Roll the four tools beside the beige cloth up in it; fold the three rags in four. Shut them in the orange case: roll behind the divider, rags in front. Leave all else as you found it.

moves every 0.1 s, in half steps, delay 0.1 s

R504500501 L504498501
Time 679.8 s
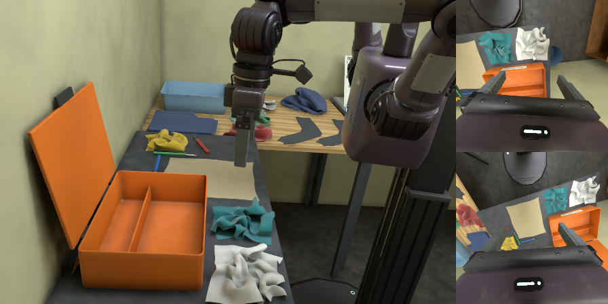C526 R533542491500600500482500402110e600490529 L514574403500600500482500402110e589502388

E490508
E465528
R503498503 E433554
E409574
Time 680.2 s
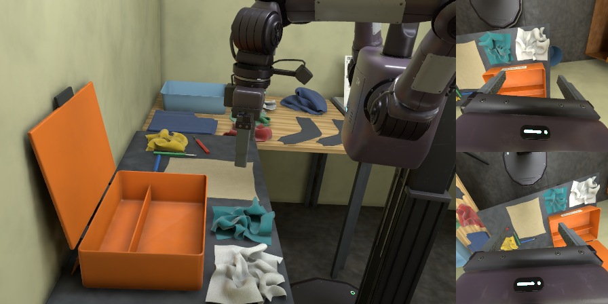C526 R533542491500600500482500402110e600490529 L514574403500600500482500402110e589502388

E402579
L502498502 E418567
E448542
hold
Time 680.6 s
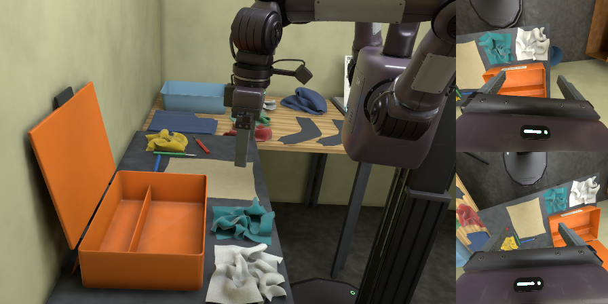C526 R533541491500600500482500402110e600490529 L514574403500600500482500402110e589502388

hold
hold
hold
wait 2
B501499502
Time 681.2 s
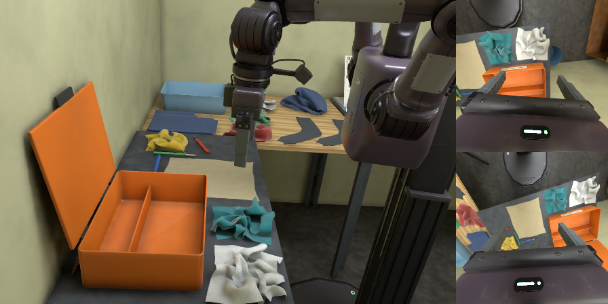C526 R533541491500600500482500402110e600490529 L514574403500600500482500402110e589502388

B508493512
B519483530
B529475546
B534471553
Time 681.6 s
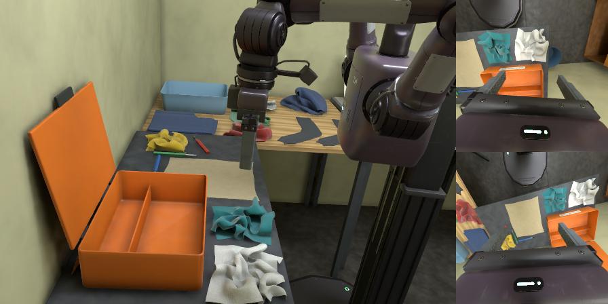C526 R530541490500600501488501401110e595490532 L516574401500600501488501401110e589502391

B533472550
B525478538
B513489520
hold
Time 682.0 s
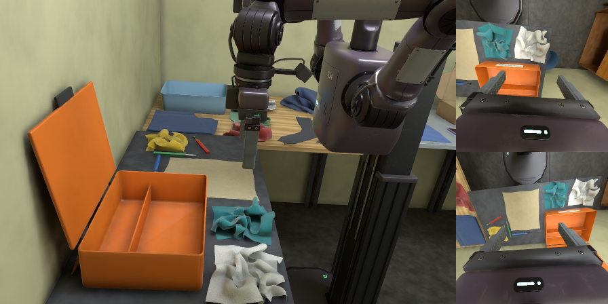C526 R516542492501600500501500400110e577490540 L514574402501600500502500400110e592502400

hold
hold
hold
hold
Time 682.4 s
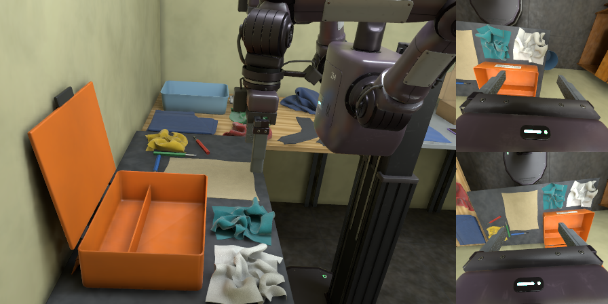C526 R520541489500600501502501400110e576490540 L517574399500600501502501400110e593502400

hold
hold
hold
hold
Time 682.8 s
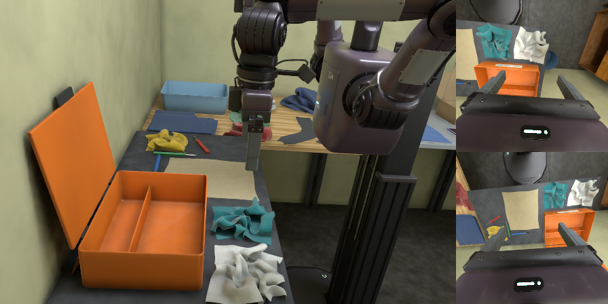C526 R518542490500600500501500400110e576490541 L516574400500600500502500400110e592502400

R490516514500486500494e476500528
R470536528500470500489e459500553
R459548537498464500500e455504557
R457552541498464500488e457508549
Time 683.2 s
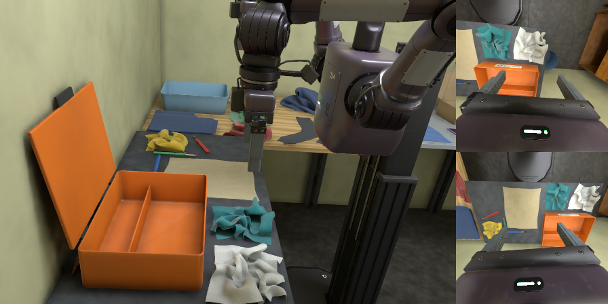C526 R514547493500600500516500401099e572490547 L516574400500600500502500400110e592502400

R455556543500464500500
R453560545500466502495
R449566545500466502500
R443570549500466500494e446526531
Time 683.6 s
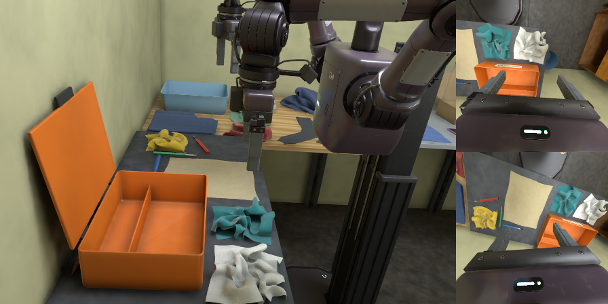C526 R503560503500600500542500409088e563492557 L516574400500600500502500400110e592502400

R441572549500466500500e444530525
R439574547500466502495e446536523
R441574543500464502500
R445574537500464500494
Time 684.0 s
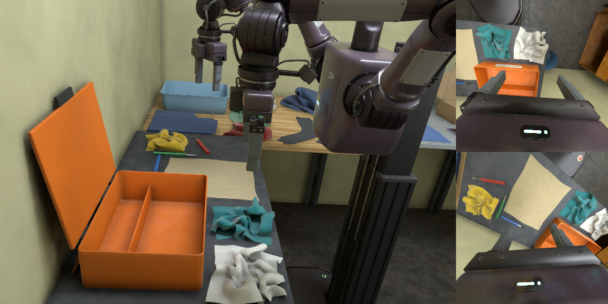C526 R489576513500600500564500423077e551498563 L516574400500600500502500400110e592502400

R448572529500466500500e448542503
R448572523500466502494e438554505
R448574517500466502500e440560501
R450578511500466502493e444562491
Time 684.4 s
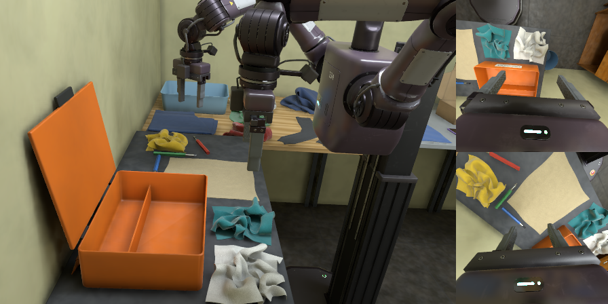C526 R477593518500600500582500443065e540507565 L516574400500600500502500400110e593502400

R448582507500466502500e446568485
R448586505500464500493e450574477
R448588505500464500500e454578473
R450588505500466502494e458580469
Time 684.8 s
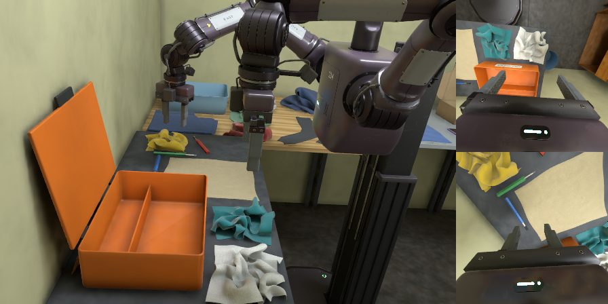C526 R465612520501600500594499467051e528522562 L516574400500600500502500400110e593502400

R452582505498466502500e464582467
R456574505498464502493e473578462
R464562505500464502500e481570458
R474548504500468502500e487562462
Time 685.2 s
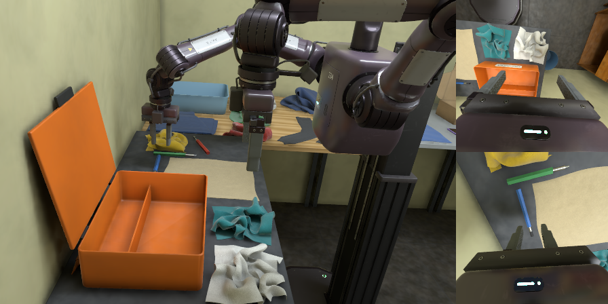C526 R454630520501600500600499493038e521539556 L516574400500600500502500400110e593502400

R488526502500480502500
hold
hold
hold
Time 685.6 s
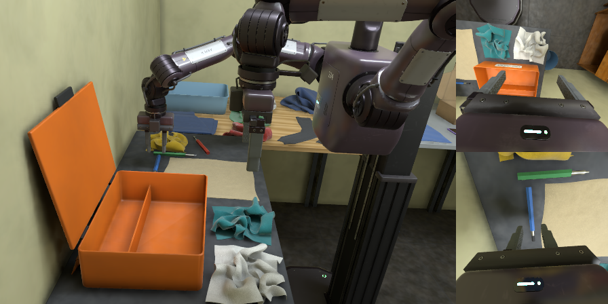C526 R451635520500600500600500505038e519546552 L516574400500600500502500400110e593502400

hold
hold
R504498504
R506498506
hold
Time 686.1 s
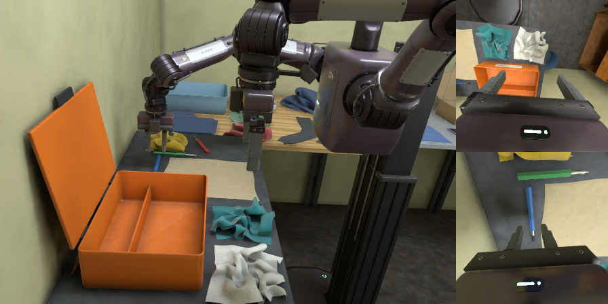C526 R451635521500600500600500505038e519546552 L516574400500600500502500400110e593502400

hold
hold
R502518502500500500497
R502536504
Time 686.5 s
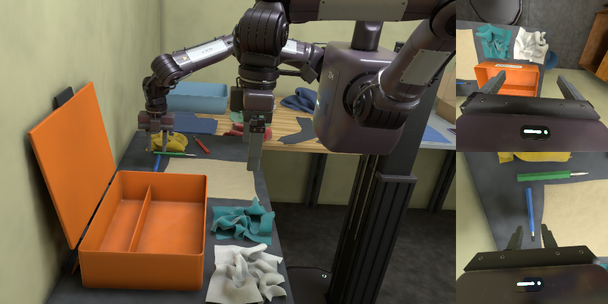C526 R452634521500600500600500505038e519546553 L516574400500600500502500400110e593502400

R502550504
R502554504500500500496
R502548504e496548484
R502538504
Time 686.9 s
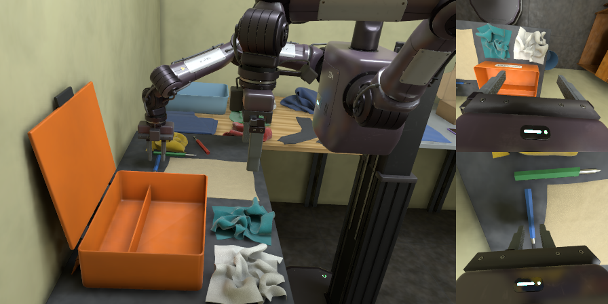C526 R451645521500600500600500505032e518552551 L516574400500600500502500400110e593502400

R504522502
hold
hold
hold
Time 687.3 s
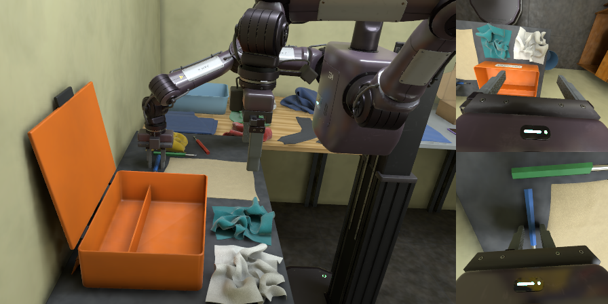C526 R451650521500600500600500505032e518557550 L516574400500600500502500400110e593502400

R504498504
R504498504498500500468
hold
hold
hold
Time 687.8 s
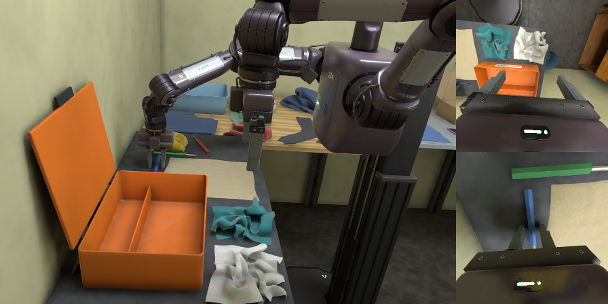C526 R451650522500600500600500505032e518557551 L516574400500600500502500400110e593502400

hold
hold
hold
hold
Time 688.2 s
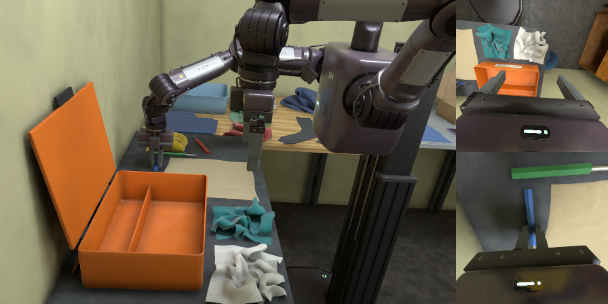C526 R451650521500600500600500505014e518557551 L516574400500600500502500400110e593502400

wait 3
R512474500
R520454498
R528458496
R540476491500502500500
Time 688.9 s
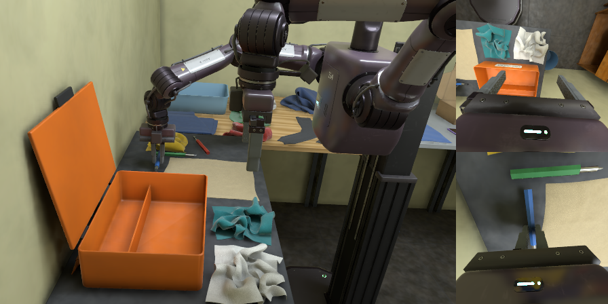C526 R453644521500600500600500505014e518553554 L516574400500600500502500400110e593502400

R558488481
R574496473500504500500
R582498469
R578498471500502498500e504488520
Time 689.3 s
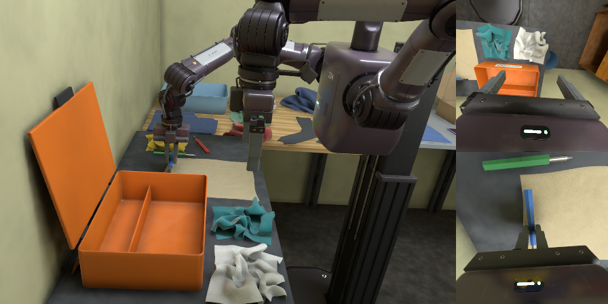C526 R467642516500600500600500503014e519548563 L516574400500600500502500400110e593502400

R562500479500502498500
R544506487
R528518492500502500500
R520528494
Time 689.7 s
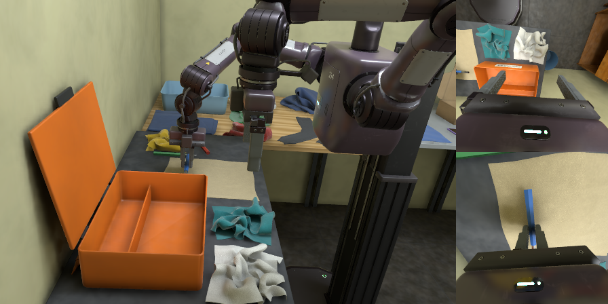C526 R478643511500600500600500502014e519546567 L516574400500600500502500400110e593502400

R514530496
R512526498
R508516502
R504504502
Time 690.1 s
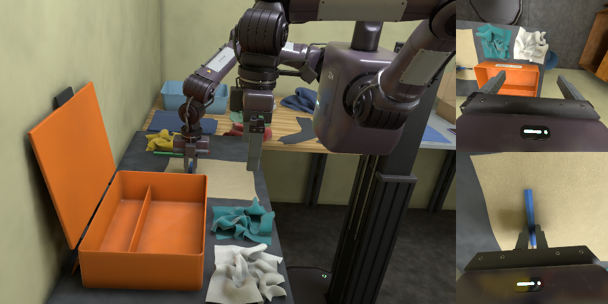C526 R481649510500600500600500501014e519550567 L516574400500600500502500400110e593502400

hold
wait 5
R500498502500500500510
hold
R502498502
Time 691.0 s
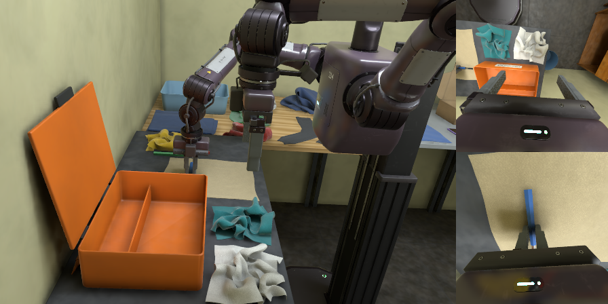C526 R481649510500600500600500501014e519550567 L516574400500600500502500400110e593502400

hold
hold
hold
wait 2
R504476508
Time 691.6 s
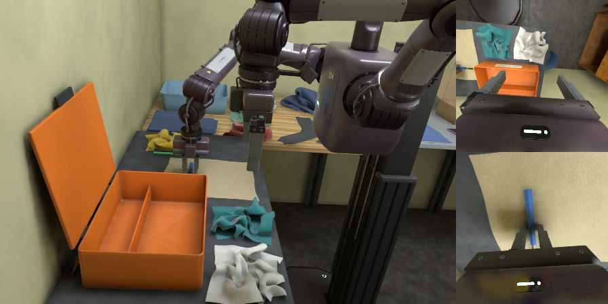C526 R481649510500600500600500501024e519550567 L516574400500600500502500400110e593502400

R504454514500500500503
R502452520500498500500
R504464528500496500504
R505480542500490500500
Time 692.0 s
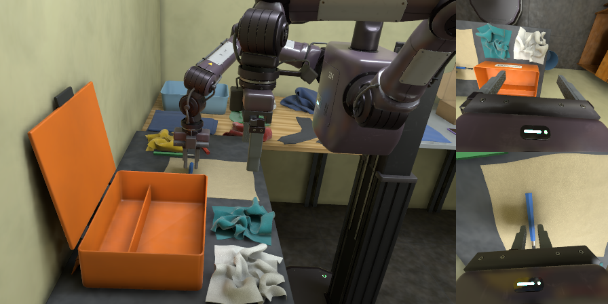C526 R481642513500600500600500502024e520546570 L516574400500600500502500400110e593502400

R505492558500484500506e513484542
R507498578500484500500e519486558
R509498592500484500500e525486568
R512498604500482500500
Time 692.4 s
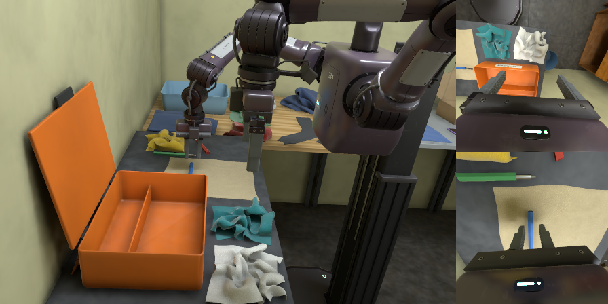C526 R482640525500600500599500512030e523542581 L516574400500600500502500400110e593502400

R512498608500482500503
R510498608500482500500
R510498604500482500500
R511498594500482500500e537494551
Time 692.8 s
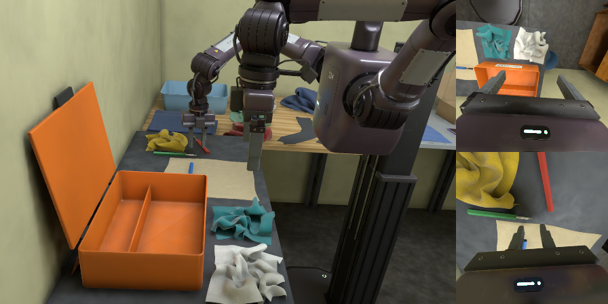C526 R484639548500600500597500525033e531541598 L516574400500600500502500400110e593502400

R511500582500484500503
R507500562500486500500
R505504544502488500500e514518522
R504520530502492500500
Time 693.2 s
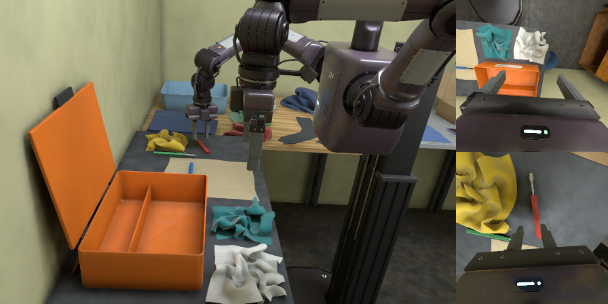C526 R486640565500600499593500537036e539540608 L516574400500600500502500400110e593502400

R504538522
R502544514
R502542510
R504526506e494522500
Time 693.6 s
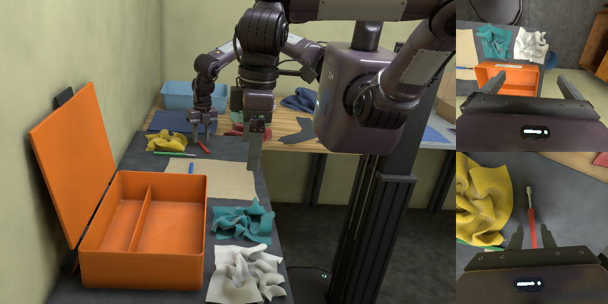C526 R486647571500600500591500540036e540545610 L516574400500600500502500400110e593502400

hold
hold
hold
hold
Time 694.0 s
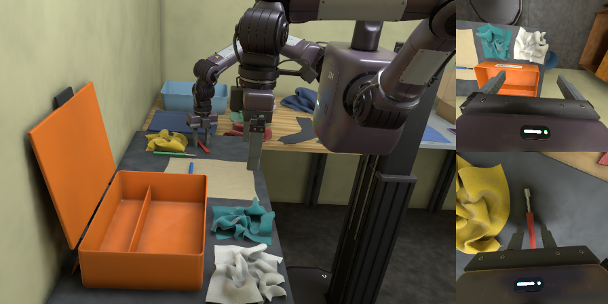C526 R486650571500600500591500540036e540548611 L516574400500600500502500400110e593502400

R502498500500500500464
hold
hold
hold
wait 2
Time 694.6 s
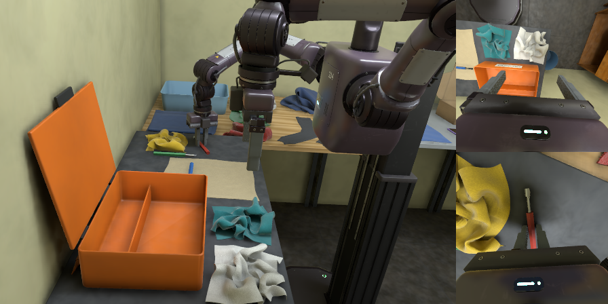C526 R486650571500600500591500540014e540547611 L516574400500600500502500400110e593502400

hold
hold
R502474494
R502452486
R502456476500504500500
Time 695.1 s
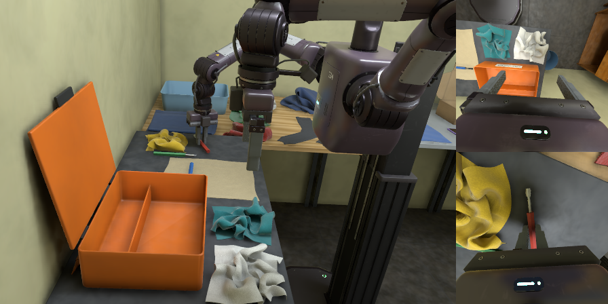C526 R486646570500600500591500540014e540547611 L516574400500600500502500400110e593502400

R505474466500508500500
R505488450500514500500
R503496432500516500500
R503498414500516500500
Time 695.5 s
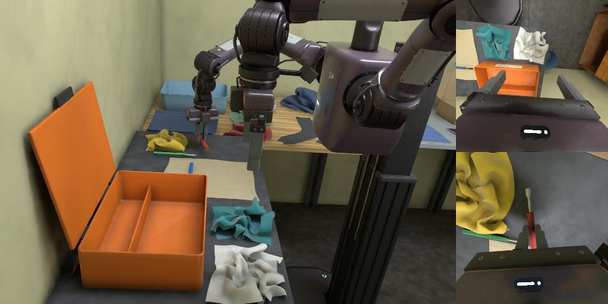C526 R486641563500600500594500535014e538545608 L516574400500600500502500400110e593502400

R505496402498518500500e459498443
R506496394498518500500e457498433
R506496392500516500500e455504423
R506498396500516500500e459510421
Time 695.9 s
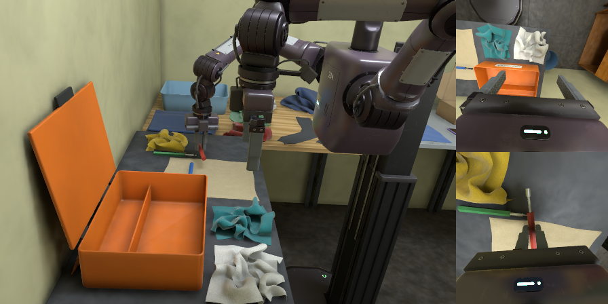C526 R487641539500600500598500520014e529545597 L516574400500600500502500400110e593502400

R505500402498518500500e467510427
R505500416498518500500
R503498432500516500500
R503500452500512500500
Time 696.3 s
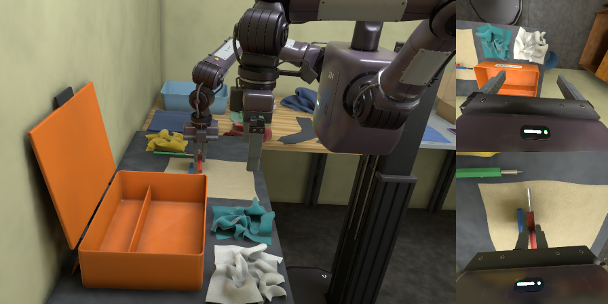C526 R488641519501600500600499507014e522546581 L516574400500600500502500400110e593502400

R502506468498510502500
R502518480
R502530486
R502534490
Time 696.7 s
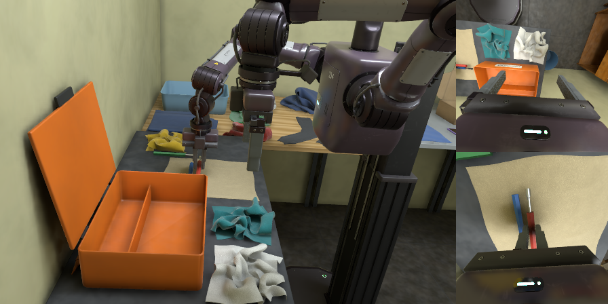C526 R488644512500600500600500501014e520549574 L516574400500600500502500400110e593502400

R500528494500500500500
R502516498
R502504500
hold
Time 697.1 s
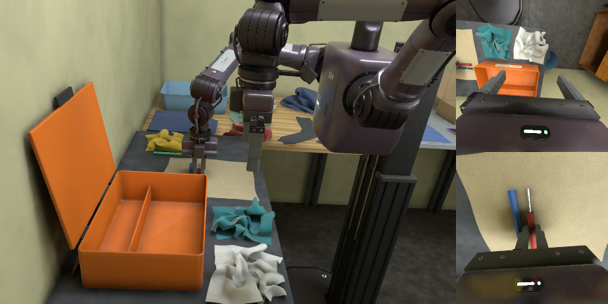C526 R488649510500600500600500501014e519552572 L516574400500600500502500400110e593502400

hold
R502498502500500500510
R502498502500500500506
hold
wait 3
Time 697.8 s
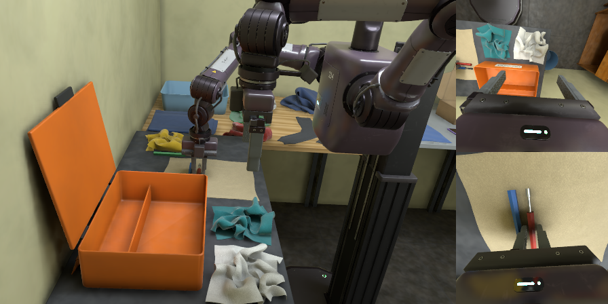C526 R488649510500600500600500501020e519552571 L516574400500600500502500400110e593502400

hold
hold
R502476504
R502454504
R500454506500494500500e506464500
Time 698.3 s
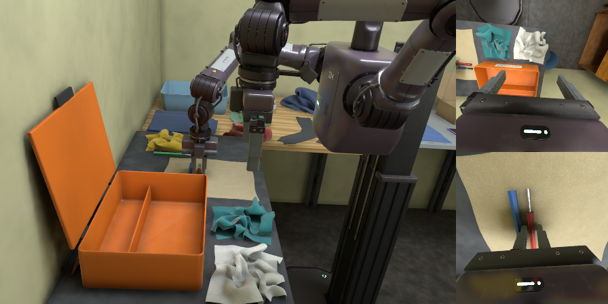C526 R488648510500600500600500501020e519552572 L516574400500600500502500400110e593502400

R500468508500486500500e506464496
R496480512500476500500
R494488514500468500500
R492492518500464500500
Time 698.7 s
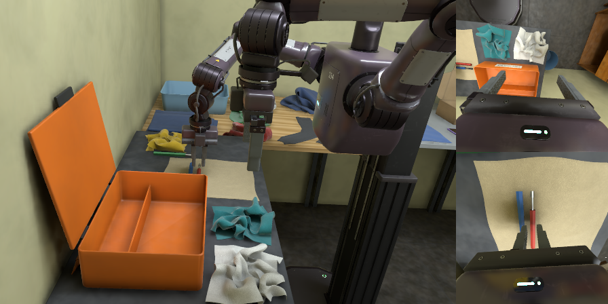C526 R487640512500600500599500512020e520545573 L516574400500600500502500400110e593502400

R492494522500464500503
R490492526500464500500
R488492530500464500500
R486494532500464500500
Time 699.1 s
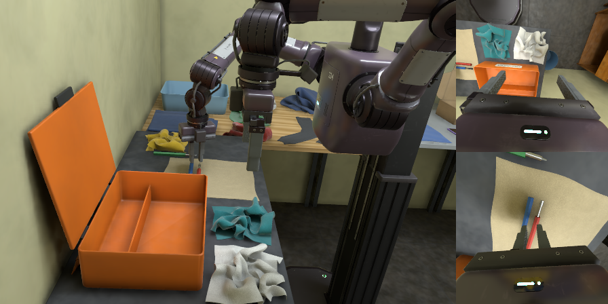C526 R484639516500600500592500538020e521542575 L516574400500600500502500400110e593502400

R484496532500464500500
R481496534500464500500
R481496536500464502500
R481496538500464502500
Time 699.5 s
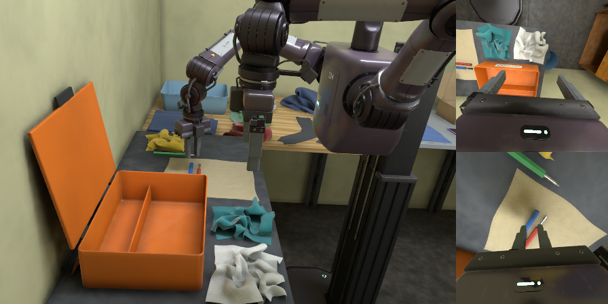C526 R480638522501600500578499562023e523540577 L516574400500600500502500400110e593502400

R481494538500464500500e506486504
R479496538500464500500e504486500
R479496536500464500503
R477498538500464500500e502502506
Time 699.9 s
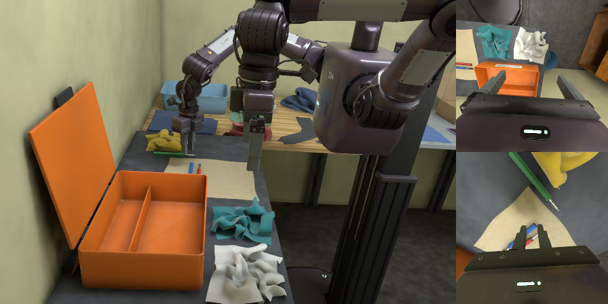C526 R476637530500600500558500581023e524537579 L516574400500600500502500400110e593502400

R477498538500464500500e500512510
R477498536500464500500
R479498534500464500500e498508504
R480498532500464502500e498512506
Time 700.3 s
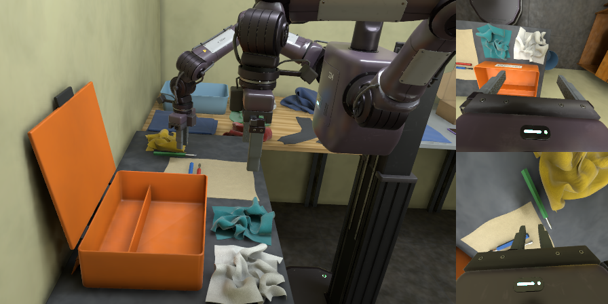C526 R470637538501600500534500594026e525538581 L516574400500600500502500400110e593502400

R480502532500466502500e496512500
R478518530500466500500e492524496
R478532526500468500500e488532492
R488526516500480500500
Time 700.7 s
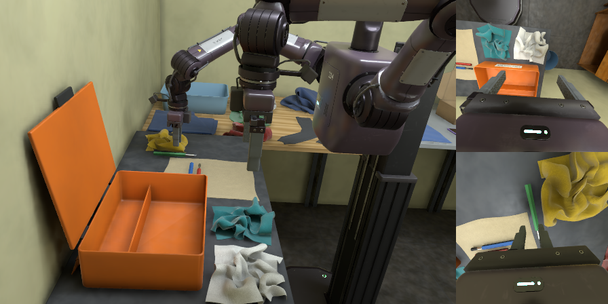C526 R465638545500600500508500600026e524540582 L516574400500600500502500400110e593502400

R498508506500492500500
hold
hold
hold
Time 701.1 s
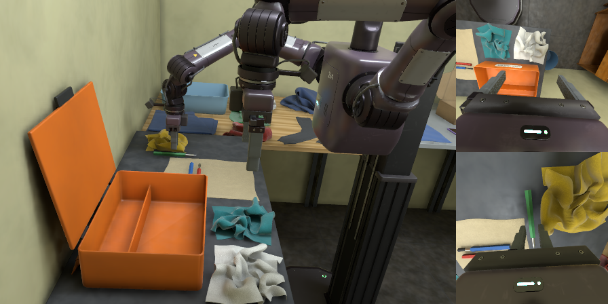C526 R463642547501600500498500600026e523543582 L516574400500600500502500400110e593502400

hold
R502516500e494520496
R504532500e492536500
R506538502
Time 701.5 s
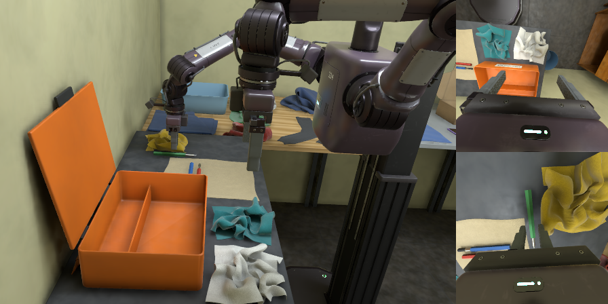C526 R463643546500600500498500600026e523544582 L516574400500600500502500400110e593502400

R504532502
R504518500
hold
hold
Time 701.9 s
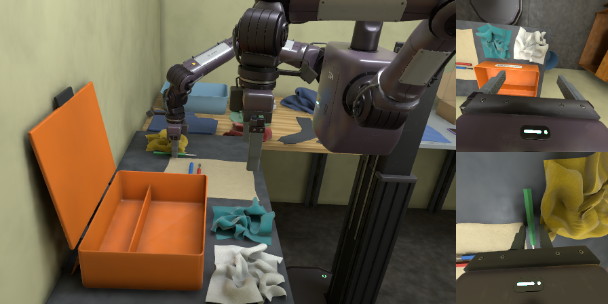C526 R464650546501600500498500600026e522549582 L516574400500600500502500400110e593502400

hold
R502500502
R502500502500500500474
hold
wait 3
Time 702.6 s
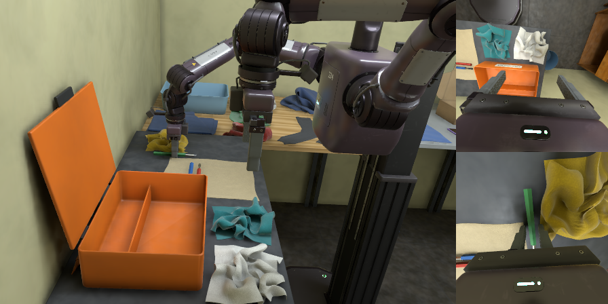C526 R464650546501600500498500600020e522549582 L516574400500600500502500400110e593502400

hold
hold
hold
R504472500
R504448498
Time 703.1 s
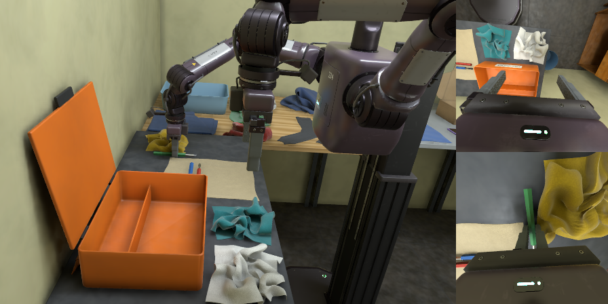C526 R464650546501600501498499600014e522549582 L516574400500600500502500400110e593502400

R506446496500504502500
R508460494500508500500
R508476492500518500500
R508490488500530500500
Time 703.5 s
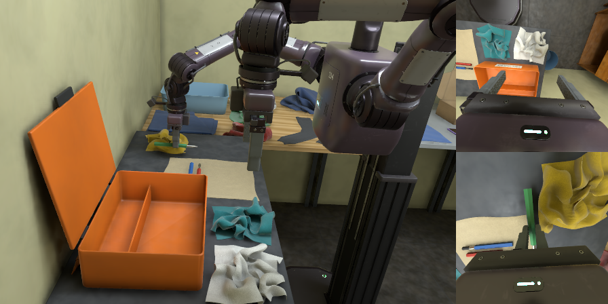C526 R465639545500600500503500600014e523544583 L516574400500600500502500400110e593502400

R512498486500536500500
R514498482498534500500
R516496478498534500500
R516496478500536500500
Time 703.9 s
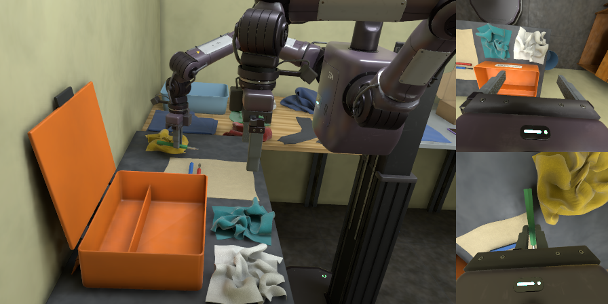C526 R467639541500600500529500596014e523545584 L516574400500600500502500400110e593502400

R518498474500534500500
R518498472500534500500
R518498472500534500500e496496486
R520498470500534500500e496488480
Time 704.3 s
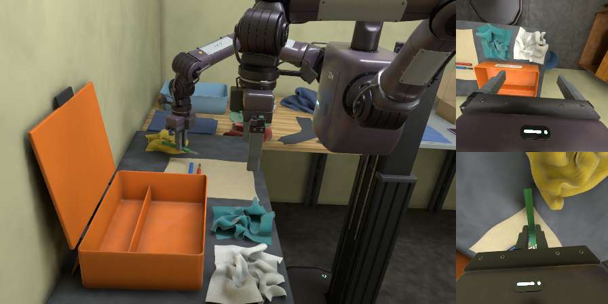C526 R470638535500600500553500585014e523547583 L516574400500600500502500400110e593502400

R522496468500536500500e496492482
R520496468500536500500
R520498470500534500500e494504484
R520500470498534500500e496496484
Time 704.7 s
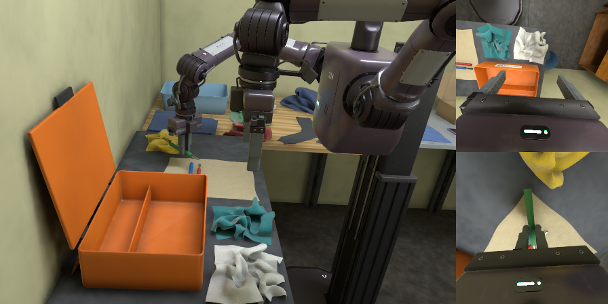C526 R474638529500600500571500570014e522545580 L516574400500600500502500400110e593502400

R520498468498536500500e496496482
R520498470500536500500e494504480
R520498472500534500500e494502480
R518498472500534500500e496494478
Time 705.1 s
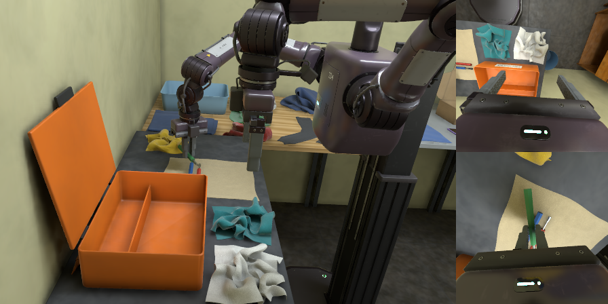C526 R478638521500600500589500545014e521545577 L516574400500600500502500400110e593502400

R516498476500534500500e496498480
R516498478500536500500e496506488
R514498480500536500500e494510484
R512500482500534500500e496502484
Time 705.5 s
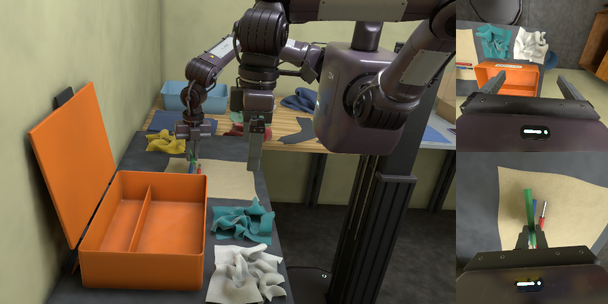C526 R482638515500600500598500520014e521544574 L516574400500600500502500400110e593502400

R510502486498526500500e498496484
R508506488498518500500e498498486
R508518490500510500500e496508486
R508528492
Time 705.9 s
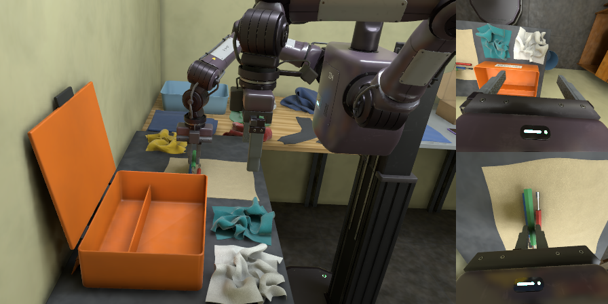C526 R483639512500600500600500502014e520544572 L516574400500600500502500400110e593502400

R506532494
R504526496
R504516498
hold
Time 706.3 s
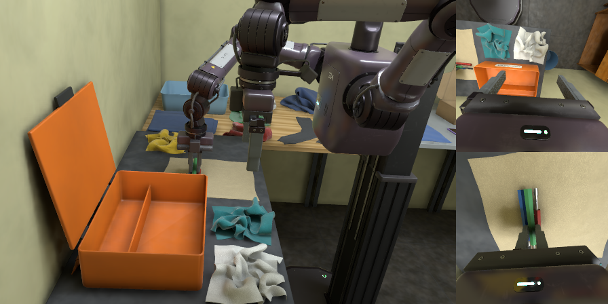C526 R484646510500600500600500502014e519548569 L516574400500600500502500400110e593502400

hold
hold
R502498502500500500510
R502498502500500500508
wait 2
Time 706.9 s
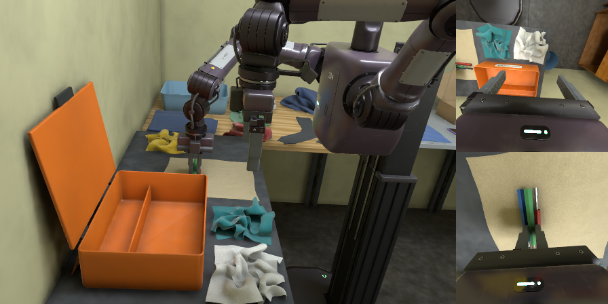C526 R484646510500600500600500502019e519548569 L516574400500600500502500400110e593502400

hold
hold
hold
hold
R500474506
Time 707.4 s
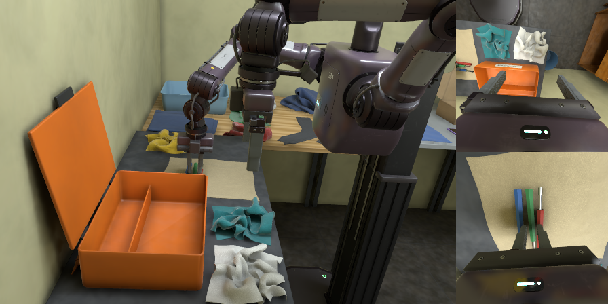C526 R484646510500600500600500502022e519548569 L516574400500600500502500400110e593502400

R500452512500500500504
R498456518
R496476526500500500506
R491490544
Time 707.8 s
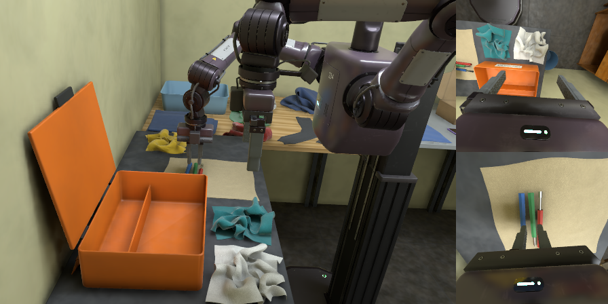C526 R483638513500600500600500502023e520544572 L516574400500600500502500400110e593502400

R489496560
R485496576e513492544
R483496586500500500505e517488548
R481496596
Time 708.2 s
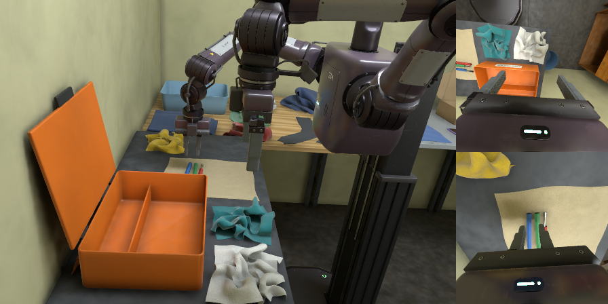C526 R480638526500600500600500502032e523543580 L516574400500600500502500400110e593502400

R478496600
R476498602
R476498602500500500504
R479498596
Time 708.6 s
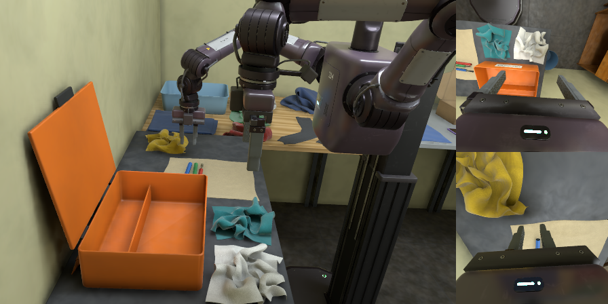C526 R475637548501600500600499502036e528542592 L516574400500600500502500400110e593502400

R479498588500500502503e516498526
R481498576e512494516
R483500564e506502510
R485508550
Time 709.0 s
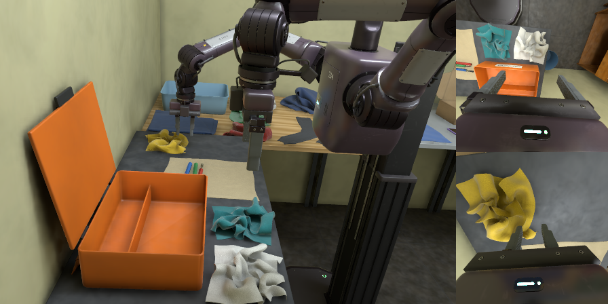C526 R470637566500600500600500502040e532541599 L516574400500600500502500400110e593502400

R487516538
R490532528
R492542522
R496540514e488532494
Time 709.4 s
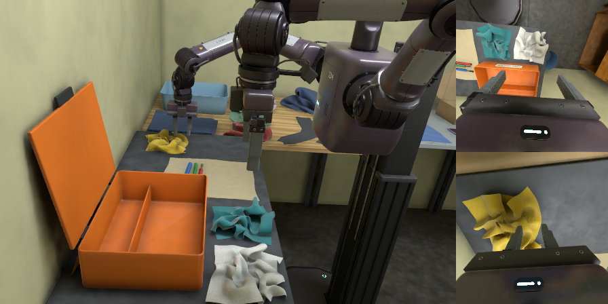C526 R467642574500600500600500502040e532544600 L516574400500600500502500400110e593502400

R498530506500500500500e490528494
R502522502e492520494
R502518500e494518496
R502514500e494512494
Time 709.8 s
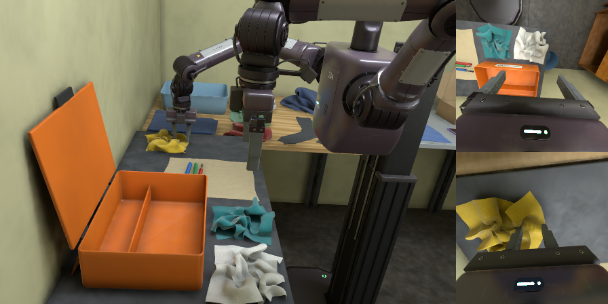C526 R466649575500600500600500502040e530549600 L516574400500600500502500400110e593502400

R504512500
R502504500
hold
hold
hold
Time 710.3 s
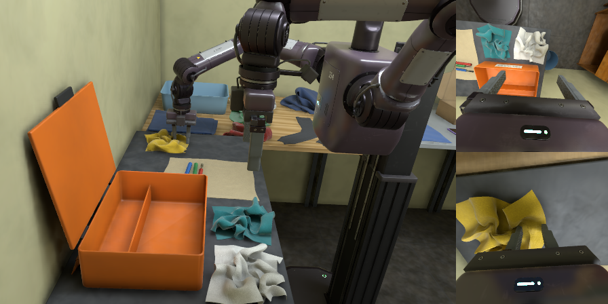C526 R466650575500600500600500502039e530551600 L516574400500600500502500400110e593502400

R502504500500500500490
hold
hold
hold
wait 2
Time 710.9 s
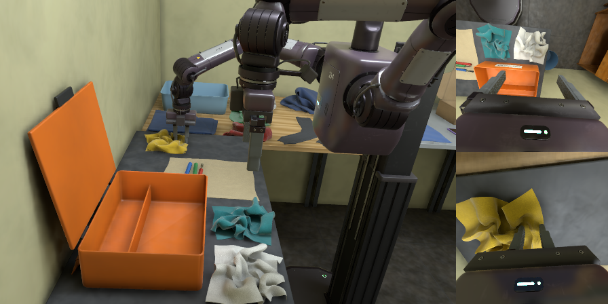C526 R466650575500600500600500502030e530551600 L516574400500600500502500400110e593502400

R504504500500500500490
hold
hold
hold
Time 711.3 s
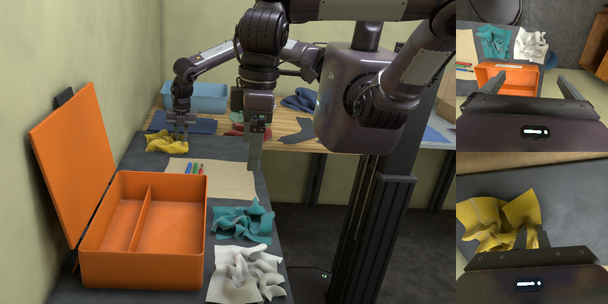C526 R466650575500600500600500502020e530551600 L516574400500600500502500400110e593502400

R504504502500500498490
hold
R506504502500500500497
hold
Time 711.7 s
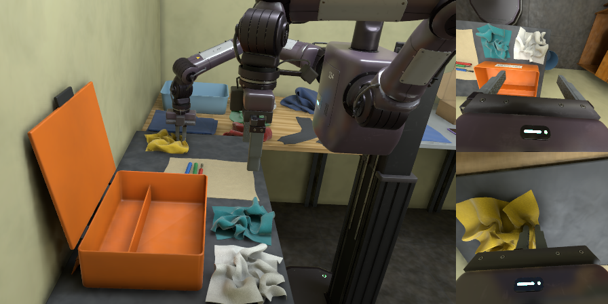C526 R466650575500600500600500502011e530551599 L516574400500600500502500400110e593502400

hold
hold
hold
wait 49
R508488502
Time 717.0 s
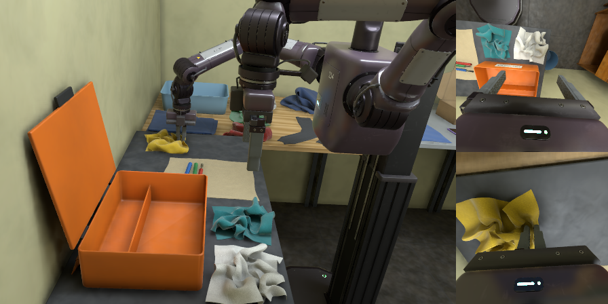C526 R466650575500600500600500502008e530551600 L516574400500600500502500400110e593502400

R514472502
R516454500500500500495
R520448500
R522452500500500500493
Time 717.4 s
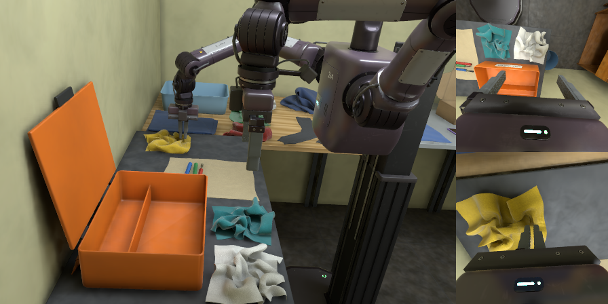C526 R468644575500600500600500502007e532548602 L516574400500600500502500400110e593502400

R524462500
R526476500
hold
hold
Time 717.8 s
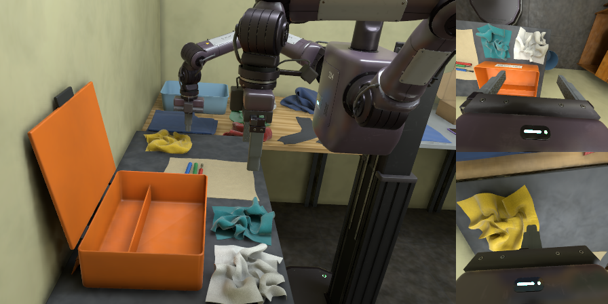C526 R473637575500600500600500502000e536544606 L516574400500600500502500400110e593502400

R502500500
hold
R502498500500498500510
R502498500500486500507
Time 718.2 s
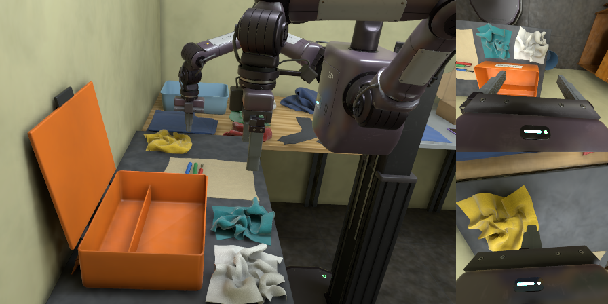C526 R473637575500600500600500502000e537544607 L516574400500600500502500400110e593502400

R502500500500472500510
R502502500500466500500
R502502500500466500515
R502502500500466500500
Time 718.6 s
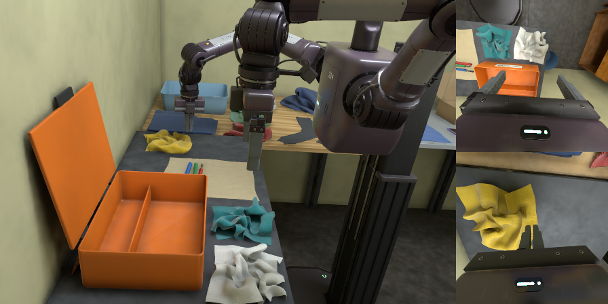C526 R473637575500600500597500522008e536544606 L516574400500600500502500400110e593502400

R502502500500466502505
R502502498500466502500
R502502498500466500505
R502502498500466500500
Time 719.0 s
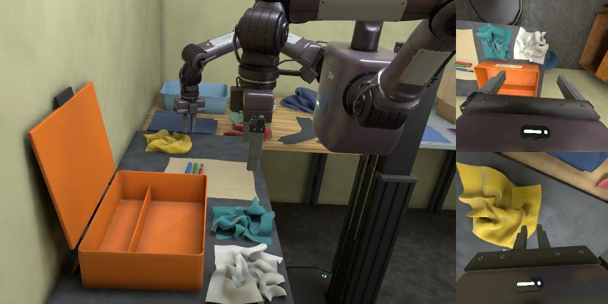C526 R473638575500600500588500547024e536543606 L516574400500600500502500400110e593502400

R502502500500468500505
R502504500500466500500e494492490
R502504500500466500505
R502504498500466500500
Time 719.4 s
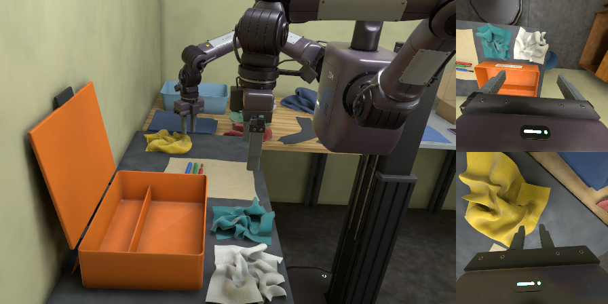C526 R473639575500600500573500568034e536542605 L516574400500600500502500400110e593502400

R504504498500466500504e496512500
R502504500500466500500
R502506502500468500505
R502506498500466500500
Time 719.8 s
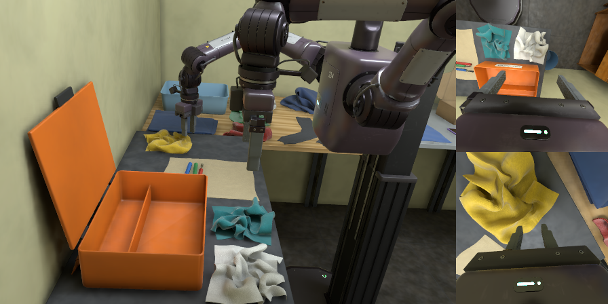C526 R473640574500600500553500585043e536543605 L516574400500600500502500400110e593502400

R504506498500466500505
R502506500500466500500e496510498
R502508500498466500504
R502512500498468500500
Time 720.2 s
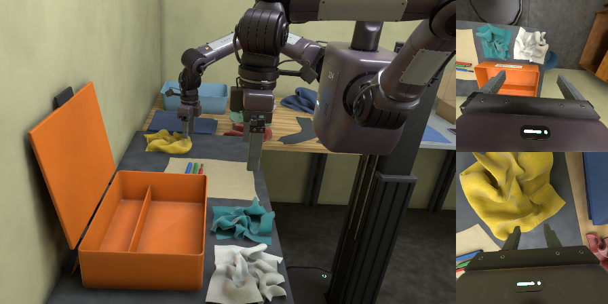C526 R473642574500600500529500596052e535543604 L516574400500600500502500400110e593502400

R502514502500468500500e494516498
R502520500500466500500e494528502
R502528500500468502500e492524498
R502526500500480502500
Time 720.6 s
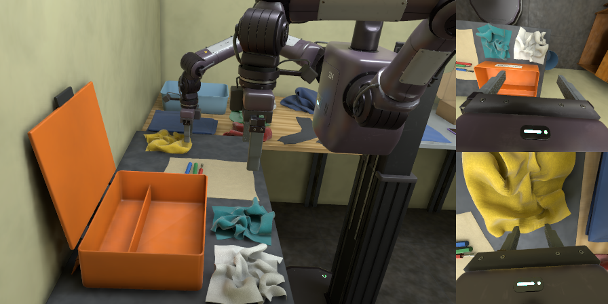C526 R473646574500600500504500600052e535547605 L516574400500600500502500400110e593502400

R502520500
R502514502500500500500
R502510500
R502504500
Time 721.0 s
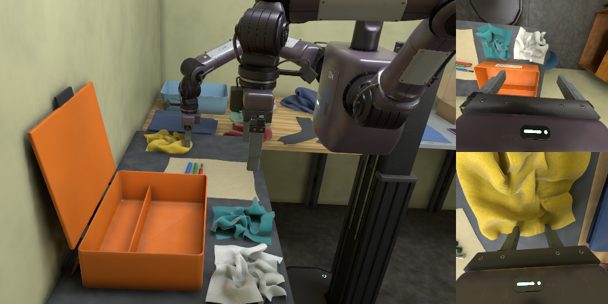C526 R473650574500600500498500600052e534549605 L516574400500600500502500400110e593502400

R502504500500500500497
R502504500500500500496
R504504500500500500509
R504502500500500500490
R502504500500500500505
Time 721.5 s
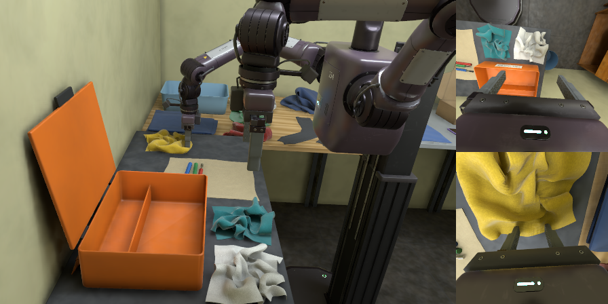C526 R473650574500600500498500600051e534549604 L516574400500600500502500400110e593502400

R502504502500500500503
hold
hold
hold
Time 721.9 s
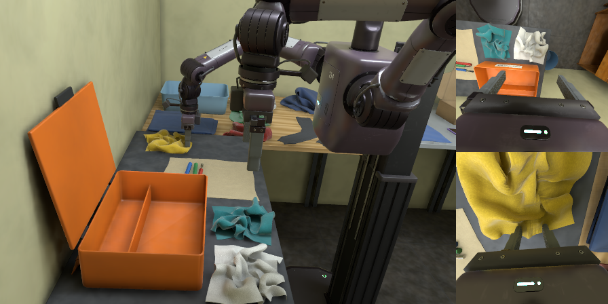C526 R473650574500600500498500600045e533549604 L516574400500600500502500400110e593502400

hold
hold
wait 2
R504502502500502500493
hold
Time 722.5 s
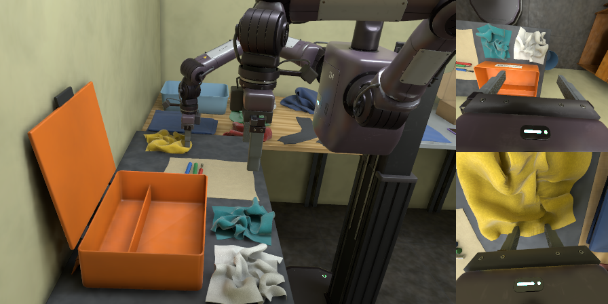C526 R473650574500600500498500600052e533549604 L516574400500600500502500400110e593502400

hold
hold
R504502502500500500495
hold
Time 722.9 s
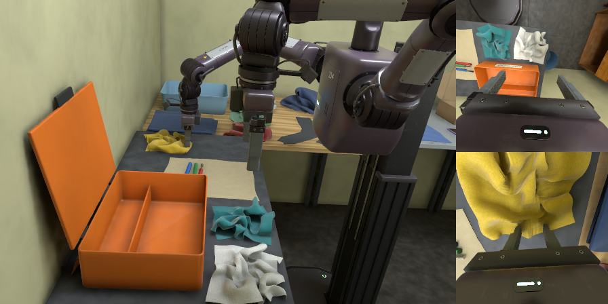C526 R473650574500600500499500600041e534549604 L516574400500600500502500400110e593502400

hold
hold
R504502500500500500495
hold
hold
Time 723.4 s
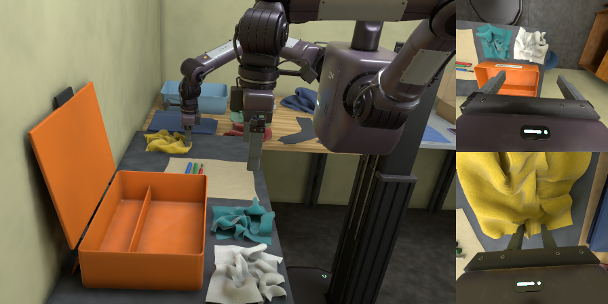C526 R473650574500600500498500600036e534549604 L516574400500600500502500400110e593502400

hold
R504502502500500498494
hold
hold
hold
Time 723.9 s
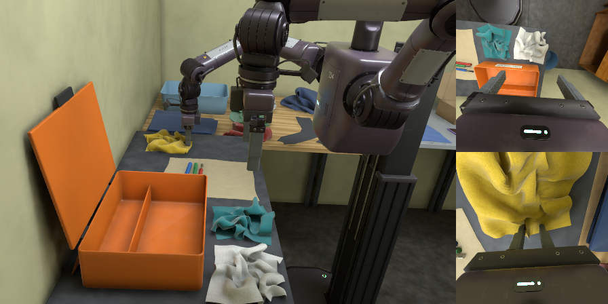C526 R473650574500600500498500600030e533549604 L516574400500600500502500400110e593502400

R502502500500502500495
hold
hold
hold
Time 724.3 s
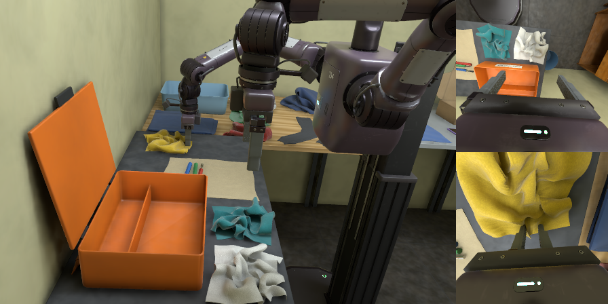C526 R473650574500600500499500600025e533549604 L516574400500600500502500400110e593502400

R504502502498500500495
hold
R504502502500500500500
hold
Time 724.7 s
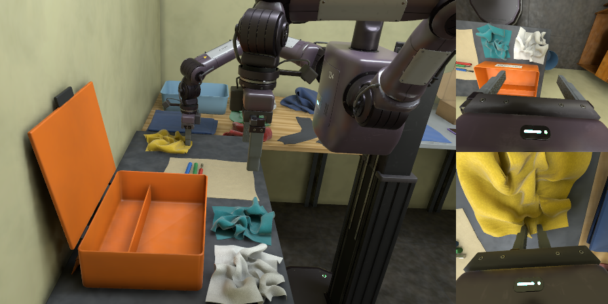C526 R473650574500600500498500600020e534549604 L516574400500600500502500400110e593502400

R502502500500500500494
hold
hold
hold
R504502502500500500495
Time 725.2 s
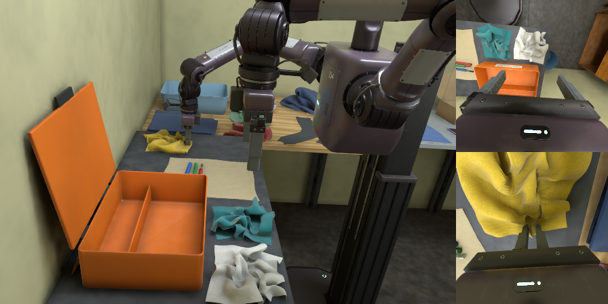C526 R473650574500600500498500600015e534549604 L516574400500600500502500400110e593502400

hold
hold
hold
R504502500500502500497
hold
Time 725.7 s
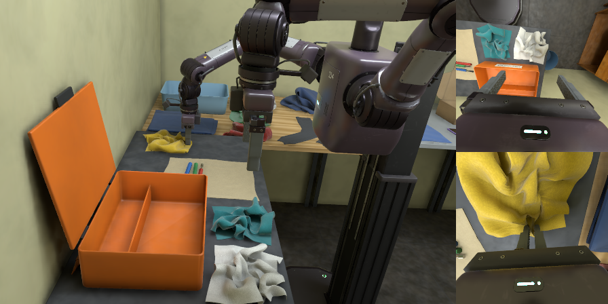C526 R473650574500600500498500600004e534549604 L516574400500600500502500400110e593502400

R502502500500500500503
hold
R504502500500500500495
hold
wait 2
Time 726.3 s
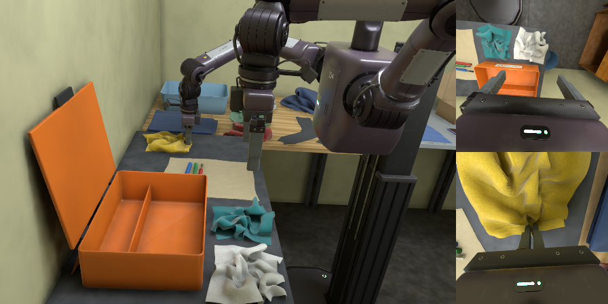C526 R473650574500600500498500600004e534549604 L516574400500600500502500400110e593502400

hold
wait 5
R504496502
R506492500
R506488500
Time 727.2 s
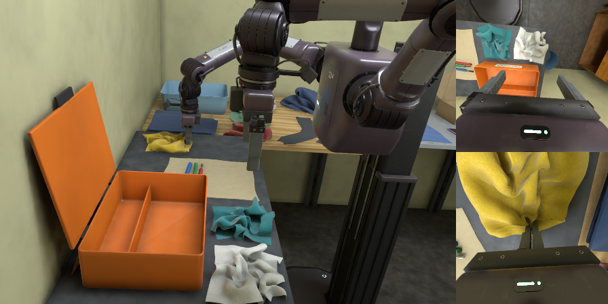C526 R473650574500600500498500600003e534549604 L516574400500600500502500400110e593502400

R508484500
R510482500
R510482498
R514482500
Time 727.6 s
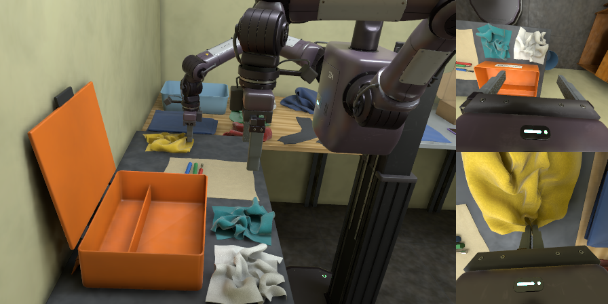C526 R475647574500600500498500600003e535548606 L516574400500600500502500400110e593502400

R520482500
R526482500
R530482500
R532482500
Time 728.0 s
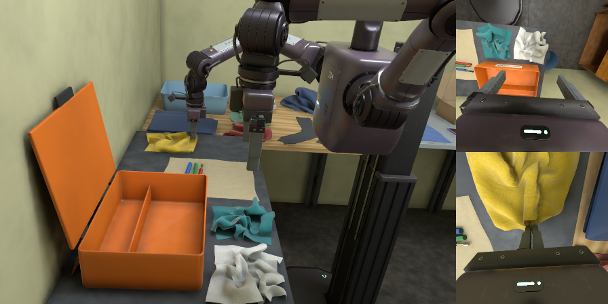C526 R479643574500600500498500600003e538546609 L516574400500600500502500400110e593502400

R532482500
R526484500
R520488500
R512494500
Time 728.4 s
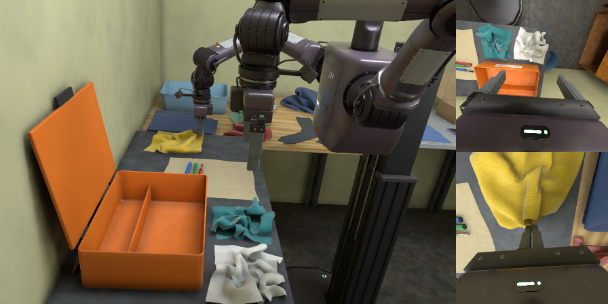C526 R485640574500600500498500600003e542545613 L516574400500600500502500400110e593502400

hold
hold
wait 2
R504498500
R504498498
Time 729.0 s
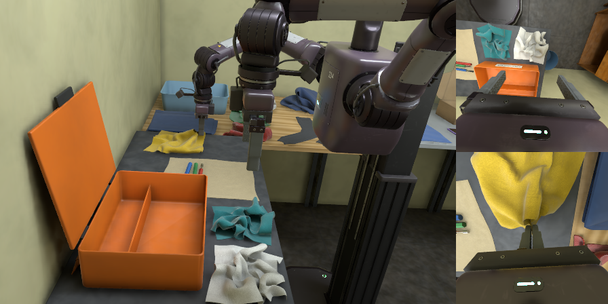C526 R486640574500600500499500600003e543544613 L516574400500600500502500400110e593502400

hold
hold
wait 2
R518500500
R536502501e516496512
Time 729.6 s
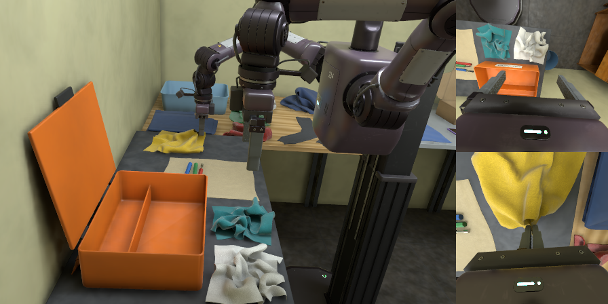C526 R486639573500600500499500600003e543544613 L516574400500600500502500400110e593502400

R546502501
R554500501
R560502501
R562502501
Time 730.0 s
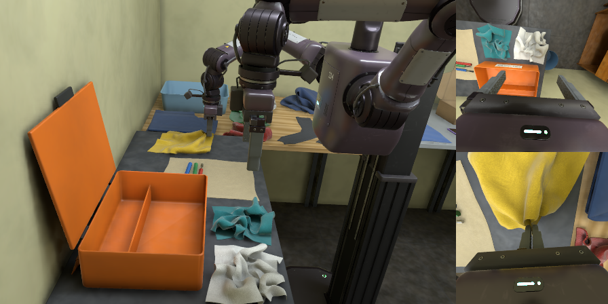C526 R495640573500600500499500600003e548545618 L516574400500600500502500400110e593502400

R564504501
R564504501
R562504501
R558504501
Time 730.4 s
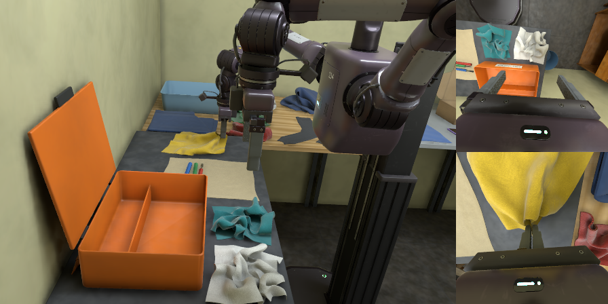C526 R509641573500600500499500600003e557547624 L516574400500600500502500400110e593502400

R554506501
R550508501e526508514
R548512501e522506510
R546516501
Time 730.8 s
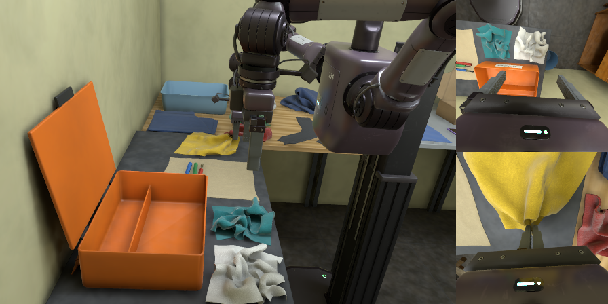C526 R520642574500600500498500600003e564550628 L516574400500600500502500400110e592502400

R542518501
R540518501
R534516501
R528512500
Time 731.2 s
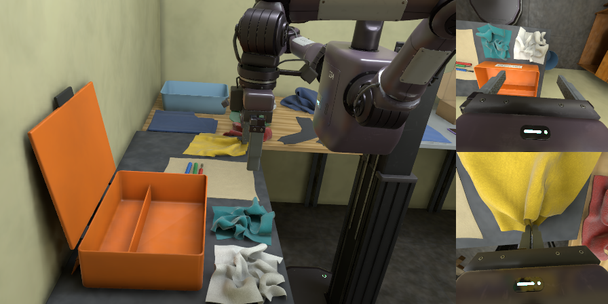C526 R529646574500600500499500600003e569553630 L516574400500600500502500400110e592502400

R516506500
hold
R502500500
hold
R502498500500500500533
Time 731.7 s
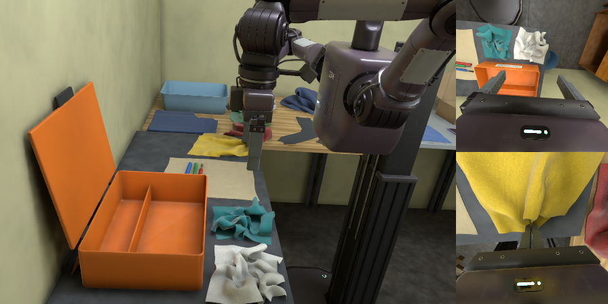C526 R533648574500600500498500600003e571555631 L516574400500600500502500400110e592502400

hold
hold
R502500500
hold
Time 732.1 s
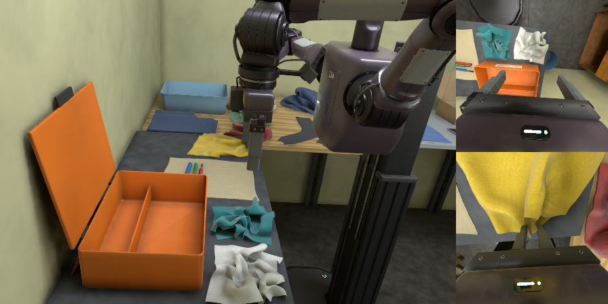C526 R533648574500600500499500600028e571555631 L516574400500600500502500400110e592502400

hold
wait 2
R500476498500512500500
R496454494500524500500
R492446490500528500500
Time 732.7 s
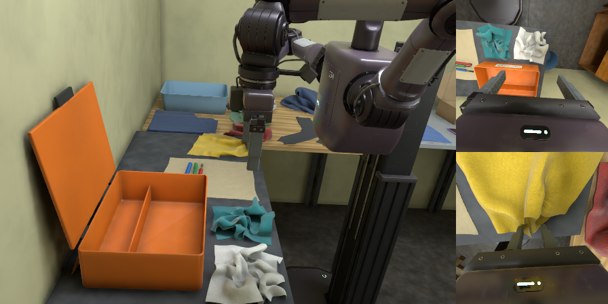C526 R533646574500600500502500600036e571555631 L516574400500600500502500400110e592502400

R492448488500530500500
R492454484500532500500
R490456476500534500500
R486458468500534500500
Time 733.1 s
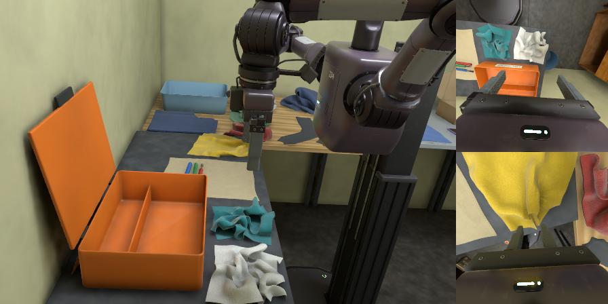C526 R531635571500600500525500597036e570551630 L516574400500600500502500400110e592502400

R485460462500534500500e460458477
R485460458500536500500e458448469
R485460454500536500500e459442463
R485462448498536500500e461442459
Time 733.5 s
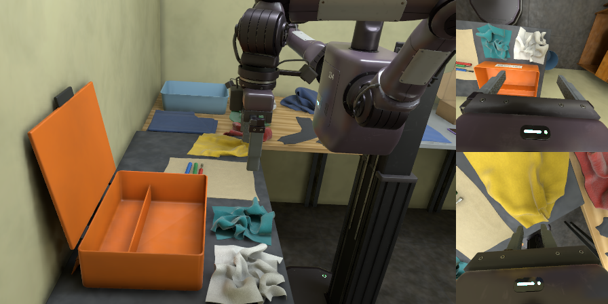C526 R527626563500600500549500587036e562543625 L516574400500600500502500400110e592502400

R485464446498536500500e461448455
R485464444500534500500e463446449
R483466442500534500500e465448445
R483468442500536500500e465460447
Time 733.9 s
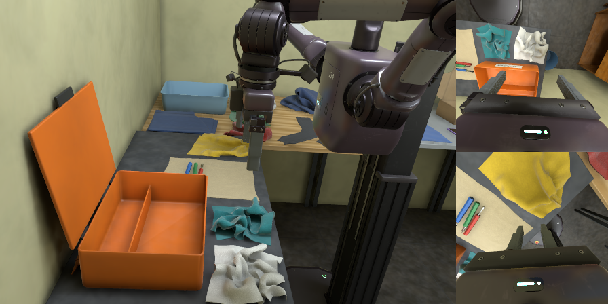C526 R523618551500600500571500571036e553530616 L516574400500600500502500400110e592502400

R483468442498536500500
R485470442498536500500e471472452
R485472446500536500500e479462446
R487474450500536500500e483468448
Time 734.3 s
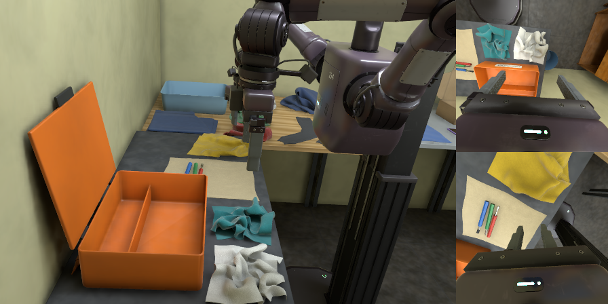C526 R519612538500600500587500549036e547522604 L516574400500600500502500400110e592502400

R489474452500536500500e481480456
R489476456498534500500e481490462
R489480462498534500500
R490484470500536500500
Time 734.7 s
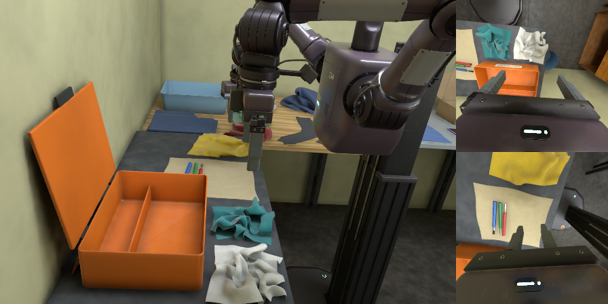C526 R516606527500600500597500524036e543517594 L516574400500600500502500400110e593502400

R494486476500534502500e494486472
R498490488500520502500
hold
hold
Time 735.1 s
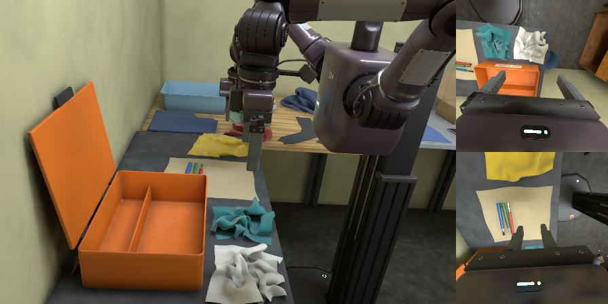C526 R514603521500600500600500501036e541515589 L516574400500600500502500400110e593502400

hold
R502500502
hold
L500512498500500504488
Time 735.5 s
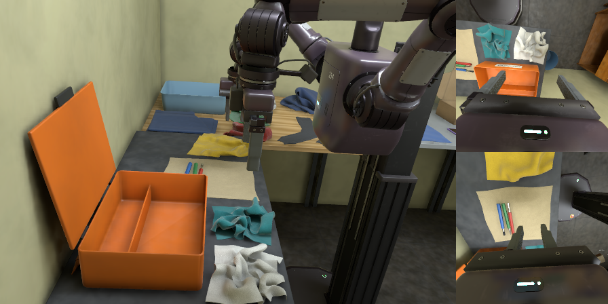C526 R514603521500600500600500501036e541515589 L516574400500600500502500400110e592502400

L496538490500500510500
L494562484500500516476
L490578480500500518500
L488588476500500518464
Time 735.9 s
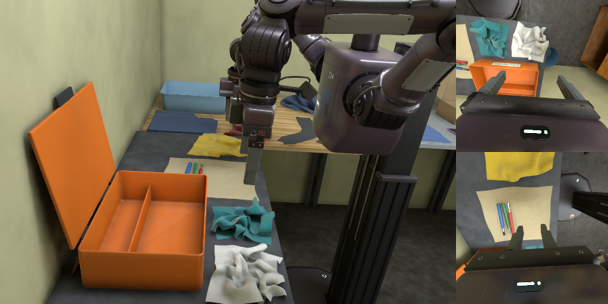C526 R514603521500600500600500502036e541515589 L515582398493600500502500400110e595508393

L488596476500500518500
L488600478498500516479e509560460
L486600478498500516500e504554468
L486596480500500518488e506550472
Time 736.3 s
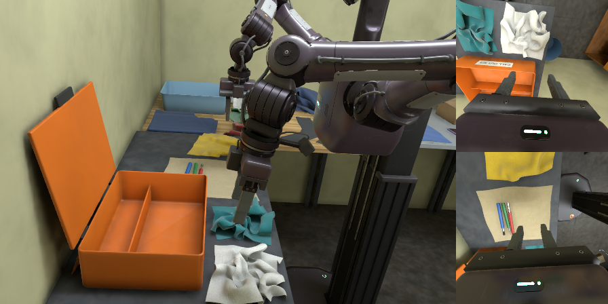C526 R514603521500600500600500502036e541515589 L512603392481598500502500400062e599522383

L488590484500500518500
L490582488498500516494
L488572494498500512500
L488564498500500508500
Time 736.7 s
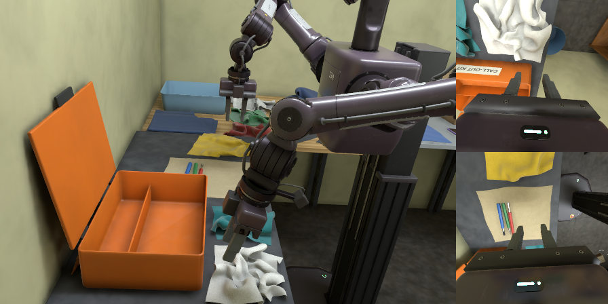C526 R514603521500600500600500502036e541515589 L508624388469595500502500400044e600532378

L490562500
L490554500
L492544502
L496528502
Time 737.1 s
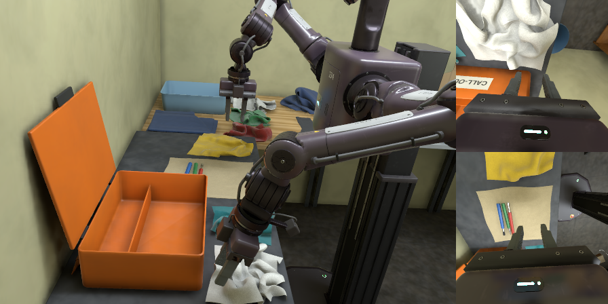C526 R514603521500600500600500502036e541515589 L505638388466594500502501400044e596541374

L500510502
hold
hold
hold
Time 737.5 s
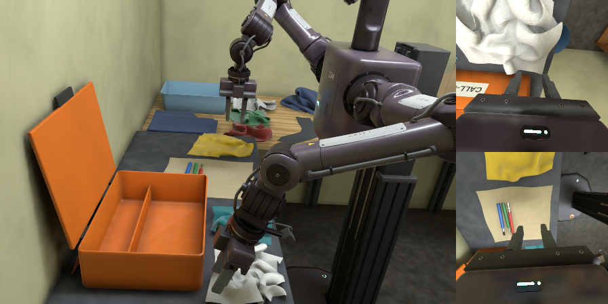C526 R514603521500600500600500502036e541515589 L504642388466594500502500400044e595544373

hold
L504496502
hold
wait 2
E492500
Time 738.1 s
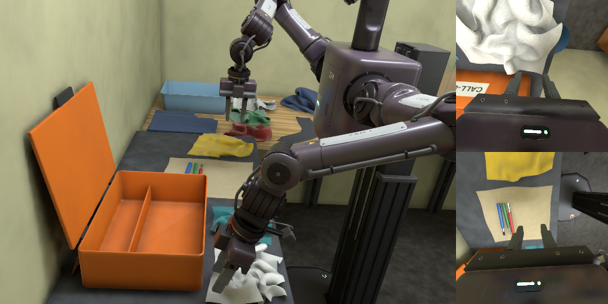C526 R514603521500600500600500502036e541515589 L505641388466594500502500400044e595544374

E469500
E436500
E404500
E385500
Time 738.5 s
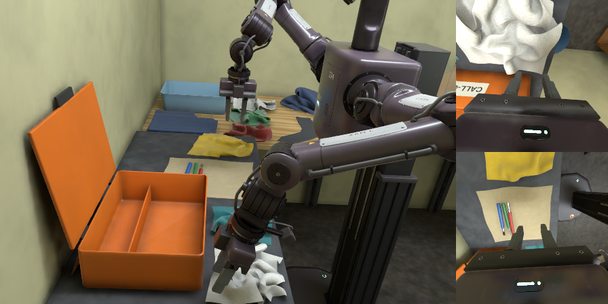C526 R514603521500600500600500502036e541515589 L505641388466594500502501400044e595544374

E382500
E398500
E430500
hold
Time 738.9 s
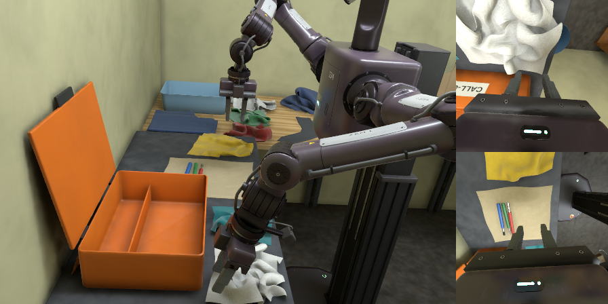C526 R514603521500600500600500502036e541515589 L505641388466594500502501400044e595544374

hold
hold
hold
hold
hold
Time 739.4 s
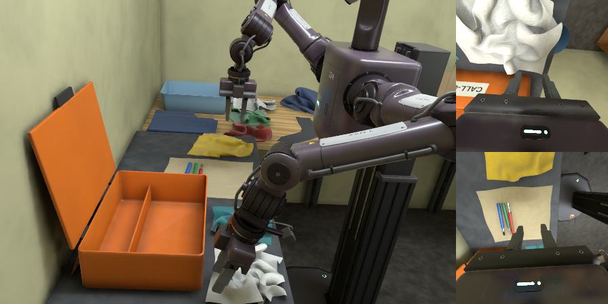C526 R514603521500600500600500502036e541515589 L505641388466594500502501400044e595544374

hold
E509501
E532503
E565505
E598507
E621509
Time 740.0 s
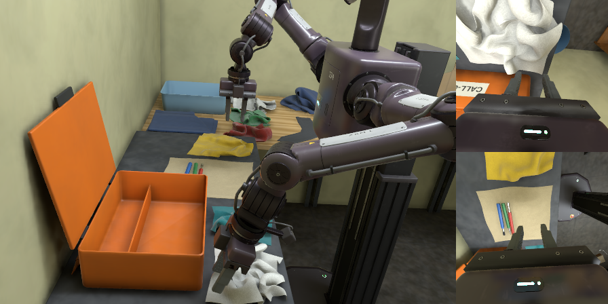C526 R514603521500600500600500502036e541515589 L505641388466594500502501400044e595544374

E631510
E625510
E605508
E573506
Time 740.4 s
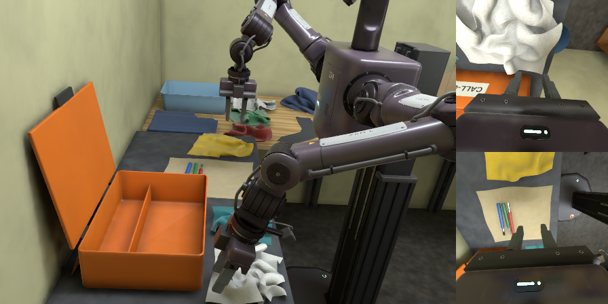C526 R514603521500600500600500502036e541515589 L505642388466594500502501400044e595544374

hold
hold
hold
hold
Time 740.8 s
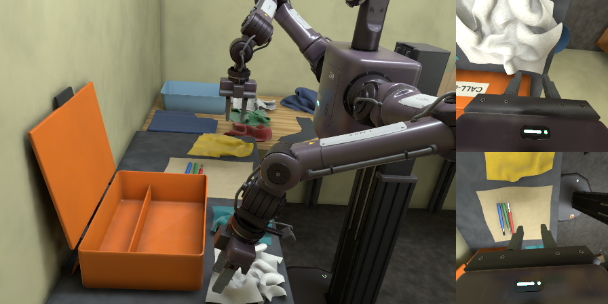C526 R514603521500600500600500502036e541515589 L505641388466594500502501400044e595544374

hold
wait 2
L508482520498500500497
L512468541498500500496
L512464555
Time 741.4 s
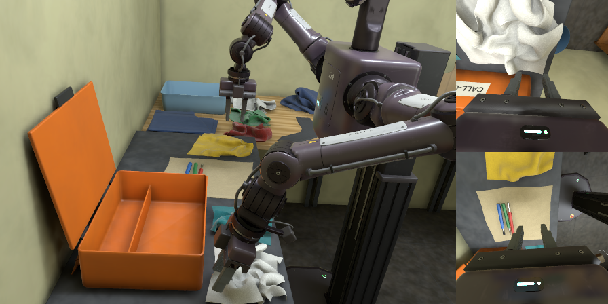C526 R514603521500600500600500502036e541515589 L505640390466594500502500400044e595543374

L509470561
L505484570e485536491
L502496576e476572487
L501500569
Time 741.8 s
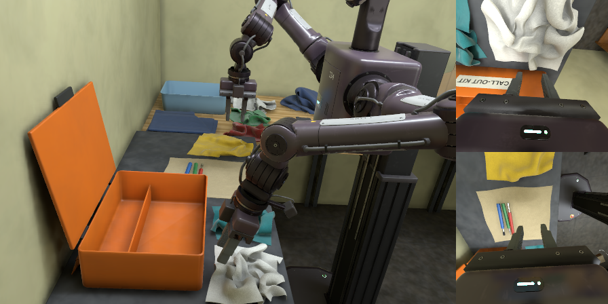C526 R514603521500600500600500502036e541515589 L506634403466594499502500400040e594545373

L502500562e470652498
L505500560
L500496561e453572513
L501498555e453520509
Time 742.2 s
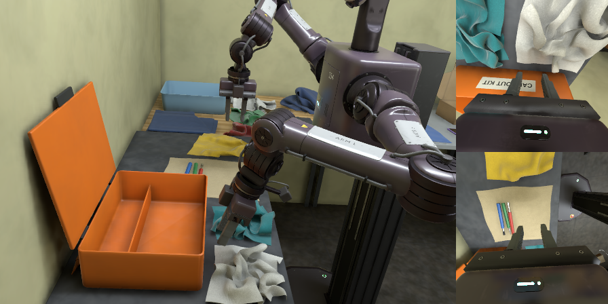C526 R514603521500600500600500502036e541515589 L506635417466594499502500400040e587572373

L500496551500500500500e456492506
L502498551e454488507
L502498553e449484509
L501498557e443478511
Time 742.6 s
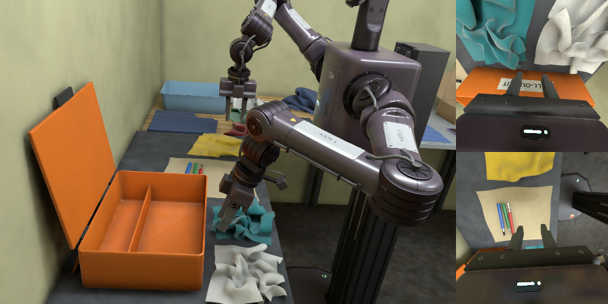C526 R514603521500600500600500502036e541515589 L506635429466594499502500400040e577573375

L501498559e437480518
L502498565e430474523
L502498576e421472531
L500498573500500500497e421472540
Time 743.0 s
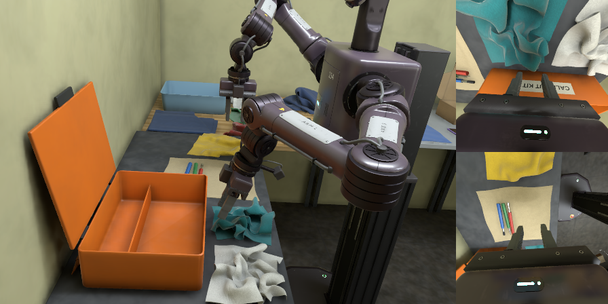C526 R514603521500600500600500502036e541515589 L506635442466594500502500400040e564568379

L502500565e431478542
L500510555e443484542
L499526547e452482538
L497538538e459482533
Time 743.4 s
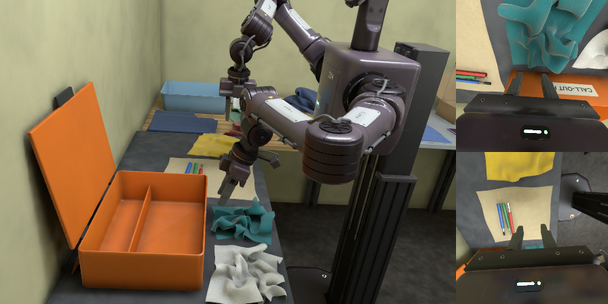C526 R514603521500600500600500502036e541514589 L505636456466594499502500400037e549563387

L496538532e466488530
L496528522e476496520
L500512510
hold
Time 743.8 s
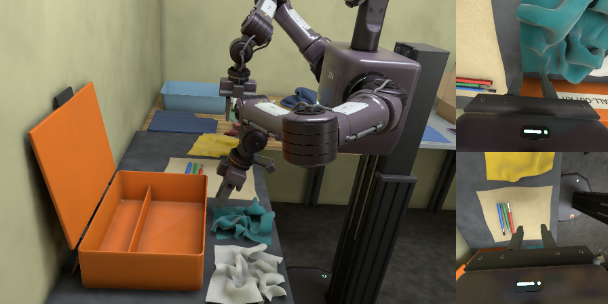C526 R514603521500600500600500502036e541514589 L504644463466594499502500400037e541560394

hold
hold
L503496482500500500504
L505494466500500500507
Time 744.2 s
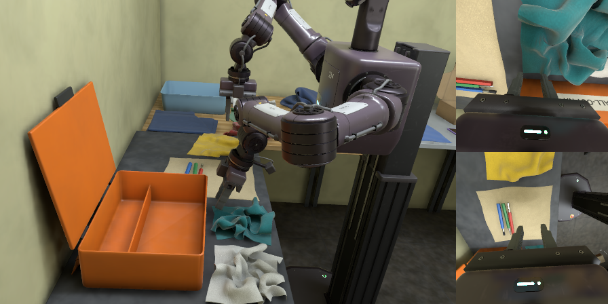C526 R514603521500600500600500502036e541514589 L504644463466594500502500400037e541560394

L504494468
L505498476
L504512489
L505526497
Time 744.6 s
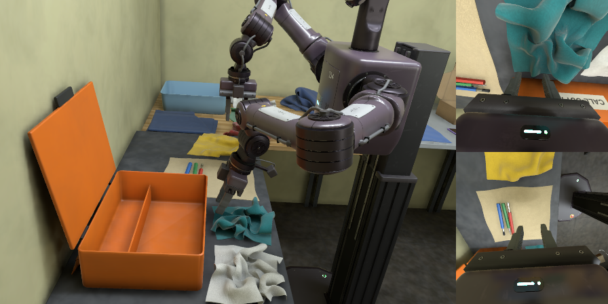C526 R514603521500600500600500502036e541514589 L505643456466594500502500400044e547560388

L502526502
L502520502
L502512500
L504510501
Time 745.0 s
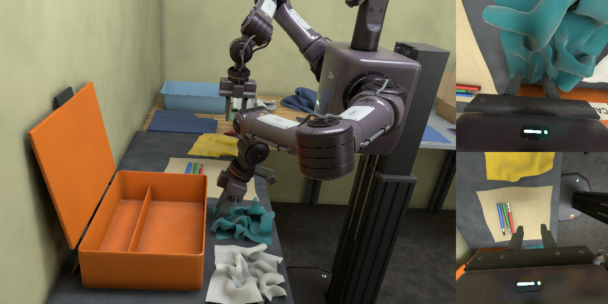C526 R514603521500600500600500502036e541514589 L505649456466594500502500400044e548563388

hold
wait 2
L502504500500500500492
hold
hold
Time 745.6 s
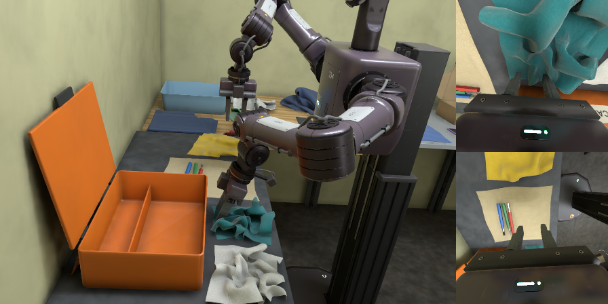C526 R514603521500600500600500502036e541514589 L505649456466594500502500400044e548564388

hold
hold
hold
L502504500500500500495
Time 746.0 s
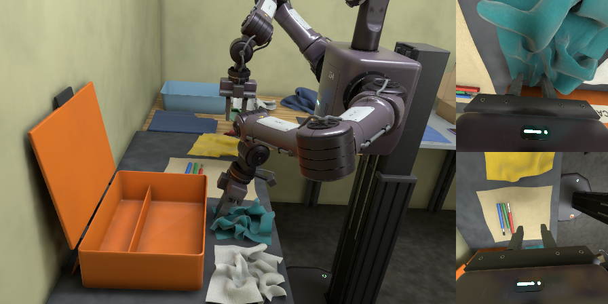C526 R514603521500600500600500502036e541515589 L505649456465594500502500400036e548564388

hold
hold
hold
L502504500500500500494
hold
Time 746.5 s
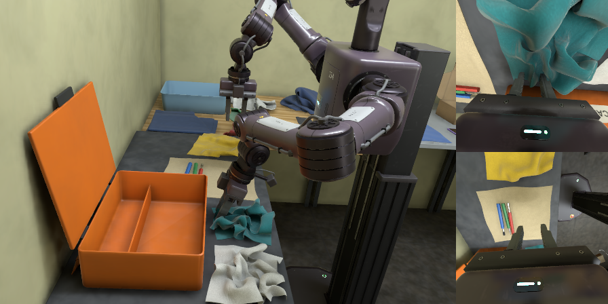C526 R514603521500600500600500502036e541514589 L505649456465594500502500400032e548564388

hold
hold
L504504501500500498494
hold
hold
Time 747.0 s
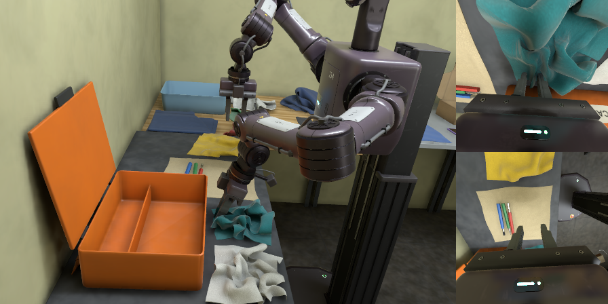C526 R514603521500600500600500502036e541514589 L505649456465594500502500400020e548564388

hold
L502504500498500500494
hold
hold
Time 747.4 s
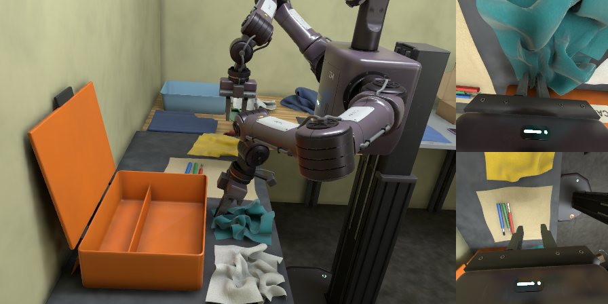C526 R514603521500600500600500502036e541514589 L505649456466594499502500400015e548564388

hold
L502504500500500500495
hold
hold
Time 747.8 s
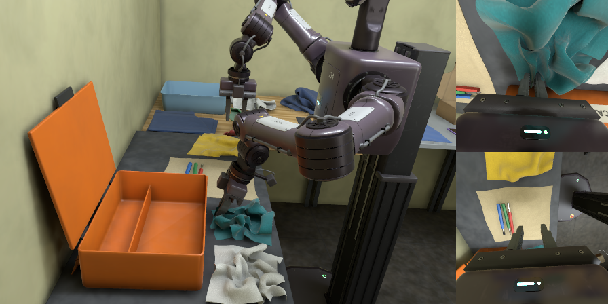C526 R514603521500600500600500502036e541514589 L505649456465594499502500400010e547564388

hold
L502504500500500500497
hold
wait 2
L504504501500500500495
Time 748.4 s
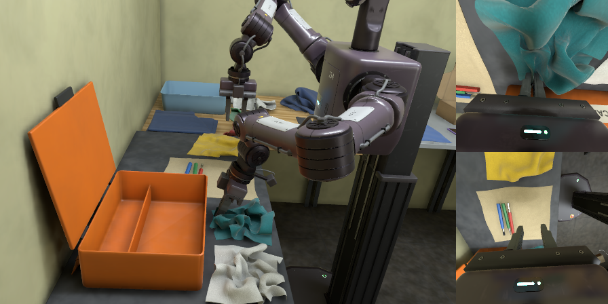C526 R514603521500600500600500502036e541514589 L505649456465594499502500400005e548564388

hold
hold
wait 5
L504498499498502498500
L507490497499504496500
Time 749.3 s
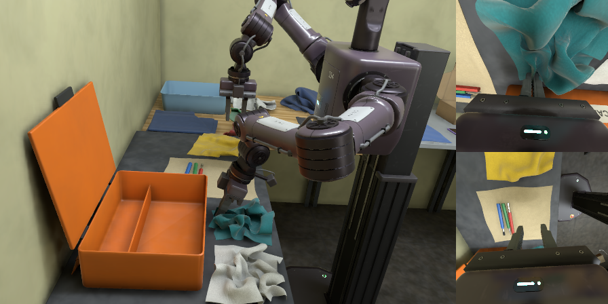C526 R514603521500600500600500502036e541514589 L505649456465594499502500400003e548564388

L506484499
L506478499498502498500
L507476497498502498500
L509474498499504496500
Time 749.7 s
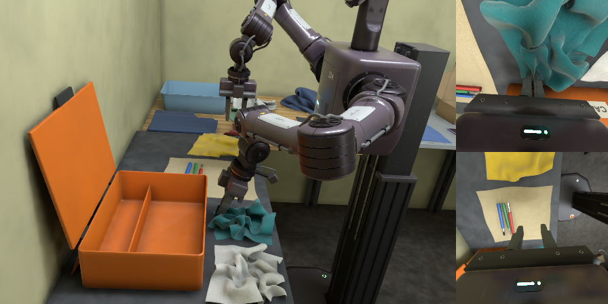C526 R514603521500600500600500502036e541514589 L506647456467594499500499400003e548562388

L509472496499510494500e505478495
L509470494498516491500e505468497
L512464490496522489500e509466496
L515460487496526489500e515460495
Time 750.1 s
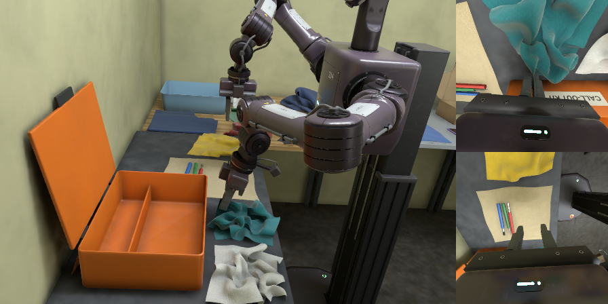C526 R514603521500600500600500502036e541514589 L507641454472596501492498400003e550558387

L516456483496526489500e523460488
L516452479496524489500e522460494
L517450477496524487500e523458494
L517450475494526487500e523456496
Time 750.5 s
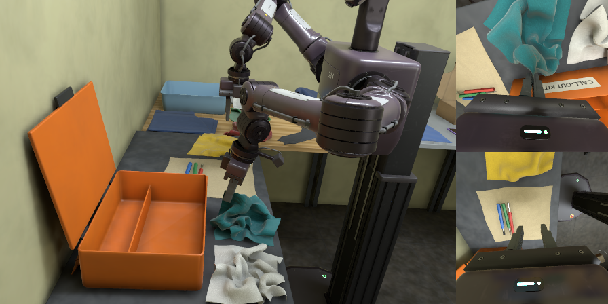C526 R514603521500600500600500502036e541514589 L510631450480598502473497404003e555549384

L517452477496526487500e523460498
L517454477496526489500e523462498
L517456477496526489500e518466501
L516460481494524487500e509468504
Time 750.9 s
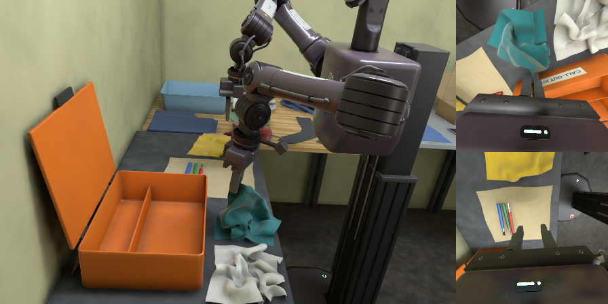C526 R514603521500600500600500502036e541515589 L514621445490599503455498411003e561540383

L513468484494524487500e504466509
L511474488496524489500e501466515
L505484493497516493500e498478510
L504494499
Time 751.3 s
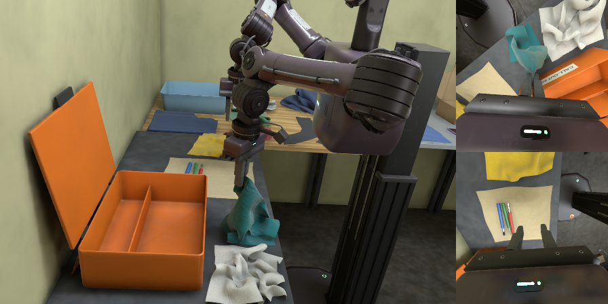C526 R514603521500600500600500502036e541515589 L516614441499600501439500421003e563533384

hold
hold
hold
hold
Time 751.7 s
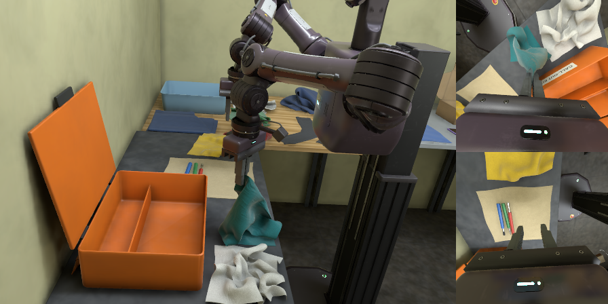C526 R514603521500600500600500502036e541515589 L517613440500600500437500422003e563532385

hold
hold
hold
hold
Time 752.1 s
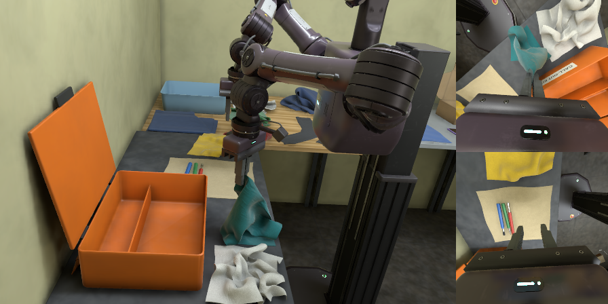C526 R514603521500600500600500502036e541515589 L517613440500600500437500422003e563532385

hold
hold
hold
hold
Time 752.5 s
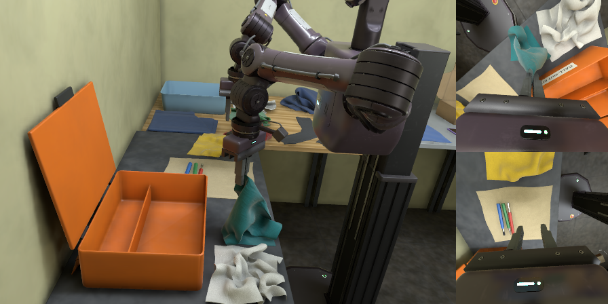C526 R514603521500600500600500502036e541515589 L517613440500600500437500422003e563532385

hold
hold
L496512511501492504500
L489528524500484508500
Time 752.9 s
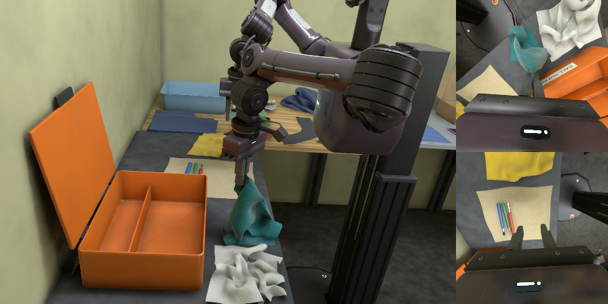C526 R514603521500600500600500502036e541515589 L516613441500600500438500422003e563532385

L486538532500480512500
L485542538502480513500
L485544538502480511500
L485544538502482511500
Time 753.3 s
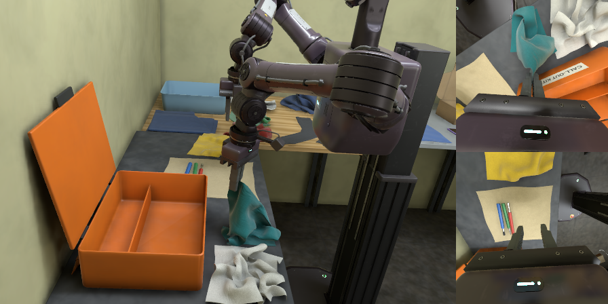C526 R514603521500600500600500502036e541515589 L513622448492600500450496413003e558534387

L487542536502484511500e463504525
L490540533502484511500e464504526
L494540531502486509500
L494540529502490509500
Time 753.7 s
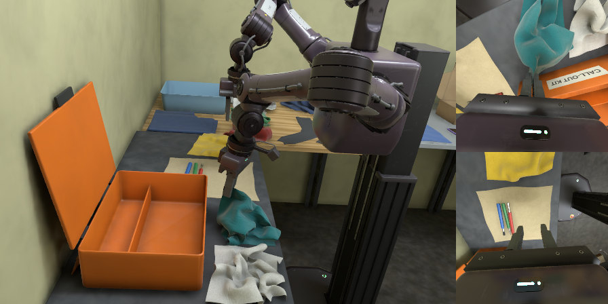C526 R514603521500600500600500502036e541515589 L510632455484599500462494408003e549535392

L494540529502490509500e465526522
L496538530501490506500e463536521
L497536528501490506500
L495532524502490509500
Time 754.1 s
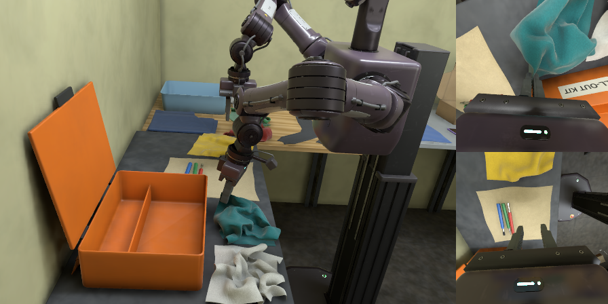C526 R514603521500600500600500502036e541515589 L508641461480598500469493405003e542541397

L496526520502490509500
L499520518503490507500
L500510510
hold
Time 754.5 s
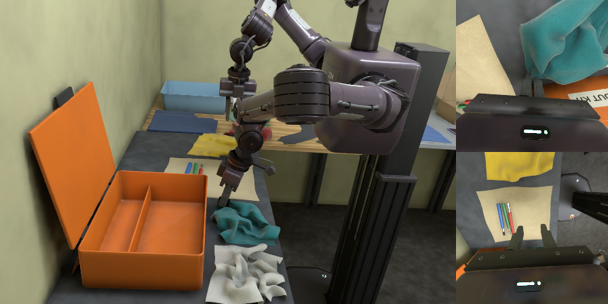C526 R514603521500600500600500502036e541515589 L507647465474597500477494403003e537545401

hold
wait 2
L500500500
L500502498
hold
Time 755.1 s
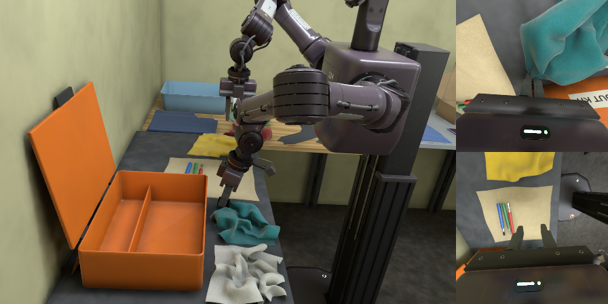C526 R514603521500600500600500502036e541515589 L507647465474597500477494403003e537545401

hold
hold
hold
L502498502500500502537
hold
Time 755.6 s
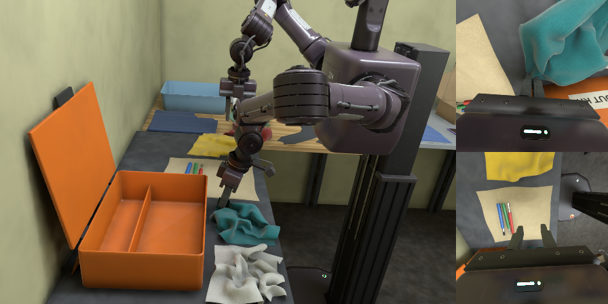C526 R514603521500600500600500502036e541515589 L507647465474597500477494403003e537545401

L502498500
hold
hold
hold
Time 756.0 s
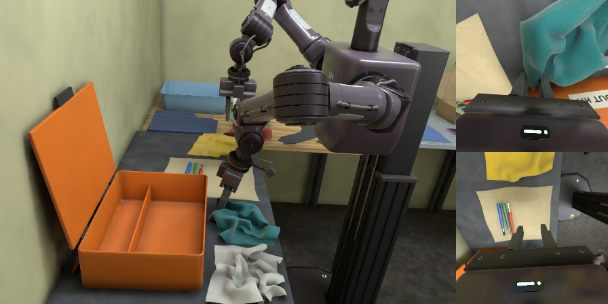C526 R514603521500600500600500502036e541515589 L507647465474596500477493403035e537545401

hold
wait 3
L502478498500498502500
L505458495501496504500
L505446493501494506500
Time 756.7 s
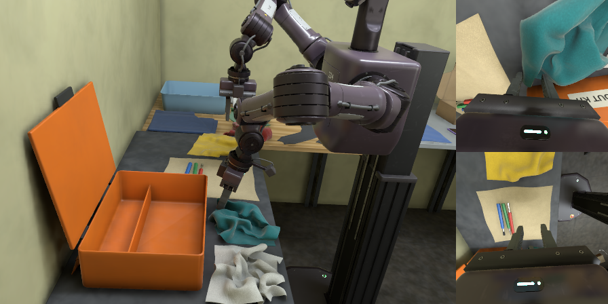C526 R514603521500600500600500502036e541515589 L507645465473596499477493403040e537544401

L506446491501494506500e521474486
L504462489501494504500e519480487
L501480482502494502500
L501494465502494502500
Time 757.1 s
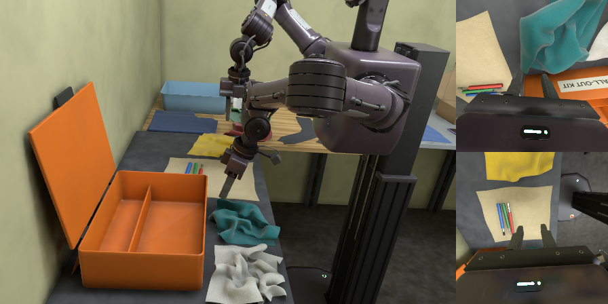C526 R514603521500600500600500502036e541515589 L508635463469595499482493402040e542539397

L502498449502494502500
L503498433504492501500
L503498419504492501503
L504500407502492502500
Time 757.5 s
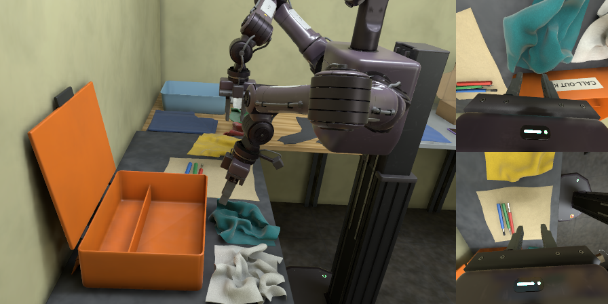C526 R514603521500600500600500502036e541515589 L507634452468595500487495401040e552543387

L503500399502494502500e604542445
L502498396502494500500e609548454
L500498394502492500500e605558465
L502498393502492502500
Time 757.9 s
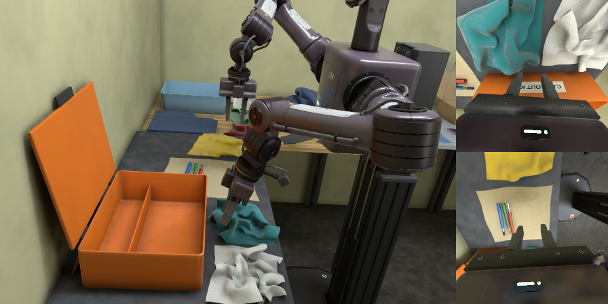C526 R514603521500600500600500502036e541515589 L508634430467594500492497400040e576553375

L502498396502492502503
L502498405500492502500
L500500414500492500500
L499500431502494500500
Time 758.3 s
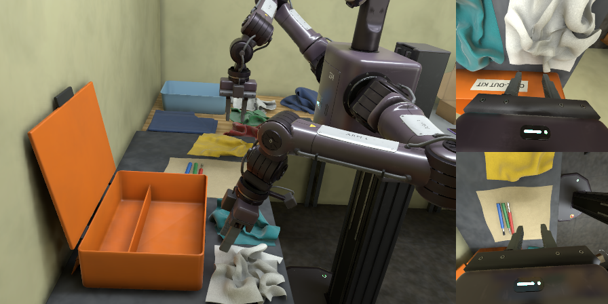C526 R514603521500600500600500502036e541515589 L508634407466594500498499400043e595564372

L497502442502494502500
L493516452
L490532459
L488540467498500500500
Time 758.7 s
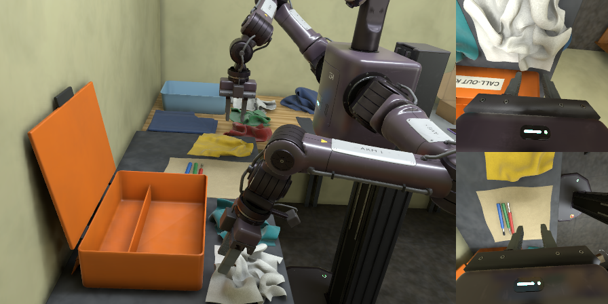C526 R514603521500600500600500502036e541515589 L507636393465594500502501400043e601566372

L488536475
L494520487
hold
hold
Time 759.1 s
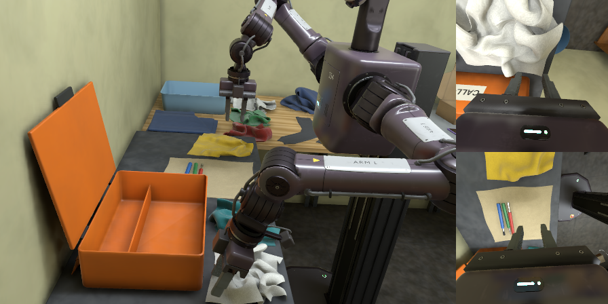C526 R514603521500600500600500502036e541515589 L504644387466594499502500400043e599565372

hold
hold
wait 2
L501496504
hold
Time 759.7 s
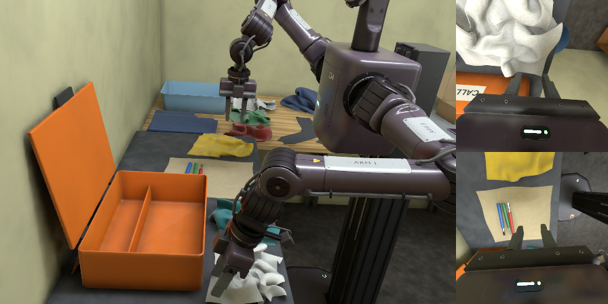C526 R514603521500600500600500502036e541515589 L504644387466594499502500400043e599565372

hold
L502498502
hold
L509498506500500500493
L522498512
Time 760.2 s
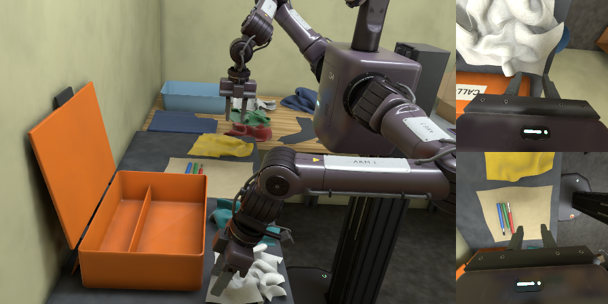C526 R514603521500600500600500502036e541515589 L504643388466594499502500400043e599565372

L529496518500500500487
L530496516
L522498512
L513504507
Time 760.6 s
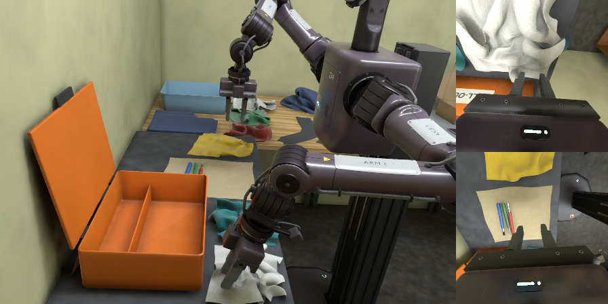C526 R514603521500600500600500502036e541515589 L510643391466594499502500400030e604567372

L506510503
L504514501
L504514501
L506512501
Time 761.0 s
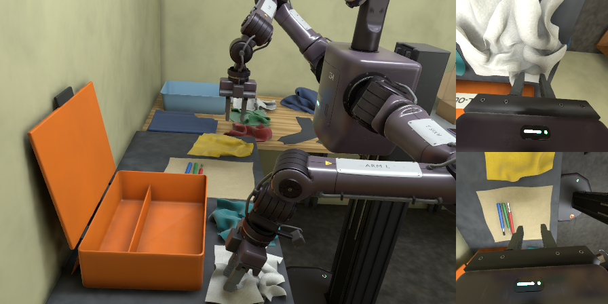C526 R514603521500600500600500502036e541515589 L510645391466594499502500400030e605567373

L504506503
hold
hold
L502498500
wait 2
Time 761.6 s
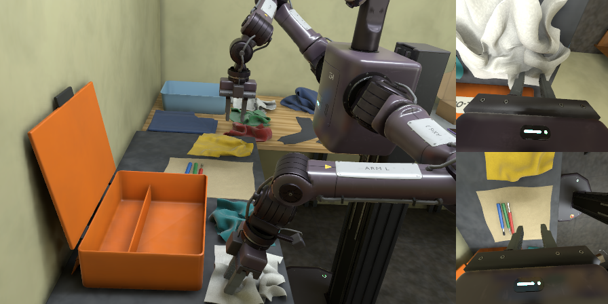C526 R514603521500600500600500502036e541515589 L511647391466594499502500400030e605567373

hold
L506478501e506508501
L510456502500500500503e512512502
L511444504
L510440502500502500504
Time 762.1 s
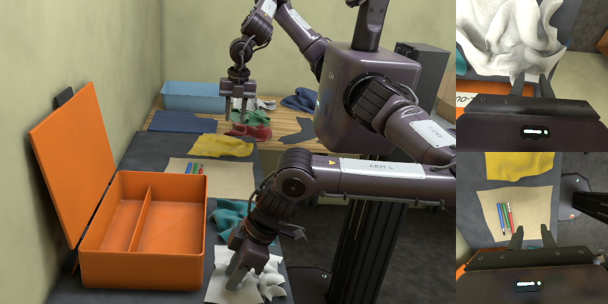C526 R514603521500600500600500502036e541515589 L512643391466594499502500400030e607569373

L504444503496510499500
L497452506492520498500
L490456510490528498500
L481456513488532498500
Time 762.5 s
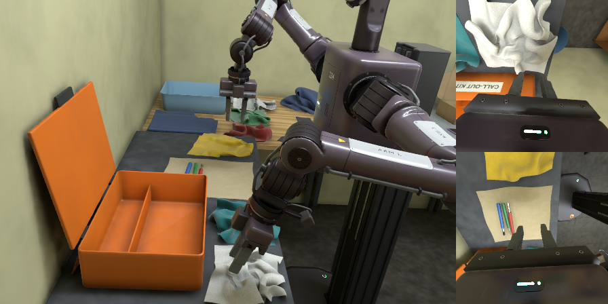C526 R514603521500600500600500502036e541515589 L512631391466594500494497400034e607569373

L474458517488534498500
L470460521488534498503
L465462524488532500500
L460464527490532500504
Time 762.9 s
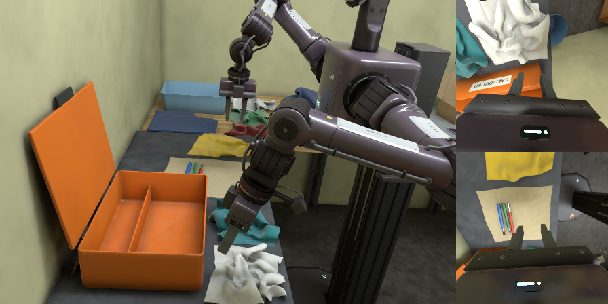C526 R514603521500600500600500502036e541515589 L507622395467595500469489405034e598564372

L458466527490532498500
L458470528488534498505
L456476528488534500500
L456480528488532500500
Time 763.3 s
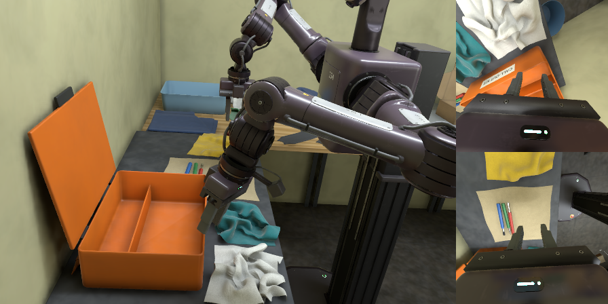C526 R514603521500600500600500502036e541515589 L497616400469595500447482417039e586557372

L456484528490532500500
L454488528490532500500
L447490531490532500500e441464523
L442490536490534500500e437454531
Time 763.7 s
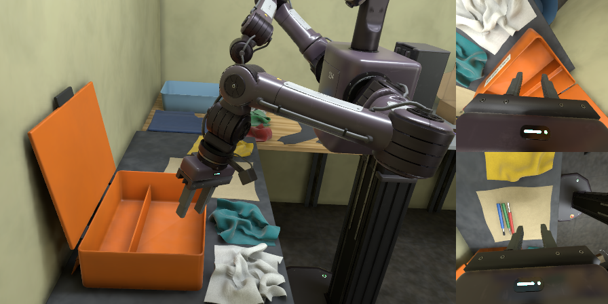C526 R514603521500600500600500502036e541515589 L487612406469595500428476435039e574552375

L436488536487534502500e436452536
L436490536487532502500e435460540
L436492536490532500500
L438494535490532500500
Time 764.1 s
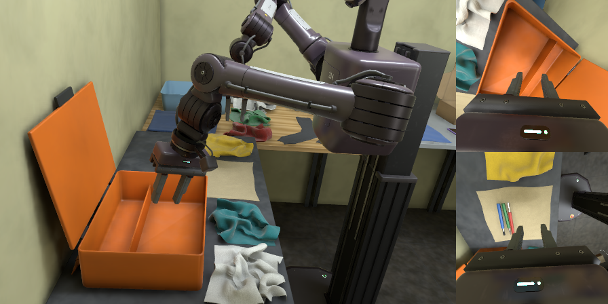C526 R514603521500600500600500502036e541515589 L473611414469595500414472457039e561542382

L443494534489534502500
L447492531489534502500
L456494526490532500500
L465494522490530500500
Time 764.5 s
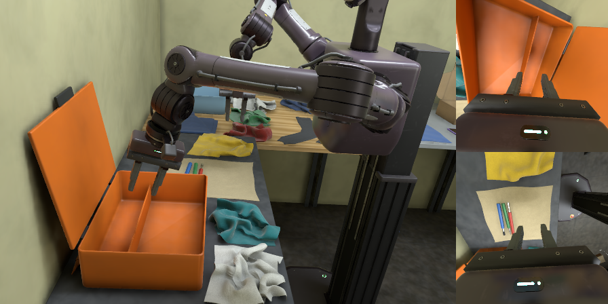C526 R514603521500600500600500502036e541515589 L459610421469595500406470483039e549538392

L483496513494518501500
L497498504498506502500
L504498501
hold
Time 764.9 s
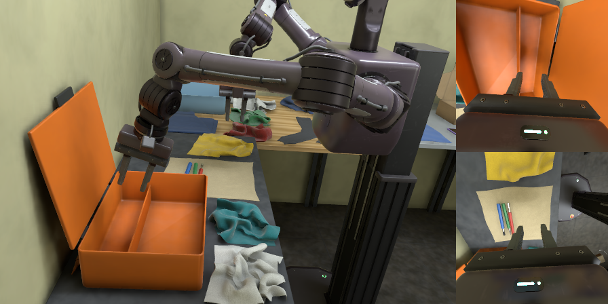C526 R514603521500600500600500502036e541515589 L454609423469595500405469498039e545537396

hold
hold
R496520522
R492542543
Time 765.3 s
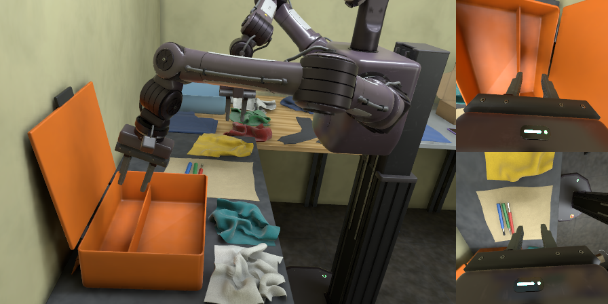C526 R514604522499600500600501502036e541515589 L454609423469595500405469498039e545537396

R488558561
R486566571
R484572574e502536541
R484574572e503536537
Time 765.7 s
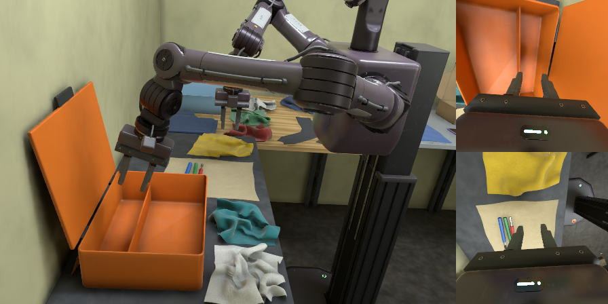C526 R511617535500600500600500502036e541521597 L454609423469595500405469498039e545537396

R485574568
R486570560e497556538
R489562549e494554529
R491556535e492548519
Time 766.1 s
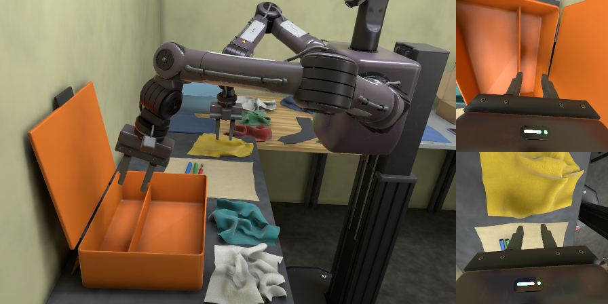C526 R507633549500600500600500502036e542531606 L454609423469595500405469498039e545537396

R492548523e490544510
R495542515
R498530508
R502520502
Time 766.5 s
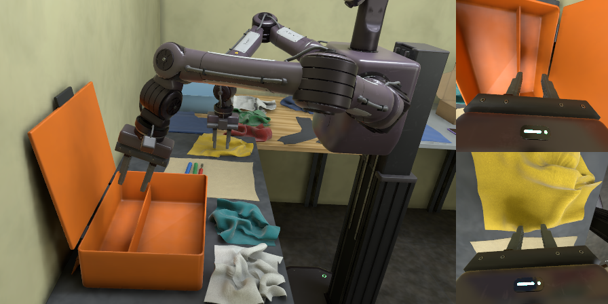C526 R505644554500600500600500502036e541540609 L454609424469595500405469498039e545537396

R502516498
R502514498e492518498
R502510500e495522503
R502506502e497518504
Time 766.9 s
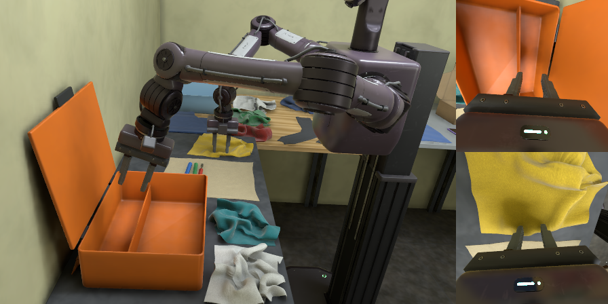C526 R505647553500600500600500502036e540543609 L454609423469595500405469498039e545537396

hold
R502500500
hold
hold
R496476497498496502500
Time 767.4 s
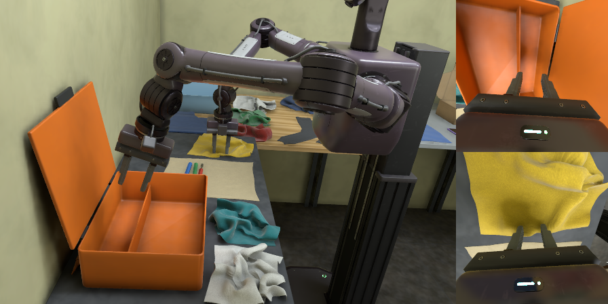C526 R505648554500600500600500502036e540545610 L454609423469595500405469498039e545537396

R489454496495492505500
R485448495493488507500
R481452494492488509500
R471468490492484511500
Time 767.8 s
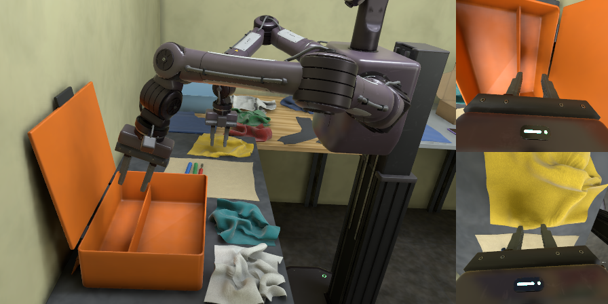C526 R502639553496600496600504508036e543543612 L454609423469595500405469498039e545537396

R462486487493478513500
R449492482493472515500
R439494478491472517500
R432494475491472517500e483498482
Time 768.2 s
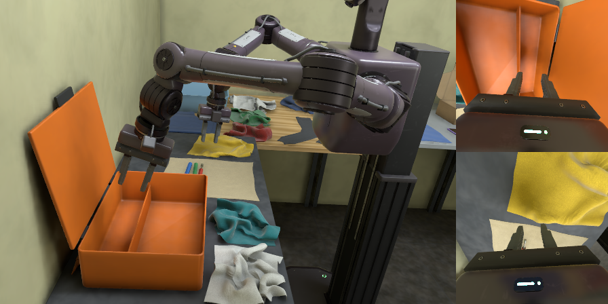C526 R492636549487599489596515525036e543542613 L454609423469595500405469498039e545537396

R424494473491472517500e476496475
R414492469491472517500
R412496469491474517500
R410494468491474517500
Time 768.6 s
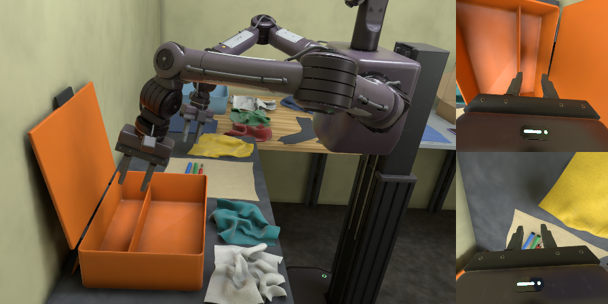C526 R474635543479595478586528543036e539542609 L454609423469595500405469498039e545537396

R413494467491472517500
R415494467493472517500
R418494470493474517500e466514455
R426494471491474517500e471512458
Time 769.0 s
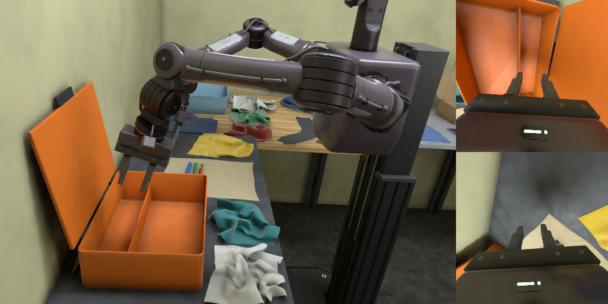C526 R455634535474591468571541558036e532545601 L454609423469595500405469498039e545537396

R436496475491472517500
R447496480491472517500
R458496484491474517500
R479496492494484511500
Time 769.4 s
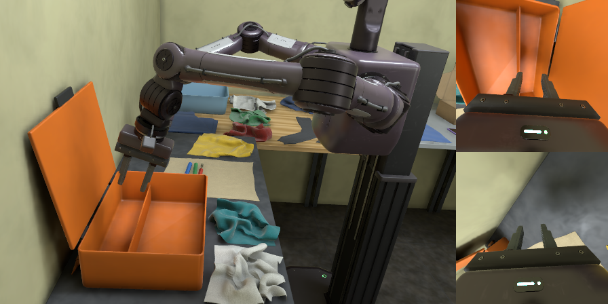C526 R441634530472585456552552568036e527548593 L454609423469595500405469498039e545537396

R496496499
hold
hold
hold
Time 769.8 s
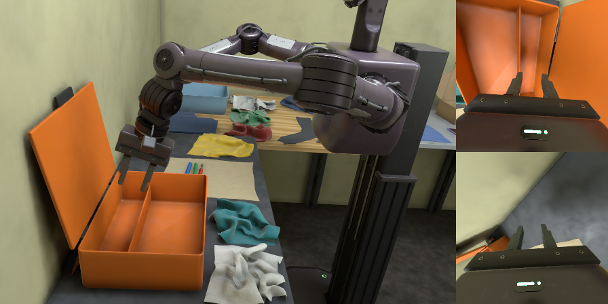C526 R439633529471583453547555569036e526549592 L454609423469595500405469498039e545537396

R506500501 L506498501 B501500500
R510500500 L510498500 B504500500
R516498501 L516498501 B507500500
R518498499 L518500501 B509500500
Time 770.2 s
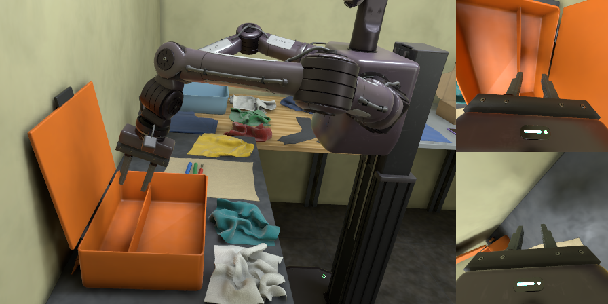C526 R439633529471583453547555569036e526549593 L455609423469595500405469498039e545537395

R522500502 L522500500 B511500500
R528500501 L528498501 B513500500
R530498502 L530498502 B514500500
R530498502 L530498502e514494490 B514500500
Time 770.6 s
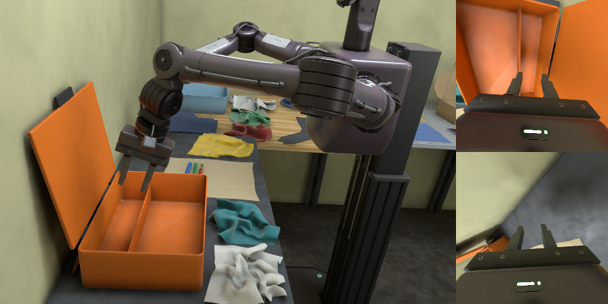C526 R439634529471583453547555569036e523548596 L455609423469595500405469498039e543538392

R532498502 L532498502e514496490 B515500500
R532498502 L532498502 B515500500
R530498502 L530498502 B514500500
R527498499 L526498501 B512500500
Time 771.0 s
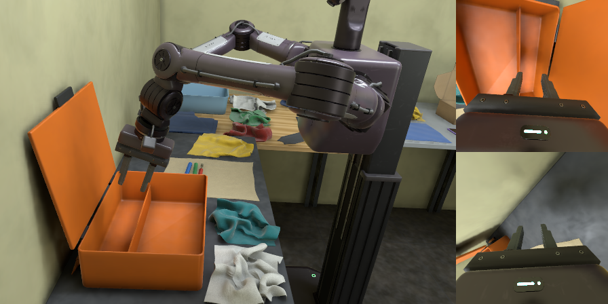C526 R439633529471583453547555569036e520548601 L454609423469595500405469498039e541538388

R524498501 L524498501 B511500500
R520498502 L520498502 B509500500
R514498501 L516498503 B506500500
R508498502 B503500500
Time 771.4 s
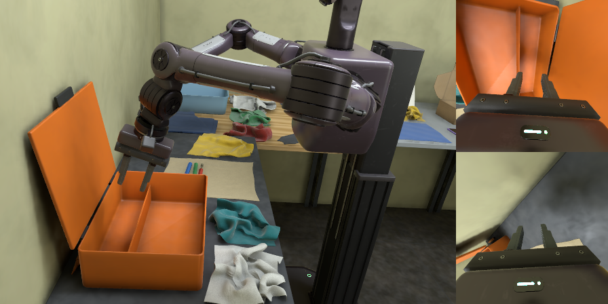C526 R439633529471583453547555569036e517547604 L454609423469595500405469498039e539538386

L506498501
hold
hold
hold
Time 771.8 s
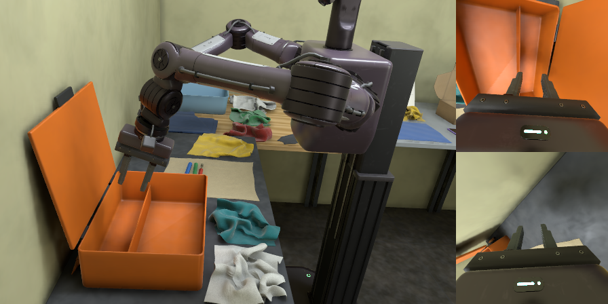C526 R439633529471583453547555569036e517547604 L454609423469595500405469498039e539539386

R509496506503510493500 L503504515499500494500
R517490509507522485500 L504510529500500490500
R522486512510526482500 L504514542500500488500
R526486515510526482503 L503514547500500488497e458484541
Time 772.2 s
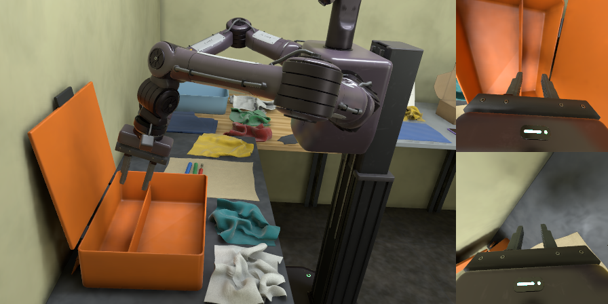C526 R441632530473587459558549565036e517546604 L455611427474597500403474498039e536538388

R528484516510526482500 L504516552500500488500e457482545
R532484514508526481500 L504516552500500488500
R532484512508524481500 L505520550500500488500e458490547
R532488512510524482500 L506520544500500488500e462486550
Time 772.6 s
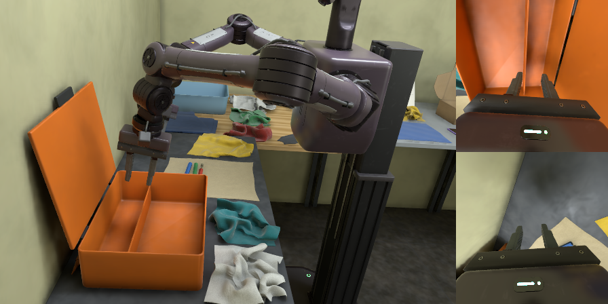C526 R447629534478593470576536554039e517542602 L455615439484599500401484498036e528535396

R531488510510526482500 L505520536500500488500
R531490506510526482500 L505520527500500488497
R530494504509526483500 L504524519500500490500
R530494504511526488503 L503526515
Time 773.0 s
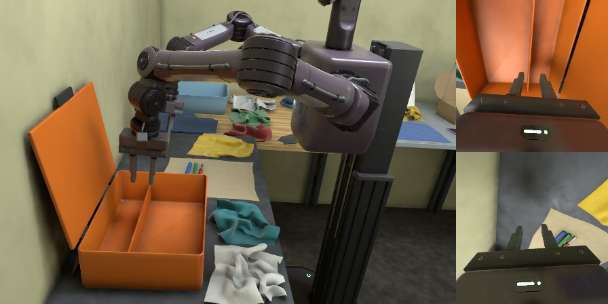C526 R453627535486597480589521540039e516540600 L456620446493600500400493498033e521534404

R532496504512528488500 L504530511501500496500
R532496504512528488504 L504530509501500496500
R528496503512528488500e489486473 L504530509501500496500
R526496505511528488500 L502530509499500496497
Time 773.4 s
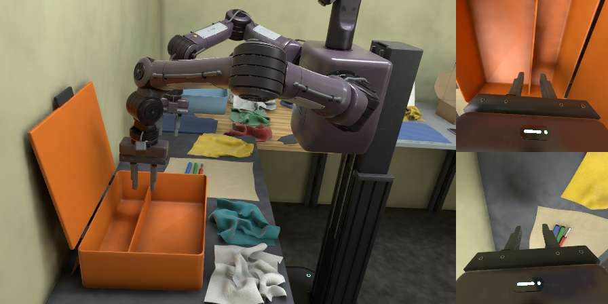C526 R459626536492599491597510521043e514538596 L456627448497600500400497498033e518537407

R524496505511528488500 L503526505499500496500
R522498504510526490500e486494469 L503518505501500496500
R514498501507514493500e490492476 L504508503
Re495496485 L504502501
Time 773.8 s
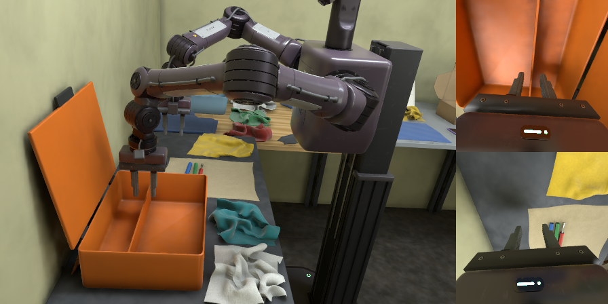C526 R463626537499600499600501502043e512536591 L456632450500600500400500498031e515539410

hold
R502500502500500500500
hold
hold
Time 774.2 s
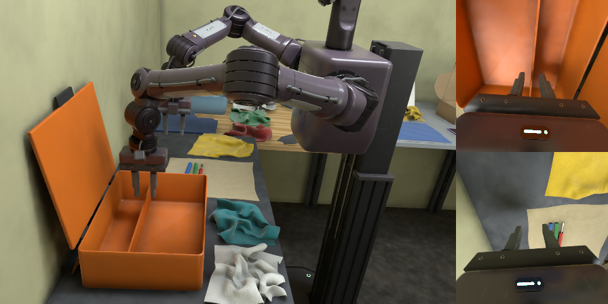C526 R464626537500600500600500502043e512535590 L456632450500600500400500498030e515540409

L502498500
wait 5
L504498499
hold
hold
L502500500
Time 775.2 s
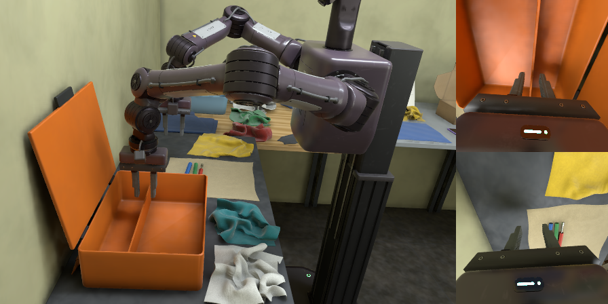C526 R464626537500600500600500502043e512535590 L456632449500600500400500498030e515540409

L502502500500500500497
L502512500
L502522500
L502530500
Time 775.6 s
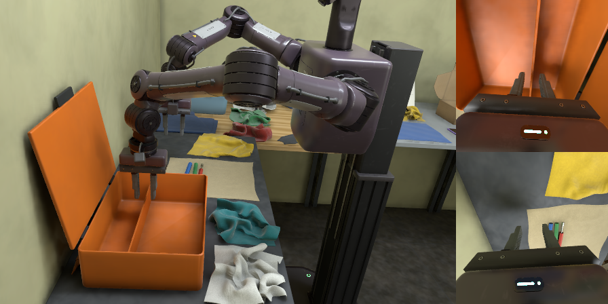C526 R464626537500600500600500502043e512535590 L456634449500600500400500498028e515540409

L502534500500500500497
L502532500
L502526500e492508511
L502512500e494502509
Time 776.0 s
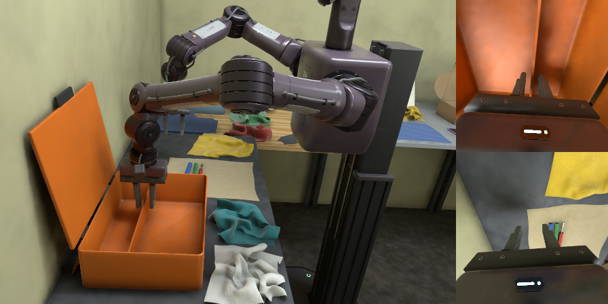C526 R464626537500600500600500502043e512535590 L456641449500600500400500498024e514544410

L504502501
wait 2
L502498500500500500476
hold
L502498500
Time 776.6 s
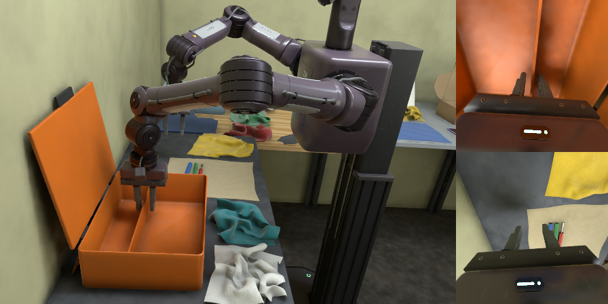C526 R464626537500600500600500502043e512535590 L456643449500600500400500498024e513544410

hold
hold
hold
hold
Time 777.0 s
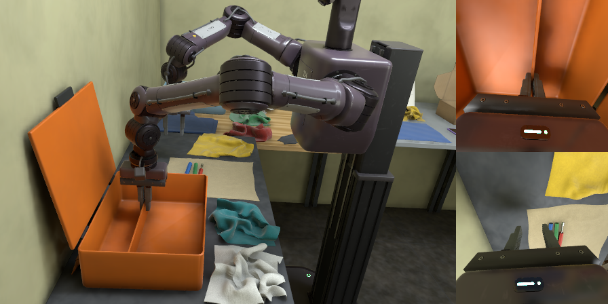C526 R464626537500600500600500502043e512535590 L456642449500600500400500498004e513544410

hold
L504498499
hold
L503498496
L503498494
hold
L503498493
R502498498
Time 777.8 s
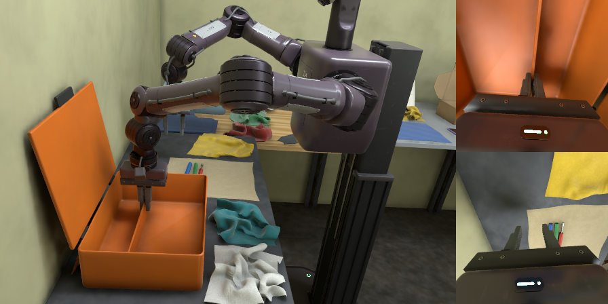C526 R464626538500600500600500502043e512535590 L456642449500600500400500498004e513544410

hold
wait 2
L503498493
L504498491
L505498487
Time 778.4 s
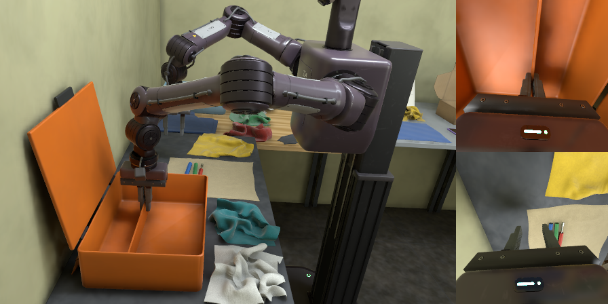C526 R464626537500600500600500502043e512535590 L456642449500600500400500498004e514544410

L503498486
L503498486
L503498486
L505498487
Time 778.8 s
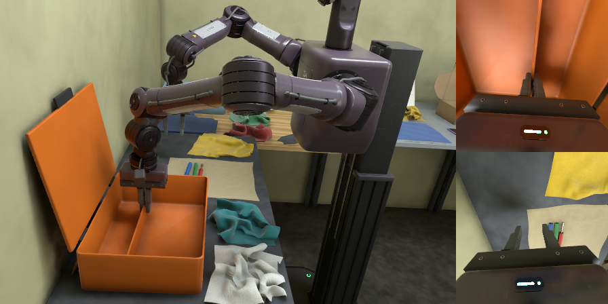C526 R464626537500600500600500502043e512535590 L456642447500600501400500499004e514544408

L504498489
hold
hold
L503498486
L502498478
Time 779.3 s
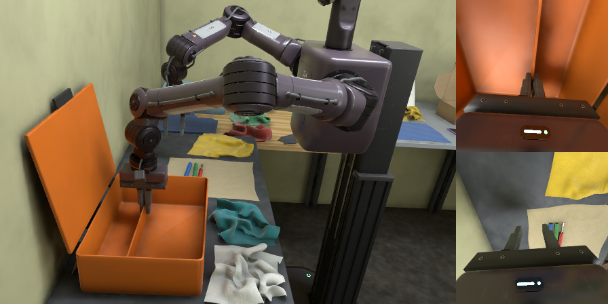C526 R464626537500600500600500502043e512535590 L457642446500600501400500499004e515544408

L503498472
L502498468
L503496462
L504496460
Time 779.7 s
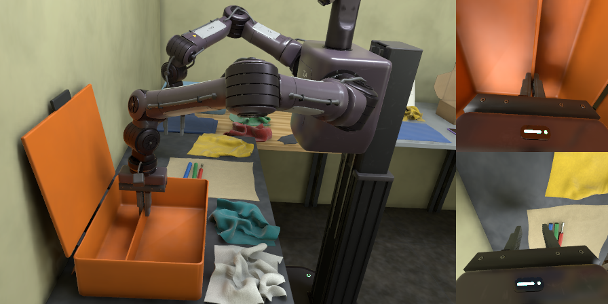C526 R464626537500600500600500502043e512535590 L457643443500600502400500499004e516544405

L503496462
L503496462
L503496462
L503496464
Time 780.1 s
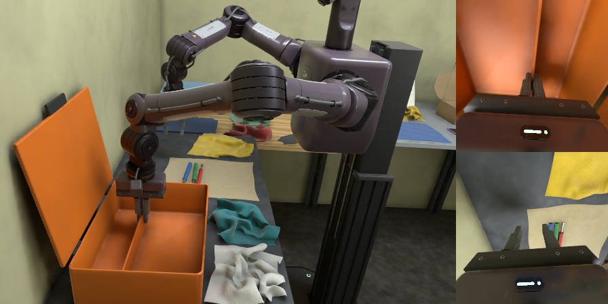C526 R464626537500600500600500502043e512535590 L457643437500600502400500499004e519544402

L503494466
L502494470
L503494474
L502494480
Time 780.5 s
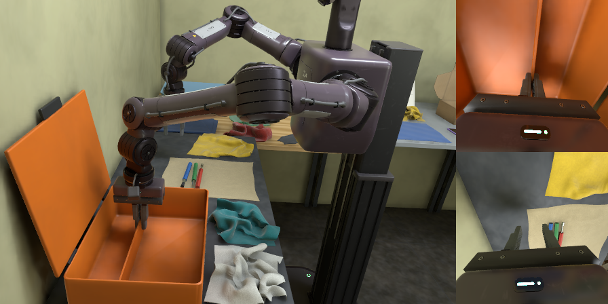C526 R464626537500600500600500502043e512535590 L457643430500600502400500499004e521545399

hold
L501494494
hold
L502494498
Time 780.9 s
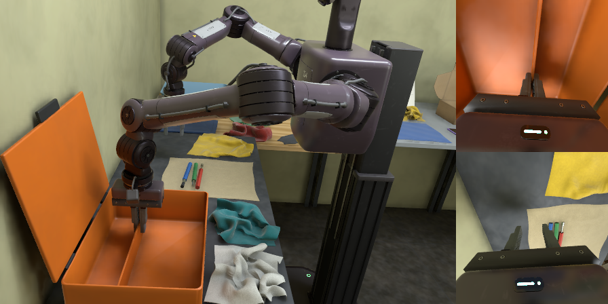C526 R464626537500600500600500502043e512535590 L457643427500600501400500499004e521545399

L502494498
L504494491
L503496482
L503496474
L504496470e501510496
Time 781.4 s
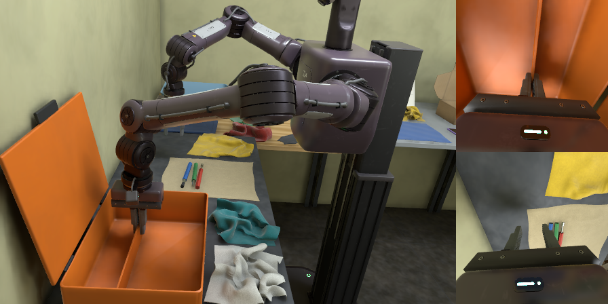C526 R464626537500600500600500502043e512535590 L457643425500600501400500499004e522545398

L504498466
L505498464
L505498462
L505498464
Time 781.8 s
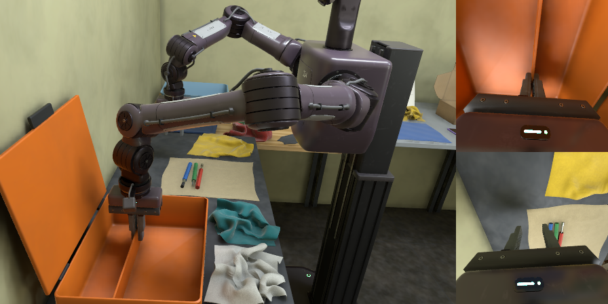C526 R464626537500600500600500502043e512535590 L457643419500600502400500499004e524546396

L506498469
L506498471
L507498473
L510498478
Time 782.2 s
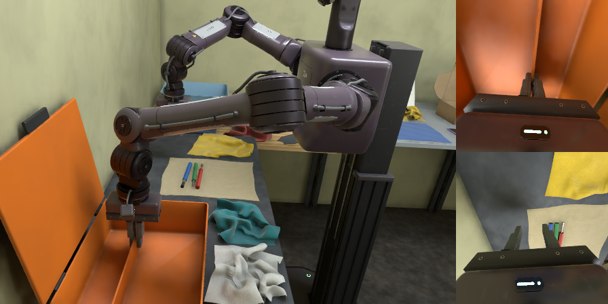C526 R464626537500600500600500502043e512535590 L458643413500600502400500499004e525547394

L514498480496500499500
L514498478
L516498479
L516498481
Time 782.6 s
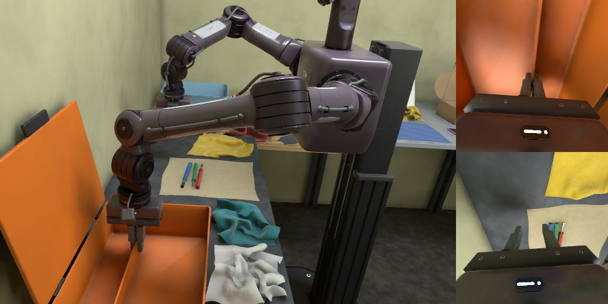C526 R464626537500600500600500502043e512535590 L459643410500600501400500500004e527547392

L515498485
L513498486498498500500
L512498490
hold
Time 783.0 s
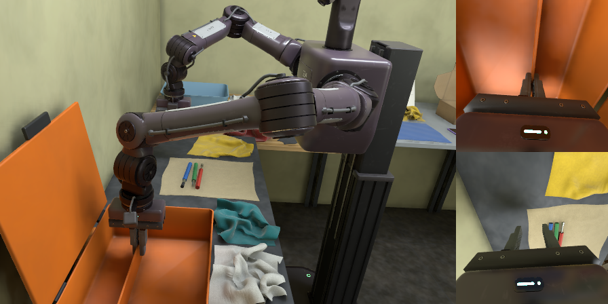C526 R464626537500600500600500502043e512535590 L461643408500600501400500500004e529547390

hold
hold
L505498495
L506498491
L505500487
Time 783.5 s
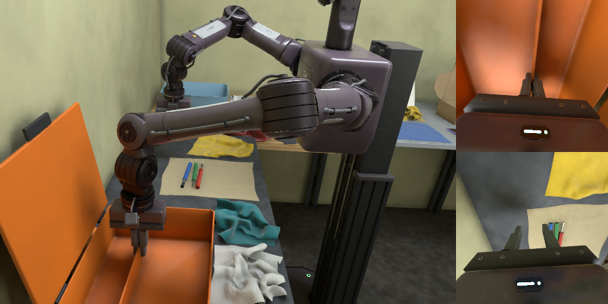C526 R464626537500600500600500502043e512535590 L462643407500600501400500500004e530547390

L505500487
hold
hold
hold
L505500495498500500522
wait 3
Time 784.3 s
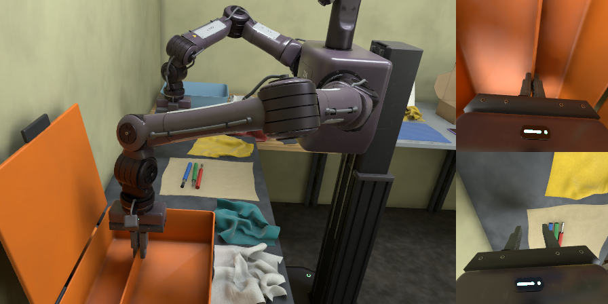C526 R464626537500600500600500502043e512535590 L462643406500600501400500500004e530547389

hold
L502498500
hold
hold
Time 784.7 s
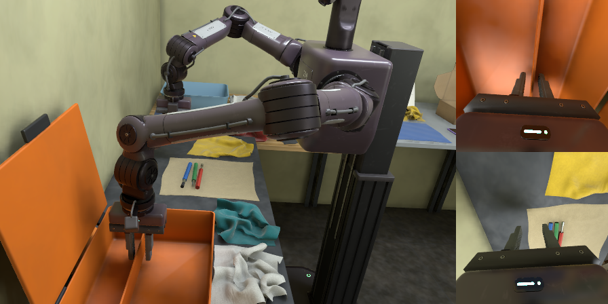C526 R464626537500600500600500502043e512535590 L462643404500600500400500500026e530547389

hold
hold
hold
L504470503498500502500
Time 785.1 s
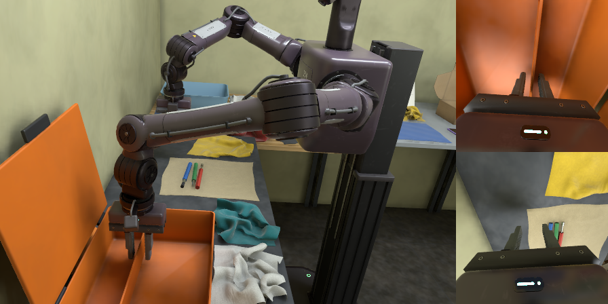C526 R464626537500600500600500502043e512535590 L462643405500600500400500500026e530547389

L503440505494498501500
R504498503 L501422506492498500500e497462514
L502420509492498498504
L502434511490500498500
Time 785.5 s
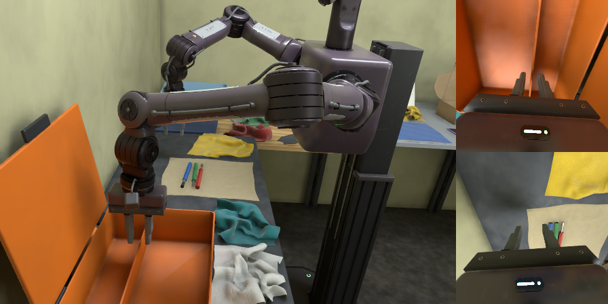C526 R464626537500600500600500502043e512535590 L462631405500600496400499499026e531542390

L501456516488500500516
L495472538484500501500
L490480563478500500521e451464566
L484484584474500499500e439454596
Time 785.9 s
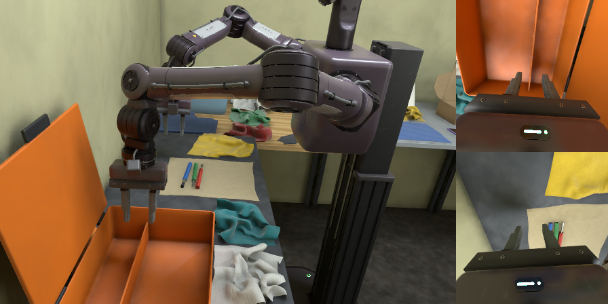C526 R464626537500600500600500502043e512535590 L461622411500599485400500499048e529536394

L477484595474500499512e435460616
L477488589476500499500e439472625
L473492574478500500507e448488622
L472500548480500500500
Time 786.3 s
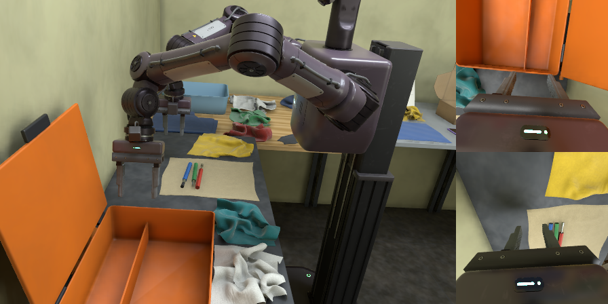C526 R464626537500600500600500502043e512535590 L455619431501594466400500499071e517527417

L469510525482500501504
L464530509485500501500
L458548504488500500503
L455562501488500500500
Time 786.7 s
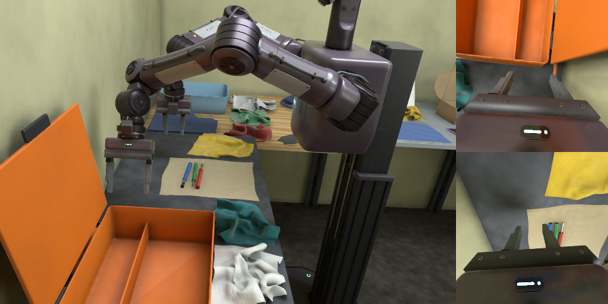C526 R464626537500600500600500502043e512535590 L448624436501589454400500498079e509531435

L453566501485500501504
L459558500485502501500
L471544501487502502500
L486524499
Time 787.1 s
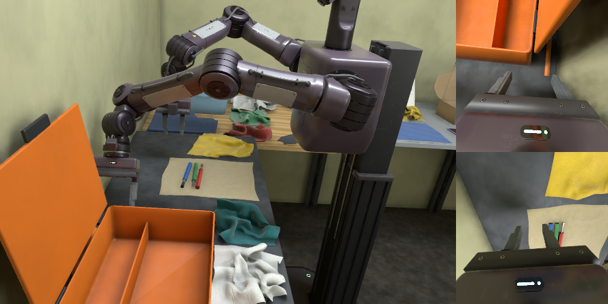C526 R463626537500600500600500502043e512535590 L437637436501584446400501498083e503549451

hold
hold
hold
hold
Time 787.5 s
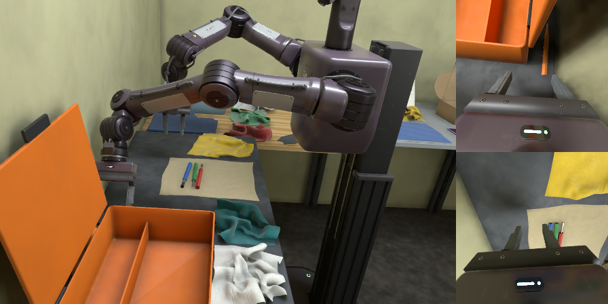C526 R464626537500600500600500502043e512535590 L436639436501583444400500498083e502556455

hold
L507498497
L509498496
hold
hold
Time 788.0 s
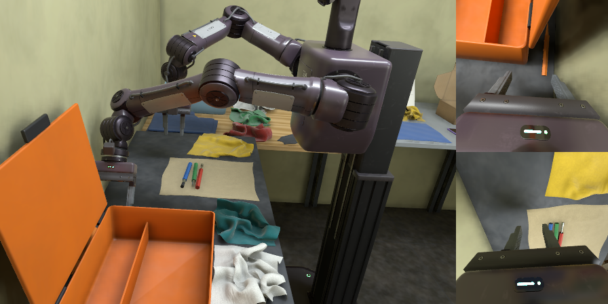C526 R464626537500600500600500502043e512535590 L436639436501583444400500498083e502556455

hold
L506512489
L506526481
L505532474
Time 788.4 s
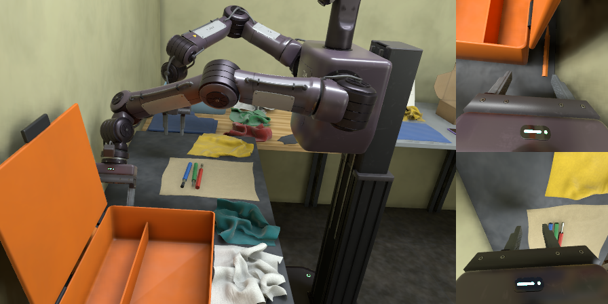C526 R464626537500600500600500502043e512535590 L436642435501583444400500499083e502556454

L503530474
L506524481
L507516487
L506512491
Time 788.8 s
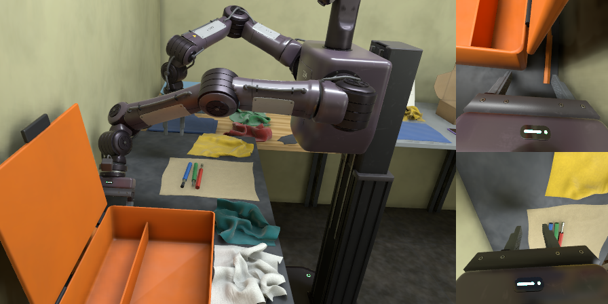C526 R464626537500600500600500502043e512535590 L436648431501583444400500498083e502560452

L504508491
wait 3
L507498497500500500492
hold
hold
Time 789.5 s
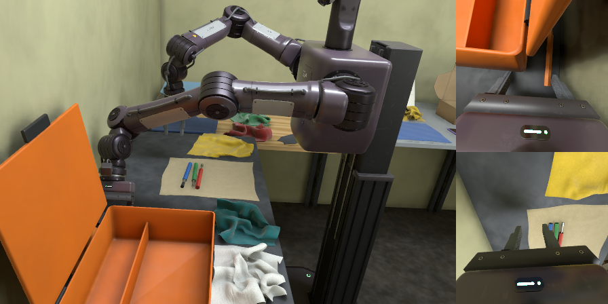C526 R464626537500600500600500502043e512535590 L436649430501583444400500498083e502562452

hold
hold
hold
L507500497500500500492
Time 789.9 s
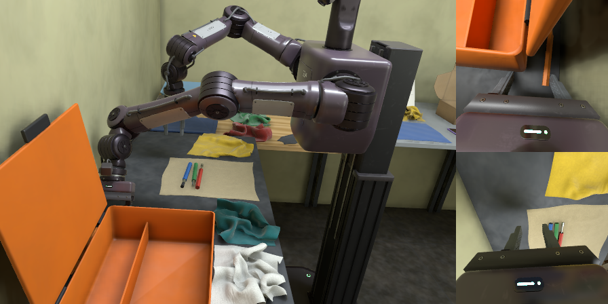C526 R464626537500600500600500502043e512535590 L436649430501583444400500498075e502562452

hold
hold
hold
L505498497500500500491
hold
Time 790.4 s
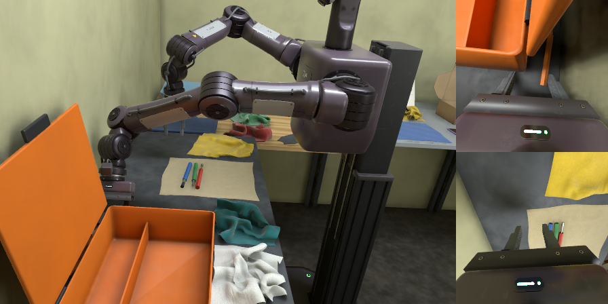C526 R464626537500600500600500502043e512535590 L436649430501583444400500498061e502562452

hold
L507500497
L507500497500502500492
hold
L507498497500500500500
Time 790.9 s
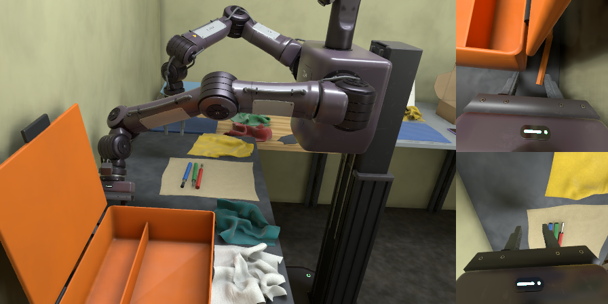C526 R464626537500600500600500502043e512535590 L436649430501583444400500499051e502562452

hold
L505498497500500500491
hold
hold
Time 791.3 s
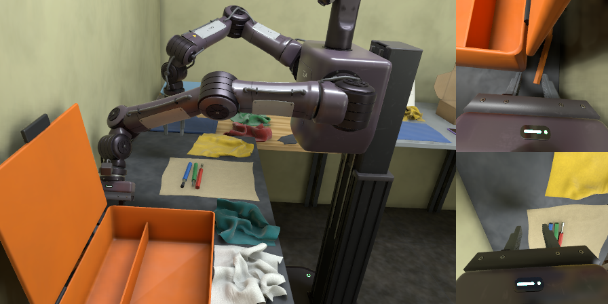C526 R464626537500600500600500502043e512535590 L436649430501583444400500498042e502562452

L507500497
L507500497500500500492
hold
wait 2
L507498497500500500491
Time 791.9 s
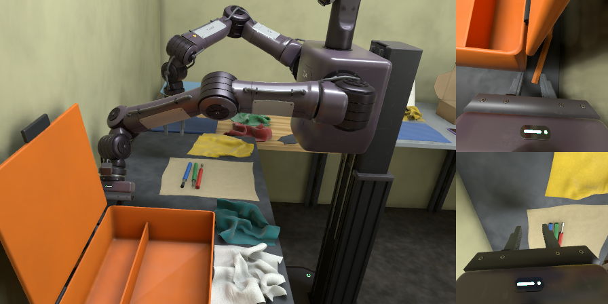C526 R464626537500600500600500502043e512535590 L436649430501583444400500498034e502562452

hold
hold
hold
L507500497500500500492
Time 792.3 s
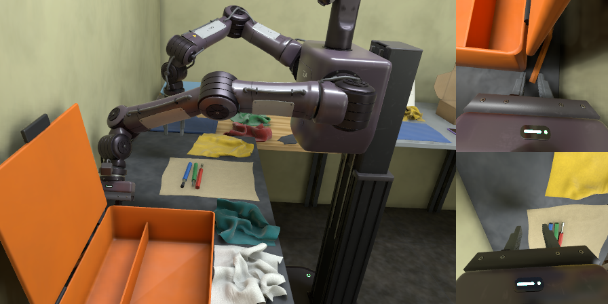C526 R464626537500600500600500502043e512535590 L436649430501583444400500498025e502562452

hold
hold
hold
L505500497500500500491
hold
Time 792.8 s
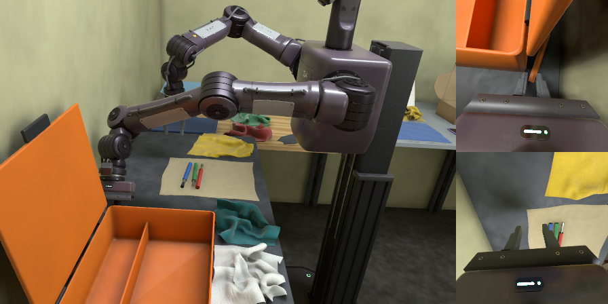C526 R464626537500600500600500502043e512535590 L436649430501583444400500498017e502562452

hold
hold
L509502498500500500494
hold
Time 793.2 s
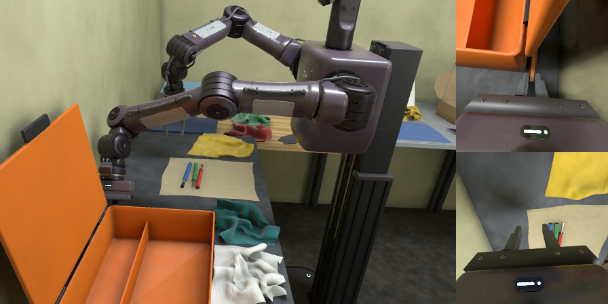C526 R464626537500600500600500502043e512535590 L436649429501583444400500498012e502562452

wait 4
L508502502
L507500505
L508500510
L506498511
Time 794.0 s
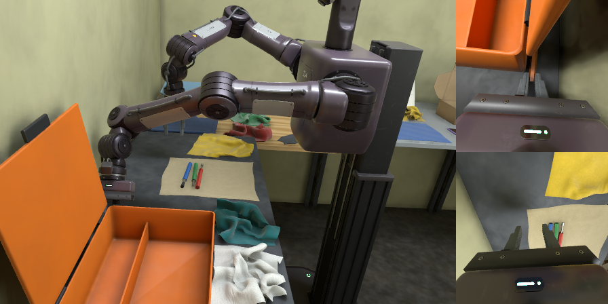C526 R464626537500600500600500502043e512535590 L436649430501582443400500498012e502562452

L505498515502500502500
L505496517501500506500
L504496519500500508500
L504496521500500510500
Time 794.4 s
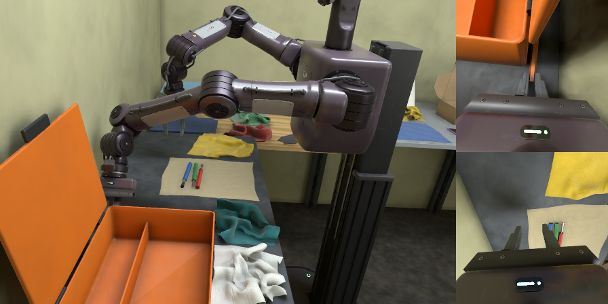C526 R464626537500600500600500502043e512535590 L436649433499583444400498498012e502561453

L505496525500500510500
L506496530500500508500
L504494531500500508500
L504496533500500510500
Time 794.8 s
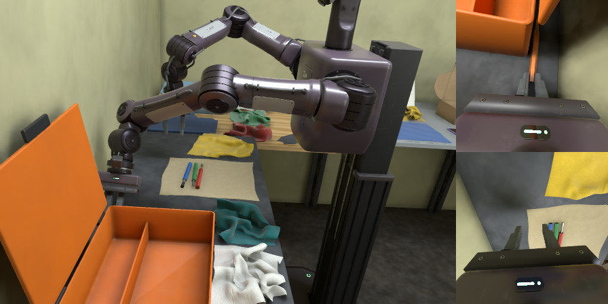C526 R464626537500600500600500502043e512535590 L436648439493583444400491498012e502558452

L506498534500500510500
L506498534500500508500
L507496538501500506500
L506496542499500506500
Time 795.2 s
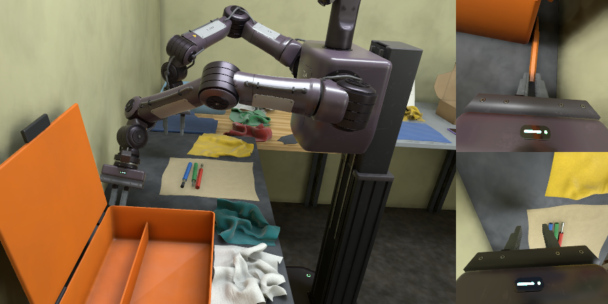C526 R464626537500600500600500502043e512535590 L436648447488582444401484498012e502557454

L507498546498500508500
L507498548501500506500
L508498544501500506500
L507498540501500506500
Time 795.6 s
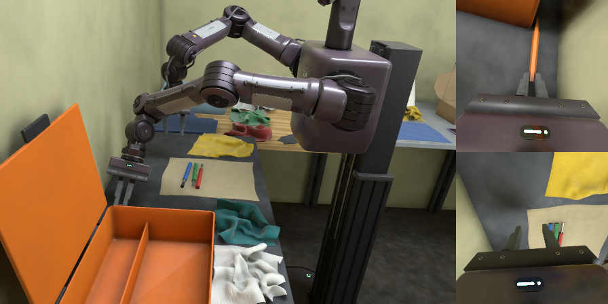C526 R464626537500600500600500502043e512535590 L437648457484581444402479498012e503558460

L508498534499500506500
L505496525499500506500
L503498515
L504498503
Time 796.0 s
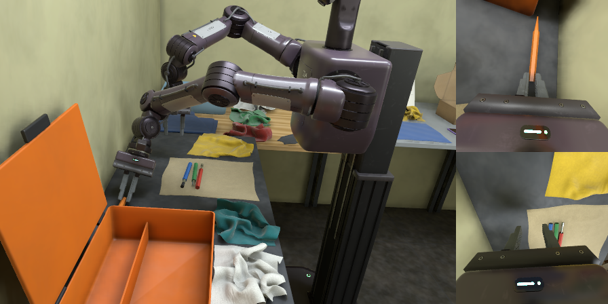C526 R464626537500600500600500502043e512535590 L438647465480580443403475498012e504559465

hold
hold
hold
hold
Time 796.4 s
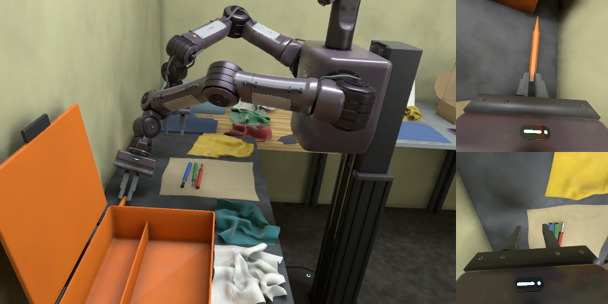C526 R464626537500600500600500502043e512535590 L438647466480580443403474499012e504559465

hold
L503498496
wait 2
L519482498500508500500
L535466501500516500500
L545460501502518500500e500432457
L547464501500518500500e508434471
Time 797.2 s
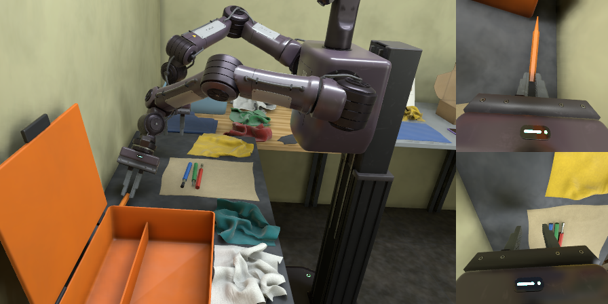C526 R463626538500600500600500502043e512535590 L441644466476580445403474505012e503552460

L542472502499524496500e510444482
L538482503496532491500e508460479
L536486503494534491500
L534486504494534491500
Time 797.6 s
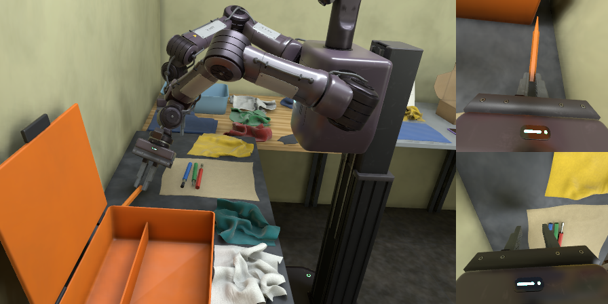C526 R464626538500600500600500502043e512535590 L450638467468580449405477523012e505539453

L532488504494534491500
L531488506496534491500
L531488508496534491500
L531490508494534491500
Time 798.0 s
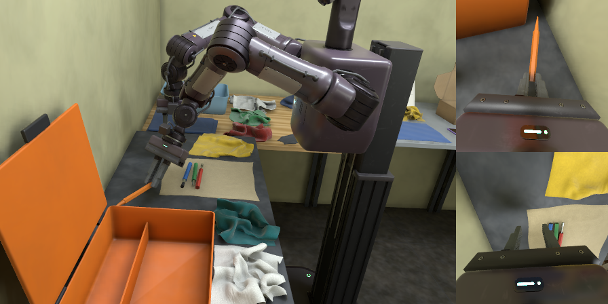C526 R464626537500600500600500502043e512535590 L456635468461580455414485548012e507532448

L529494508494534491500
L527494507496536491500
L527494507496534491500
L527494507495534493500
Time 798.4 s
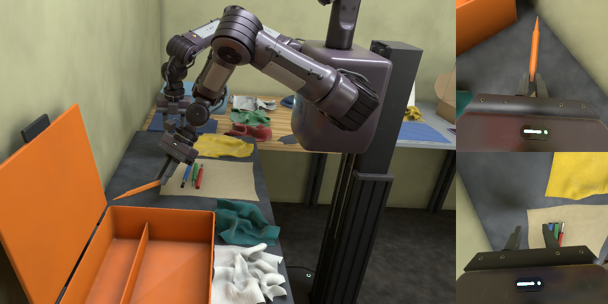C526 R464626537500600500600500502043e512535590 L463634470455581463429493570012e510528444

L527498509495534493500
L525498509495536493500
L524500511497536495500
L522500510500536500500e505502462
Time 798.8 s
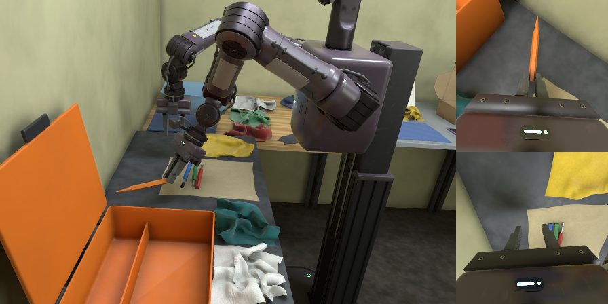C526 R464626537500600500600500502043e512535590 L468633472451583472450500587012e512524440

L522500510502536500500e505506454
L524500511500536500500e504510450
L522498510500536500500e504516448
L522500512500536500500e506516448
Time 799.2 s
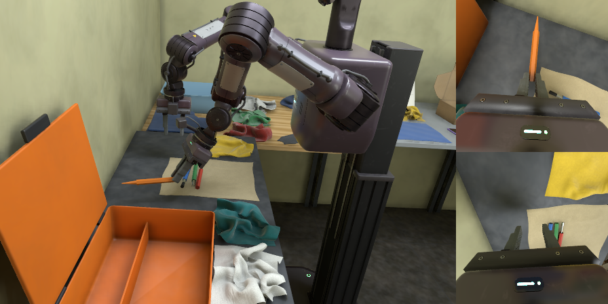C526 R464626537500600500600500502043e512535590 L472633475446583486476500597012e513524431

L522500512500536500500e509518445
L524502515502536500500e512524439
L522502514502536500500e513534433
L522500514500536500500e515540432
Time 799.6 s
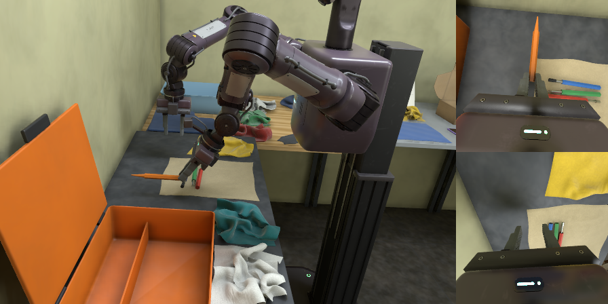C526 R464626537500600500600500502043e512535590 L477634478444583502503500600012e515528419

L520500512500536500500e521538433
L520502512500538500500e524540437
L520502514500538500500e525536446
L520502514500536500500e526532450
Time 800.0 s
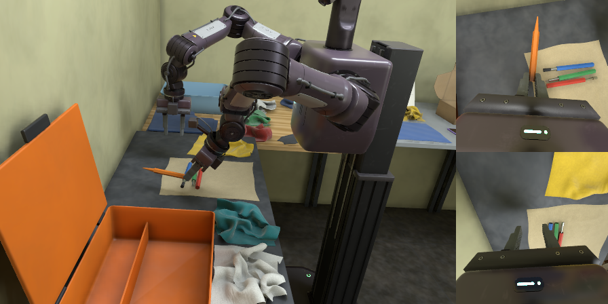C526 R464626537500600500600500502043e512535590 L481634481447583517530500595012e519536405

L518500514500536500500e528534452
L520500514500538500500
L519502516502538500500
L519504516502538500500e521522474
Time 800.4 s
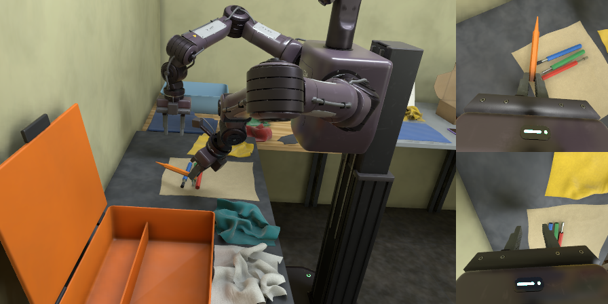C526 R464626537500600500600500502043e512535590 L485635484453583531555500583012e525542395

L520506514500536500500e517530477
L520506514500536500500e511524486
L518506514500536500500e508514489
L518508514500536500500e503508496
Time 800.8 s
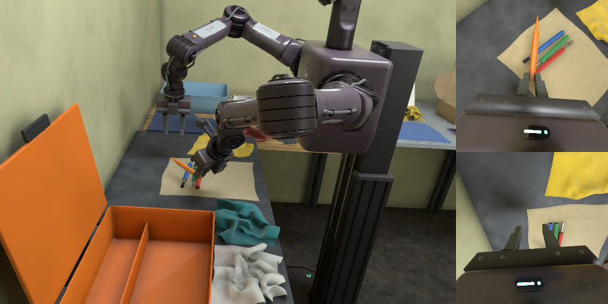C526 R464626537500600500600500502043e512535590 L489636487464583543576500565012e529547390

L518510514500536500500
L518510514500536500500
L516510511500538500500
L516510511500538500500
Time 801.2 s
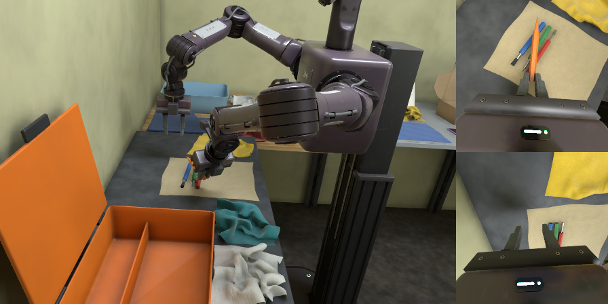C526 R464626537500600500600500502043e512535590 L492638490477583551591500542012e530549389

L512510511500536500500e489518504
L511512508500534500500
L509514504500528500500
L507516503500522500500
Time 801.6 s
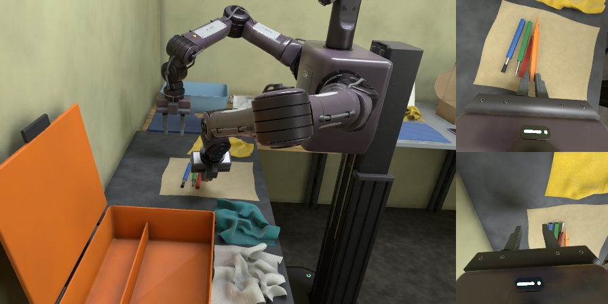C526 R464626537500600500600500502043e512535590 L495641492492583555599499515012e528551391

L506520503500514500500
L506522503
L504522503500504502500
L502518500
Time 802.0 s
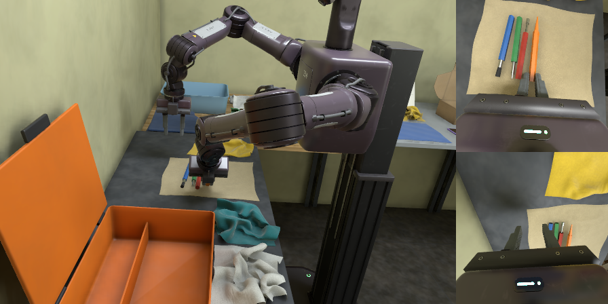C526 R464626537500600500600500502043e512535590 L496646492499583556600499503012e525553393

L502510500
L502504500500500500500
hold
L502498500
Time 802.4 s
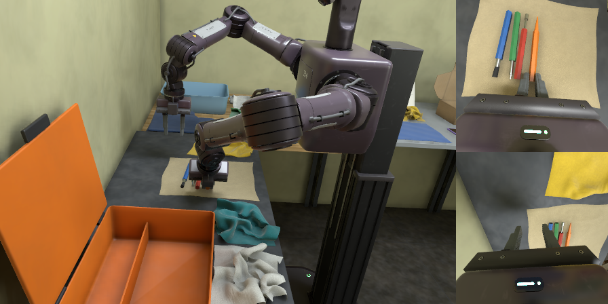C526 R464626537500600500600500502043e512535590 L496648493499583556600500502012e524554393

hold
hold
L500498502
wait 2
L502500502
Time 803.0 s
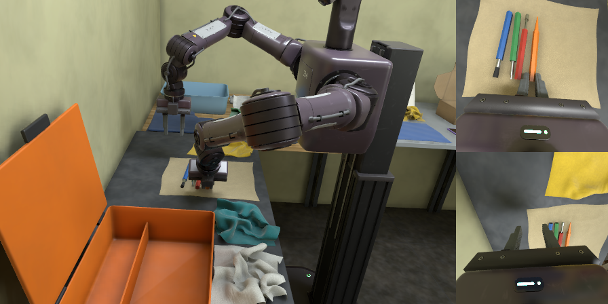C526 R464626537500600500600500502043e512535590 L495648493499583556600500502012e524554394

hold
L502498500
L502498500500500500510
L502498500500500500507
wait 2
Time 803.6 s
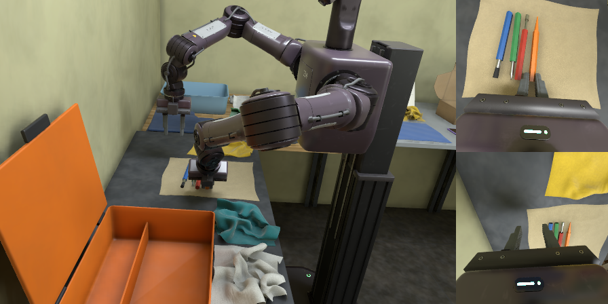C526 R464626537500600500600500502043e512535590 L495648493499583556600500502012e524554394

hold
hold
hold
hold
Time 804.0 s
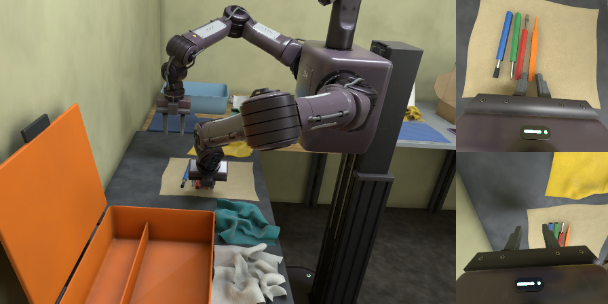C526 R464626537500600500600500502043e512535590 L495648493499583556600500502019e524554394

hold
L502496498
L502484492496498497500
L503468484493494497500
L503458476493492495500
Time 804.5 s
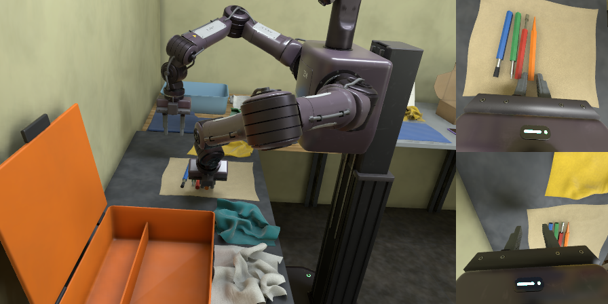C526 R464626537500600500600500502043e512535590 L495648492499583556600499502019e524553393

L503454472493490495500
L501458472493486493500
L501464472492480490503
L497466471492474490500e518478489
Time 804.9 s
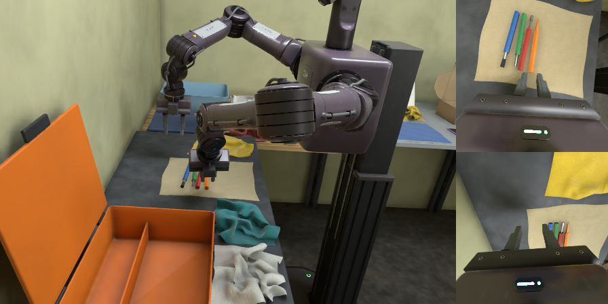C526 R464626537500600500600500502043e512535590 L496638486499586551599495511019e529548390

L496468471492470488500
L494470468492468488500
L492470468492466488500
L488470465492466488500
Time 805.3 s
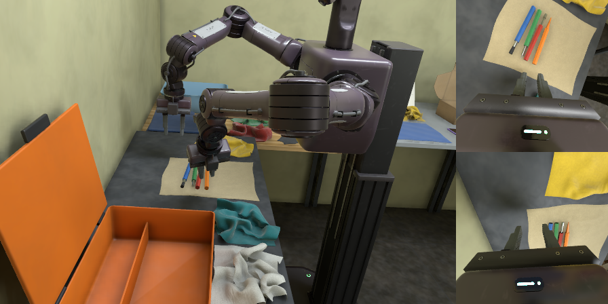C526 R464626537500600500600500502043e512535590 L494631479496589545594488533022e534545387

L486470465492468488500
L486472465490468488500
L486474465490468488500
L484474464492468488500
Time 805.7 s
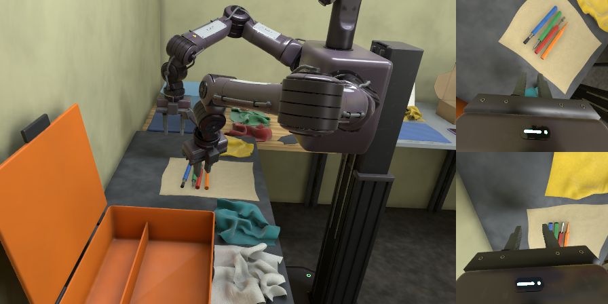C526 R464626537500600500600500502043e512535590 L491625471493592538581483556022e537542385

L483474462492468488503
L485478462492468488500e501482506
L484480464492468488500
L484480464492468488500
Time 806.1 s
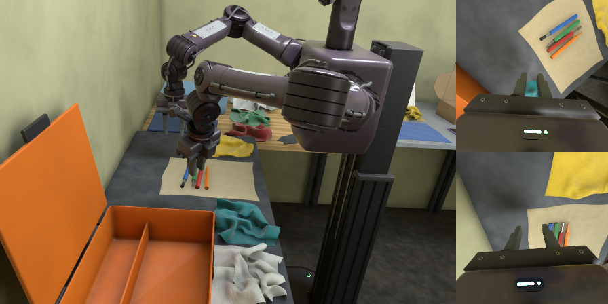C526 R464626537500600500600500502043e512535590 L487619463494595531563480575024e539540385

L483482464492468488500
L484486464492468488500
L484488464492468488500
L486490465490468488500
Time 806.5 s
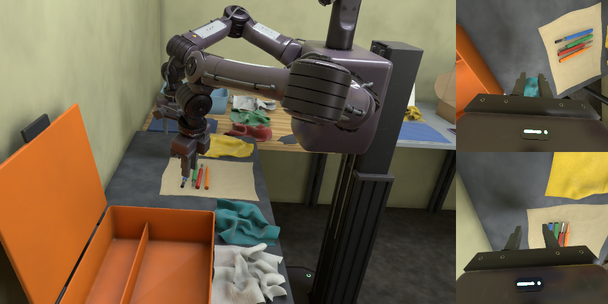C526 R464626537500600500600500502043e512535590 L483616455496597524540480589025e539538386

L488494465490468488500
L488496467494466491500
L488498469495466493500
L488500467497466495500
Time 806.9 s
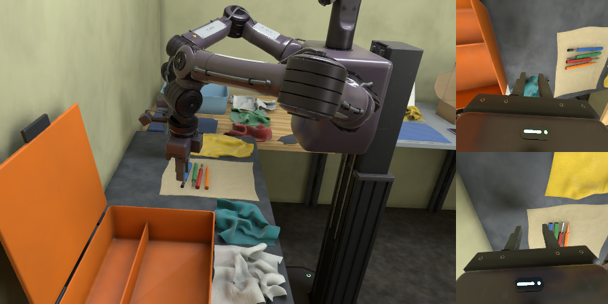C526 R464626537500600500600500502043e512535590 L480615447499598518515482597025e538537387

L488500467496466497500
L488500467496464497500e500496502
L488500467496464497503
L486498467496466497500e499492504
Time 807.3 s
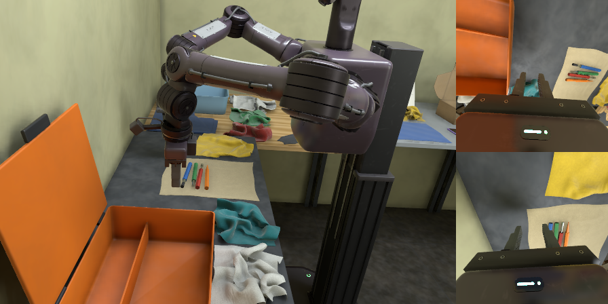C526 R464626537500600500600500502043e512535590 L477615440498599515488485598025e538537386

L486500467494466497500e499488506
L486500467494464497500e497490506
L488502467496464497500
L488502467496466497500
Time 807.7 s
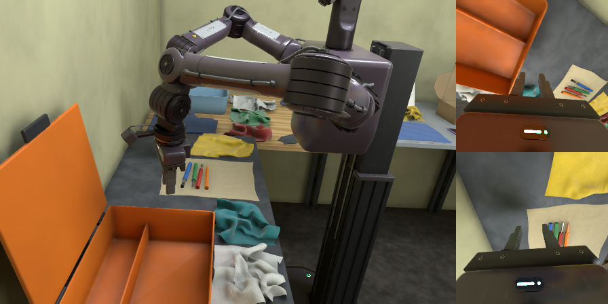C526 R464626537500600500600500502043e512535590 L473615432497599512462488592028e539536387

L488502467496466497500
L488502469496466497500
L488502469496464497500
L488502469496464497500
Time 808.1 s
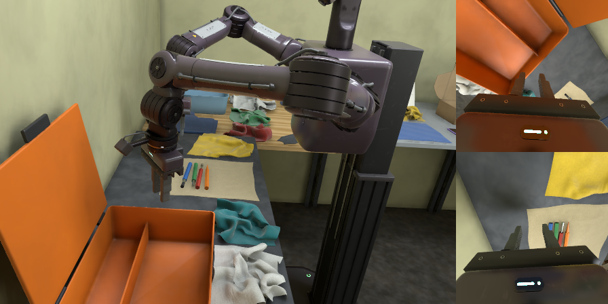C526 R464626537500600500600500502043e512535590 L470616424497600509439491578028e539537386

L489502471496466497500
L489504471496466497500
L489504473496464497500
L491504474496464497500e486496511
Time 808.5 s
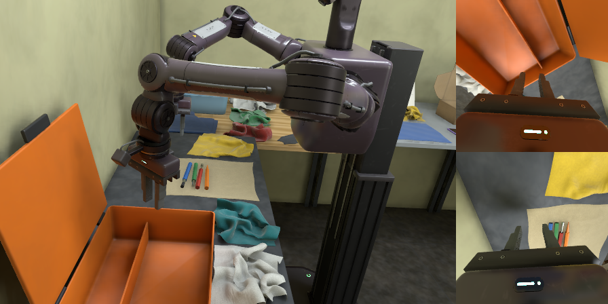C526 R464626537500600500600500502043e512535590 L467617417497600506420494559028e537538387

L492504476496466497500
L492504478496466497500
L494506478494466497503
L494506480496466497500
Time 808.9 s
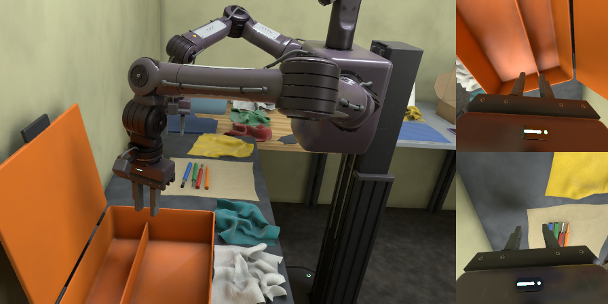C526 R464626537500600500600500502043e512535590 L465618412498600503408497539028e536538388

L493510482496468499500
L495528483498472500500
L497544485500478500503
L496552487500480500500
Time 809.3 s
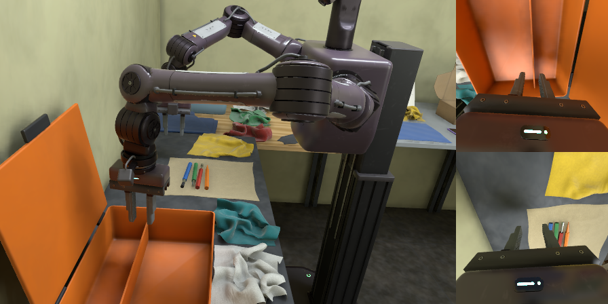C526 R464626537500600500600500502043e512535590 L463622407500600500401500512031e534540389

L498550491500482500500
L499530496
hold
hold
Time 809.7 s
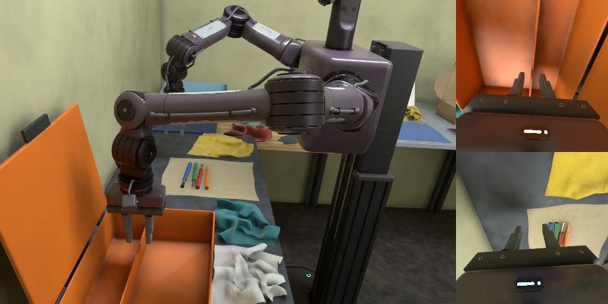C526 R464626537500600500600500502043e512535590 L462632405500600501400500500031e532544389

L504496503498498500500
hold
L502498502500500500500
hold
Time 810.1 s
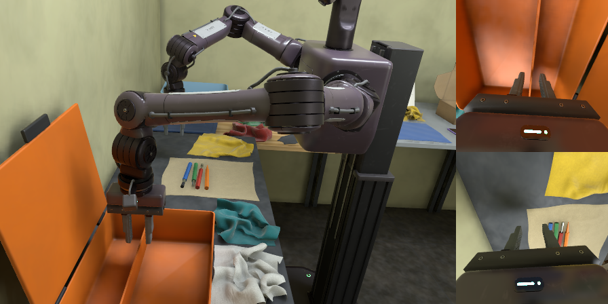C526 R464626537500600500600500502043e512535590 L462632405500600500400500499031e532544389

L504498501
hold
L504500503500500502497
L502510502
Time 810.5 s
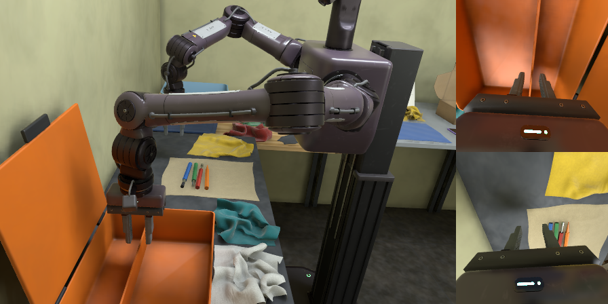C526 R464626537500600500600500502043e512535590 L462632405500600500400500500031e532544389

L502522502
L502530502500502500496
L504534503500502500496e486506510
L504532503e486506510
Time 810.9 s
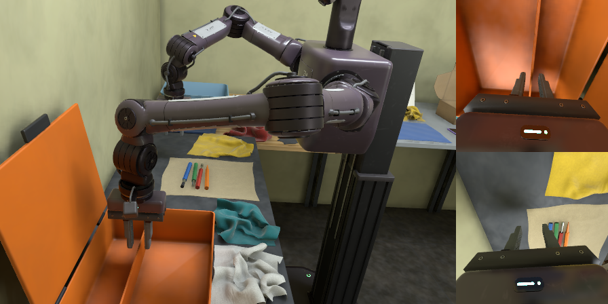C526 R464626537500600500600500502043e512535590 L462637405500600500400500500026e531546389

L502524502
L502512502
hold
hold
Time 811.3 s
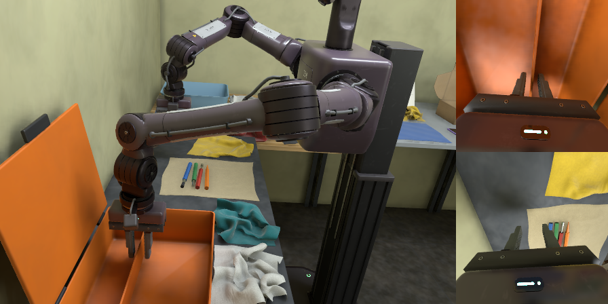C526 R464626537500600500600500502043e512535590 L462643405500600500400500500024e530547389

hold
L504498501
L504498501500500500476
hold
L502498502
hold
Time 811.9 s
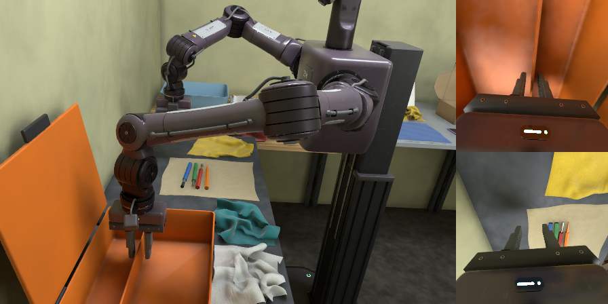C526 R464626537500600500600500502043e512535590 L462643405500600500400500500024e530547389

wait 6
L504498503
hold
hold
L500498508
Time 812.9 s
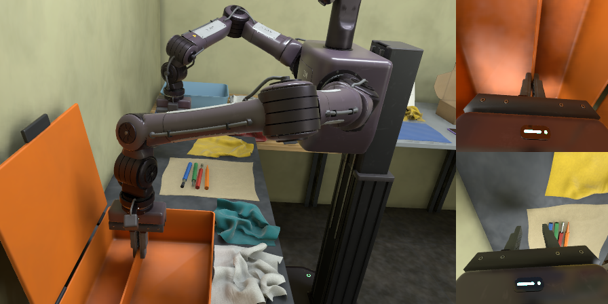C526 R464626537500600500600500502043e512535590 L462643405500600500400500500004e530547389

L498498512
L493498517500498500500
L488498522
L485498526
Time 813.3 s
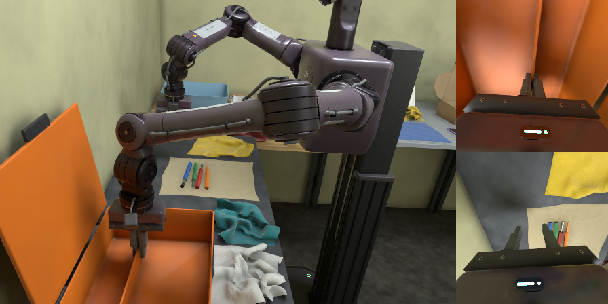C526 R464626537500600500600500502043e512535590 L461643406500600500400500499004e530547390

L484496528500500500500
L488496528
L492496531
L494496533
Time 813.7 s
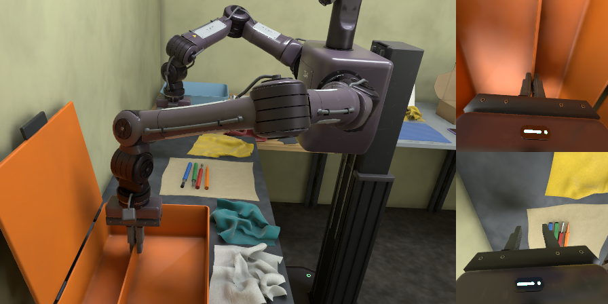C526 R464626537500600500600500502043e512535590 L459643410500600499400500496004e527548392

L495496536
L498494540
L499494545
L499494545
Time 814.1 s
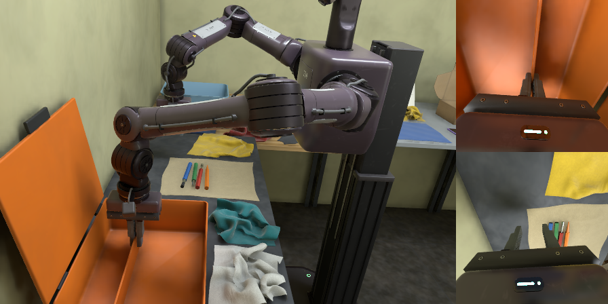C526 R464626537500600500600500502043e512535590 L458643416500600500400500497004e525548394

L500494545
L499494547
L501494549
L501492549
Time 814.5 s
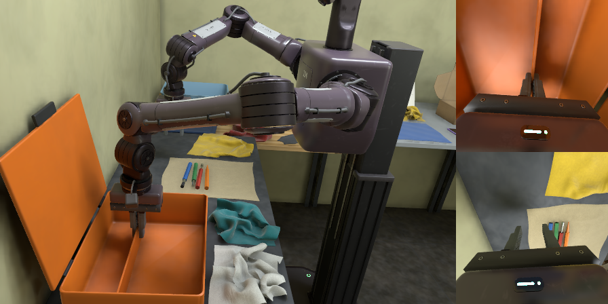C526 R464626537500600500600500502043e512535590 L457643424500600500400500498004e522548396

L501492547
L501492545e481494525
L500492543500500500500
L501492539
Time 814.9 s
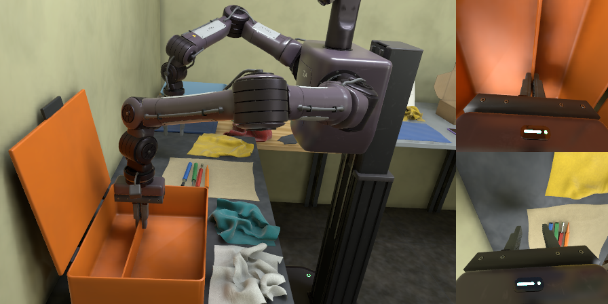C526 R464626537500600500600500502043e512535590 L457643433500600500400500497004e520548400

L501492535
L502492533
L502492531
L501494529
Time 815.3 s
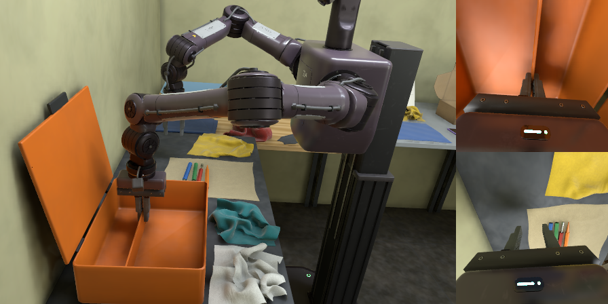C526 R464626537500600500600500502043e512535590 L457643440500600501400500497004e517548403

L501492527
L503492527
L501494525
L502492523
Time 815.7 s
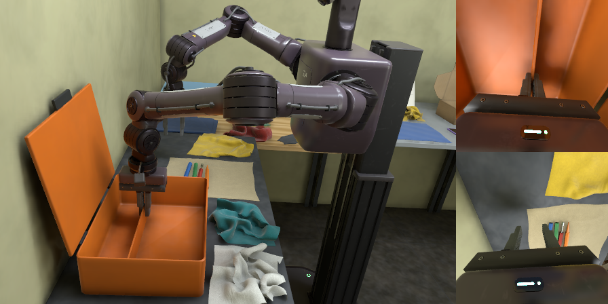C526 R464626537500600500600500502043e512535590 L457643445500600501400500497004e515548405

L502492521
L503494517
L504494513
L504492509
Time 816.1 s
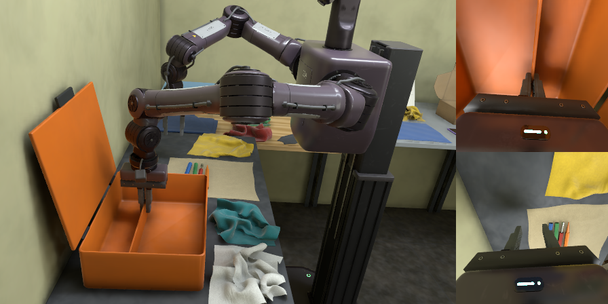C526 R464626537500600500600500502043e512535590 L456643449500600501400500497004e514548407

hold
hold
L502494500
L502494500498500500520
hold
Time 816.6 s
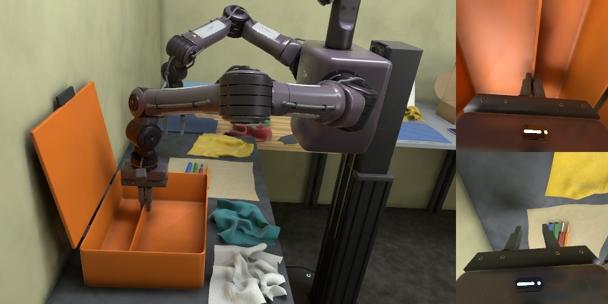C526 R464626537500600500600500502043e512535590 L456643450500600501400500497004e514548408

hold
hold
hold
hold
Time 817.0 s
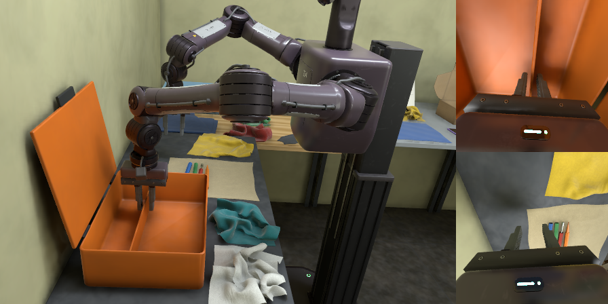C526 R464626537500600500600500502043e512535590 L456642450500600500400500497024e514548408

hold
hold
hold
hold
hold
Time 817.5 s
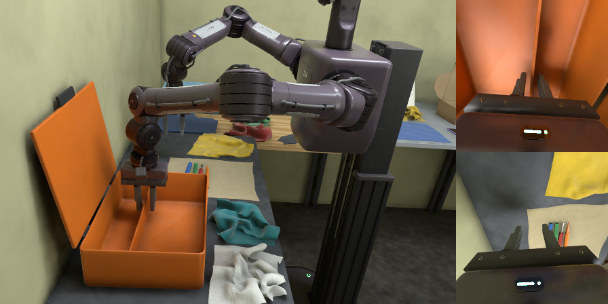C526 R464626537500600500600500502043e512535590 L456642449500600500400500498024e513548408

hold
L502500498
hold
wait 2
R502500500 L504470501
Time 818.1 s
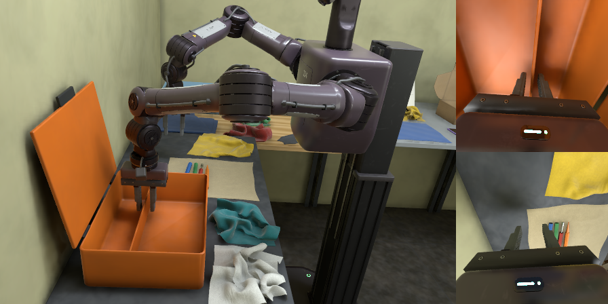C526 R464626537500600500600500502043e512535590 L456643449500600500400500498024e513548408

R504504499 L504442503500500500503e505468505
R504506499 L503424505e508446512
R504506499 L505422507500502500504e508448514
R504508499 L504436509e505458515
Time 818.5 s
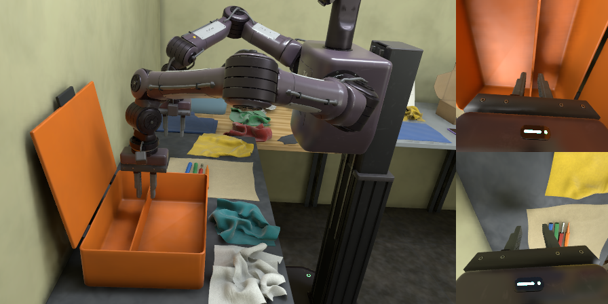C526 R464627537500600500600500502043e512535590 L457630450500600500400500498027e515541408

R505510497 L506460511500500500504e502466519
R505510497 L507480526e495480524
R505510497 L511494547500500500504
R507510497 L519500571
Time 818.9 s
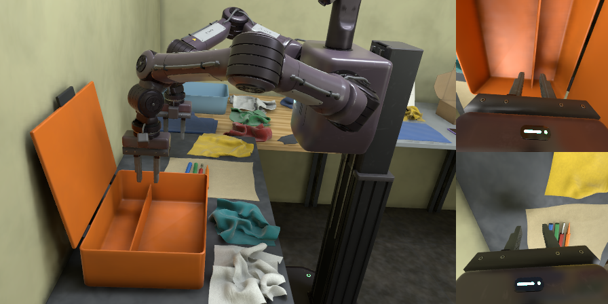C526 R464629536500600500600500502043e511536590 L458623454500600500400500498036e517534411

R507510497 L524502586500500500503
R507512497 L525504592
R507514495 L523504590500500500503e479494557
R505516495 L520504573e484492552
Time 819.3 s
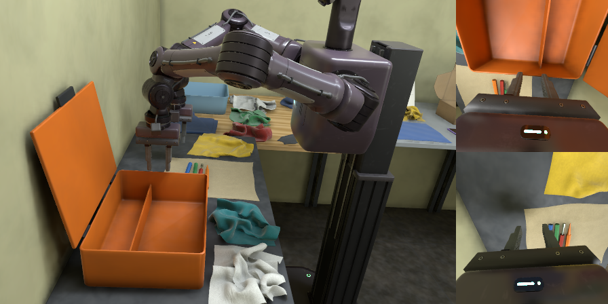C526 R465632535500600500600500502043e510538589 L462624473500600500400500498042e512534419

R505518497 L518508552
R505522497 L516524536
R505526495 L510544520
R505532497 L508562514
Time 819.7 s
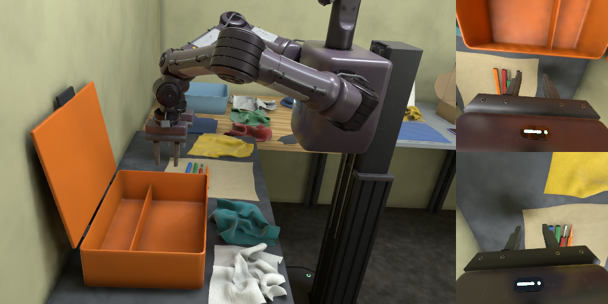C526 R466637535500600500600500502043e509540589 L466628484500600500400500498042e509534427

R505536497 L508572510
R505532497 L508568510
R504524499 L507556507e489528516
R504512501 L504530503
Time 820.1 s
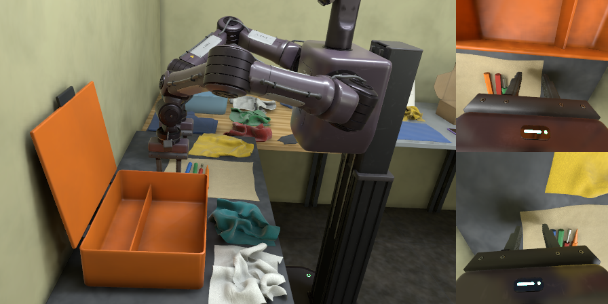C526 R466644534500600500600500502043e508544588 L467643486500600500400500498042e506543430

hold
R502498498
hold
hold
hold
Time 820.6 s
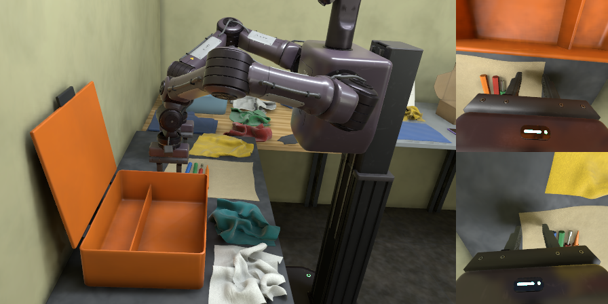C526 R467645534500600500600500502043e508545588 L467645487500600500400500498042e505544431

hold
R500498498
hold
R502498498
L500500498
hold
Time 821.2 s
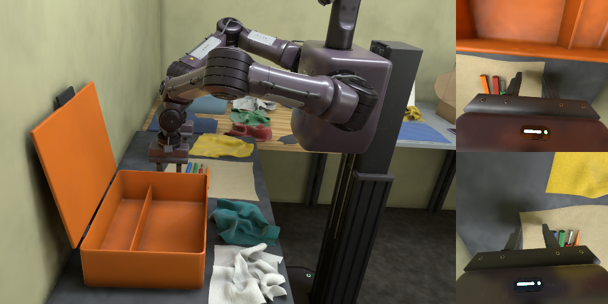C526 R466645534500600500600500502043e507545588 L467645487500600500400500498042e505544431

R504504501 L504504499
R506512499 L506514499
R506518499 L504520499
R504520499 L502520498
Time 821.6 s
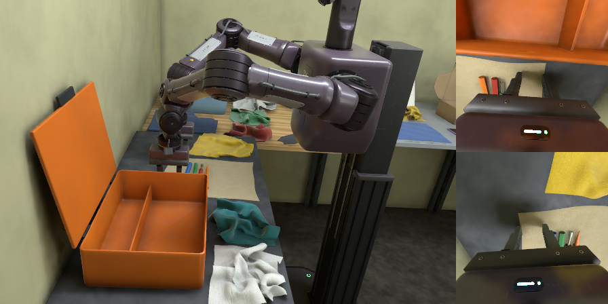C526 R467647534500600500600500502043e507546588 L467648486500600500400500498042e505545431

R502516500 L502514498
R502510500 L504510499
R502504500 L504506499
hold
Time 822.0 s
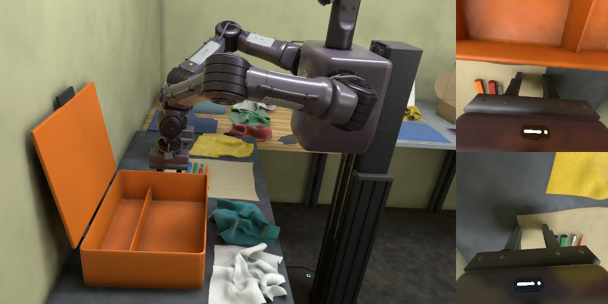C526 R467650534500600500600500502043e507548587 L467650486500600500400500498042e505547431

R502502500500500500497 L502504498
R502502500500500500509
hold
hold
hold
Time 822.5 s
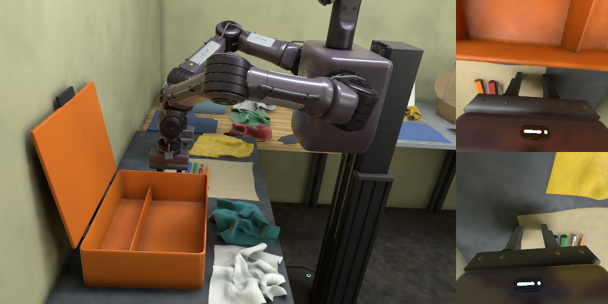C526 R467650534500600500600500502040e507548587 L467650486500600500400500498042e505547431

hold
hold
hold
R502502498500500500494 L502504498500500500494
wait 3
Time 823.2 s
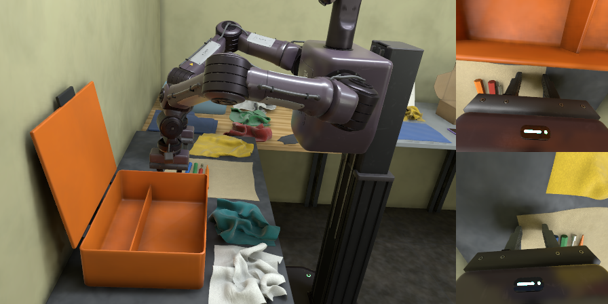C526 R467651534500600500600500502042e507548587 L467650486500600500400500498042e505547431

hold
hold
R504500501500500500495 L504504499500500500495
hold
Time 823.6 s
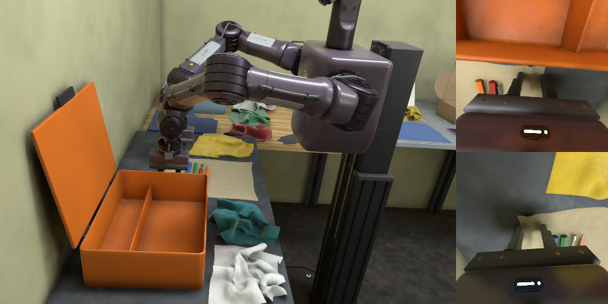C526 R467650534500600500600500502031e507548587 L467650486500600500400500498032e505547431

hold
hold
R502500500500500500496 L502504498500500500495
hold
hold
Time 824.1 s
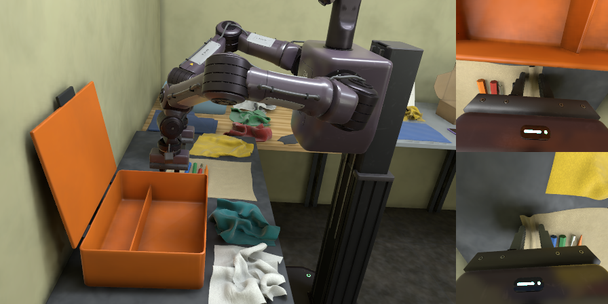C526 R467650534500600500600500502027e507548588 L467650486499600500400499498027e505547431

hold
R502500500500500500495 L502504498498500500495
hold
hold
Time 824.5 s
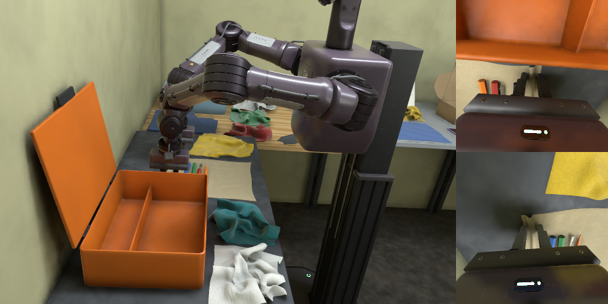C526 R467650534500600500600500502022e507548588 L467650487500600500400500498022e505547431

hold
R500500498500500500495 L504504499500500498496
hold
L502504498500500500500
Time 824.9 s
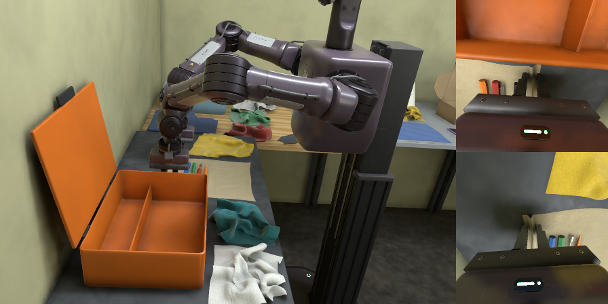C526 R467650534500600500600500502017e507548588 L467650487500600500400500498018e505547432

hold
R502500500500500500495 L502504498500500500494
hold
hold
hold
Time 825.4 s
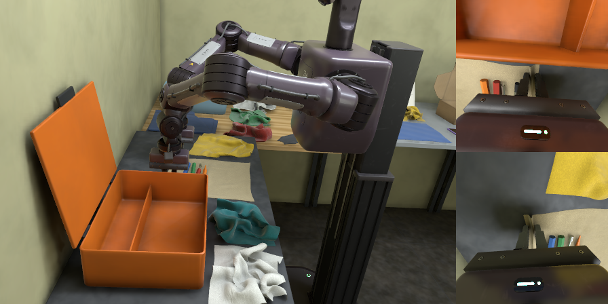C526 R467650534500600500600500502012e507548588 L467650487500600500400500498012e505547431

R502500500500500500497 L505502497500500500497
R502500498500500500497 L505502497500500500497
R502500498
hold
R502500500500500500497 L502502498500500500497
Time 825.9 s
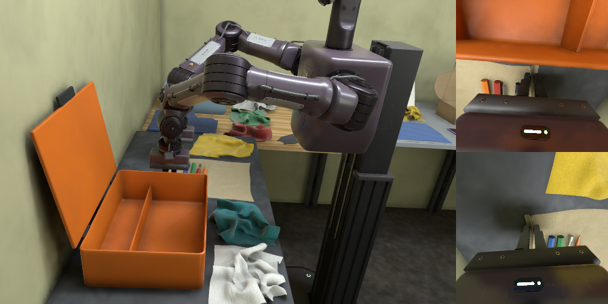C526 R467650534500600500600500502009e507548588 L467650487500600500400500498009e505547431

hold
R502500500502500500495 L502502498500500498495
hold
R502500500500500500500
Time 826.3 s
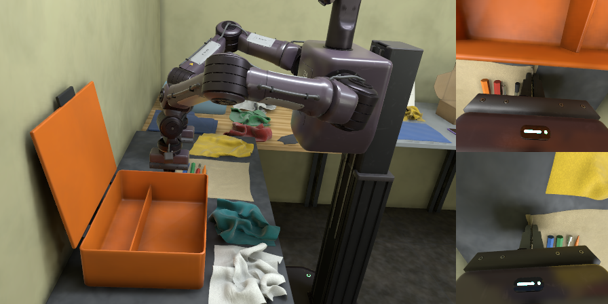C526 R467650534500600500600500502002e507548588 L467650487500600500400500498002e505547431

hold
hold
hold
R502494498500500502500 L505496497499500504500
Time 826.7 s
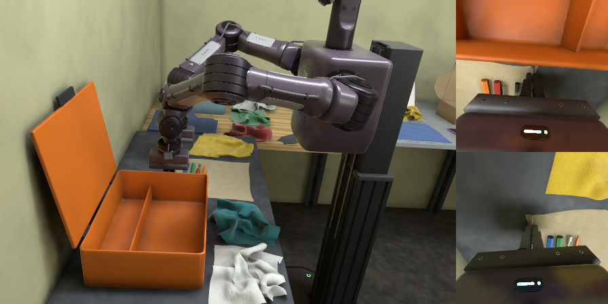C526 R467650534500600500600500502002e507548588 L467650487500600500400500499002e505547431

R502488498501500506500 L507490497499500506500
R504480499500500508500e504484501 L508484500499500506500
R506478499501500506500 L508478500501500506500
R506478499499500506500 L508476500500500508500
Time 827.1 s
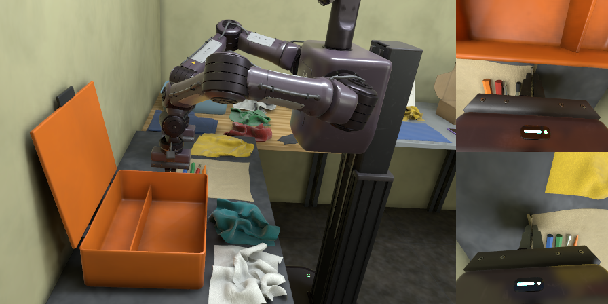C526 R467648534496600500600504502002e508546589 L468649486497600500400497499002e505546430

R506480501498500508500 L511480498500500508500
R510478500500500510500 L515480499500500510500
R515478499500500512500 L514478501500500512500
R518478499501500515500 L518478499500500512500
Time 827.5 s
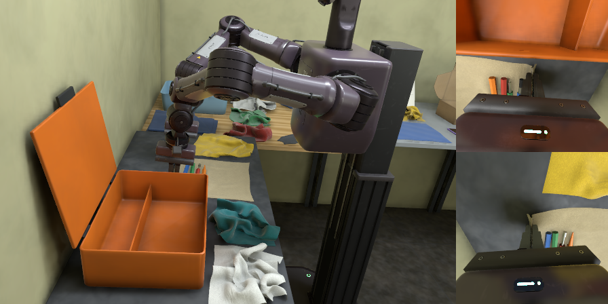C526 R469644534491600500600509502002e510543592 L470644486490600500400490499002e507543426

R520482500502500513500 L520482500500500512500
R520486500500500512500 L520486500499500514500
R520490500500500512500 L520490500499500514500
R524494501499500514500 L522494500500500512500e505490497
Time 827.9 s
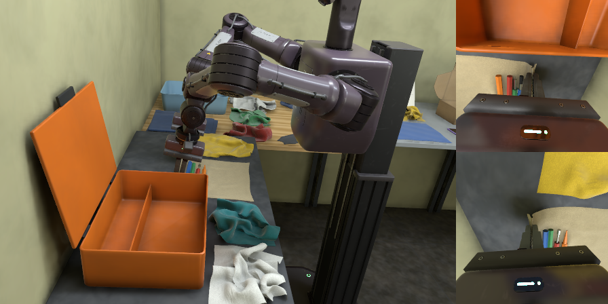C526 R472640534481598500598519502002e513541596 L473640486481598500402481499002e508540423

R526496501499500514500 L527496499500500512500e504488499
R528496501499500514500 L529496499499500514500
R527494499499500514500 L527496499499498514500
R522496500501500515500 L522496500499500514500
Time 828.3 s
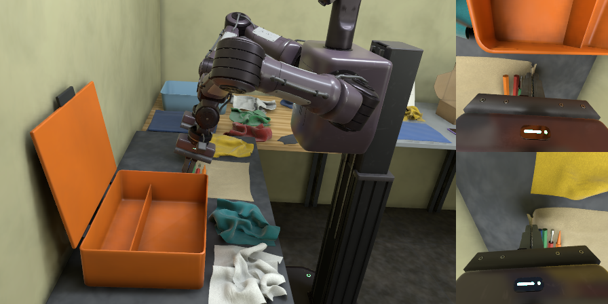C526 R478639534471596499596529502002e515541599 L479639487471596500404471499002e510538423

R518498501502500513500 L518496501502500513500
L510498500500500508500
R504498499
hold
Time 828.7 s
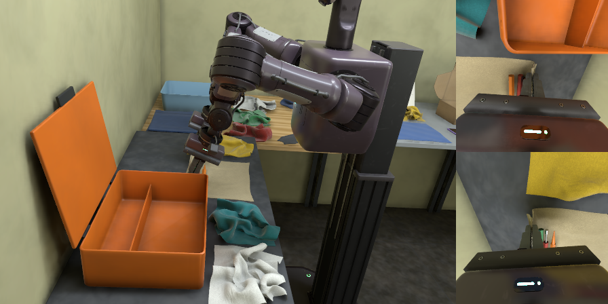C526 R481639534463593500593537502002e515541600 L482639487463593500407463498002e510537423

hold
R502498498500500502500
hold
hold
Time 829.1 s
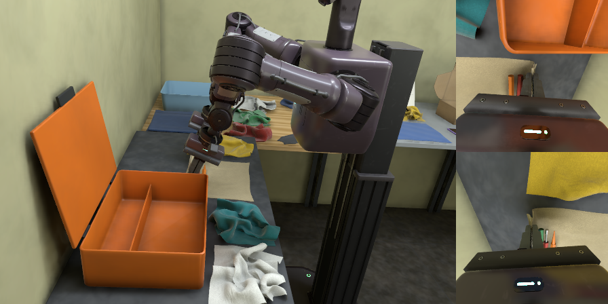C526 R481639534463593499593537502002e515541600 L482639487463593499407463498002e509537423

L504500499
hold
hold
hold
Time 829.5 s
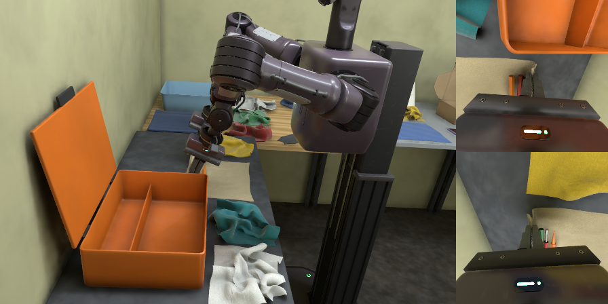C526 R481639534462593499593538502002e515541600 L482639487463593499407463499002e509537423

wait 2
R508500500499500504500 L508500500499500504500
R516500499500500508500 L515500499500500508500
R522502500500500508500 L522502500500500510500
R525502499500500508500e497498495 L525502499500500508500
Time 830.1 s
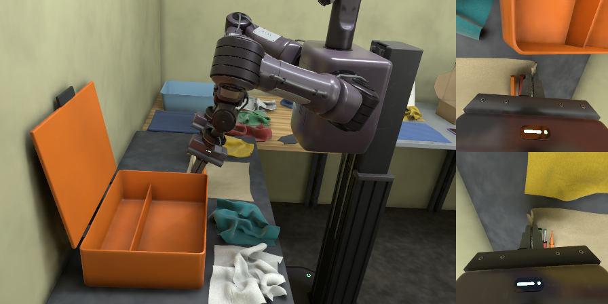C526 R483639534459591499591541502002e515541600 L484639487459591500409459498002e509537424

R524504501500500508500e495498493 L525504499500500508500
R524504501500500508500e494502491 L525504499500500508500
R525506499500500508500 L525506499498500508500
R524506501501500506500 L524506501499500506500
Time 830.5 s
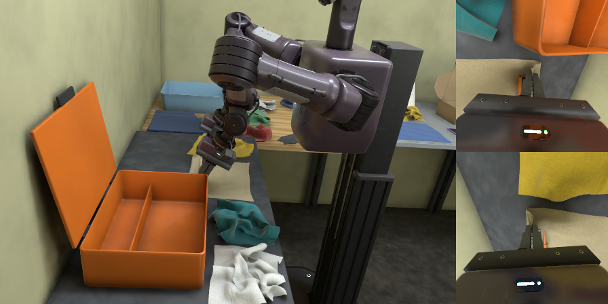C526 R488640534454589499589546502002e514541599 L489640487454589500411454498002e508538427

R524506501499500506500 L524508501499500506500
R523508498499500506500 L524510501499500506500
R522510500 L522508500501500504500
R520508500501500504500 L520508500501500504500
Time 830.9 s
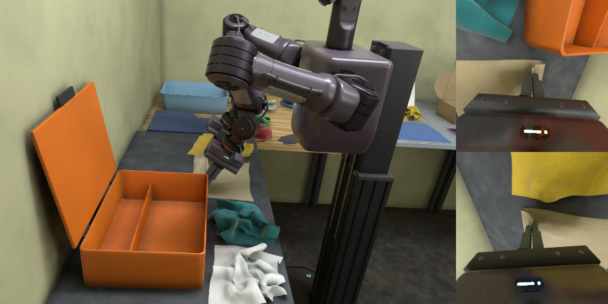C526 R492642534450587499587550501002e513542597 L493642487450587499413450499002e507539432

R516506499501500506500 L519508498499500506500
R515506499 L515506499499500506500
R510504500500500502500
R504500499
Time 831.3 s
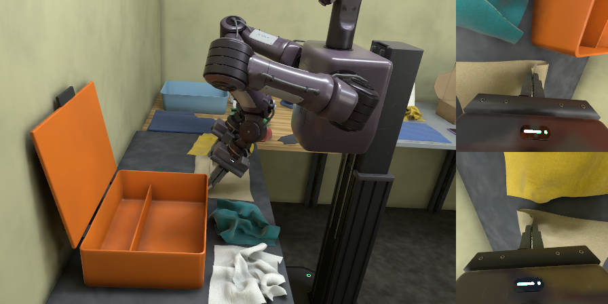C526 R496644534448585499585552502002e511544594 L497644487447585499415447499002e505541436

R502498498
hold
hold
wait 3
R506502499 L506502499
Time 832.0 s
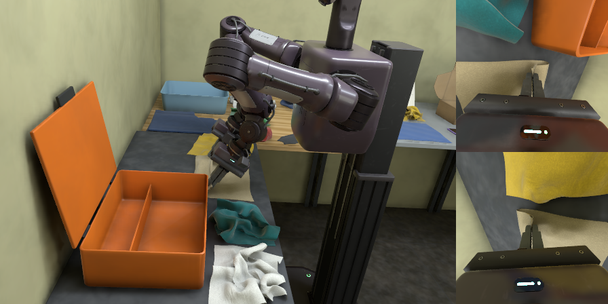C526 R496644534447585499585553501002e510544593 L497644487447585499415447499002e505541436

R508506500 L511506498
R510508500 L511510498
R510508500 L510508500
hold
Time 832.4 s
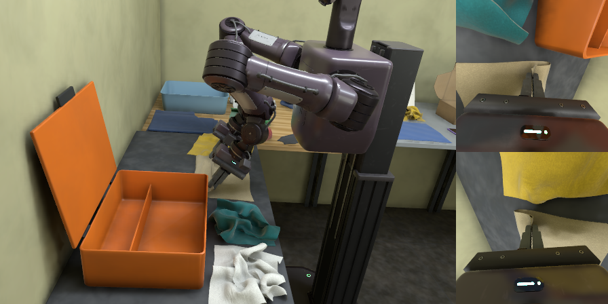C526 R497645535447585499585553501002e510545593 L498645487447585499415447499002e505542437

R504500499
L502500498
hold
hold
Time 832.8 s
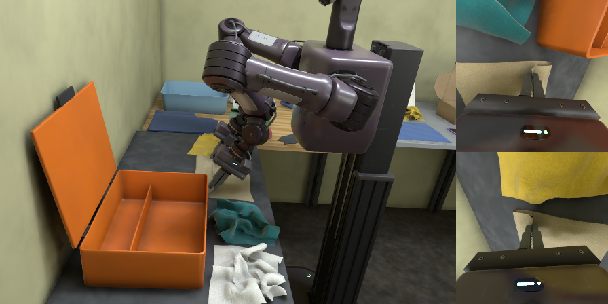C526 R498646535447585499585553501002e509546592 L499646487447585499415447499002e505543438

R502498498500500502524 L502498498500500500524
hold
hold
hold
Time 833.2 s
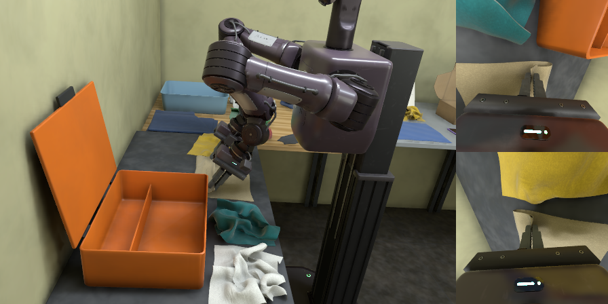C526 R498646535447585498585553501007e509546592 L499646487447585499415447499013e505542438

hold
hold
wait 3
R508484500501500494500 L508484500501500496500e506480489
R515466499502500490503 L516466499500500490503e515458485
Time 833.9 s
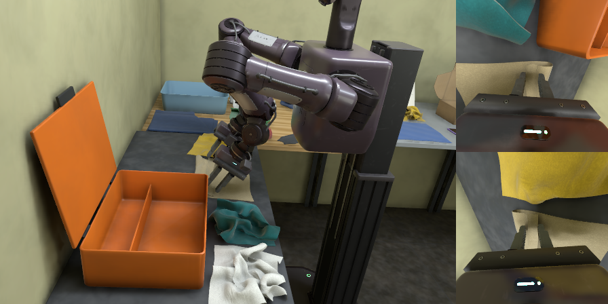C526 R498646535447585499585553501026e509546592 L499646487447585499415447499026e505542438

R521458498500500490500 L522458500500500488500e518454481
R527460499500500488506 L525460499500500488506e520456479
R531476498501502482500 L529474499501500484500e516472470
R535492497501500476503 L535492499500500478503e510492467
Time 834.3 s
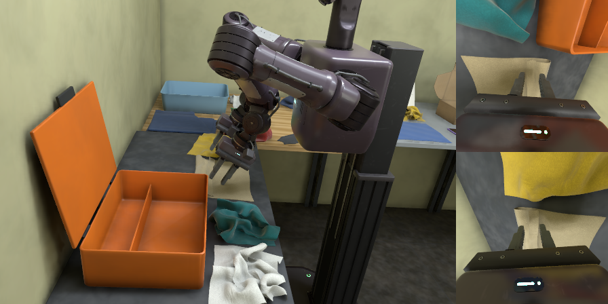C526 R501639535453588499588547502032e513540595 L502639487453588499412453499030e508533435

R544502494499500471500 L542502496499500471500
R554506496500500469503e508498512 L551506498500500467503
R560508495502500468500 L558508495500500467500
R560506495502500468504 L558508495500500467504
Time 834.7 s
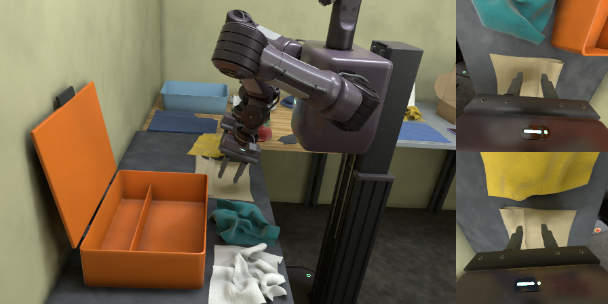C526 R511638534473596499596527501038e515538598 L512638486473596499404473499038e510533428

R552506496500500467500 L552508496502500468500
R542504496500500469500 L541504498502498470500
R525502497500500480500 L525502499499500482500
L508500500499500494500
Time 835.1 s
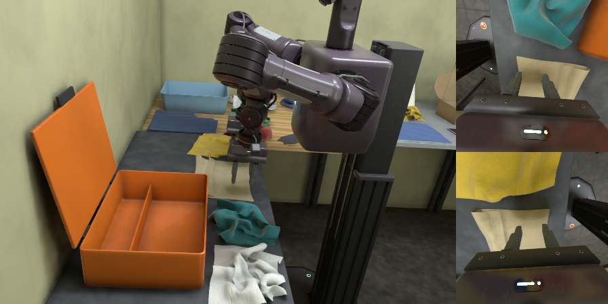C526 R522639533497600500600503502042e515540599 L523639485497600500400497498042e510536422

hold
hold
R504502501500516502500 L505502497500484500500
R507506503500530500500 L507506495500470500500
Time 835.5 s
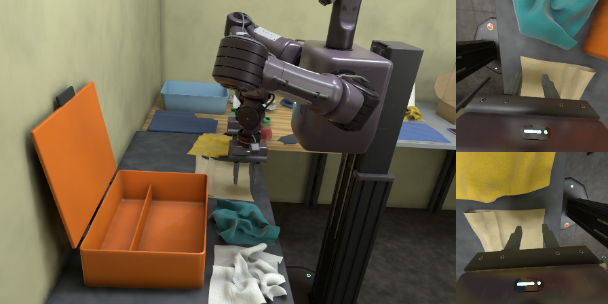C526 R523639533500600500600500502042e515541600 L523639486500600500400500498042e510537422

R509506506500536500500 L507506493500464500500e500506498
R509506506500536500500 L507506493500464500500
R511508506500536500500 L509508494500464500500
R511510506500536500500e501504504 L512510492500464500500
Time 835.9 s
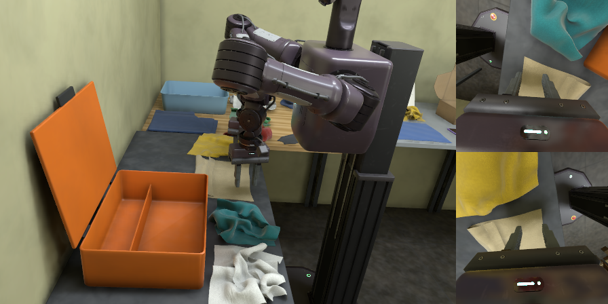C526 R525641534500600500597500477042e515543601 L525641484500600500404500474042e510538421

R511510506500536500500 L510510492500464500500
R509510506502534500500 L510510492500466500500
R509512506502534500500 L509512494500466500500
R507512503500536500497 L507512495500466502497
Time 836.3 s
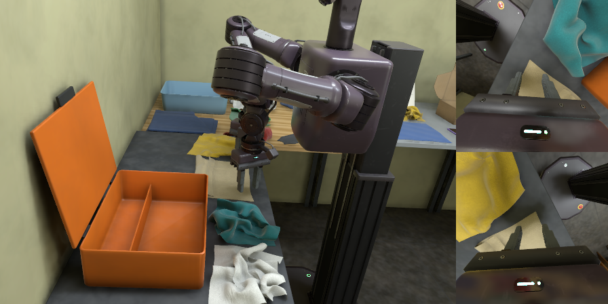C526 R526643536500600500587500451042e515544601 L526643483501600500414500448042e510542419

R506514501500532500500 L505514497500468502500
R504516501500526500500 L504516499500474500500e496510499
R502520500500516502500 L502520498500484500500
R502522500 L502522498
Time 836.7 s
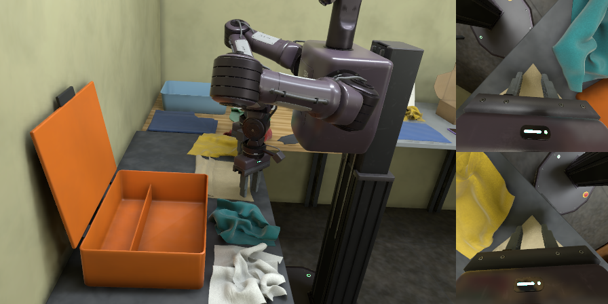C526 R527646536500600500573500432039e515548602 L527647482500600500429500430039e509545419

R502518498500500500500 L502518500
R502512498 L502510500
R502506500
L502504498
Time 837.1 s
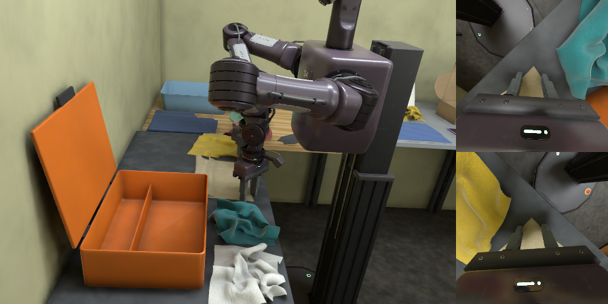C526 R527650536500600500571500430039e514551601 L527650482500600500431500428039e508547420

hold
hold
R502502500500500500495 L502504498500500500495
hold
hold
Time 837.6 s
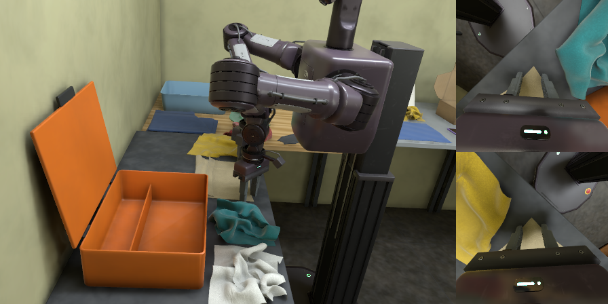C526 R527650536500600500572500430039e514551601 L527650482499600500431500428039e508547420

hold
hold
hold
R502502500500500500495 L502504498498500498495
hold
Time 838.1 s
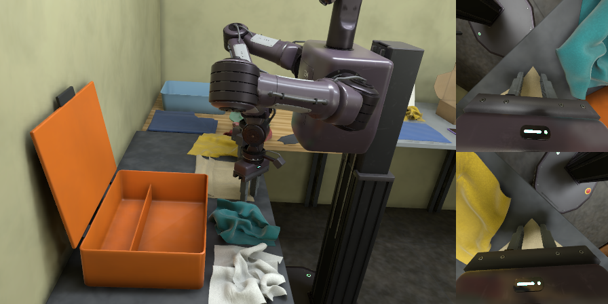C526 R527650536500600500572500430035e514551601 L527650482499600500431500428035e508547420

hold
L502504498500502500500
R502502500500500498495 L502504498500502500495
hold
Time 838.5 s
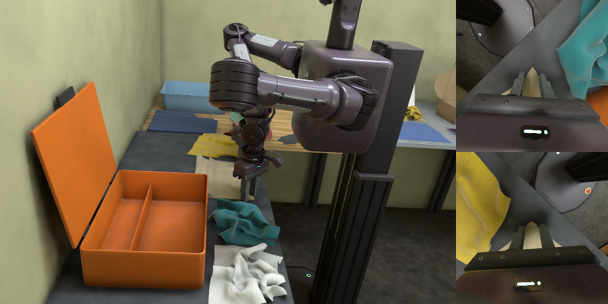C526 R527650536499600499572500430030e514551601 L527650482500600500431500428030e508547420

hold
hold
R502502500502500500496 L502504498500500500495
hold
hold
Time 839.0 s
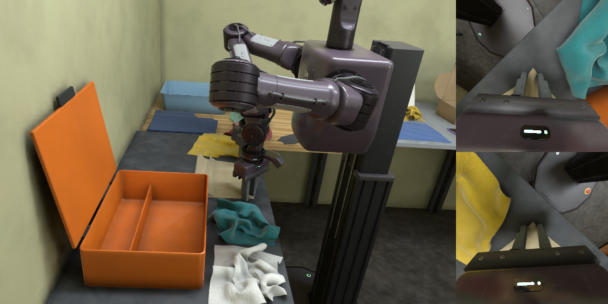C526 R527650536500600500571500430022e514551601 L527650482500600500431500428021e508547420

hold
R502502500500498500495 L503504496498500500495
hold
hold
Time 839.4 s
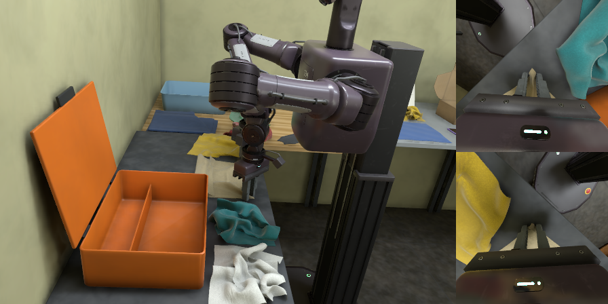C526 R527650536500600500572500430017e514551601 L527650482499600500431500428017e508547420

hold
R502502500500500500495 L503504496500500498495
hold
L503504496498500500500
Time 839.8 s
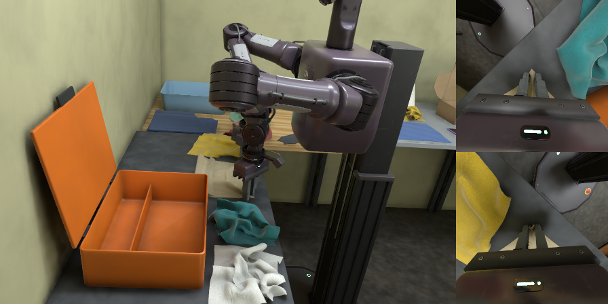C526 R527650536500600499572500431013e514551601 L527650482500600501431500428013e508547420

hold
R502502500502500498496 L505504497498500500496
hold
L503504496
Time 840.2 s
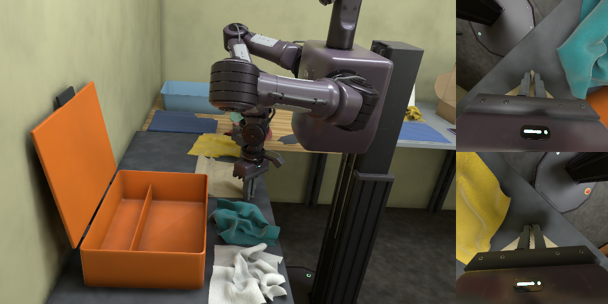C526 R527650536500600500572500431008e514551601 L527650482500600500431500428008e508547420

R502502502500500500500
R502502502500500500497 L503504496500502500497
hold
R502502502502500500504 L503504496498500498504
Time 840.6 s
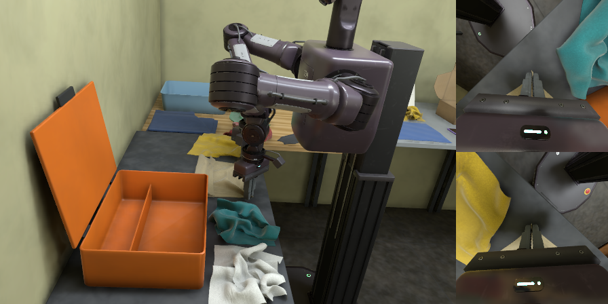C526 R527650536500600499572500430003e514551601 L527650483499600501431500428003e508547420

hold
R502502502502500500495 L503504496498500500495
hold
hold
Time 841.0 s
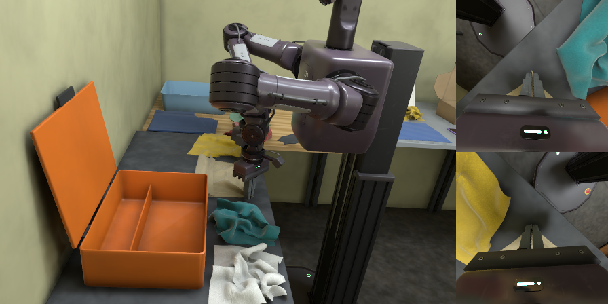C526 R527650536500600500572500430003e514551601 L527650483500600501431500428003e508547420

hold
hold
hold
hold
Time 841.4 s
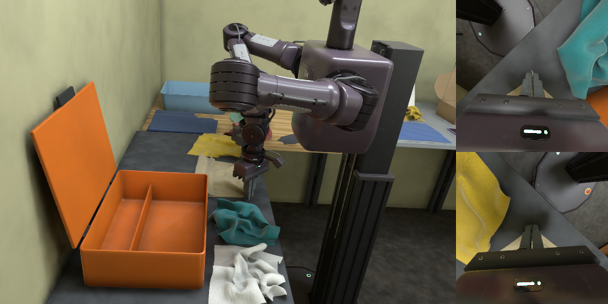C526 R527650536500600500572500430002e514551601 L527650483500600501431500428002e508547420

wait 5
R500496502 L502498498498502500500
R498490500500498500500 L500492500498504500500
R496484497500496500500 L500486502
R494480497502494500500 L497480504500504500500
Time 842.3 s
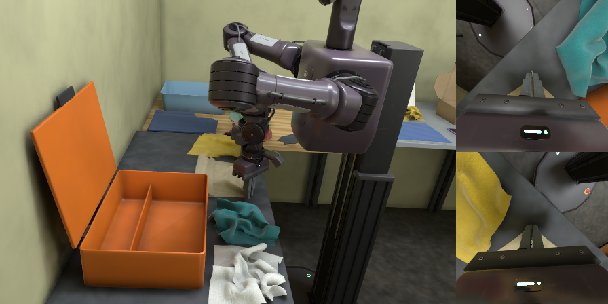C526 R527649536500600499572500431002e514550601 L527649483500600500430500429002e508547421

R493478497502492500500e501478494 L497478504500508500500
R489476496500490500500 L494478501500510500500
R486474497500486500500 L489474502500514500500
R484472501500484500500 L485472503500516500500e509474496
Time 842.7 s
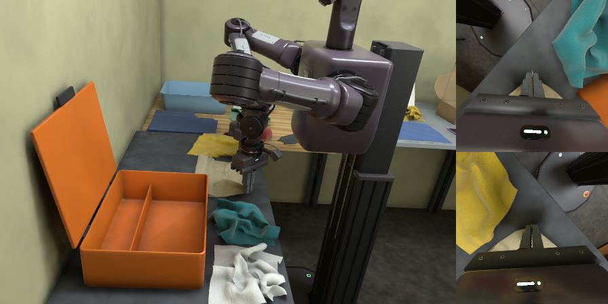C526 R524644535500600500577500436002e515546601 L525645483500600500425500434002e509544420

R482468501500482500500 L481470502500518500500
R478468500500482500500 L477468502500520500500
R476472499500482500500 L476470499500520500500
R476474499500480500500 L474474499500518500500
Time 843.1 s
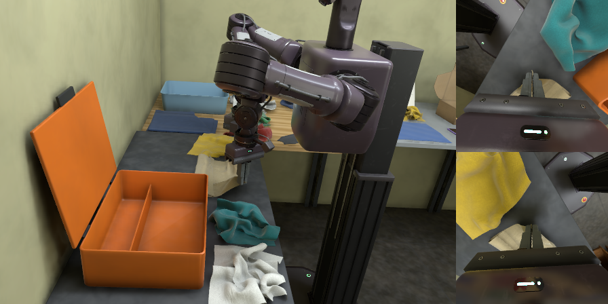C526 R519638535500600500585500447002e517542603 L521638484500600500417500445002e511539418

R474476499500478498500 L473478501500520498500
R474480499500478498500 L473482501500522498500
R473482501499476496500 L471482501501524496500
R471484501499476496500 L471482501501524494500
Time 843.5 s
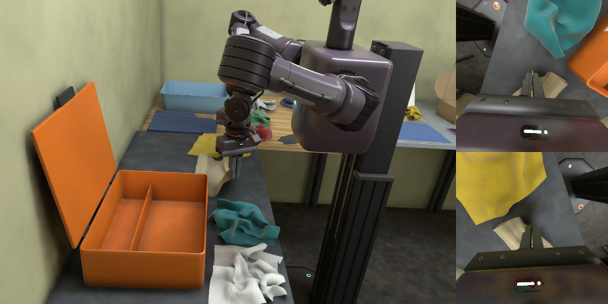C526 R513633535502600500592498462002e519539604 L514633484502600500409502459002e513536417

R469486500499476496500e501486494 L469484500501524496500
R469486500499476496500e501474486 L470488498501524496500
R467488500499476496500e499470482 L470490498501526494500
R467490500499474496500e496480479 L467490500503526494500
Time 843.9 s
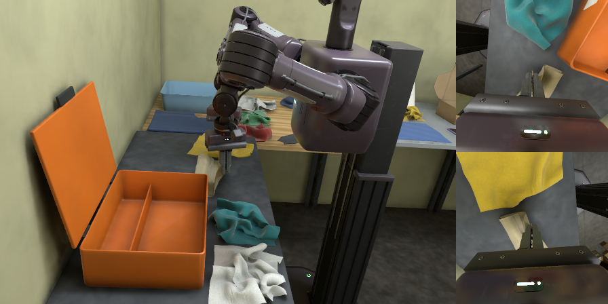C526 R506630536506600499598494480002e520536603 L507630484506600500403506476002e514534416

R469494500499474496500 L467494500503524496500
R469498500499476494500 L469498500503524496500
R469504502497474493500 L469504500503526494500
R467508500495472493500 L467508500503528493500e492498519
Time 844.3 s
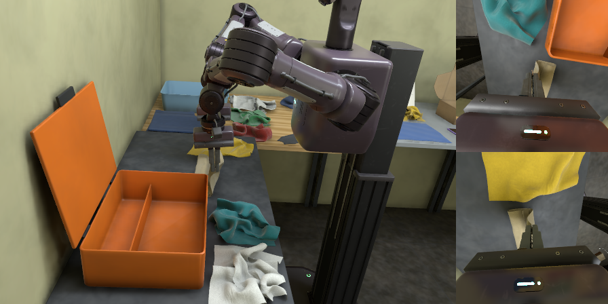C526 R499629536511599500599489499002e519533600 L500629485510599501401510496002e514533418

R467510500497474493500 L465510499503528493500e492498523
R467510502497474495500 L465510499503526494500e490502522
R469512502495474495500 L470512498505526495500e490506522
R473512501497472493500 L474512497505526495500
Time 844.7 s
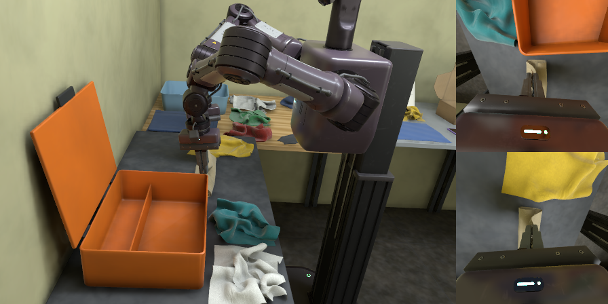C526 R491632536516599499597485520002e516533596 L492632485516599501403516516002e512533422

R477510502497472493500 L478510498503528494500
R484506501497476495500 L484506499503526494500
R494502501498486498500 L492502498503516496500
L500500498
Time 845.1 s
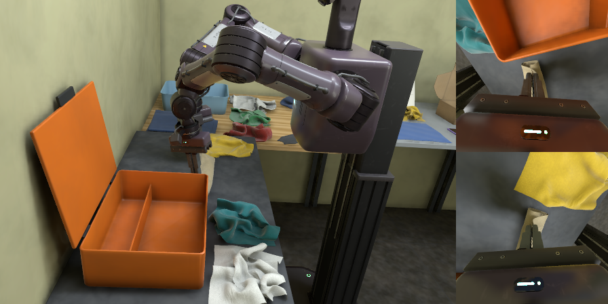C526 R486634536520598500591481538002e513534591 L487634485520598501408519535002e510533426

R502498500500498500500
hold
hold
R496504499503506494500 L494504499497494495500
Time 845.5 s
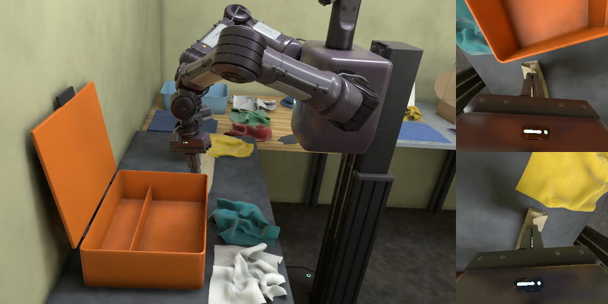C526 R486634536521598500590481539002e513534591 L487634484520598501409519536002e510533426

R490508500504510491500 L488508500496490489500
R484510499504512489500 L484512499496488487500
R480512498505512487500 L482512501496488487500
R480514498505512487500 L480514500496488489500
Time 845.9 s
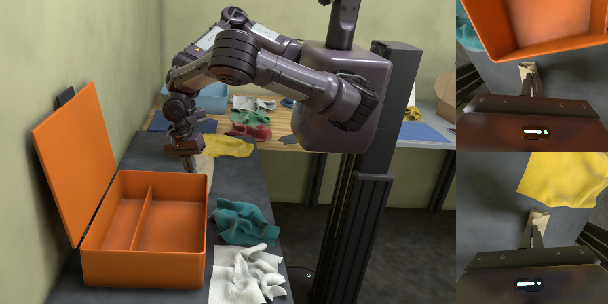C526 R483636536528596501591474532002e510536587 L484636485528596500408527529002e508536430

R482514501504512489500 L480514500496488489500
R484514499504510489500 L484514499496490489500
R486514499504510489500 L486514499496490489500
R488514500504510489500 L486514499496490489500
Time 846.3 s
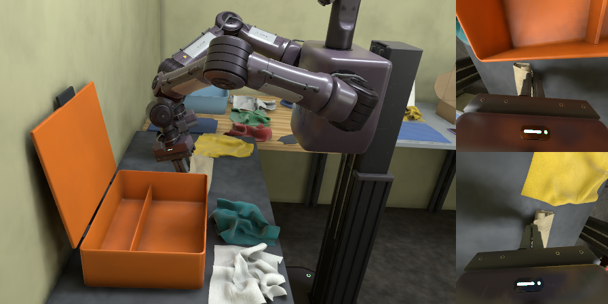C526 R478639536537593501590464523002e506540579 L479639485537593500409536520002e505540437

R488514498504510491500 L488516500496490489500
R490516498506510491500e486516446 L490516500494490489500
R490516498506508489500e488516445 L492516500494492489500
R492514500506508489500e488524445 L494514499496490491500
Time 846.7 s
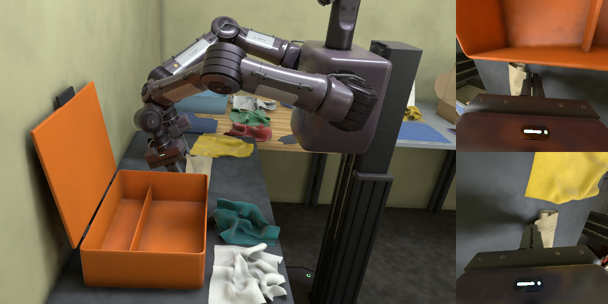C526 R475643535545590501588456515002e503543571 L476643485545589500411545512002e503545446

R494514499506510491500e490528447 L494514499496490491500
R496512497506510491500e493528444 L496512499496490489500
R498508498504508491500e496520448 L498506502496492491500
R500502498501506494500e497514463 L500502500497496495500e505512536
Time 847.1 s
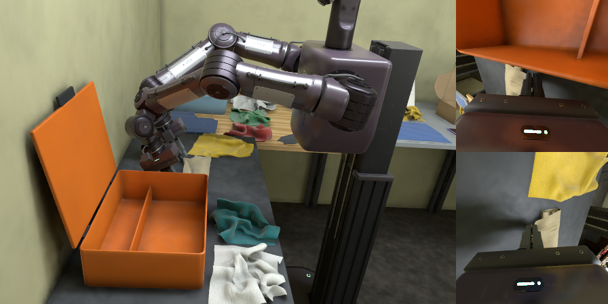C526 R473646535552586501585448507002e501548561 L474646485552586501414552504002e503551455

R502498500
hold
L506500499500498500500
hold
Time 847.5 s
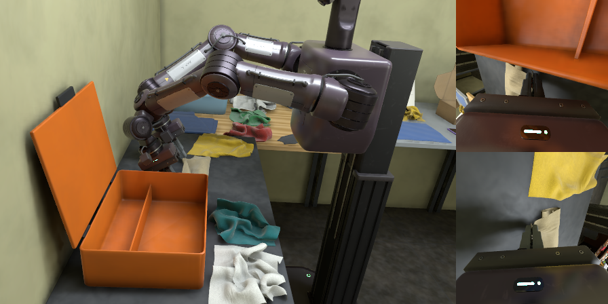C526 R473646535553585500585447505002e501549558 L474646485553585500415553502002e503551459

hold
hold
R506500499
R508500500 L507498497
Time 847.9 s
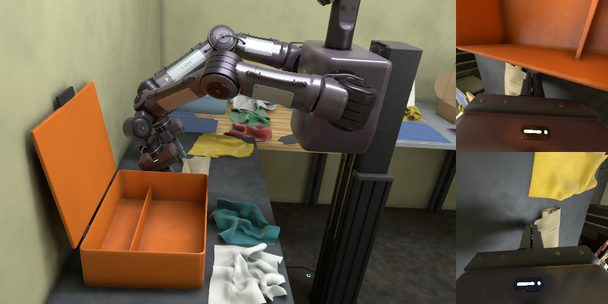C526 R473646535553585500585447505002e501549558 L474647485553585501415553502002e503552459

hold
hold
hold
R504498501500500500522 L504498499500500500521
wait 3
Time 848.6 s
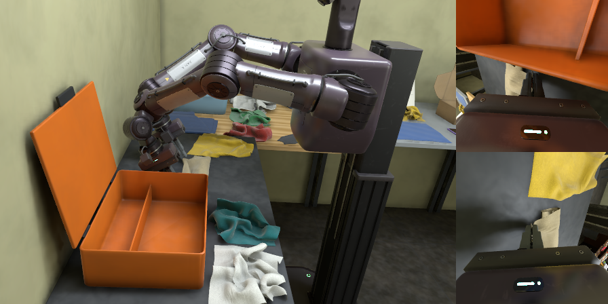C526 R473646535553585500585447505002e501549558 L474646485553585501415553502002e503551458

hold
hold
hold
hold
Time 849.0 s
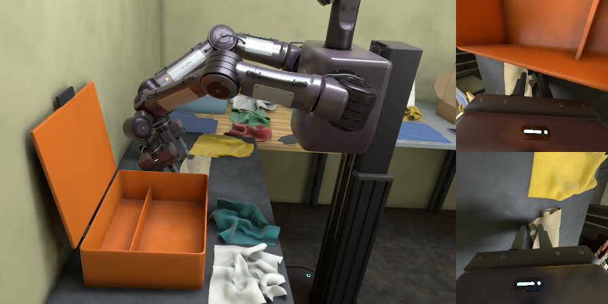C526 R473646535553585500585447505024e501549558 L474646485553585501415553502023e503551458

hold
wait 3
R502486500500500508500 L502486498500500508500
R496472501501500516500 L498472502499500516503e501462464
R493460503500500520500 L495462503500500520500
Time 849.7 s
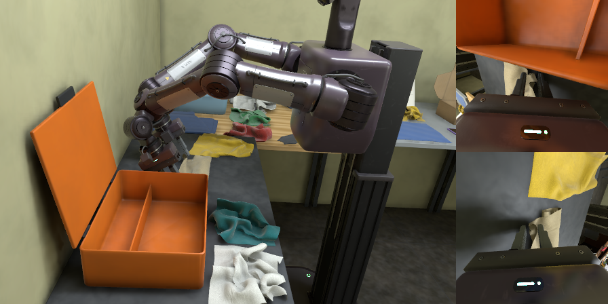C526 R473645535551586501586449505024e501548560 L474646485551586501414551502023e503550456

R495458503500500520504 L497458506500500520513
R496458511500502520500 L498456508500498520500
R495462524500502520508 L505458515498498520526
R496462550500502522500 L519456528500498522500
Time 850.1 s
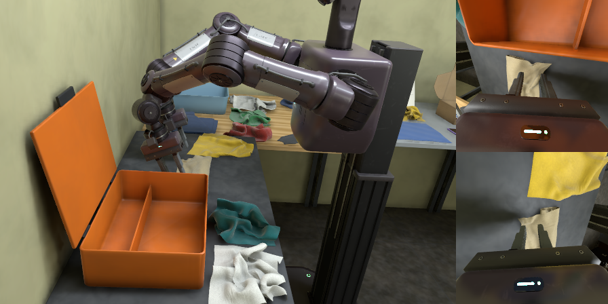C526 R471637537537593501593463504024e504539573 L472637487537593501407537501036e505540445

R498464575499502524508 L531454541499498524519
R499466589501504525500 L540460546499496524500
R500468594502504523500 L543472549498496522516
R502474594500502520500e557484574 L541490549498498520500e504488509
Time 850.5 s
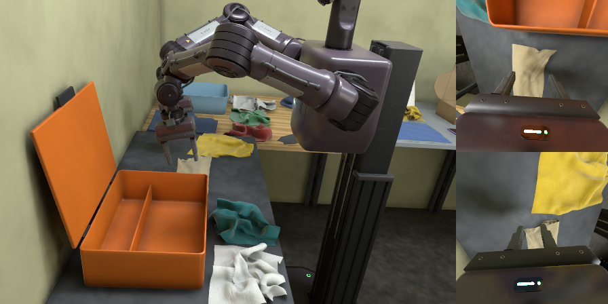C526 R470629551520598500598480502036e514532592 L478628495520598500402520499069e508533438

R505478593501500518504e560488569 L539504550501500518513e501494518
R507482581501500518500e557498562 L538510546501500518500
R507484567501500516500e551504553 L531510539501500518500
R507490538500500510500e531504530 L520508522
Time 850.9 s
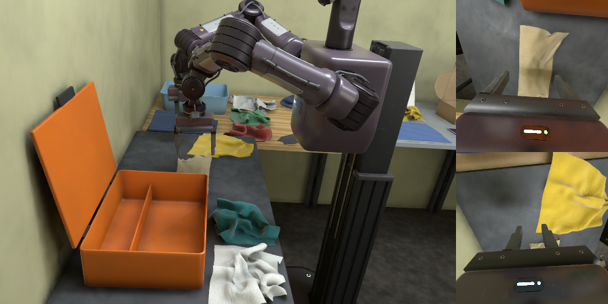C526 R470624571505600500600495502040e528530608 L486627506505600500400505498095e508531440

hold
R501498496502500500500
hold
hold
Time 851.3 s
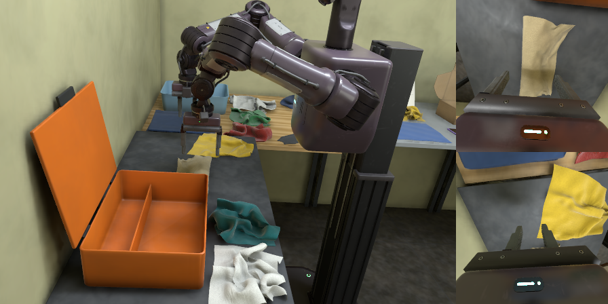C526 R471623576500600500600500502040e532530613 L488629509500600500400500498095e508532442

hold
R504498501
R502498500 L500498500
L500498498
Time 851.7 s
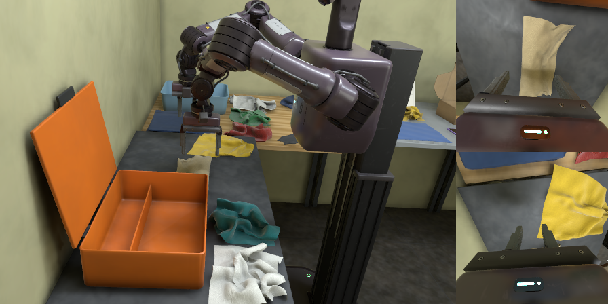C526 R471623576500600500600500502040e532530613 L488629509500600500400500498095e508532442

hold
hold
L502498498
L502508500500500502493
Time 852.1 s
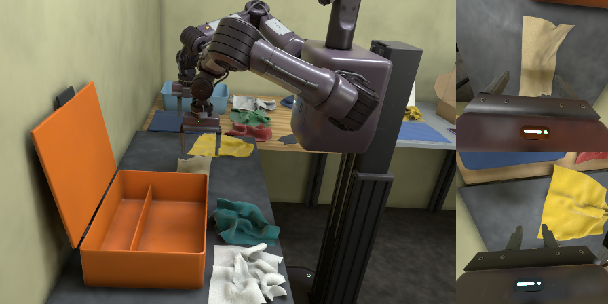C526 R471623577500600500600500502040e532530613 L488628509500600500400500498095e508532442

L506528501
L508546502500500500485
L507556503
L506554503500500500480
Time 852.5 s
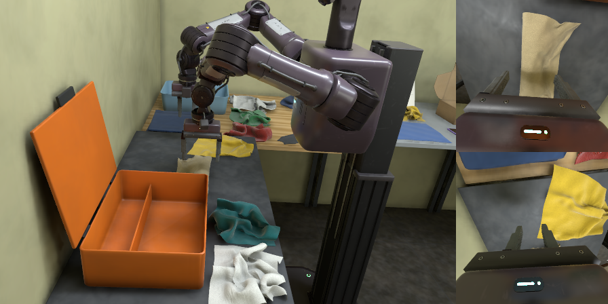C526 R471623577500600500600500502040e532530613 L489636510500600500400500498094e507535443

L504548501
L504538501
L504532499
L502526498
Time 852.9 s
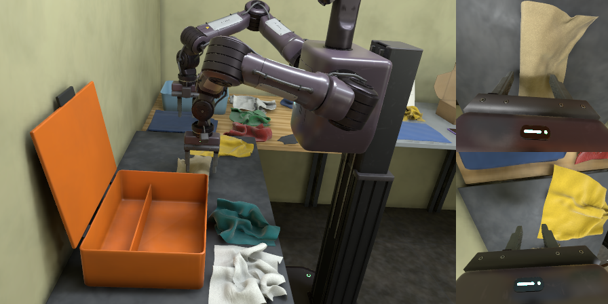C526 R471623577500600500600500502040e532530613 L489646510500600499400500498075e504541446

L502520498502500500500e498508508
L502512498e499504504
hold
hold
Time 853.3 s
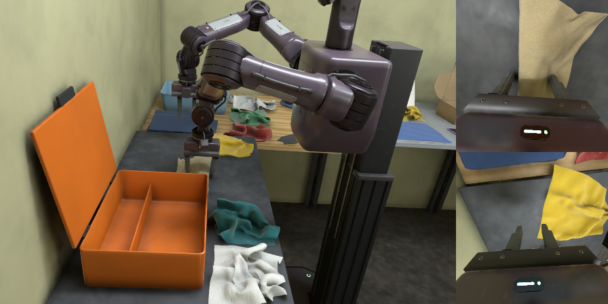C526 R471623577500600500600500502040e532530613 L490650510500600500400500498075e504543447

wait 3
L501500496
L499500496
hold
hold
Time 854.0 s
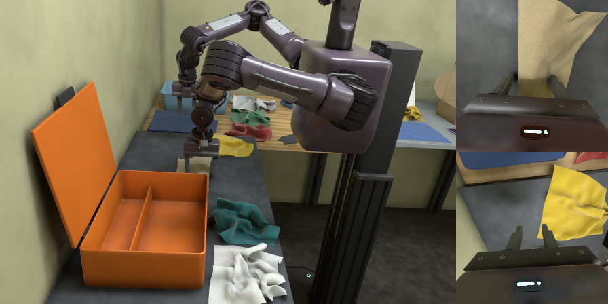C526 R471623577500600500600500502040e532530613 L489650510500600500400500498075e504544447

hold
L502498498500500500493
hold
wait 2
L502498498500500500495
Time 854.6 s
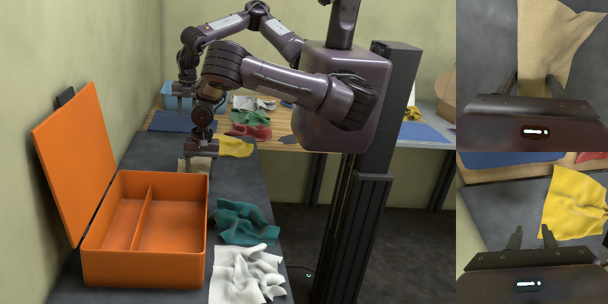C526 R471623577500600500600500502040e532530613 L489650510500600500400500498068e504544447

hold
hold
hold
L502500498500500500494
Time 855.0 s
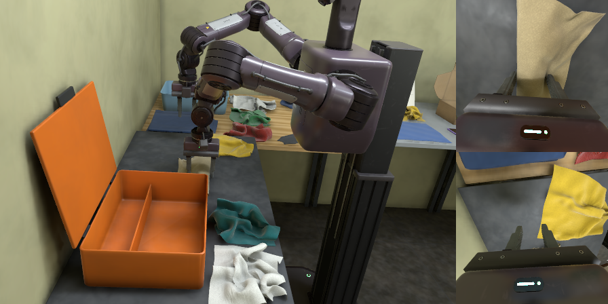C526 R471623577500600500600500502040e532530613 L489650510500600500400500498063e504544447

hold
hold
hold
L502498498500500500493
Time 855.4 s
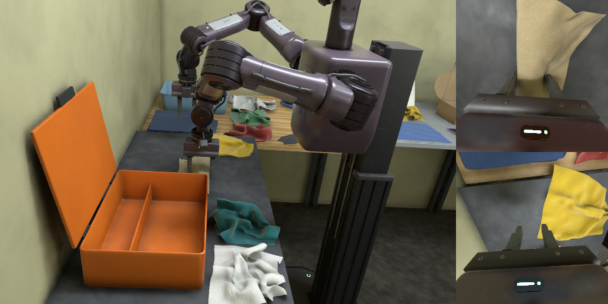C526 R471623577500600500600500502040e532530613 L489650510500600500400500498057e504544447

hold
hold
hold
L502500498500500500496
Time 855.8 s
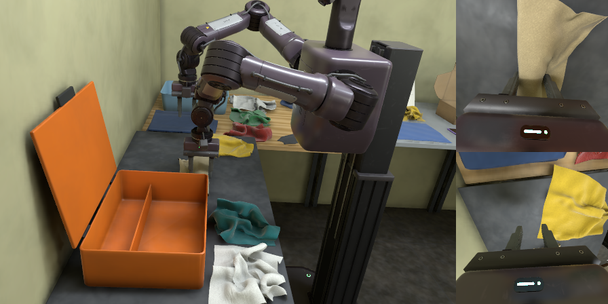C526 R471623577500600500600500502040e532530613 L489650510500600500400500498050e504544447

hold
hold
hold
L502498498502500500494
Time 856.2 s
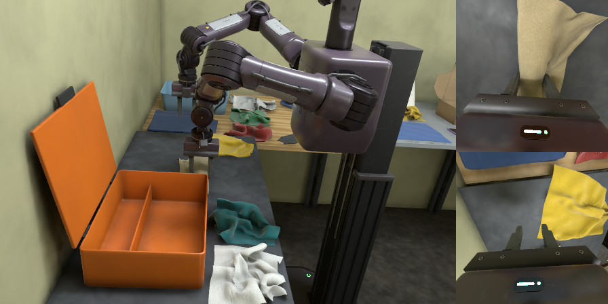C526 R471623577500600500600500502040e532530613 L489650510500600499400500498047e504544447

hold
hold
hold
hold
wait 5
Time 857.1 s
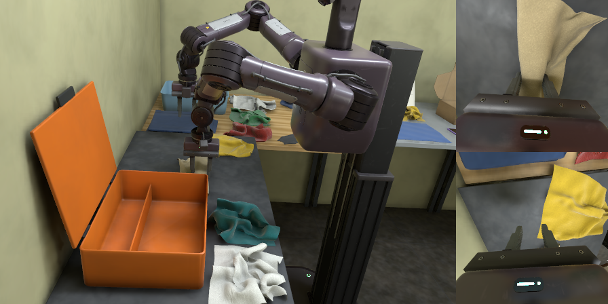C526 R471623577500600500600500502040e532530613 L489650510500600500400500498041e504544446

L502498498500500502496
hold
hold
hold
hold
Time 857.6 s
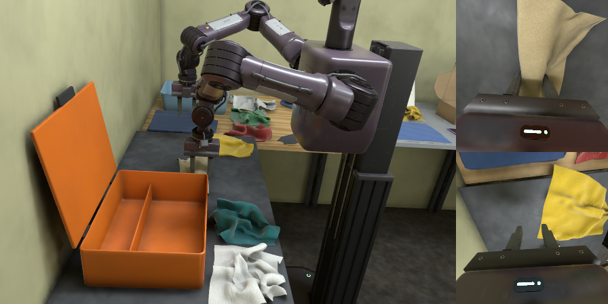C526 R471623577500600500600500502040e532530613 L489650510500600500400500498038e504544447

hold
L500500498500500500496
hold
hold
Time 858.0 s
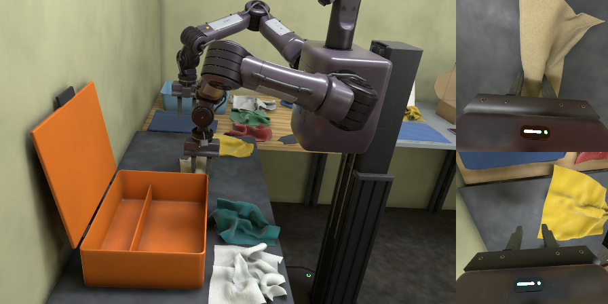C526 R471623577500600500600500502040e532530613 L489650510500600500400500498034e504544447

hold
L502498498500500500496
hold
L502500498
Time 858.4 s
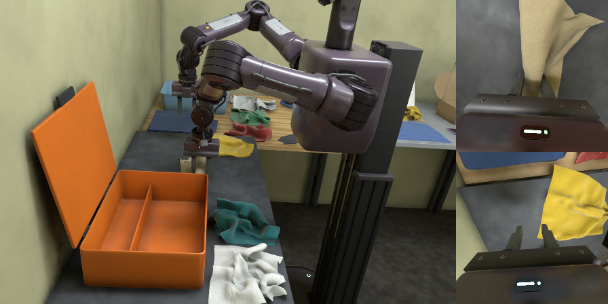C526 R471623577500600500600500502040e532530613 L489650510500600500400500498031e504544447

hold
L502500498500500500496
hold
hold
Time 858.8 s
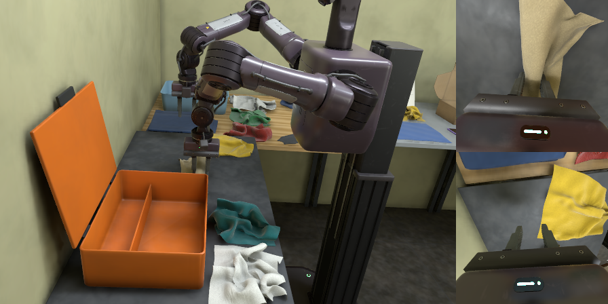C526 R471623577500600500600500502040e532530613 L489650510500600500400500498030e504544447

hold
L502498498500500500496
hold
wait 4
L500494498500500500505
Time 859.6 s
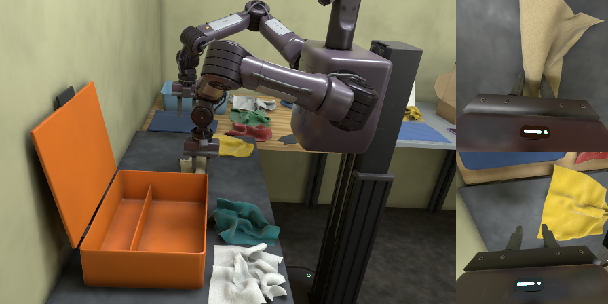C526 R471623577500600500600500502040e532530613 L489650510500600500400500498029e504544447

L500488498
L500482498
L500478498
L499474496502500502500
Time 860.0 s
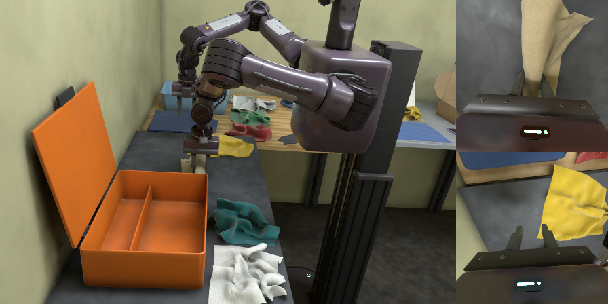C526 R471623577500600500600500502040e532530613 L489648510500600500400500498029e504543447

L498470498501500504500
L498460498499500504500
L498450498499500506500
L497444495501500506500e512466492
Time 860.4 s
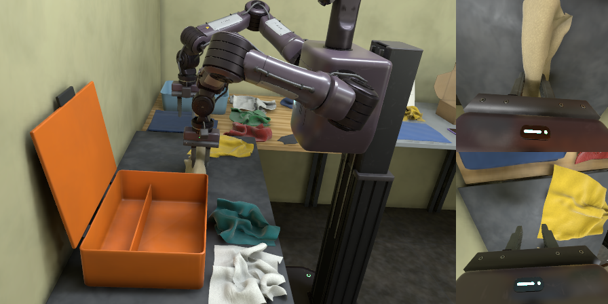C526 R471623576500600500600500502040e532530613 L488640510497600500400497498029e505539445

L495440495501500506500e514464492
L495440493499500506500e514466492
L495442493499500506500e514470492
L492442490501500506500e514470489
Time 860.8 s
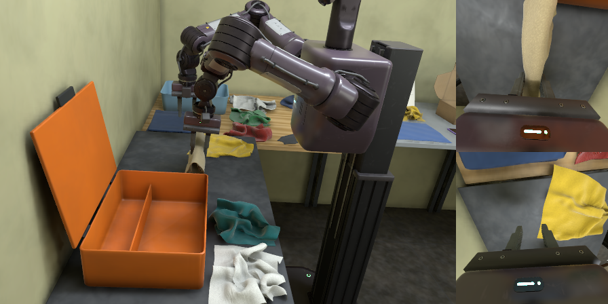C526 R471623577500600500600500502040e532530613 L487627509493600500400493498029e508531442

L487442483500500508500e518470483
L483442474500500510500e519470477
L480444466500500512500e520472469
L478452457500500512500e519476463
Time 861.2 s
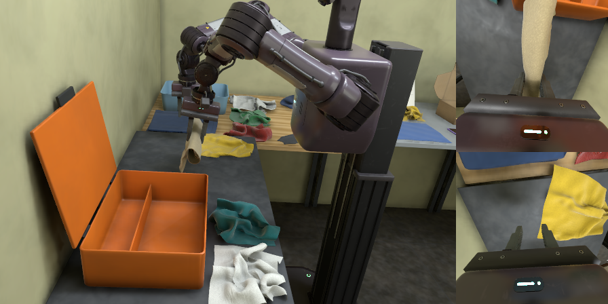C526 R471623577500600500600500502040e532530613 L483615505486599500401486498029e512524438

L479464451500500510500e518484461
L482478448501500506500e516492458
L485492442499500504500
L485498432499500504500
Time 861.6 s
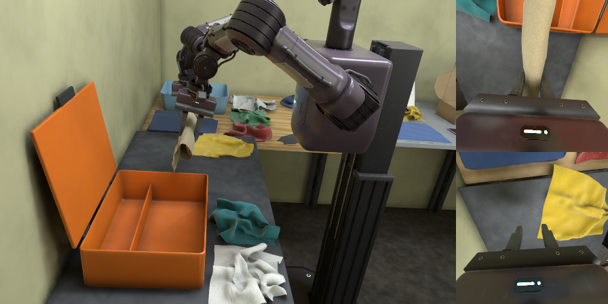C526 R471623576500600500600500502040e532530613 L478609495480598500402480498029e517520429

L485500422
L487500412500500502500
L487500408e531508435
L488500402500500502500e537510434
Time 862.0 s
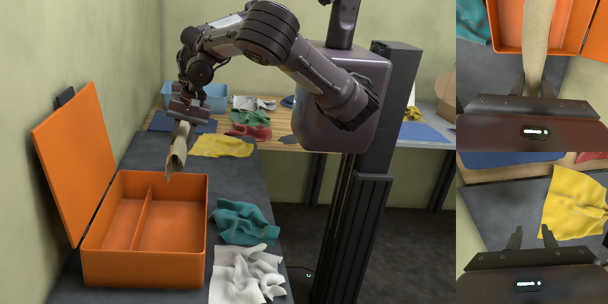C526 R471623576500600500600500502040e532530613 L474609477478597500403478499029e521522415

R502498498 L488498402e539514434
L488500402500500502500e540518439
L488500404e541520445
L489502408500500502500e538522450
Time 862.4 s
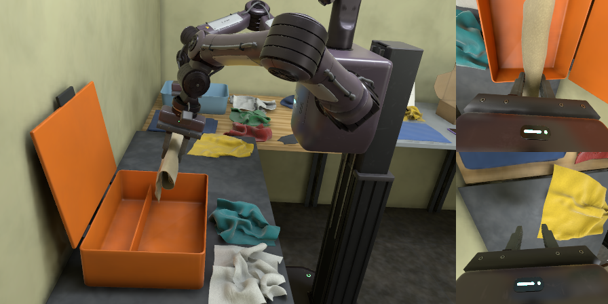C526 R471623576500600500600500502040e532530613 L471609456476597500403476499029e531524400

L490502415e535520458
L490502425500498502500
L490502437
L491502451497500504500
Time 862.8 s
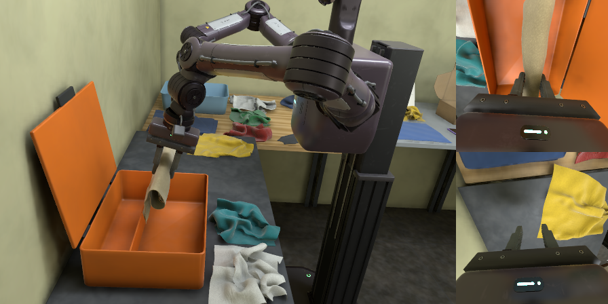C526 R471623576500600500600500502040e532530613 L469610438475597500403475498029e539529390

L491506464
L492524476500500502500
L493546482
L494554487
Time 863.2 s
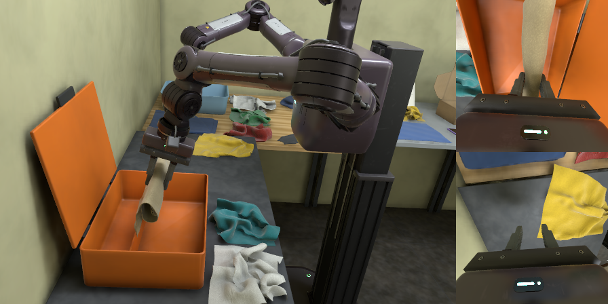C526 R471623576500600500600500502040e532530613 L467613431474597499403474498029e542533386

L496548491e487530495
L499528496
L502508498
hold
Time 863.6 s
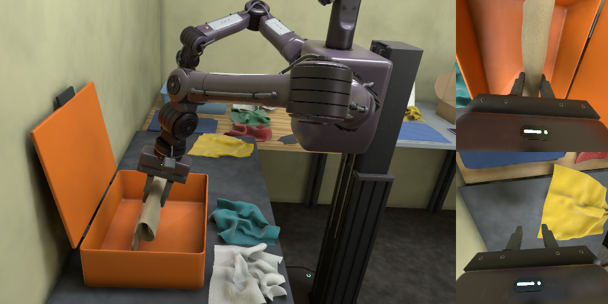C526 R471623576500600500600500502040e532530613 L465623429474597499403474498029e540538385

hold
L502498500
hold
hold
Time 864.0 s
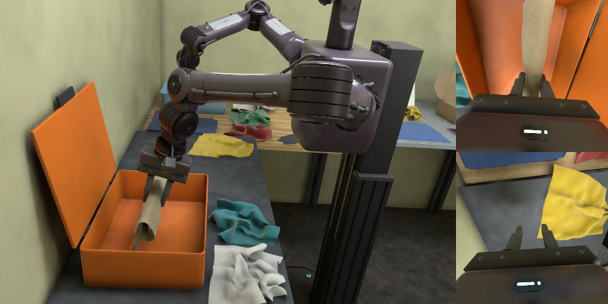C526 R471623576500600500600500501040e532530613 L465623429474597499403474498029e540538385

L502498502
hold
L502498500
hold
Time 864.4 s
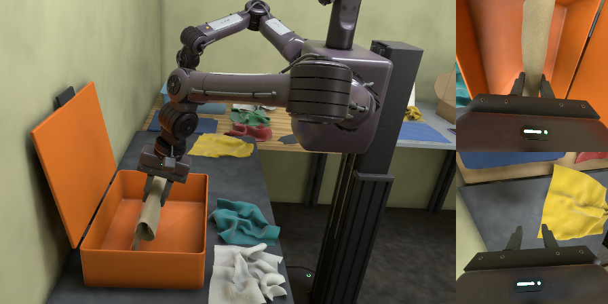C526 R471623576500600500600500502040e532530613 L465623429474597499403474498029e540538385

hold
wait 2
L502510500
L504524501
L504532501e490526498
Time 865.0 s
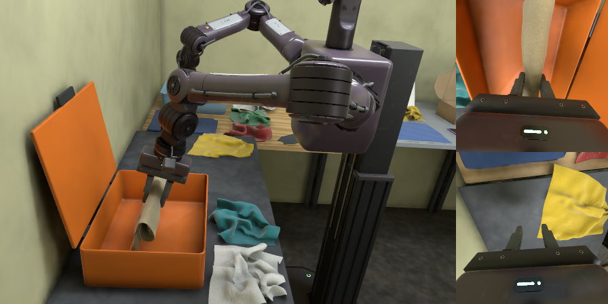C526 R471623576500600500600500502040e532530613 L465624429474597499403474498029e540538385

R502498500 L502530500e490526498
L500520500
L496508501
L488504500
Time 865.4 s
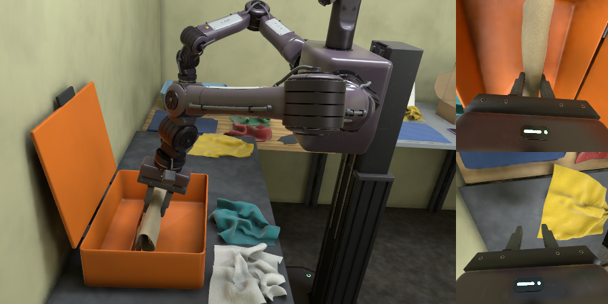C526 R471623576500600500600500502040e532530613 L465631429474597499403474498029e538543385

L478500500
L469498500
L465500501
L464500499
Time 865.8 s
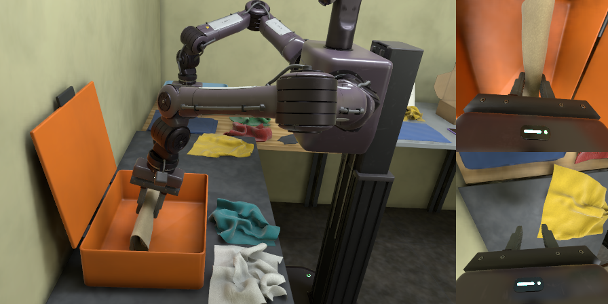C526 R471623576500600500600500502040e532530613 L460632429474597499403474498029e535543387

L464498499
L469500500
L474500499
L480504500
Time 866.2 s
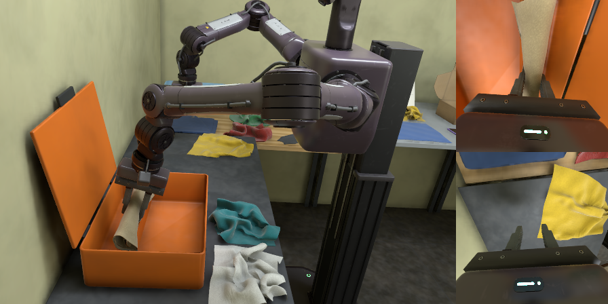C526 R471623576500600500600500502040e532530613 L452632429474597499403474498029e530543391

L484508501
L486512499
L490514500
L492518498
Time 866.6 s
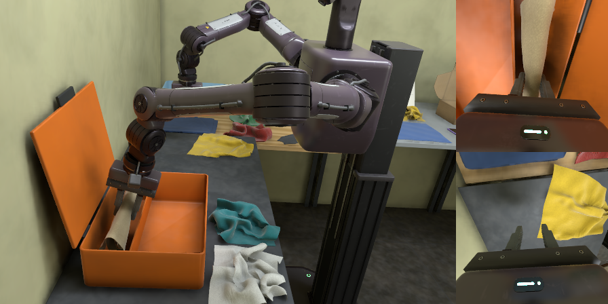C526 R471623576500600500600500502040e532530613 L447634429474597499403474498029e527543393

L492518500
L494516501
L496516499
L498516500e488504512
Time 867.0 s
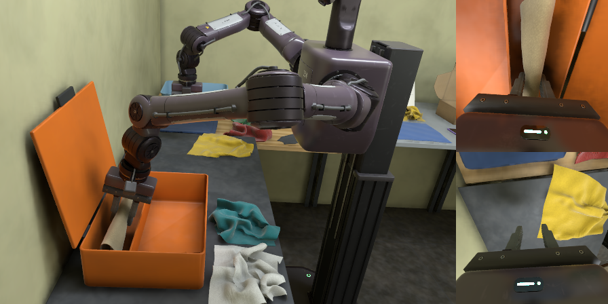C526 R471623576500600500600500502040e532530613 L445639429474597499403474498029e525545395

L498516500
L498516500
L498516500
L498516500
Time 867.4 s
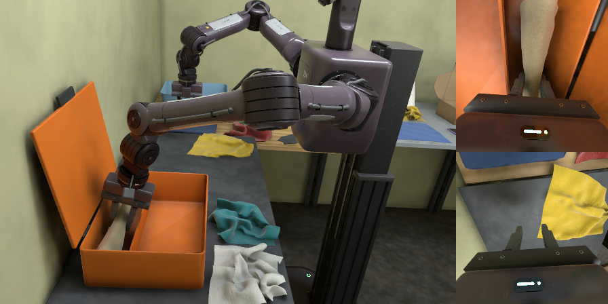C526 R471623576500600500600500502040e532530613 L444643429474597499403474498029e523547396

L498514500
L500512500
L502508500
L502502500
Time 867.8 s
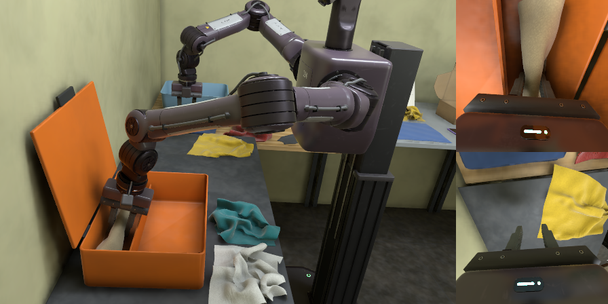C526 R471623576500600500600500502040e532530613 L443646429474597499403474498029e522548397

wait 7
L504498501500500500512
hold
hold
hold
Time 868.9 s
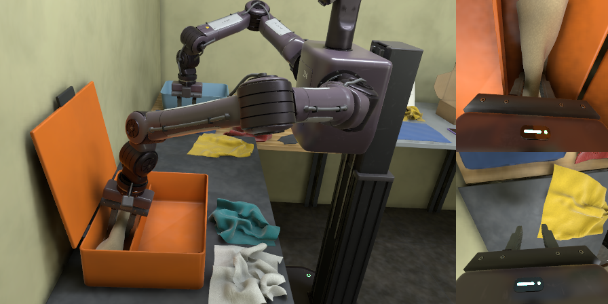C526 R471623576500600500600500502040e532530613 L443647429474597499403474498029e522549397

hold
hold
L502498498
hold
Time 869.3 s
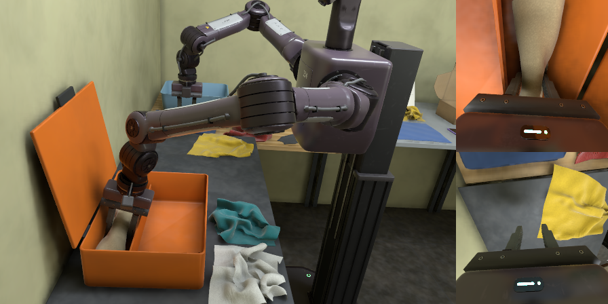C526 R471623576500600500600500502040e532530613 L443647429474597499403474498041e522549397

hold
L502498500
hold
hold
hold
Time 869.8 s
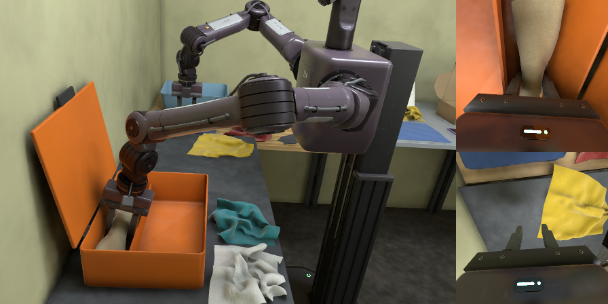C526 R471623576500600500600500502040e532530613 L443647429474597499403474498041e522549397

L502494500
L504490501
L506486501
L506484499
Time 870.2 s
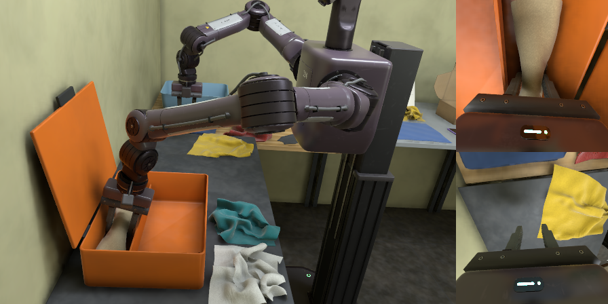C526 R471623576500600500600500502040e532530613 L444646429474597499403474498041e522548397

L504482499
L506480499
L506480499
L506478499
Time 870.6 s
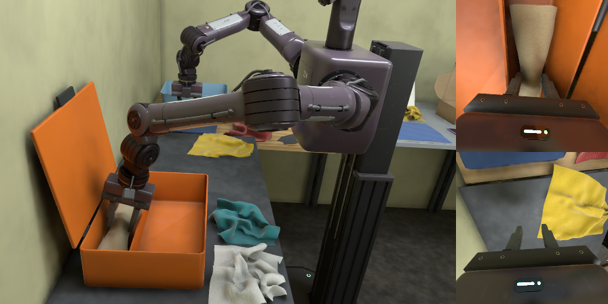C526 R471623576500600500600500502040e532530613 L444642429474597499403474498041e523547396

L508474500
L510468500
L512462500e506482499
L514458501e508478500
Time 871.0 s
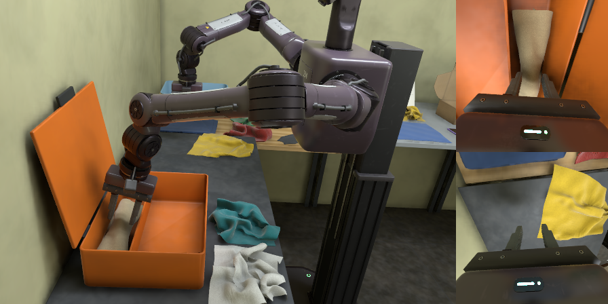C526 R471623576500600500600500502040e532530613 L446636429474597499403474498041e525545394

L512456500
L512460500
L510464500
L510472500
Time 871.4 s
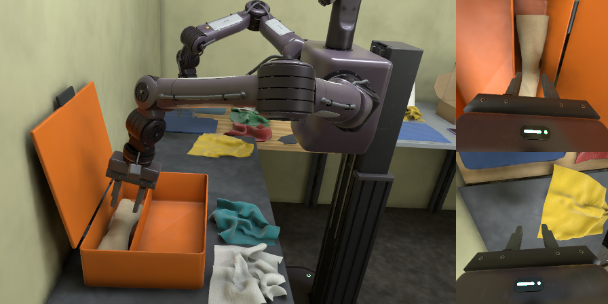C526 R471623576500600500600500502040e532530613 L448627429474597499403474498041e528541393

L506484501
hold
hold
hold
hold
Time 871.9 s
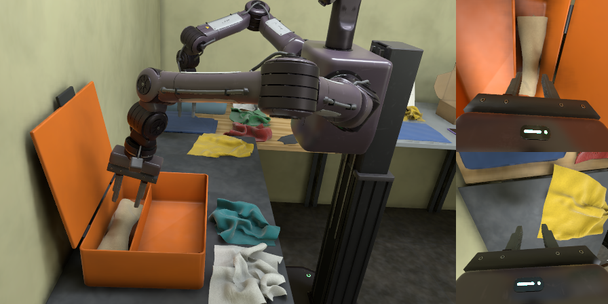C526 R471623576500600500600500502040e532530613 L449624429474597499403474498041e529539393

R502494500e494496497 L502494498e495494503
R502480500e494482497 L502480498e495482503
R502464500e495466495 L502464500e495466503
R504454499e495458495 L504454501e495458505
R504450499e497456495 L504448501e497456504
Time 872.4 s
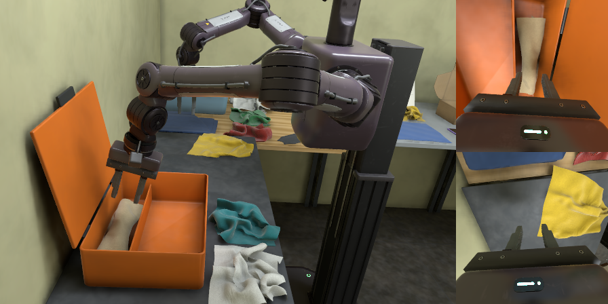C526 R471619576500600500600500502040e532527613 L449620429474597499403474498041e529535393

R502450500e497458495 L502450500e495458503
R502460500e493460495 L502462500e493462505
R502478500e491470496 L502478500e493470505
R502494500
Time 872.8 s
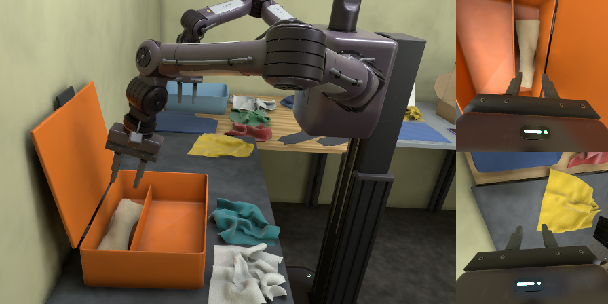C526 R471609576500600500600500502040e533517613 L449610429474597499403474498041e530526393

hold
hold
hold
hold
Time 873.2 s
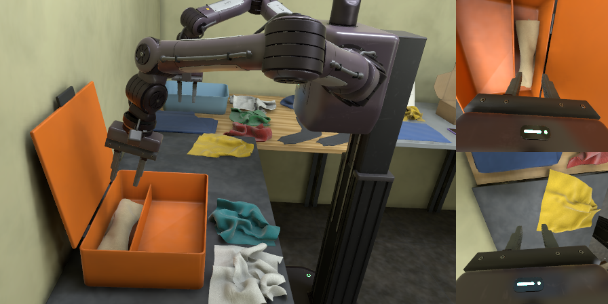C526 R471608576500600500600500501040e532516613 L449610429474597499403474498041e529524393

B500496500
B500484500
B500470500
B500461500
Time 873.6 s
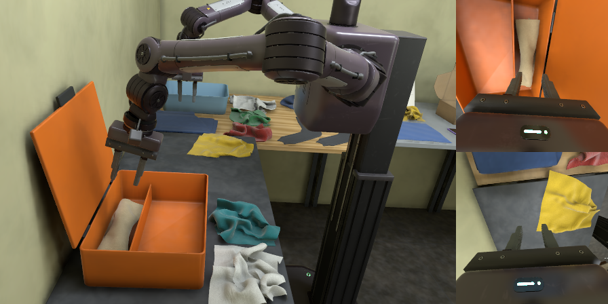C526 R471608578500600501600500502040e532516615 L449610430474597500403474498041e529524395

B500461500
B500469500
B500485500
hold
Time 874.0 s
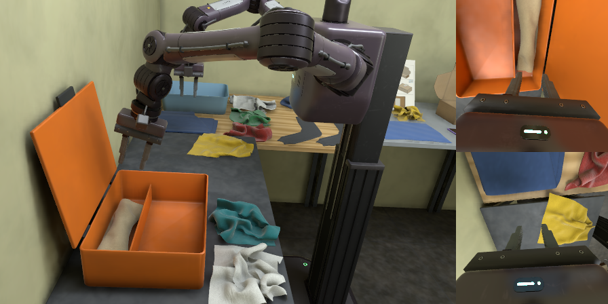C526 R470609597500600499600500501040e532516631 L449609449474597499403474499041e529524411

hold
hold
hold
hold
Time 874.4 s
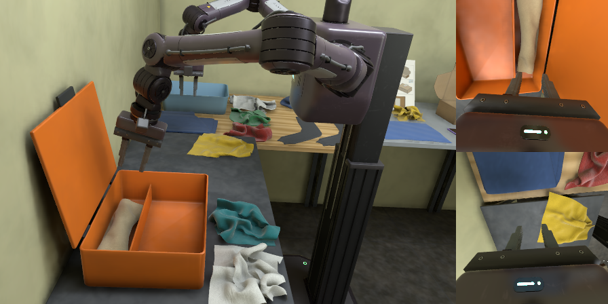C526 R470608593500600501600500502040e531515631 L449610445474597500403474498041e530524411

hold
hold
hold
hold
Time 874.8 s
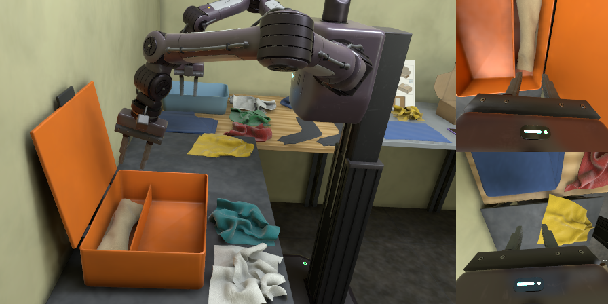C526 R470608596500600500600500501040e532516632 L449609449474597499403474498041e529524412

L510506524499508496500
L518512554497518493500
L522518574495522493500
L525520582496522491500
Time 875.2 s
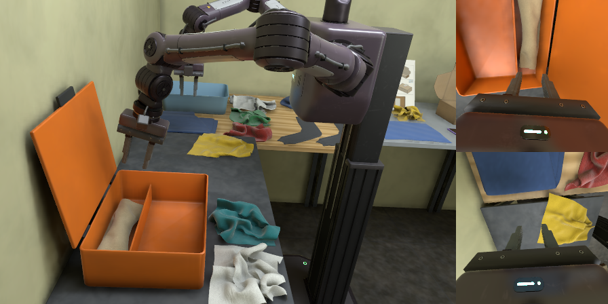C526 R470608595500600500600500502040e532515632 L450611453477597500403477505041e527524414

L526522588498520491500e458498551
L526524595498520491500e456498557
L530526596498520491500e455504563
L530526597498522491500e457508565
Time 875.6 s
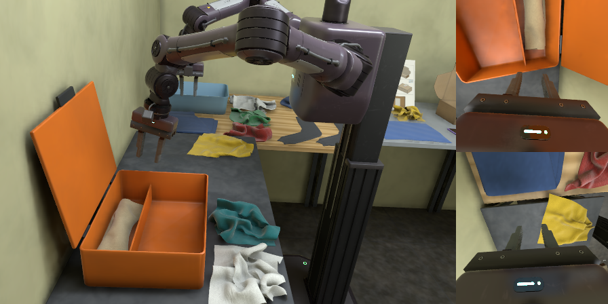C526 R470608595500600500600500502040e532516632 L455615470482598500403483519041e518523424

L529526593497522493500e460508568
L528526589497522493500
L528524589497522493500
L529524591499524496500
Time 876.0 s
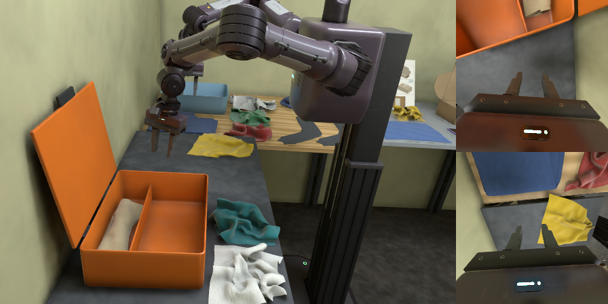C526 R470608595500600500600500502040e532516632 L461622493489599500408490537041e510525438

L531524594501524496500
L532524598501524496500
L530526597499524496500e483516588
L530526596499524496500
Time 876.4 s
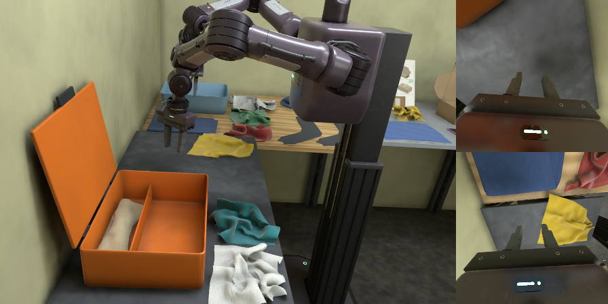C526 R470608595500600500600500502040e532516632 L467628515493600501416494553041e504529454

L531526592500524498500
L530526589500526498500
L527528581499526496500
L525528572499524496500
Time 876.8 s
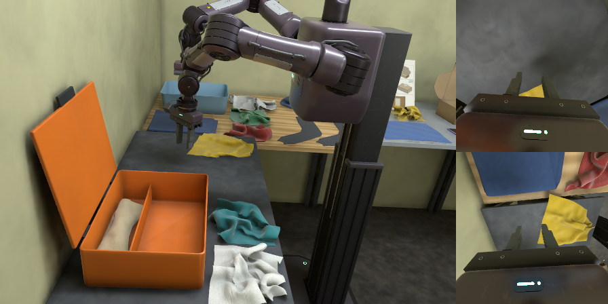C526 R470608596500600500600500502040e532515632 L474634536496600501427497568041e503533473

L521528561501524496500
L517530550500522498500
L515532538500516498500
L511534527500508500500e508542534
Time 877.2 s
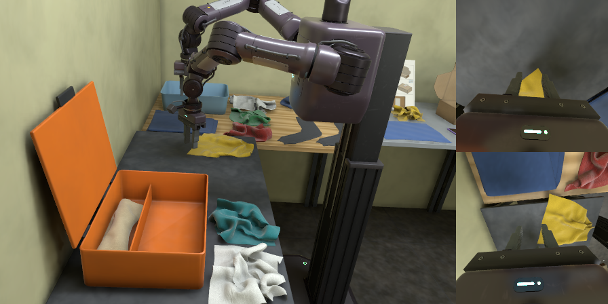C526 R470608596500600500600500502040e532515632 L478641550500600500440500580041e505539488

L507532516e504546521
L505530507e503542515
L504524501
L505516497
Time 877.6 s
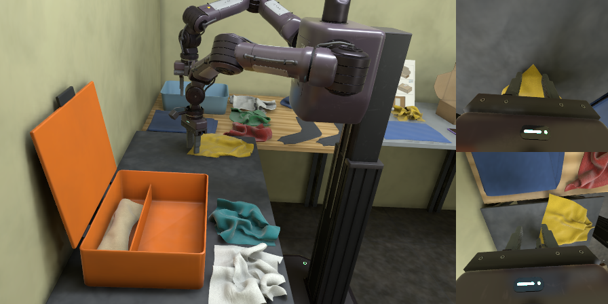C526 R470608595500600500600500502040e532516632 L479648555500600500443500582041e506547492

L503508496
L501504496500500500497
L501504496500500500496
L503504496500500500509
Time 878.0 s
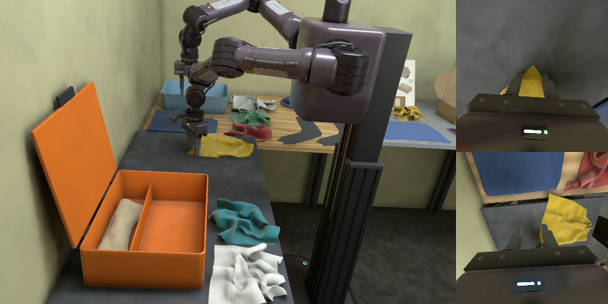C526 R471608595500600500600500502040e532515632 L480650555500600500443500582041e507548493

hold
hold
hold
hold
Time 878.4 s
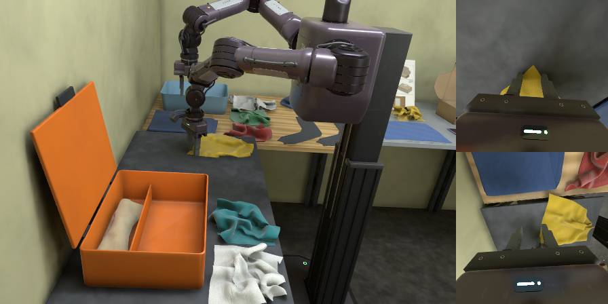C526 R470608595500600500600500502040e532515631 L480650555500600500443500582038e507548493

hold
L503504496500500500494
hold
hold
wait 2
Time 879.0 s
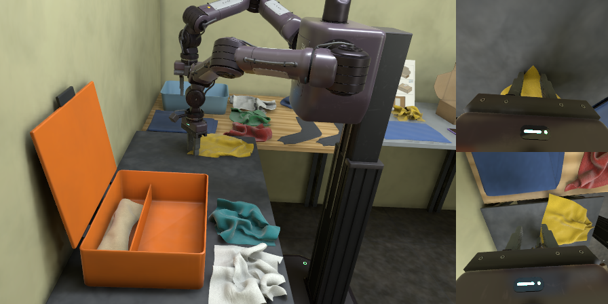C526 R470608595500600500600500502040e532515631 L480650555500600500443500582034e507548493

hold
L501504496500500500496
hold
L503504496
hold
L503504496500500500495
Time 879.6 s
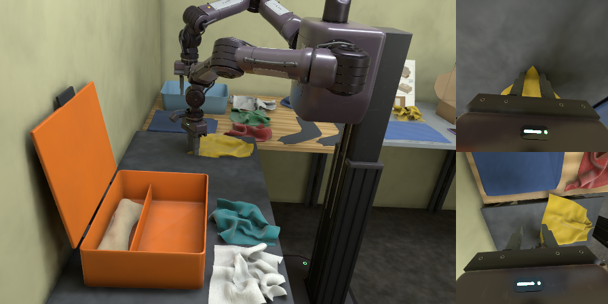C526 R471608595500600500600500502040e532515631 L480650555500600500444500583030e507548493

hold
hold
hold
L503504496500500500495
hold
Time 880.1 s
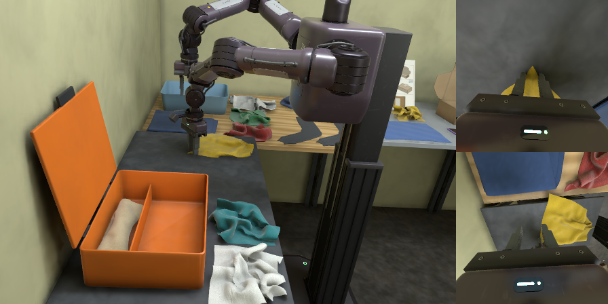C526 R470608595500600500600500502040e532515631 L480650555500600500444500583021e507548493

hold
hold
L503504496500500500495
hold
hold
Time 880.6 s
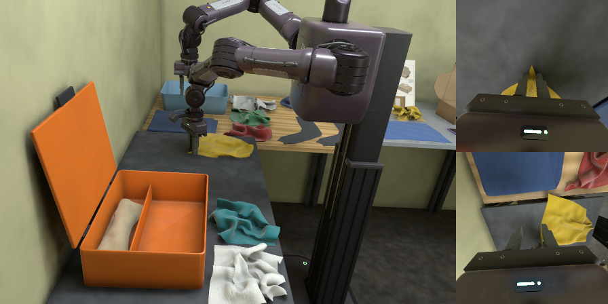C526 R470608595500600500600500502040e532515631 L480650555500600500444500583017e507548493

hold
L503502496500500500495
hold
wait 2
L503502496500500502496
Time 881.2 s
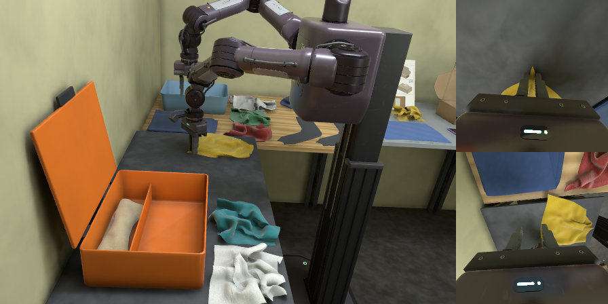C526 R470608595500600500600500502040e532515631 L480650555500600500444500583012e507548493

hold
hold
hold
L503502496500498500497
hold
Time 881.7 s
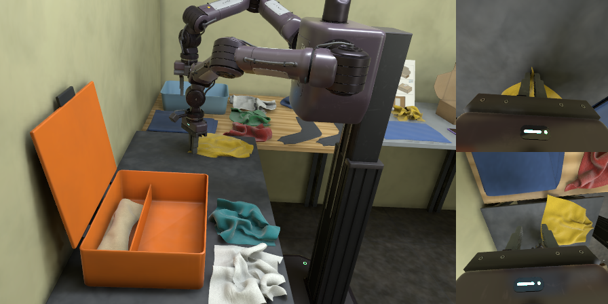C526 R470608595500600500600500502040e532515632 L480650555500600500444500583008e507548493

L503502496500500500504
hold
L503502496500500500495
hold
hold
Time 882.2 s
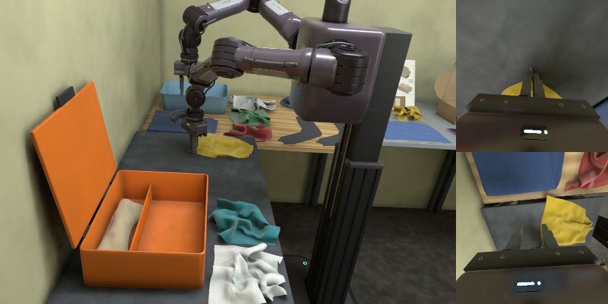C526 R470608595500600500600500502040e532515632 L480650555500600500444500583003e506548492

hold
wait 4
R516522493500488500500 L500492490
R529548487500478500500e495532513 L496484479
R536558483500476500500e495544517 L493484472
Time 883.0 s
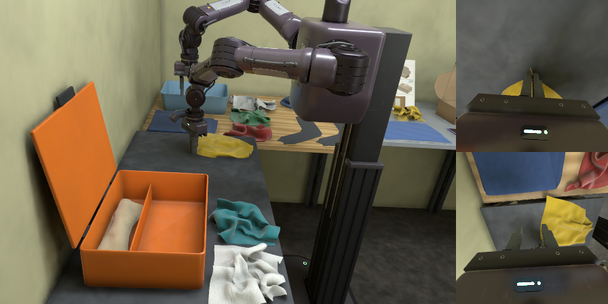C526 R472610595500600500600500505040e532516632 L479650554500600500444500583002e506548492

R536556481500476502500e495544515 L494490466500502500500
R535556478500476502500e492536509 L492496458500504500500
R535556476500476500500e489534504 L489498451500504500500
R534556474500478500500e485542501 L488498449500504498500
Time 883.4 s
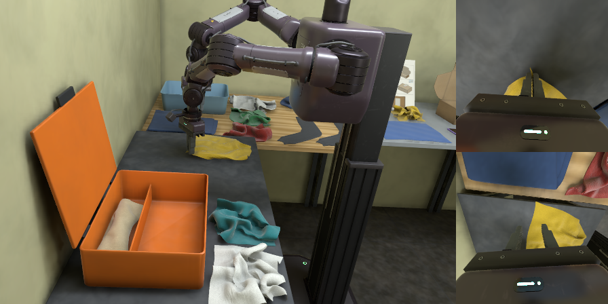C526 R479623591500600500597500524040e531525636 L477648547500600500445500583002e504545485

R531550475500478500500e489542504 L486498448500504500500
R528542481500478500500e491534502 L488498455500504500500
R521532486500480500500e490526498 L492498466500504500500
R512518490500486502500e491512494 L496498481
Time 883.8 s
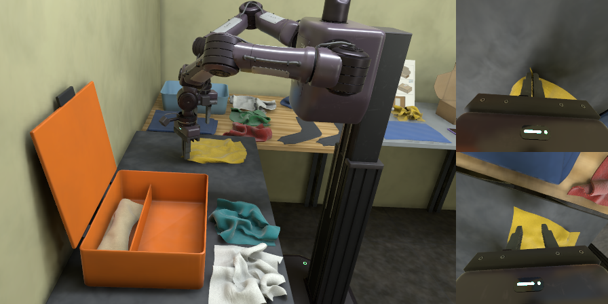C526 R485635586500600500592500540040e529533636 L474648537500600500447500585002e502544476

L502500492500502500500
R502498498500500500500
hold
hold
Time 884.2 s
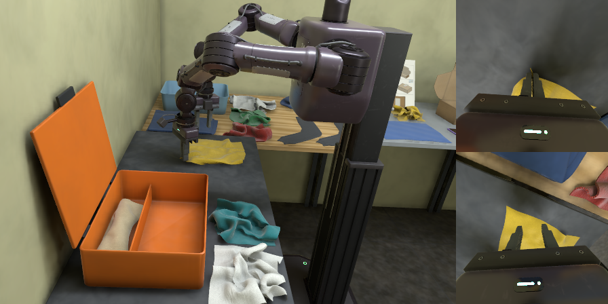C526 R487637586500600500589500545040e529534636 L474648535500600500449500586002e502543475

R485506495500486500500 L500498500500494500500
R467514494500470500500 L502500500500488500500
R456520494500466500500 L502500500500486500500
R453522491500466502500 L502500502500486500500
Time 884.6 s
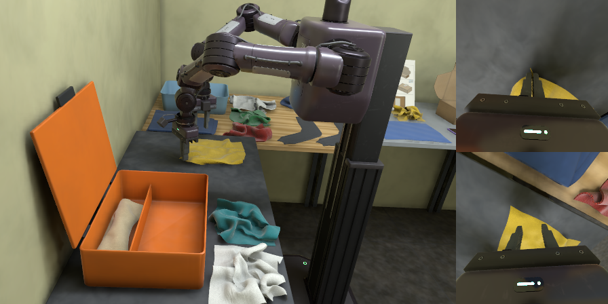C526 R483639585500600500584500555040e526534634 L473648535500600500445500584002e502544475

R461526492502470502500e472522476 L502500502500486500500
R473528495500478500500e476528479 L504500503500486502500
R484530497500488500500 L503498505500486502500
R491528496 L503498505500486500500
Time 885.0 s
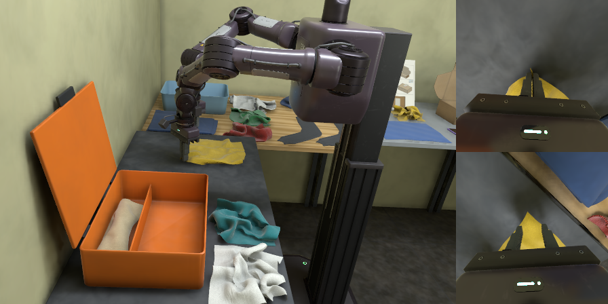C526 R474645584501600500570500572040e520538629 L473648535500600500436500577002e502545475

R500526498 L504500503500488500500
R502518498 L502500502502492500500
R502508498
L502498498500498500500
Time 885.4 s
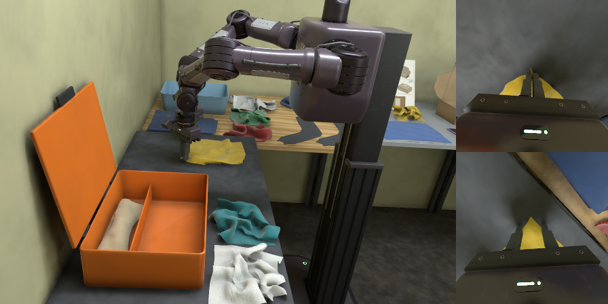C526 R473650584500600500568500573040e518541627 L473648537500600500430500571002e502546476

hold
hold
hold
hold
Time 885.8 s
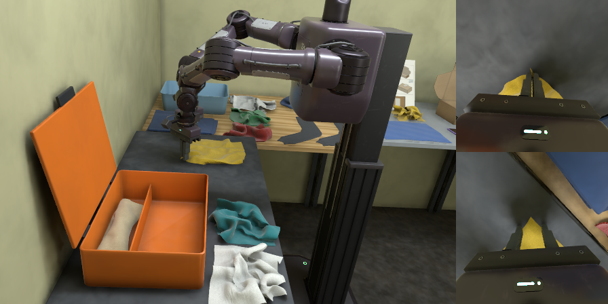C526 R473650584500600500568500573040e518541627 L473648537500600500429500571002e502546476

hold
R502502498500500500494
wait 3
R502502500
hold
R502502500500500500496
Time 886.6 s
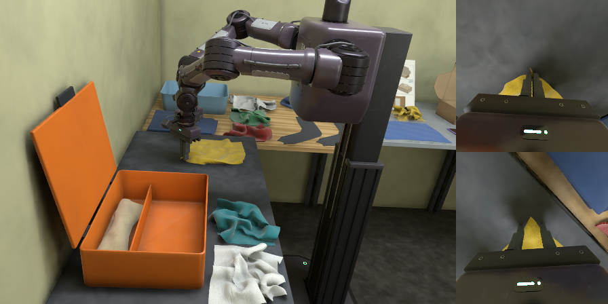C526 R473650584500600500568500573034e518541627 L473648537500600500429500571002e502546476

hold
hold
hold
R502502498502500502495
hold
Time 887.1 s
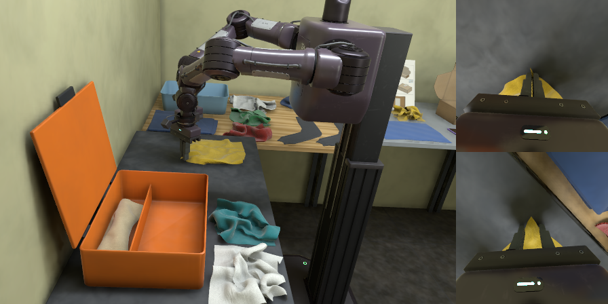C526 R472650584500600500568500573026e518541627 L473648537500600500429500571002e502546476

hold
hold
R504502499500500500496
hold
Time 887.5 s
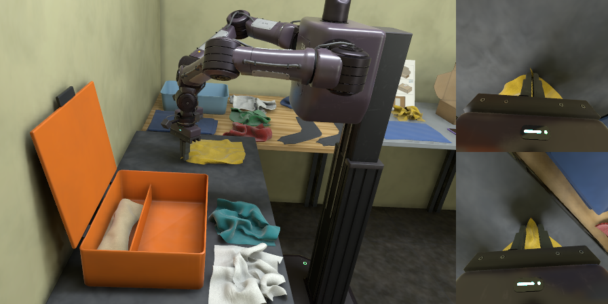C526 R472650584500600500568500573022e518541627 L473648537500600500429500571002e502546476

hold
hold
R502502498500502500495
hold
hold
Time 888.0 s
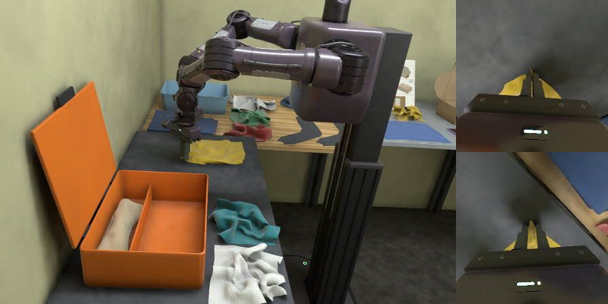C526 R472650584500600500568500573017e518541627 L473648537500600500429500571002e502546476

hold
R502502498500500500495
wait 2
R504500501
R504500501500500500497
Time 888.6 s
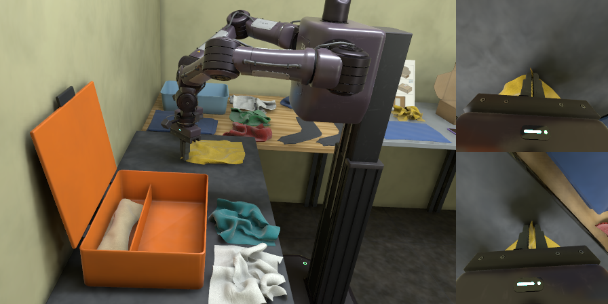C526 R472650583500600500568500573012e518541627 L473648537500600500429500571002e502546476

hold
hold
hold
R502500498502500500497
hold
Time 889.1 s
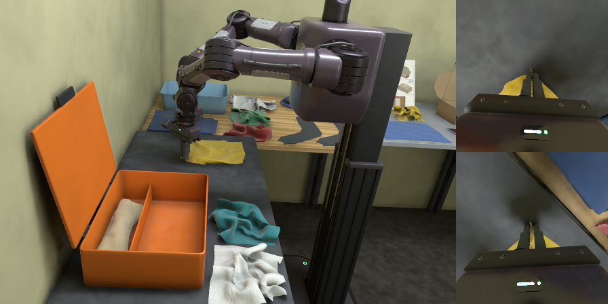C526 R472650584500600499568501573009e518541627 L473648537500600500429500571002e502546476

R502500498500500500504
hold
R502500500500500500495
hold
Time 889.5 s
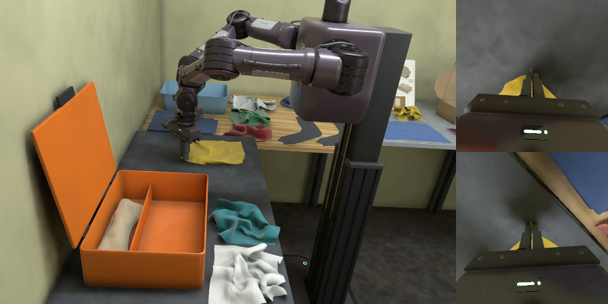C526 R472650583500600499568500573004e518541627 L473648537500600500429500571002e502546476

hold
hold
hold
hold
hold
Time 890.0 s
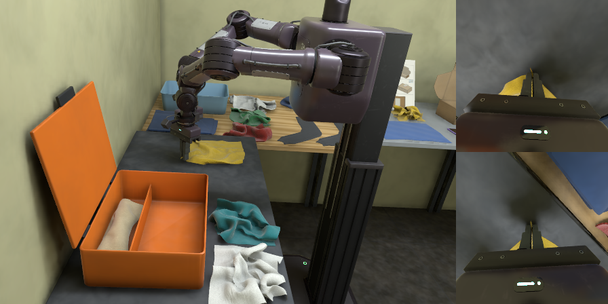C526 R472650584500600499568501573003e518541627 L473648537500600500429500571002e502546476

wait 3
R511478498502508500500 L501480496500504500500
R517454497502514500500 L499462496500510500500
R519438496500516500500 L499452496500512500500
R524436492500518500500 L499448496500512500500
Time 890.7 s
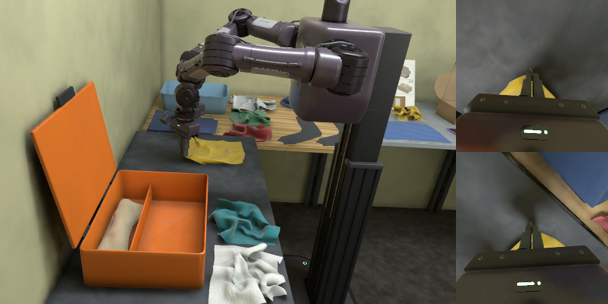C526 R474644583500600500573500569003e520539629 L473643537500600500433500574002e502544475

R528440491500524500500 L496448497502520500500
R531446488500532500500e515478509 L492452498506530501500
R535450486500534498500 L490454500507534503500
R540452483500534498500 L488454500507534503500
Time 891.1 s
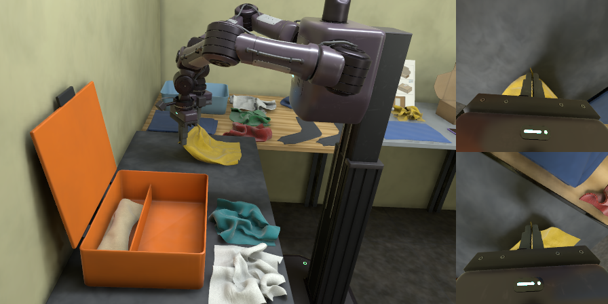C526 R480632581499600500585501552003e525535633 L471632537499600503447497585002e502537473

R543454478500534500500 L488452500507536503500
R545456476500536500500e508482502 L487454502508536502500
R543456476500536500500e507470497 L485454501508534502500
R544458474500534498500e505462493 L485456501507534503500
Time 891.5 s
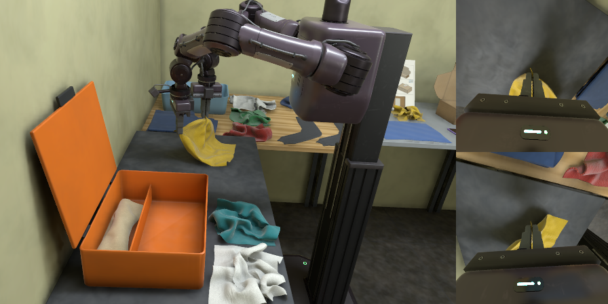C526 R489622577499600500596501528003e528531635 L468622537499600509472491596002e503530469

R540458473500534498500e503460486 L489456502507534503500
R534458472500536498500 L491456502507534503500
R530458471500536500500e500470488 L491458502506534503500
R526458468500534500500e499462482 L493460505505534505500
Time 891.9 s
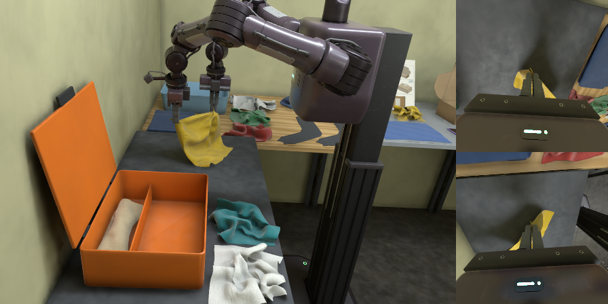C526 R497613571500600500600500502003e530523634 L465613538499599514498486599002e505524467

R525458464500534500500e499452473 L494458509505534507500
R524458460500536500500e495456473 L496458511505534507500
R522458458500536500500e492468476 L497458516507534507500
R521458457498536498500e495466473 L497458518507534507500
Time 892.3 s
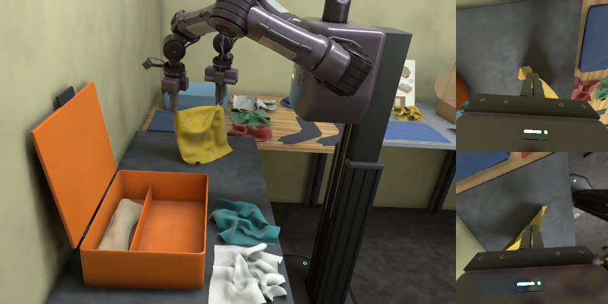C526 R501605565499600500598501479003e530514629 L463605540499599517521483596002e507518468

R519460457498536498500e498460469 L496460520505534507500
R518462459500534500500e496466469 L496462520505534507500
R518466461500534500500e493478474 L498466520505534507500
R515468464500536500500e492486478 L499468516507534507500
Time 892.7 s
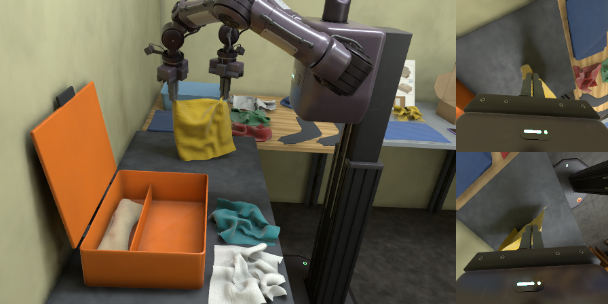C526 R506596555500600500587500451003e530506623 L462596545499598522549481585002e509513470

R512472470500536500500e495486483 L500472512507534507500
R511478476500532500500e499484484 L500478510505532507500
R507488485500520500500e500488488 L501488506503520505500
Re501496496 L502496500
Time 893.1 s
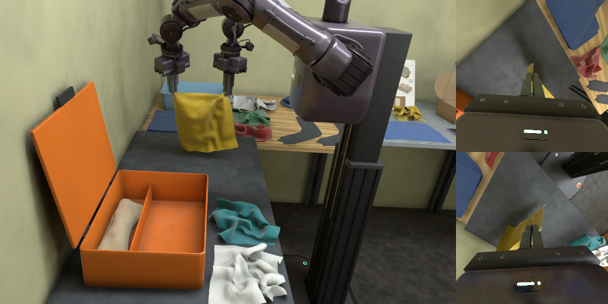C526 R508590549500600500573500431003e529502619 L461590549500597526569481570002e511510471

hold
hold
L502498498
hold
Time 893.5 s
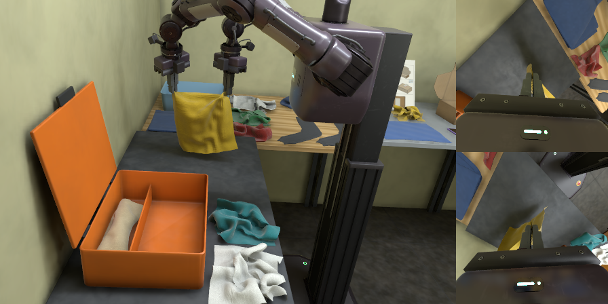C526 R508590549500600500572500430003e530502618 L461590549500597526570481569002e511510471

hold
R503500496
hold
hold
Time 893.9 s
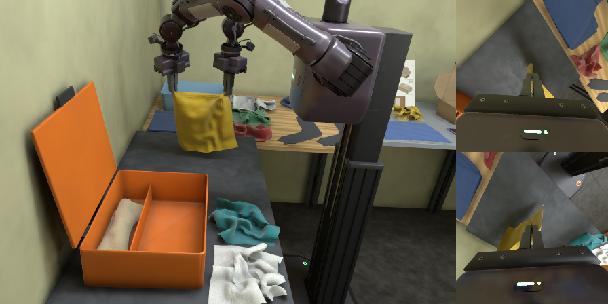C526 R508590549500600500572500431003e529502618 L461590549500597526570481569002e511510471

hold
hold
hold
hold
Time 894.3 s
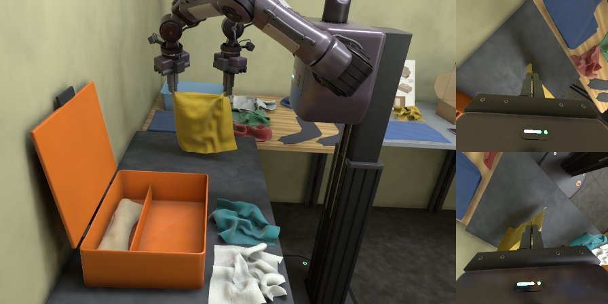C526 R508590549500600500572500431003e529502618 L461590549500597526570481569002e511510471

hold
hold
hold
hold
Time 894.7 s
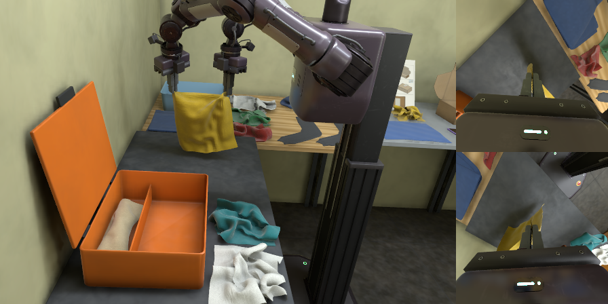C526 R508590549500600500572500431003e529502618 L461590549500597526570481569002e511510471

hold
hold
hold
hold
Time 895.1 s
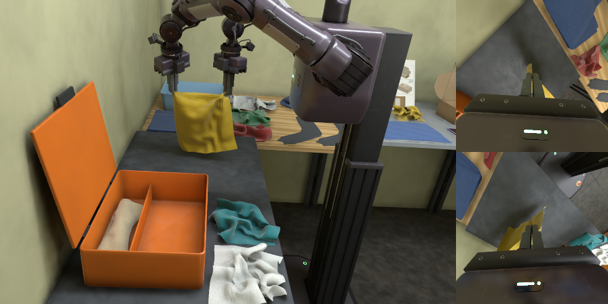C526 R508590549500600500572500431003e529502618 L461590549500597526570481569002e511510471

hold
hold
hold
hold
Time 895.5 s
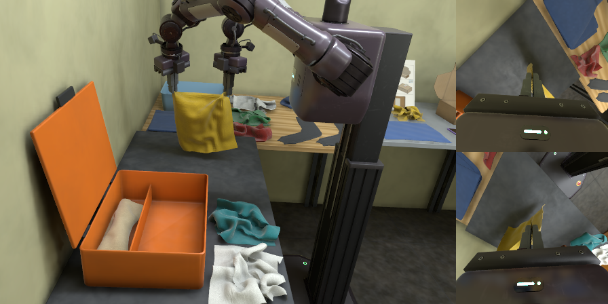C526 R508590549500600500572500431003e529502618 L461590549500597526570481569002e511510471

hold
hold
hold
hold
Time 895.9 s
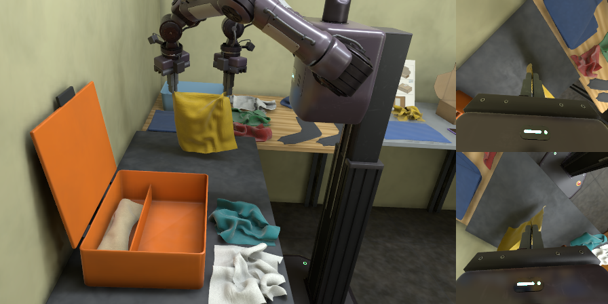C526 R508590549500600500572500431003e529502618 L461590549500597526570481569002e511510471

hold
hold
hold
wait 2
R501510525 L503510525502500500500
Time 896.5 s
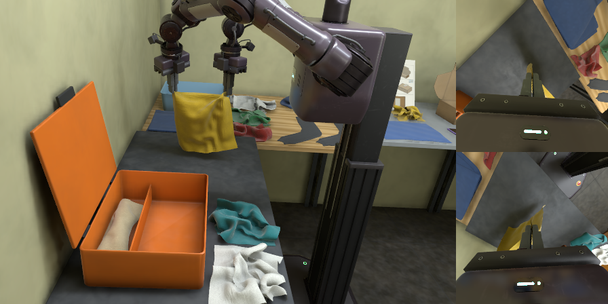C526 R508590549500600500572500431003e529502618 L461590549500597526570481569002e511510471

R503520549 L503520549506500501500
R502528551 L502528551506500501500
R502530531 L502530531506500501500
R502532488 L502532488502500500500
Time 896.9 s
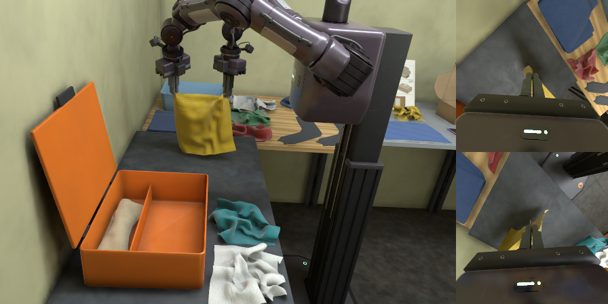C526 R508594557500600500572500431003e532506625 L461594557500596529570479569002e510514477

R504532450e458496455 L502532447498500500500
R503532433e452494442 L501530431494500501500
R502532435 L504530436492500500500
R505532442 L505532442490500500500e499498484
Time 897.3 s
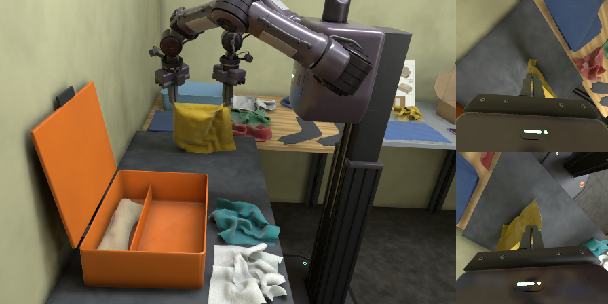C526 R508602550500600501572501431003e525506617 L461602550500596528569480569002e508516471

R505532444 L505532444490500500500
R504532440 L503532442490500500500
R502530437 L504532438490500500500
R502530437 L504530438490500500500
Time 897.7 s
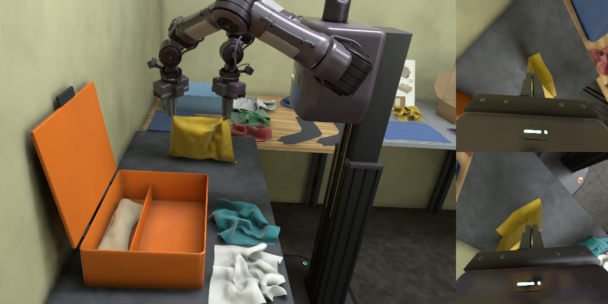C526 R508609538500600501572500431003e515508604 L462609537500598520569486571002e508515466

R504530440e473516440 L502530437490500500500
R505530442496500501500e478518445 L504530440492500500500
R503530442494500501500e479526451 L503530442492500500500
R504532440492500500500e481528453 L505532442492502500500
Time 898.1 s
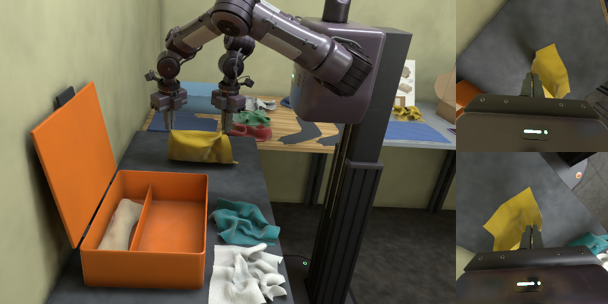C526 R508615526500600500572500431003e509512590 L462615525500599514569490571002e508516460

R504532438492500500500e482528454 L504534438492500498500
R504532440492502500500e484530454 L504532438492500498500e496524471
R504530440492502498500e488530459 L502530439492500500500e494528470
R503528444492500500500 L503528444492500500500e497522475
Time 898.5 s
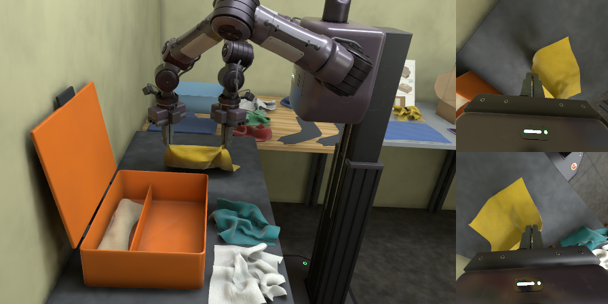C526 R508624511500600494572496430003e505518579 L462624510500600508570494572002e507519454

R504526450492500500500 L504524450492500500500e496524479
R504522460492500500500 L504520460492500500500e497520485
R502516470492500500500 L502516468492500500500e496520491
R503508484 L503510482
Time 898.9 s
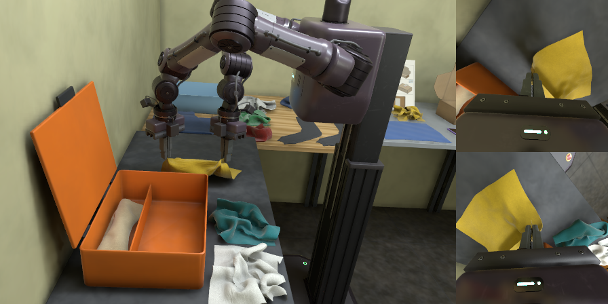C526 R509630499500599489572492431003e503524572 L462630499500600502569498572002e507523449

L503502496
R502498500
hold
hold
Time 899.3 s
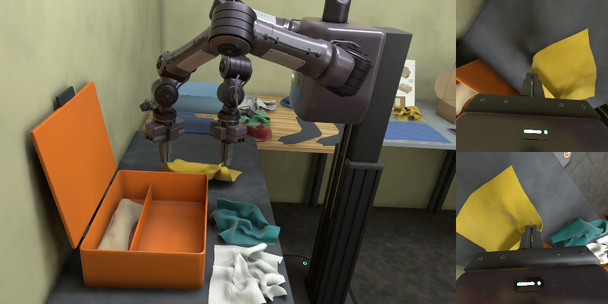C526 R509631497500599487572491431003e503525571 L462631496500600500570500572002e507525448

hold
R501498504
L501498504
R501498504
hold
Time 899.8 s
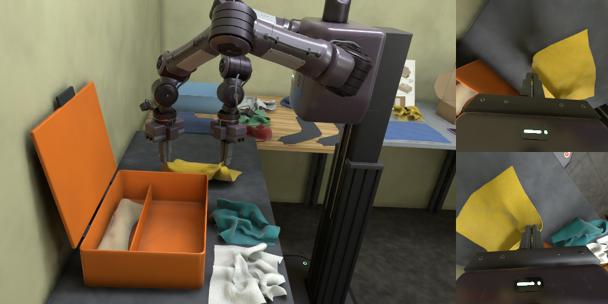C526 R509631497500599487572491431003e503525571 L462631497500600500570500572002e507525448

L502500500
hold
R503500505502502500500 L504498509500504500500
R507500516508508500500 L507498526500508500500
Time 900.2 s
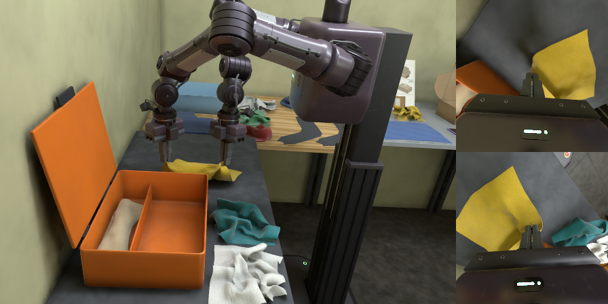C526 R508631498500599487572491431003e503525571 L462631497500600500570500572002e507525448

R510498524513512498500 L512498543500512502500
R513498529513514498500 L514498554500514502500
R514500531512514500500 L514498556500514500500
R514500531512512500500 L514500554500512500500
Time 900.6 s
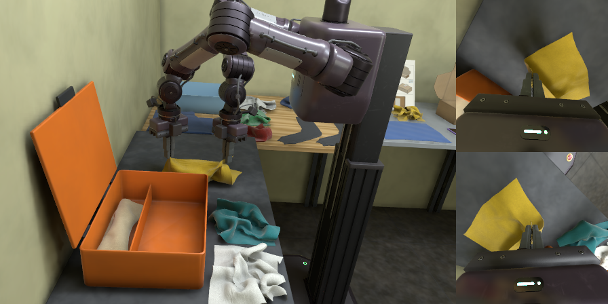C526 R510631502500600495565496424003e503524570 L464631506500600500576500565002e506525453

R512504531508510500500 L513504549500510500500
R510510531504510499500 L514510545500508500500
R512518531500508500500 L512516543500508500500
R513524529500508500500e495512517 L512522541502508500500
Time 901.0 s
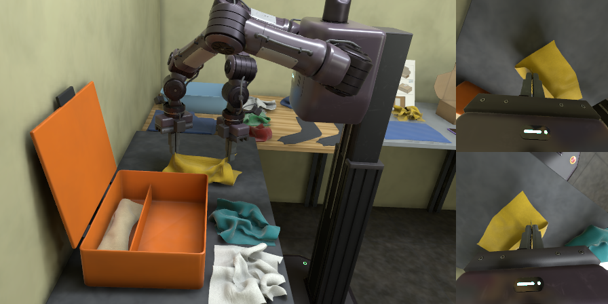C526 R512633509500600500559500419003e503525571 L467633517500600500581500559002e504526462

R511526527500508500500e495512515 L511526539502508500500
R510526524500506500500e495516515 L510526532500506502500
R510528522500506500500e495516513 L511528529500506502500
R508528520 L509528526
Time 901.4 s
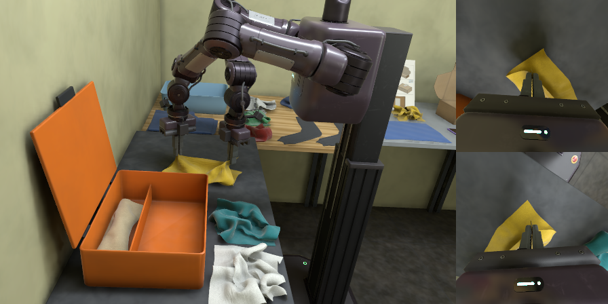C526 R514639515500600500555500416003e502528575 L469639525500600500584500555002e503530469

R509528516500504500500 L508528524500504500500
R508530514e493540515 L506530522500504500500
R506528513500502500500e492548523 L505528517
R506522511500504500500e494540519 L506522513500502502500
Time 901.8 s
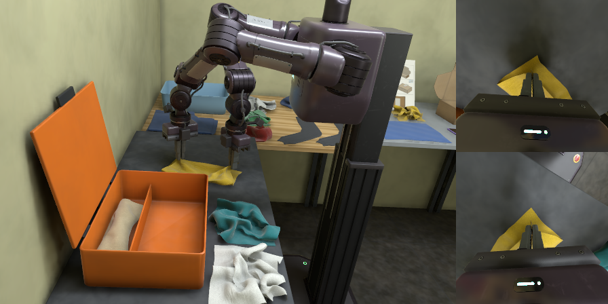C526 R516645519500600500553500415003e501533577 L470646530501600500585499552002e503535474

R505514507e498526512 L504514509
R506506503 L504506503500502500500
R504500499
hold
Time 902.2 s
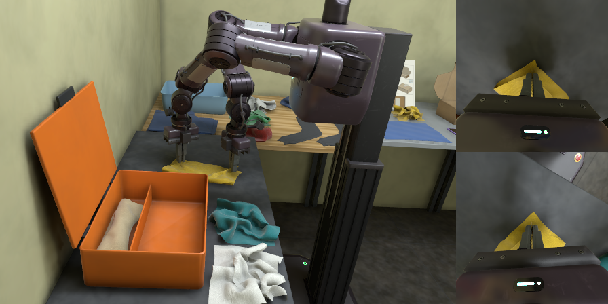C526 R516648520500600500551500414003e500539580 L470648532500600500586500551002e503538477

hold
L502498500
hold
R502500498
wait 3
R502500492 L501500494
R500500488e498518498 L500502488
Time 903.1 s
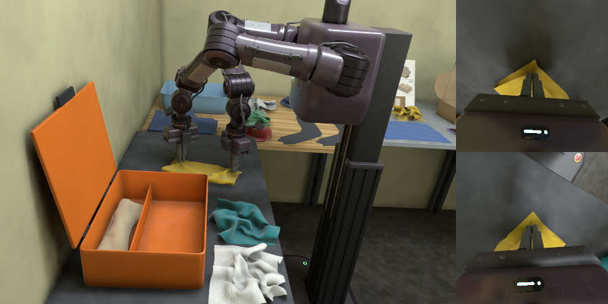C526 R516648520500600500551500414003e500539579 L471648532500600500586500551002e503538477

R499500485e498524500 L499502484
R496502487e498518498 L499500484
R500502492e500512498
hold
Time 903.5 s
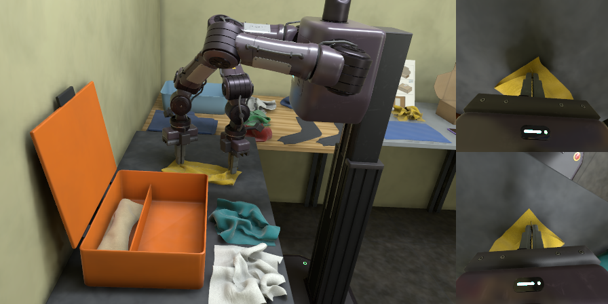C526 R515649517500600500551500414003e500543578 L470649529500600500586500552002e502537475

hold
hold
hold
R502500498500500500510 L502500500500500500510
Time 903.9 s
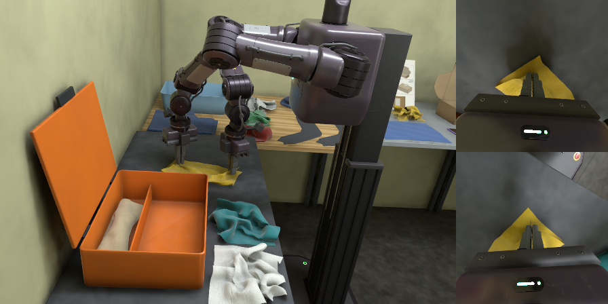C526 R515649517500600500551500414003e500543578 L470648528500600500586500551002e503538474

R502498498500500500507 L502500498500500500508
R502498500 L502500498
hold
hold
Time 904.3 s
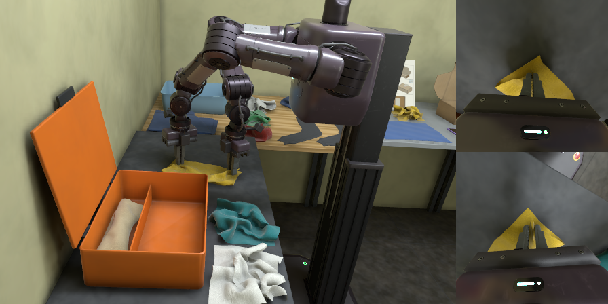C526 R515649517500600500551500414009e500543578 L470649528500600500586500552003e503538474

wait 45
R502500500500500500511 L502498500500500500510
hold
hold
R502498498
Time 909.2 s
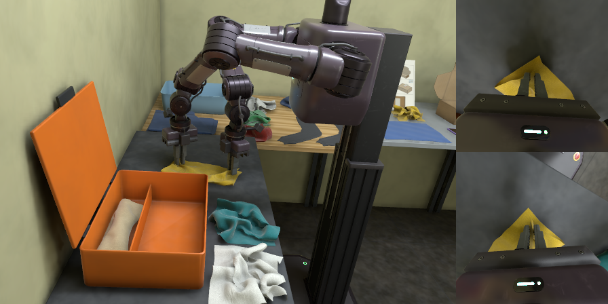C526 R515649517500600500551500414009e500543578 L470649528501600500586500551010e503538474

hold
hold
R502498500500500502510 L502498498500500500510
hold
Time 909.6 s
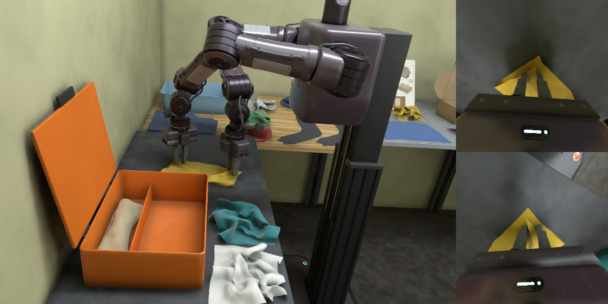C526 R515649517501600500551500414020e500543578 L470649529501600500586500551020e503538474

R502500500500500500510 L502498498500500500510
hold
hold
hold
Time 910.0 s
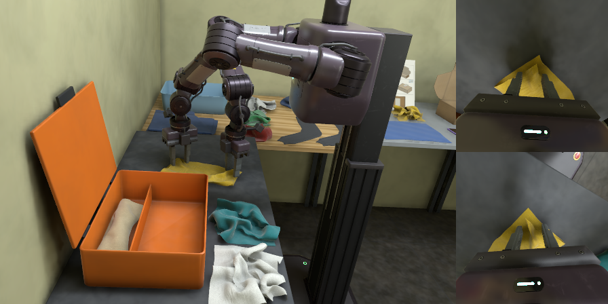C526 R515649517500600500551500414040e500543578 L470649528501600500586500551040e503538474

hold
hold
L502500498
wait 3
R502474500 L502474498
R502452500 L502452498
R502452500500494500500 L502450500502494502500
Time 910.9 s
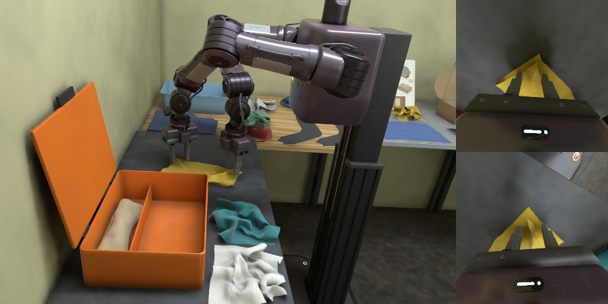C526 R515645517500600500551500414040e500542579 L470645528501600500586500551040e503537474

R502464502500488500500 L502462498500486500500
R495472507500480500500 L502472492500476500500
R487480514500474500500 L499480485500468500500
R482484521500470500500e506474522 L498484481500466500500
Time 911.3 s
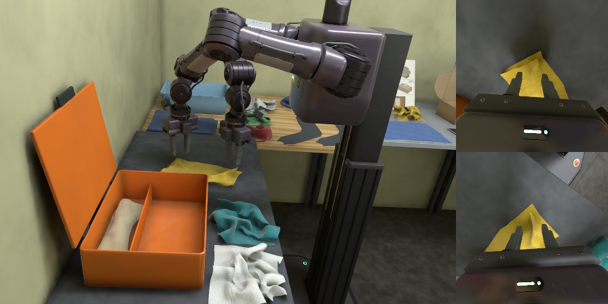C526 R514638518500600500561500421040e500537582 L470638527500600500578500563040e503532470

R479484526502470500500 L499484475500466500500
R475484532500472500500 L499484471500466500500
R473486535500472500500 L496486467500466500500
R468488541500472500500 L495488464500468500500
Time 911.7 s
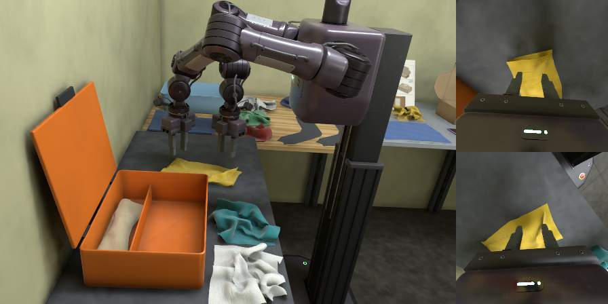C526 R509634524500600500577500436040e502532588 L469635521500600500559500581040e503532464

R465490544500472500500 L495488462500468500500
R463490544500472500500 L495490460498466500500
R463490544502470502500 L495490460500466500500
R463490544502470502500 L495490460500466500500
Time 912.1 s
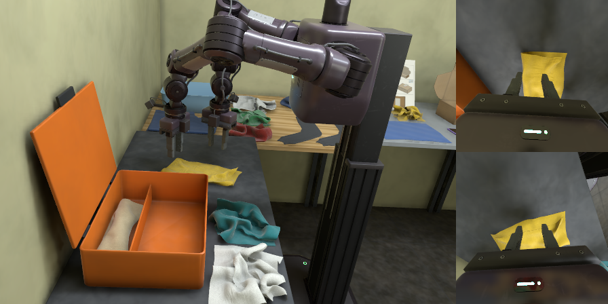C526 R501632534500600500589500454040e505528597 L467632513500600500537500593040e504532457

R463492544500472500500e516482532 L496492458500468500500
R465492542500472500500 L495494460500468500500
R468492541500472500500 L495494464500466500500
R470494537500472500500 L496492469500466500500
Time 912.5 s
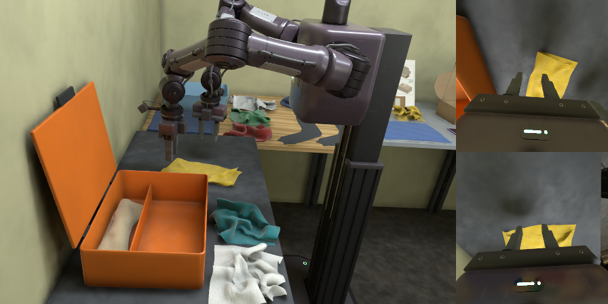C526 R493631543500600500597500475040e508524605 L466631505500600501512499599040e505532449

R474494532500470500500 L497494471500468500500
R479494526502470500500 L499494475500466500500e502502490
R484494519502474502500 L499494482498468500500
R492496511500484502500 L500496488500482500500
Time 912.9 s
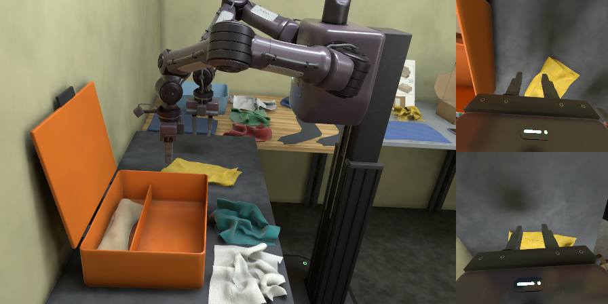C526 R487630550500600500600500497040e511523609 L465630499500600500486500599040e506533444

R499498504 L503498496500494500500
hold
hold
R490504488490494498500 L503504507504492491500
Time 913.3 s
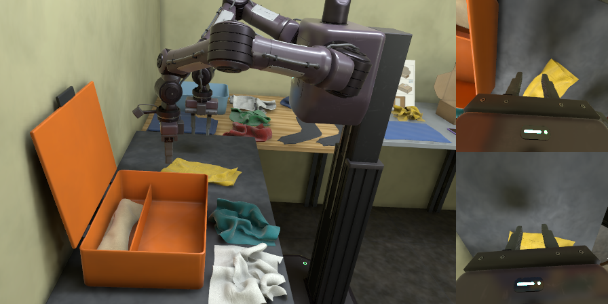C526 R486630551500600500600500502040e511522610 L464629498500600500481500598040e506533443

R478510475480486496500 L505510515508482481500
R469514470474484495500 L504514523510476478500
R464516466474486497503 L503514525511476476500
R462516464474486497500 L503516527511478476500
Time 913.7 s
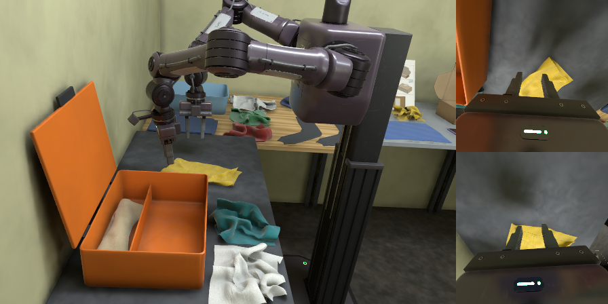C526 R480632545503599485599498511040e511525612 L465632502514599507467498594040e505537446

R464518463474484497500 L503518527510478478497e488524539
R467520461474484497500e486530487 L505518527510476478500
R473520462474486497500 L505518527508478477500
R482522466478488498500 L506522524508480479500
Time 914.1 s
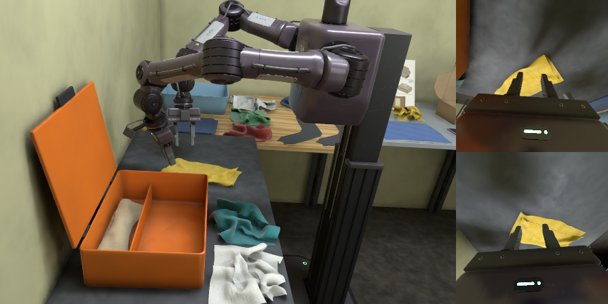C526 R472637537509594467597499523043e509532611 L465636508529594518451498587037e503542453

R490526469482490499500 L504526521507484485500
R497532473490494498500 L506532520503492493500
R500536478 L507536518
R501532484 L506534511
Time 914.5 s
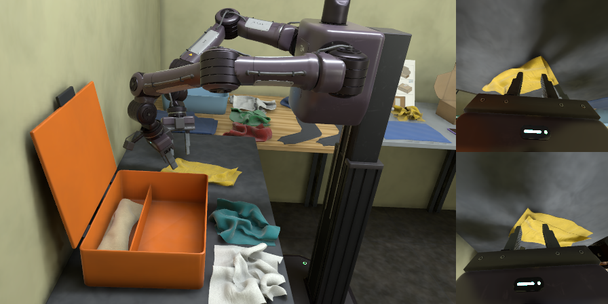C526 R470643531513590458596500529043e507539609 L465643513536590525443500582037e502549460

R502526492 L505528505
R503520496 L506520503
R502516498 L504514501
R502508498 L504508499
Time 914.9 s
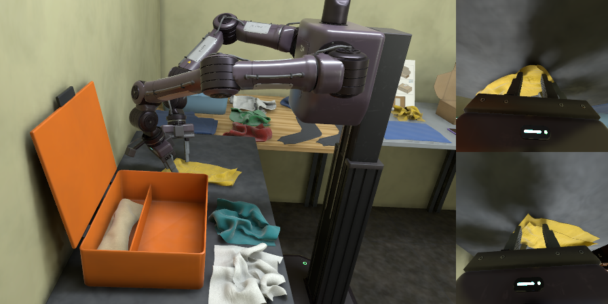C526 R470649529513590458596500529043e505543606 L466649514536590525443500582037e502554463

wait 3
R502502498500500500495 L504502499500500500495
hold
R502502498500500500495
hold
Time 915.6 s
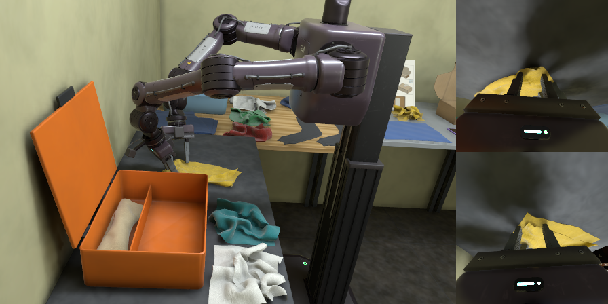C526 R470649529513590458596500529043e505544605 L466649515536590525443500582037e502554463

hold
hold
R502502500502500500494 L505502497500500500496
L504502499
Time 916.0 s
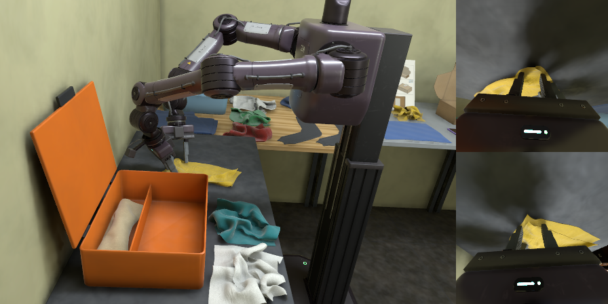C526 R470649529513590458596500529038e505544605 L465649515536590525443499582032e502554463

R502502498
hold
hold
hold
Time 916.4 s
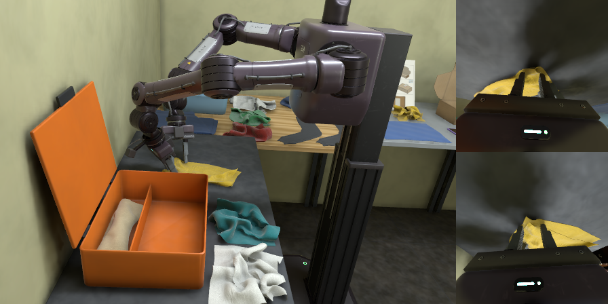C526 R470649529513590458596500529033e505544605 L465649515535590526443499582029e502554463

R502502500500500500496 L505502497498500498496
hold
L506502499500500500495
hold
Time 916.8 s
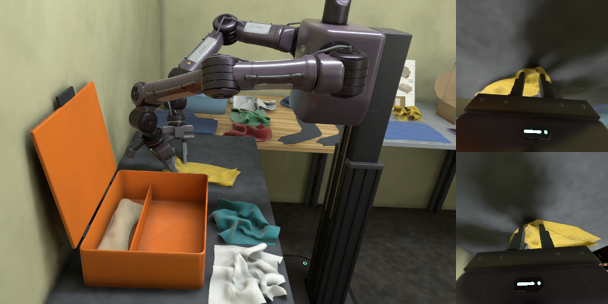C526 R470649529513590458596500529029e505544605 L465649515536590525443500582025e502554464

R502502500502500500494 L507502497498500500496
L507502497498500500500
hold
hold
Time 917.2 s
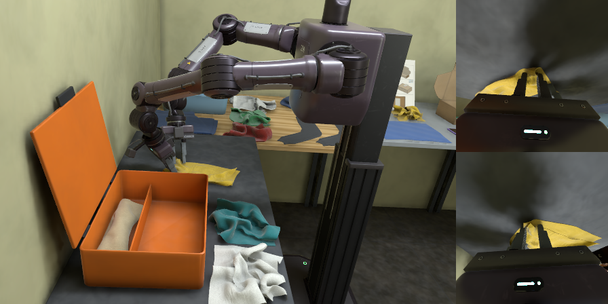C526 R469649529513590458596500529023e505544605 L466649515536590526443500582020e502554464

R502502500500500500495 L505502497500500500496
hold
L507500497498500500500
R502502500502500500495 L507500497498500500495
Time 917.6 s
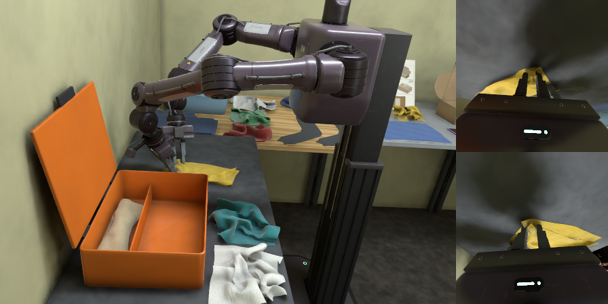C526 R469649529513590458596500529019e505544605 L466649515536590526443499582016e502554463

hold
hold
R502502500500502500495 L504500499500500500497
hold
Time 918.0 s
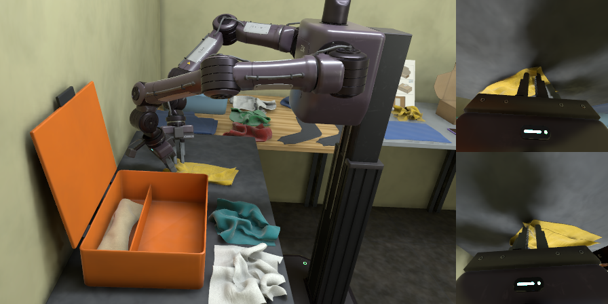C526 R469649529513590458596500529014e505544605 L466649515536590525443500582012e502554464

R504502501
R504502501502500500497 L504500499498500500497
hold
R502502500 L504500499500500500504
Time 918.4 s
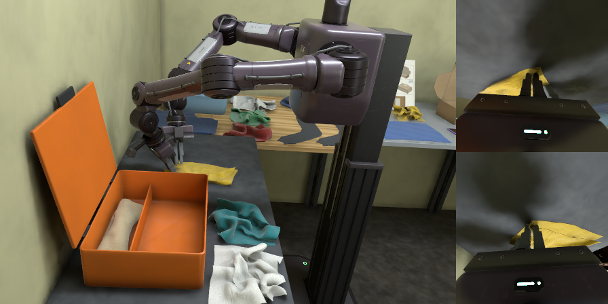C526 R469649528512590458596500529006e505544605 L466649515536590525443500582003e502554464

hold
L505500497500500500495
R504502501500500500490
hold
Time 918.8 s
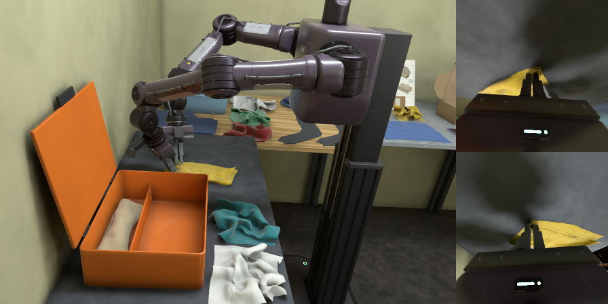C526 R469649528512590458596500529005e505544605 L466649516536590526443500582005e502554464

hold
hold
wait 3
R506480501505500507500 L507482497500500510500
R510458500507500518500e508462512 L511460496502500519500
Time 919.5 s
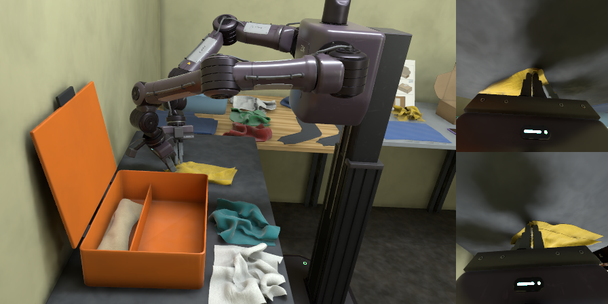C526 R469649528512590457596501529004e505544605 L466649516536590526443500582002e502554464

R515446497508500522500 L516446493506500522500
R521448496506500520500 L520446494508500522500
R525452497506500520500 L524450494506500520500
R529458496506498522500 L528454493506500520500
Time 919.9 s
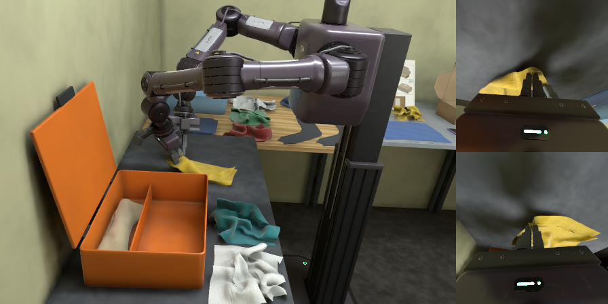C526 R472639528499592462595513529003e507536609 L469639515522593529444488582002e504549445

R536462495506500520500 L536460493506500522500
R542466492506500520500 L543466490506498522500
R543470490506500522500e505470495 L543470490504500519500
R538476493506500520500e502476492 L538476491505500517500
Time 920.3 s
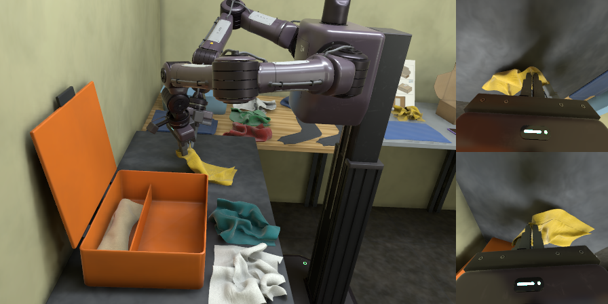C526 R479631526485593466592526530003e510530612 L476631513507594533446476581002e511546430

R523486496504500511500e499490494 L523486496504500511500
Re499498496
hold
L500500500
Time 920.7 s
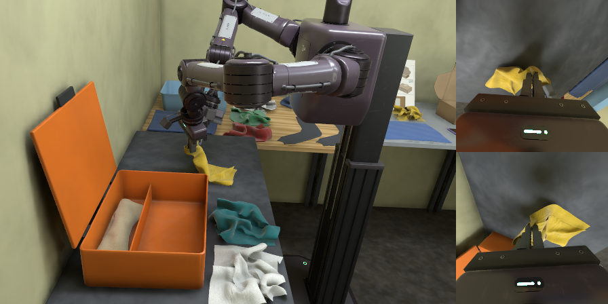C526 R484628525476592468589534531003e511526611 L481627512499593536449469580002e515546423

hold
hold
hold
R504498501 L502498498
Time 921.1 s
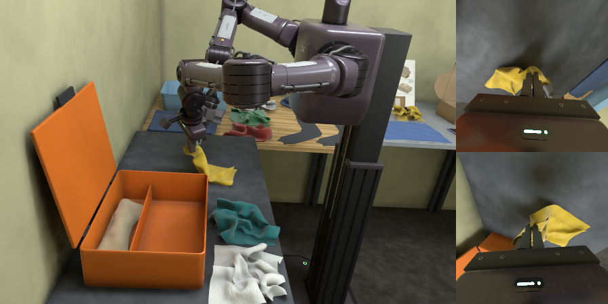C526 R484628525476592468589534531003e511526611 L481628512500593536449469580002e515546423

hold
hold
B499500500
B490502500
B476506500
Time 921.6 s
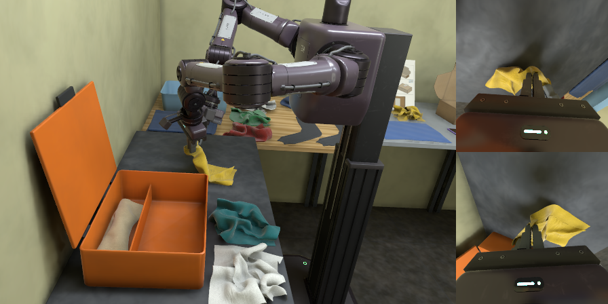C526 R484628525476592468589534531003e511526611 L481628512500593536449469580002e515546423

B465509499
B464509499
B474506500
hold
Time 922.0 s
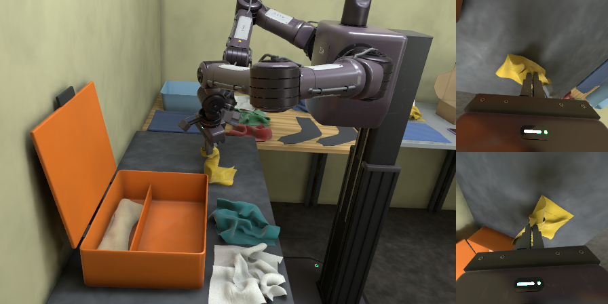C526 R500627522475592468589534530003e524526609 L497627509499593536449469580002e527546420

hold
L485508505
hold
hold
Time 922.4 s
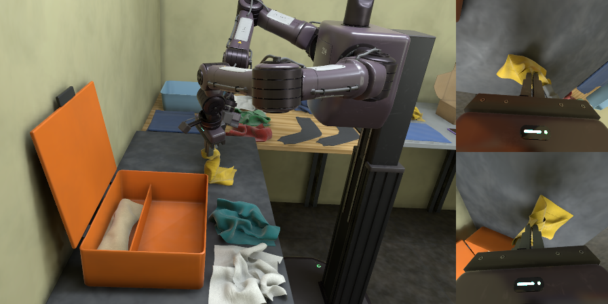C526 R497629522477592468589533530003e526526608 L494629509501594535449470580002e530546420

hold
hold
hold
hold
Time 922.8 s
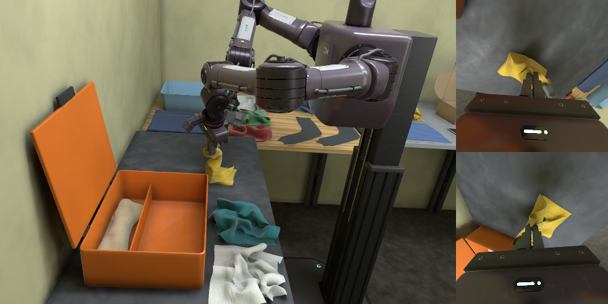C526 R500627522476592468589534530003e526526608 L497627509500593536449469580002e530546420

hold
hold
hold
Re499510504
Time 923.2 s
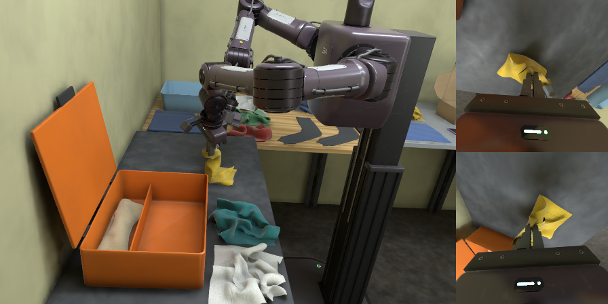C526 R499628522476592468589534530003e526526608 L496628509500593535449469580002e530546420

Re497536514
R502500500e497558524
Re499566524
Re501566518
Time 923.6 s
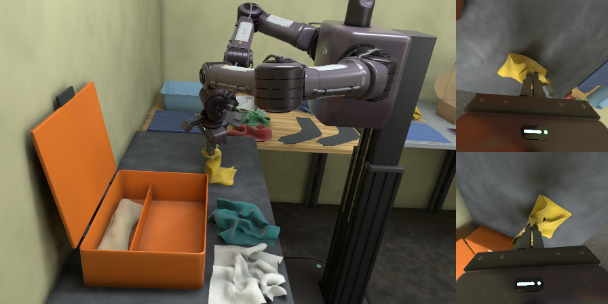C526 R499628522476592468589534531003e526533611 L496628509500593536449469580002e530546420

Re503568517
R502498500e505568515
Re506564509
Re507562505
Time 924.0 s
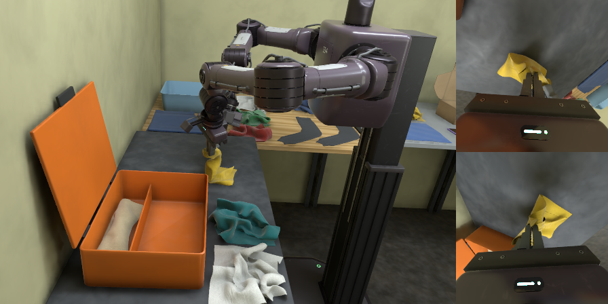C526 R499628522476592468589534530003e527547615 L496627509500593536449469580002e530545420

Re509566504
Re510564500
Re511564494
Re514564492
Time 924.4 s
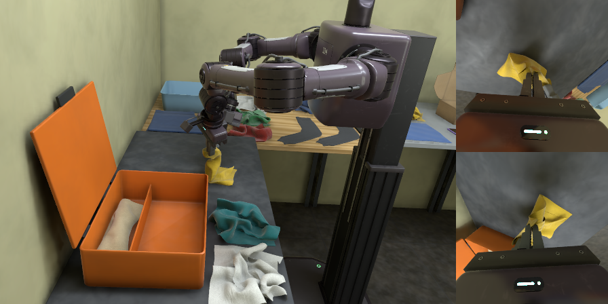C526 R499628522476592468589534530003e529561616 L496628509500593535449469580002e530546420

R504500501502500502500e514558490 L502498500502500502500
R510502500505500515500e509540494 L508502500503500515500
R516504499509500528500 L517506497507500528500
R525506497510500534500 L525506495510500534500
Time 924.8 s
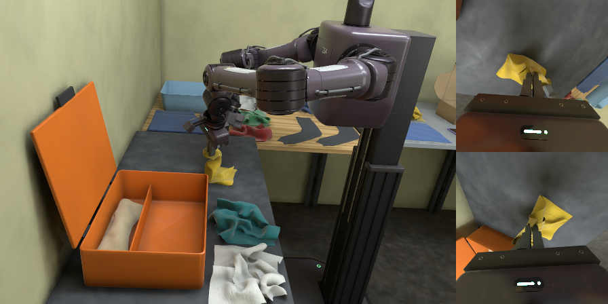C526 R500628522470590470586539531003e532573615 L497628509493593537451464580002e531546418

R530506494510500534500 L530506494509500536500
R532510494510500534500 L531510496509500536500
R531514496510500534500 L531512496510500534500
R533520496510500532500 L531518496510500532500
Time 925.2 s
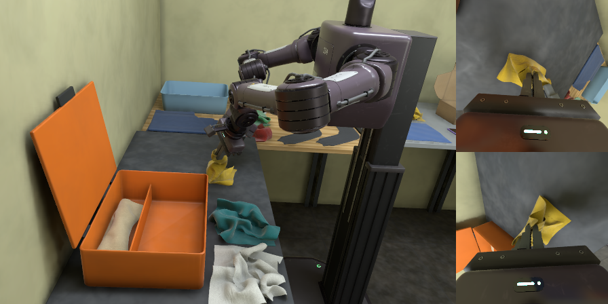C526 R506630521447581476573558535003e531576611 L503630508469585544464447577002e540551408

R534526494508500530500e522564470 L533526496508500530500
R532534492507500528500e517540485 L531536496509500528500
R529544495507500526500e478486475 L527546497509500526500
R519546498507500526500e451458450 L517550497507498526500
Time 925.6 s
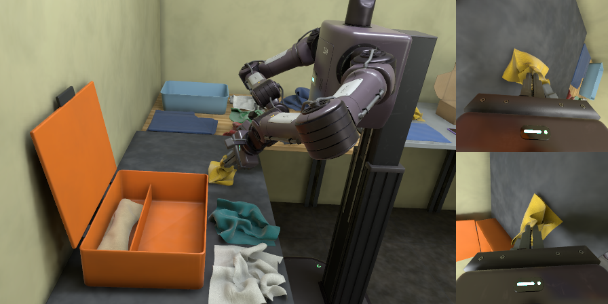C526 R513638519430569481559570539003e534586605 L510637507452573549476436573002e550559401

R508544500507500526500e457472437 L509546496507498526500
R504526501 L505528497505500517500
R504508503501500504500
R503500505
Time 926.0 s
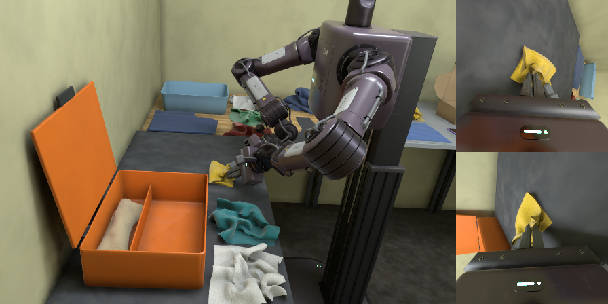C526 R515645519421559483549576542003e526581595 L512645506442564551485430570002e556568400

hold
hold
hold
hold
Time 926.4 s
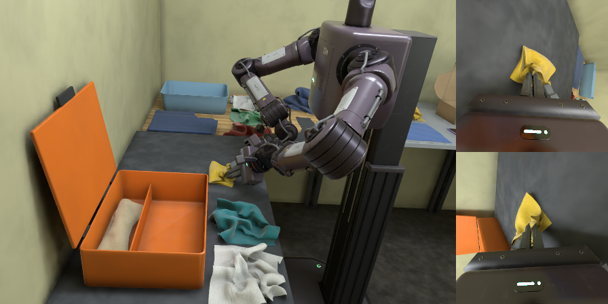C526 R515645519421559483549577542003e526581595 L512645506442564551485430570002e555568400

R502500502 L500500502
hold
hold
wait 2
R493484503498498489500 L493484503498498489500
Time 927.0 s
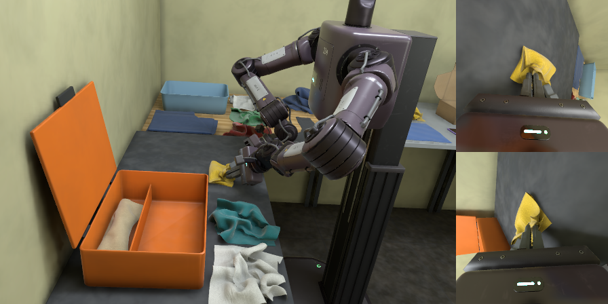C526 R515645519421559483549577542003e526581595 L511645506442564551485430570002e555568400

R483470505494496478500 L485470505496496479500
R474460507495494475500 L478460506495494475500e466454510
R470452506495494475500 L472452507493494474500
R470448506495494473500 L471446505493494474500
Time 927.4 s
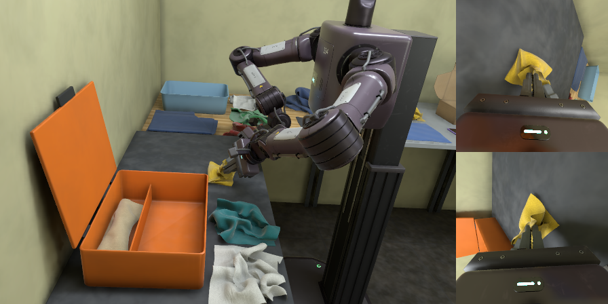C526 R511640520430568479557571541003e522567598 L508640507449571548475434571002e552562400

R470446506495492473500 L471446505493494474500
R470446506495492475500 L471448505493494472500
R468450506495494475500 L471452505493492472500
R466452506497494475500e518460534 L471452503495492475500
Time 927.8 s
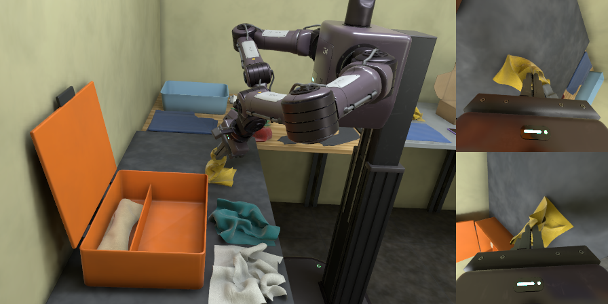C526 R504629521446580473568560542003e524550610 L501628508462582543460444572002e542553406

R464454505497492475500 L469452504494492477500
R464452505497492475500 L467452504496492477500
R466454508497492475500 L466452506497492475500
R466454506497494475500 L467452504497492475500
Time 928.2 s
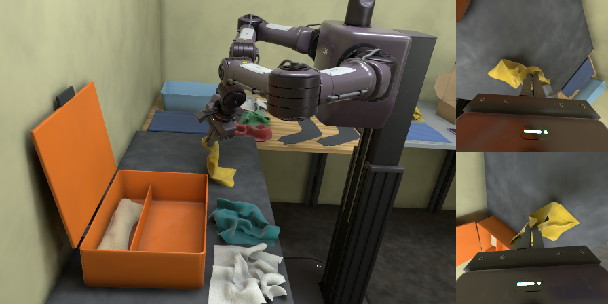C526 R495618522463587468576548544003e528542616 L494618509476589538446455571002e535546413

R465454503497494475500 L467452504494492477500
R465450503498492477500 L467452502496492477500e474468542
R465448503498490477500 L469448502498492479500e478466543
R465448501500490478500 L469448500498490479500e484452540
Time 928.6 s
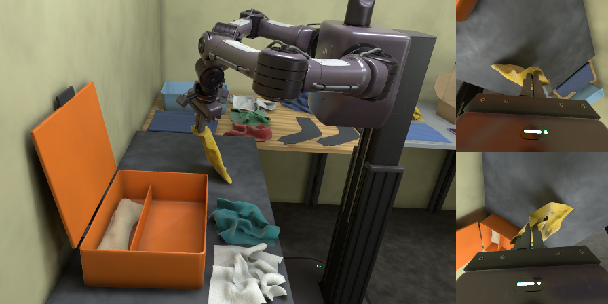C526 R487608523481592465581535548003e528538616 L486608510491593535435468569002e529539421

R465450501500490480500 L469448500498490479500e487442546
R471454501500490480500 L471452501500490480500e489446549
R479462502500492480500e484464454 L480462500499490482500e491458545
R490478500500496488500e492472468 L490478500498494489500e494474529
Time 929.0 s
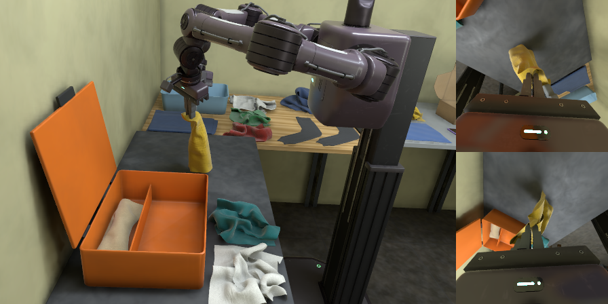C526 R479597523499593463581522554003e525532608 L479597510504594534426480564002e526528431

hold
L504500499500500500500
hold
hold
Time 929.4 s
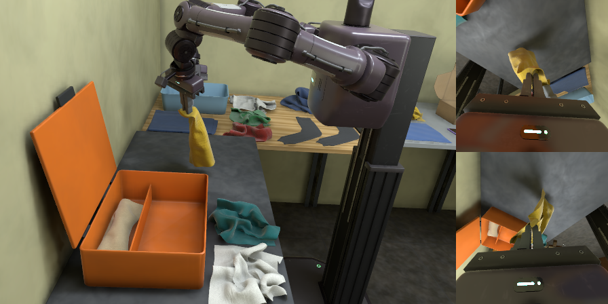C526 R477595523505593463581518555003e524529605 L477594510508594534423484562002e526525434

hold
L502498500
hold
hold
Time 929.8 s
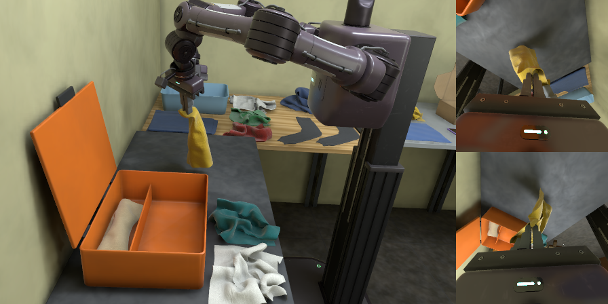C526 R477595523505593463582518555003e524529605 L477594510508594534423484562002e526525434

hold
hold
hold
hold
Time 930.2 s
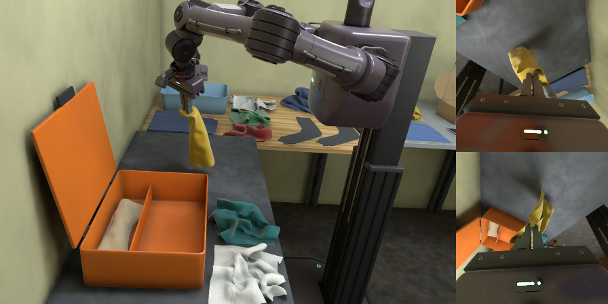C526 R477595523505593463581518555003e524529605 L477594510508594534423484562002e526525434

hold
hold
hold
hold
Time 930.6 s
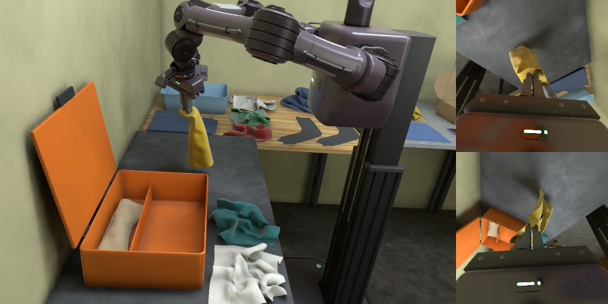C526 R477595523505593463581518555003e524529605 L477594510508594534423484562002e526525434

hold
hold
hold
hold
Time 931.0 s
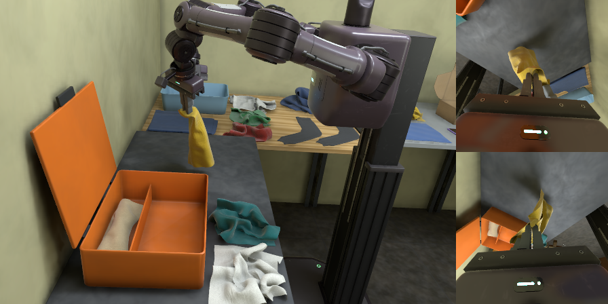C526 R477595523505593463581518555003e524529605 L477594510508594534423484562002e526525434

hold
hold
R496500491500514500500 L489502492500516500500e493488525
R487502481500530500500 L473504483500530500500e491474547
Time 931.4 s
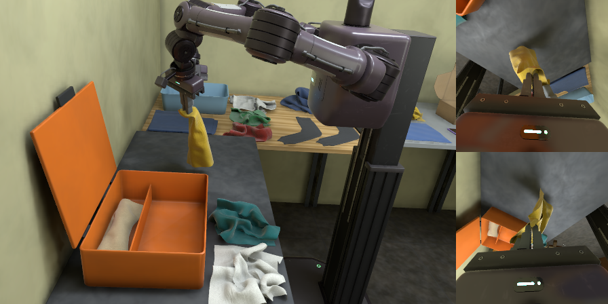C526 R477595523505593463581518555003e524529605 L477594510508594534423484562002e526525434

R484506477500536500500 L463506479500536500500e488476561
R484508477500536500500 L462506476500536500500
R489510482500532500500 L473506483500532502500
R498512489500526502500 L490510490499526504500
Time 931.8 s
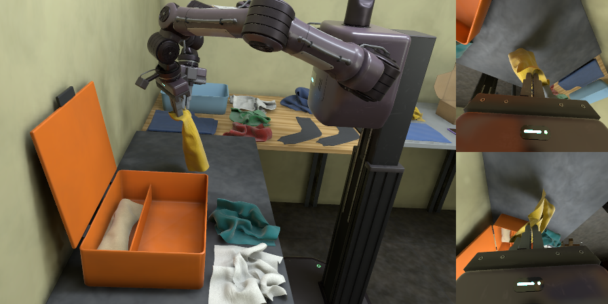C526 R473596519496593463593517534003e522531603 L470596506517594531441484579002e524520444

R520518504501514504500 L518520503
R541526518503500505500 L542528514501500504500
R548528524501490504500 L553532520503490507500
R548528524501484506500 L555530521503484507500
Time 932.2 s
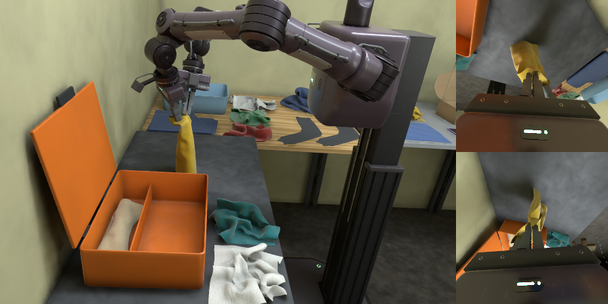C526 R476601519489593464595520523003e523534607 L472600507518594529450483585002e524521444

R544530523503480507500 L553528520501480506500
R540528524503476507500 L551526522500476508500
R538526524501474506500 L551526522500474508500
R538526524501474506500 L553526520502474509500
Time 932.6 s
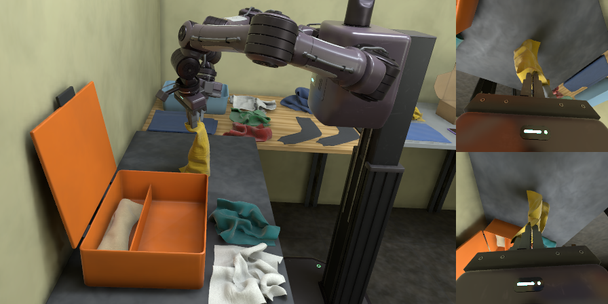C526 R486607524490593464590524537003e527537615 L483607511508594532440479577002e526527432

R538528524502474509500e517504526 L553526520502474509500
R539528522500476508500 L551526520501474506500
R539526522501476506500 L551528520501476506500
R539530522501476504500 L549530522501476506500
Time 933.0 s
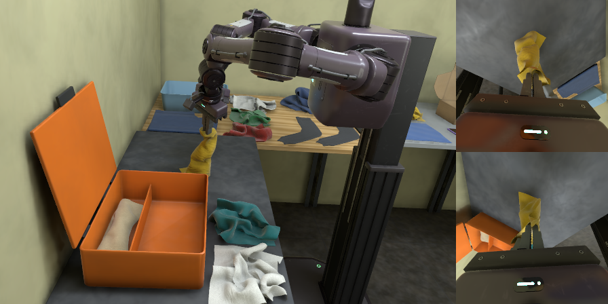C526 R494613529492592463579529554003e532539621 L494613516496594533427474563002e527533426

R537530521499476506500 L549532522499476504500
R537530519499476506500 L549530522499476504500
R537530519499476504500 L549530522499476506500
R535532519499476504500 L547532519499476506500
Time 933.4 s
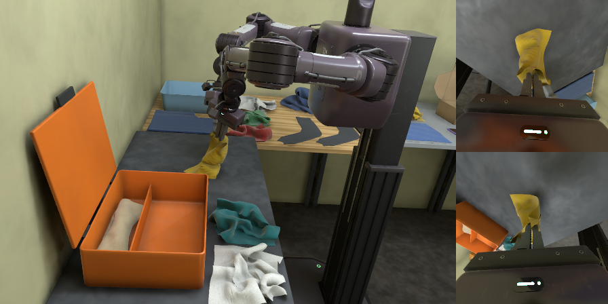C526 R502620534495592461567532567003e536542627 L504620521486594532418471549002e526537428

R535532519499478506500 L547532519499480504500
R537532517499482506500 L545532521499482504500
R539532518499484504500 L545532521497484504500
R539532520499486504500 L545532519497486504500
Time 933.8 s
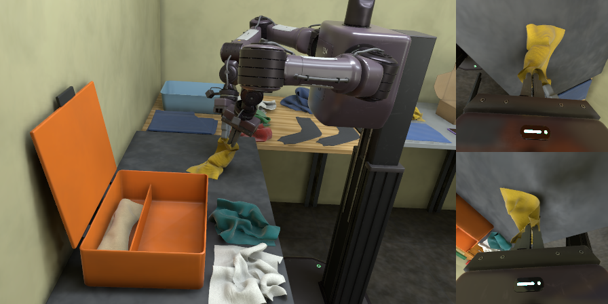C526 R509627538498591460554535577003e541546631 L514627526478593528412468536002e522541436

R533530517499488504500 L539528518499488504500
R528524512500488502500 L532524512499488504500
R515512505500492502500 L517512505
L506504499
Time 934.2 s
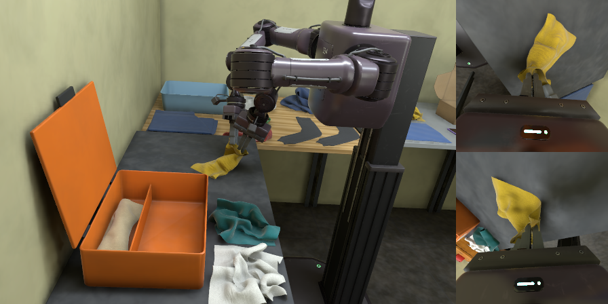C526 R516634542500591459545537581003e545549635 L522633530472593525410466527002e518546446

hold
hold
hold
hold
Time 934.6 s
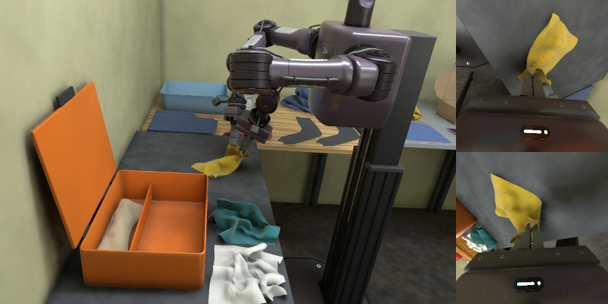C526 R517634542500591459544537582003e546549635 L523634530472593524410466527002e518546447

hold
L503498496
hold
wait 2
R491490496505492495500e477486481 L493488497503492494500
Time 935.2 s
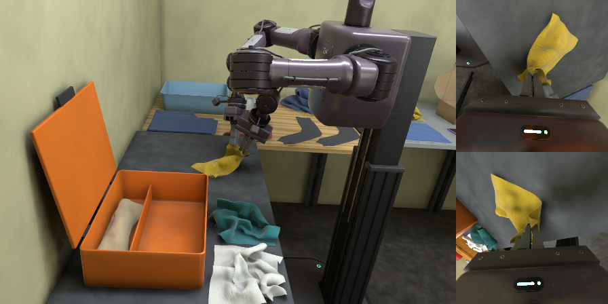C526 R517634542500591458544537582003e546549635 L523634530472593525410466527002e518546447

R477480493508484489500e456478465 L483478495506484489500
R466478487509482487500e447480457 L475480491507482487500e510490471
R464484485509484485500e447482449 L472486488507482487500
R462496485509484487500 L470494486509484487500
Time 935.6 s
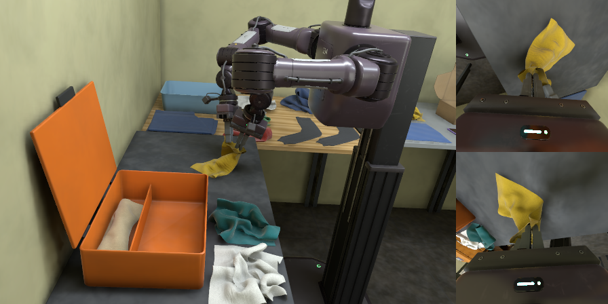C526 R511631540511592463538530588003e539546629 L518631529477594525405472515002e519545443

R463506483511484488500 L470504484511484486500
R464512477511486488500 L471512482511484486500
R466516475511486488500 L472516478511486488500
R470518476510488490500 L474520479508488489500
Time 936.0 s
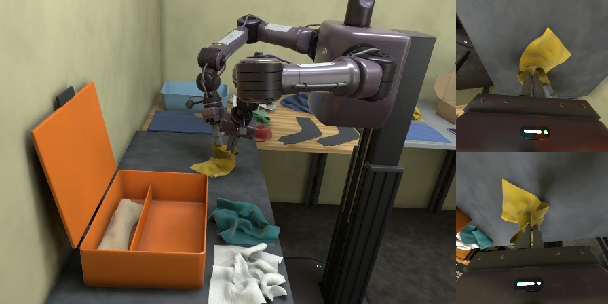C526 R503633536525593472530520593003e527544616 L511632526483594530402482502002e522547435

R474520479510490492500 L477522479508490489500
R477526481510492492500 L481526480508492489500
R481528482510492492500 L483528482508492491500
R483526482508492491500 L485526485508494491500
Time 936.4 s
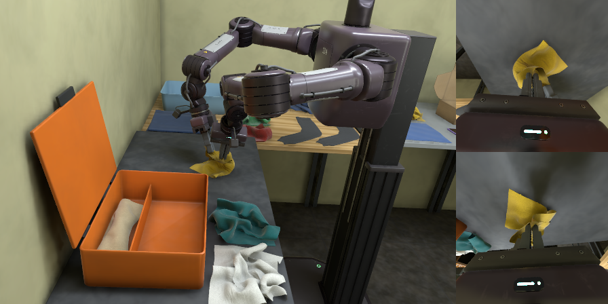C526 R497638531534592481524511596003e519544599 L506638521489593535401490494002e525552427

R488520488507494493500 L490520486507494493500
R495512493 L495512493505496497500
hold
R501498504500500500500 L504498501
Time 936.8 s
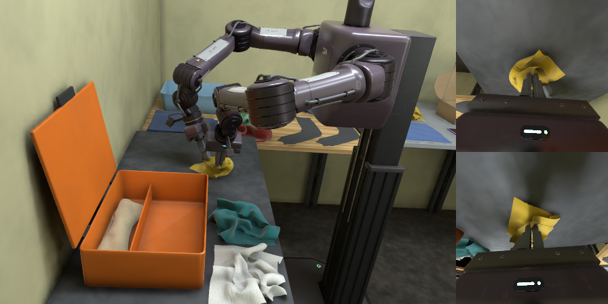C526 R494642528538591486521506597003e516546587 L503642519491592539401494490002e528555424

hold
hold
R502500500
R502500500502498500500 L500500498500500498500
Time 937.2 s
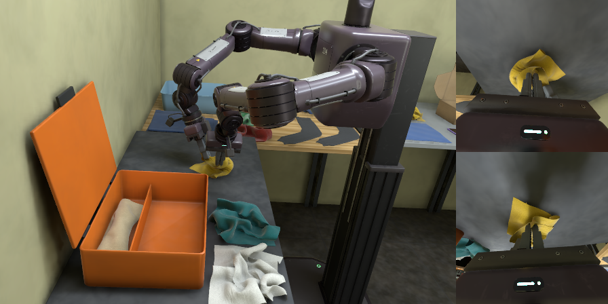C526 R494642529539591485522506597003e516547587 L504642519491592539401494490002e528555423

R497504495502498498500 L497504495501498496500
R490510490505498497500 L492510490503496496500
R486514487505498497500 L486514487505498497500
R486516487505498497500 L487516485505498497500
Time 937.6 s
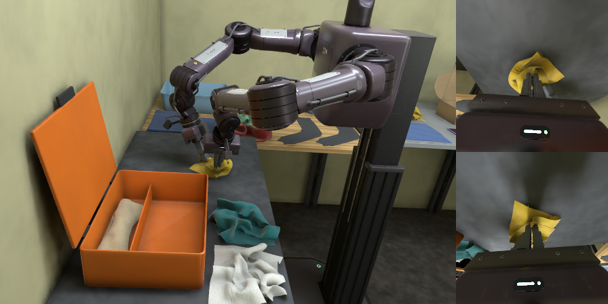C526 R492644527541591488520504598003e515547582 L502643518492591540401496489002e529556423

R489516492505498497500 L490516488505498495500
R493512493505498497500 L494514491
R496506497 L499506496502500498500
R502502500
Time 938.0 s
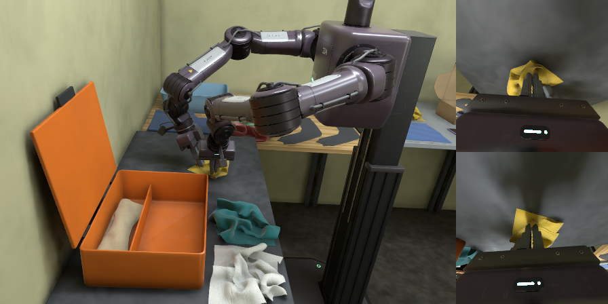C526 R489647525543590491519500598003e515550571 L499647516494590543401499488002e530558421

hold
L502500502
R504498503500500500510 L502500502498500500510
R504500503500500500507 L502500500498500500508e495492505
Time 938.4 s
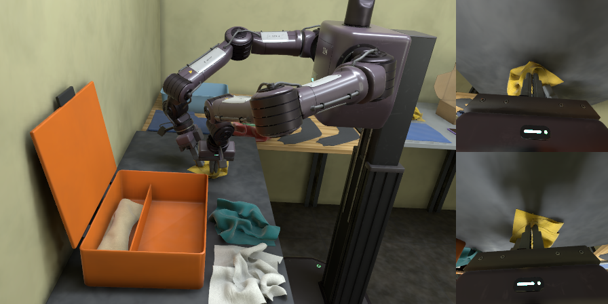C526 R489647525543590491519500598003e515550570 L499647516494590544401500488002e530558420

hold
hold
hold
hold
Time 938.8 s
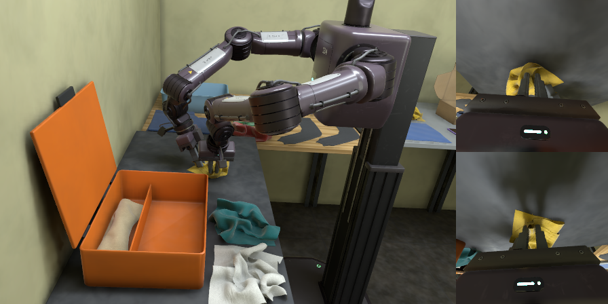C526 R489647525543590491519500598011e515550570 L499647515494590543401500488010e530557421

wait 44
R504498503500500500510 L502498500500500500510
hold
hold
hold
hold
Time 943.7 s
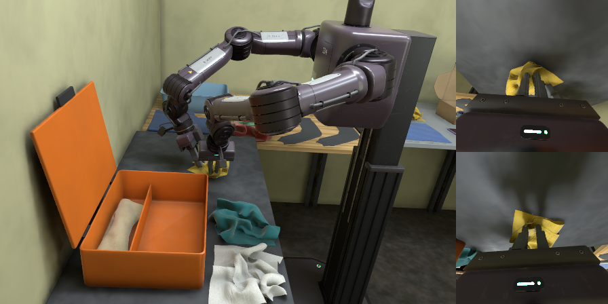C526 R489647525543590491519500598020e515550570 L499647515495590543401500488010e530557421

hold
hold
R504498501
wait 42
R504498503500500500510 L502498502500500500510
hold
hold
hold
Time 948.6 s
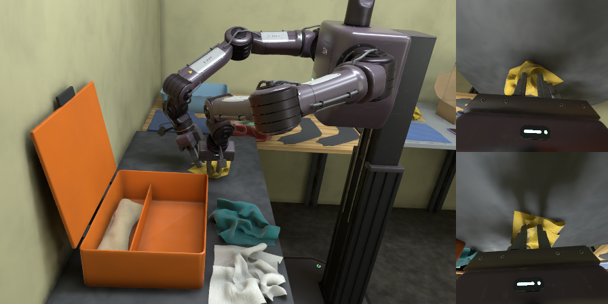C526 R489647525544590491519500598020e515550570 L499647515495590543401500488020e530557421

hold
hold
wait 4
L504500503
R506498503
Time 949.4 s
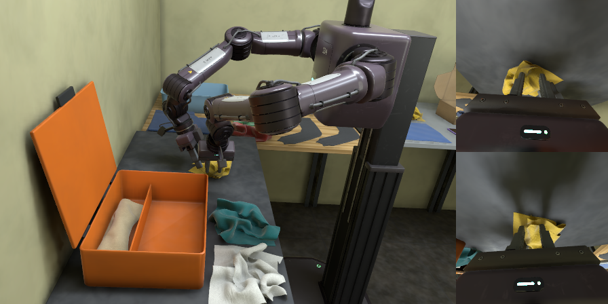C526 R489647525544590491519500598030e515550570 L499647515495590543401500488030e530557421

L502498502
L502498502
hold
hold
hold
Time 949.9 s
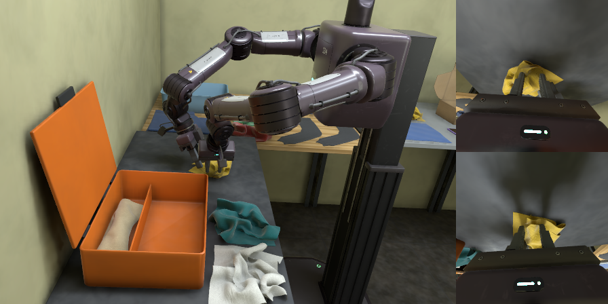C526 R490647525543590491519500598030e515550570 L499647516495590543401500488030e530557421

hold
R493478503500500502503e500480490 L503478493500500500503
R483458505500502502506e501466484 L503458482500500500506
R482452507502504502500e502468488 L505452476498500500500
R488460508504508503500 L507462475496498499507
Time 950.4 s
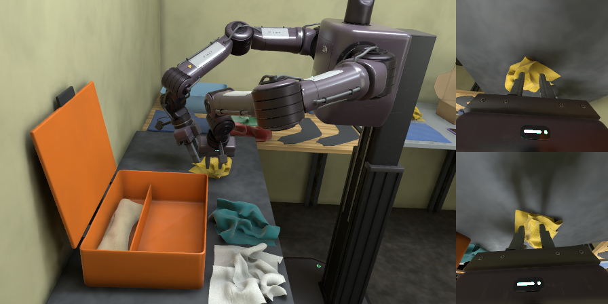C526 R486641525542590491520500598031e515546570 L499641513495590543401500488030e531554419

R493470517507516507500 L505474473490494498500
R493474525508526512500 L505478473487492495500
R497482536508530514500 L509486473483492495500
R496482542510530514500e507482560 L512488472482492497500
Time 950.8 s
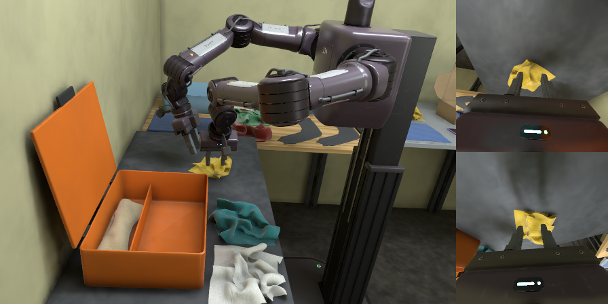C526 R484636528537593491532497595036e515541577 L500636508495592538401501484037e532551416

R497484546510528514500 L512488470484492497500
R499484549510528514503 L512490468484492497503
R498486553510530514500 L512492468483492495500
R495486556510530514500 L512492470483492495505
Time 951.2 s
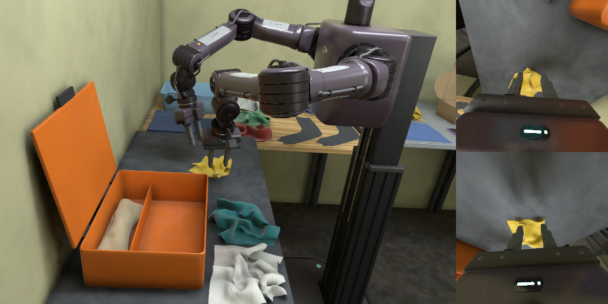C526 R483632539522597490555496584036e518537593 L503633500496597524403501477037e532547417

R495490556510530512500 L511492474484492497500
R496490552510530512500 L513492474484492497500
R499490549510528514500 L513492474484490497500
R498490544510528514500 L511494476484490497500e487474524
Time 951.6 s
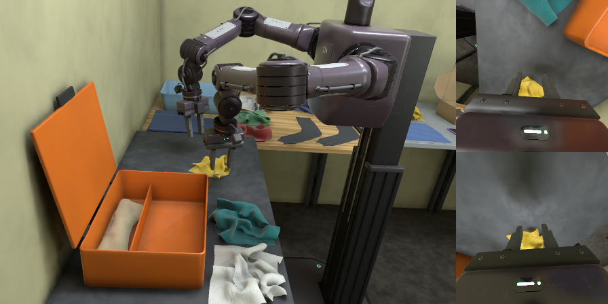C526 R482630551511599494573496568039e522536605 L505632494497599512404501471042e531544418

R497492538510528514500 L510494480483492495500e485460528
R498494530510528512500e510494514 L507494483485492495500e486464530
R501494516507518507500 L504496491490496498500e490480520
R501496504
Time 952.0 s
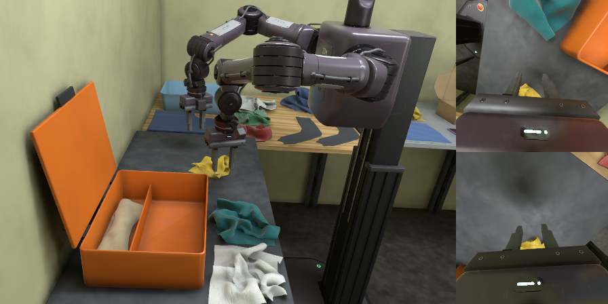C526 R481628559500600500586500552039e526535612 L507631490500600501407500464042e528538423

L503500496
hold
hold
hold
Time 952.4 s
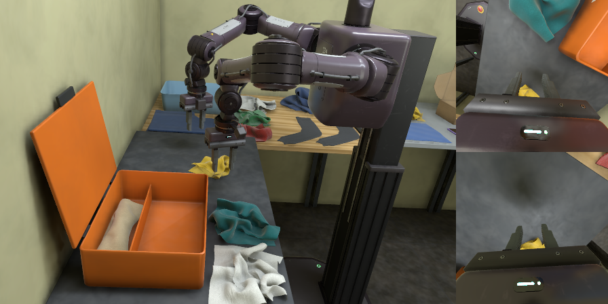C526 R481628559500600500586500551039e526534612 L507631489500600500406500465042e528537424

hold
R502500498
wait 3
L496502511500514500500e493486517
L488506522500528500500e485476534
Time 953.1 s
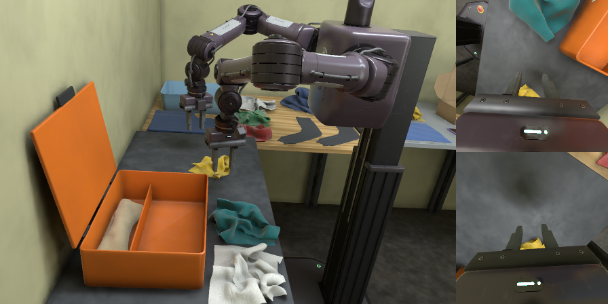C526 R481629559500600500586500551039e526534612 L507631489500600500406500465042e528537424

L480506529500534500500e482482539
L477508534500534500500
L477510536500534500500
L476510538500534500500
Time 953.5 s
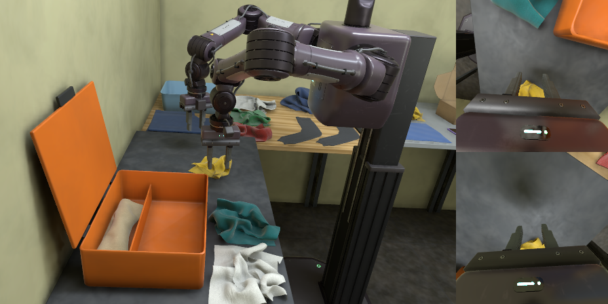C526 R481629559500600500586500551039e526534612 L502633495500600500401500487042e525533432

L474510540500534502500
L474512542500534502500
L474514542500534500500
L474514540502534500497
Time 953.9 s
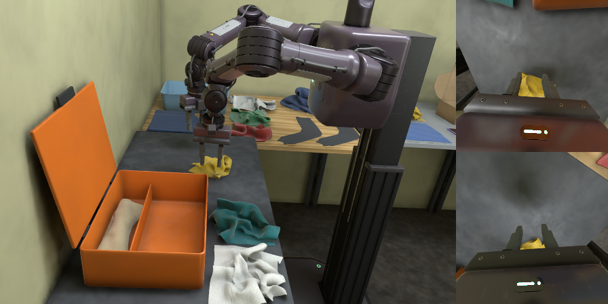C526 R481629559500600500586500551039e526534612 L496635504500600499401500514042e521534442

L474516538502534500497
L479518533500532500500
L482520529500524502497
R502498498 L485522528500516502500
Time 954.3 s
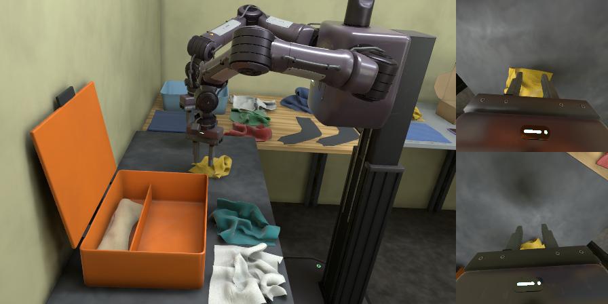C526 R481629559500600500586500551039e526534612 L491639513501600500408501538039e518536453

L485528524500508500500
L488534518
L494530509e497520524
L500524502502500502500e499510514
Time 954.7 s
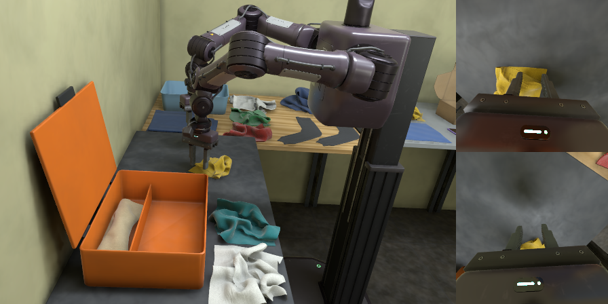C526 R481629559500600500586500551039e526534612 L487646518501600499411501545039e517540461

L502518498e499508506
L502514498e499512506
Le499510504
hold
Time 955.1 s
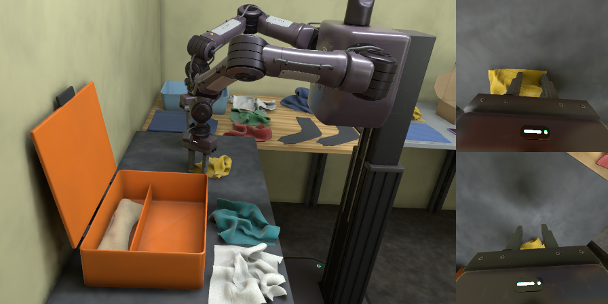C526 R481628559500600500586500551039e526534612 L487650519500600500411500546039e517542462

L502506498
hold
hold
L503498496500500500497
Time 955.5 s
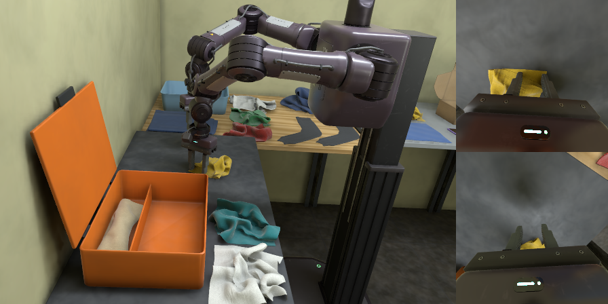C526 R481629559500600500586500551039e526534612 L487650519500600500411500546039e517542462

L501492494500500500496
L498492491500500502508
L494494489
L494498487
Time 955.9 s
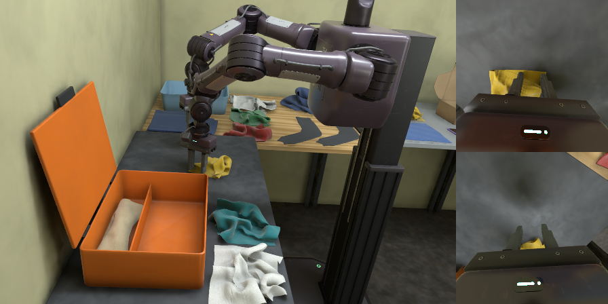C526 R481629559500600500586500551039e526534612 L486649518500600499411500546035e517541462

L494502489
L495508493
L499512496
hold
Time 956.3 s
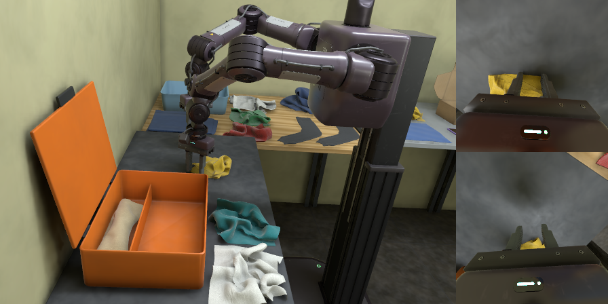C526 R481628559500600500586500551039e526534612 L484650516500600499411500546037e517542461

hold
L503506496
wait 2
L503506496500500500495
hold
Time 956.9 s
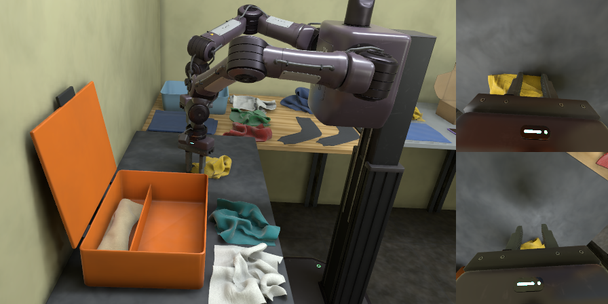C526 R481629559500600500586500551039e526534612 L484650516500600499411501546037e517542461

hold
hold
hold
hold
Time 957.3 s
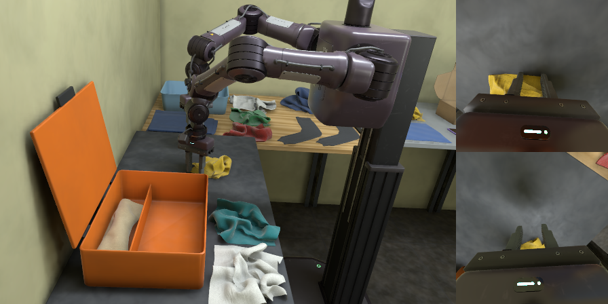C526 R481629559500600500586500551039e526534612 L484650516501600499411501546033e517542461

L502506498502500502496
hold
hold
hold
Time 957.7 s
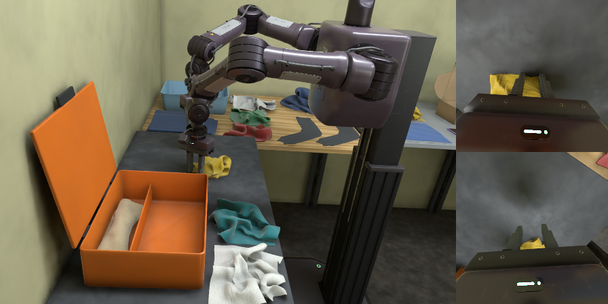C526 R481628559500600500586500551039e526534612 L484650516501600500411500546029e517542461

L502504498500500502495
hold
hold
hold
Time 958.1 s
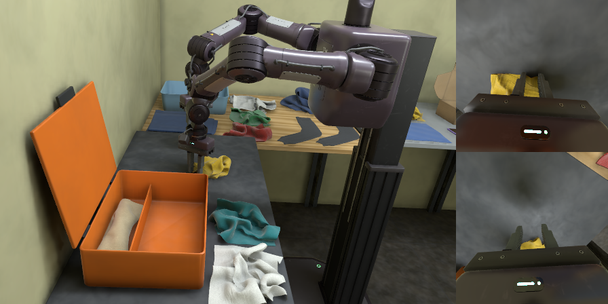C526 R481629559500600500586500551039e526534612 L484650516500600500411500546024e517542461

L500504498500500500496
hold
hold
hold
L502504498500500502495
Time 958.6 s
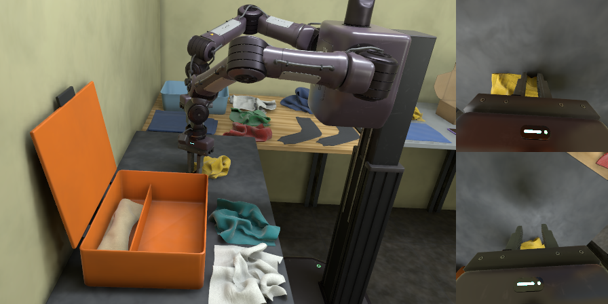C526 R481629559500600500586500551039e526534612 L484650516501600500411501546021e517542461

hold
hold
hold
L502504498502500502495
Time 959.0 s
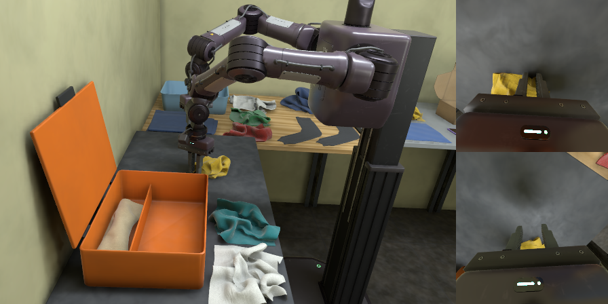C526 R481628559500600500586500551039e526534612 L484650516501600499411501546016e517542461

hold
L502504498500500500500
hold
L502504498500500500497
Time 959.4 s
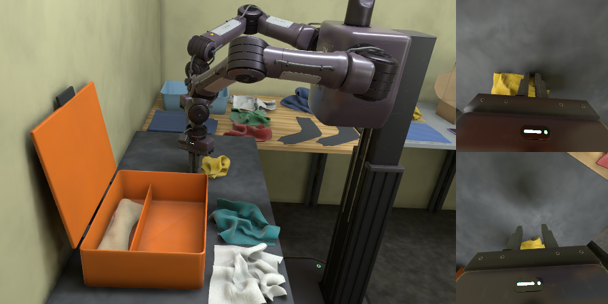C526 R481628559500600500586500551039e526534612 L484650516501600500411501546011e517542461

hold
hold
hold
L502504498500500502497
hold
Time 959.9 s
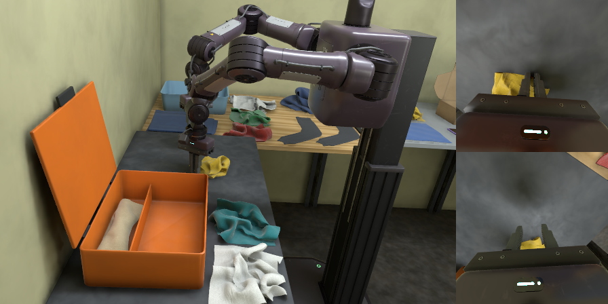C526 R481628559500600500586500551039e526534612 L484650516501600500411501546002e517542461

L502504498500500502505
hold
L502504498500500500495
hold
hold
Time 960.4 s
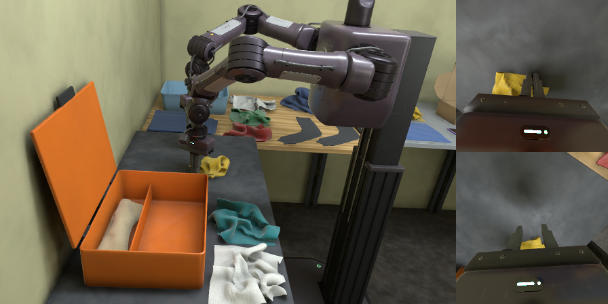C526 R481629559500600500586500551039e526534612 L484650516500600500411500546002e517542461

hold
hold
hold
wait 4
R504498501500502500500 L503488496
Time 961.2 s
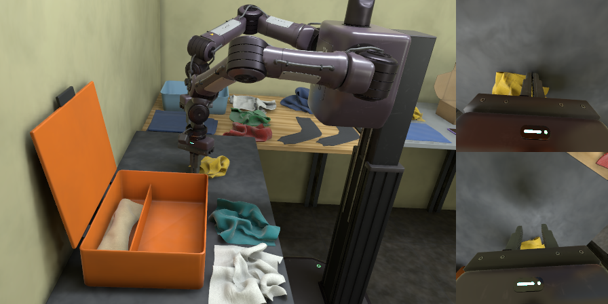C526 R481629559500600500586500551039e526534612 L484650516500600500411500546002e517542461

R508496502500504500503 L505468497
R512496502 L505452497
R515496505498504500504e505492505 L505442497
R517494505492508498500 L507438495504496501500
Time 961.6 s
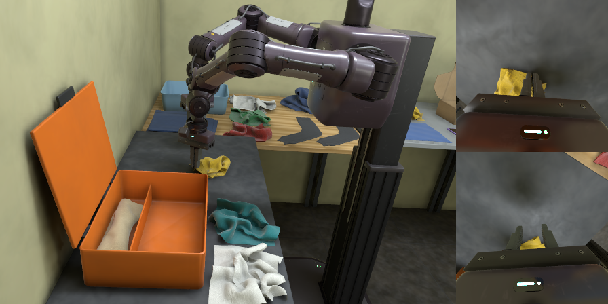C526 R482628560500600500587500549040e527534613 L485643516500600500411500546002e517539459

R516494501486512499500 L509436498506494499500e507466473
R518496501482514499500 L509430494508492500500e510464469
R518494501478514498504 L514426492508492500500e513464462
R520492502476514497500 L518422491511490498500e516468458
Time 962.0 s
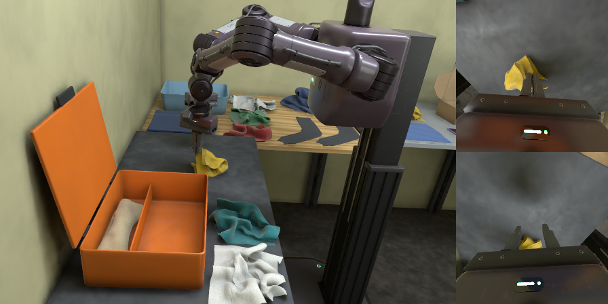C526 R485627561501599489591504541047e531534620 L486628515500600504409498541002e519531453

R520492502476514497500 L518420489511490498500e518468459
R522492502476516495500 L516420489508490500500
R520492502476516495505 L514420490508492500500
R520492502476514495500 L512418492511492498500
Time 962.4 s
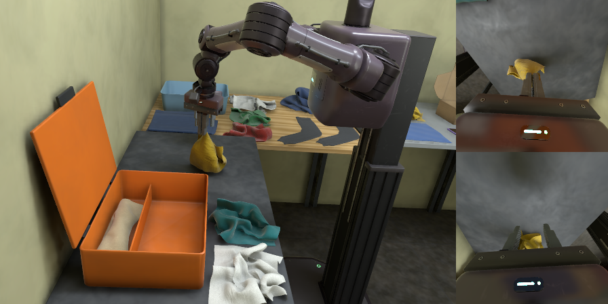C526 R489626561501596471595508529052e540538630 L489611513499599511406496534002e523523443

R520490500477514493500 L511416494515494499500
R523490498477516492500 L511412496515494499500
R524490501477516492505 L509410494515494499500e526470472
R522488500475514491500 L507412495515494499500e533458478
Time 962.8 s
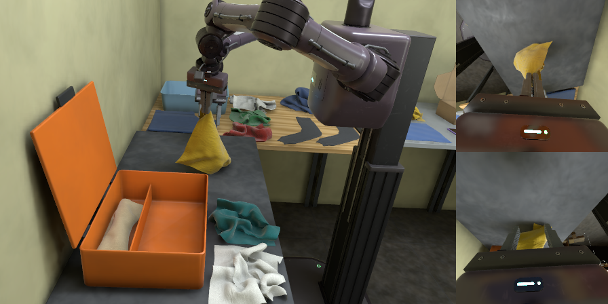C526 R494624562501589454598507516057e549542638 L491592512499598521405493529002e529518434

R520488500476514489500 L509418498515494497500e532464480
R516490499478516490500 L509432498515494497500e522482480
R515492499479514492500 L505446497513494498500
R509494498487508495500 L503470496508498500500
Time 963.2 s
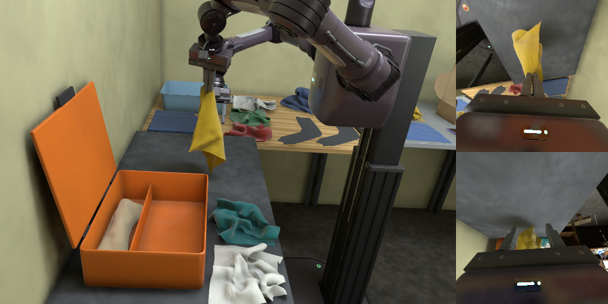C526 R498622562501579439600501504057e558545643 L492575512500595532403492524002e536511428

R505498497494504499503
hold
hold
hold
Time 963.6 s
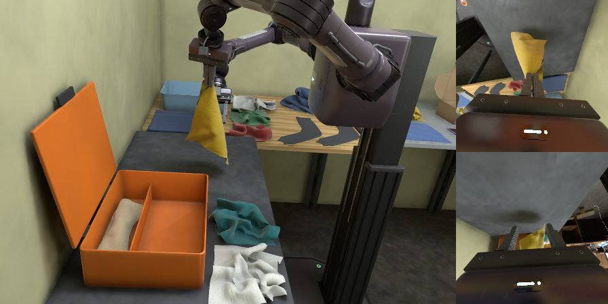C526 R498622562501576435600500501060e561546644 L492573512500594534403491523002e537511426

hold
hold
hold
L503498496
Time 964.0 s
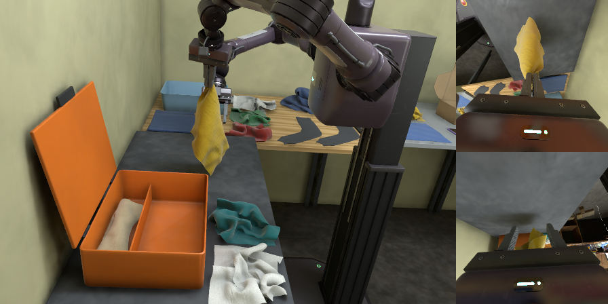C526 R498622562501576435600500501060e561546644 L492573512500594534403491523002e537511426

R501498496 L503498494500498500500
hold
R501498496
hold
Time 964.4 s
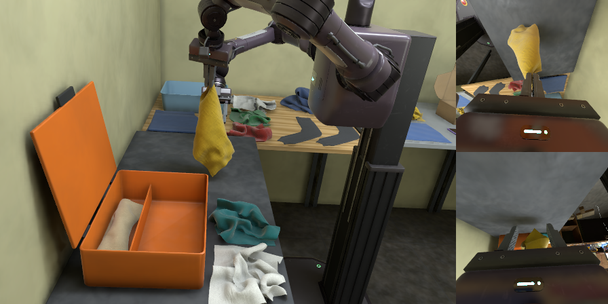C526 R498622562501576435600500501060e561546644 L493573512500594534403491523002e537511426

hold
hold
hold
hold
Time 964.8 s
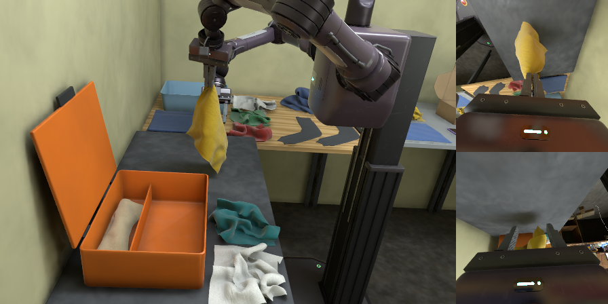C526 R498622562501576435600500501060e561546644 L492573512500594534403491523002e537511426

hold
hold
hold
hold
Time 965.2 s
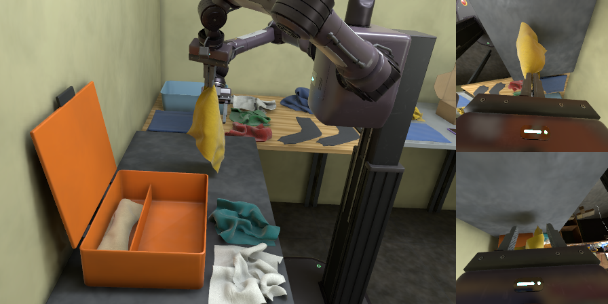C526 R498622562501576435600500501060e561546644 L492573512500594534403491523002e537511426

hold
hold
hold
hold
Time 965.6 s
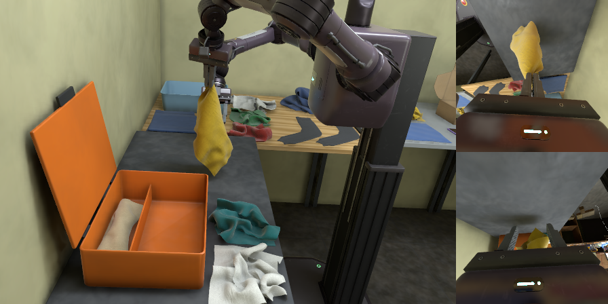C526 R498622562501576435600500501060e561546644 L492573512500594534403491523002e537511426

hold
hold
hold
hold
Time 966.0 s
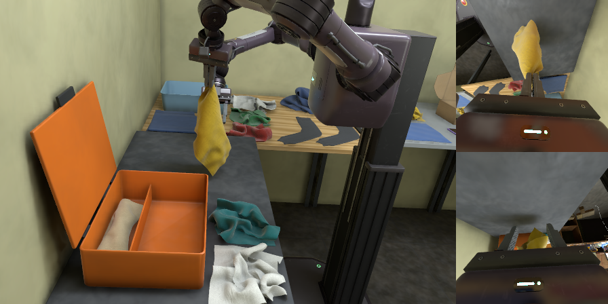C526 R498622562501576435600500501060e561546644 L492573512500594534403491523002e537511426

hold
hold
hold
hold
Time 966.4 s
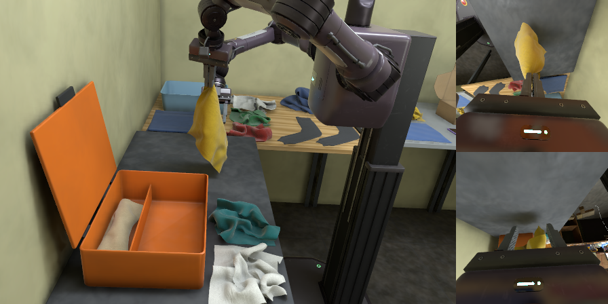C526 R498622562501576435600500501060e561546644 L492573512500594534403491523002e537511426

hold
hold
hold
hold
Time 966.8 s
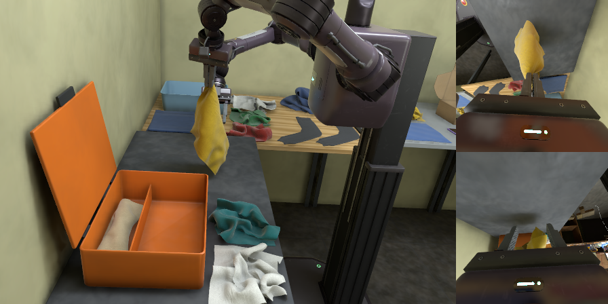C526 R498622562501576435600500501060e561546644 L492573512500594534403491523002e537511426

hold
hold
hold
hold
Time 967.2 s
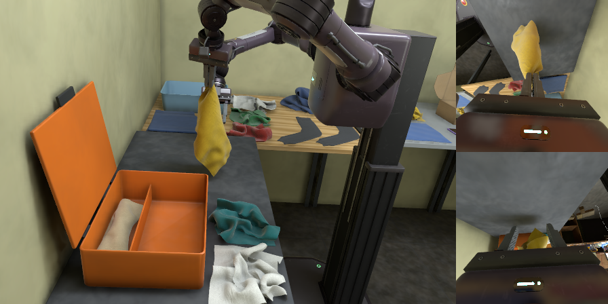C526 R498622562501576435600500501060e561546644 L492573512500594534403491523002e537511426

hold
hold
hold
hold
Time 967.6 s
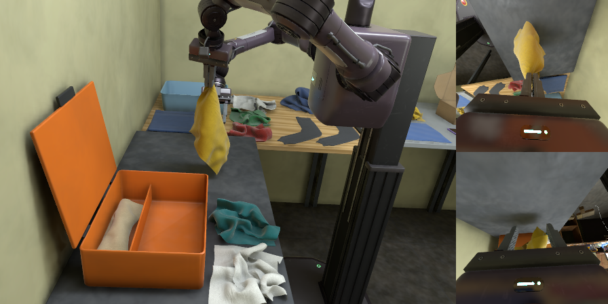C526 R498622562501576435600500501060e561546644 L492573512500594534403491523002e537511426

hold
hold
hold
hold
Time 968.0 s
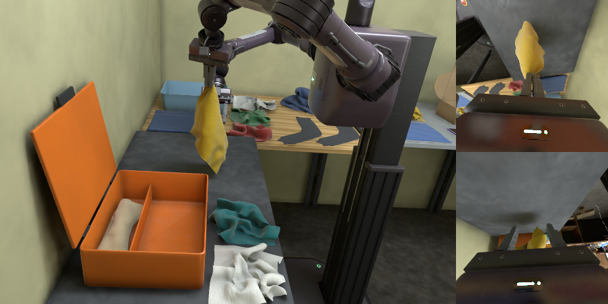C526 R498622562501576435600500501060e561546644 L492573512500594534403491523002e537511426

hold
hold
hold
hold
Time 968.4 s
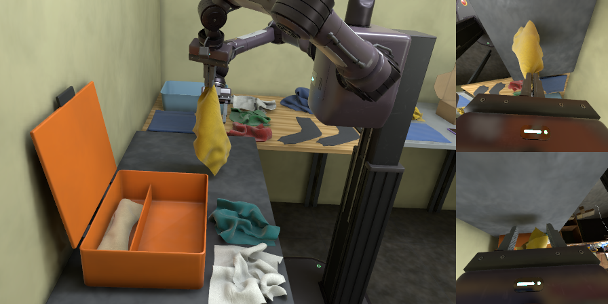C526 R498622562501576435600500501060e561546644 L492573512500594534403491523002e537511426

hold
hold
hold
hold
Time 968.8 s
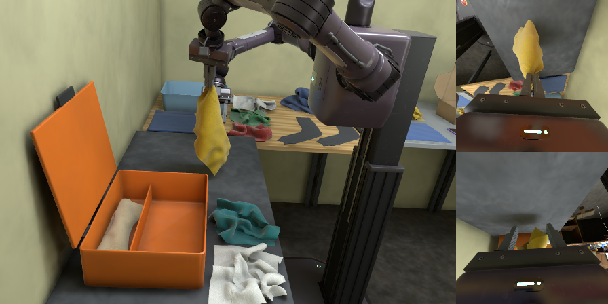C526 R498622562501576435600500501060e561546644 L492573512500594534403491523002e537511426

hold
hold
hold
hold
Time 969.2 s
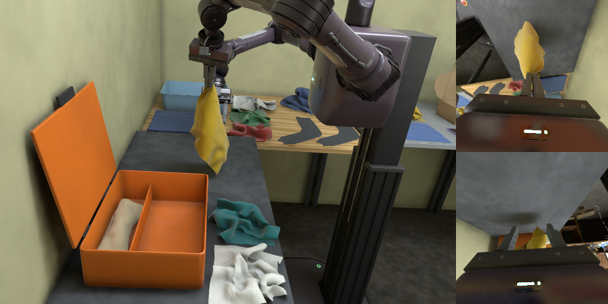C526 R498622562501576435600500501060e561546644 L492573512500594534403491523002e537511426

hold
hold
hold
hold
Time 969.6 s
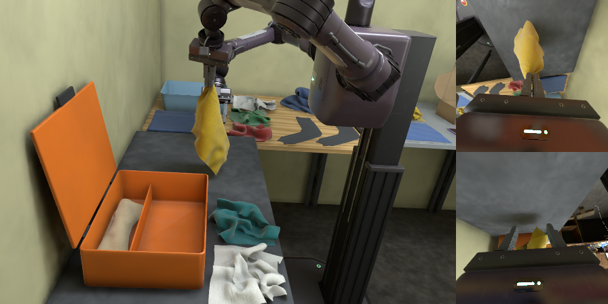C526 R498622562501576435600500501060e561546644 L492573512500594534403491523002e537511426

hold
hold
hold
hold
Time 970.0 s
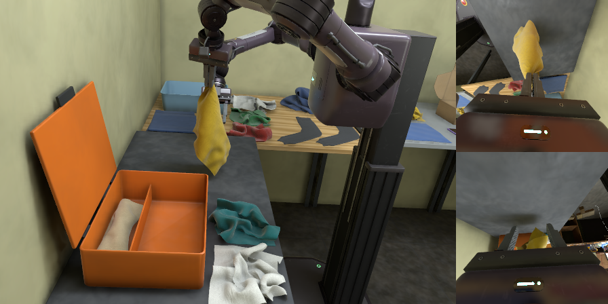C526 R498622562501576435600500501060e561546644 L492573512500594534403491523002e537511426

hold
hold
hold
hold
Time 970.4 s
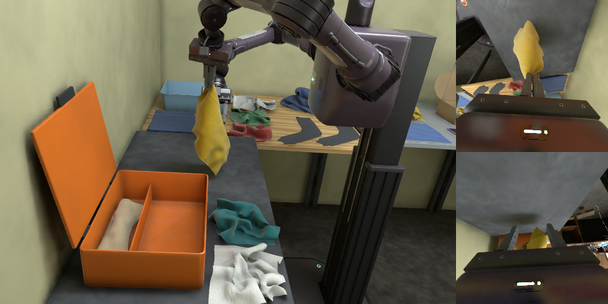C526 R498622562501576435600500501060e561546644 L492573512500594534403491523002e537511426

hold
hold
hold
hold
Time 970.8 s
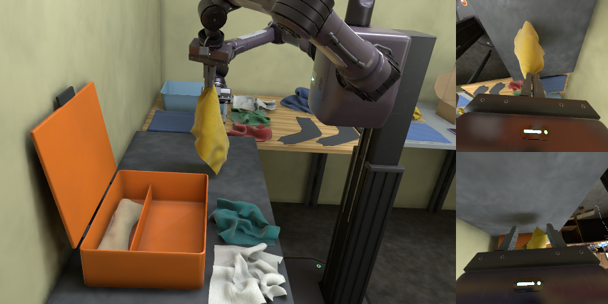C526 R498622562501576435600500501060e561546644 L492573512500594534403491523002e537511426

hold
hold
hold
hold
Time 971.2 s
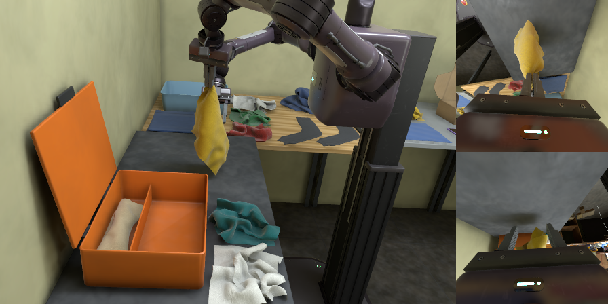C526 R498622562501576435600500501060e561546644 L492573512500594534403491523002e537511426

hold
hold
hold
hold
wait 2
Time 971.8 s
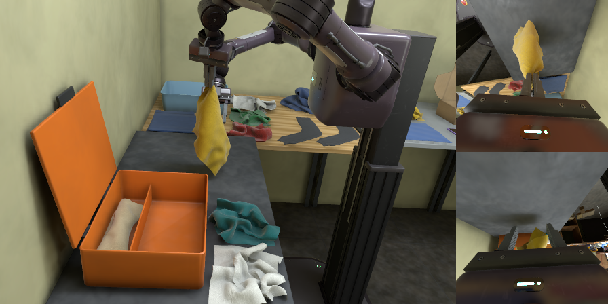C526 R498622562501576435600500501060e561546644 L492573512500594534403491523002e537511426

hold
hold
hold
hold
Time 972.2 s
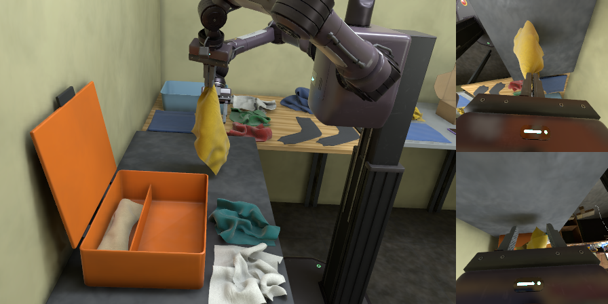C526 R498622562501576435600500501060e561546644 L492573512500594534403491523002e537511426

hold
hold
hold
hold
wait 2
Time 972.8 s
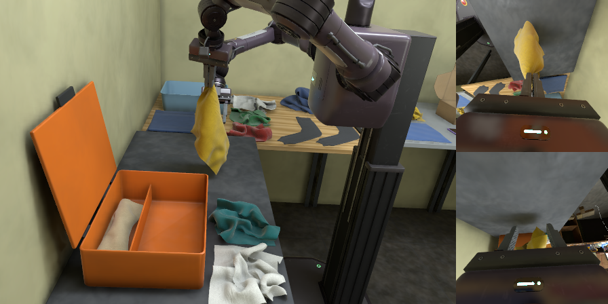C526 R498622562501576435600500501060e561546644 L492573512500594534403491523002e537511426

hold
hold
hold
hold
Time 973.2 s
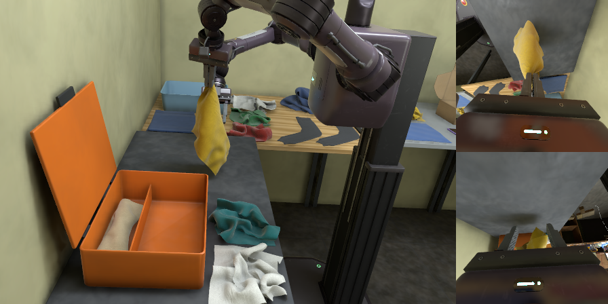C526 R498622562501576435600500501060e561546644 L492573512500594534403491523002e537511426

hold
hold
hold
hold
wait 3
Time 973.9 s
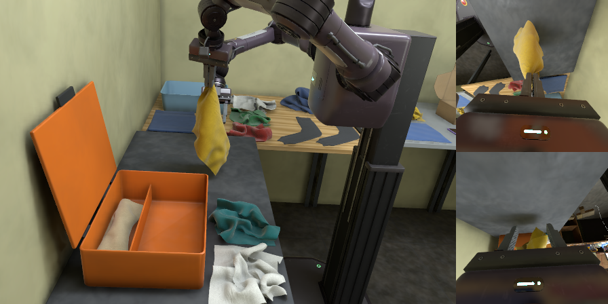C526 R498622562501576435600500501060e561546644 L492573512500594534403491523002e537511426

hold
hold
hold
hold
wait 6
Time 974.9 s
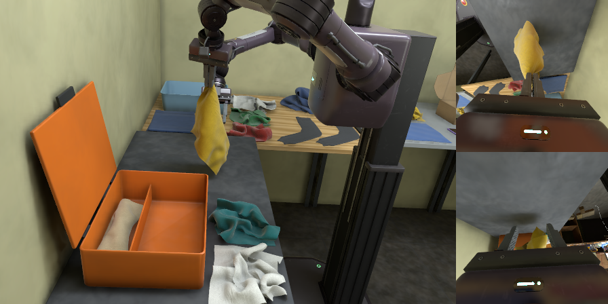C526 R498622562501576435600500501060e561546644 L492573512500594534403491523002e537511426

hold
hold
hold
hold
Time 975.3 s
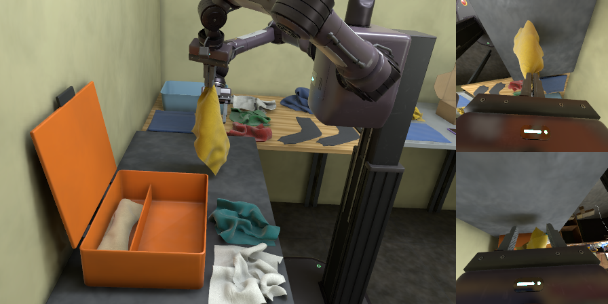C526 R498622562501576435600500501060e561546644 L492573512500594534403491523002e537511426

hold
hold
hold
hold
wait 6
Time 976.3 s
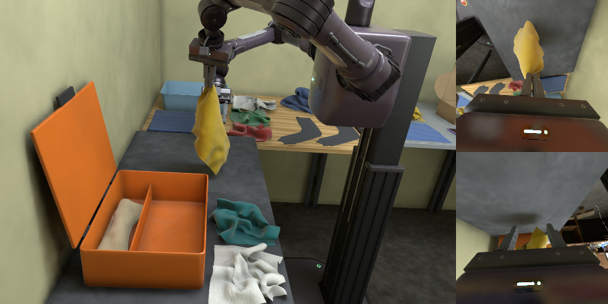C526 R498622562501576435600500501060e561546644 L492573512500594534403491523002e537511426

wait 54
R492494490488494500496
R479488482476488499493
R468486477470486498500
R462484474469488500489
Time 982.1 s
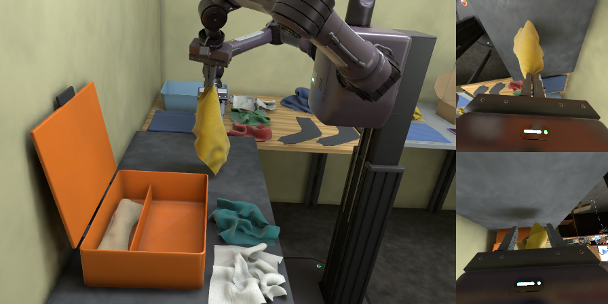C526 R495620559505568427600500507060e559547643 L493573512500594534403491523002e537511426

R461484472469488500500
R459482472470488498497
R459482470470488498500
R461482468469488500496
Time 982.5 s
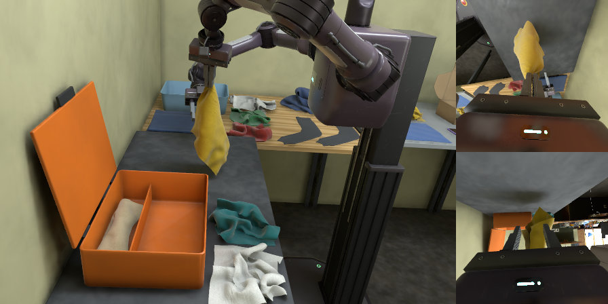C526 R485617554513549414599502516046e549550638 L492573512500594534403491523002e537511426

R466484467469488500500
R474486466469488500500
R484488466471488501500
R495490462476490499497
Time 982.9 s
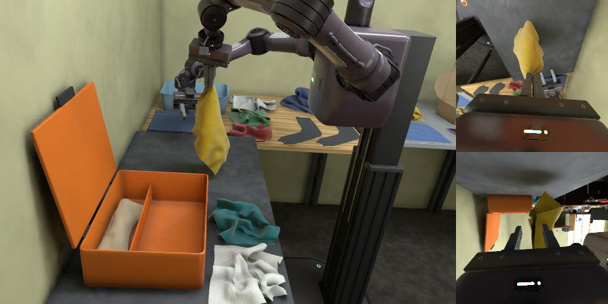C526 R478614547522528407597506525042e539556629 L492573512500594534403491523002e537511426

R501496453486496499500
R504502446
R507504444
R507504452
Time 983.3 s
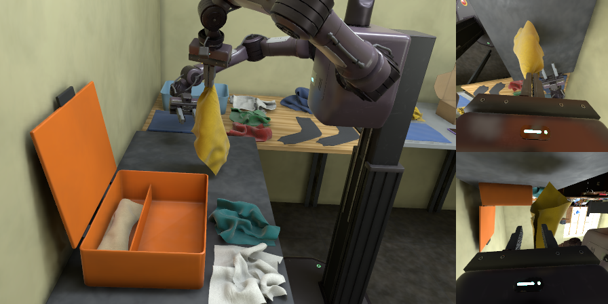C526 R477614536525520405596508527039e535562624 L493573512500594534403491523002e537511426

R505502473
hold
hold
hold
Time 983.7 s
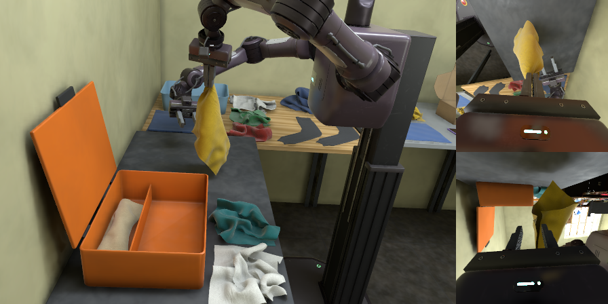C526 R478614532525520405596508527039e534564622 L492573511500594534403491523002e537511426

R502498498
hold
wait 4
R507502487500500500497
R511504476
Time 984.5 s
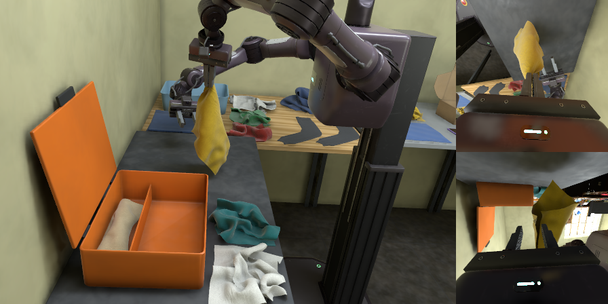C526 R478614532525520405596508527039e534564622 L492573512500594534403491523002e537511426

R513506466
R513506464500500500496
R515506466
R511504474
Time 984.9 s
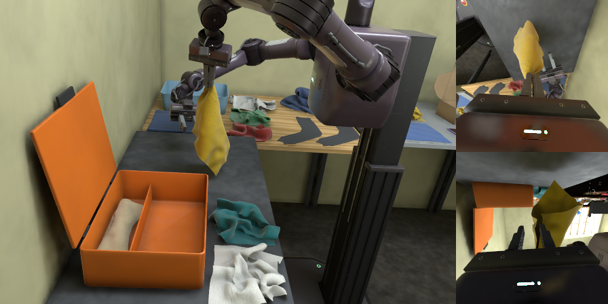C526 R480616525525520405596508527032e534566620 L492573511500594534403491523002e537511426

R507502485
R503500494
R502498498
hold
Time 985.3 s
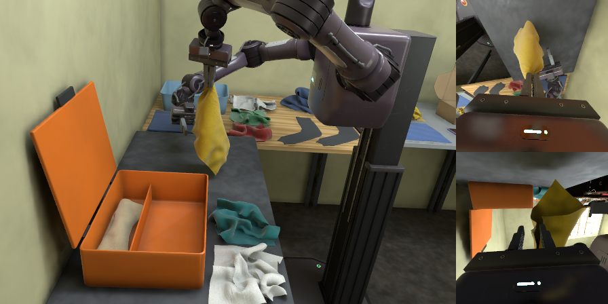C526 R481617522525520405596508527032e533567619 L492573511500594534403491523002e537511426

hold
hold
hold
R504498501
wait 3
R502498498500500500468
hold
hold
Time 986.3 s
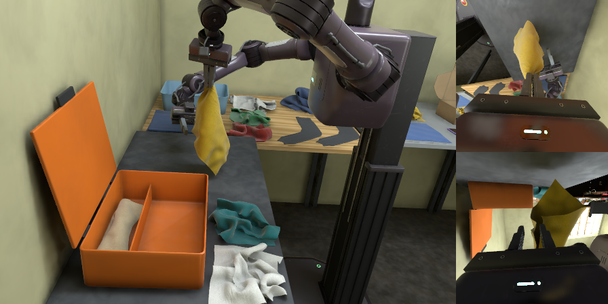C526 R481617522525520405596508527032e533567620 L492573511500594534403491523002e537511426

hold
hold
hold
hold
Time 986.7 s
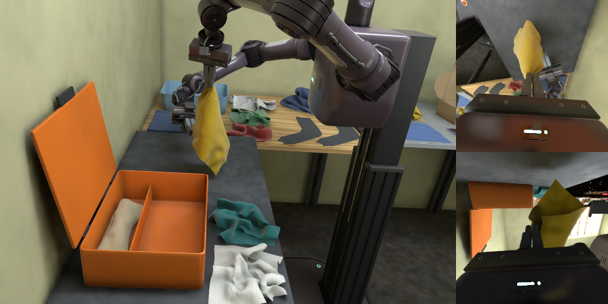C526 R481617522525520405596508527002e533567620 L492573511500594534403491523002e537511426

hold
hold
hold
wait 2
B496500500
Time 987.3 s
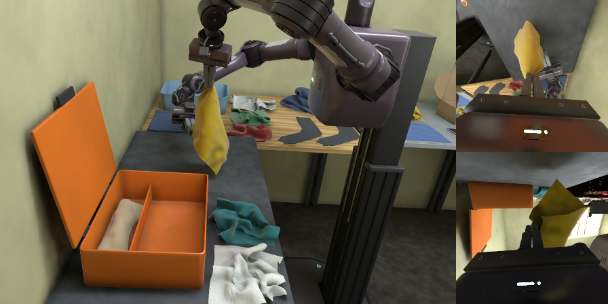C526 R481617522525520405596508527002e533567620 L492573511500594534403491523002e537511426

B483500500
B468500500
L515494499 B456500500
B451500500
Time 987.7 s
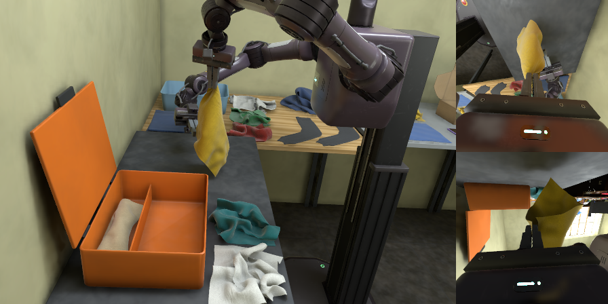C526 R486618522526519405596507527002e540567620 L497574512501594534403492523002e544511426

B454500500
B467500500
B484500500
hold
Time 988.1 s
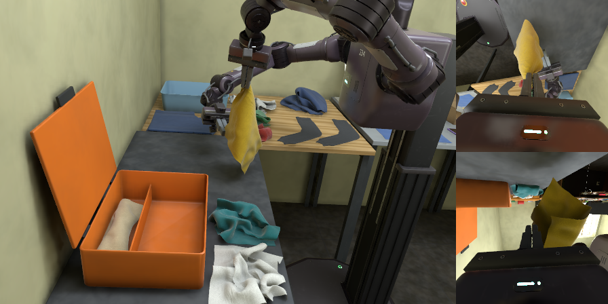C526 R509616522525520405596509527002e559567620 L521572512499594534403490523002e563511426

hold
hold
hold
R514492501
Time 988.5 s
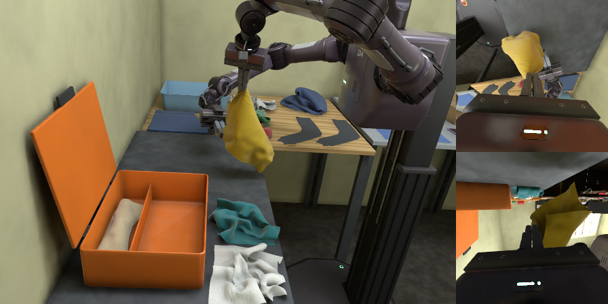C526 R506617522526519405596507527002e559567620 L517574512500594534403492523002e563511427

hold
hold
hold
hold
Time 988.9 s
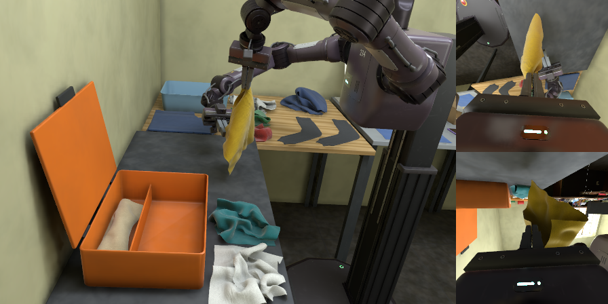C526 R508616522525520405596508527002e560567620 L520573512499594534403491523002e564511426

hold
hold
hold
hold
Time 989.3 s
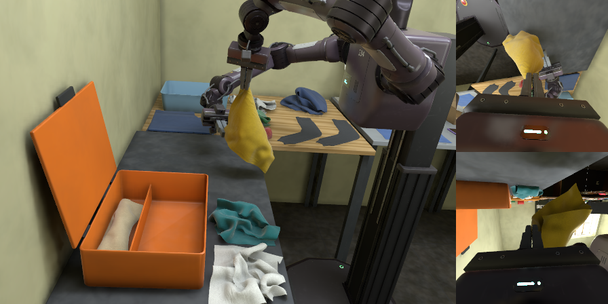C526 R508617522525520405596508527002e560567620 L519573512500594534403492523002e564511426

hold
hold
hold
hold
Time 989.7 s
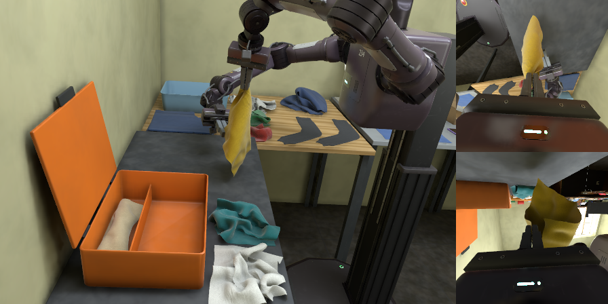C526 R508617522525519405596508527002e560567620 L519573512500594534403491523002e564511426

hold
hold
hold
hold
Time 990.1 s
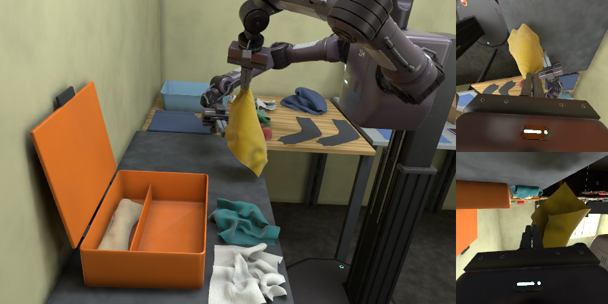C526 R508617522525520405596508527002e560567620 L519573512500594534403491523002e564511426

hold
hold
hold
hold
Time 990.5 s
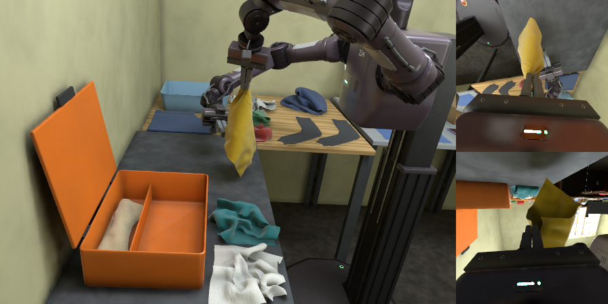C526 R508617522525520405596508527002e560567620 L519573512500594534403491523002e564511426

hold
hold
hold
hold
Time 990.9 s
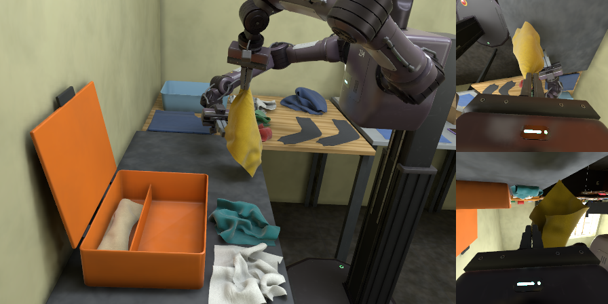C526 R508617522525520405596508527002e560567620 L519573512500594534403491523002e564511426

hold
hold
hold
hold
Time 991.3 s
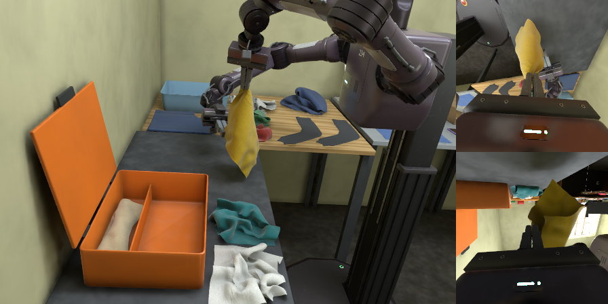C526 R508617522525520405596508527002e560567620 L519573512500594534403491523002e564511426

hold
hold
hold
hold
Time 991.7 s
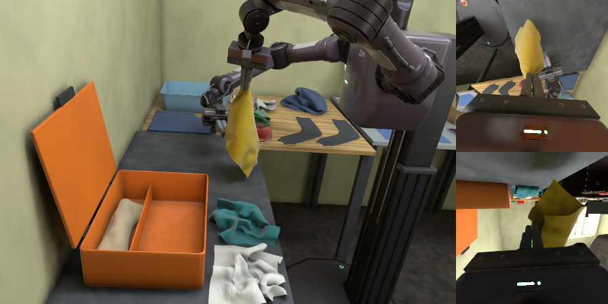C526 R508617522525520405596508527002e560567620 L519573512500594534403491523002e564511426

R499490506514498503500 L503502493502506509500
R495482513529494506500 L503506484503512515500
R493474517535492507500 L507508475505514517500
R490470519535492507500 L507508473505516517500
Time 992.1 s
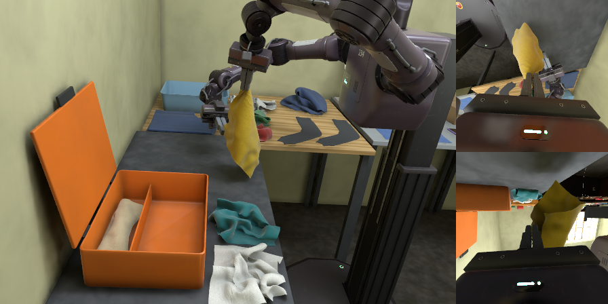C526 R507615523526526407596507529002e559562620 L519574511497594535404487526002e565512423

R490466520535492507500 L505510473503516517500
R490464522533492506500 L507512475503514517500
R488464518533492506500 L508514481505514517500
R489464512533492508500 L509514485505514517500
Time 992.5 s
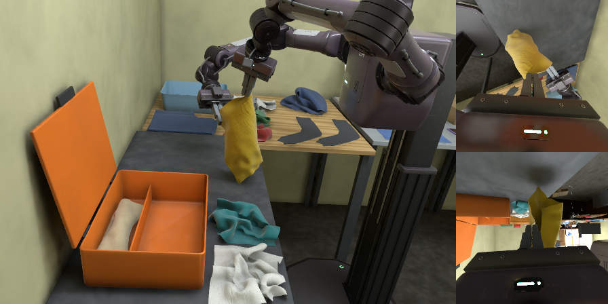C526 R504608528529553421593503536002e555546617 L520576505488592539411473537002e570515415

R491466506532488512500 L511512488501514518500
R491466504530484516500 L512514490501512518500
R491466502528484515500 L514516492501512518500
R491466502526484515500 L518516493499512516500
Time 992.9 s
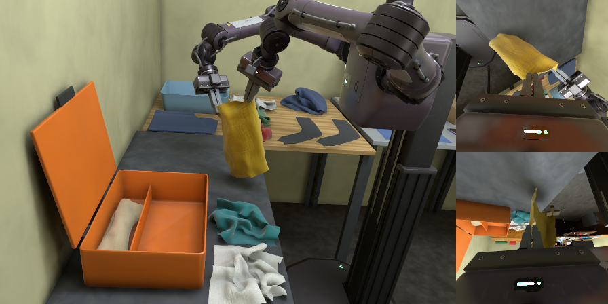C526 R501601530530573438589502545002e551531608 L522580502480589542420461545002e574519409

R491466502526484515500 L517518495499510516500
R491466502528484515500 L515520497501510518500
R494464501528482515500 L513522496501512518500
R496462501527484517500 L511524498499512518500e513510486
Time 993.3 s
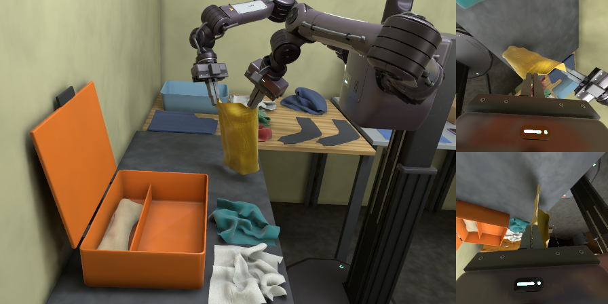C526 R499594531526587458583501555002e551518596 L525584501472586544430451551002e578523404

R498462502527486519500 L504528503498512522500
R499460504525486519500 L498534512497514526500
R499460504524488521500 L492544519497516528500
R500458502524488523500 L487552524496516530500
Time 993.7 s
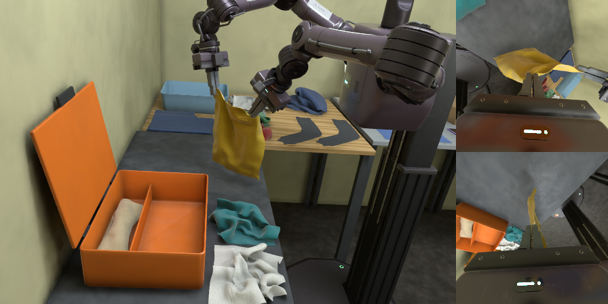C526 R497585531517596479576500565002e554507584 L525591501463581546444441559002e580526402

R500462502524488523500 L487548526496516532500
R500468502523490521500e525466454 L490536522496514530500
R502482502514494513500 L497518514497508518500
R502494502505498505500 L501504506499504506500
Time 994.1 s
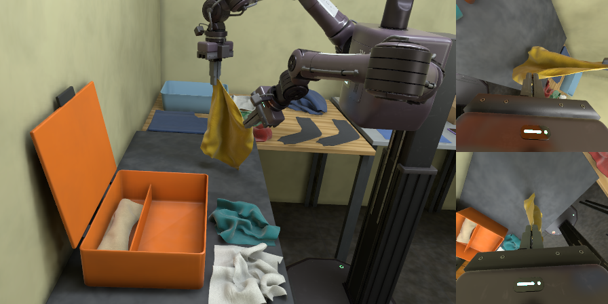C526 R496577531502600498570500571002e560498576 L522601506451573548466433566002e576532402

L501500504
hold
hold
hold
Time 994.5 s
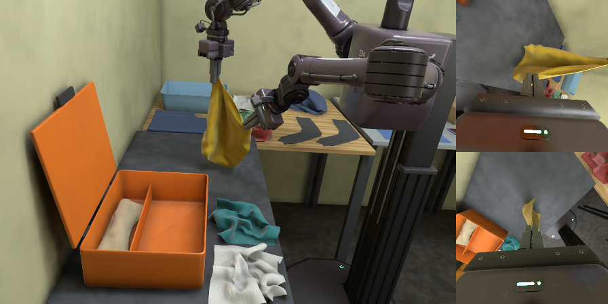C526 R496576531500600500570500572002e561497575 L522602507450572549468433567002e576532403

R506498501 L504496503
R506498503 L503496505
hold
hold
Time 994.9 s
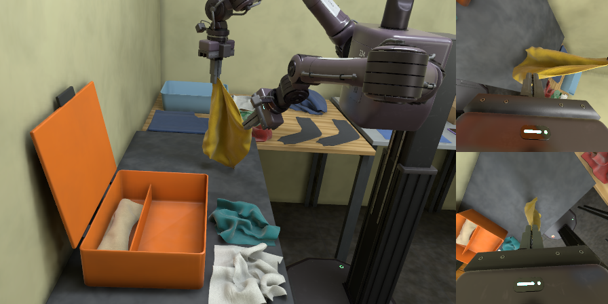C526 R496576531500600500570500572002e561497575 L522602507450572549468433567002e576532403

hold
hold
hold
hold
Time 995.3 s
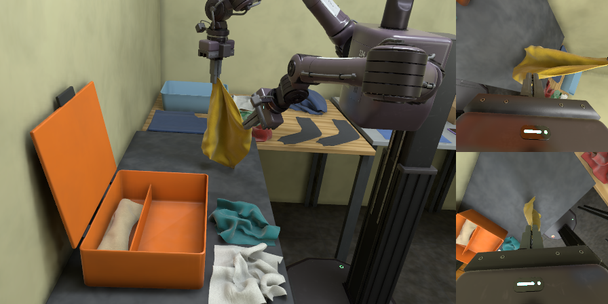C526 R496576531500600500570500572002e561497575 L522602507450572549468433567002e576532403

hold
hold
hold
hold
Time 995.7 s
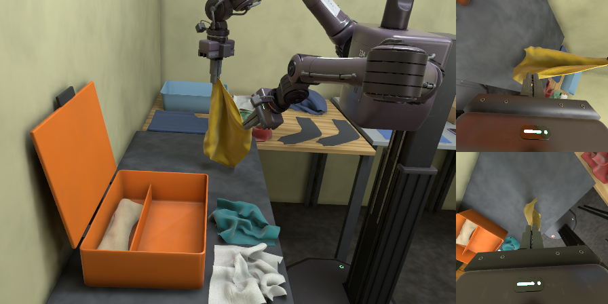C526 R496576531500600500570500572002e561497575 L522602507450572549468433567002e576532403

hold
hold
hold
hold
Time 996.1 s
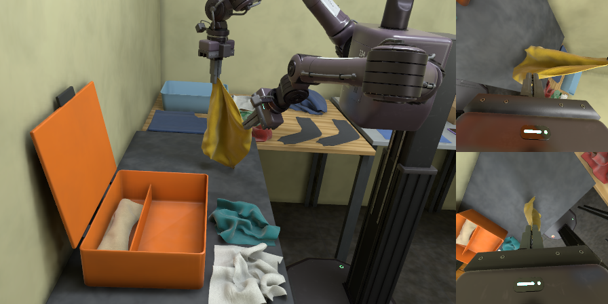C526 R496576531500600500570500572002e561497575 L522602507450572549468433567002e576532403

hold
hold
hold
hold
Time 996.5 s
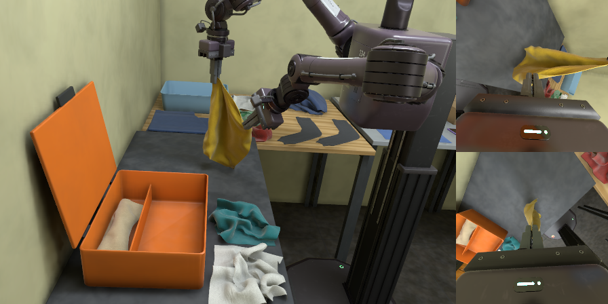C526 R496576531500600500570500572002e561497575 L522602507450572549468433567002e576532403

hold
hold
hold
hold
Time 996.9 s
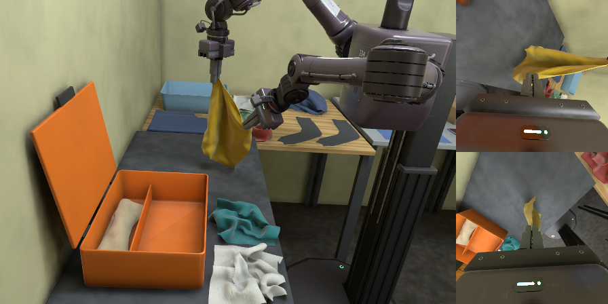C526 R496576531500600500570500572002e561497575 L522602507450572549468433567002e576532403

L504498503500500500520
hold
hold
hold
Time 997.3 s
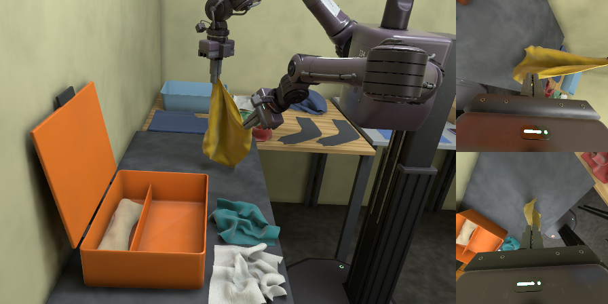C526 R496576531500600500570500572002e561497575 L522602507450572549468433567002e576532403

hold
hold
hold
hold
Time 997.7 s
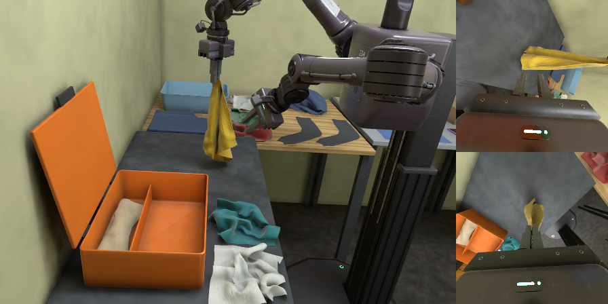C526 R496576531500600500570500572002e561497575 L522601507450572549468433567022e576532403

hold
hold
L514496489494510511507
L527494477490520520514
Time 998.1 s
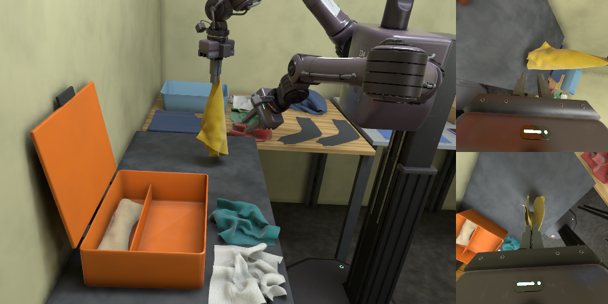C526 R496576531500600500570500572002e561497575 L522601507450572549468433567022e576532403

L532494473489522524500
L529494477490522522500
L519496487493514513500
Le510528492
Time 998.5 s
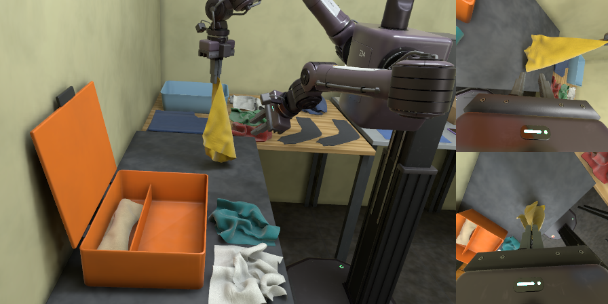C526 R497576531500600500570500572002e561497575 L528600501447567551490435575034e587537395

Le501532496
Le503534496
Le500528498
Le498528498
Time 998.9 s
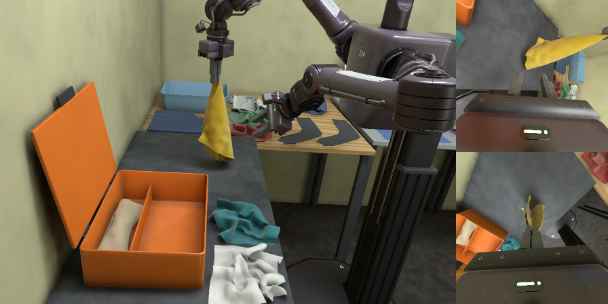C526 R496577531500600500570500572002e561497575 L528600501447567552493435576036e588543394

Le498530498
Le500528502
Le500530502
L502498500500502502500
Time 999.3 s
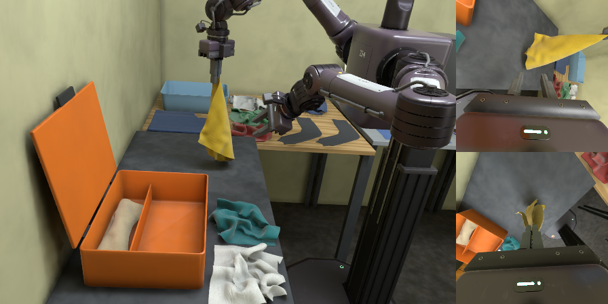C526 R496576531500600500570500572002e561497575 L528600501447567552493435576036e589549394

L504500499494508511500e511516496
L507502495488514520500
L509506494485518524500
L505510495485520524500e528520491
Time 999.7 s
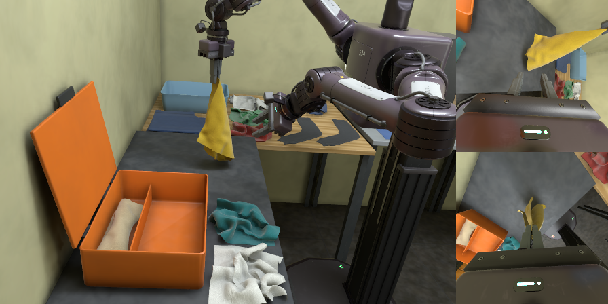C526 R496576531500600500570500572002e561496575 L529601500445565552502439579036e592552393

L504512501488518520500e525540497
L504510501491512515500e523548498
L504508499494508511500e524548501
L504508499494508511500e524540501
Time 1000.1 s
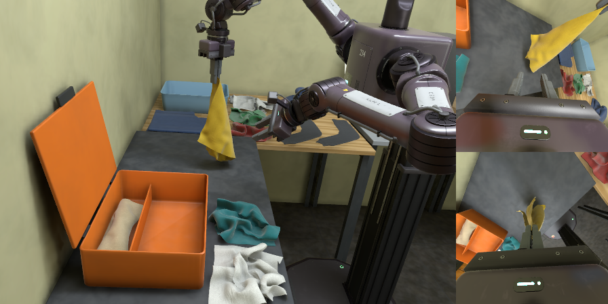C526 R496576531500600500570500572002e561497575 L529603499442562553521448583036e598559391

L504512499491510515500e524530503
L506518499488514520500e529516497
L507524497487518524503e531502498
L505524497485520526500
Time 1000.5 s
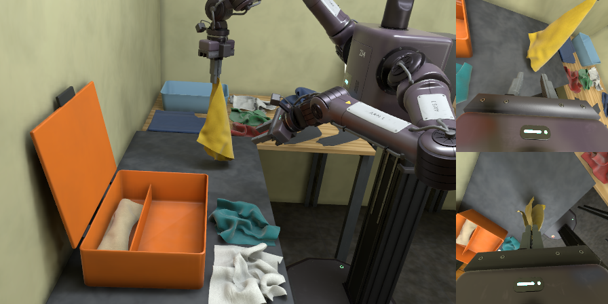C526 R496576531500600500570500572002e561497575 L530606498440559554533457584036e604565391

L504524499485520526500
L504524499485520526500
L502524498485520526500
L504520501485520526500
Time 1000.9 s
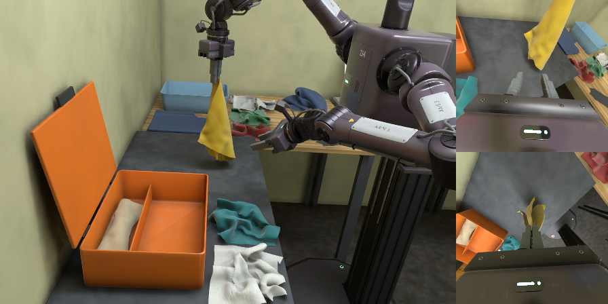C526 R496576531500600500570500572002e561497575 L530612497437553557552474581039e609564390

L504518501483520525500
L504514501483520525500
L504508501488516520500
hold
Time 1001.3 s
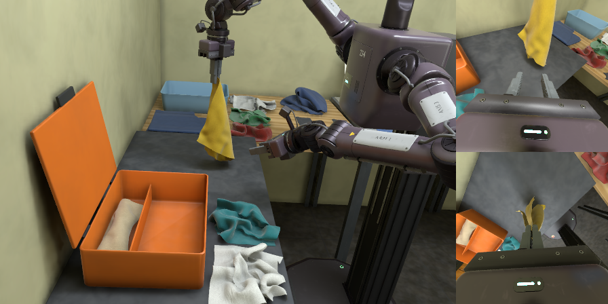C526 R496576531500600500570500572002e561497575 L531616497437548561567495574039e611564390

hold
L504500503500500500500
hold
hold
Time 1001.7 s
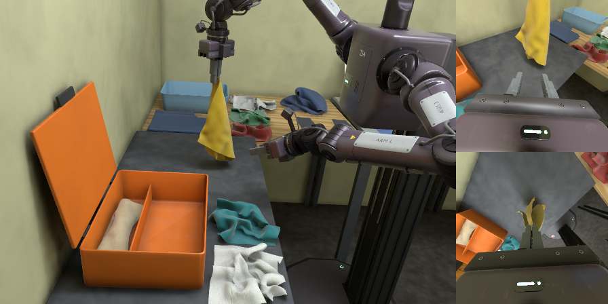C526 R496576531500600500570500572002e561497575 L531617497437547562570500572039e611564390

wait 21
R504498503500488500500 L500498502498502500500
R504496503500476500500 L498496502498504498500
R502496502500474500500 L495494503498506498500
R502496502500474500500 L495494503498504498500
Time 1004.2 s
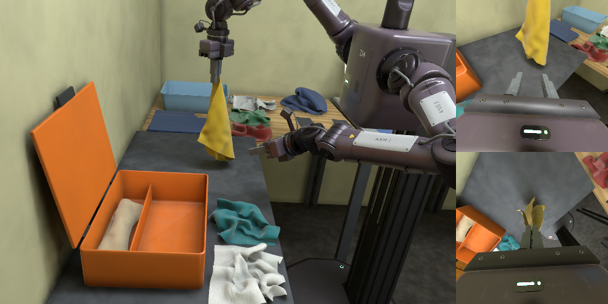C526 R497576531500600500563500577002e561496575 L530616497438548562571499571039e611564390

R504494503500474500500 L495494503498504498500
R504492503500474500500e496504497 L493492503498504498500
R504492503500474500500 L491492504498504498500
R502494502500474500500 L491492504499506496500
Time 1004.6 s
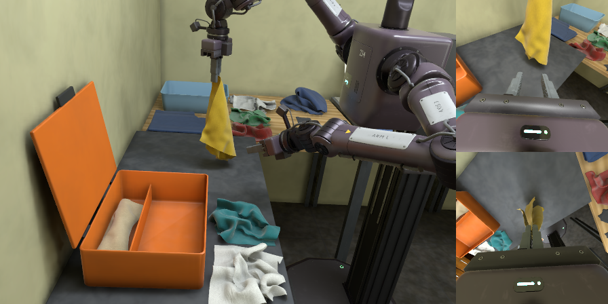C526 R497575531500600500547500588002e562495574 L529615497441550564573499568039e609564390

R502496502500474500500 L491492504
R504496503500474500500 L491492502498504498500
R504496503500474500500e496506497 L491492504498504498500
R504496503498474500500 L491492504499504496500
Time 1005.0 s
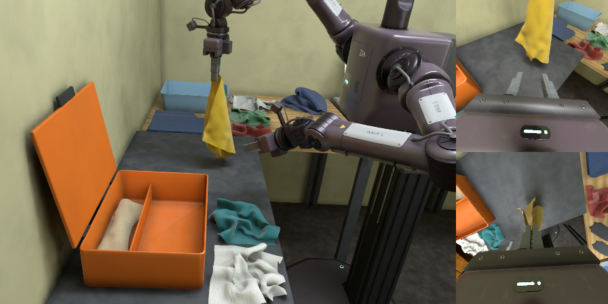C526 R496574531500600500528499596002e563494573 L526614498445552565575497566039e607565391

R502500502498474500500 L491492506499504494500
R504500503500474500500 L489492506500504492500
R504500503500474500500e497504495 L486492508500504490500
R504500503500474500500 L486492510498504489500
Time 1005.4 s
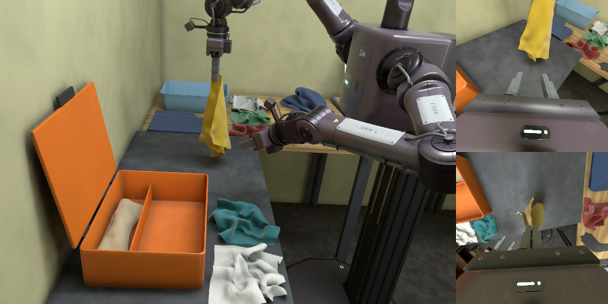C526 R496574531500600500509500600002e563494574 L523612499449554567577494564039e604567392

R502500502500474500500e494506497 L484492509498502487500
R504500503500474502500 L484492511500502488500
R504502503500474500500 L483490513500502488500
R504502503500474500500 L483490513500502488500
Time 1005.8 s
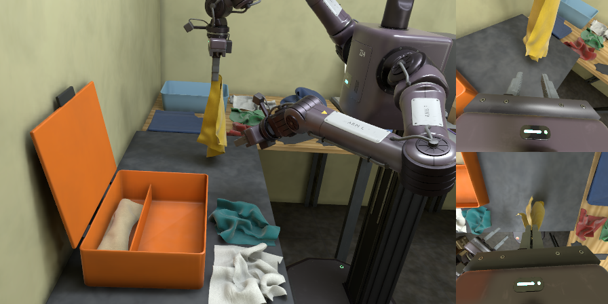C526 R496574531500600500489500599002e563495574 L519611500456559568578487562039e597571395

R502502502500474500500e492510498 L482490511500502490500
R502502502500474500500 L484492511498504489500
R504502503500474500500 L483492513498504487500
R504500503500474500500e496506497 L485490513500502488500
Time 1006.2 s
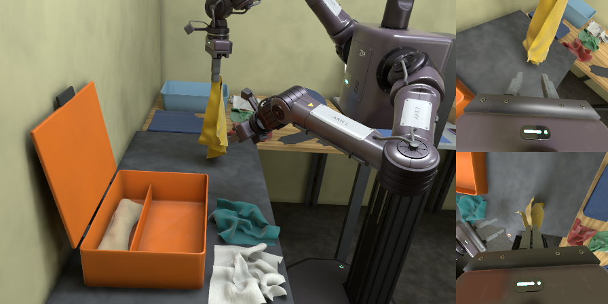C526 R496575531500600500469500595002e562495574 L515609502462563568577481560039e590574399

R504500503500474500500 L488492512500502490500
R504502503500476500500 L490494510500502490500
R504502503500474502500 L490494508500502488500
R504500503500476500500 L495494507500502490500
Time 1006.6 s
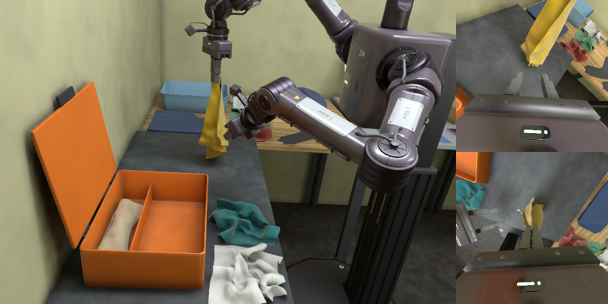C526 R496576531500600500451500587002e562495574 L512608505469565569576474559039e583575403

R504498503498486500500 L497496506499502494500
hold
hold
hold
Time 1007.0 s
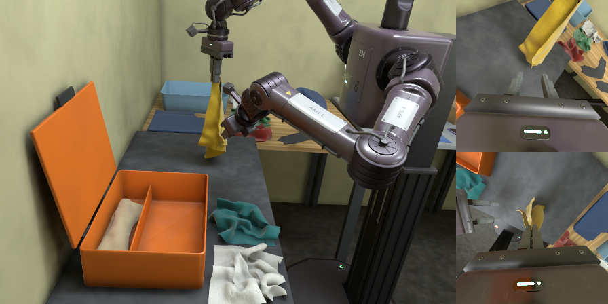C526 R496576531500600500442500581002e563494575 L510607505474567570576469558039e579575405

hold
R502500502
hold
hold
hold
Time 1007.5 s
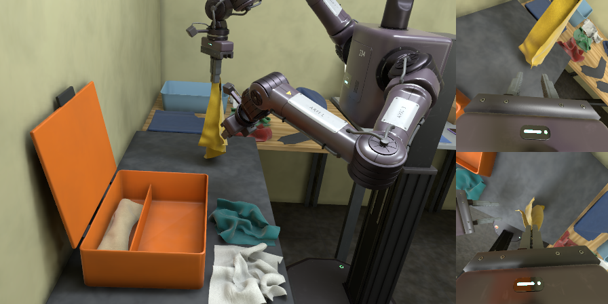C526 R496576531500600500442500581002e563495574 L510607505474567570576469558039e579575405

hold
hold
hold
hold
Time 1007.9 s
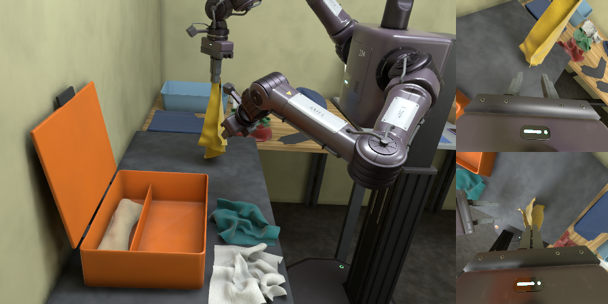C526 R496576531500600500442500581002e563495574 L510607505474567570576469558039e579575405

hold
hold
hold
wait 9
L495512515
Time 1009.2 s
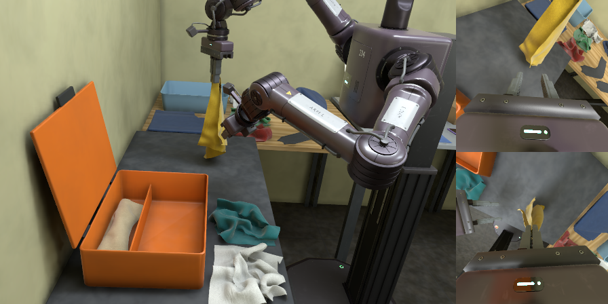C526 R496576531500600500442500581002e563495574 L510607505474567570576469558039e579575405

L488526528
L483536537
L480538543
L481538543
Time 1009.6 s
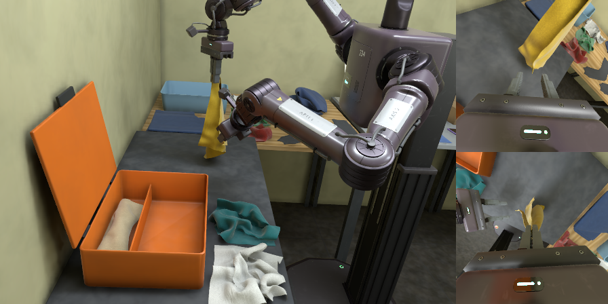C526 R496576531500600500442500581002e563495574 L507614511474567570576469558039e576578409

L483536537500500502497
L488530532
L493524527
L495518524500500500497
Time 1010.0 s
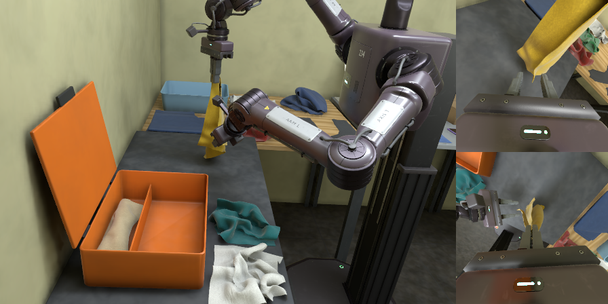C526 R496576531500600500442500581002e563495574 L503621519474567570576470558036e572582415

L497516518
L498508510
hold
hold
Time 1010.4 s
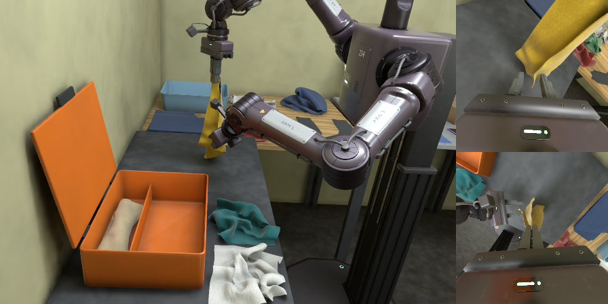C526 R496576531500600500442500581002e563495574 L502624522474567570576470558034e570584418

hold
hold
hold
hold
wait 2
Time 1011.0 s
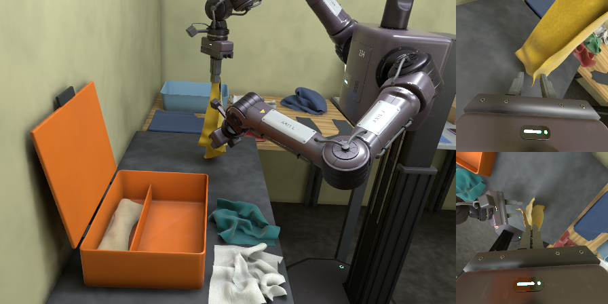C526 R496576531500600500442500581002e563495574 L502624522474567570576469558034e570584418

L504498503500500500466
hold
hold
hold
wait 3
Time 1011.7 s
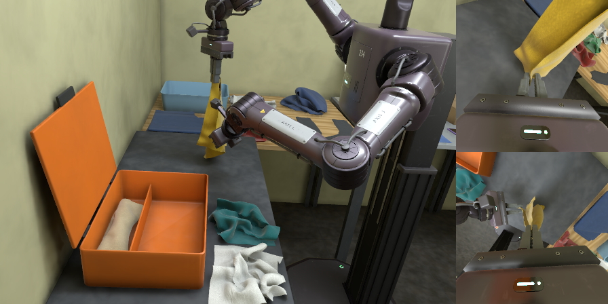C526 R496576531500600500442500581002e563495574 L502624522474567570576469558003e570584418

hold
hold
hold
hold
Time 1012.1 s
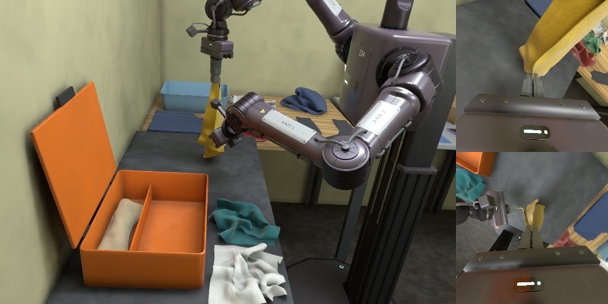C526 R496576531500600500442500581002e563495574 L502624522474567570576469558002e570584418

hold
hold
R503502505500504500500 L516486501489502502500
R500504508500508500500 L533470500479502504500
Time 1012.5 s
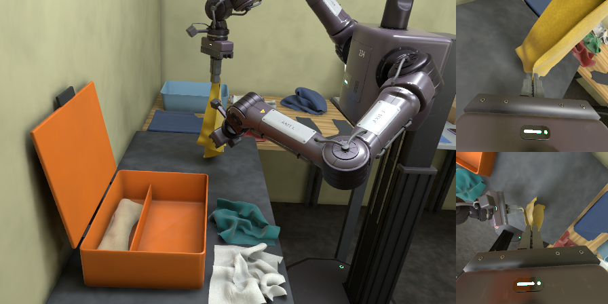C526 R496576531500600500442500582002e563495574 L503624522474568569576470558002e570584418

R500504512500510500500 L543458500475504503500
R501506515500510500500 L549454501473504503500
R501508516500510500500 L551454502473504503500
R499508516500510500500 L551454502475502501500e459450521
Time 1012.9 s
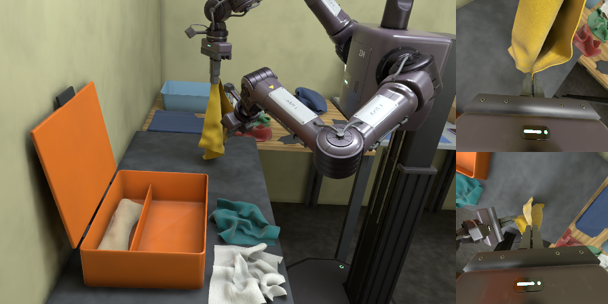C526 R496578534500600500448500586002e562495576 L512615522473578556578484560002e565578419

R497508516500512500500 L548458505481492494500e457434520
R499510516500514500500 L545460511486480487500e456426528
R499512516500516502500 L545462521489474484500e456426538
R499514516500516502500 L546462527489472482500e456418551
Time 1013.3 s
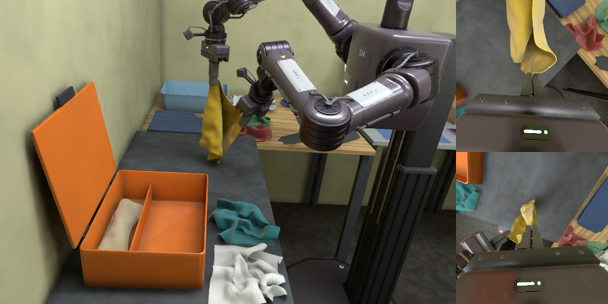C526 R495580537500600500457500590002e561497578 L522606523474586543571487569002e557565424

R498514520500516500500 L545462533489472482500e460416560
R498514520500516500500e486518508 L542466535491472482500e470418561
R497514518500516500500 L540470536491472482500e478414563
R499514516500514500500 L538474534491472482500e486422564
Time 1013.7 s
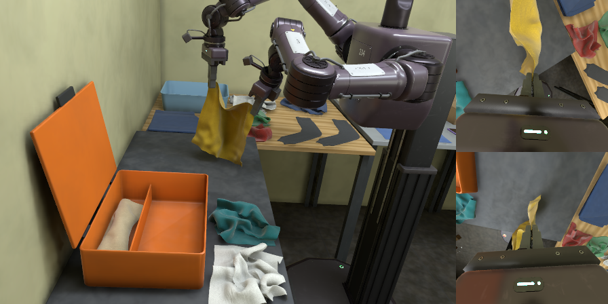C526 R494583541500600500469500595002e559498582 L531599531478592531554485583002e548547436

R499510516500516500500 L536474535493472482500e492434562
R501512518500516500500 L536480537496472481500e497448558
R499512518500516500500 L531482541498472481500e500458555
R497512518502516500500 L529482542498472481500e502462553
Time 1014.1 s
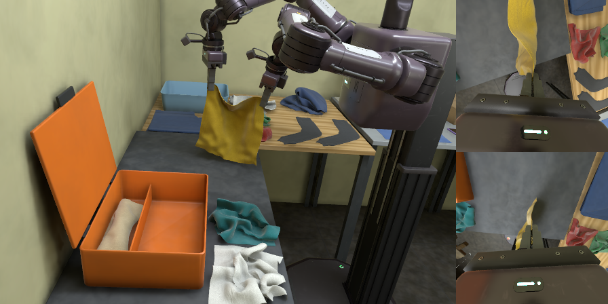C526 R493586545500600500480500598002e558501584 L538594539486596523532483593002e546531449

R497512518502516500500 L529484542498472481500e504464552
R499512516500518500500 L525486539498472481500e507466546
R502510513500518500500 L522488533498472481500e509472538
R502506511500516502500 L517490526499474484500e508478530
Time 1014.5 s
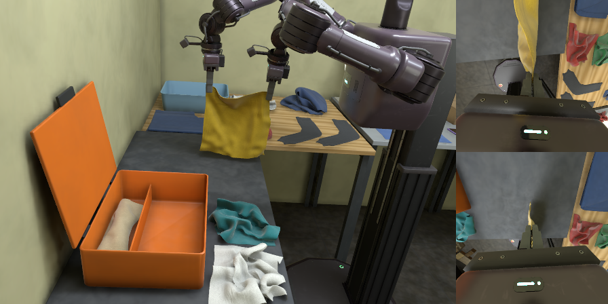C526 R492589549500600500493500600002e557503587 L543591548495598518509482598002e547523461

R501502504 L512494512500484490500e505488515
R502500498500502500500 L506498501
hold
hold
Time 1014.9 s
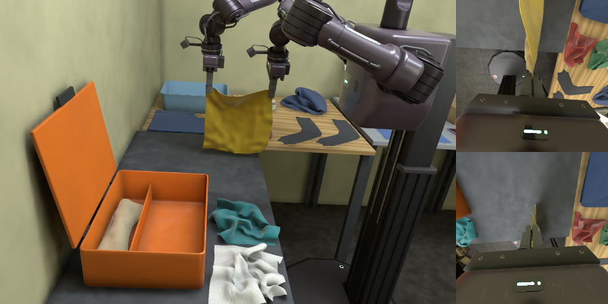C526 R492590550500600500498500600002e557504588 L545590551500598517498483598002e549520465

L502498498
hold
hold
hold
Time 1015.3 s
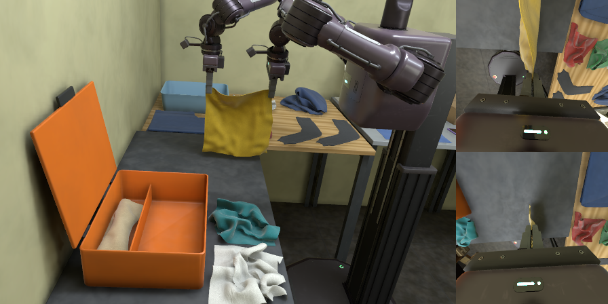C526 R492590550500600500498500600002e557504588 L545590551500598518499482598002e549520465

hold
hold
hold
hold
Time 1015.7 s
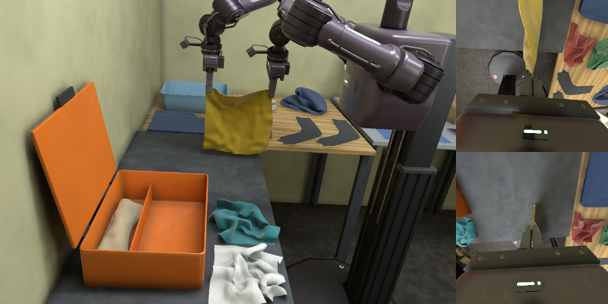C526 R492590550500600500498500600002e557504588 L545590551500598518499482598002e549520465

hold
hold
hold
hold
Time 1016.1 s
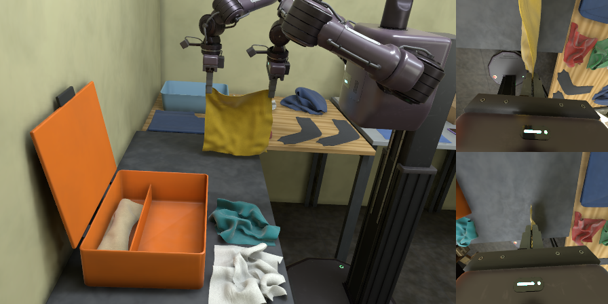C526 R492590550500600500498500600002e557504588 L545590551500598518499482598002e549520465

hold
hold
hold
hold
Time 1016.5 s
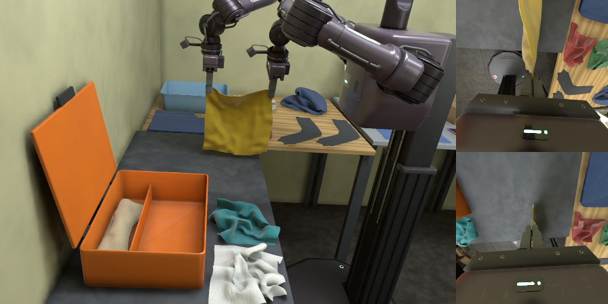C526 R492590550500600500498500600002e557504588 L545590551500598518499482598002e549520465

hold
hold
hold
hold
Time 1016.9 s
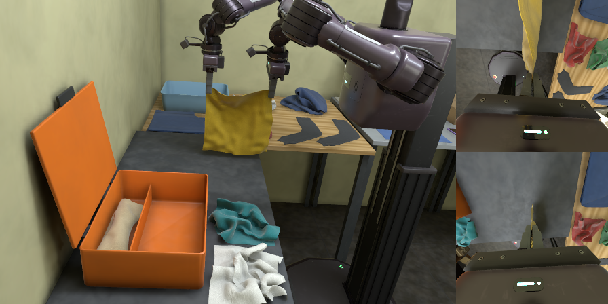C526 R492590550500600500498500600002e557504588 L545590551500598518499482598002e549520465

hold
hold
hold
hold
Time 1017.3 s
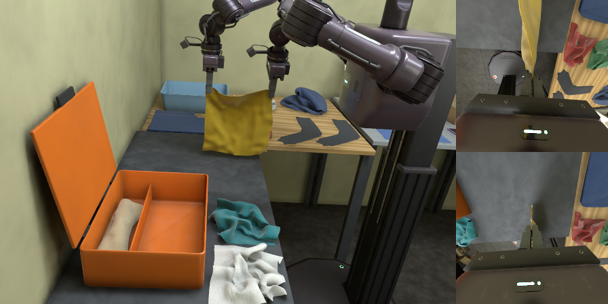C526 R492590550500600500498500600002e557504588 L545590551500598518499482598002e549520465

hold
hold
hold
hold
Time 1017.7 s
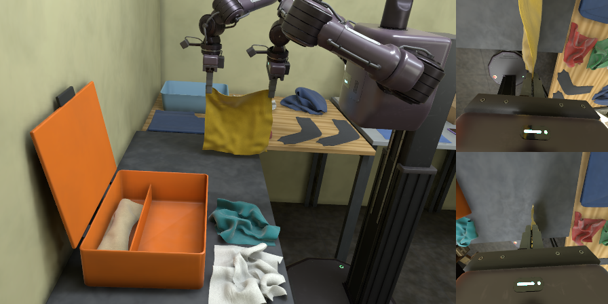C526 R492590550500600500498500600002e557504588 L545590551500598518499482598002e549520465

hold
hold
hold
hold
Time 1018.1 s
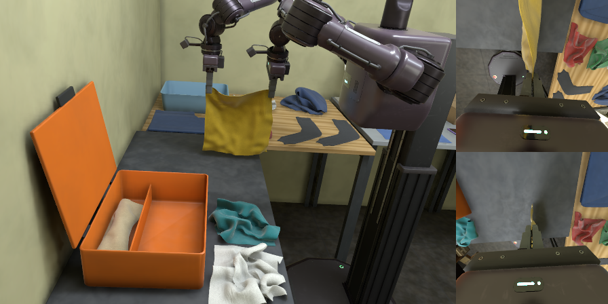C526 R492590550500600500498500600002e557504588 L545590551500598518499482598002e549520465

hold
R505514485 L507514485498500502500e502494492
R506530471 L512530470494500501500e505486485
R504538460 L510538459494498499500e508480479
R503536454 L507538454494500499500e511476476
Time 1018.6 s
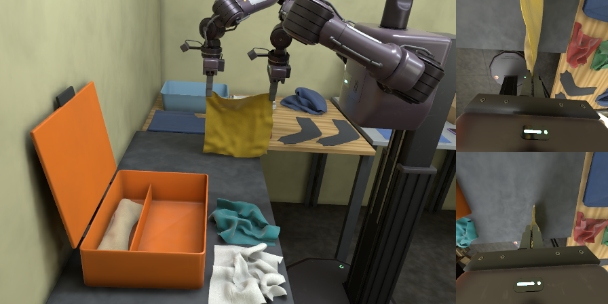C526 R492594547500600500498500600002e555505587 L546593548499599515499485599002e549518464

R504536450 L506536450e510480471
R504536448 L506536446496500501500e504496466
R503534443 L503536442494498501500e499510465
R503536442 L503536442e497516463
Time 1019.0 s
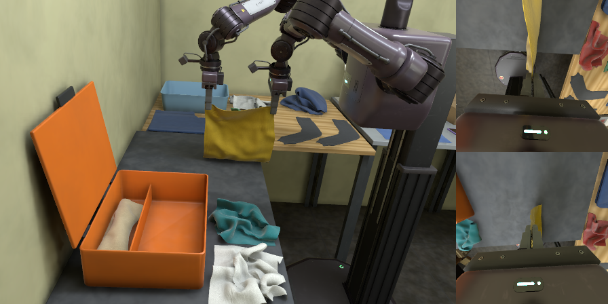C526 R492602536500600500498500600002e551510581 L547602537500599512499488599002e551514457

R503534443 L503534443496500499500
R505534444 L503534443494500499500
R504534446498500502500 L502534445494500501500
R504536450496500501500 L504536448496500501500
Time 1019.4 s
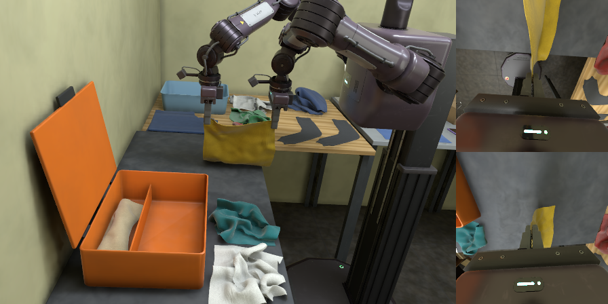C526 R492610524500600500498500600002e548516571 L547610525500600508498492600002e551517449

R504538450494502499500 L504538448496500499500
R504538448494500499500 L504538448494500499500
R504538448494500501500 L502538447
R504538450494500501500 L504538450496500501500
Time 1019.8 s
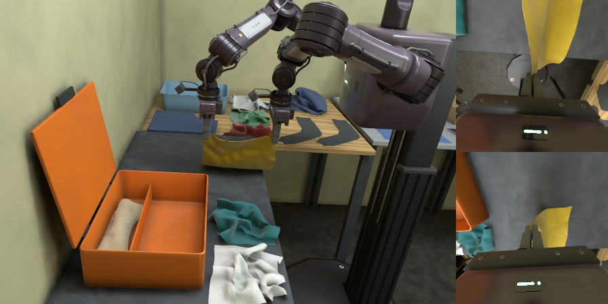C526 R492618512501600497498503600002e546524564 L547618513500600505498495600002e551521441

R503534454494500501500 L505536454496500501500
R504532458494500501500 L504532458496500501500e506510481
R504526466494500501500 L503526466496500499500
R503520474494500501500 L501520474496500499500
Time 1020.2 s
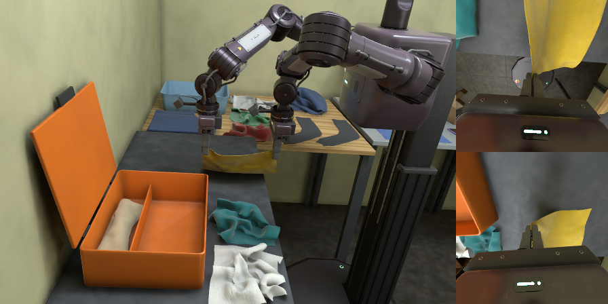C526 R493627501501600492498508600002e546531557 L548626502500600502499498600002e552525435

R503510486 L501510486
L503502496498500502500
hold
hold
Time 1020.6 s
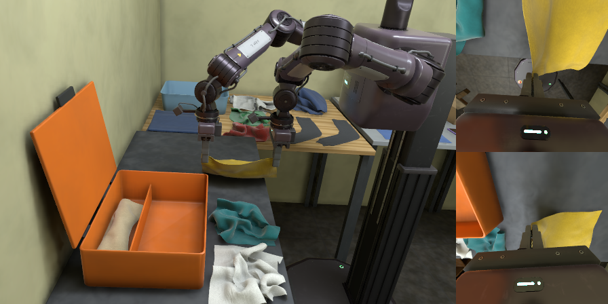C526 R493630497500599490498510599002e546534555 L547629498500600500499500600002e553526433

hold
hold
R502498502
R501498504 L500500502
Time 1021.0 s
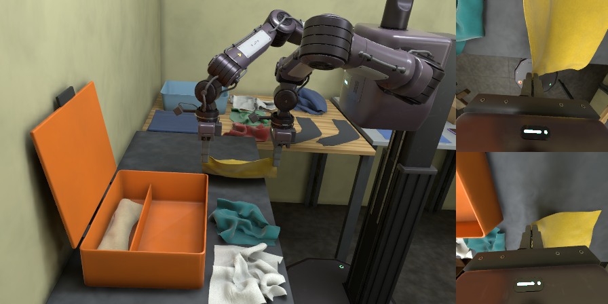C526 R493630497500599490498510599002e546534555 L547629498500600500499500600002e553526433

hold
hold
hold
hold
Le496524491
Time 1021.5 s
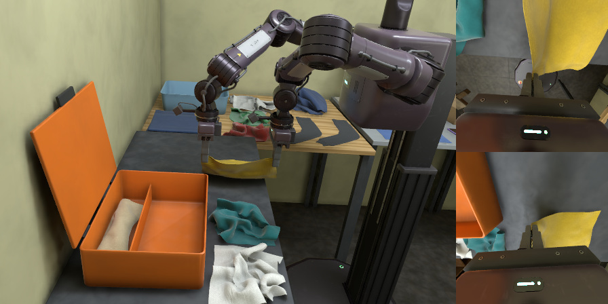C526 R492629498500599490498510599002e546534555 L547629499500600500499500600002e553526434

Le495536485
R502498509 L503498507
R503494527498502500500 L503492525496500499500
R503488545494502501500 L502488543494500501500e482480560
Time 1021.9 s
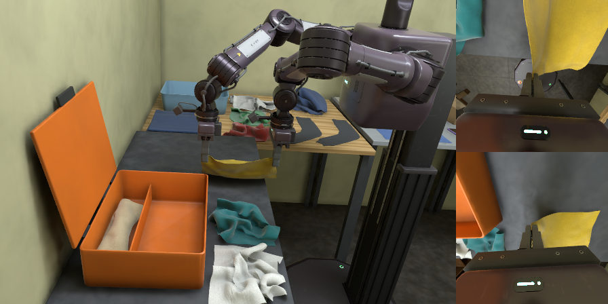C526 R492629499500599490498510599002e545534555 L547629499500600500499500600002e552530432

R503486560494500501500 L501488557492500500500e480480572
R504488564494500501500 L500492561492500500500
R503498558492500498500 L502498555492500500500e481514568
R502506553488500498500 L503504549492500500500
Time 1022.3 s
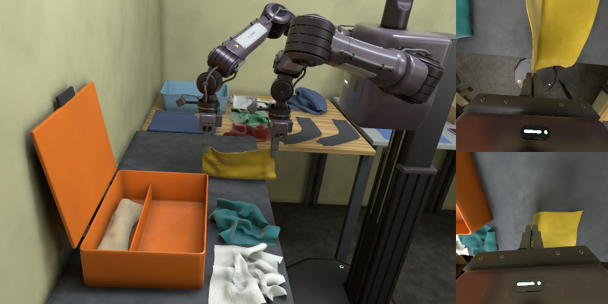C526 R493627511500599485499515599002e544530570 L547627511500600494499506600002e548527447

R500510551488500500500 L503510549492500500500
R502512551487500502500 L503514547492500500500
R503516547485500501500 L502516543492500500500
R502518543484500499500 L501518539492500500500
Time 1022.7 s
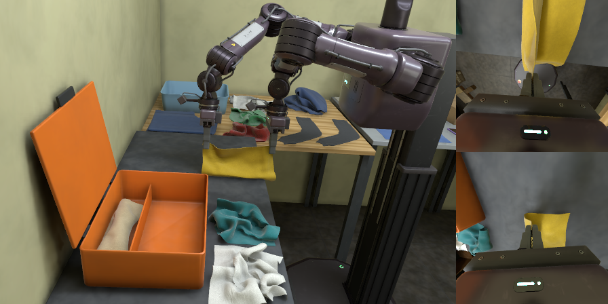C526 R492630522500597476498524597002e544531585 L547630522500599488499512599002e545531462

R503524537484500499500 L501524535492500500500
R501528535486500499500 L500528531494500501500
R502530531486500499500 L501530527494500501500
R501528527485500501500 L502530523494500501500
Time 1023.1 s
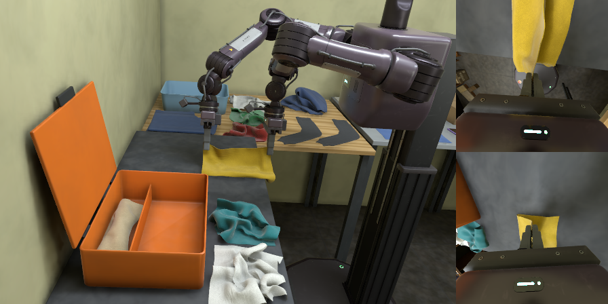C526 R492636531501594465499535594002e546535597 L547636530500598482499518598002e545534475

R502530523488500500500 L502530521494500501500
R502530521492500500500e502518511 L502528519496500499500
R502530519494500501500e502520511 L501530516496500499500
R501528515494500501500e500522508 L501530515496500501500
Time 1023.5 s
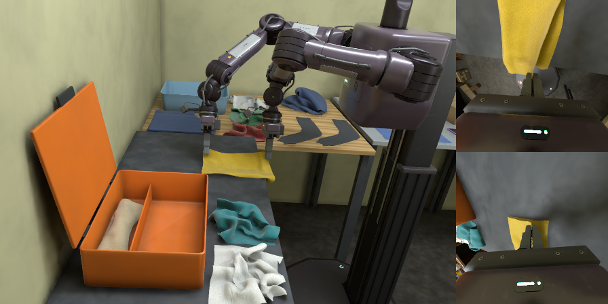C526 R492643536501590457498543590002e547540603 L547642535501597477499523597002e547539485

R502526513494500499500e499524504 L502526511496500501500
R502516509494500501500 L502518509496500501500
R504510503
hold
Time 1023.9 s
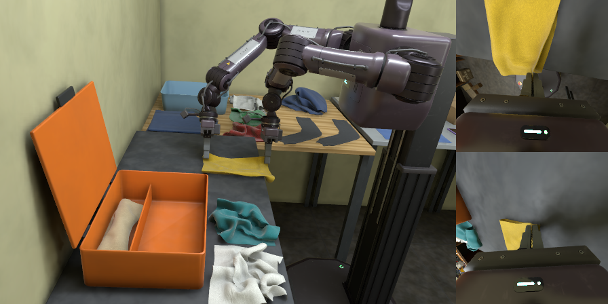C526 R492648539501588453499547588002e548544606 L547648537500597474499526597002e549544492

R502498498 L500498498
hold
hold
hold
hold
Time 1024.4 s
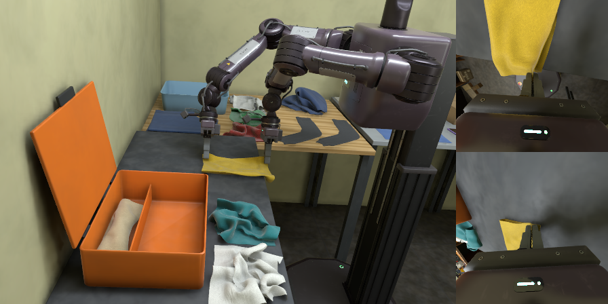C526 R492648539501588453498547588002e548545606 L547648538500597474499526597002e549544492

R501498494 L503498494
hold
hold
hold
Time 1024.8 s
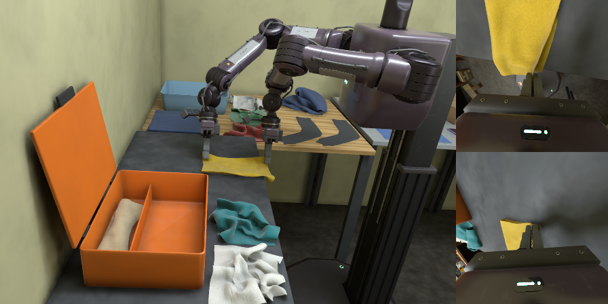C526 R492648538501588453498547588002e548545606 L547648537500597474499526597002e549544492

R502498498500500500512 L502500498500500500512
hold
hold
hold
hold
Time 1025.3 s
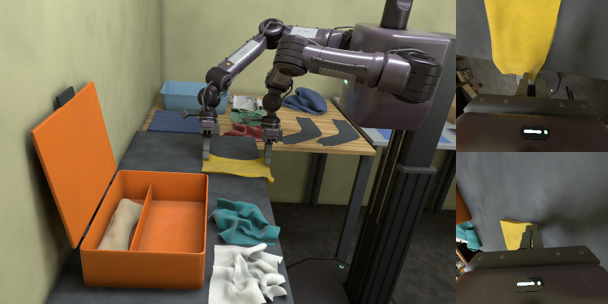C526 R492648538501588453498547588003e548545606 L547648537500597474499526597014e549544492

hold
hold
hold
R502480511500500500504 L501478506500500500504
R502462521500502500507 L501458515500500500507
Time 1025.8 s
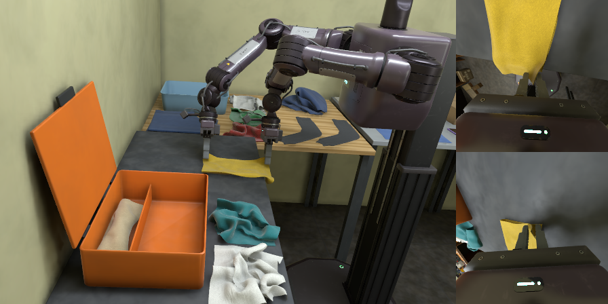C526 R492648538501588453498547588014e548545606 L547648537500597474499526597014e549544492

R503458525500504500500 L501456515504496501500
R506464523498508498503 L504464509507490503506e498468487
R509468518496516497500 L502474498513482507500e494460470
R515472515494524497500 L503482493519476508503e489464453
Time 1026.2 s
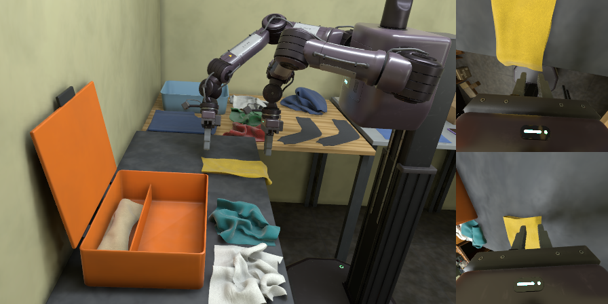C526 R492640544500588452502548588024e551540611 L547640540500597477495523597023e549538491

R526474515494526497500 L505484487523474508500
R534476515494526497505 L508484481522474510500
R540478514494526497500 L509486475522472510500
R546480513495528495503 L509488473523472508505
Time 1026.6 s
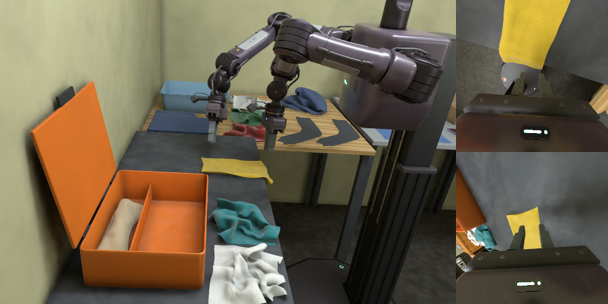C526 R497635547492586450519551584029e559539622 L547636538496600492475507597026e546533478

R553480512495526495500 L508488471521474508500
R555482511494526497503 L508490469520474510503
R557484511494526497500e549502540 L510490467522472510500
R559486509495526495500e548502536 L510492467523472508503
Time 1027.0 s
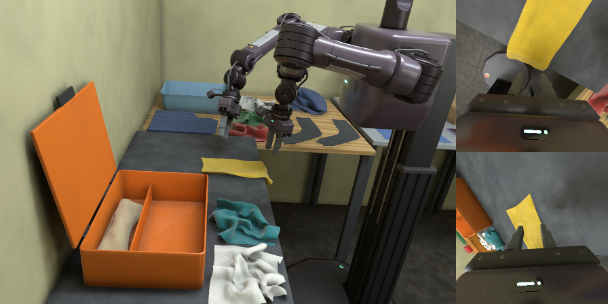C526 R508631550484584449537553576035e570540633 L549634532489599507456489589034e545533462

R558488507495526495500e547506531 L510492467521474508500
R556492507494526497505 L510494469520474510500
R554494504493526497500 L509496473522474510500
R551496502493526497503 L509498475523474508505
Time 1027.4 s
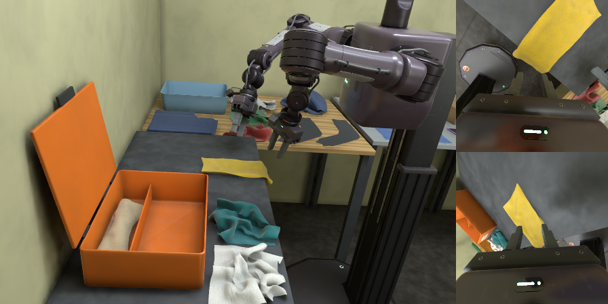C526 R520628553476583449553555564040e582542641 L551632525479596520440471575037e546535447

R549500497488520500500 L508498477527480507500
R552504494481516502500 L510502480531484508500
R555508490479516504500 L512506480533486510500
R559512489479514504504e570526516 L516510483533488510505
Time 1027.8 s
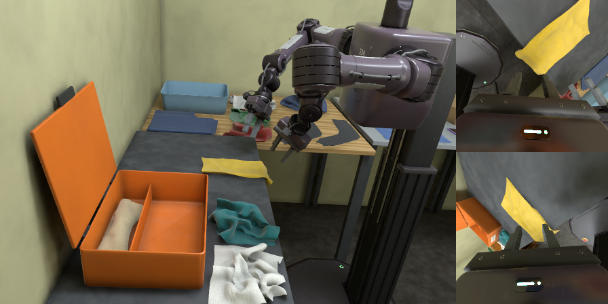C526 R531628553468577445563560549043e595546647 L552632521469588535432454556042e551540431

R557514489479514504500 L516512483531488508500
R555518488481514504503 L514512482531488508500e590566401
R552520486480514506500 L509514483531488510500e595572419
R550524485478514506500 L507518483531486510504e587570441
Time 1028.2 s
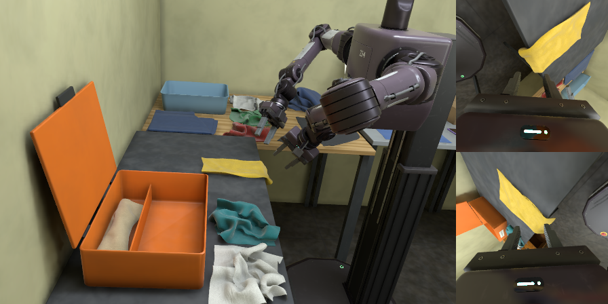C526 R543632550459567438566569531050e609551650 L555635517460576551430438537047e566553409

R543524486479514504500 L505518485533486510500e574566463
R537526489479514504504e488520498 L504520489532486512500e561562479
R527524489478514506500e476530495 L502518492532488514500e548558493
R521528488478516510500e467544492 L499518496530488514503e536554501
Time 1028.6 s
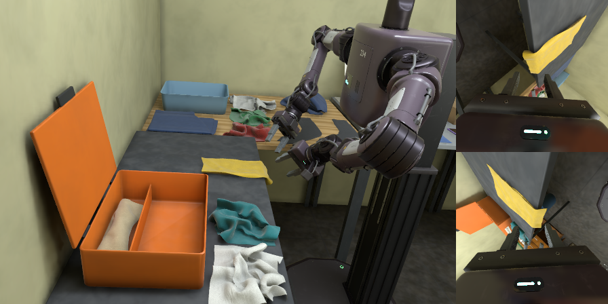C526 R552637547451556434565574514054e610552650 L557639513449560561432428514051e582568400

R513528486484510517500e462556487 L498520500520492522500e528558512
R507528487494504529500e465564481 L497522504508498532500e521562520
R502528488499502536500 L497522504503500535500e519562526
R500530488499500536503 L497524506501500537500e521560527
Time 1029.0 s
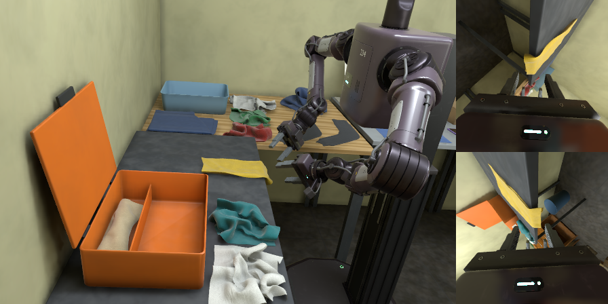C526 R555643545439541432555583501054e603564647 L556644513437541566445417500054e589580402

R500526488499500536500 L497522506499498536500e516556532
R502520490499500536500 L497516504499498536500
R503510494499502524500 L500508502499500526500
R500502498500502510500
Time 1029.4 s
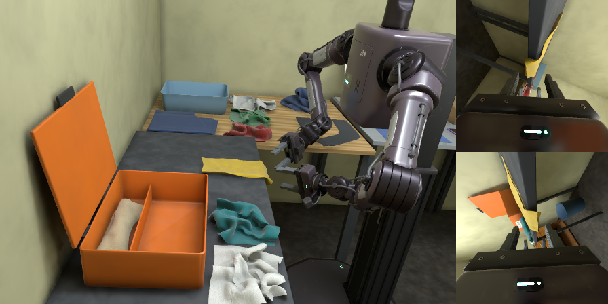C526 R555649542431522432530595500057e597579640 L555649514428523566470405500054e593592409

L502500500
hold
hold
hold
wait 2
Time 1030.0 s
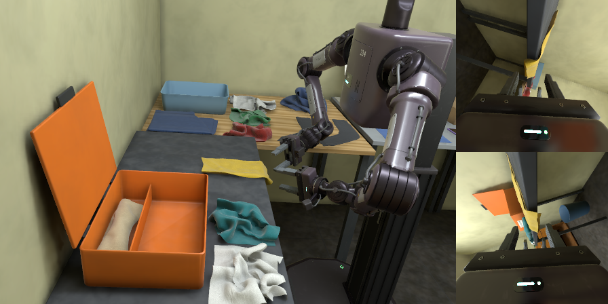C526 R555649542429519432526597500057e597582639 L555649514427520566474403500054e593594410

R502500500
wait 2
R490508490500500510500 L490508508500500510500
R479516482501500518500 L478516518501500518500
R472514476501500516500 L471514523501500516500
R470506478500500512500 L469508523500500512500
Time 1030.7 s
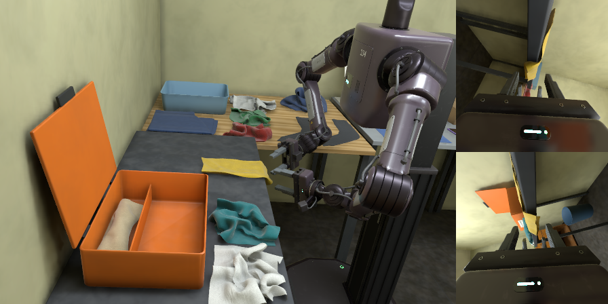C526 R551652540428513432518598500057e595586636 L552652517426513566482402500054e592597413

R472504478 L472504519
R473502481 L474500517
R481500484 L479500512
R488498489 L486500510
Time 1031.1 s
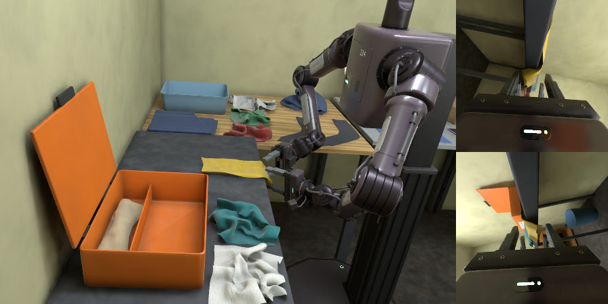C526 R545653535427510432514599500057e592590632 L545652521425510566486401500054e590600418

R497492495 L497492506
R504486499 L506486501
R510484500 L511484498
R513482498 L513482498
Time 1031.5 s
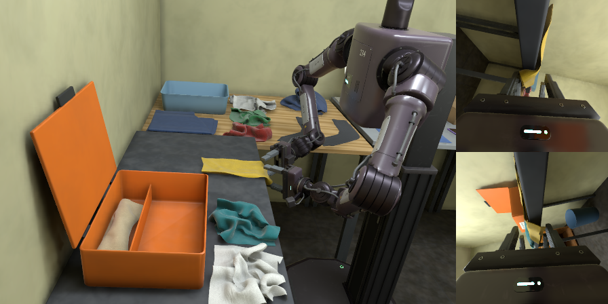C526 R544651534427511432514599500057e592590632 L545651522425511566486401500054e589600418

R512484500 L512484500
R510486500 L510488500
R506492499 L506492499e494498501
hold
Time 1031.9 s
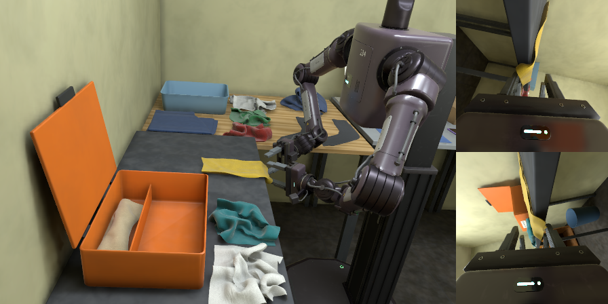C526 R546648534427511432514599500057e593588633 L547648522425511566486401500054e590599417

hold
R502498500
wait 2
R502496498500500500496 L502496498500500500497
R504492499500500500488 L504492499500500500491
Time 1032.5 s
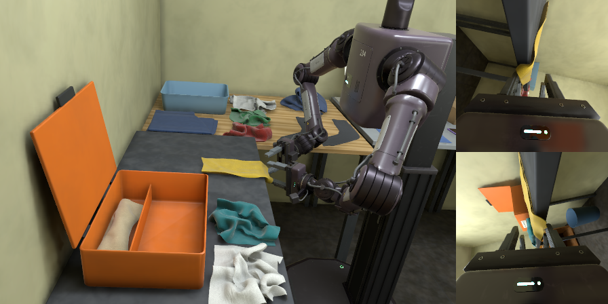C526 R546648535427511432514599500057e593588633 L547648522425511566486401500054e589599417

R504492501 L504490501
R502494500500500500483 L502492500500500500480
R500496498 L498496500
R496498499500500500494 L496498499502500500494
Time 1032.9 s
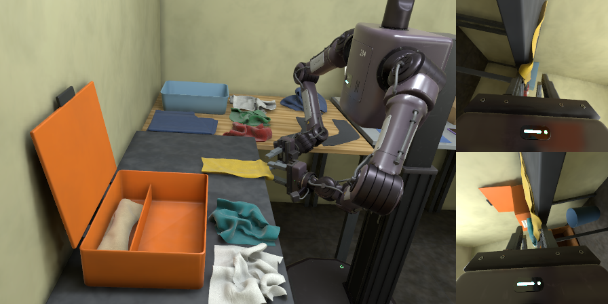C526 R547647535427511432514599500035e593587634 L547646522425511566486401500035e589598416

R494500499 L494502499
R494504499500500502493 L494504499500500502493
R496506499e489504492 L496506499
R500506500500500500491 L500506500500500500491
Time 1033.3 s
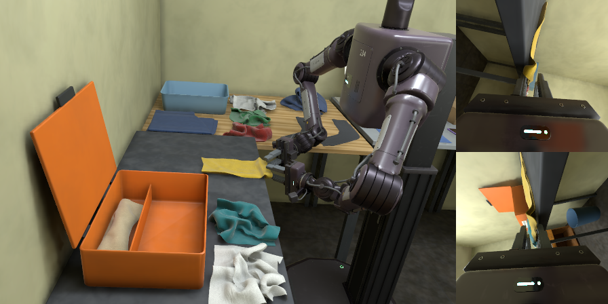C526 R545647534427510432514599500022e593588634 L545647522425510566486401500022e588598416

R502508500 L502508498
R502510498500500500494 L504510499500500500494
R502510498 L504510499
R502508498 L502508500
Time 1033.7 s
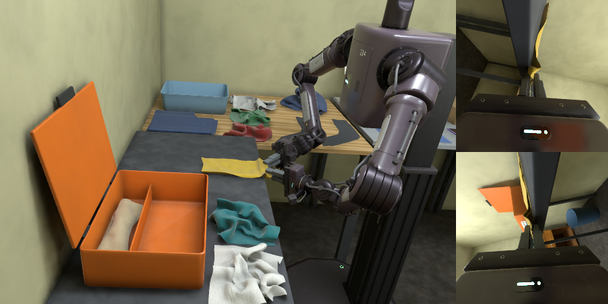C526 R545649535427510432514599500004e592588632 L545649522425510566486401500004e589599417

L502506500
R502500500
hold
hold
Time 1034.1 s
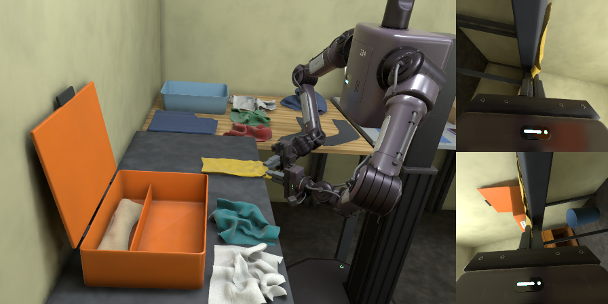C526 R545650534427510432514599500004e592589632 L546650522425510566486401500004e589600418

hold
R502500498500500500495 L502498498500500500495
hold
hold
R502498500
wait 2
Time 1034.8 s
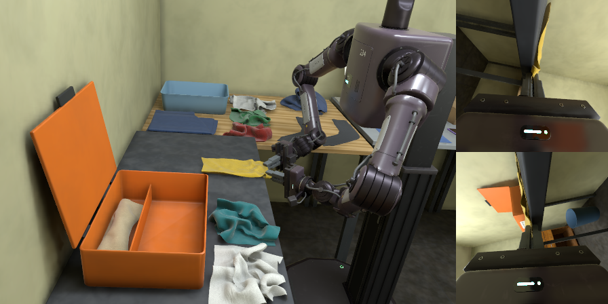C526 R545650534427510432514599500004e592589632 L546650522425510566486401499002e589599418

hold
hold
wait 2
R508490500502500492500 L508492500500500492500
R514482501501500486500 L515482499499500485500
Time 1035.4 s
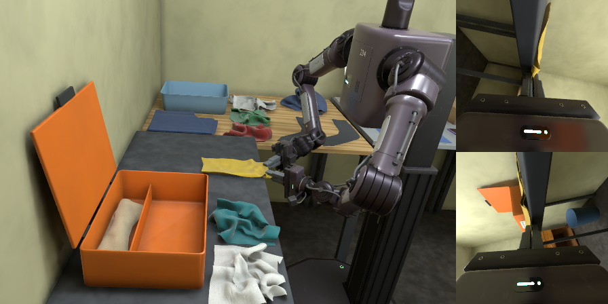C526 R545650534427510432514599500003e592589632 L546650522425510566487401500002e589599418

R518474499501500484500 L518474499499500482500
R518470499499500482500 L518472499501500482500
R518468499500500480500 L518466499502500480500
R518466499500500478500 L518464499500500478500
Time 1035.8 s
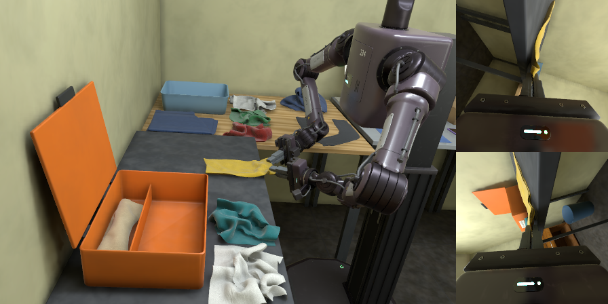C526 R548646534429518432524597500003e593583637 L548646522427518566476403500002e589595413

R518466499501500476500 L516466499500500478500e494470478
R516472499500500478500 L514472501502500480500
R510484500 L508484500501500486500
hold
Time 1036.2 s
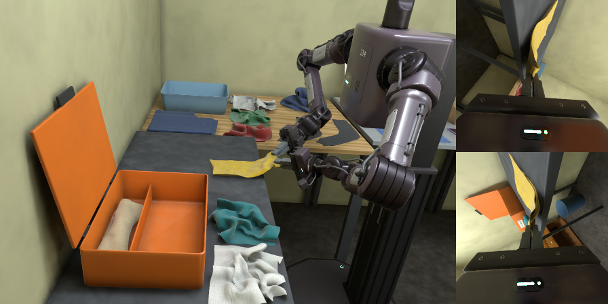C526 R552638535433532433542591500003e596574642 L552638522431531566459409499002e589589408

R500498500500498500500
hold
R502500498500500500500
hold
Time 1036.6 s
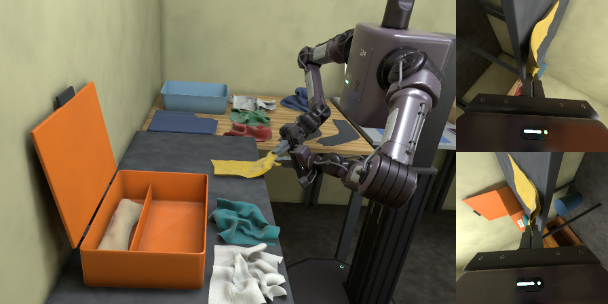C526 R552638535434532432544590501003e597573643 L552638522432533566456410499002e589588407

hold
hold
B499500500
B490500500
B476500500
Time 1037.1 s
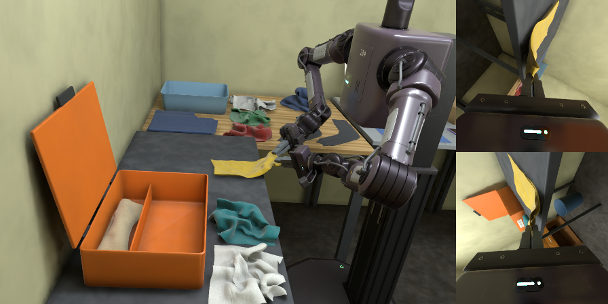C526 R552638535434532432544590501003e597573643 L552638522432533566456410499002e589588408

B465500500
B465500500
B475500500
hold
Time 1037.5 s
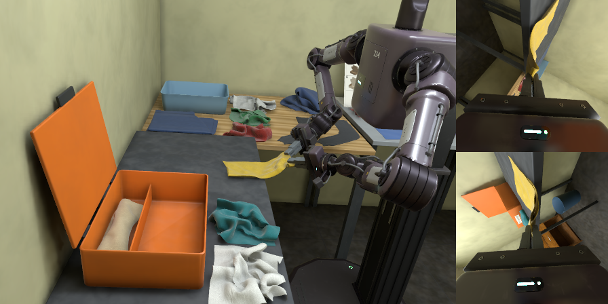C526 R566638535434532432543590501003e610573643 L566637522432532566457410499002e602589408

hold
L488504500
hold
hold
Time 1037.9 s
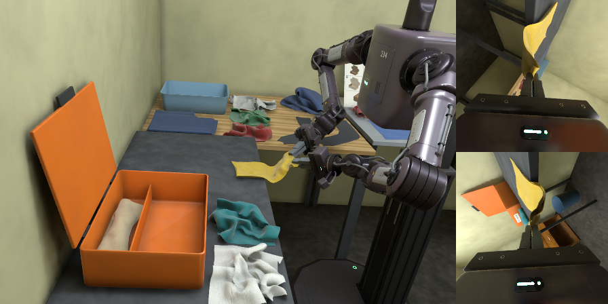C526 R566638535434533432544590501003e612573643 L566638522432533566456410499002e604588408

hold
hold
hold
hold
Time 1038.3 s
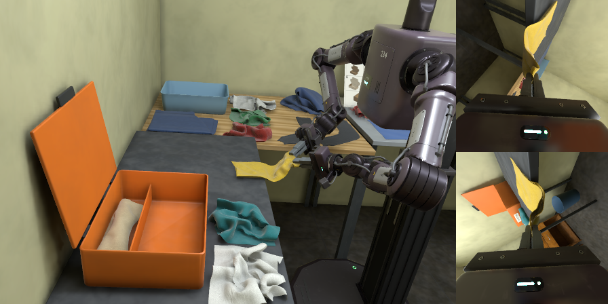C526 R568638535434532432543590501003e612573643 L568638522432532566456410499002e604589408

hold
hold
R498486498501500486500 L498486500501500486500
R494474497500500469500 L494474499502500470500
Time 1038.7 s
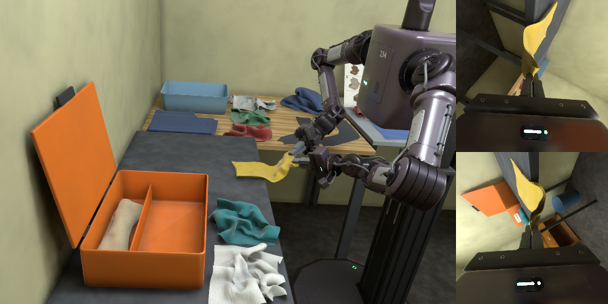C526 R567638535434532432544590501003e612573643 L567638522432532566456410499002e604589408

R488466498501500465500 L488468498501500464500
R486464497501500465500 L486464497501502465500
R484466497501498465500 L484464497501502465500
R482470497501498465500 L484470497501500465500
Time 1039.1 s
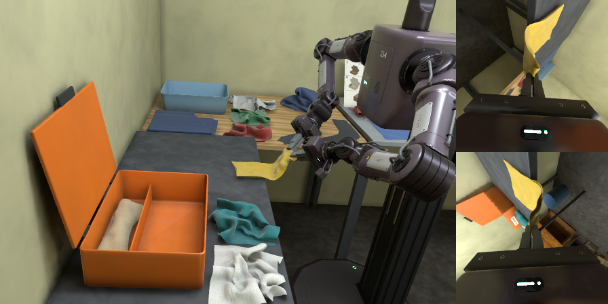C526 R565631534443547432564577500003e615563647 L565631522442547566436423499002e602578402

R480472498501500464500 L480474498501500465500
R476474497501500464500 L476474497499502463500
R472478497501500464500 L473480495499502463500
R472482497501500464500 L471484494499500463500e461458513
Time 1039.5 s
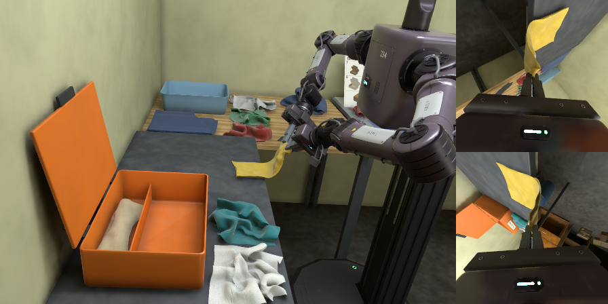C526 R559625534458560432581558501003e614556648 L560625522456560567419442499002e597566400

R470488498501500464500 L470488496499500463500
R470494498501500464500 L470494496499500463500
R468500498503500466500 L470500496501500464500
R468502498503500466500 L468502496501500465500
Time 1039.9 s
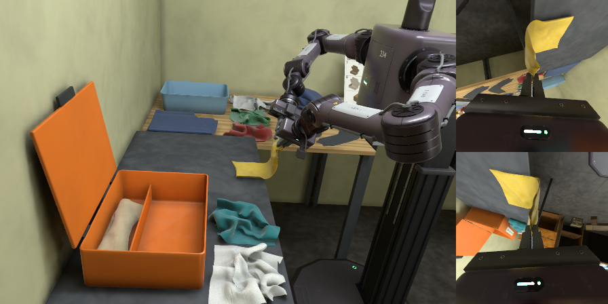C526 R552622533476569432594534501003e603555645 L552622521474570567406466499002e590559403

R466502497501500465500e443494471 L466504496499500465500
R464502497501500465500e441494466 L464504497499500465500
R464504497501500465500e440496462 L462504497501500465500
R464504497501500465500 L464504497501500465500
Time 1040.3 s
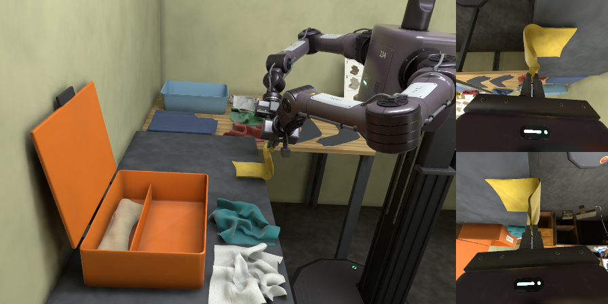C526 R544623533495574433600508501003e591554638 L544623520493574567400492499002e583557408

R466506497503500466500 L466506496500500467500
R464508497502500468500 L464508495500500467500
R464516497500500469500 L464516497500500467500
R464522497500500469500 L464524499500500469500
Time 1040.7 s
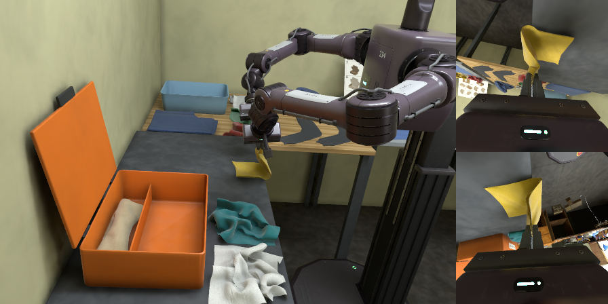C526 R536625532514573434598482501003e580554629 L536624520512573567402518499002e575557416

R464528497502500470500 L464528499499498471500
R466534497501500472500 L466532496499498471500
R472536499501500472500 L470534496499500471500
R476534499501500474500 L476534497501500474500
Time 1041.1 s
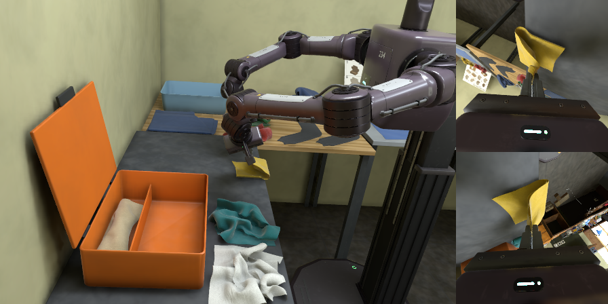C526 R527631532531568434592460502003e569556615 L527631519529568567408540498002e567559429

R478532500500502478500 L478534498500500478500
R482534499502502480500 L482536497500500480500
R484536499501500482500 L484534497499500482500e483510601
R484532499501500484500 L486532497499498484500e492522602
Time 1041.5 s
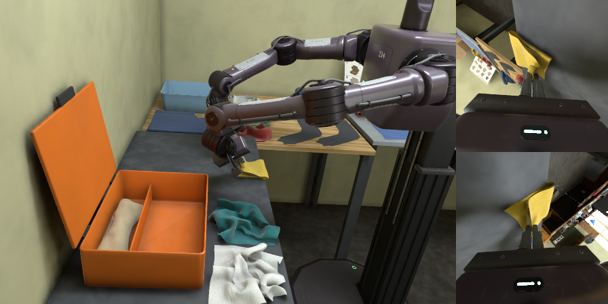C526 R522639531543561434582443501003e561559597 L522639519541561568418557499002e561561448

R488526498501502484500 L488526498499498484500e502534594
R494520499501500484500 L494520499499500484500
R500510500500500490500 L500508500
L504500499500500498500
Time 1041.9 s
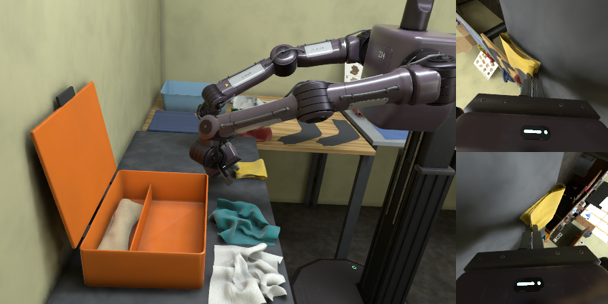C526 R518646531551556434574433501003e559565578 L518645519549555567426567498002e561567466

hold
hold
L506498499
hold
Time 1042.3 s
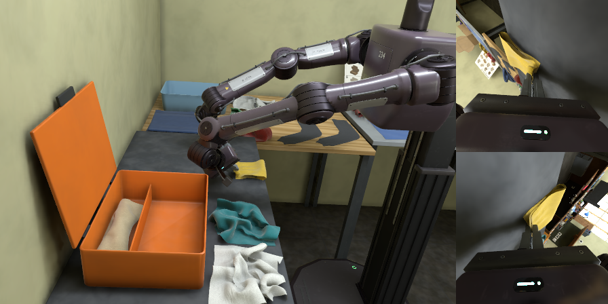C526 R518646531551555434573432501003e559566577 L518646519549555568427568499002e561568467

R508496502 L508498500
L510496500
hold
hold
hold
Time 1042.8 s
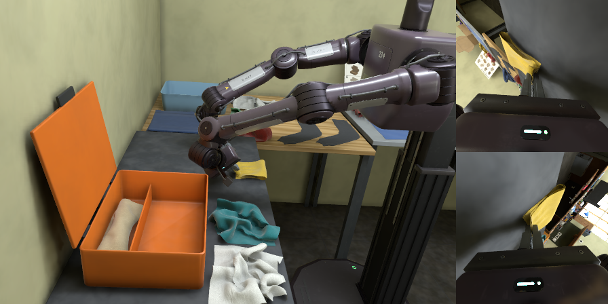C526 R518646531551555434573432501003e559566577 L519646519549555568426568499002e561567466

R512498500 L513498498
R518498499 L518498499
R520496500 L520498500
R520496502 L520496500
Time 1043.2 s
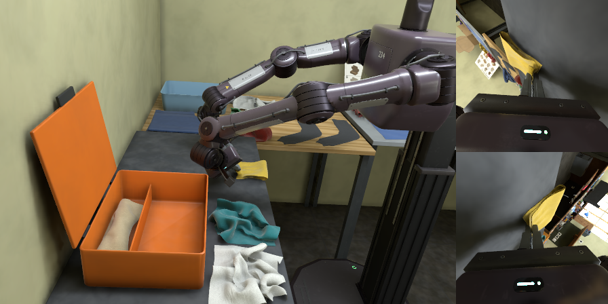C526 R520646531551555434573432501003e559565579 L520646519549555568427568499002e561567465

L515496499
hold
hold
hold
R506498499500500500510 L506498499500500500510
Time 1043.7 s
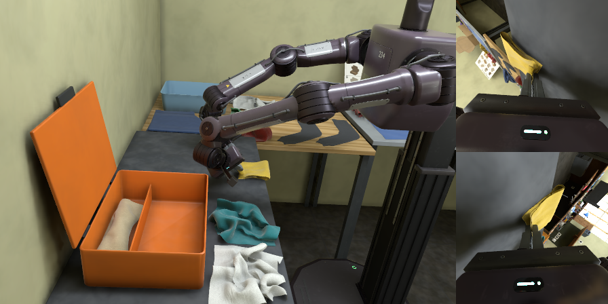C526 R522646531551555434573432501003e559564581 L522646519549555568427568499002e561566463

hold
hold
hold
hold
L504498499500500500497
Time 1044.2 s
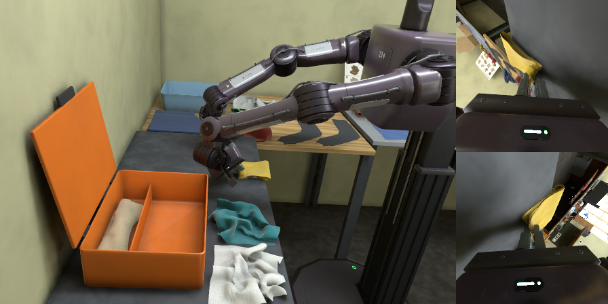C526 R522646531551555434573432501013e559564581 L522646519549555568427568499012e561566463

hold
hold
hold
hold
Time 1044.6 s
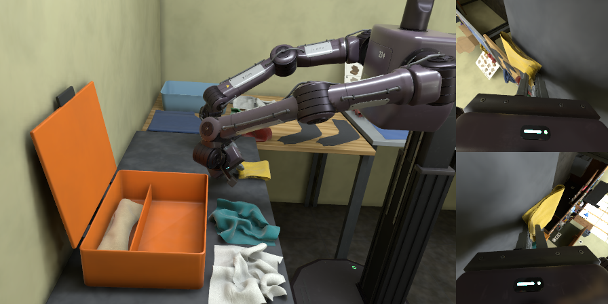C526 R522646531551555434573432501013e559564581 L522646519549555567427568499012e561566463

L506496499500500500503
hold
hold
hold
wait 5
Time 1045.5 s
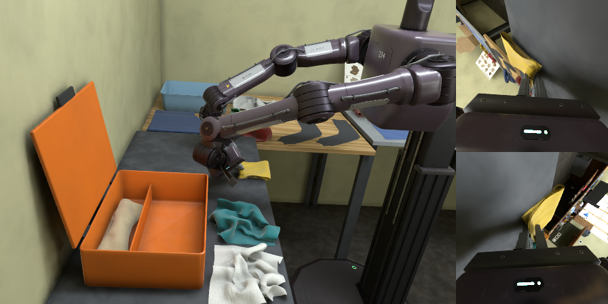C526 R522646531551555434573432501013e559564581 L522646519550555567427568499011e561566463

hold
hold
R492488511500500500503 L492488486
R481478523500500500505 L483480474500500500505
R483474527499500504500 L483476474501500506500
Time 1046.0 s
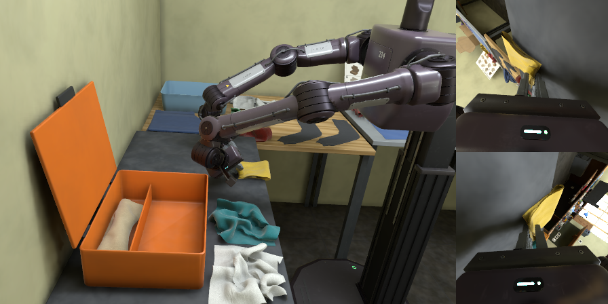C526 R521645532552555434573432501013e559564581 L521645518550555567427568499012e561565463

R491474525498500510508 L493474482501498515508
R498472522499500516500 L504472489499498524500
R504470519501500518500 L514468490500500531503
R509466518500500520500 L518462491499502535500
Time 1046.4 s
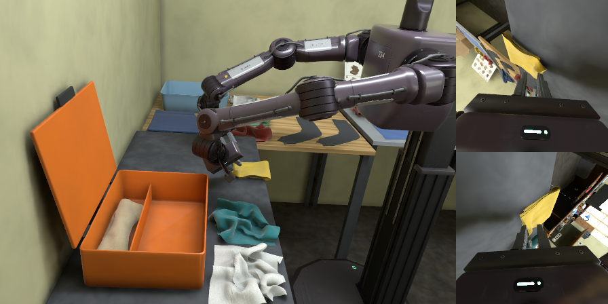C526 R517639538547558434579438501021e558559586 L518639514541561568418558498023e560561454

R509464518500500520505 L520460492499502536500
R511466518500500520500 L523460496499500536500
R509468516500500522503 L525464499499500535505
R507470516500500522500 L527468499499502535500
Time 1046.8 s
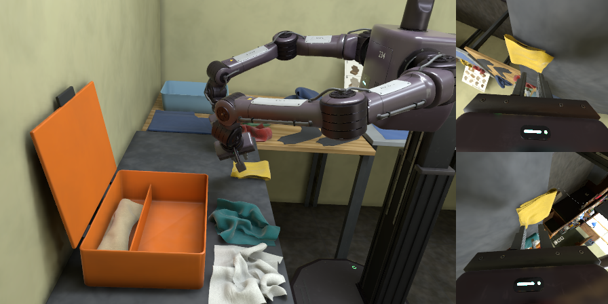C526 R518632542537565434588452501029e562554603 L522631512523570567406533498028e568561429

R507472516500500520500 L527476499499500535503
R505478515502500519500 L527486499499500535500
R505482515505498517504 L528496501497500534503
R505486517508498514500 L534502504496500534500
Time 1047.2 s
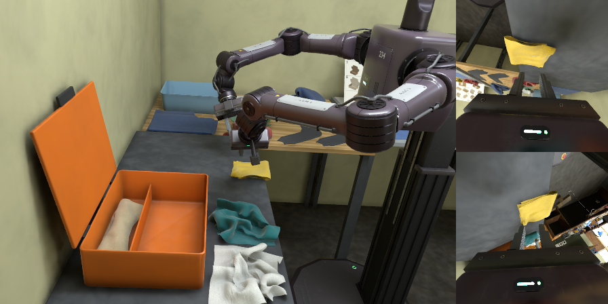C526 R519627546526571435594466501032e569552617 L527627512504575566400507498034e577561415

R504488519512498512500 L541504508495498536500
R504488519512496511500 L547506511495498536500
R505488517512496511503 L548506513494498533505
R505492517514498513500 L548508513494498533500
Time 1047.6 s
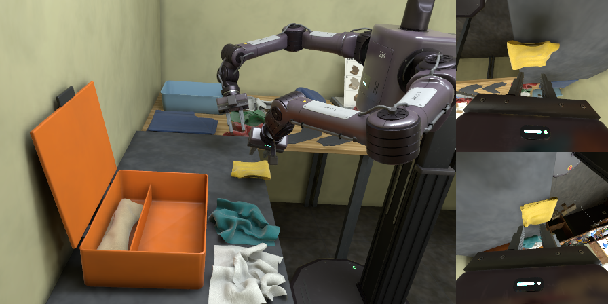C526 R519624550521578441597475501036e572549621 L536628514483576563402481497039e585563407

R504492519514498513500 L548510515493498535503
R505492517512496511500 L550510518493498535500
R503492517512496511504 L546510517494498533500
R503494515512498511500 L538512513496498534500
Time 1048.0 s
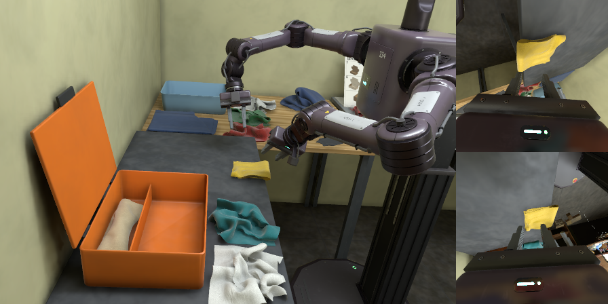C526 R520623554515585450599484501039e574546624 L546630518463572559410456498042e591566404

R503494515512498511500 L530512512495498536504
R504494513512498511500 L522512510495498536500
R504494511513498509500 L517516509496498534500
R504494511511498506500 L509524508497498534500
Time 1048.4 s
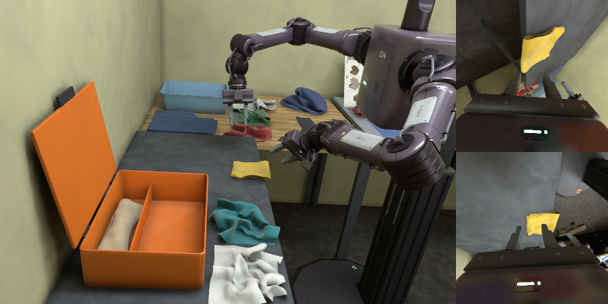C526 R520622557508590458600491501040e576544626 L552633520445562556425434498046e596574403

R504496511509500506500 L505530505497496536503e517568530
R506496511509500506500 L506534503497496538500e517572538
R506496511511500506500 L506538503497496538500
R504496511511500506500 L504538503499494538500
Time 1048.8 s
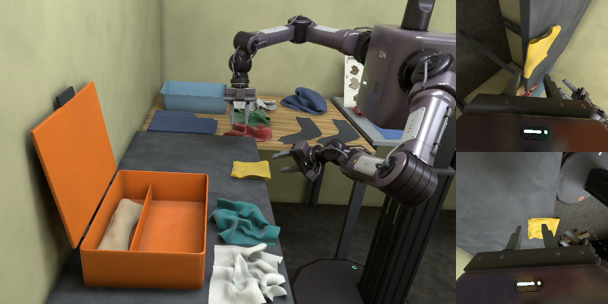C526 R521621560504594465600496501040e577542627 L554641521429547553444417499049e599587409

R504496509509498504500 L504534503499494538503
R505498507509498504500 L504526503497496536500
R503498505509500506500 L504518503497496534500
L502510500500498520500
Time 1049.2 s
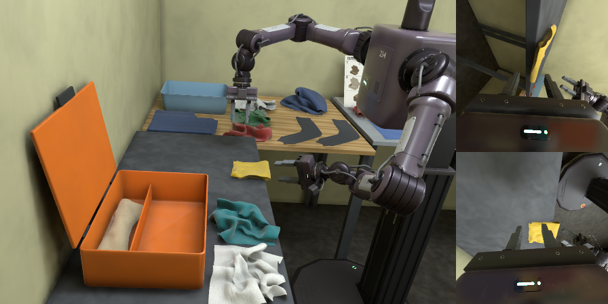C526 R521621562501596472600499502040e577540627 L554648522417527549468405500052e603600419

R502498500502500500500
L500498500500500502500
hold
R502498500
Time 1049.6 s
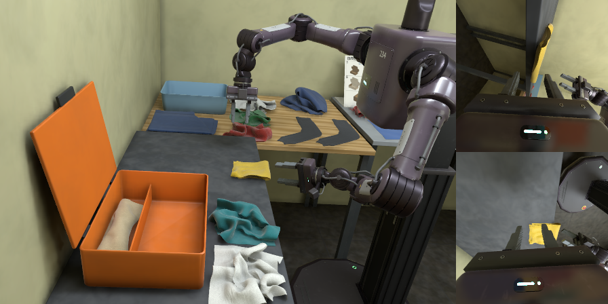C526 R521620562500597474600500502040e577540627 L554649522416522549474403500052e604603422

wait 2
L500500498
R500498498 L498500498
hold
L500498500
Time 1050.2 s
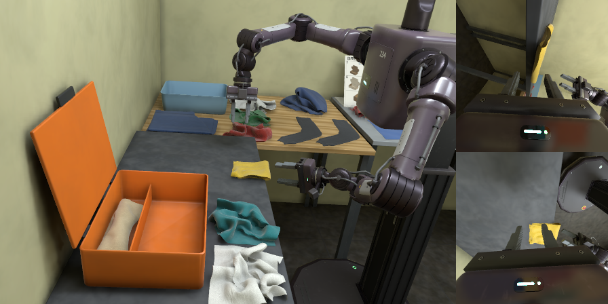C526 R521620562500597474600500502040e577540626 L554649522416522549475403500052e604603422

hold
hold
L487498502498488502497
L472496507495476503495
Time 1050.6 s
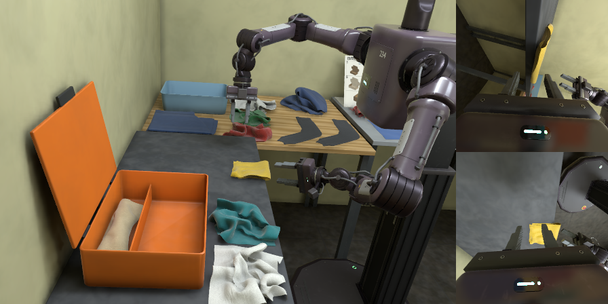C526 R521620562500597474600500502040e577540626 L553649522415522548475403500052e604603422

L465496512493470505500e523546559
L463496511493470505500e535548564
L470498506493470505497e537542564
L477498504493472505481e535536564
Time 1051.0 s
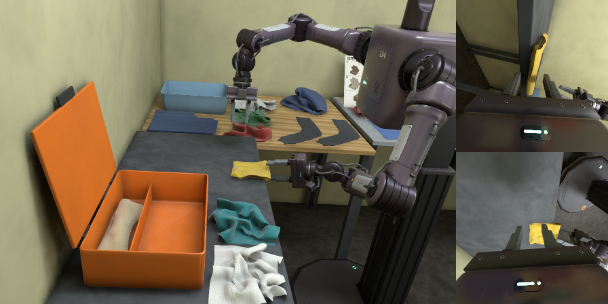C526 R521620562500597474600500502040e577540626 L545648525406521527478402499044e608611434

L490500500495482503500e531524543
L500502498498492500479e523512517
L507504497e517506505
L507504497e514504503
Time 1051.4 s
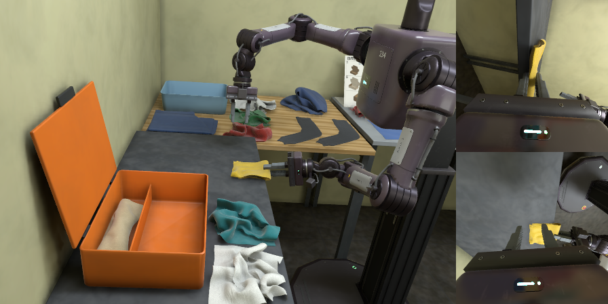C526 R521620562500597474600500502040e577540626 L543649525403521516479402500010e615617443

Le508502500
hold
hold
L502500498500500500495
L502500498500500502495
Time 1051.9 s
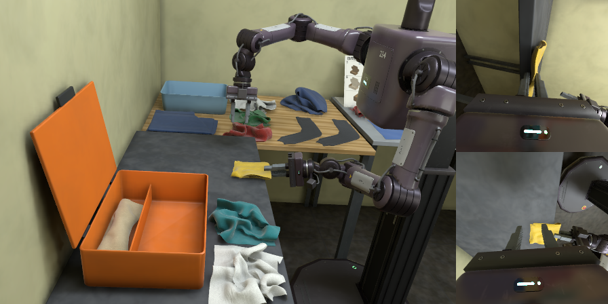C526 R521620562500597474600500502040e577540626 L544649525403521516479402500010e617618443

L502498498500500502495
hold
hold
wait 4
L501488496497506493500e504494478
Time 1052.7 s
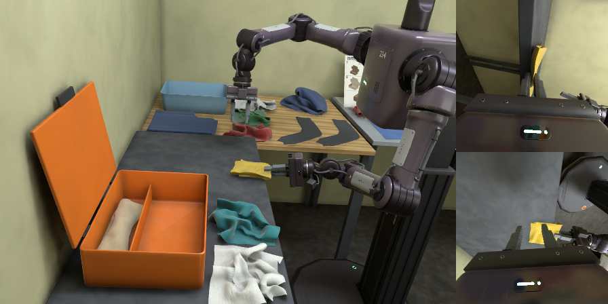C526 R521620562500597474600500502040e577540626 L544649525403520516480402500007e617618443

L500474492494510487500e508488459
L496464487493512484500e499484453
L494458487493514484500
L491456484493518484500
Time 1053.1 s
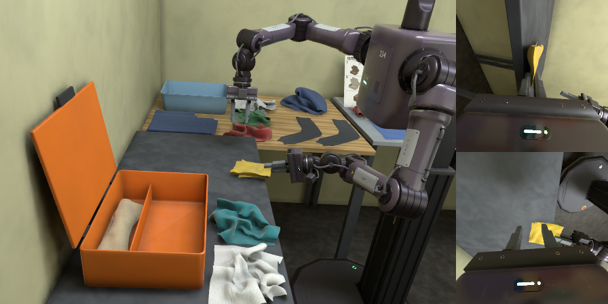C526 R521620562500597474600500502040e577540626 L543645524406529521472404505007e618616437

L490456480492524486500
L486458475492528486500
L483456470493528484500
L482456468493528484500e467400406
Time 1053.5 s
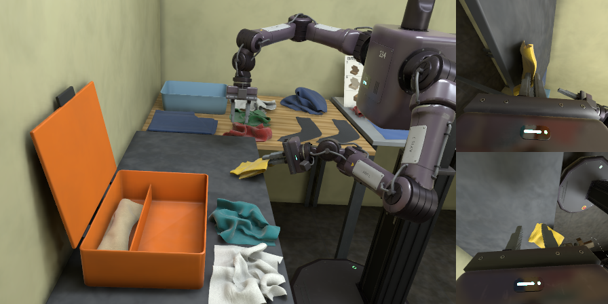C526 R521620562500597474600500502040e577540626 L540636520415540534463409516007e613606421

L480458466492528486500e463388416
L479462463492528486500e469388431
L479462461493528484500e481404450
L478460457491528484500e488422465
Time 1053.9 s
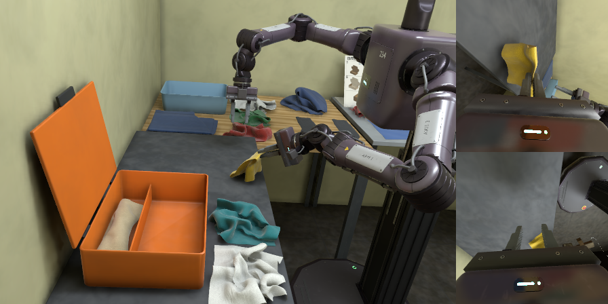C526 R521620562500597474600500502040e577540626 L536626512428551547459414530004e607584403

L476458455489528484500
L473456450487530483500
L468452445485530485500
L466450443482530486500
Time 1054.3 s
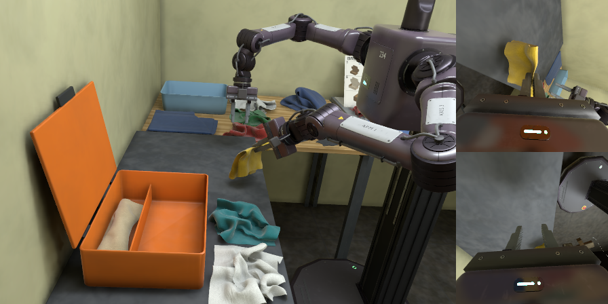C526 R521620562500597474600500502040e577540627 L530617502446563556458422546004e605569397

L468452445482530486500
L471458452484530487500
L477466459484528489500
L487476473487522491500
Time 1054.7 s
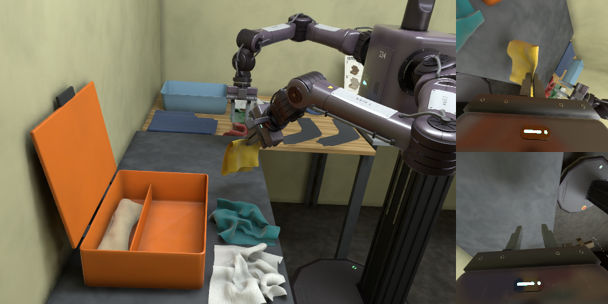C526 R521620562500597474600500502040e577540627 L522607490465574557463433564004e599561398

L498488489
hold
hold
L502500498500500500500
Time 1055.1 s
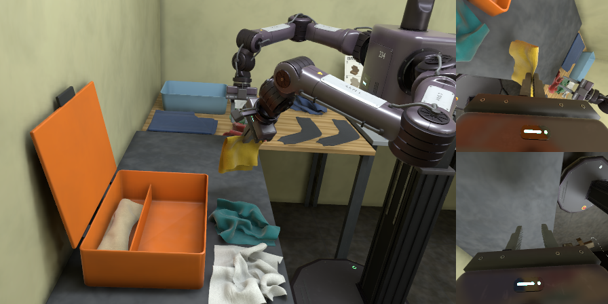C526 R521620562500597474600500502040e577540627 L521604487474578556467438571004e595559399

hold
hold
L502498502
hold
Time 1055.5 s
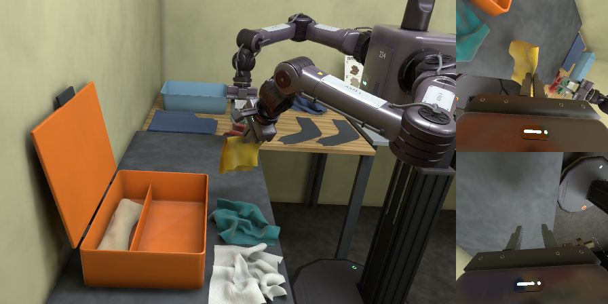C526 R521620562500597474600500502040e577540627 L521604486474578556467438571004e595559399

hold
hold
hold
hold
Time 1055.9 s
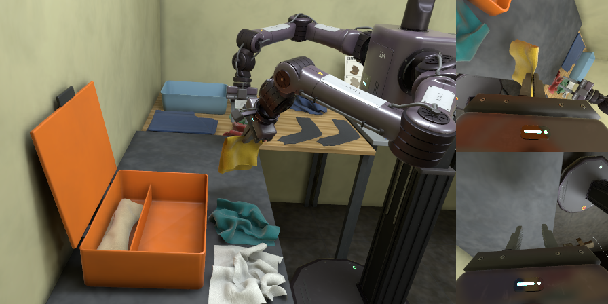C526 R521620562500597474600500502040e577540627 L521604487474578556467438571004e595559400

hold
hold
hold
hold
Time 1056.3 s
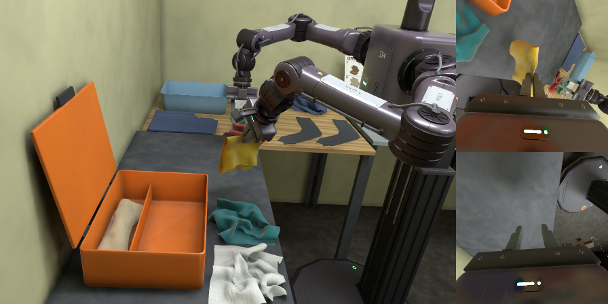C526 R521620562500597474600500502040e577540627 L520604487474578556467438571004e595559400

hold
B503500500
B511500500
B520500500
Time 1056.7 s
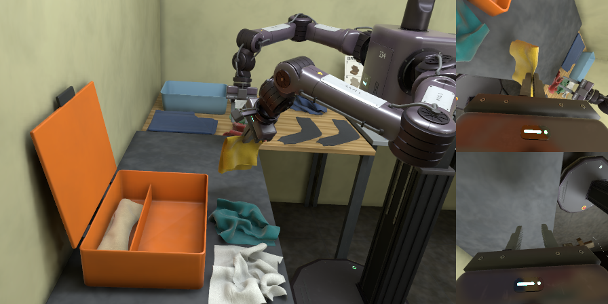C526 R521620562500597474600500502040e577540627 L520604487474578556467438571004e594559400

B529500501
B537500501
B542500501
B543500500
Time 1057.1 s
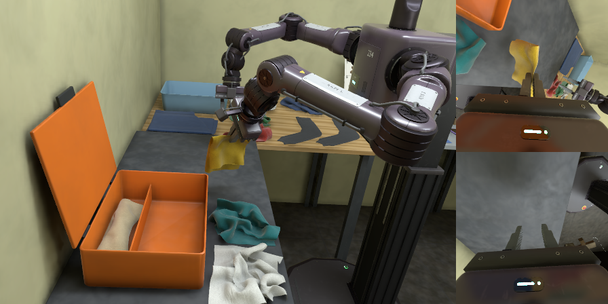C526 R509620561500597474600500502040e564540626 L508604486474578556467438571004e582559400

B543500500
B541500500
B537500501
B531500501
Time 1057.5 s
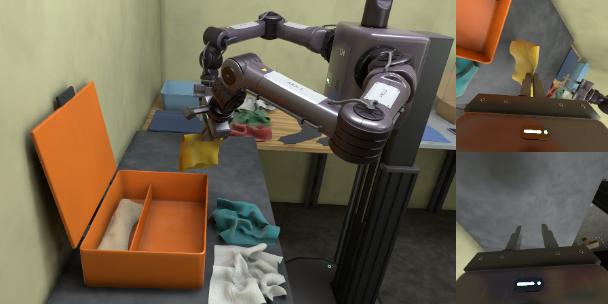C526 R489620561500597474600500502040e546540626 L489604486474578556467438571004e564559399

B523500501
B513500500
hold
hold
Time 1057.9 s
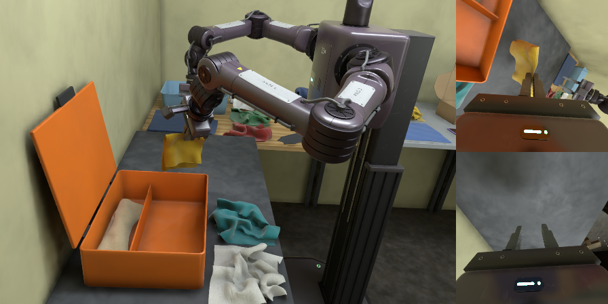C526 R478621560501597474600500502040e535540626 L478604485474579556466438571004e554559398

hold
hold
hold
hold
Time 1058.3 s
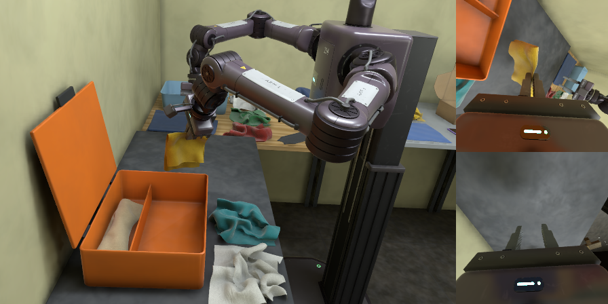C526 R480620560500597474600500502040e535540626 L480604485473578556467438571004e554559399

hold
hold
hold
hold
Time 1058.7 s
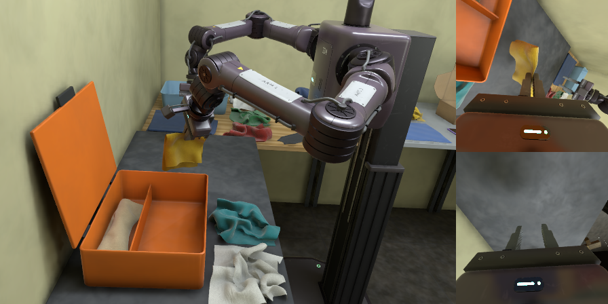C526 R479620560500597474600500502040e535540626 L479604485474578556466438571004e554559399

hold
L496504477500514500500
R502500500 L493508452500530500500
L492510435500536500500
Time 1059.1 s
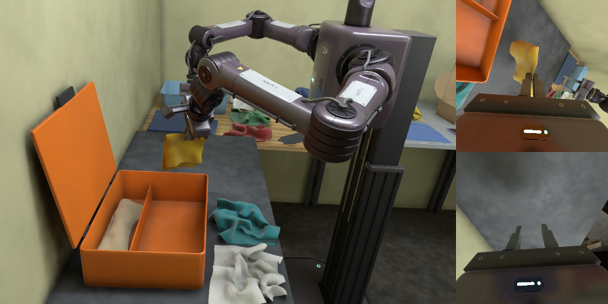C526 R479620561500597474600500502040e535540626 L479604484476579557469438572004e554559399

L495514434500534500500
L497520442500528500500
L499528453500522500500e488490508
L499534461500518500500e484488509
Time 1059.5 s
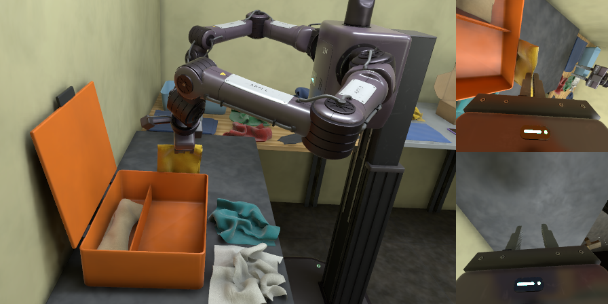C526 R479620560500597474600500502040e535540626 L477608470491578562488438577004e552557399

L501538465500516502500e484484507
L503540472498512502500e486490507
L503538476498506500500e488500508
L503536482
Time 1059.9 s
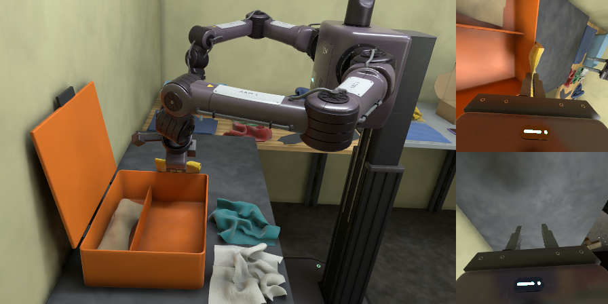C526 R479620560500597474600500502040e535540626 L476616462498578562498438578004e551554400

L503536486
L503534484
L504532478
L503530472
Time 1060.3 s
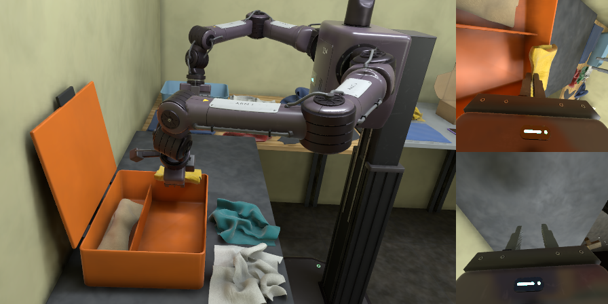C526 R479620560500597474600500502040e535540626 L477625458499578562498438578004e550556400

L502528468
L503528466
L503528466
L503528466
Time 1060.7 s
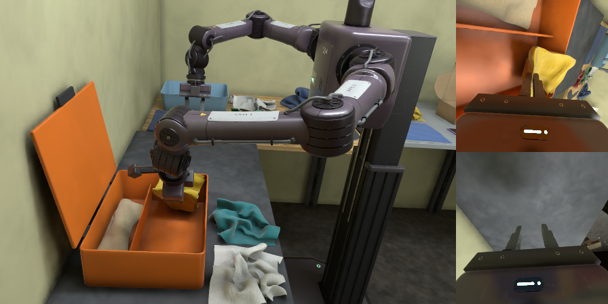C526 R479620560500597474600500502040e535540626 L477631451499578562498438578004e551558400

L502528468
L504528468
L504528470
L503526472
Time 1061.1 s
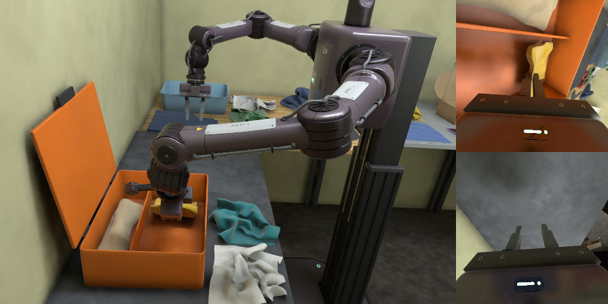C526 R479620560500597474600500502040e535540626 L477638444499578562498438578004e550559401

L503526476
L502524480
L503518486
L504508493
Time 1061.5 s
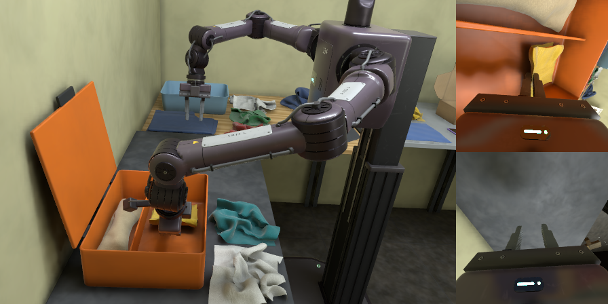C526 R479620560500597474600500502040e535540626 L477644438499578562498438578004e548561403

hold
L502498500
hold
hold
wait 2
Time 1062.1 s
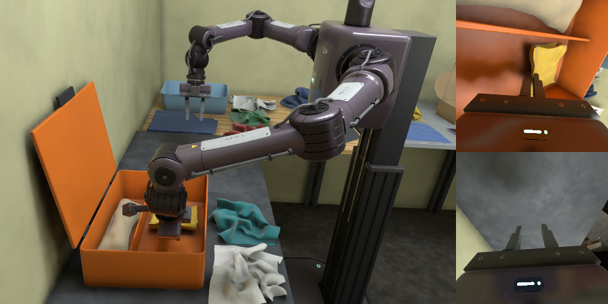C526 R479620560500597474600500502040e535540626 L477645437499578562498438578004e548561403

L504498503
L503498505
hold
L504498503
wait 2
L504498501500502500512
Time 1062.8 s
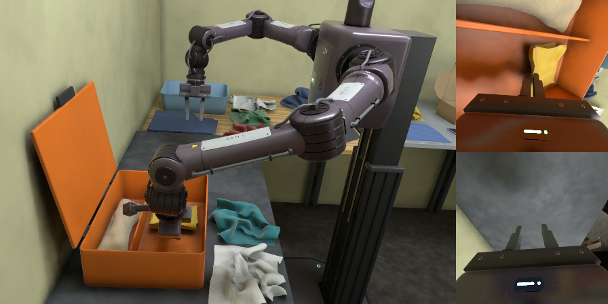C526 R479620560500597474600500502040e535540626 L477645437499578562498438578004e548561403

hold
L502498502
hold
hold
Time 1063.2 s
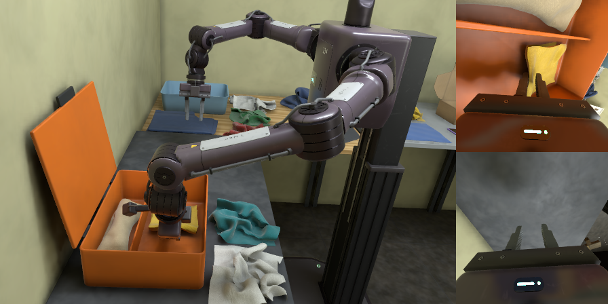C526 R479620560500597474600500502040e535540626 L477646437499578562499438578016e547561403

hold
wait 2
L503494486498500502500
L504490470496498501503
L505486466494498501500
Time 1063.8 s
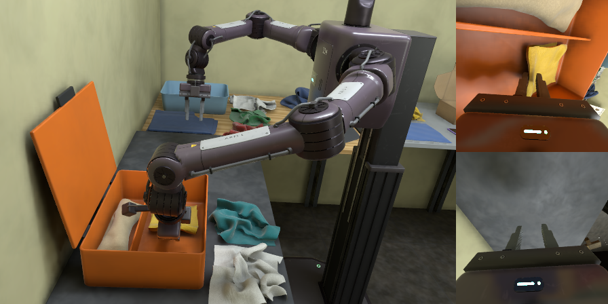C526 R479620560500597474600500502040e535540626 L477645435499579561499439579016e547561403

L504484470490496498505
L505472476482488497500
L505456483474480497504
L511444488472476499500
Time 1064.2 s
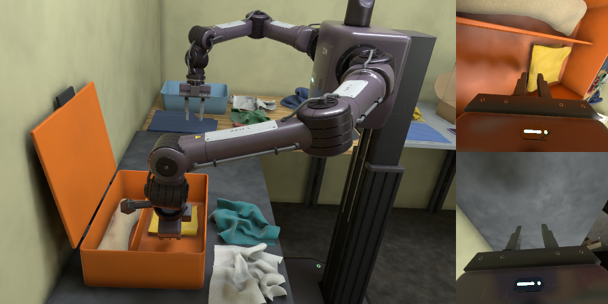C526 R479621560500597474600500502040e535540626 L477640428496585552492447585025e550558401

L512436492474476497503
L515430495477474493500
L518424500477474491503e510464492
L526432503478474489500e505458495
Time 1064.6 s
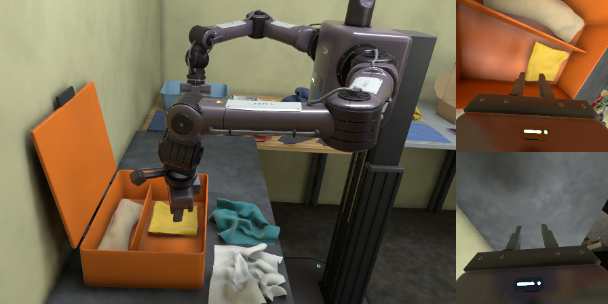C526 R479620560500597474600500502040e535540626 L480626426491594534474465590031e558552395

L530444504480472490500e505460497
L532468504483468491500e507472495
L534488505489468492504e509484496
L536498505491468492500e509492496
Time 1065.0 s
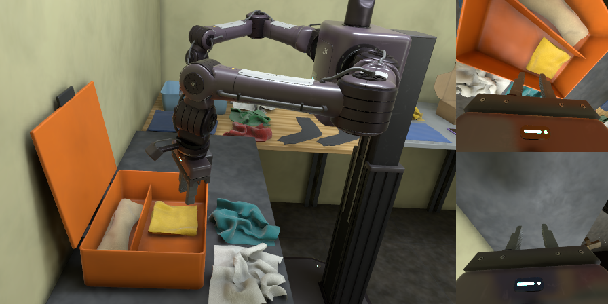C526 R479620560500597474600500502040e535540626 L486616427492598518452480585035e562544393

L540500506491466492500e511488496
L542498506491464492500e511486496
L544498507493464493500e511486498
L546498507493466493500e511492496
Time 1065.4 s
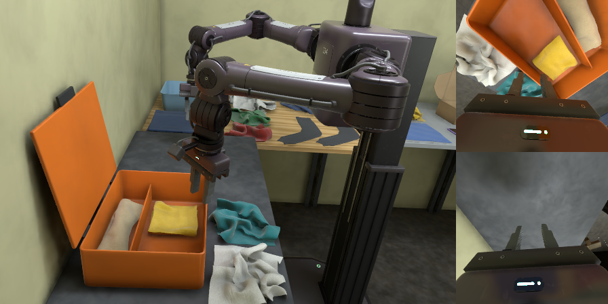C526 R479620560500597474600500502040e535540626 L494616428494599510430488571035e565542392

L546498505491466492504e509488498
L546498505491466492500e506480499
L544500505493466495505e506482501
L544502505495466495500e508486500
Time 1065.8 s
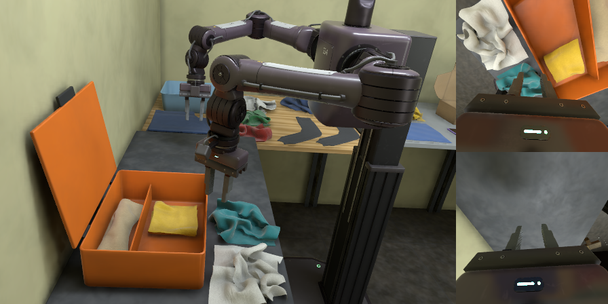C526 R479620560500597474600500502040e535540626 L504616429497600503414496551035e569539391

L544510505495464495500e509494498
L546532505496464497500e513504496
L547556507500464498500
L546574507500464500500
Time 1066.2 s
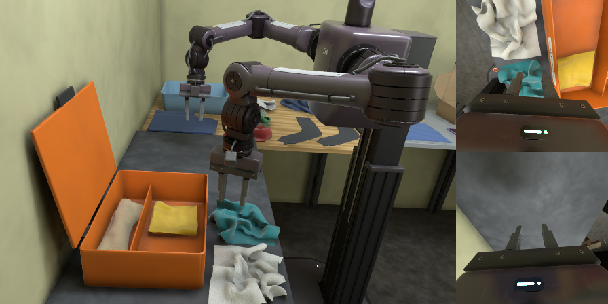C526 R479621560500597474600500502040e535540625 L513622429499600500403499525040e573538390

L542582504500466500500
L530574502500472500500
L516560501500478500500
L508548502500488500500
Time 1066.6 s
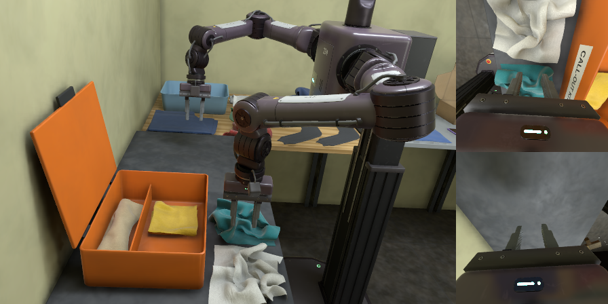C526 R479620560500597474600500502040e535540625 L520638430500600500400500502040e576543389

Re496500497 L506542503e487514502
L504534501
L504528499
L502520500
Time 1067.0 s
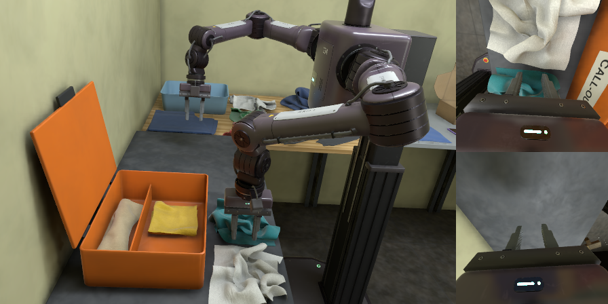C526 R479620560500597474600500502040e535540625 L521648430500600500400500499040e574546389

L502516502
hold
hold
L502502500
hold
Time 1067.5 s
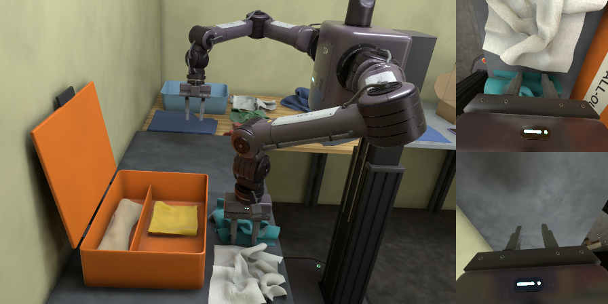C526 R479620560500597474600500502040e535540625 L521650430500600500400500499040e572546389

hold
L502502500500500500494
hold
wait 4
L502500500500500500496
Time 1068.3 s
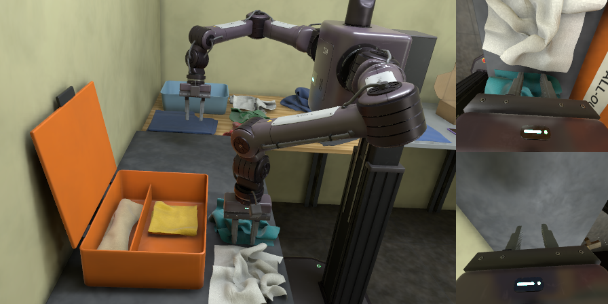C526 R479620560500597474600500502040e535540625 L521650430500600500400500499034e572547390

hold
hold
hold
L502500500500500500495
hold
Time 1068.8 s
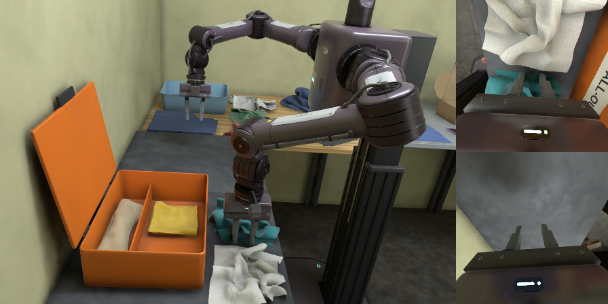C526 R479620560500597474600500502040e535540625 L521650430500600500400500499030e572547390

hold
hold
L504500501500500502495
hold
L502500500500500500500
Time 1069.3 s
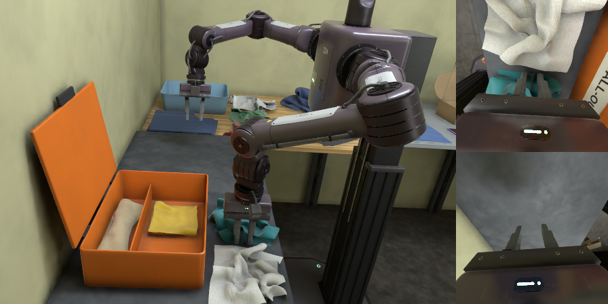C526 R479620560500597474600500502040e535540625 L521650430499600500400499499021e573547389

hold
L502500500500500500496
hold
hold
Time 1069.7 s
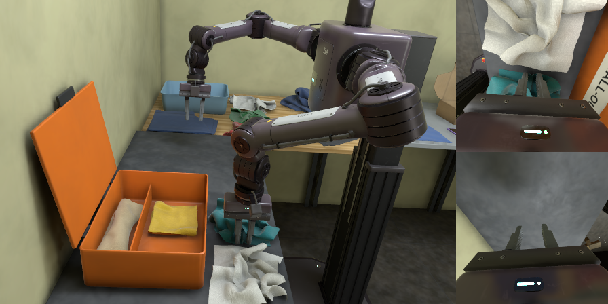C526 R479620560500597474600500502040e535540625 L521650430499600500400499498017e573547389

hold
L502500500500500500495
hold
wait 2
L502500500500500500497
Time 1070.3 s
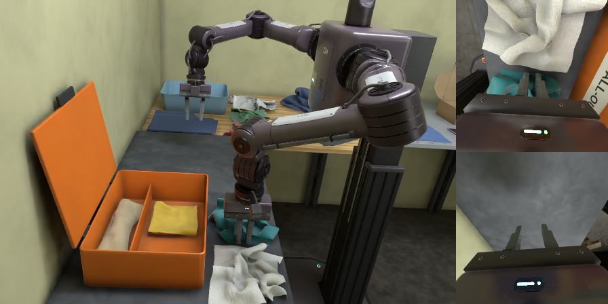C526 R479620560500597474600500502040e535540625 L521650430499600500400499498012e573547389

L502500500500500500505
hold
hold
L502500500500500500505
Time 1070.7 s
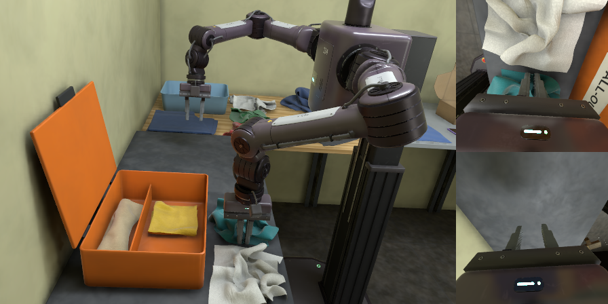C526 R479620560500597474600500502040e535540625 L521650430500600500400500498008e573547389

hold
hold
hold
L502500500500500500490
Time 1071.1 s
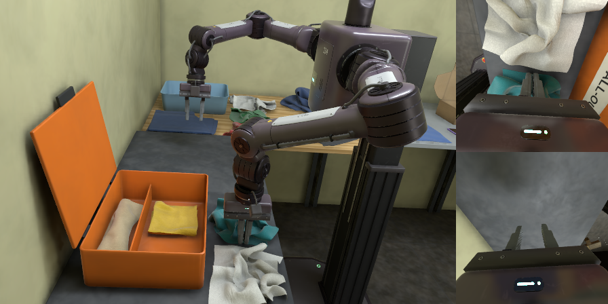C526 R479620560500597474600500502040e535540625 L521650430500600500400500498003e573547389

hold
hold
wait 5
R504498503498500500500 L502484502
R504496503 L501466504
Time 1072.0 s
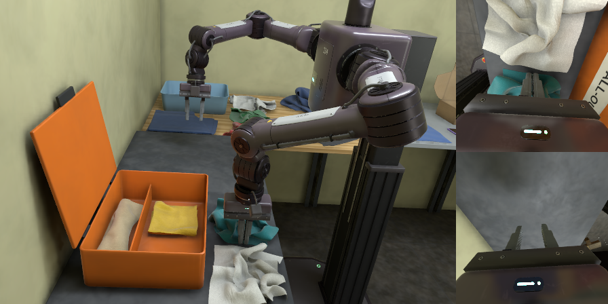C526 R479620560500597474600500502040e535540625 L521650430500600500400500498002e573547389

R505496505496500501500 L503454507
R507494507496500501500 L504446509
R507496505494500501500 L502442513500502500500
R507494504490500500500 L499438514504502501500
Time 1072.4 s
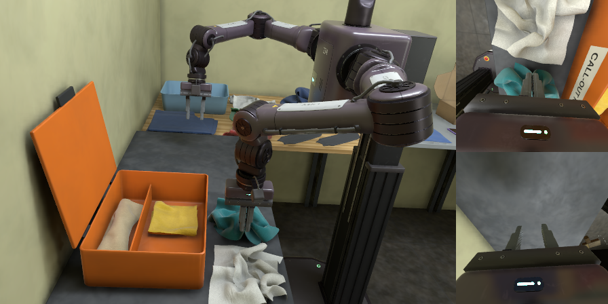C526 R480620561500596471600500502040e537541627 L521640432499600500400499498002e576546389

R509496504488500500500 L498434520506504499500
R512494502488500500500 L497428526508504500500
R514496503488500500500 L494426529508504500500
R516496503488500500503 L493428533508506500500e487474504
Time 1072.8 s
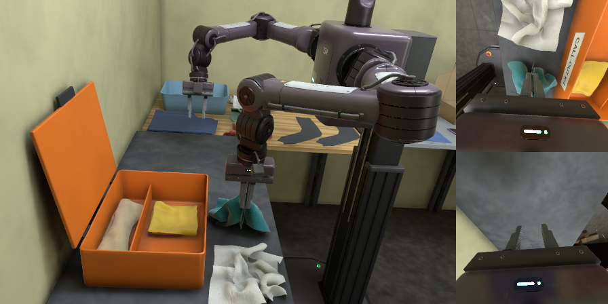C526 R482619562500593463600500502040e540542631 L520625436499600505400499501002e577544388

R516496503488500500500 L493428537506506501500e478460510
R516494503486500499500 L490424541506504501500e478452510
R518494503485500501500 L489428545508506500500e475452513
R518494502485500501500 L489434547510506500500e475460515
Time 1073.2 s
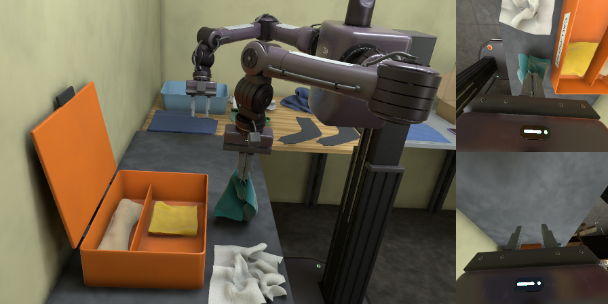C526 R485618562501589454600500502040e545544635 L518609445499599510400498505002e575537390

R516494501486500499500 L488438551508506500500e472456517
R514494503486500499500 L485440554508506502500e471448523
R514494503486500499500 L480442561508506502500e468444528
R516494501484500499500 L479444567508508502500e467440534
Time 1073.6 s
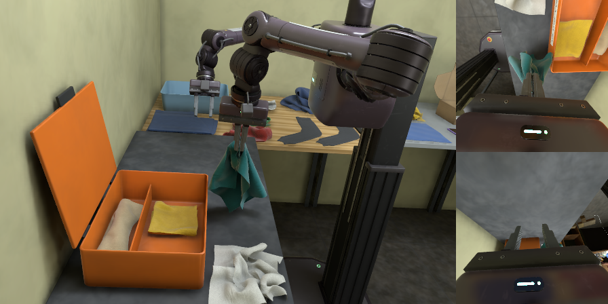C526 R488617563501583445600500502043e551545639 L514595456499599517400497509002e570527393

R516494501484500501500 L477446573508508502500e462444539
R514494503485500501500 L475450575508506502500e460454539
R514494503486500499500 L477458575508506502500
R514494501486500499500 L477466575508508502500
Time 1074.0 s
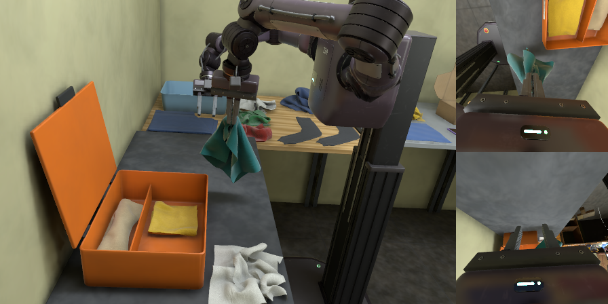C526 R490616563501576436600501502043e556547642 L509584472499598522401496514002e562515401

R514494501484500499500 L478478571508506502500
R514494501482500500500 L478486569507506504500
R512492500482500500500 L478492569506504503500e461482543
R514492501482500500500 L480494571506504501500
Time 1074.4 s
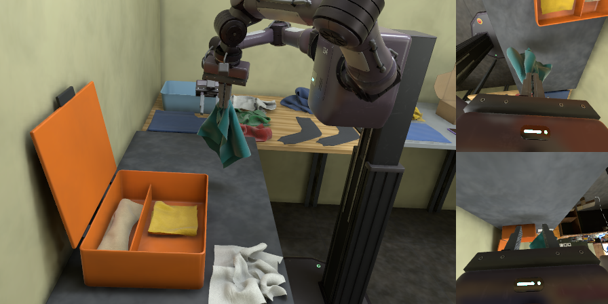C526 R493615564501568426600500502043e561549644 L503580488499596526402494519002e553510410

R514492503482500500500 L480494571506504501500
R514492501480500500500 L480496569504504503500
R510492500480500500500 L483498558504504503500
R508494500482500498500 L487496546506504503500
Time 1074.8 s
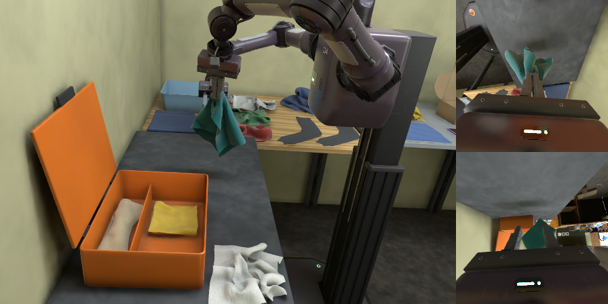C526 R495613564501556417600501502043e566550646 L498579504499596529403493522002e544507420

R507494497488500500500 L493498525
L499498506
hold
hold
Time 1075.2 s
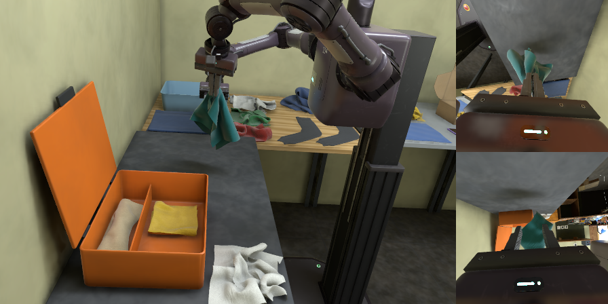C526 R496613564501550413600501502043e568551646 L497579509499595531403491523002e541507424

hold
hold
hold
R503500496 L503500494
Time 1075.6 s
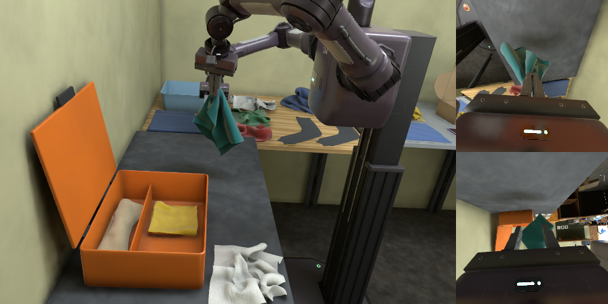C526 R496613564501550413600500502043e568551646 L497579509499595531403491523002e541507424

hold
hold
hold
hold
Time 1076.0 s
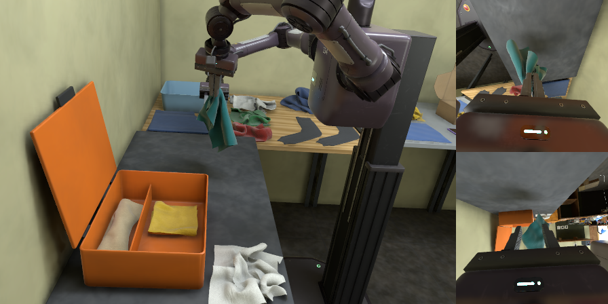C526 R496613564501550413600501502043e568551646 L497579509499595531403491523002e541507424

hold
R500498498
hold
hold
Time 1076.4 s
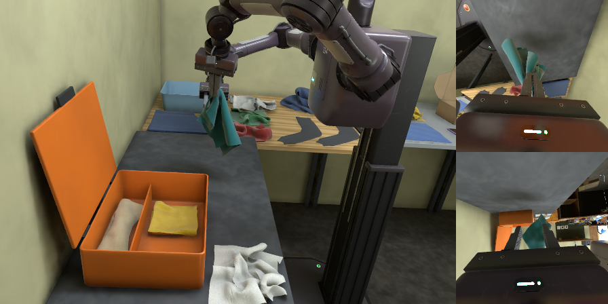C526 R496613564501550413600500502043e568551646 L497579509499595531403491523002e541507424

hold
hold
hold
hold
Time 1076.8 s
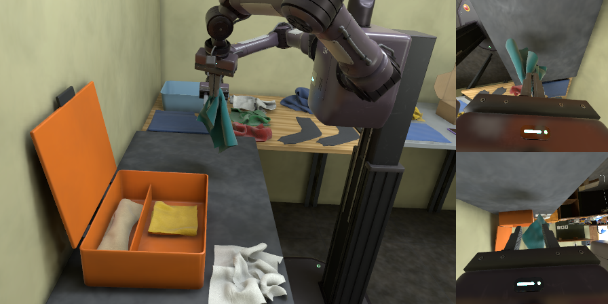C526 R496613564501550413600500502043e568551646 L497579509499595531403491523002e541507424

hold
hold
hold
hold
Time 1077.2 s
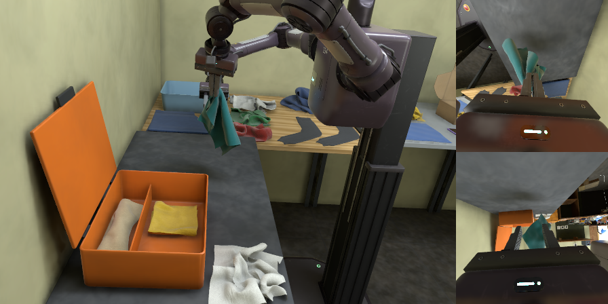C526 R496613564501550413600500502043e568551646 L497579509499595531403491523002e541507424

hold
hold
hold
hold
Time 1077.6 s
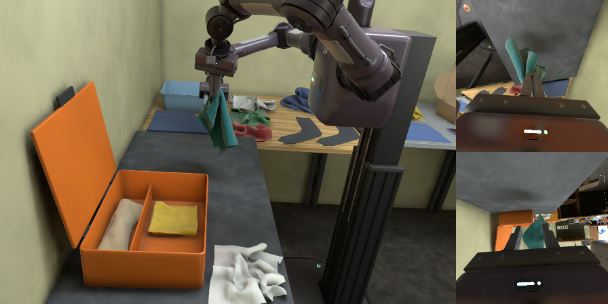C526 R496613564501550413600500502043e568551646 L497579509499595531403491523002e541507424

hold
hold
hold
hold
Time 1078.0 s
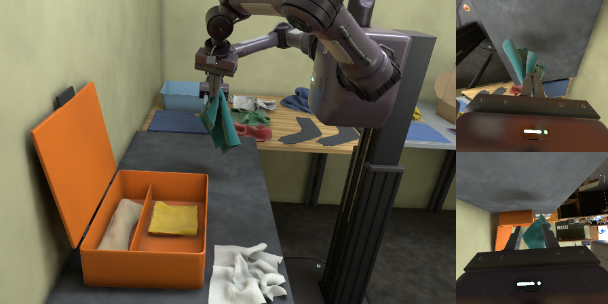C526 R496613564501550413600500502043e568551646 L497579509499595531403491523002e541507424

hold
hold
hold
hold
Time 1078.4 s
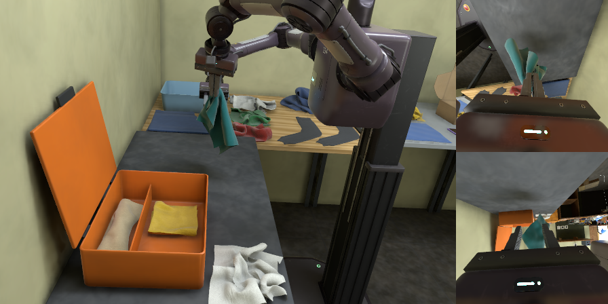C526 R496613564501550413600500502043e568551646 L497579509499595531403491523002e541507424

hold
hold
hold
hold
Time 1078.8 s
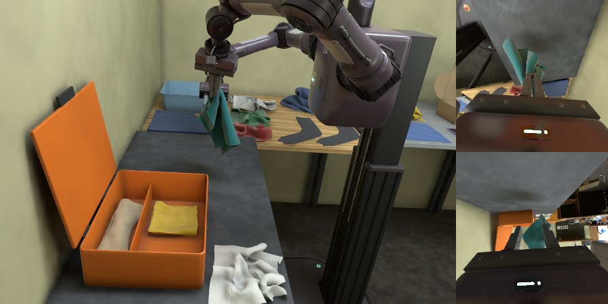C526 R496613564501550413600500502043e568551646 L497579509499595531403491523002e541507424

hold
hold
hold
hold
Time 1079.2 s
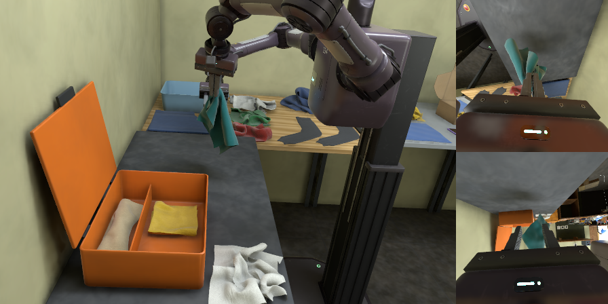C526 R496613564501550413600500502043e568551646 L497579509499595531403491523002e541507424

hold
hold
hold
hold
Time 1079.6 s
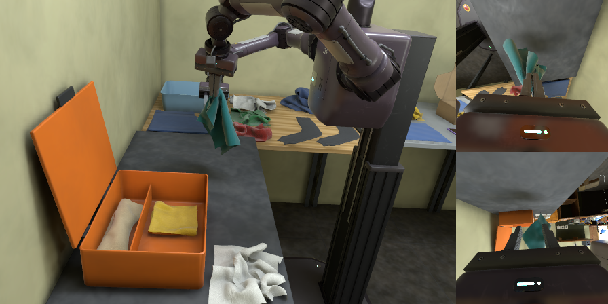C526 R496613564501550413600500502043e568551646 L497579509499595531403491523002e541507424

hold
hold
hold
hold
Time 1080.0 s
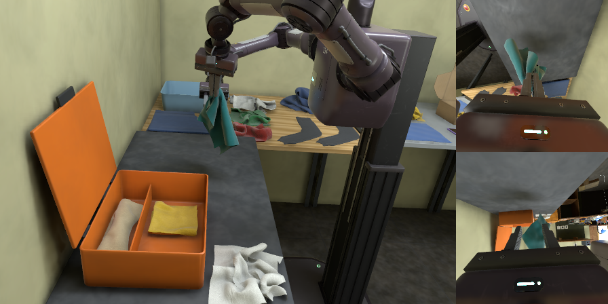C526 R496613564501550413600500502043e568551646 L497579509499595531403491523002e541507424

hold
hold
hold
hold
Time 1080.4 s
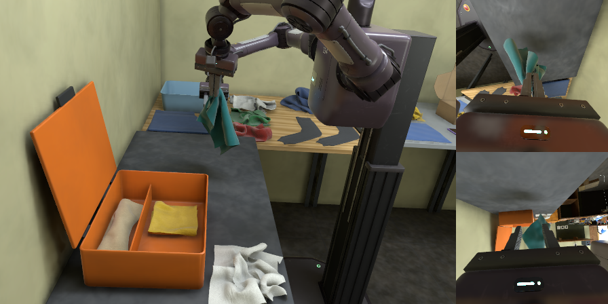C526 R496613564501550413600500502043e568551646 L497579509499595531403491523002e541507424

R503498494498500500500 L502496498500502500500
R505496476486496497500 L500486498500510500500
R507496456474492497500 L496476499500516500500e503482517
R507496442468490498500 L494466501500520500500
R509496433468490498500 L491460502500520500500
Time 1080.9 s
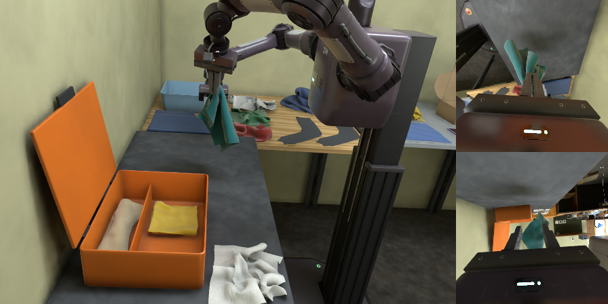C526 R496613559504541409600499505043e565553645 L496576509501595531405491529002e541505425

R510496427468490496500 L491456502500520500500
R511498425468490496500 L492456500500520500500
R510498427468490498500 L492458500500520500500
R509496433466490495500e462550466 L494460501500520500500
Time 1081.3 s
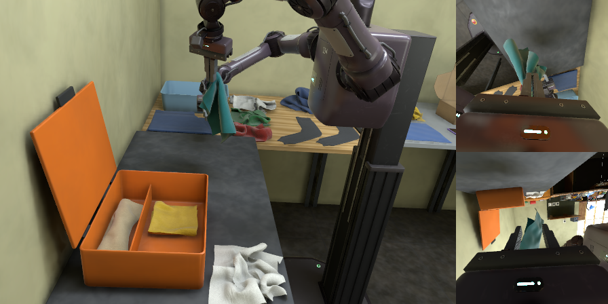C526 R498612544513517402599499513043e558561641 L494567510505595530410492543002e542500431

R507494444466492495500 L496466501500520500500
R509496457470492496500 L496472501500518500500
R507496477482496498500 L500484498500512500500
hold
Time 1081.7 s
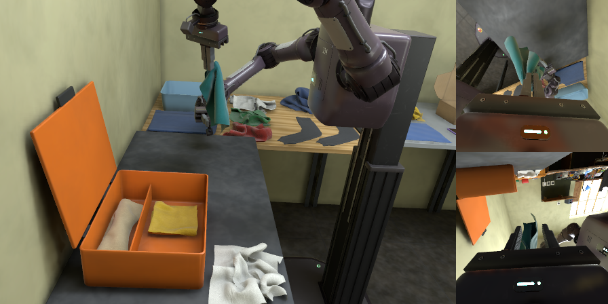C526 R499611532521492402598500521043e551572634 L492560510510595529418492556002e543496437

R502498498
L502500498
hold
hold
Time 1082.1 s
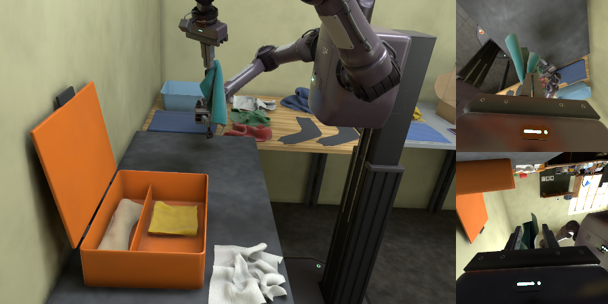C526 R500611531521490403598500521043e551573633 L492559510511595529419492558002e544495438

hold
hold
hold
hold
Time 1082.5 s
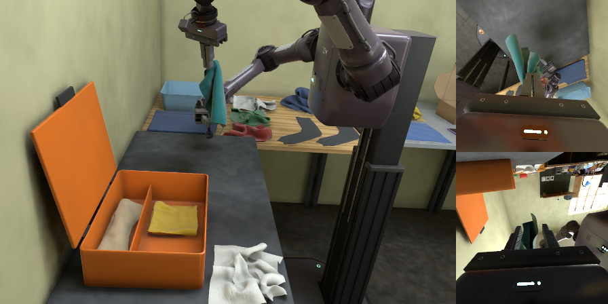C526 R499611531521490403598500521043e551573633 L492559510511595529419492558002e543495438

hold
hold
hold
hold
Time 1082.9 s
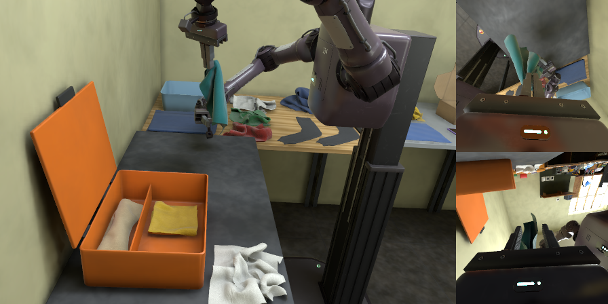C526 R499611531521490403598500521043e551573633 L492559510511595529419492558002e544495438

hold
hold
hold
hold
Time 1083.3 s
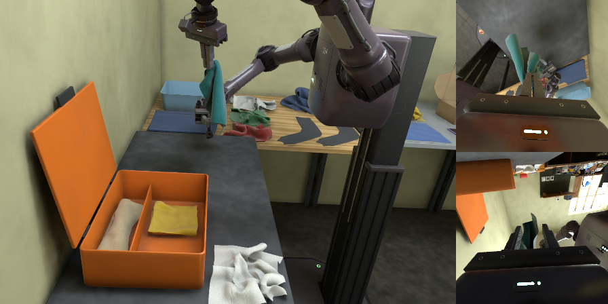C526 R499611531521490403598500521043e551573633 L492559510511595529419492558002e544495438

hold
hold
hold
hold
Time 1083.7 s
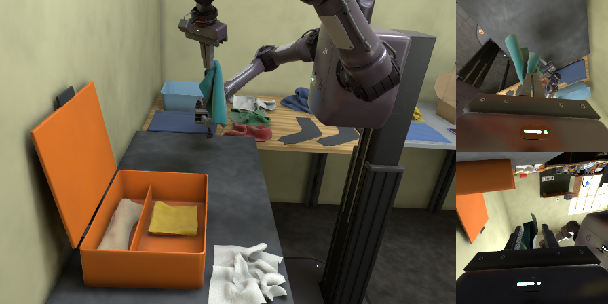C526 R499611531521490403598500521043e551573633 L492559510511595529419492558002e544495438

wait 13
R500500498 L504502499500510500500
R499500496 L504504499500522500500
R499500496 L504506501500526500500
R496500497 L506506503502526500500
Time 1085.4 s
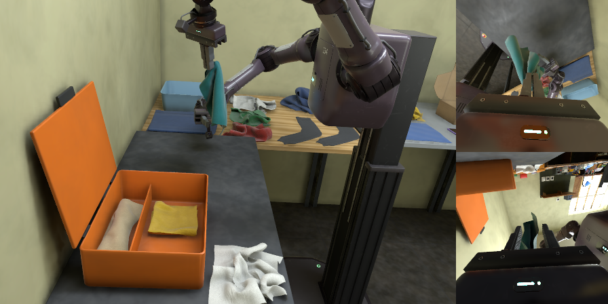C526 R499612531521490403598500521043e551573633 L492560510514595527425492566002e543495440

R496500497 L506508503502526500500
R497498495502500500500 L504508503500526500500
R497500495 L506510503500524500500
R497500495 L505510505500524500500
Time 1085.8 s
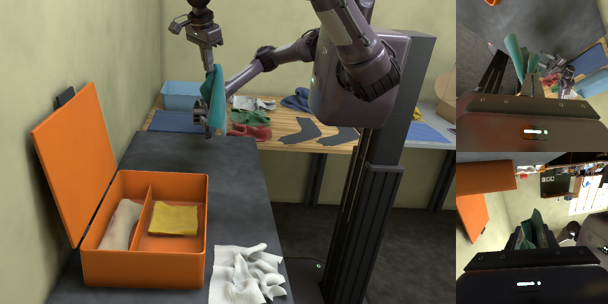C526 R498612530521491403598500521043e550573633 L492562512519595525439492579002e543493444

R497500495 L503510505500526500500
R495500495 L505510505500526500500
R497502495502502500500 L506510503500524500500
R497500495 L504508503500524500500
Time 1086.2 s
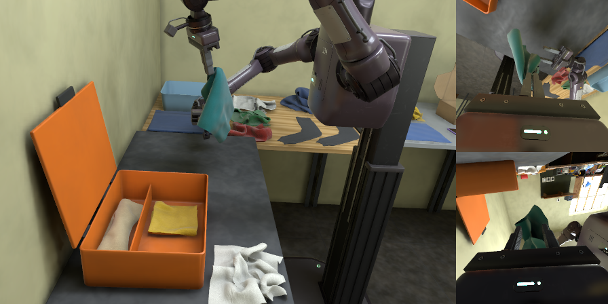C526 R496612530520491403598500521043e549574632 L493565513524595520455492589002e542492450

R497500495 L504508503500526500500
R497500495500500500497 L504508501500526500500
R499500496 L504508501502526500500
R498500498 L504508501502524502500
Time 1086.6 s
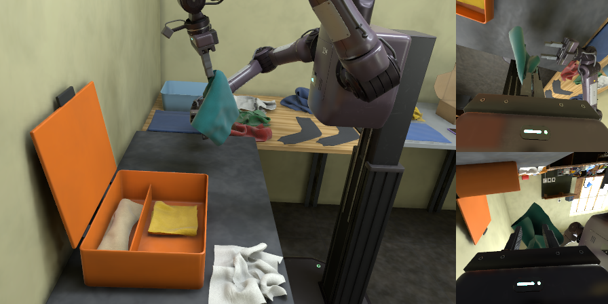C526 R495613529520491402598500520043e548574631 L493567514527595515474492596002e542491457

R498500498502502502500 L504506501500524500500
R498498498 L504504499500524500500
R500498498
L504498499500504500500
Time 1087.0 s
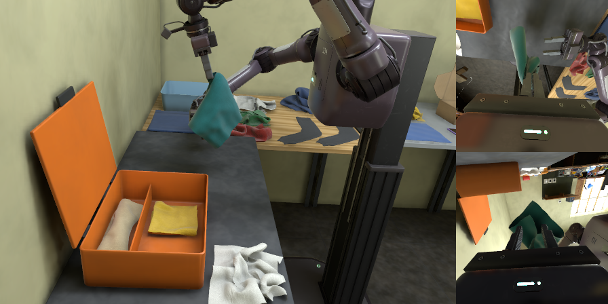C526 R494613529519492402598501519040e548574631 L493568515529595511491492599002e543490462

hold
hold
hold
hold
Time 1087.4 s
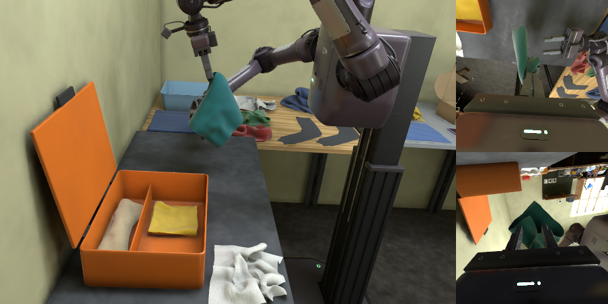C526 R494613529519492402598501519040e548574631 L493568515529595510492492599002e543490463

hold
hold
L503500496
hold
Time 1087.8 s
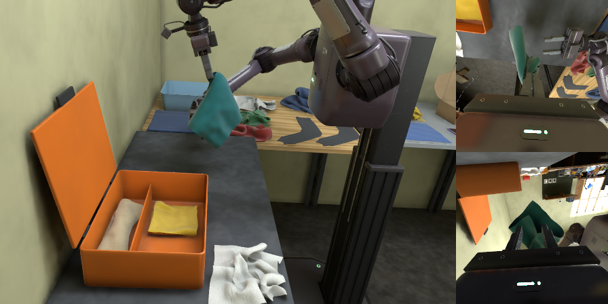C526 R494613529519492402598501519040e548574631 L493568515529595510491492599002e543490463

hold
hold
hold
hold
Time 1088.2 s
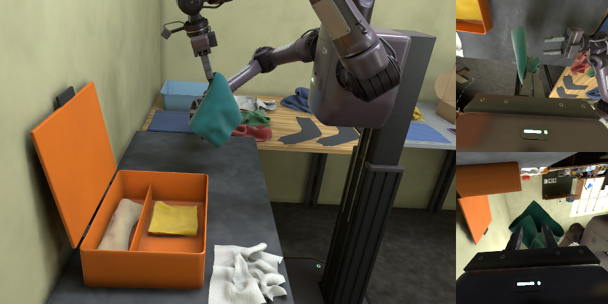C526 R494613529519492402598501519040e548574631 L493568515529595511491492599002e543490463

hold
hold
hold
hold
hold
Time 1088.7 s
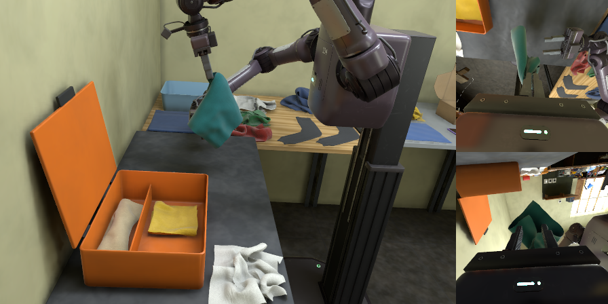C526 R494613529519492402598501519040e548574631 L493568515529595511491492599002e543490463

hold
hold
hold
hold
hold
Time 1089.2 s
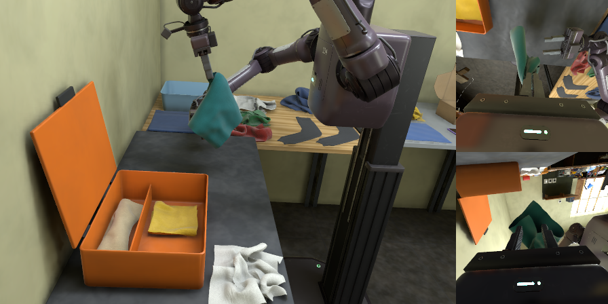C526 R494613529519492402598501519040e548574631 L493568515529595510491492599002e543490463

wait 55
L502498498500490500500
L502496498500478500500
L503494496500472500500
L503492494500472500500
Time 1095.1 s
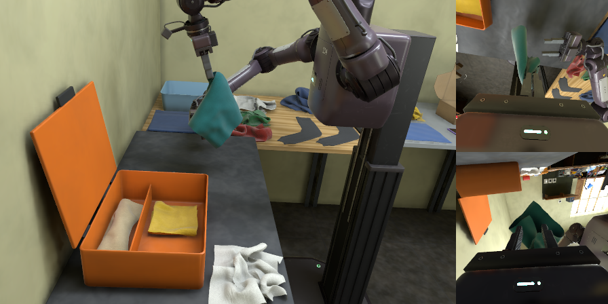C526 R494613529519492402598501519040e548574631 L493568515528595513481492598002e543491460

L503492496500474500500
L503492496500474500500e499504475
L503492496500472500500
L503490496500472502500
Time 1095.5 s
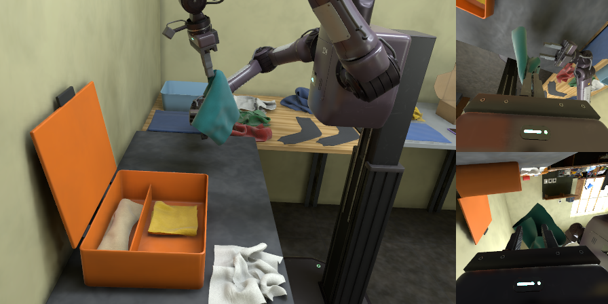C526 R494613529519492402598501519040e548574631 L493566514525595519461492592002e542492454

L503490494500472500500
L503490494502472500500
L501492494500472500500
L501490494500474500500
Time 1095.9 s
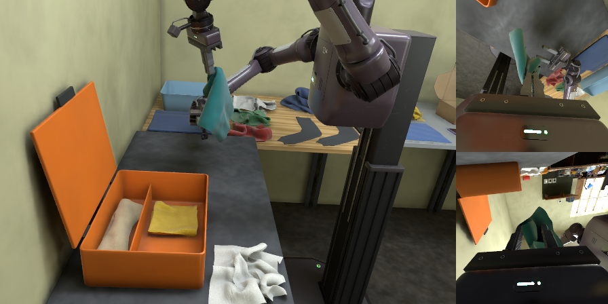C526 R494613529519492402598501519040e548574631 L493564514520595524442491581002e542493447

L503490496500474500500
L503490496500472500500
L501492496500472500500
L501494494500474500500
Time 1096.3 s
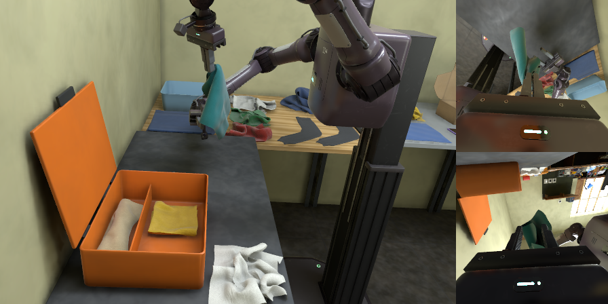C526 R494613529519492402598501519040e548574631 L492562513514595527427492567002e542495442

L501492494500474500500
L501492496500472500500
L501494496500472500500
L503496496500474500500
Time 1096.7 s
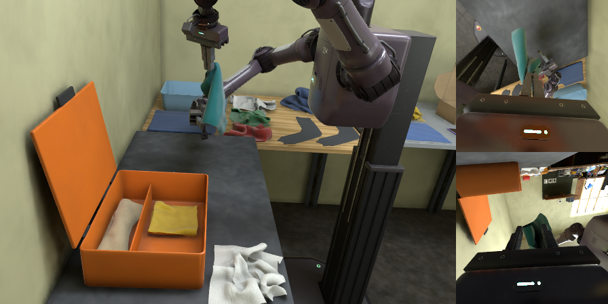C526 R494613529519492402598501519040e548574631 L492561513509595529414492551002e542497437

hold
L502498498502496500500
hold
hold
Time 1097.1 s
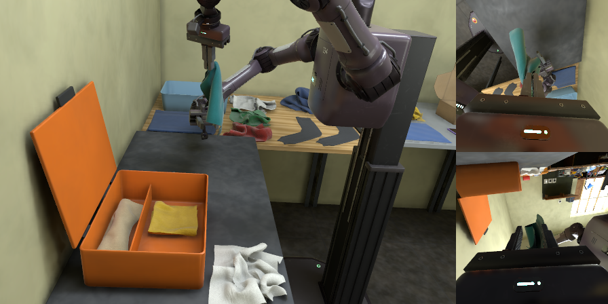C526 R494613529519492402598501519040e548574631 L492561512506595531410492543002e542498435

hold
hold
hold
hold
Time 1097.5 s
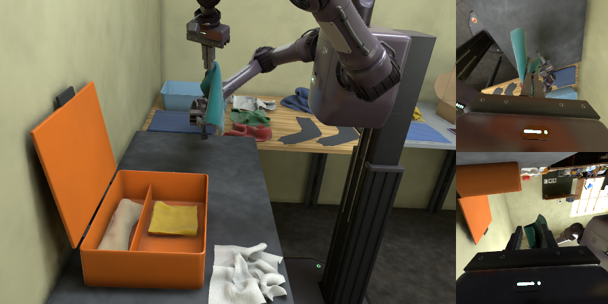C526 R494613529519492402598501519040e548574631 L492561513506595531410492543002e542498435

hold
hold
hold
hold
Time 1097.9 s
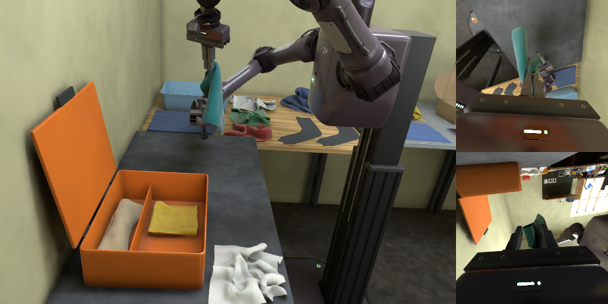C526 R494613529519492402598501519040e548574631 L492561513506595531410492543002e542498435

hold
hold
hold
hold
hold
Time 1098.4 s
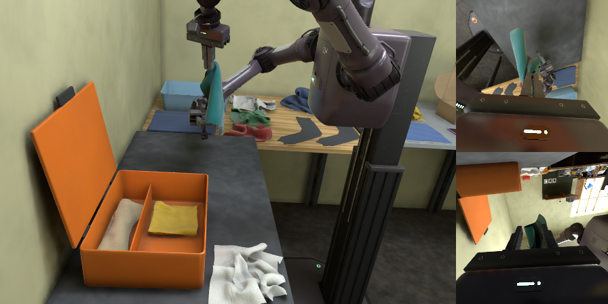C526 R494613529519492402598501519040e548574631 L492561513506595531410492543002e542498435

hold
hold
hold
hold
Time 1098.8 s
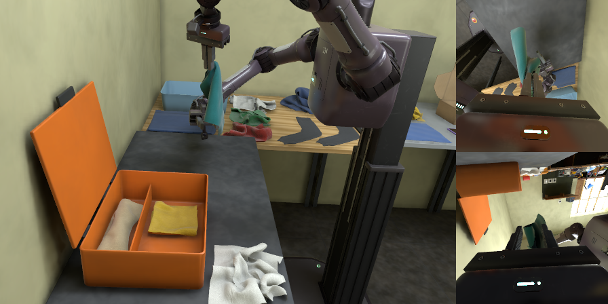C526 R494613529519492402598501519040e548574631 L492561513506595531410492543002e542498435

hold
hold
hold
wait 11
R506490489492510498500
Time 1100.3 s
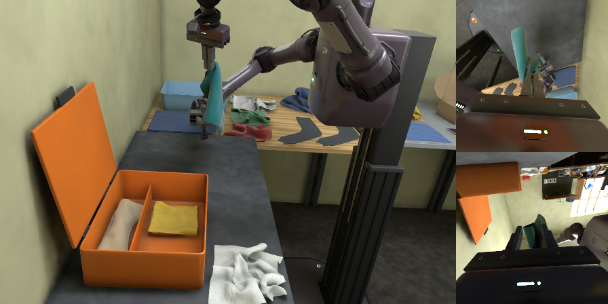C526 R494613529519492402598501519040e548574631 L492561513506595531410492543002e542498435

R509480477486520499496
R514474472482524498500
R514470470482526498494
R511474474482526498500
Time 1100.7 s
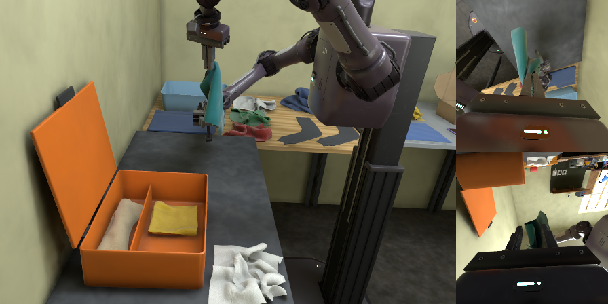C526 R496609525508483402600501507040e554579632 L492561513506595531410492543002e542498435

R508478479484524501500
R505486487490514500500
R503494494
hold
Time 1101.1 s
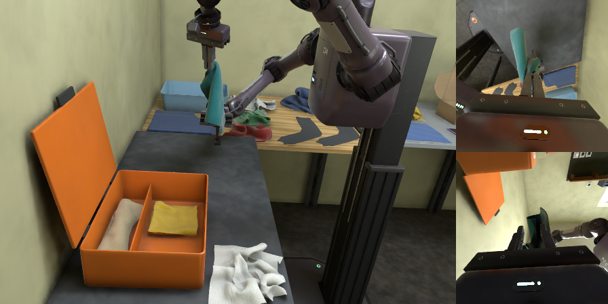C526 R497605521492472404600500491034e560584633 L492560512506595531410492543002e542498435

hold
hold
hold
hold
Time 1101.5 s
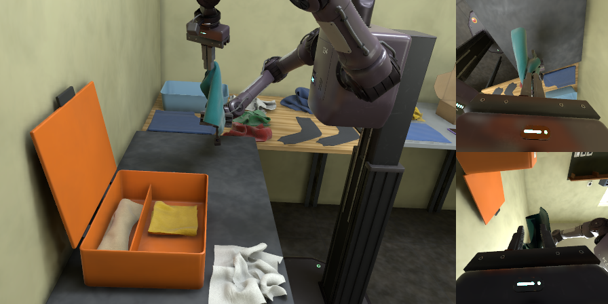C526 R497605521492472404600500491034e560584633 L492561513506595531410492543002e542498435

R501496486
R501492474500502500497
R501490465
R499488461
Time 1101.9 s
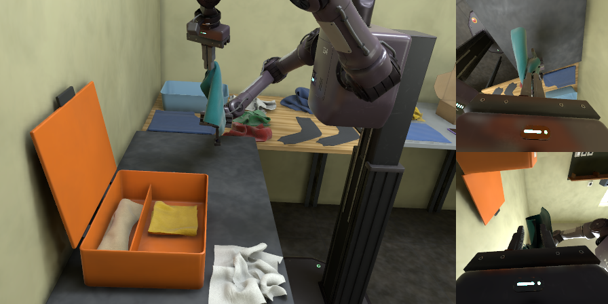C526 R497604518491472404600500491034e559585632 L492561513506595531410492543002e542498435

R501488464
R501492472
R501496484
hold
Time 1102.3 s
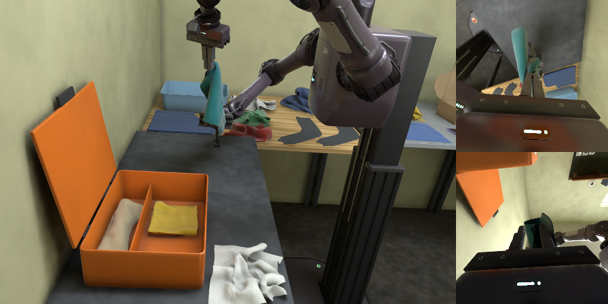C526 R497602511491472404600500491031e556587629 L492561512506595531410492543002e542498435

hold
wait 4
R502498498500500500469
hold
hold
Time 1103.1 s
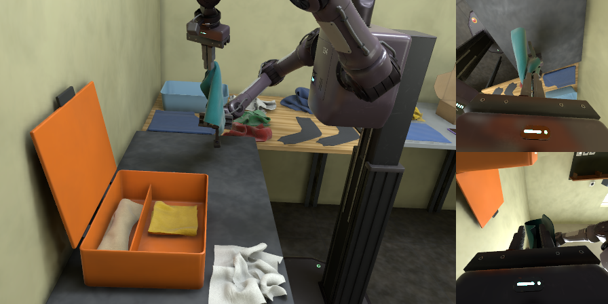C526 R497602510491472404600500490031e556587628 L492561512506595531410492543002e542498435

hold
hold
hold
hold
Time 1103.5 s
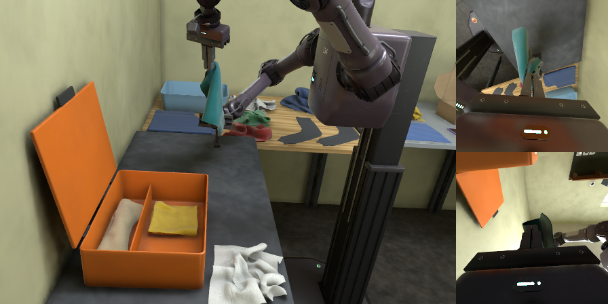C526 R497602510491472404600500490002e556587628 L492561512506595531410492543002e542498435

hold
hold
hold
hold
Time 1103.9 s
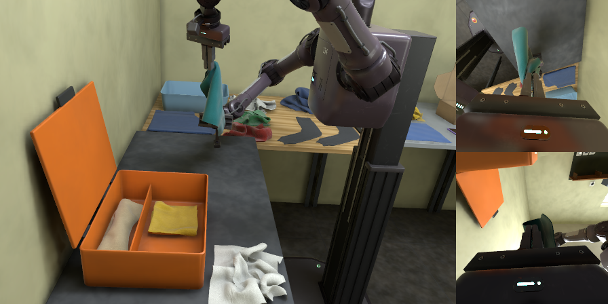C526 R497602510491472404600500490002e556587628 L492561512506595531410492543002e542498435

hold
B496500500
B484499500
B468498500
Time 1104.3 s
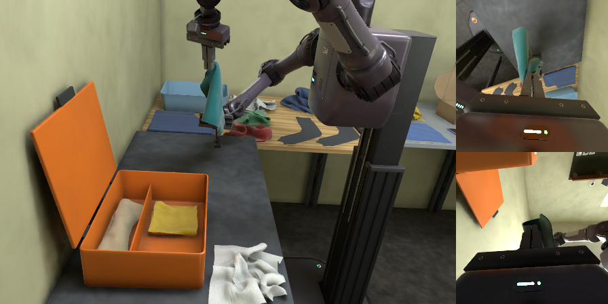C526 R497603510491472404600500490002e557587628 L492561512506595531410492543002e542498435

B455498500
B450498500
B454497500
B464498500
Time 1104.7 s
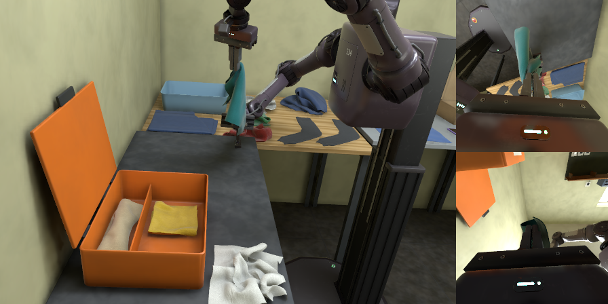C526 R515602511491472404600500491002e574587630 L511560514506595531410491543002e560498435

B481499500
hold
hold
hold
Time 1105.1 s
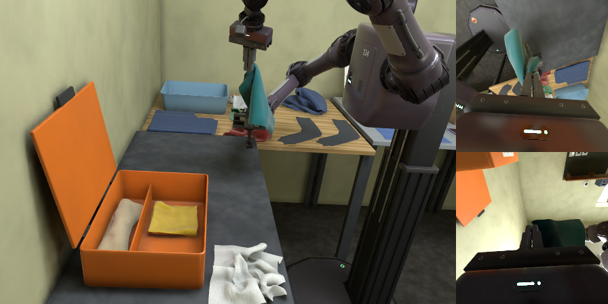C526 R525602512491472404600500490002e584587630 L520561515506595531410492543002e570498437

R508496500
hold
hold
hold
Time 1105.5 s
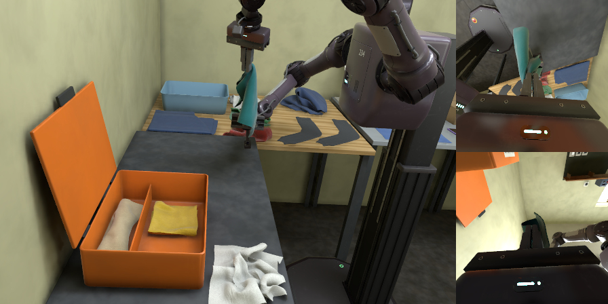C526 R524602512491472404600500490002e584587631 L520560514506595531410491543002e569498437

hold
hold
hold
hold
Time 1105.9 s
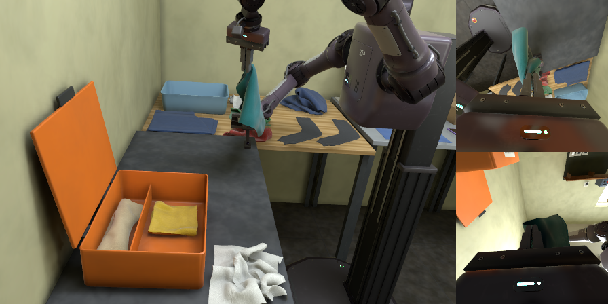C526 R524602512491472404600500490002e584587630 L519561514506595531410492543002e569498437

hold
hold
hold
hold
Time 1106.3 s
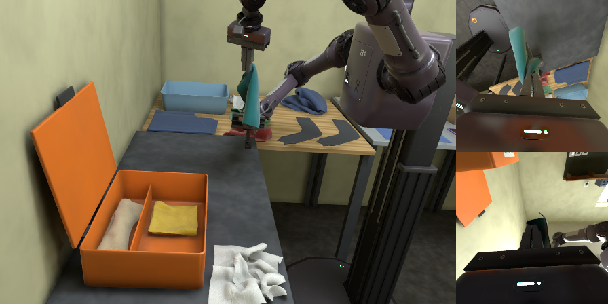C526 R524602512491472404600500490002e584587630 L520560514506595531410492543002e569498437

hold
hold
hold
hold
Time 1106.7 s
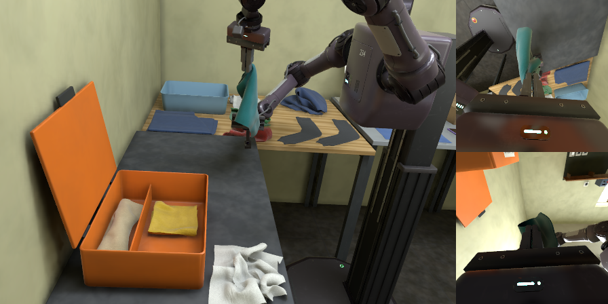C526 R524602512491472404600500490002e584587630 L519561514506595531410492543002e569498437

hold
hold
hold
hold
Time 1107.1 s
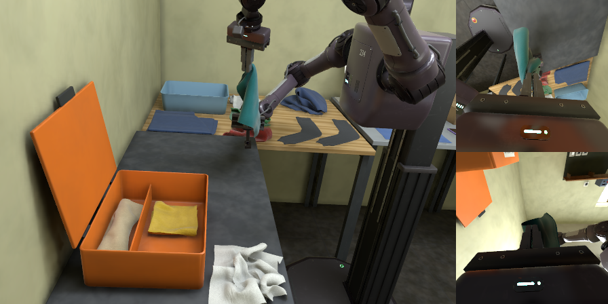C526 R524602512491472404600500490002e584587630 L519561514506595531410492543002e569498437

hold
hold
hold
hold
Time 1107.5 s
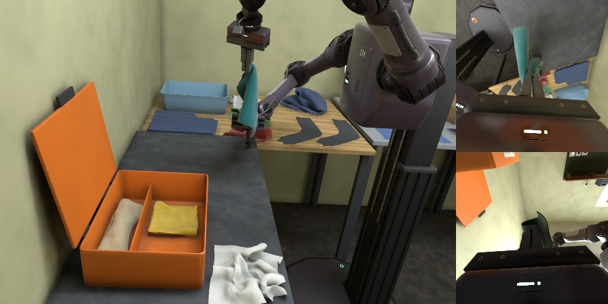C526 R524602512491472404600500490002e584587630 L519561514506595531410492543002e569498437

hold
hold
hold
hold
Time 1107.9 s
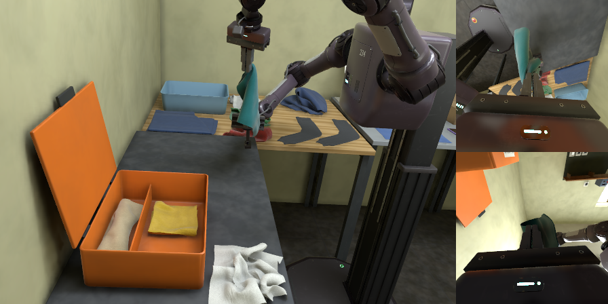C526 R524602512491472404600500490002e584587630 L519561514506595531410492543002e569498437

hold
hold
hold
hold
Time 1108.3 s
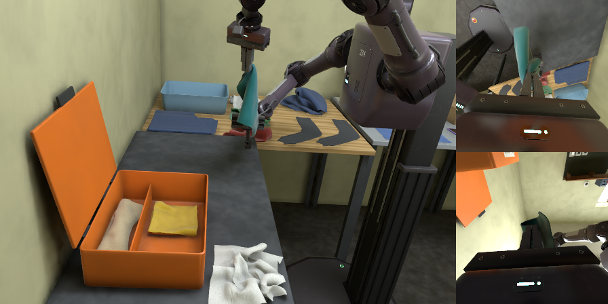C526 R524602512491472404600500490002e584587630 L519561514506595531410492543002e569498437

hold
hold
hold
R498498510514494501500 L506502491504506503500
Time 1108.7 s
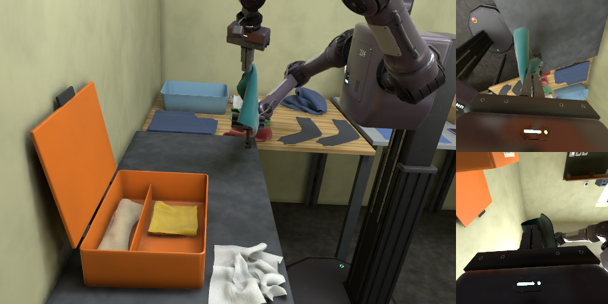C526 R524602512491472404600500490002e584587630 L519561514506595531410492543002e569498437

R494498521528488501500 L510506482507512505500
R490496531534486503500 L511508474509514508500
R489496535534486503500 L512508470509514508500
R486494540536486503500 L514510468509514508500
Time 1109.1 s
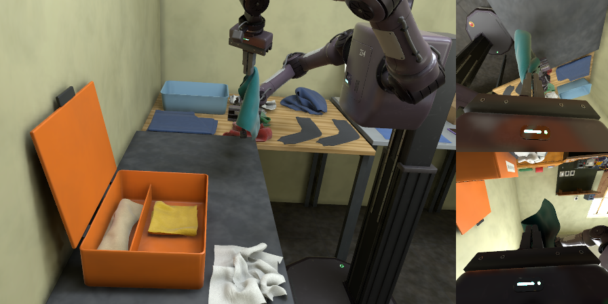C526 R522602518499491400600502499002e582579635 L521562511505594535414486550002e571500431

R483492544534486503500 L517512467509514508500
R484490542535486501500 L517512467509514508500
R484490538535486501500 L514512470507514507500
R484490531534484503500 L513514474507514507500
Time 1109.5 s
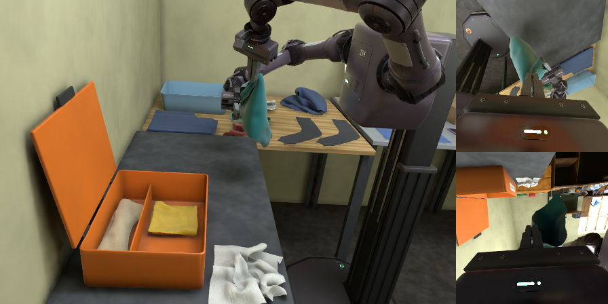C526 R518600527509517402600502509002e578566638 L524565504503591540421477557002e575505420

R483490523534484503500 L512514480507514507500
R485488513529482508500 L511514486506516509500
R486488507524480515500 L511514488506516511500
R487486506523478519500 L508516491506514513500
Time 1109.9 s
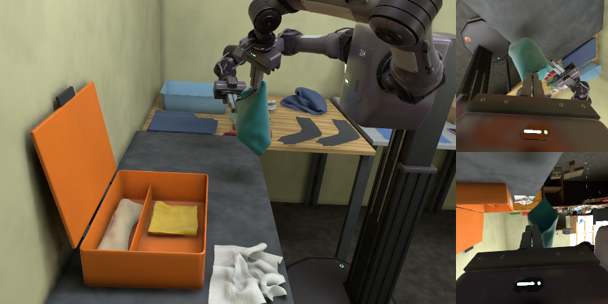C526 R515599532518538409598502521002e571556635 L525568500503590544429471564002e579509414

R487484506523476519500 L510516492505516515500
R485484505521476518500 L510518492503516515500
R482482507518476520500 L509518494503514515500
R482482507518476520500 L507518495503514515500e511510486
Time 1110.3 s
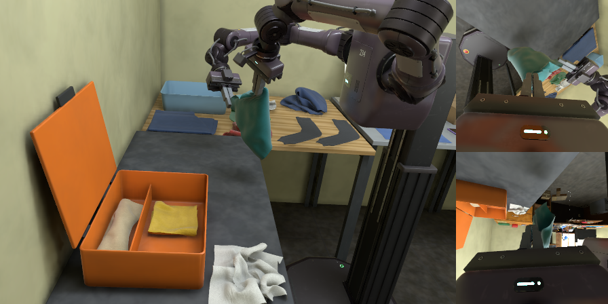C526 R510595533527556422591512540002e562545627 L527572498498588547442460571002e582512409

R484482507521476518500 L507518495505516515500e513510486
R485482505521476518500 L509520496506516513500
R485482505520476520500e478432435 L509520496504516513500
R487482506520476520500e485432434 L507520495503516515500
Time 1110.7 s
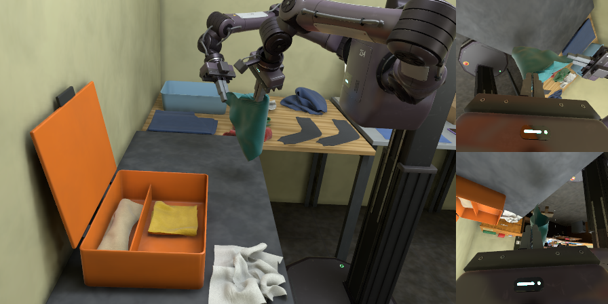C526 R506592535531571437580517558002e555531616 L528577497494586551455452576002e585515405

R486480507520476520500 L505518497503516515500
R488482508520476520500 L504518499503516515500
R490484508519476518500 L504518501503514515500
R493484507515474517500 L504518503503514515500
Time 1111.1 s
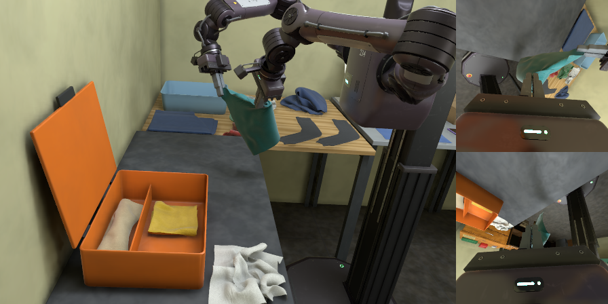C526 R503588536529584455565517574002e554518604 L529582496491584554470446579002e587519403

R493484505513472519500 L502518502503514515500
R496484501511470518500 L499518504503514515500
R496484499509468516500 L499520504501512516500
R496484497507468514500 L497520504501512516500
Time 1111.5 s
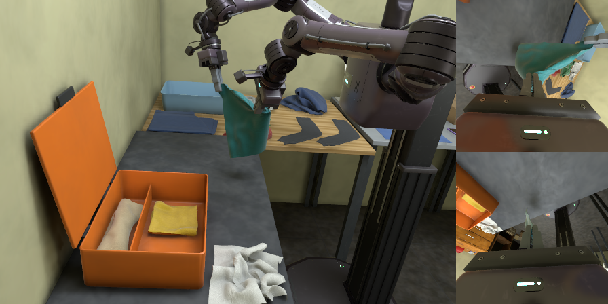C526 R501584536526591469544517588002e555509593 L528586497487581557485442580002e588522401

R497484495507468516500 L497520506501512516500
R497484493507468516500 L496520507501514516500
R497484493507468516500 L495518507501514516500
R497484493507468516500 L495518507501512515500
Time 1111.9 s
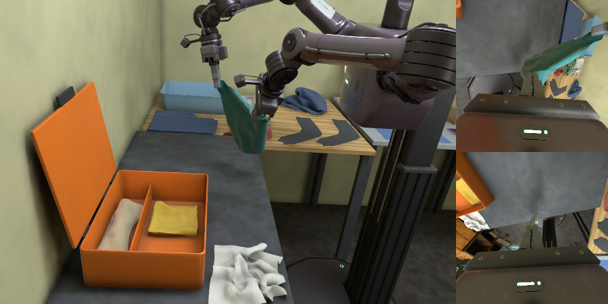C526 R499581535522596480520516597002e557503584 L527591498483579559501440580002e588524400

R498484491509468516500 L496518507501512515500
R498486491509468516500 L494516509503512517500
R497486493507468516500 L495516507501512516500
R497486495507468516500 L496514507501512516500
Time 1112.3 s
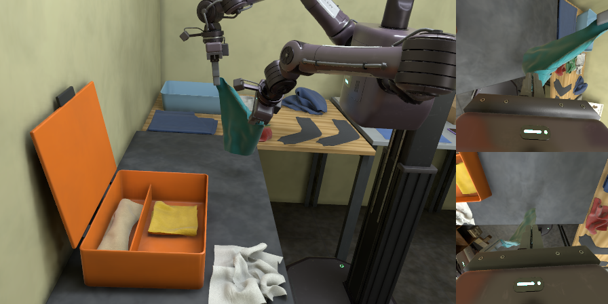C526 R498578533513599491494510599002e560498577 L525595499479576562515440579002e588527399

R497488495507468516500e506494479 L496512507501514516500
R497490495507468516500e503498484 L499510506501514516500e496518497
R496492497507470514500e502498488 L497508504501512515500
R500494500504482509500e500500492 L499504504500506508500
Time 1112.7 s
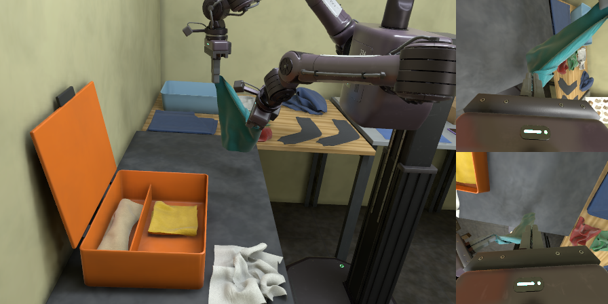C526 R497576531503600498469503595002e563495574 L524598500476573565530442576002e587530398

R502496502 L502502502
hold
R501498504500500500500
hold
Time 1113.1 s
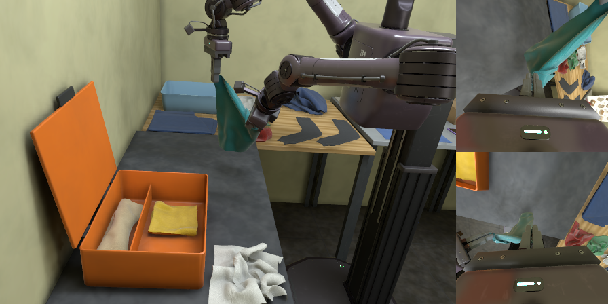C526 R496575531500600499464501593002e563495574 L524598501476572565532443575002e588531398

hold
L504498501
hold
L504498503500502502520
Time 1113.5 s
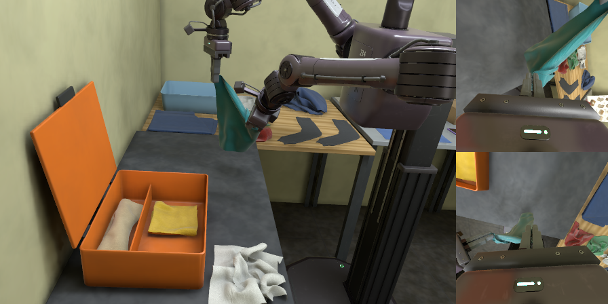C526 R496575531501600500464500593002e563495573 L524598500476572565532442575002e588531398

hold
L502500500
hold
hold
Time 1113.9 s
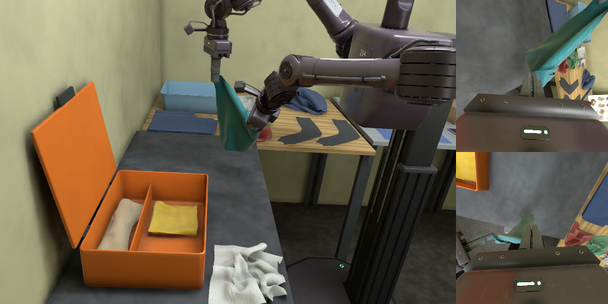C526 R496575531501600500464501593002e563495573 L524598500476572565533443575007e588531398

hold
hold
hold
R504500503
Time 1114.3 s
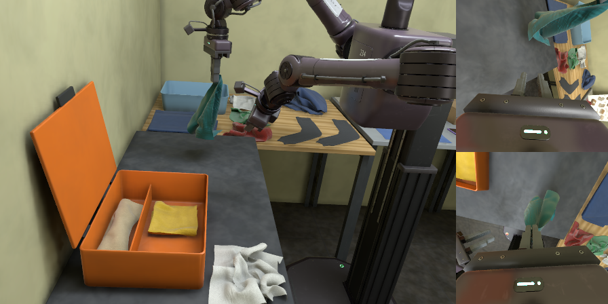C526 R496575531501600500464500593002e563495573 L524598500476572565533443575022e588531398

hold
L503498505
L503498507
hold
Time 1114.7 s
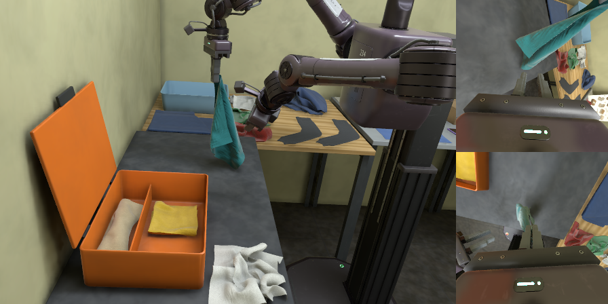C526 R496575531501600500464500593002e563495573 L524598501476572565533443575022e588531398

hold
hold
hold
hold
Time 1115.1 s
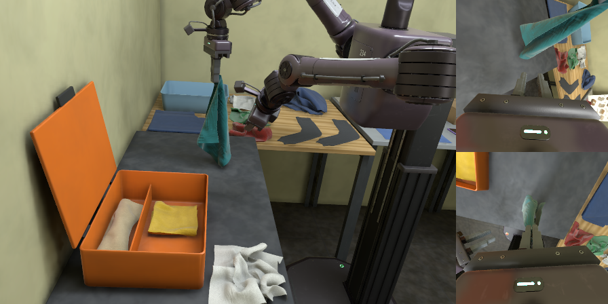C526 R496575531501600500464500593002e563495573 L524598501476572565533443575022e587531398

L505496497498508508504
L506492489497518518508
L507492485494522521500
L507492485493522523512
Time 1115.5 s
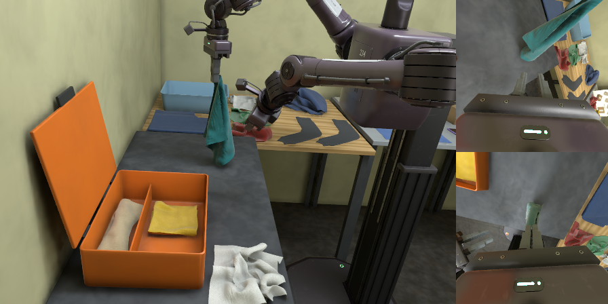C526 R496575531501600500464501593002e563495573 L524597499475571566544447573022e589531397

L504494489496522522500
L501496494496522522515
L485508503496520520500
L471520511497518518503
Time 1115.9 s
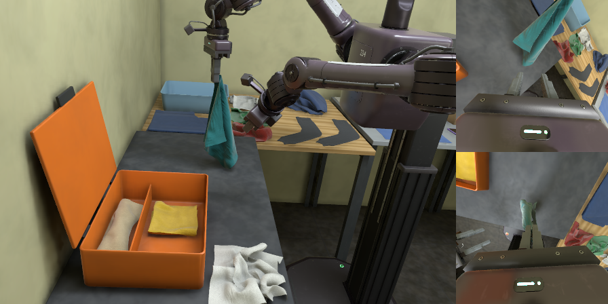C526 R496575531501600500464500593002e563495573 L524596497475569568564459565037e593533395

L460528515497518518500
L460526515498516518500
L478516510500510512500
hold
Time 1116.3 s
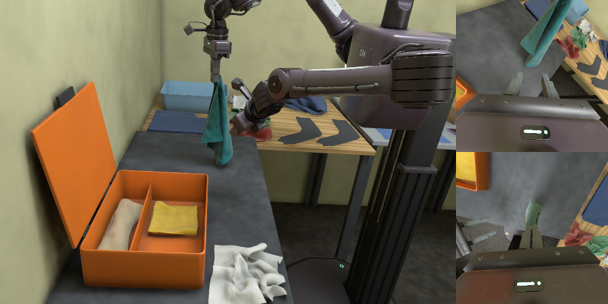C526 R496576531501600500464500593002e563495573 L516603499475567570576469557040e585533399

hold
hold
hold
hold
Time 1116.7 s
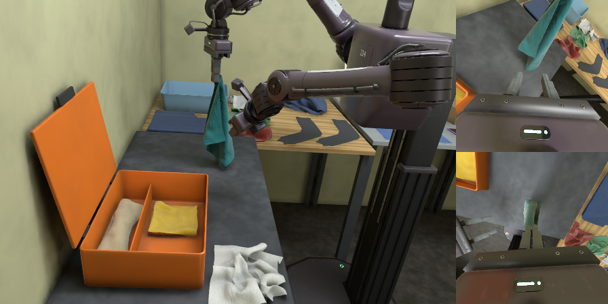C526 R496575531500600500464500593002e563495573 L516602499475567570577470557040e585533399

hold
hold
hold
hold
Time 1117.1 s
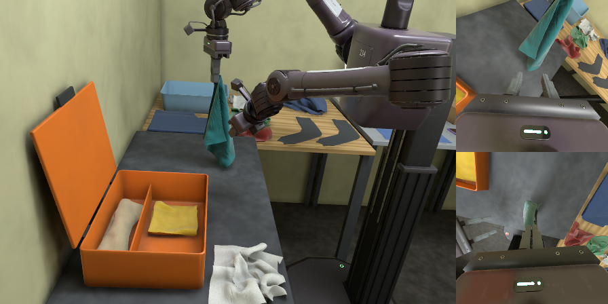C526 R496575531501600500464500593002e563495573 L516603499475567570576470557040e585533399

hold
hold
hold
hold
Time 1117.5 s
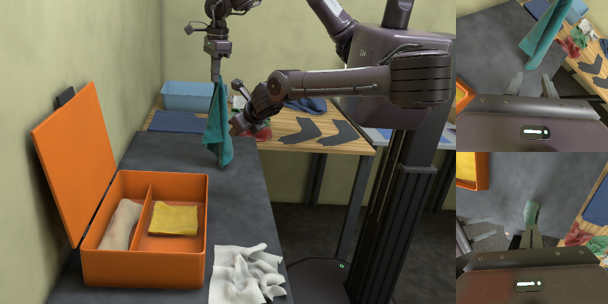C526 R496575531501600500464500593002e563495573 L516602499475567570576470557040e585533399

hold
hold
hold
hold
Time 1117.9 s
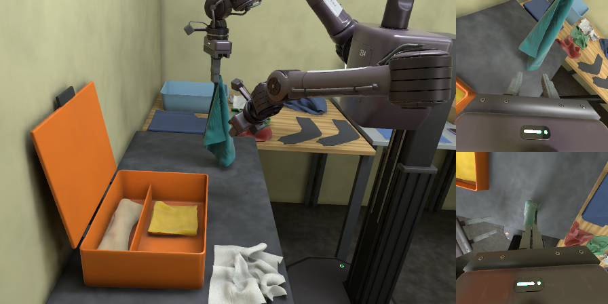C526 R496575531501600500464500593002e563495573 L516603499475567570576470557040e585533399

hold
hold
hold
hold
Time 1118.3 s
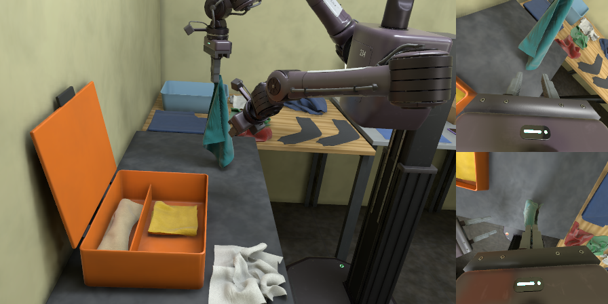C526 R496575531501600500464500593002e563495573 L516603499475567570576470557040e585533399

hold
hold
hold
hold
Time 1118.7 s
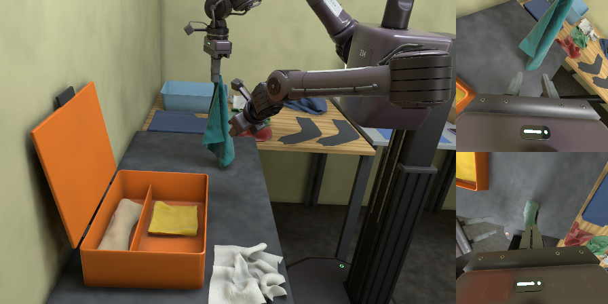C526 R496575531501600500464500593002e563495573 L516603499475567570576470557040e585533399

hold
hold
hold
hold
hold
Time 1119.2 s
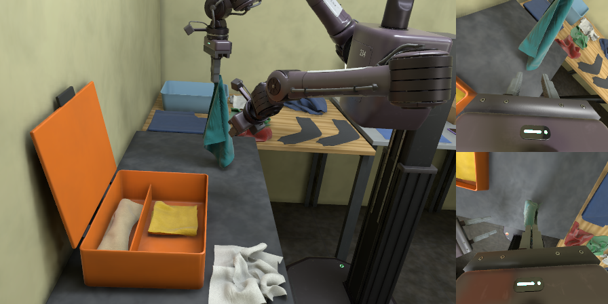C526 R496575531501600500464500593002e563495573 L516603499475567570576470557040e585533399

hold
hold
hold
hold
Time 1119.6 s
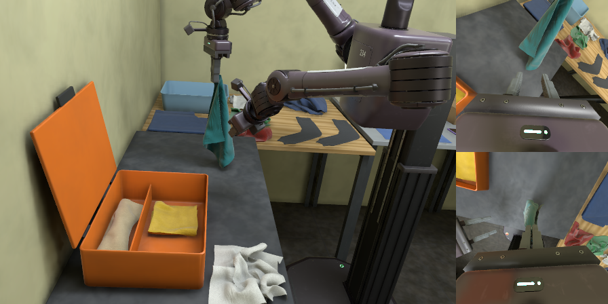C526 R496575531501600500464500593002e563495573 L516603499475567570576470557040e585533399

hold
hold
hold
hold
hold
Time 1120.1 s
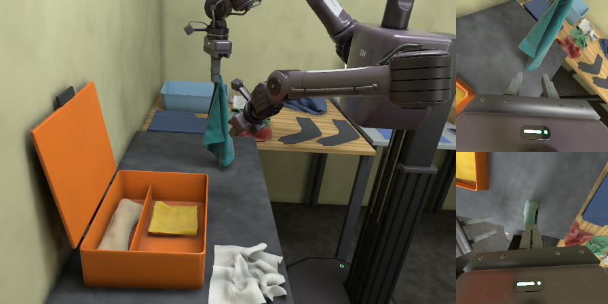C526 R496575531501600500464500593002e563495573 L516603499475567570576470557040e585533399

hold
hold
hold
R504498503500506500500 L503504505500496510500
R504498503500512500500 L502510509502492519497e507524493
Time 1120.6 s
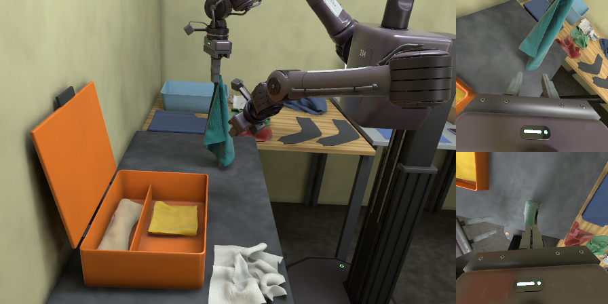C526 R496575531501600500465500594002e563495573 L515603499474567570577470557040e585533399

R504498503500514500500 L506516511502492523500e511530488
R504498503500514500500 L508518512501492525500e510534490
R502500502500514500500 L508520512503492525500
R502500502500514500500 L508520512504492523500
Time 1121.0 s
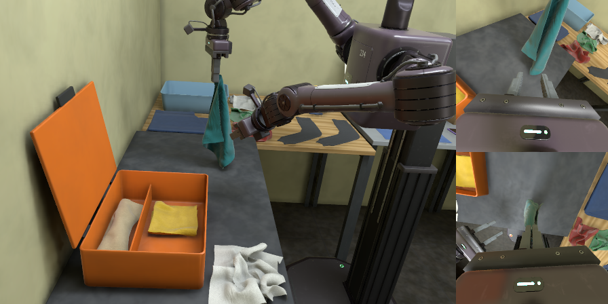C526 R496575531501600500475500597002e563496573 L516607501458560569577483562037e588539397

R504498503500514500500 L506520513502492523500
R504498503500514500500 L505520515502492523500
R504500503500514500500e495504493 L503516517504490523500e491538502
R504500503500514500500e487510502 L501514516504488521497e489544506
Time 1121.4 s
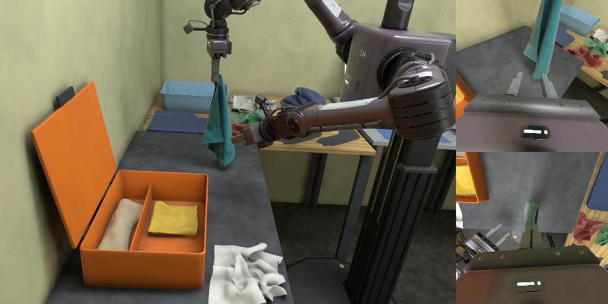C526 R496575531501600500486500599002e562496574 L517611504445550567575495566037e588544396

R504500503500516500500 L497514518505484517500e477536512
R502500502500516500500 L491514523506480513500e461534523
R502500502500516500500 L486514528508478512500
R504498503500516502500 L484510529508478512500
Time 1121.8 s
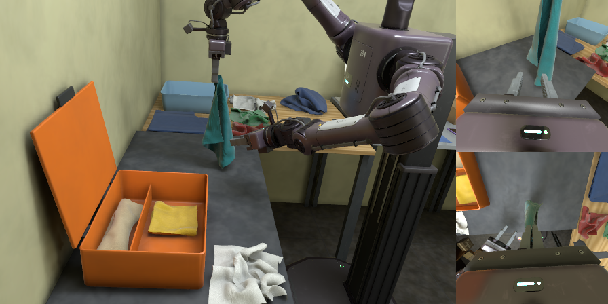C526 R496575531501600500497500600002e561498574 L515615508431540560566501575036e583553398

R504498503500516502500 L482510527508478512500
R504498503500518500500 L482508527508480512500
R504498503500518500500 L486506522508480510500
R504500503500514500500 L489504516508480510500
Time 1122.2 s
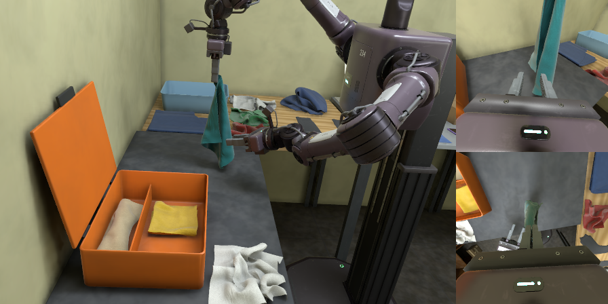C526 R496575531500600500510500599002e560498575 L511617514419531550553501585034e573563407

R504500503500508500500 L496502509505486507497
hold
R504498501
hold
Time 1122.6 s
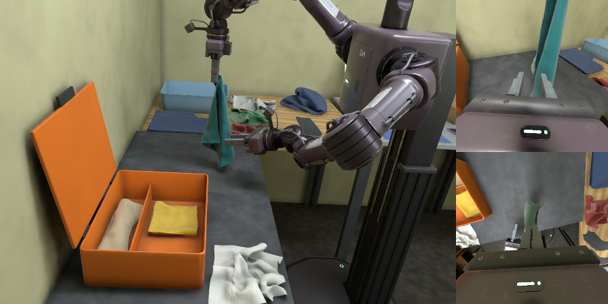C526 R496575531500600500515500599002e560499575 L510618515414526545546500589034e569570413

hold
hold
hold
hold
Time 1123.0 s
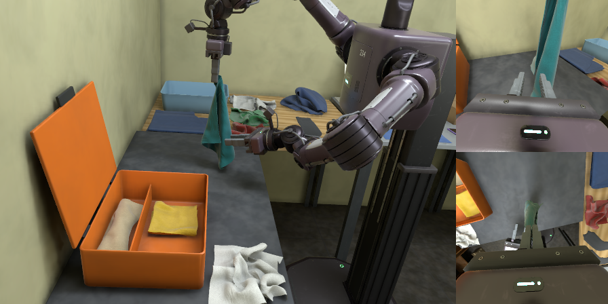C526 R496575531500600500515500599002e560499575 L510618515414526545546500589031e569570413

R504498503
R503498505
R505498505
hold
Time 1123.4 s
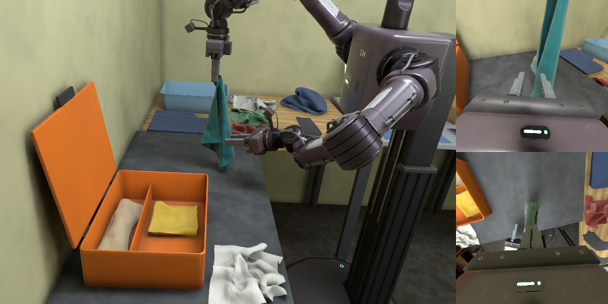C526 R496575531500600500515500599002e560499575 L510618515414526545546500589031e569570413

hold
hold
R502500502
hold
hold
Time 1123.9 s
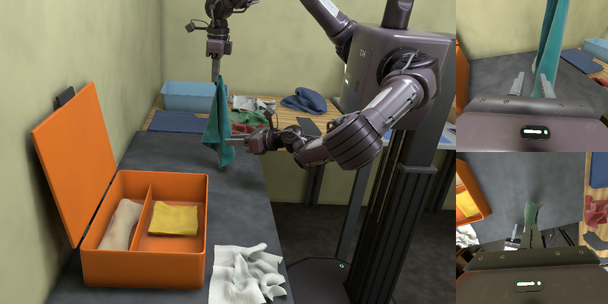C526 R496575531500600500515500599002e560499576 L510618515414526545546500589031e569570413

hold
hold
hold
hold
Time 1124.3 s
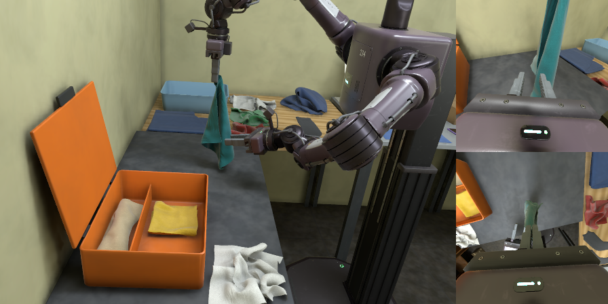C526 R496575531500600500515500599002e560499576 L510618515414526545546500589031e569570413

R504498503
hold
hold
hold
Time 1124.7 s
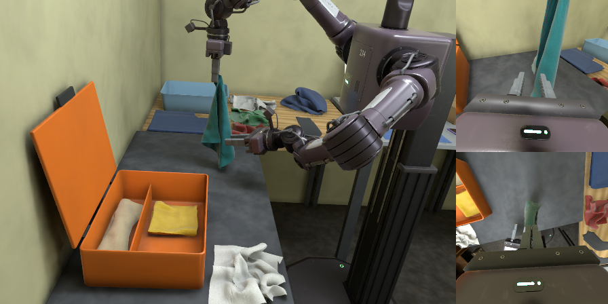C526 R496575531500600500515500599002e560499576 L510618515414526545546500589031e569570413

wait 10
R502512500 L502512500
R502524500 L500524498
R500530498 L499530496
R501530496 L497528493
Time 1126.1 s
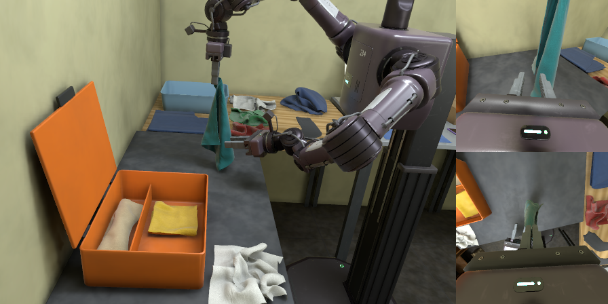C526 R496578531500600500515500599002e559500576 L510620515414526545546500589031e569571414

R500522492 L500522492
R494514487 L496514489
R490508478 L495508485
R487506471 L491506482
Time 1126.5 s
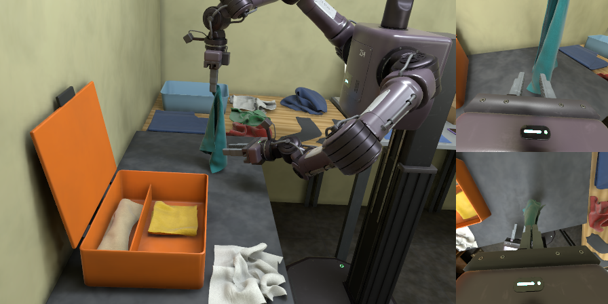C526 R495583529500600500515500599002e557503575 L509626513414526545546500589031e570573414

R489506471 L491506482
R492504478 L494504487e499488496
R496500489 L499500494
L502498500
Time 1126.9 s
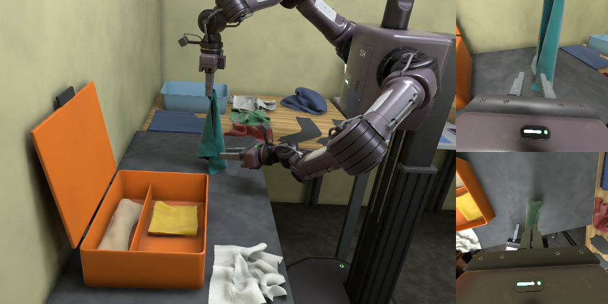C526 R492585523500600500515500599002e555505567 L506627509414526545546500589031e571571412

hold
hold
hold
hold
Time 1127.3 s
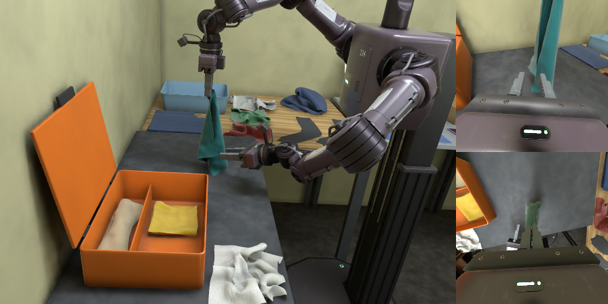C526 R492585522500600500515500599002e555506567 L506627509414526545546500589031e571571412

hold
R504500503
hold
hold
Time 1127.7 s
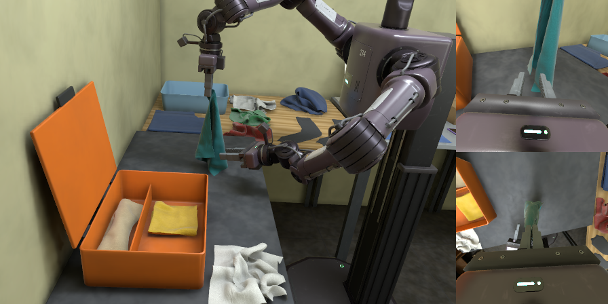C526 R492585522500600500515500599002e555506567 L506627509414526545546500589031e571571412

hold
hold
hold
hold
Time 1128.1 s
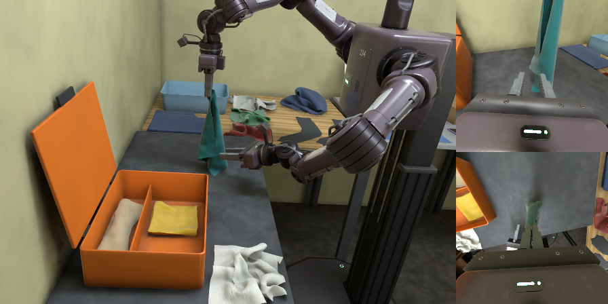C526 R492585522500600500515500599002e555506567 L506627509414526545546500589031e571571412

hold
hold
hold
hold
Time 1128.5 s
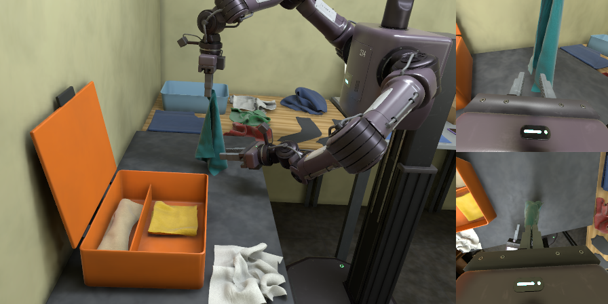C526 R492585522500600500515500599002e555506567 L506627509414526545546500589031e571571412

hold
hold
hold
hold
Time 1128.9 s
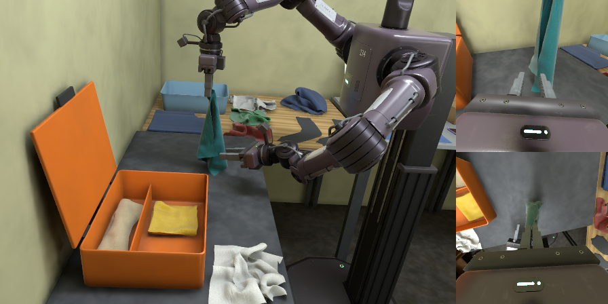C526 R492585522500600500515500599002e555506567 L506627509414526545546500589031e571571412

hold
hold
hold
hold
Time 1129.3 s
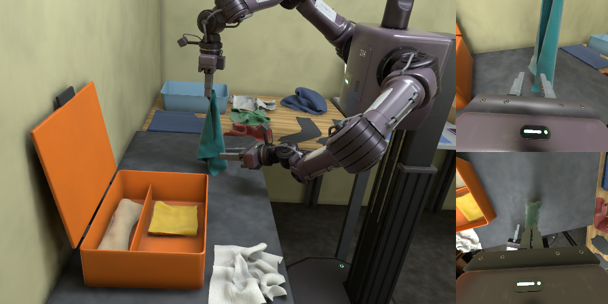C526 R492585522500600500515500599002e555506567 L506627509414526545546500589031e571571412

hold
hold
hold
hold
hold
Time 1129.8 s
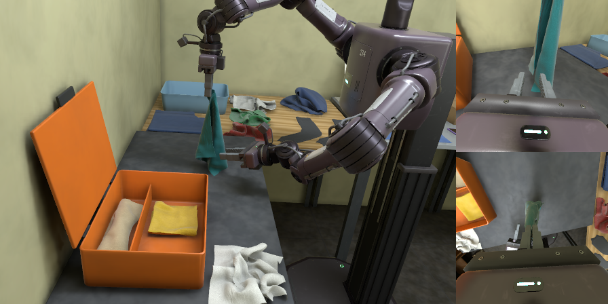C526 R492585522500600500515500599002e555506567 L506627509414526545546500589031e571571412

hold
hold
hold
hold
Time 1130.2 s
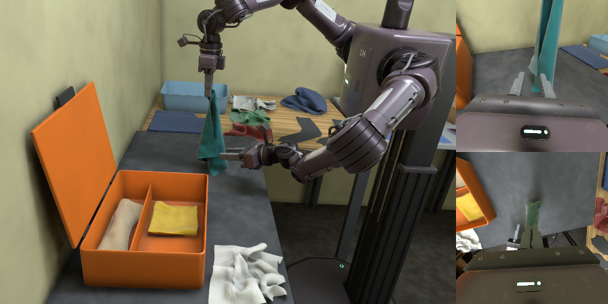C526 R492585522500600500515500599002e555506567 L506627509414526545546500589031e571571412

hold
hold
hold
hold
hold
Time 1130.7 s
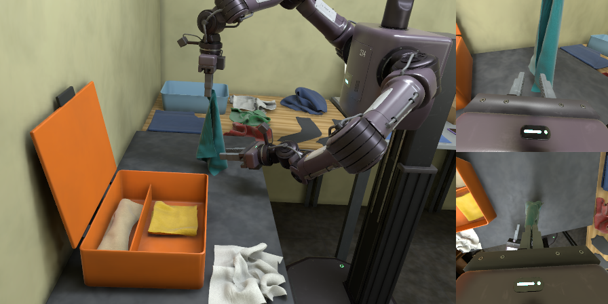C526 R492585522500600500515500599002e555506567 L506627509414526545546500589031e571571412

hold
hold
hold
hold
hold
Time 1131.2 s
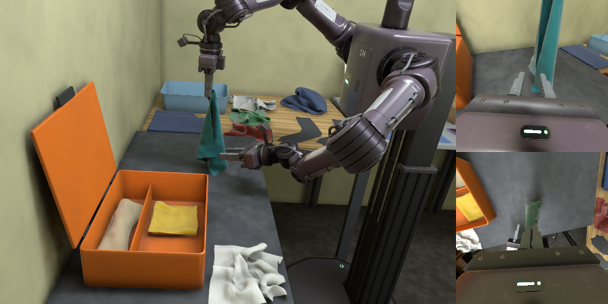C526 R492585522500600500515500599002e555506567 L506627509414526545546500589031e571571412

hold
hold
hold
hold
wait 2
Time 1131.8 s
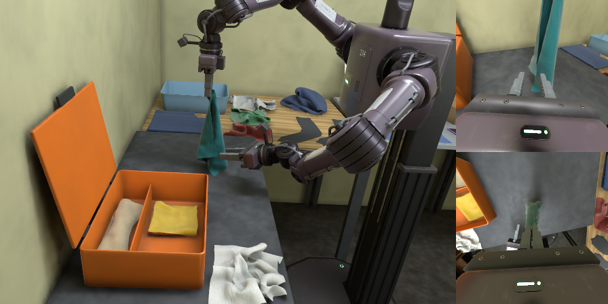C526 R492585522500600500515500599002e555506567 L506627509414526545546500589031e571571412

hold
hold
hold
hold
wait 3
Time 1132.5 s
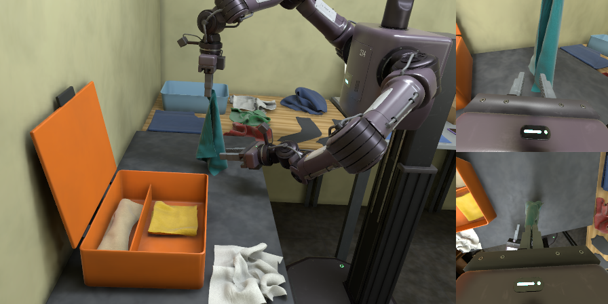C526 R492585522500600500515500599002e555506567 L506627509414526545546500589031e571571412

hold
hold
hold
hold
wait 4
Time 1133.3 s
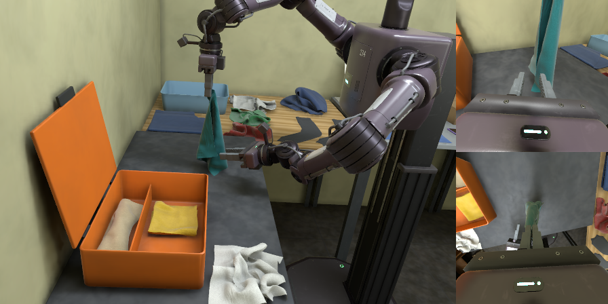C526 R492585522500600500515500599002e555506567 L506627509414526545546500589031e571571412

hold
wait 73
L499500506500486500500
L494504511500472500496
L495508515500468500500
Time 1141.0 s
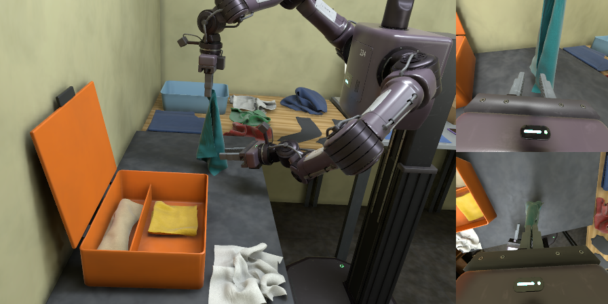C526 R492585522500600500515500599002e555506567 L506627509412526539540500592031e570572414

L493506515500468502500
L494506511498476500500
L490506508500488500500
L483506505500494500500
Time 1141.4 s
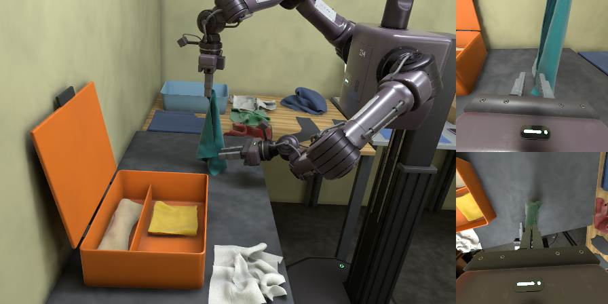C526 R492585523500600500515500599002e555506567 L504629512406527520521500598027e566583426

L478506506
L475506505
L475504505
L478504506
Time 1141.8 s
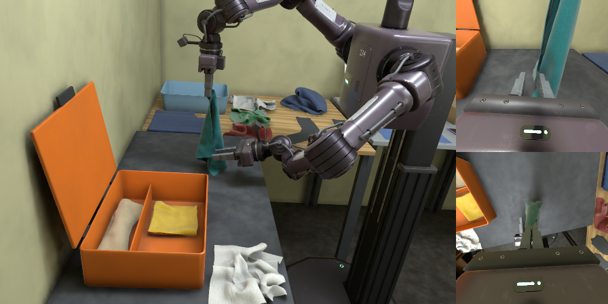C526 R492585522500600500515500599002e555506567 L498631512405527519519500598027e565584428

L485504505
L493500503
hold
hold
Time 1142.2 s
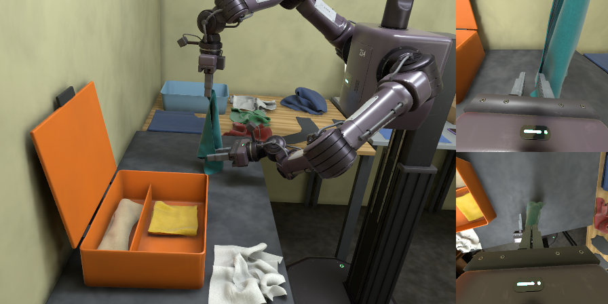C526 R492585522500600500515500599002e555506567 L495632513405527519519500598027e564584429

hold
hold
hold
hold
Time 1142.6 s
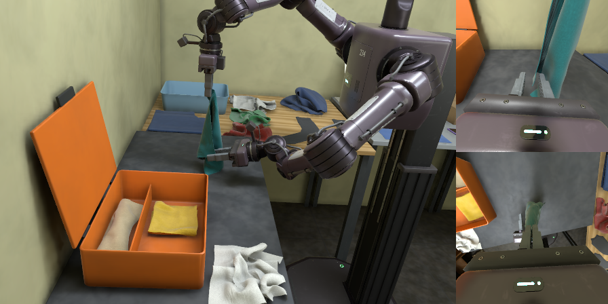C526 R492585522500600500515500599002e555506567 L495632513406527519520500598027e564584429

hold
hold
hold
hold
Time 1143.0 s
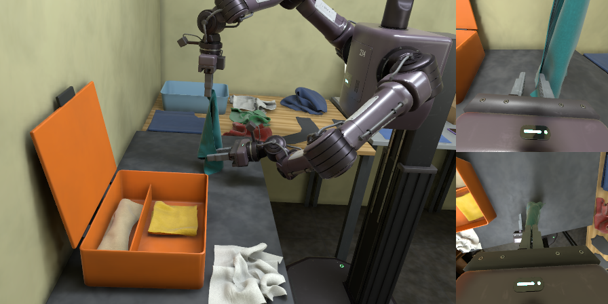C526 R492585522500600500515500599002e555506567 L495632513406527519520500598027e564584428

hold
hold
L502498502500500500473
hold
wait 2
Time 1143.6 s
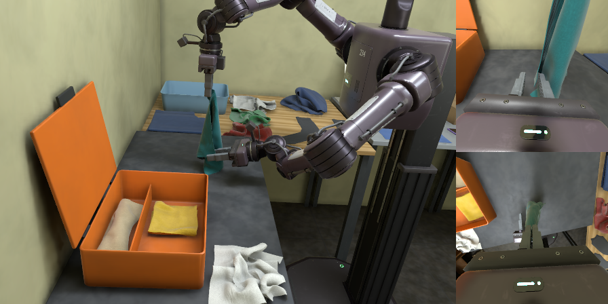C526 R492585522500600500515500599002e555506567 L495632513406527519520500598027e564584428

hold
hold
hold
hold
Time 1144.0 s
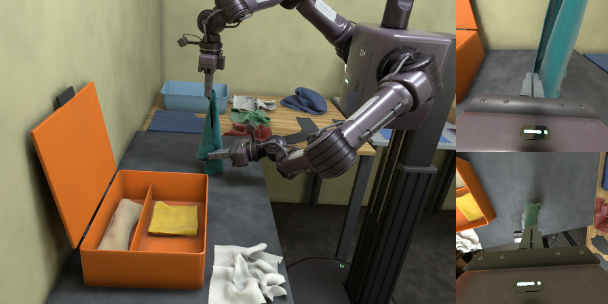C526 R492585522500600500515500599002e555506567 L495632513406527519520500598002e564584429

hold
hold
hold
hold
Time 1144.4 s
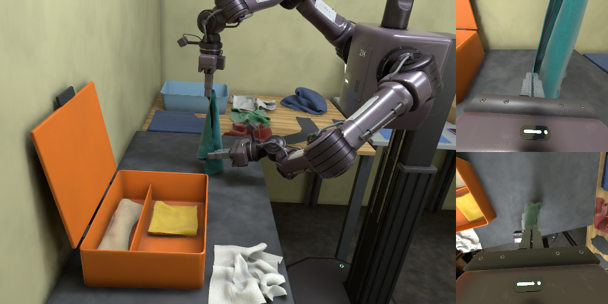C526 R492585522500600500515500599002e555506567 L495631513406527519520500598002e564584429

hold
Le491490502
Le478474510
Le468460516
Le466454520
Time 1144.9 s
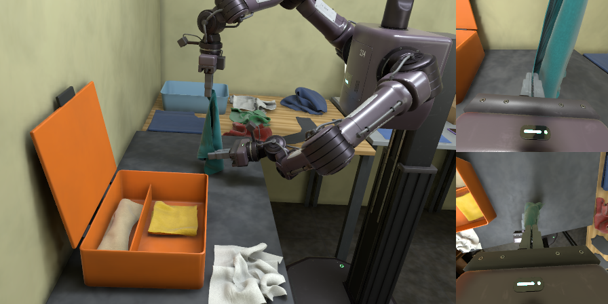C526 R492585522500600500515500599002e555506567 L495632513406527519520500598002e562581429

Le465452524
Le469454524
Le473456525
R504498503 L506498501e477454522
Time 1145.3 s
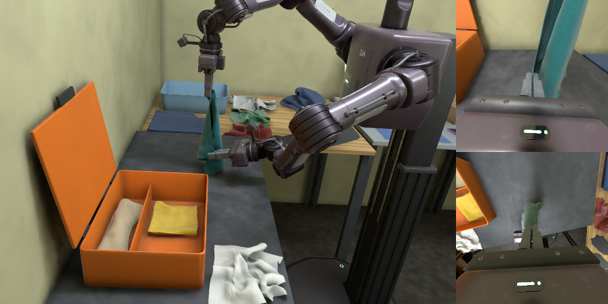C526 R492585522500600500515500599002e555506567 L495632513405526519520500598002e554570435

R503496507 L518490503498502487500e495456483
R504494511498498500500 L531478506499506475500e526474430
R506494511500496500500 L544466507500508469500
R506492511500496500500 L552460506500508469500
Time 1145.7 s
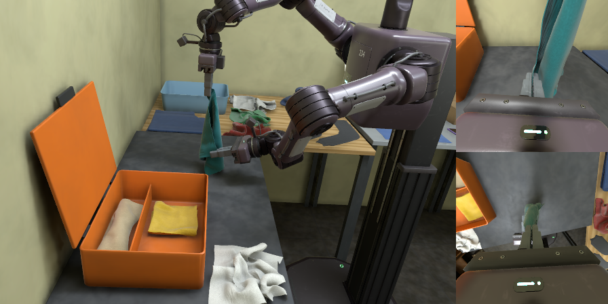C526 R492584524500600499514501599002e556505568 L498629514409535520521498598002e553561431

R504492513 L548460505499506473500
R501494515500498500500 L540466506498506479500
R501498515 L535472507498506481500
R502498513500498500500 L533472509498506481500
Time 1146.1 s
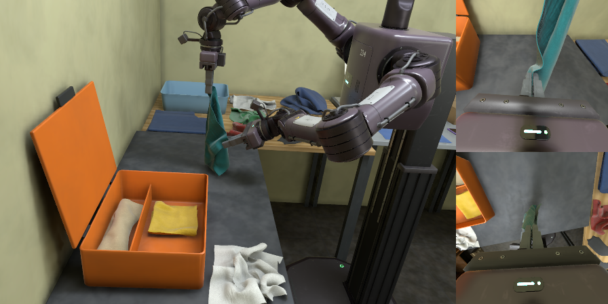C526 R492583526500600500512500599002e556504570 L507621515418552524525494597002e566569416

R504498513500498500500 L529474508498504481500
R504498513500498500500 L526474505500502482500e507570546
R502500513500498500500 L523474507500500482500e482550562
R502500513500498500500 L524474515499500484500e444488558
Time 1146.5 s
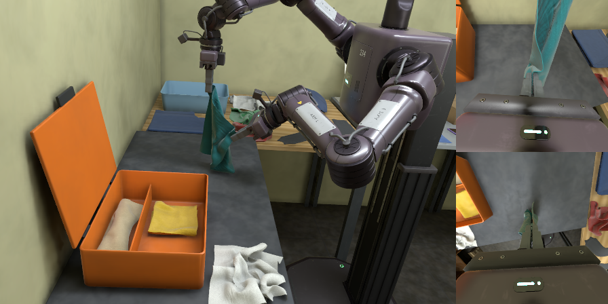C526 R492583528501600500510500599002e556504571 L514616516427563527527490596002e572584419

R503502515500498500500 L523472519499500484500e416414543
R503502515500498502500 L519472516497498483500e415370528
R503502515500498500500 L522474514496498481500e435370528
R502502519500496500500 L528466524496498477500e448368535
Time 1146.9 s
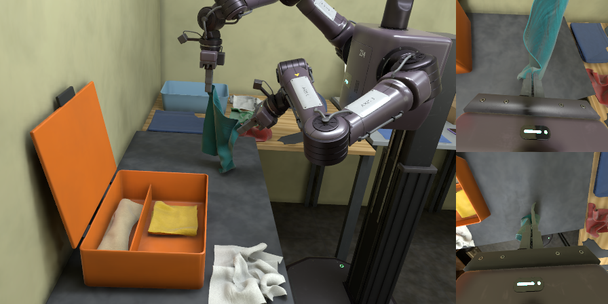C526 R492583530500600500508500600002e556503573 L518610519436572527525487596002e558571428

R502506523 L538458536498498469500e459372545
R500508529500496500500 L542454543499498465500e473390552
R502510531500496500500 L542456547499498465500e485414546
R503510527500496500500 L542462545498496467500e492424549
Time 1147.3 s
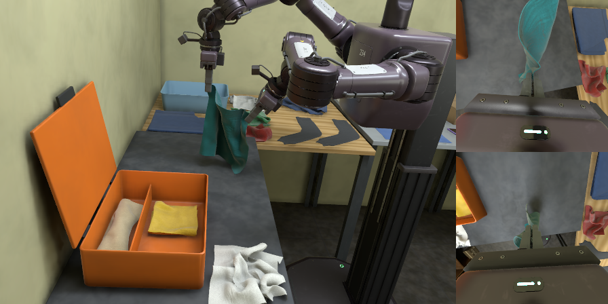C526 R491585535501600500506500600002e556503577 L525602525452584524520484597002e549544437

R503508525500496500500 L542468545498496467500e497432546
R503508525500496500500 L542472545498496469500e502436549
R501508527500496502500 L541474549500494471500e506440550
R503510527500496500500 L539476549498492471500e508446553
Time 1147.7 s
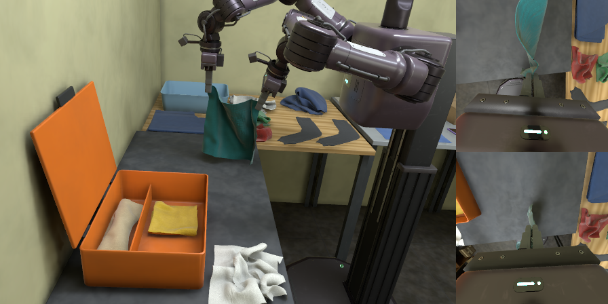C526 R491587541501600500503500600002e556503581 L534595535473594521513481597002e549528449

R503508525500496500500 L537478548498492471500e510452553
R502508521500496500500 L534482543497492473500e511460545
R503506517500496500500e493514513 L530484534499492473500e511472537
R502502509 L519490518500494482500e506486522
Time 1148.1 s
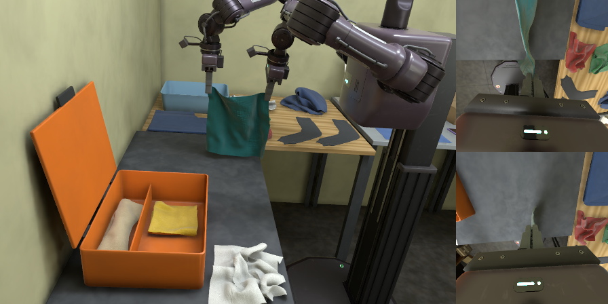C526 R491589547501600500499500600002e557503585 L542591546492598518503482598002e551517460

hold
R502498498
L503498496
hold
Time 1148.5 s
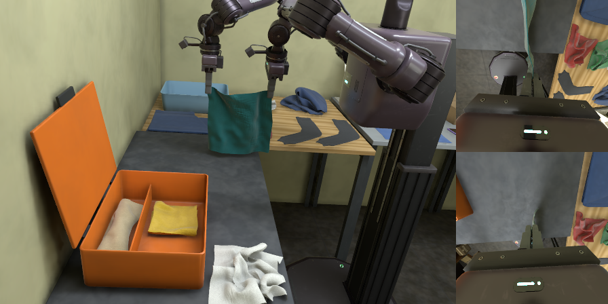C526 R491590548501600499498501600002e556505587 L544589549500598518499482598002e552515463

hold
L502500498
R503498496 L503500496
hold
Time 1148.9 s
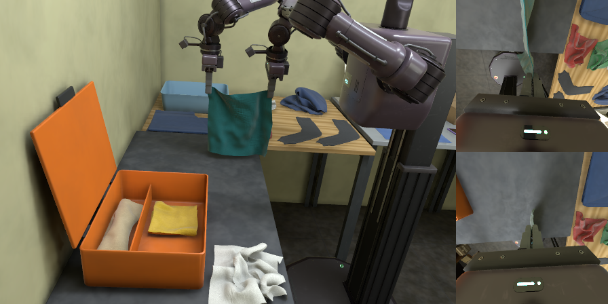C526 R491590548501600500498500600002e556505587 L544589549500598518499482598002e552515463

L503500496
hold
hold
hold
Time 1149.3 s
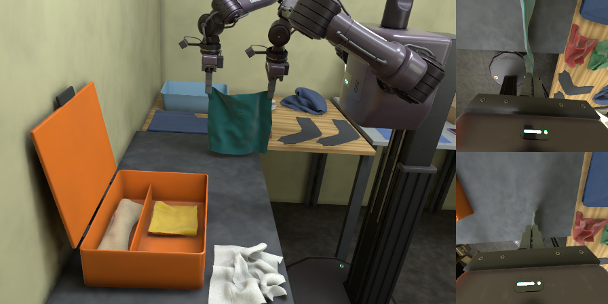C526 R491590548501600500498500600002e556505587 L544590548500598518499482598002e552515462

hold
hold
hold
hold
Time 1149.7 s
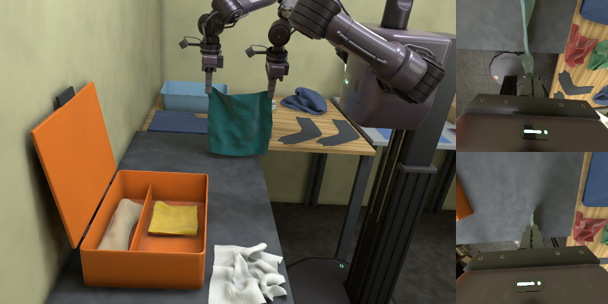C526 R491590548501600500498500600002e556505587 L544590548500598518499482598002e552515462

hold
hold
hold
hold
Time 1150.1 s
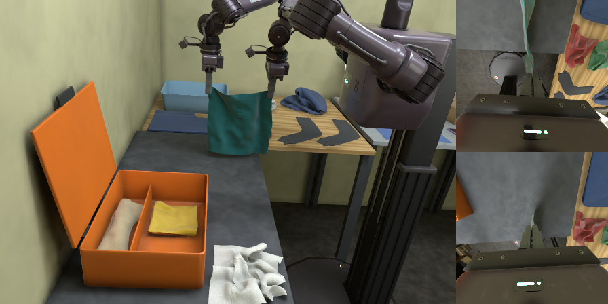C526 R491590548501600500498500600002e556505587 L544590548500598518499482598002e552515462

hold
hold
hold
hold
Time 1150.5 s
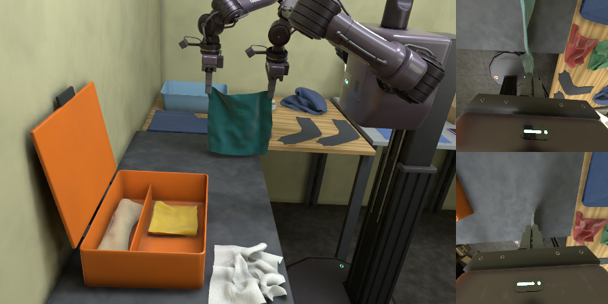C526 R491590548501600500498500600002e556505587 L544590548500598518499482598002e552515462

hold
hold
hold
hold
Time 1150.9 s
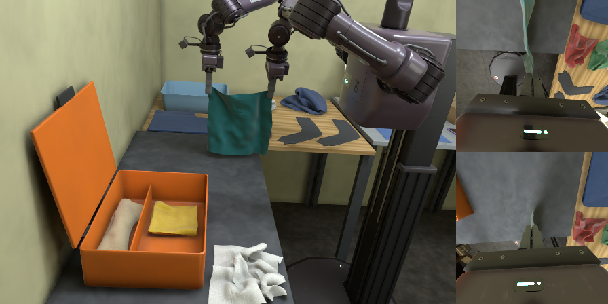C526 R491590548501600500498500600002e556505587 L544590548500598518499482598002e552515462

hold
hold
hold
hold
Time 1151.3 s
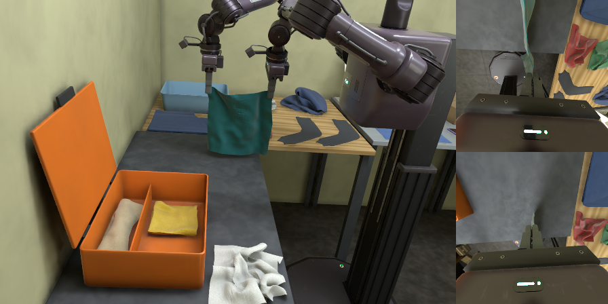C526 R491590548501600500498500600002e556505587 L544590548500598518499482598002e552515462

hold
hold
hold
hold
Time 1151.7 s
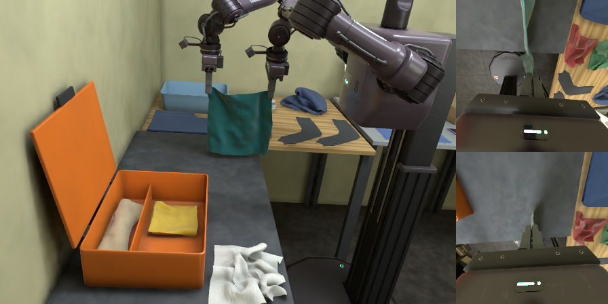C526 R491590548501600500498500600002e556505587 L544590548500598518499482598002e552515462

hold
hold
hold
hold
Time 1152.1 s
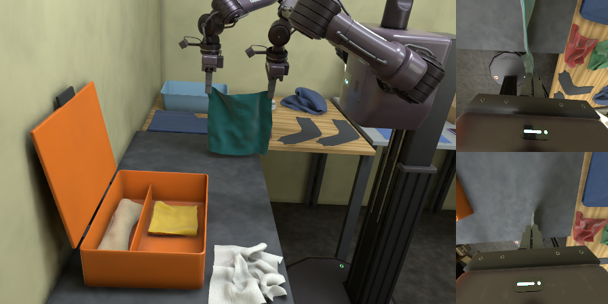C526 R491590548501600500498500600002e556505587 L544590548500598518499482598002e552515462

R503514486 L509514485498500500500e503494494
R502530470 L514530470494500499500e504490489
R502536460 L512536460494500499500e502500482
R503536456 L507536456494500501500
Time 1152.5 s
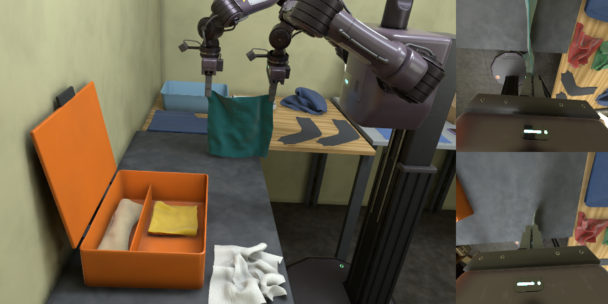C526 R491593545501600500499500600002e555506585 L545593545500599516499484599002e552513461

R504538450 L503536452
R504536448 L502536447496500499500
R505536446 L505536444494500499500
R503536445 L505536446494500501500
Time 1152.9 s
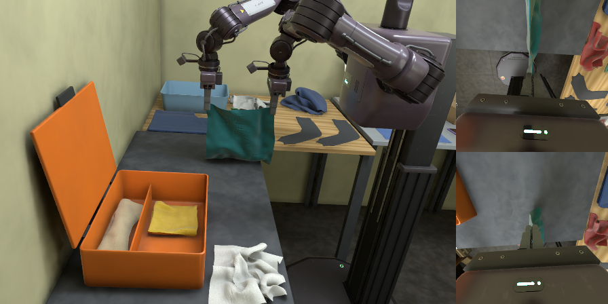C526 R491601534501600500498500600002e551512578 L546601535501599512499488599002e552516455

R505536446 L505536446496500501500
R504534448 L502536447496498501500
R504534450498500502500 L502534449494498499500
R503536452496500501500 L504536450494500499500
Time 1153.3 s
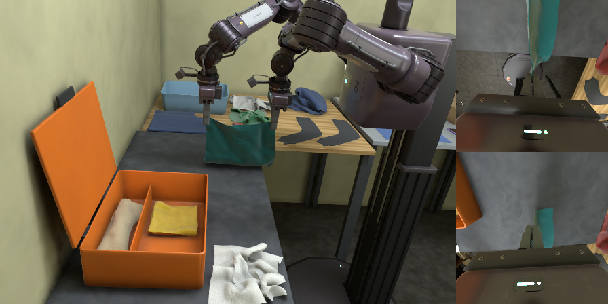C526 R491610522501600500498500600002e548518569 L546610523500600508498492600002e552520447

R503538452494500501500 L504538450e506512471
R504538450494500501500 L504538450496500501500e505514466
R504538450494500501500 L502536449496500501500e504518468
R503538452494500501500 L503538452496500501500e505516473
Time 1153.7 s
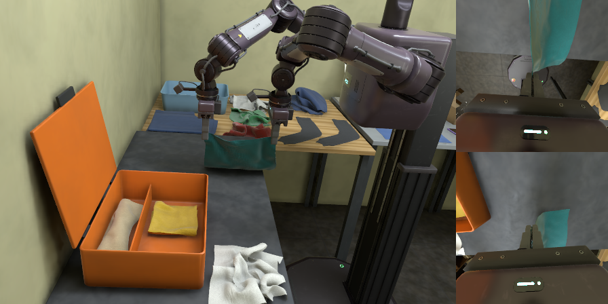C526 R491618511500600496499504600002e547525562 L546618512500600505498495600002e553523440

R505536456494500501500 L503536456496500499500
R504530460494500501500 L504532460496500499500
R502524468494500501500 L503526466496500501500
R503520476494500501500 L503520474496500501500
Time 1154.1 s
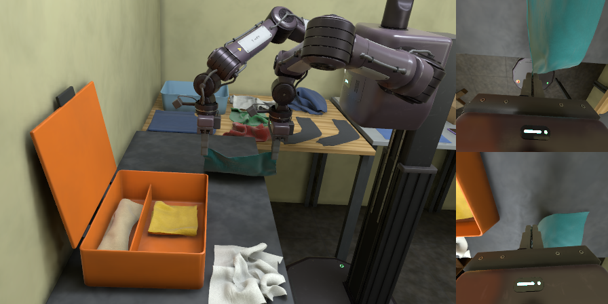C526 R492626501500600492498508600002e547532555 L546626502501600503499497600002e554526434

R504510489 L502510488
hold
L502498502
hold
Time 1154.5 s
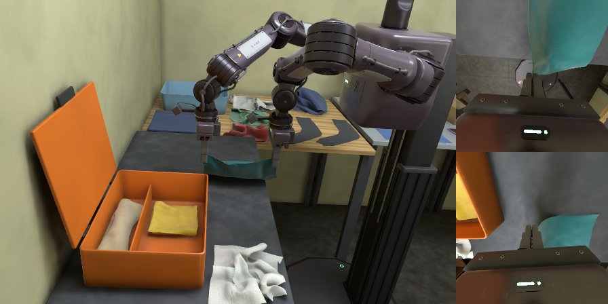C526 R492629497500599489498511599002e547535554 L546629498500600501499499600002e555528432

hold
hold
L502498502
R501498504 L501498504
hold
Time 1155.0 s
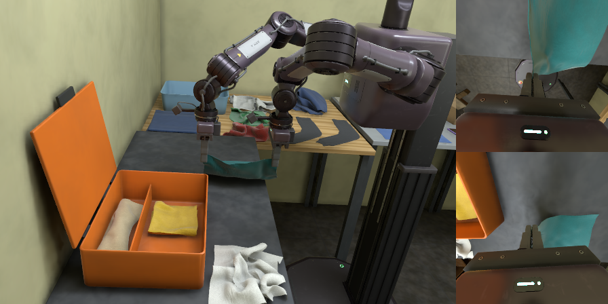C526 R492629497500599489498511599002e547535554 L546629498500600501499499600002e555528432

hold
hold
R506494524498500500500 L504494519496500499500
R508490544496500499500 L506488540494500501500
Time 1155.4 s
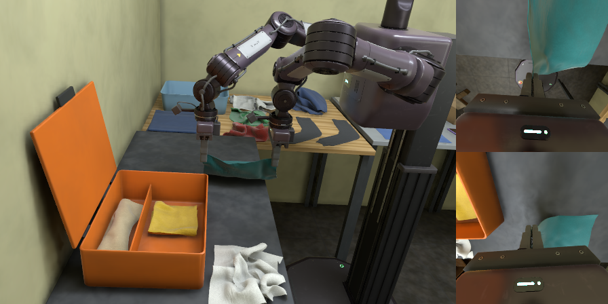C526 R492629498500599489498511599002e547535554 L546629498500600501499499600002e554528432

R507486558494500499500 L505488556492500500500
R508490563494500499500 L504490560492500500500
R507496558490500500500 L505496556492500500500e481496574
R506504554488500500500 L506502554492500500500e488488583
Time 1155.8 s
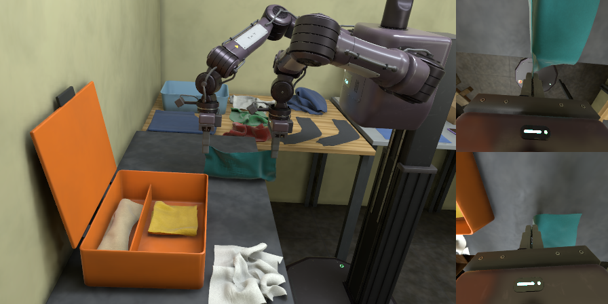C526 R493627510501599485498515599002e544531568 L547627510500600495499505600002e550527445

R506508552488500500500 L504508550492500500500e494486584
R506512550488500500500 L505514548492500500500e496496581
R507516546486500499500 L506516544492498500500
R506520542486500499500 L504518540492500500500
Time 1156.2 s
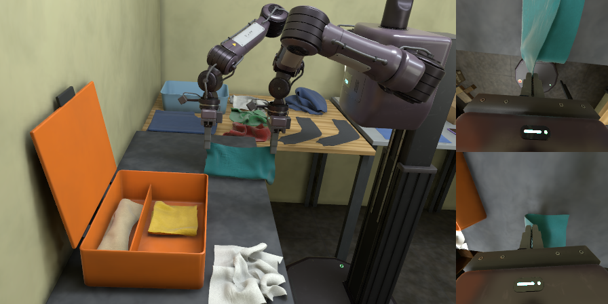C526 R493629521501597476499524597002e544531585 L548629521501599488499512599002e548524463

R505524538485500501500 L505524536492500500500
R504526533484500501500 L504528531494500501500
R504528529484500501500 L503528527494500501500
R503530525484500499500 L504530523494500501500
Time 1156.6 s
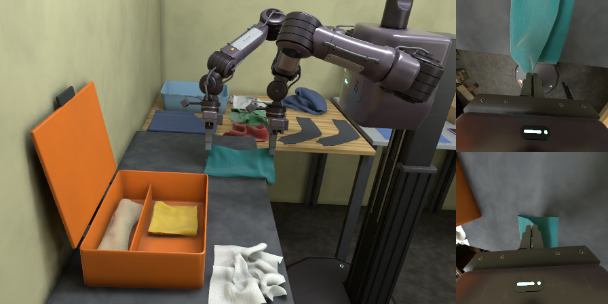C526 R494635530501593464498536593002e546536598 L548635529501598482499518598002e548529476

R504530523488500500500 L504530521494500501500
R502530521492500500500e503520515 L502530519496500499500
R503530517494500501500 L503530517496500499500
R503530515494500501500 L503532515496500501500
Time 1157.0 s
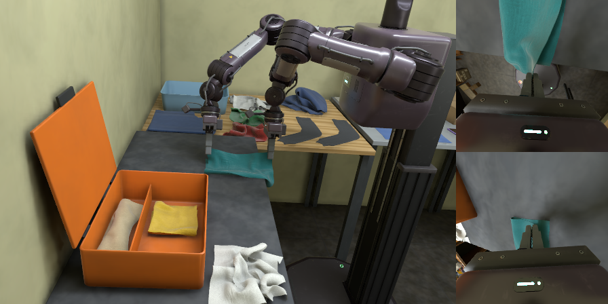C526 R494642535501590457498543590002e548541605 L549642534501598478499522598002e549534486

R502526513494500501500 L502526513496500501500e508530532
R502520509494500501500 L502520511496500501500e506528524
R504510503 L503510505e504514513
hold
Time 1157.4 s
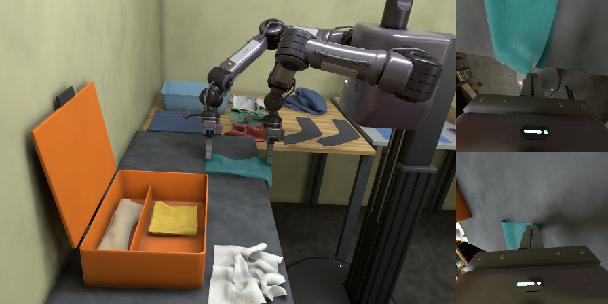C526 R494648538501588453498547588002e549545607 L549648537501597475499525597002e550540492

R502498498
hold
hold
hold
R503498496 L501500496
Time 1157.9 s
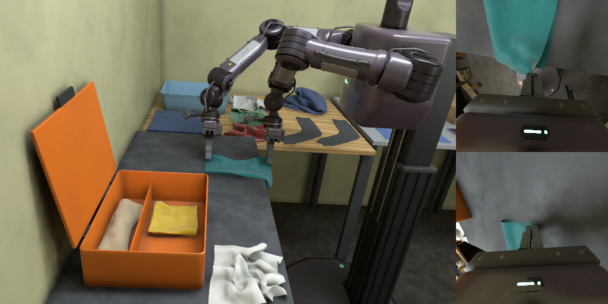C526 R494648538501588453498547588002e549545607 L549648537501597475498525597002e550540493

R501498494
hold
hold
hold
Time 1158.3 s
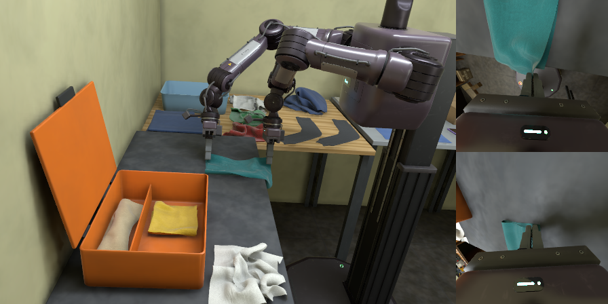C526 R494648537501588453498547588002e549545607 L549648537501597475498525597002e550540492

hold
R502498498500500500512 L502500498500500500512
hold
hold
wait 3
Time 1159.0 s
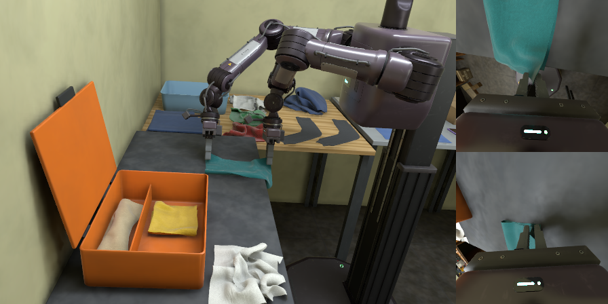C526 R494648537501588453498547588014e549545607 L549648537501597475498525597014e550540493

hold
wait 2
R502480511500500500504 L503478507500500500504
R502464521500500500507 L503458515500500500507e503488505
R503458525500504500500 L503456515504496501500
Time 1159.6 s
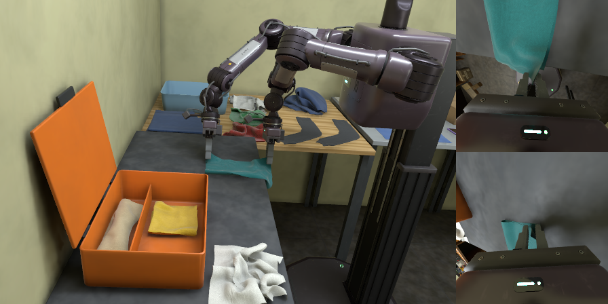C526 R494647538501588453498547588014e549545608 L549646537501597475498525597014e551539493

R504462523498508498510 L502464509507490504510
R508468520496516497500 L502474498513484507500e490480466
R515472517494524497500 L502480492519478508500
R524474515494526497500 L503482486523474509500
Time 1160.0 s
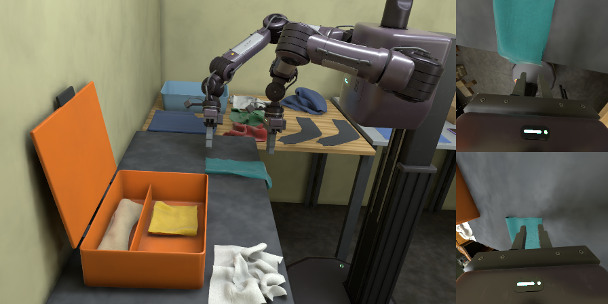C526 R495639544499587451505549587024e553541615 L549638540500598480491520598024e549535489

R529474516494526497505 L506484481523472509505
R539478518495526495500 L509486477521472508500
R544480517495526495503 L507488473520472510503
R548482514495526497500 L508488471522474511500
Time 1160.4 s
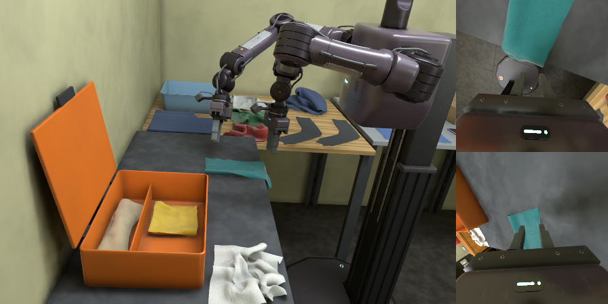C526 R501633548491585449524552582029e561540626 L549635536496600496470502595029e546534473

R553482512495528497503e545500539 L508490469523474509503
R555482511495528495500 L509490467523472509500
R555484511495526495500 L509490467520472510500
R555488509494526497500 L508492469520474510500
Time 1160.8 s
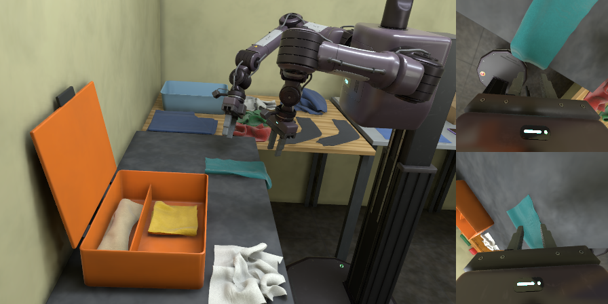C526 R512630551482584448542554573035e572541636 L551633530487599511452484586035e546535456

R553492508494526497505 L508494471523474509505
R552494504495526497500 L508496471523474509500
R551496502493524496503 L507496475523474509503
R551500498486520499500 L508498479527480509500e523518433
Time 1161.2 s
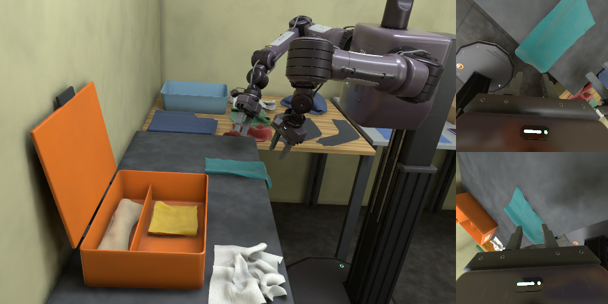C526 R523628553474582449557556561040e584543644 L552631524477594524437467570040e549538441

R552504494481516502500 L510502482531484510500
R557508491479514504500 L514506480533486509500
R561512490479514504504 L516510481533488509504
R562516488479514504500 L516512481531488508500
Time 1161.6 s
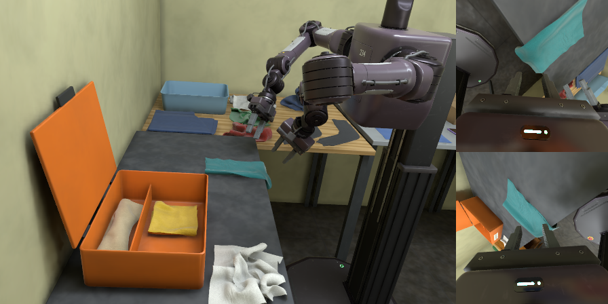C526 R534629552466575443563563544043e598548649 L554632519466585540431449552043e557545423

R560518485478516506503 L516514483531488508503
R556520487478516506500 L511516484533486510500e601568424
R553524488479514504500 L509518483533486510500e597572444
R547526487479514504500 L505520483533486510500e578562466
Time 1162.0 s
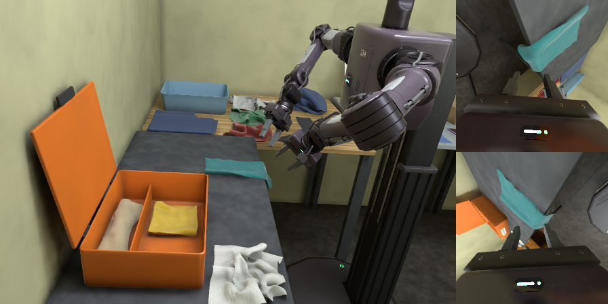C526 R547633549456563436565571526050e610551651 L557635516457572555431435531050e576558404

R540526485478516506504e486526497 L505520487534486513504e558556485
R525524487480514508500e479538494 L502520492532486514500e542554496
R521528488480514510500 L499518496528488516500e531554506
R514530489484510521500 L498518502518494524500e522556514
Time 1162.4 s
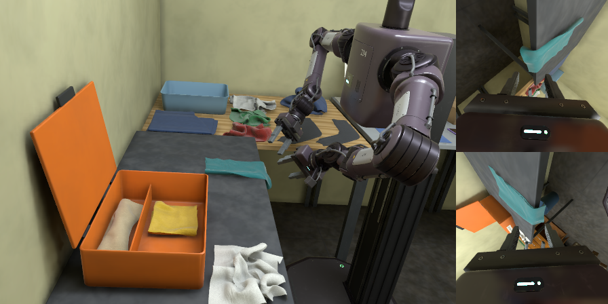C526 R555638547448552433564576509054e608555651 L558640513445554564434425507054e590570399

R507528487494504531500e467570479 L497522504508498532500e516560522
R501530486499502536500 L497524504501500537500
R502530488499502536503 L497524505499500536503
R502524490499500536500 L497520506499500536500
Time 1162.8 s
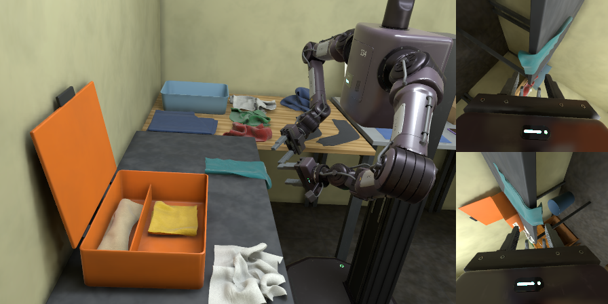C526 R556645544436535432547588501054e601570646 L557645513434535567452412499054e593583403

R502518492499500535500 L497516504499498535500
R501508494500500522500 L500508502500498522500
L502502502500500508500
R500500500
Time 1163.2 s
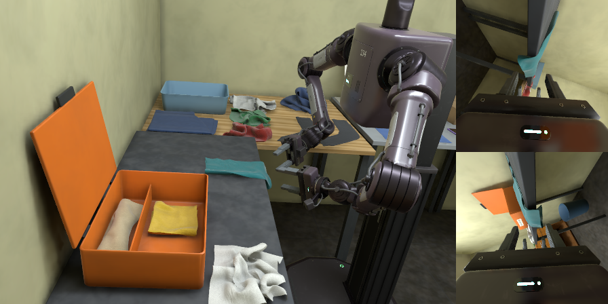C526 R557649542430519431526597500057e598582640 L556649514427520566474403500057e594592410

hold
hold
hold
R498504498501502506508 L498504500501500506508
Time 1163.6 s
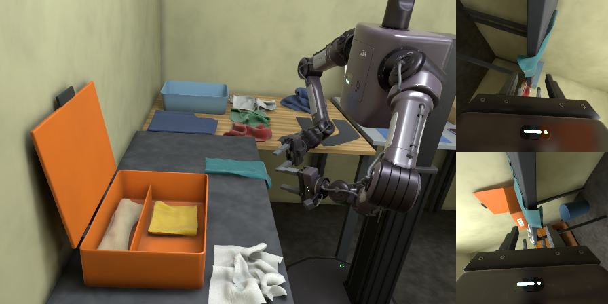C526 R556649542430519431526597500057e598582640 L556649514427519566474403499057e594593410

R494508497500502510516 L495510503500500510516
R493512495500500510500 L493516507500500510500
R489514494500500510523 L489518506500500510521
R487512493500500510500 L487514506500500512500
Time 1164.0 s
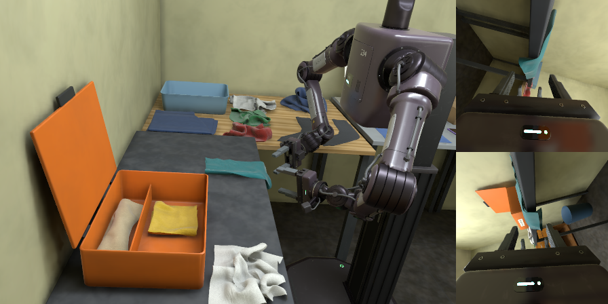C526 R555651541428514432519598500066e597586638 L555652515426514566481402499079e594595413

R485508493500500510500 L486510507500500510500
R482506490 L482508509
R478502488 L477504512
R472500486 L473502511
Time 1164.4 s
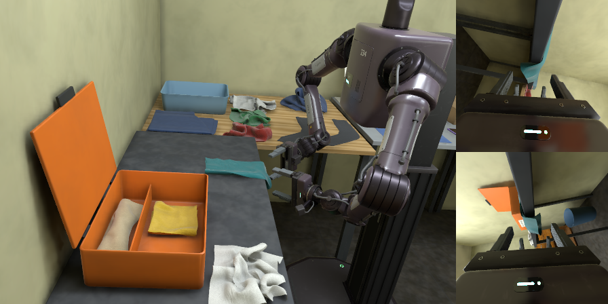C526 R551653540427510432514599500080e596590634 L551654517426510566486401499080e593599416

R472500486 L473502513
R472500486 L471500513
R472498486 L471498513
R474496487 L473498511
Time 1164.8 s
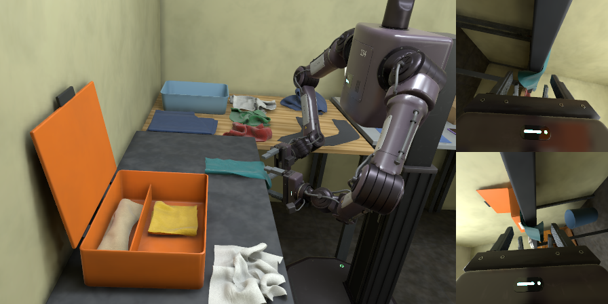C526 R544654537427510432514599500080e593591633 L544654520426510566486401499080e590599418

R478496489e482500490 L478498510
R485496493 L484496507
R493494495500500500497 L491494502500500500497
R501490496 L500490500
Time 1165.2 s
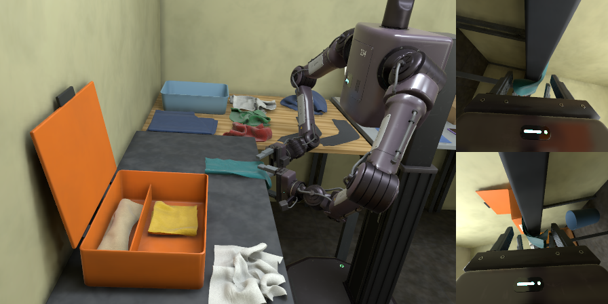C526 R539653535427510432514599500080e590591631 L539654522426510566486401499080e588599420

R504486499 L506486499
R510488502500500500496 L511488498500500502496
R514492501500500500497 L514490501500500502496
R516494499 L518492502500500500500
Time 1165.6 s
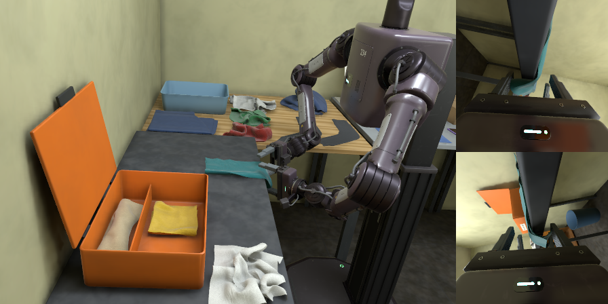C526 R540651535427510432514599500074e591590632 L540652522426510566487401500074e588598419

R518494500500500502497 L518490500500500500497
R518494500 L516490499
R518492500500500500497 L516490499500500500496
R516490499 L516488499
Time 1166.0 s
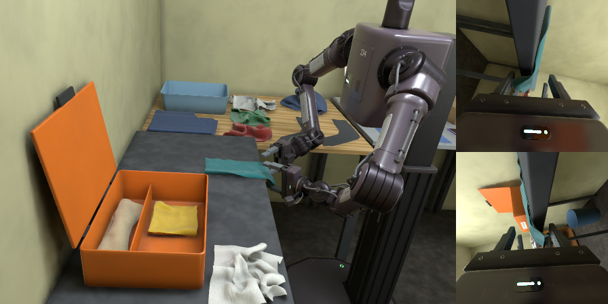C526 R544650534427510432513599500068e592590633 L544650522426510566487401500067e590598418

R516488499500500500494 L516486499500500500495
R516488501 L516486499
R514488501 L514486501
R508492500 L510490500
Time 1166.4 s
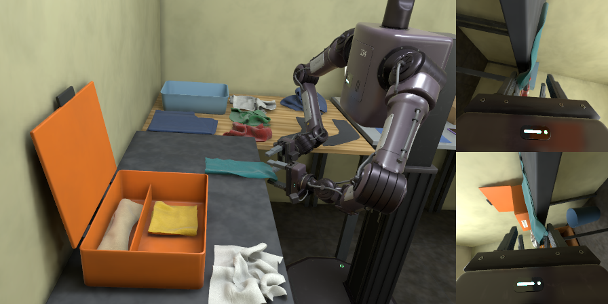C526 R547647535427510432514599500062e593589634 L547647522426510566486401500062e591597417

R502496498
hold
L500500500
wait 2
R504496499500500500485 L504496499500500500485
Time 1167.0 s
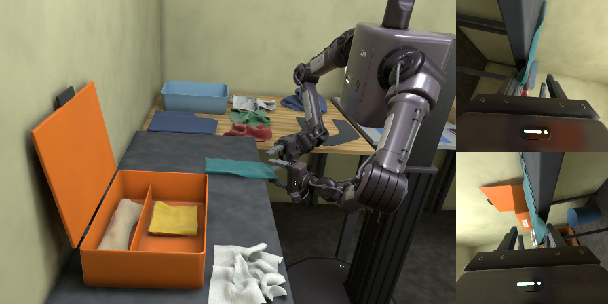C526 R548647535427510432513599500062e593588634 L548646522426510566486401500062e591597416

R506494499500500500471 L506494499500500500471
R504496501
R500500500500500500467 L500500500500500500462
R496506499 L496506499
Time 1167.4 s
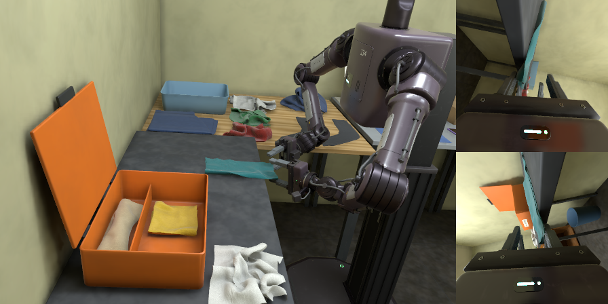C526 R548646534427510432514599500042e594588635 L548646522426510566486401500062e591597416

R496510499500500500486 L494510499500500500461
R498510500 L498512500
R500510500500500500493 L502510500500500500483
R502510500 L504508501
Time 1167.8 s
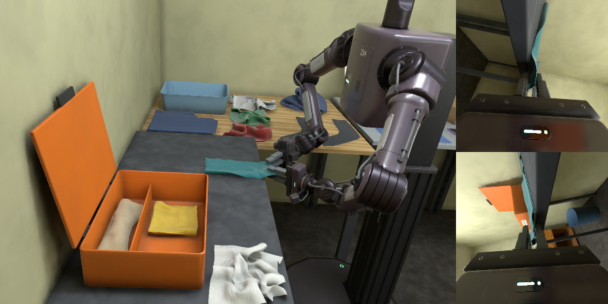C526 R547648535427510432514599500014e593589634 L547648522426510566486401500013e591598417

R504508499 L502508500
R504506499
R502502500
hold
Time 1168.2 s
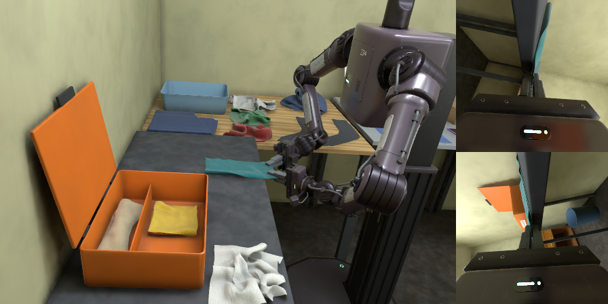C526 R547650534427510432514599500004e593590633 L547650522426510566486401500004e591599417

hold
R502498498500500500495 L502500498500500502495
hold
hold
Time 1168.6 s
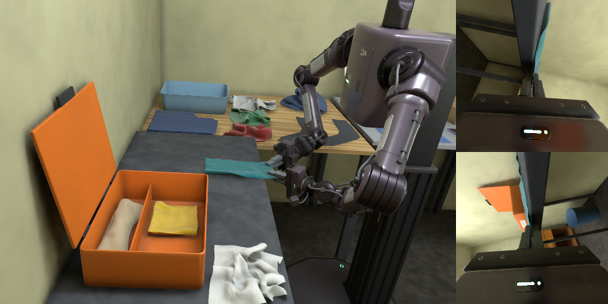C526 R547650535427510432514599500004e594590633 L547650522426510566487401500004e591599417

hold
hold
hold
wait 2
R510488500501500494500 L510488500502500492500
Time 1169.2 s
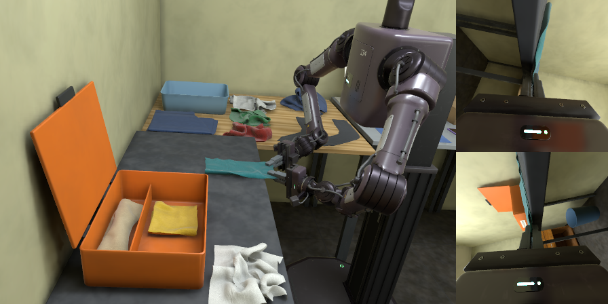C526 R547650534427510432514599500003e593590633 L547650522426510566487401500003e591599417

R518478500501500486500 L518476500501500484500e494480480
R524472501500500482500 L524470501500500480500
R527468499500498480500 L527468499500500480500
R529466500500498480500 L529468500502500480500
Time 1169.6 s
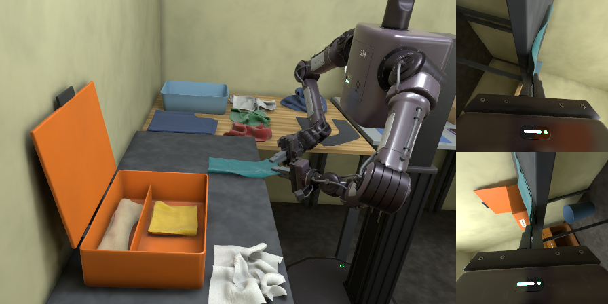C526 R551645535429518432524597500003e595586637 L551645522427519566475403500003e591595414

R533468500500500480500 L533468500502500480500
R535474501500500480500e507466518 L535474501500500480500
R537478499500500480500e509468518 L536480501500500480500
R535484499500500480500 L535484501500500480500
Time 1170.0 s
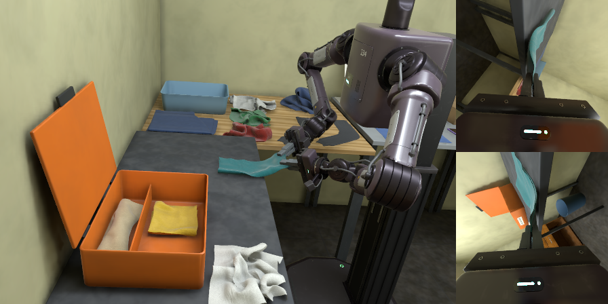C526 R558639535433529432539592500003e597578642 L558639522431529566460408499003e593591409

R533490500500500482500 L531488500502500482500
R520494500500500488500 L520494500500502488500
hold
L502500500500500500500
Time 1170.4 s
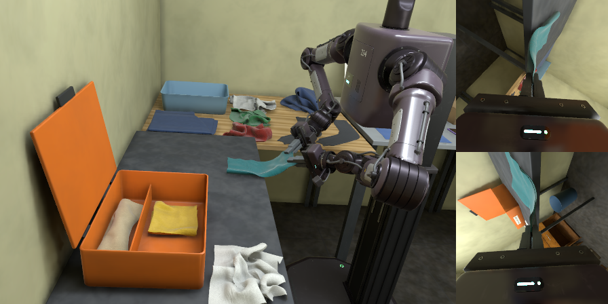C526 R563637535436537432550587500003e600573645 L563637522435537566450413499003e594588407

hold
hold
L502498498
B499500500
B493500500
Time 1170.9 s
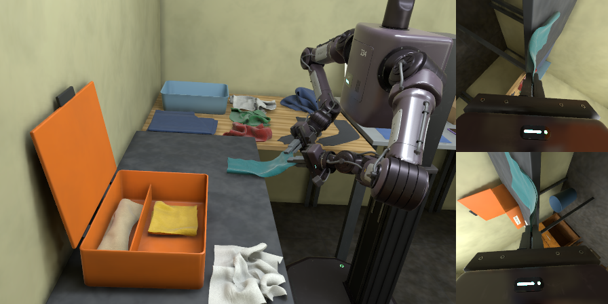C526 R563637535436537432550587500003e600573645 L563637522435537566450413499003e594588407

B484500500
B481500500
B488500500
hold
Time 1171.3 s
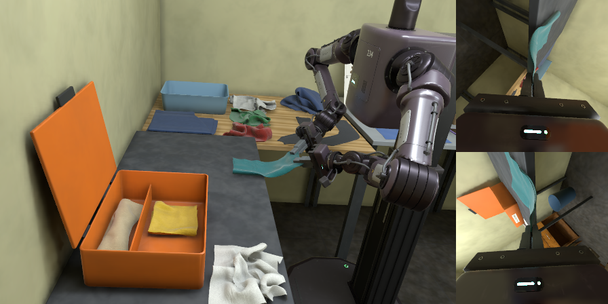C526 R570637535436536432549587501003e606573645 L570637522435536566451413499003e600588407

hold
hold
hold
hold
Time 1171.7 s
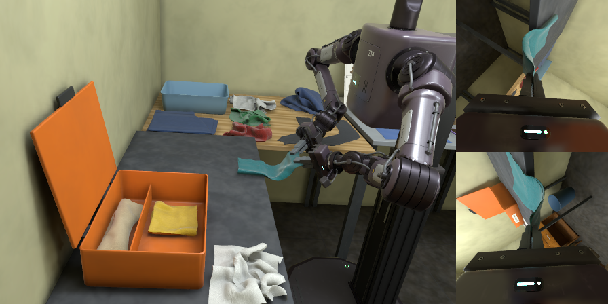C526 R568637535437537432550587500003e606573645 L568637522435537566450413499003e600588407

hold
hold
hold
hold
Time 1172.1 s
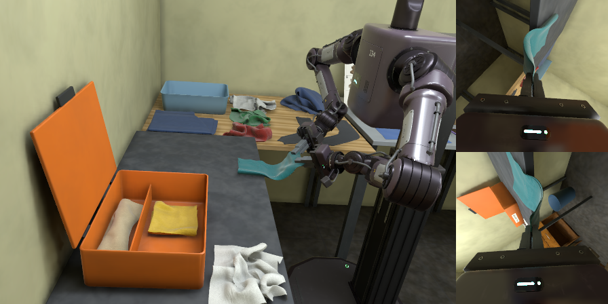C526 R569637535436537432550587500003e606573645 L569637522435537566450413499003e601588407

hold
hold
Re514502503
Re527502505
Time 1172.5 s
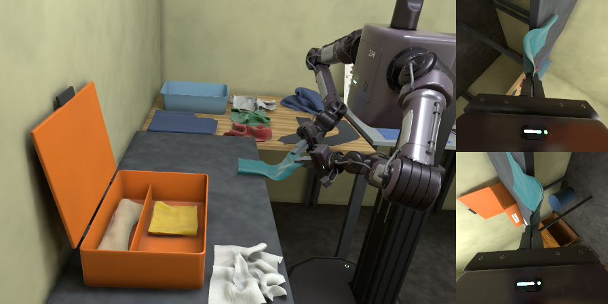C526 R569637535436537432550587500003e606573645 L569637522435537566450413499003e600588407

Re531502506
Re530502504
Re530502504
Re528502503
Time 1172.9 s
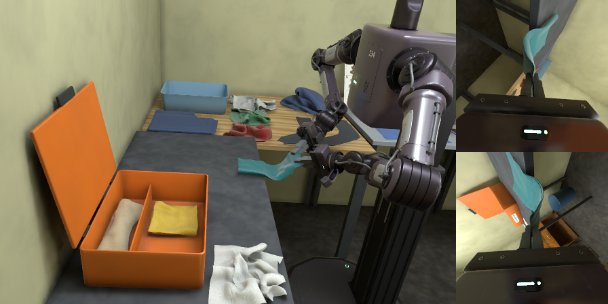C526 R569637535436537432550587500003e613574646 L569637522435537566450413499003e601588407

Re526502503
Re526502501
Re528502501
Re529504500
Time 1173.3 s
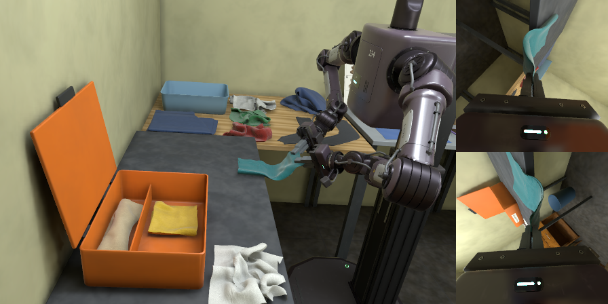C526 R569637535436537432550587501003e619574647 L569637522435537566450413499003e600588407

Re527504499
Re527504497
Re529504498
Re529504498
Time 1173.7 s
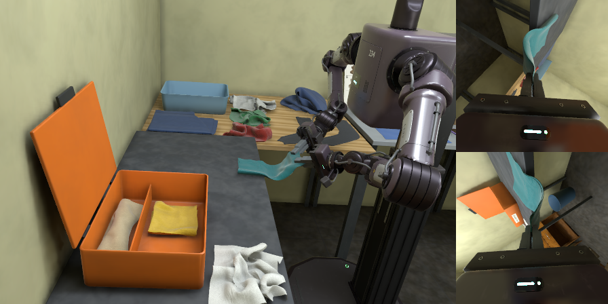C526 R569637535436537432550587501003e625575646 L569637522435537566450413499003e600588407

Re531504496
Re534504494
Re536504493
Re538506491
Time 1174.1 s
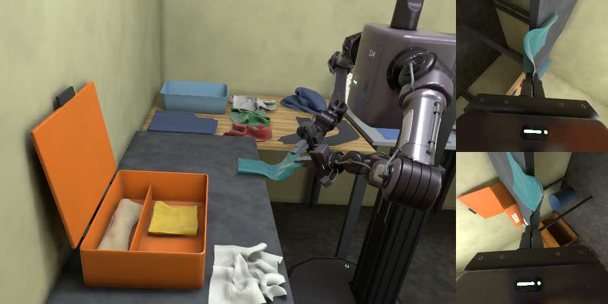C526 R569637535436537432550587500003e632576646 L569637522435537566450413499003e600588407

Re541506490
Re543508486
Re548508485
Re551508479
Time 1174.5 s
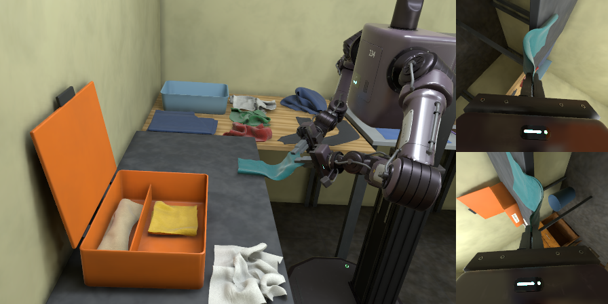C526 R569637535436537432550587501003e641577643 L569637522435537566450413499003e600588407

Re554510474
Re559510471
Re560512465
Re561512459
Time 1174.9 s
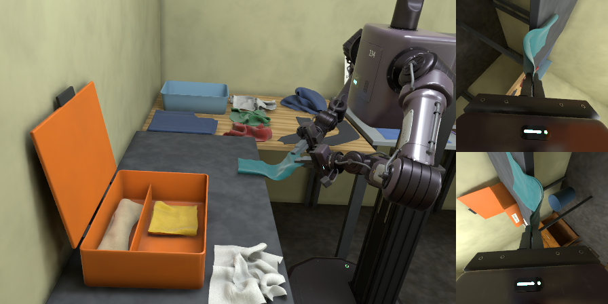C526 R569637535436537432549587500003e653579638 L569637522435537566450413499003e600588407

Re560514453
Re559514446
Re556514442
R498492500500502492500e537510458 L498492500500500492500
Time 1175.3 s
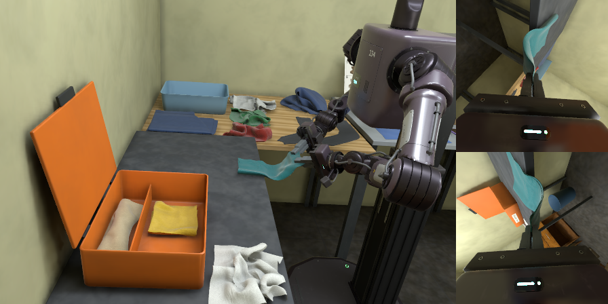C526 R569637535436537432549587500003e666582628 L569637522435537566450413499003e600588407

R492482500500502480500e504508489 L492482500500502480500
R486472499499502473500e479512512 L484472501501504474500
R482468498500502471500e471520515 L479468502500506471500
R480470498501504476500e497544465 L484472501499504475500
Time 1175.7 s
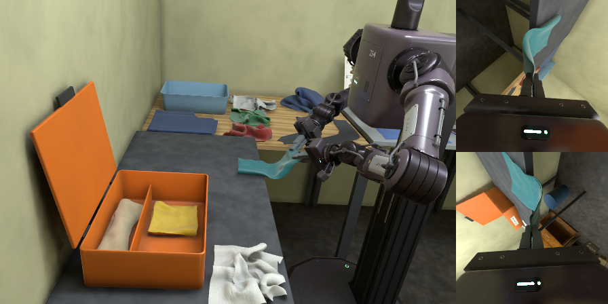C526 R567633535442546433562578499003e669584623 L567633522442546568438422500003e599582403

R482478498501502486500e534566390 L490482500499502484500
R492486498500500490500e544574341 L496488499500502490500
R502492500500500490500e525562330 L496490497500502492500
R500494500500500490500e497550361 L494490501502502490500
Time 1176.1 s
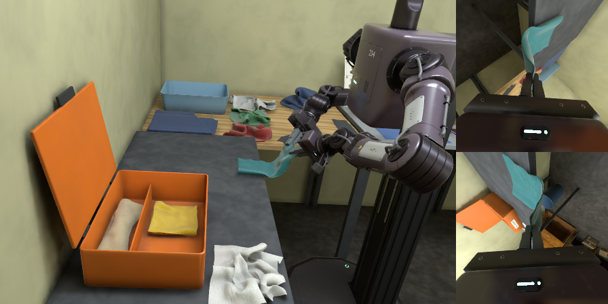C526 R564629535446552434570571498003e674596603 L564629522449553568429429502003e597573400

R496494499500500490500e473544397 L493492503502502490500
R496494499500500490500e463540417 L494492501500500492500
R490486498497500483500e432552450 L487486504499502485500
R480476498497500473500e388568539 L479478504499504473500
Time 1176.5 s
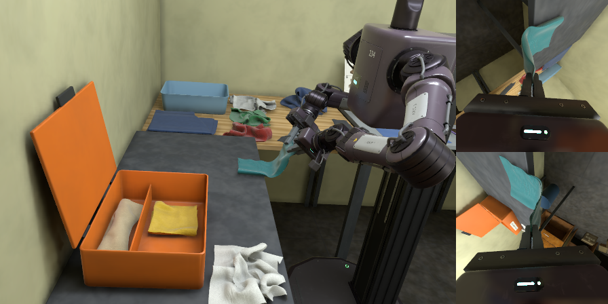C526 R563627534450556434576565497003e670606577 L562627522454556569424435502003e596570399

R471474500498500469500e359558635 L469476502498502467500
R471480504500500469500e351524678 L467480504496502467500
R472484507498502467500e351488664 L471484504496502469500
R473488505496504467500e356462629 L473490501496502467500
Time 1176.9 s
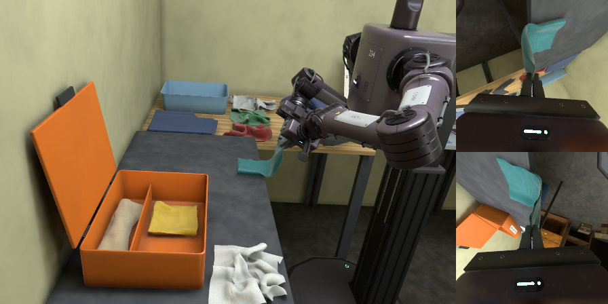C526 R556622535463566434588547497003e643616599 L555622523469565569411454504003e589561400

R473494503499504465500e371454597 L471496500499502465500
R471498500499504465500e385450567 L469500500499504465500
R469500502497502465500e401452546 L469502502496504467500
R469502504497502465500e414454532 L469502502496502467500
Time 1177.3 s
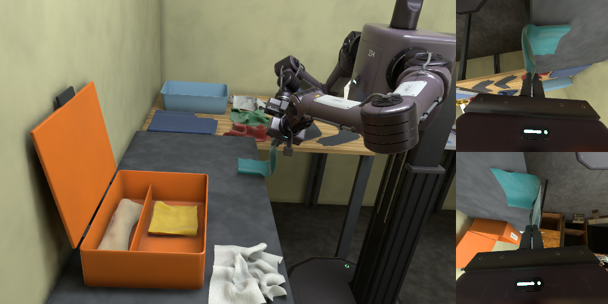C526 R549622535479573434597522494003e615607621 L548622523488572568403478507003e581557405

R471502504496502467500e422456521 L469504504496502467500
R473502503496502467500e430458513 L471504504496502467500
R473504503498502467500e435460508 L473504503496502467500
R473506503498502467500e438460502 L471506502498502467500
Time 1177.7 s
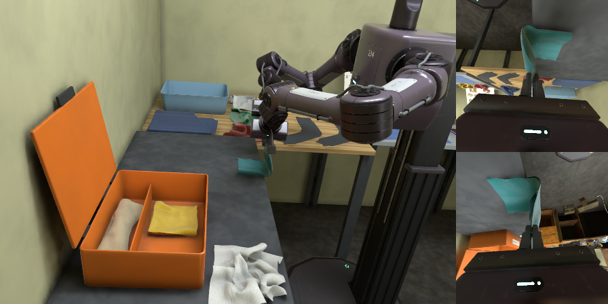C526 R543623536495574433600499492003e598597627 L542623524506574567400501508003e572555412

R473512503496502467500e444464495 L471512502498500467500
R471520502496500467500e447470488 L473522503496500467500
R473530503498500469500e447472481 L473532503496500469500
R475536503498500469500e447472479 L475538503498500469500
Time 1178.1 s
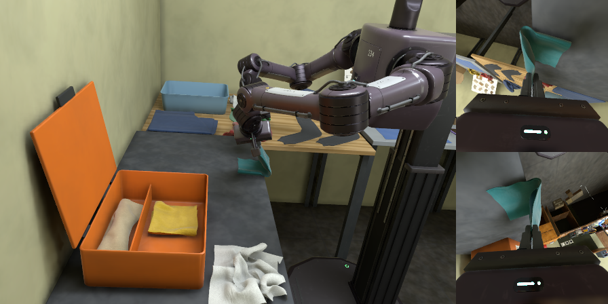C526 R535627537516571431595471492003e585589626 L534627525528571565405529509003e564556422

R479538502498500471500e450474476 L479538502498500471500
R485536501497500473500e454478473 L487536502497500473500
R491532502499502475500e459480471 L492532500497500475500
R496532501500500480500e463484468 L496532501498500479500
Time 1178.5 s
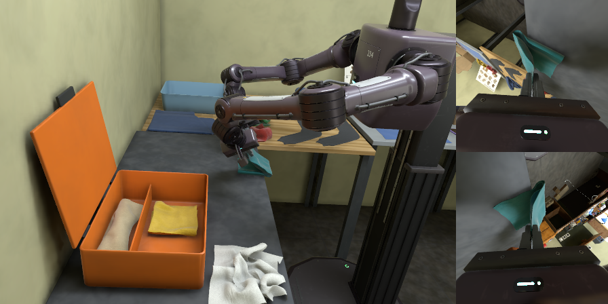C526 R531635538531564430586450492003e575583622 L530635525543564564414550508003e558559435

R498532500499500484500e465486469 L496532501497500483500
R498532500499500484500e466488465 L498532500499500484500
R500528500499500484500e463486462 L500530500499500484500
R502524498499500484500e465484460 L502526500497500483500
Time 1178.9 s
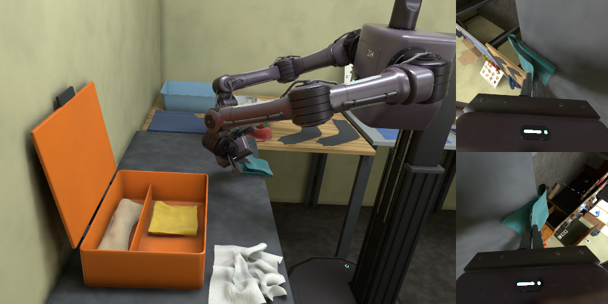C526 R530642538539559429578438493003e569580616 L528642526552558563422562507003e554562447

R500516500499500485500e471484462 L500514500498500487500
Re480490476 L502504498499500494500
hold
hold
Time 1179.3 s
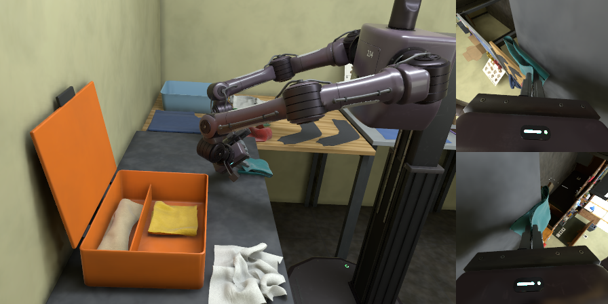C526 R529646538544555429573432493003e564578610 L528646526556555562427568507003e553564456

L504498499
hold
hold
hold
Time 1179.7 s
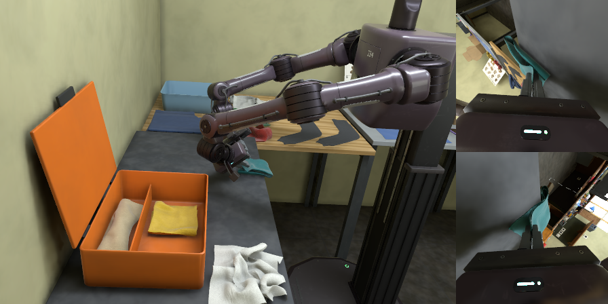C526 R529646538544555429573432493003e564578610 L528645526556555562427568507003e553564456

hold
L506496499
R506498499
hold
hold
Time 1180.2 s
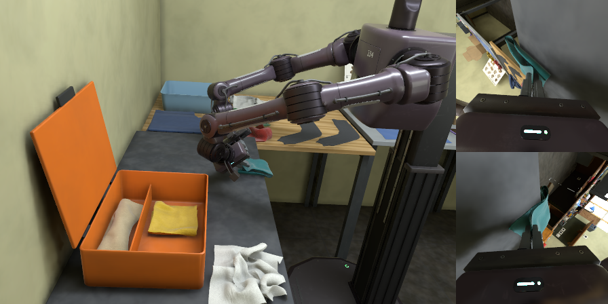C526 R529645538544555429573432493003e564578611 L528645526556555562427568507003e553564456

hold
R503498496500500500510 L505498497500500500510
R503498496500500500509 L505498497500500500509
L504498499
hold
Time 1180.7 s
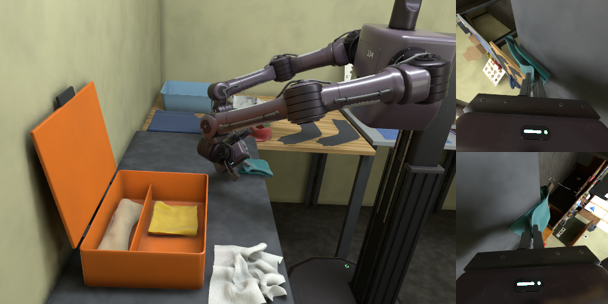C526 R529646538544555429573432493011e564578610 L528645526556555562427568507012e553564455

hold
hold
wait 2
R498492508 L496494491
R493486517500500500503 L487488481500500500503
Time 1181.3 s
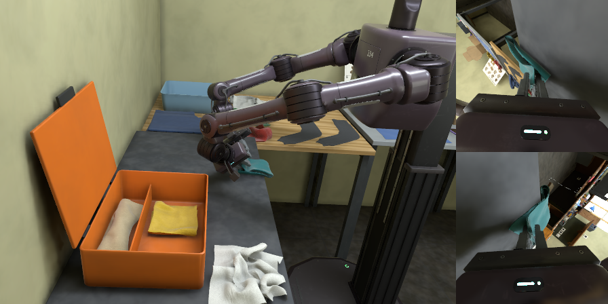C526 R529645538544555429573432493012e564578610 L528645526556555562427568507012e553564456

R489482522 L484482477
R489480522502500500505 L486480477500498500505
R490476520503496507500e485460501 L491476482498498508500
R495472517506490513504e486454507 L498470489497498518504
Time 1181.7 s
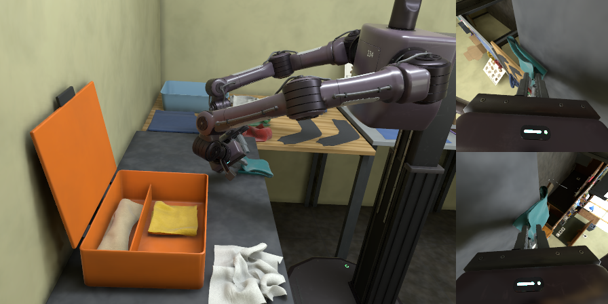C526 R526642543544555429573432493017e562574611 L524642522556555562427568506017e552561456

R497464514509486518500e489450512 L505458493493498525500
R498460512512484521503e492450511 L507450493492498531504
R498460510512482523500e493452507 L507450493491496535500
R500466512512482523500e496452507 L511460496491496535503
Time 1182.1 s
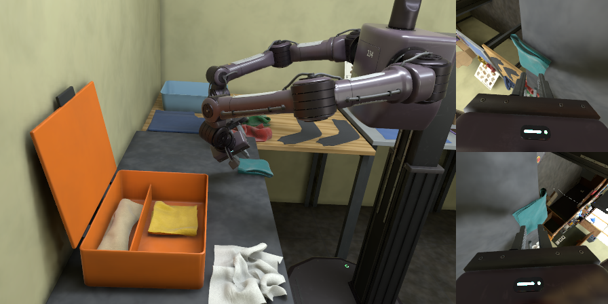C526 R524635546543565437582442497024e561563615 L524634520544566560416554502025e555556440

R499472514512488521500e502456513 L515470499493498533500
R499476514511494518503e505458517 L516478501495500534503
R501478515509496518500e510460520 L520482504495502536500
R501480516511496518500e509464518 L526484505495502536503
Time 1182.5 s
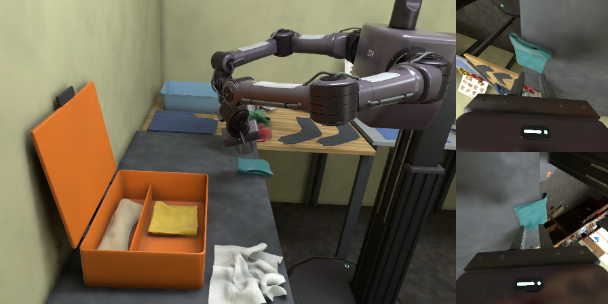C526 R524629549537576447590456500027e562553620 L526627519523579557405530498031e561553426

R499480516511496518500e512474513 L530486504495500536500
R499482514511496518500e510478512 L532488504495500534503
R499484514511496516500e506484511 L532488504495500534500
R499488516511496516503e506488511 L532490504495500536503
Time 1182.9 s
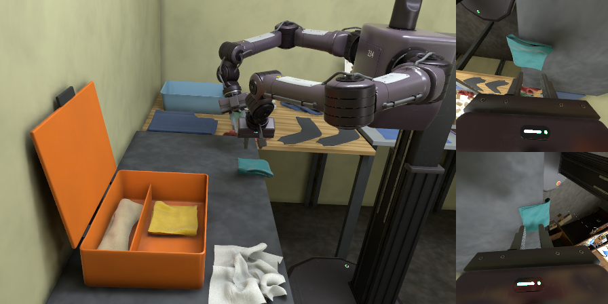C526 R523625553528584454595469500027e566547625 L532624521501584554400503498037e566551419

R499490514511496518500 L532494504495500536500
R498490512511496518505 L532496504495500534500
R498490512509498514500 L532500504497500534500
R500490512506498509507 L532502504497500536505
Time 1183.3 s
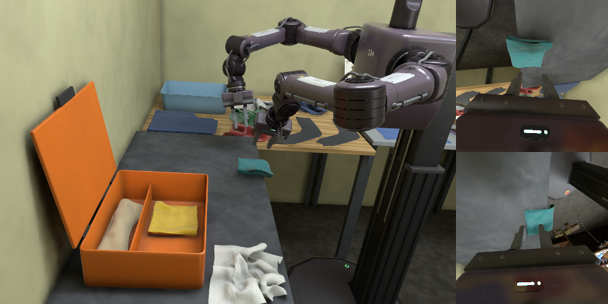C526 R523623556517591462598482501027e568544628 L538623522479584550403477498040e569551415

R500492510506498509500 L534508503497500536500
R500492510506500509500 L536514505499500536500
R500492510506500509500 L538520505499500536500e511538494
R500494508506500509504 L538520505499498535504e511538494
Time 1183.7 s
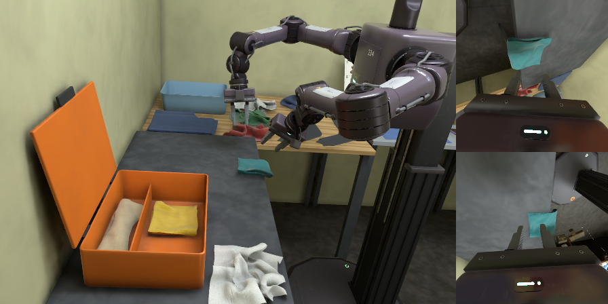C526 R522621559511594467599489501034e570543630 L545625523457576549413451499045e571556413

R499496506505500507500 L530516504501498527500e508526500
R499496504503500505500 L518514500498498520500e500516502
L515510505501500516500e486512518
R502498502501500504500 L515510505501500516500e473514535
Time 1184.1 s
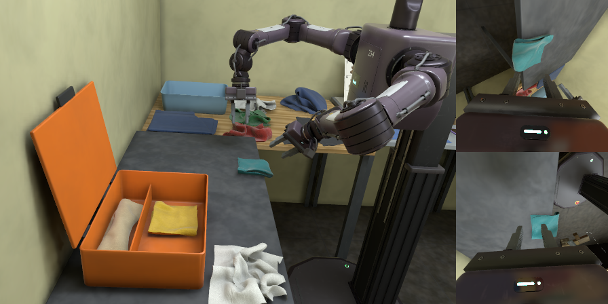C526 R521620560505595470600495501038e572542631 L552629524442566548424435499049e572562413

R502496502503500505500 L510510500499500516503e464516548
R502496502503500505503 L510512500498498518500e459522565
R502498502503498505500 L511512498500498518500e460536578
R502498502503500505500 L511514498500498518500e478554569
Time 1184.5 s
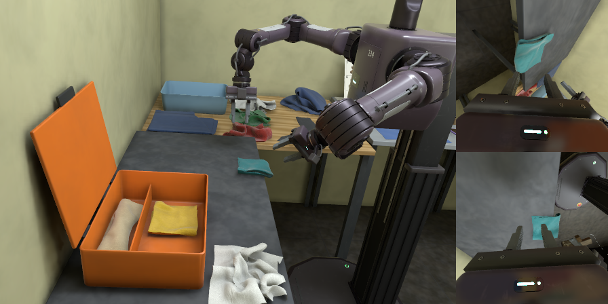C526 R521620561503596472600498501038e572542631 L555632524435559547432427499052e565566424

R502498500 L510514500500498518500e507576548
R502498498502500502500 L512518502500498522500e551608508
L512522502499496524500e595624474
R502498498 L511532498499494526503e612612469
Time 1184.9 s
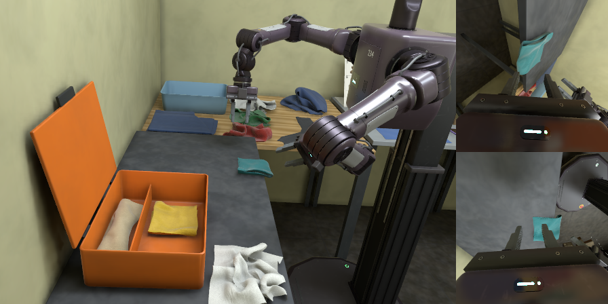C526 R521620562500596473600500501041e573541632 L557636525427550547443418500052e567583434

L511544498498494530500e605590486
L510550502497496534504e593572502
L507544504497496534500e584560510
L506532501499496528500e565542511
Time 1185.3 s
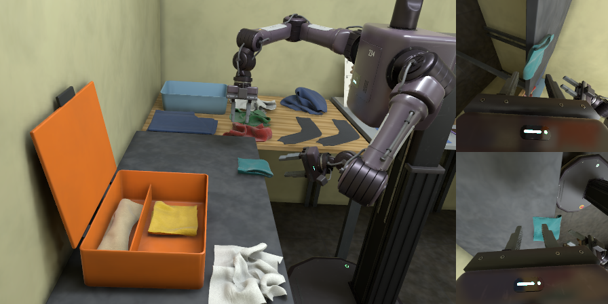C526 R521620562500596474600500501041e573541632 L559645525416534543462408499056e590604431

L506516499499498516500e533520507
hold
L500498498
hold
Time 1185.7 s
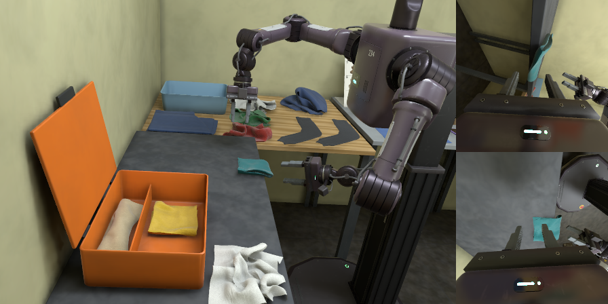C526 R521620562500596474600500501041e572541632 L560650525412523541475403500056e599610432

hold
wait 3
L500500500
hold
hold
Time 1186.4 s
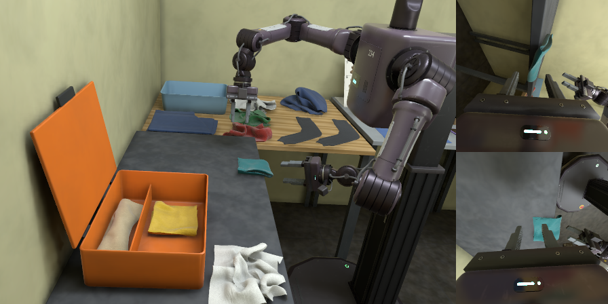C526 R521620562500596474600500501041e572541632 L559650525412523541475403500056e599609432

L500498498
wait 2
L493500505500494502500e514512511
L484500509497484504500e536526525
L477502514495480505500e545532539
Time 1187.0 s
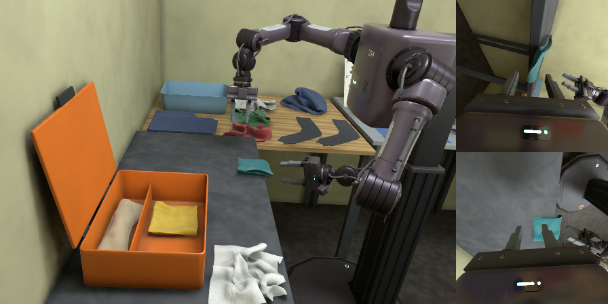C526 R521620562500596474600500501041e572541632 L558650525411523540475403499056e600610433

L472502517495480505500e542532545
R502500498 L471500515495480505500e538528546
L471500511495482503500e532522545
L470500508498486502500e526514536
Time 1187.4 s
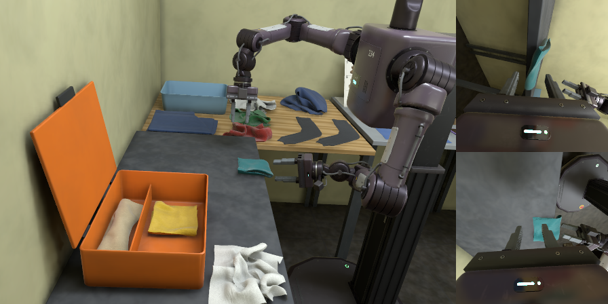C526 R521620562500596474600500501041e572542632 L553650529406521527478402500056e609617443

L470498506498490502500e522510525
L473498503498492500500e517508520
L479498502498494500492e513506519
L488494500500494500500e509504514
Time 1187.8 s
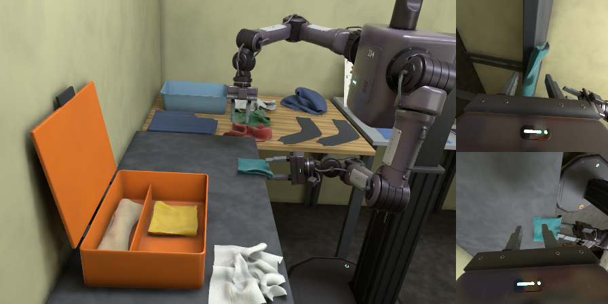C526 R521620562500596474600500501041e572542632 L545650531403520516479402500056e614620449

L496490501500496500475e511502508
L500490500e514502503
L502494498500500500460e515502499
L505498497500500500464e515502499
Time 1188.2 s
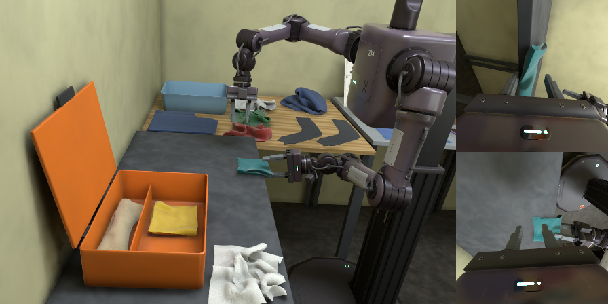C526 R521620562500596473600500501041e572541632 L543649531403521513479402500046e617621451

L505502497e514502501
Le510500502
L502500498502500502497
hold
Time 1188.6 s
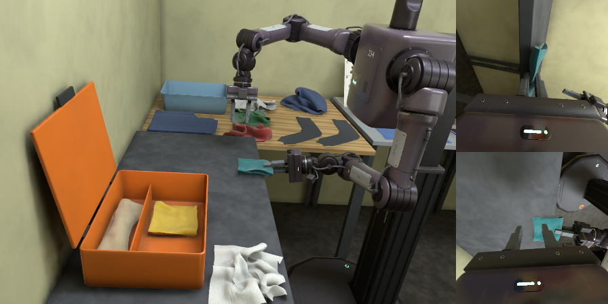C526 R521620562500596474600500501041e572542631 L544649531403521513479402500010e620621451

L500500498500500500504
hold
hold
L502498498500500500495
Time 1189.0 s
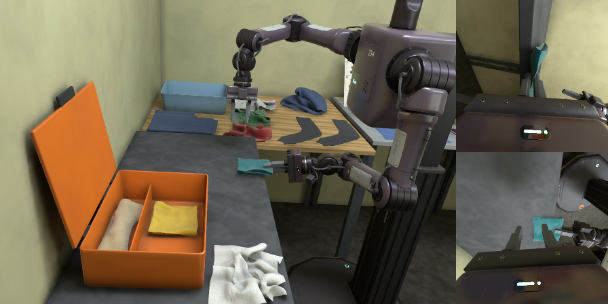C526 R521620562500596473600500501041e572541631 L543649531403520513480402500006e620621451

hold
hold
hold
hold
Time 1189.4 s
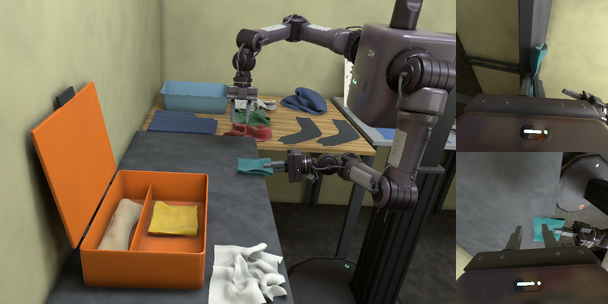C526 R521620562500596474600500501041e572541631 L544649531403520513479402500004e620621451

hold
L500490498497506493500e505498483
L499482496494512487500e510494467
L497472493495514485500e502492460
L495468493494514487500
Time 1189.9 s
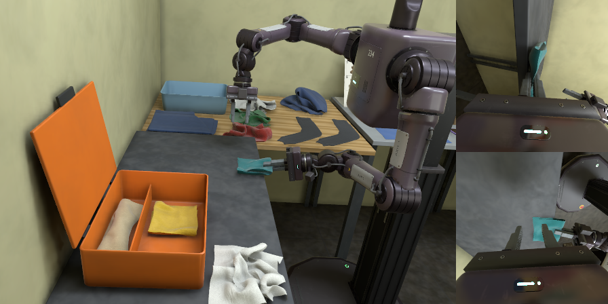C526 R521620562500596473600500501041e572542631 L543648531405526516474403503004e622620448

L492464490494514487500
L492464488495516485500
L491464484493522484500
L488462477493526484500
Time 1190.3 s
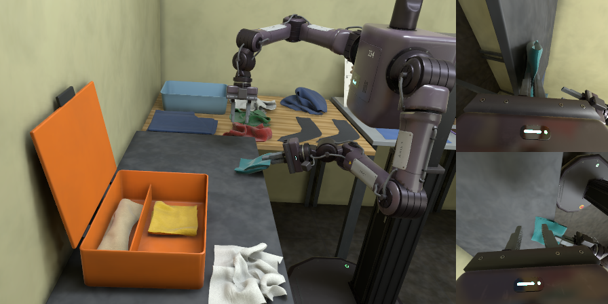C526 R521620562500596473600500501041e572542632 L542640529411537525464407510004e619617439

L486458469493528484500
L483456464493528486500
L483460464494526487500e462416405
L486466467494524489500e459410417
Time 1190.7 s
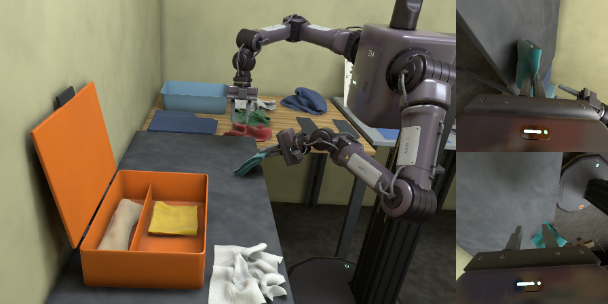C526 R521620561500596474600500501041e572542632 L538631523422549540458413524004e612606420

L486468467494522489500e462412433
L487468465494522487500e461414448
L485470462493524486500e463424462
L482466458489526486500e466436475
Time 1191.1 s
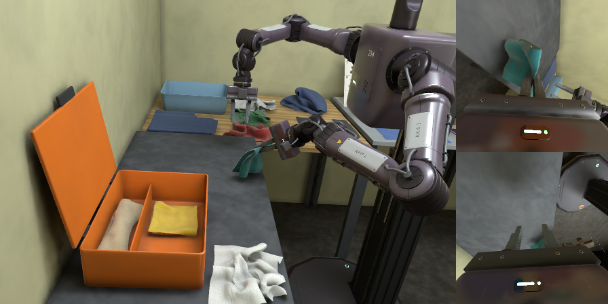C526 R521620561500596474600500501041e572542632 L534624515434556549456417535004e604587405

L477462451485526485500
L472458444485526485500
L469454441485528485500
L469454441483528484500
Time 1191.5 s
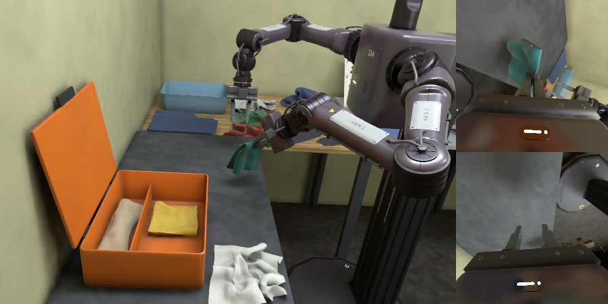C526 R521620561500596474600500501041e572541632 L529616505450568554456426551004e598574400

L470456443482528486500e458462508
L475462452482528486500e453464513
L481468460482528486500e449466519
L491480476487520491500e465474513
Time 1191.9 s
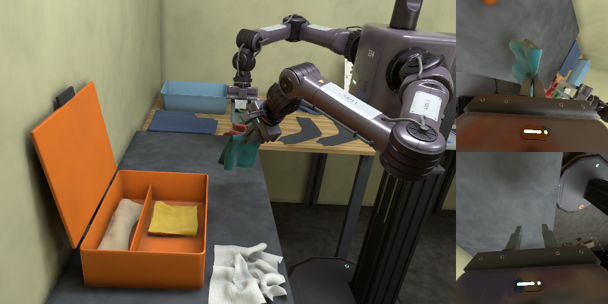C526 R521620561500596474600500501041e573541632 L522607493466577554461437567004e591566400

L498492491e482490509
hold
hold
hold
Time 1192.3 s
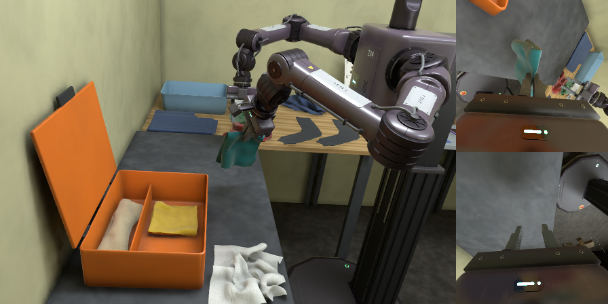C526 R521620561500596474600500501041e573541632 L520604489477583551466444575004e586562402

hold
hold
L504500503
hold
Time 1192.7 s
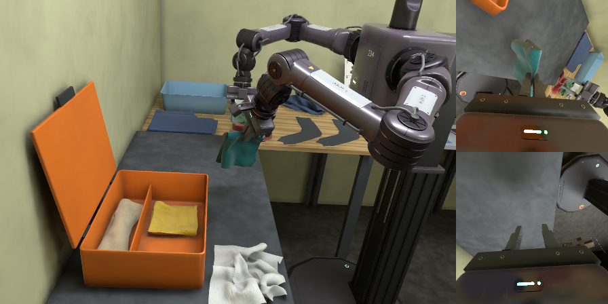C526 R521620561500596474600500501041e573541632 L520604489477583551466444575004e586562402

hold
hold
hold
B504500500
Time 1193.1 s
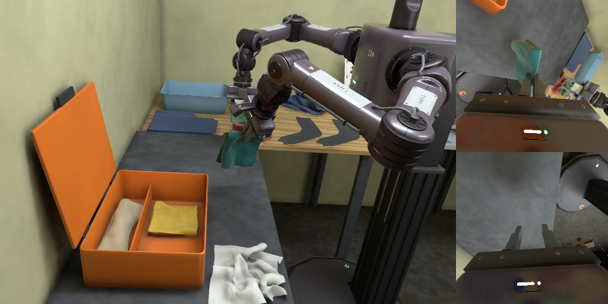C526 R521620561500596474600500501041e573541632 L520604489477583551466444575004e586562402

B512500500
B522500500
B531500500
B539500500
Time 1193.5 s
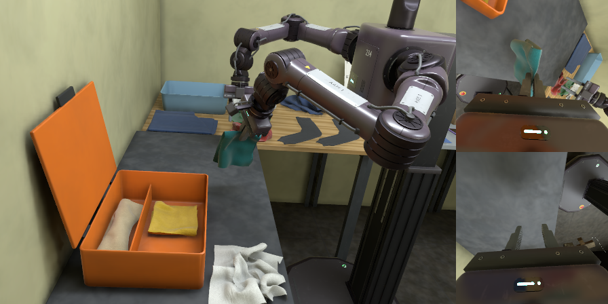C526 R517620561500596474600501501041e568542631 L516604489476583551466444575004e581563402

B543500500
B543500499
B539500499
R508494502502500502500 B534500500
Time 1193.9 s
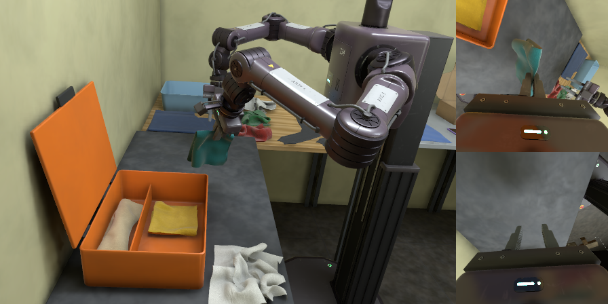C526 R498621561500596474600500501041e550542631 L497604489477583551465444575004e563563402

B527500500
B518500500
B508500500
hold
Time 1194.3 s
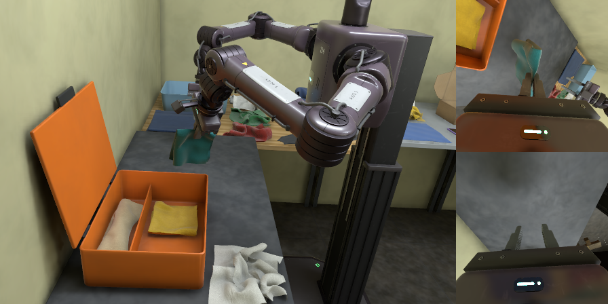C526 R485620561500597474600501501041e538541631 L485604489477583551466444575004e551562401

hold
hold
R498502500
hold
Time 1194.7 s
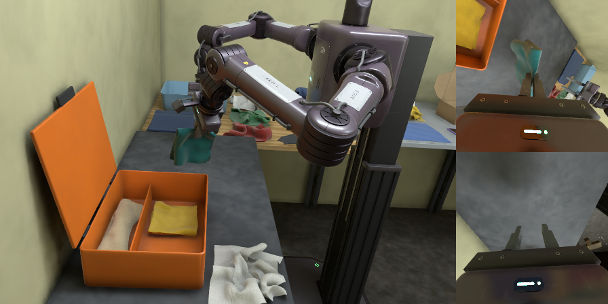C526 R486620561499597474600501501041e538541631 L486604489477583551466444575004e551562401

hold
hold
hold
hold
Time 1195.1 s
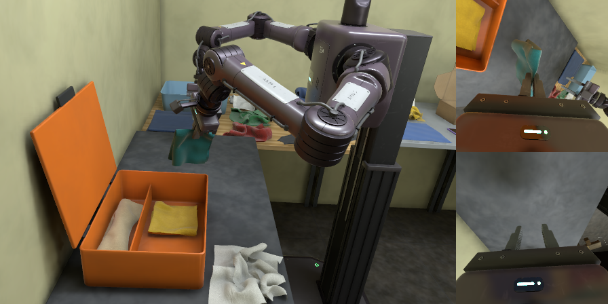C526 R485620561500597474600501501041e537541631 L485604489477583551466444575004e551562401

hold
hold
hold
L494488476500512500500e501478494
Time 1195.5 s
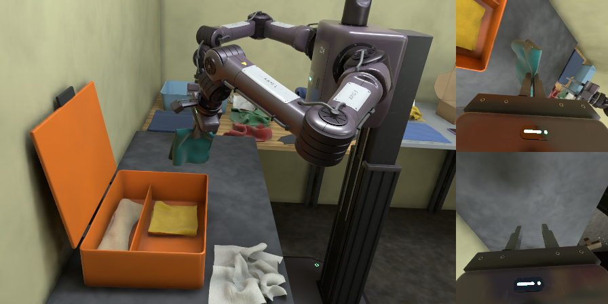C526 R486620561500597474600501501041e537541631 L485604489477583551466444575004e551562401

L485478452502524500500e504458489
L479472433502526500500e504460491
L478474424502526500500e501458494
L481482421502524502500e503460494
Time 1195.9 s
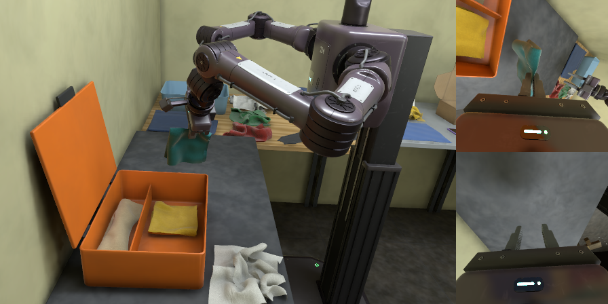C526 R486620561500597474600501501041e537541631 L482600480484582555476443579004e552556399

L485492420502520502500e503462494
L492500417504518501500e505462497
L493502413504516501500e500464500
L495506411504514501500e495466505
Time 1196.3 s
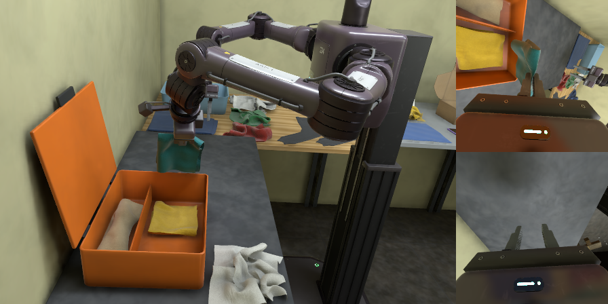C526 R486620561500597474600501501041e537541631 L478598462493580559490441580004e554547398

R502500500 L496510416502514500500e486464509
L498512424502512500500e484464511
L501516431502508500500e486470509
L504524436e486480511
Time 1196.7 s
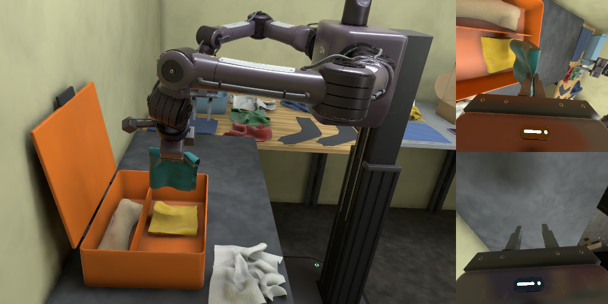C526 R485620561500597474600501501041e537541631 L476601443499579562498438579004e553540398

L504532438e486484509
L505540444e484490511
L503542452
L503542464
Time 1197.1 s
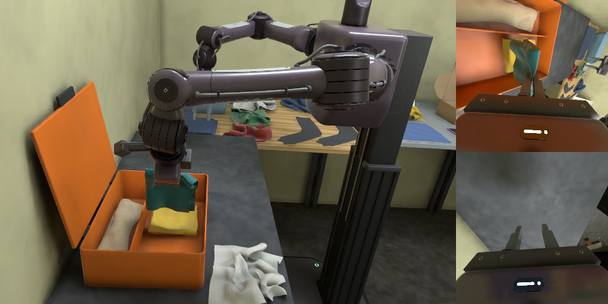C526 R486620561500597474600501501041e537541631 L477608429499578562499438578004e552536400

L503542476
L503542482
L505540487
L503534493
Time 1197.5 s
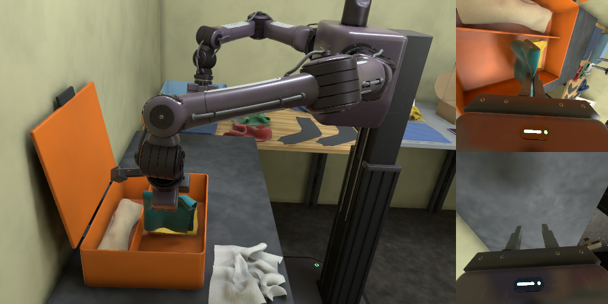C526 R485620561500597474600501501041e537541631 L477617422500578562499438578004e549539401

L503528496
L504516499
hold
hold
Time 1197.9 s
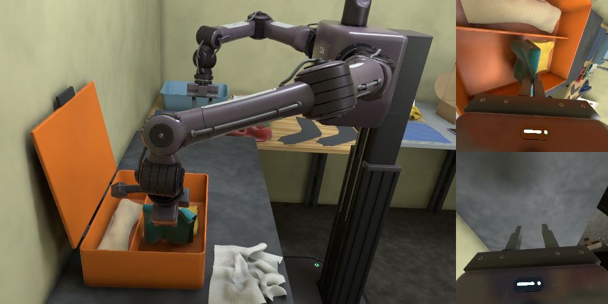C526 R485620561500597474600501501041e537541631 L477624421500578562499438578004e547542402

hold
hold
L502498502
hold
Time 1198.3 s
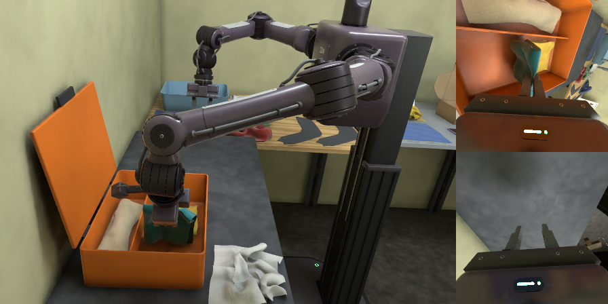C526 R486620561500597474600501501041e537541631 L477624421499578562499438578004e547542402

hold
hold
hold
hold
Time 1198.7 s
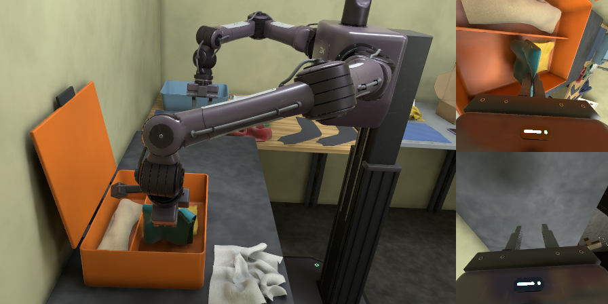C526 R485620561500597474600501501041e537541631 L477624421499578562499438578004e547542402

hold
hold
hold
L504502491498502502500
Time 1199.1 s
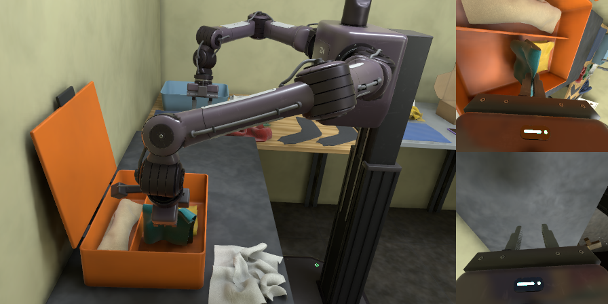C526 R486620561500597474600501501041e537541631 L477624421499578562499438578004e547542402

L504506480
L504510480496500501500
L505514485494500501500
L504518489492500500500
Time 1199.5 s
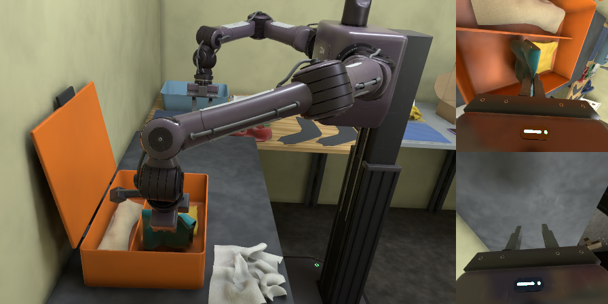C526 R485620561500597474600501501041e537541631 L477625417499579561499439579004e546542403

L503520494492500500500
L503522496488500500500
L502524492484500499500
L502524488478500500500
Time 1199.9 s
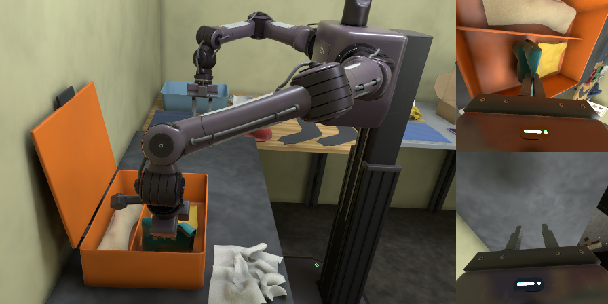C526 R486620561500597474600501501041e537541631 L477630415500583555499445583004e546543403

L503522484471500501500
L503520482469500500500
L503520482469500500500
L503520482471500501500
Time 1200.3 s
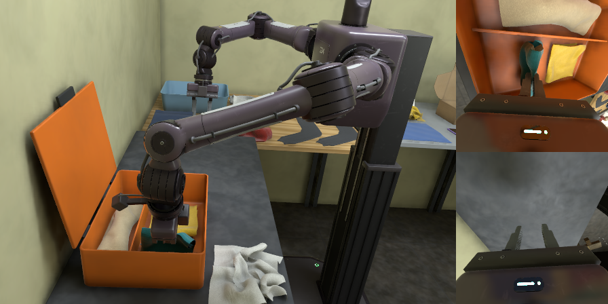C526 R486620561500597474600501501041e537541631 L477636411500592538499462592004e547542402

L501520482471500501500
L501520484471500501500
L503518486474500499500e489516504
L505516487478500500500e490518508
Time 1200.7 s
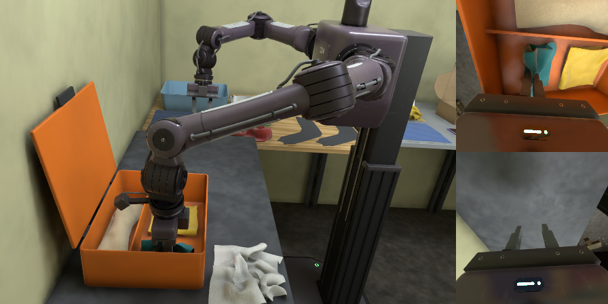C526 R486620561500597474600501501041e537541631 L477641407500598518499482598004e547542402

L505516487482500500500e488504510
L501508494488500500500e486500508
hold
L504500503500500500500
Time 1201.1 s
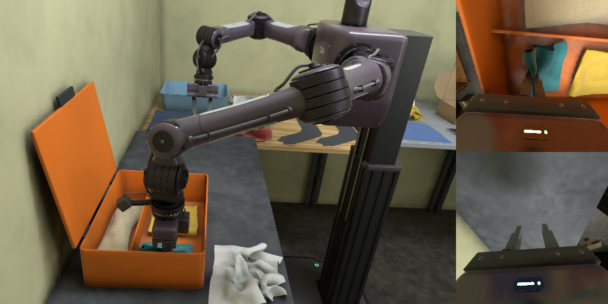C526 R486620561500597474600501501041e537541631 L477644405500600504499496600004e546543403

hold
L502498500
hold
hold
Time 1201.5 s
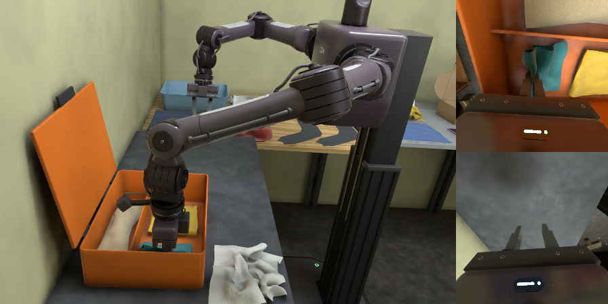C526 R486620561500597474600501501041e537541631 L477644405500600504499496600004e546544403

L502500498502500500500
L503500494
L503500493504500501500
L503500493504500501500
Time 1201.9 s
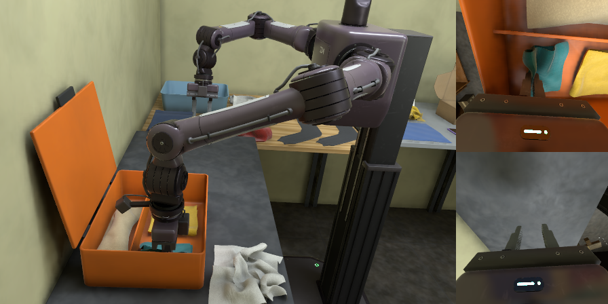C526 R486620561500597474600501501041e537541631 L477644404500600506499494600004e546544403

L503500494
hold
hold
hold
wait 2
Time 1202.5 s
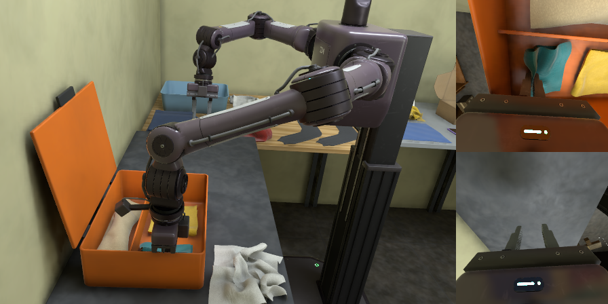C526 R486620561500597474600501501041e537541631 L477645403500600507499493600004e546544403

L504498503
hold
hold
L502498500500500500514
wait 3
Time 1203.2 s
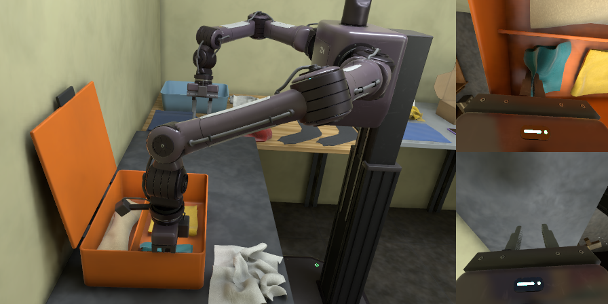C526 R486620561500597474600501501041e537541631 L477644403500600507499493600006e546544403

hold
hold
hold
L502488500
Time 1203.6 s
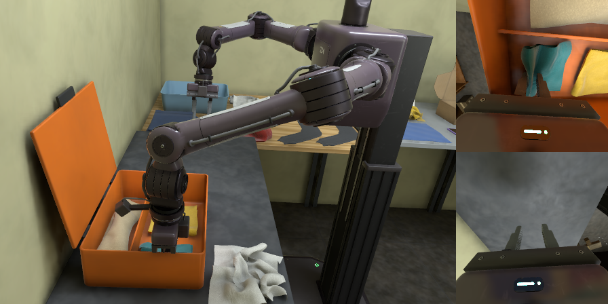C526 R486620561500597474600501501041e537541631 L478645403500600507499493600018e546544403

L502480500
L502474498498500500500
L505472497
L503468494
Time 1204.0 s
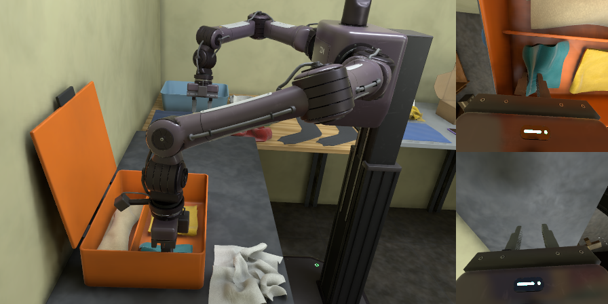C526 R486620561500597474600501501041e537541631 L477641402500600506499494600018e547543402

L503468494502500500500
L501464494506500501500
L503462493506500499503
L503458493506498499500
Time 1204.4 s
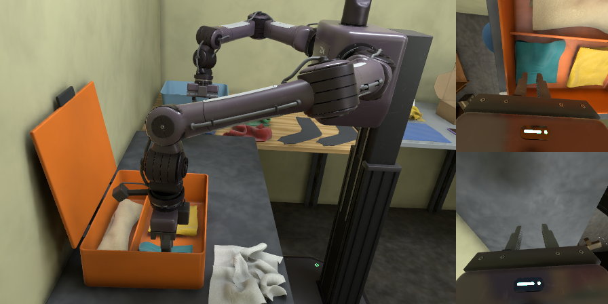C526 R486620561500597474600501501041e537541631 L477633400500600509499491600018e548541401

L503452494508494500505
L509444496510492500500
L511440498510490502503
L510444500510490502500
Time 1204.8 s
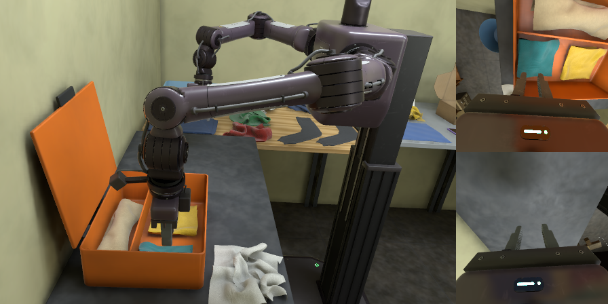C526 R485620561500597474600501501041e537541631 L478623399499599516494484599026e550538401

L510454500510490500500
L508474500
L504490503
L501498504500500500500
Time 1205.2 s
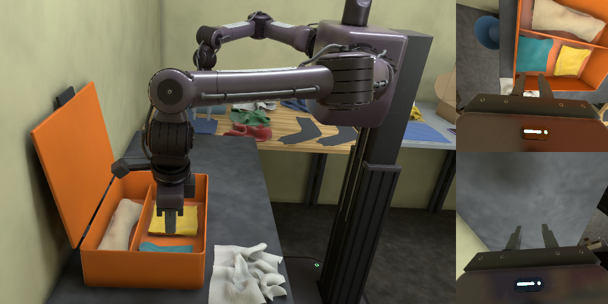C526 R486620561500597474600501501041e537541631 L480615398498598521489479597026e553536399

L502498502
hold
hold
L504498503 B499500500
B491500500
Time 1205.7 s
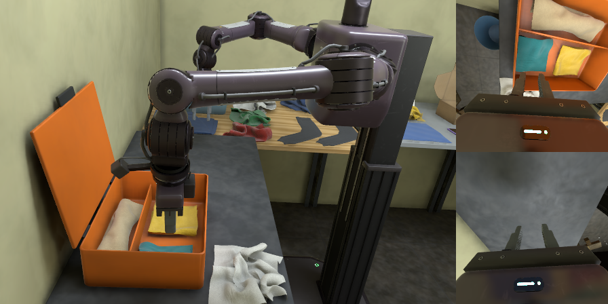C526 R486620561500597474600501501041e537541631 L480615398498598521489479597026e553536399

B476500500
B460500500
B450500500
B448500501
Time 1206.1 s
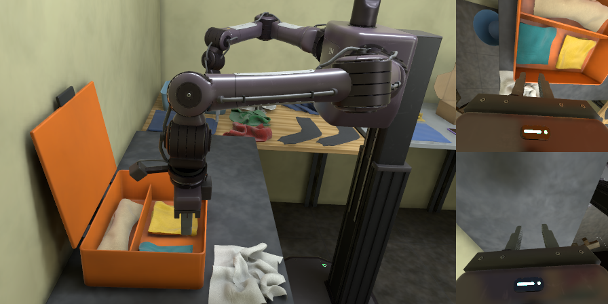C526 R497621561500597474600500501041e547541632 L491615399498598521489479597026e563536399

B454500501
B466500500
B483500499
hold
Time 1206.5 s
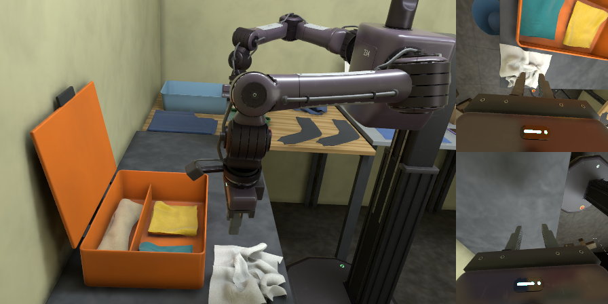C526 R517619561499597474600501501041e566541631 L512614399497598521489478597026e583536400

hold
hold
hold
hold
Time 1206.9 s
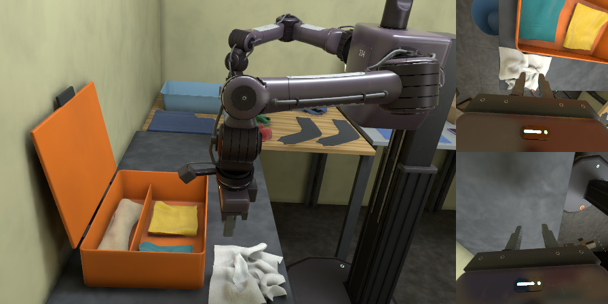C526 R514621561500597474600500501041e567541631 L508616399498598521489479597026e583536400

hold
hold
hold
hold
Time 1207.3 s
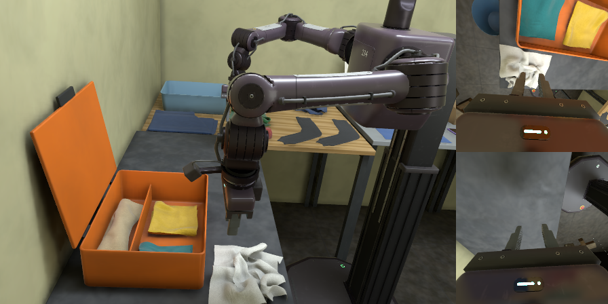C526 R516620561499597474600501501041e567541632 L510615399498598521489479597026e584536399

hold
hold
Le493508503
hold
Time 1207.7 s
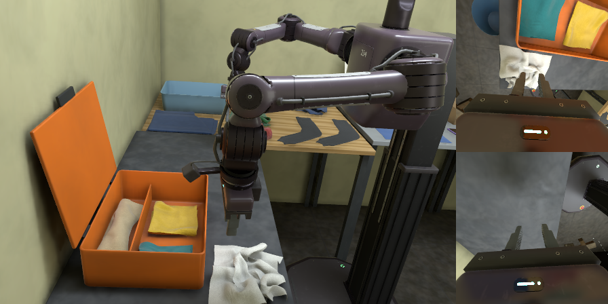C526 R516620561500597474600501501041e567541632 L510615399498598521489479597026e584536400

hold
hold
hold
hold
L509500518504486503503
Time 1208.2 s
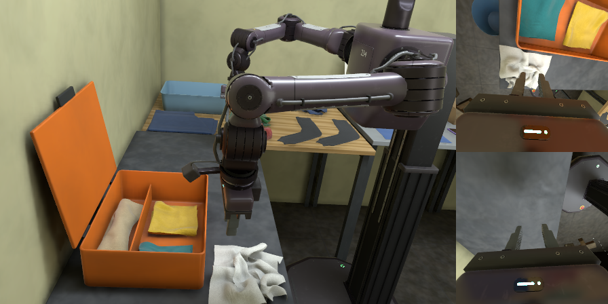C526 R516620561500597474600501501041e567541632 L510615399498598521489479597026e584537399

L513504535507472504507e532506482
L517506548509468504500
L519506557509468506511
L521506559509466506500
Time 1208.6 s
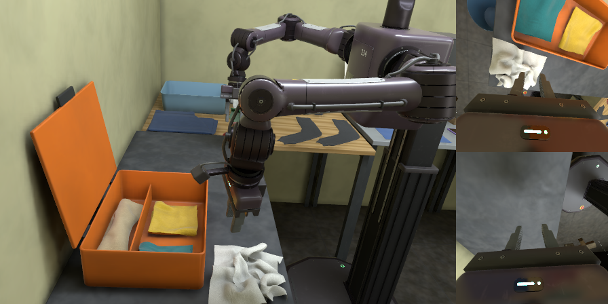C526 R516620561500597474600501501041e567541632 L512616405492597525474474593033e591538395

L521506561511466504503
L519508559511468504500
L518508554509468504504
L517506546509466504500
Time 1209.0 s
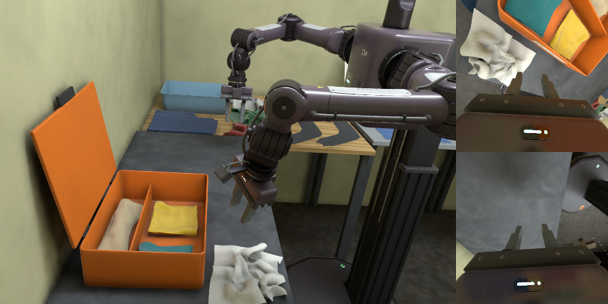C526 R516620561500597474600501501041e567541632 L516618418482594528453466581040e602543391

L513502537509470506500
L508500522506482503500
hold
hold
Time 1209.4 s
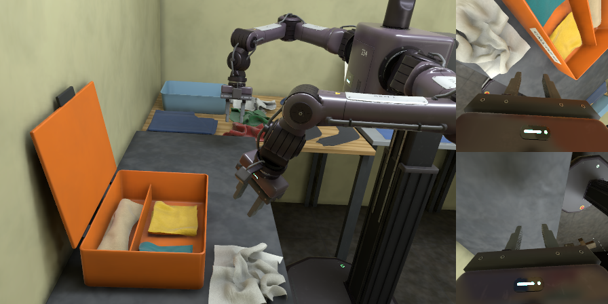C526 R516620561500597474600501501041e567541631 L519619425473592529438461568044e609545390

hold
hold
hold
hold
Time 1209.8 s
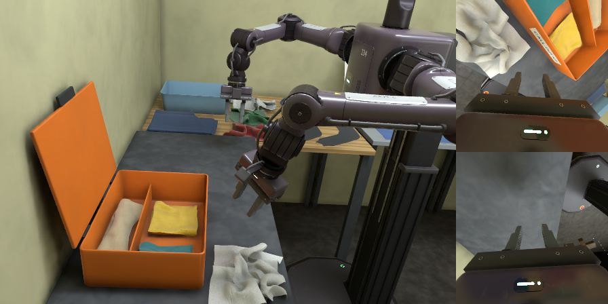C526 R516620561500597474600501501041e567541631 L518619425474592529438461568044e609545390

L502498500
Re494500497 Le496510501
hold
hold
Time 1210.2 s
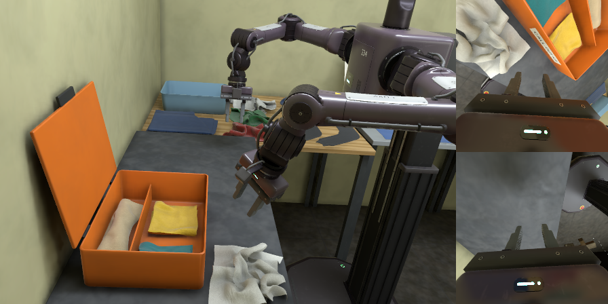C526 R516620561500597474600501501041e567541631 L518619425473592529438460568044e609546390

Re494500497 Le496512501
hold
Re494500497 Le496512501
hold
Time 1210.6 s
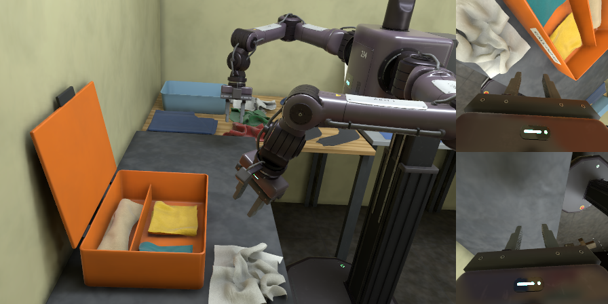C526 R516620561500597474600501501041e567541631 L519620425474592529438461568044e609548390

hold
hold
hold
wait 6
Re496500499 L502498502e490584510
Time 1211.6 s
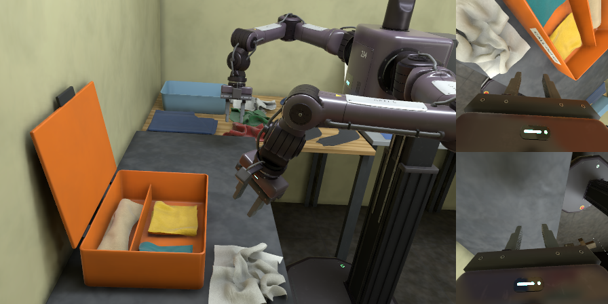C526 R516620561500597474600501501041e567541631 L518619425473592529438460568044e609549390

Le489596512
Le493610515
Le499616518
Le505598517
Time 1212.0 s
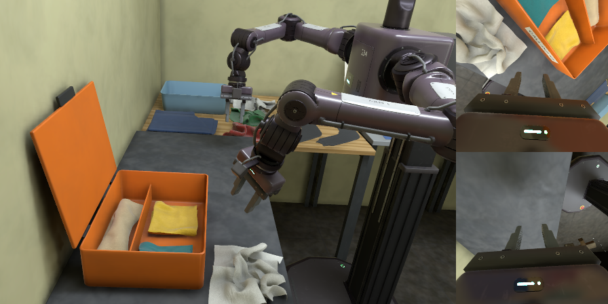C526 R516620561500597474600501501041e567541631 L517618428474592529440461570044e607554391

hold
hold
hold
hold
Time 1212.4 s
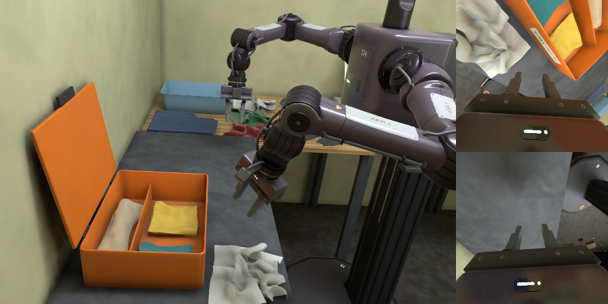C526 R516620561500597474600501501041e567541632 L519620425474592529438460568044e608566392

hold
L511500496505492507503
L516500499508490512500e553420478
L520500504508492514500e549362481
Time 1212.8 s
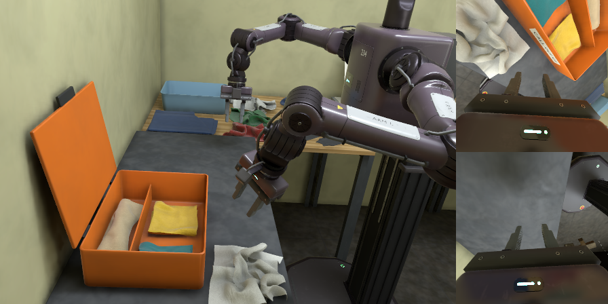C526 R516620561500597474600501501041e567541631 L518620425471591530437458566044e611563391

L531502500511490514505e545338499
L547506497515488517500e550356516
L557506491518482522500
L563510490520482522500
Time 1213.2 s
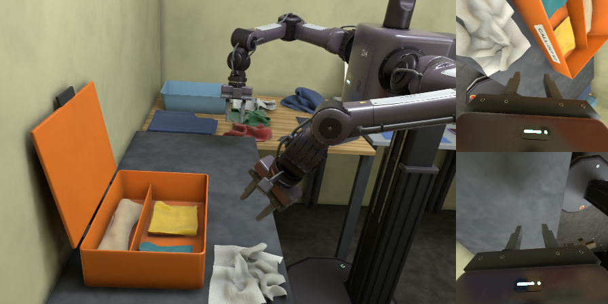C526 R516620561500597474600501501041e567541631 L524621425460585534438447558049e622532390

L563512488520482524505
L560514487520482524500
L553516488519482526500
L551520488517484528500
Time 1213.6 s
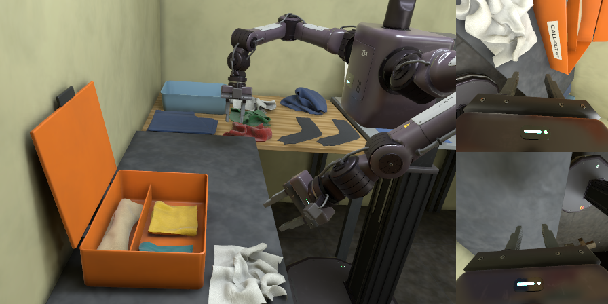C526 R516620561500597474600501501041e567541631 L538624422441571539441430540054e632519395

L552524486515484527500
L548530483515484529500
L544534482515486529500
L531536486513488527500
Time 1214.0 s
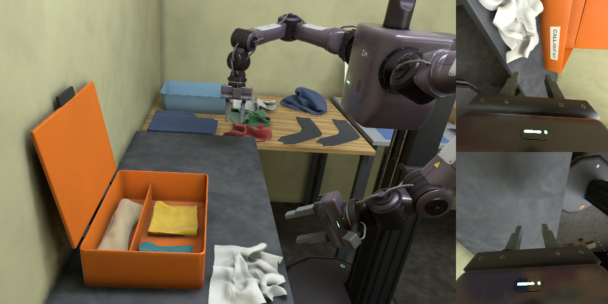C526 R516620561500597474600501501041e567541631 L548630418424552538454415524054e633524394

L519536487511488527500
L508538491510490522500
L501540494507494518500
L501542494505496517500
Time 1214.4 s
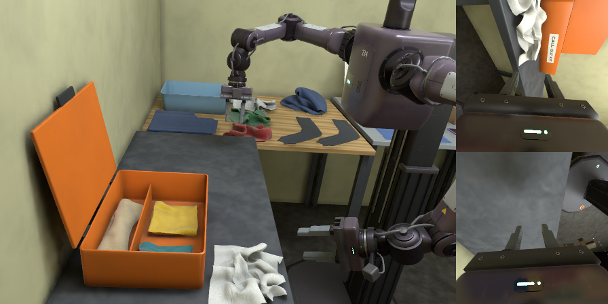C526 R516620561500597474600501501041e567541631 L553638415412533535469406513054e626541389

L501542494505494517500
L499540496505494517500
L498536500507496516500
L496526507507498516500e499570518
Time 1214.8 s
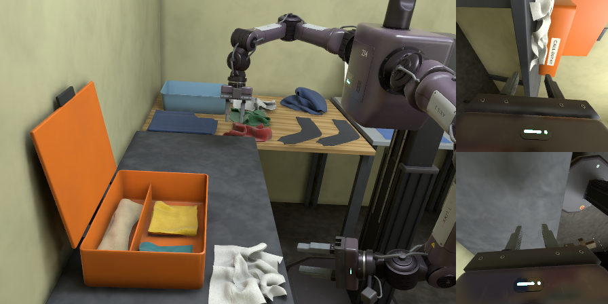C526 R516620561500597474600501501041e567541631 L553648414408521533481402508054e619561390

L497518504506498513500e529554516
L507512493502496509500e540536512
L508504491499496504500e526516505
hold
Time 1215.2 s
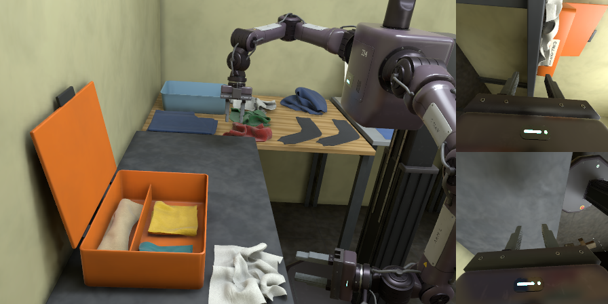C526 R516620561500597474600501501041e567541631 L553653414406510532490401503054e622573394

hold
L500498502500500500500
hold
hold
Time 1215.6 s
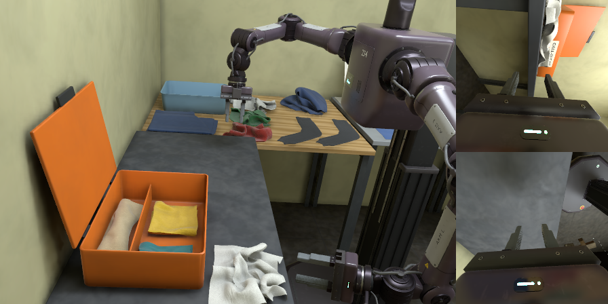C526 R516620561500597474600501501041e567541631 L553653413406510531491401504054e624573394

L484500507500500500497
L464500515
L453498519
L454500517
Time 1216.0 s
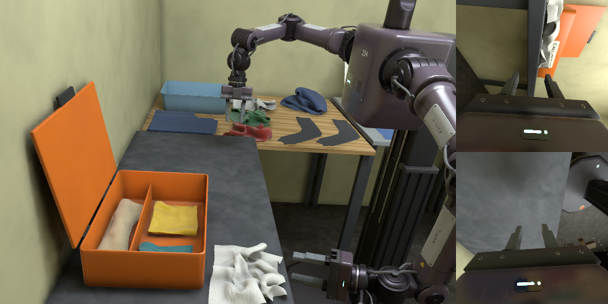C526 R516620561500597474600501501041e567541631 L549653415406510531491400503054e623574394

L460500515500500500494
L471502513500500500493
L486504508
L497508504
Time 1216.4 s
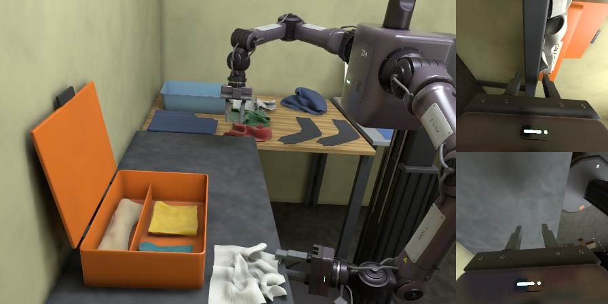C526 R516620561500597474600501501041e567541631 L540654418406510531491400503044e621575394

L500510502
L502512500
L502506500
hold
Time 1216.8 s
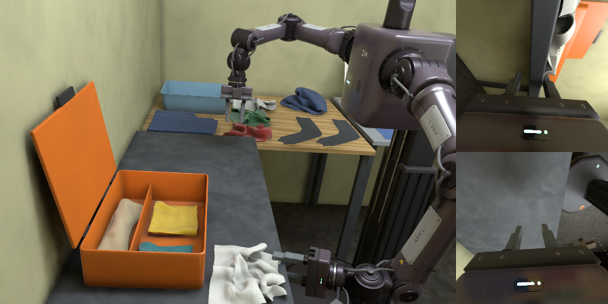C526 R516620561500597474600501501041e567541631 L539656418405509531491400503045e621577395

hold
L508504500
L513504498
L517504497
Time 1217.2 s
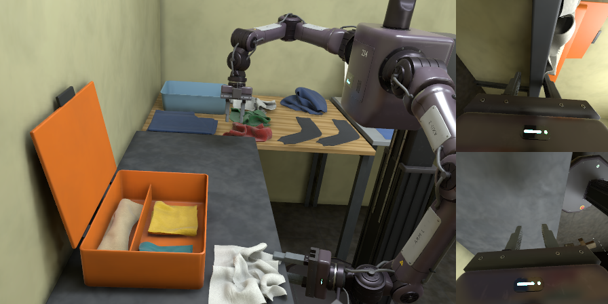C526 R516620561500597474600501501041e567541631 L539656418405509531492400503045e621578395

L522504494
L524502494
L524502494
L524504494e514500501
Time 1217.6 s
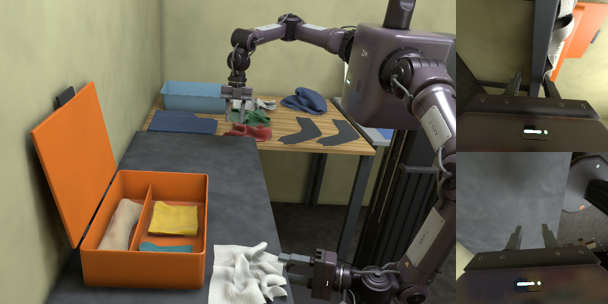C526 R516620561500597474600501501041e567541631 L543656417405509531491400503045e622577395

L521504496e516500501
L519502498e510500500
L515502497e508500500
L511502498
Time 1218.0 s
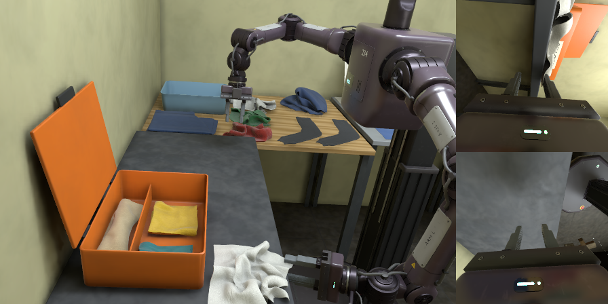C526 R516620561500597474600501501041e567541631 L546656416405509531491400503045e624577395

hold
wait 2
L504500501500500498491
L504496501500500498484
L504490501
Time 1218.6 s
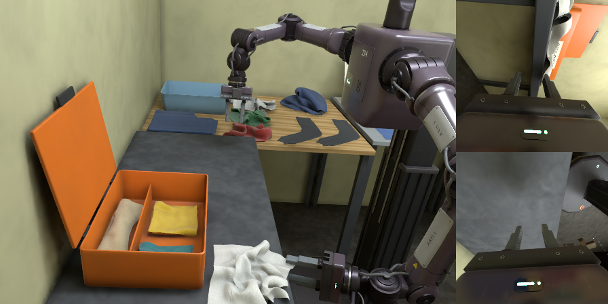C526 R516620561500597474600501501041e567541631 L547656415406509531491400503045e625577395

L502486500500500500477
L502486502
L502486502500500500490
L502486502
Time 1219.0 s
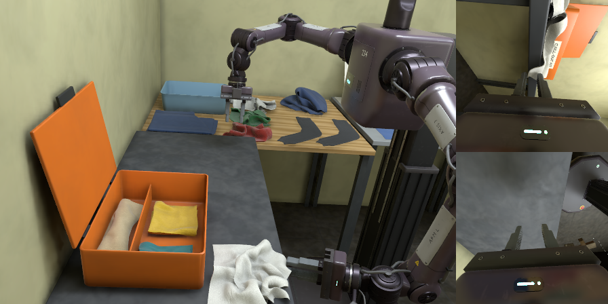C526 R516620561500597474600501501041e567541631 L547654415406510531491400503021e625574394

L500486502498500502494
L500488502498500502494
L502488502500500500505
hold
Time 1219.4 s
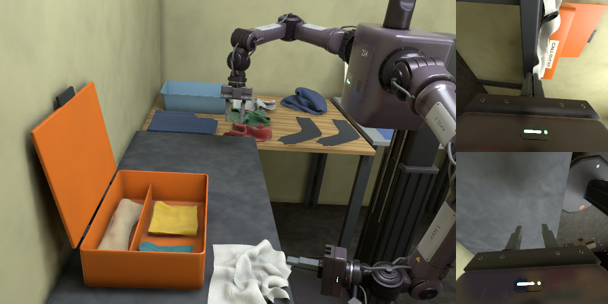C526 R516620561500597474600501501041e567541631 L547651415405510531491400504002e624572393

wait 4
L502498500500500500495
hold
hold
L502498502
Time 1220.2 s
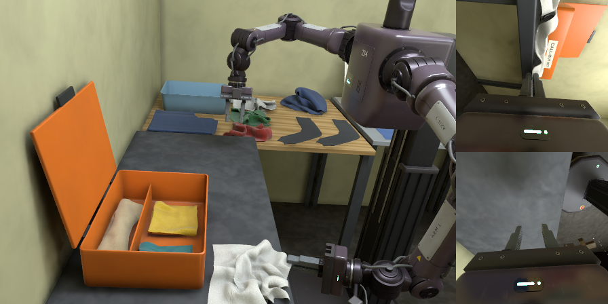C526 R516620561500597474600501501041e567541631 L547651415406510531491401504004e624571393

hold
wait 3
L497494504
L495490507498500498500
L492488509499500496500
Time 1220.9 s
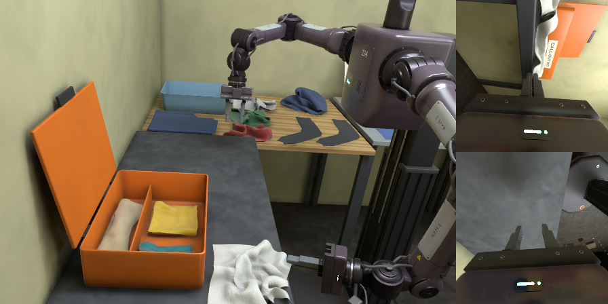C526 R516620561500597474600501501041e567541631 L546650416406510531491401504001e624570393

L492486511
L487482514498500500500
L483480515498500498500
L478474518
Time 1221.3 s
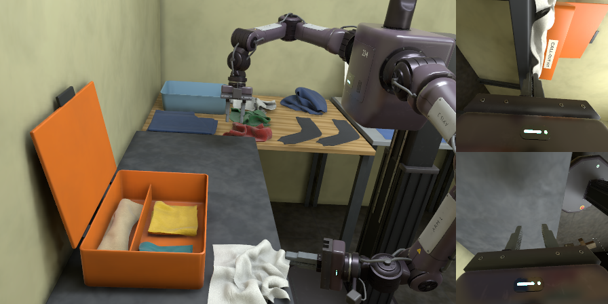C526 R516620561500597474600501501041e567541631 L546649416406514530487401505001e624566391

L471470521500502502500
L473474523500502500500
L486482518499502496500
L491482517499502496500
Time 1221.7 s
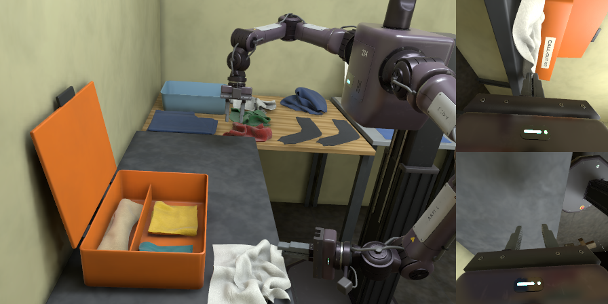C526 R516620562500597474600501501041e567541631 L541644420406516531485401505001e622561390

L492480521497502495500
L488478530497502493500
L484476538497502493500
L485476544497502493500
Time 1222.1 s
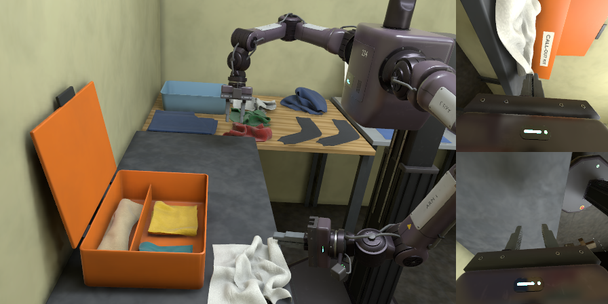C526 R516620561500597474600501501041e567541631 L538640425407520532481402507001e621556389

L486476548497504493500
L484474550497504493500
L484474552497504493500
L486472552497502493500
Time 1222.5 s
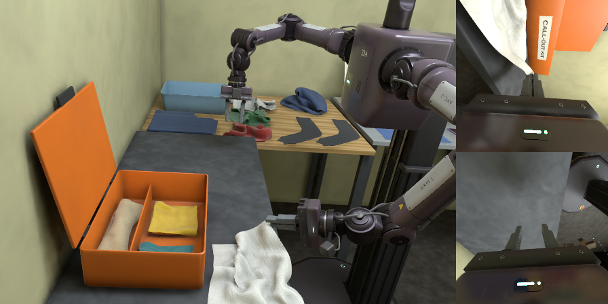C526 R516620561500597474600501501041e567541631 L534635435409525533477403509001e620550389

L486470552497502493500
R502498500498500500500 L488470553497506493500
R504498501494500501500 L490468553498510491500
R506498501492500500500 L490468553496514491500
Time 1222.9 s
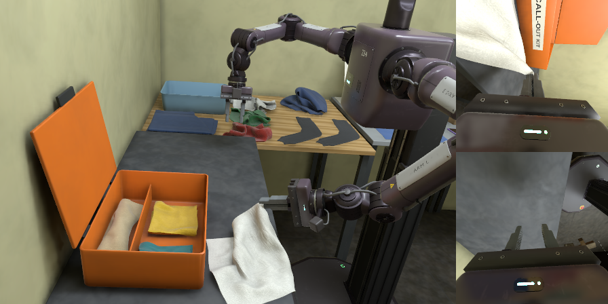C526 R516620561500597474600501501041e567541631 L531629446411530535472405512001e620547389

R508498502490500500500 L491466555494516491500
R510498502488500500500 L491462557494516491500
R512498502488500500500 L491460557494518491500
R512498502488500500500 L493462558494518489500
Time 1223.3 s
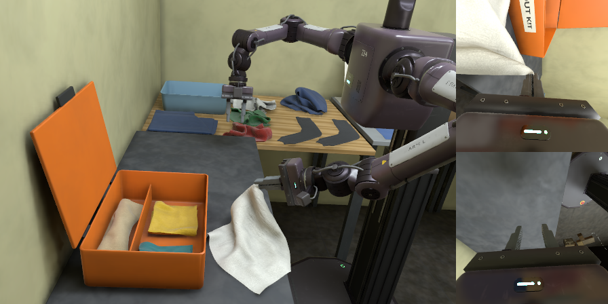C526 R517620561500594467600501501041e571543635 L528622458418538543467407519001e620541389

R510498502488500500500 L491460555494516489500
R509498504490500500500 L491458555494516491500
R510496502490500500500 L491458555494518491500
R510496502488500500500 L494460552494518489500
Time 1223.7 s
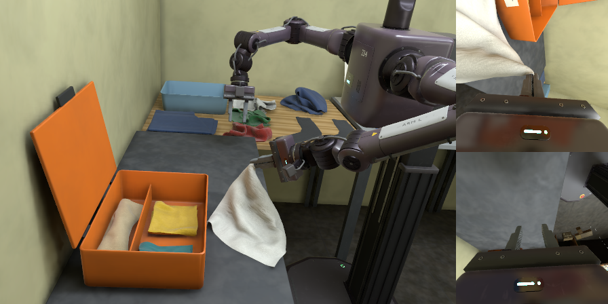C526 R519620562500591460600500501041e575544638 L526614469426545550463411527001e620539389

R506498501488500500500 L495460548492518488500
R504498501488500500500 L495460546490524490500
R500498500485500501500 L494460544485528491500
R500498498485500501500 L494460542483530491500e436594514
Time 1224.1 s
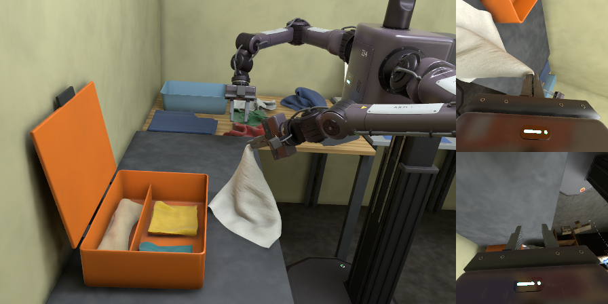C526 R520619562500587451600500501041e579546641 L524604482440555558461416539001e617548389

R500500498486500499500 L494458540482530490500
R500498498486500499500 L494456540482530490500
R500498500486500499500 L497458538482530488500
R500500500486500499500 L499460536482532488500
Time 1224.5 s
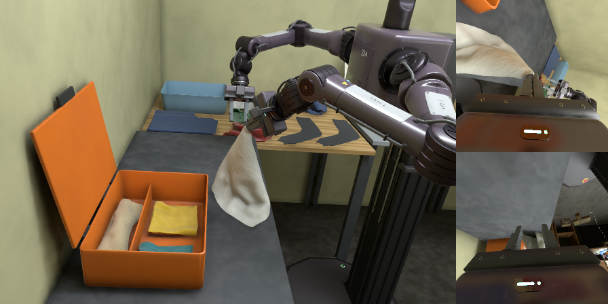C526 R520619561500581442600500501041e582548642 L521595491457565562467424556001e600566394

R500500500485500501500 L499460535483532491500e399482545
R500498498484500501500 L500462531483530491500e410456543
R500498498486500499500 L499464526481530492500e418448545
R500500498486500499500 L499468524483530493500e430442543
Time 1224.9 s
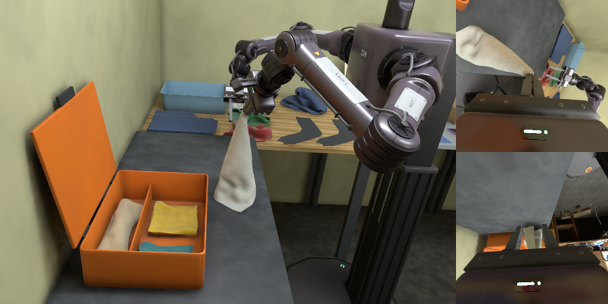C526 R519619561500574433600500501041e584549644 L520586498477576561477435572001e578564404

R500500498485500501500 L500472522485530495500e446428536
R501498496487500502500 L500474520486532499500e457422530
R501498496490500500500 L500476518485532503500e465426534
R501498496490500500500 L500476518487532504500e470428539
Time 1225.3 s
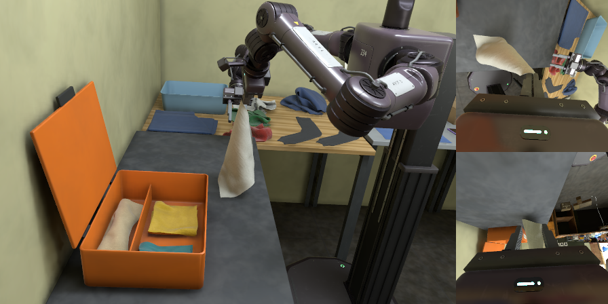C526 R518620561501567426600500501041e586551644 L520580504494583555493445583001e566549412

R501500496488500500500 L500478518487532504500e476424540
R501502496488500500500 L501480516487532504500e479428545
R499498496488500500500 L501480515487532504500e482428549
R501500496488500500500 L502482513487532504500e485430554
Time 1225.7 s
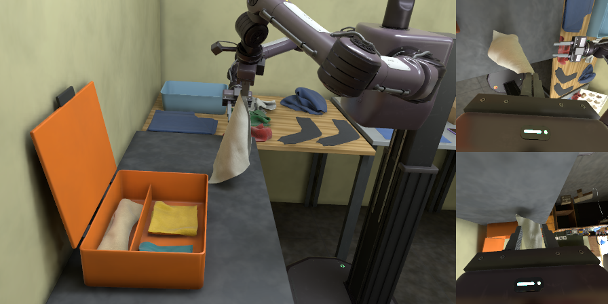C526 R518620560501560420600500501041e586552644 L519576508505589546515454587001e561533420

R501500496490500500500 L500482510487532506500e491432555
R501498496490500500500 L502484509487532504500e495434558
R501498494488500500500 L503486507485532503500e498438563
R501498494487500502500 L501490504485532503500e501442565
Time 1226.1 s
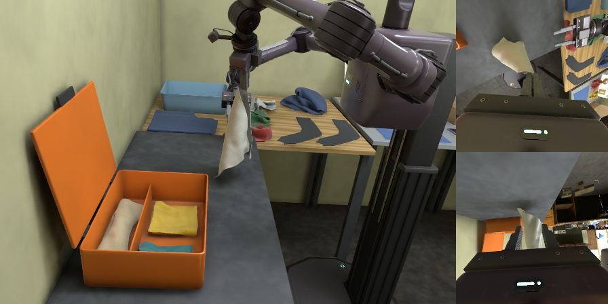C526 R518620560501553415600500501041e587554644 L519572511512593534538464585001e560518431

R501498496490500500500 L502492502487530504500e505450560
L502492500493520503500e503470539
hold
hold
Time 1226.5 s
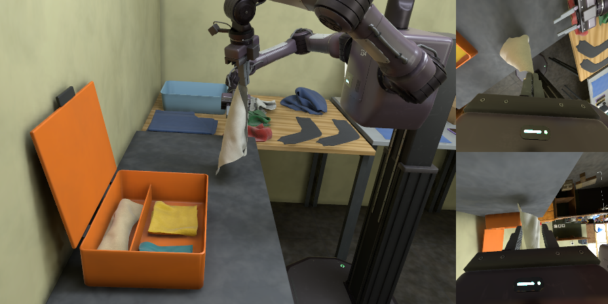C526 R517620559501547412600500501041e587555644 L519570512516596523555472578001e561507442

hold
hold
hold
hold
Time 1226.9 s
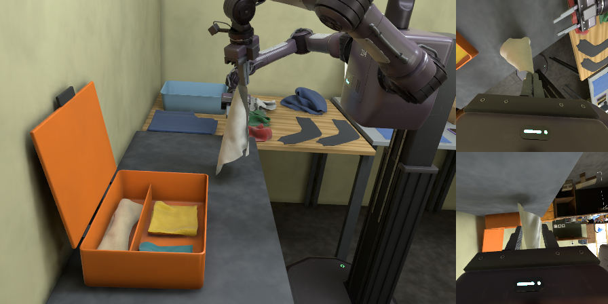C526 R517620559501547412600500501041e587555644 L519570512516596523556472578001e561507442

hold
L503500494
hold
L503500494
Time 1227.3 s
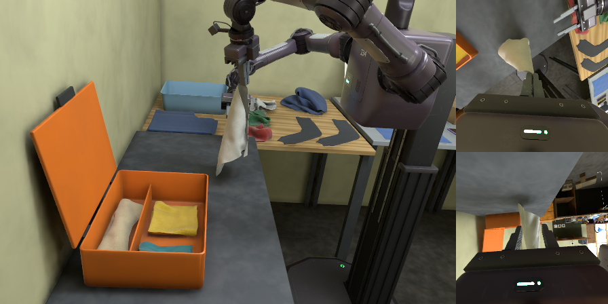C526 R517620559501547412600500501041e587555644 L519570512516596523556472578001e561507442

hold
hold
hold
hold
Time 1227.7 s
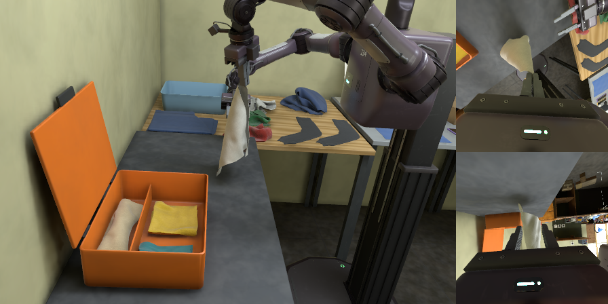C526 R517620559501547412600500501041e587555644 L519570512516596523556472578001e561507442

hold
hold
hold
hold
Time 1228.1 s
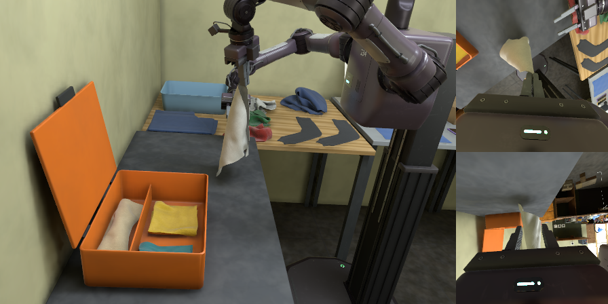C526 R517620559501547412600500501041e587555644 L519570512516596523556472578001e561507442

hold
hold
hold
hold
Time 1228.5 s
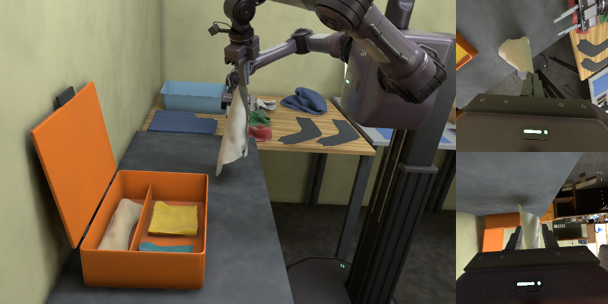C526 R517620559501547412600500501041e587555644 L519570512516596523556472578001e561507442

hold
hold
hold
hold
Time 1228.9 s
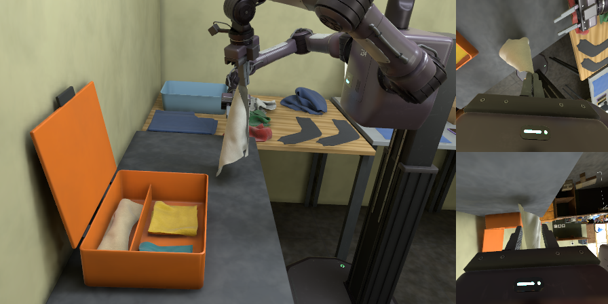C526 R517620559501547412600500501041e587555644 L519570512516596523556472578001e561507442

hold
hold
hold
hold
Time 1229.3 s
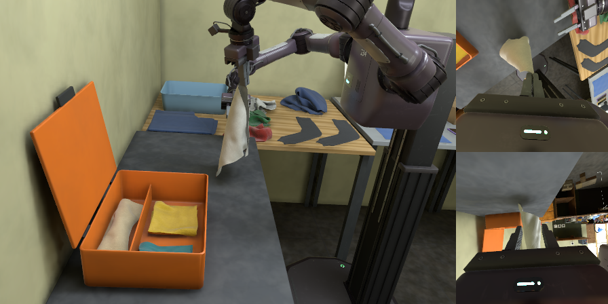C526 R517620559501547412600500501041e587555644 L519570512516596523556472578001e561507442

hold
hold
hold
hold
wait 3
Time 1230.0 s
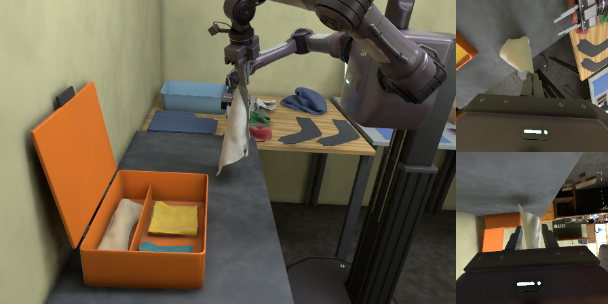C526 R517620559501547412600500501041e587555644 L519570512516596523556472578001e561507442

hold
hold
hold
hold
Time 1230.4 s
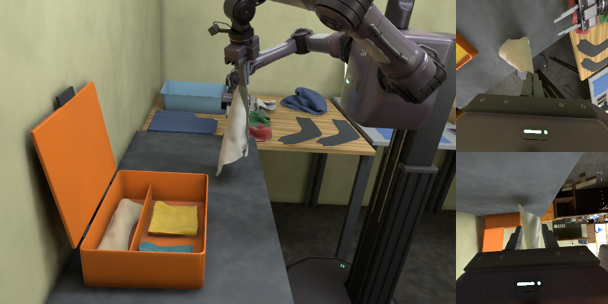C526 R517620559501547412600500501041e587555644 L519570512516596523556472578001e561507442

hold
hold
hold
hold
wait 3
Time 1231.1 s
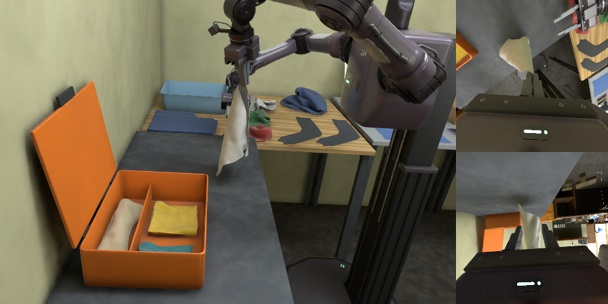C526 R517620559501547412600500501041e587555644 L519570512516596523556472578001e561507442

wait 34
R505498497498506502500 L502498498500486500500e502496498
R505496495498510502497 L500498500500474500500e508494491
R507496493498512500500 L498496498500470500500e511492488
R508496491498512500500 L496496497500470500500e511492488
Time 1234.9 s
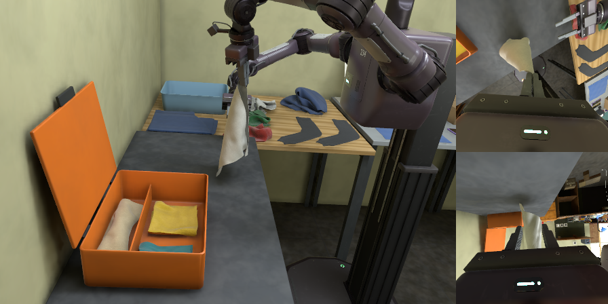C526 R518620559498546411600500498041e589555645 L519570512514596524548472583001e562507440

R507496493500512500500 L496496497500470502500e510492490
R507496493500512502500 L496498497500468502500e512492490
R510496492498510502500 L496496497500468500500e512490492
R510496492498510500500 L496496497502470500500e509492494
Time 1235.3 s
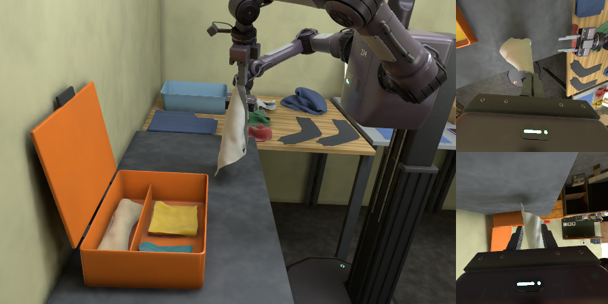C526 R519619558490545411599500488038e594555647 L517570512508596527527472592001e565504437

R510496492498512500500 L494496497502470500500
R510498490498512500497 L496498497500468500500
R508496489498512502500 L496498497500470500500
R508496489498512502500 L496498497500470500500
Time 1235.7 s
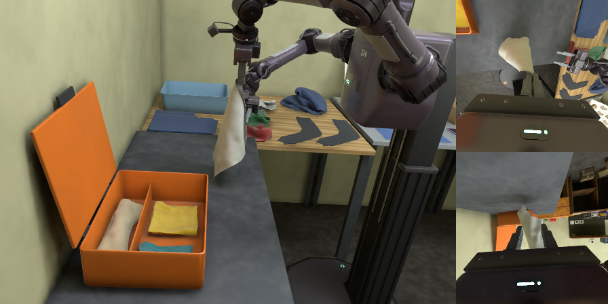C526 R521619556482544412598500480038e598555648 L516569512501596528504472596001e566504435

R510498490498514502500 L496498497500468500500
R511498488498514502500 L496498497500468500500
R511498486496514501500 L496498499500470500500
R511496484496514501500 L494498499500470500500
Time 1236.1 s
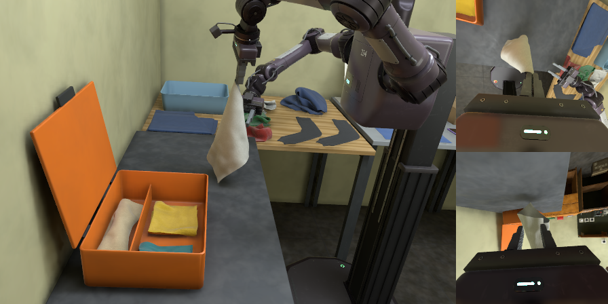C526 R522619554473542413595500470035e602554650 L514569512495596528482472594001e566506433

R512498482496514501500 L494498499500470500500e499496504
R510496482497514504500 L496498497500470500500
R510496480497514504497 L496498497500470502500e503492507
R508496479496514501500 L496500497500470502500
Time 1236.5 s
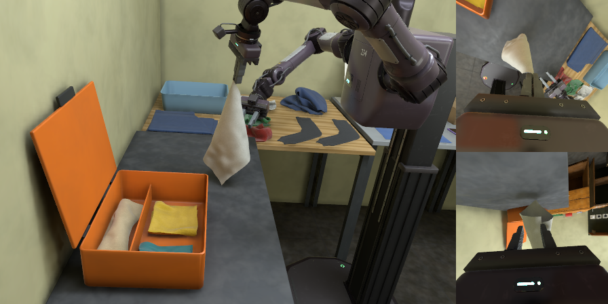C526 R524618550463539416592500460035e604554650 L513569512489596526460472587001e566505433

R506498479496516501500 L496498497500470500500
R504498478496516501500 L496498497500468500500e502492511
R503498476498514502500 L494500499500468500500e508482514
R500498478497514504500 L496498497500470500500
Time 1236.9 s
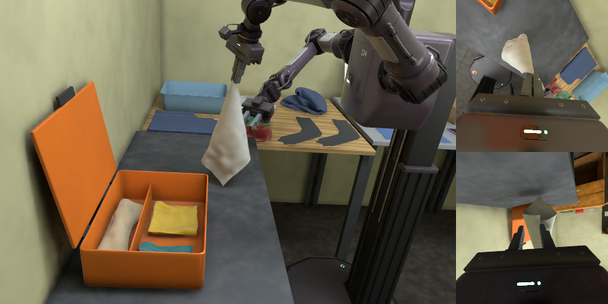C526 R525618546453536419586500450032e604555650 L511569512483596522441472576001e567504434

R499498473497514504500 L496498497500470500500
R498500469498514502500 L496498497500470500500
R496500467498514502500 L496500497500470500500e501488516
R497500465497514504500 L496500499500468500500e506480520
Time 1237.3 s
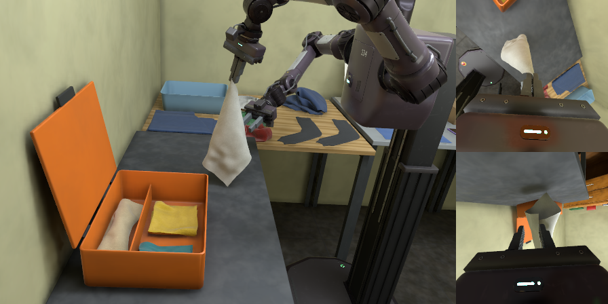C526 R524618541444534424581500441032e601559649 L510569512478596517425472560001e567502437

R499500465497514504500 L498498500500468500500
R498500467495514503500 L498498498500470502500
R496500469495514503500 L496498497500470502500e502490521
R498500471497516504500 L496498497500470500500e507482526
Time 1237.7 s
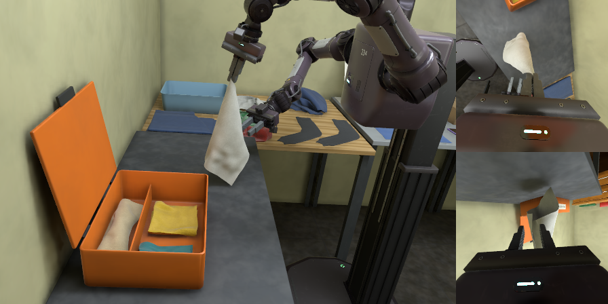C526 R523618533436530430574500433032e595565646 L509569512474596512413472541001e567499441

R499498475497516504500 L498498498500470500500
R500498482498512502500 L501498496500470500500e502488521
R500500490500508502500 L503498496500482500500
L502498498
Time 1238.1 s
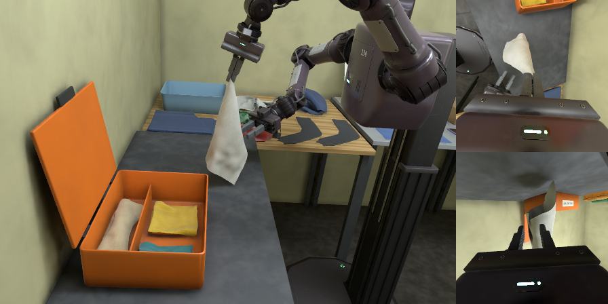C526 R522618528428528436566500425032e590572641 L508569511472596505406472520001e568496445

R502500498500500500500
hold
hold
hold
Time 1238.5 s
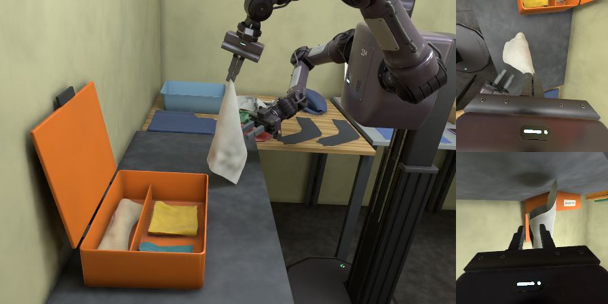C526 R522618528427527437565500424032e590573641 L508569512472596505406472518001e569495446

hold
hold
hold
hold
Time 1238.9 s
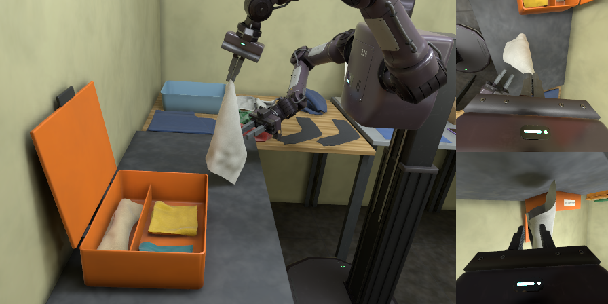C526 R522618528427527437565500424032e590573641 L508569512472596505406472518001e569495446

hold
hold
hold
hold
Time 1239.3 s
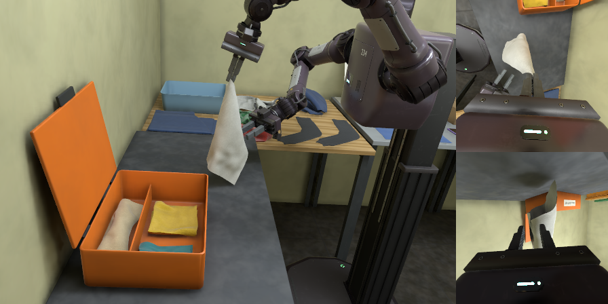C526 R522618528427527437565500424032e590573641 L508569512472596505406472518001e569495446

hold
hold
hold
hold
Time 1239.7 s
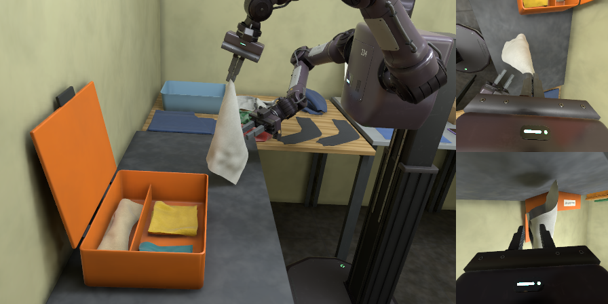C526 R522618528427527437565500424032e590573641 L508569512472596505406472518001e569495446

hold
hold
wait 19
R502498498500494500500 L503498496502508500500
R502496498500486500500 L502498498502518500500
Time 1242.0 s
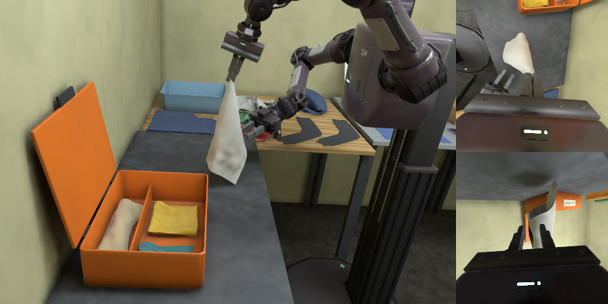C526 R522618528427527437565500424032e590573641 L508569512472596505406472518001e569495446

R500496500502482500500 L502500498500524500500
R500496500502482500500 L502500498500524500500
R502496502500484500500 L502498498500524500500
R502496502500484498500 L502498498500524500500
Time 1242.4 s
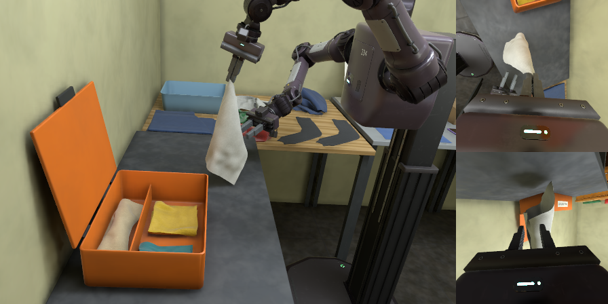C526 R522618528435528429574500432032e591569643 L508569512474596509410472533001e569496443

R502496502502484498500 L503498496500524500500e505498493
R500496500502484500500 L505498497500522500500
R500496498500482500500 L504498499502522500500
R500494498500482498500e488486498 L502500498502524500500
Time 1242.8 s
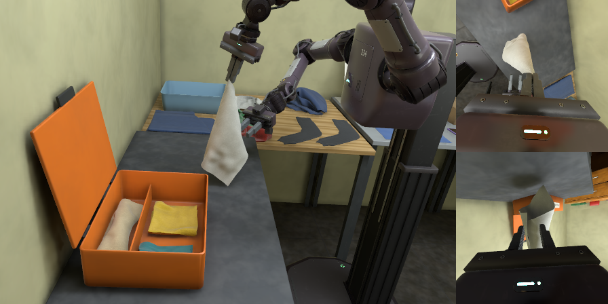C526 R522618529444529422581500442032e592566644 L508569511476596514417472548001e570496441

R500496498502482498500 L503500496500524500500
R501496496502482500500 L503498496500524500500
R499496496502484500500 L502498498500524500500
R501494494502482500500 L502498498500522500500
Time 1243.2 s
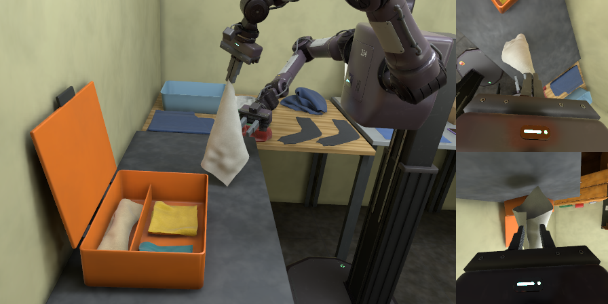C526 R521617529456529415588500453032e591563645 L508569511479596518427472562001e571496439

R499494496502482498500 L502498498500522500500
R499496496502482498500 L503498496500524500500
R499496496502482500500 L503500496500524500500
R501496496502482500500 L502498498500524500500
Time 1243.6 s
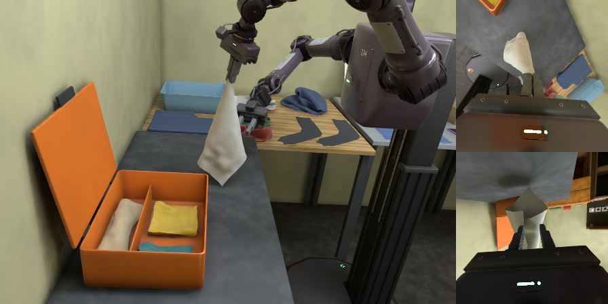C526 R521616528467531411594500466032e588562644 L508569511483596521439472574001e571497439

R501496496502484500500 L502498498500524500500
R499496496502484498500 L502498498500522500500
R499496494502482498500 L504500499502522500500e501496504
R498494491502484500500 L502500498502524502500
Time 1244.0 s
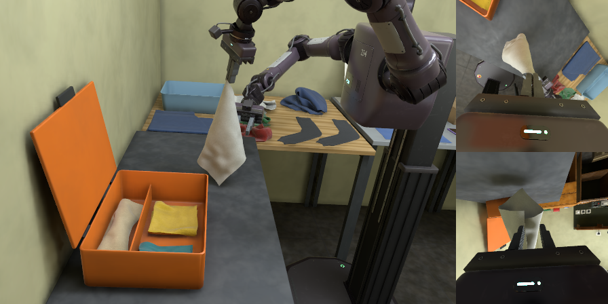C526 R520616528479532408598500478032e585562642 L508569512487596524453473584001e571497439

R498496489502484500500 L503498496500524500500
R498496487500484500500 L503498496500524500500
R500496488500484500500 L502498498500524500500
R500496490502482500500 L502498498500522500500
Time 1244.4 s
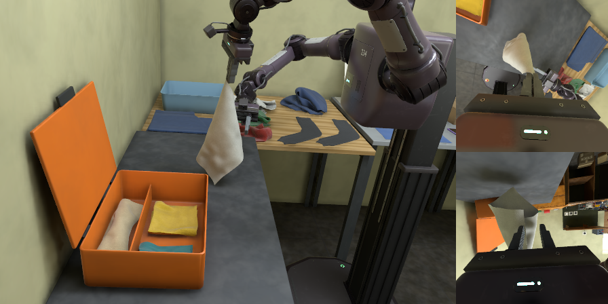C526 R519615526490533406599500489032e580561639 L508569511491596526467472590001e571496439

R502496490502482500500 L502498498500522500500
R504498493500486500500 L504498499500522500500
R503498494500492500500 L504498499500514500500
hold
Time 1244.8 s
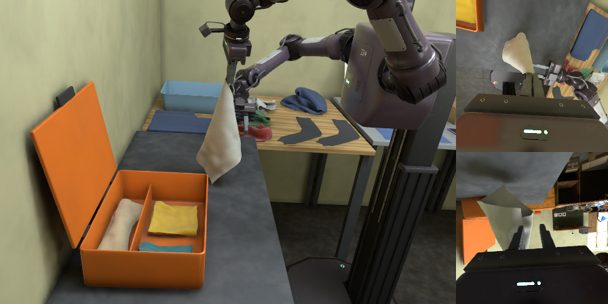C526 R519614524503533406600500503032e575561636 L508569512496596528485472595001e571495441

hold
hold
hold
hold
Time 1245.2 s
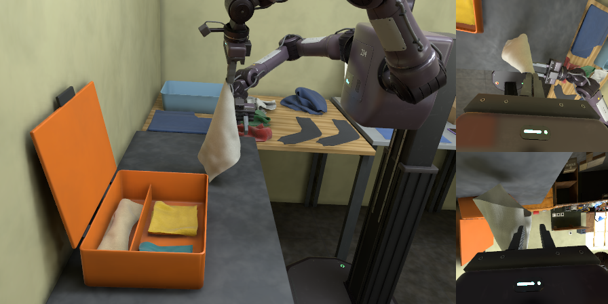C526 R519614524504533406600500504032e574561636 L508569512497596528487472595001e571495441

hold
R500500500
hold
hold
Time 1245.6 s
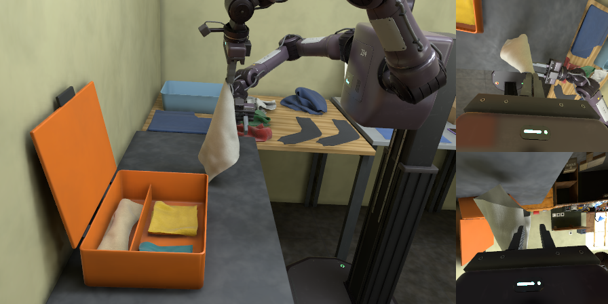C526 R519614524504533406600500504032e574561636 L508569512497596528487472595001e571495441

hold
L503500496
hold
hold
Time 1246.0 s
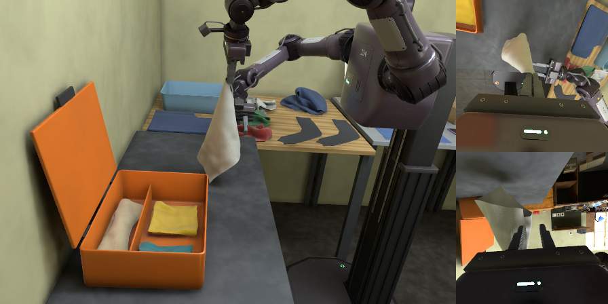C526 R519615524504533406600500504032e574561636 L508569512497596528487472595001e571495441

L502498498
hold
hold
hold
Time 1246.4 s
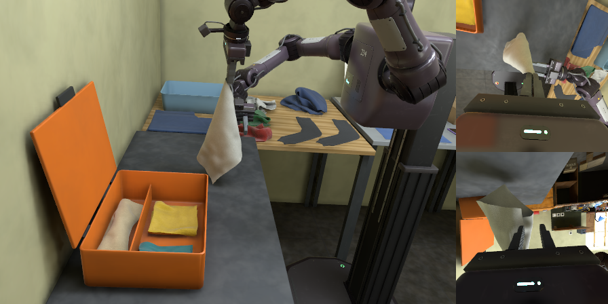C526 R519615524504533406600500504032e574561636 L508569511497596528487472595001e571495441

hold
hold
hold
hold
hold
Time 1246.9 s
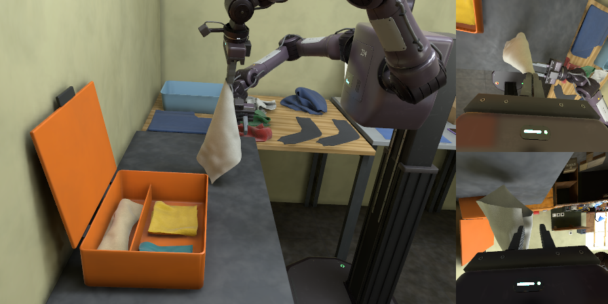C526 R519615524504533406600500504032e574561636 L508569511497596528487472595001e571495441

hold
hold
hold
hold
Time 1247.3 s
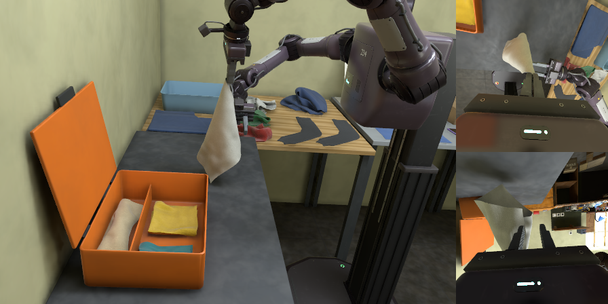C526 R519615524504533406600500504032e574561636 L508569511497596528487472595001e571495441

hold
hold
hold
hold
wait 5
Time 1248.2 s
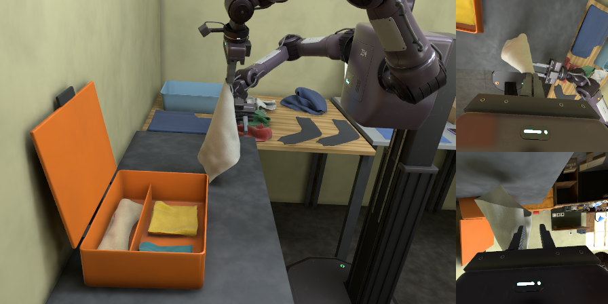C526 R519615524504533406600500504032e574561636 L508569511497596528487472595001e571495441

hold
hold
hold
hold
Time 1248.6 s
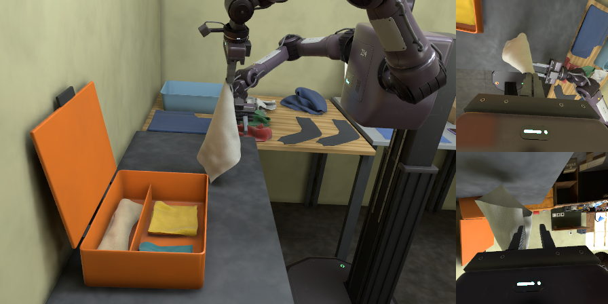C526 R519615524504533406600500504032e574561636 L508569511497596528487472595001e571495441

hold
hold
hold
hold
R502498500498506502500 L502496498500490502500
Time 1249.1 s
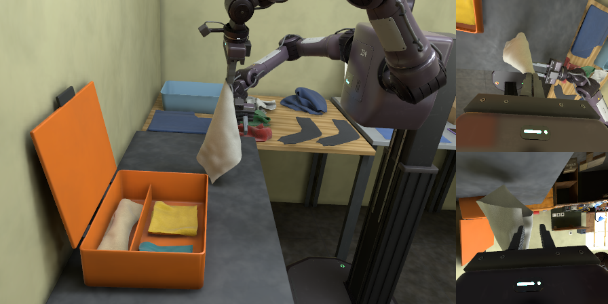C526 R519615524504533406600500504032e574561636 L508569511497596528487472595001e571495441

R501498504496514501500 L502492498500480502500
R503498507494516501500 L504490499500478500500
R502498509494516501500 L504490499500478500500
R502498509494518501500 L502490498500478500500
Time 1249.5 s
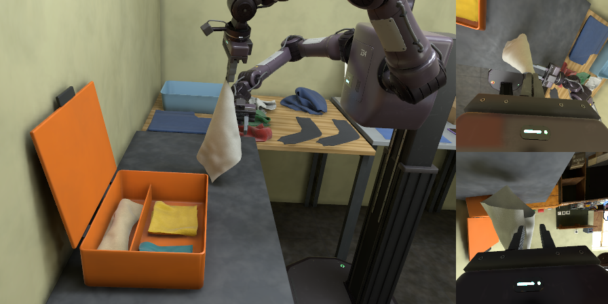C526 R519614525496531405600500496032e578562638 L508568512493596527476472593001e571495440

R502498511494518501500 L503488496500476500500
R502498509494516501500 L502488498502476500500
R503498505494516501500 L502488498500476500500
R502498502494518501500 L503490496500478500500
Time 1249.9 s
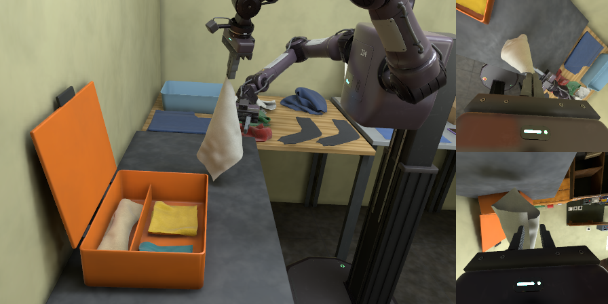C526 R519614527484526405599500483032e584563641 L508566512488596526460472587001e572495439

R502498500494516501500 L502488498500478500500
R502498500493516503500 L503490496500476500500
R502496500493518503500 L502490498500476500500
R502496500493518503500 L502490498500476500500e502494509
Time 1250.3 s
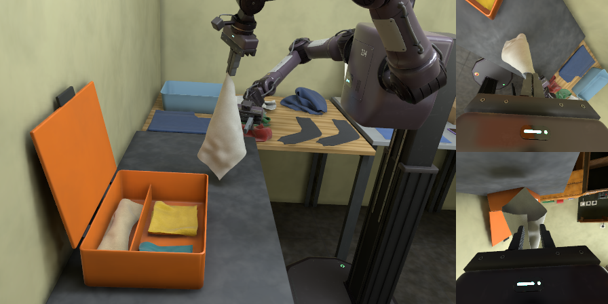C526 R519614528472521407596500471032e588565643 L508563511484596523445472579001e572495439

R502496500493516503500 L502490498500478500500
R502498500495516503500 L502490498500478500500
R502498502495516503500e502504500 L502490498500476502500
R502498500493516503500 L503492496500476502500
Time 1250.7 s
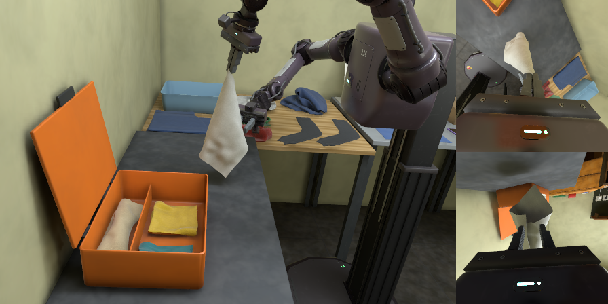C526 R519614529459517410591500459032e590566644 L508562512480596520432472568001e573494441

R500496500495518503500 L503492496500478500500
R500496498496516501500 L502492498502478500500
R501496496496516501500 L502492498502478502500
R501498494497516504500 L505494497502476502500
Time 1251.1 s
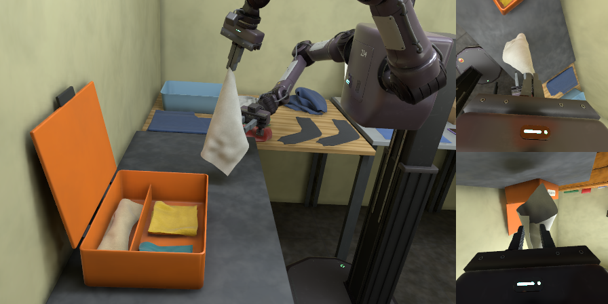C526 R518613529448512415585500448032e591568644 L508560512477596516422471555001e573493442

R501498494497516504500 L503492496502476502500
R501498494497516504500 L502492498500478502500
R501496496497516504500 L502494498500478502500
R500496498495516503500 L502496498502476502500
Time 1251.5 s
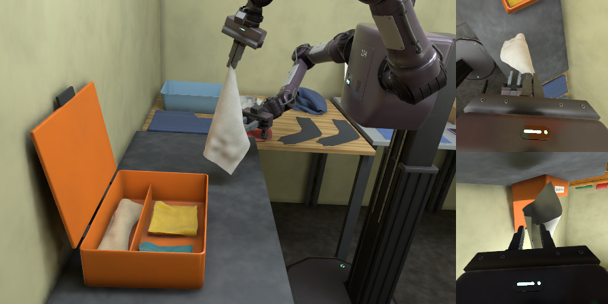C526 R518613528438509422578500438032e591571642 L508559511473595512414470540001e573493443

R501498496496514501500 L502496498502478502500e500494510
R501498496498508502500 L503496496500488500500
L503498496500496500500
hold
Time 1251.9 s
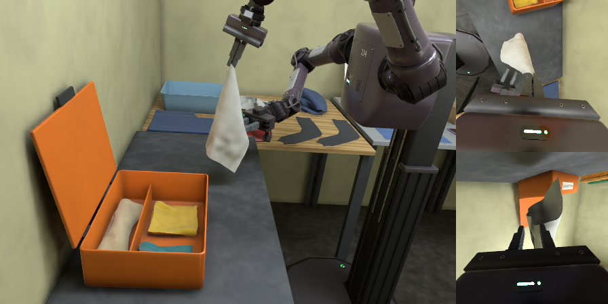C526 R518613528431506428572499430032e591575641 L508558512470595509409469528001e573492445

hold
hold
hold
hold
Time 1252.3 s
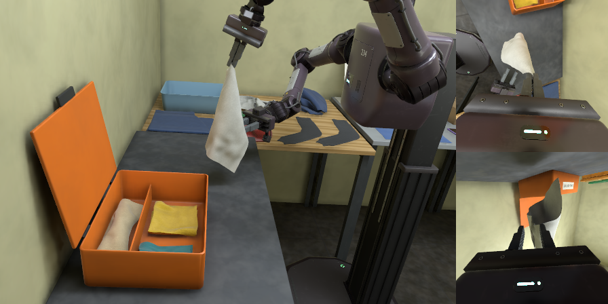C526 R518613528431506428572499430032e591575641 L508558511470595509409469527001e573492445

hold
hold
hold
hold
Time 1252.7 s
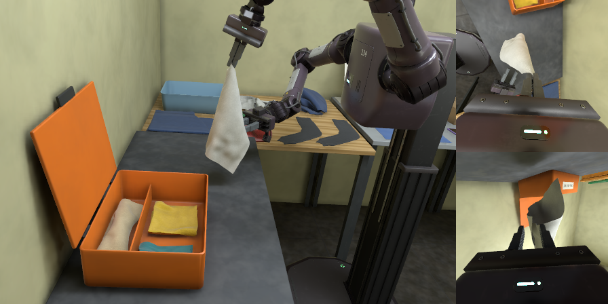C526 R518613528431506428572500430032e591575641 L508558511470595509409469527001e573492445

hold
hold
hold
hold
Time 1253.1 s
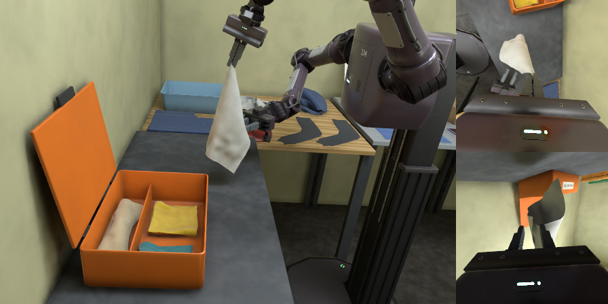C526 R518613528431506428572500430032e591575641 L508558511470595509409469527001e573492445

hold
hold
hold
hold
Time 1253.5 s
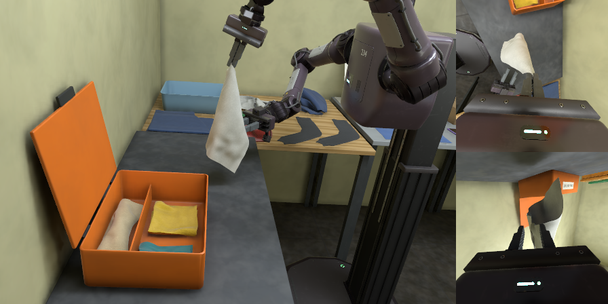C526 R518613528431506428572500430032e591575641 L508558511470595509409469527001e573492445

hold
hold
hold
hold
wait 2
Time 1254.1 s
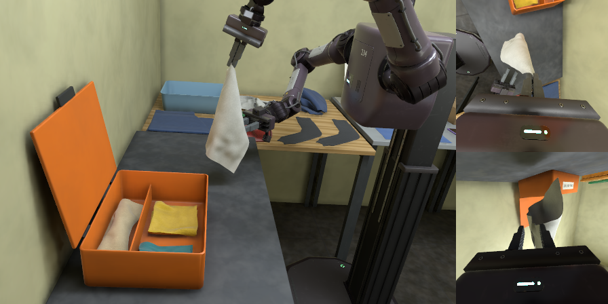C526 R518613528431506428572500430032e591575641 L508558511470595509409469527001e573492445

hold
hold
hold
hold
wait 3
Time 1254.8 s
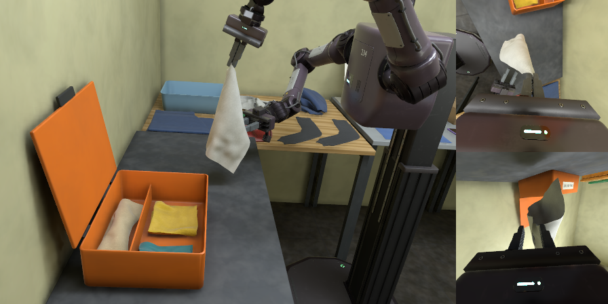C526 R518613528431506428572500430032e591575641 L508558511470595509409469527001e573492445

hold
hold
hold
hold
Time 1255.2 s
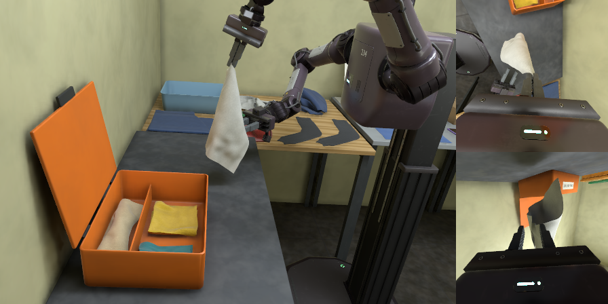C526 R518613528431506428572500430032e591575641 L508558511470595509409469527001e573492445

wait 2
R493500495500494502500
R483504493497486504500
R475506491495484503500
R473506491495484503500
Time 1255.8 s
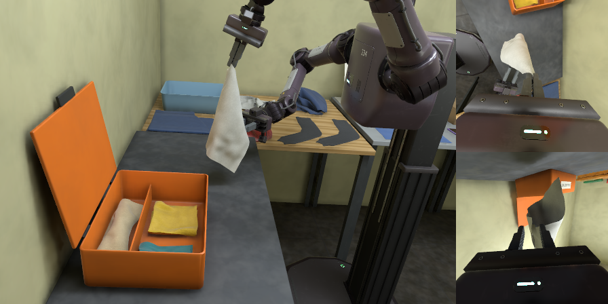C526 R515613527435504424576500435032e589575640 L508558511470595509409469527001e573492445

R476504489495486505500
R482500488495488503500
R484498487498492502500
R485498483
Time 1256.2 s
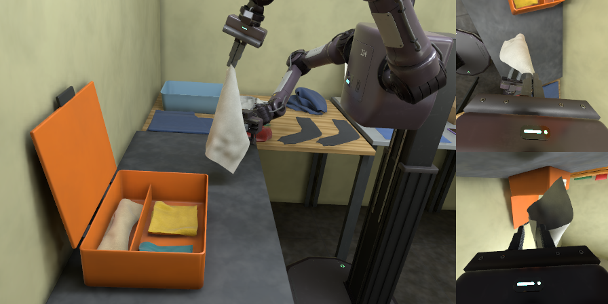C526 R510614525443499418582499443032e586576638 L507558511470595509409469527001e573492445

R488500479
R488498477
R488498477
R490498478
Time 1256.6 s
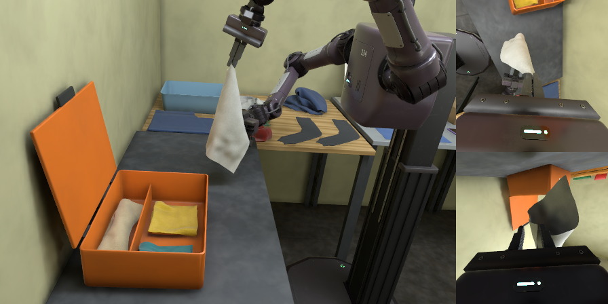C526 R506614521444499417583500444032e582578635 L508558511470595509409469527001e573492444

R492500478e481506484
R494498478e481504484
R495498483
R496500487
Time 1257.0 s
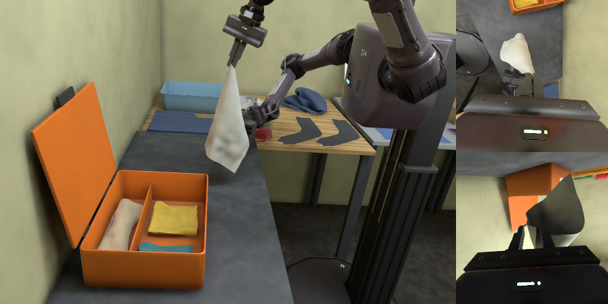C526 R504614516444499417583499444032e579580632 L508558511470595509409469527001e573492444

R498500491
R501498496
hold
hold
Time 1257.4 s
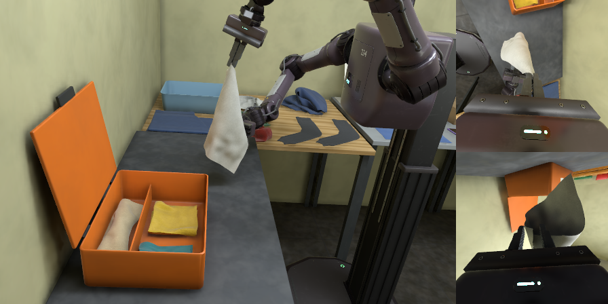C526 R503614515444499417583500444032e578580630 L508558511470595509409469527001e573492444

hold
hold
hold
hold
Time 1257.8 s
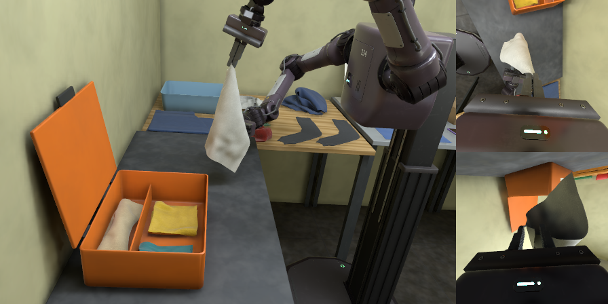C526 R503614515444499417583500444032e578580630 L508558511470595509409469527001e573492444

hold
hold
hold
hold
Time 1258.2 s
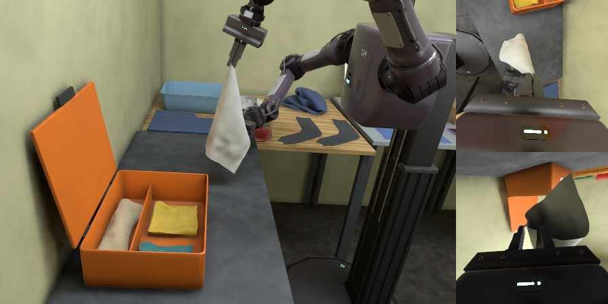C526 R503614515444499417583500444032e578580630 L508558511470595509409469527001e573492444

hold
hold
hold
hold
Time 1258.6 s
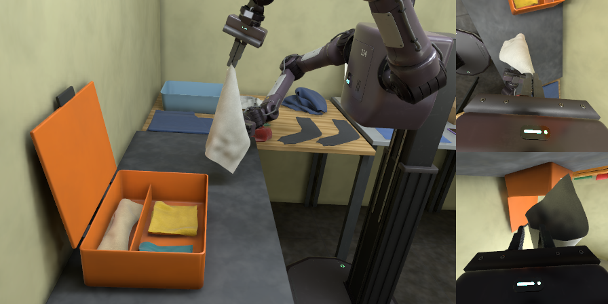C526 R503614515444499417583500444032e578580630 L508558511470595509409469527001e573492444

hold
hold
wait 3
R501498496500500500489
R499498494500500500475
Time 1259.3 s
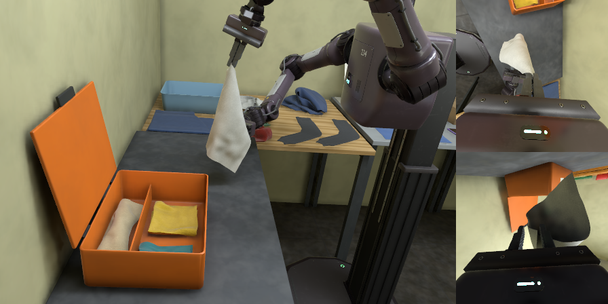C526 R503614515444499417583500444032e578580630 L508558511470595509409469527001e573492444

R499498494
hold
hold
hold
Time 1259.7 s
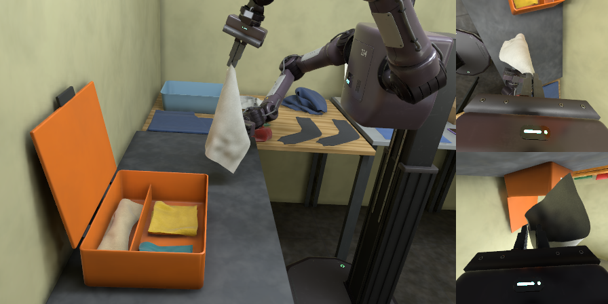C526 R503614514444499417583499444011e577581630 L508558511470595509409469527001e573492444

R502498498500500500497
hold
R502498498500500500505
hold
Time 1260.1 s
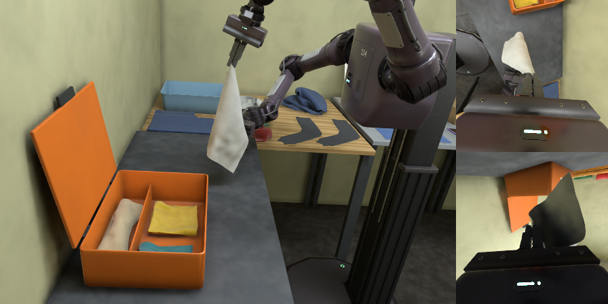C526 R503614514444499417583499444002e577581630 L508558511470595509409469527001e573492444

hold
hold
hold
R502498498502500500497
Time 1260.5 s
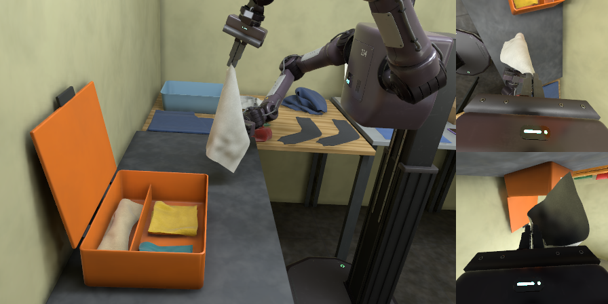C526 R503614514444499417583499444004e577581630 L508558511470595509409469527001e573492444

hold
hold
R502498500500500500509
hold
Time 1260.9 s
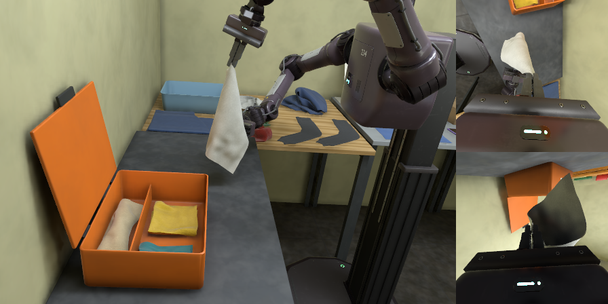C526 R503614514444500417583500444004e577580630 L508558511470595509409469527001e573492444

hold
hold
R502500498500500502495
hold
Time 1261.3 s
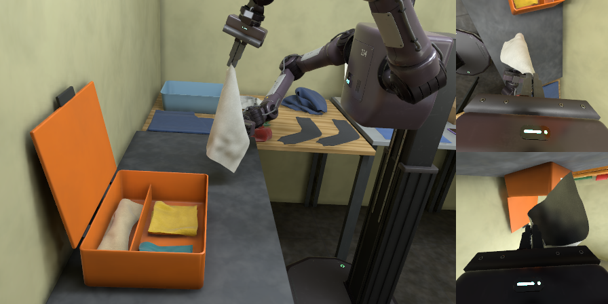C526 R503614514444500417583500444003e577580630 L508558511470595509409469527001e573492444

hold
hold
hold
hold
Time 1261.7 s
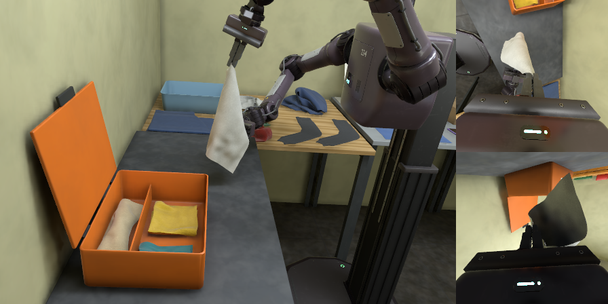C526 R503614514444499417583500444002e577581630 L508558511470595509409469527001e573492444

hold
hold
hold
hold
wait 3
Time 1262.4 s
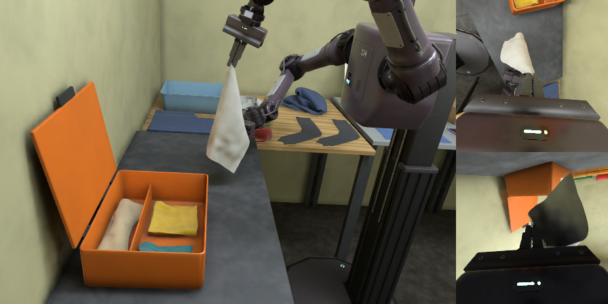C526 R503614514444499417583500444002e577581630 L508558511470595509409469527001e573492444

hold
L504498499
R501492506507492504500 L509498498506498499500
R501486516517484509500 L513498496511498498500
R499482524520480510500 L517498495513498496500
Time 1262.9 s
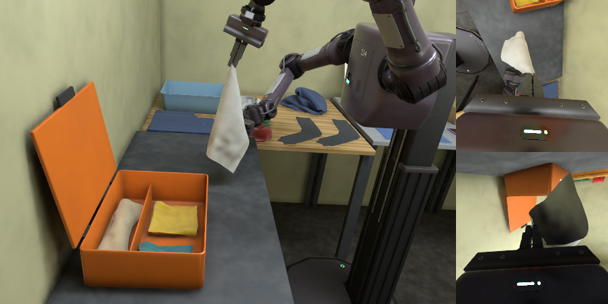C526 R503613516447501415585504447002e577579631 L508558511470595511409468526001e574492443

R499482528522478511500 L519498496513496496500
R497480528522478512500 L521498496513496496500
R497480526520480512500 L520498500513498498500
R498482522520480510500 L520498500513498498500
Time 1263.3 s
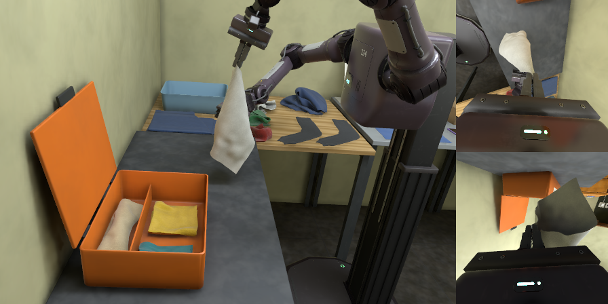C526 R502609522460512409591519463002e578570636 L512558511472594519407468521001e574495436

R498482522520478510500 L520500500513498496500
R498484522520478512500 L520500502513498496500
R496486522522480512500 L520500502513496496500
R496484520522480511500 L520500502513496496500
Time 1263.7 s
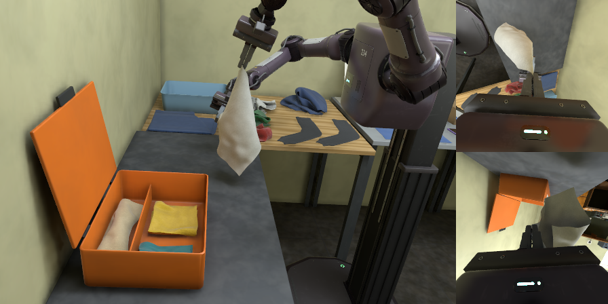C526 R501606527473523406593531481002e577562637 L516558511474592528406469516001e575498429

R496482520520478510500 L522502502513498496500
R497484518520478510500 L522504500513498498500
R497486518520480510500 L520502502513498498500
R497484518520480512500e476462487 L522504504513498496500
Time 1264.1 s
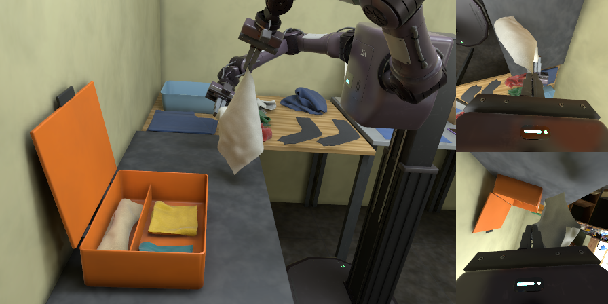C526 R500603532486536408592540501002e574555637 L520559512475590536406469511001e576502423

R496484520520478512500e472458484 L523506507513496496500
R495484517522478511500 L522506511513496496500
R495484515522480511500 L520508510513498496500
R495486515520480512500 L520510510513498498500
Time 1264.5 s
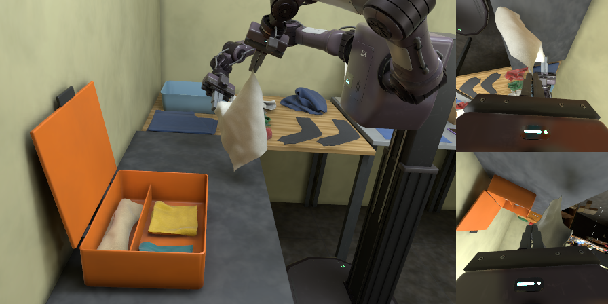C526 R498600536496549413586545522002e570546634 L524560514476587544404471506001e577507418

R495486515520480512500 L520510512513498498500
R497488514520480510500 L522510514513498496500e502514488
R497488514520480510500 L522510512513498496500
R495488513520478510500 L520510512513496498500
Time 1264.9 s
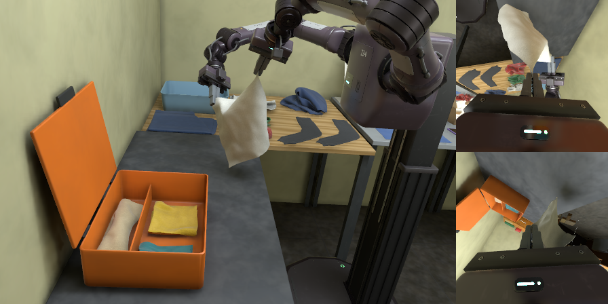C526 R497597539504562422578547542002e565538629 L528563517477583551404473502001e578511414

R494488511522478512500 L520512514513496498500
R494488511522480512500 L521514516513498496500
R496488511520480510500 L521514518513498496500
R496490511520480510500 L520514520511498496500
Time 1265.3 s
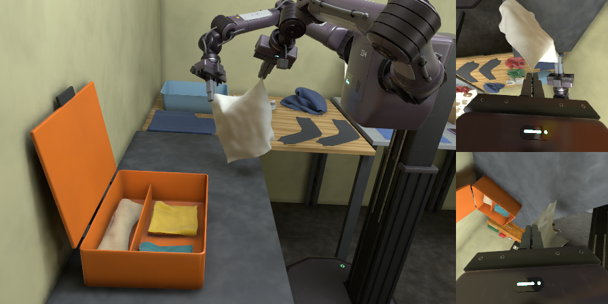C526 R495595542510574434565545561002e561528621 L532566521478578559403475497001e578515411

R496490511520480512500 L520516522513498498500
R496490509520480512500 L520516522513496498500
R496492509522480511500 L518516522513496496500
R496492507522480511500 L516514522513498496500
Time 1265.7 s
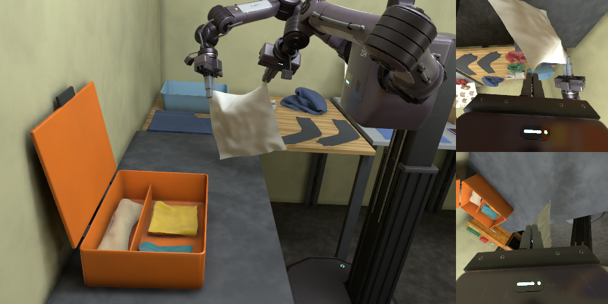C526 R493593545513584447551540576002e559519613 L536570526478573565403477492001e577519409

R499492506520480512500 L516516523513498498500
R499492506520480512500 L517518528513496498500
R499494504520478510500e487484451 L518518532513498496500
R499494504520478510500 L516520534513498496500
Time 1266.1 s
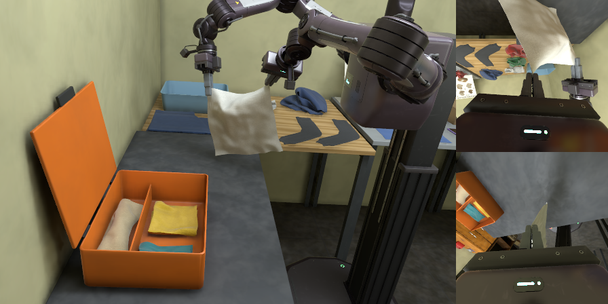C526 R492592546512591461537532587002e558511603 L538573530478567570403480489001e575523409

R500494502520480510500e490492455 L514522533513498498500
R500494502520480512500 L515522536513496498500
R500494500520480512500e492496458 L515518536513496496500e476514518
R500494502522480511500 L514516533513498496500
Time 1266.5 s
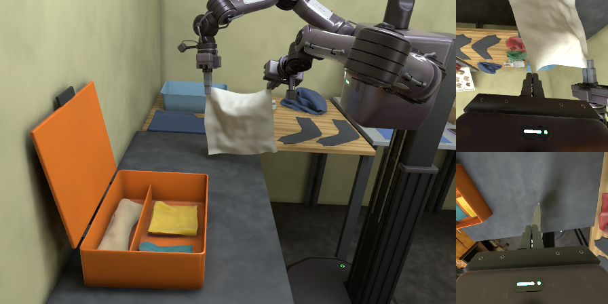C526 R491591547509598480519519596002e557508595 L542578539478560577403484485001e570527411

R502496502522480511500e494494458 L512516531513498498500
R500496502520480512500 L510514524511496498500
R499496504518480510500 L508510520511498498500
R501496504511488506500 L506504511509498498500
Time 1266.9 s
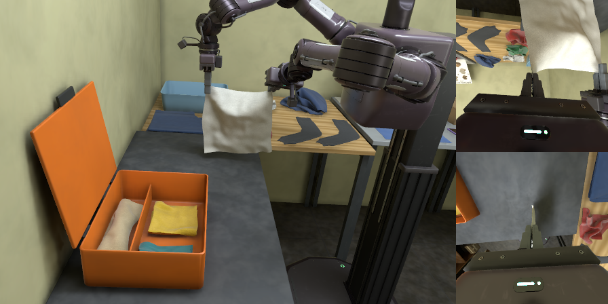C526 R491590547502600496503504600002e556506587 L543582545477554581403487481001e566531414

R504498501504496503500
L502498500500500500500
hold
hold
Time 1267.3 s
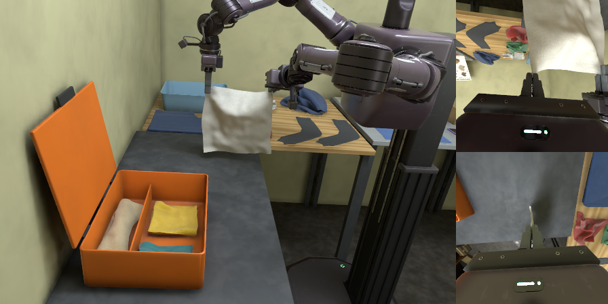C526 R491589547501600499499501600002e557505585 L544582546477551583403488481001e566533414

hold
hold
L504500503
R504500503 L503500505
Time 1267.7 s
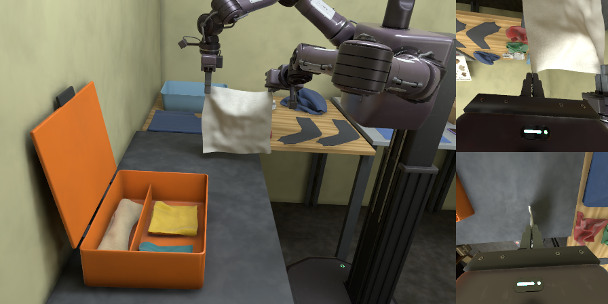C526 R491589547501600499499501600002e557505585 L544582546477552583403488481001e566533414

hold
hold
R504498501
hold
hold
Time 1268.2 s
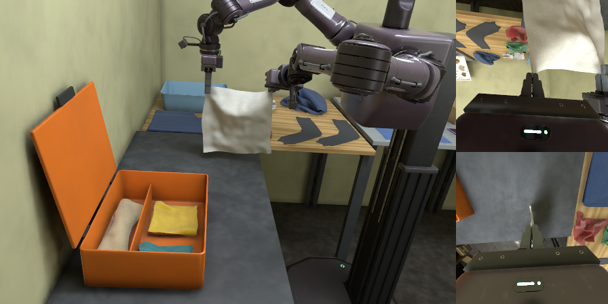C526 R491590547501600499499501600002e557505585 L544582546477552583403488481001e565533415

hold
hold
hold
hold
hold
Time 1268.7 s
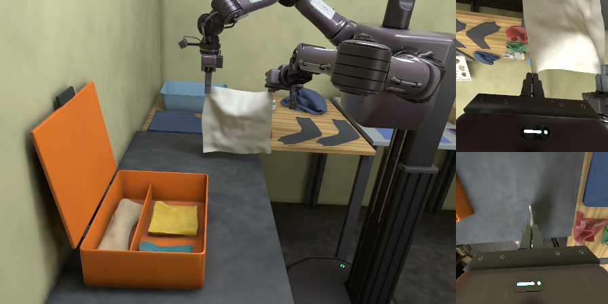C526 R491590547501600499499501600002e557505585 L544582546477552583403488481001e565533415

hold
hold
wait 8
R502514488 L504514489
R503530474 L507532475
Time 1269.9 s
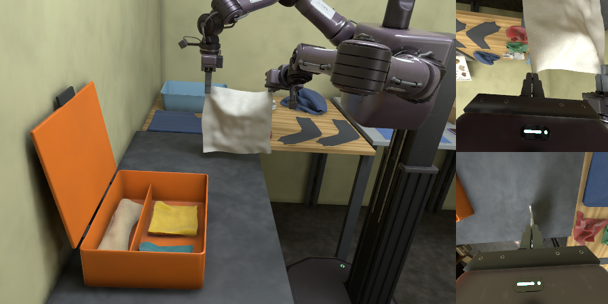C526 R491590547501600499499501600002e557505585 L544582546477552583403488481001e565533415

R502540460 L508540461500500500500
R502544449 L506544450498500500500
R504548438 L504548438
R504550427 L506552428496500499500e561522451
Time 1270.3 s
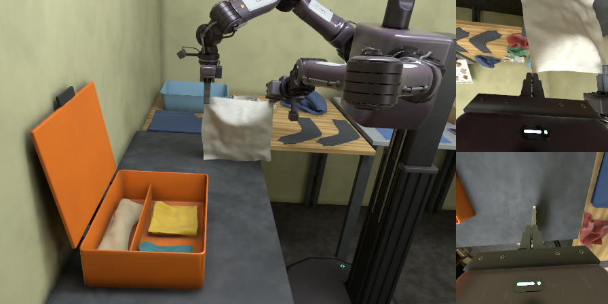C526 R491598539501600499499501600002e553509581 L544591538477552582403488481001e571539408

R505552422 L505554422496500501500
R505554422 L503554421496500501500
R505558423496500501500 L505558423494500499500
R503560421492500500500 L502560425492500498500
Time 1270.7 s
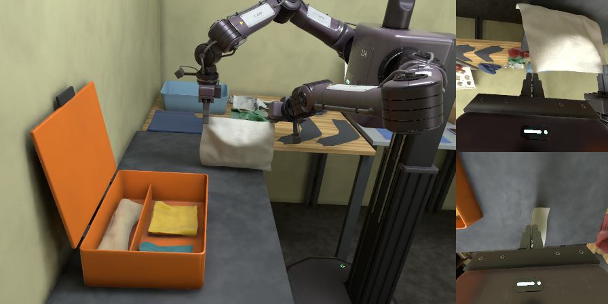C526 R491608524501600500499501600002e549518568 L545601524477554581403487481001e587544397

R503562421490500500500 L502562425490500500500
R505560423490500500500 L502562425490500500500
R505554434489500502500 L503554433490500500500
R504542448491500502500 L504542448490500500500
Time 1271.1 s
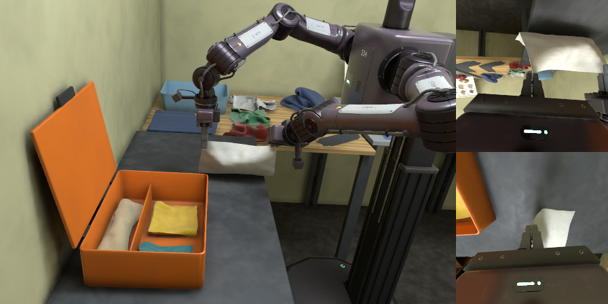C526 R491623504502600493499507600002e548531556 L545616504478559577403486482001e601548392

R503522474494500501500 L503522474
hold
R501498504
hold
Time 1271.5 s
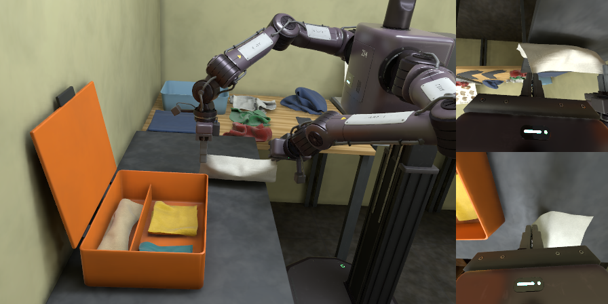C526 R491629497501599489499511599002e548536552 L546622497478562575403486483001e605549391

L502498500
hold
hold
hold
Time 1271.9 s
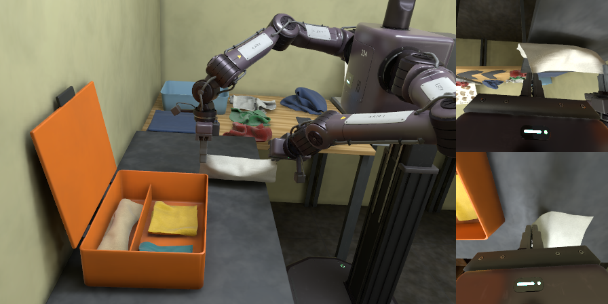C526 R491629497501599489499511599002e548537552 L545622497478562575403486483001e605549391

R503498507 L499498504
hold
R503498505
hold
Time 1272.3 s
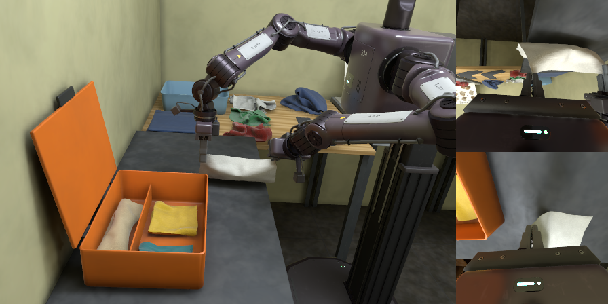C526 R491629497501599489499511599002e548536553 L545622497478563575403486483001e605549391

hold
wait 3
Le502510502
hold
Re502506492 Le504516501
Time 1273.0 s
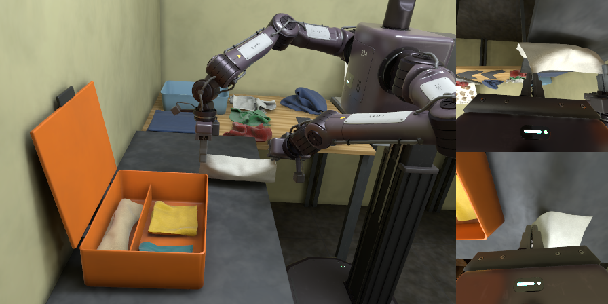C526 R491629497501599489499511599002e548536553 L545622497478562575403486483001e605550391

hold
Le504516503
hold
L504500503e502514502
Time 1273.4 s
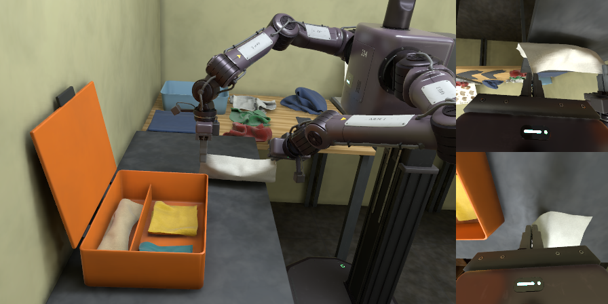C526 R491629497501599489499511599002e548536553 L545622497478562575403486483001e607553390

Le504520503
hold
Le502514502
hold
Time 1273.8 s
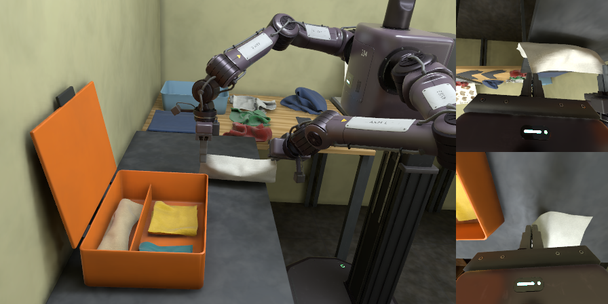C526 R491629497501599489499511599002e548537553 L545622497478563575402486483001e608555390

Le504518503
hold
Le506520503
hold
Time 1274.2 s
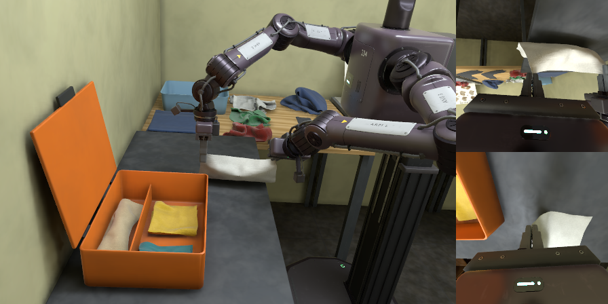C526 R491629497501599489499511599002e548536553 L545622497478563575402486483001e609558391

R504498503 Le506520503
Le505526505
Le507528505
R504496511500502500500 L503498507496500501500
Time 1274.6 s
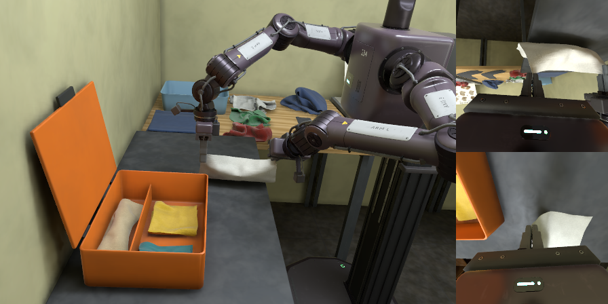C526 R491629497501599489499511599002e548536553 L545622497478563575403486483001e611562391

R505490527498506500500 L504500519485502503500e478544516
R506488544494510501500 L505500536476504506500
R505488556494510501500 L506502544474506507500
R507494558492510500500 L507504546473504511500
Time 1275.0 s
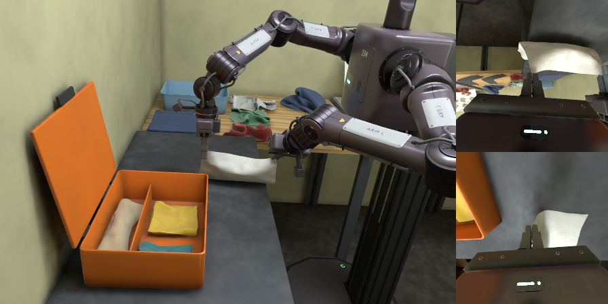C526 R492628502500599487503513599002e546534560 L546622500477569569403482486001e607571394

R510502555490508500500 L509508549473500515500
R510508551487508502500 L509514549474496517500
R509512547485508501500 L509518547476496518500
R510516545485506501500 L508520544476496518500
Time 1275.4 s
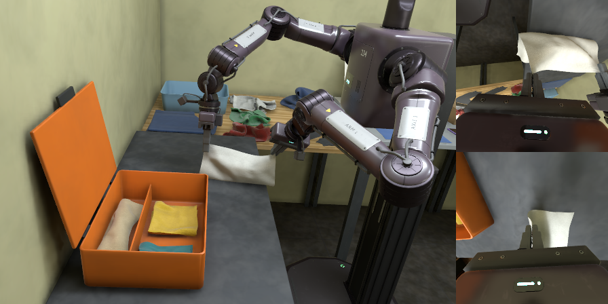C526 R493628514498598480510520597002e545533579 L547625511470578555405470491001e593584405

R508520542485504501500 L506524540476496520500
R507524538484502501500 L507526536478496518500
R508528534483500503500 L506530534480494519500
R508528530485500503500 L504530529480494519500
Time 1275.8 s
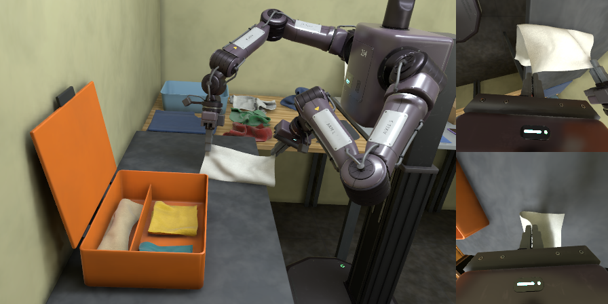C526 R494633523497595469513531594002e546536594 L548630520458582540410456495001e582594420

R505526525485502501500 L505530525480496517500e497546569
R504524521487502502500 L506528524483498515500e512544555
R505524517492500500500 L506528520487498516500e498514530
R504524513496500501500 L507528516489498514500e473488511
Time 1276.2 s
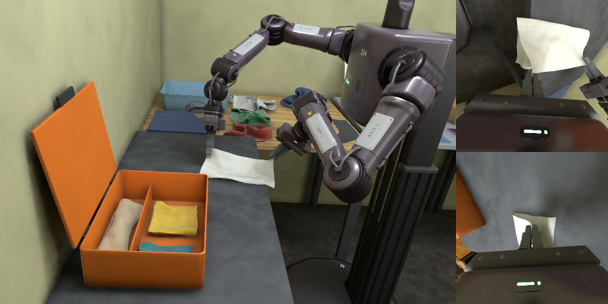C526 R495639529495591459513541590002e549542604 L549637526447580527416445499001e580603435

R502522511496500501500 L506528513489498512500e461474511
R504520509496500501500 L504528513489498512500e457474520
R504518511496500501500 L502526511489498512500e462480529
R504518509496500501500 L502522511489498512500
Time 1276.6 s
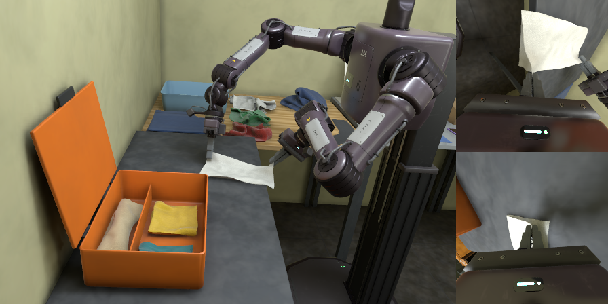C526 R495644531495590456513544589002e550545607 L550644529439577519422437503001e574600439

R503514507496500501500 L504518509487500512500
R503510505 L503514505490500510500
R502504502498500500500
L502500498500500502500
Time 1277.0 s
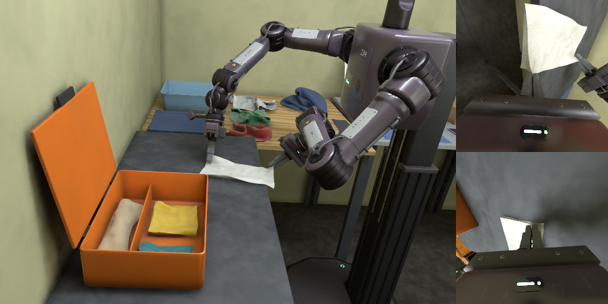C526 R496648533494588453512547587002e550548608 L550648531432572513428431508001e571601445

L502498498
hold
hold
hold
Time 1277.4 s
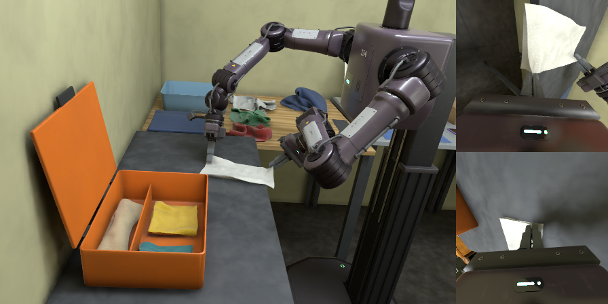C526 R496648533494588453513547587002e550548609 L550648531432572512429431508001e571600446

hold
R502498498
R503498494 L503498496
hold
R503498496 L503500496
hold
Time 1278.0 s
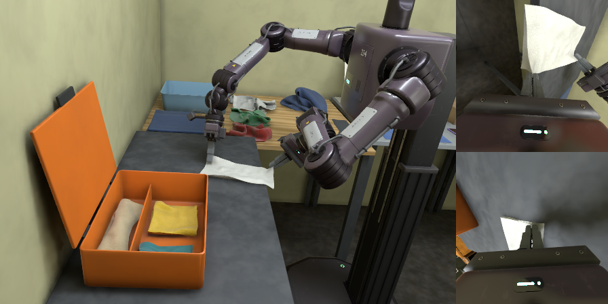C526 R496648533494588453513547587002e550548608 L550648531432572512429431508001e571600445

R500498498
hold
R502498498
hold
R502498498500500500512 L502498500500500502512
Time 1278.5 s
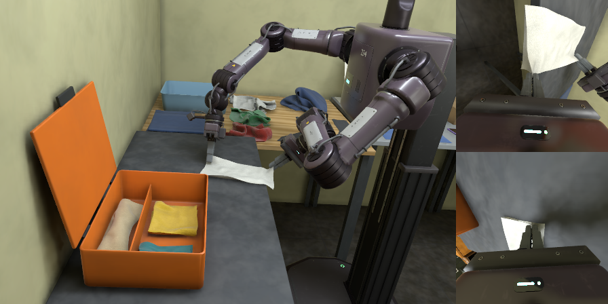C526 R496648532494588453513547587002e550548608 L550649531432572512429431508001e571600445

hold
hold
L502498498
hold
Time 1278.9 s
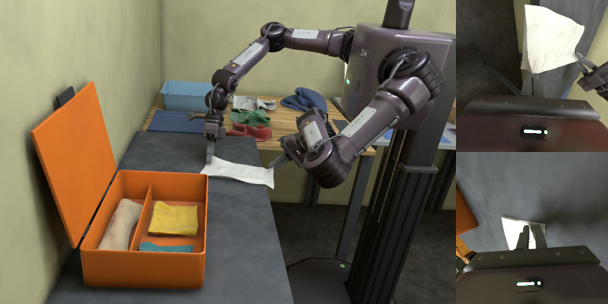C526 R496648532495588453513547587014e550548608 L550649531431571512429430508008e570600446

hold
hold
hold
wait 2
R504482509500500500504 L513490498500500500504
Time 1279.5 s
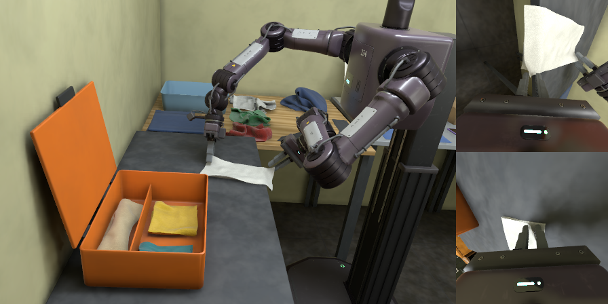C526 R496648532495588453513547587014e550548608 L550649531431571512429430508013e571600446

R504466519500500500507 L523480496500500498507
R505458525500504500500 L524476494501500496500
R511456527498508500512 L517476495503504494500
R525456529494518497500 L509476494509508487500
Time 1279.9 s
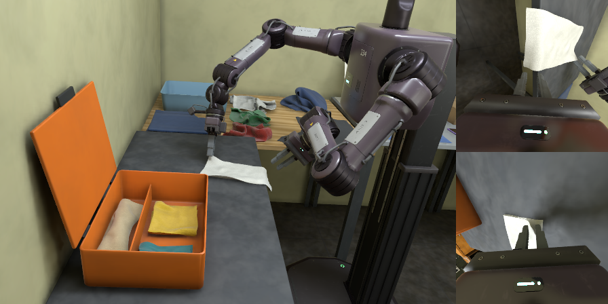C526 R496642536494588453514548587014e552545612 L553645530432573512428431508020e577605443

R541456530493528495504 L503474494512512478504
R561458532491532494500 L504474493513514474500
R574458529491534496505 L504476489513514476503
R579470524491534496500 L505484485514514480500e589530485
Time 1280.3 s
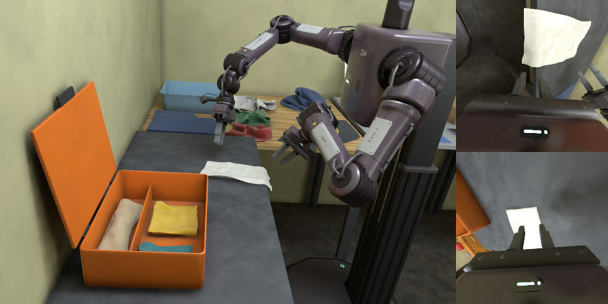C526 R504633543488586450531551580030e562542627 L554640529445580524419442510024e588609437

R574482519489530496503 L503490482515514487506e555506470
R559494512490524498500 L501492486513512496500e498464426
R546500507492518500500 L501496484513510505500e463418387
R540500504494516501500 L501498482515508509500e467404386
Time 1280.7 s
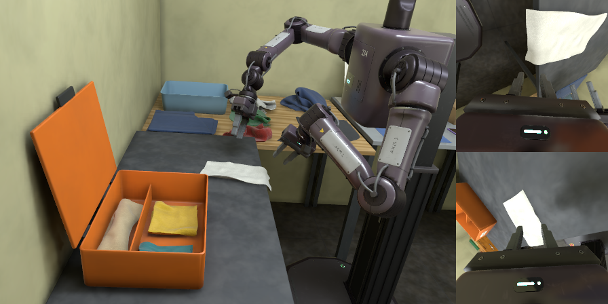C526 R520628548477582448549556567038e578544640 L555638527457582537415450513033e601611429

R544498503492516500504 L504498478514506511507e494414407
R556498505489520502500 L507498475518508514500e524424419
R568500507487524504503 L508498471521512516504e548434430
R566500505485526503500 L505498473520512520500
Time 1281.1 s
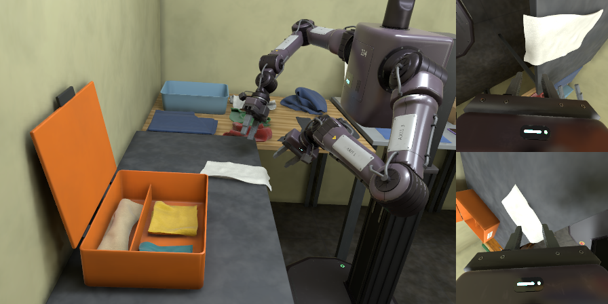C526 R529629549469578446557561556042e589547646 L556638522454574549420442513040e599592408

R559500501481526504500 L502500478518510522503
R552508496477524504500 L500506482514508523500
R547514491473520503505 L497510485510504524500
R541520488471518504500 L496512487507504526500
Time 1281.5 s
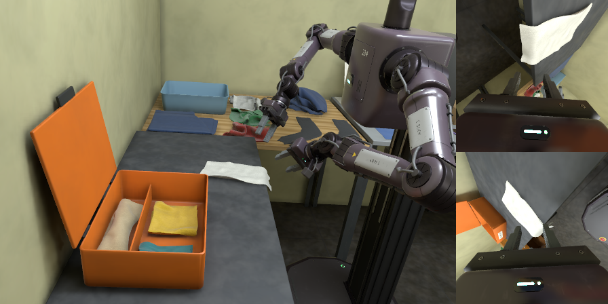C526 R543629549456569443564569534045e605550651 L556638517448559561431429510047e609584399

R539526489471520504500 L500514488507504526505
R533528488473520505500e489526496 L500514490507502526500
R527530487473520505504e473542491 L500516492506502524500
R523528488476518508500e468550488 L501514496504502523500
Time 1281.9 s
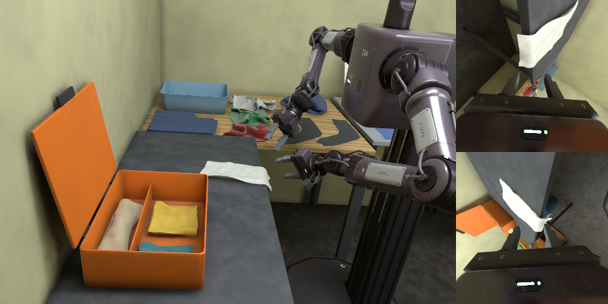C526 R551635547446555437565575509050e608554651 L556641515439545566446416508052e613584399

R516526491481514515500e469558484 L500514498504502521500
R510528490489508522500e474568479 L498516498504500519500
R508530489498502530500e481572474 L498516498503498517503
R506528491504500533500 L500516498501498515500
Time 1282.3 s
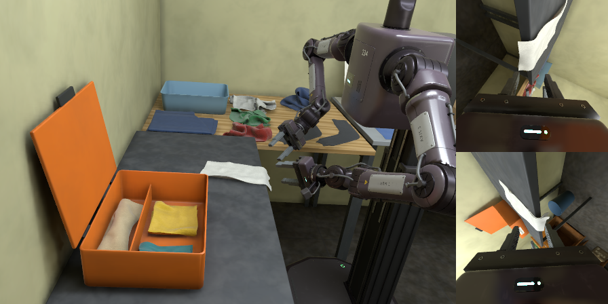C526 R554641544435540436558581492054e601567647 L555645514434533568460408506052e615588401

R506528491505502536503 L498514498501498515500
R506524491505502536500 L498512498501496515500
R504516493504500533500 L500508500501496515500
R503508496502500521500 L500504498500498510500
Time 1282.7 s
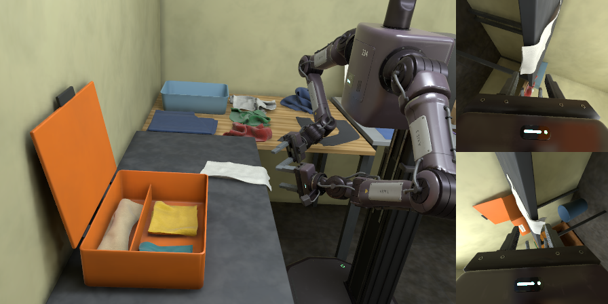C526 R555648542426524437534594495054e598582640 L555648514429524567471404504055e616592404

hold
hold
hold
hold
hold
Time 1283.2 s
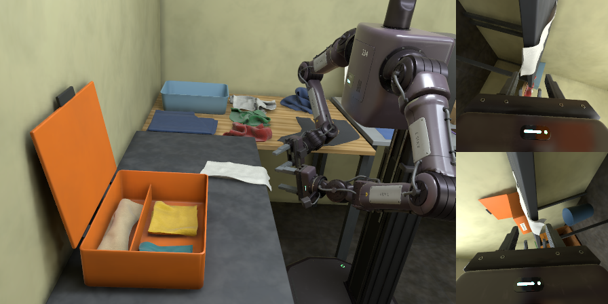C526 R556649542424517437526597496057e598586638 L554648514428521566475403504055e616594405

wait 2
B494506500
B484517500
B475526500
B472528501
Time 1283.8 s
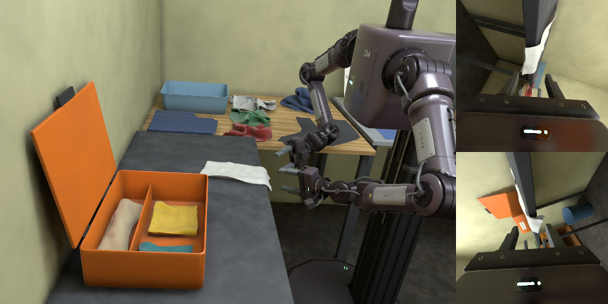C526 R559649539424517437526596495057e601586635 L558649510428522566475403504055e619594402

B477523501
B488512500
hold
L489502512
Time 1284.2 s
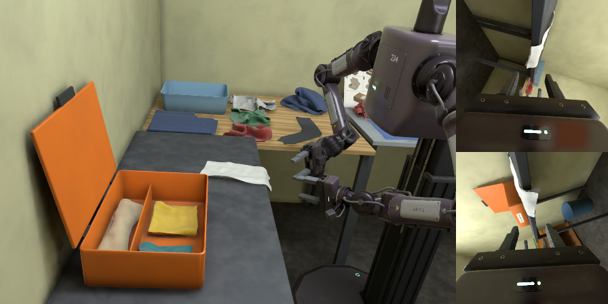C526 R570648528424517437525597496057e611586625 L569648499428520566476403503055e629594393

hold
hold
hold
hold
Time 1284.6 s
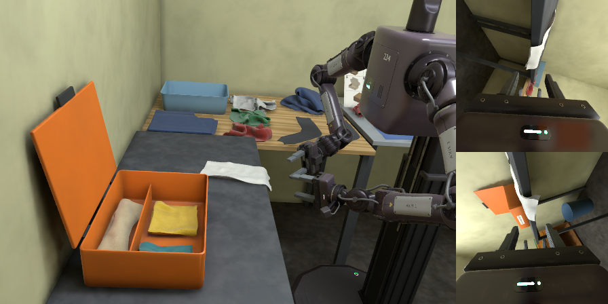C526 R567649530424517437526597496057e610586626 L566648502428521566475403504055e628594394

hold
hold
hold
R492502498501500504504 L494502501501500504500
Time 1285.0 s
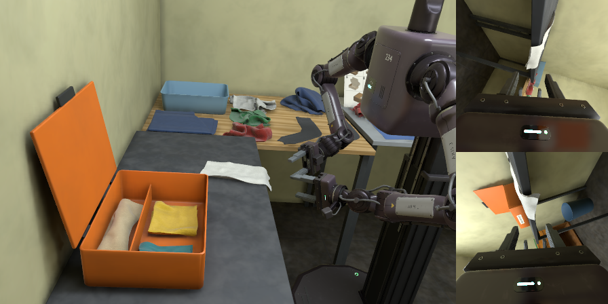C526 R568649530424517437526597496057e610586625 L567648501428521566475403504055e629594393

R484504497500500508510 L487504504500498508503
R476508495500500508500 L479504504500498508500
R473510495500500508513 L475506505500498508500
R471510494502500509500 L474506507500498508500
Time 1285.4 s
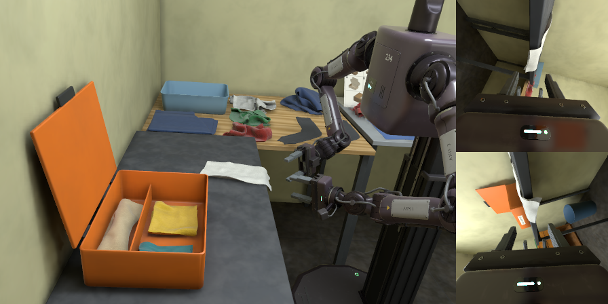C526 R564650529423514437521598496072e609588624 L563649502426517565480402503055e628596395

R471510494502500509504 L474506507500496508504
R471508492501500506500 L472504507500496508500
R471504492501500506500 L472502509501498506500
R471502490 L473500511
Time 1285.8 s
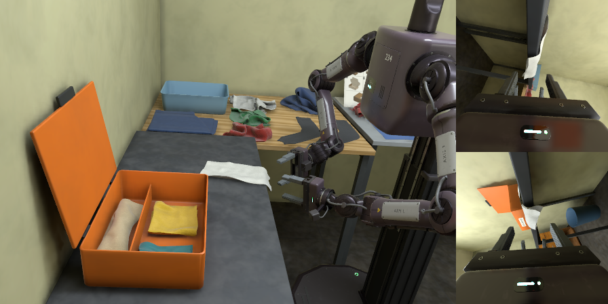C526 R557652527423510437515599497076e607591621 L556651504424512564486401502059e627600399

R472502488 L475500511500500502500
R474500487 L473500511
R476500485 L473500511
R474500487e482502488 L475500511
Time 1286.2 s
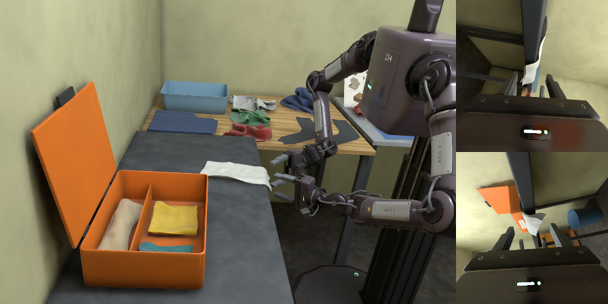C526 R550653525423509437514599497076e605592619 L550651506423511563487401502059e624603402

R472500488 L475500511
R474498489 L476498509
R478498489500500500497 L480498508
R487494493 L491496504
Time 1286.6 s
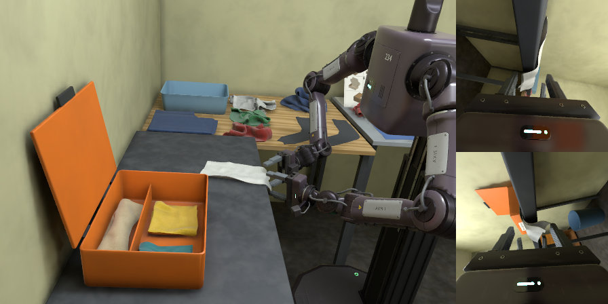C526 R544653522423509437514599497076e601593616 L544651509424511563487401502059e621604405

R498492498500500500495 L500492502500500500497
R506488499 L506490501
R510488500500500500496 L506490499
R514488501 L506490499500500500496
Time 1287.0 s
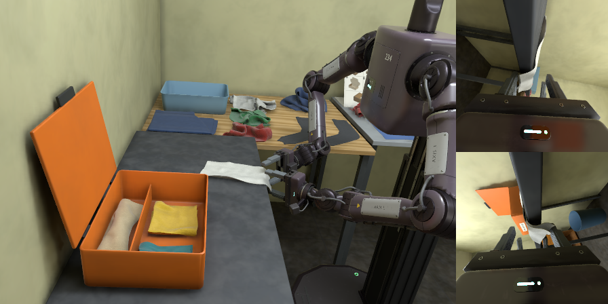C526 R543651522423509437514599497067e601592616 L544650510424511563487401502059e621604405

R516488499500500500495 L504490499500500500497
R518486500 L504490499
R516486499500500500492 L504488499500500500496
R515484499 L504488501
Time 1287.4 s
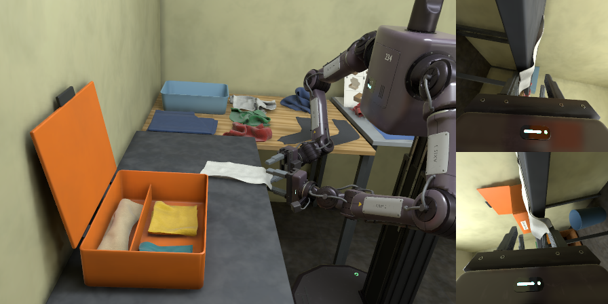C526 R547649522423509437514599497056e602591618 L545648509424512563487401502050e621603404

R512484500 L504488501
R508490500
R504496501
hold
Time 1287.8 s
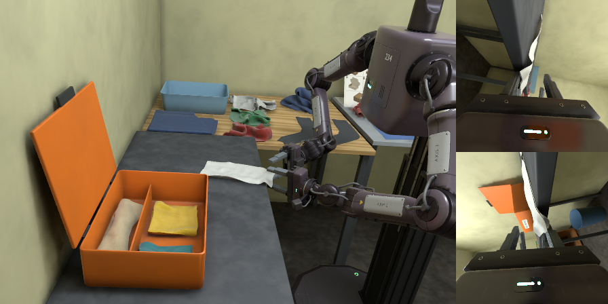C526 R549646522423509437514599497054e603590619 L545646509424512563487401502050e621603403

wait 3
R500496498500500502485 L506496499500500500488
R500496498500500500469 L510496500500500500474
R500502500500500500500 L508502500
R498508500500500500465 L504508501500500500464
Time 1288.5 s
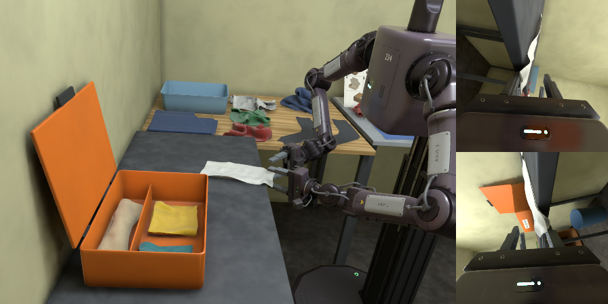C526 R548646522423509437514599497049e603590620 L546646509424512563487401502050e621602403

R500510500 L504512501
R502510500500500500487 L502512498500500500474
R502510498 L502512498
R502508498500500500497 L502510500
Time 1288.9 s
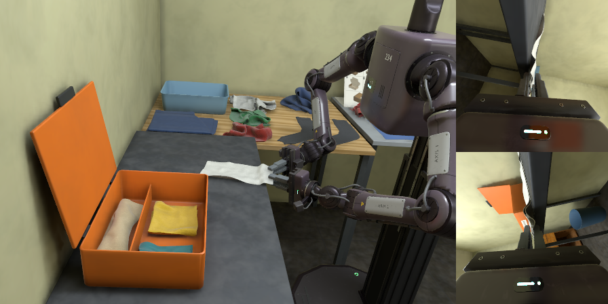C526 R548648522423509437514599497005e603591619 L546648509424512563487401502005e622603404

L502504500502500502497
R502500500500500500504
L502500500500500500504
hold
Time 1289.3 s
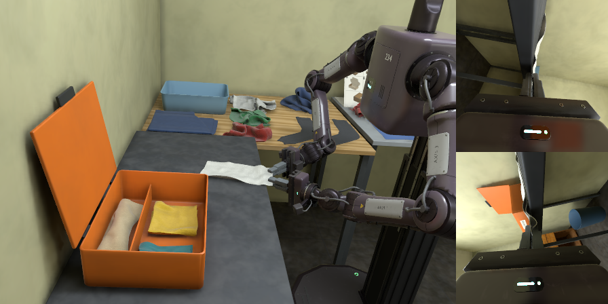C526 R548650522423509437514599497003e603592618 L546650509424511564487401502002e622604404

hold
hold
L502498498
hold
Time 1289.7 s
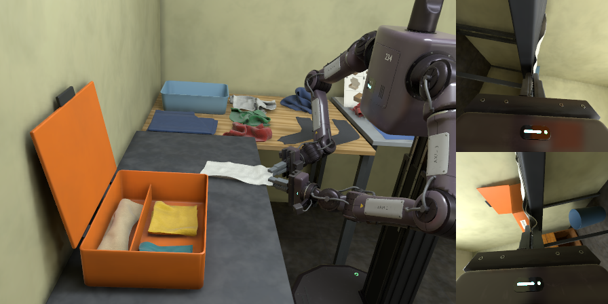C526 R548650522423509437514599497004e603592618 L546650510424511564487401502003e622604405

hold
hold
R502500500500500502495 L500500500500500500495
hold
L502498500
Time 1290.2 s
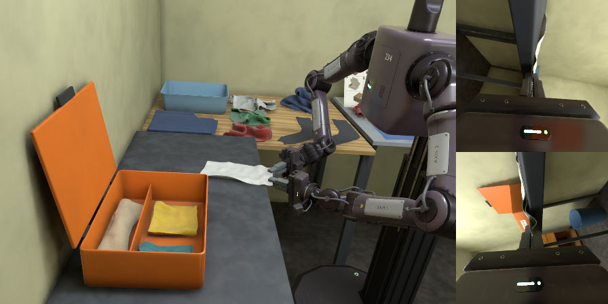C526 R548650522423509437514599497004e603592618 L546650510424511564487401502003e622604404

hold
L502498498
hold
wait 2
R511488498500500492500 L508490500499500494500
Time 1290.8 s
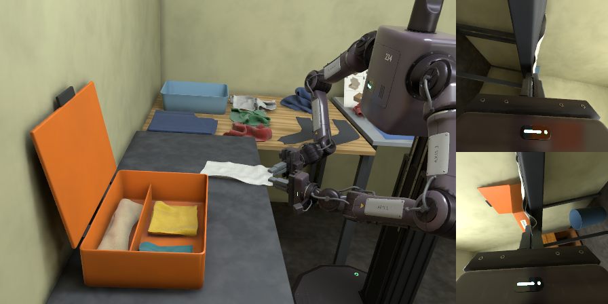C526 R548650522423509437514599497003e603592618 L546650509424511564487401502002e622604404

R519478498499500485500e496474520 L517478497497500485500
R525472497499500484500 L523470496498500481500
R529470496497500483500 L527470497498500481500e497474473
R532468494498500481500 L529470496497500483500
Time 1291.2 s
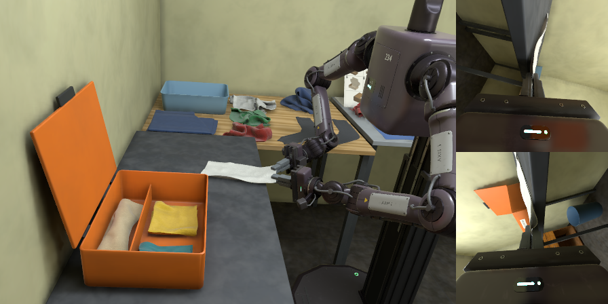C526 R551646521424515437523597496003e603588621 L549646509425519563478403503002e623601400

R534468494498500481500 L531468496497500483500
R533472496497498483500 L533472496499500484500
R533478496497498485500 L534476494499500484500
R534482494497500485500 L536482495497500483500
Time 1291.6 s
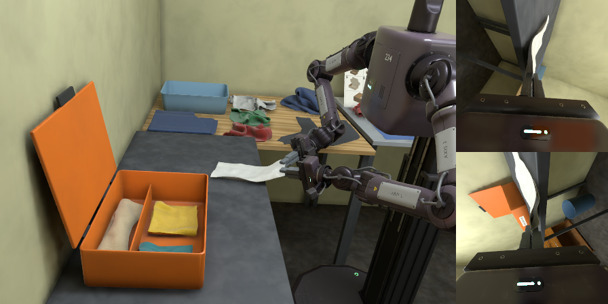C526 R558639520427524437536593495003e606582626 L556639508428530563465406505002e623595395

R536486495499500485500 L536486495497500485500
R533488496499500485500 L531490496499500485500
R527490497499500485500 L527492497499500485500
R515494497498500491500 L515496497
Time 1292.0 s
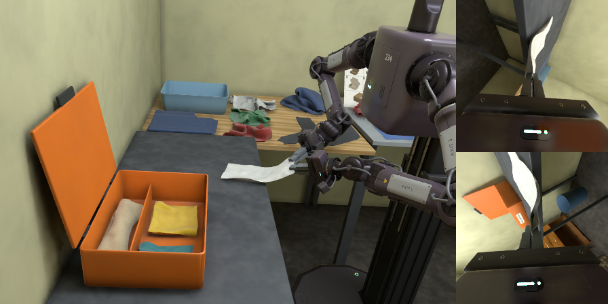C526 R565636520430532436546589493003e609579629 L563636507432539562454411506002e625591392

hold
L502500500
R502500500
hold
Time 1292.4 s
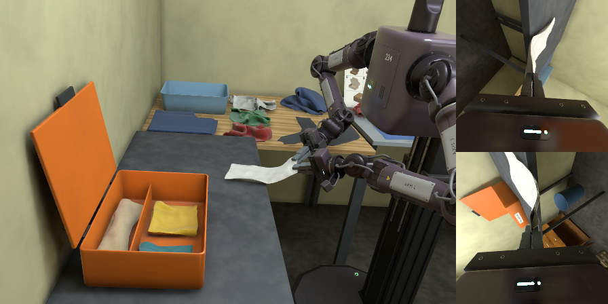C526 R567636519431534436549587492003e609578629 L565636507434542562451413507002e626590391

hold
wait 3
R502500500 L500500500
hold
hold
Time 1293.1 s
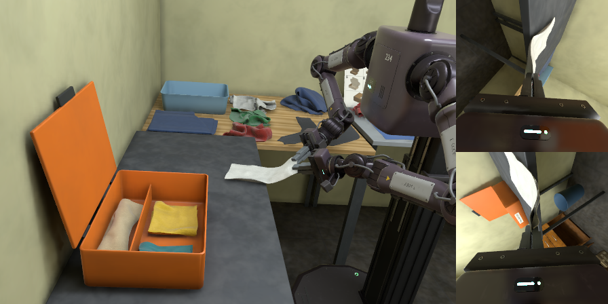C526 R567636519431534436549587492003e609578629 L565636507434542562451413507002e625590391

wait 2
R511500498 L511498498
R519498498 L519498498
R523498498 L523498496
R521498498 L521498496
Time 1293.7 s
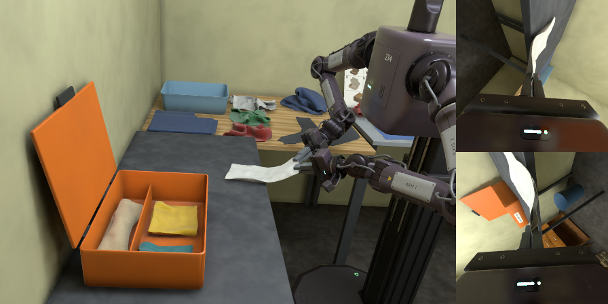C526 R569636519431534436549587492003e610579629 L566636507434542562451413507002e626590391

R513498498 L513498498
hold
hold
hold
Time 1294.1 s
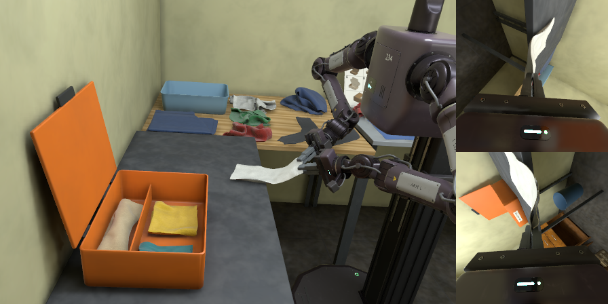C526 R571636519431534436549587492003e610580629 L569636506434542562451413507002e628590391

hold
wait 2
R511498498 L511498498
R519498498500500498500 L519498498500500498500
R515496497499500494500 L515498499500500492500
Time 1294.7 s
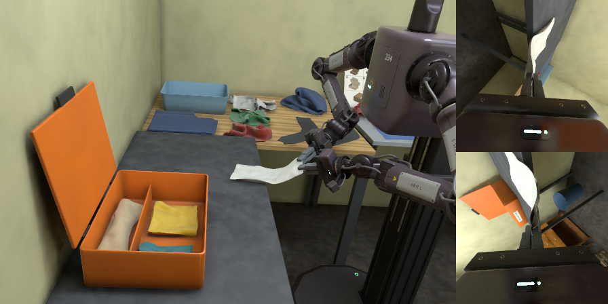C526 R572636519431534436549587492003e611580629 L570636506434542562451413507002e628590390

R504492499498500487500 L504492499498500487500
R489482502498500479500 L489480502498502481500
R477470504497500475500 L478470506497502475500
R471464502497500475500 L470464506497500473500
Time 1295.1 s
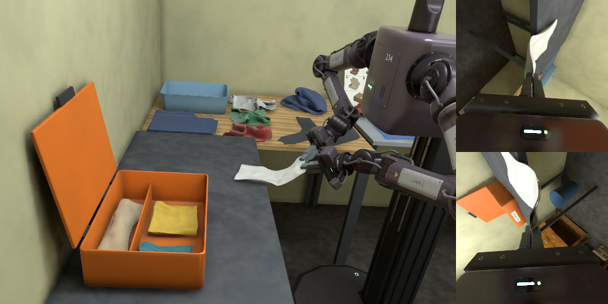C526 R573634519434539436557582491003e611576631 L570634506438548562444418508002e627587389

R471464504496498477500e500438518 L471464504497500475500
R481474502498498481500e495450513 L481474502498502481500
R489486502499500485500e491466506 L491486502499502485500e463486501
R494490501498500489500e487474502 L494492499498500489500e465488503
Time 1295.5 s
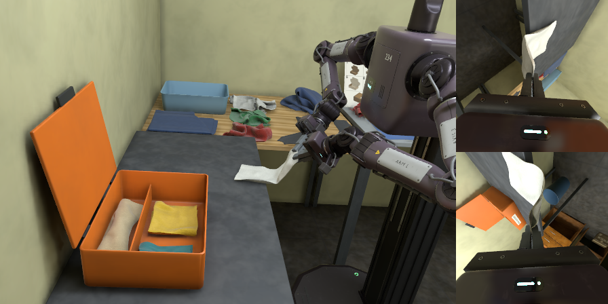C526 R566627519442549434570570490003e611564635 L564627508448560561430429510002e617583388

R493490496496498489500e476472499 L494492499498500489500e468488506
R493490493496498489500e461464492 L493492503498500489500e468494508
R492492498498500489500e451452488 L491492502498500489500e467496510
R485492505501500486500e461442490 L487490502499500485500e458496514
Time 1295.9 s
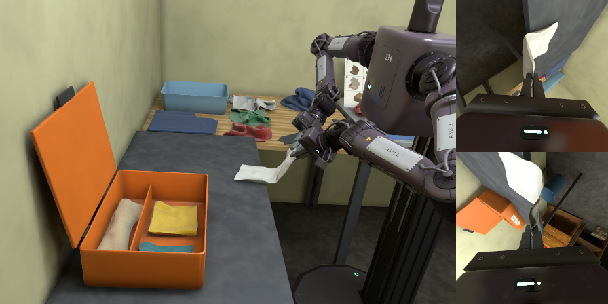C526 R565625519447552433576564489003e606557635 L562625508453564560425435511002e611581389

R474480507499500475500 L477484504497500475500
R468476508498500467500 L469480504494500466500
R464480509497500465500 L465482503493500462500
R464488507495500464500e483480491 L465488503493500462500
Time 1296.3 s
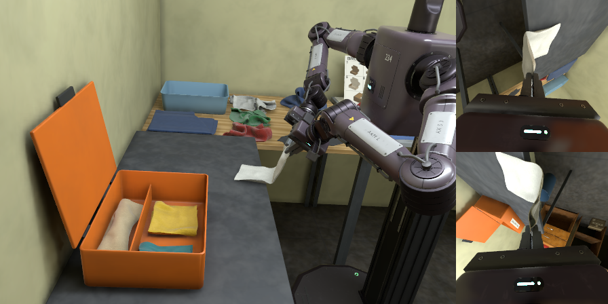C526 R560622520454558432584553488003e603546634 L558622508462571559417446511002e598580394

R466494506495500462500e480494490 L465496501493500462500
R468500506497502463500e474496489 L467500502493500464500
R466502506497502463500e466496485 L467502504495502464500
R467504504495502464500e465500483 L466504506495502464500e449474543
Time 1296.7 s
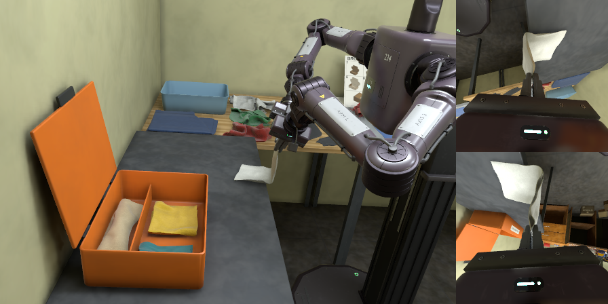C526 R551620522473567430596524486003e599544633 L548620509487582555404475514002e584577404

R467504504495502464500 L466506506495500464500e449462543
R468504506495502464500 L468506506494500466500e450460545
R468504506494500466500 L471506504494502466500e453460550
R471510504496500469500 L469510504494502468500e457462555
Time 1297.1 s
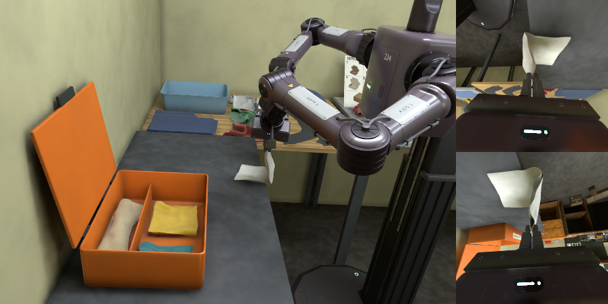C526 R543622523491569428599496484003e592543629 L541622511510585552401503515002e573571413

R471520504495502473500 L467520504495500473500e460464557
R468532506495502475500 L467530504497500475500e465470562
R468538506496500477500 L469536504496500477500e468470571
R473538505496500477500 L473540505494500476500e469470586
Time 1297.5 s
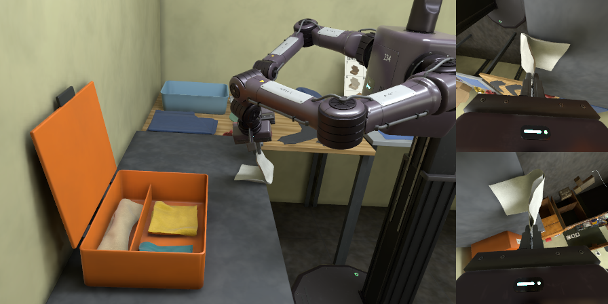C526 R536626524506566425595474484003e583544623 L533626512530582549405526516002e564563425

R479534502496502477500 L477536502494500476500e473474597
R485524501498502479500 L484524501498500481500e480482590
L492508498
R502500498
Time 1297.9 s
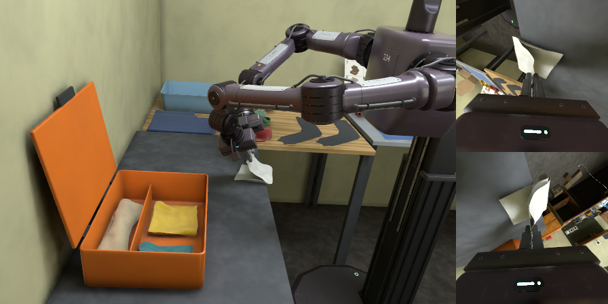C526 R530634525517562424589457485003e576548616 L528634513544577546411542515002e559558443

R505498497500500500500
R502498498
hold
hold
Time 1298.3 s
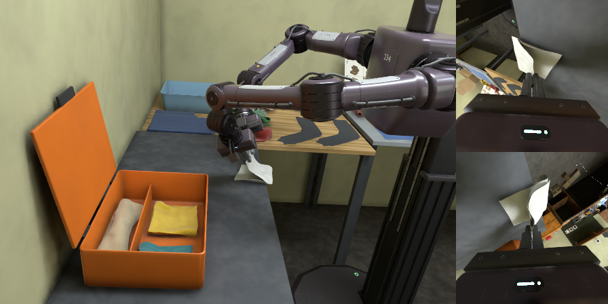C526 R530634525518562424589456485003e576549616 L527634513544577547411542515002e559557444

hold
hold
L507498495
L507498495
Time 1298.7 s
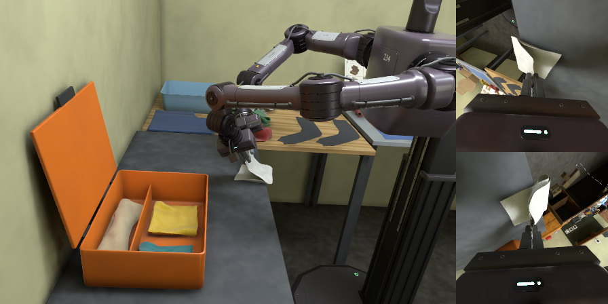C526 R530634525518562424589456485003e576549616 L527634513544577547411542515002e559557444

hold
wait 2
R504498499
hold
hold
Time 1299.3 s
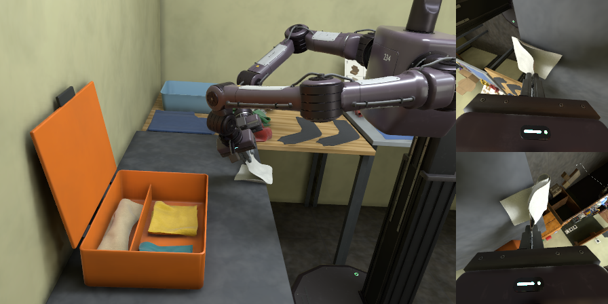C526 R530634525518562424589456485003e576549616 L528634513544577547411542515002e559558443

hold
L505498497
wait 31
R502500500 L505500497498500498500
R500506500499502496500 L504510499497502493500
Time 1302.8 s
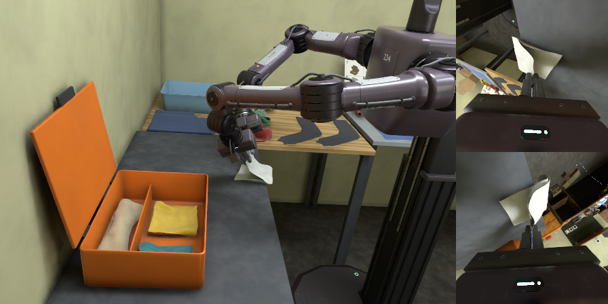C526 R530634525518562424589456485003e576549616 L528634513544577547411543515002e559558443

R498516502498502489500 L500518500498502489500e496494575
R495524505498502487500 L496524501498502489500e500498594
R493528505498502489500 L491526502498502491500e507504597
R493530503498504489500 L491528502498502491500e512514582
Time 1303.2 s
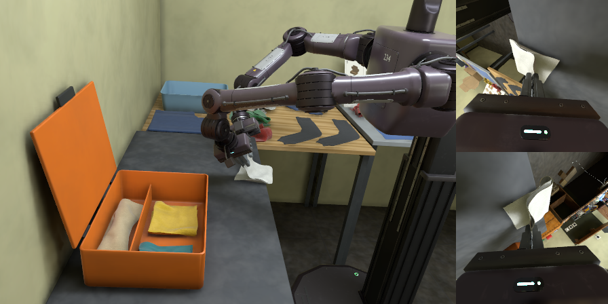C526 R529638526521560422585450484003e574551614 L526639514551573545415550515002e558557456

R494528501500504490500 L492526500498502491500e514522556
R496524501500502490500 L496522499498502489500e513530535
R498518500498502489500 L501516496498502489500e512530521
R500510500 L505508495499502494500
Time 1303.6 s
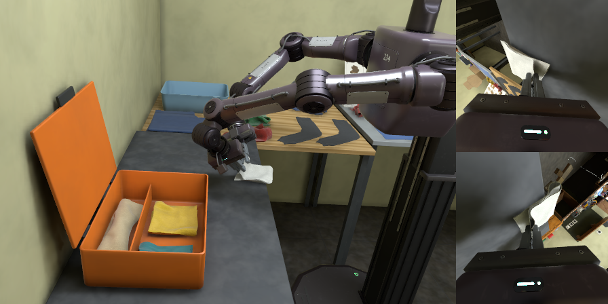C526 R527644527524557421580443483003e572556610 L524644515557570542419556516002e561561469

hold
L505498497
hold
hold
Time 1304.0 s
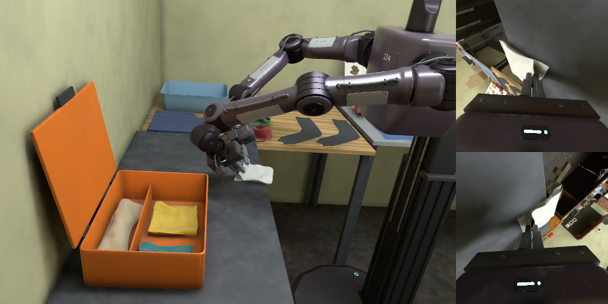C526 R527645527524556421579441483003e571557609 L524645515559569542420558517002e562563470

R502498498500500498510 L505498495500500498510
R502498498500500498509
hold
hold
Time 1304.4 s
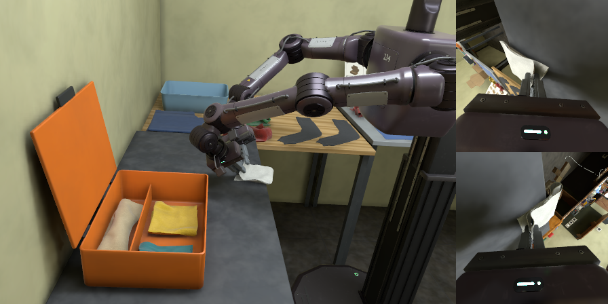C526 R527645527525556421579441483005e571557609 L524645514559569542421559517006e562563470

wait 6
L506496499
hold
hold
hold
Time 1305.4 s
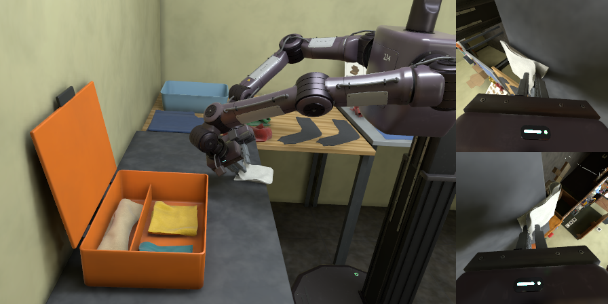C526 R527645527525556421579441483012e571557609 L524645515559569542421559517012e562563470

R498492508 L499492494499502506500
R497486518500500502503 L494486491498502512500e492476488
R495482524 L492478488497502514500e489466482
R496480522502498500506 L494474491497504514506e489464482
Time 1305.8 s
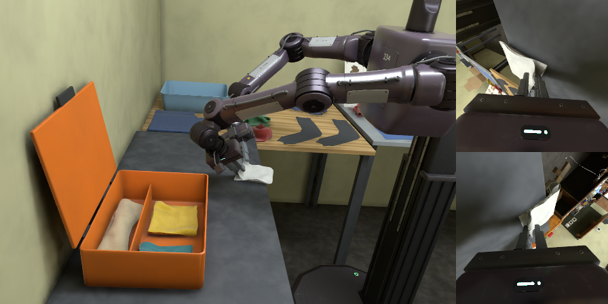C526 R526644529524556421579441483012e571556610 L522643514556572540418554517012e561560469

R495474517507494507500 L497468493496502520500
R493468515511490514505 L504460499497502528510
R494462511513486517500 L512450502497504534500
R496458509513486517500 L516448501497504536504
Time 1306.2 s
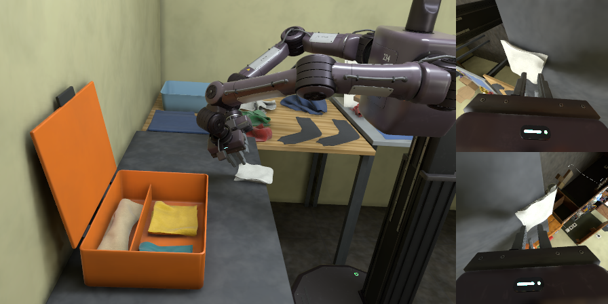C526 R524638534525562425584448484023e572551611 L521636514543582537410540518022e558549458

R498462512515488517500 L518456502499502536500
R499468516517490518504 L520468502501500535504
R500472520517494516500 L526476501503500535500
R500474522517496516500e509476506 L531480498503498535504
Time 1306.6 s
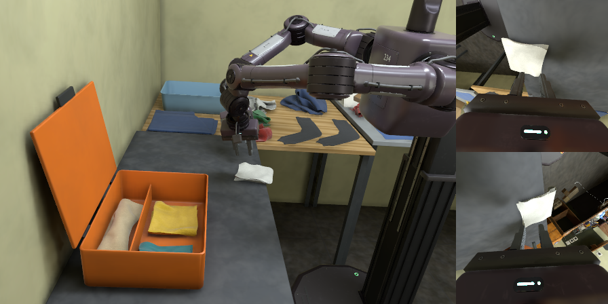C526 R523630537522573435591461487027e572541612 L524627514519591537403514518030e559543436

R502476523517494516500 L537480497503496535500
R502476523517494516500 L541482498503496535504
R500478520517496516500 L542486496505496536500e523490454
R500482520518496514504 L542488496506498534503e520496463
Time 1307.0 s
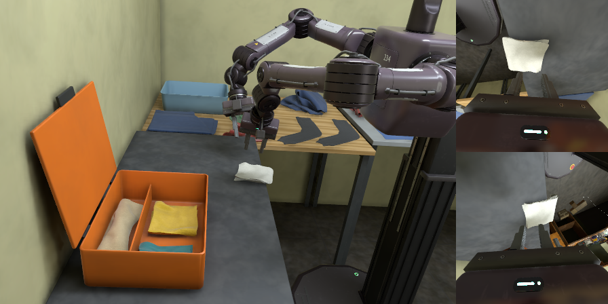C526 R523625542514583446596474486027e576534614 L532624514493592539402486515038e565542421

R498486518516494513500e502492500 L541492498504498533500e514504468
R499488514514492513506e500504502 L539498499503498535500
R502492513512492511500 L539508499501498535500
R498488510513492509506 L538512501501498535505
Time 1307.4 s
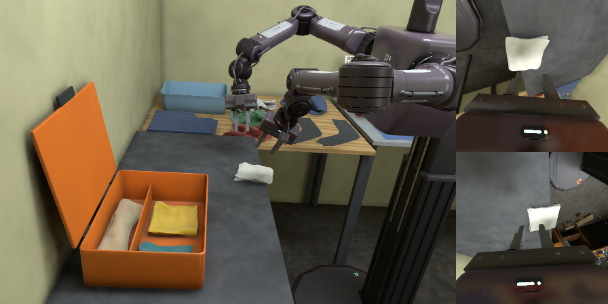C526 R523622546508589456598485488033e578532615 L540623513469585541409460513041e569541413

R500490510513492509500 L540520502501498535500
R500492510511490508500 L540522502503498537500
R498492510511490508500 L538526501503498535500e496532507
R498494508511492508505 L536528501502498533505e484504529
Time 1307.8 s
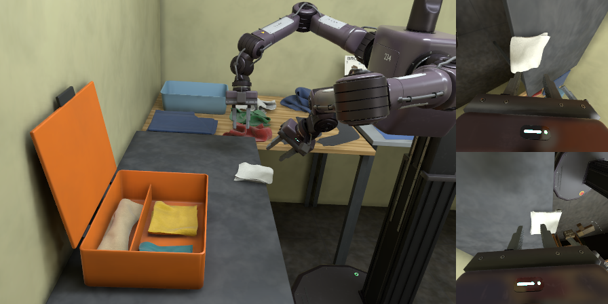C526 R522621548505593463599492493035e578529615 L548627514449575542421440511046e568547413

R499494504509494508500 L530524504502498529500e466472561
R502498502507494505500 L520520500502496523500e459448594
R501498504507494505500 L515518499500496520500e459430635
R502498502505496505500 L511522494498496518500e472434662
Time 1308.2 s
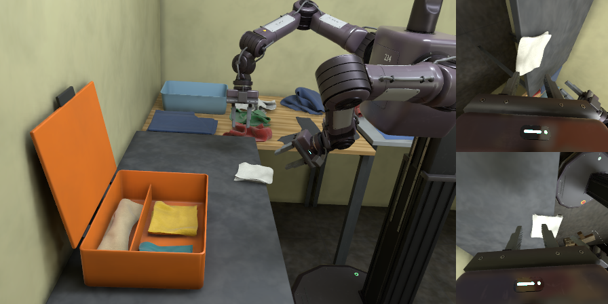C526 R521620550502596471600498499040e577527613 L555633514432561541436424509051e562543426

R502498502504498503500 L509526494498496518500e491470651
L508518500502498519500e497508609
R502498498502498502500 L507514504502498519500e499538557
L508526500502496521503e497568534
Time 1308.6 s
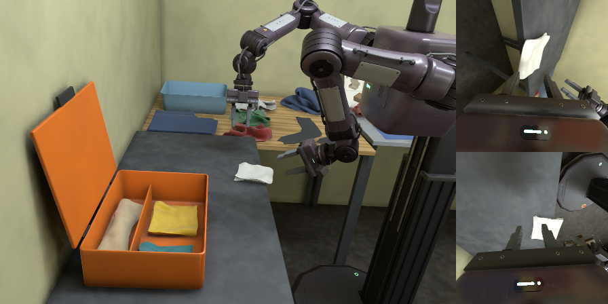C526 R521620551500596473600500500040e577525613 L556637514424550540448415508051e559536458

L511542496501494527500e500606529
L512548500502494531505e510632520
L511542504502494533500e521632508
L512530502501496527500e522600500
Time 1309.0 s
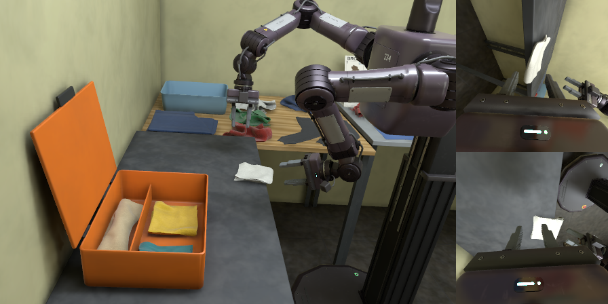C526 R521620550500596473600500501040e577525613 L558646514413533537466406505056e559557464

L509514498501498515500e515548499
L503502496
L500498498
hold
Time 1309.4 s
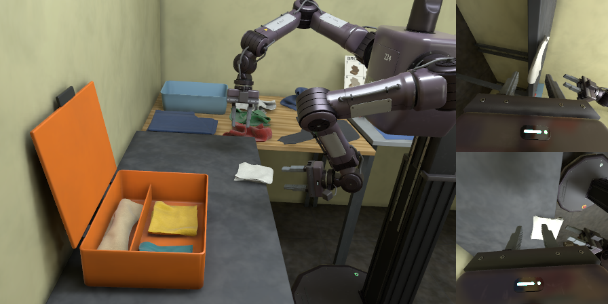C526 R521620550500596473600500501040e577525613 L559649514410524536476403504056e563571464

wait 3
R503498496
L498500498
R503498496
hold
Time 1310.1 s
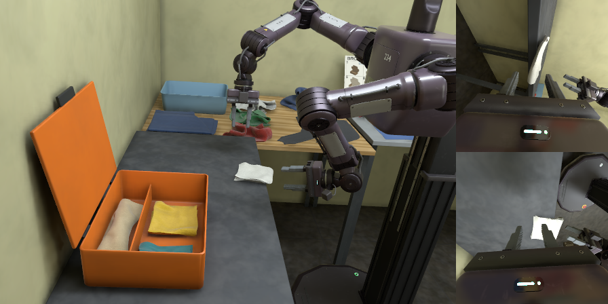C526 R521620550500596473600500501040e577525613 L558649514410524536475403504056e563571464

hold
L488500500500494502500
L473502503501488504500
L467502504503486507500
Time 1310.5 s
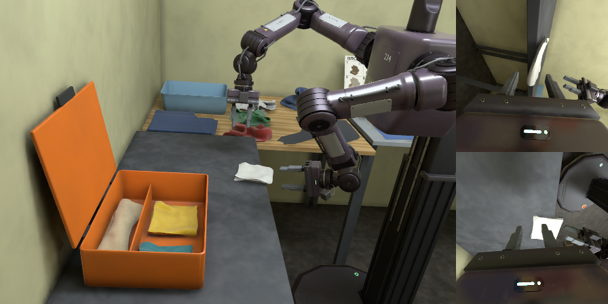C526 R521620550500596473600500501040e577525613 L556649515409523533476403503056e563571463

L467502504501488506500
L466500506501490504500
L468498506
L472498507500498500500
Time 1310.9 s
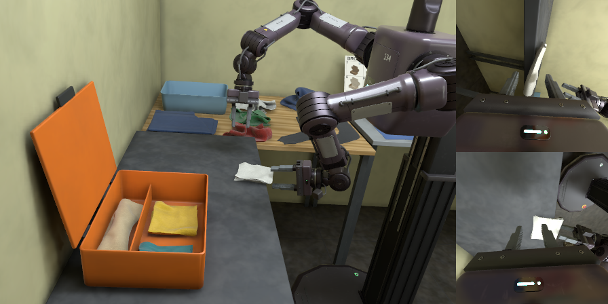C526 R521620550500596473600500501040e577525613 L548650516405520526480402500056e563573463

L476498506500498500492
L487494504500498500500
L496490499500498500475
L500490498
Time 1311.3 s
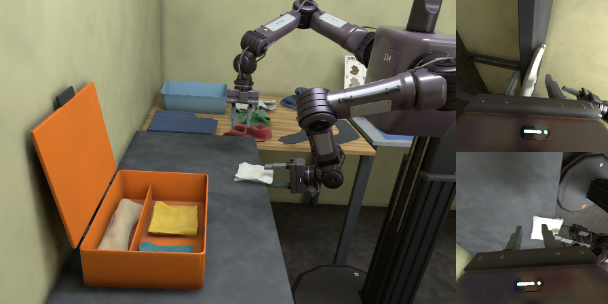C526 R521620550500596473600500501040e577525613 L544649518405520524480402500056e563571464

L502492498500500500460
L504498499500500500469
L504504499
hold
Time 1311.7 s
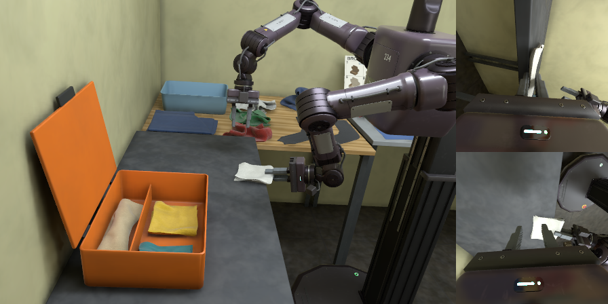C526 R521620550500596473600500501040e577525613 L544649517405520524479402500010e562571463

hold
hold
L502498498500500500495
L502498498500500500495
hold
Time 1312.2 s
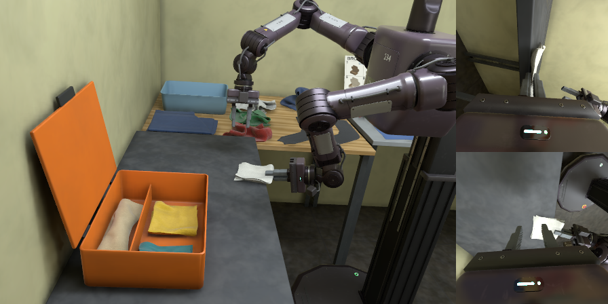C526 R521620550500596473600500501040e577525613 L544649518405520524479402500004e562571463

hold
hold
L502500498500500502490
hold
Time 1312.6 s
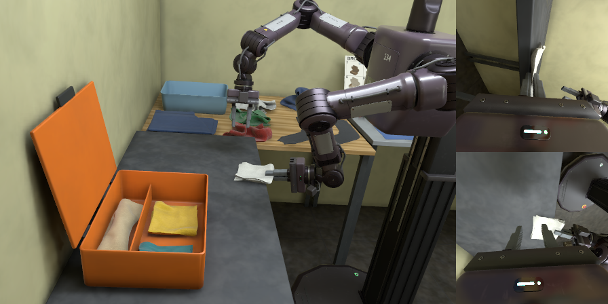C526 R521620550500596473600500501040e577525613 L544649517405520524480402500004e562571463

hold
hold
hold
L498492498496502489500
L496486497492502480500
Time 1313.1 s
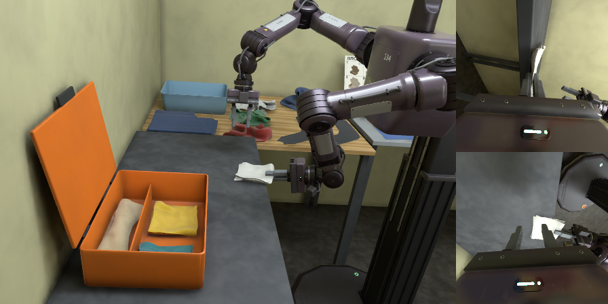C526 R521620550500596473600500501040e577525613 L544649518405521524479402501004e563571463

L496480497490500478500
L496476497490500478500
L494472497491502476500
L494470499491502476500
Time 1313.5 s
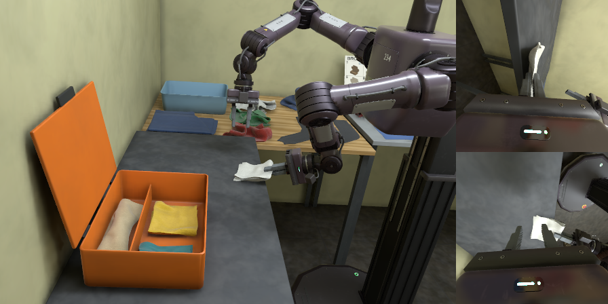C526 R521620550500596473600500501040e577525613 L543645517411539523462408508004e560565455

L492470498491502476500
L491468496491504474500e495460462
L487464495491508472500e494430470
L482462497490510469500e498418467
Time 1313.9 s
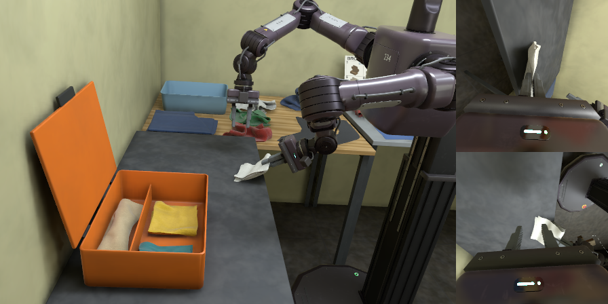C526 R521620550500596473600500501040e577525613 L540638517421557522445418516004e559558445

L481460494490508469500e503428464
L479456492490508469500e508438461
L478456489490510469500e513448456
L480456490492512470500e514454458
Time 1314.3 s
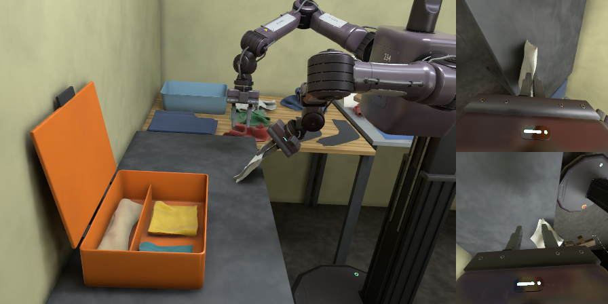C526 R521620550500596473600500501040e577525613 L535629516437575521430434526004e559543437

L482456486492520476500
L481456484491528484500
L480454478492532488500
L481454474492532488500
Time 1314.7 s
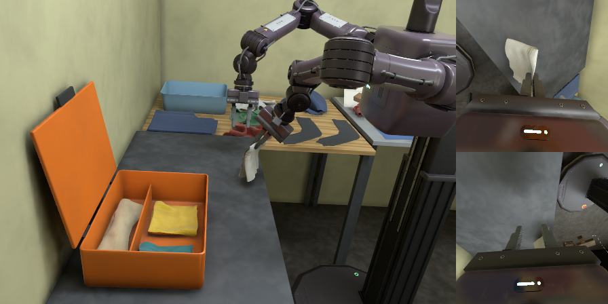C526 R521620550500596473600500501040e577525613 L530620513454585525426448543004e563534427

L483456470493532486500
L484460468492532488500
L485462464495534493500
L487464461499534496500
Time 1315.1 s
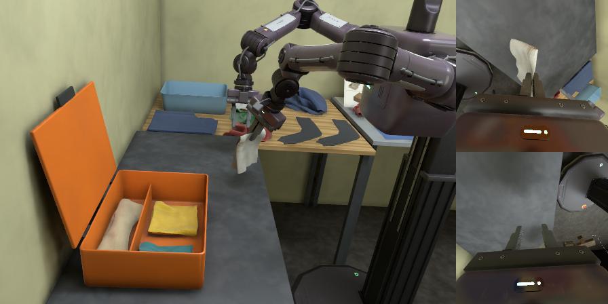C526 R521620550500596473600500501040e577525613 L526610506468590530435457563004e568529418

L488464455502534500500
L489466451504534503500e536490454
L490468449506534503500
L492470449506536503500
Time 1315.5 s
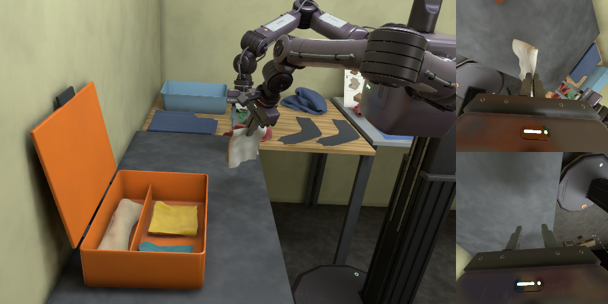C526 R521620550500596473600500501040e577525613 L523603496477589538454455576004e576526408

L492476456506536503500
L494480466506532503500
L500488482504520503500
R502498500
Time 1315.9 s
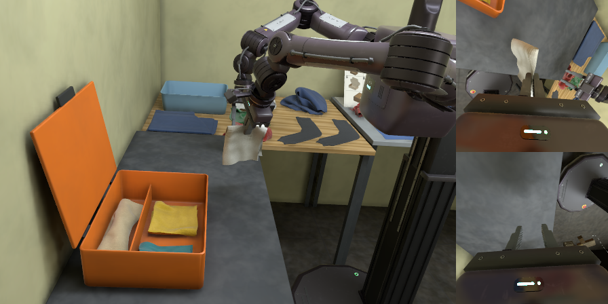C526 R521620550500596473600500501040e577525613 L521598488485587547474451583004e582527400

hold
hold
hold
hold
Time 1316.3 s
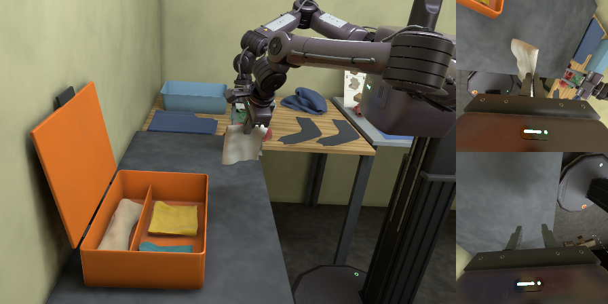C526 R521620550500596473600500501040e577525613 L521598488486587547475451583004e583527400

L502500500
hold
hold
hold
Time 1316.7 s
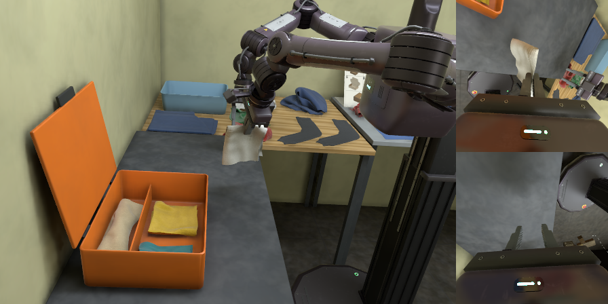C526 R521620550500596473600500501040e577525613 L521598488486587547475451583004e583527400

hold
B502500500
B509500500
B518500500
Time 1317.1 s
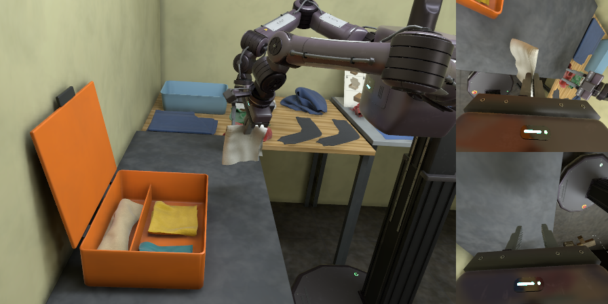C526 R521620550500596473600501501040e577525613 L521598488486587547475451583004e582527400

B527500501
B534500501
B540500500
B543500500
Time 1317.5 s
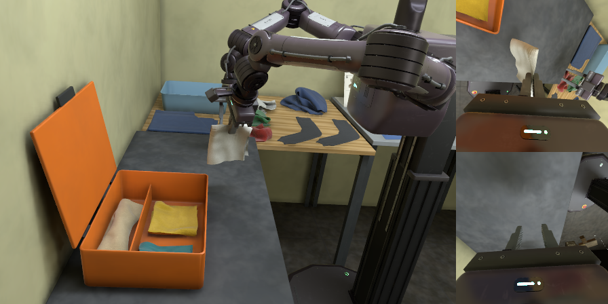C526 R508620549500596473600500501040e566526612 L508598487486587547475451583004e571527400

B543500501
L506496501 B541500501
B538500501
B533500500
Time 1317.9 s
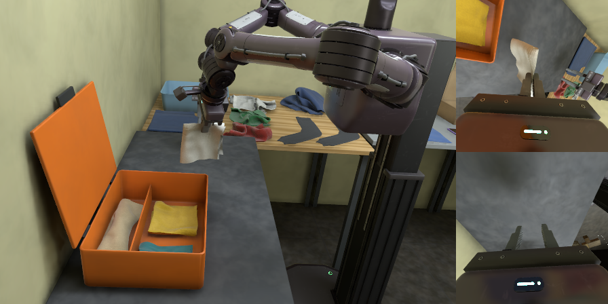C526 R489620549500596473600500501040e547525612 L489598487486587547475451583004e553527399

B526500500
B517500500
hold
hold
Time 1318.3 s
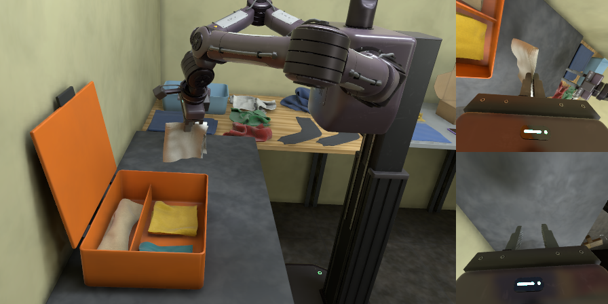C526 R479620549500596473600500501040e535525612 L478598487486587547475451583004e541527399

hold
hold
hold
hold
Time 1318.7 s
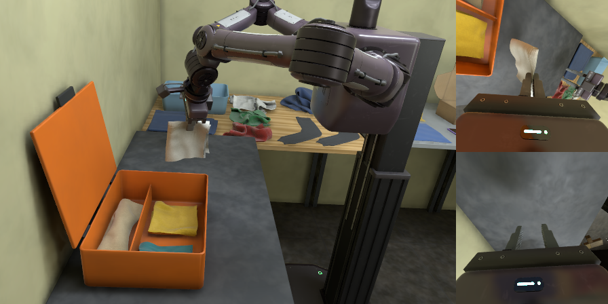C526 R480619549500596473600501502040e536525612 L480598487485587547475451583004e542527399

hold
hold
hold
hold
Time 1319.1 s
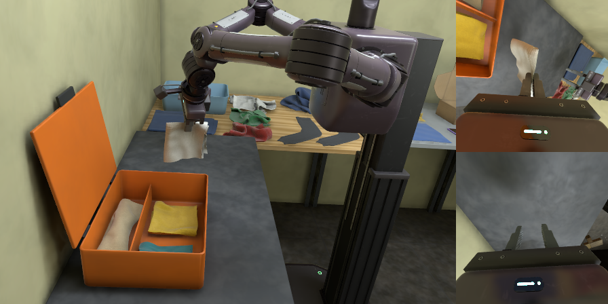C526 R479620549500596473600500502040e535525612 L479598487486587547475451583004e541527399

hold
L500500500
hold
hold
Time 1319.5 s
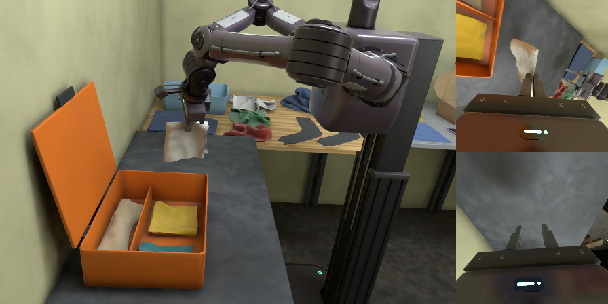C526 R479620549500596473600500501040e535525612 L479598487485587547475451583004e541527399

L503498496500502500500
L501496476504510501500
L495494452508516502500
L493492435510520502500
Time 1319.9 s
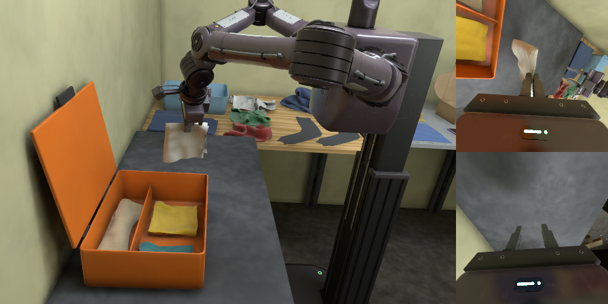C526 R480620549500596473600500501040e535525612 L479598483488586549479449584004e542527398

L492492429508522502500
L493494433508520502500
R502500500 L495500442508516502500
L498514451508512502500
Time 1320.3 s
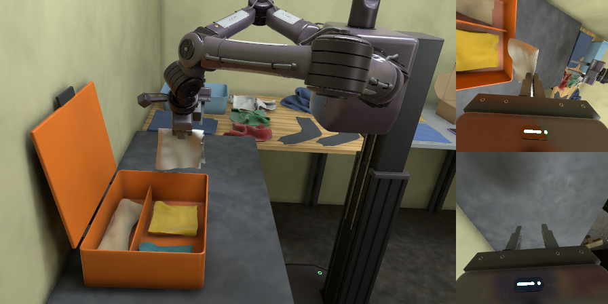C526 R479620548500596473600500501040e535525612 L477597468494582556492443582004e548529393

L498528457508510502500
L499538465508508502500
L501542476506506501500
L503542486504504501500e491510504
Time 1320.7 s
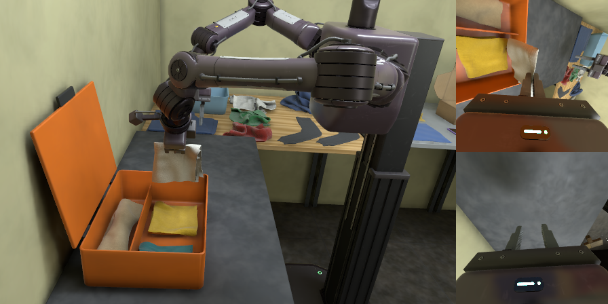C526 R479620548500596473600500501040e535525612 L476604460498579562498438579004e550532390

L503540495504502501500
L502540498504500501500
L502540498
L502536498502500500500
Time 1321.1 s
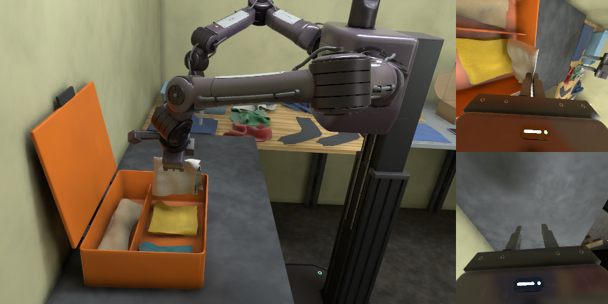C526 R479620548500596473600500501040e535525612 L476613458499577564499436577004e549535390

L502532498504500501500
L503528495
L504522493
L504520491
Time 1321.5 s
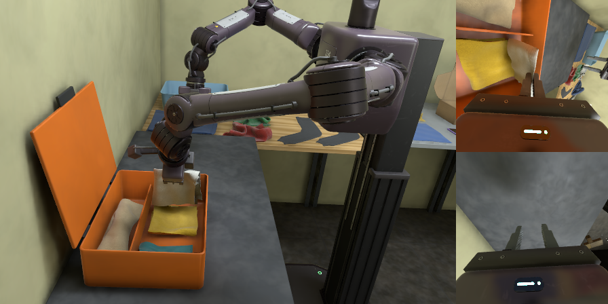C526 R479620548500596473600500501040e535525612 L476620457499576565499435576004e548539390

L502520490
L502518488
L502518488
L503520484
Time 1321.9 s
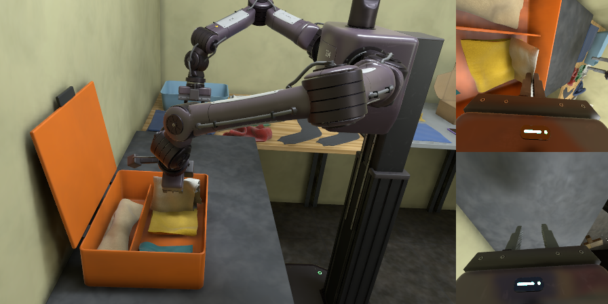C526 R479620548500596473600500501040e535525612 L476625455499576565499435576004e548540390

L504518482
L502518482
L502518482
L504518482
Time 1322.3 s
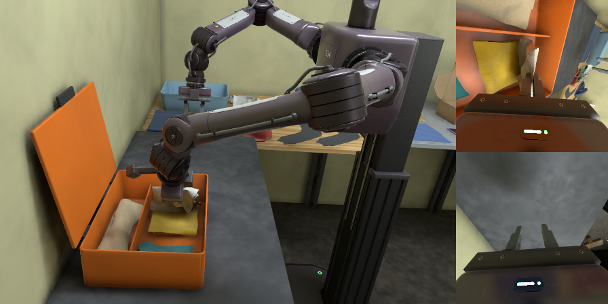C526 R479620548500596473600500501040e535525612 L476629451499576565499435576004e548542390

L504518482
L502518482
L502516482
L504516482
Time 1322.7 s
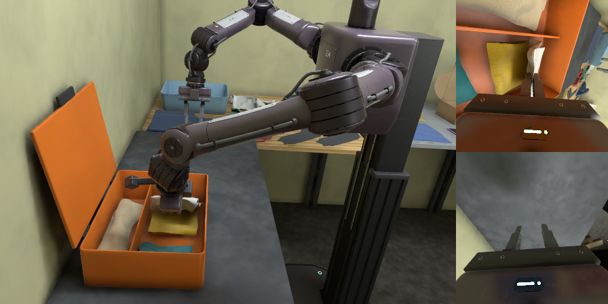C526 R479620548500596473600500501040e535525612 L476634446499576565499435576004e548544390

L504516482
L504516482
L501514484
L501514484
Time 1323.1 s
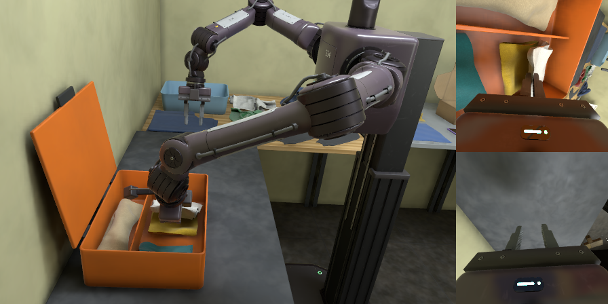C526 R479620548500596473600500501040e535525612 L476637442499576565499435576004e547545390

L503512484
L503512484
L503510486
L502508490
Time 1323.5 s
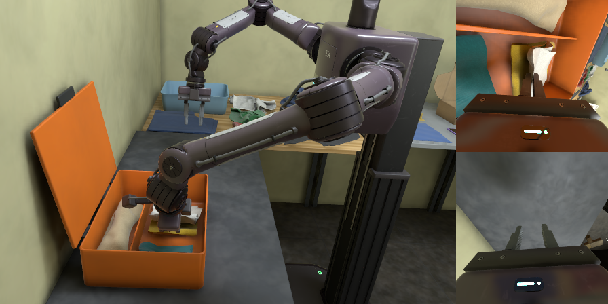C526 R479620548500596473600500501040e535525612 L476641439499576565499435576004e547546390

L502506492
L503504495
hold
hold
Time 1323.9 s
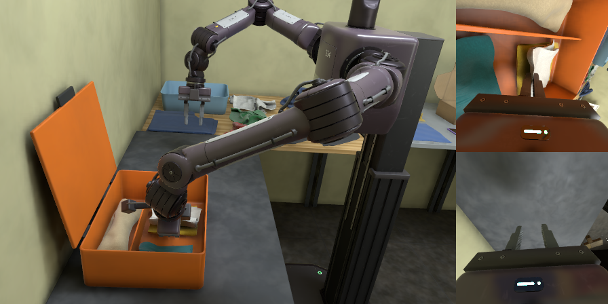C526 R479620548500596473600500501040e535525612 L476642437499576565499435576004e547547391

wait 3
L502496502
hold
L502496502
hold
hold
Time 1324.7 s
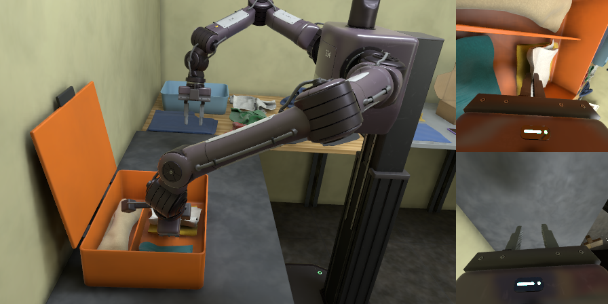C526 R479620548500596473600500501040e535525612 L476642437499576565499435576004e547547391

L502498502500500500511
hold
hold
hold
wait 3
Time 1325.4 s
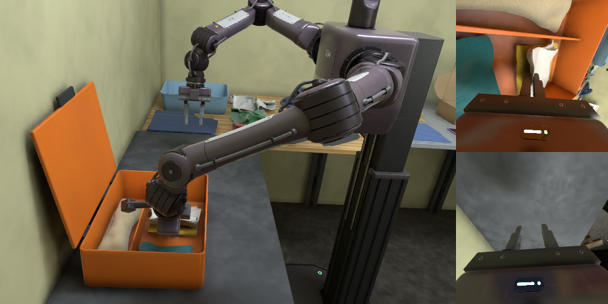C526 R479620548500596473600500501040e535525612 L476642437499576565499435576010e547547391

hold
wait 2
L504496493
L503492486
L504488480
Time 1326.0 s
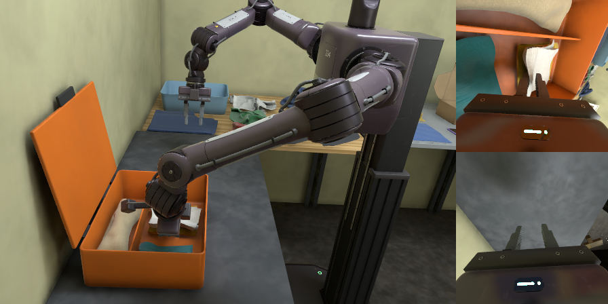C526 R479620548500596473600500501040e535525612 L476641436499576565499435576015e547547391

L504488478500500500503
L502486478498500500500
L502480478498500502504
L502474478496500501500e502496498
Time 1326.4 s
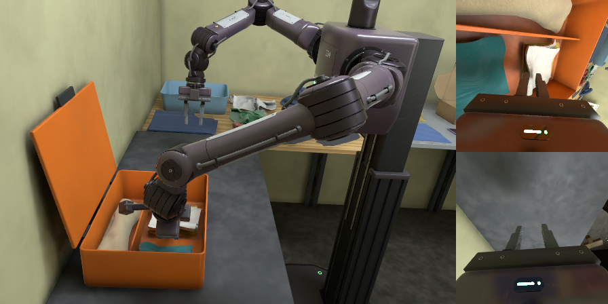C526 R479620548500596473600500501040e535525612 L476639431499576565499435576015e548545390

L502466478492500500505e502494498
L502458482490500498500
L502452488490500498500
L502446492490498500500
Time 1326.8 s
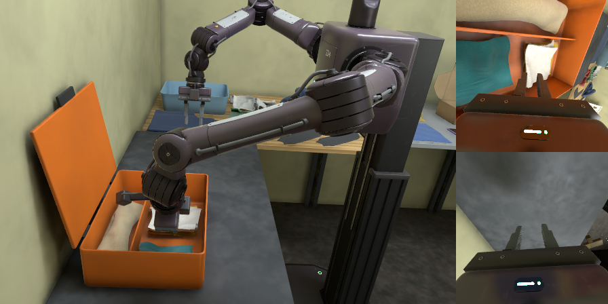C526 R479620548500596473600500501040e535525612 L476632427498579561499439579020e550543389

L499440494488494500503
L496432497488492500500
L496432499488490500500
L496440497488490498500
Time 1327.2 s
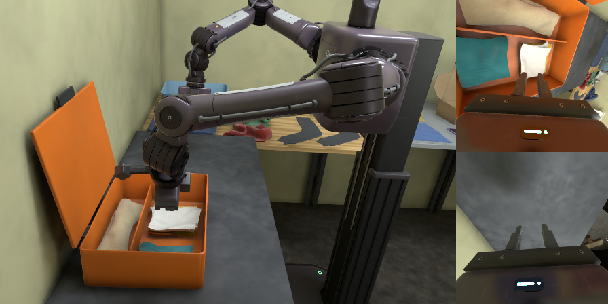C526 R479620548500596473600500501040e535525612 L476618425496585553495447585023e553537387

L496452497490492498500
L498472500494496499500
hold
hold
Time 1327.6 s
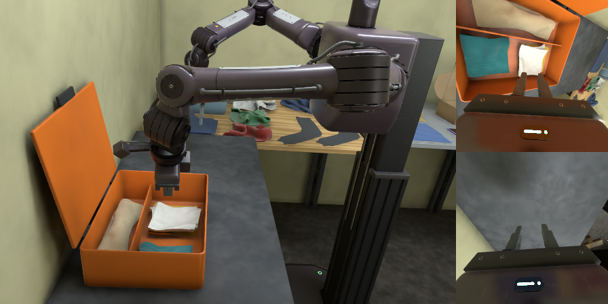C526 R479620548500596473600500501040e535525611 L475609424494588548490452587023e554533387

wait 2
L504498503
hold
L500484502495500507513
L491462504486500518500
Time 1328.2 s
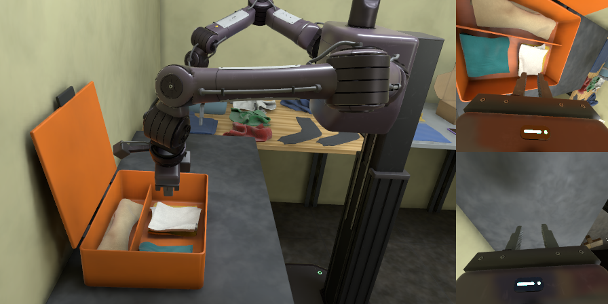C526 R479620548500596473600500501040e535525612 L475610424494588548490452587023e554533387

L486438507480500527525
L484422509480500529500
L480414508480500529529
L476410509480500529500e511470504
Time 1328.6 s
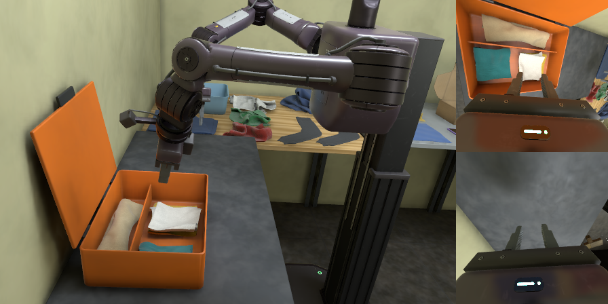C526 R480620548500596473600500502040e535525612 L472598425479591536497462593045e561530385

L475412511480500527512
L475418511480500527500
L469422510481498525508
L464426509485496524500
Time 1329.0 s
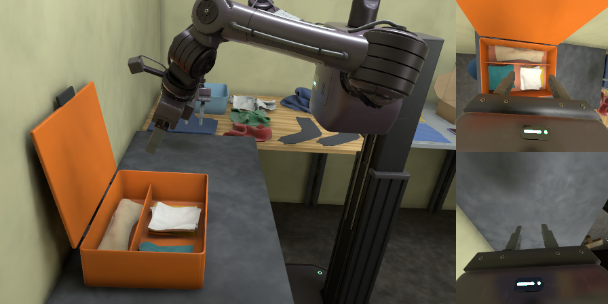C526 R479620548500596473600500501040e535526611 L466579427460589523504477597071e564525385

L458428508487494522509
L451430509487494522500
L447432508487496522508e476464528
L447436508487496522500
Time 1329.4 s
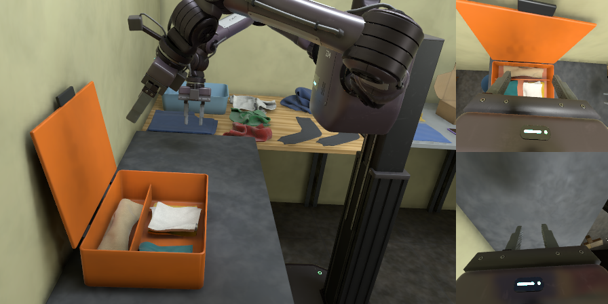C526 R479620548500596473600500501040e535525611 L456563429445583511503488599088e560519389

L454442507487494522508
L462452505487494522500
L475466503490496518500
hold
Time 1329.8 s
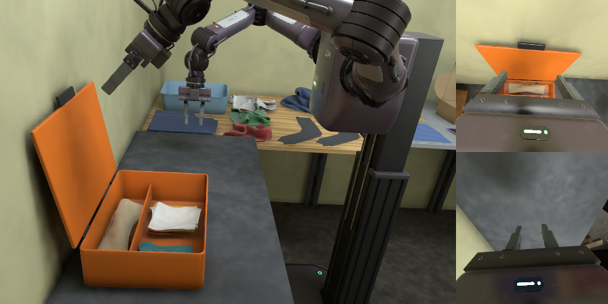C526 R479620548500596473600500501040e535525611 L445551430432573502500498600104e557513393

L500496500
hold
hold
hold
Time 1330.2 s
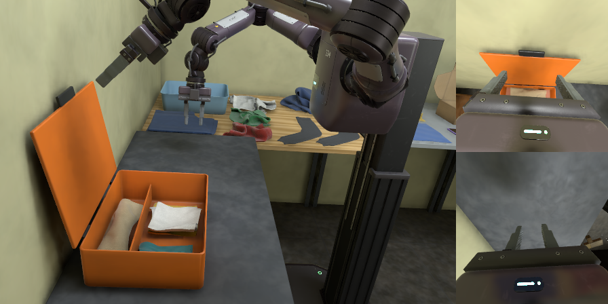C526 R479620548500596473600500501040e535525612 L444549430429571500500500600104e557513394

hold
hold
L504500501
hold
L504500501
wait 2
L488504500500500500497
L470510498500500500494
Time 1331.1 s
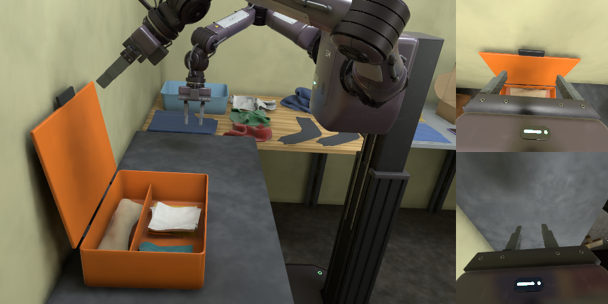C526 R479620548500596473600500501040e535525612 L444550430429571500500500600104e557513393

L455516499
L449518498500500500492
L451520498
L453518499500500502500
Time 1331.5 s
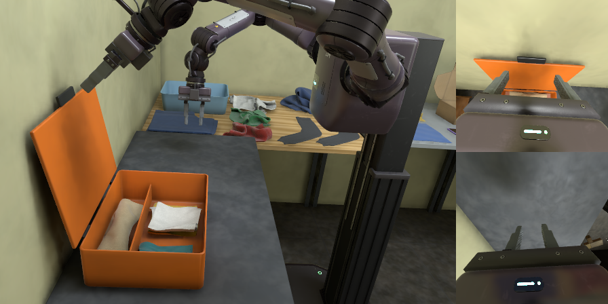C526 R479620548500596473600500501040e535525611 L435553429430571500500500600096e551513397

L464516499
L472514498500500502497
L480512500
L485514501
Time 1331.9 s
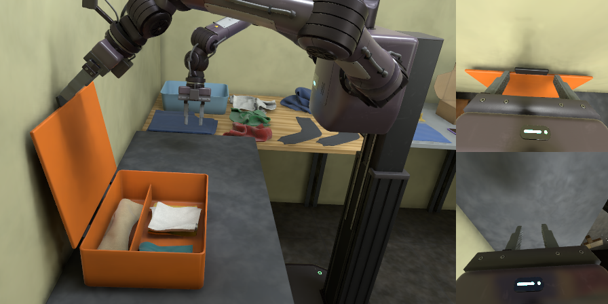C526 R479620548500596473600500501040e535525612 L426557429429571500500500600093e545515402

L488512500
L490512500
L494510501
L496506501
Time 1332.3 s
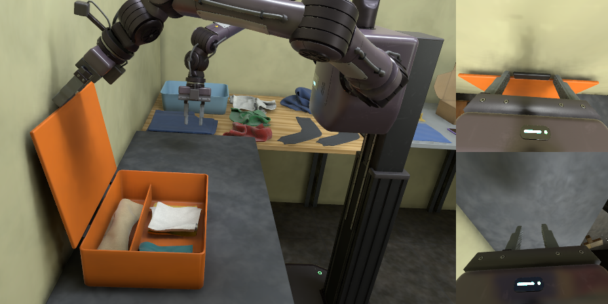C526 R479620548500596473600500501040e535525612 L422561429429570500500500600093e542516403

hold
L502500500
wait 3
L504500501500500500469
hold
hold
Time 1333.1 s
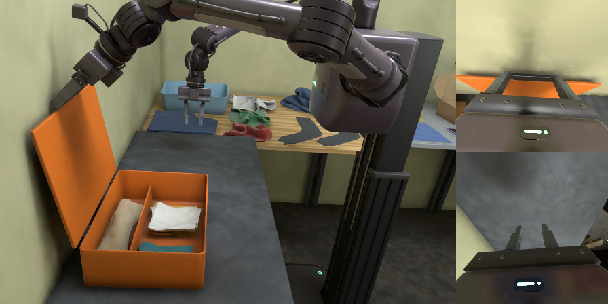C526 R479620548500596473600500501040e535525612 L421562429429570500500500600093e541517404

hold
hold
hold
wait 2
L508498502
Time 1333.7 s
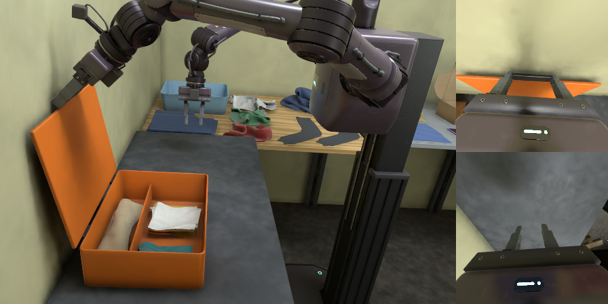C526 R479620548500596473600500501040e535525612 L421562429429570500499500600080e541517404

L514498501e501492504
L518496502e504492503
L522496502
L524496501
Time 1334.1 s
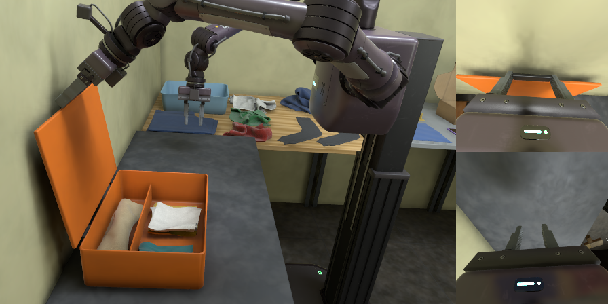C526 R479620548500596473600500501040e535526612 L423561429428570499499500600080e543516403

L526496501
L530496502501502496500
L534496503
L538498502
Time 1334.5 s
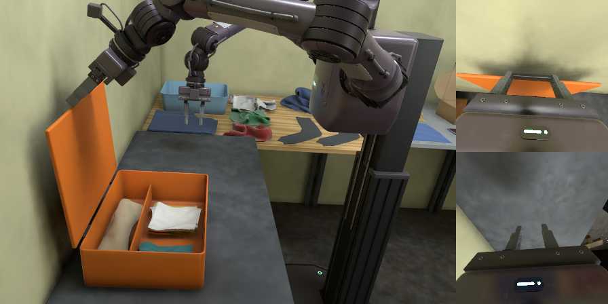C526 R479620548500596473600500501040e535526612 L428561429429570499498500600080e546516400

L540498502
L542500502501504496500
L543502500
L545502501501504496500
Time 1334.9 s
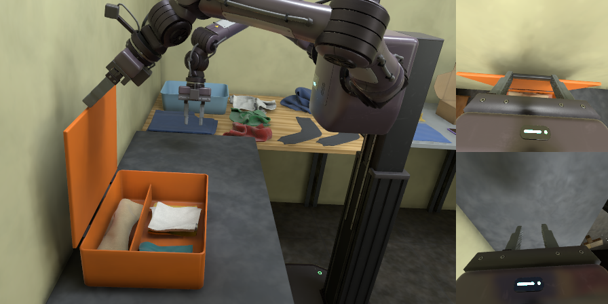C526 R479620548500596473600500501040e535526612 L437561429429570498498500600080e551516396

L547504501
L547506501
L547508501501504496500
L545508501
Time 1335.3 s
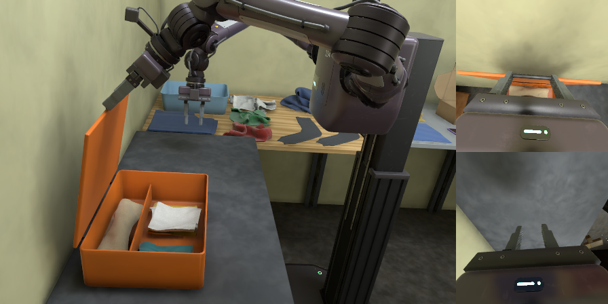C526 R479620548500596473600500501040e535526612 L446562429429571498498500600080e557518391

L536508501e516502489
L522504500
hold
L504500501500504498500
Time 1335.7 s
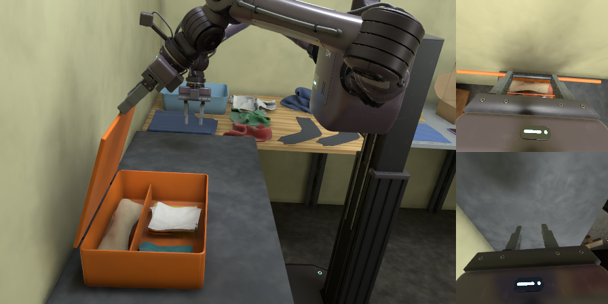C526 R479620548500596473600500501040e535525611 L452563430430572499498500600080e561519388

L502498500
L504500499
L520506500500504498500
L539512500501504496500
L551518500501504494500
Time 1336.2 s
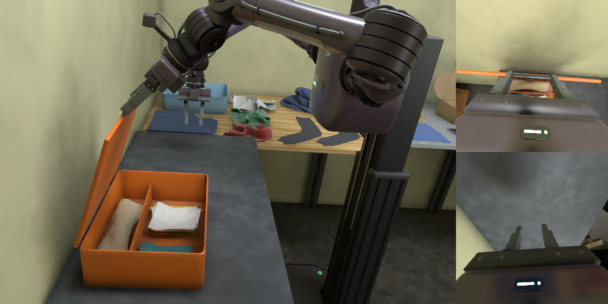C526 R479620548500596473600500502040e535525611 L455564430431572499498500600080e562520387

L555522501501504494500
L557526501
L557528501501502496500
L555530501501502494500
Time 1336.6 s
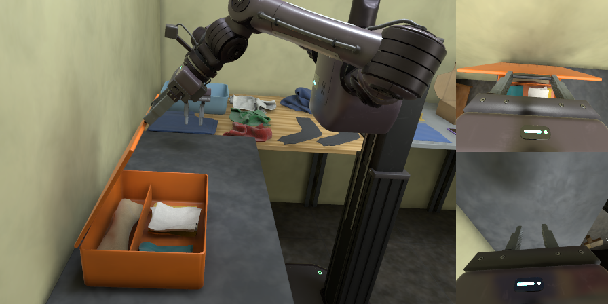C526 R479620548500596473600500501040e535525611 L466569430432573499498500600080e568524383

L551532500
L551536500501504496500
L549538500
L547540501501502496500
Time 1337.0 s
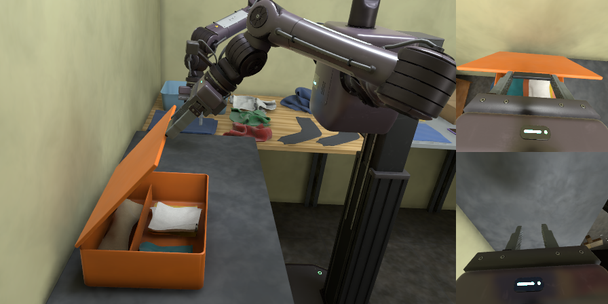C526 R479620549500596473600500501040e535525611 L477576430434575499499501600080e574531380

L545542501
L543546500501504496500
L541548500501504496500
L536548501501502496500
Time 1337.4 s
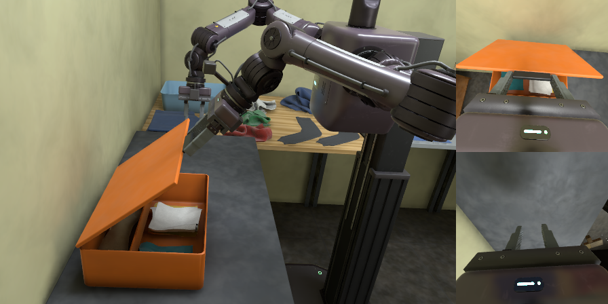C526 R480620548500596473600500501040e535525611 L486586430435576499499500600080e581538377

L535548501501502496500
L533550500
L528548502503502496500
L526548501
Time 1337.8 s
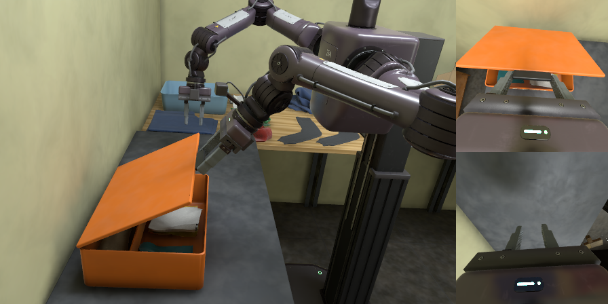C526 R480620548500596473600500501040e535525611 L493597430436577499499501600080e586544376

L522546500503502496500
L520546500
L516544501
L514542501503502496500
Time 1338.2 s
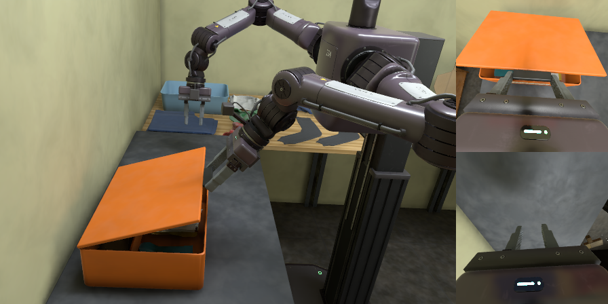C526 R480620548500596473600500501040e535525611 L497607430437578498499501600080e591548376

L512538500
L510536502
L508532502
L506528501
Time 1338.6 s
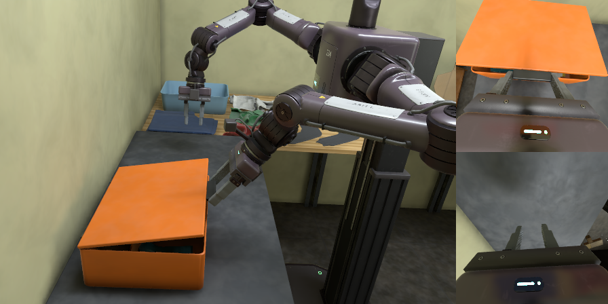C526 R479620548500596473600500501040e535525611 L499616430438578498498501600080e594550376

L506526501503504496500
L506524501
L504522501
L504516503
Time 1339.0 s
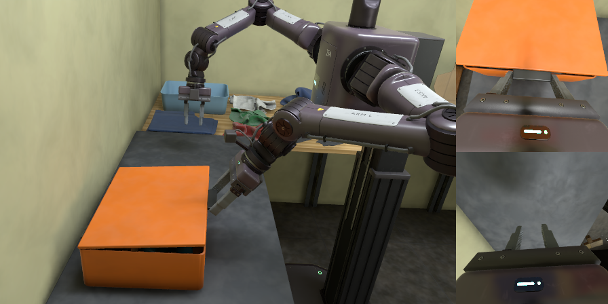C526 R479620548500596473600500501040e535525611 L500622430438579499499500600080e595551376

L504512503500502498500
hold
hold
L502502502
hold
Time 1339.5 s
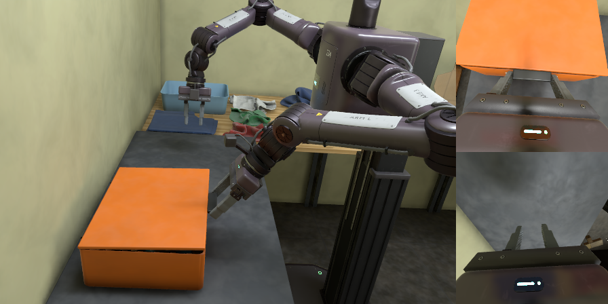C526 R480620548500596473600500501040e535525611 L500624430439579499499500600079e594551376

hold
L502506502
L502510502
L502512502
L502516502
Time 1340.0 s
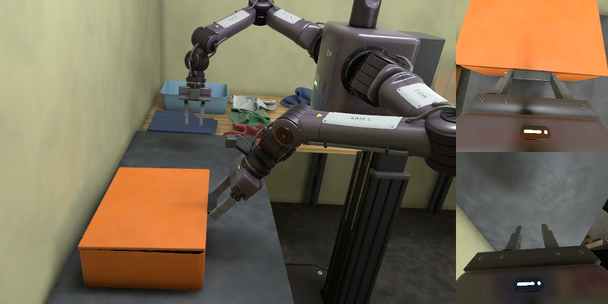C526 R480620548500596473600500501040e535525611 L500624430438579499499500600079e594551376

L502518502501502496500
L502520502
L502520502
L502518502
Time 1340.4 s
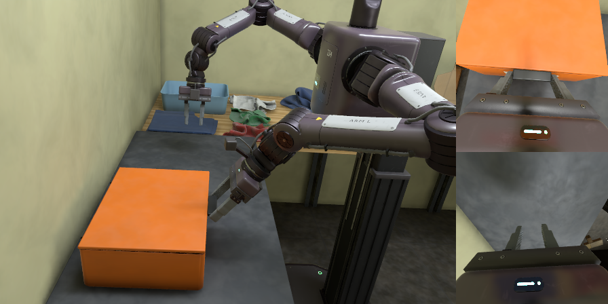C526 R480620548500596473600500502040e535525611 L500626430438578499499500600079e594551376

hold
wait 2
L502510502
L502506502
hold
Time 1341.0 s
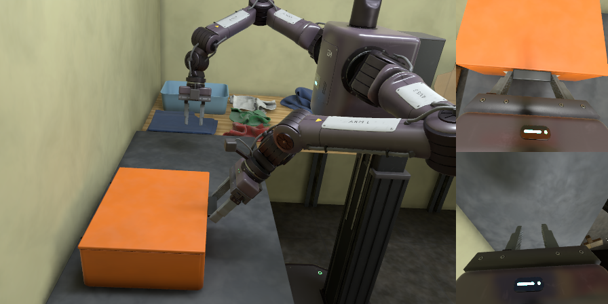C526 R480620548500596473600500501040e535525611 L500626430438579499499500600079e594551376

hold
hold
L502506502501502496522
hold
hold
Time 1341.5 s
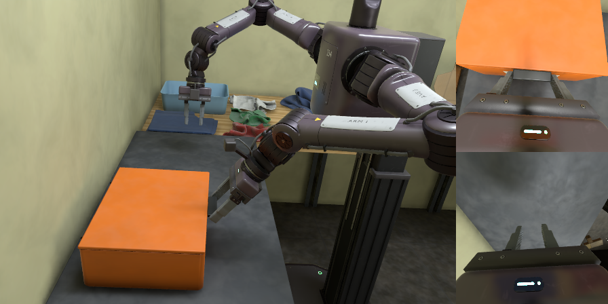C526 R480620548500596473600500501040e535525611 L500626430439579499499500600079e593550376

hold
hold
hold
hold
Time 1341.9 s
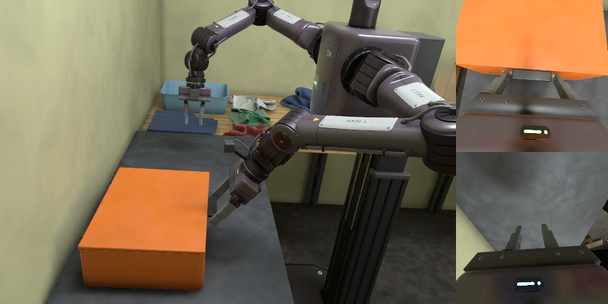C526 R479620548500596473600500501040e535525611 L500627430440580499499500600101e593550376

hold
hold
hold
hold
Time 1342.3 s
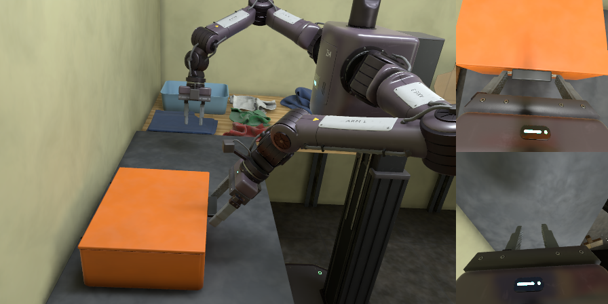C526 R480620548500596473600500501040e535525611 L501627430440580500499500600101e593550376

hold
hold
L512492500
L522484502500500502503
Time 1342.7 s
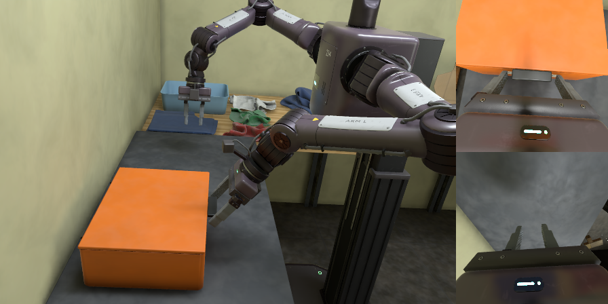C526 R479620548500596473600500501040e535525611 L501627430440580500500500600101e593550376

L528480502e528500502
L531478500500500500500
L530474502503502495500
L528468502506502489503
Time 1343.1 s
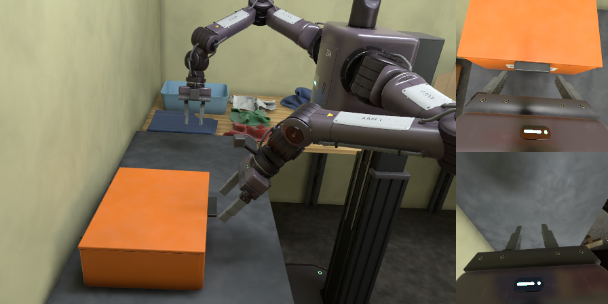C526 R480620548500596473600500501040e535525611 L507623430440580500500500600102e600551377

L529464498508502481500
L532458494509504477500
L530454492509504475500
L530452492509502475500
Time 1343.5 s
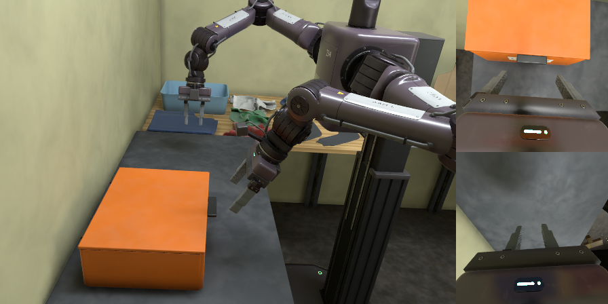C526 R479620548500596473600500501040e535525611 L513614429452587507502493600104e603552377

L526456493509502473500
L524466495509502475500
L513480498505502485500
hold
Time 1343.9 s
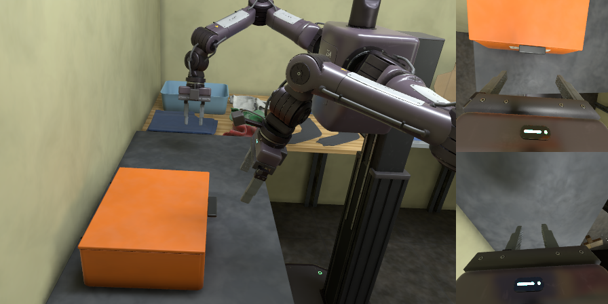C526 R479620548500596473600500501040e535525611 L518606428468594514501486599104e600551376

hold
L504500501
hold
hold
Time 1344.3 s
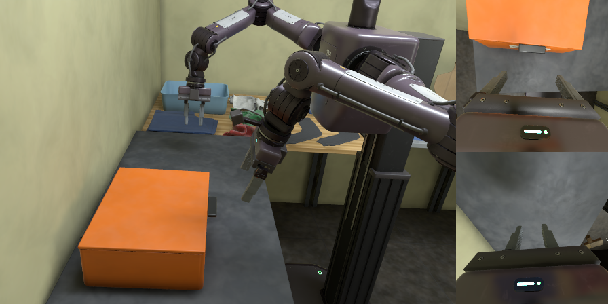C526 R479620548500596473600500501040e535525611 L518606428469594514502486599104e598550376

hold
hold
hold
hold
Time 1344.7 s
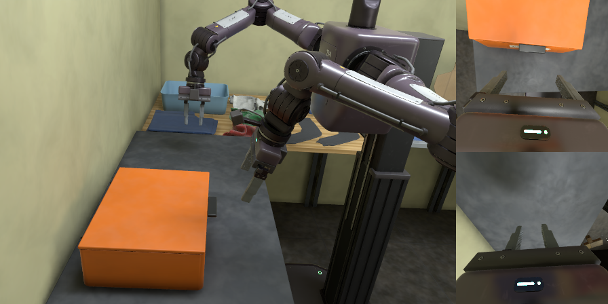C526 R479620548500596473600500501040e535525611 L518606428469594514502486599104e599550376

hold
hold
hold
hold
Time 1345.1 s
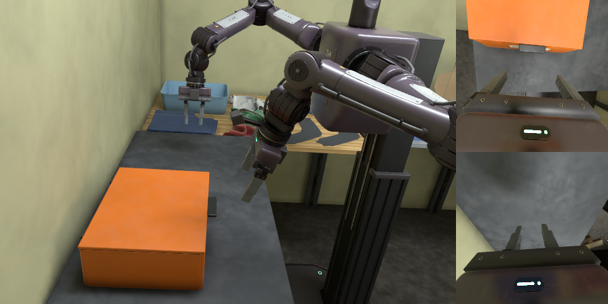C526 R479620548500596473600500501040e535525611 L518606428469594514502486599104e599550376

done
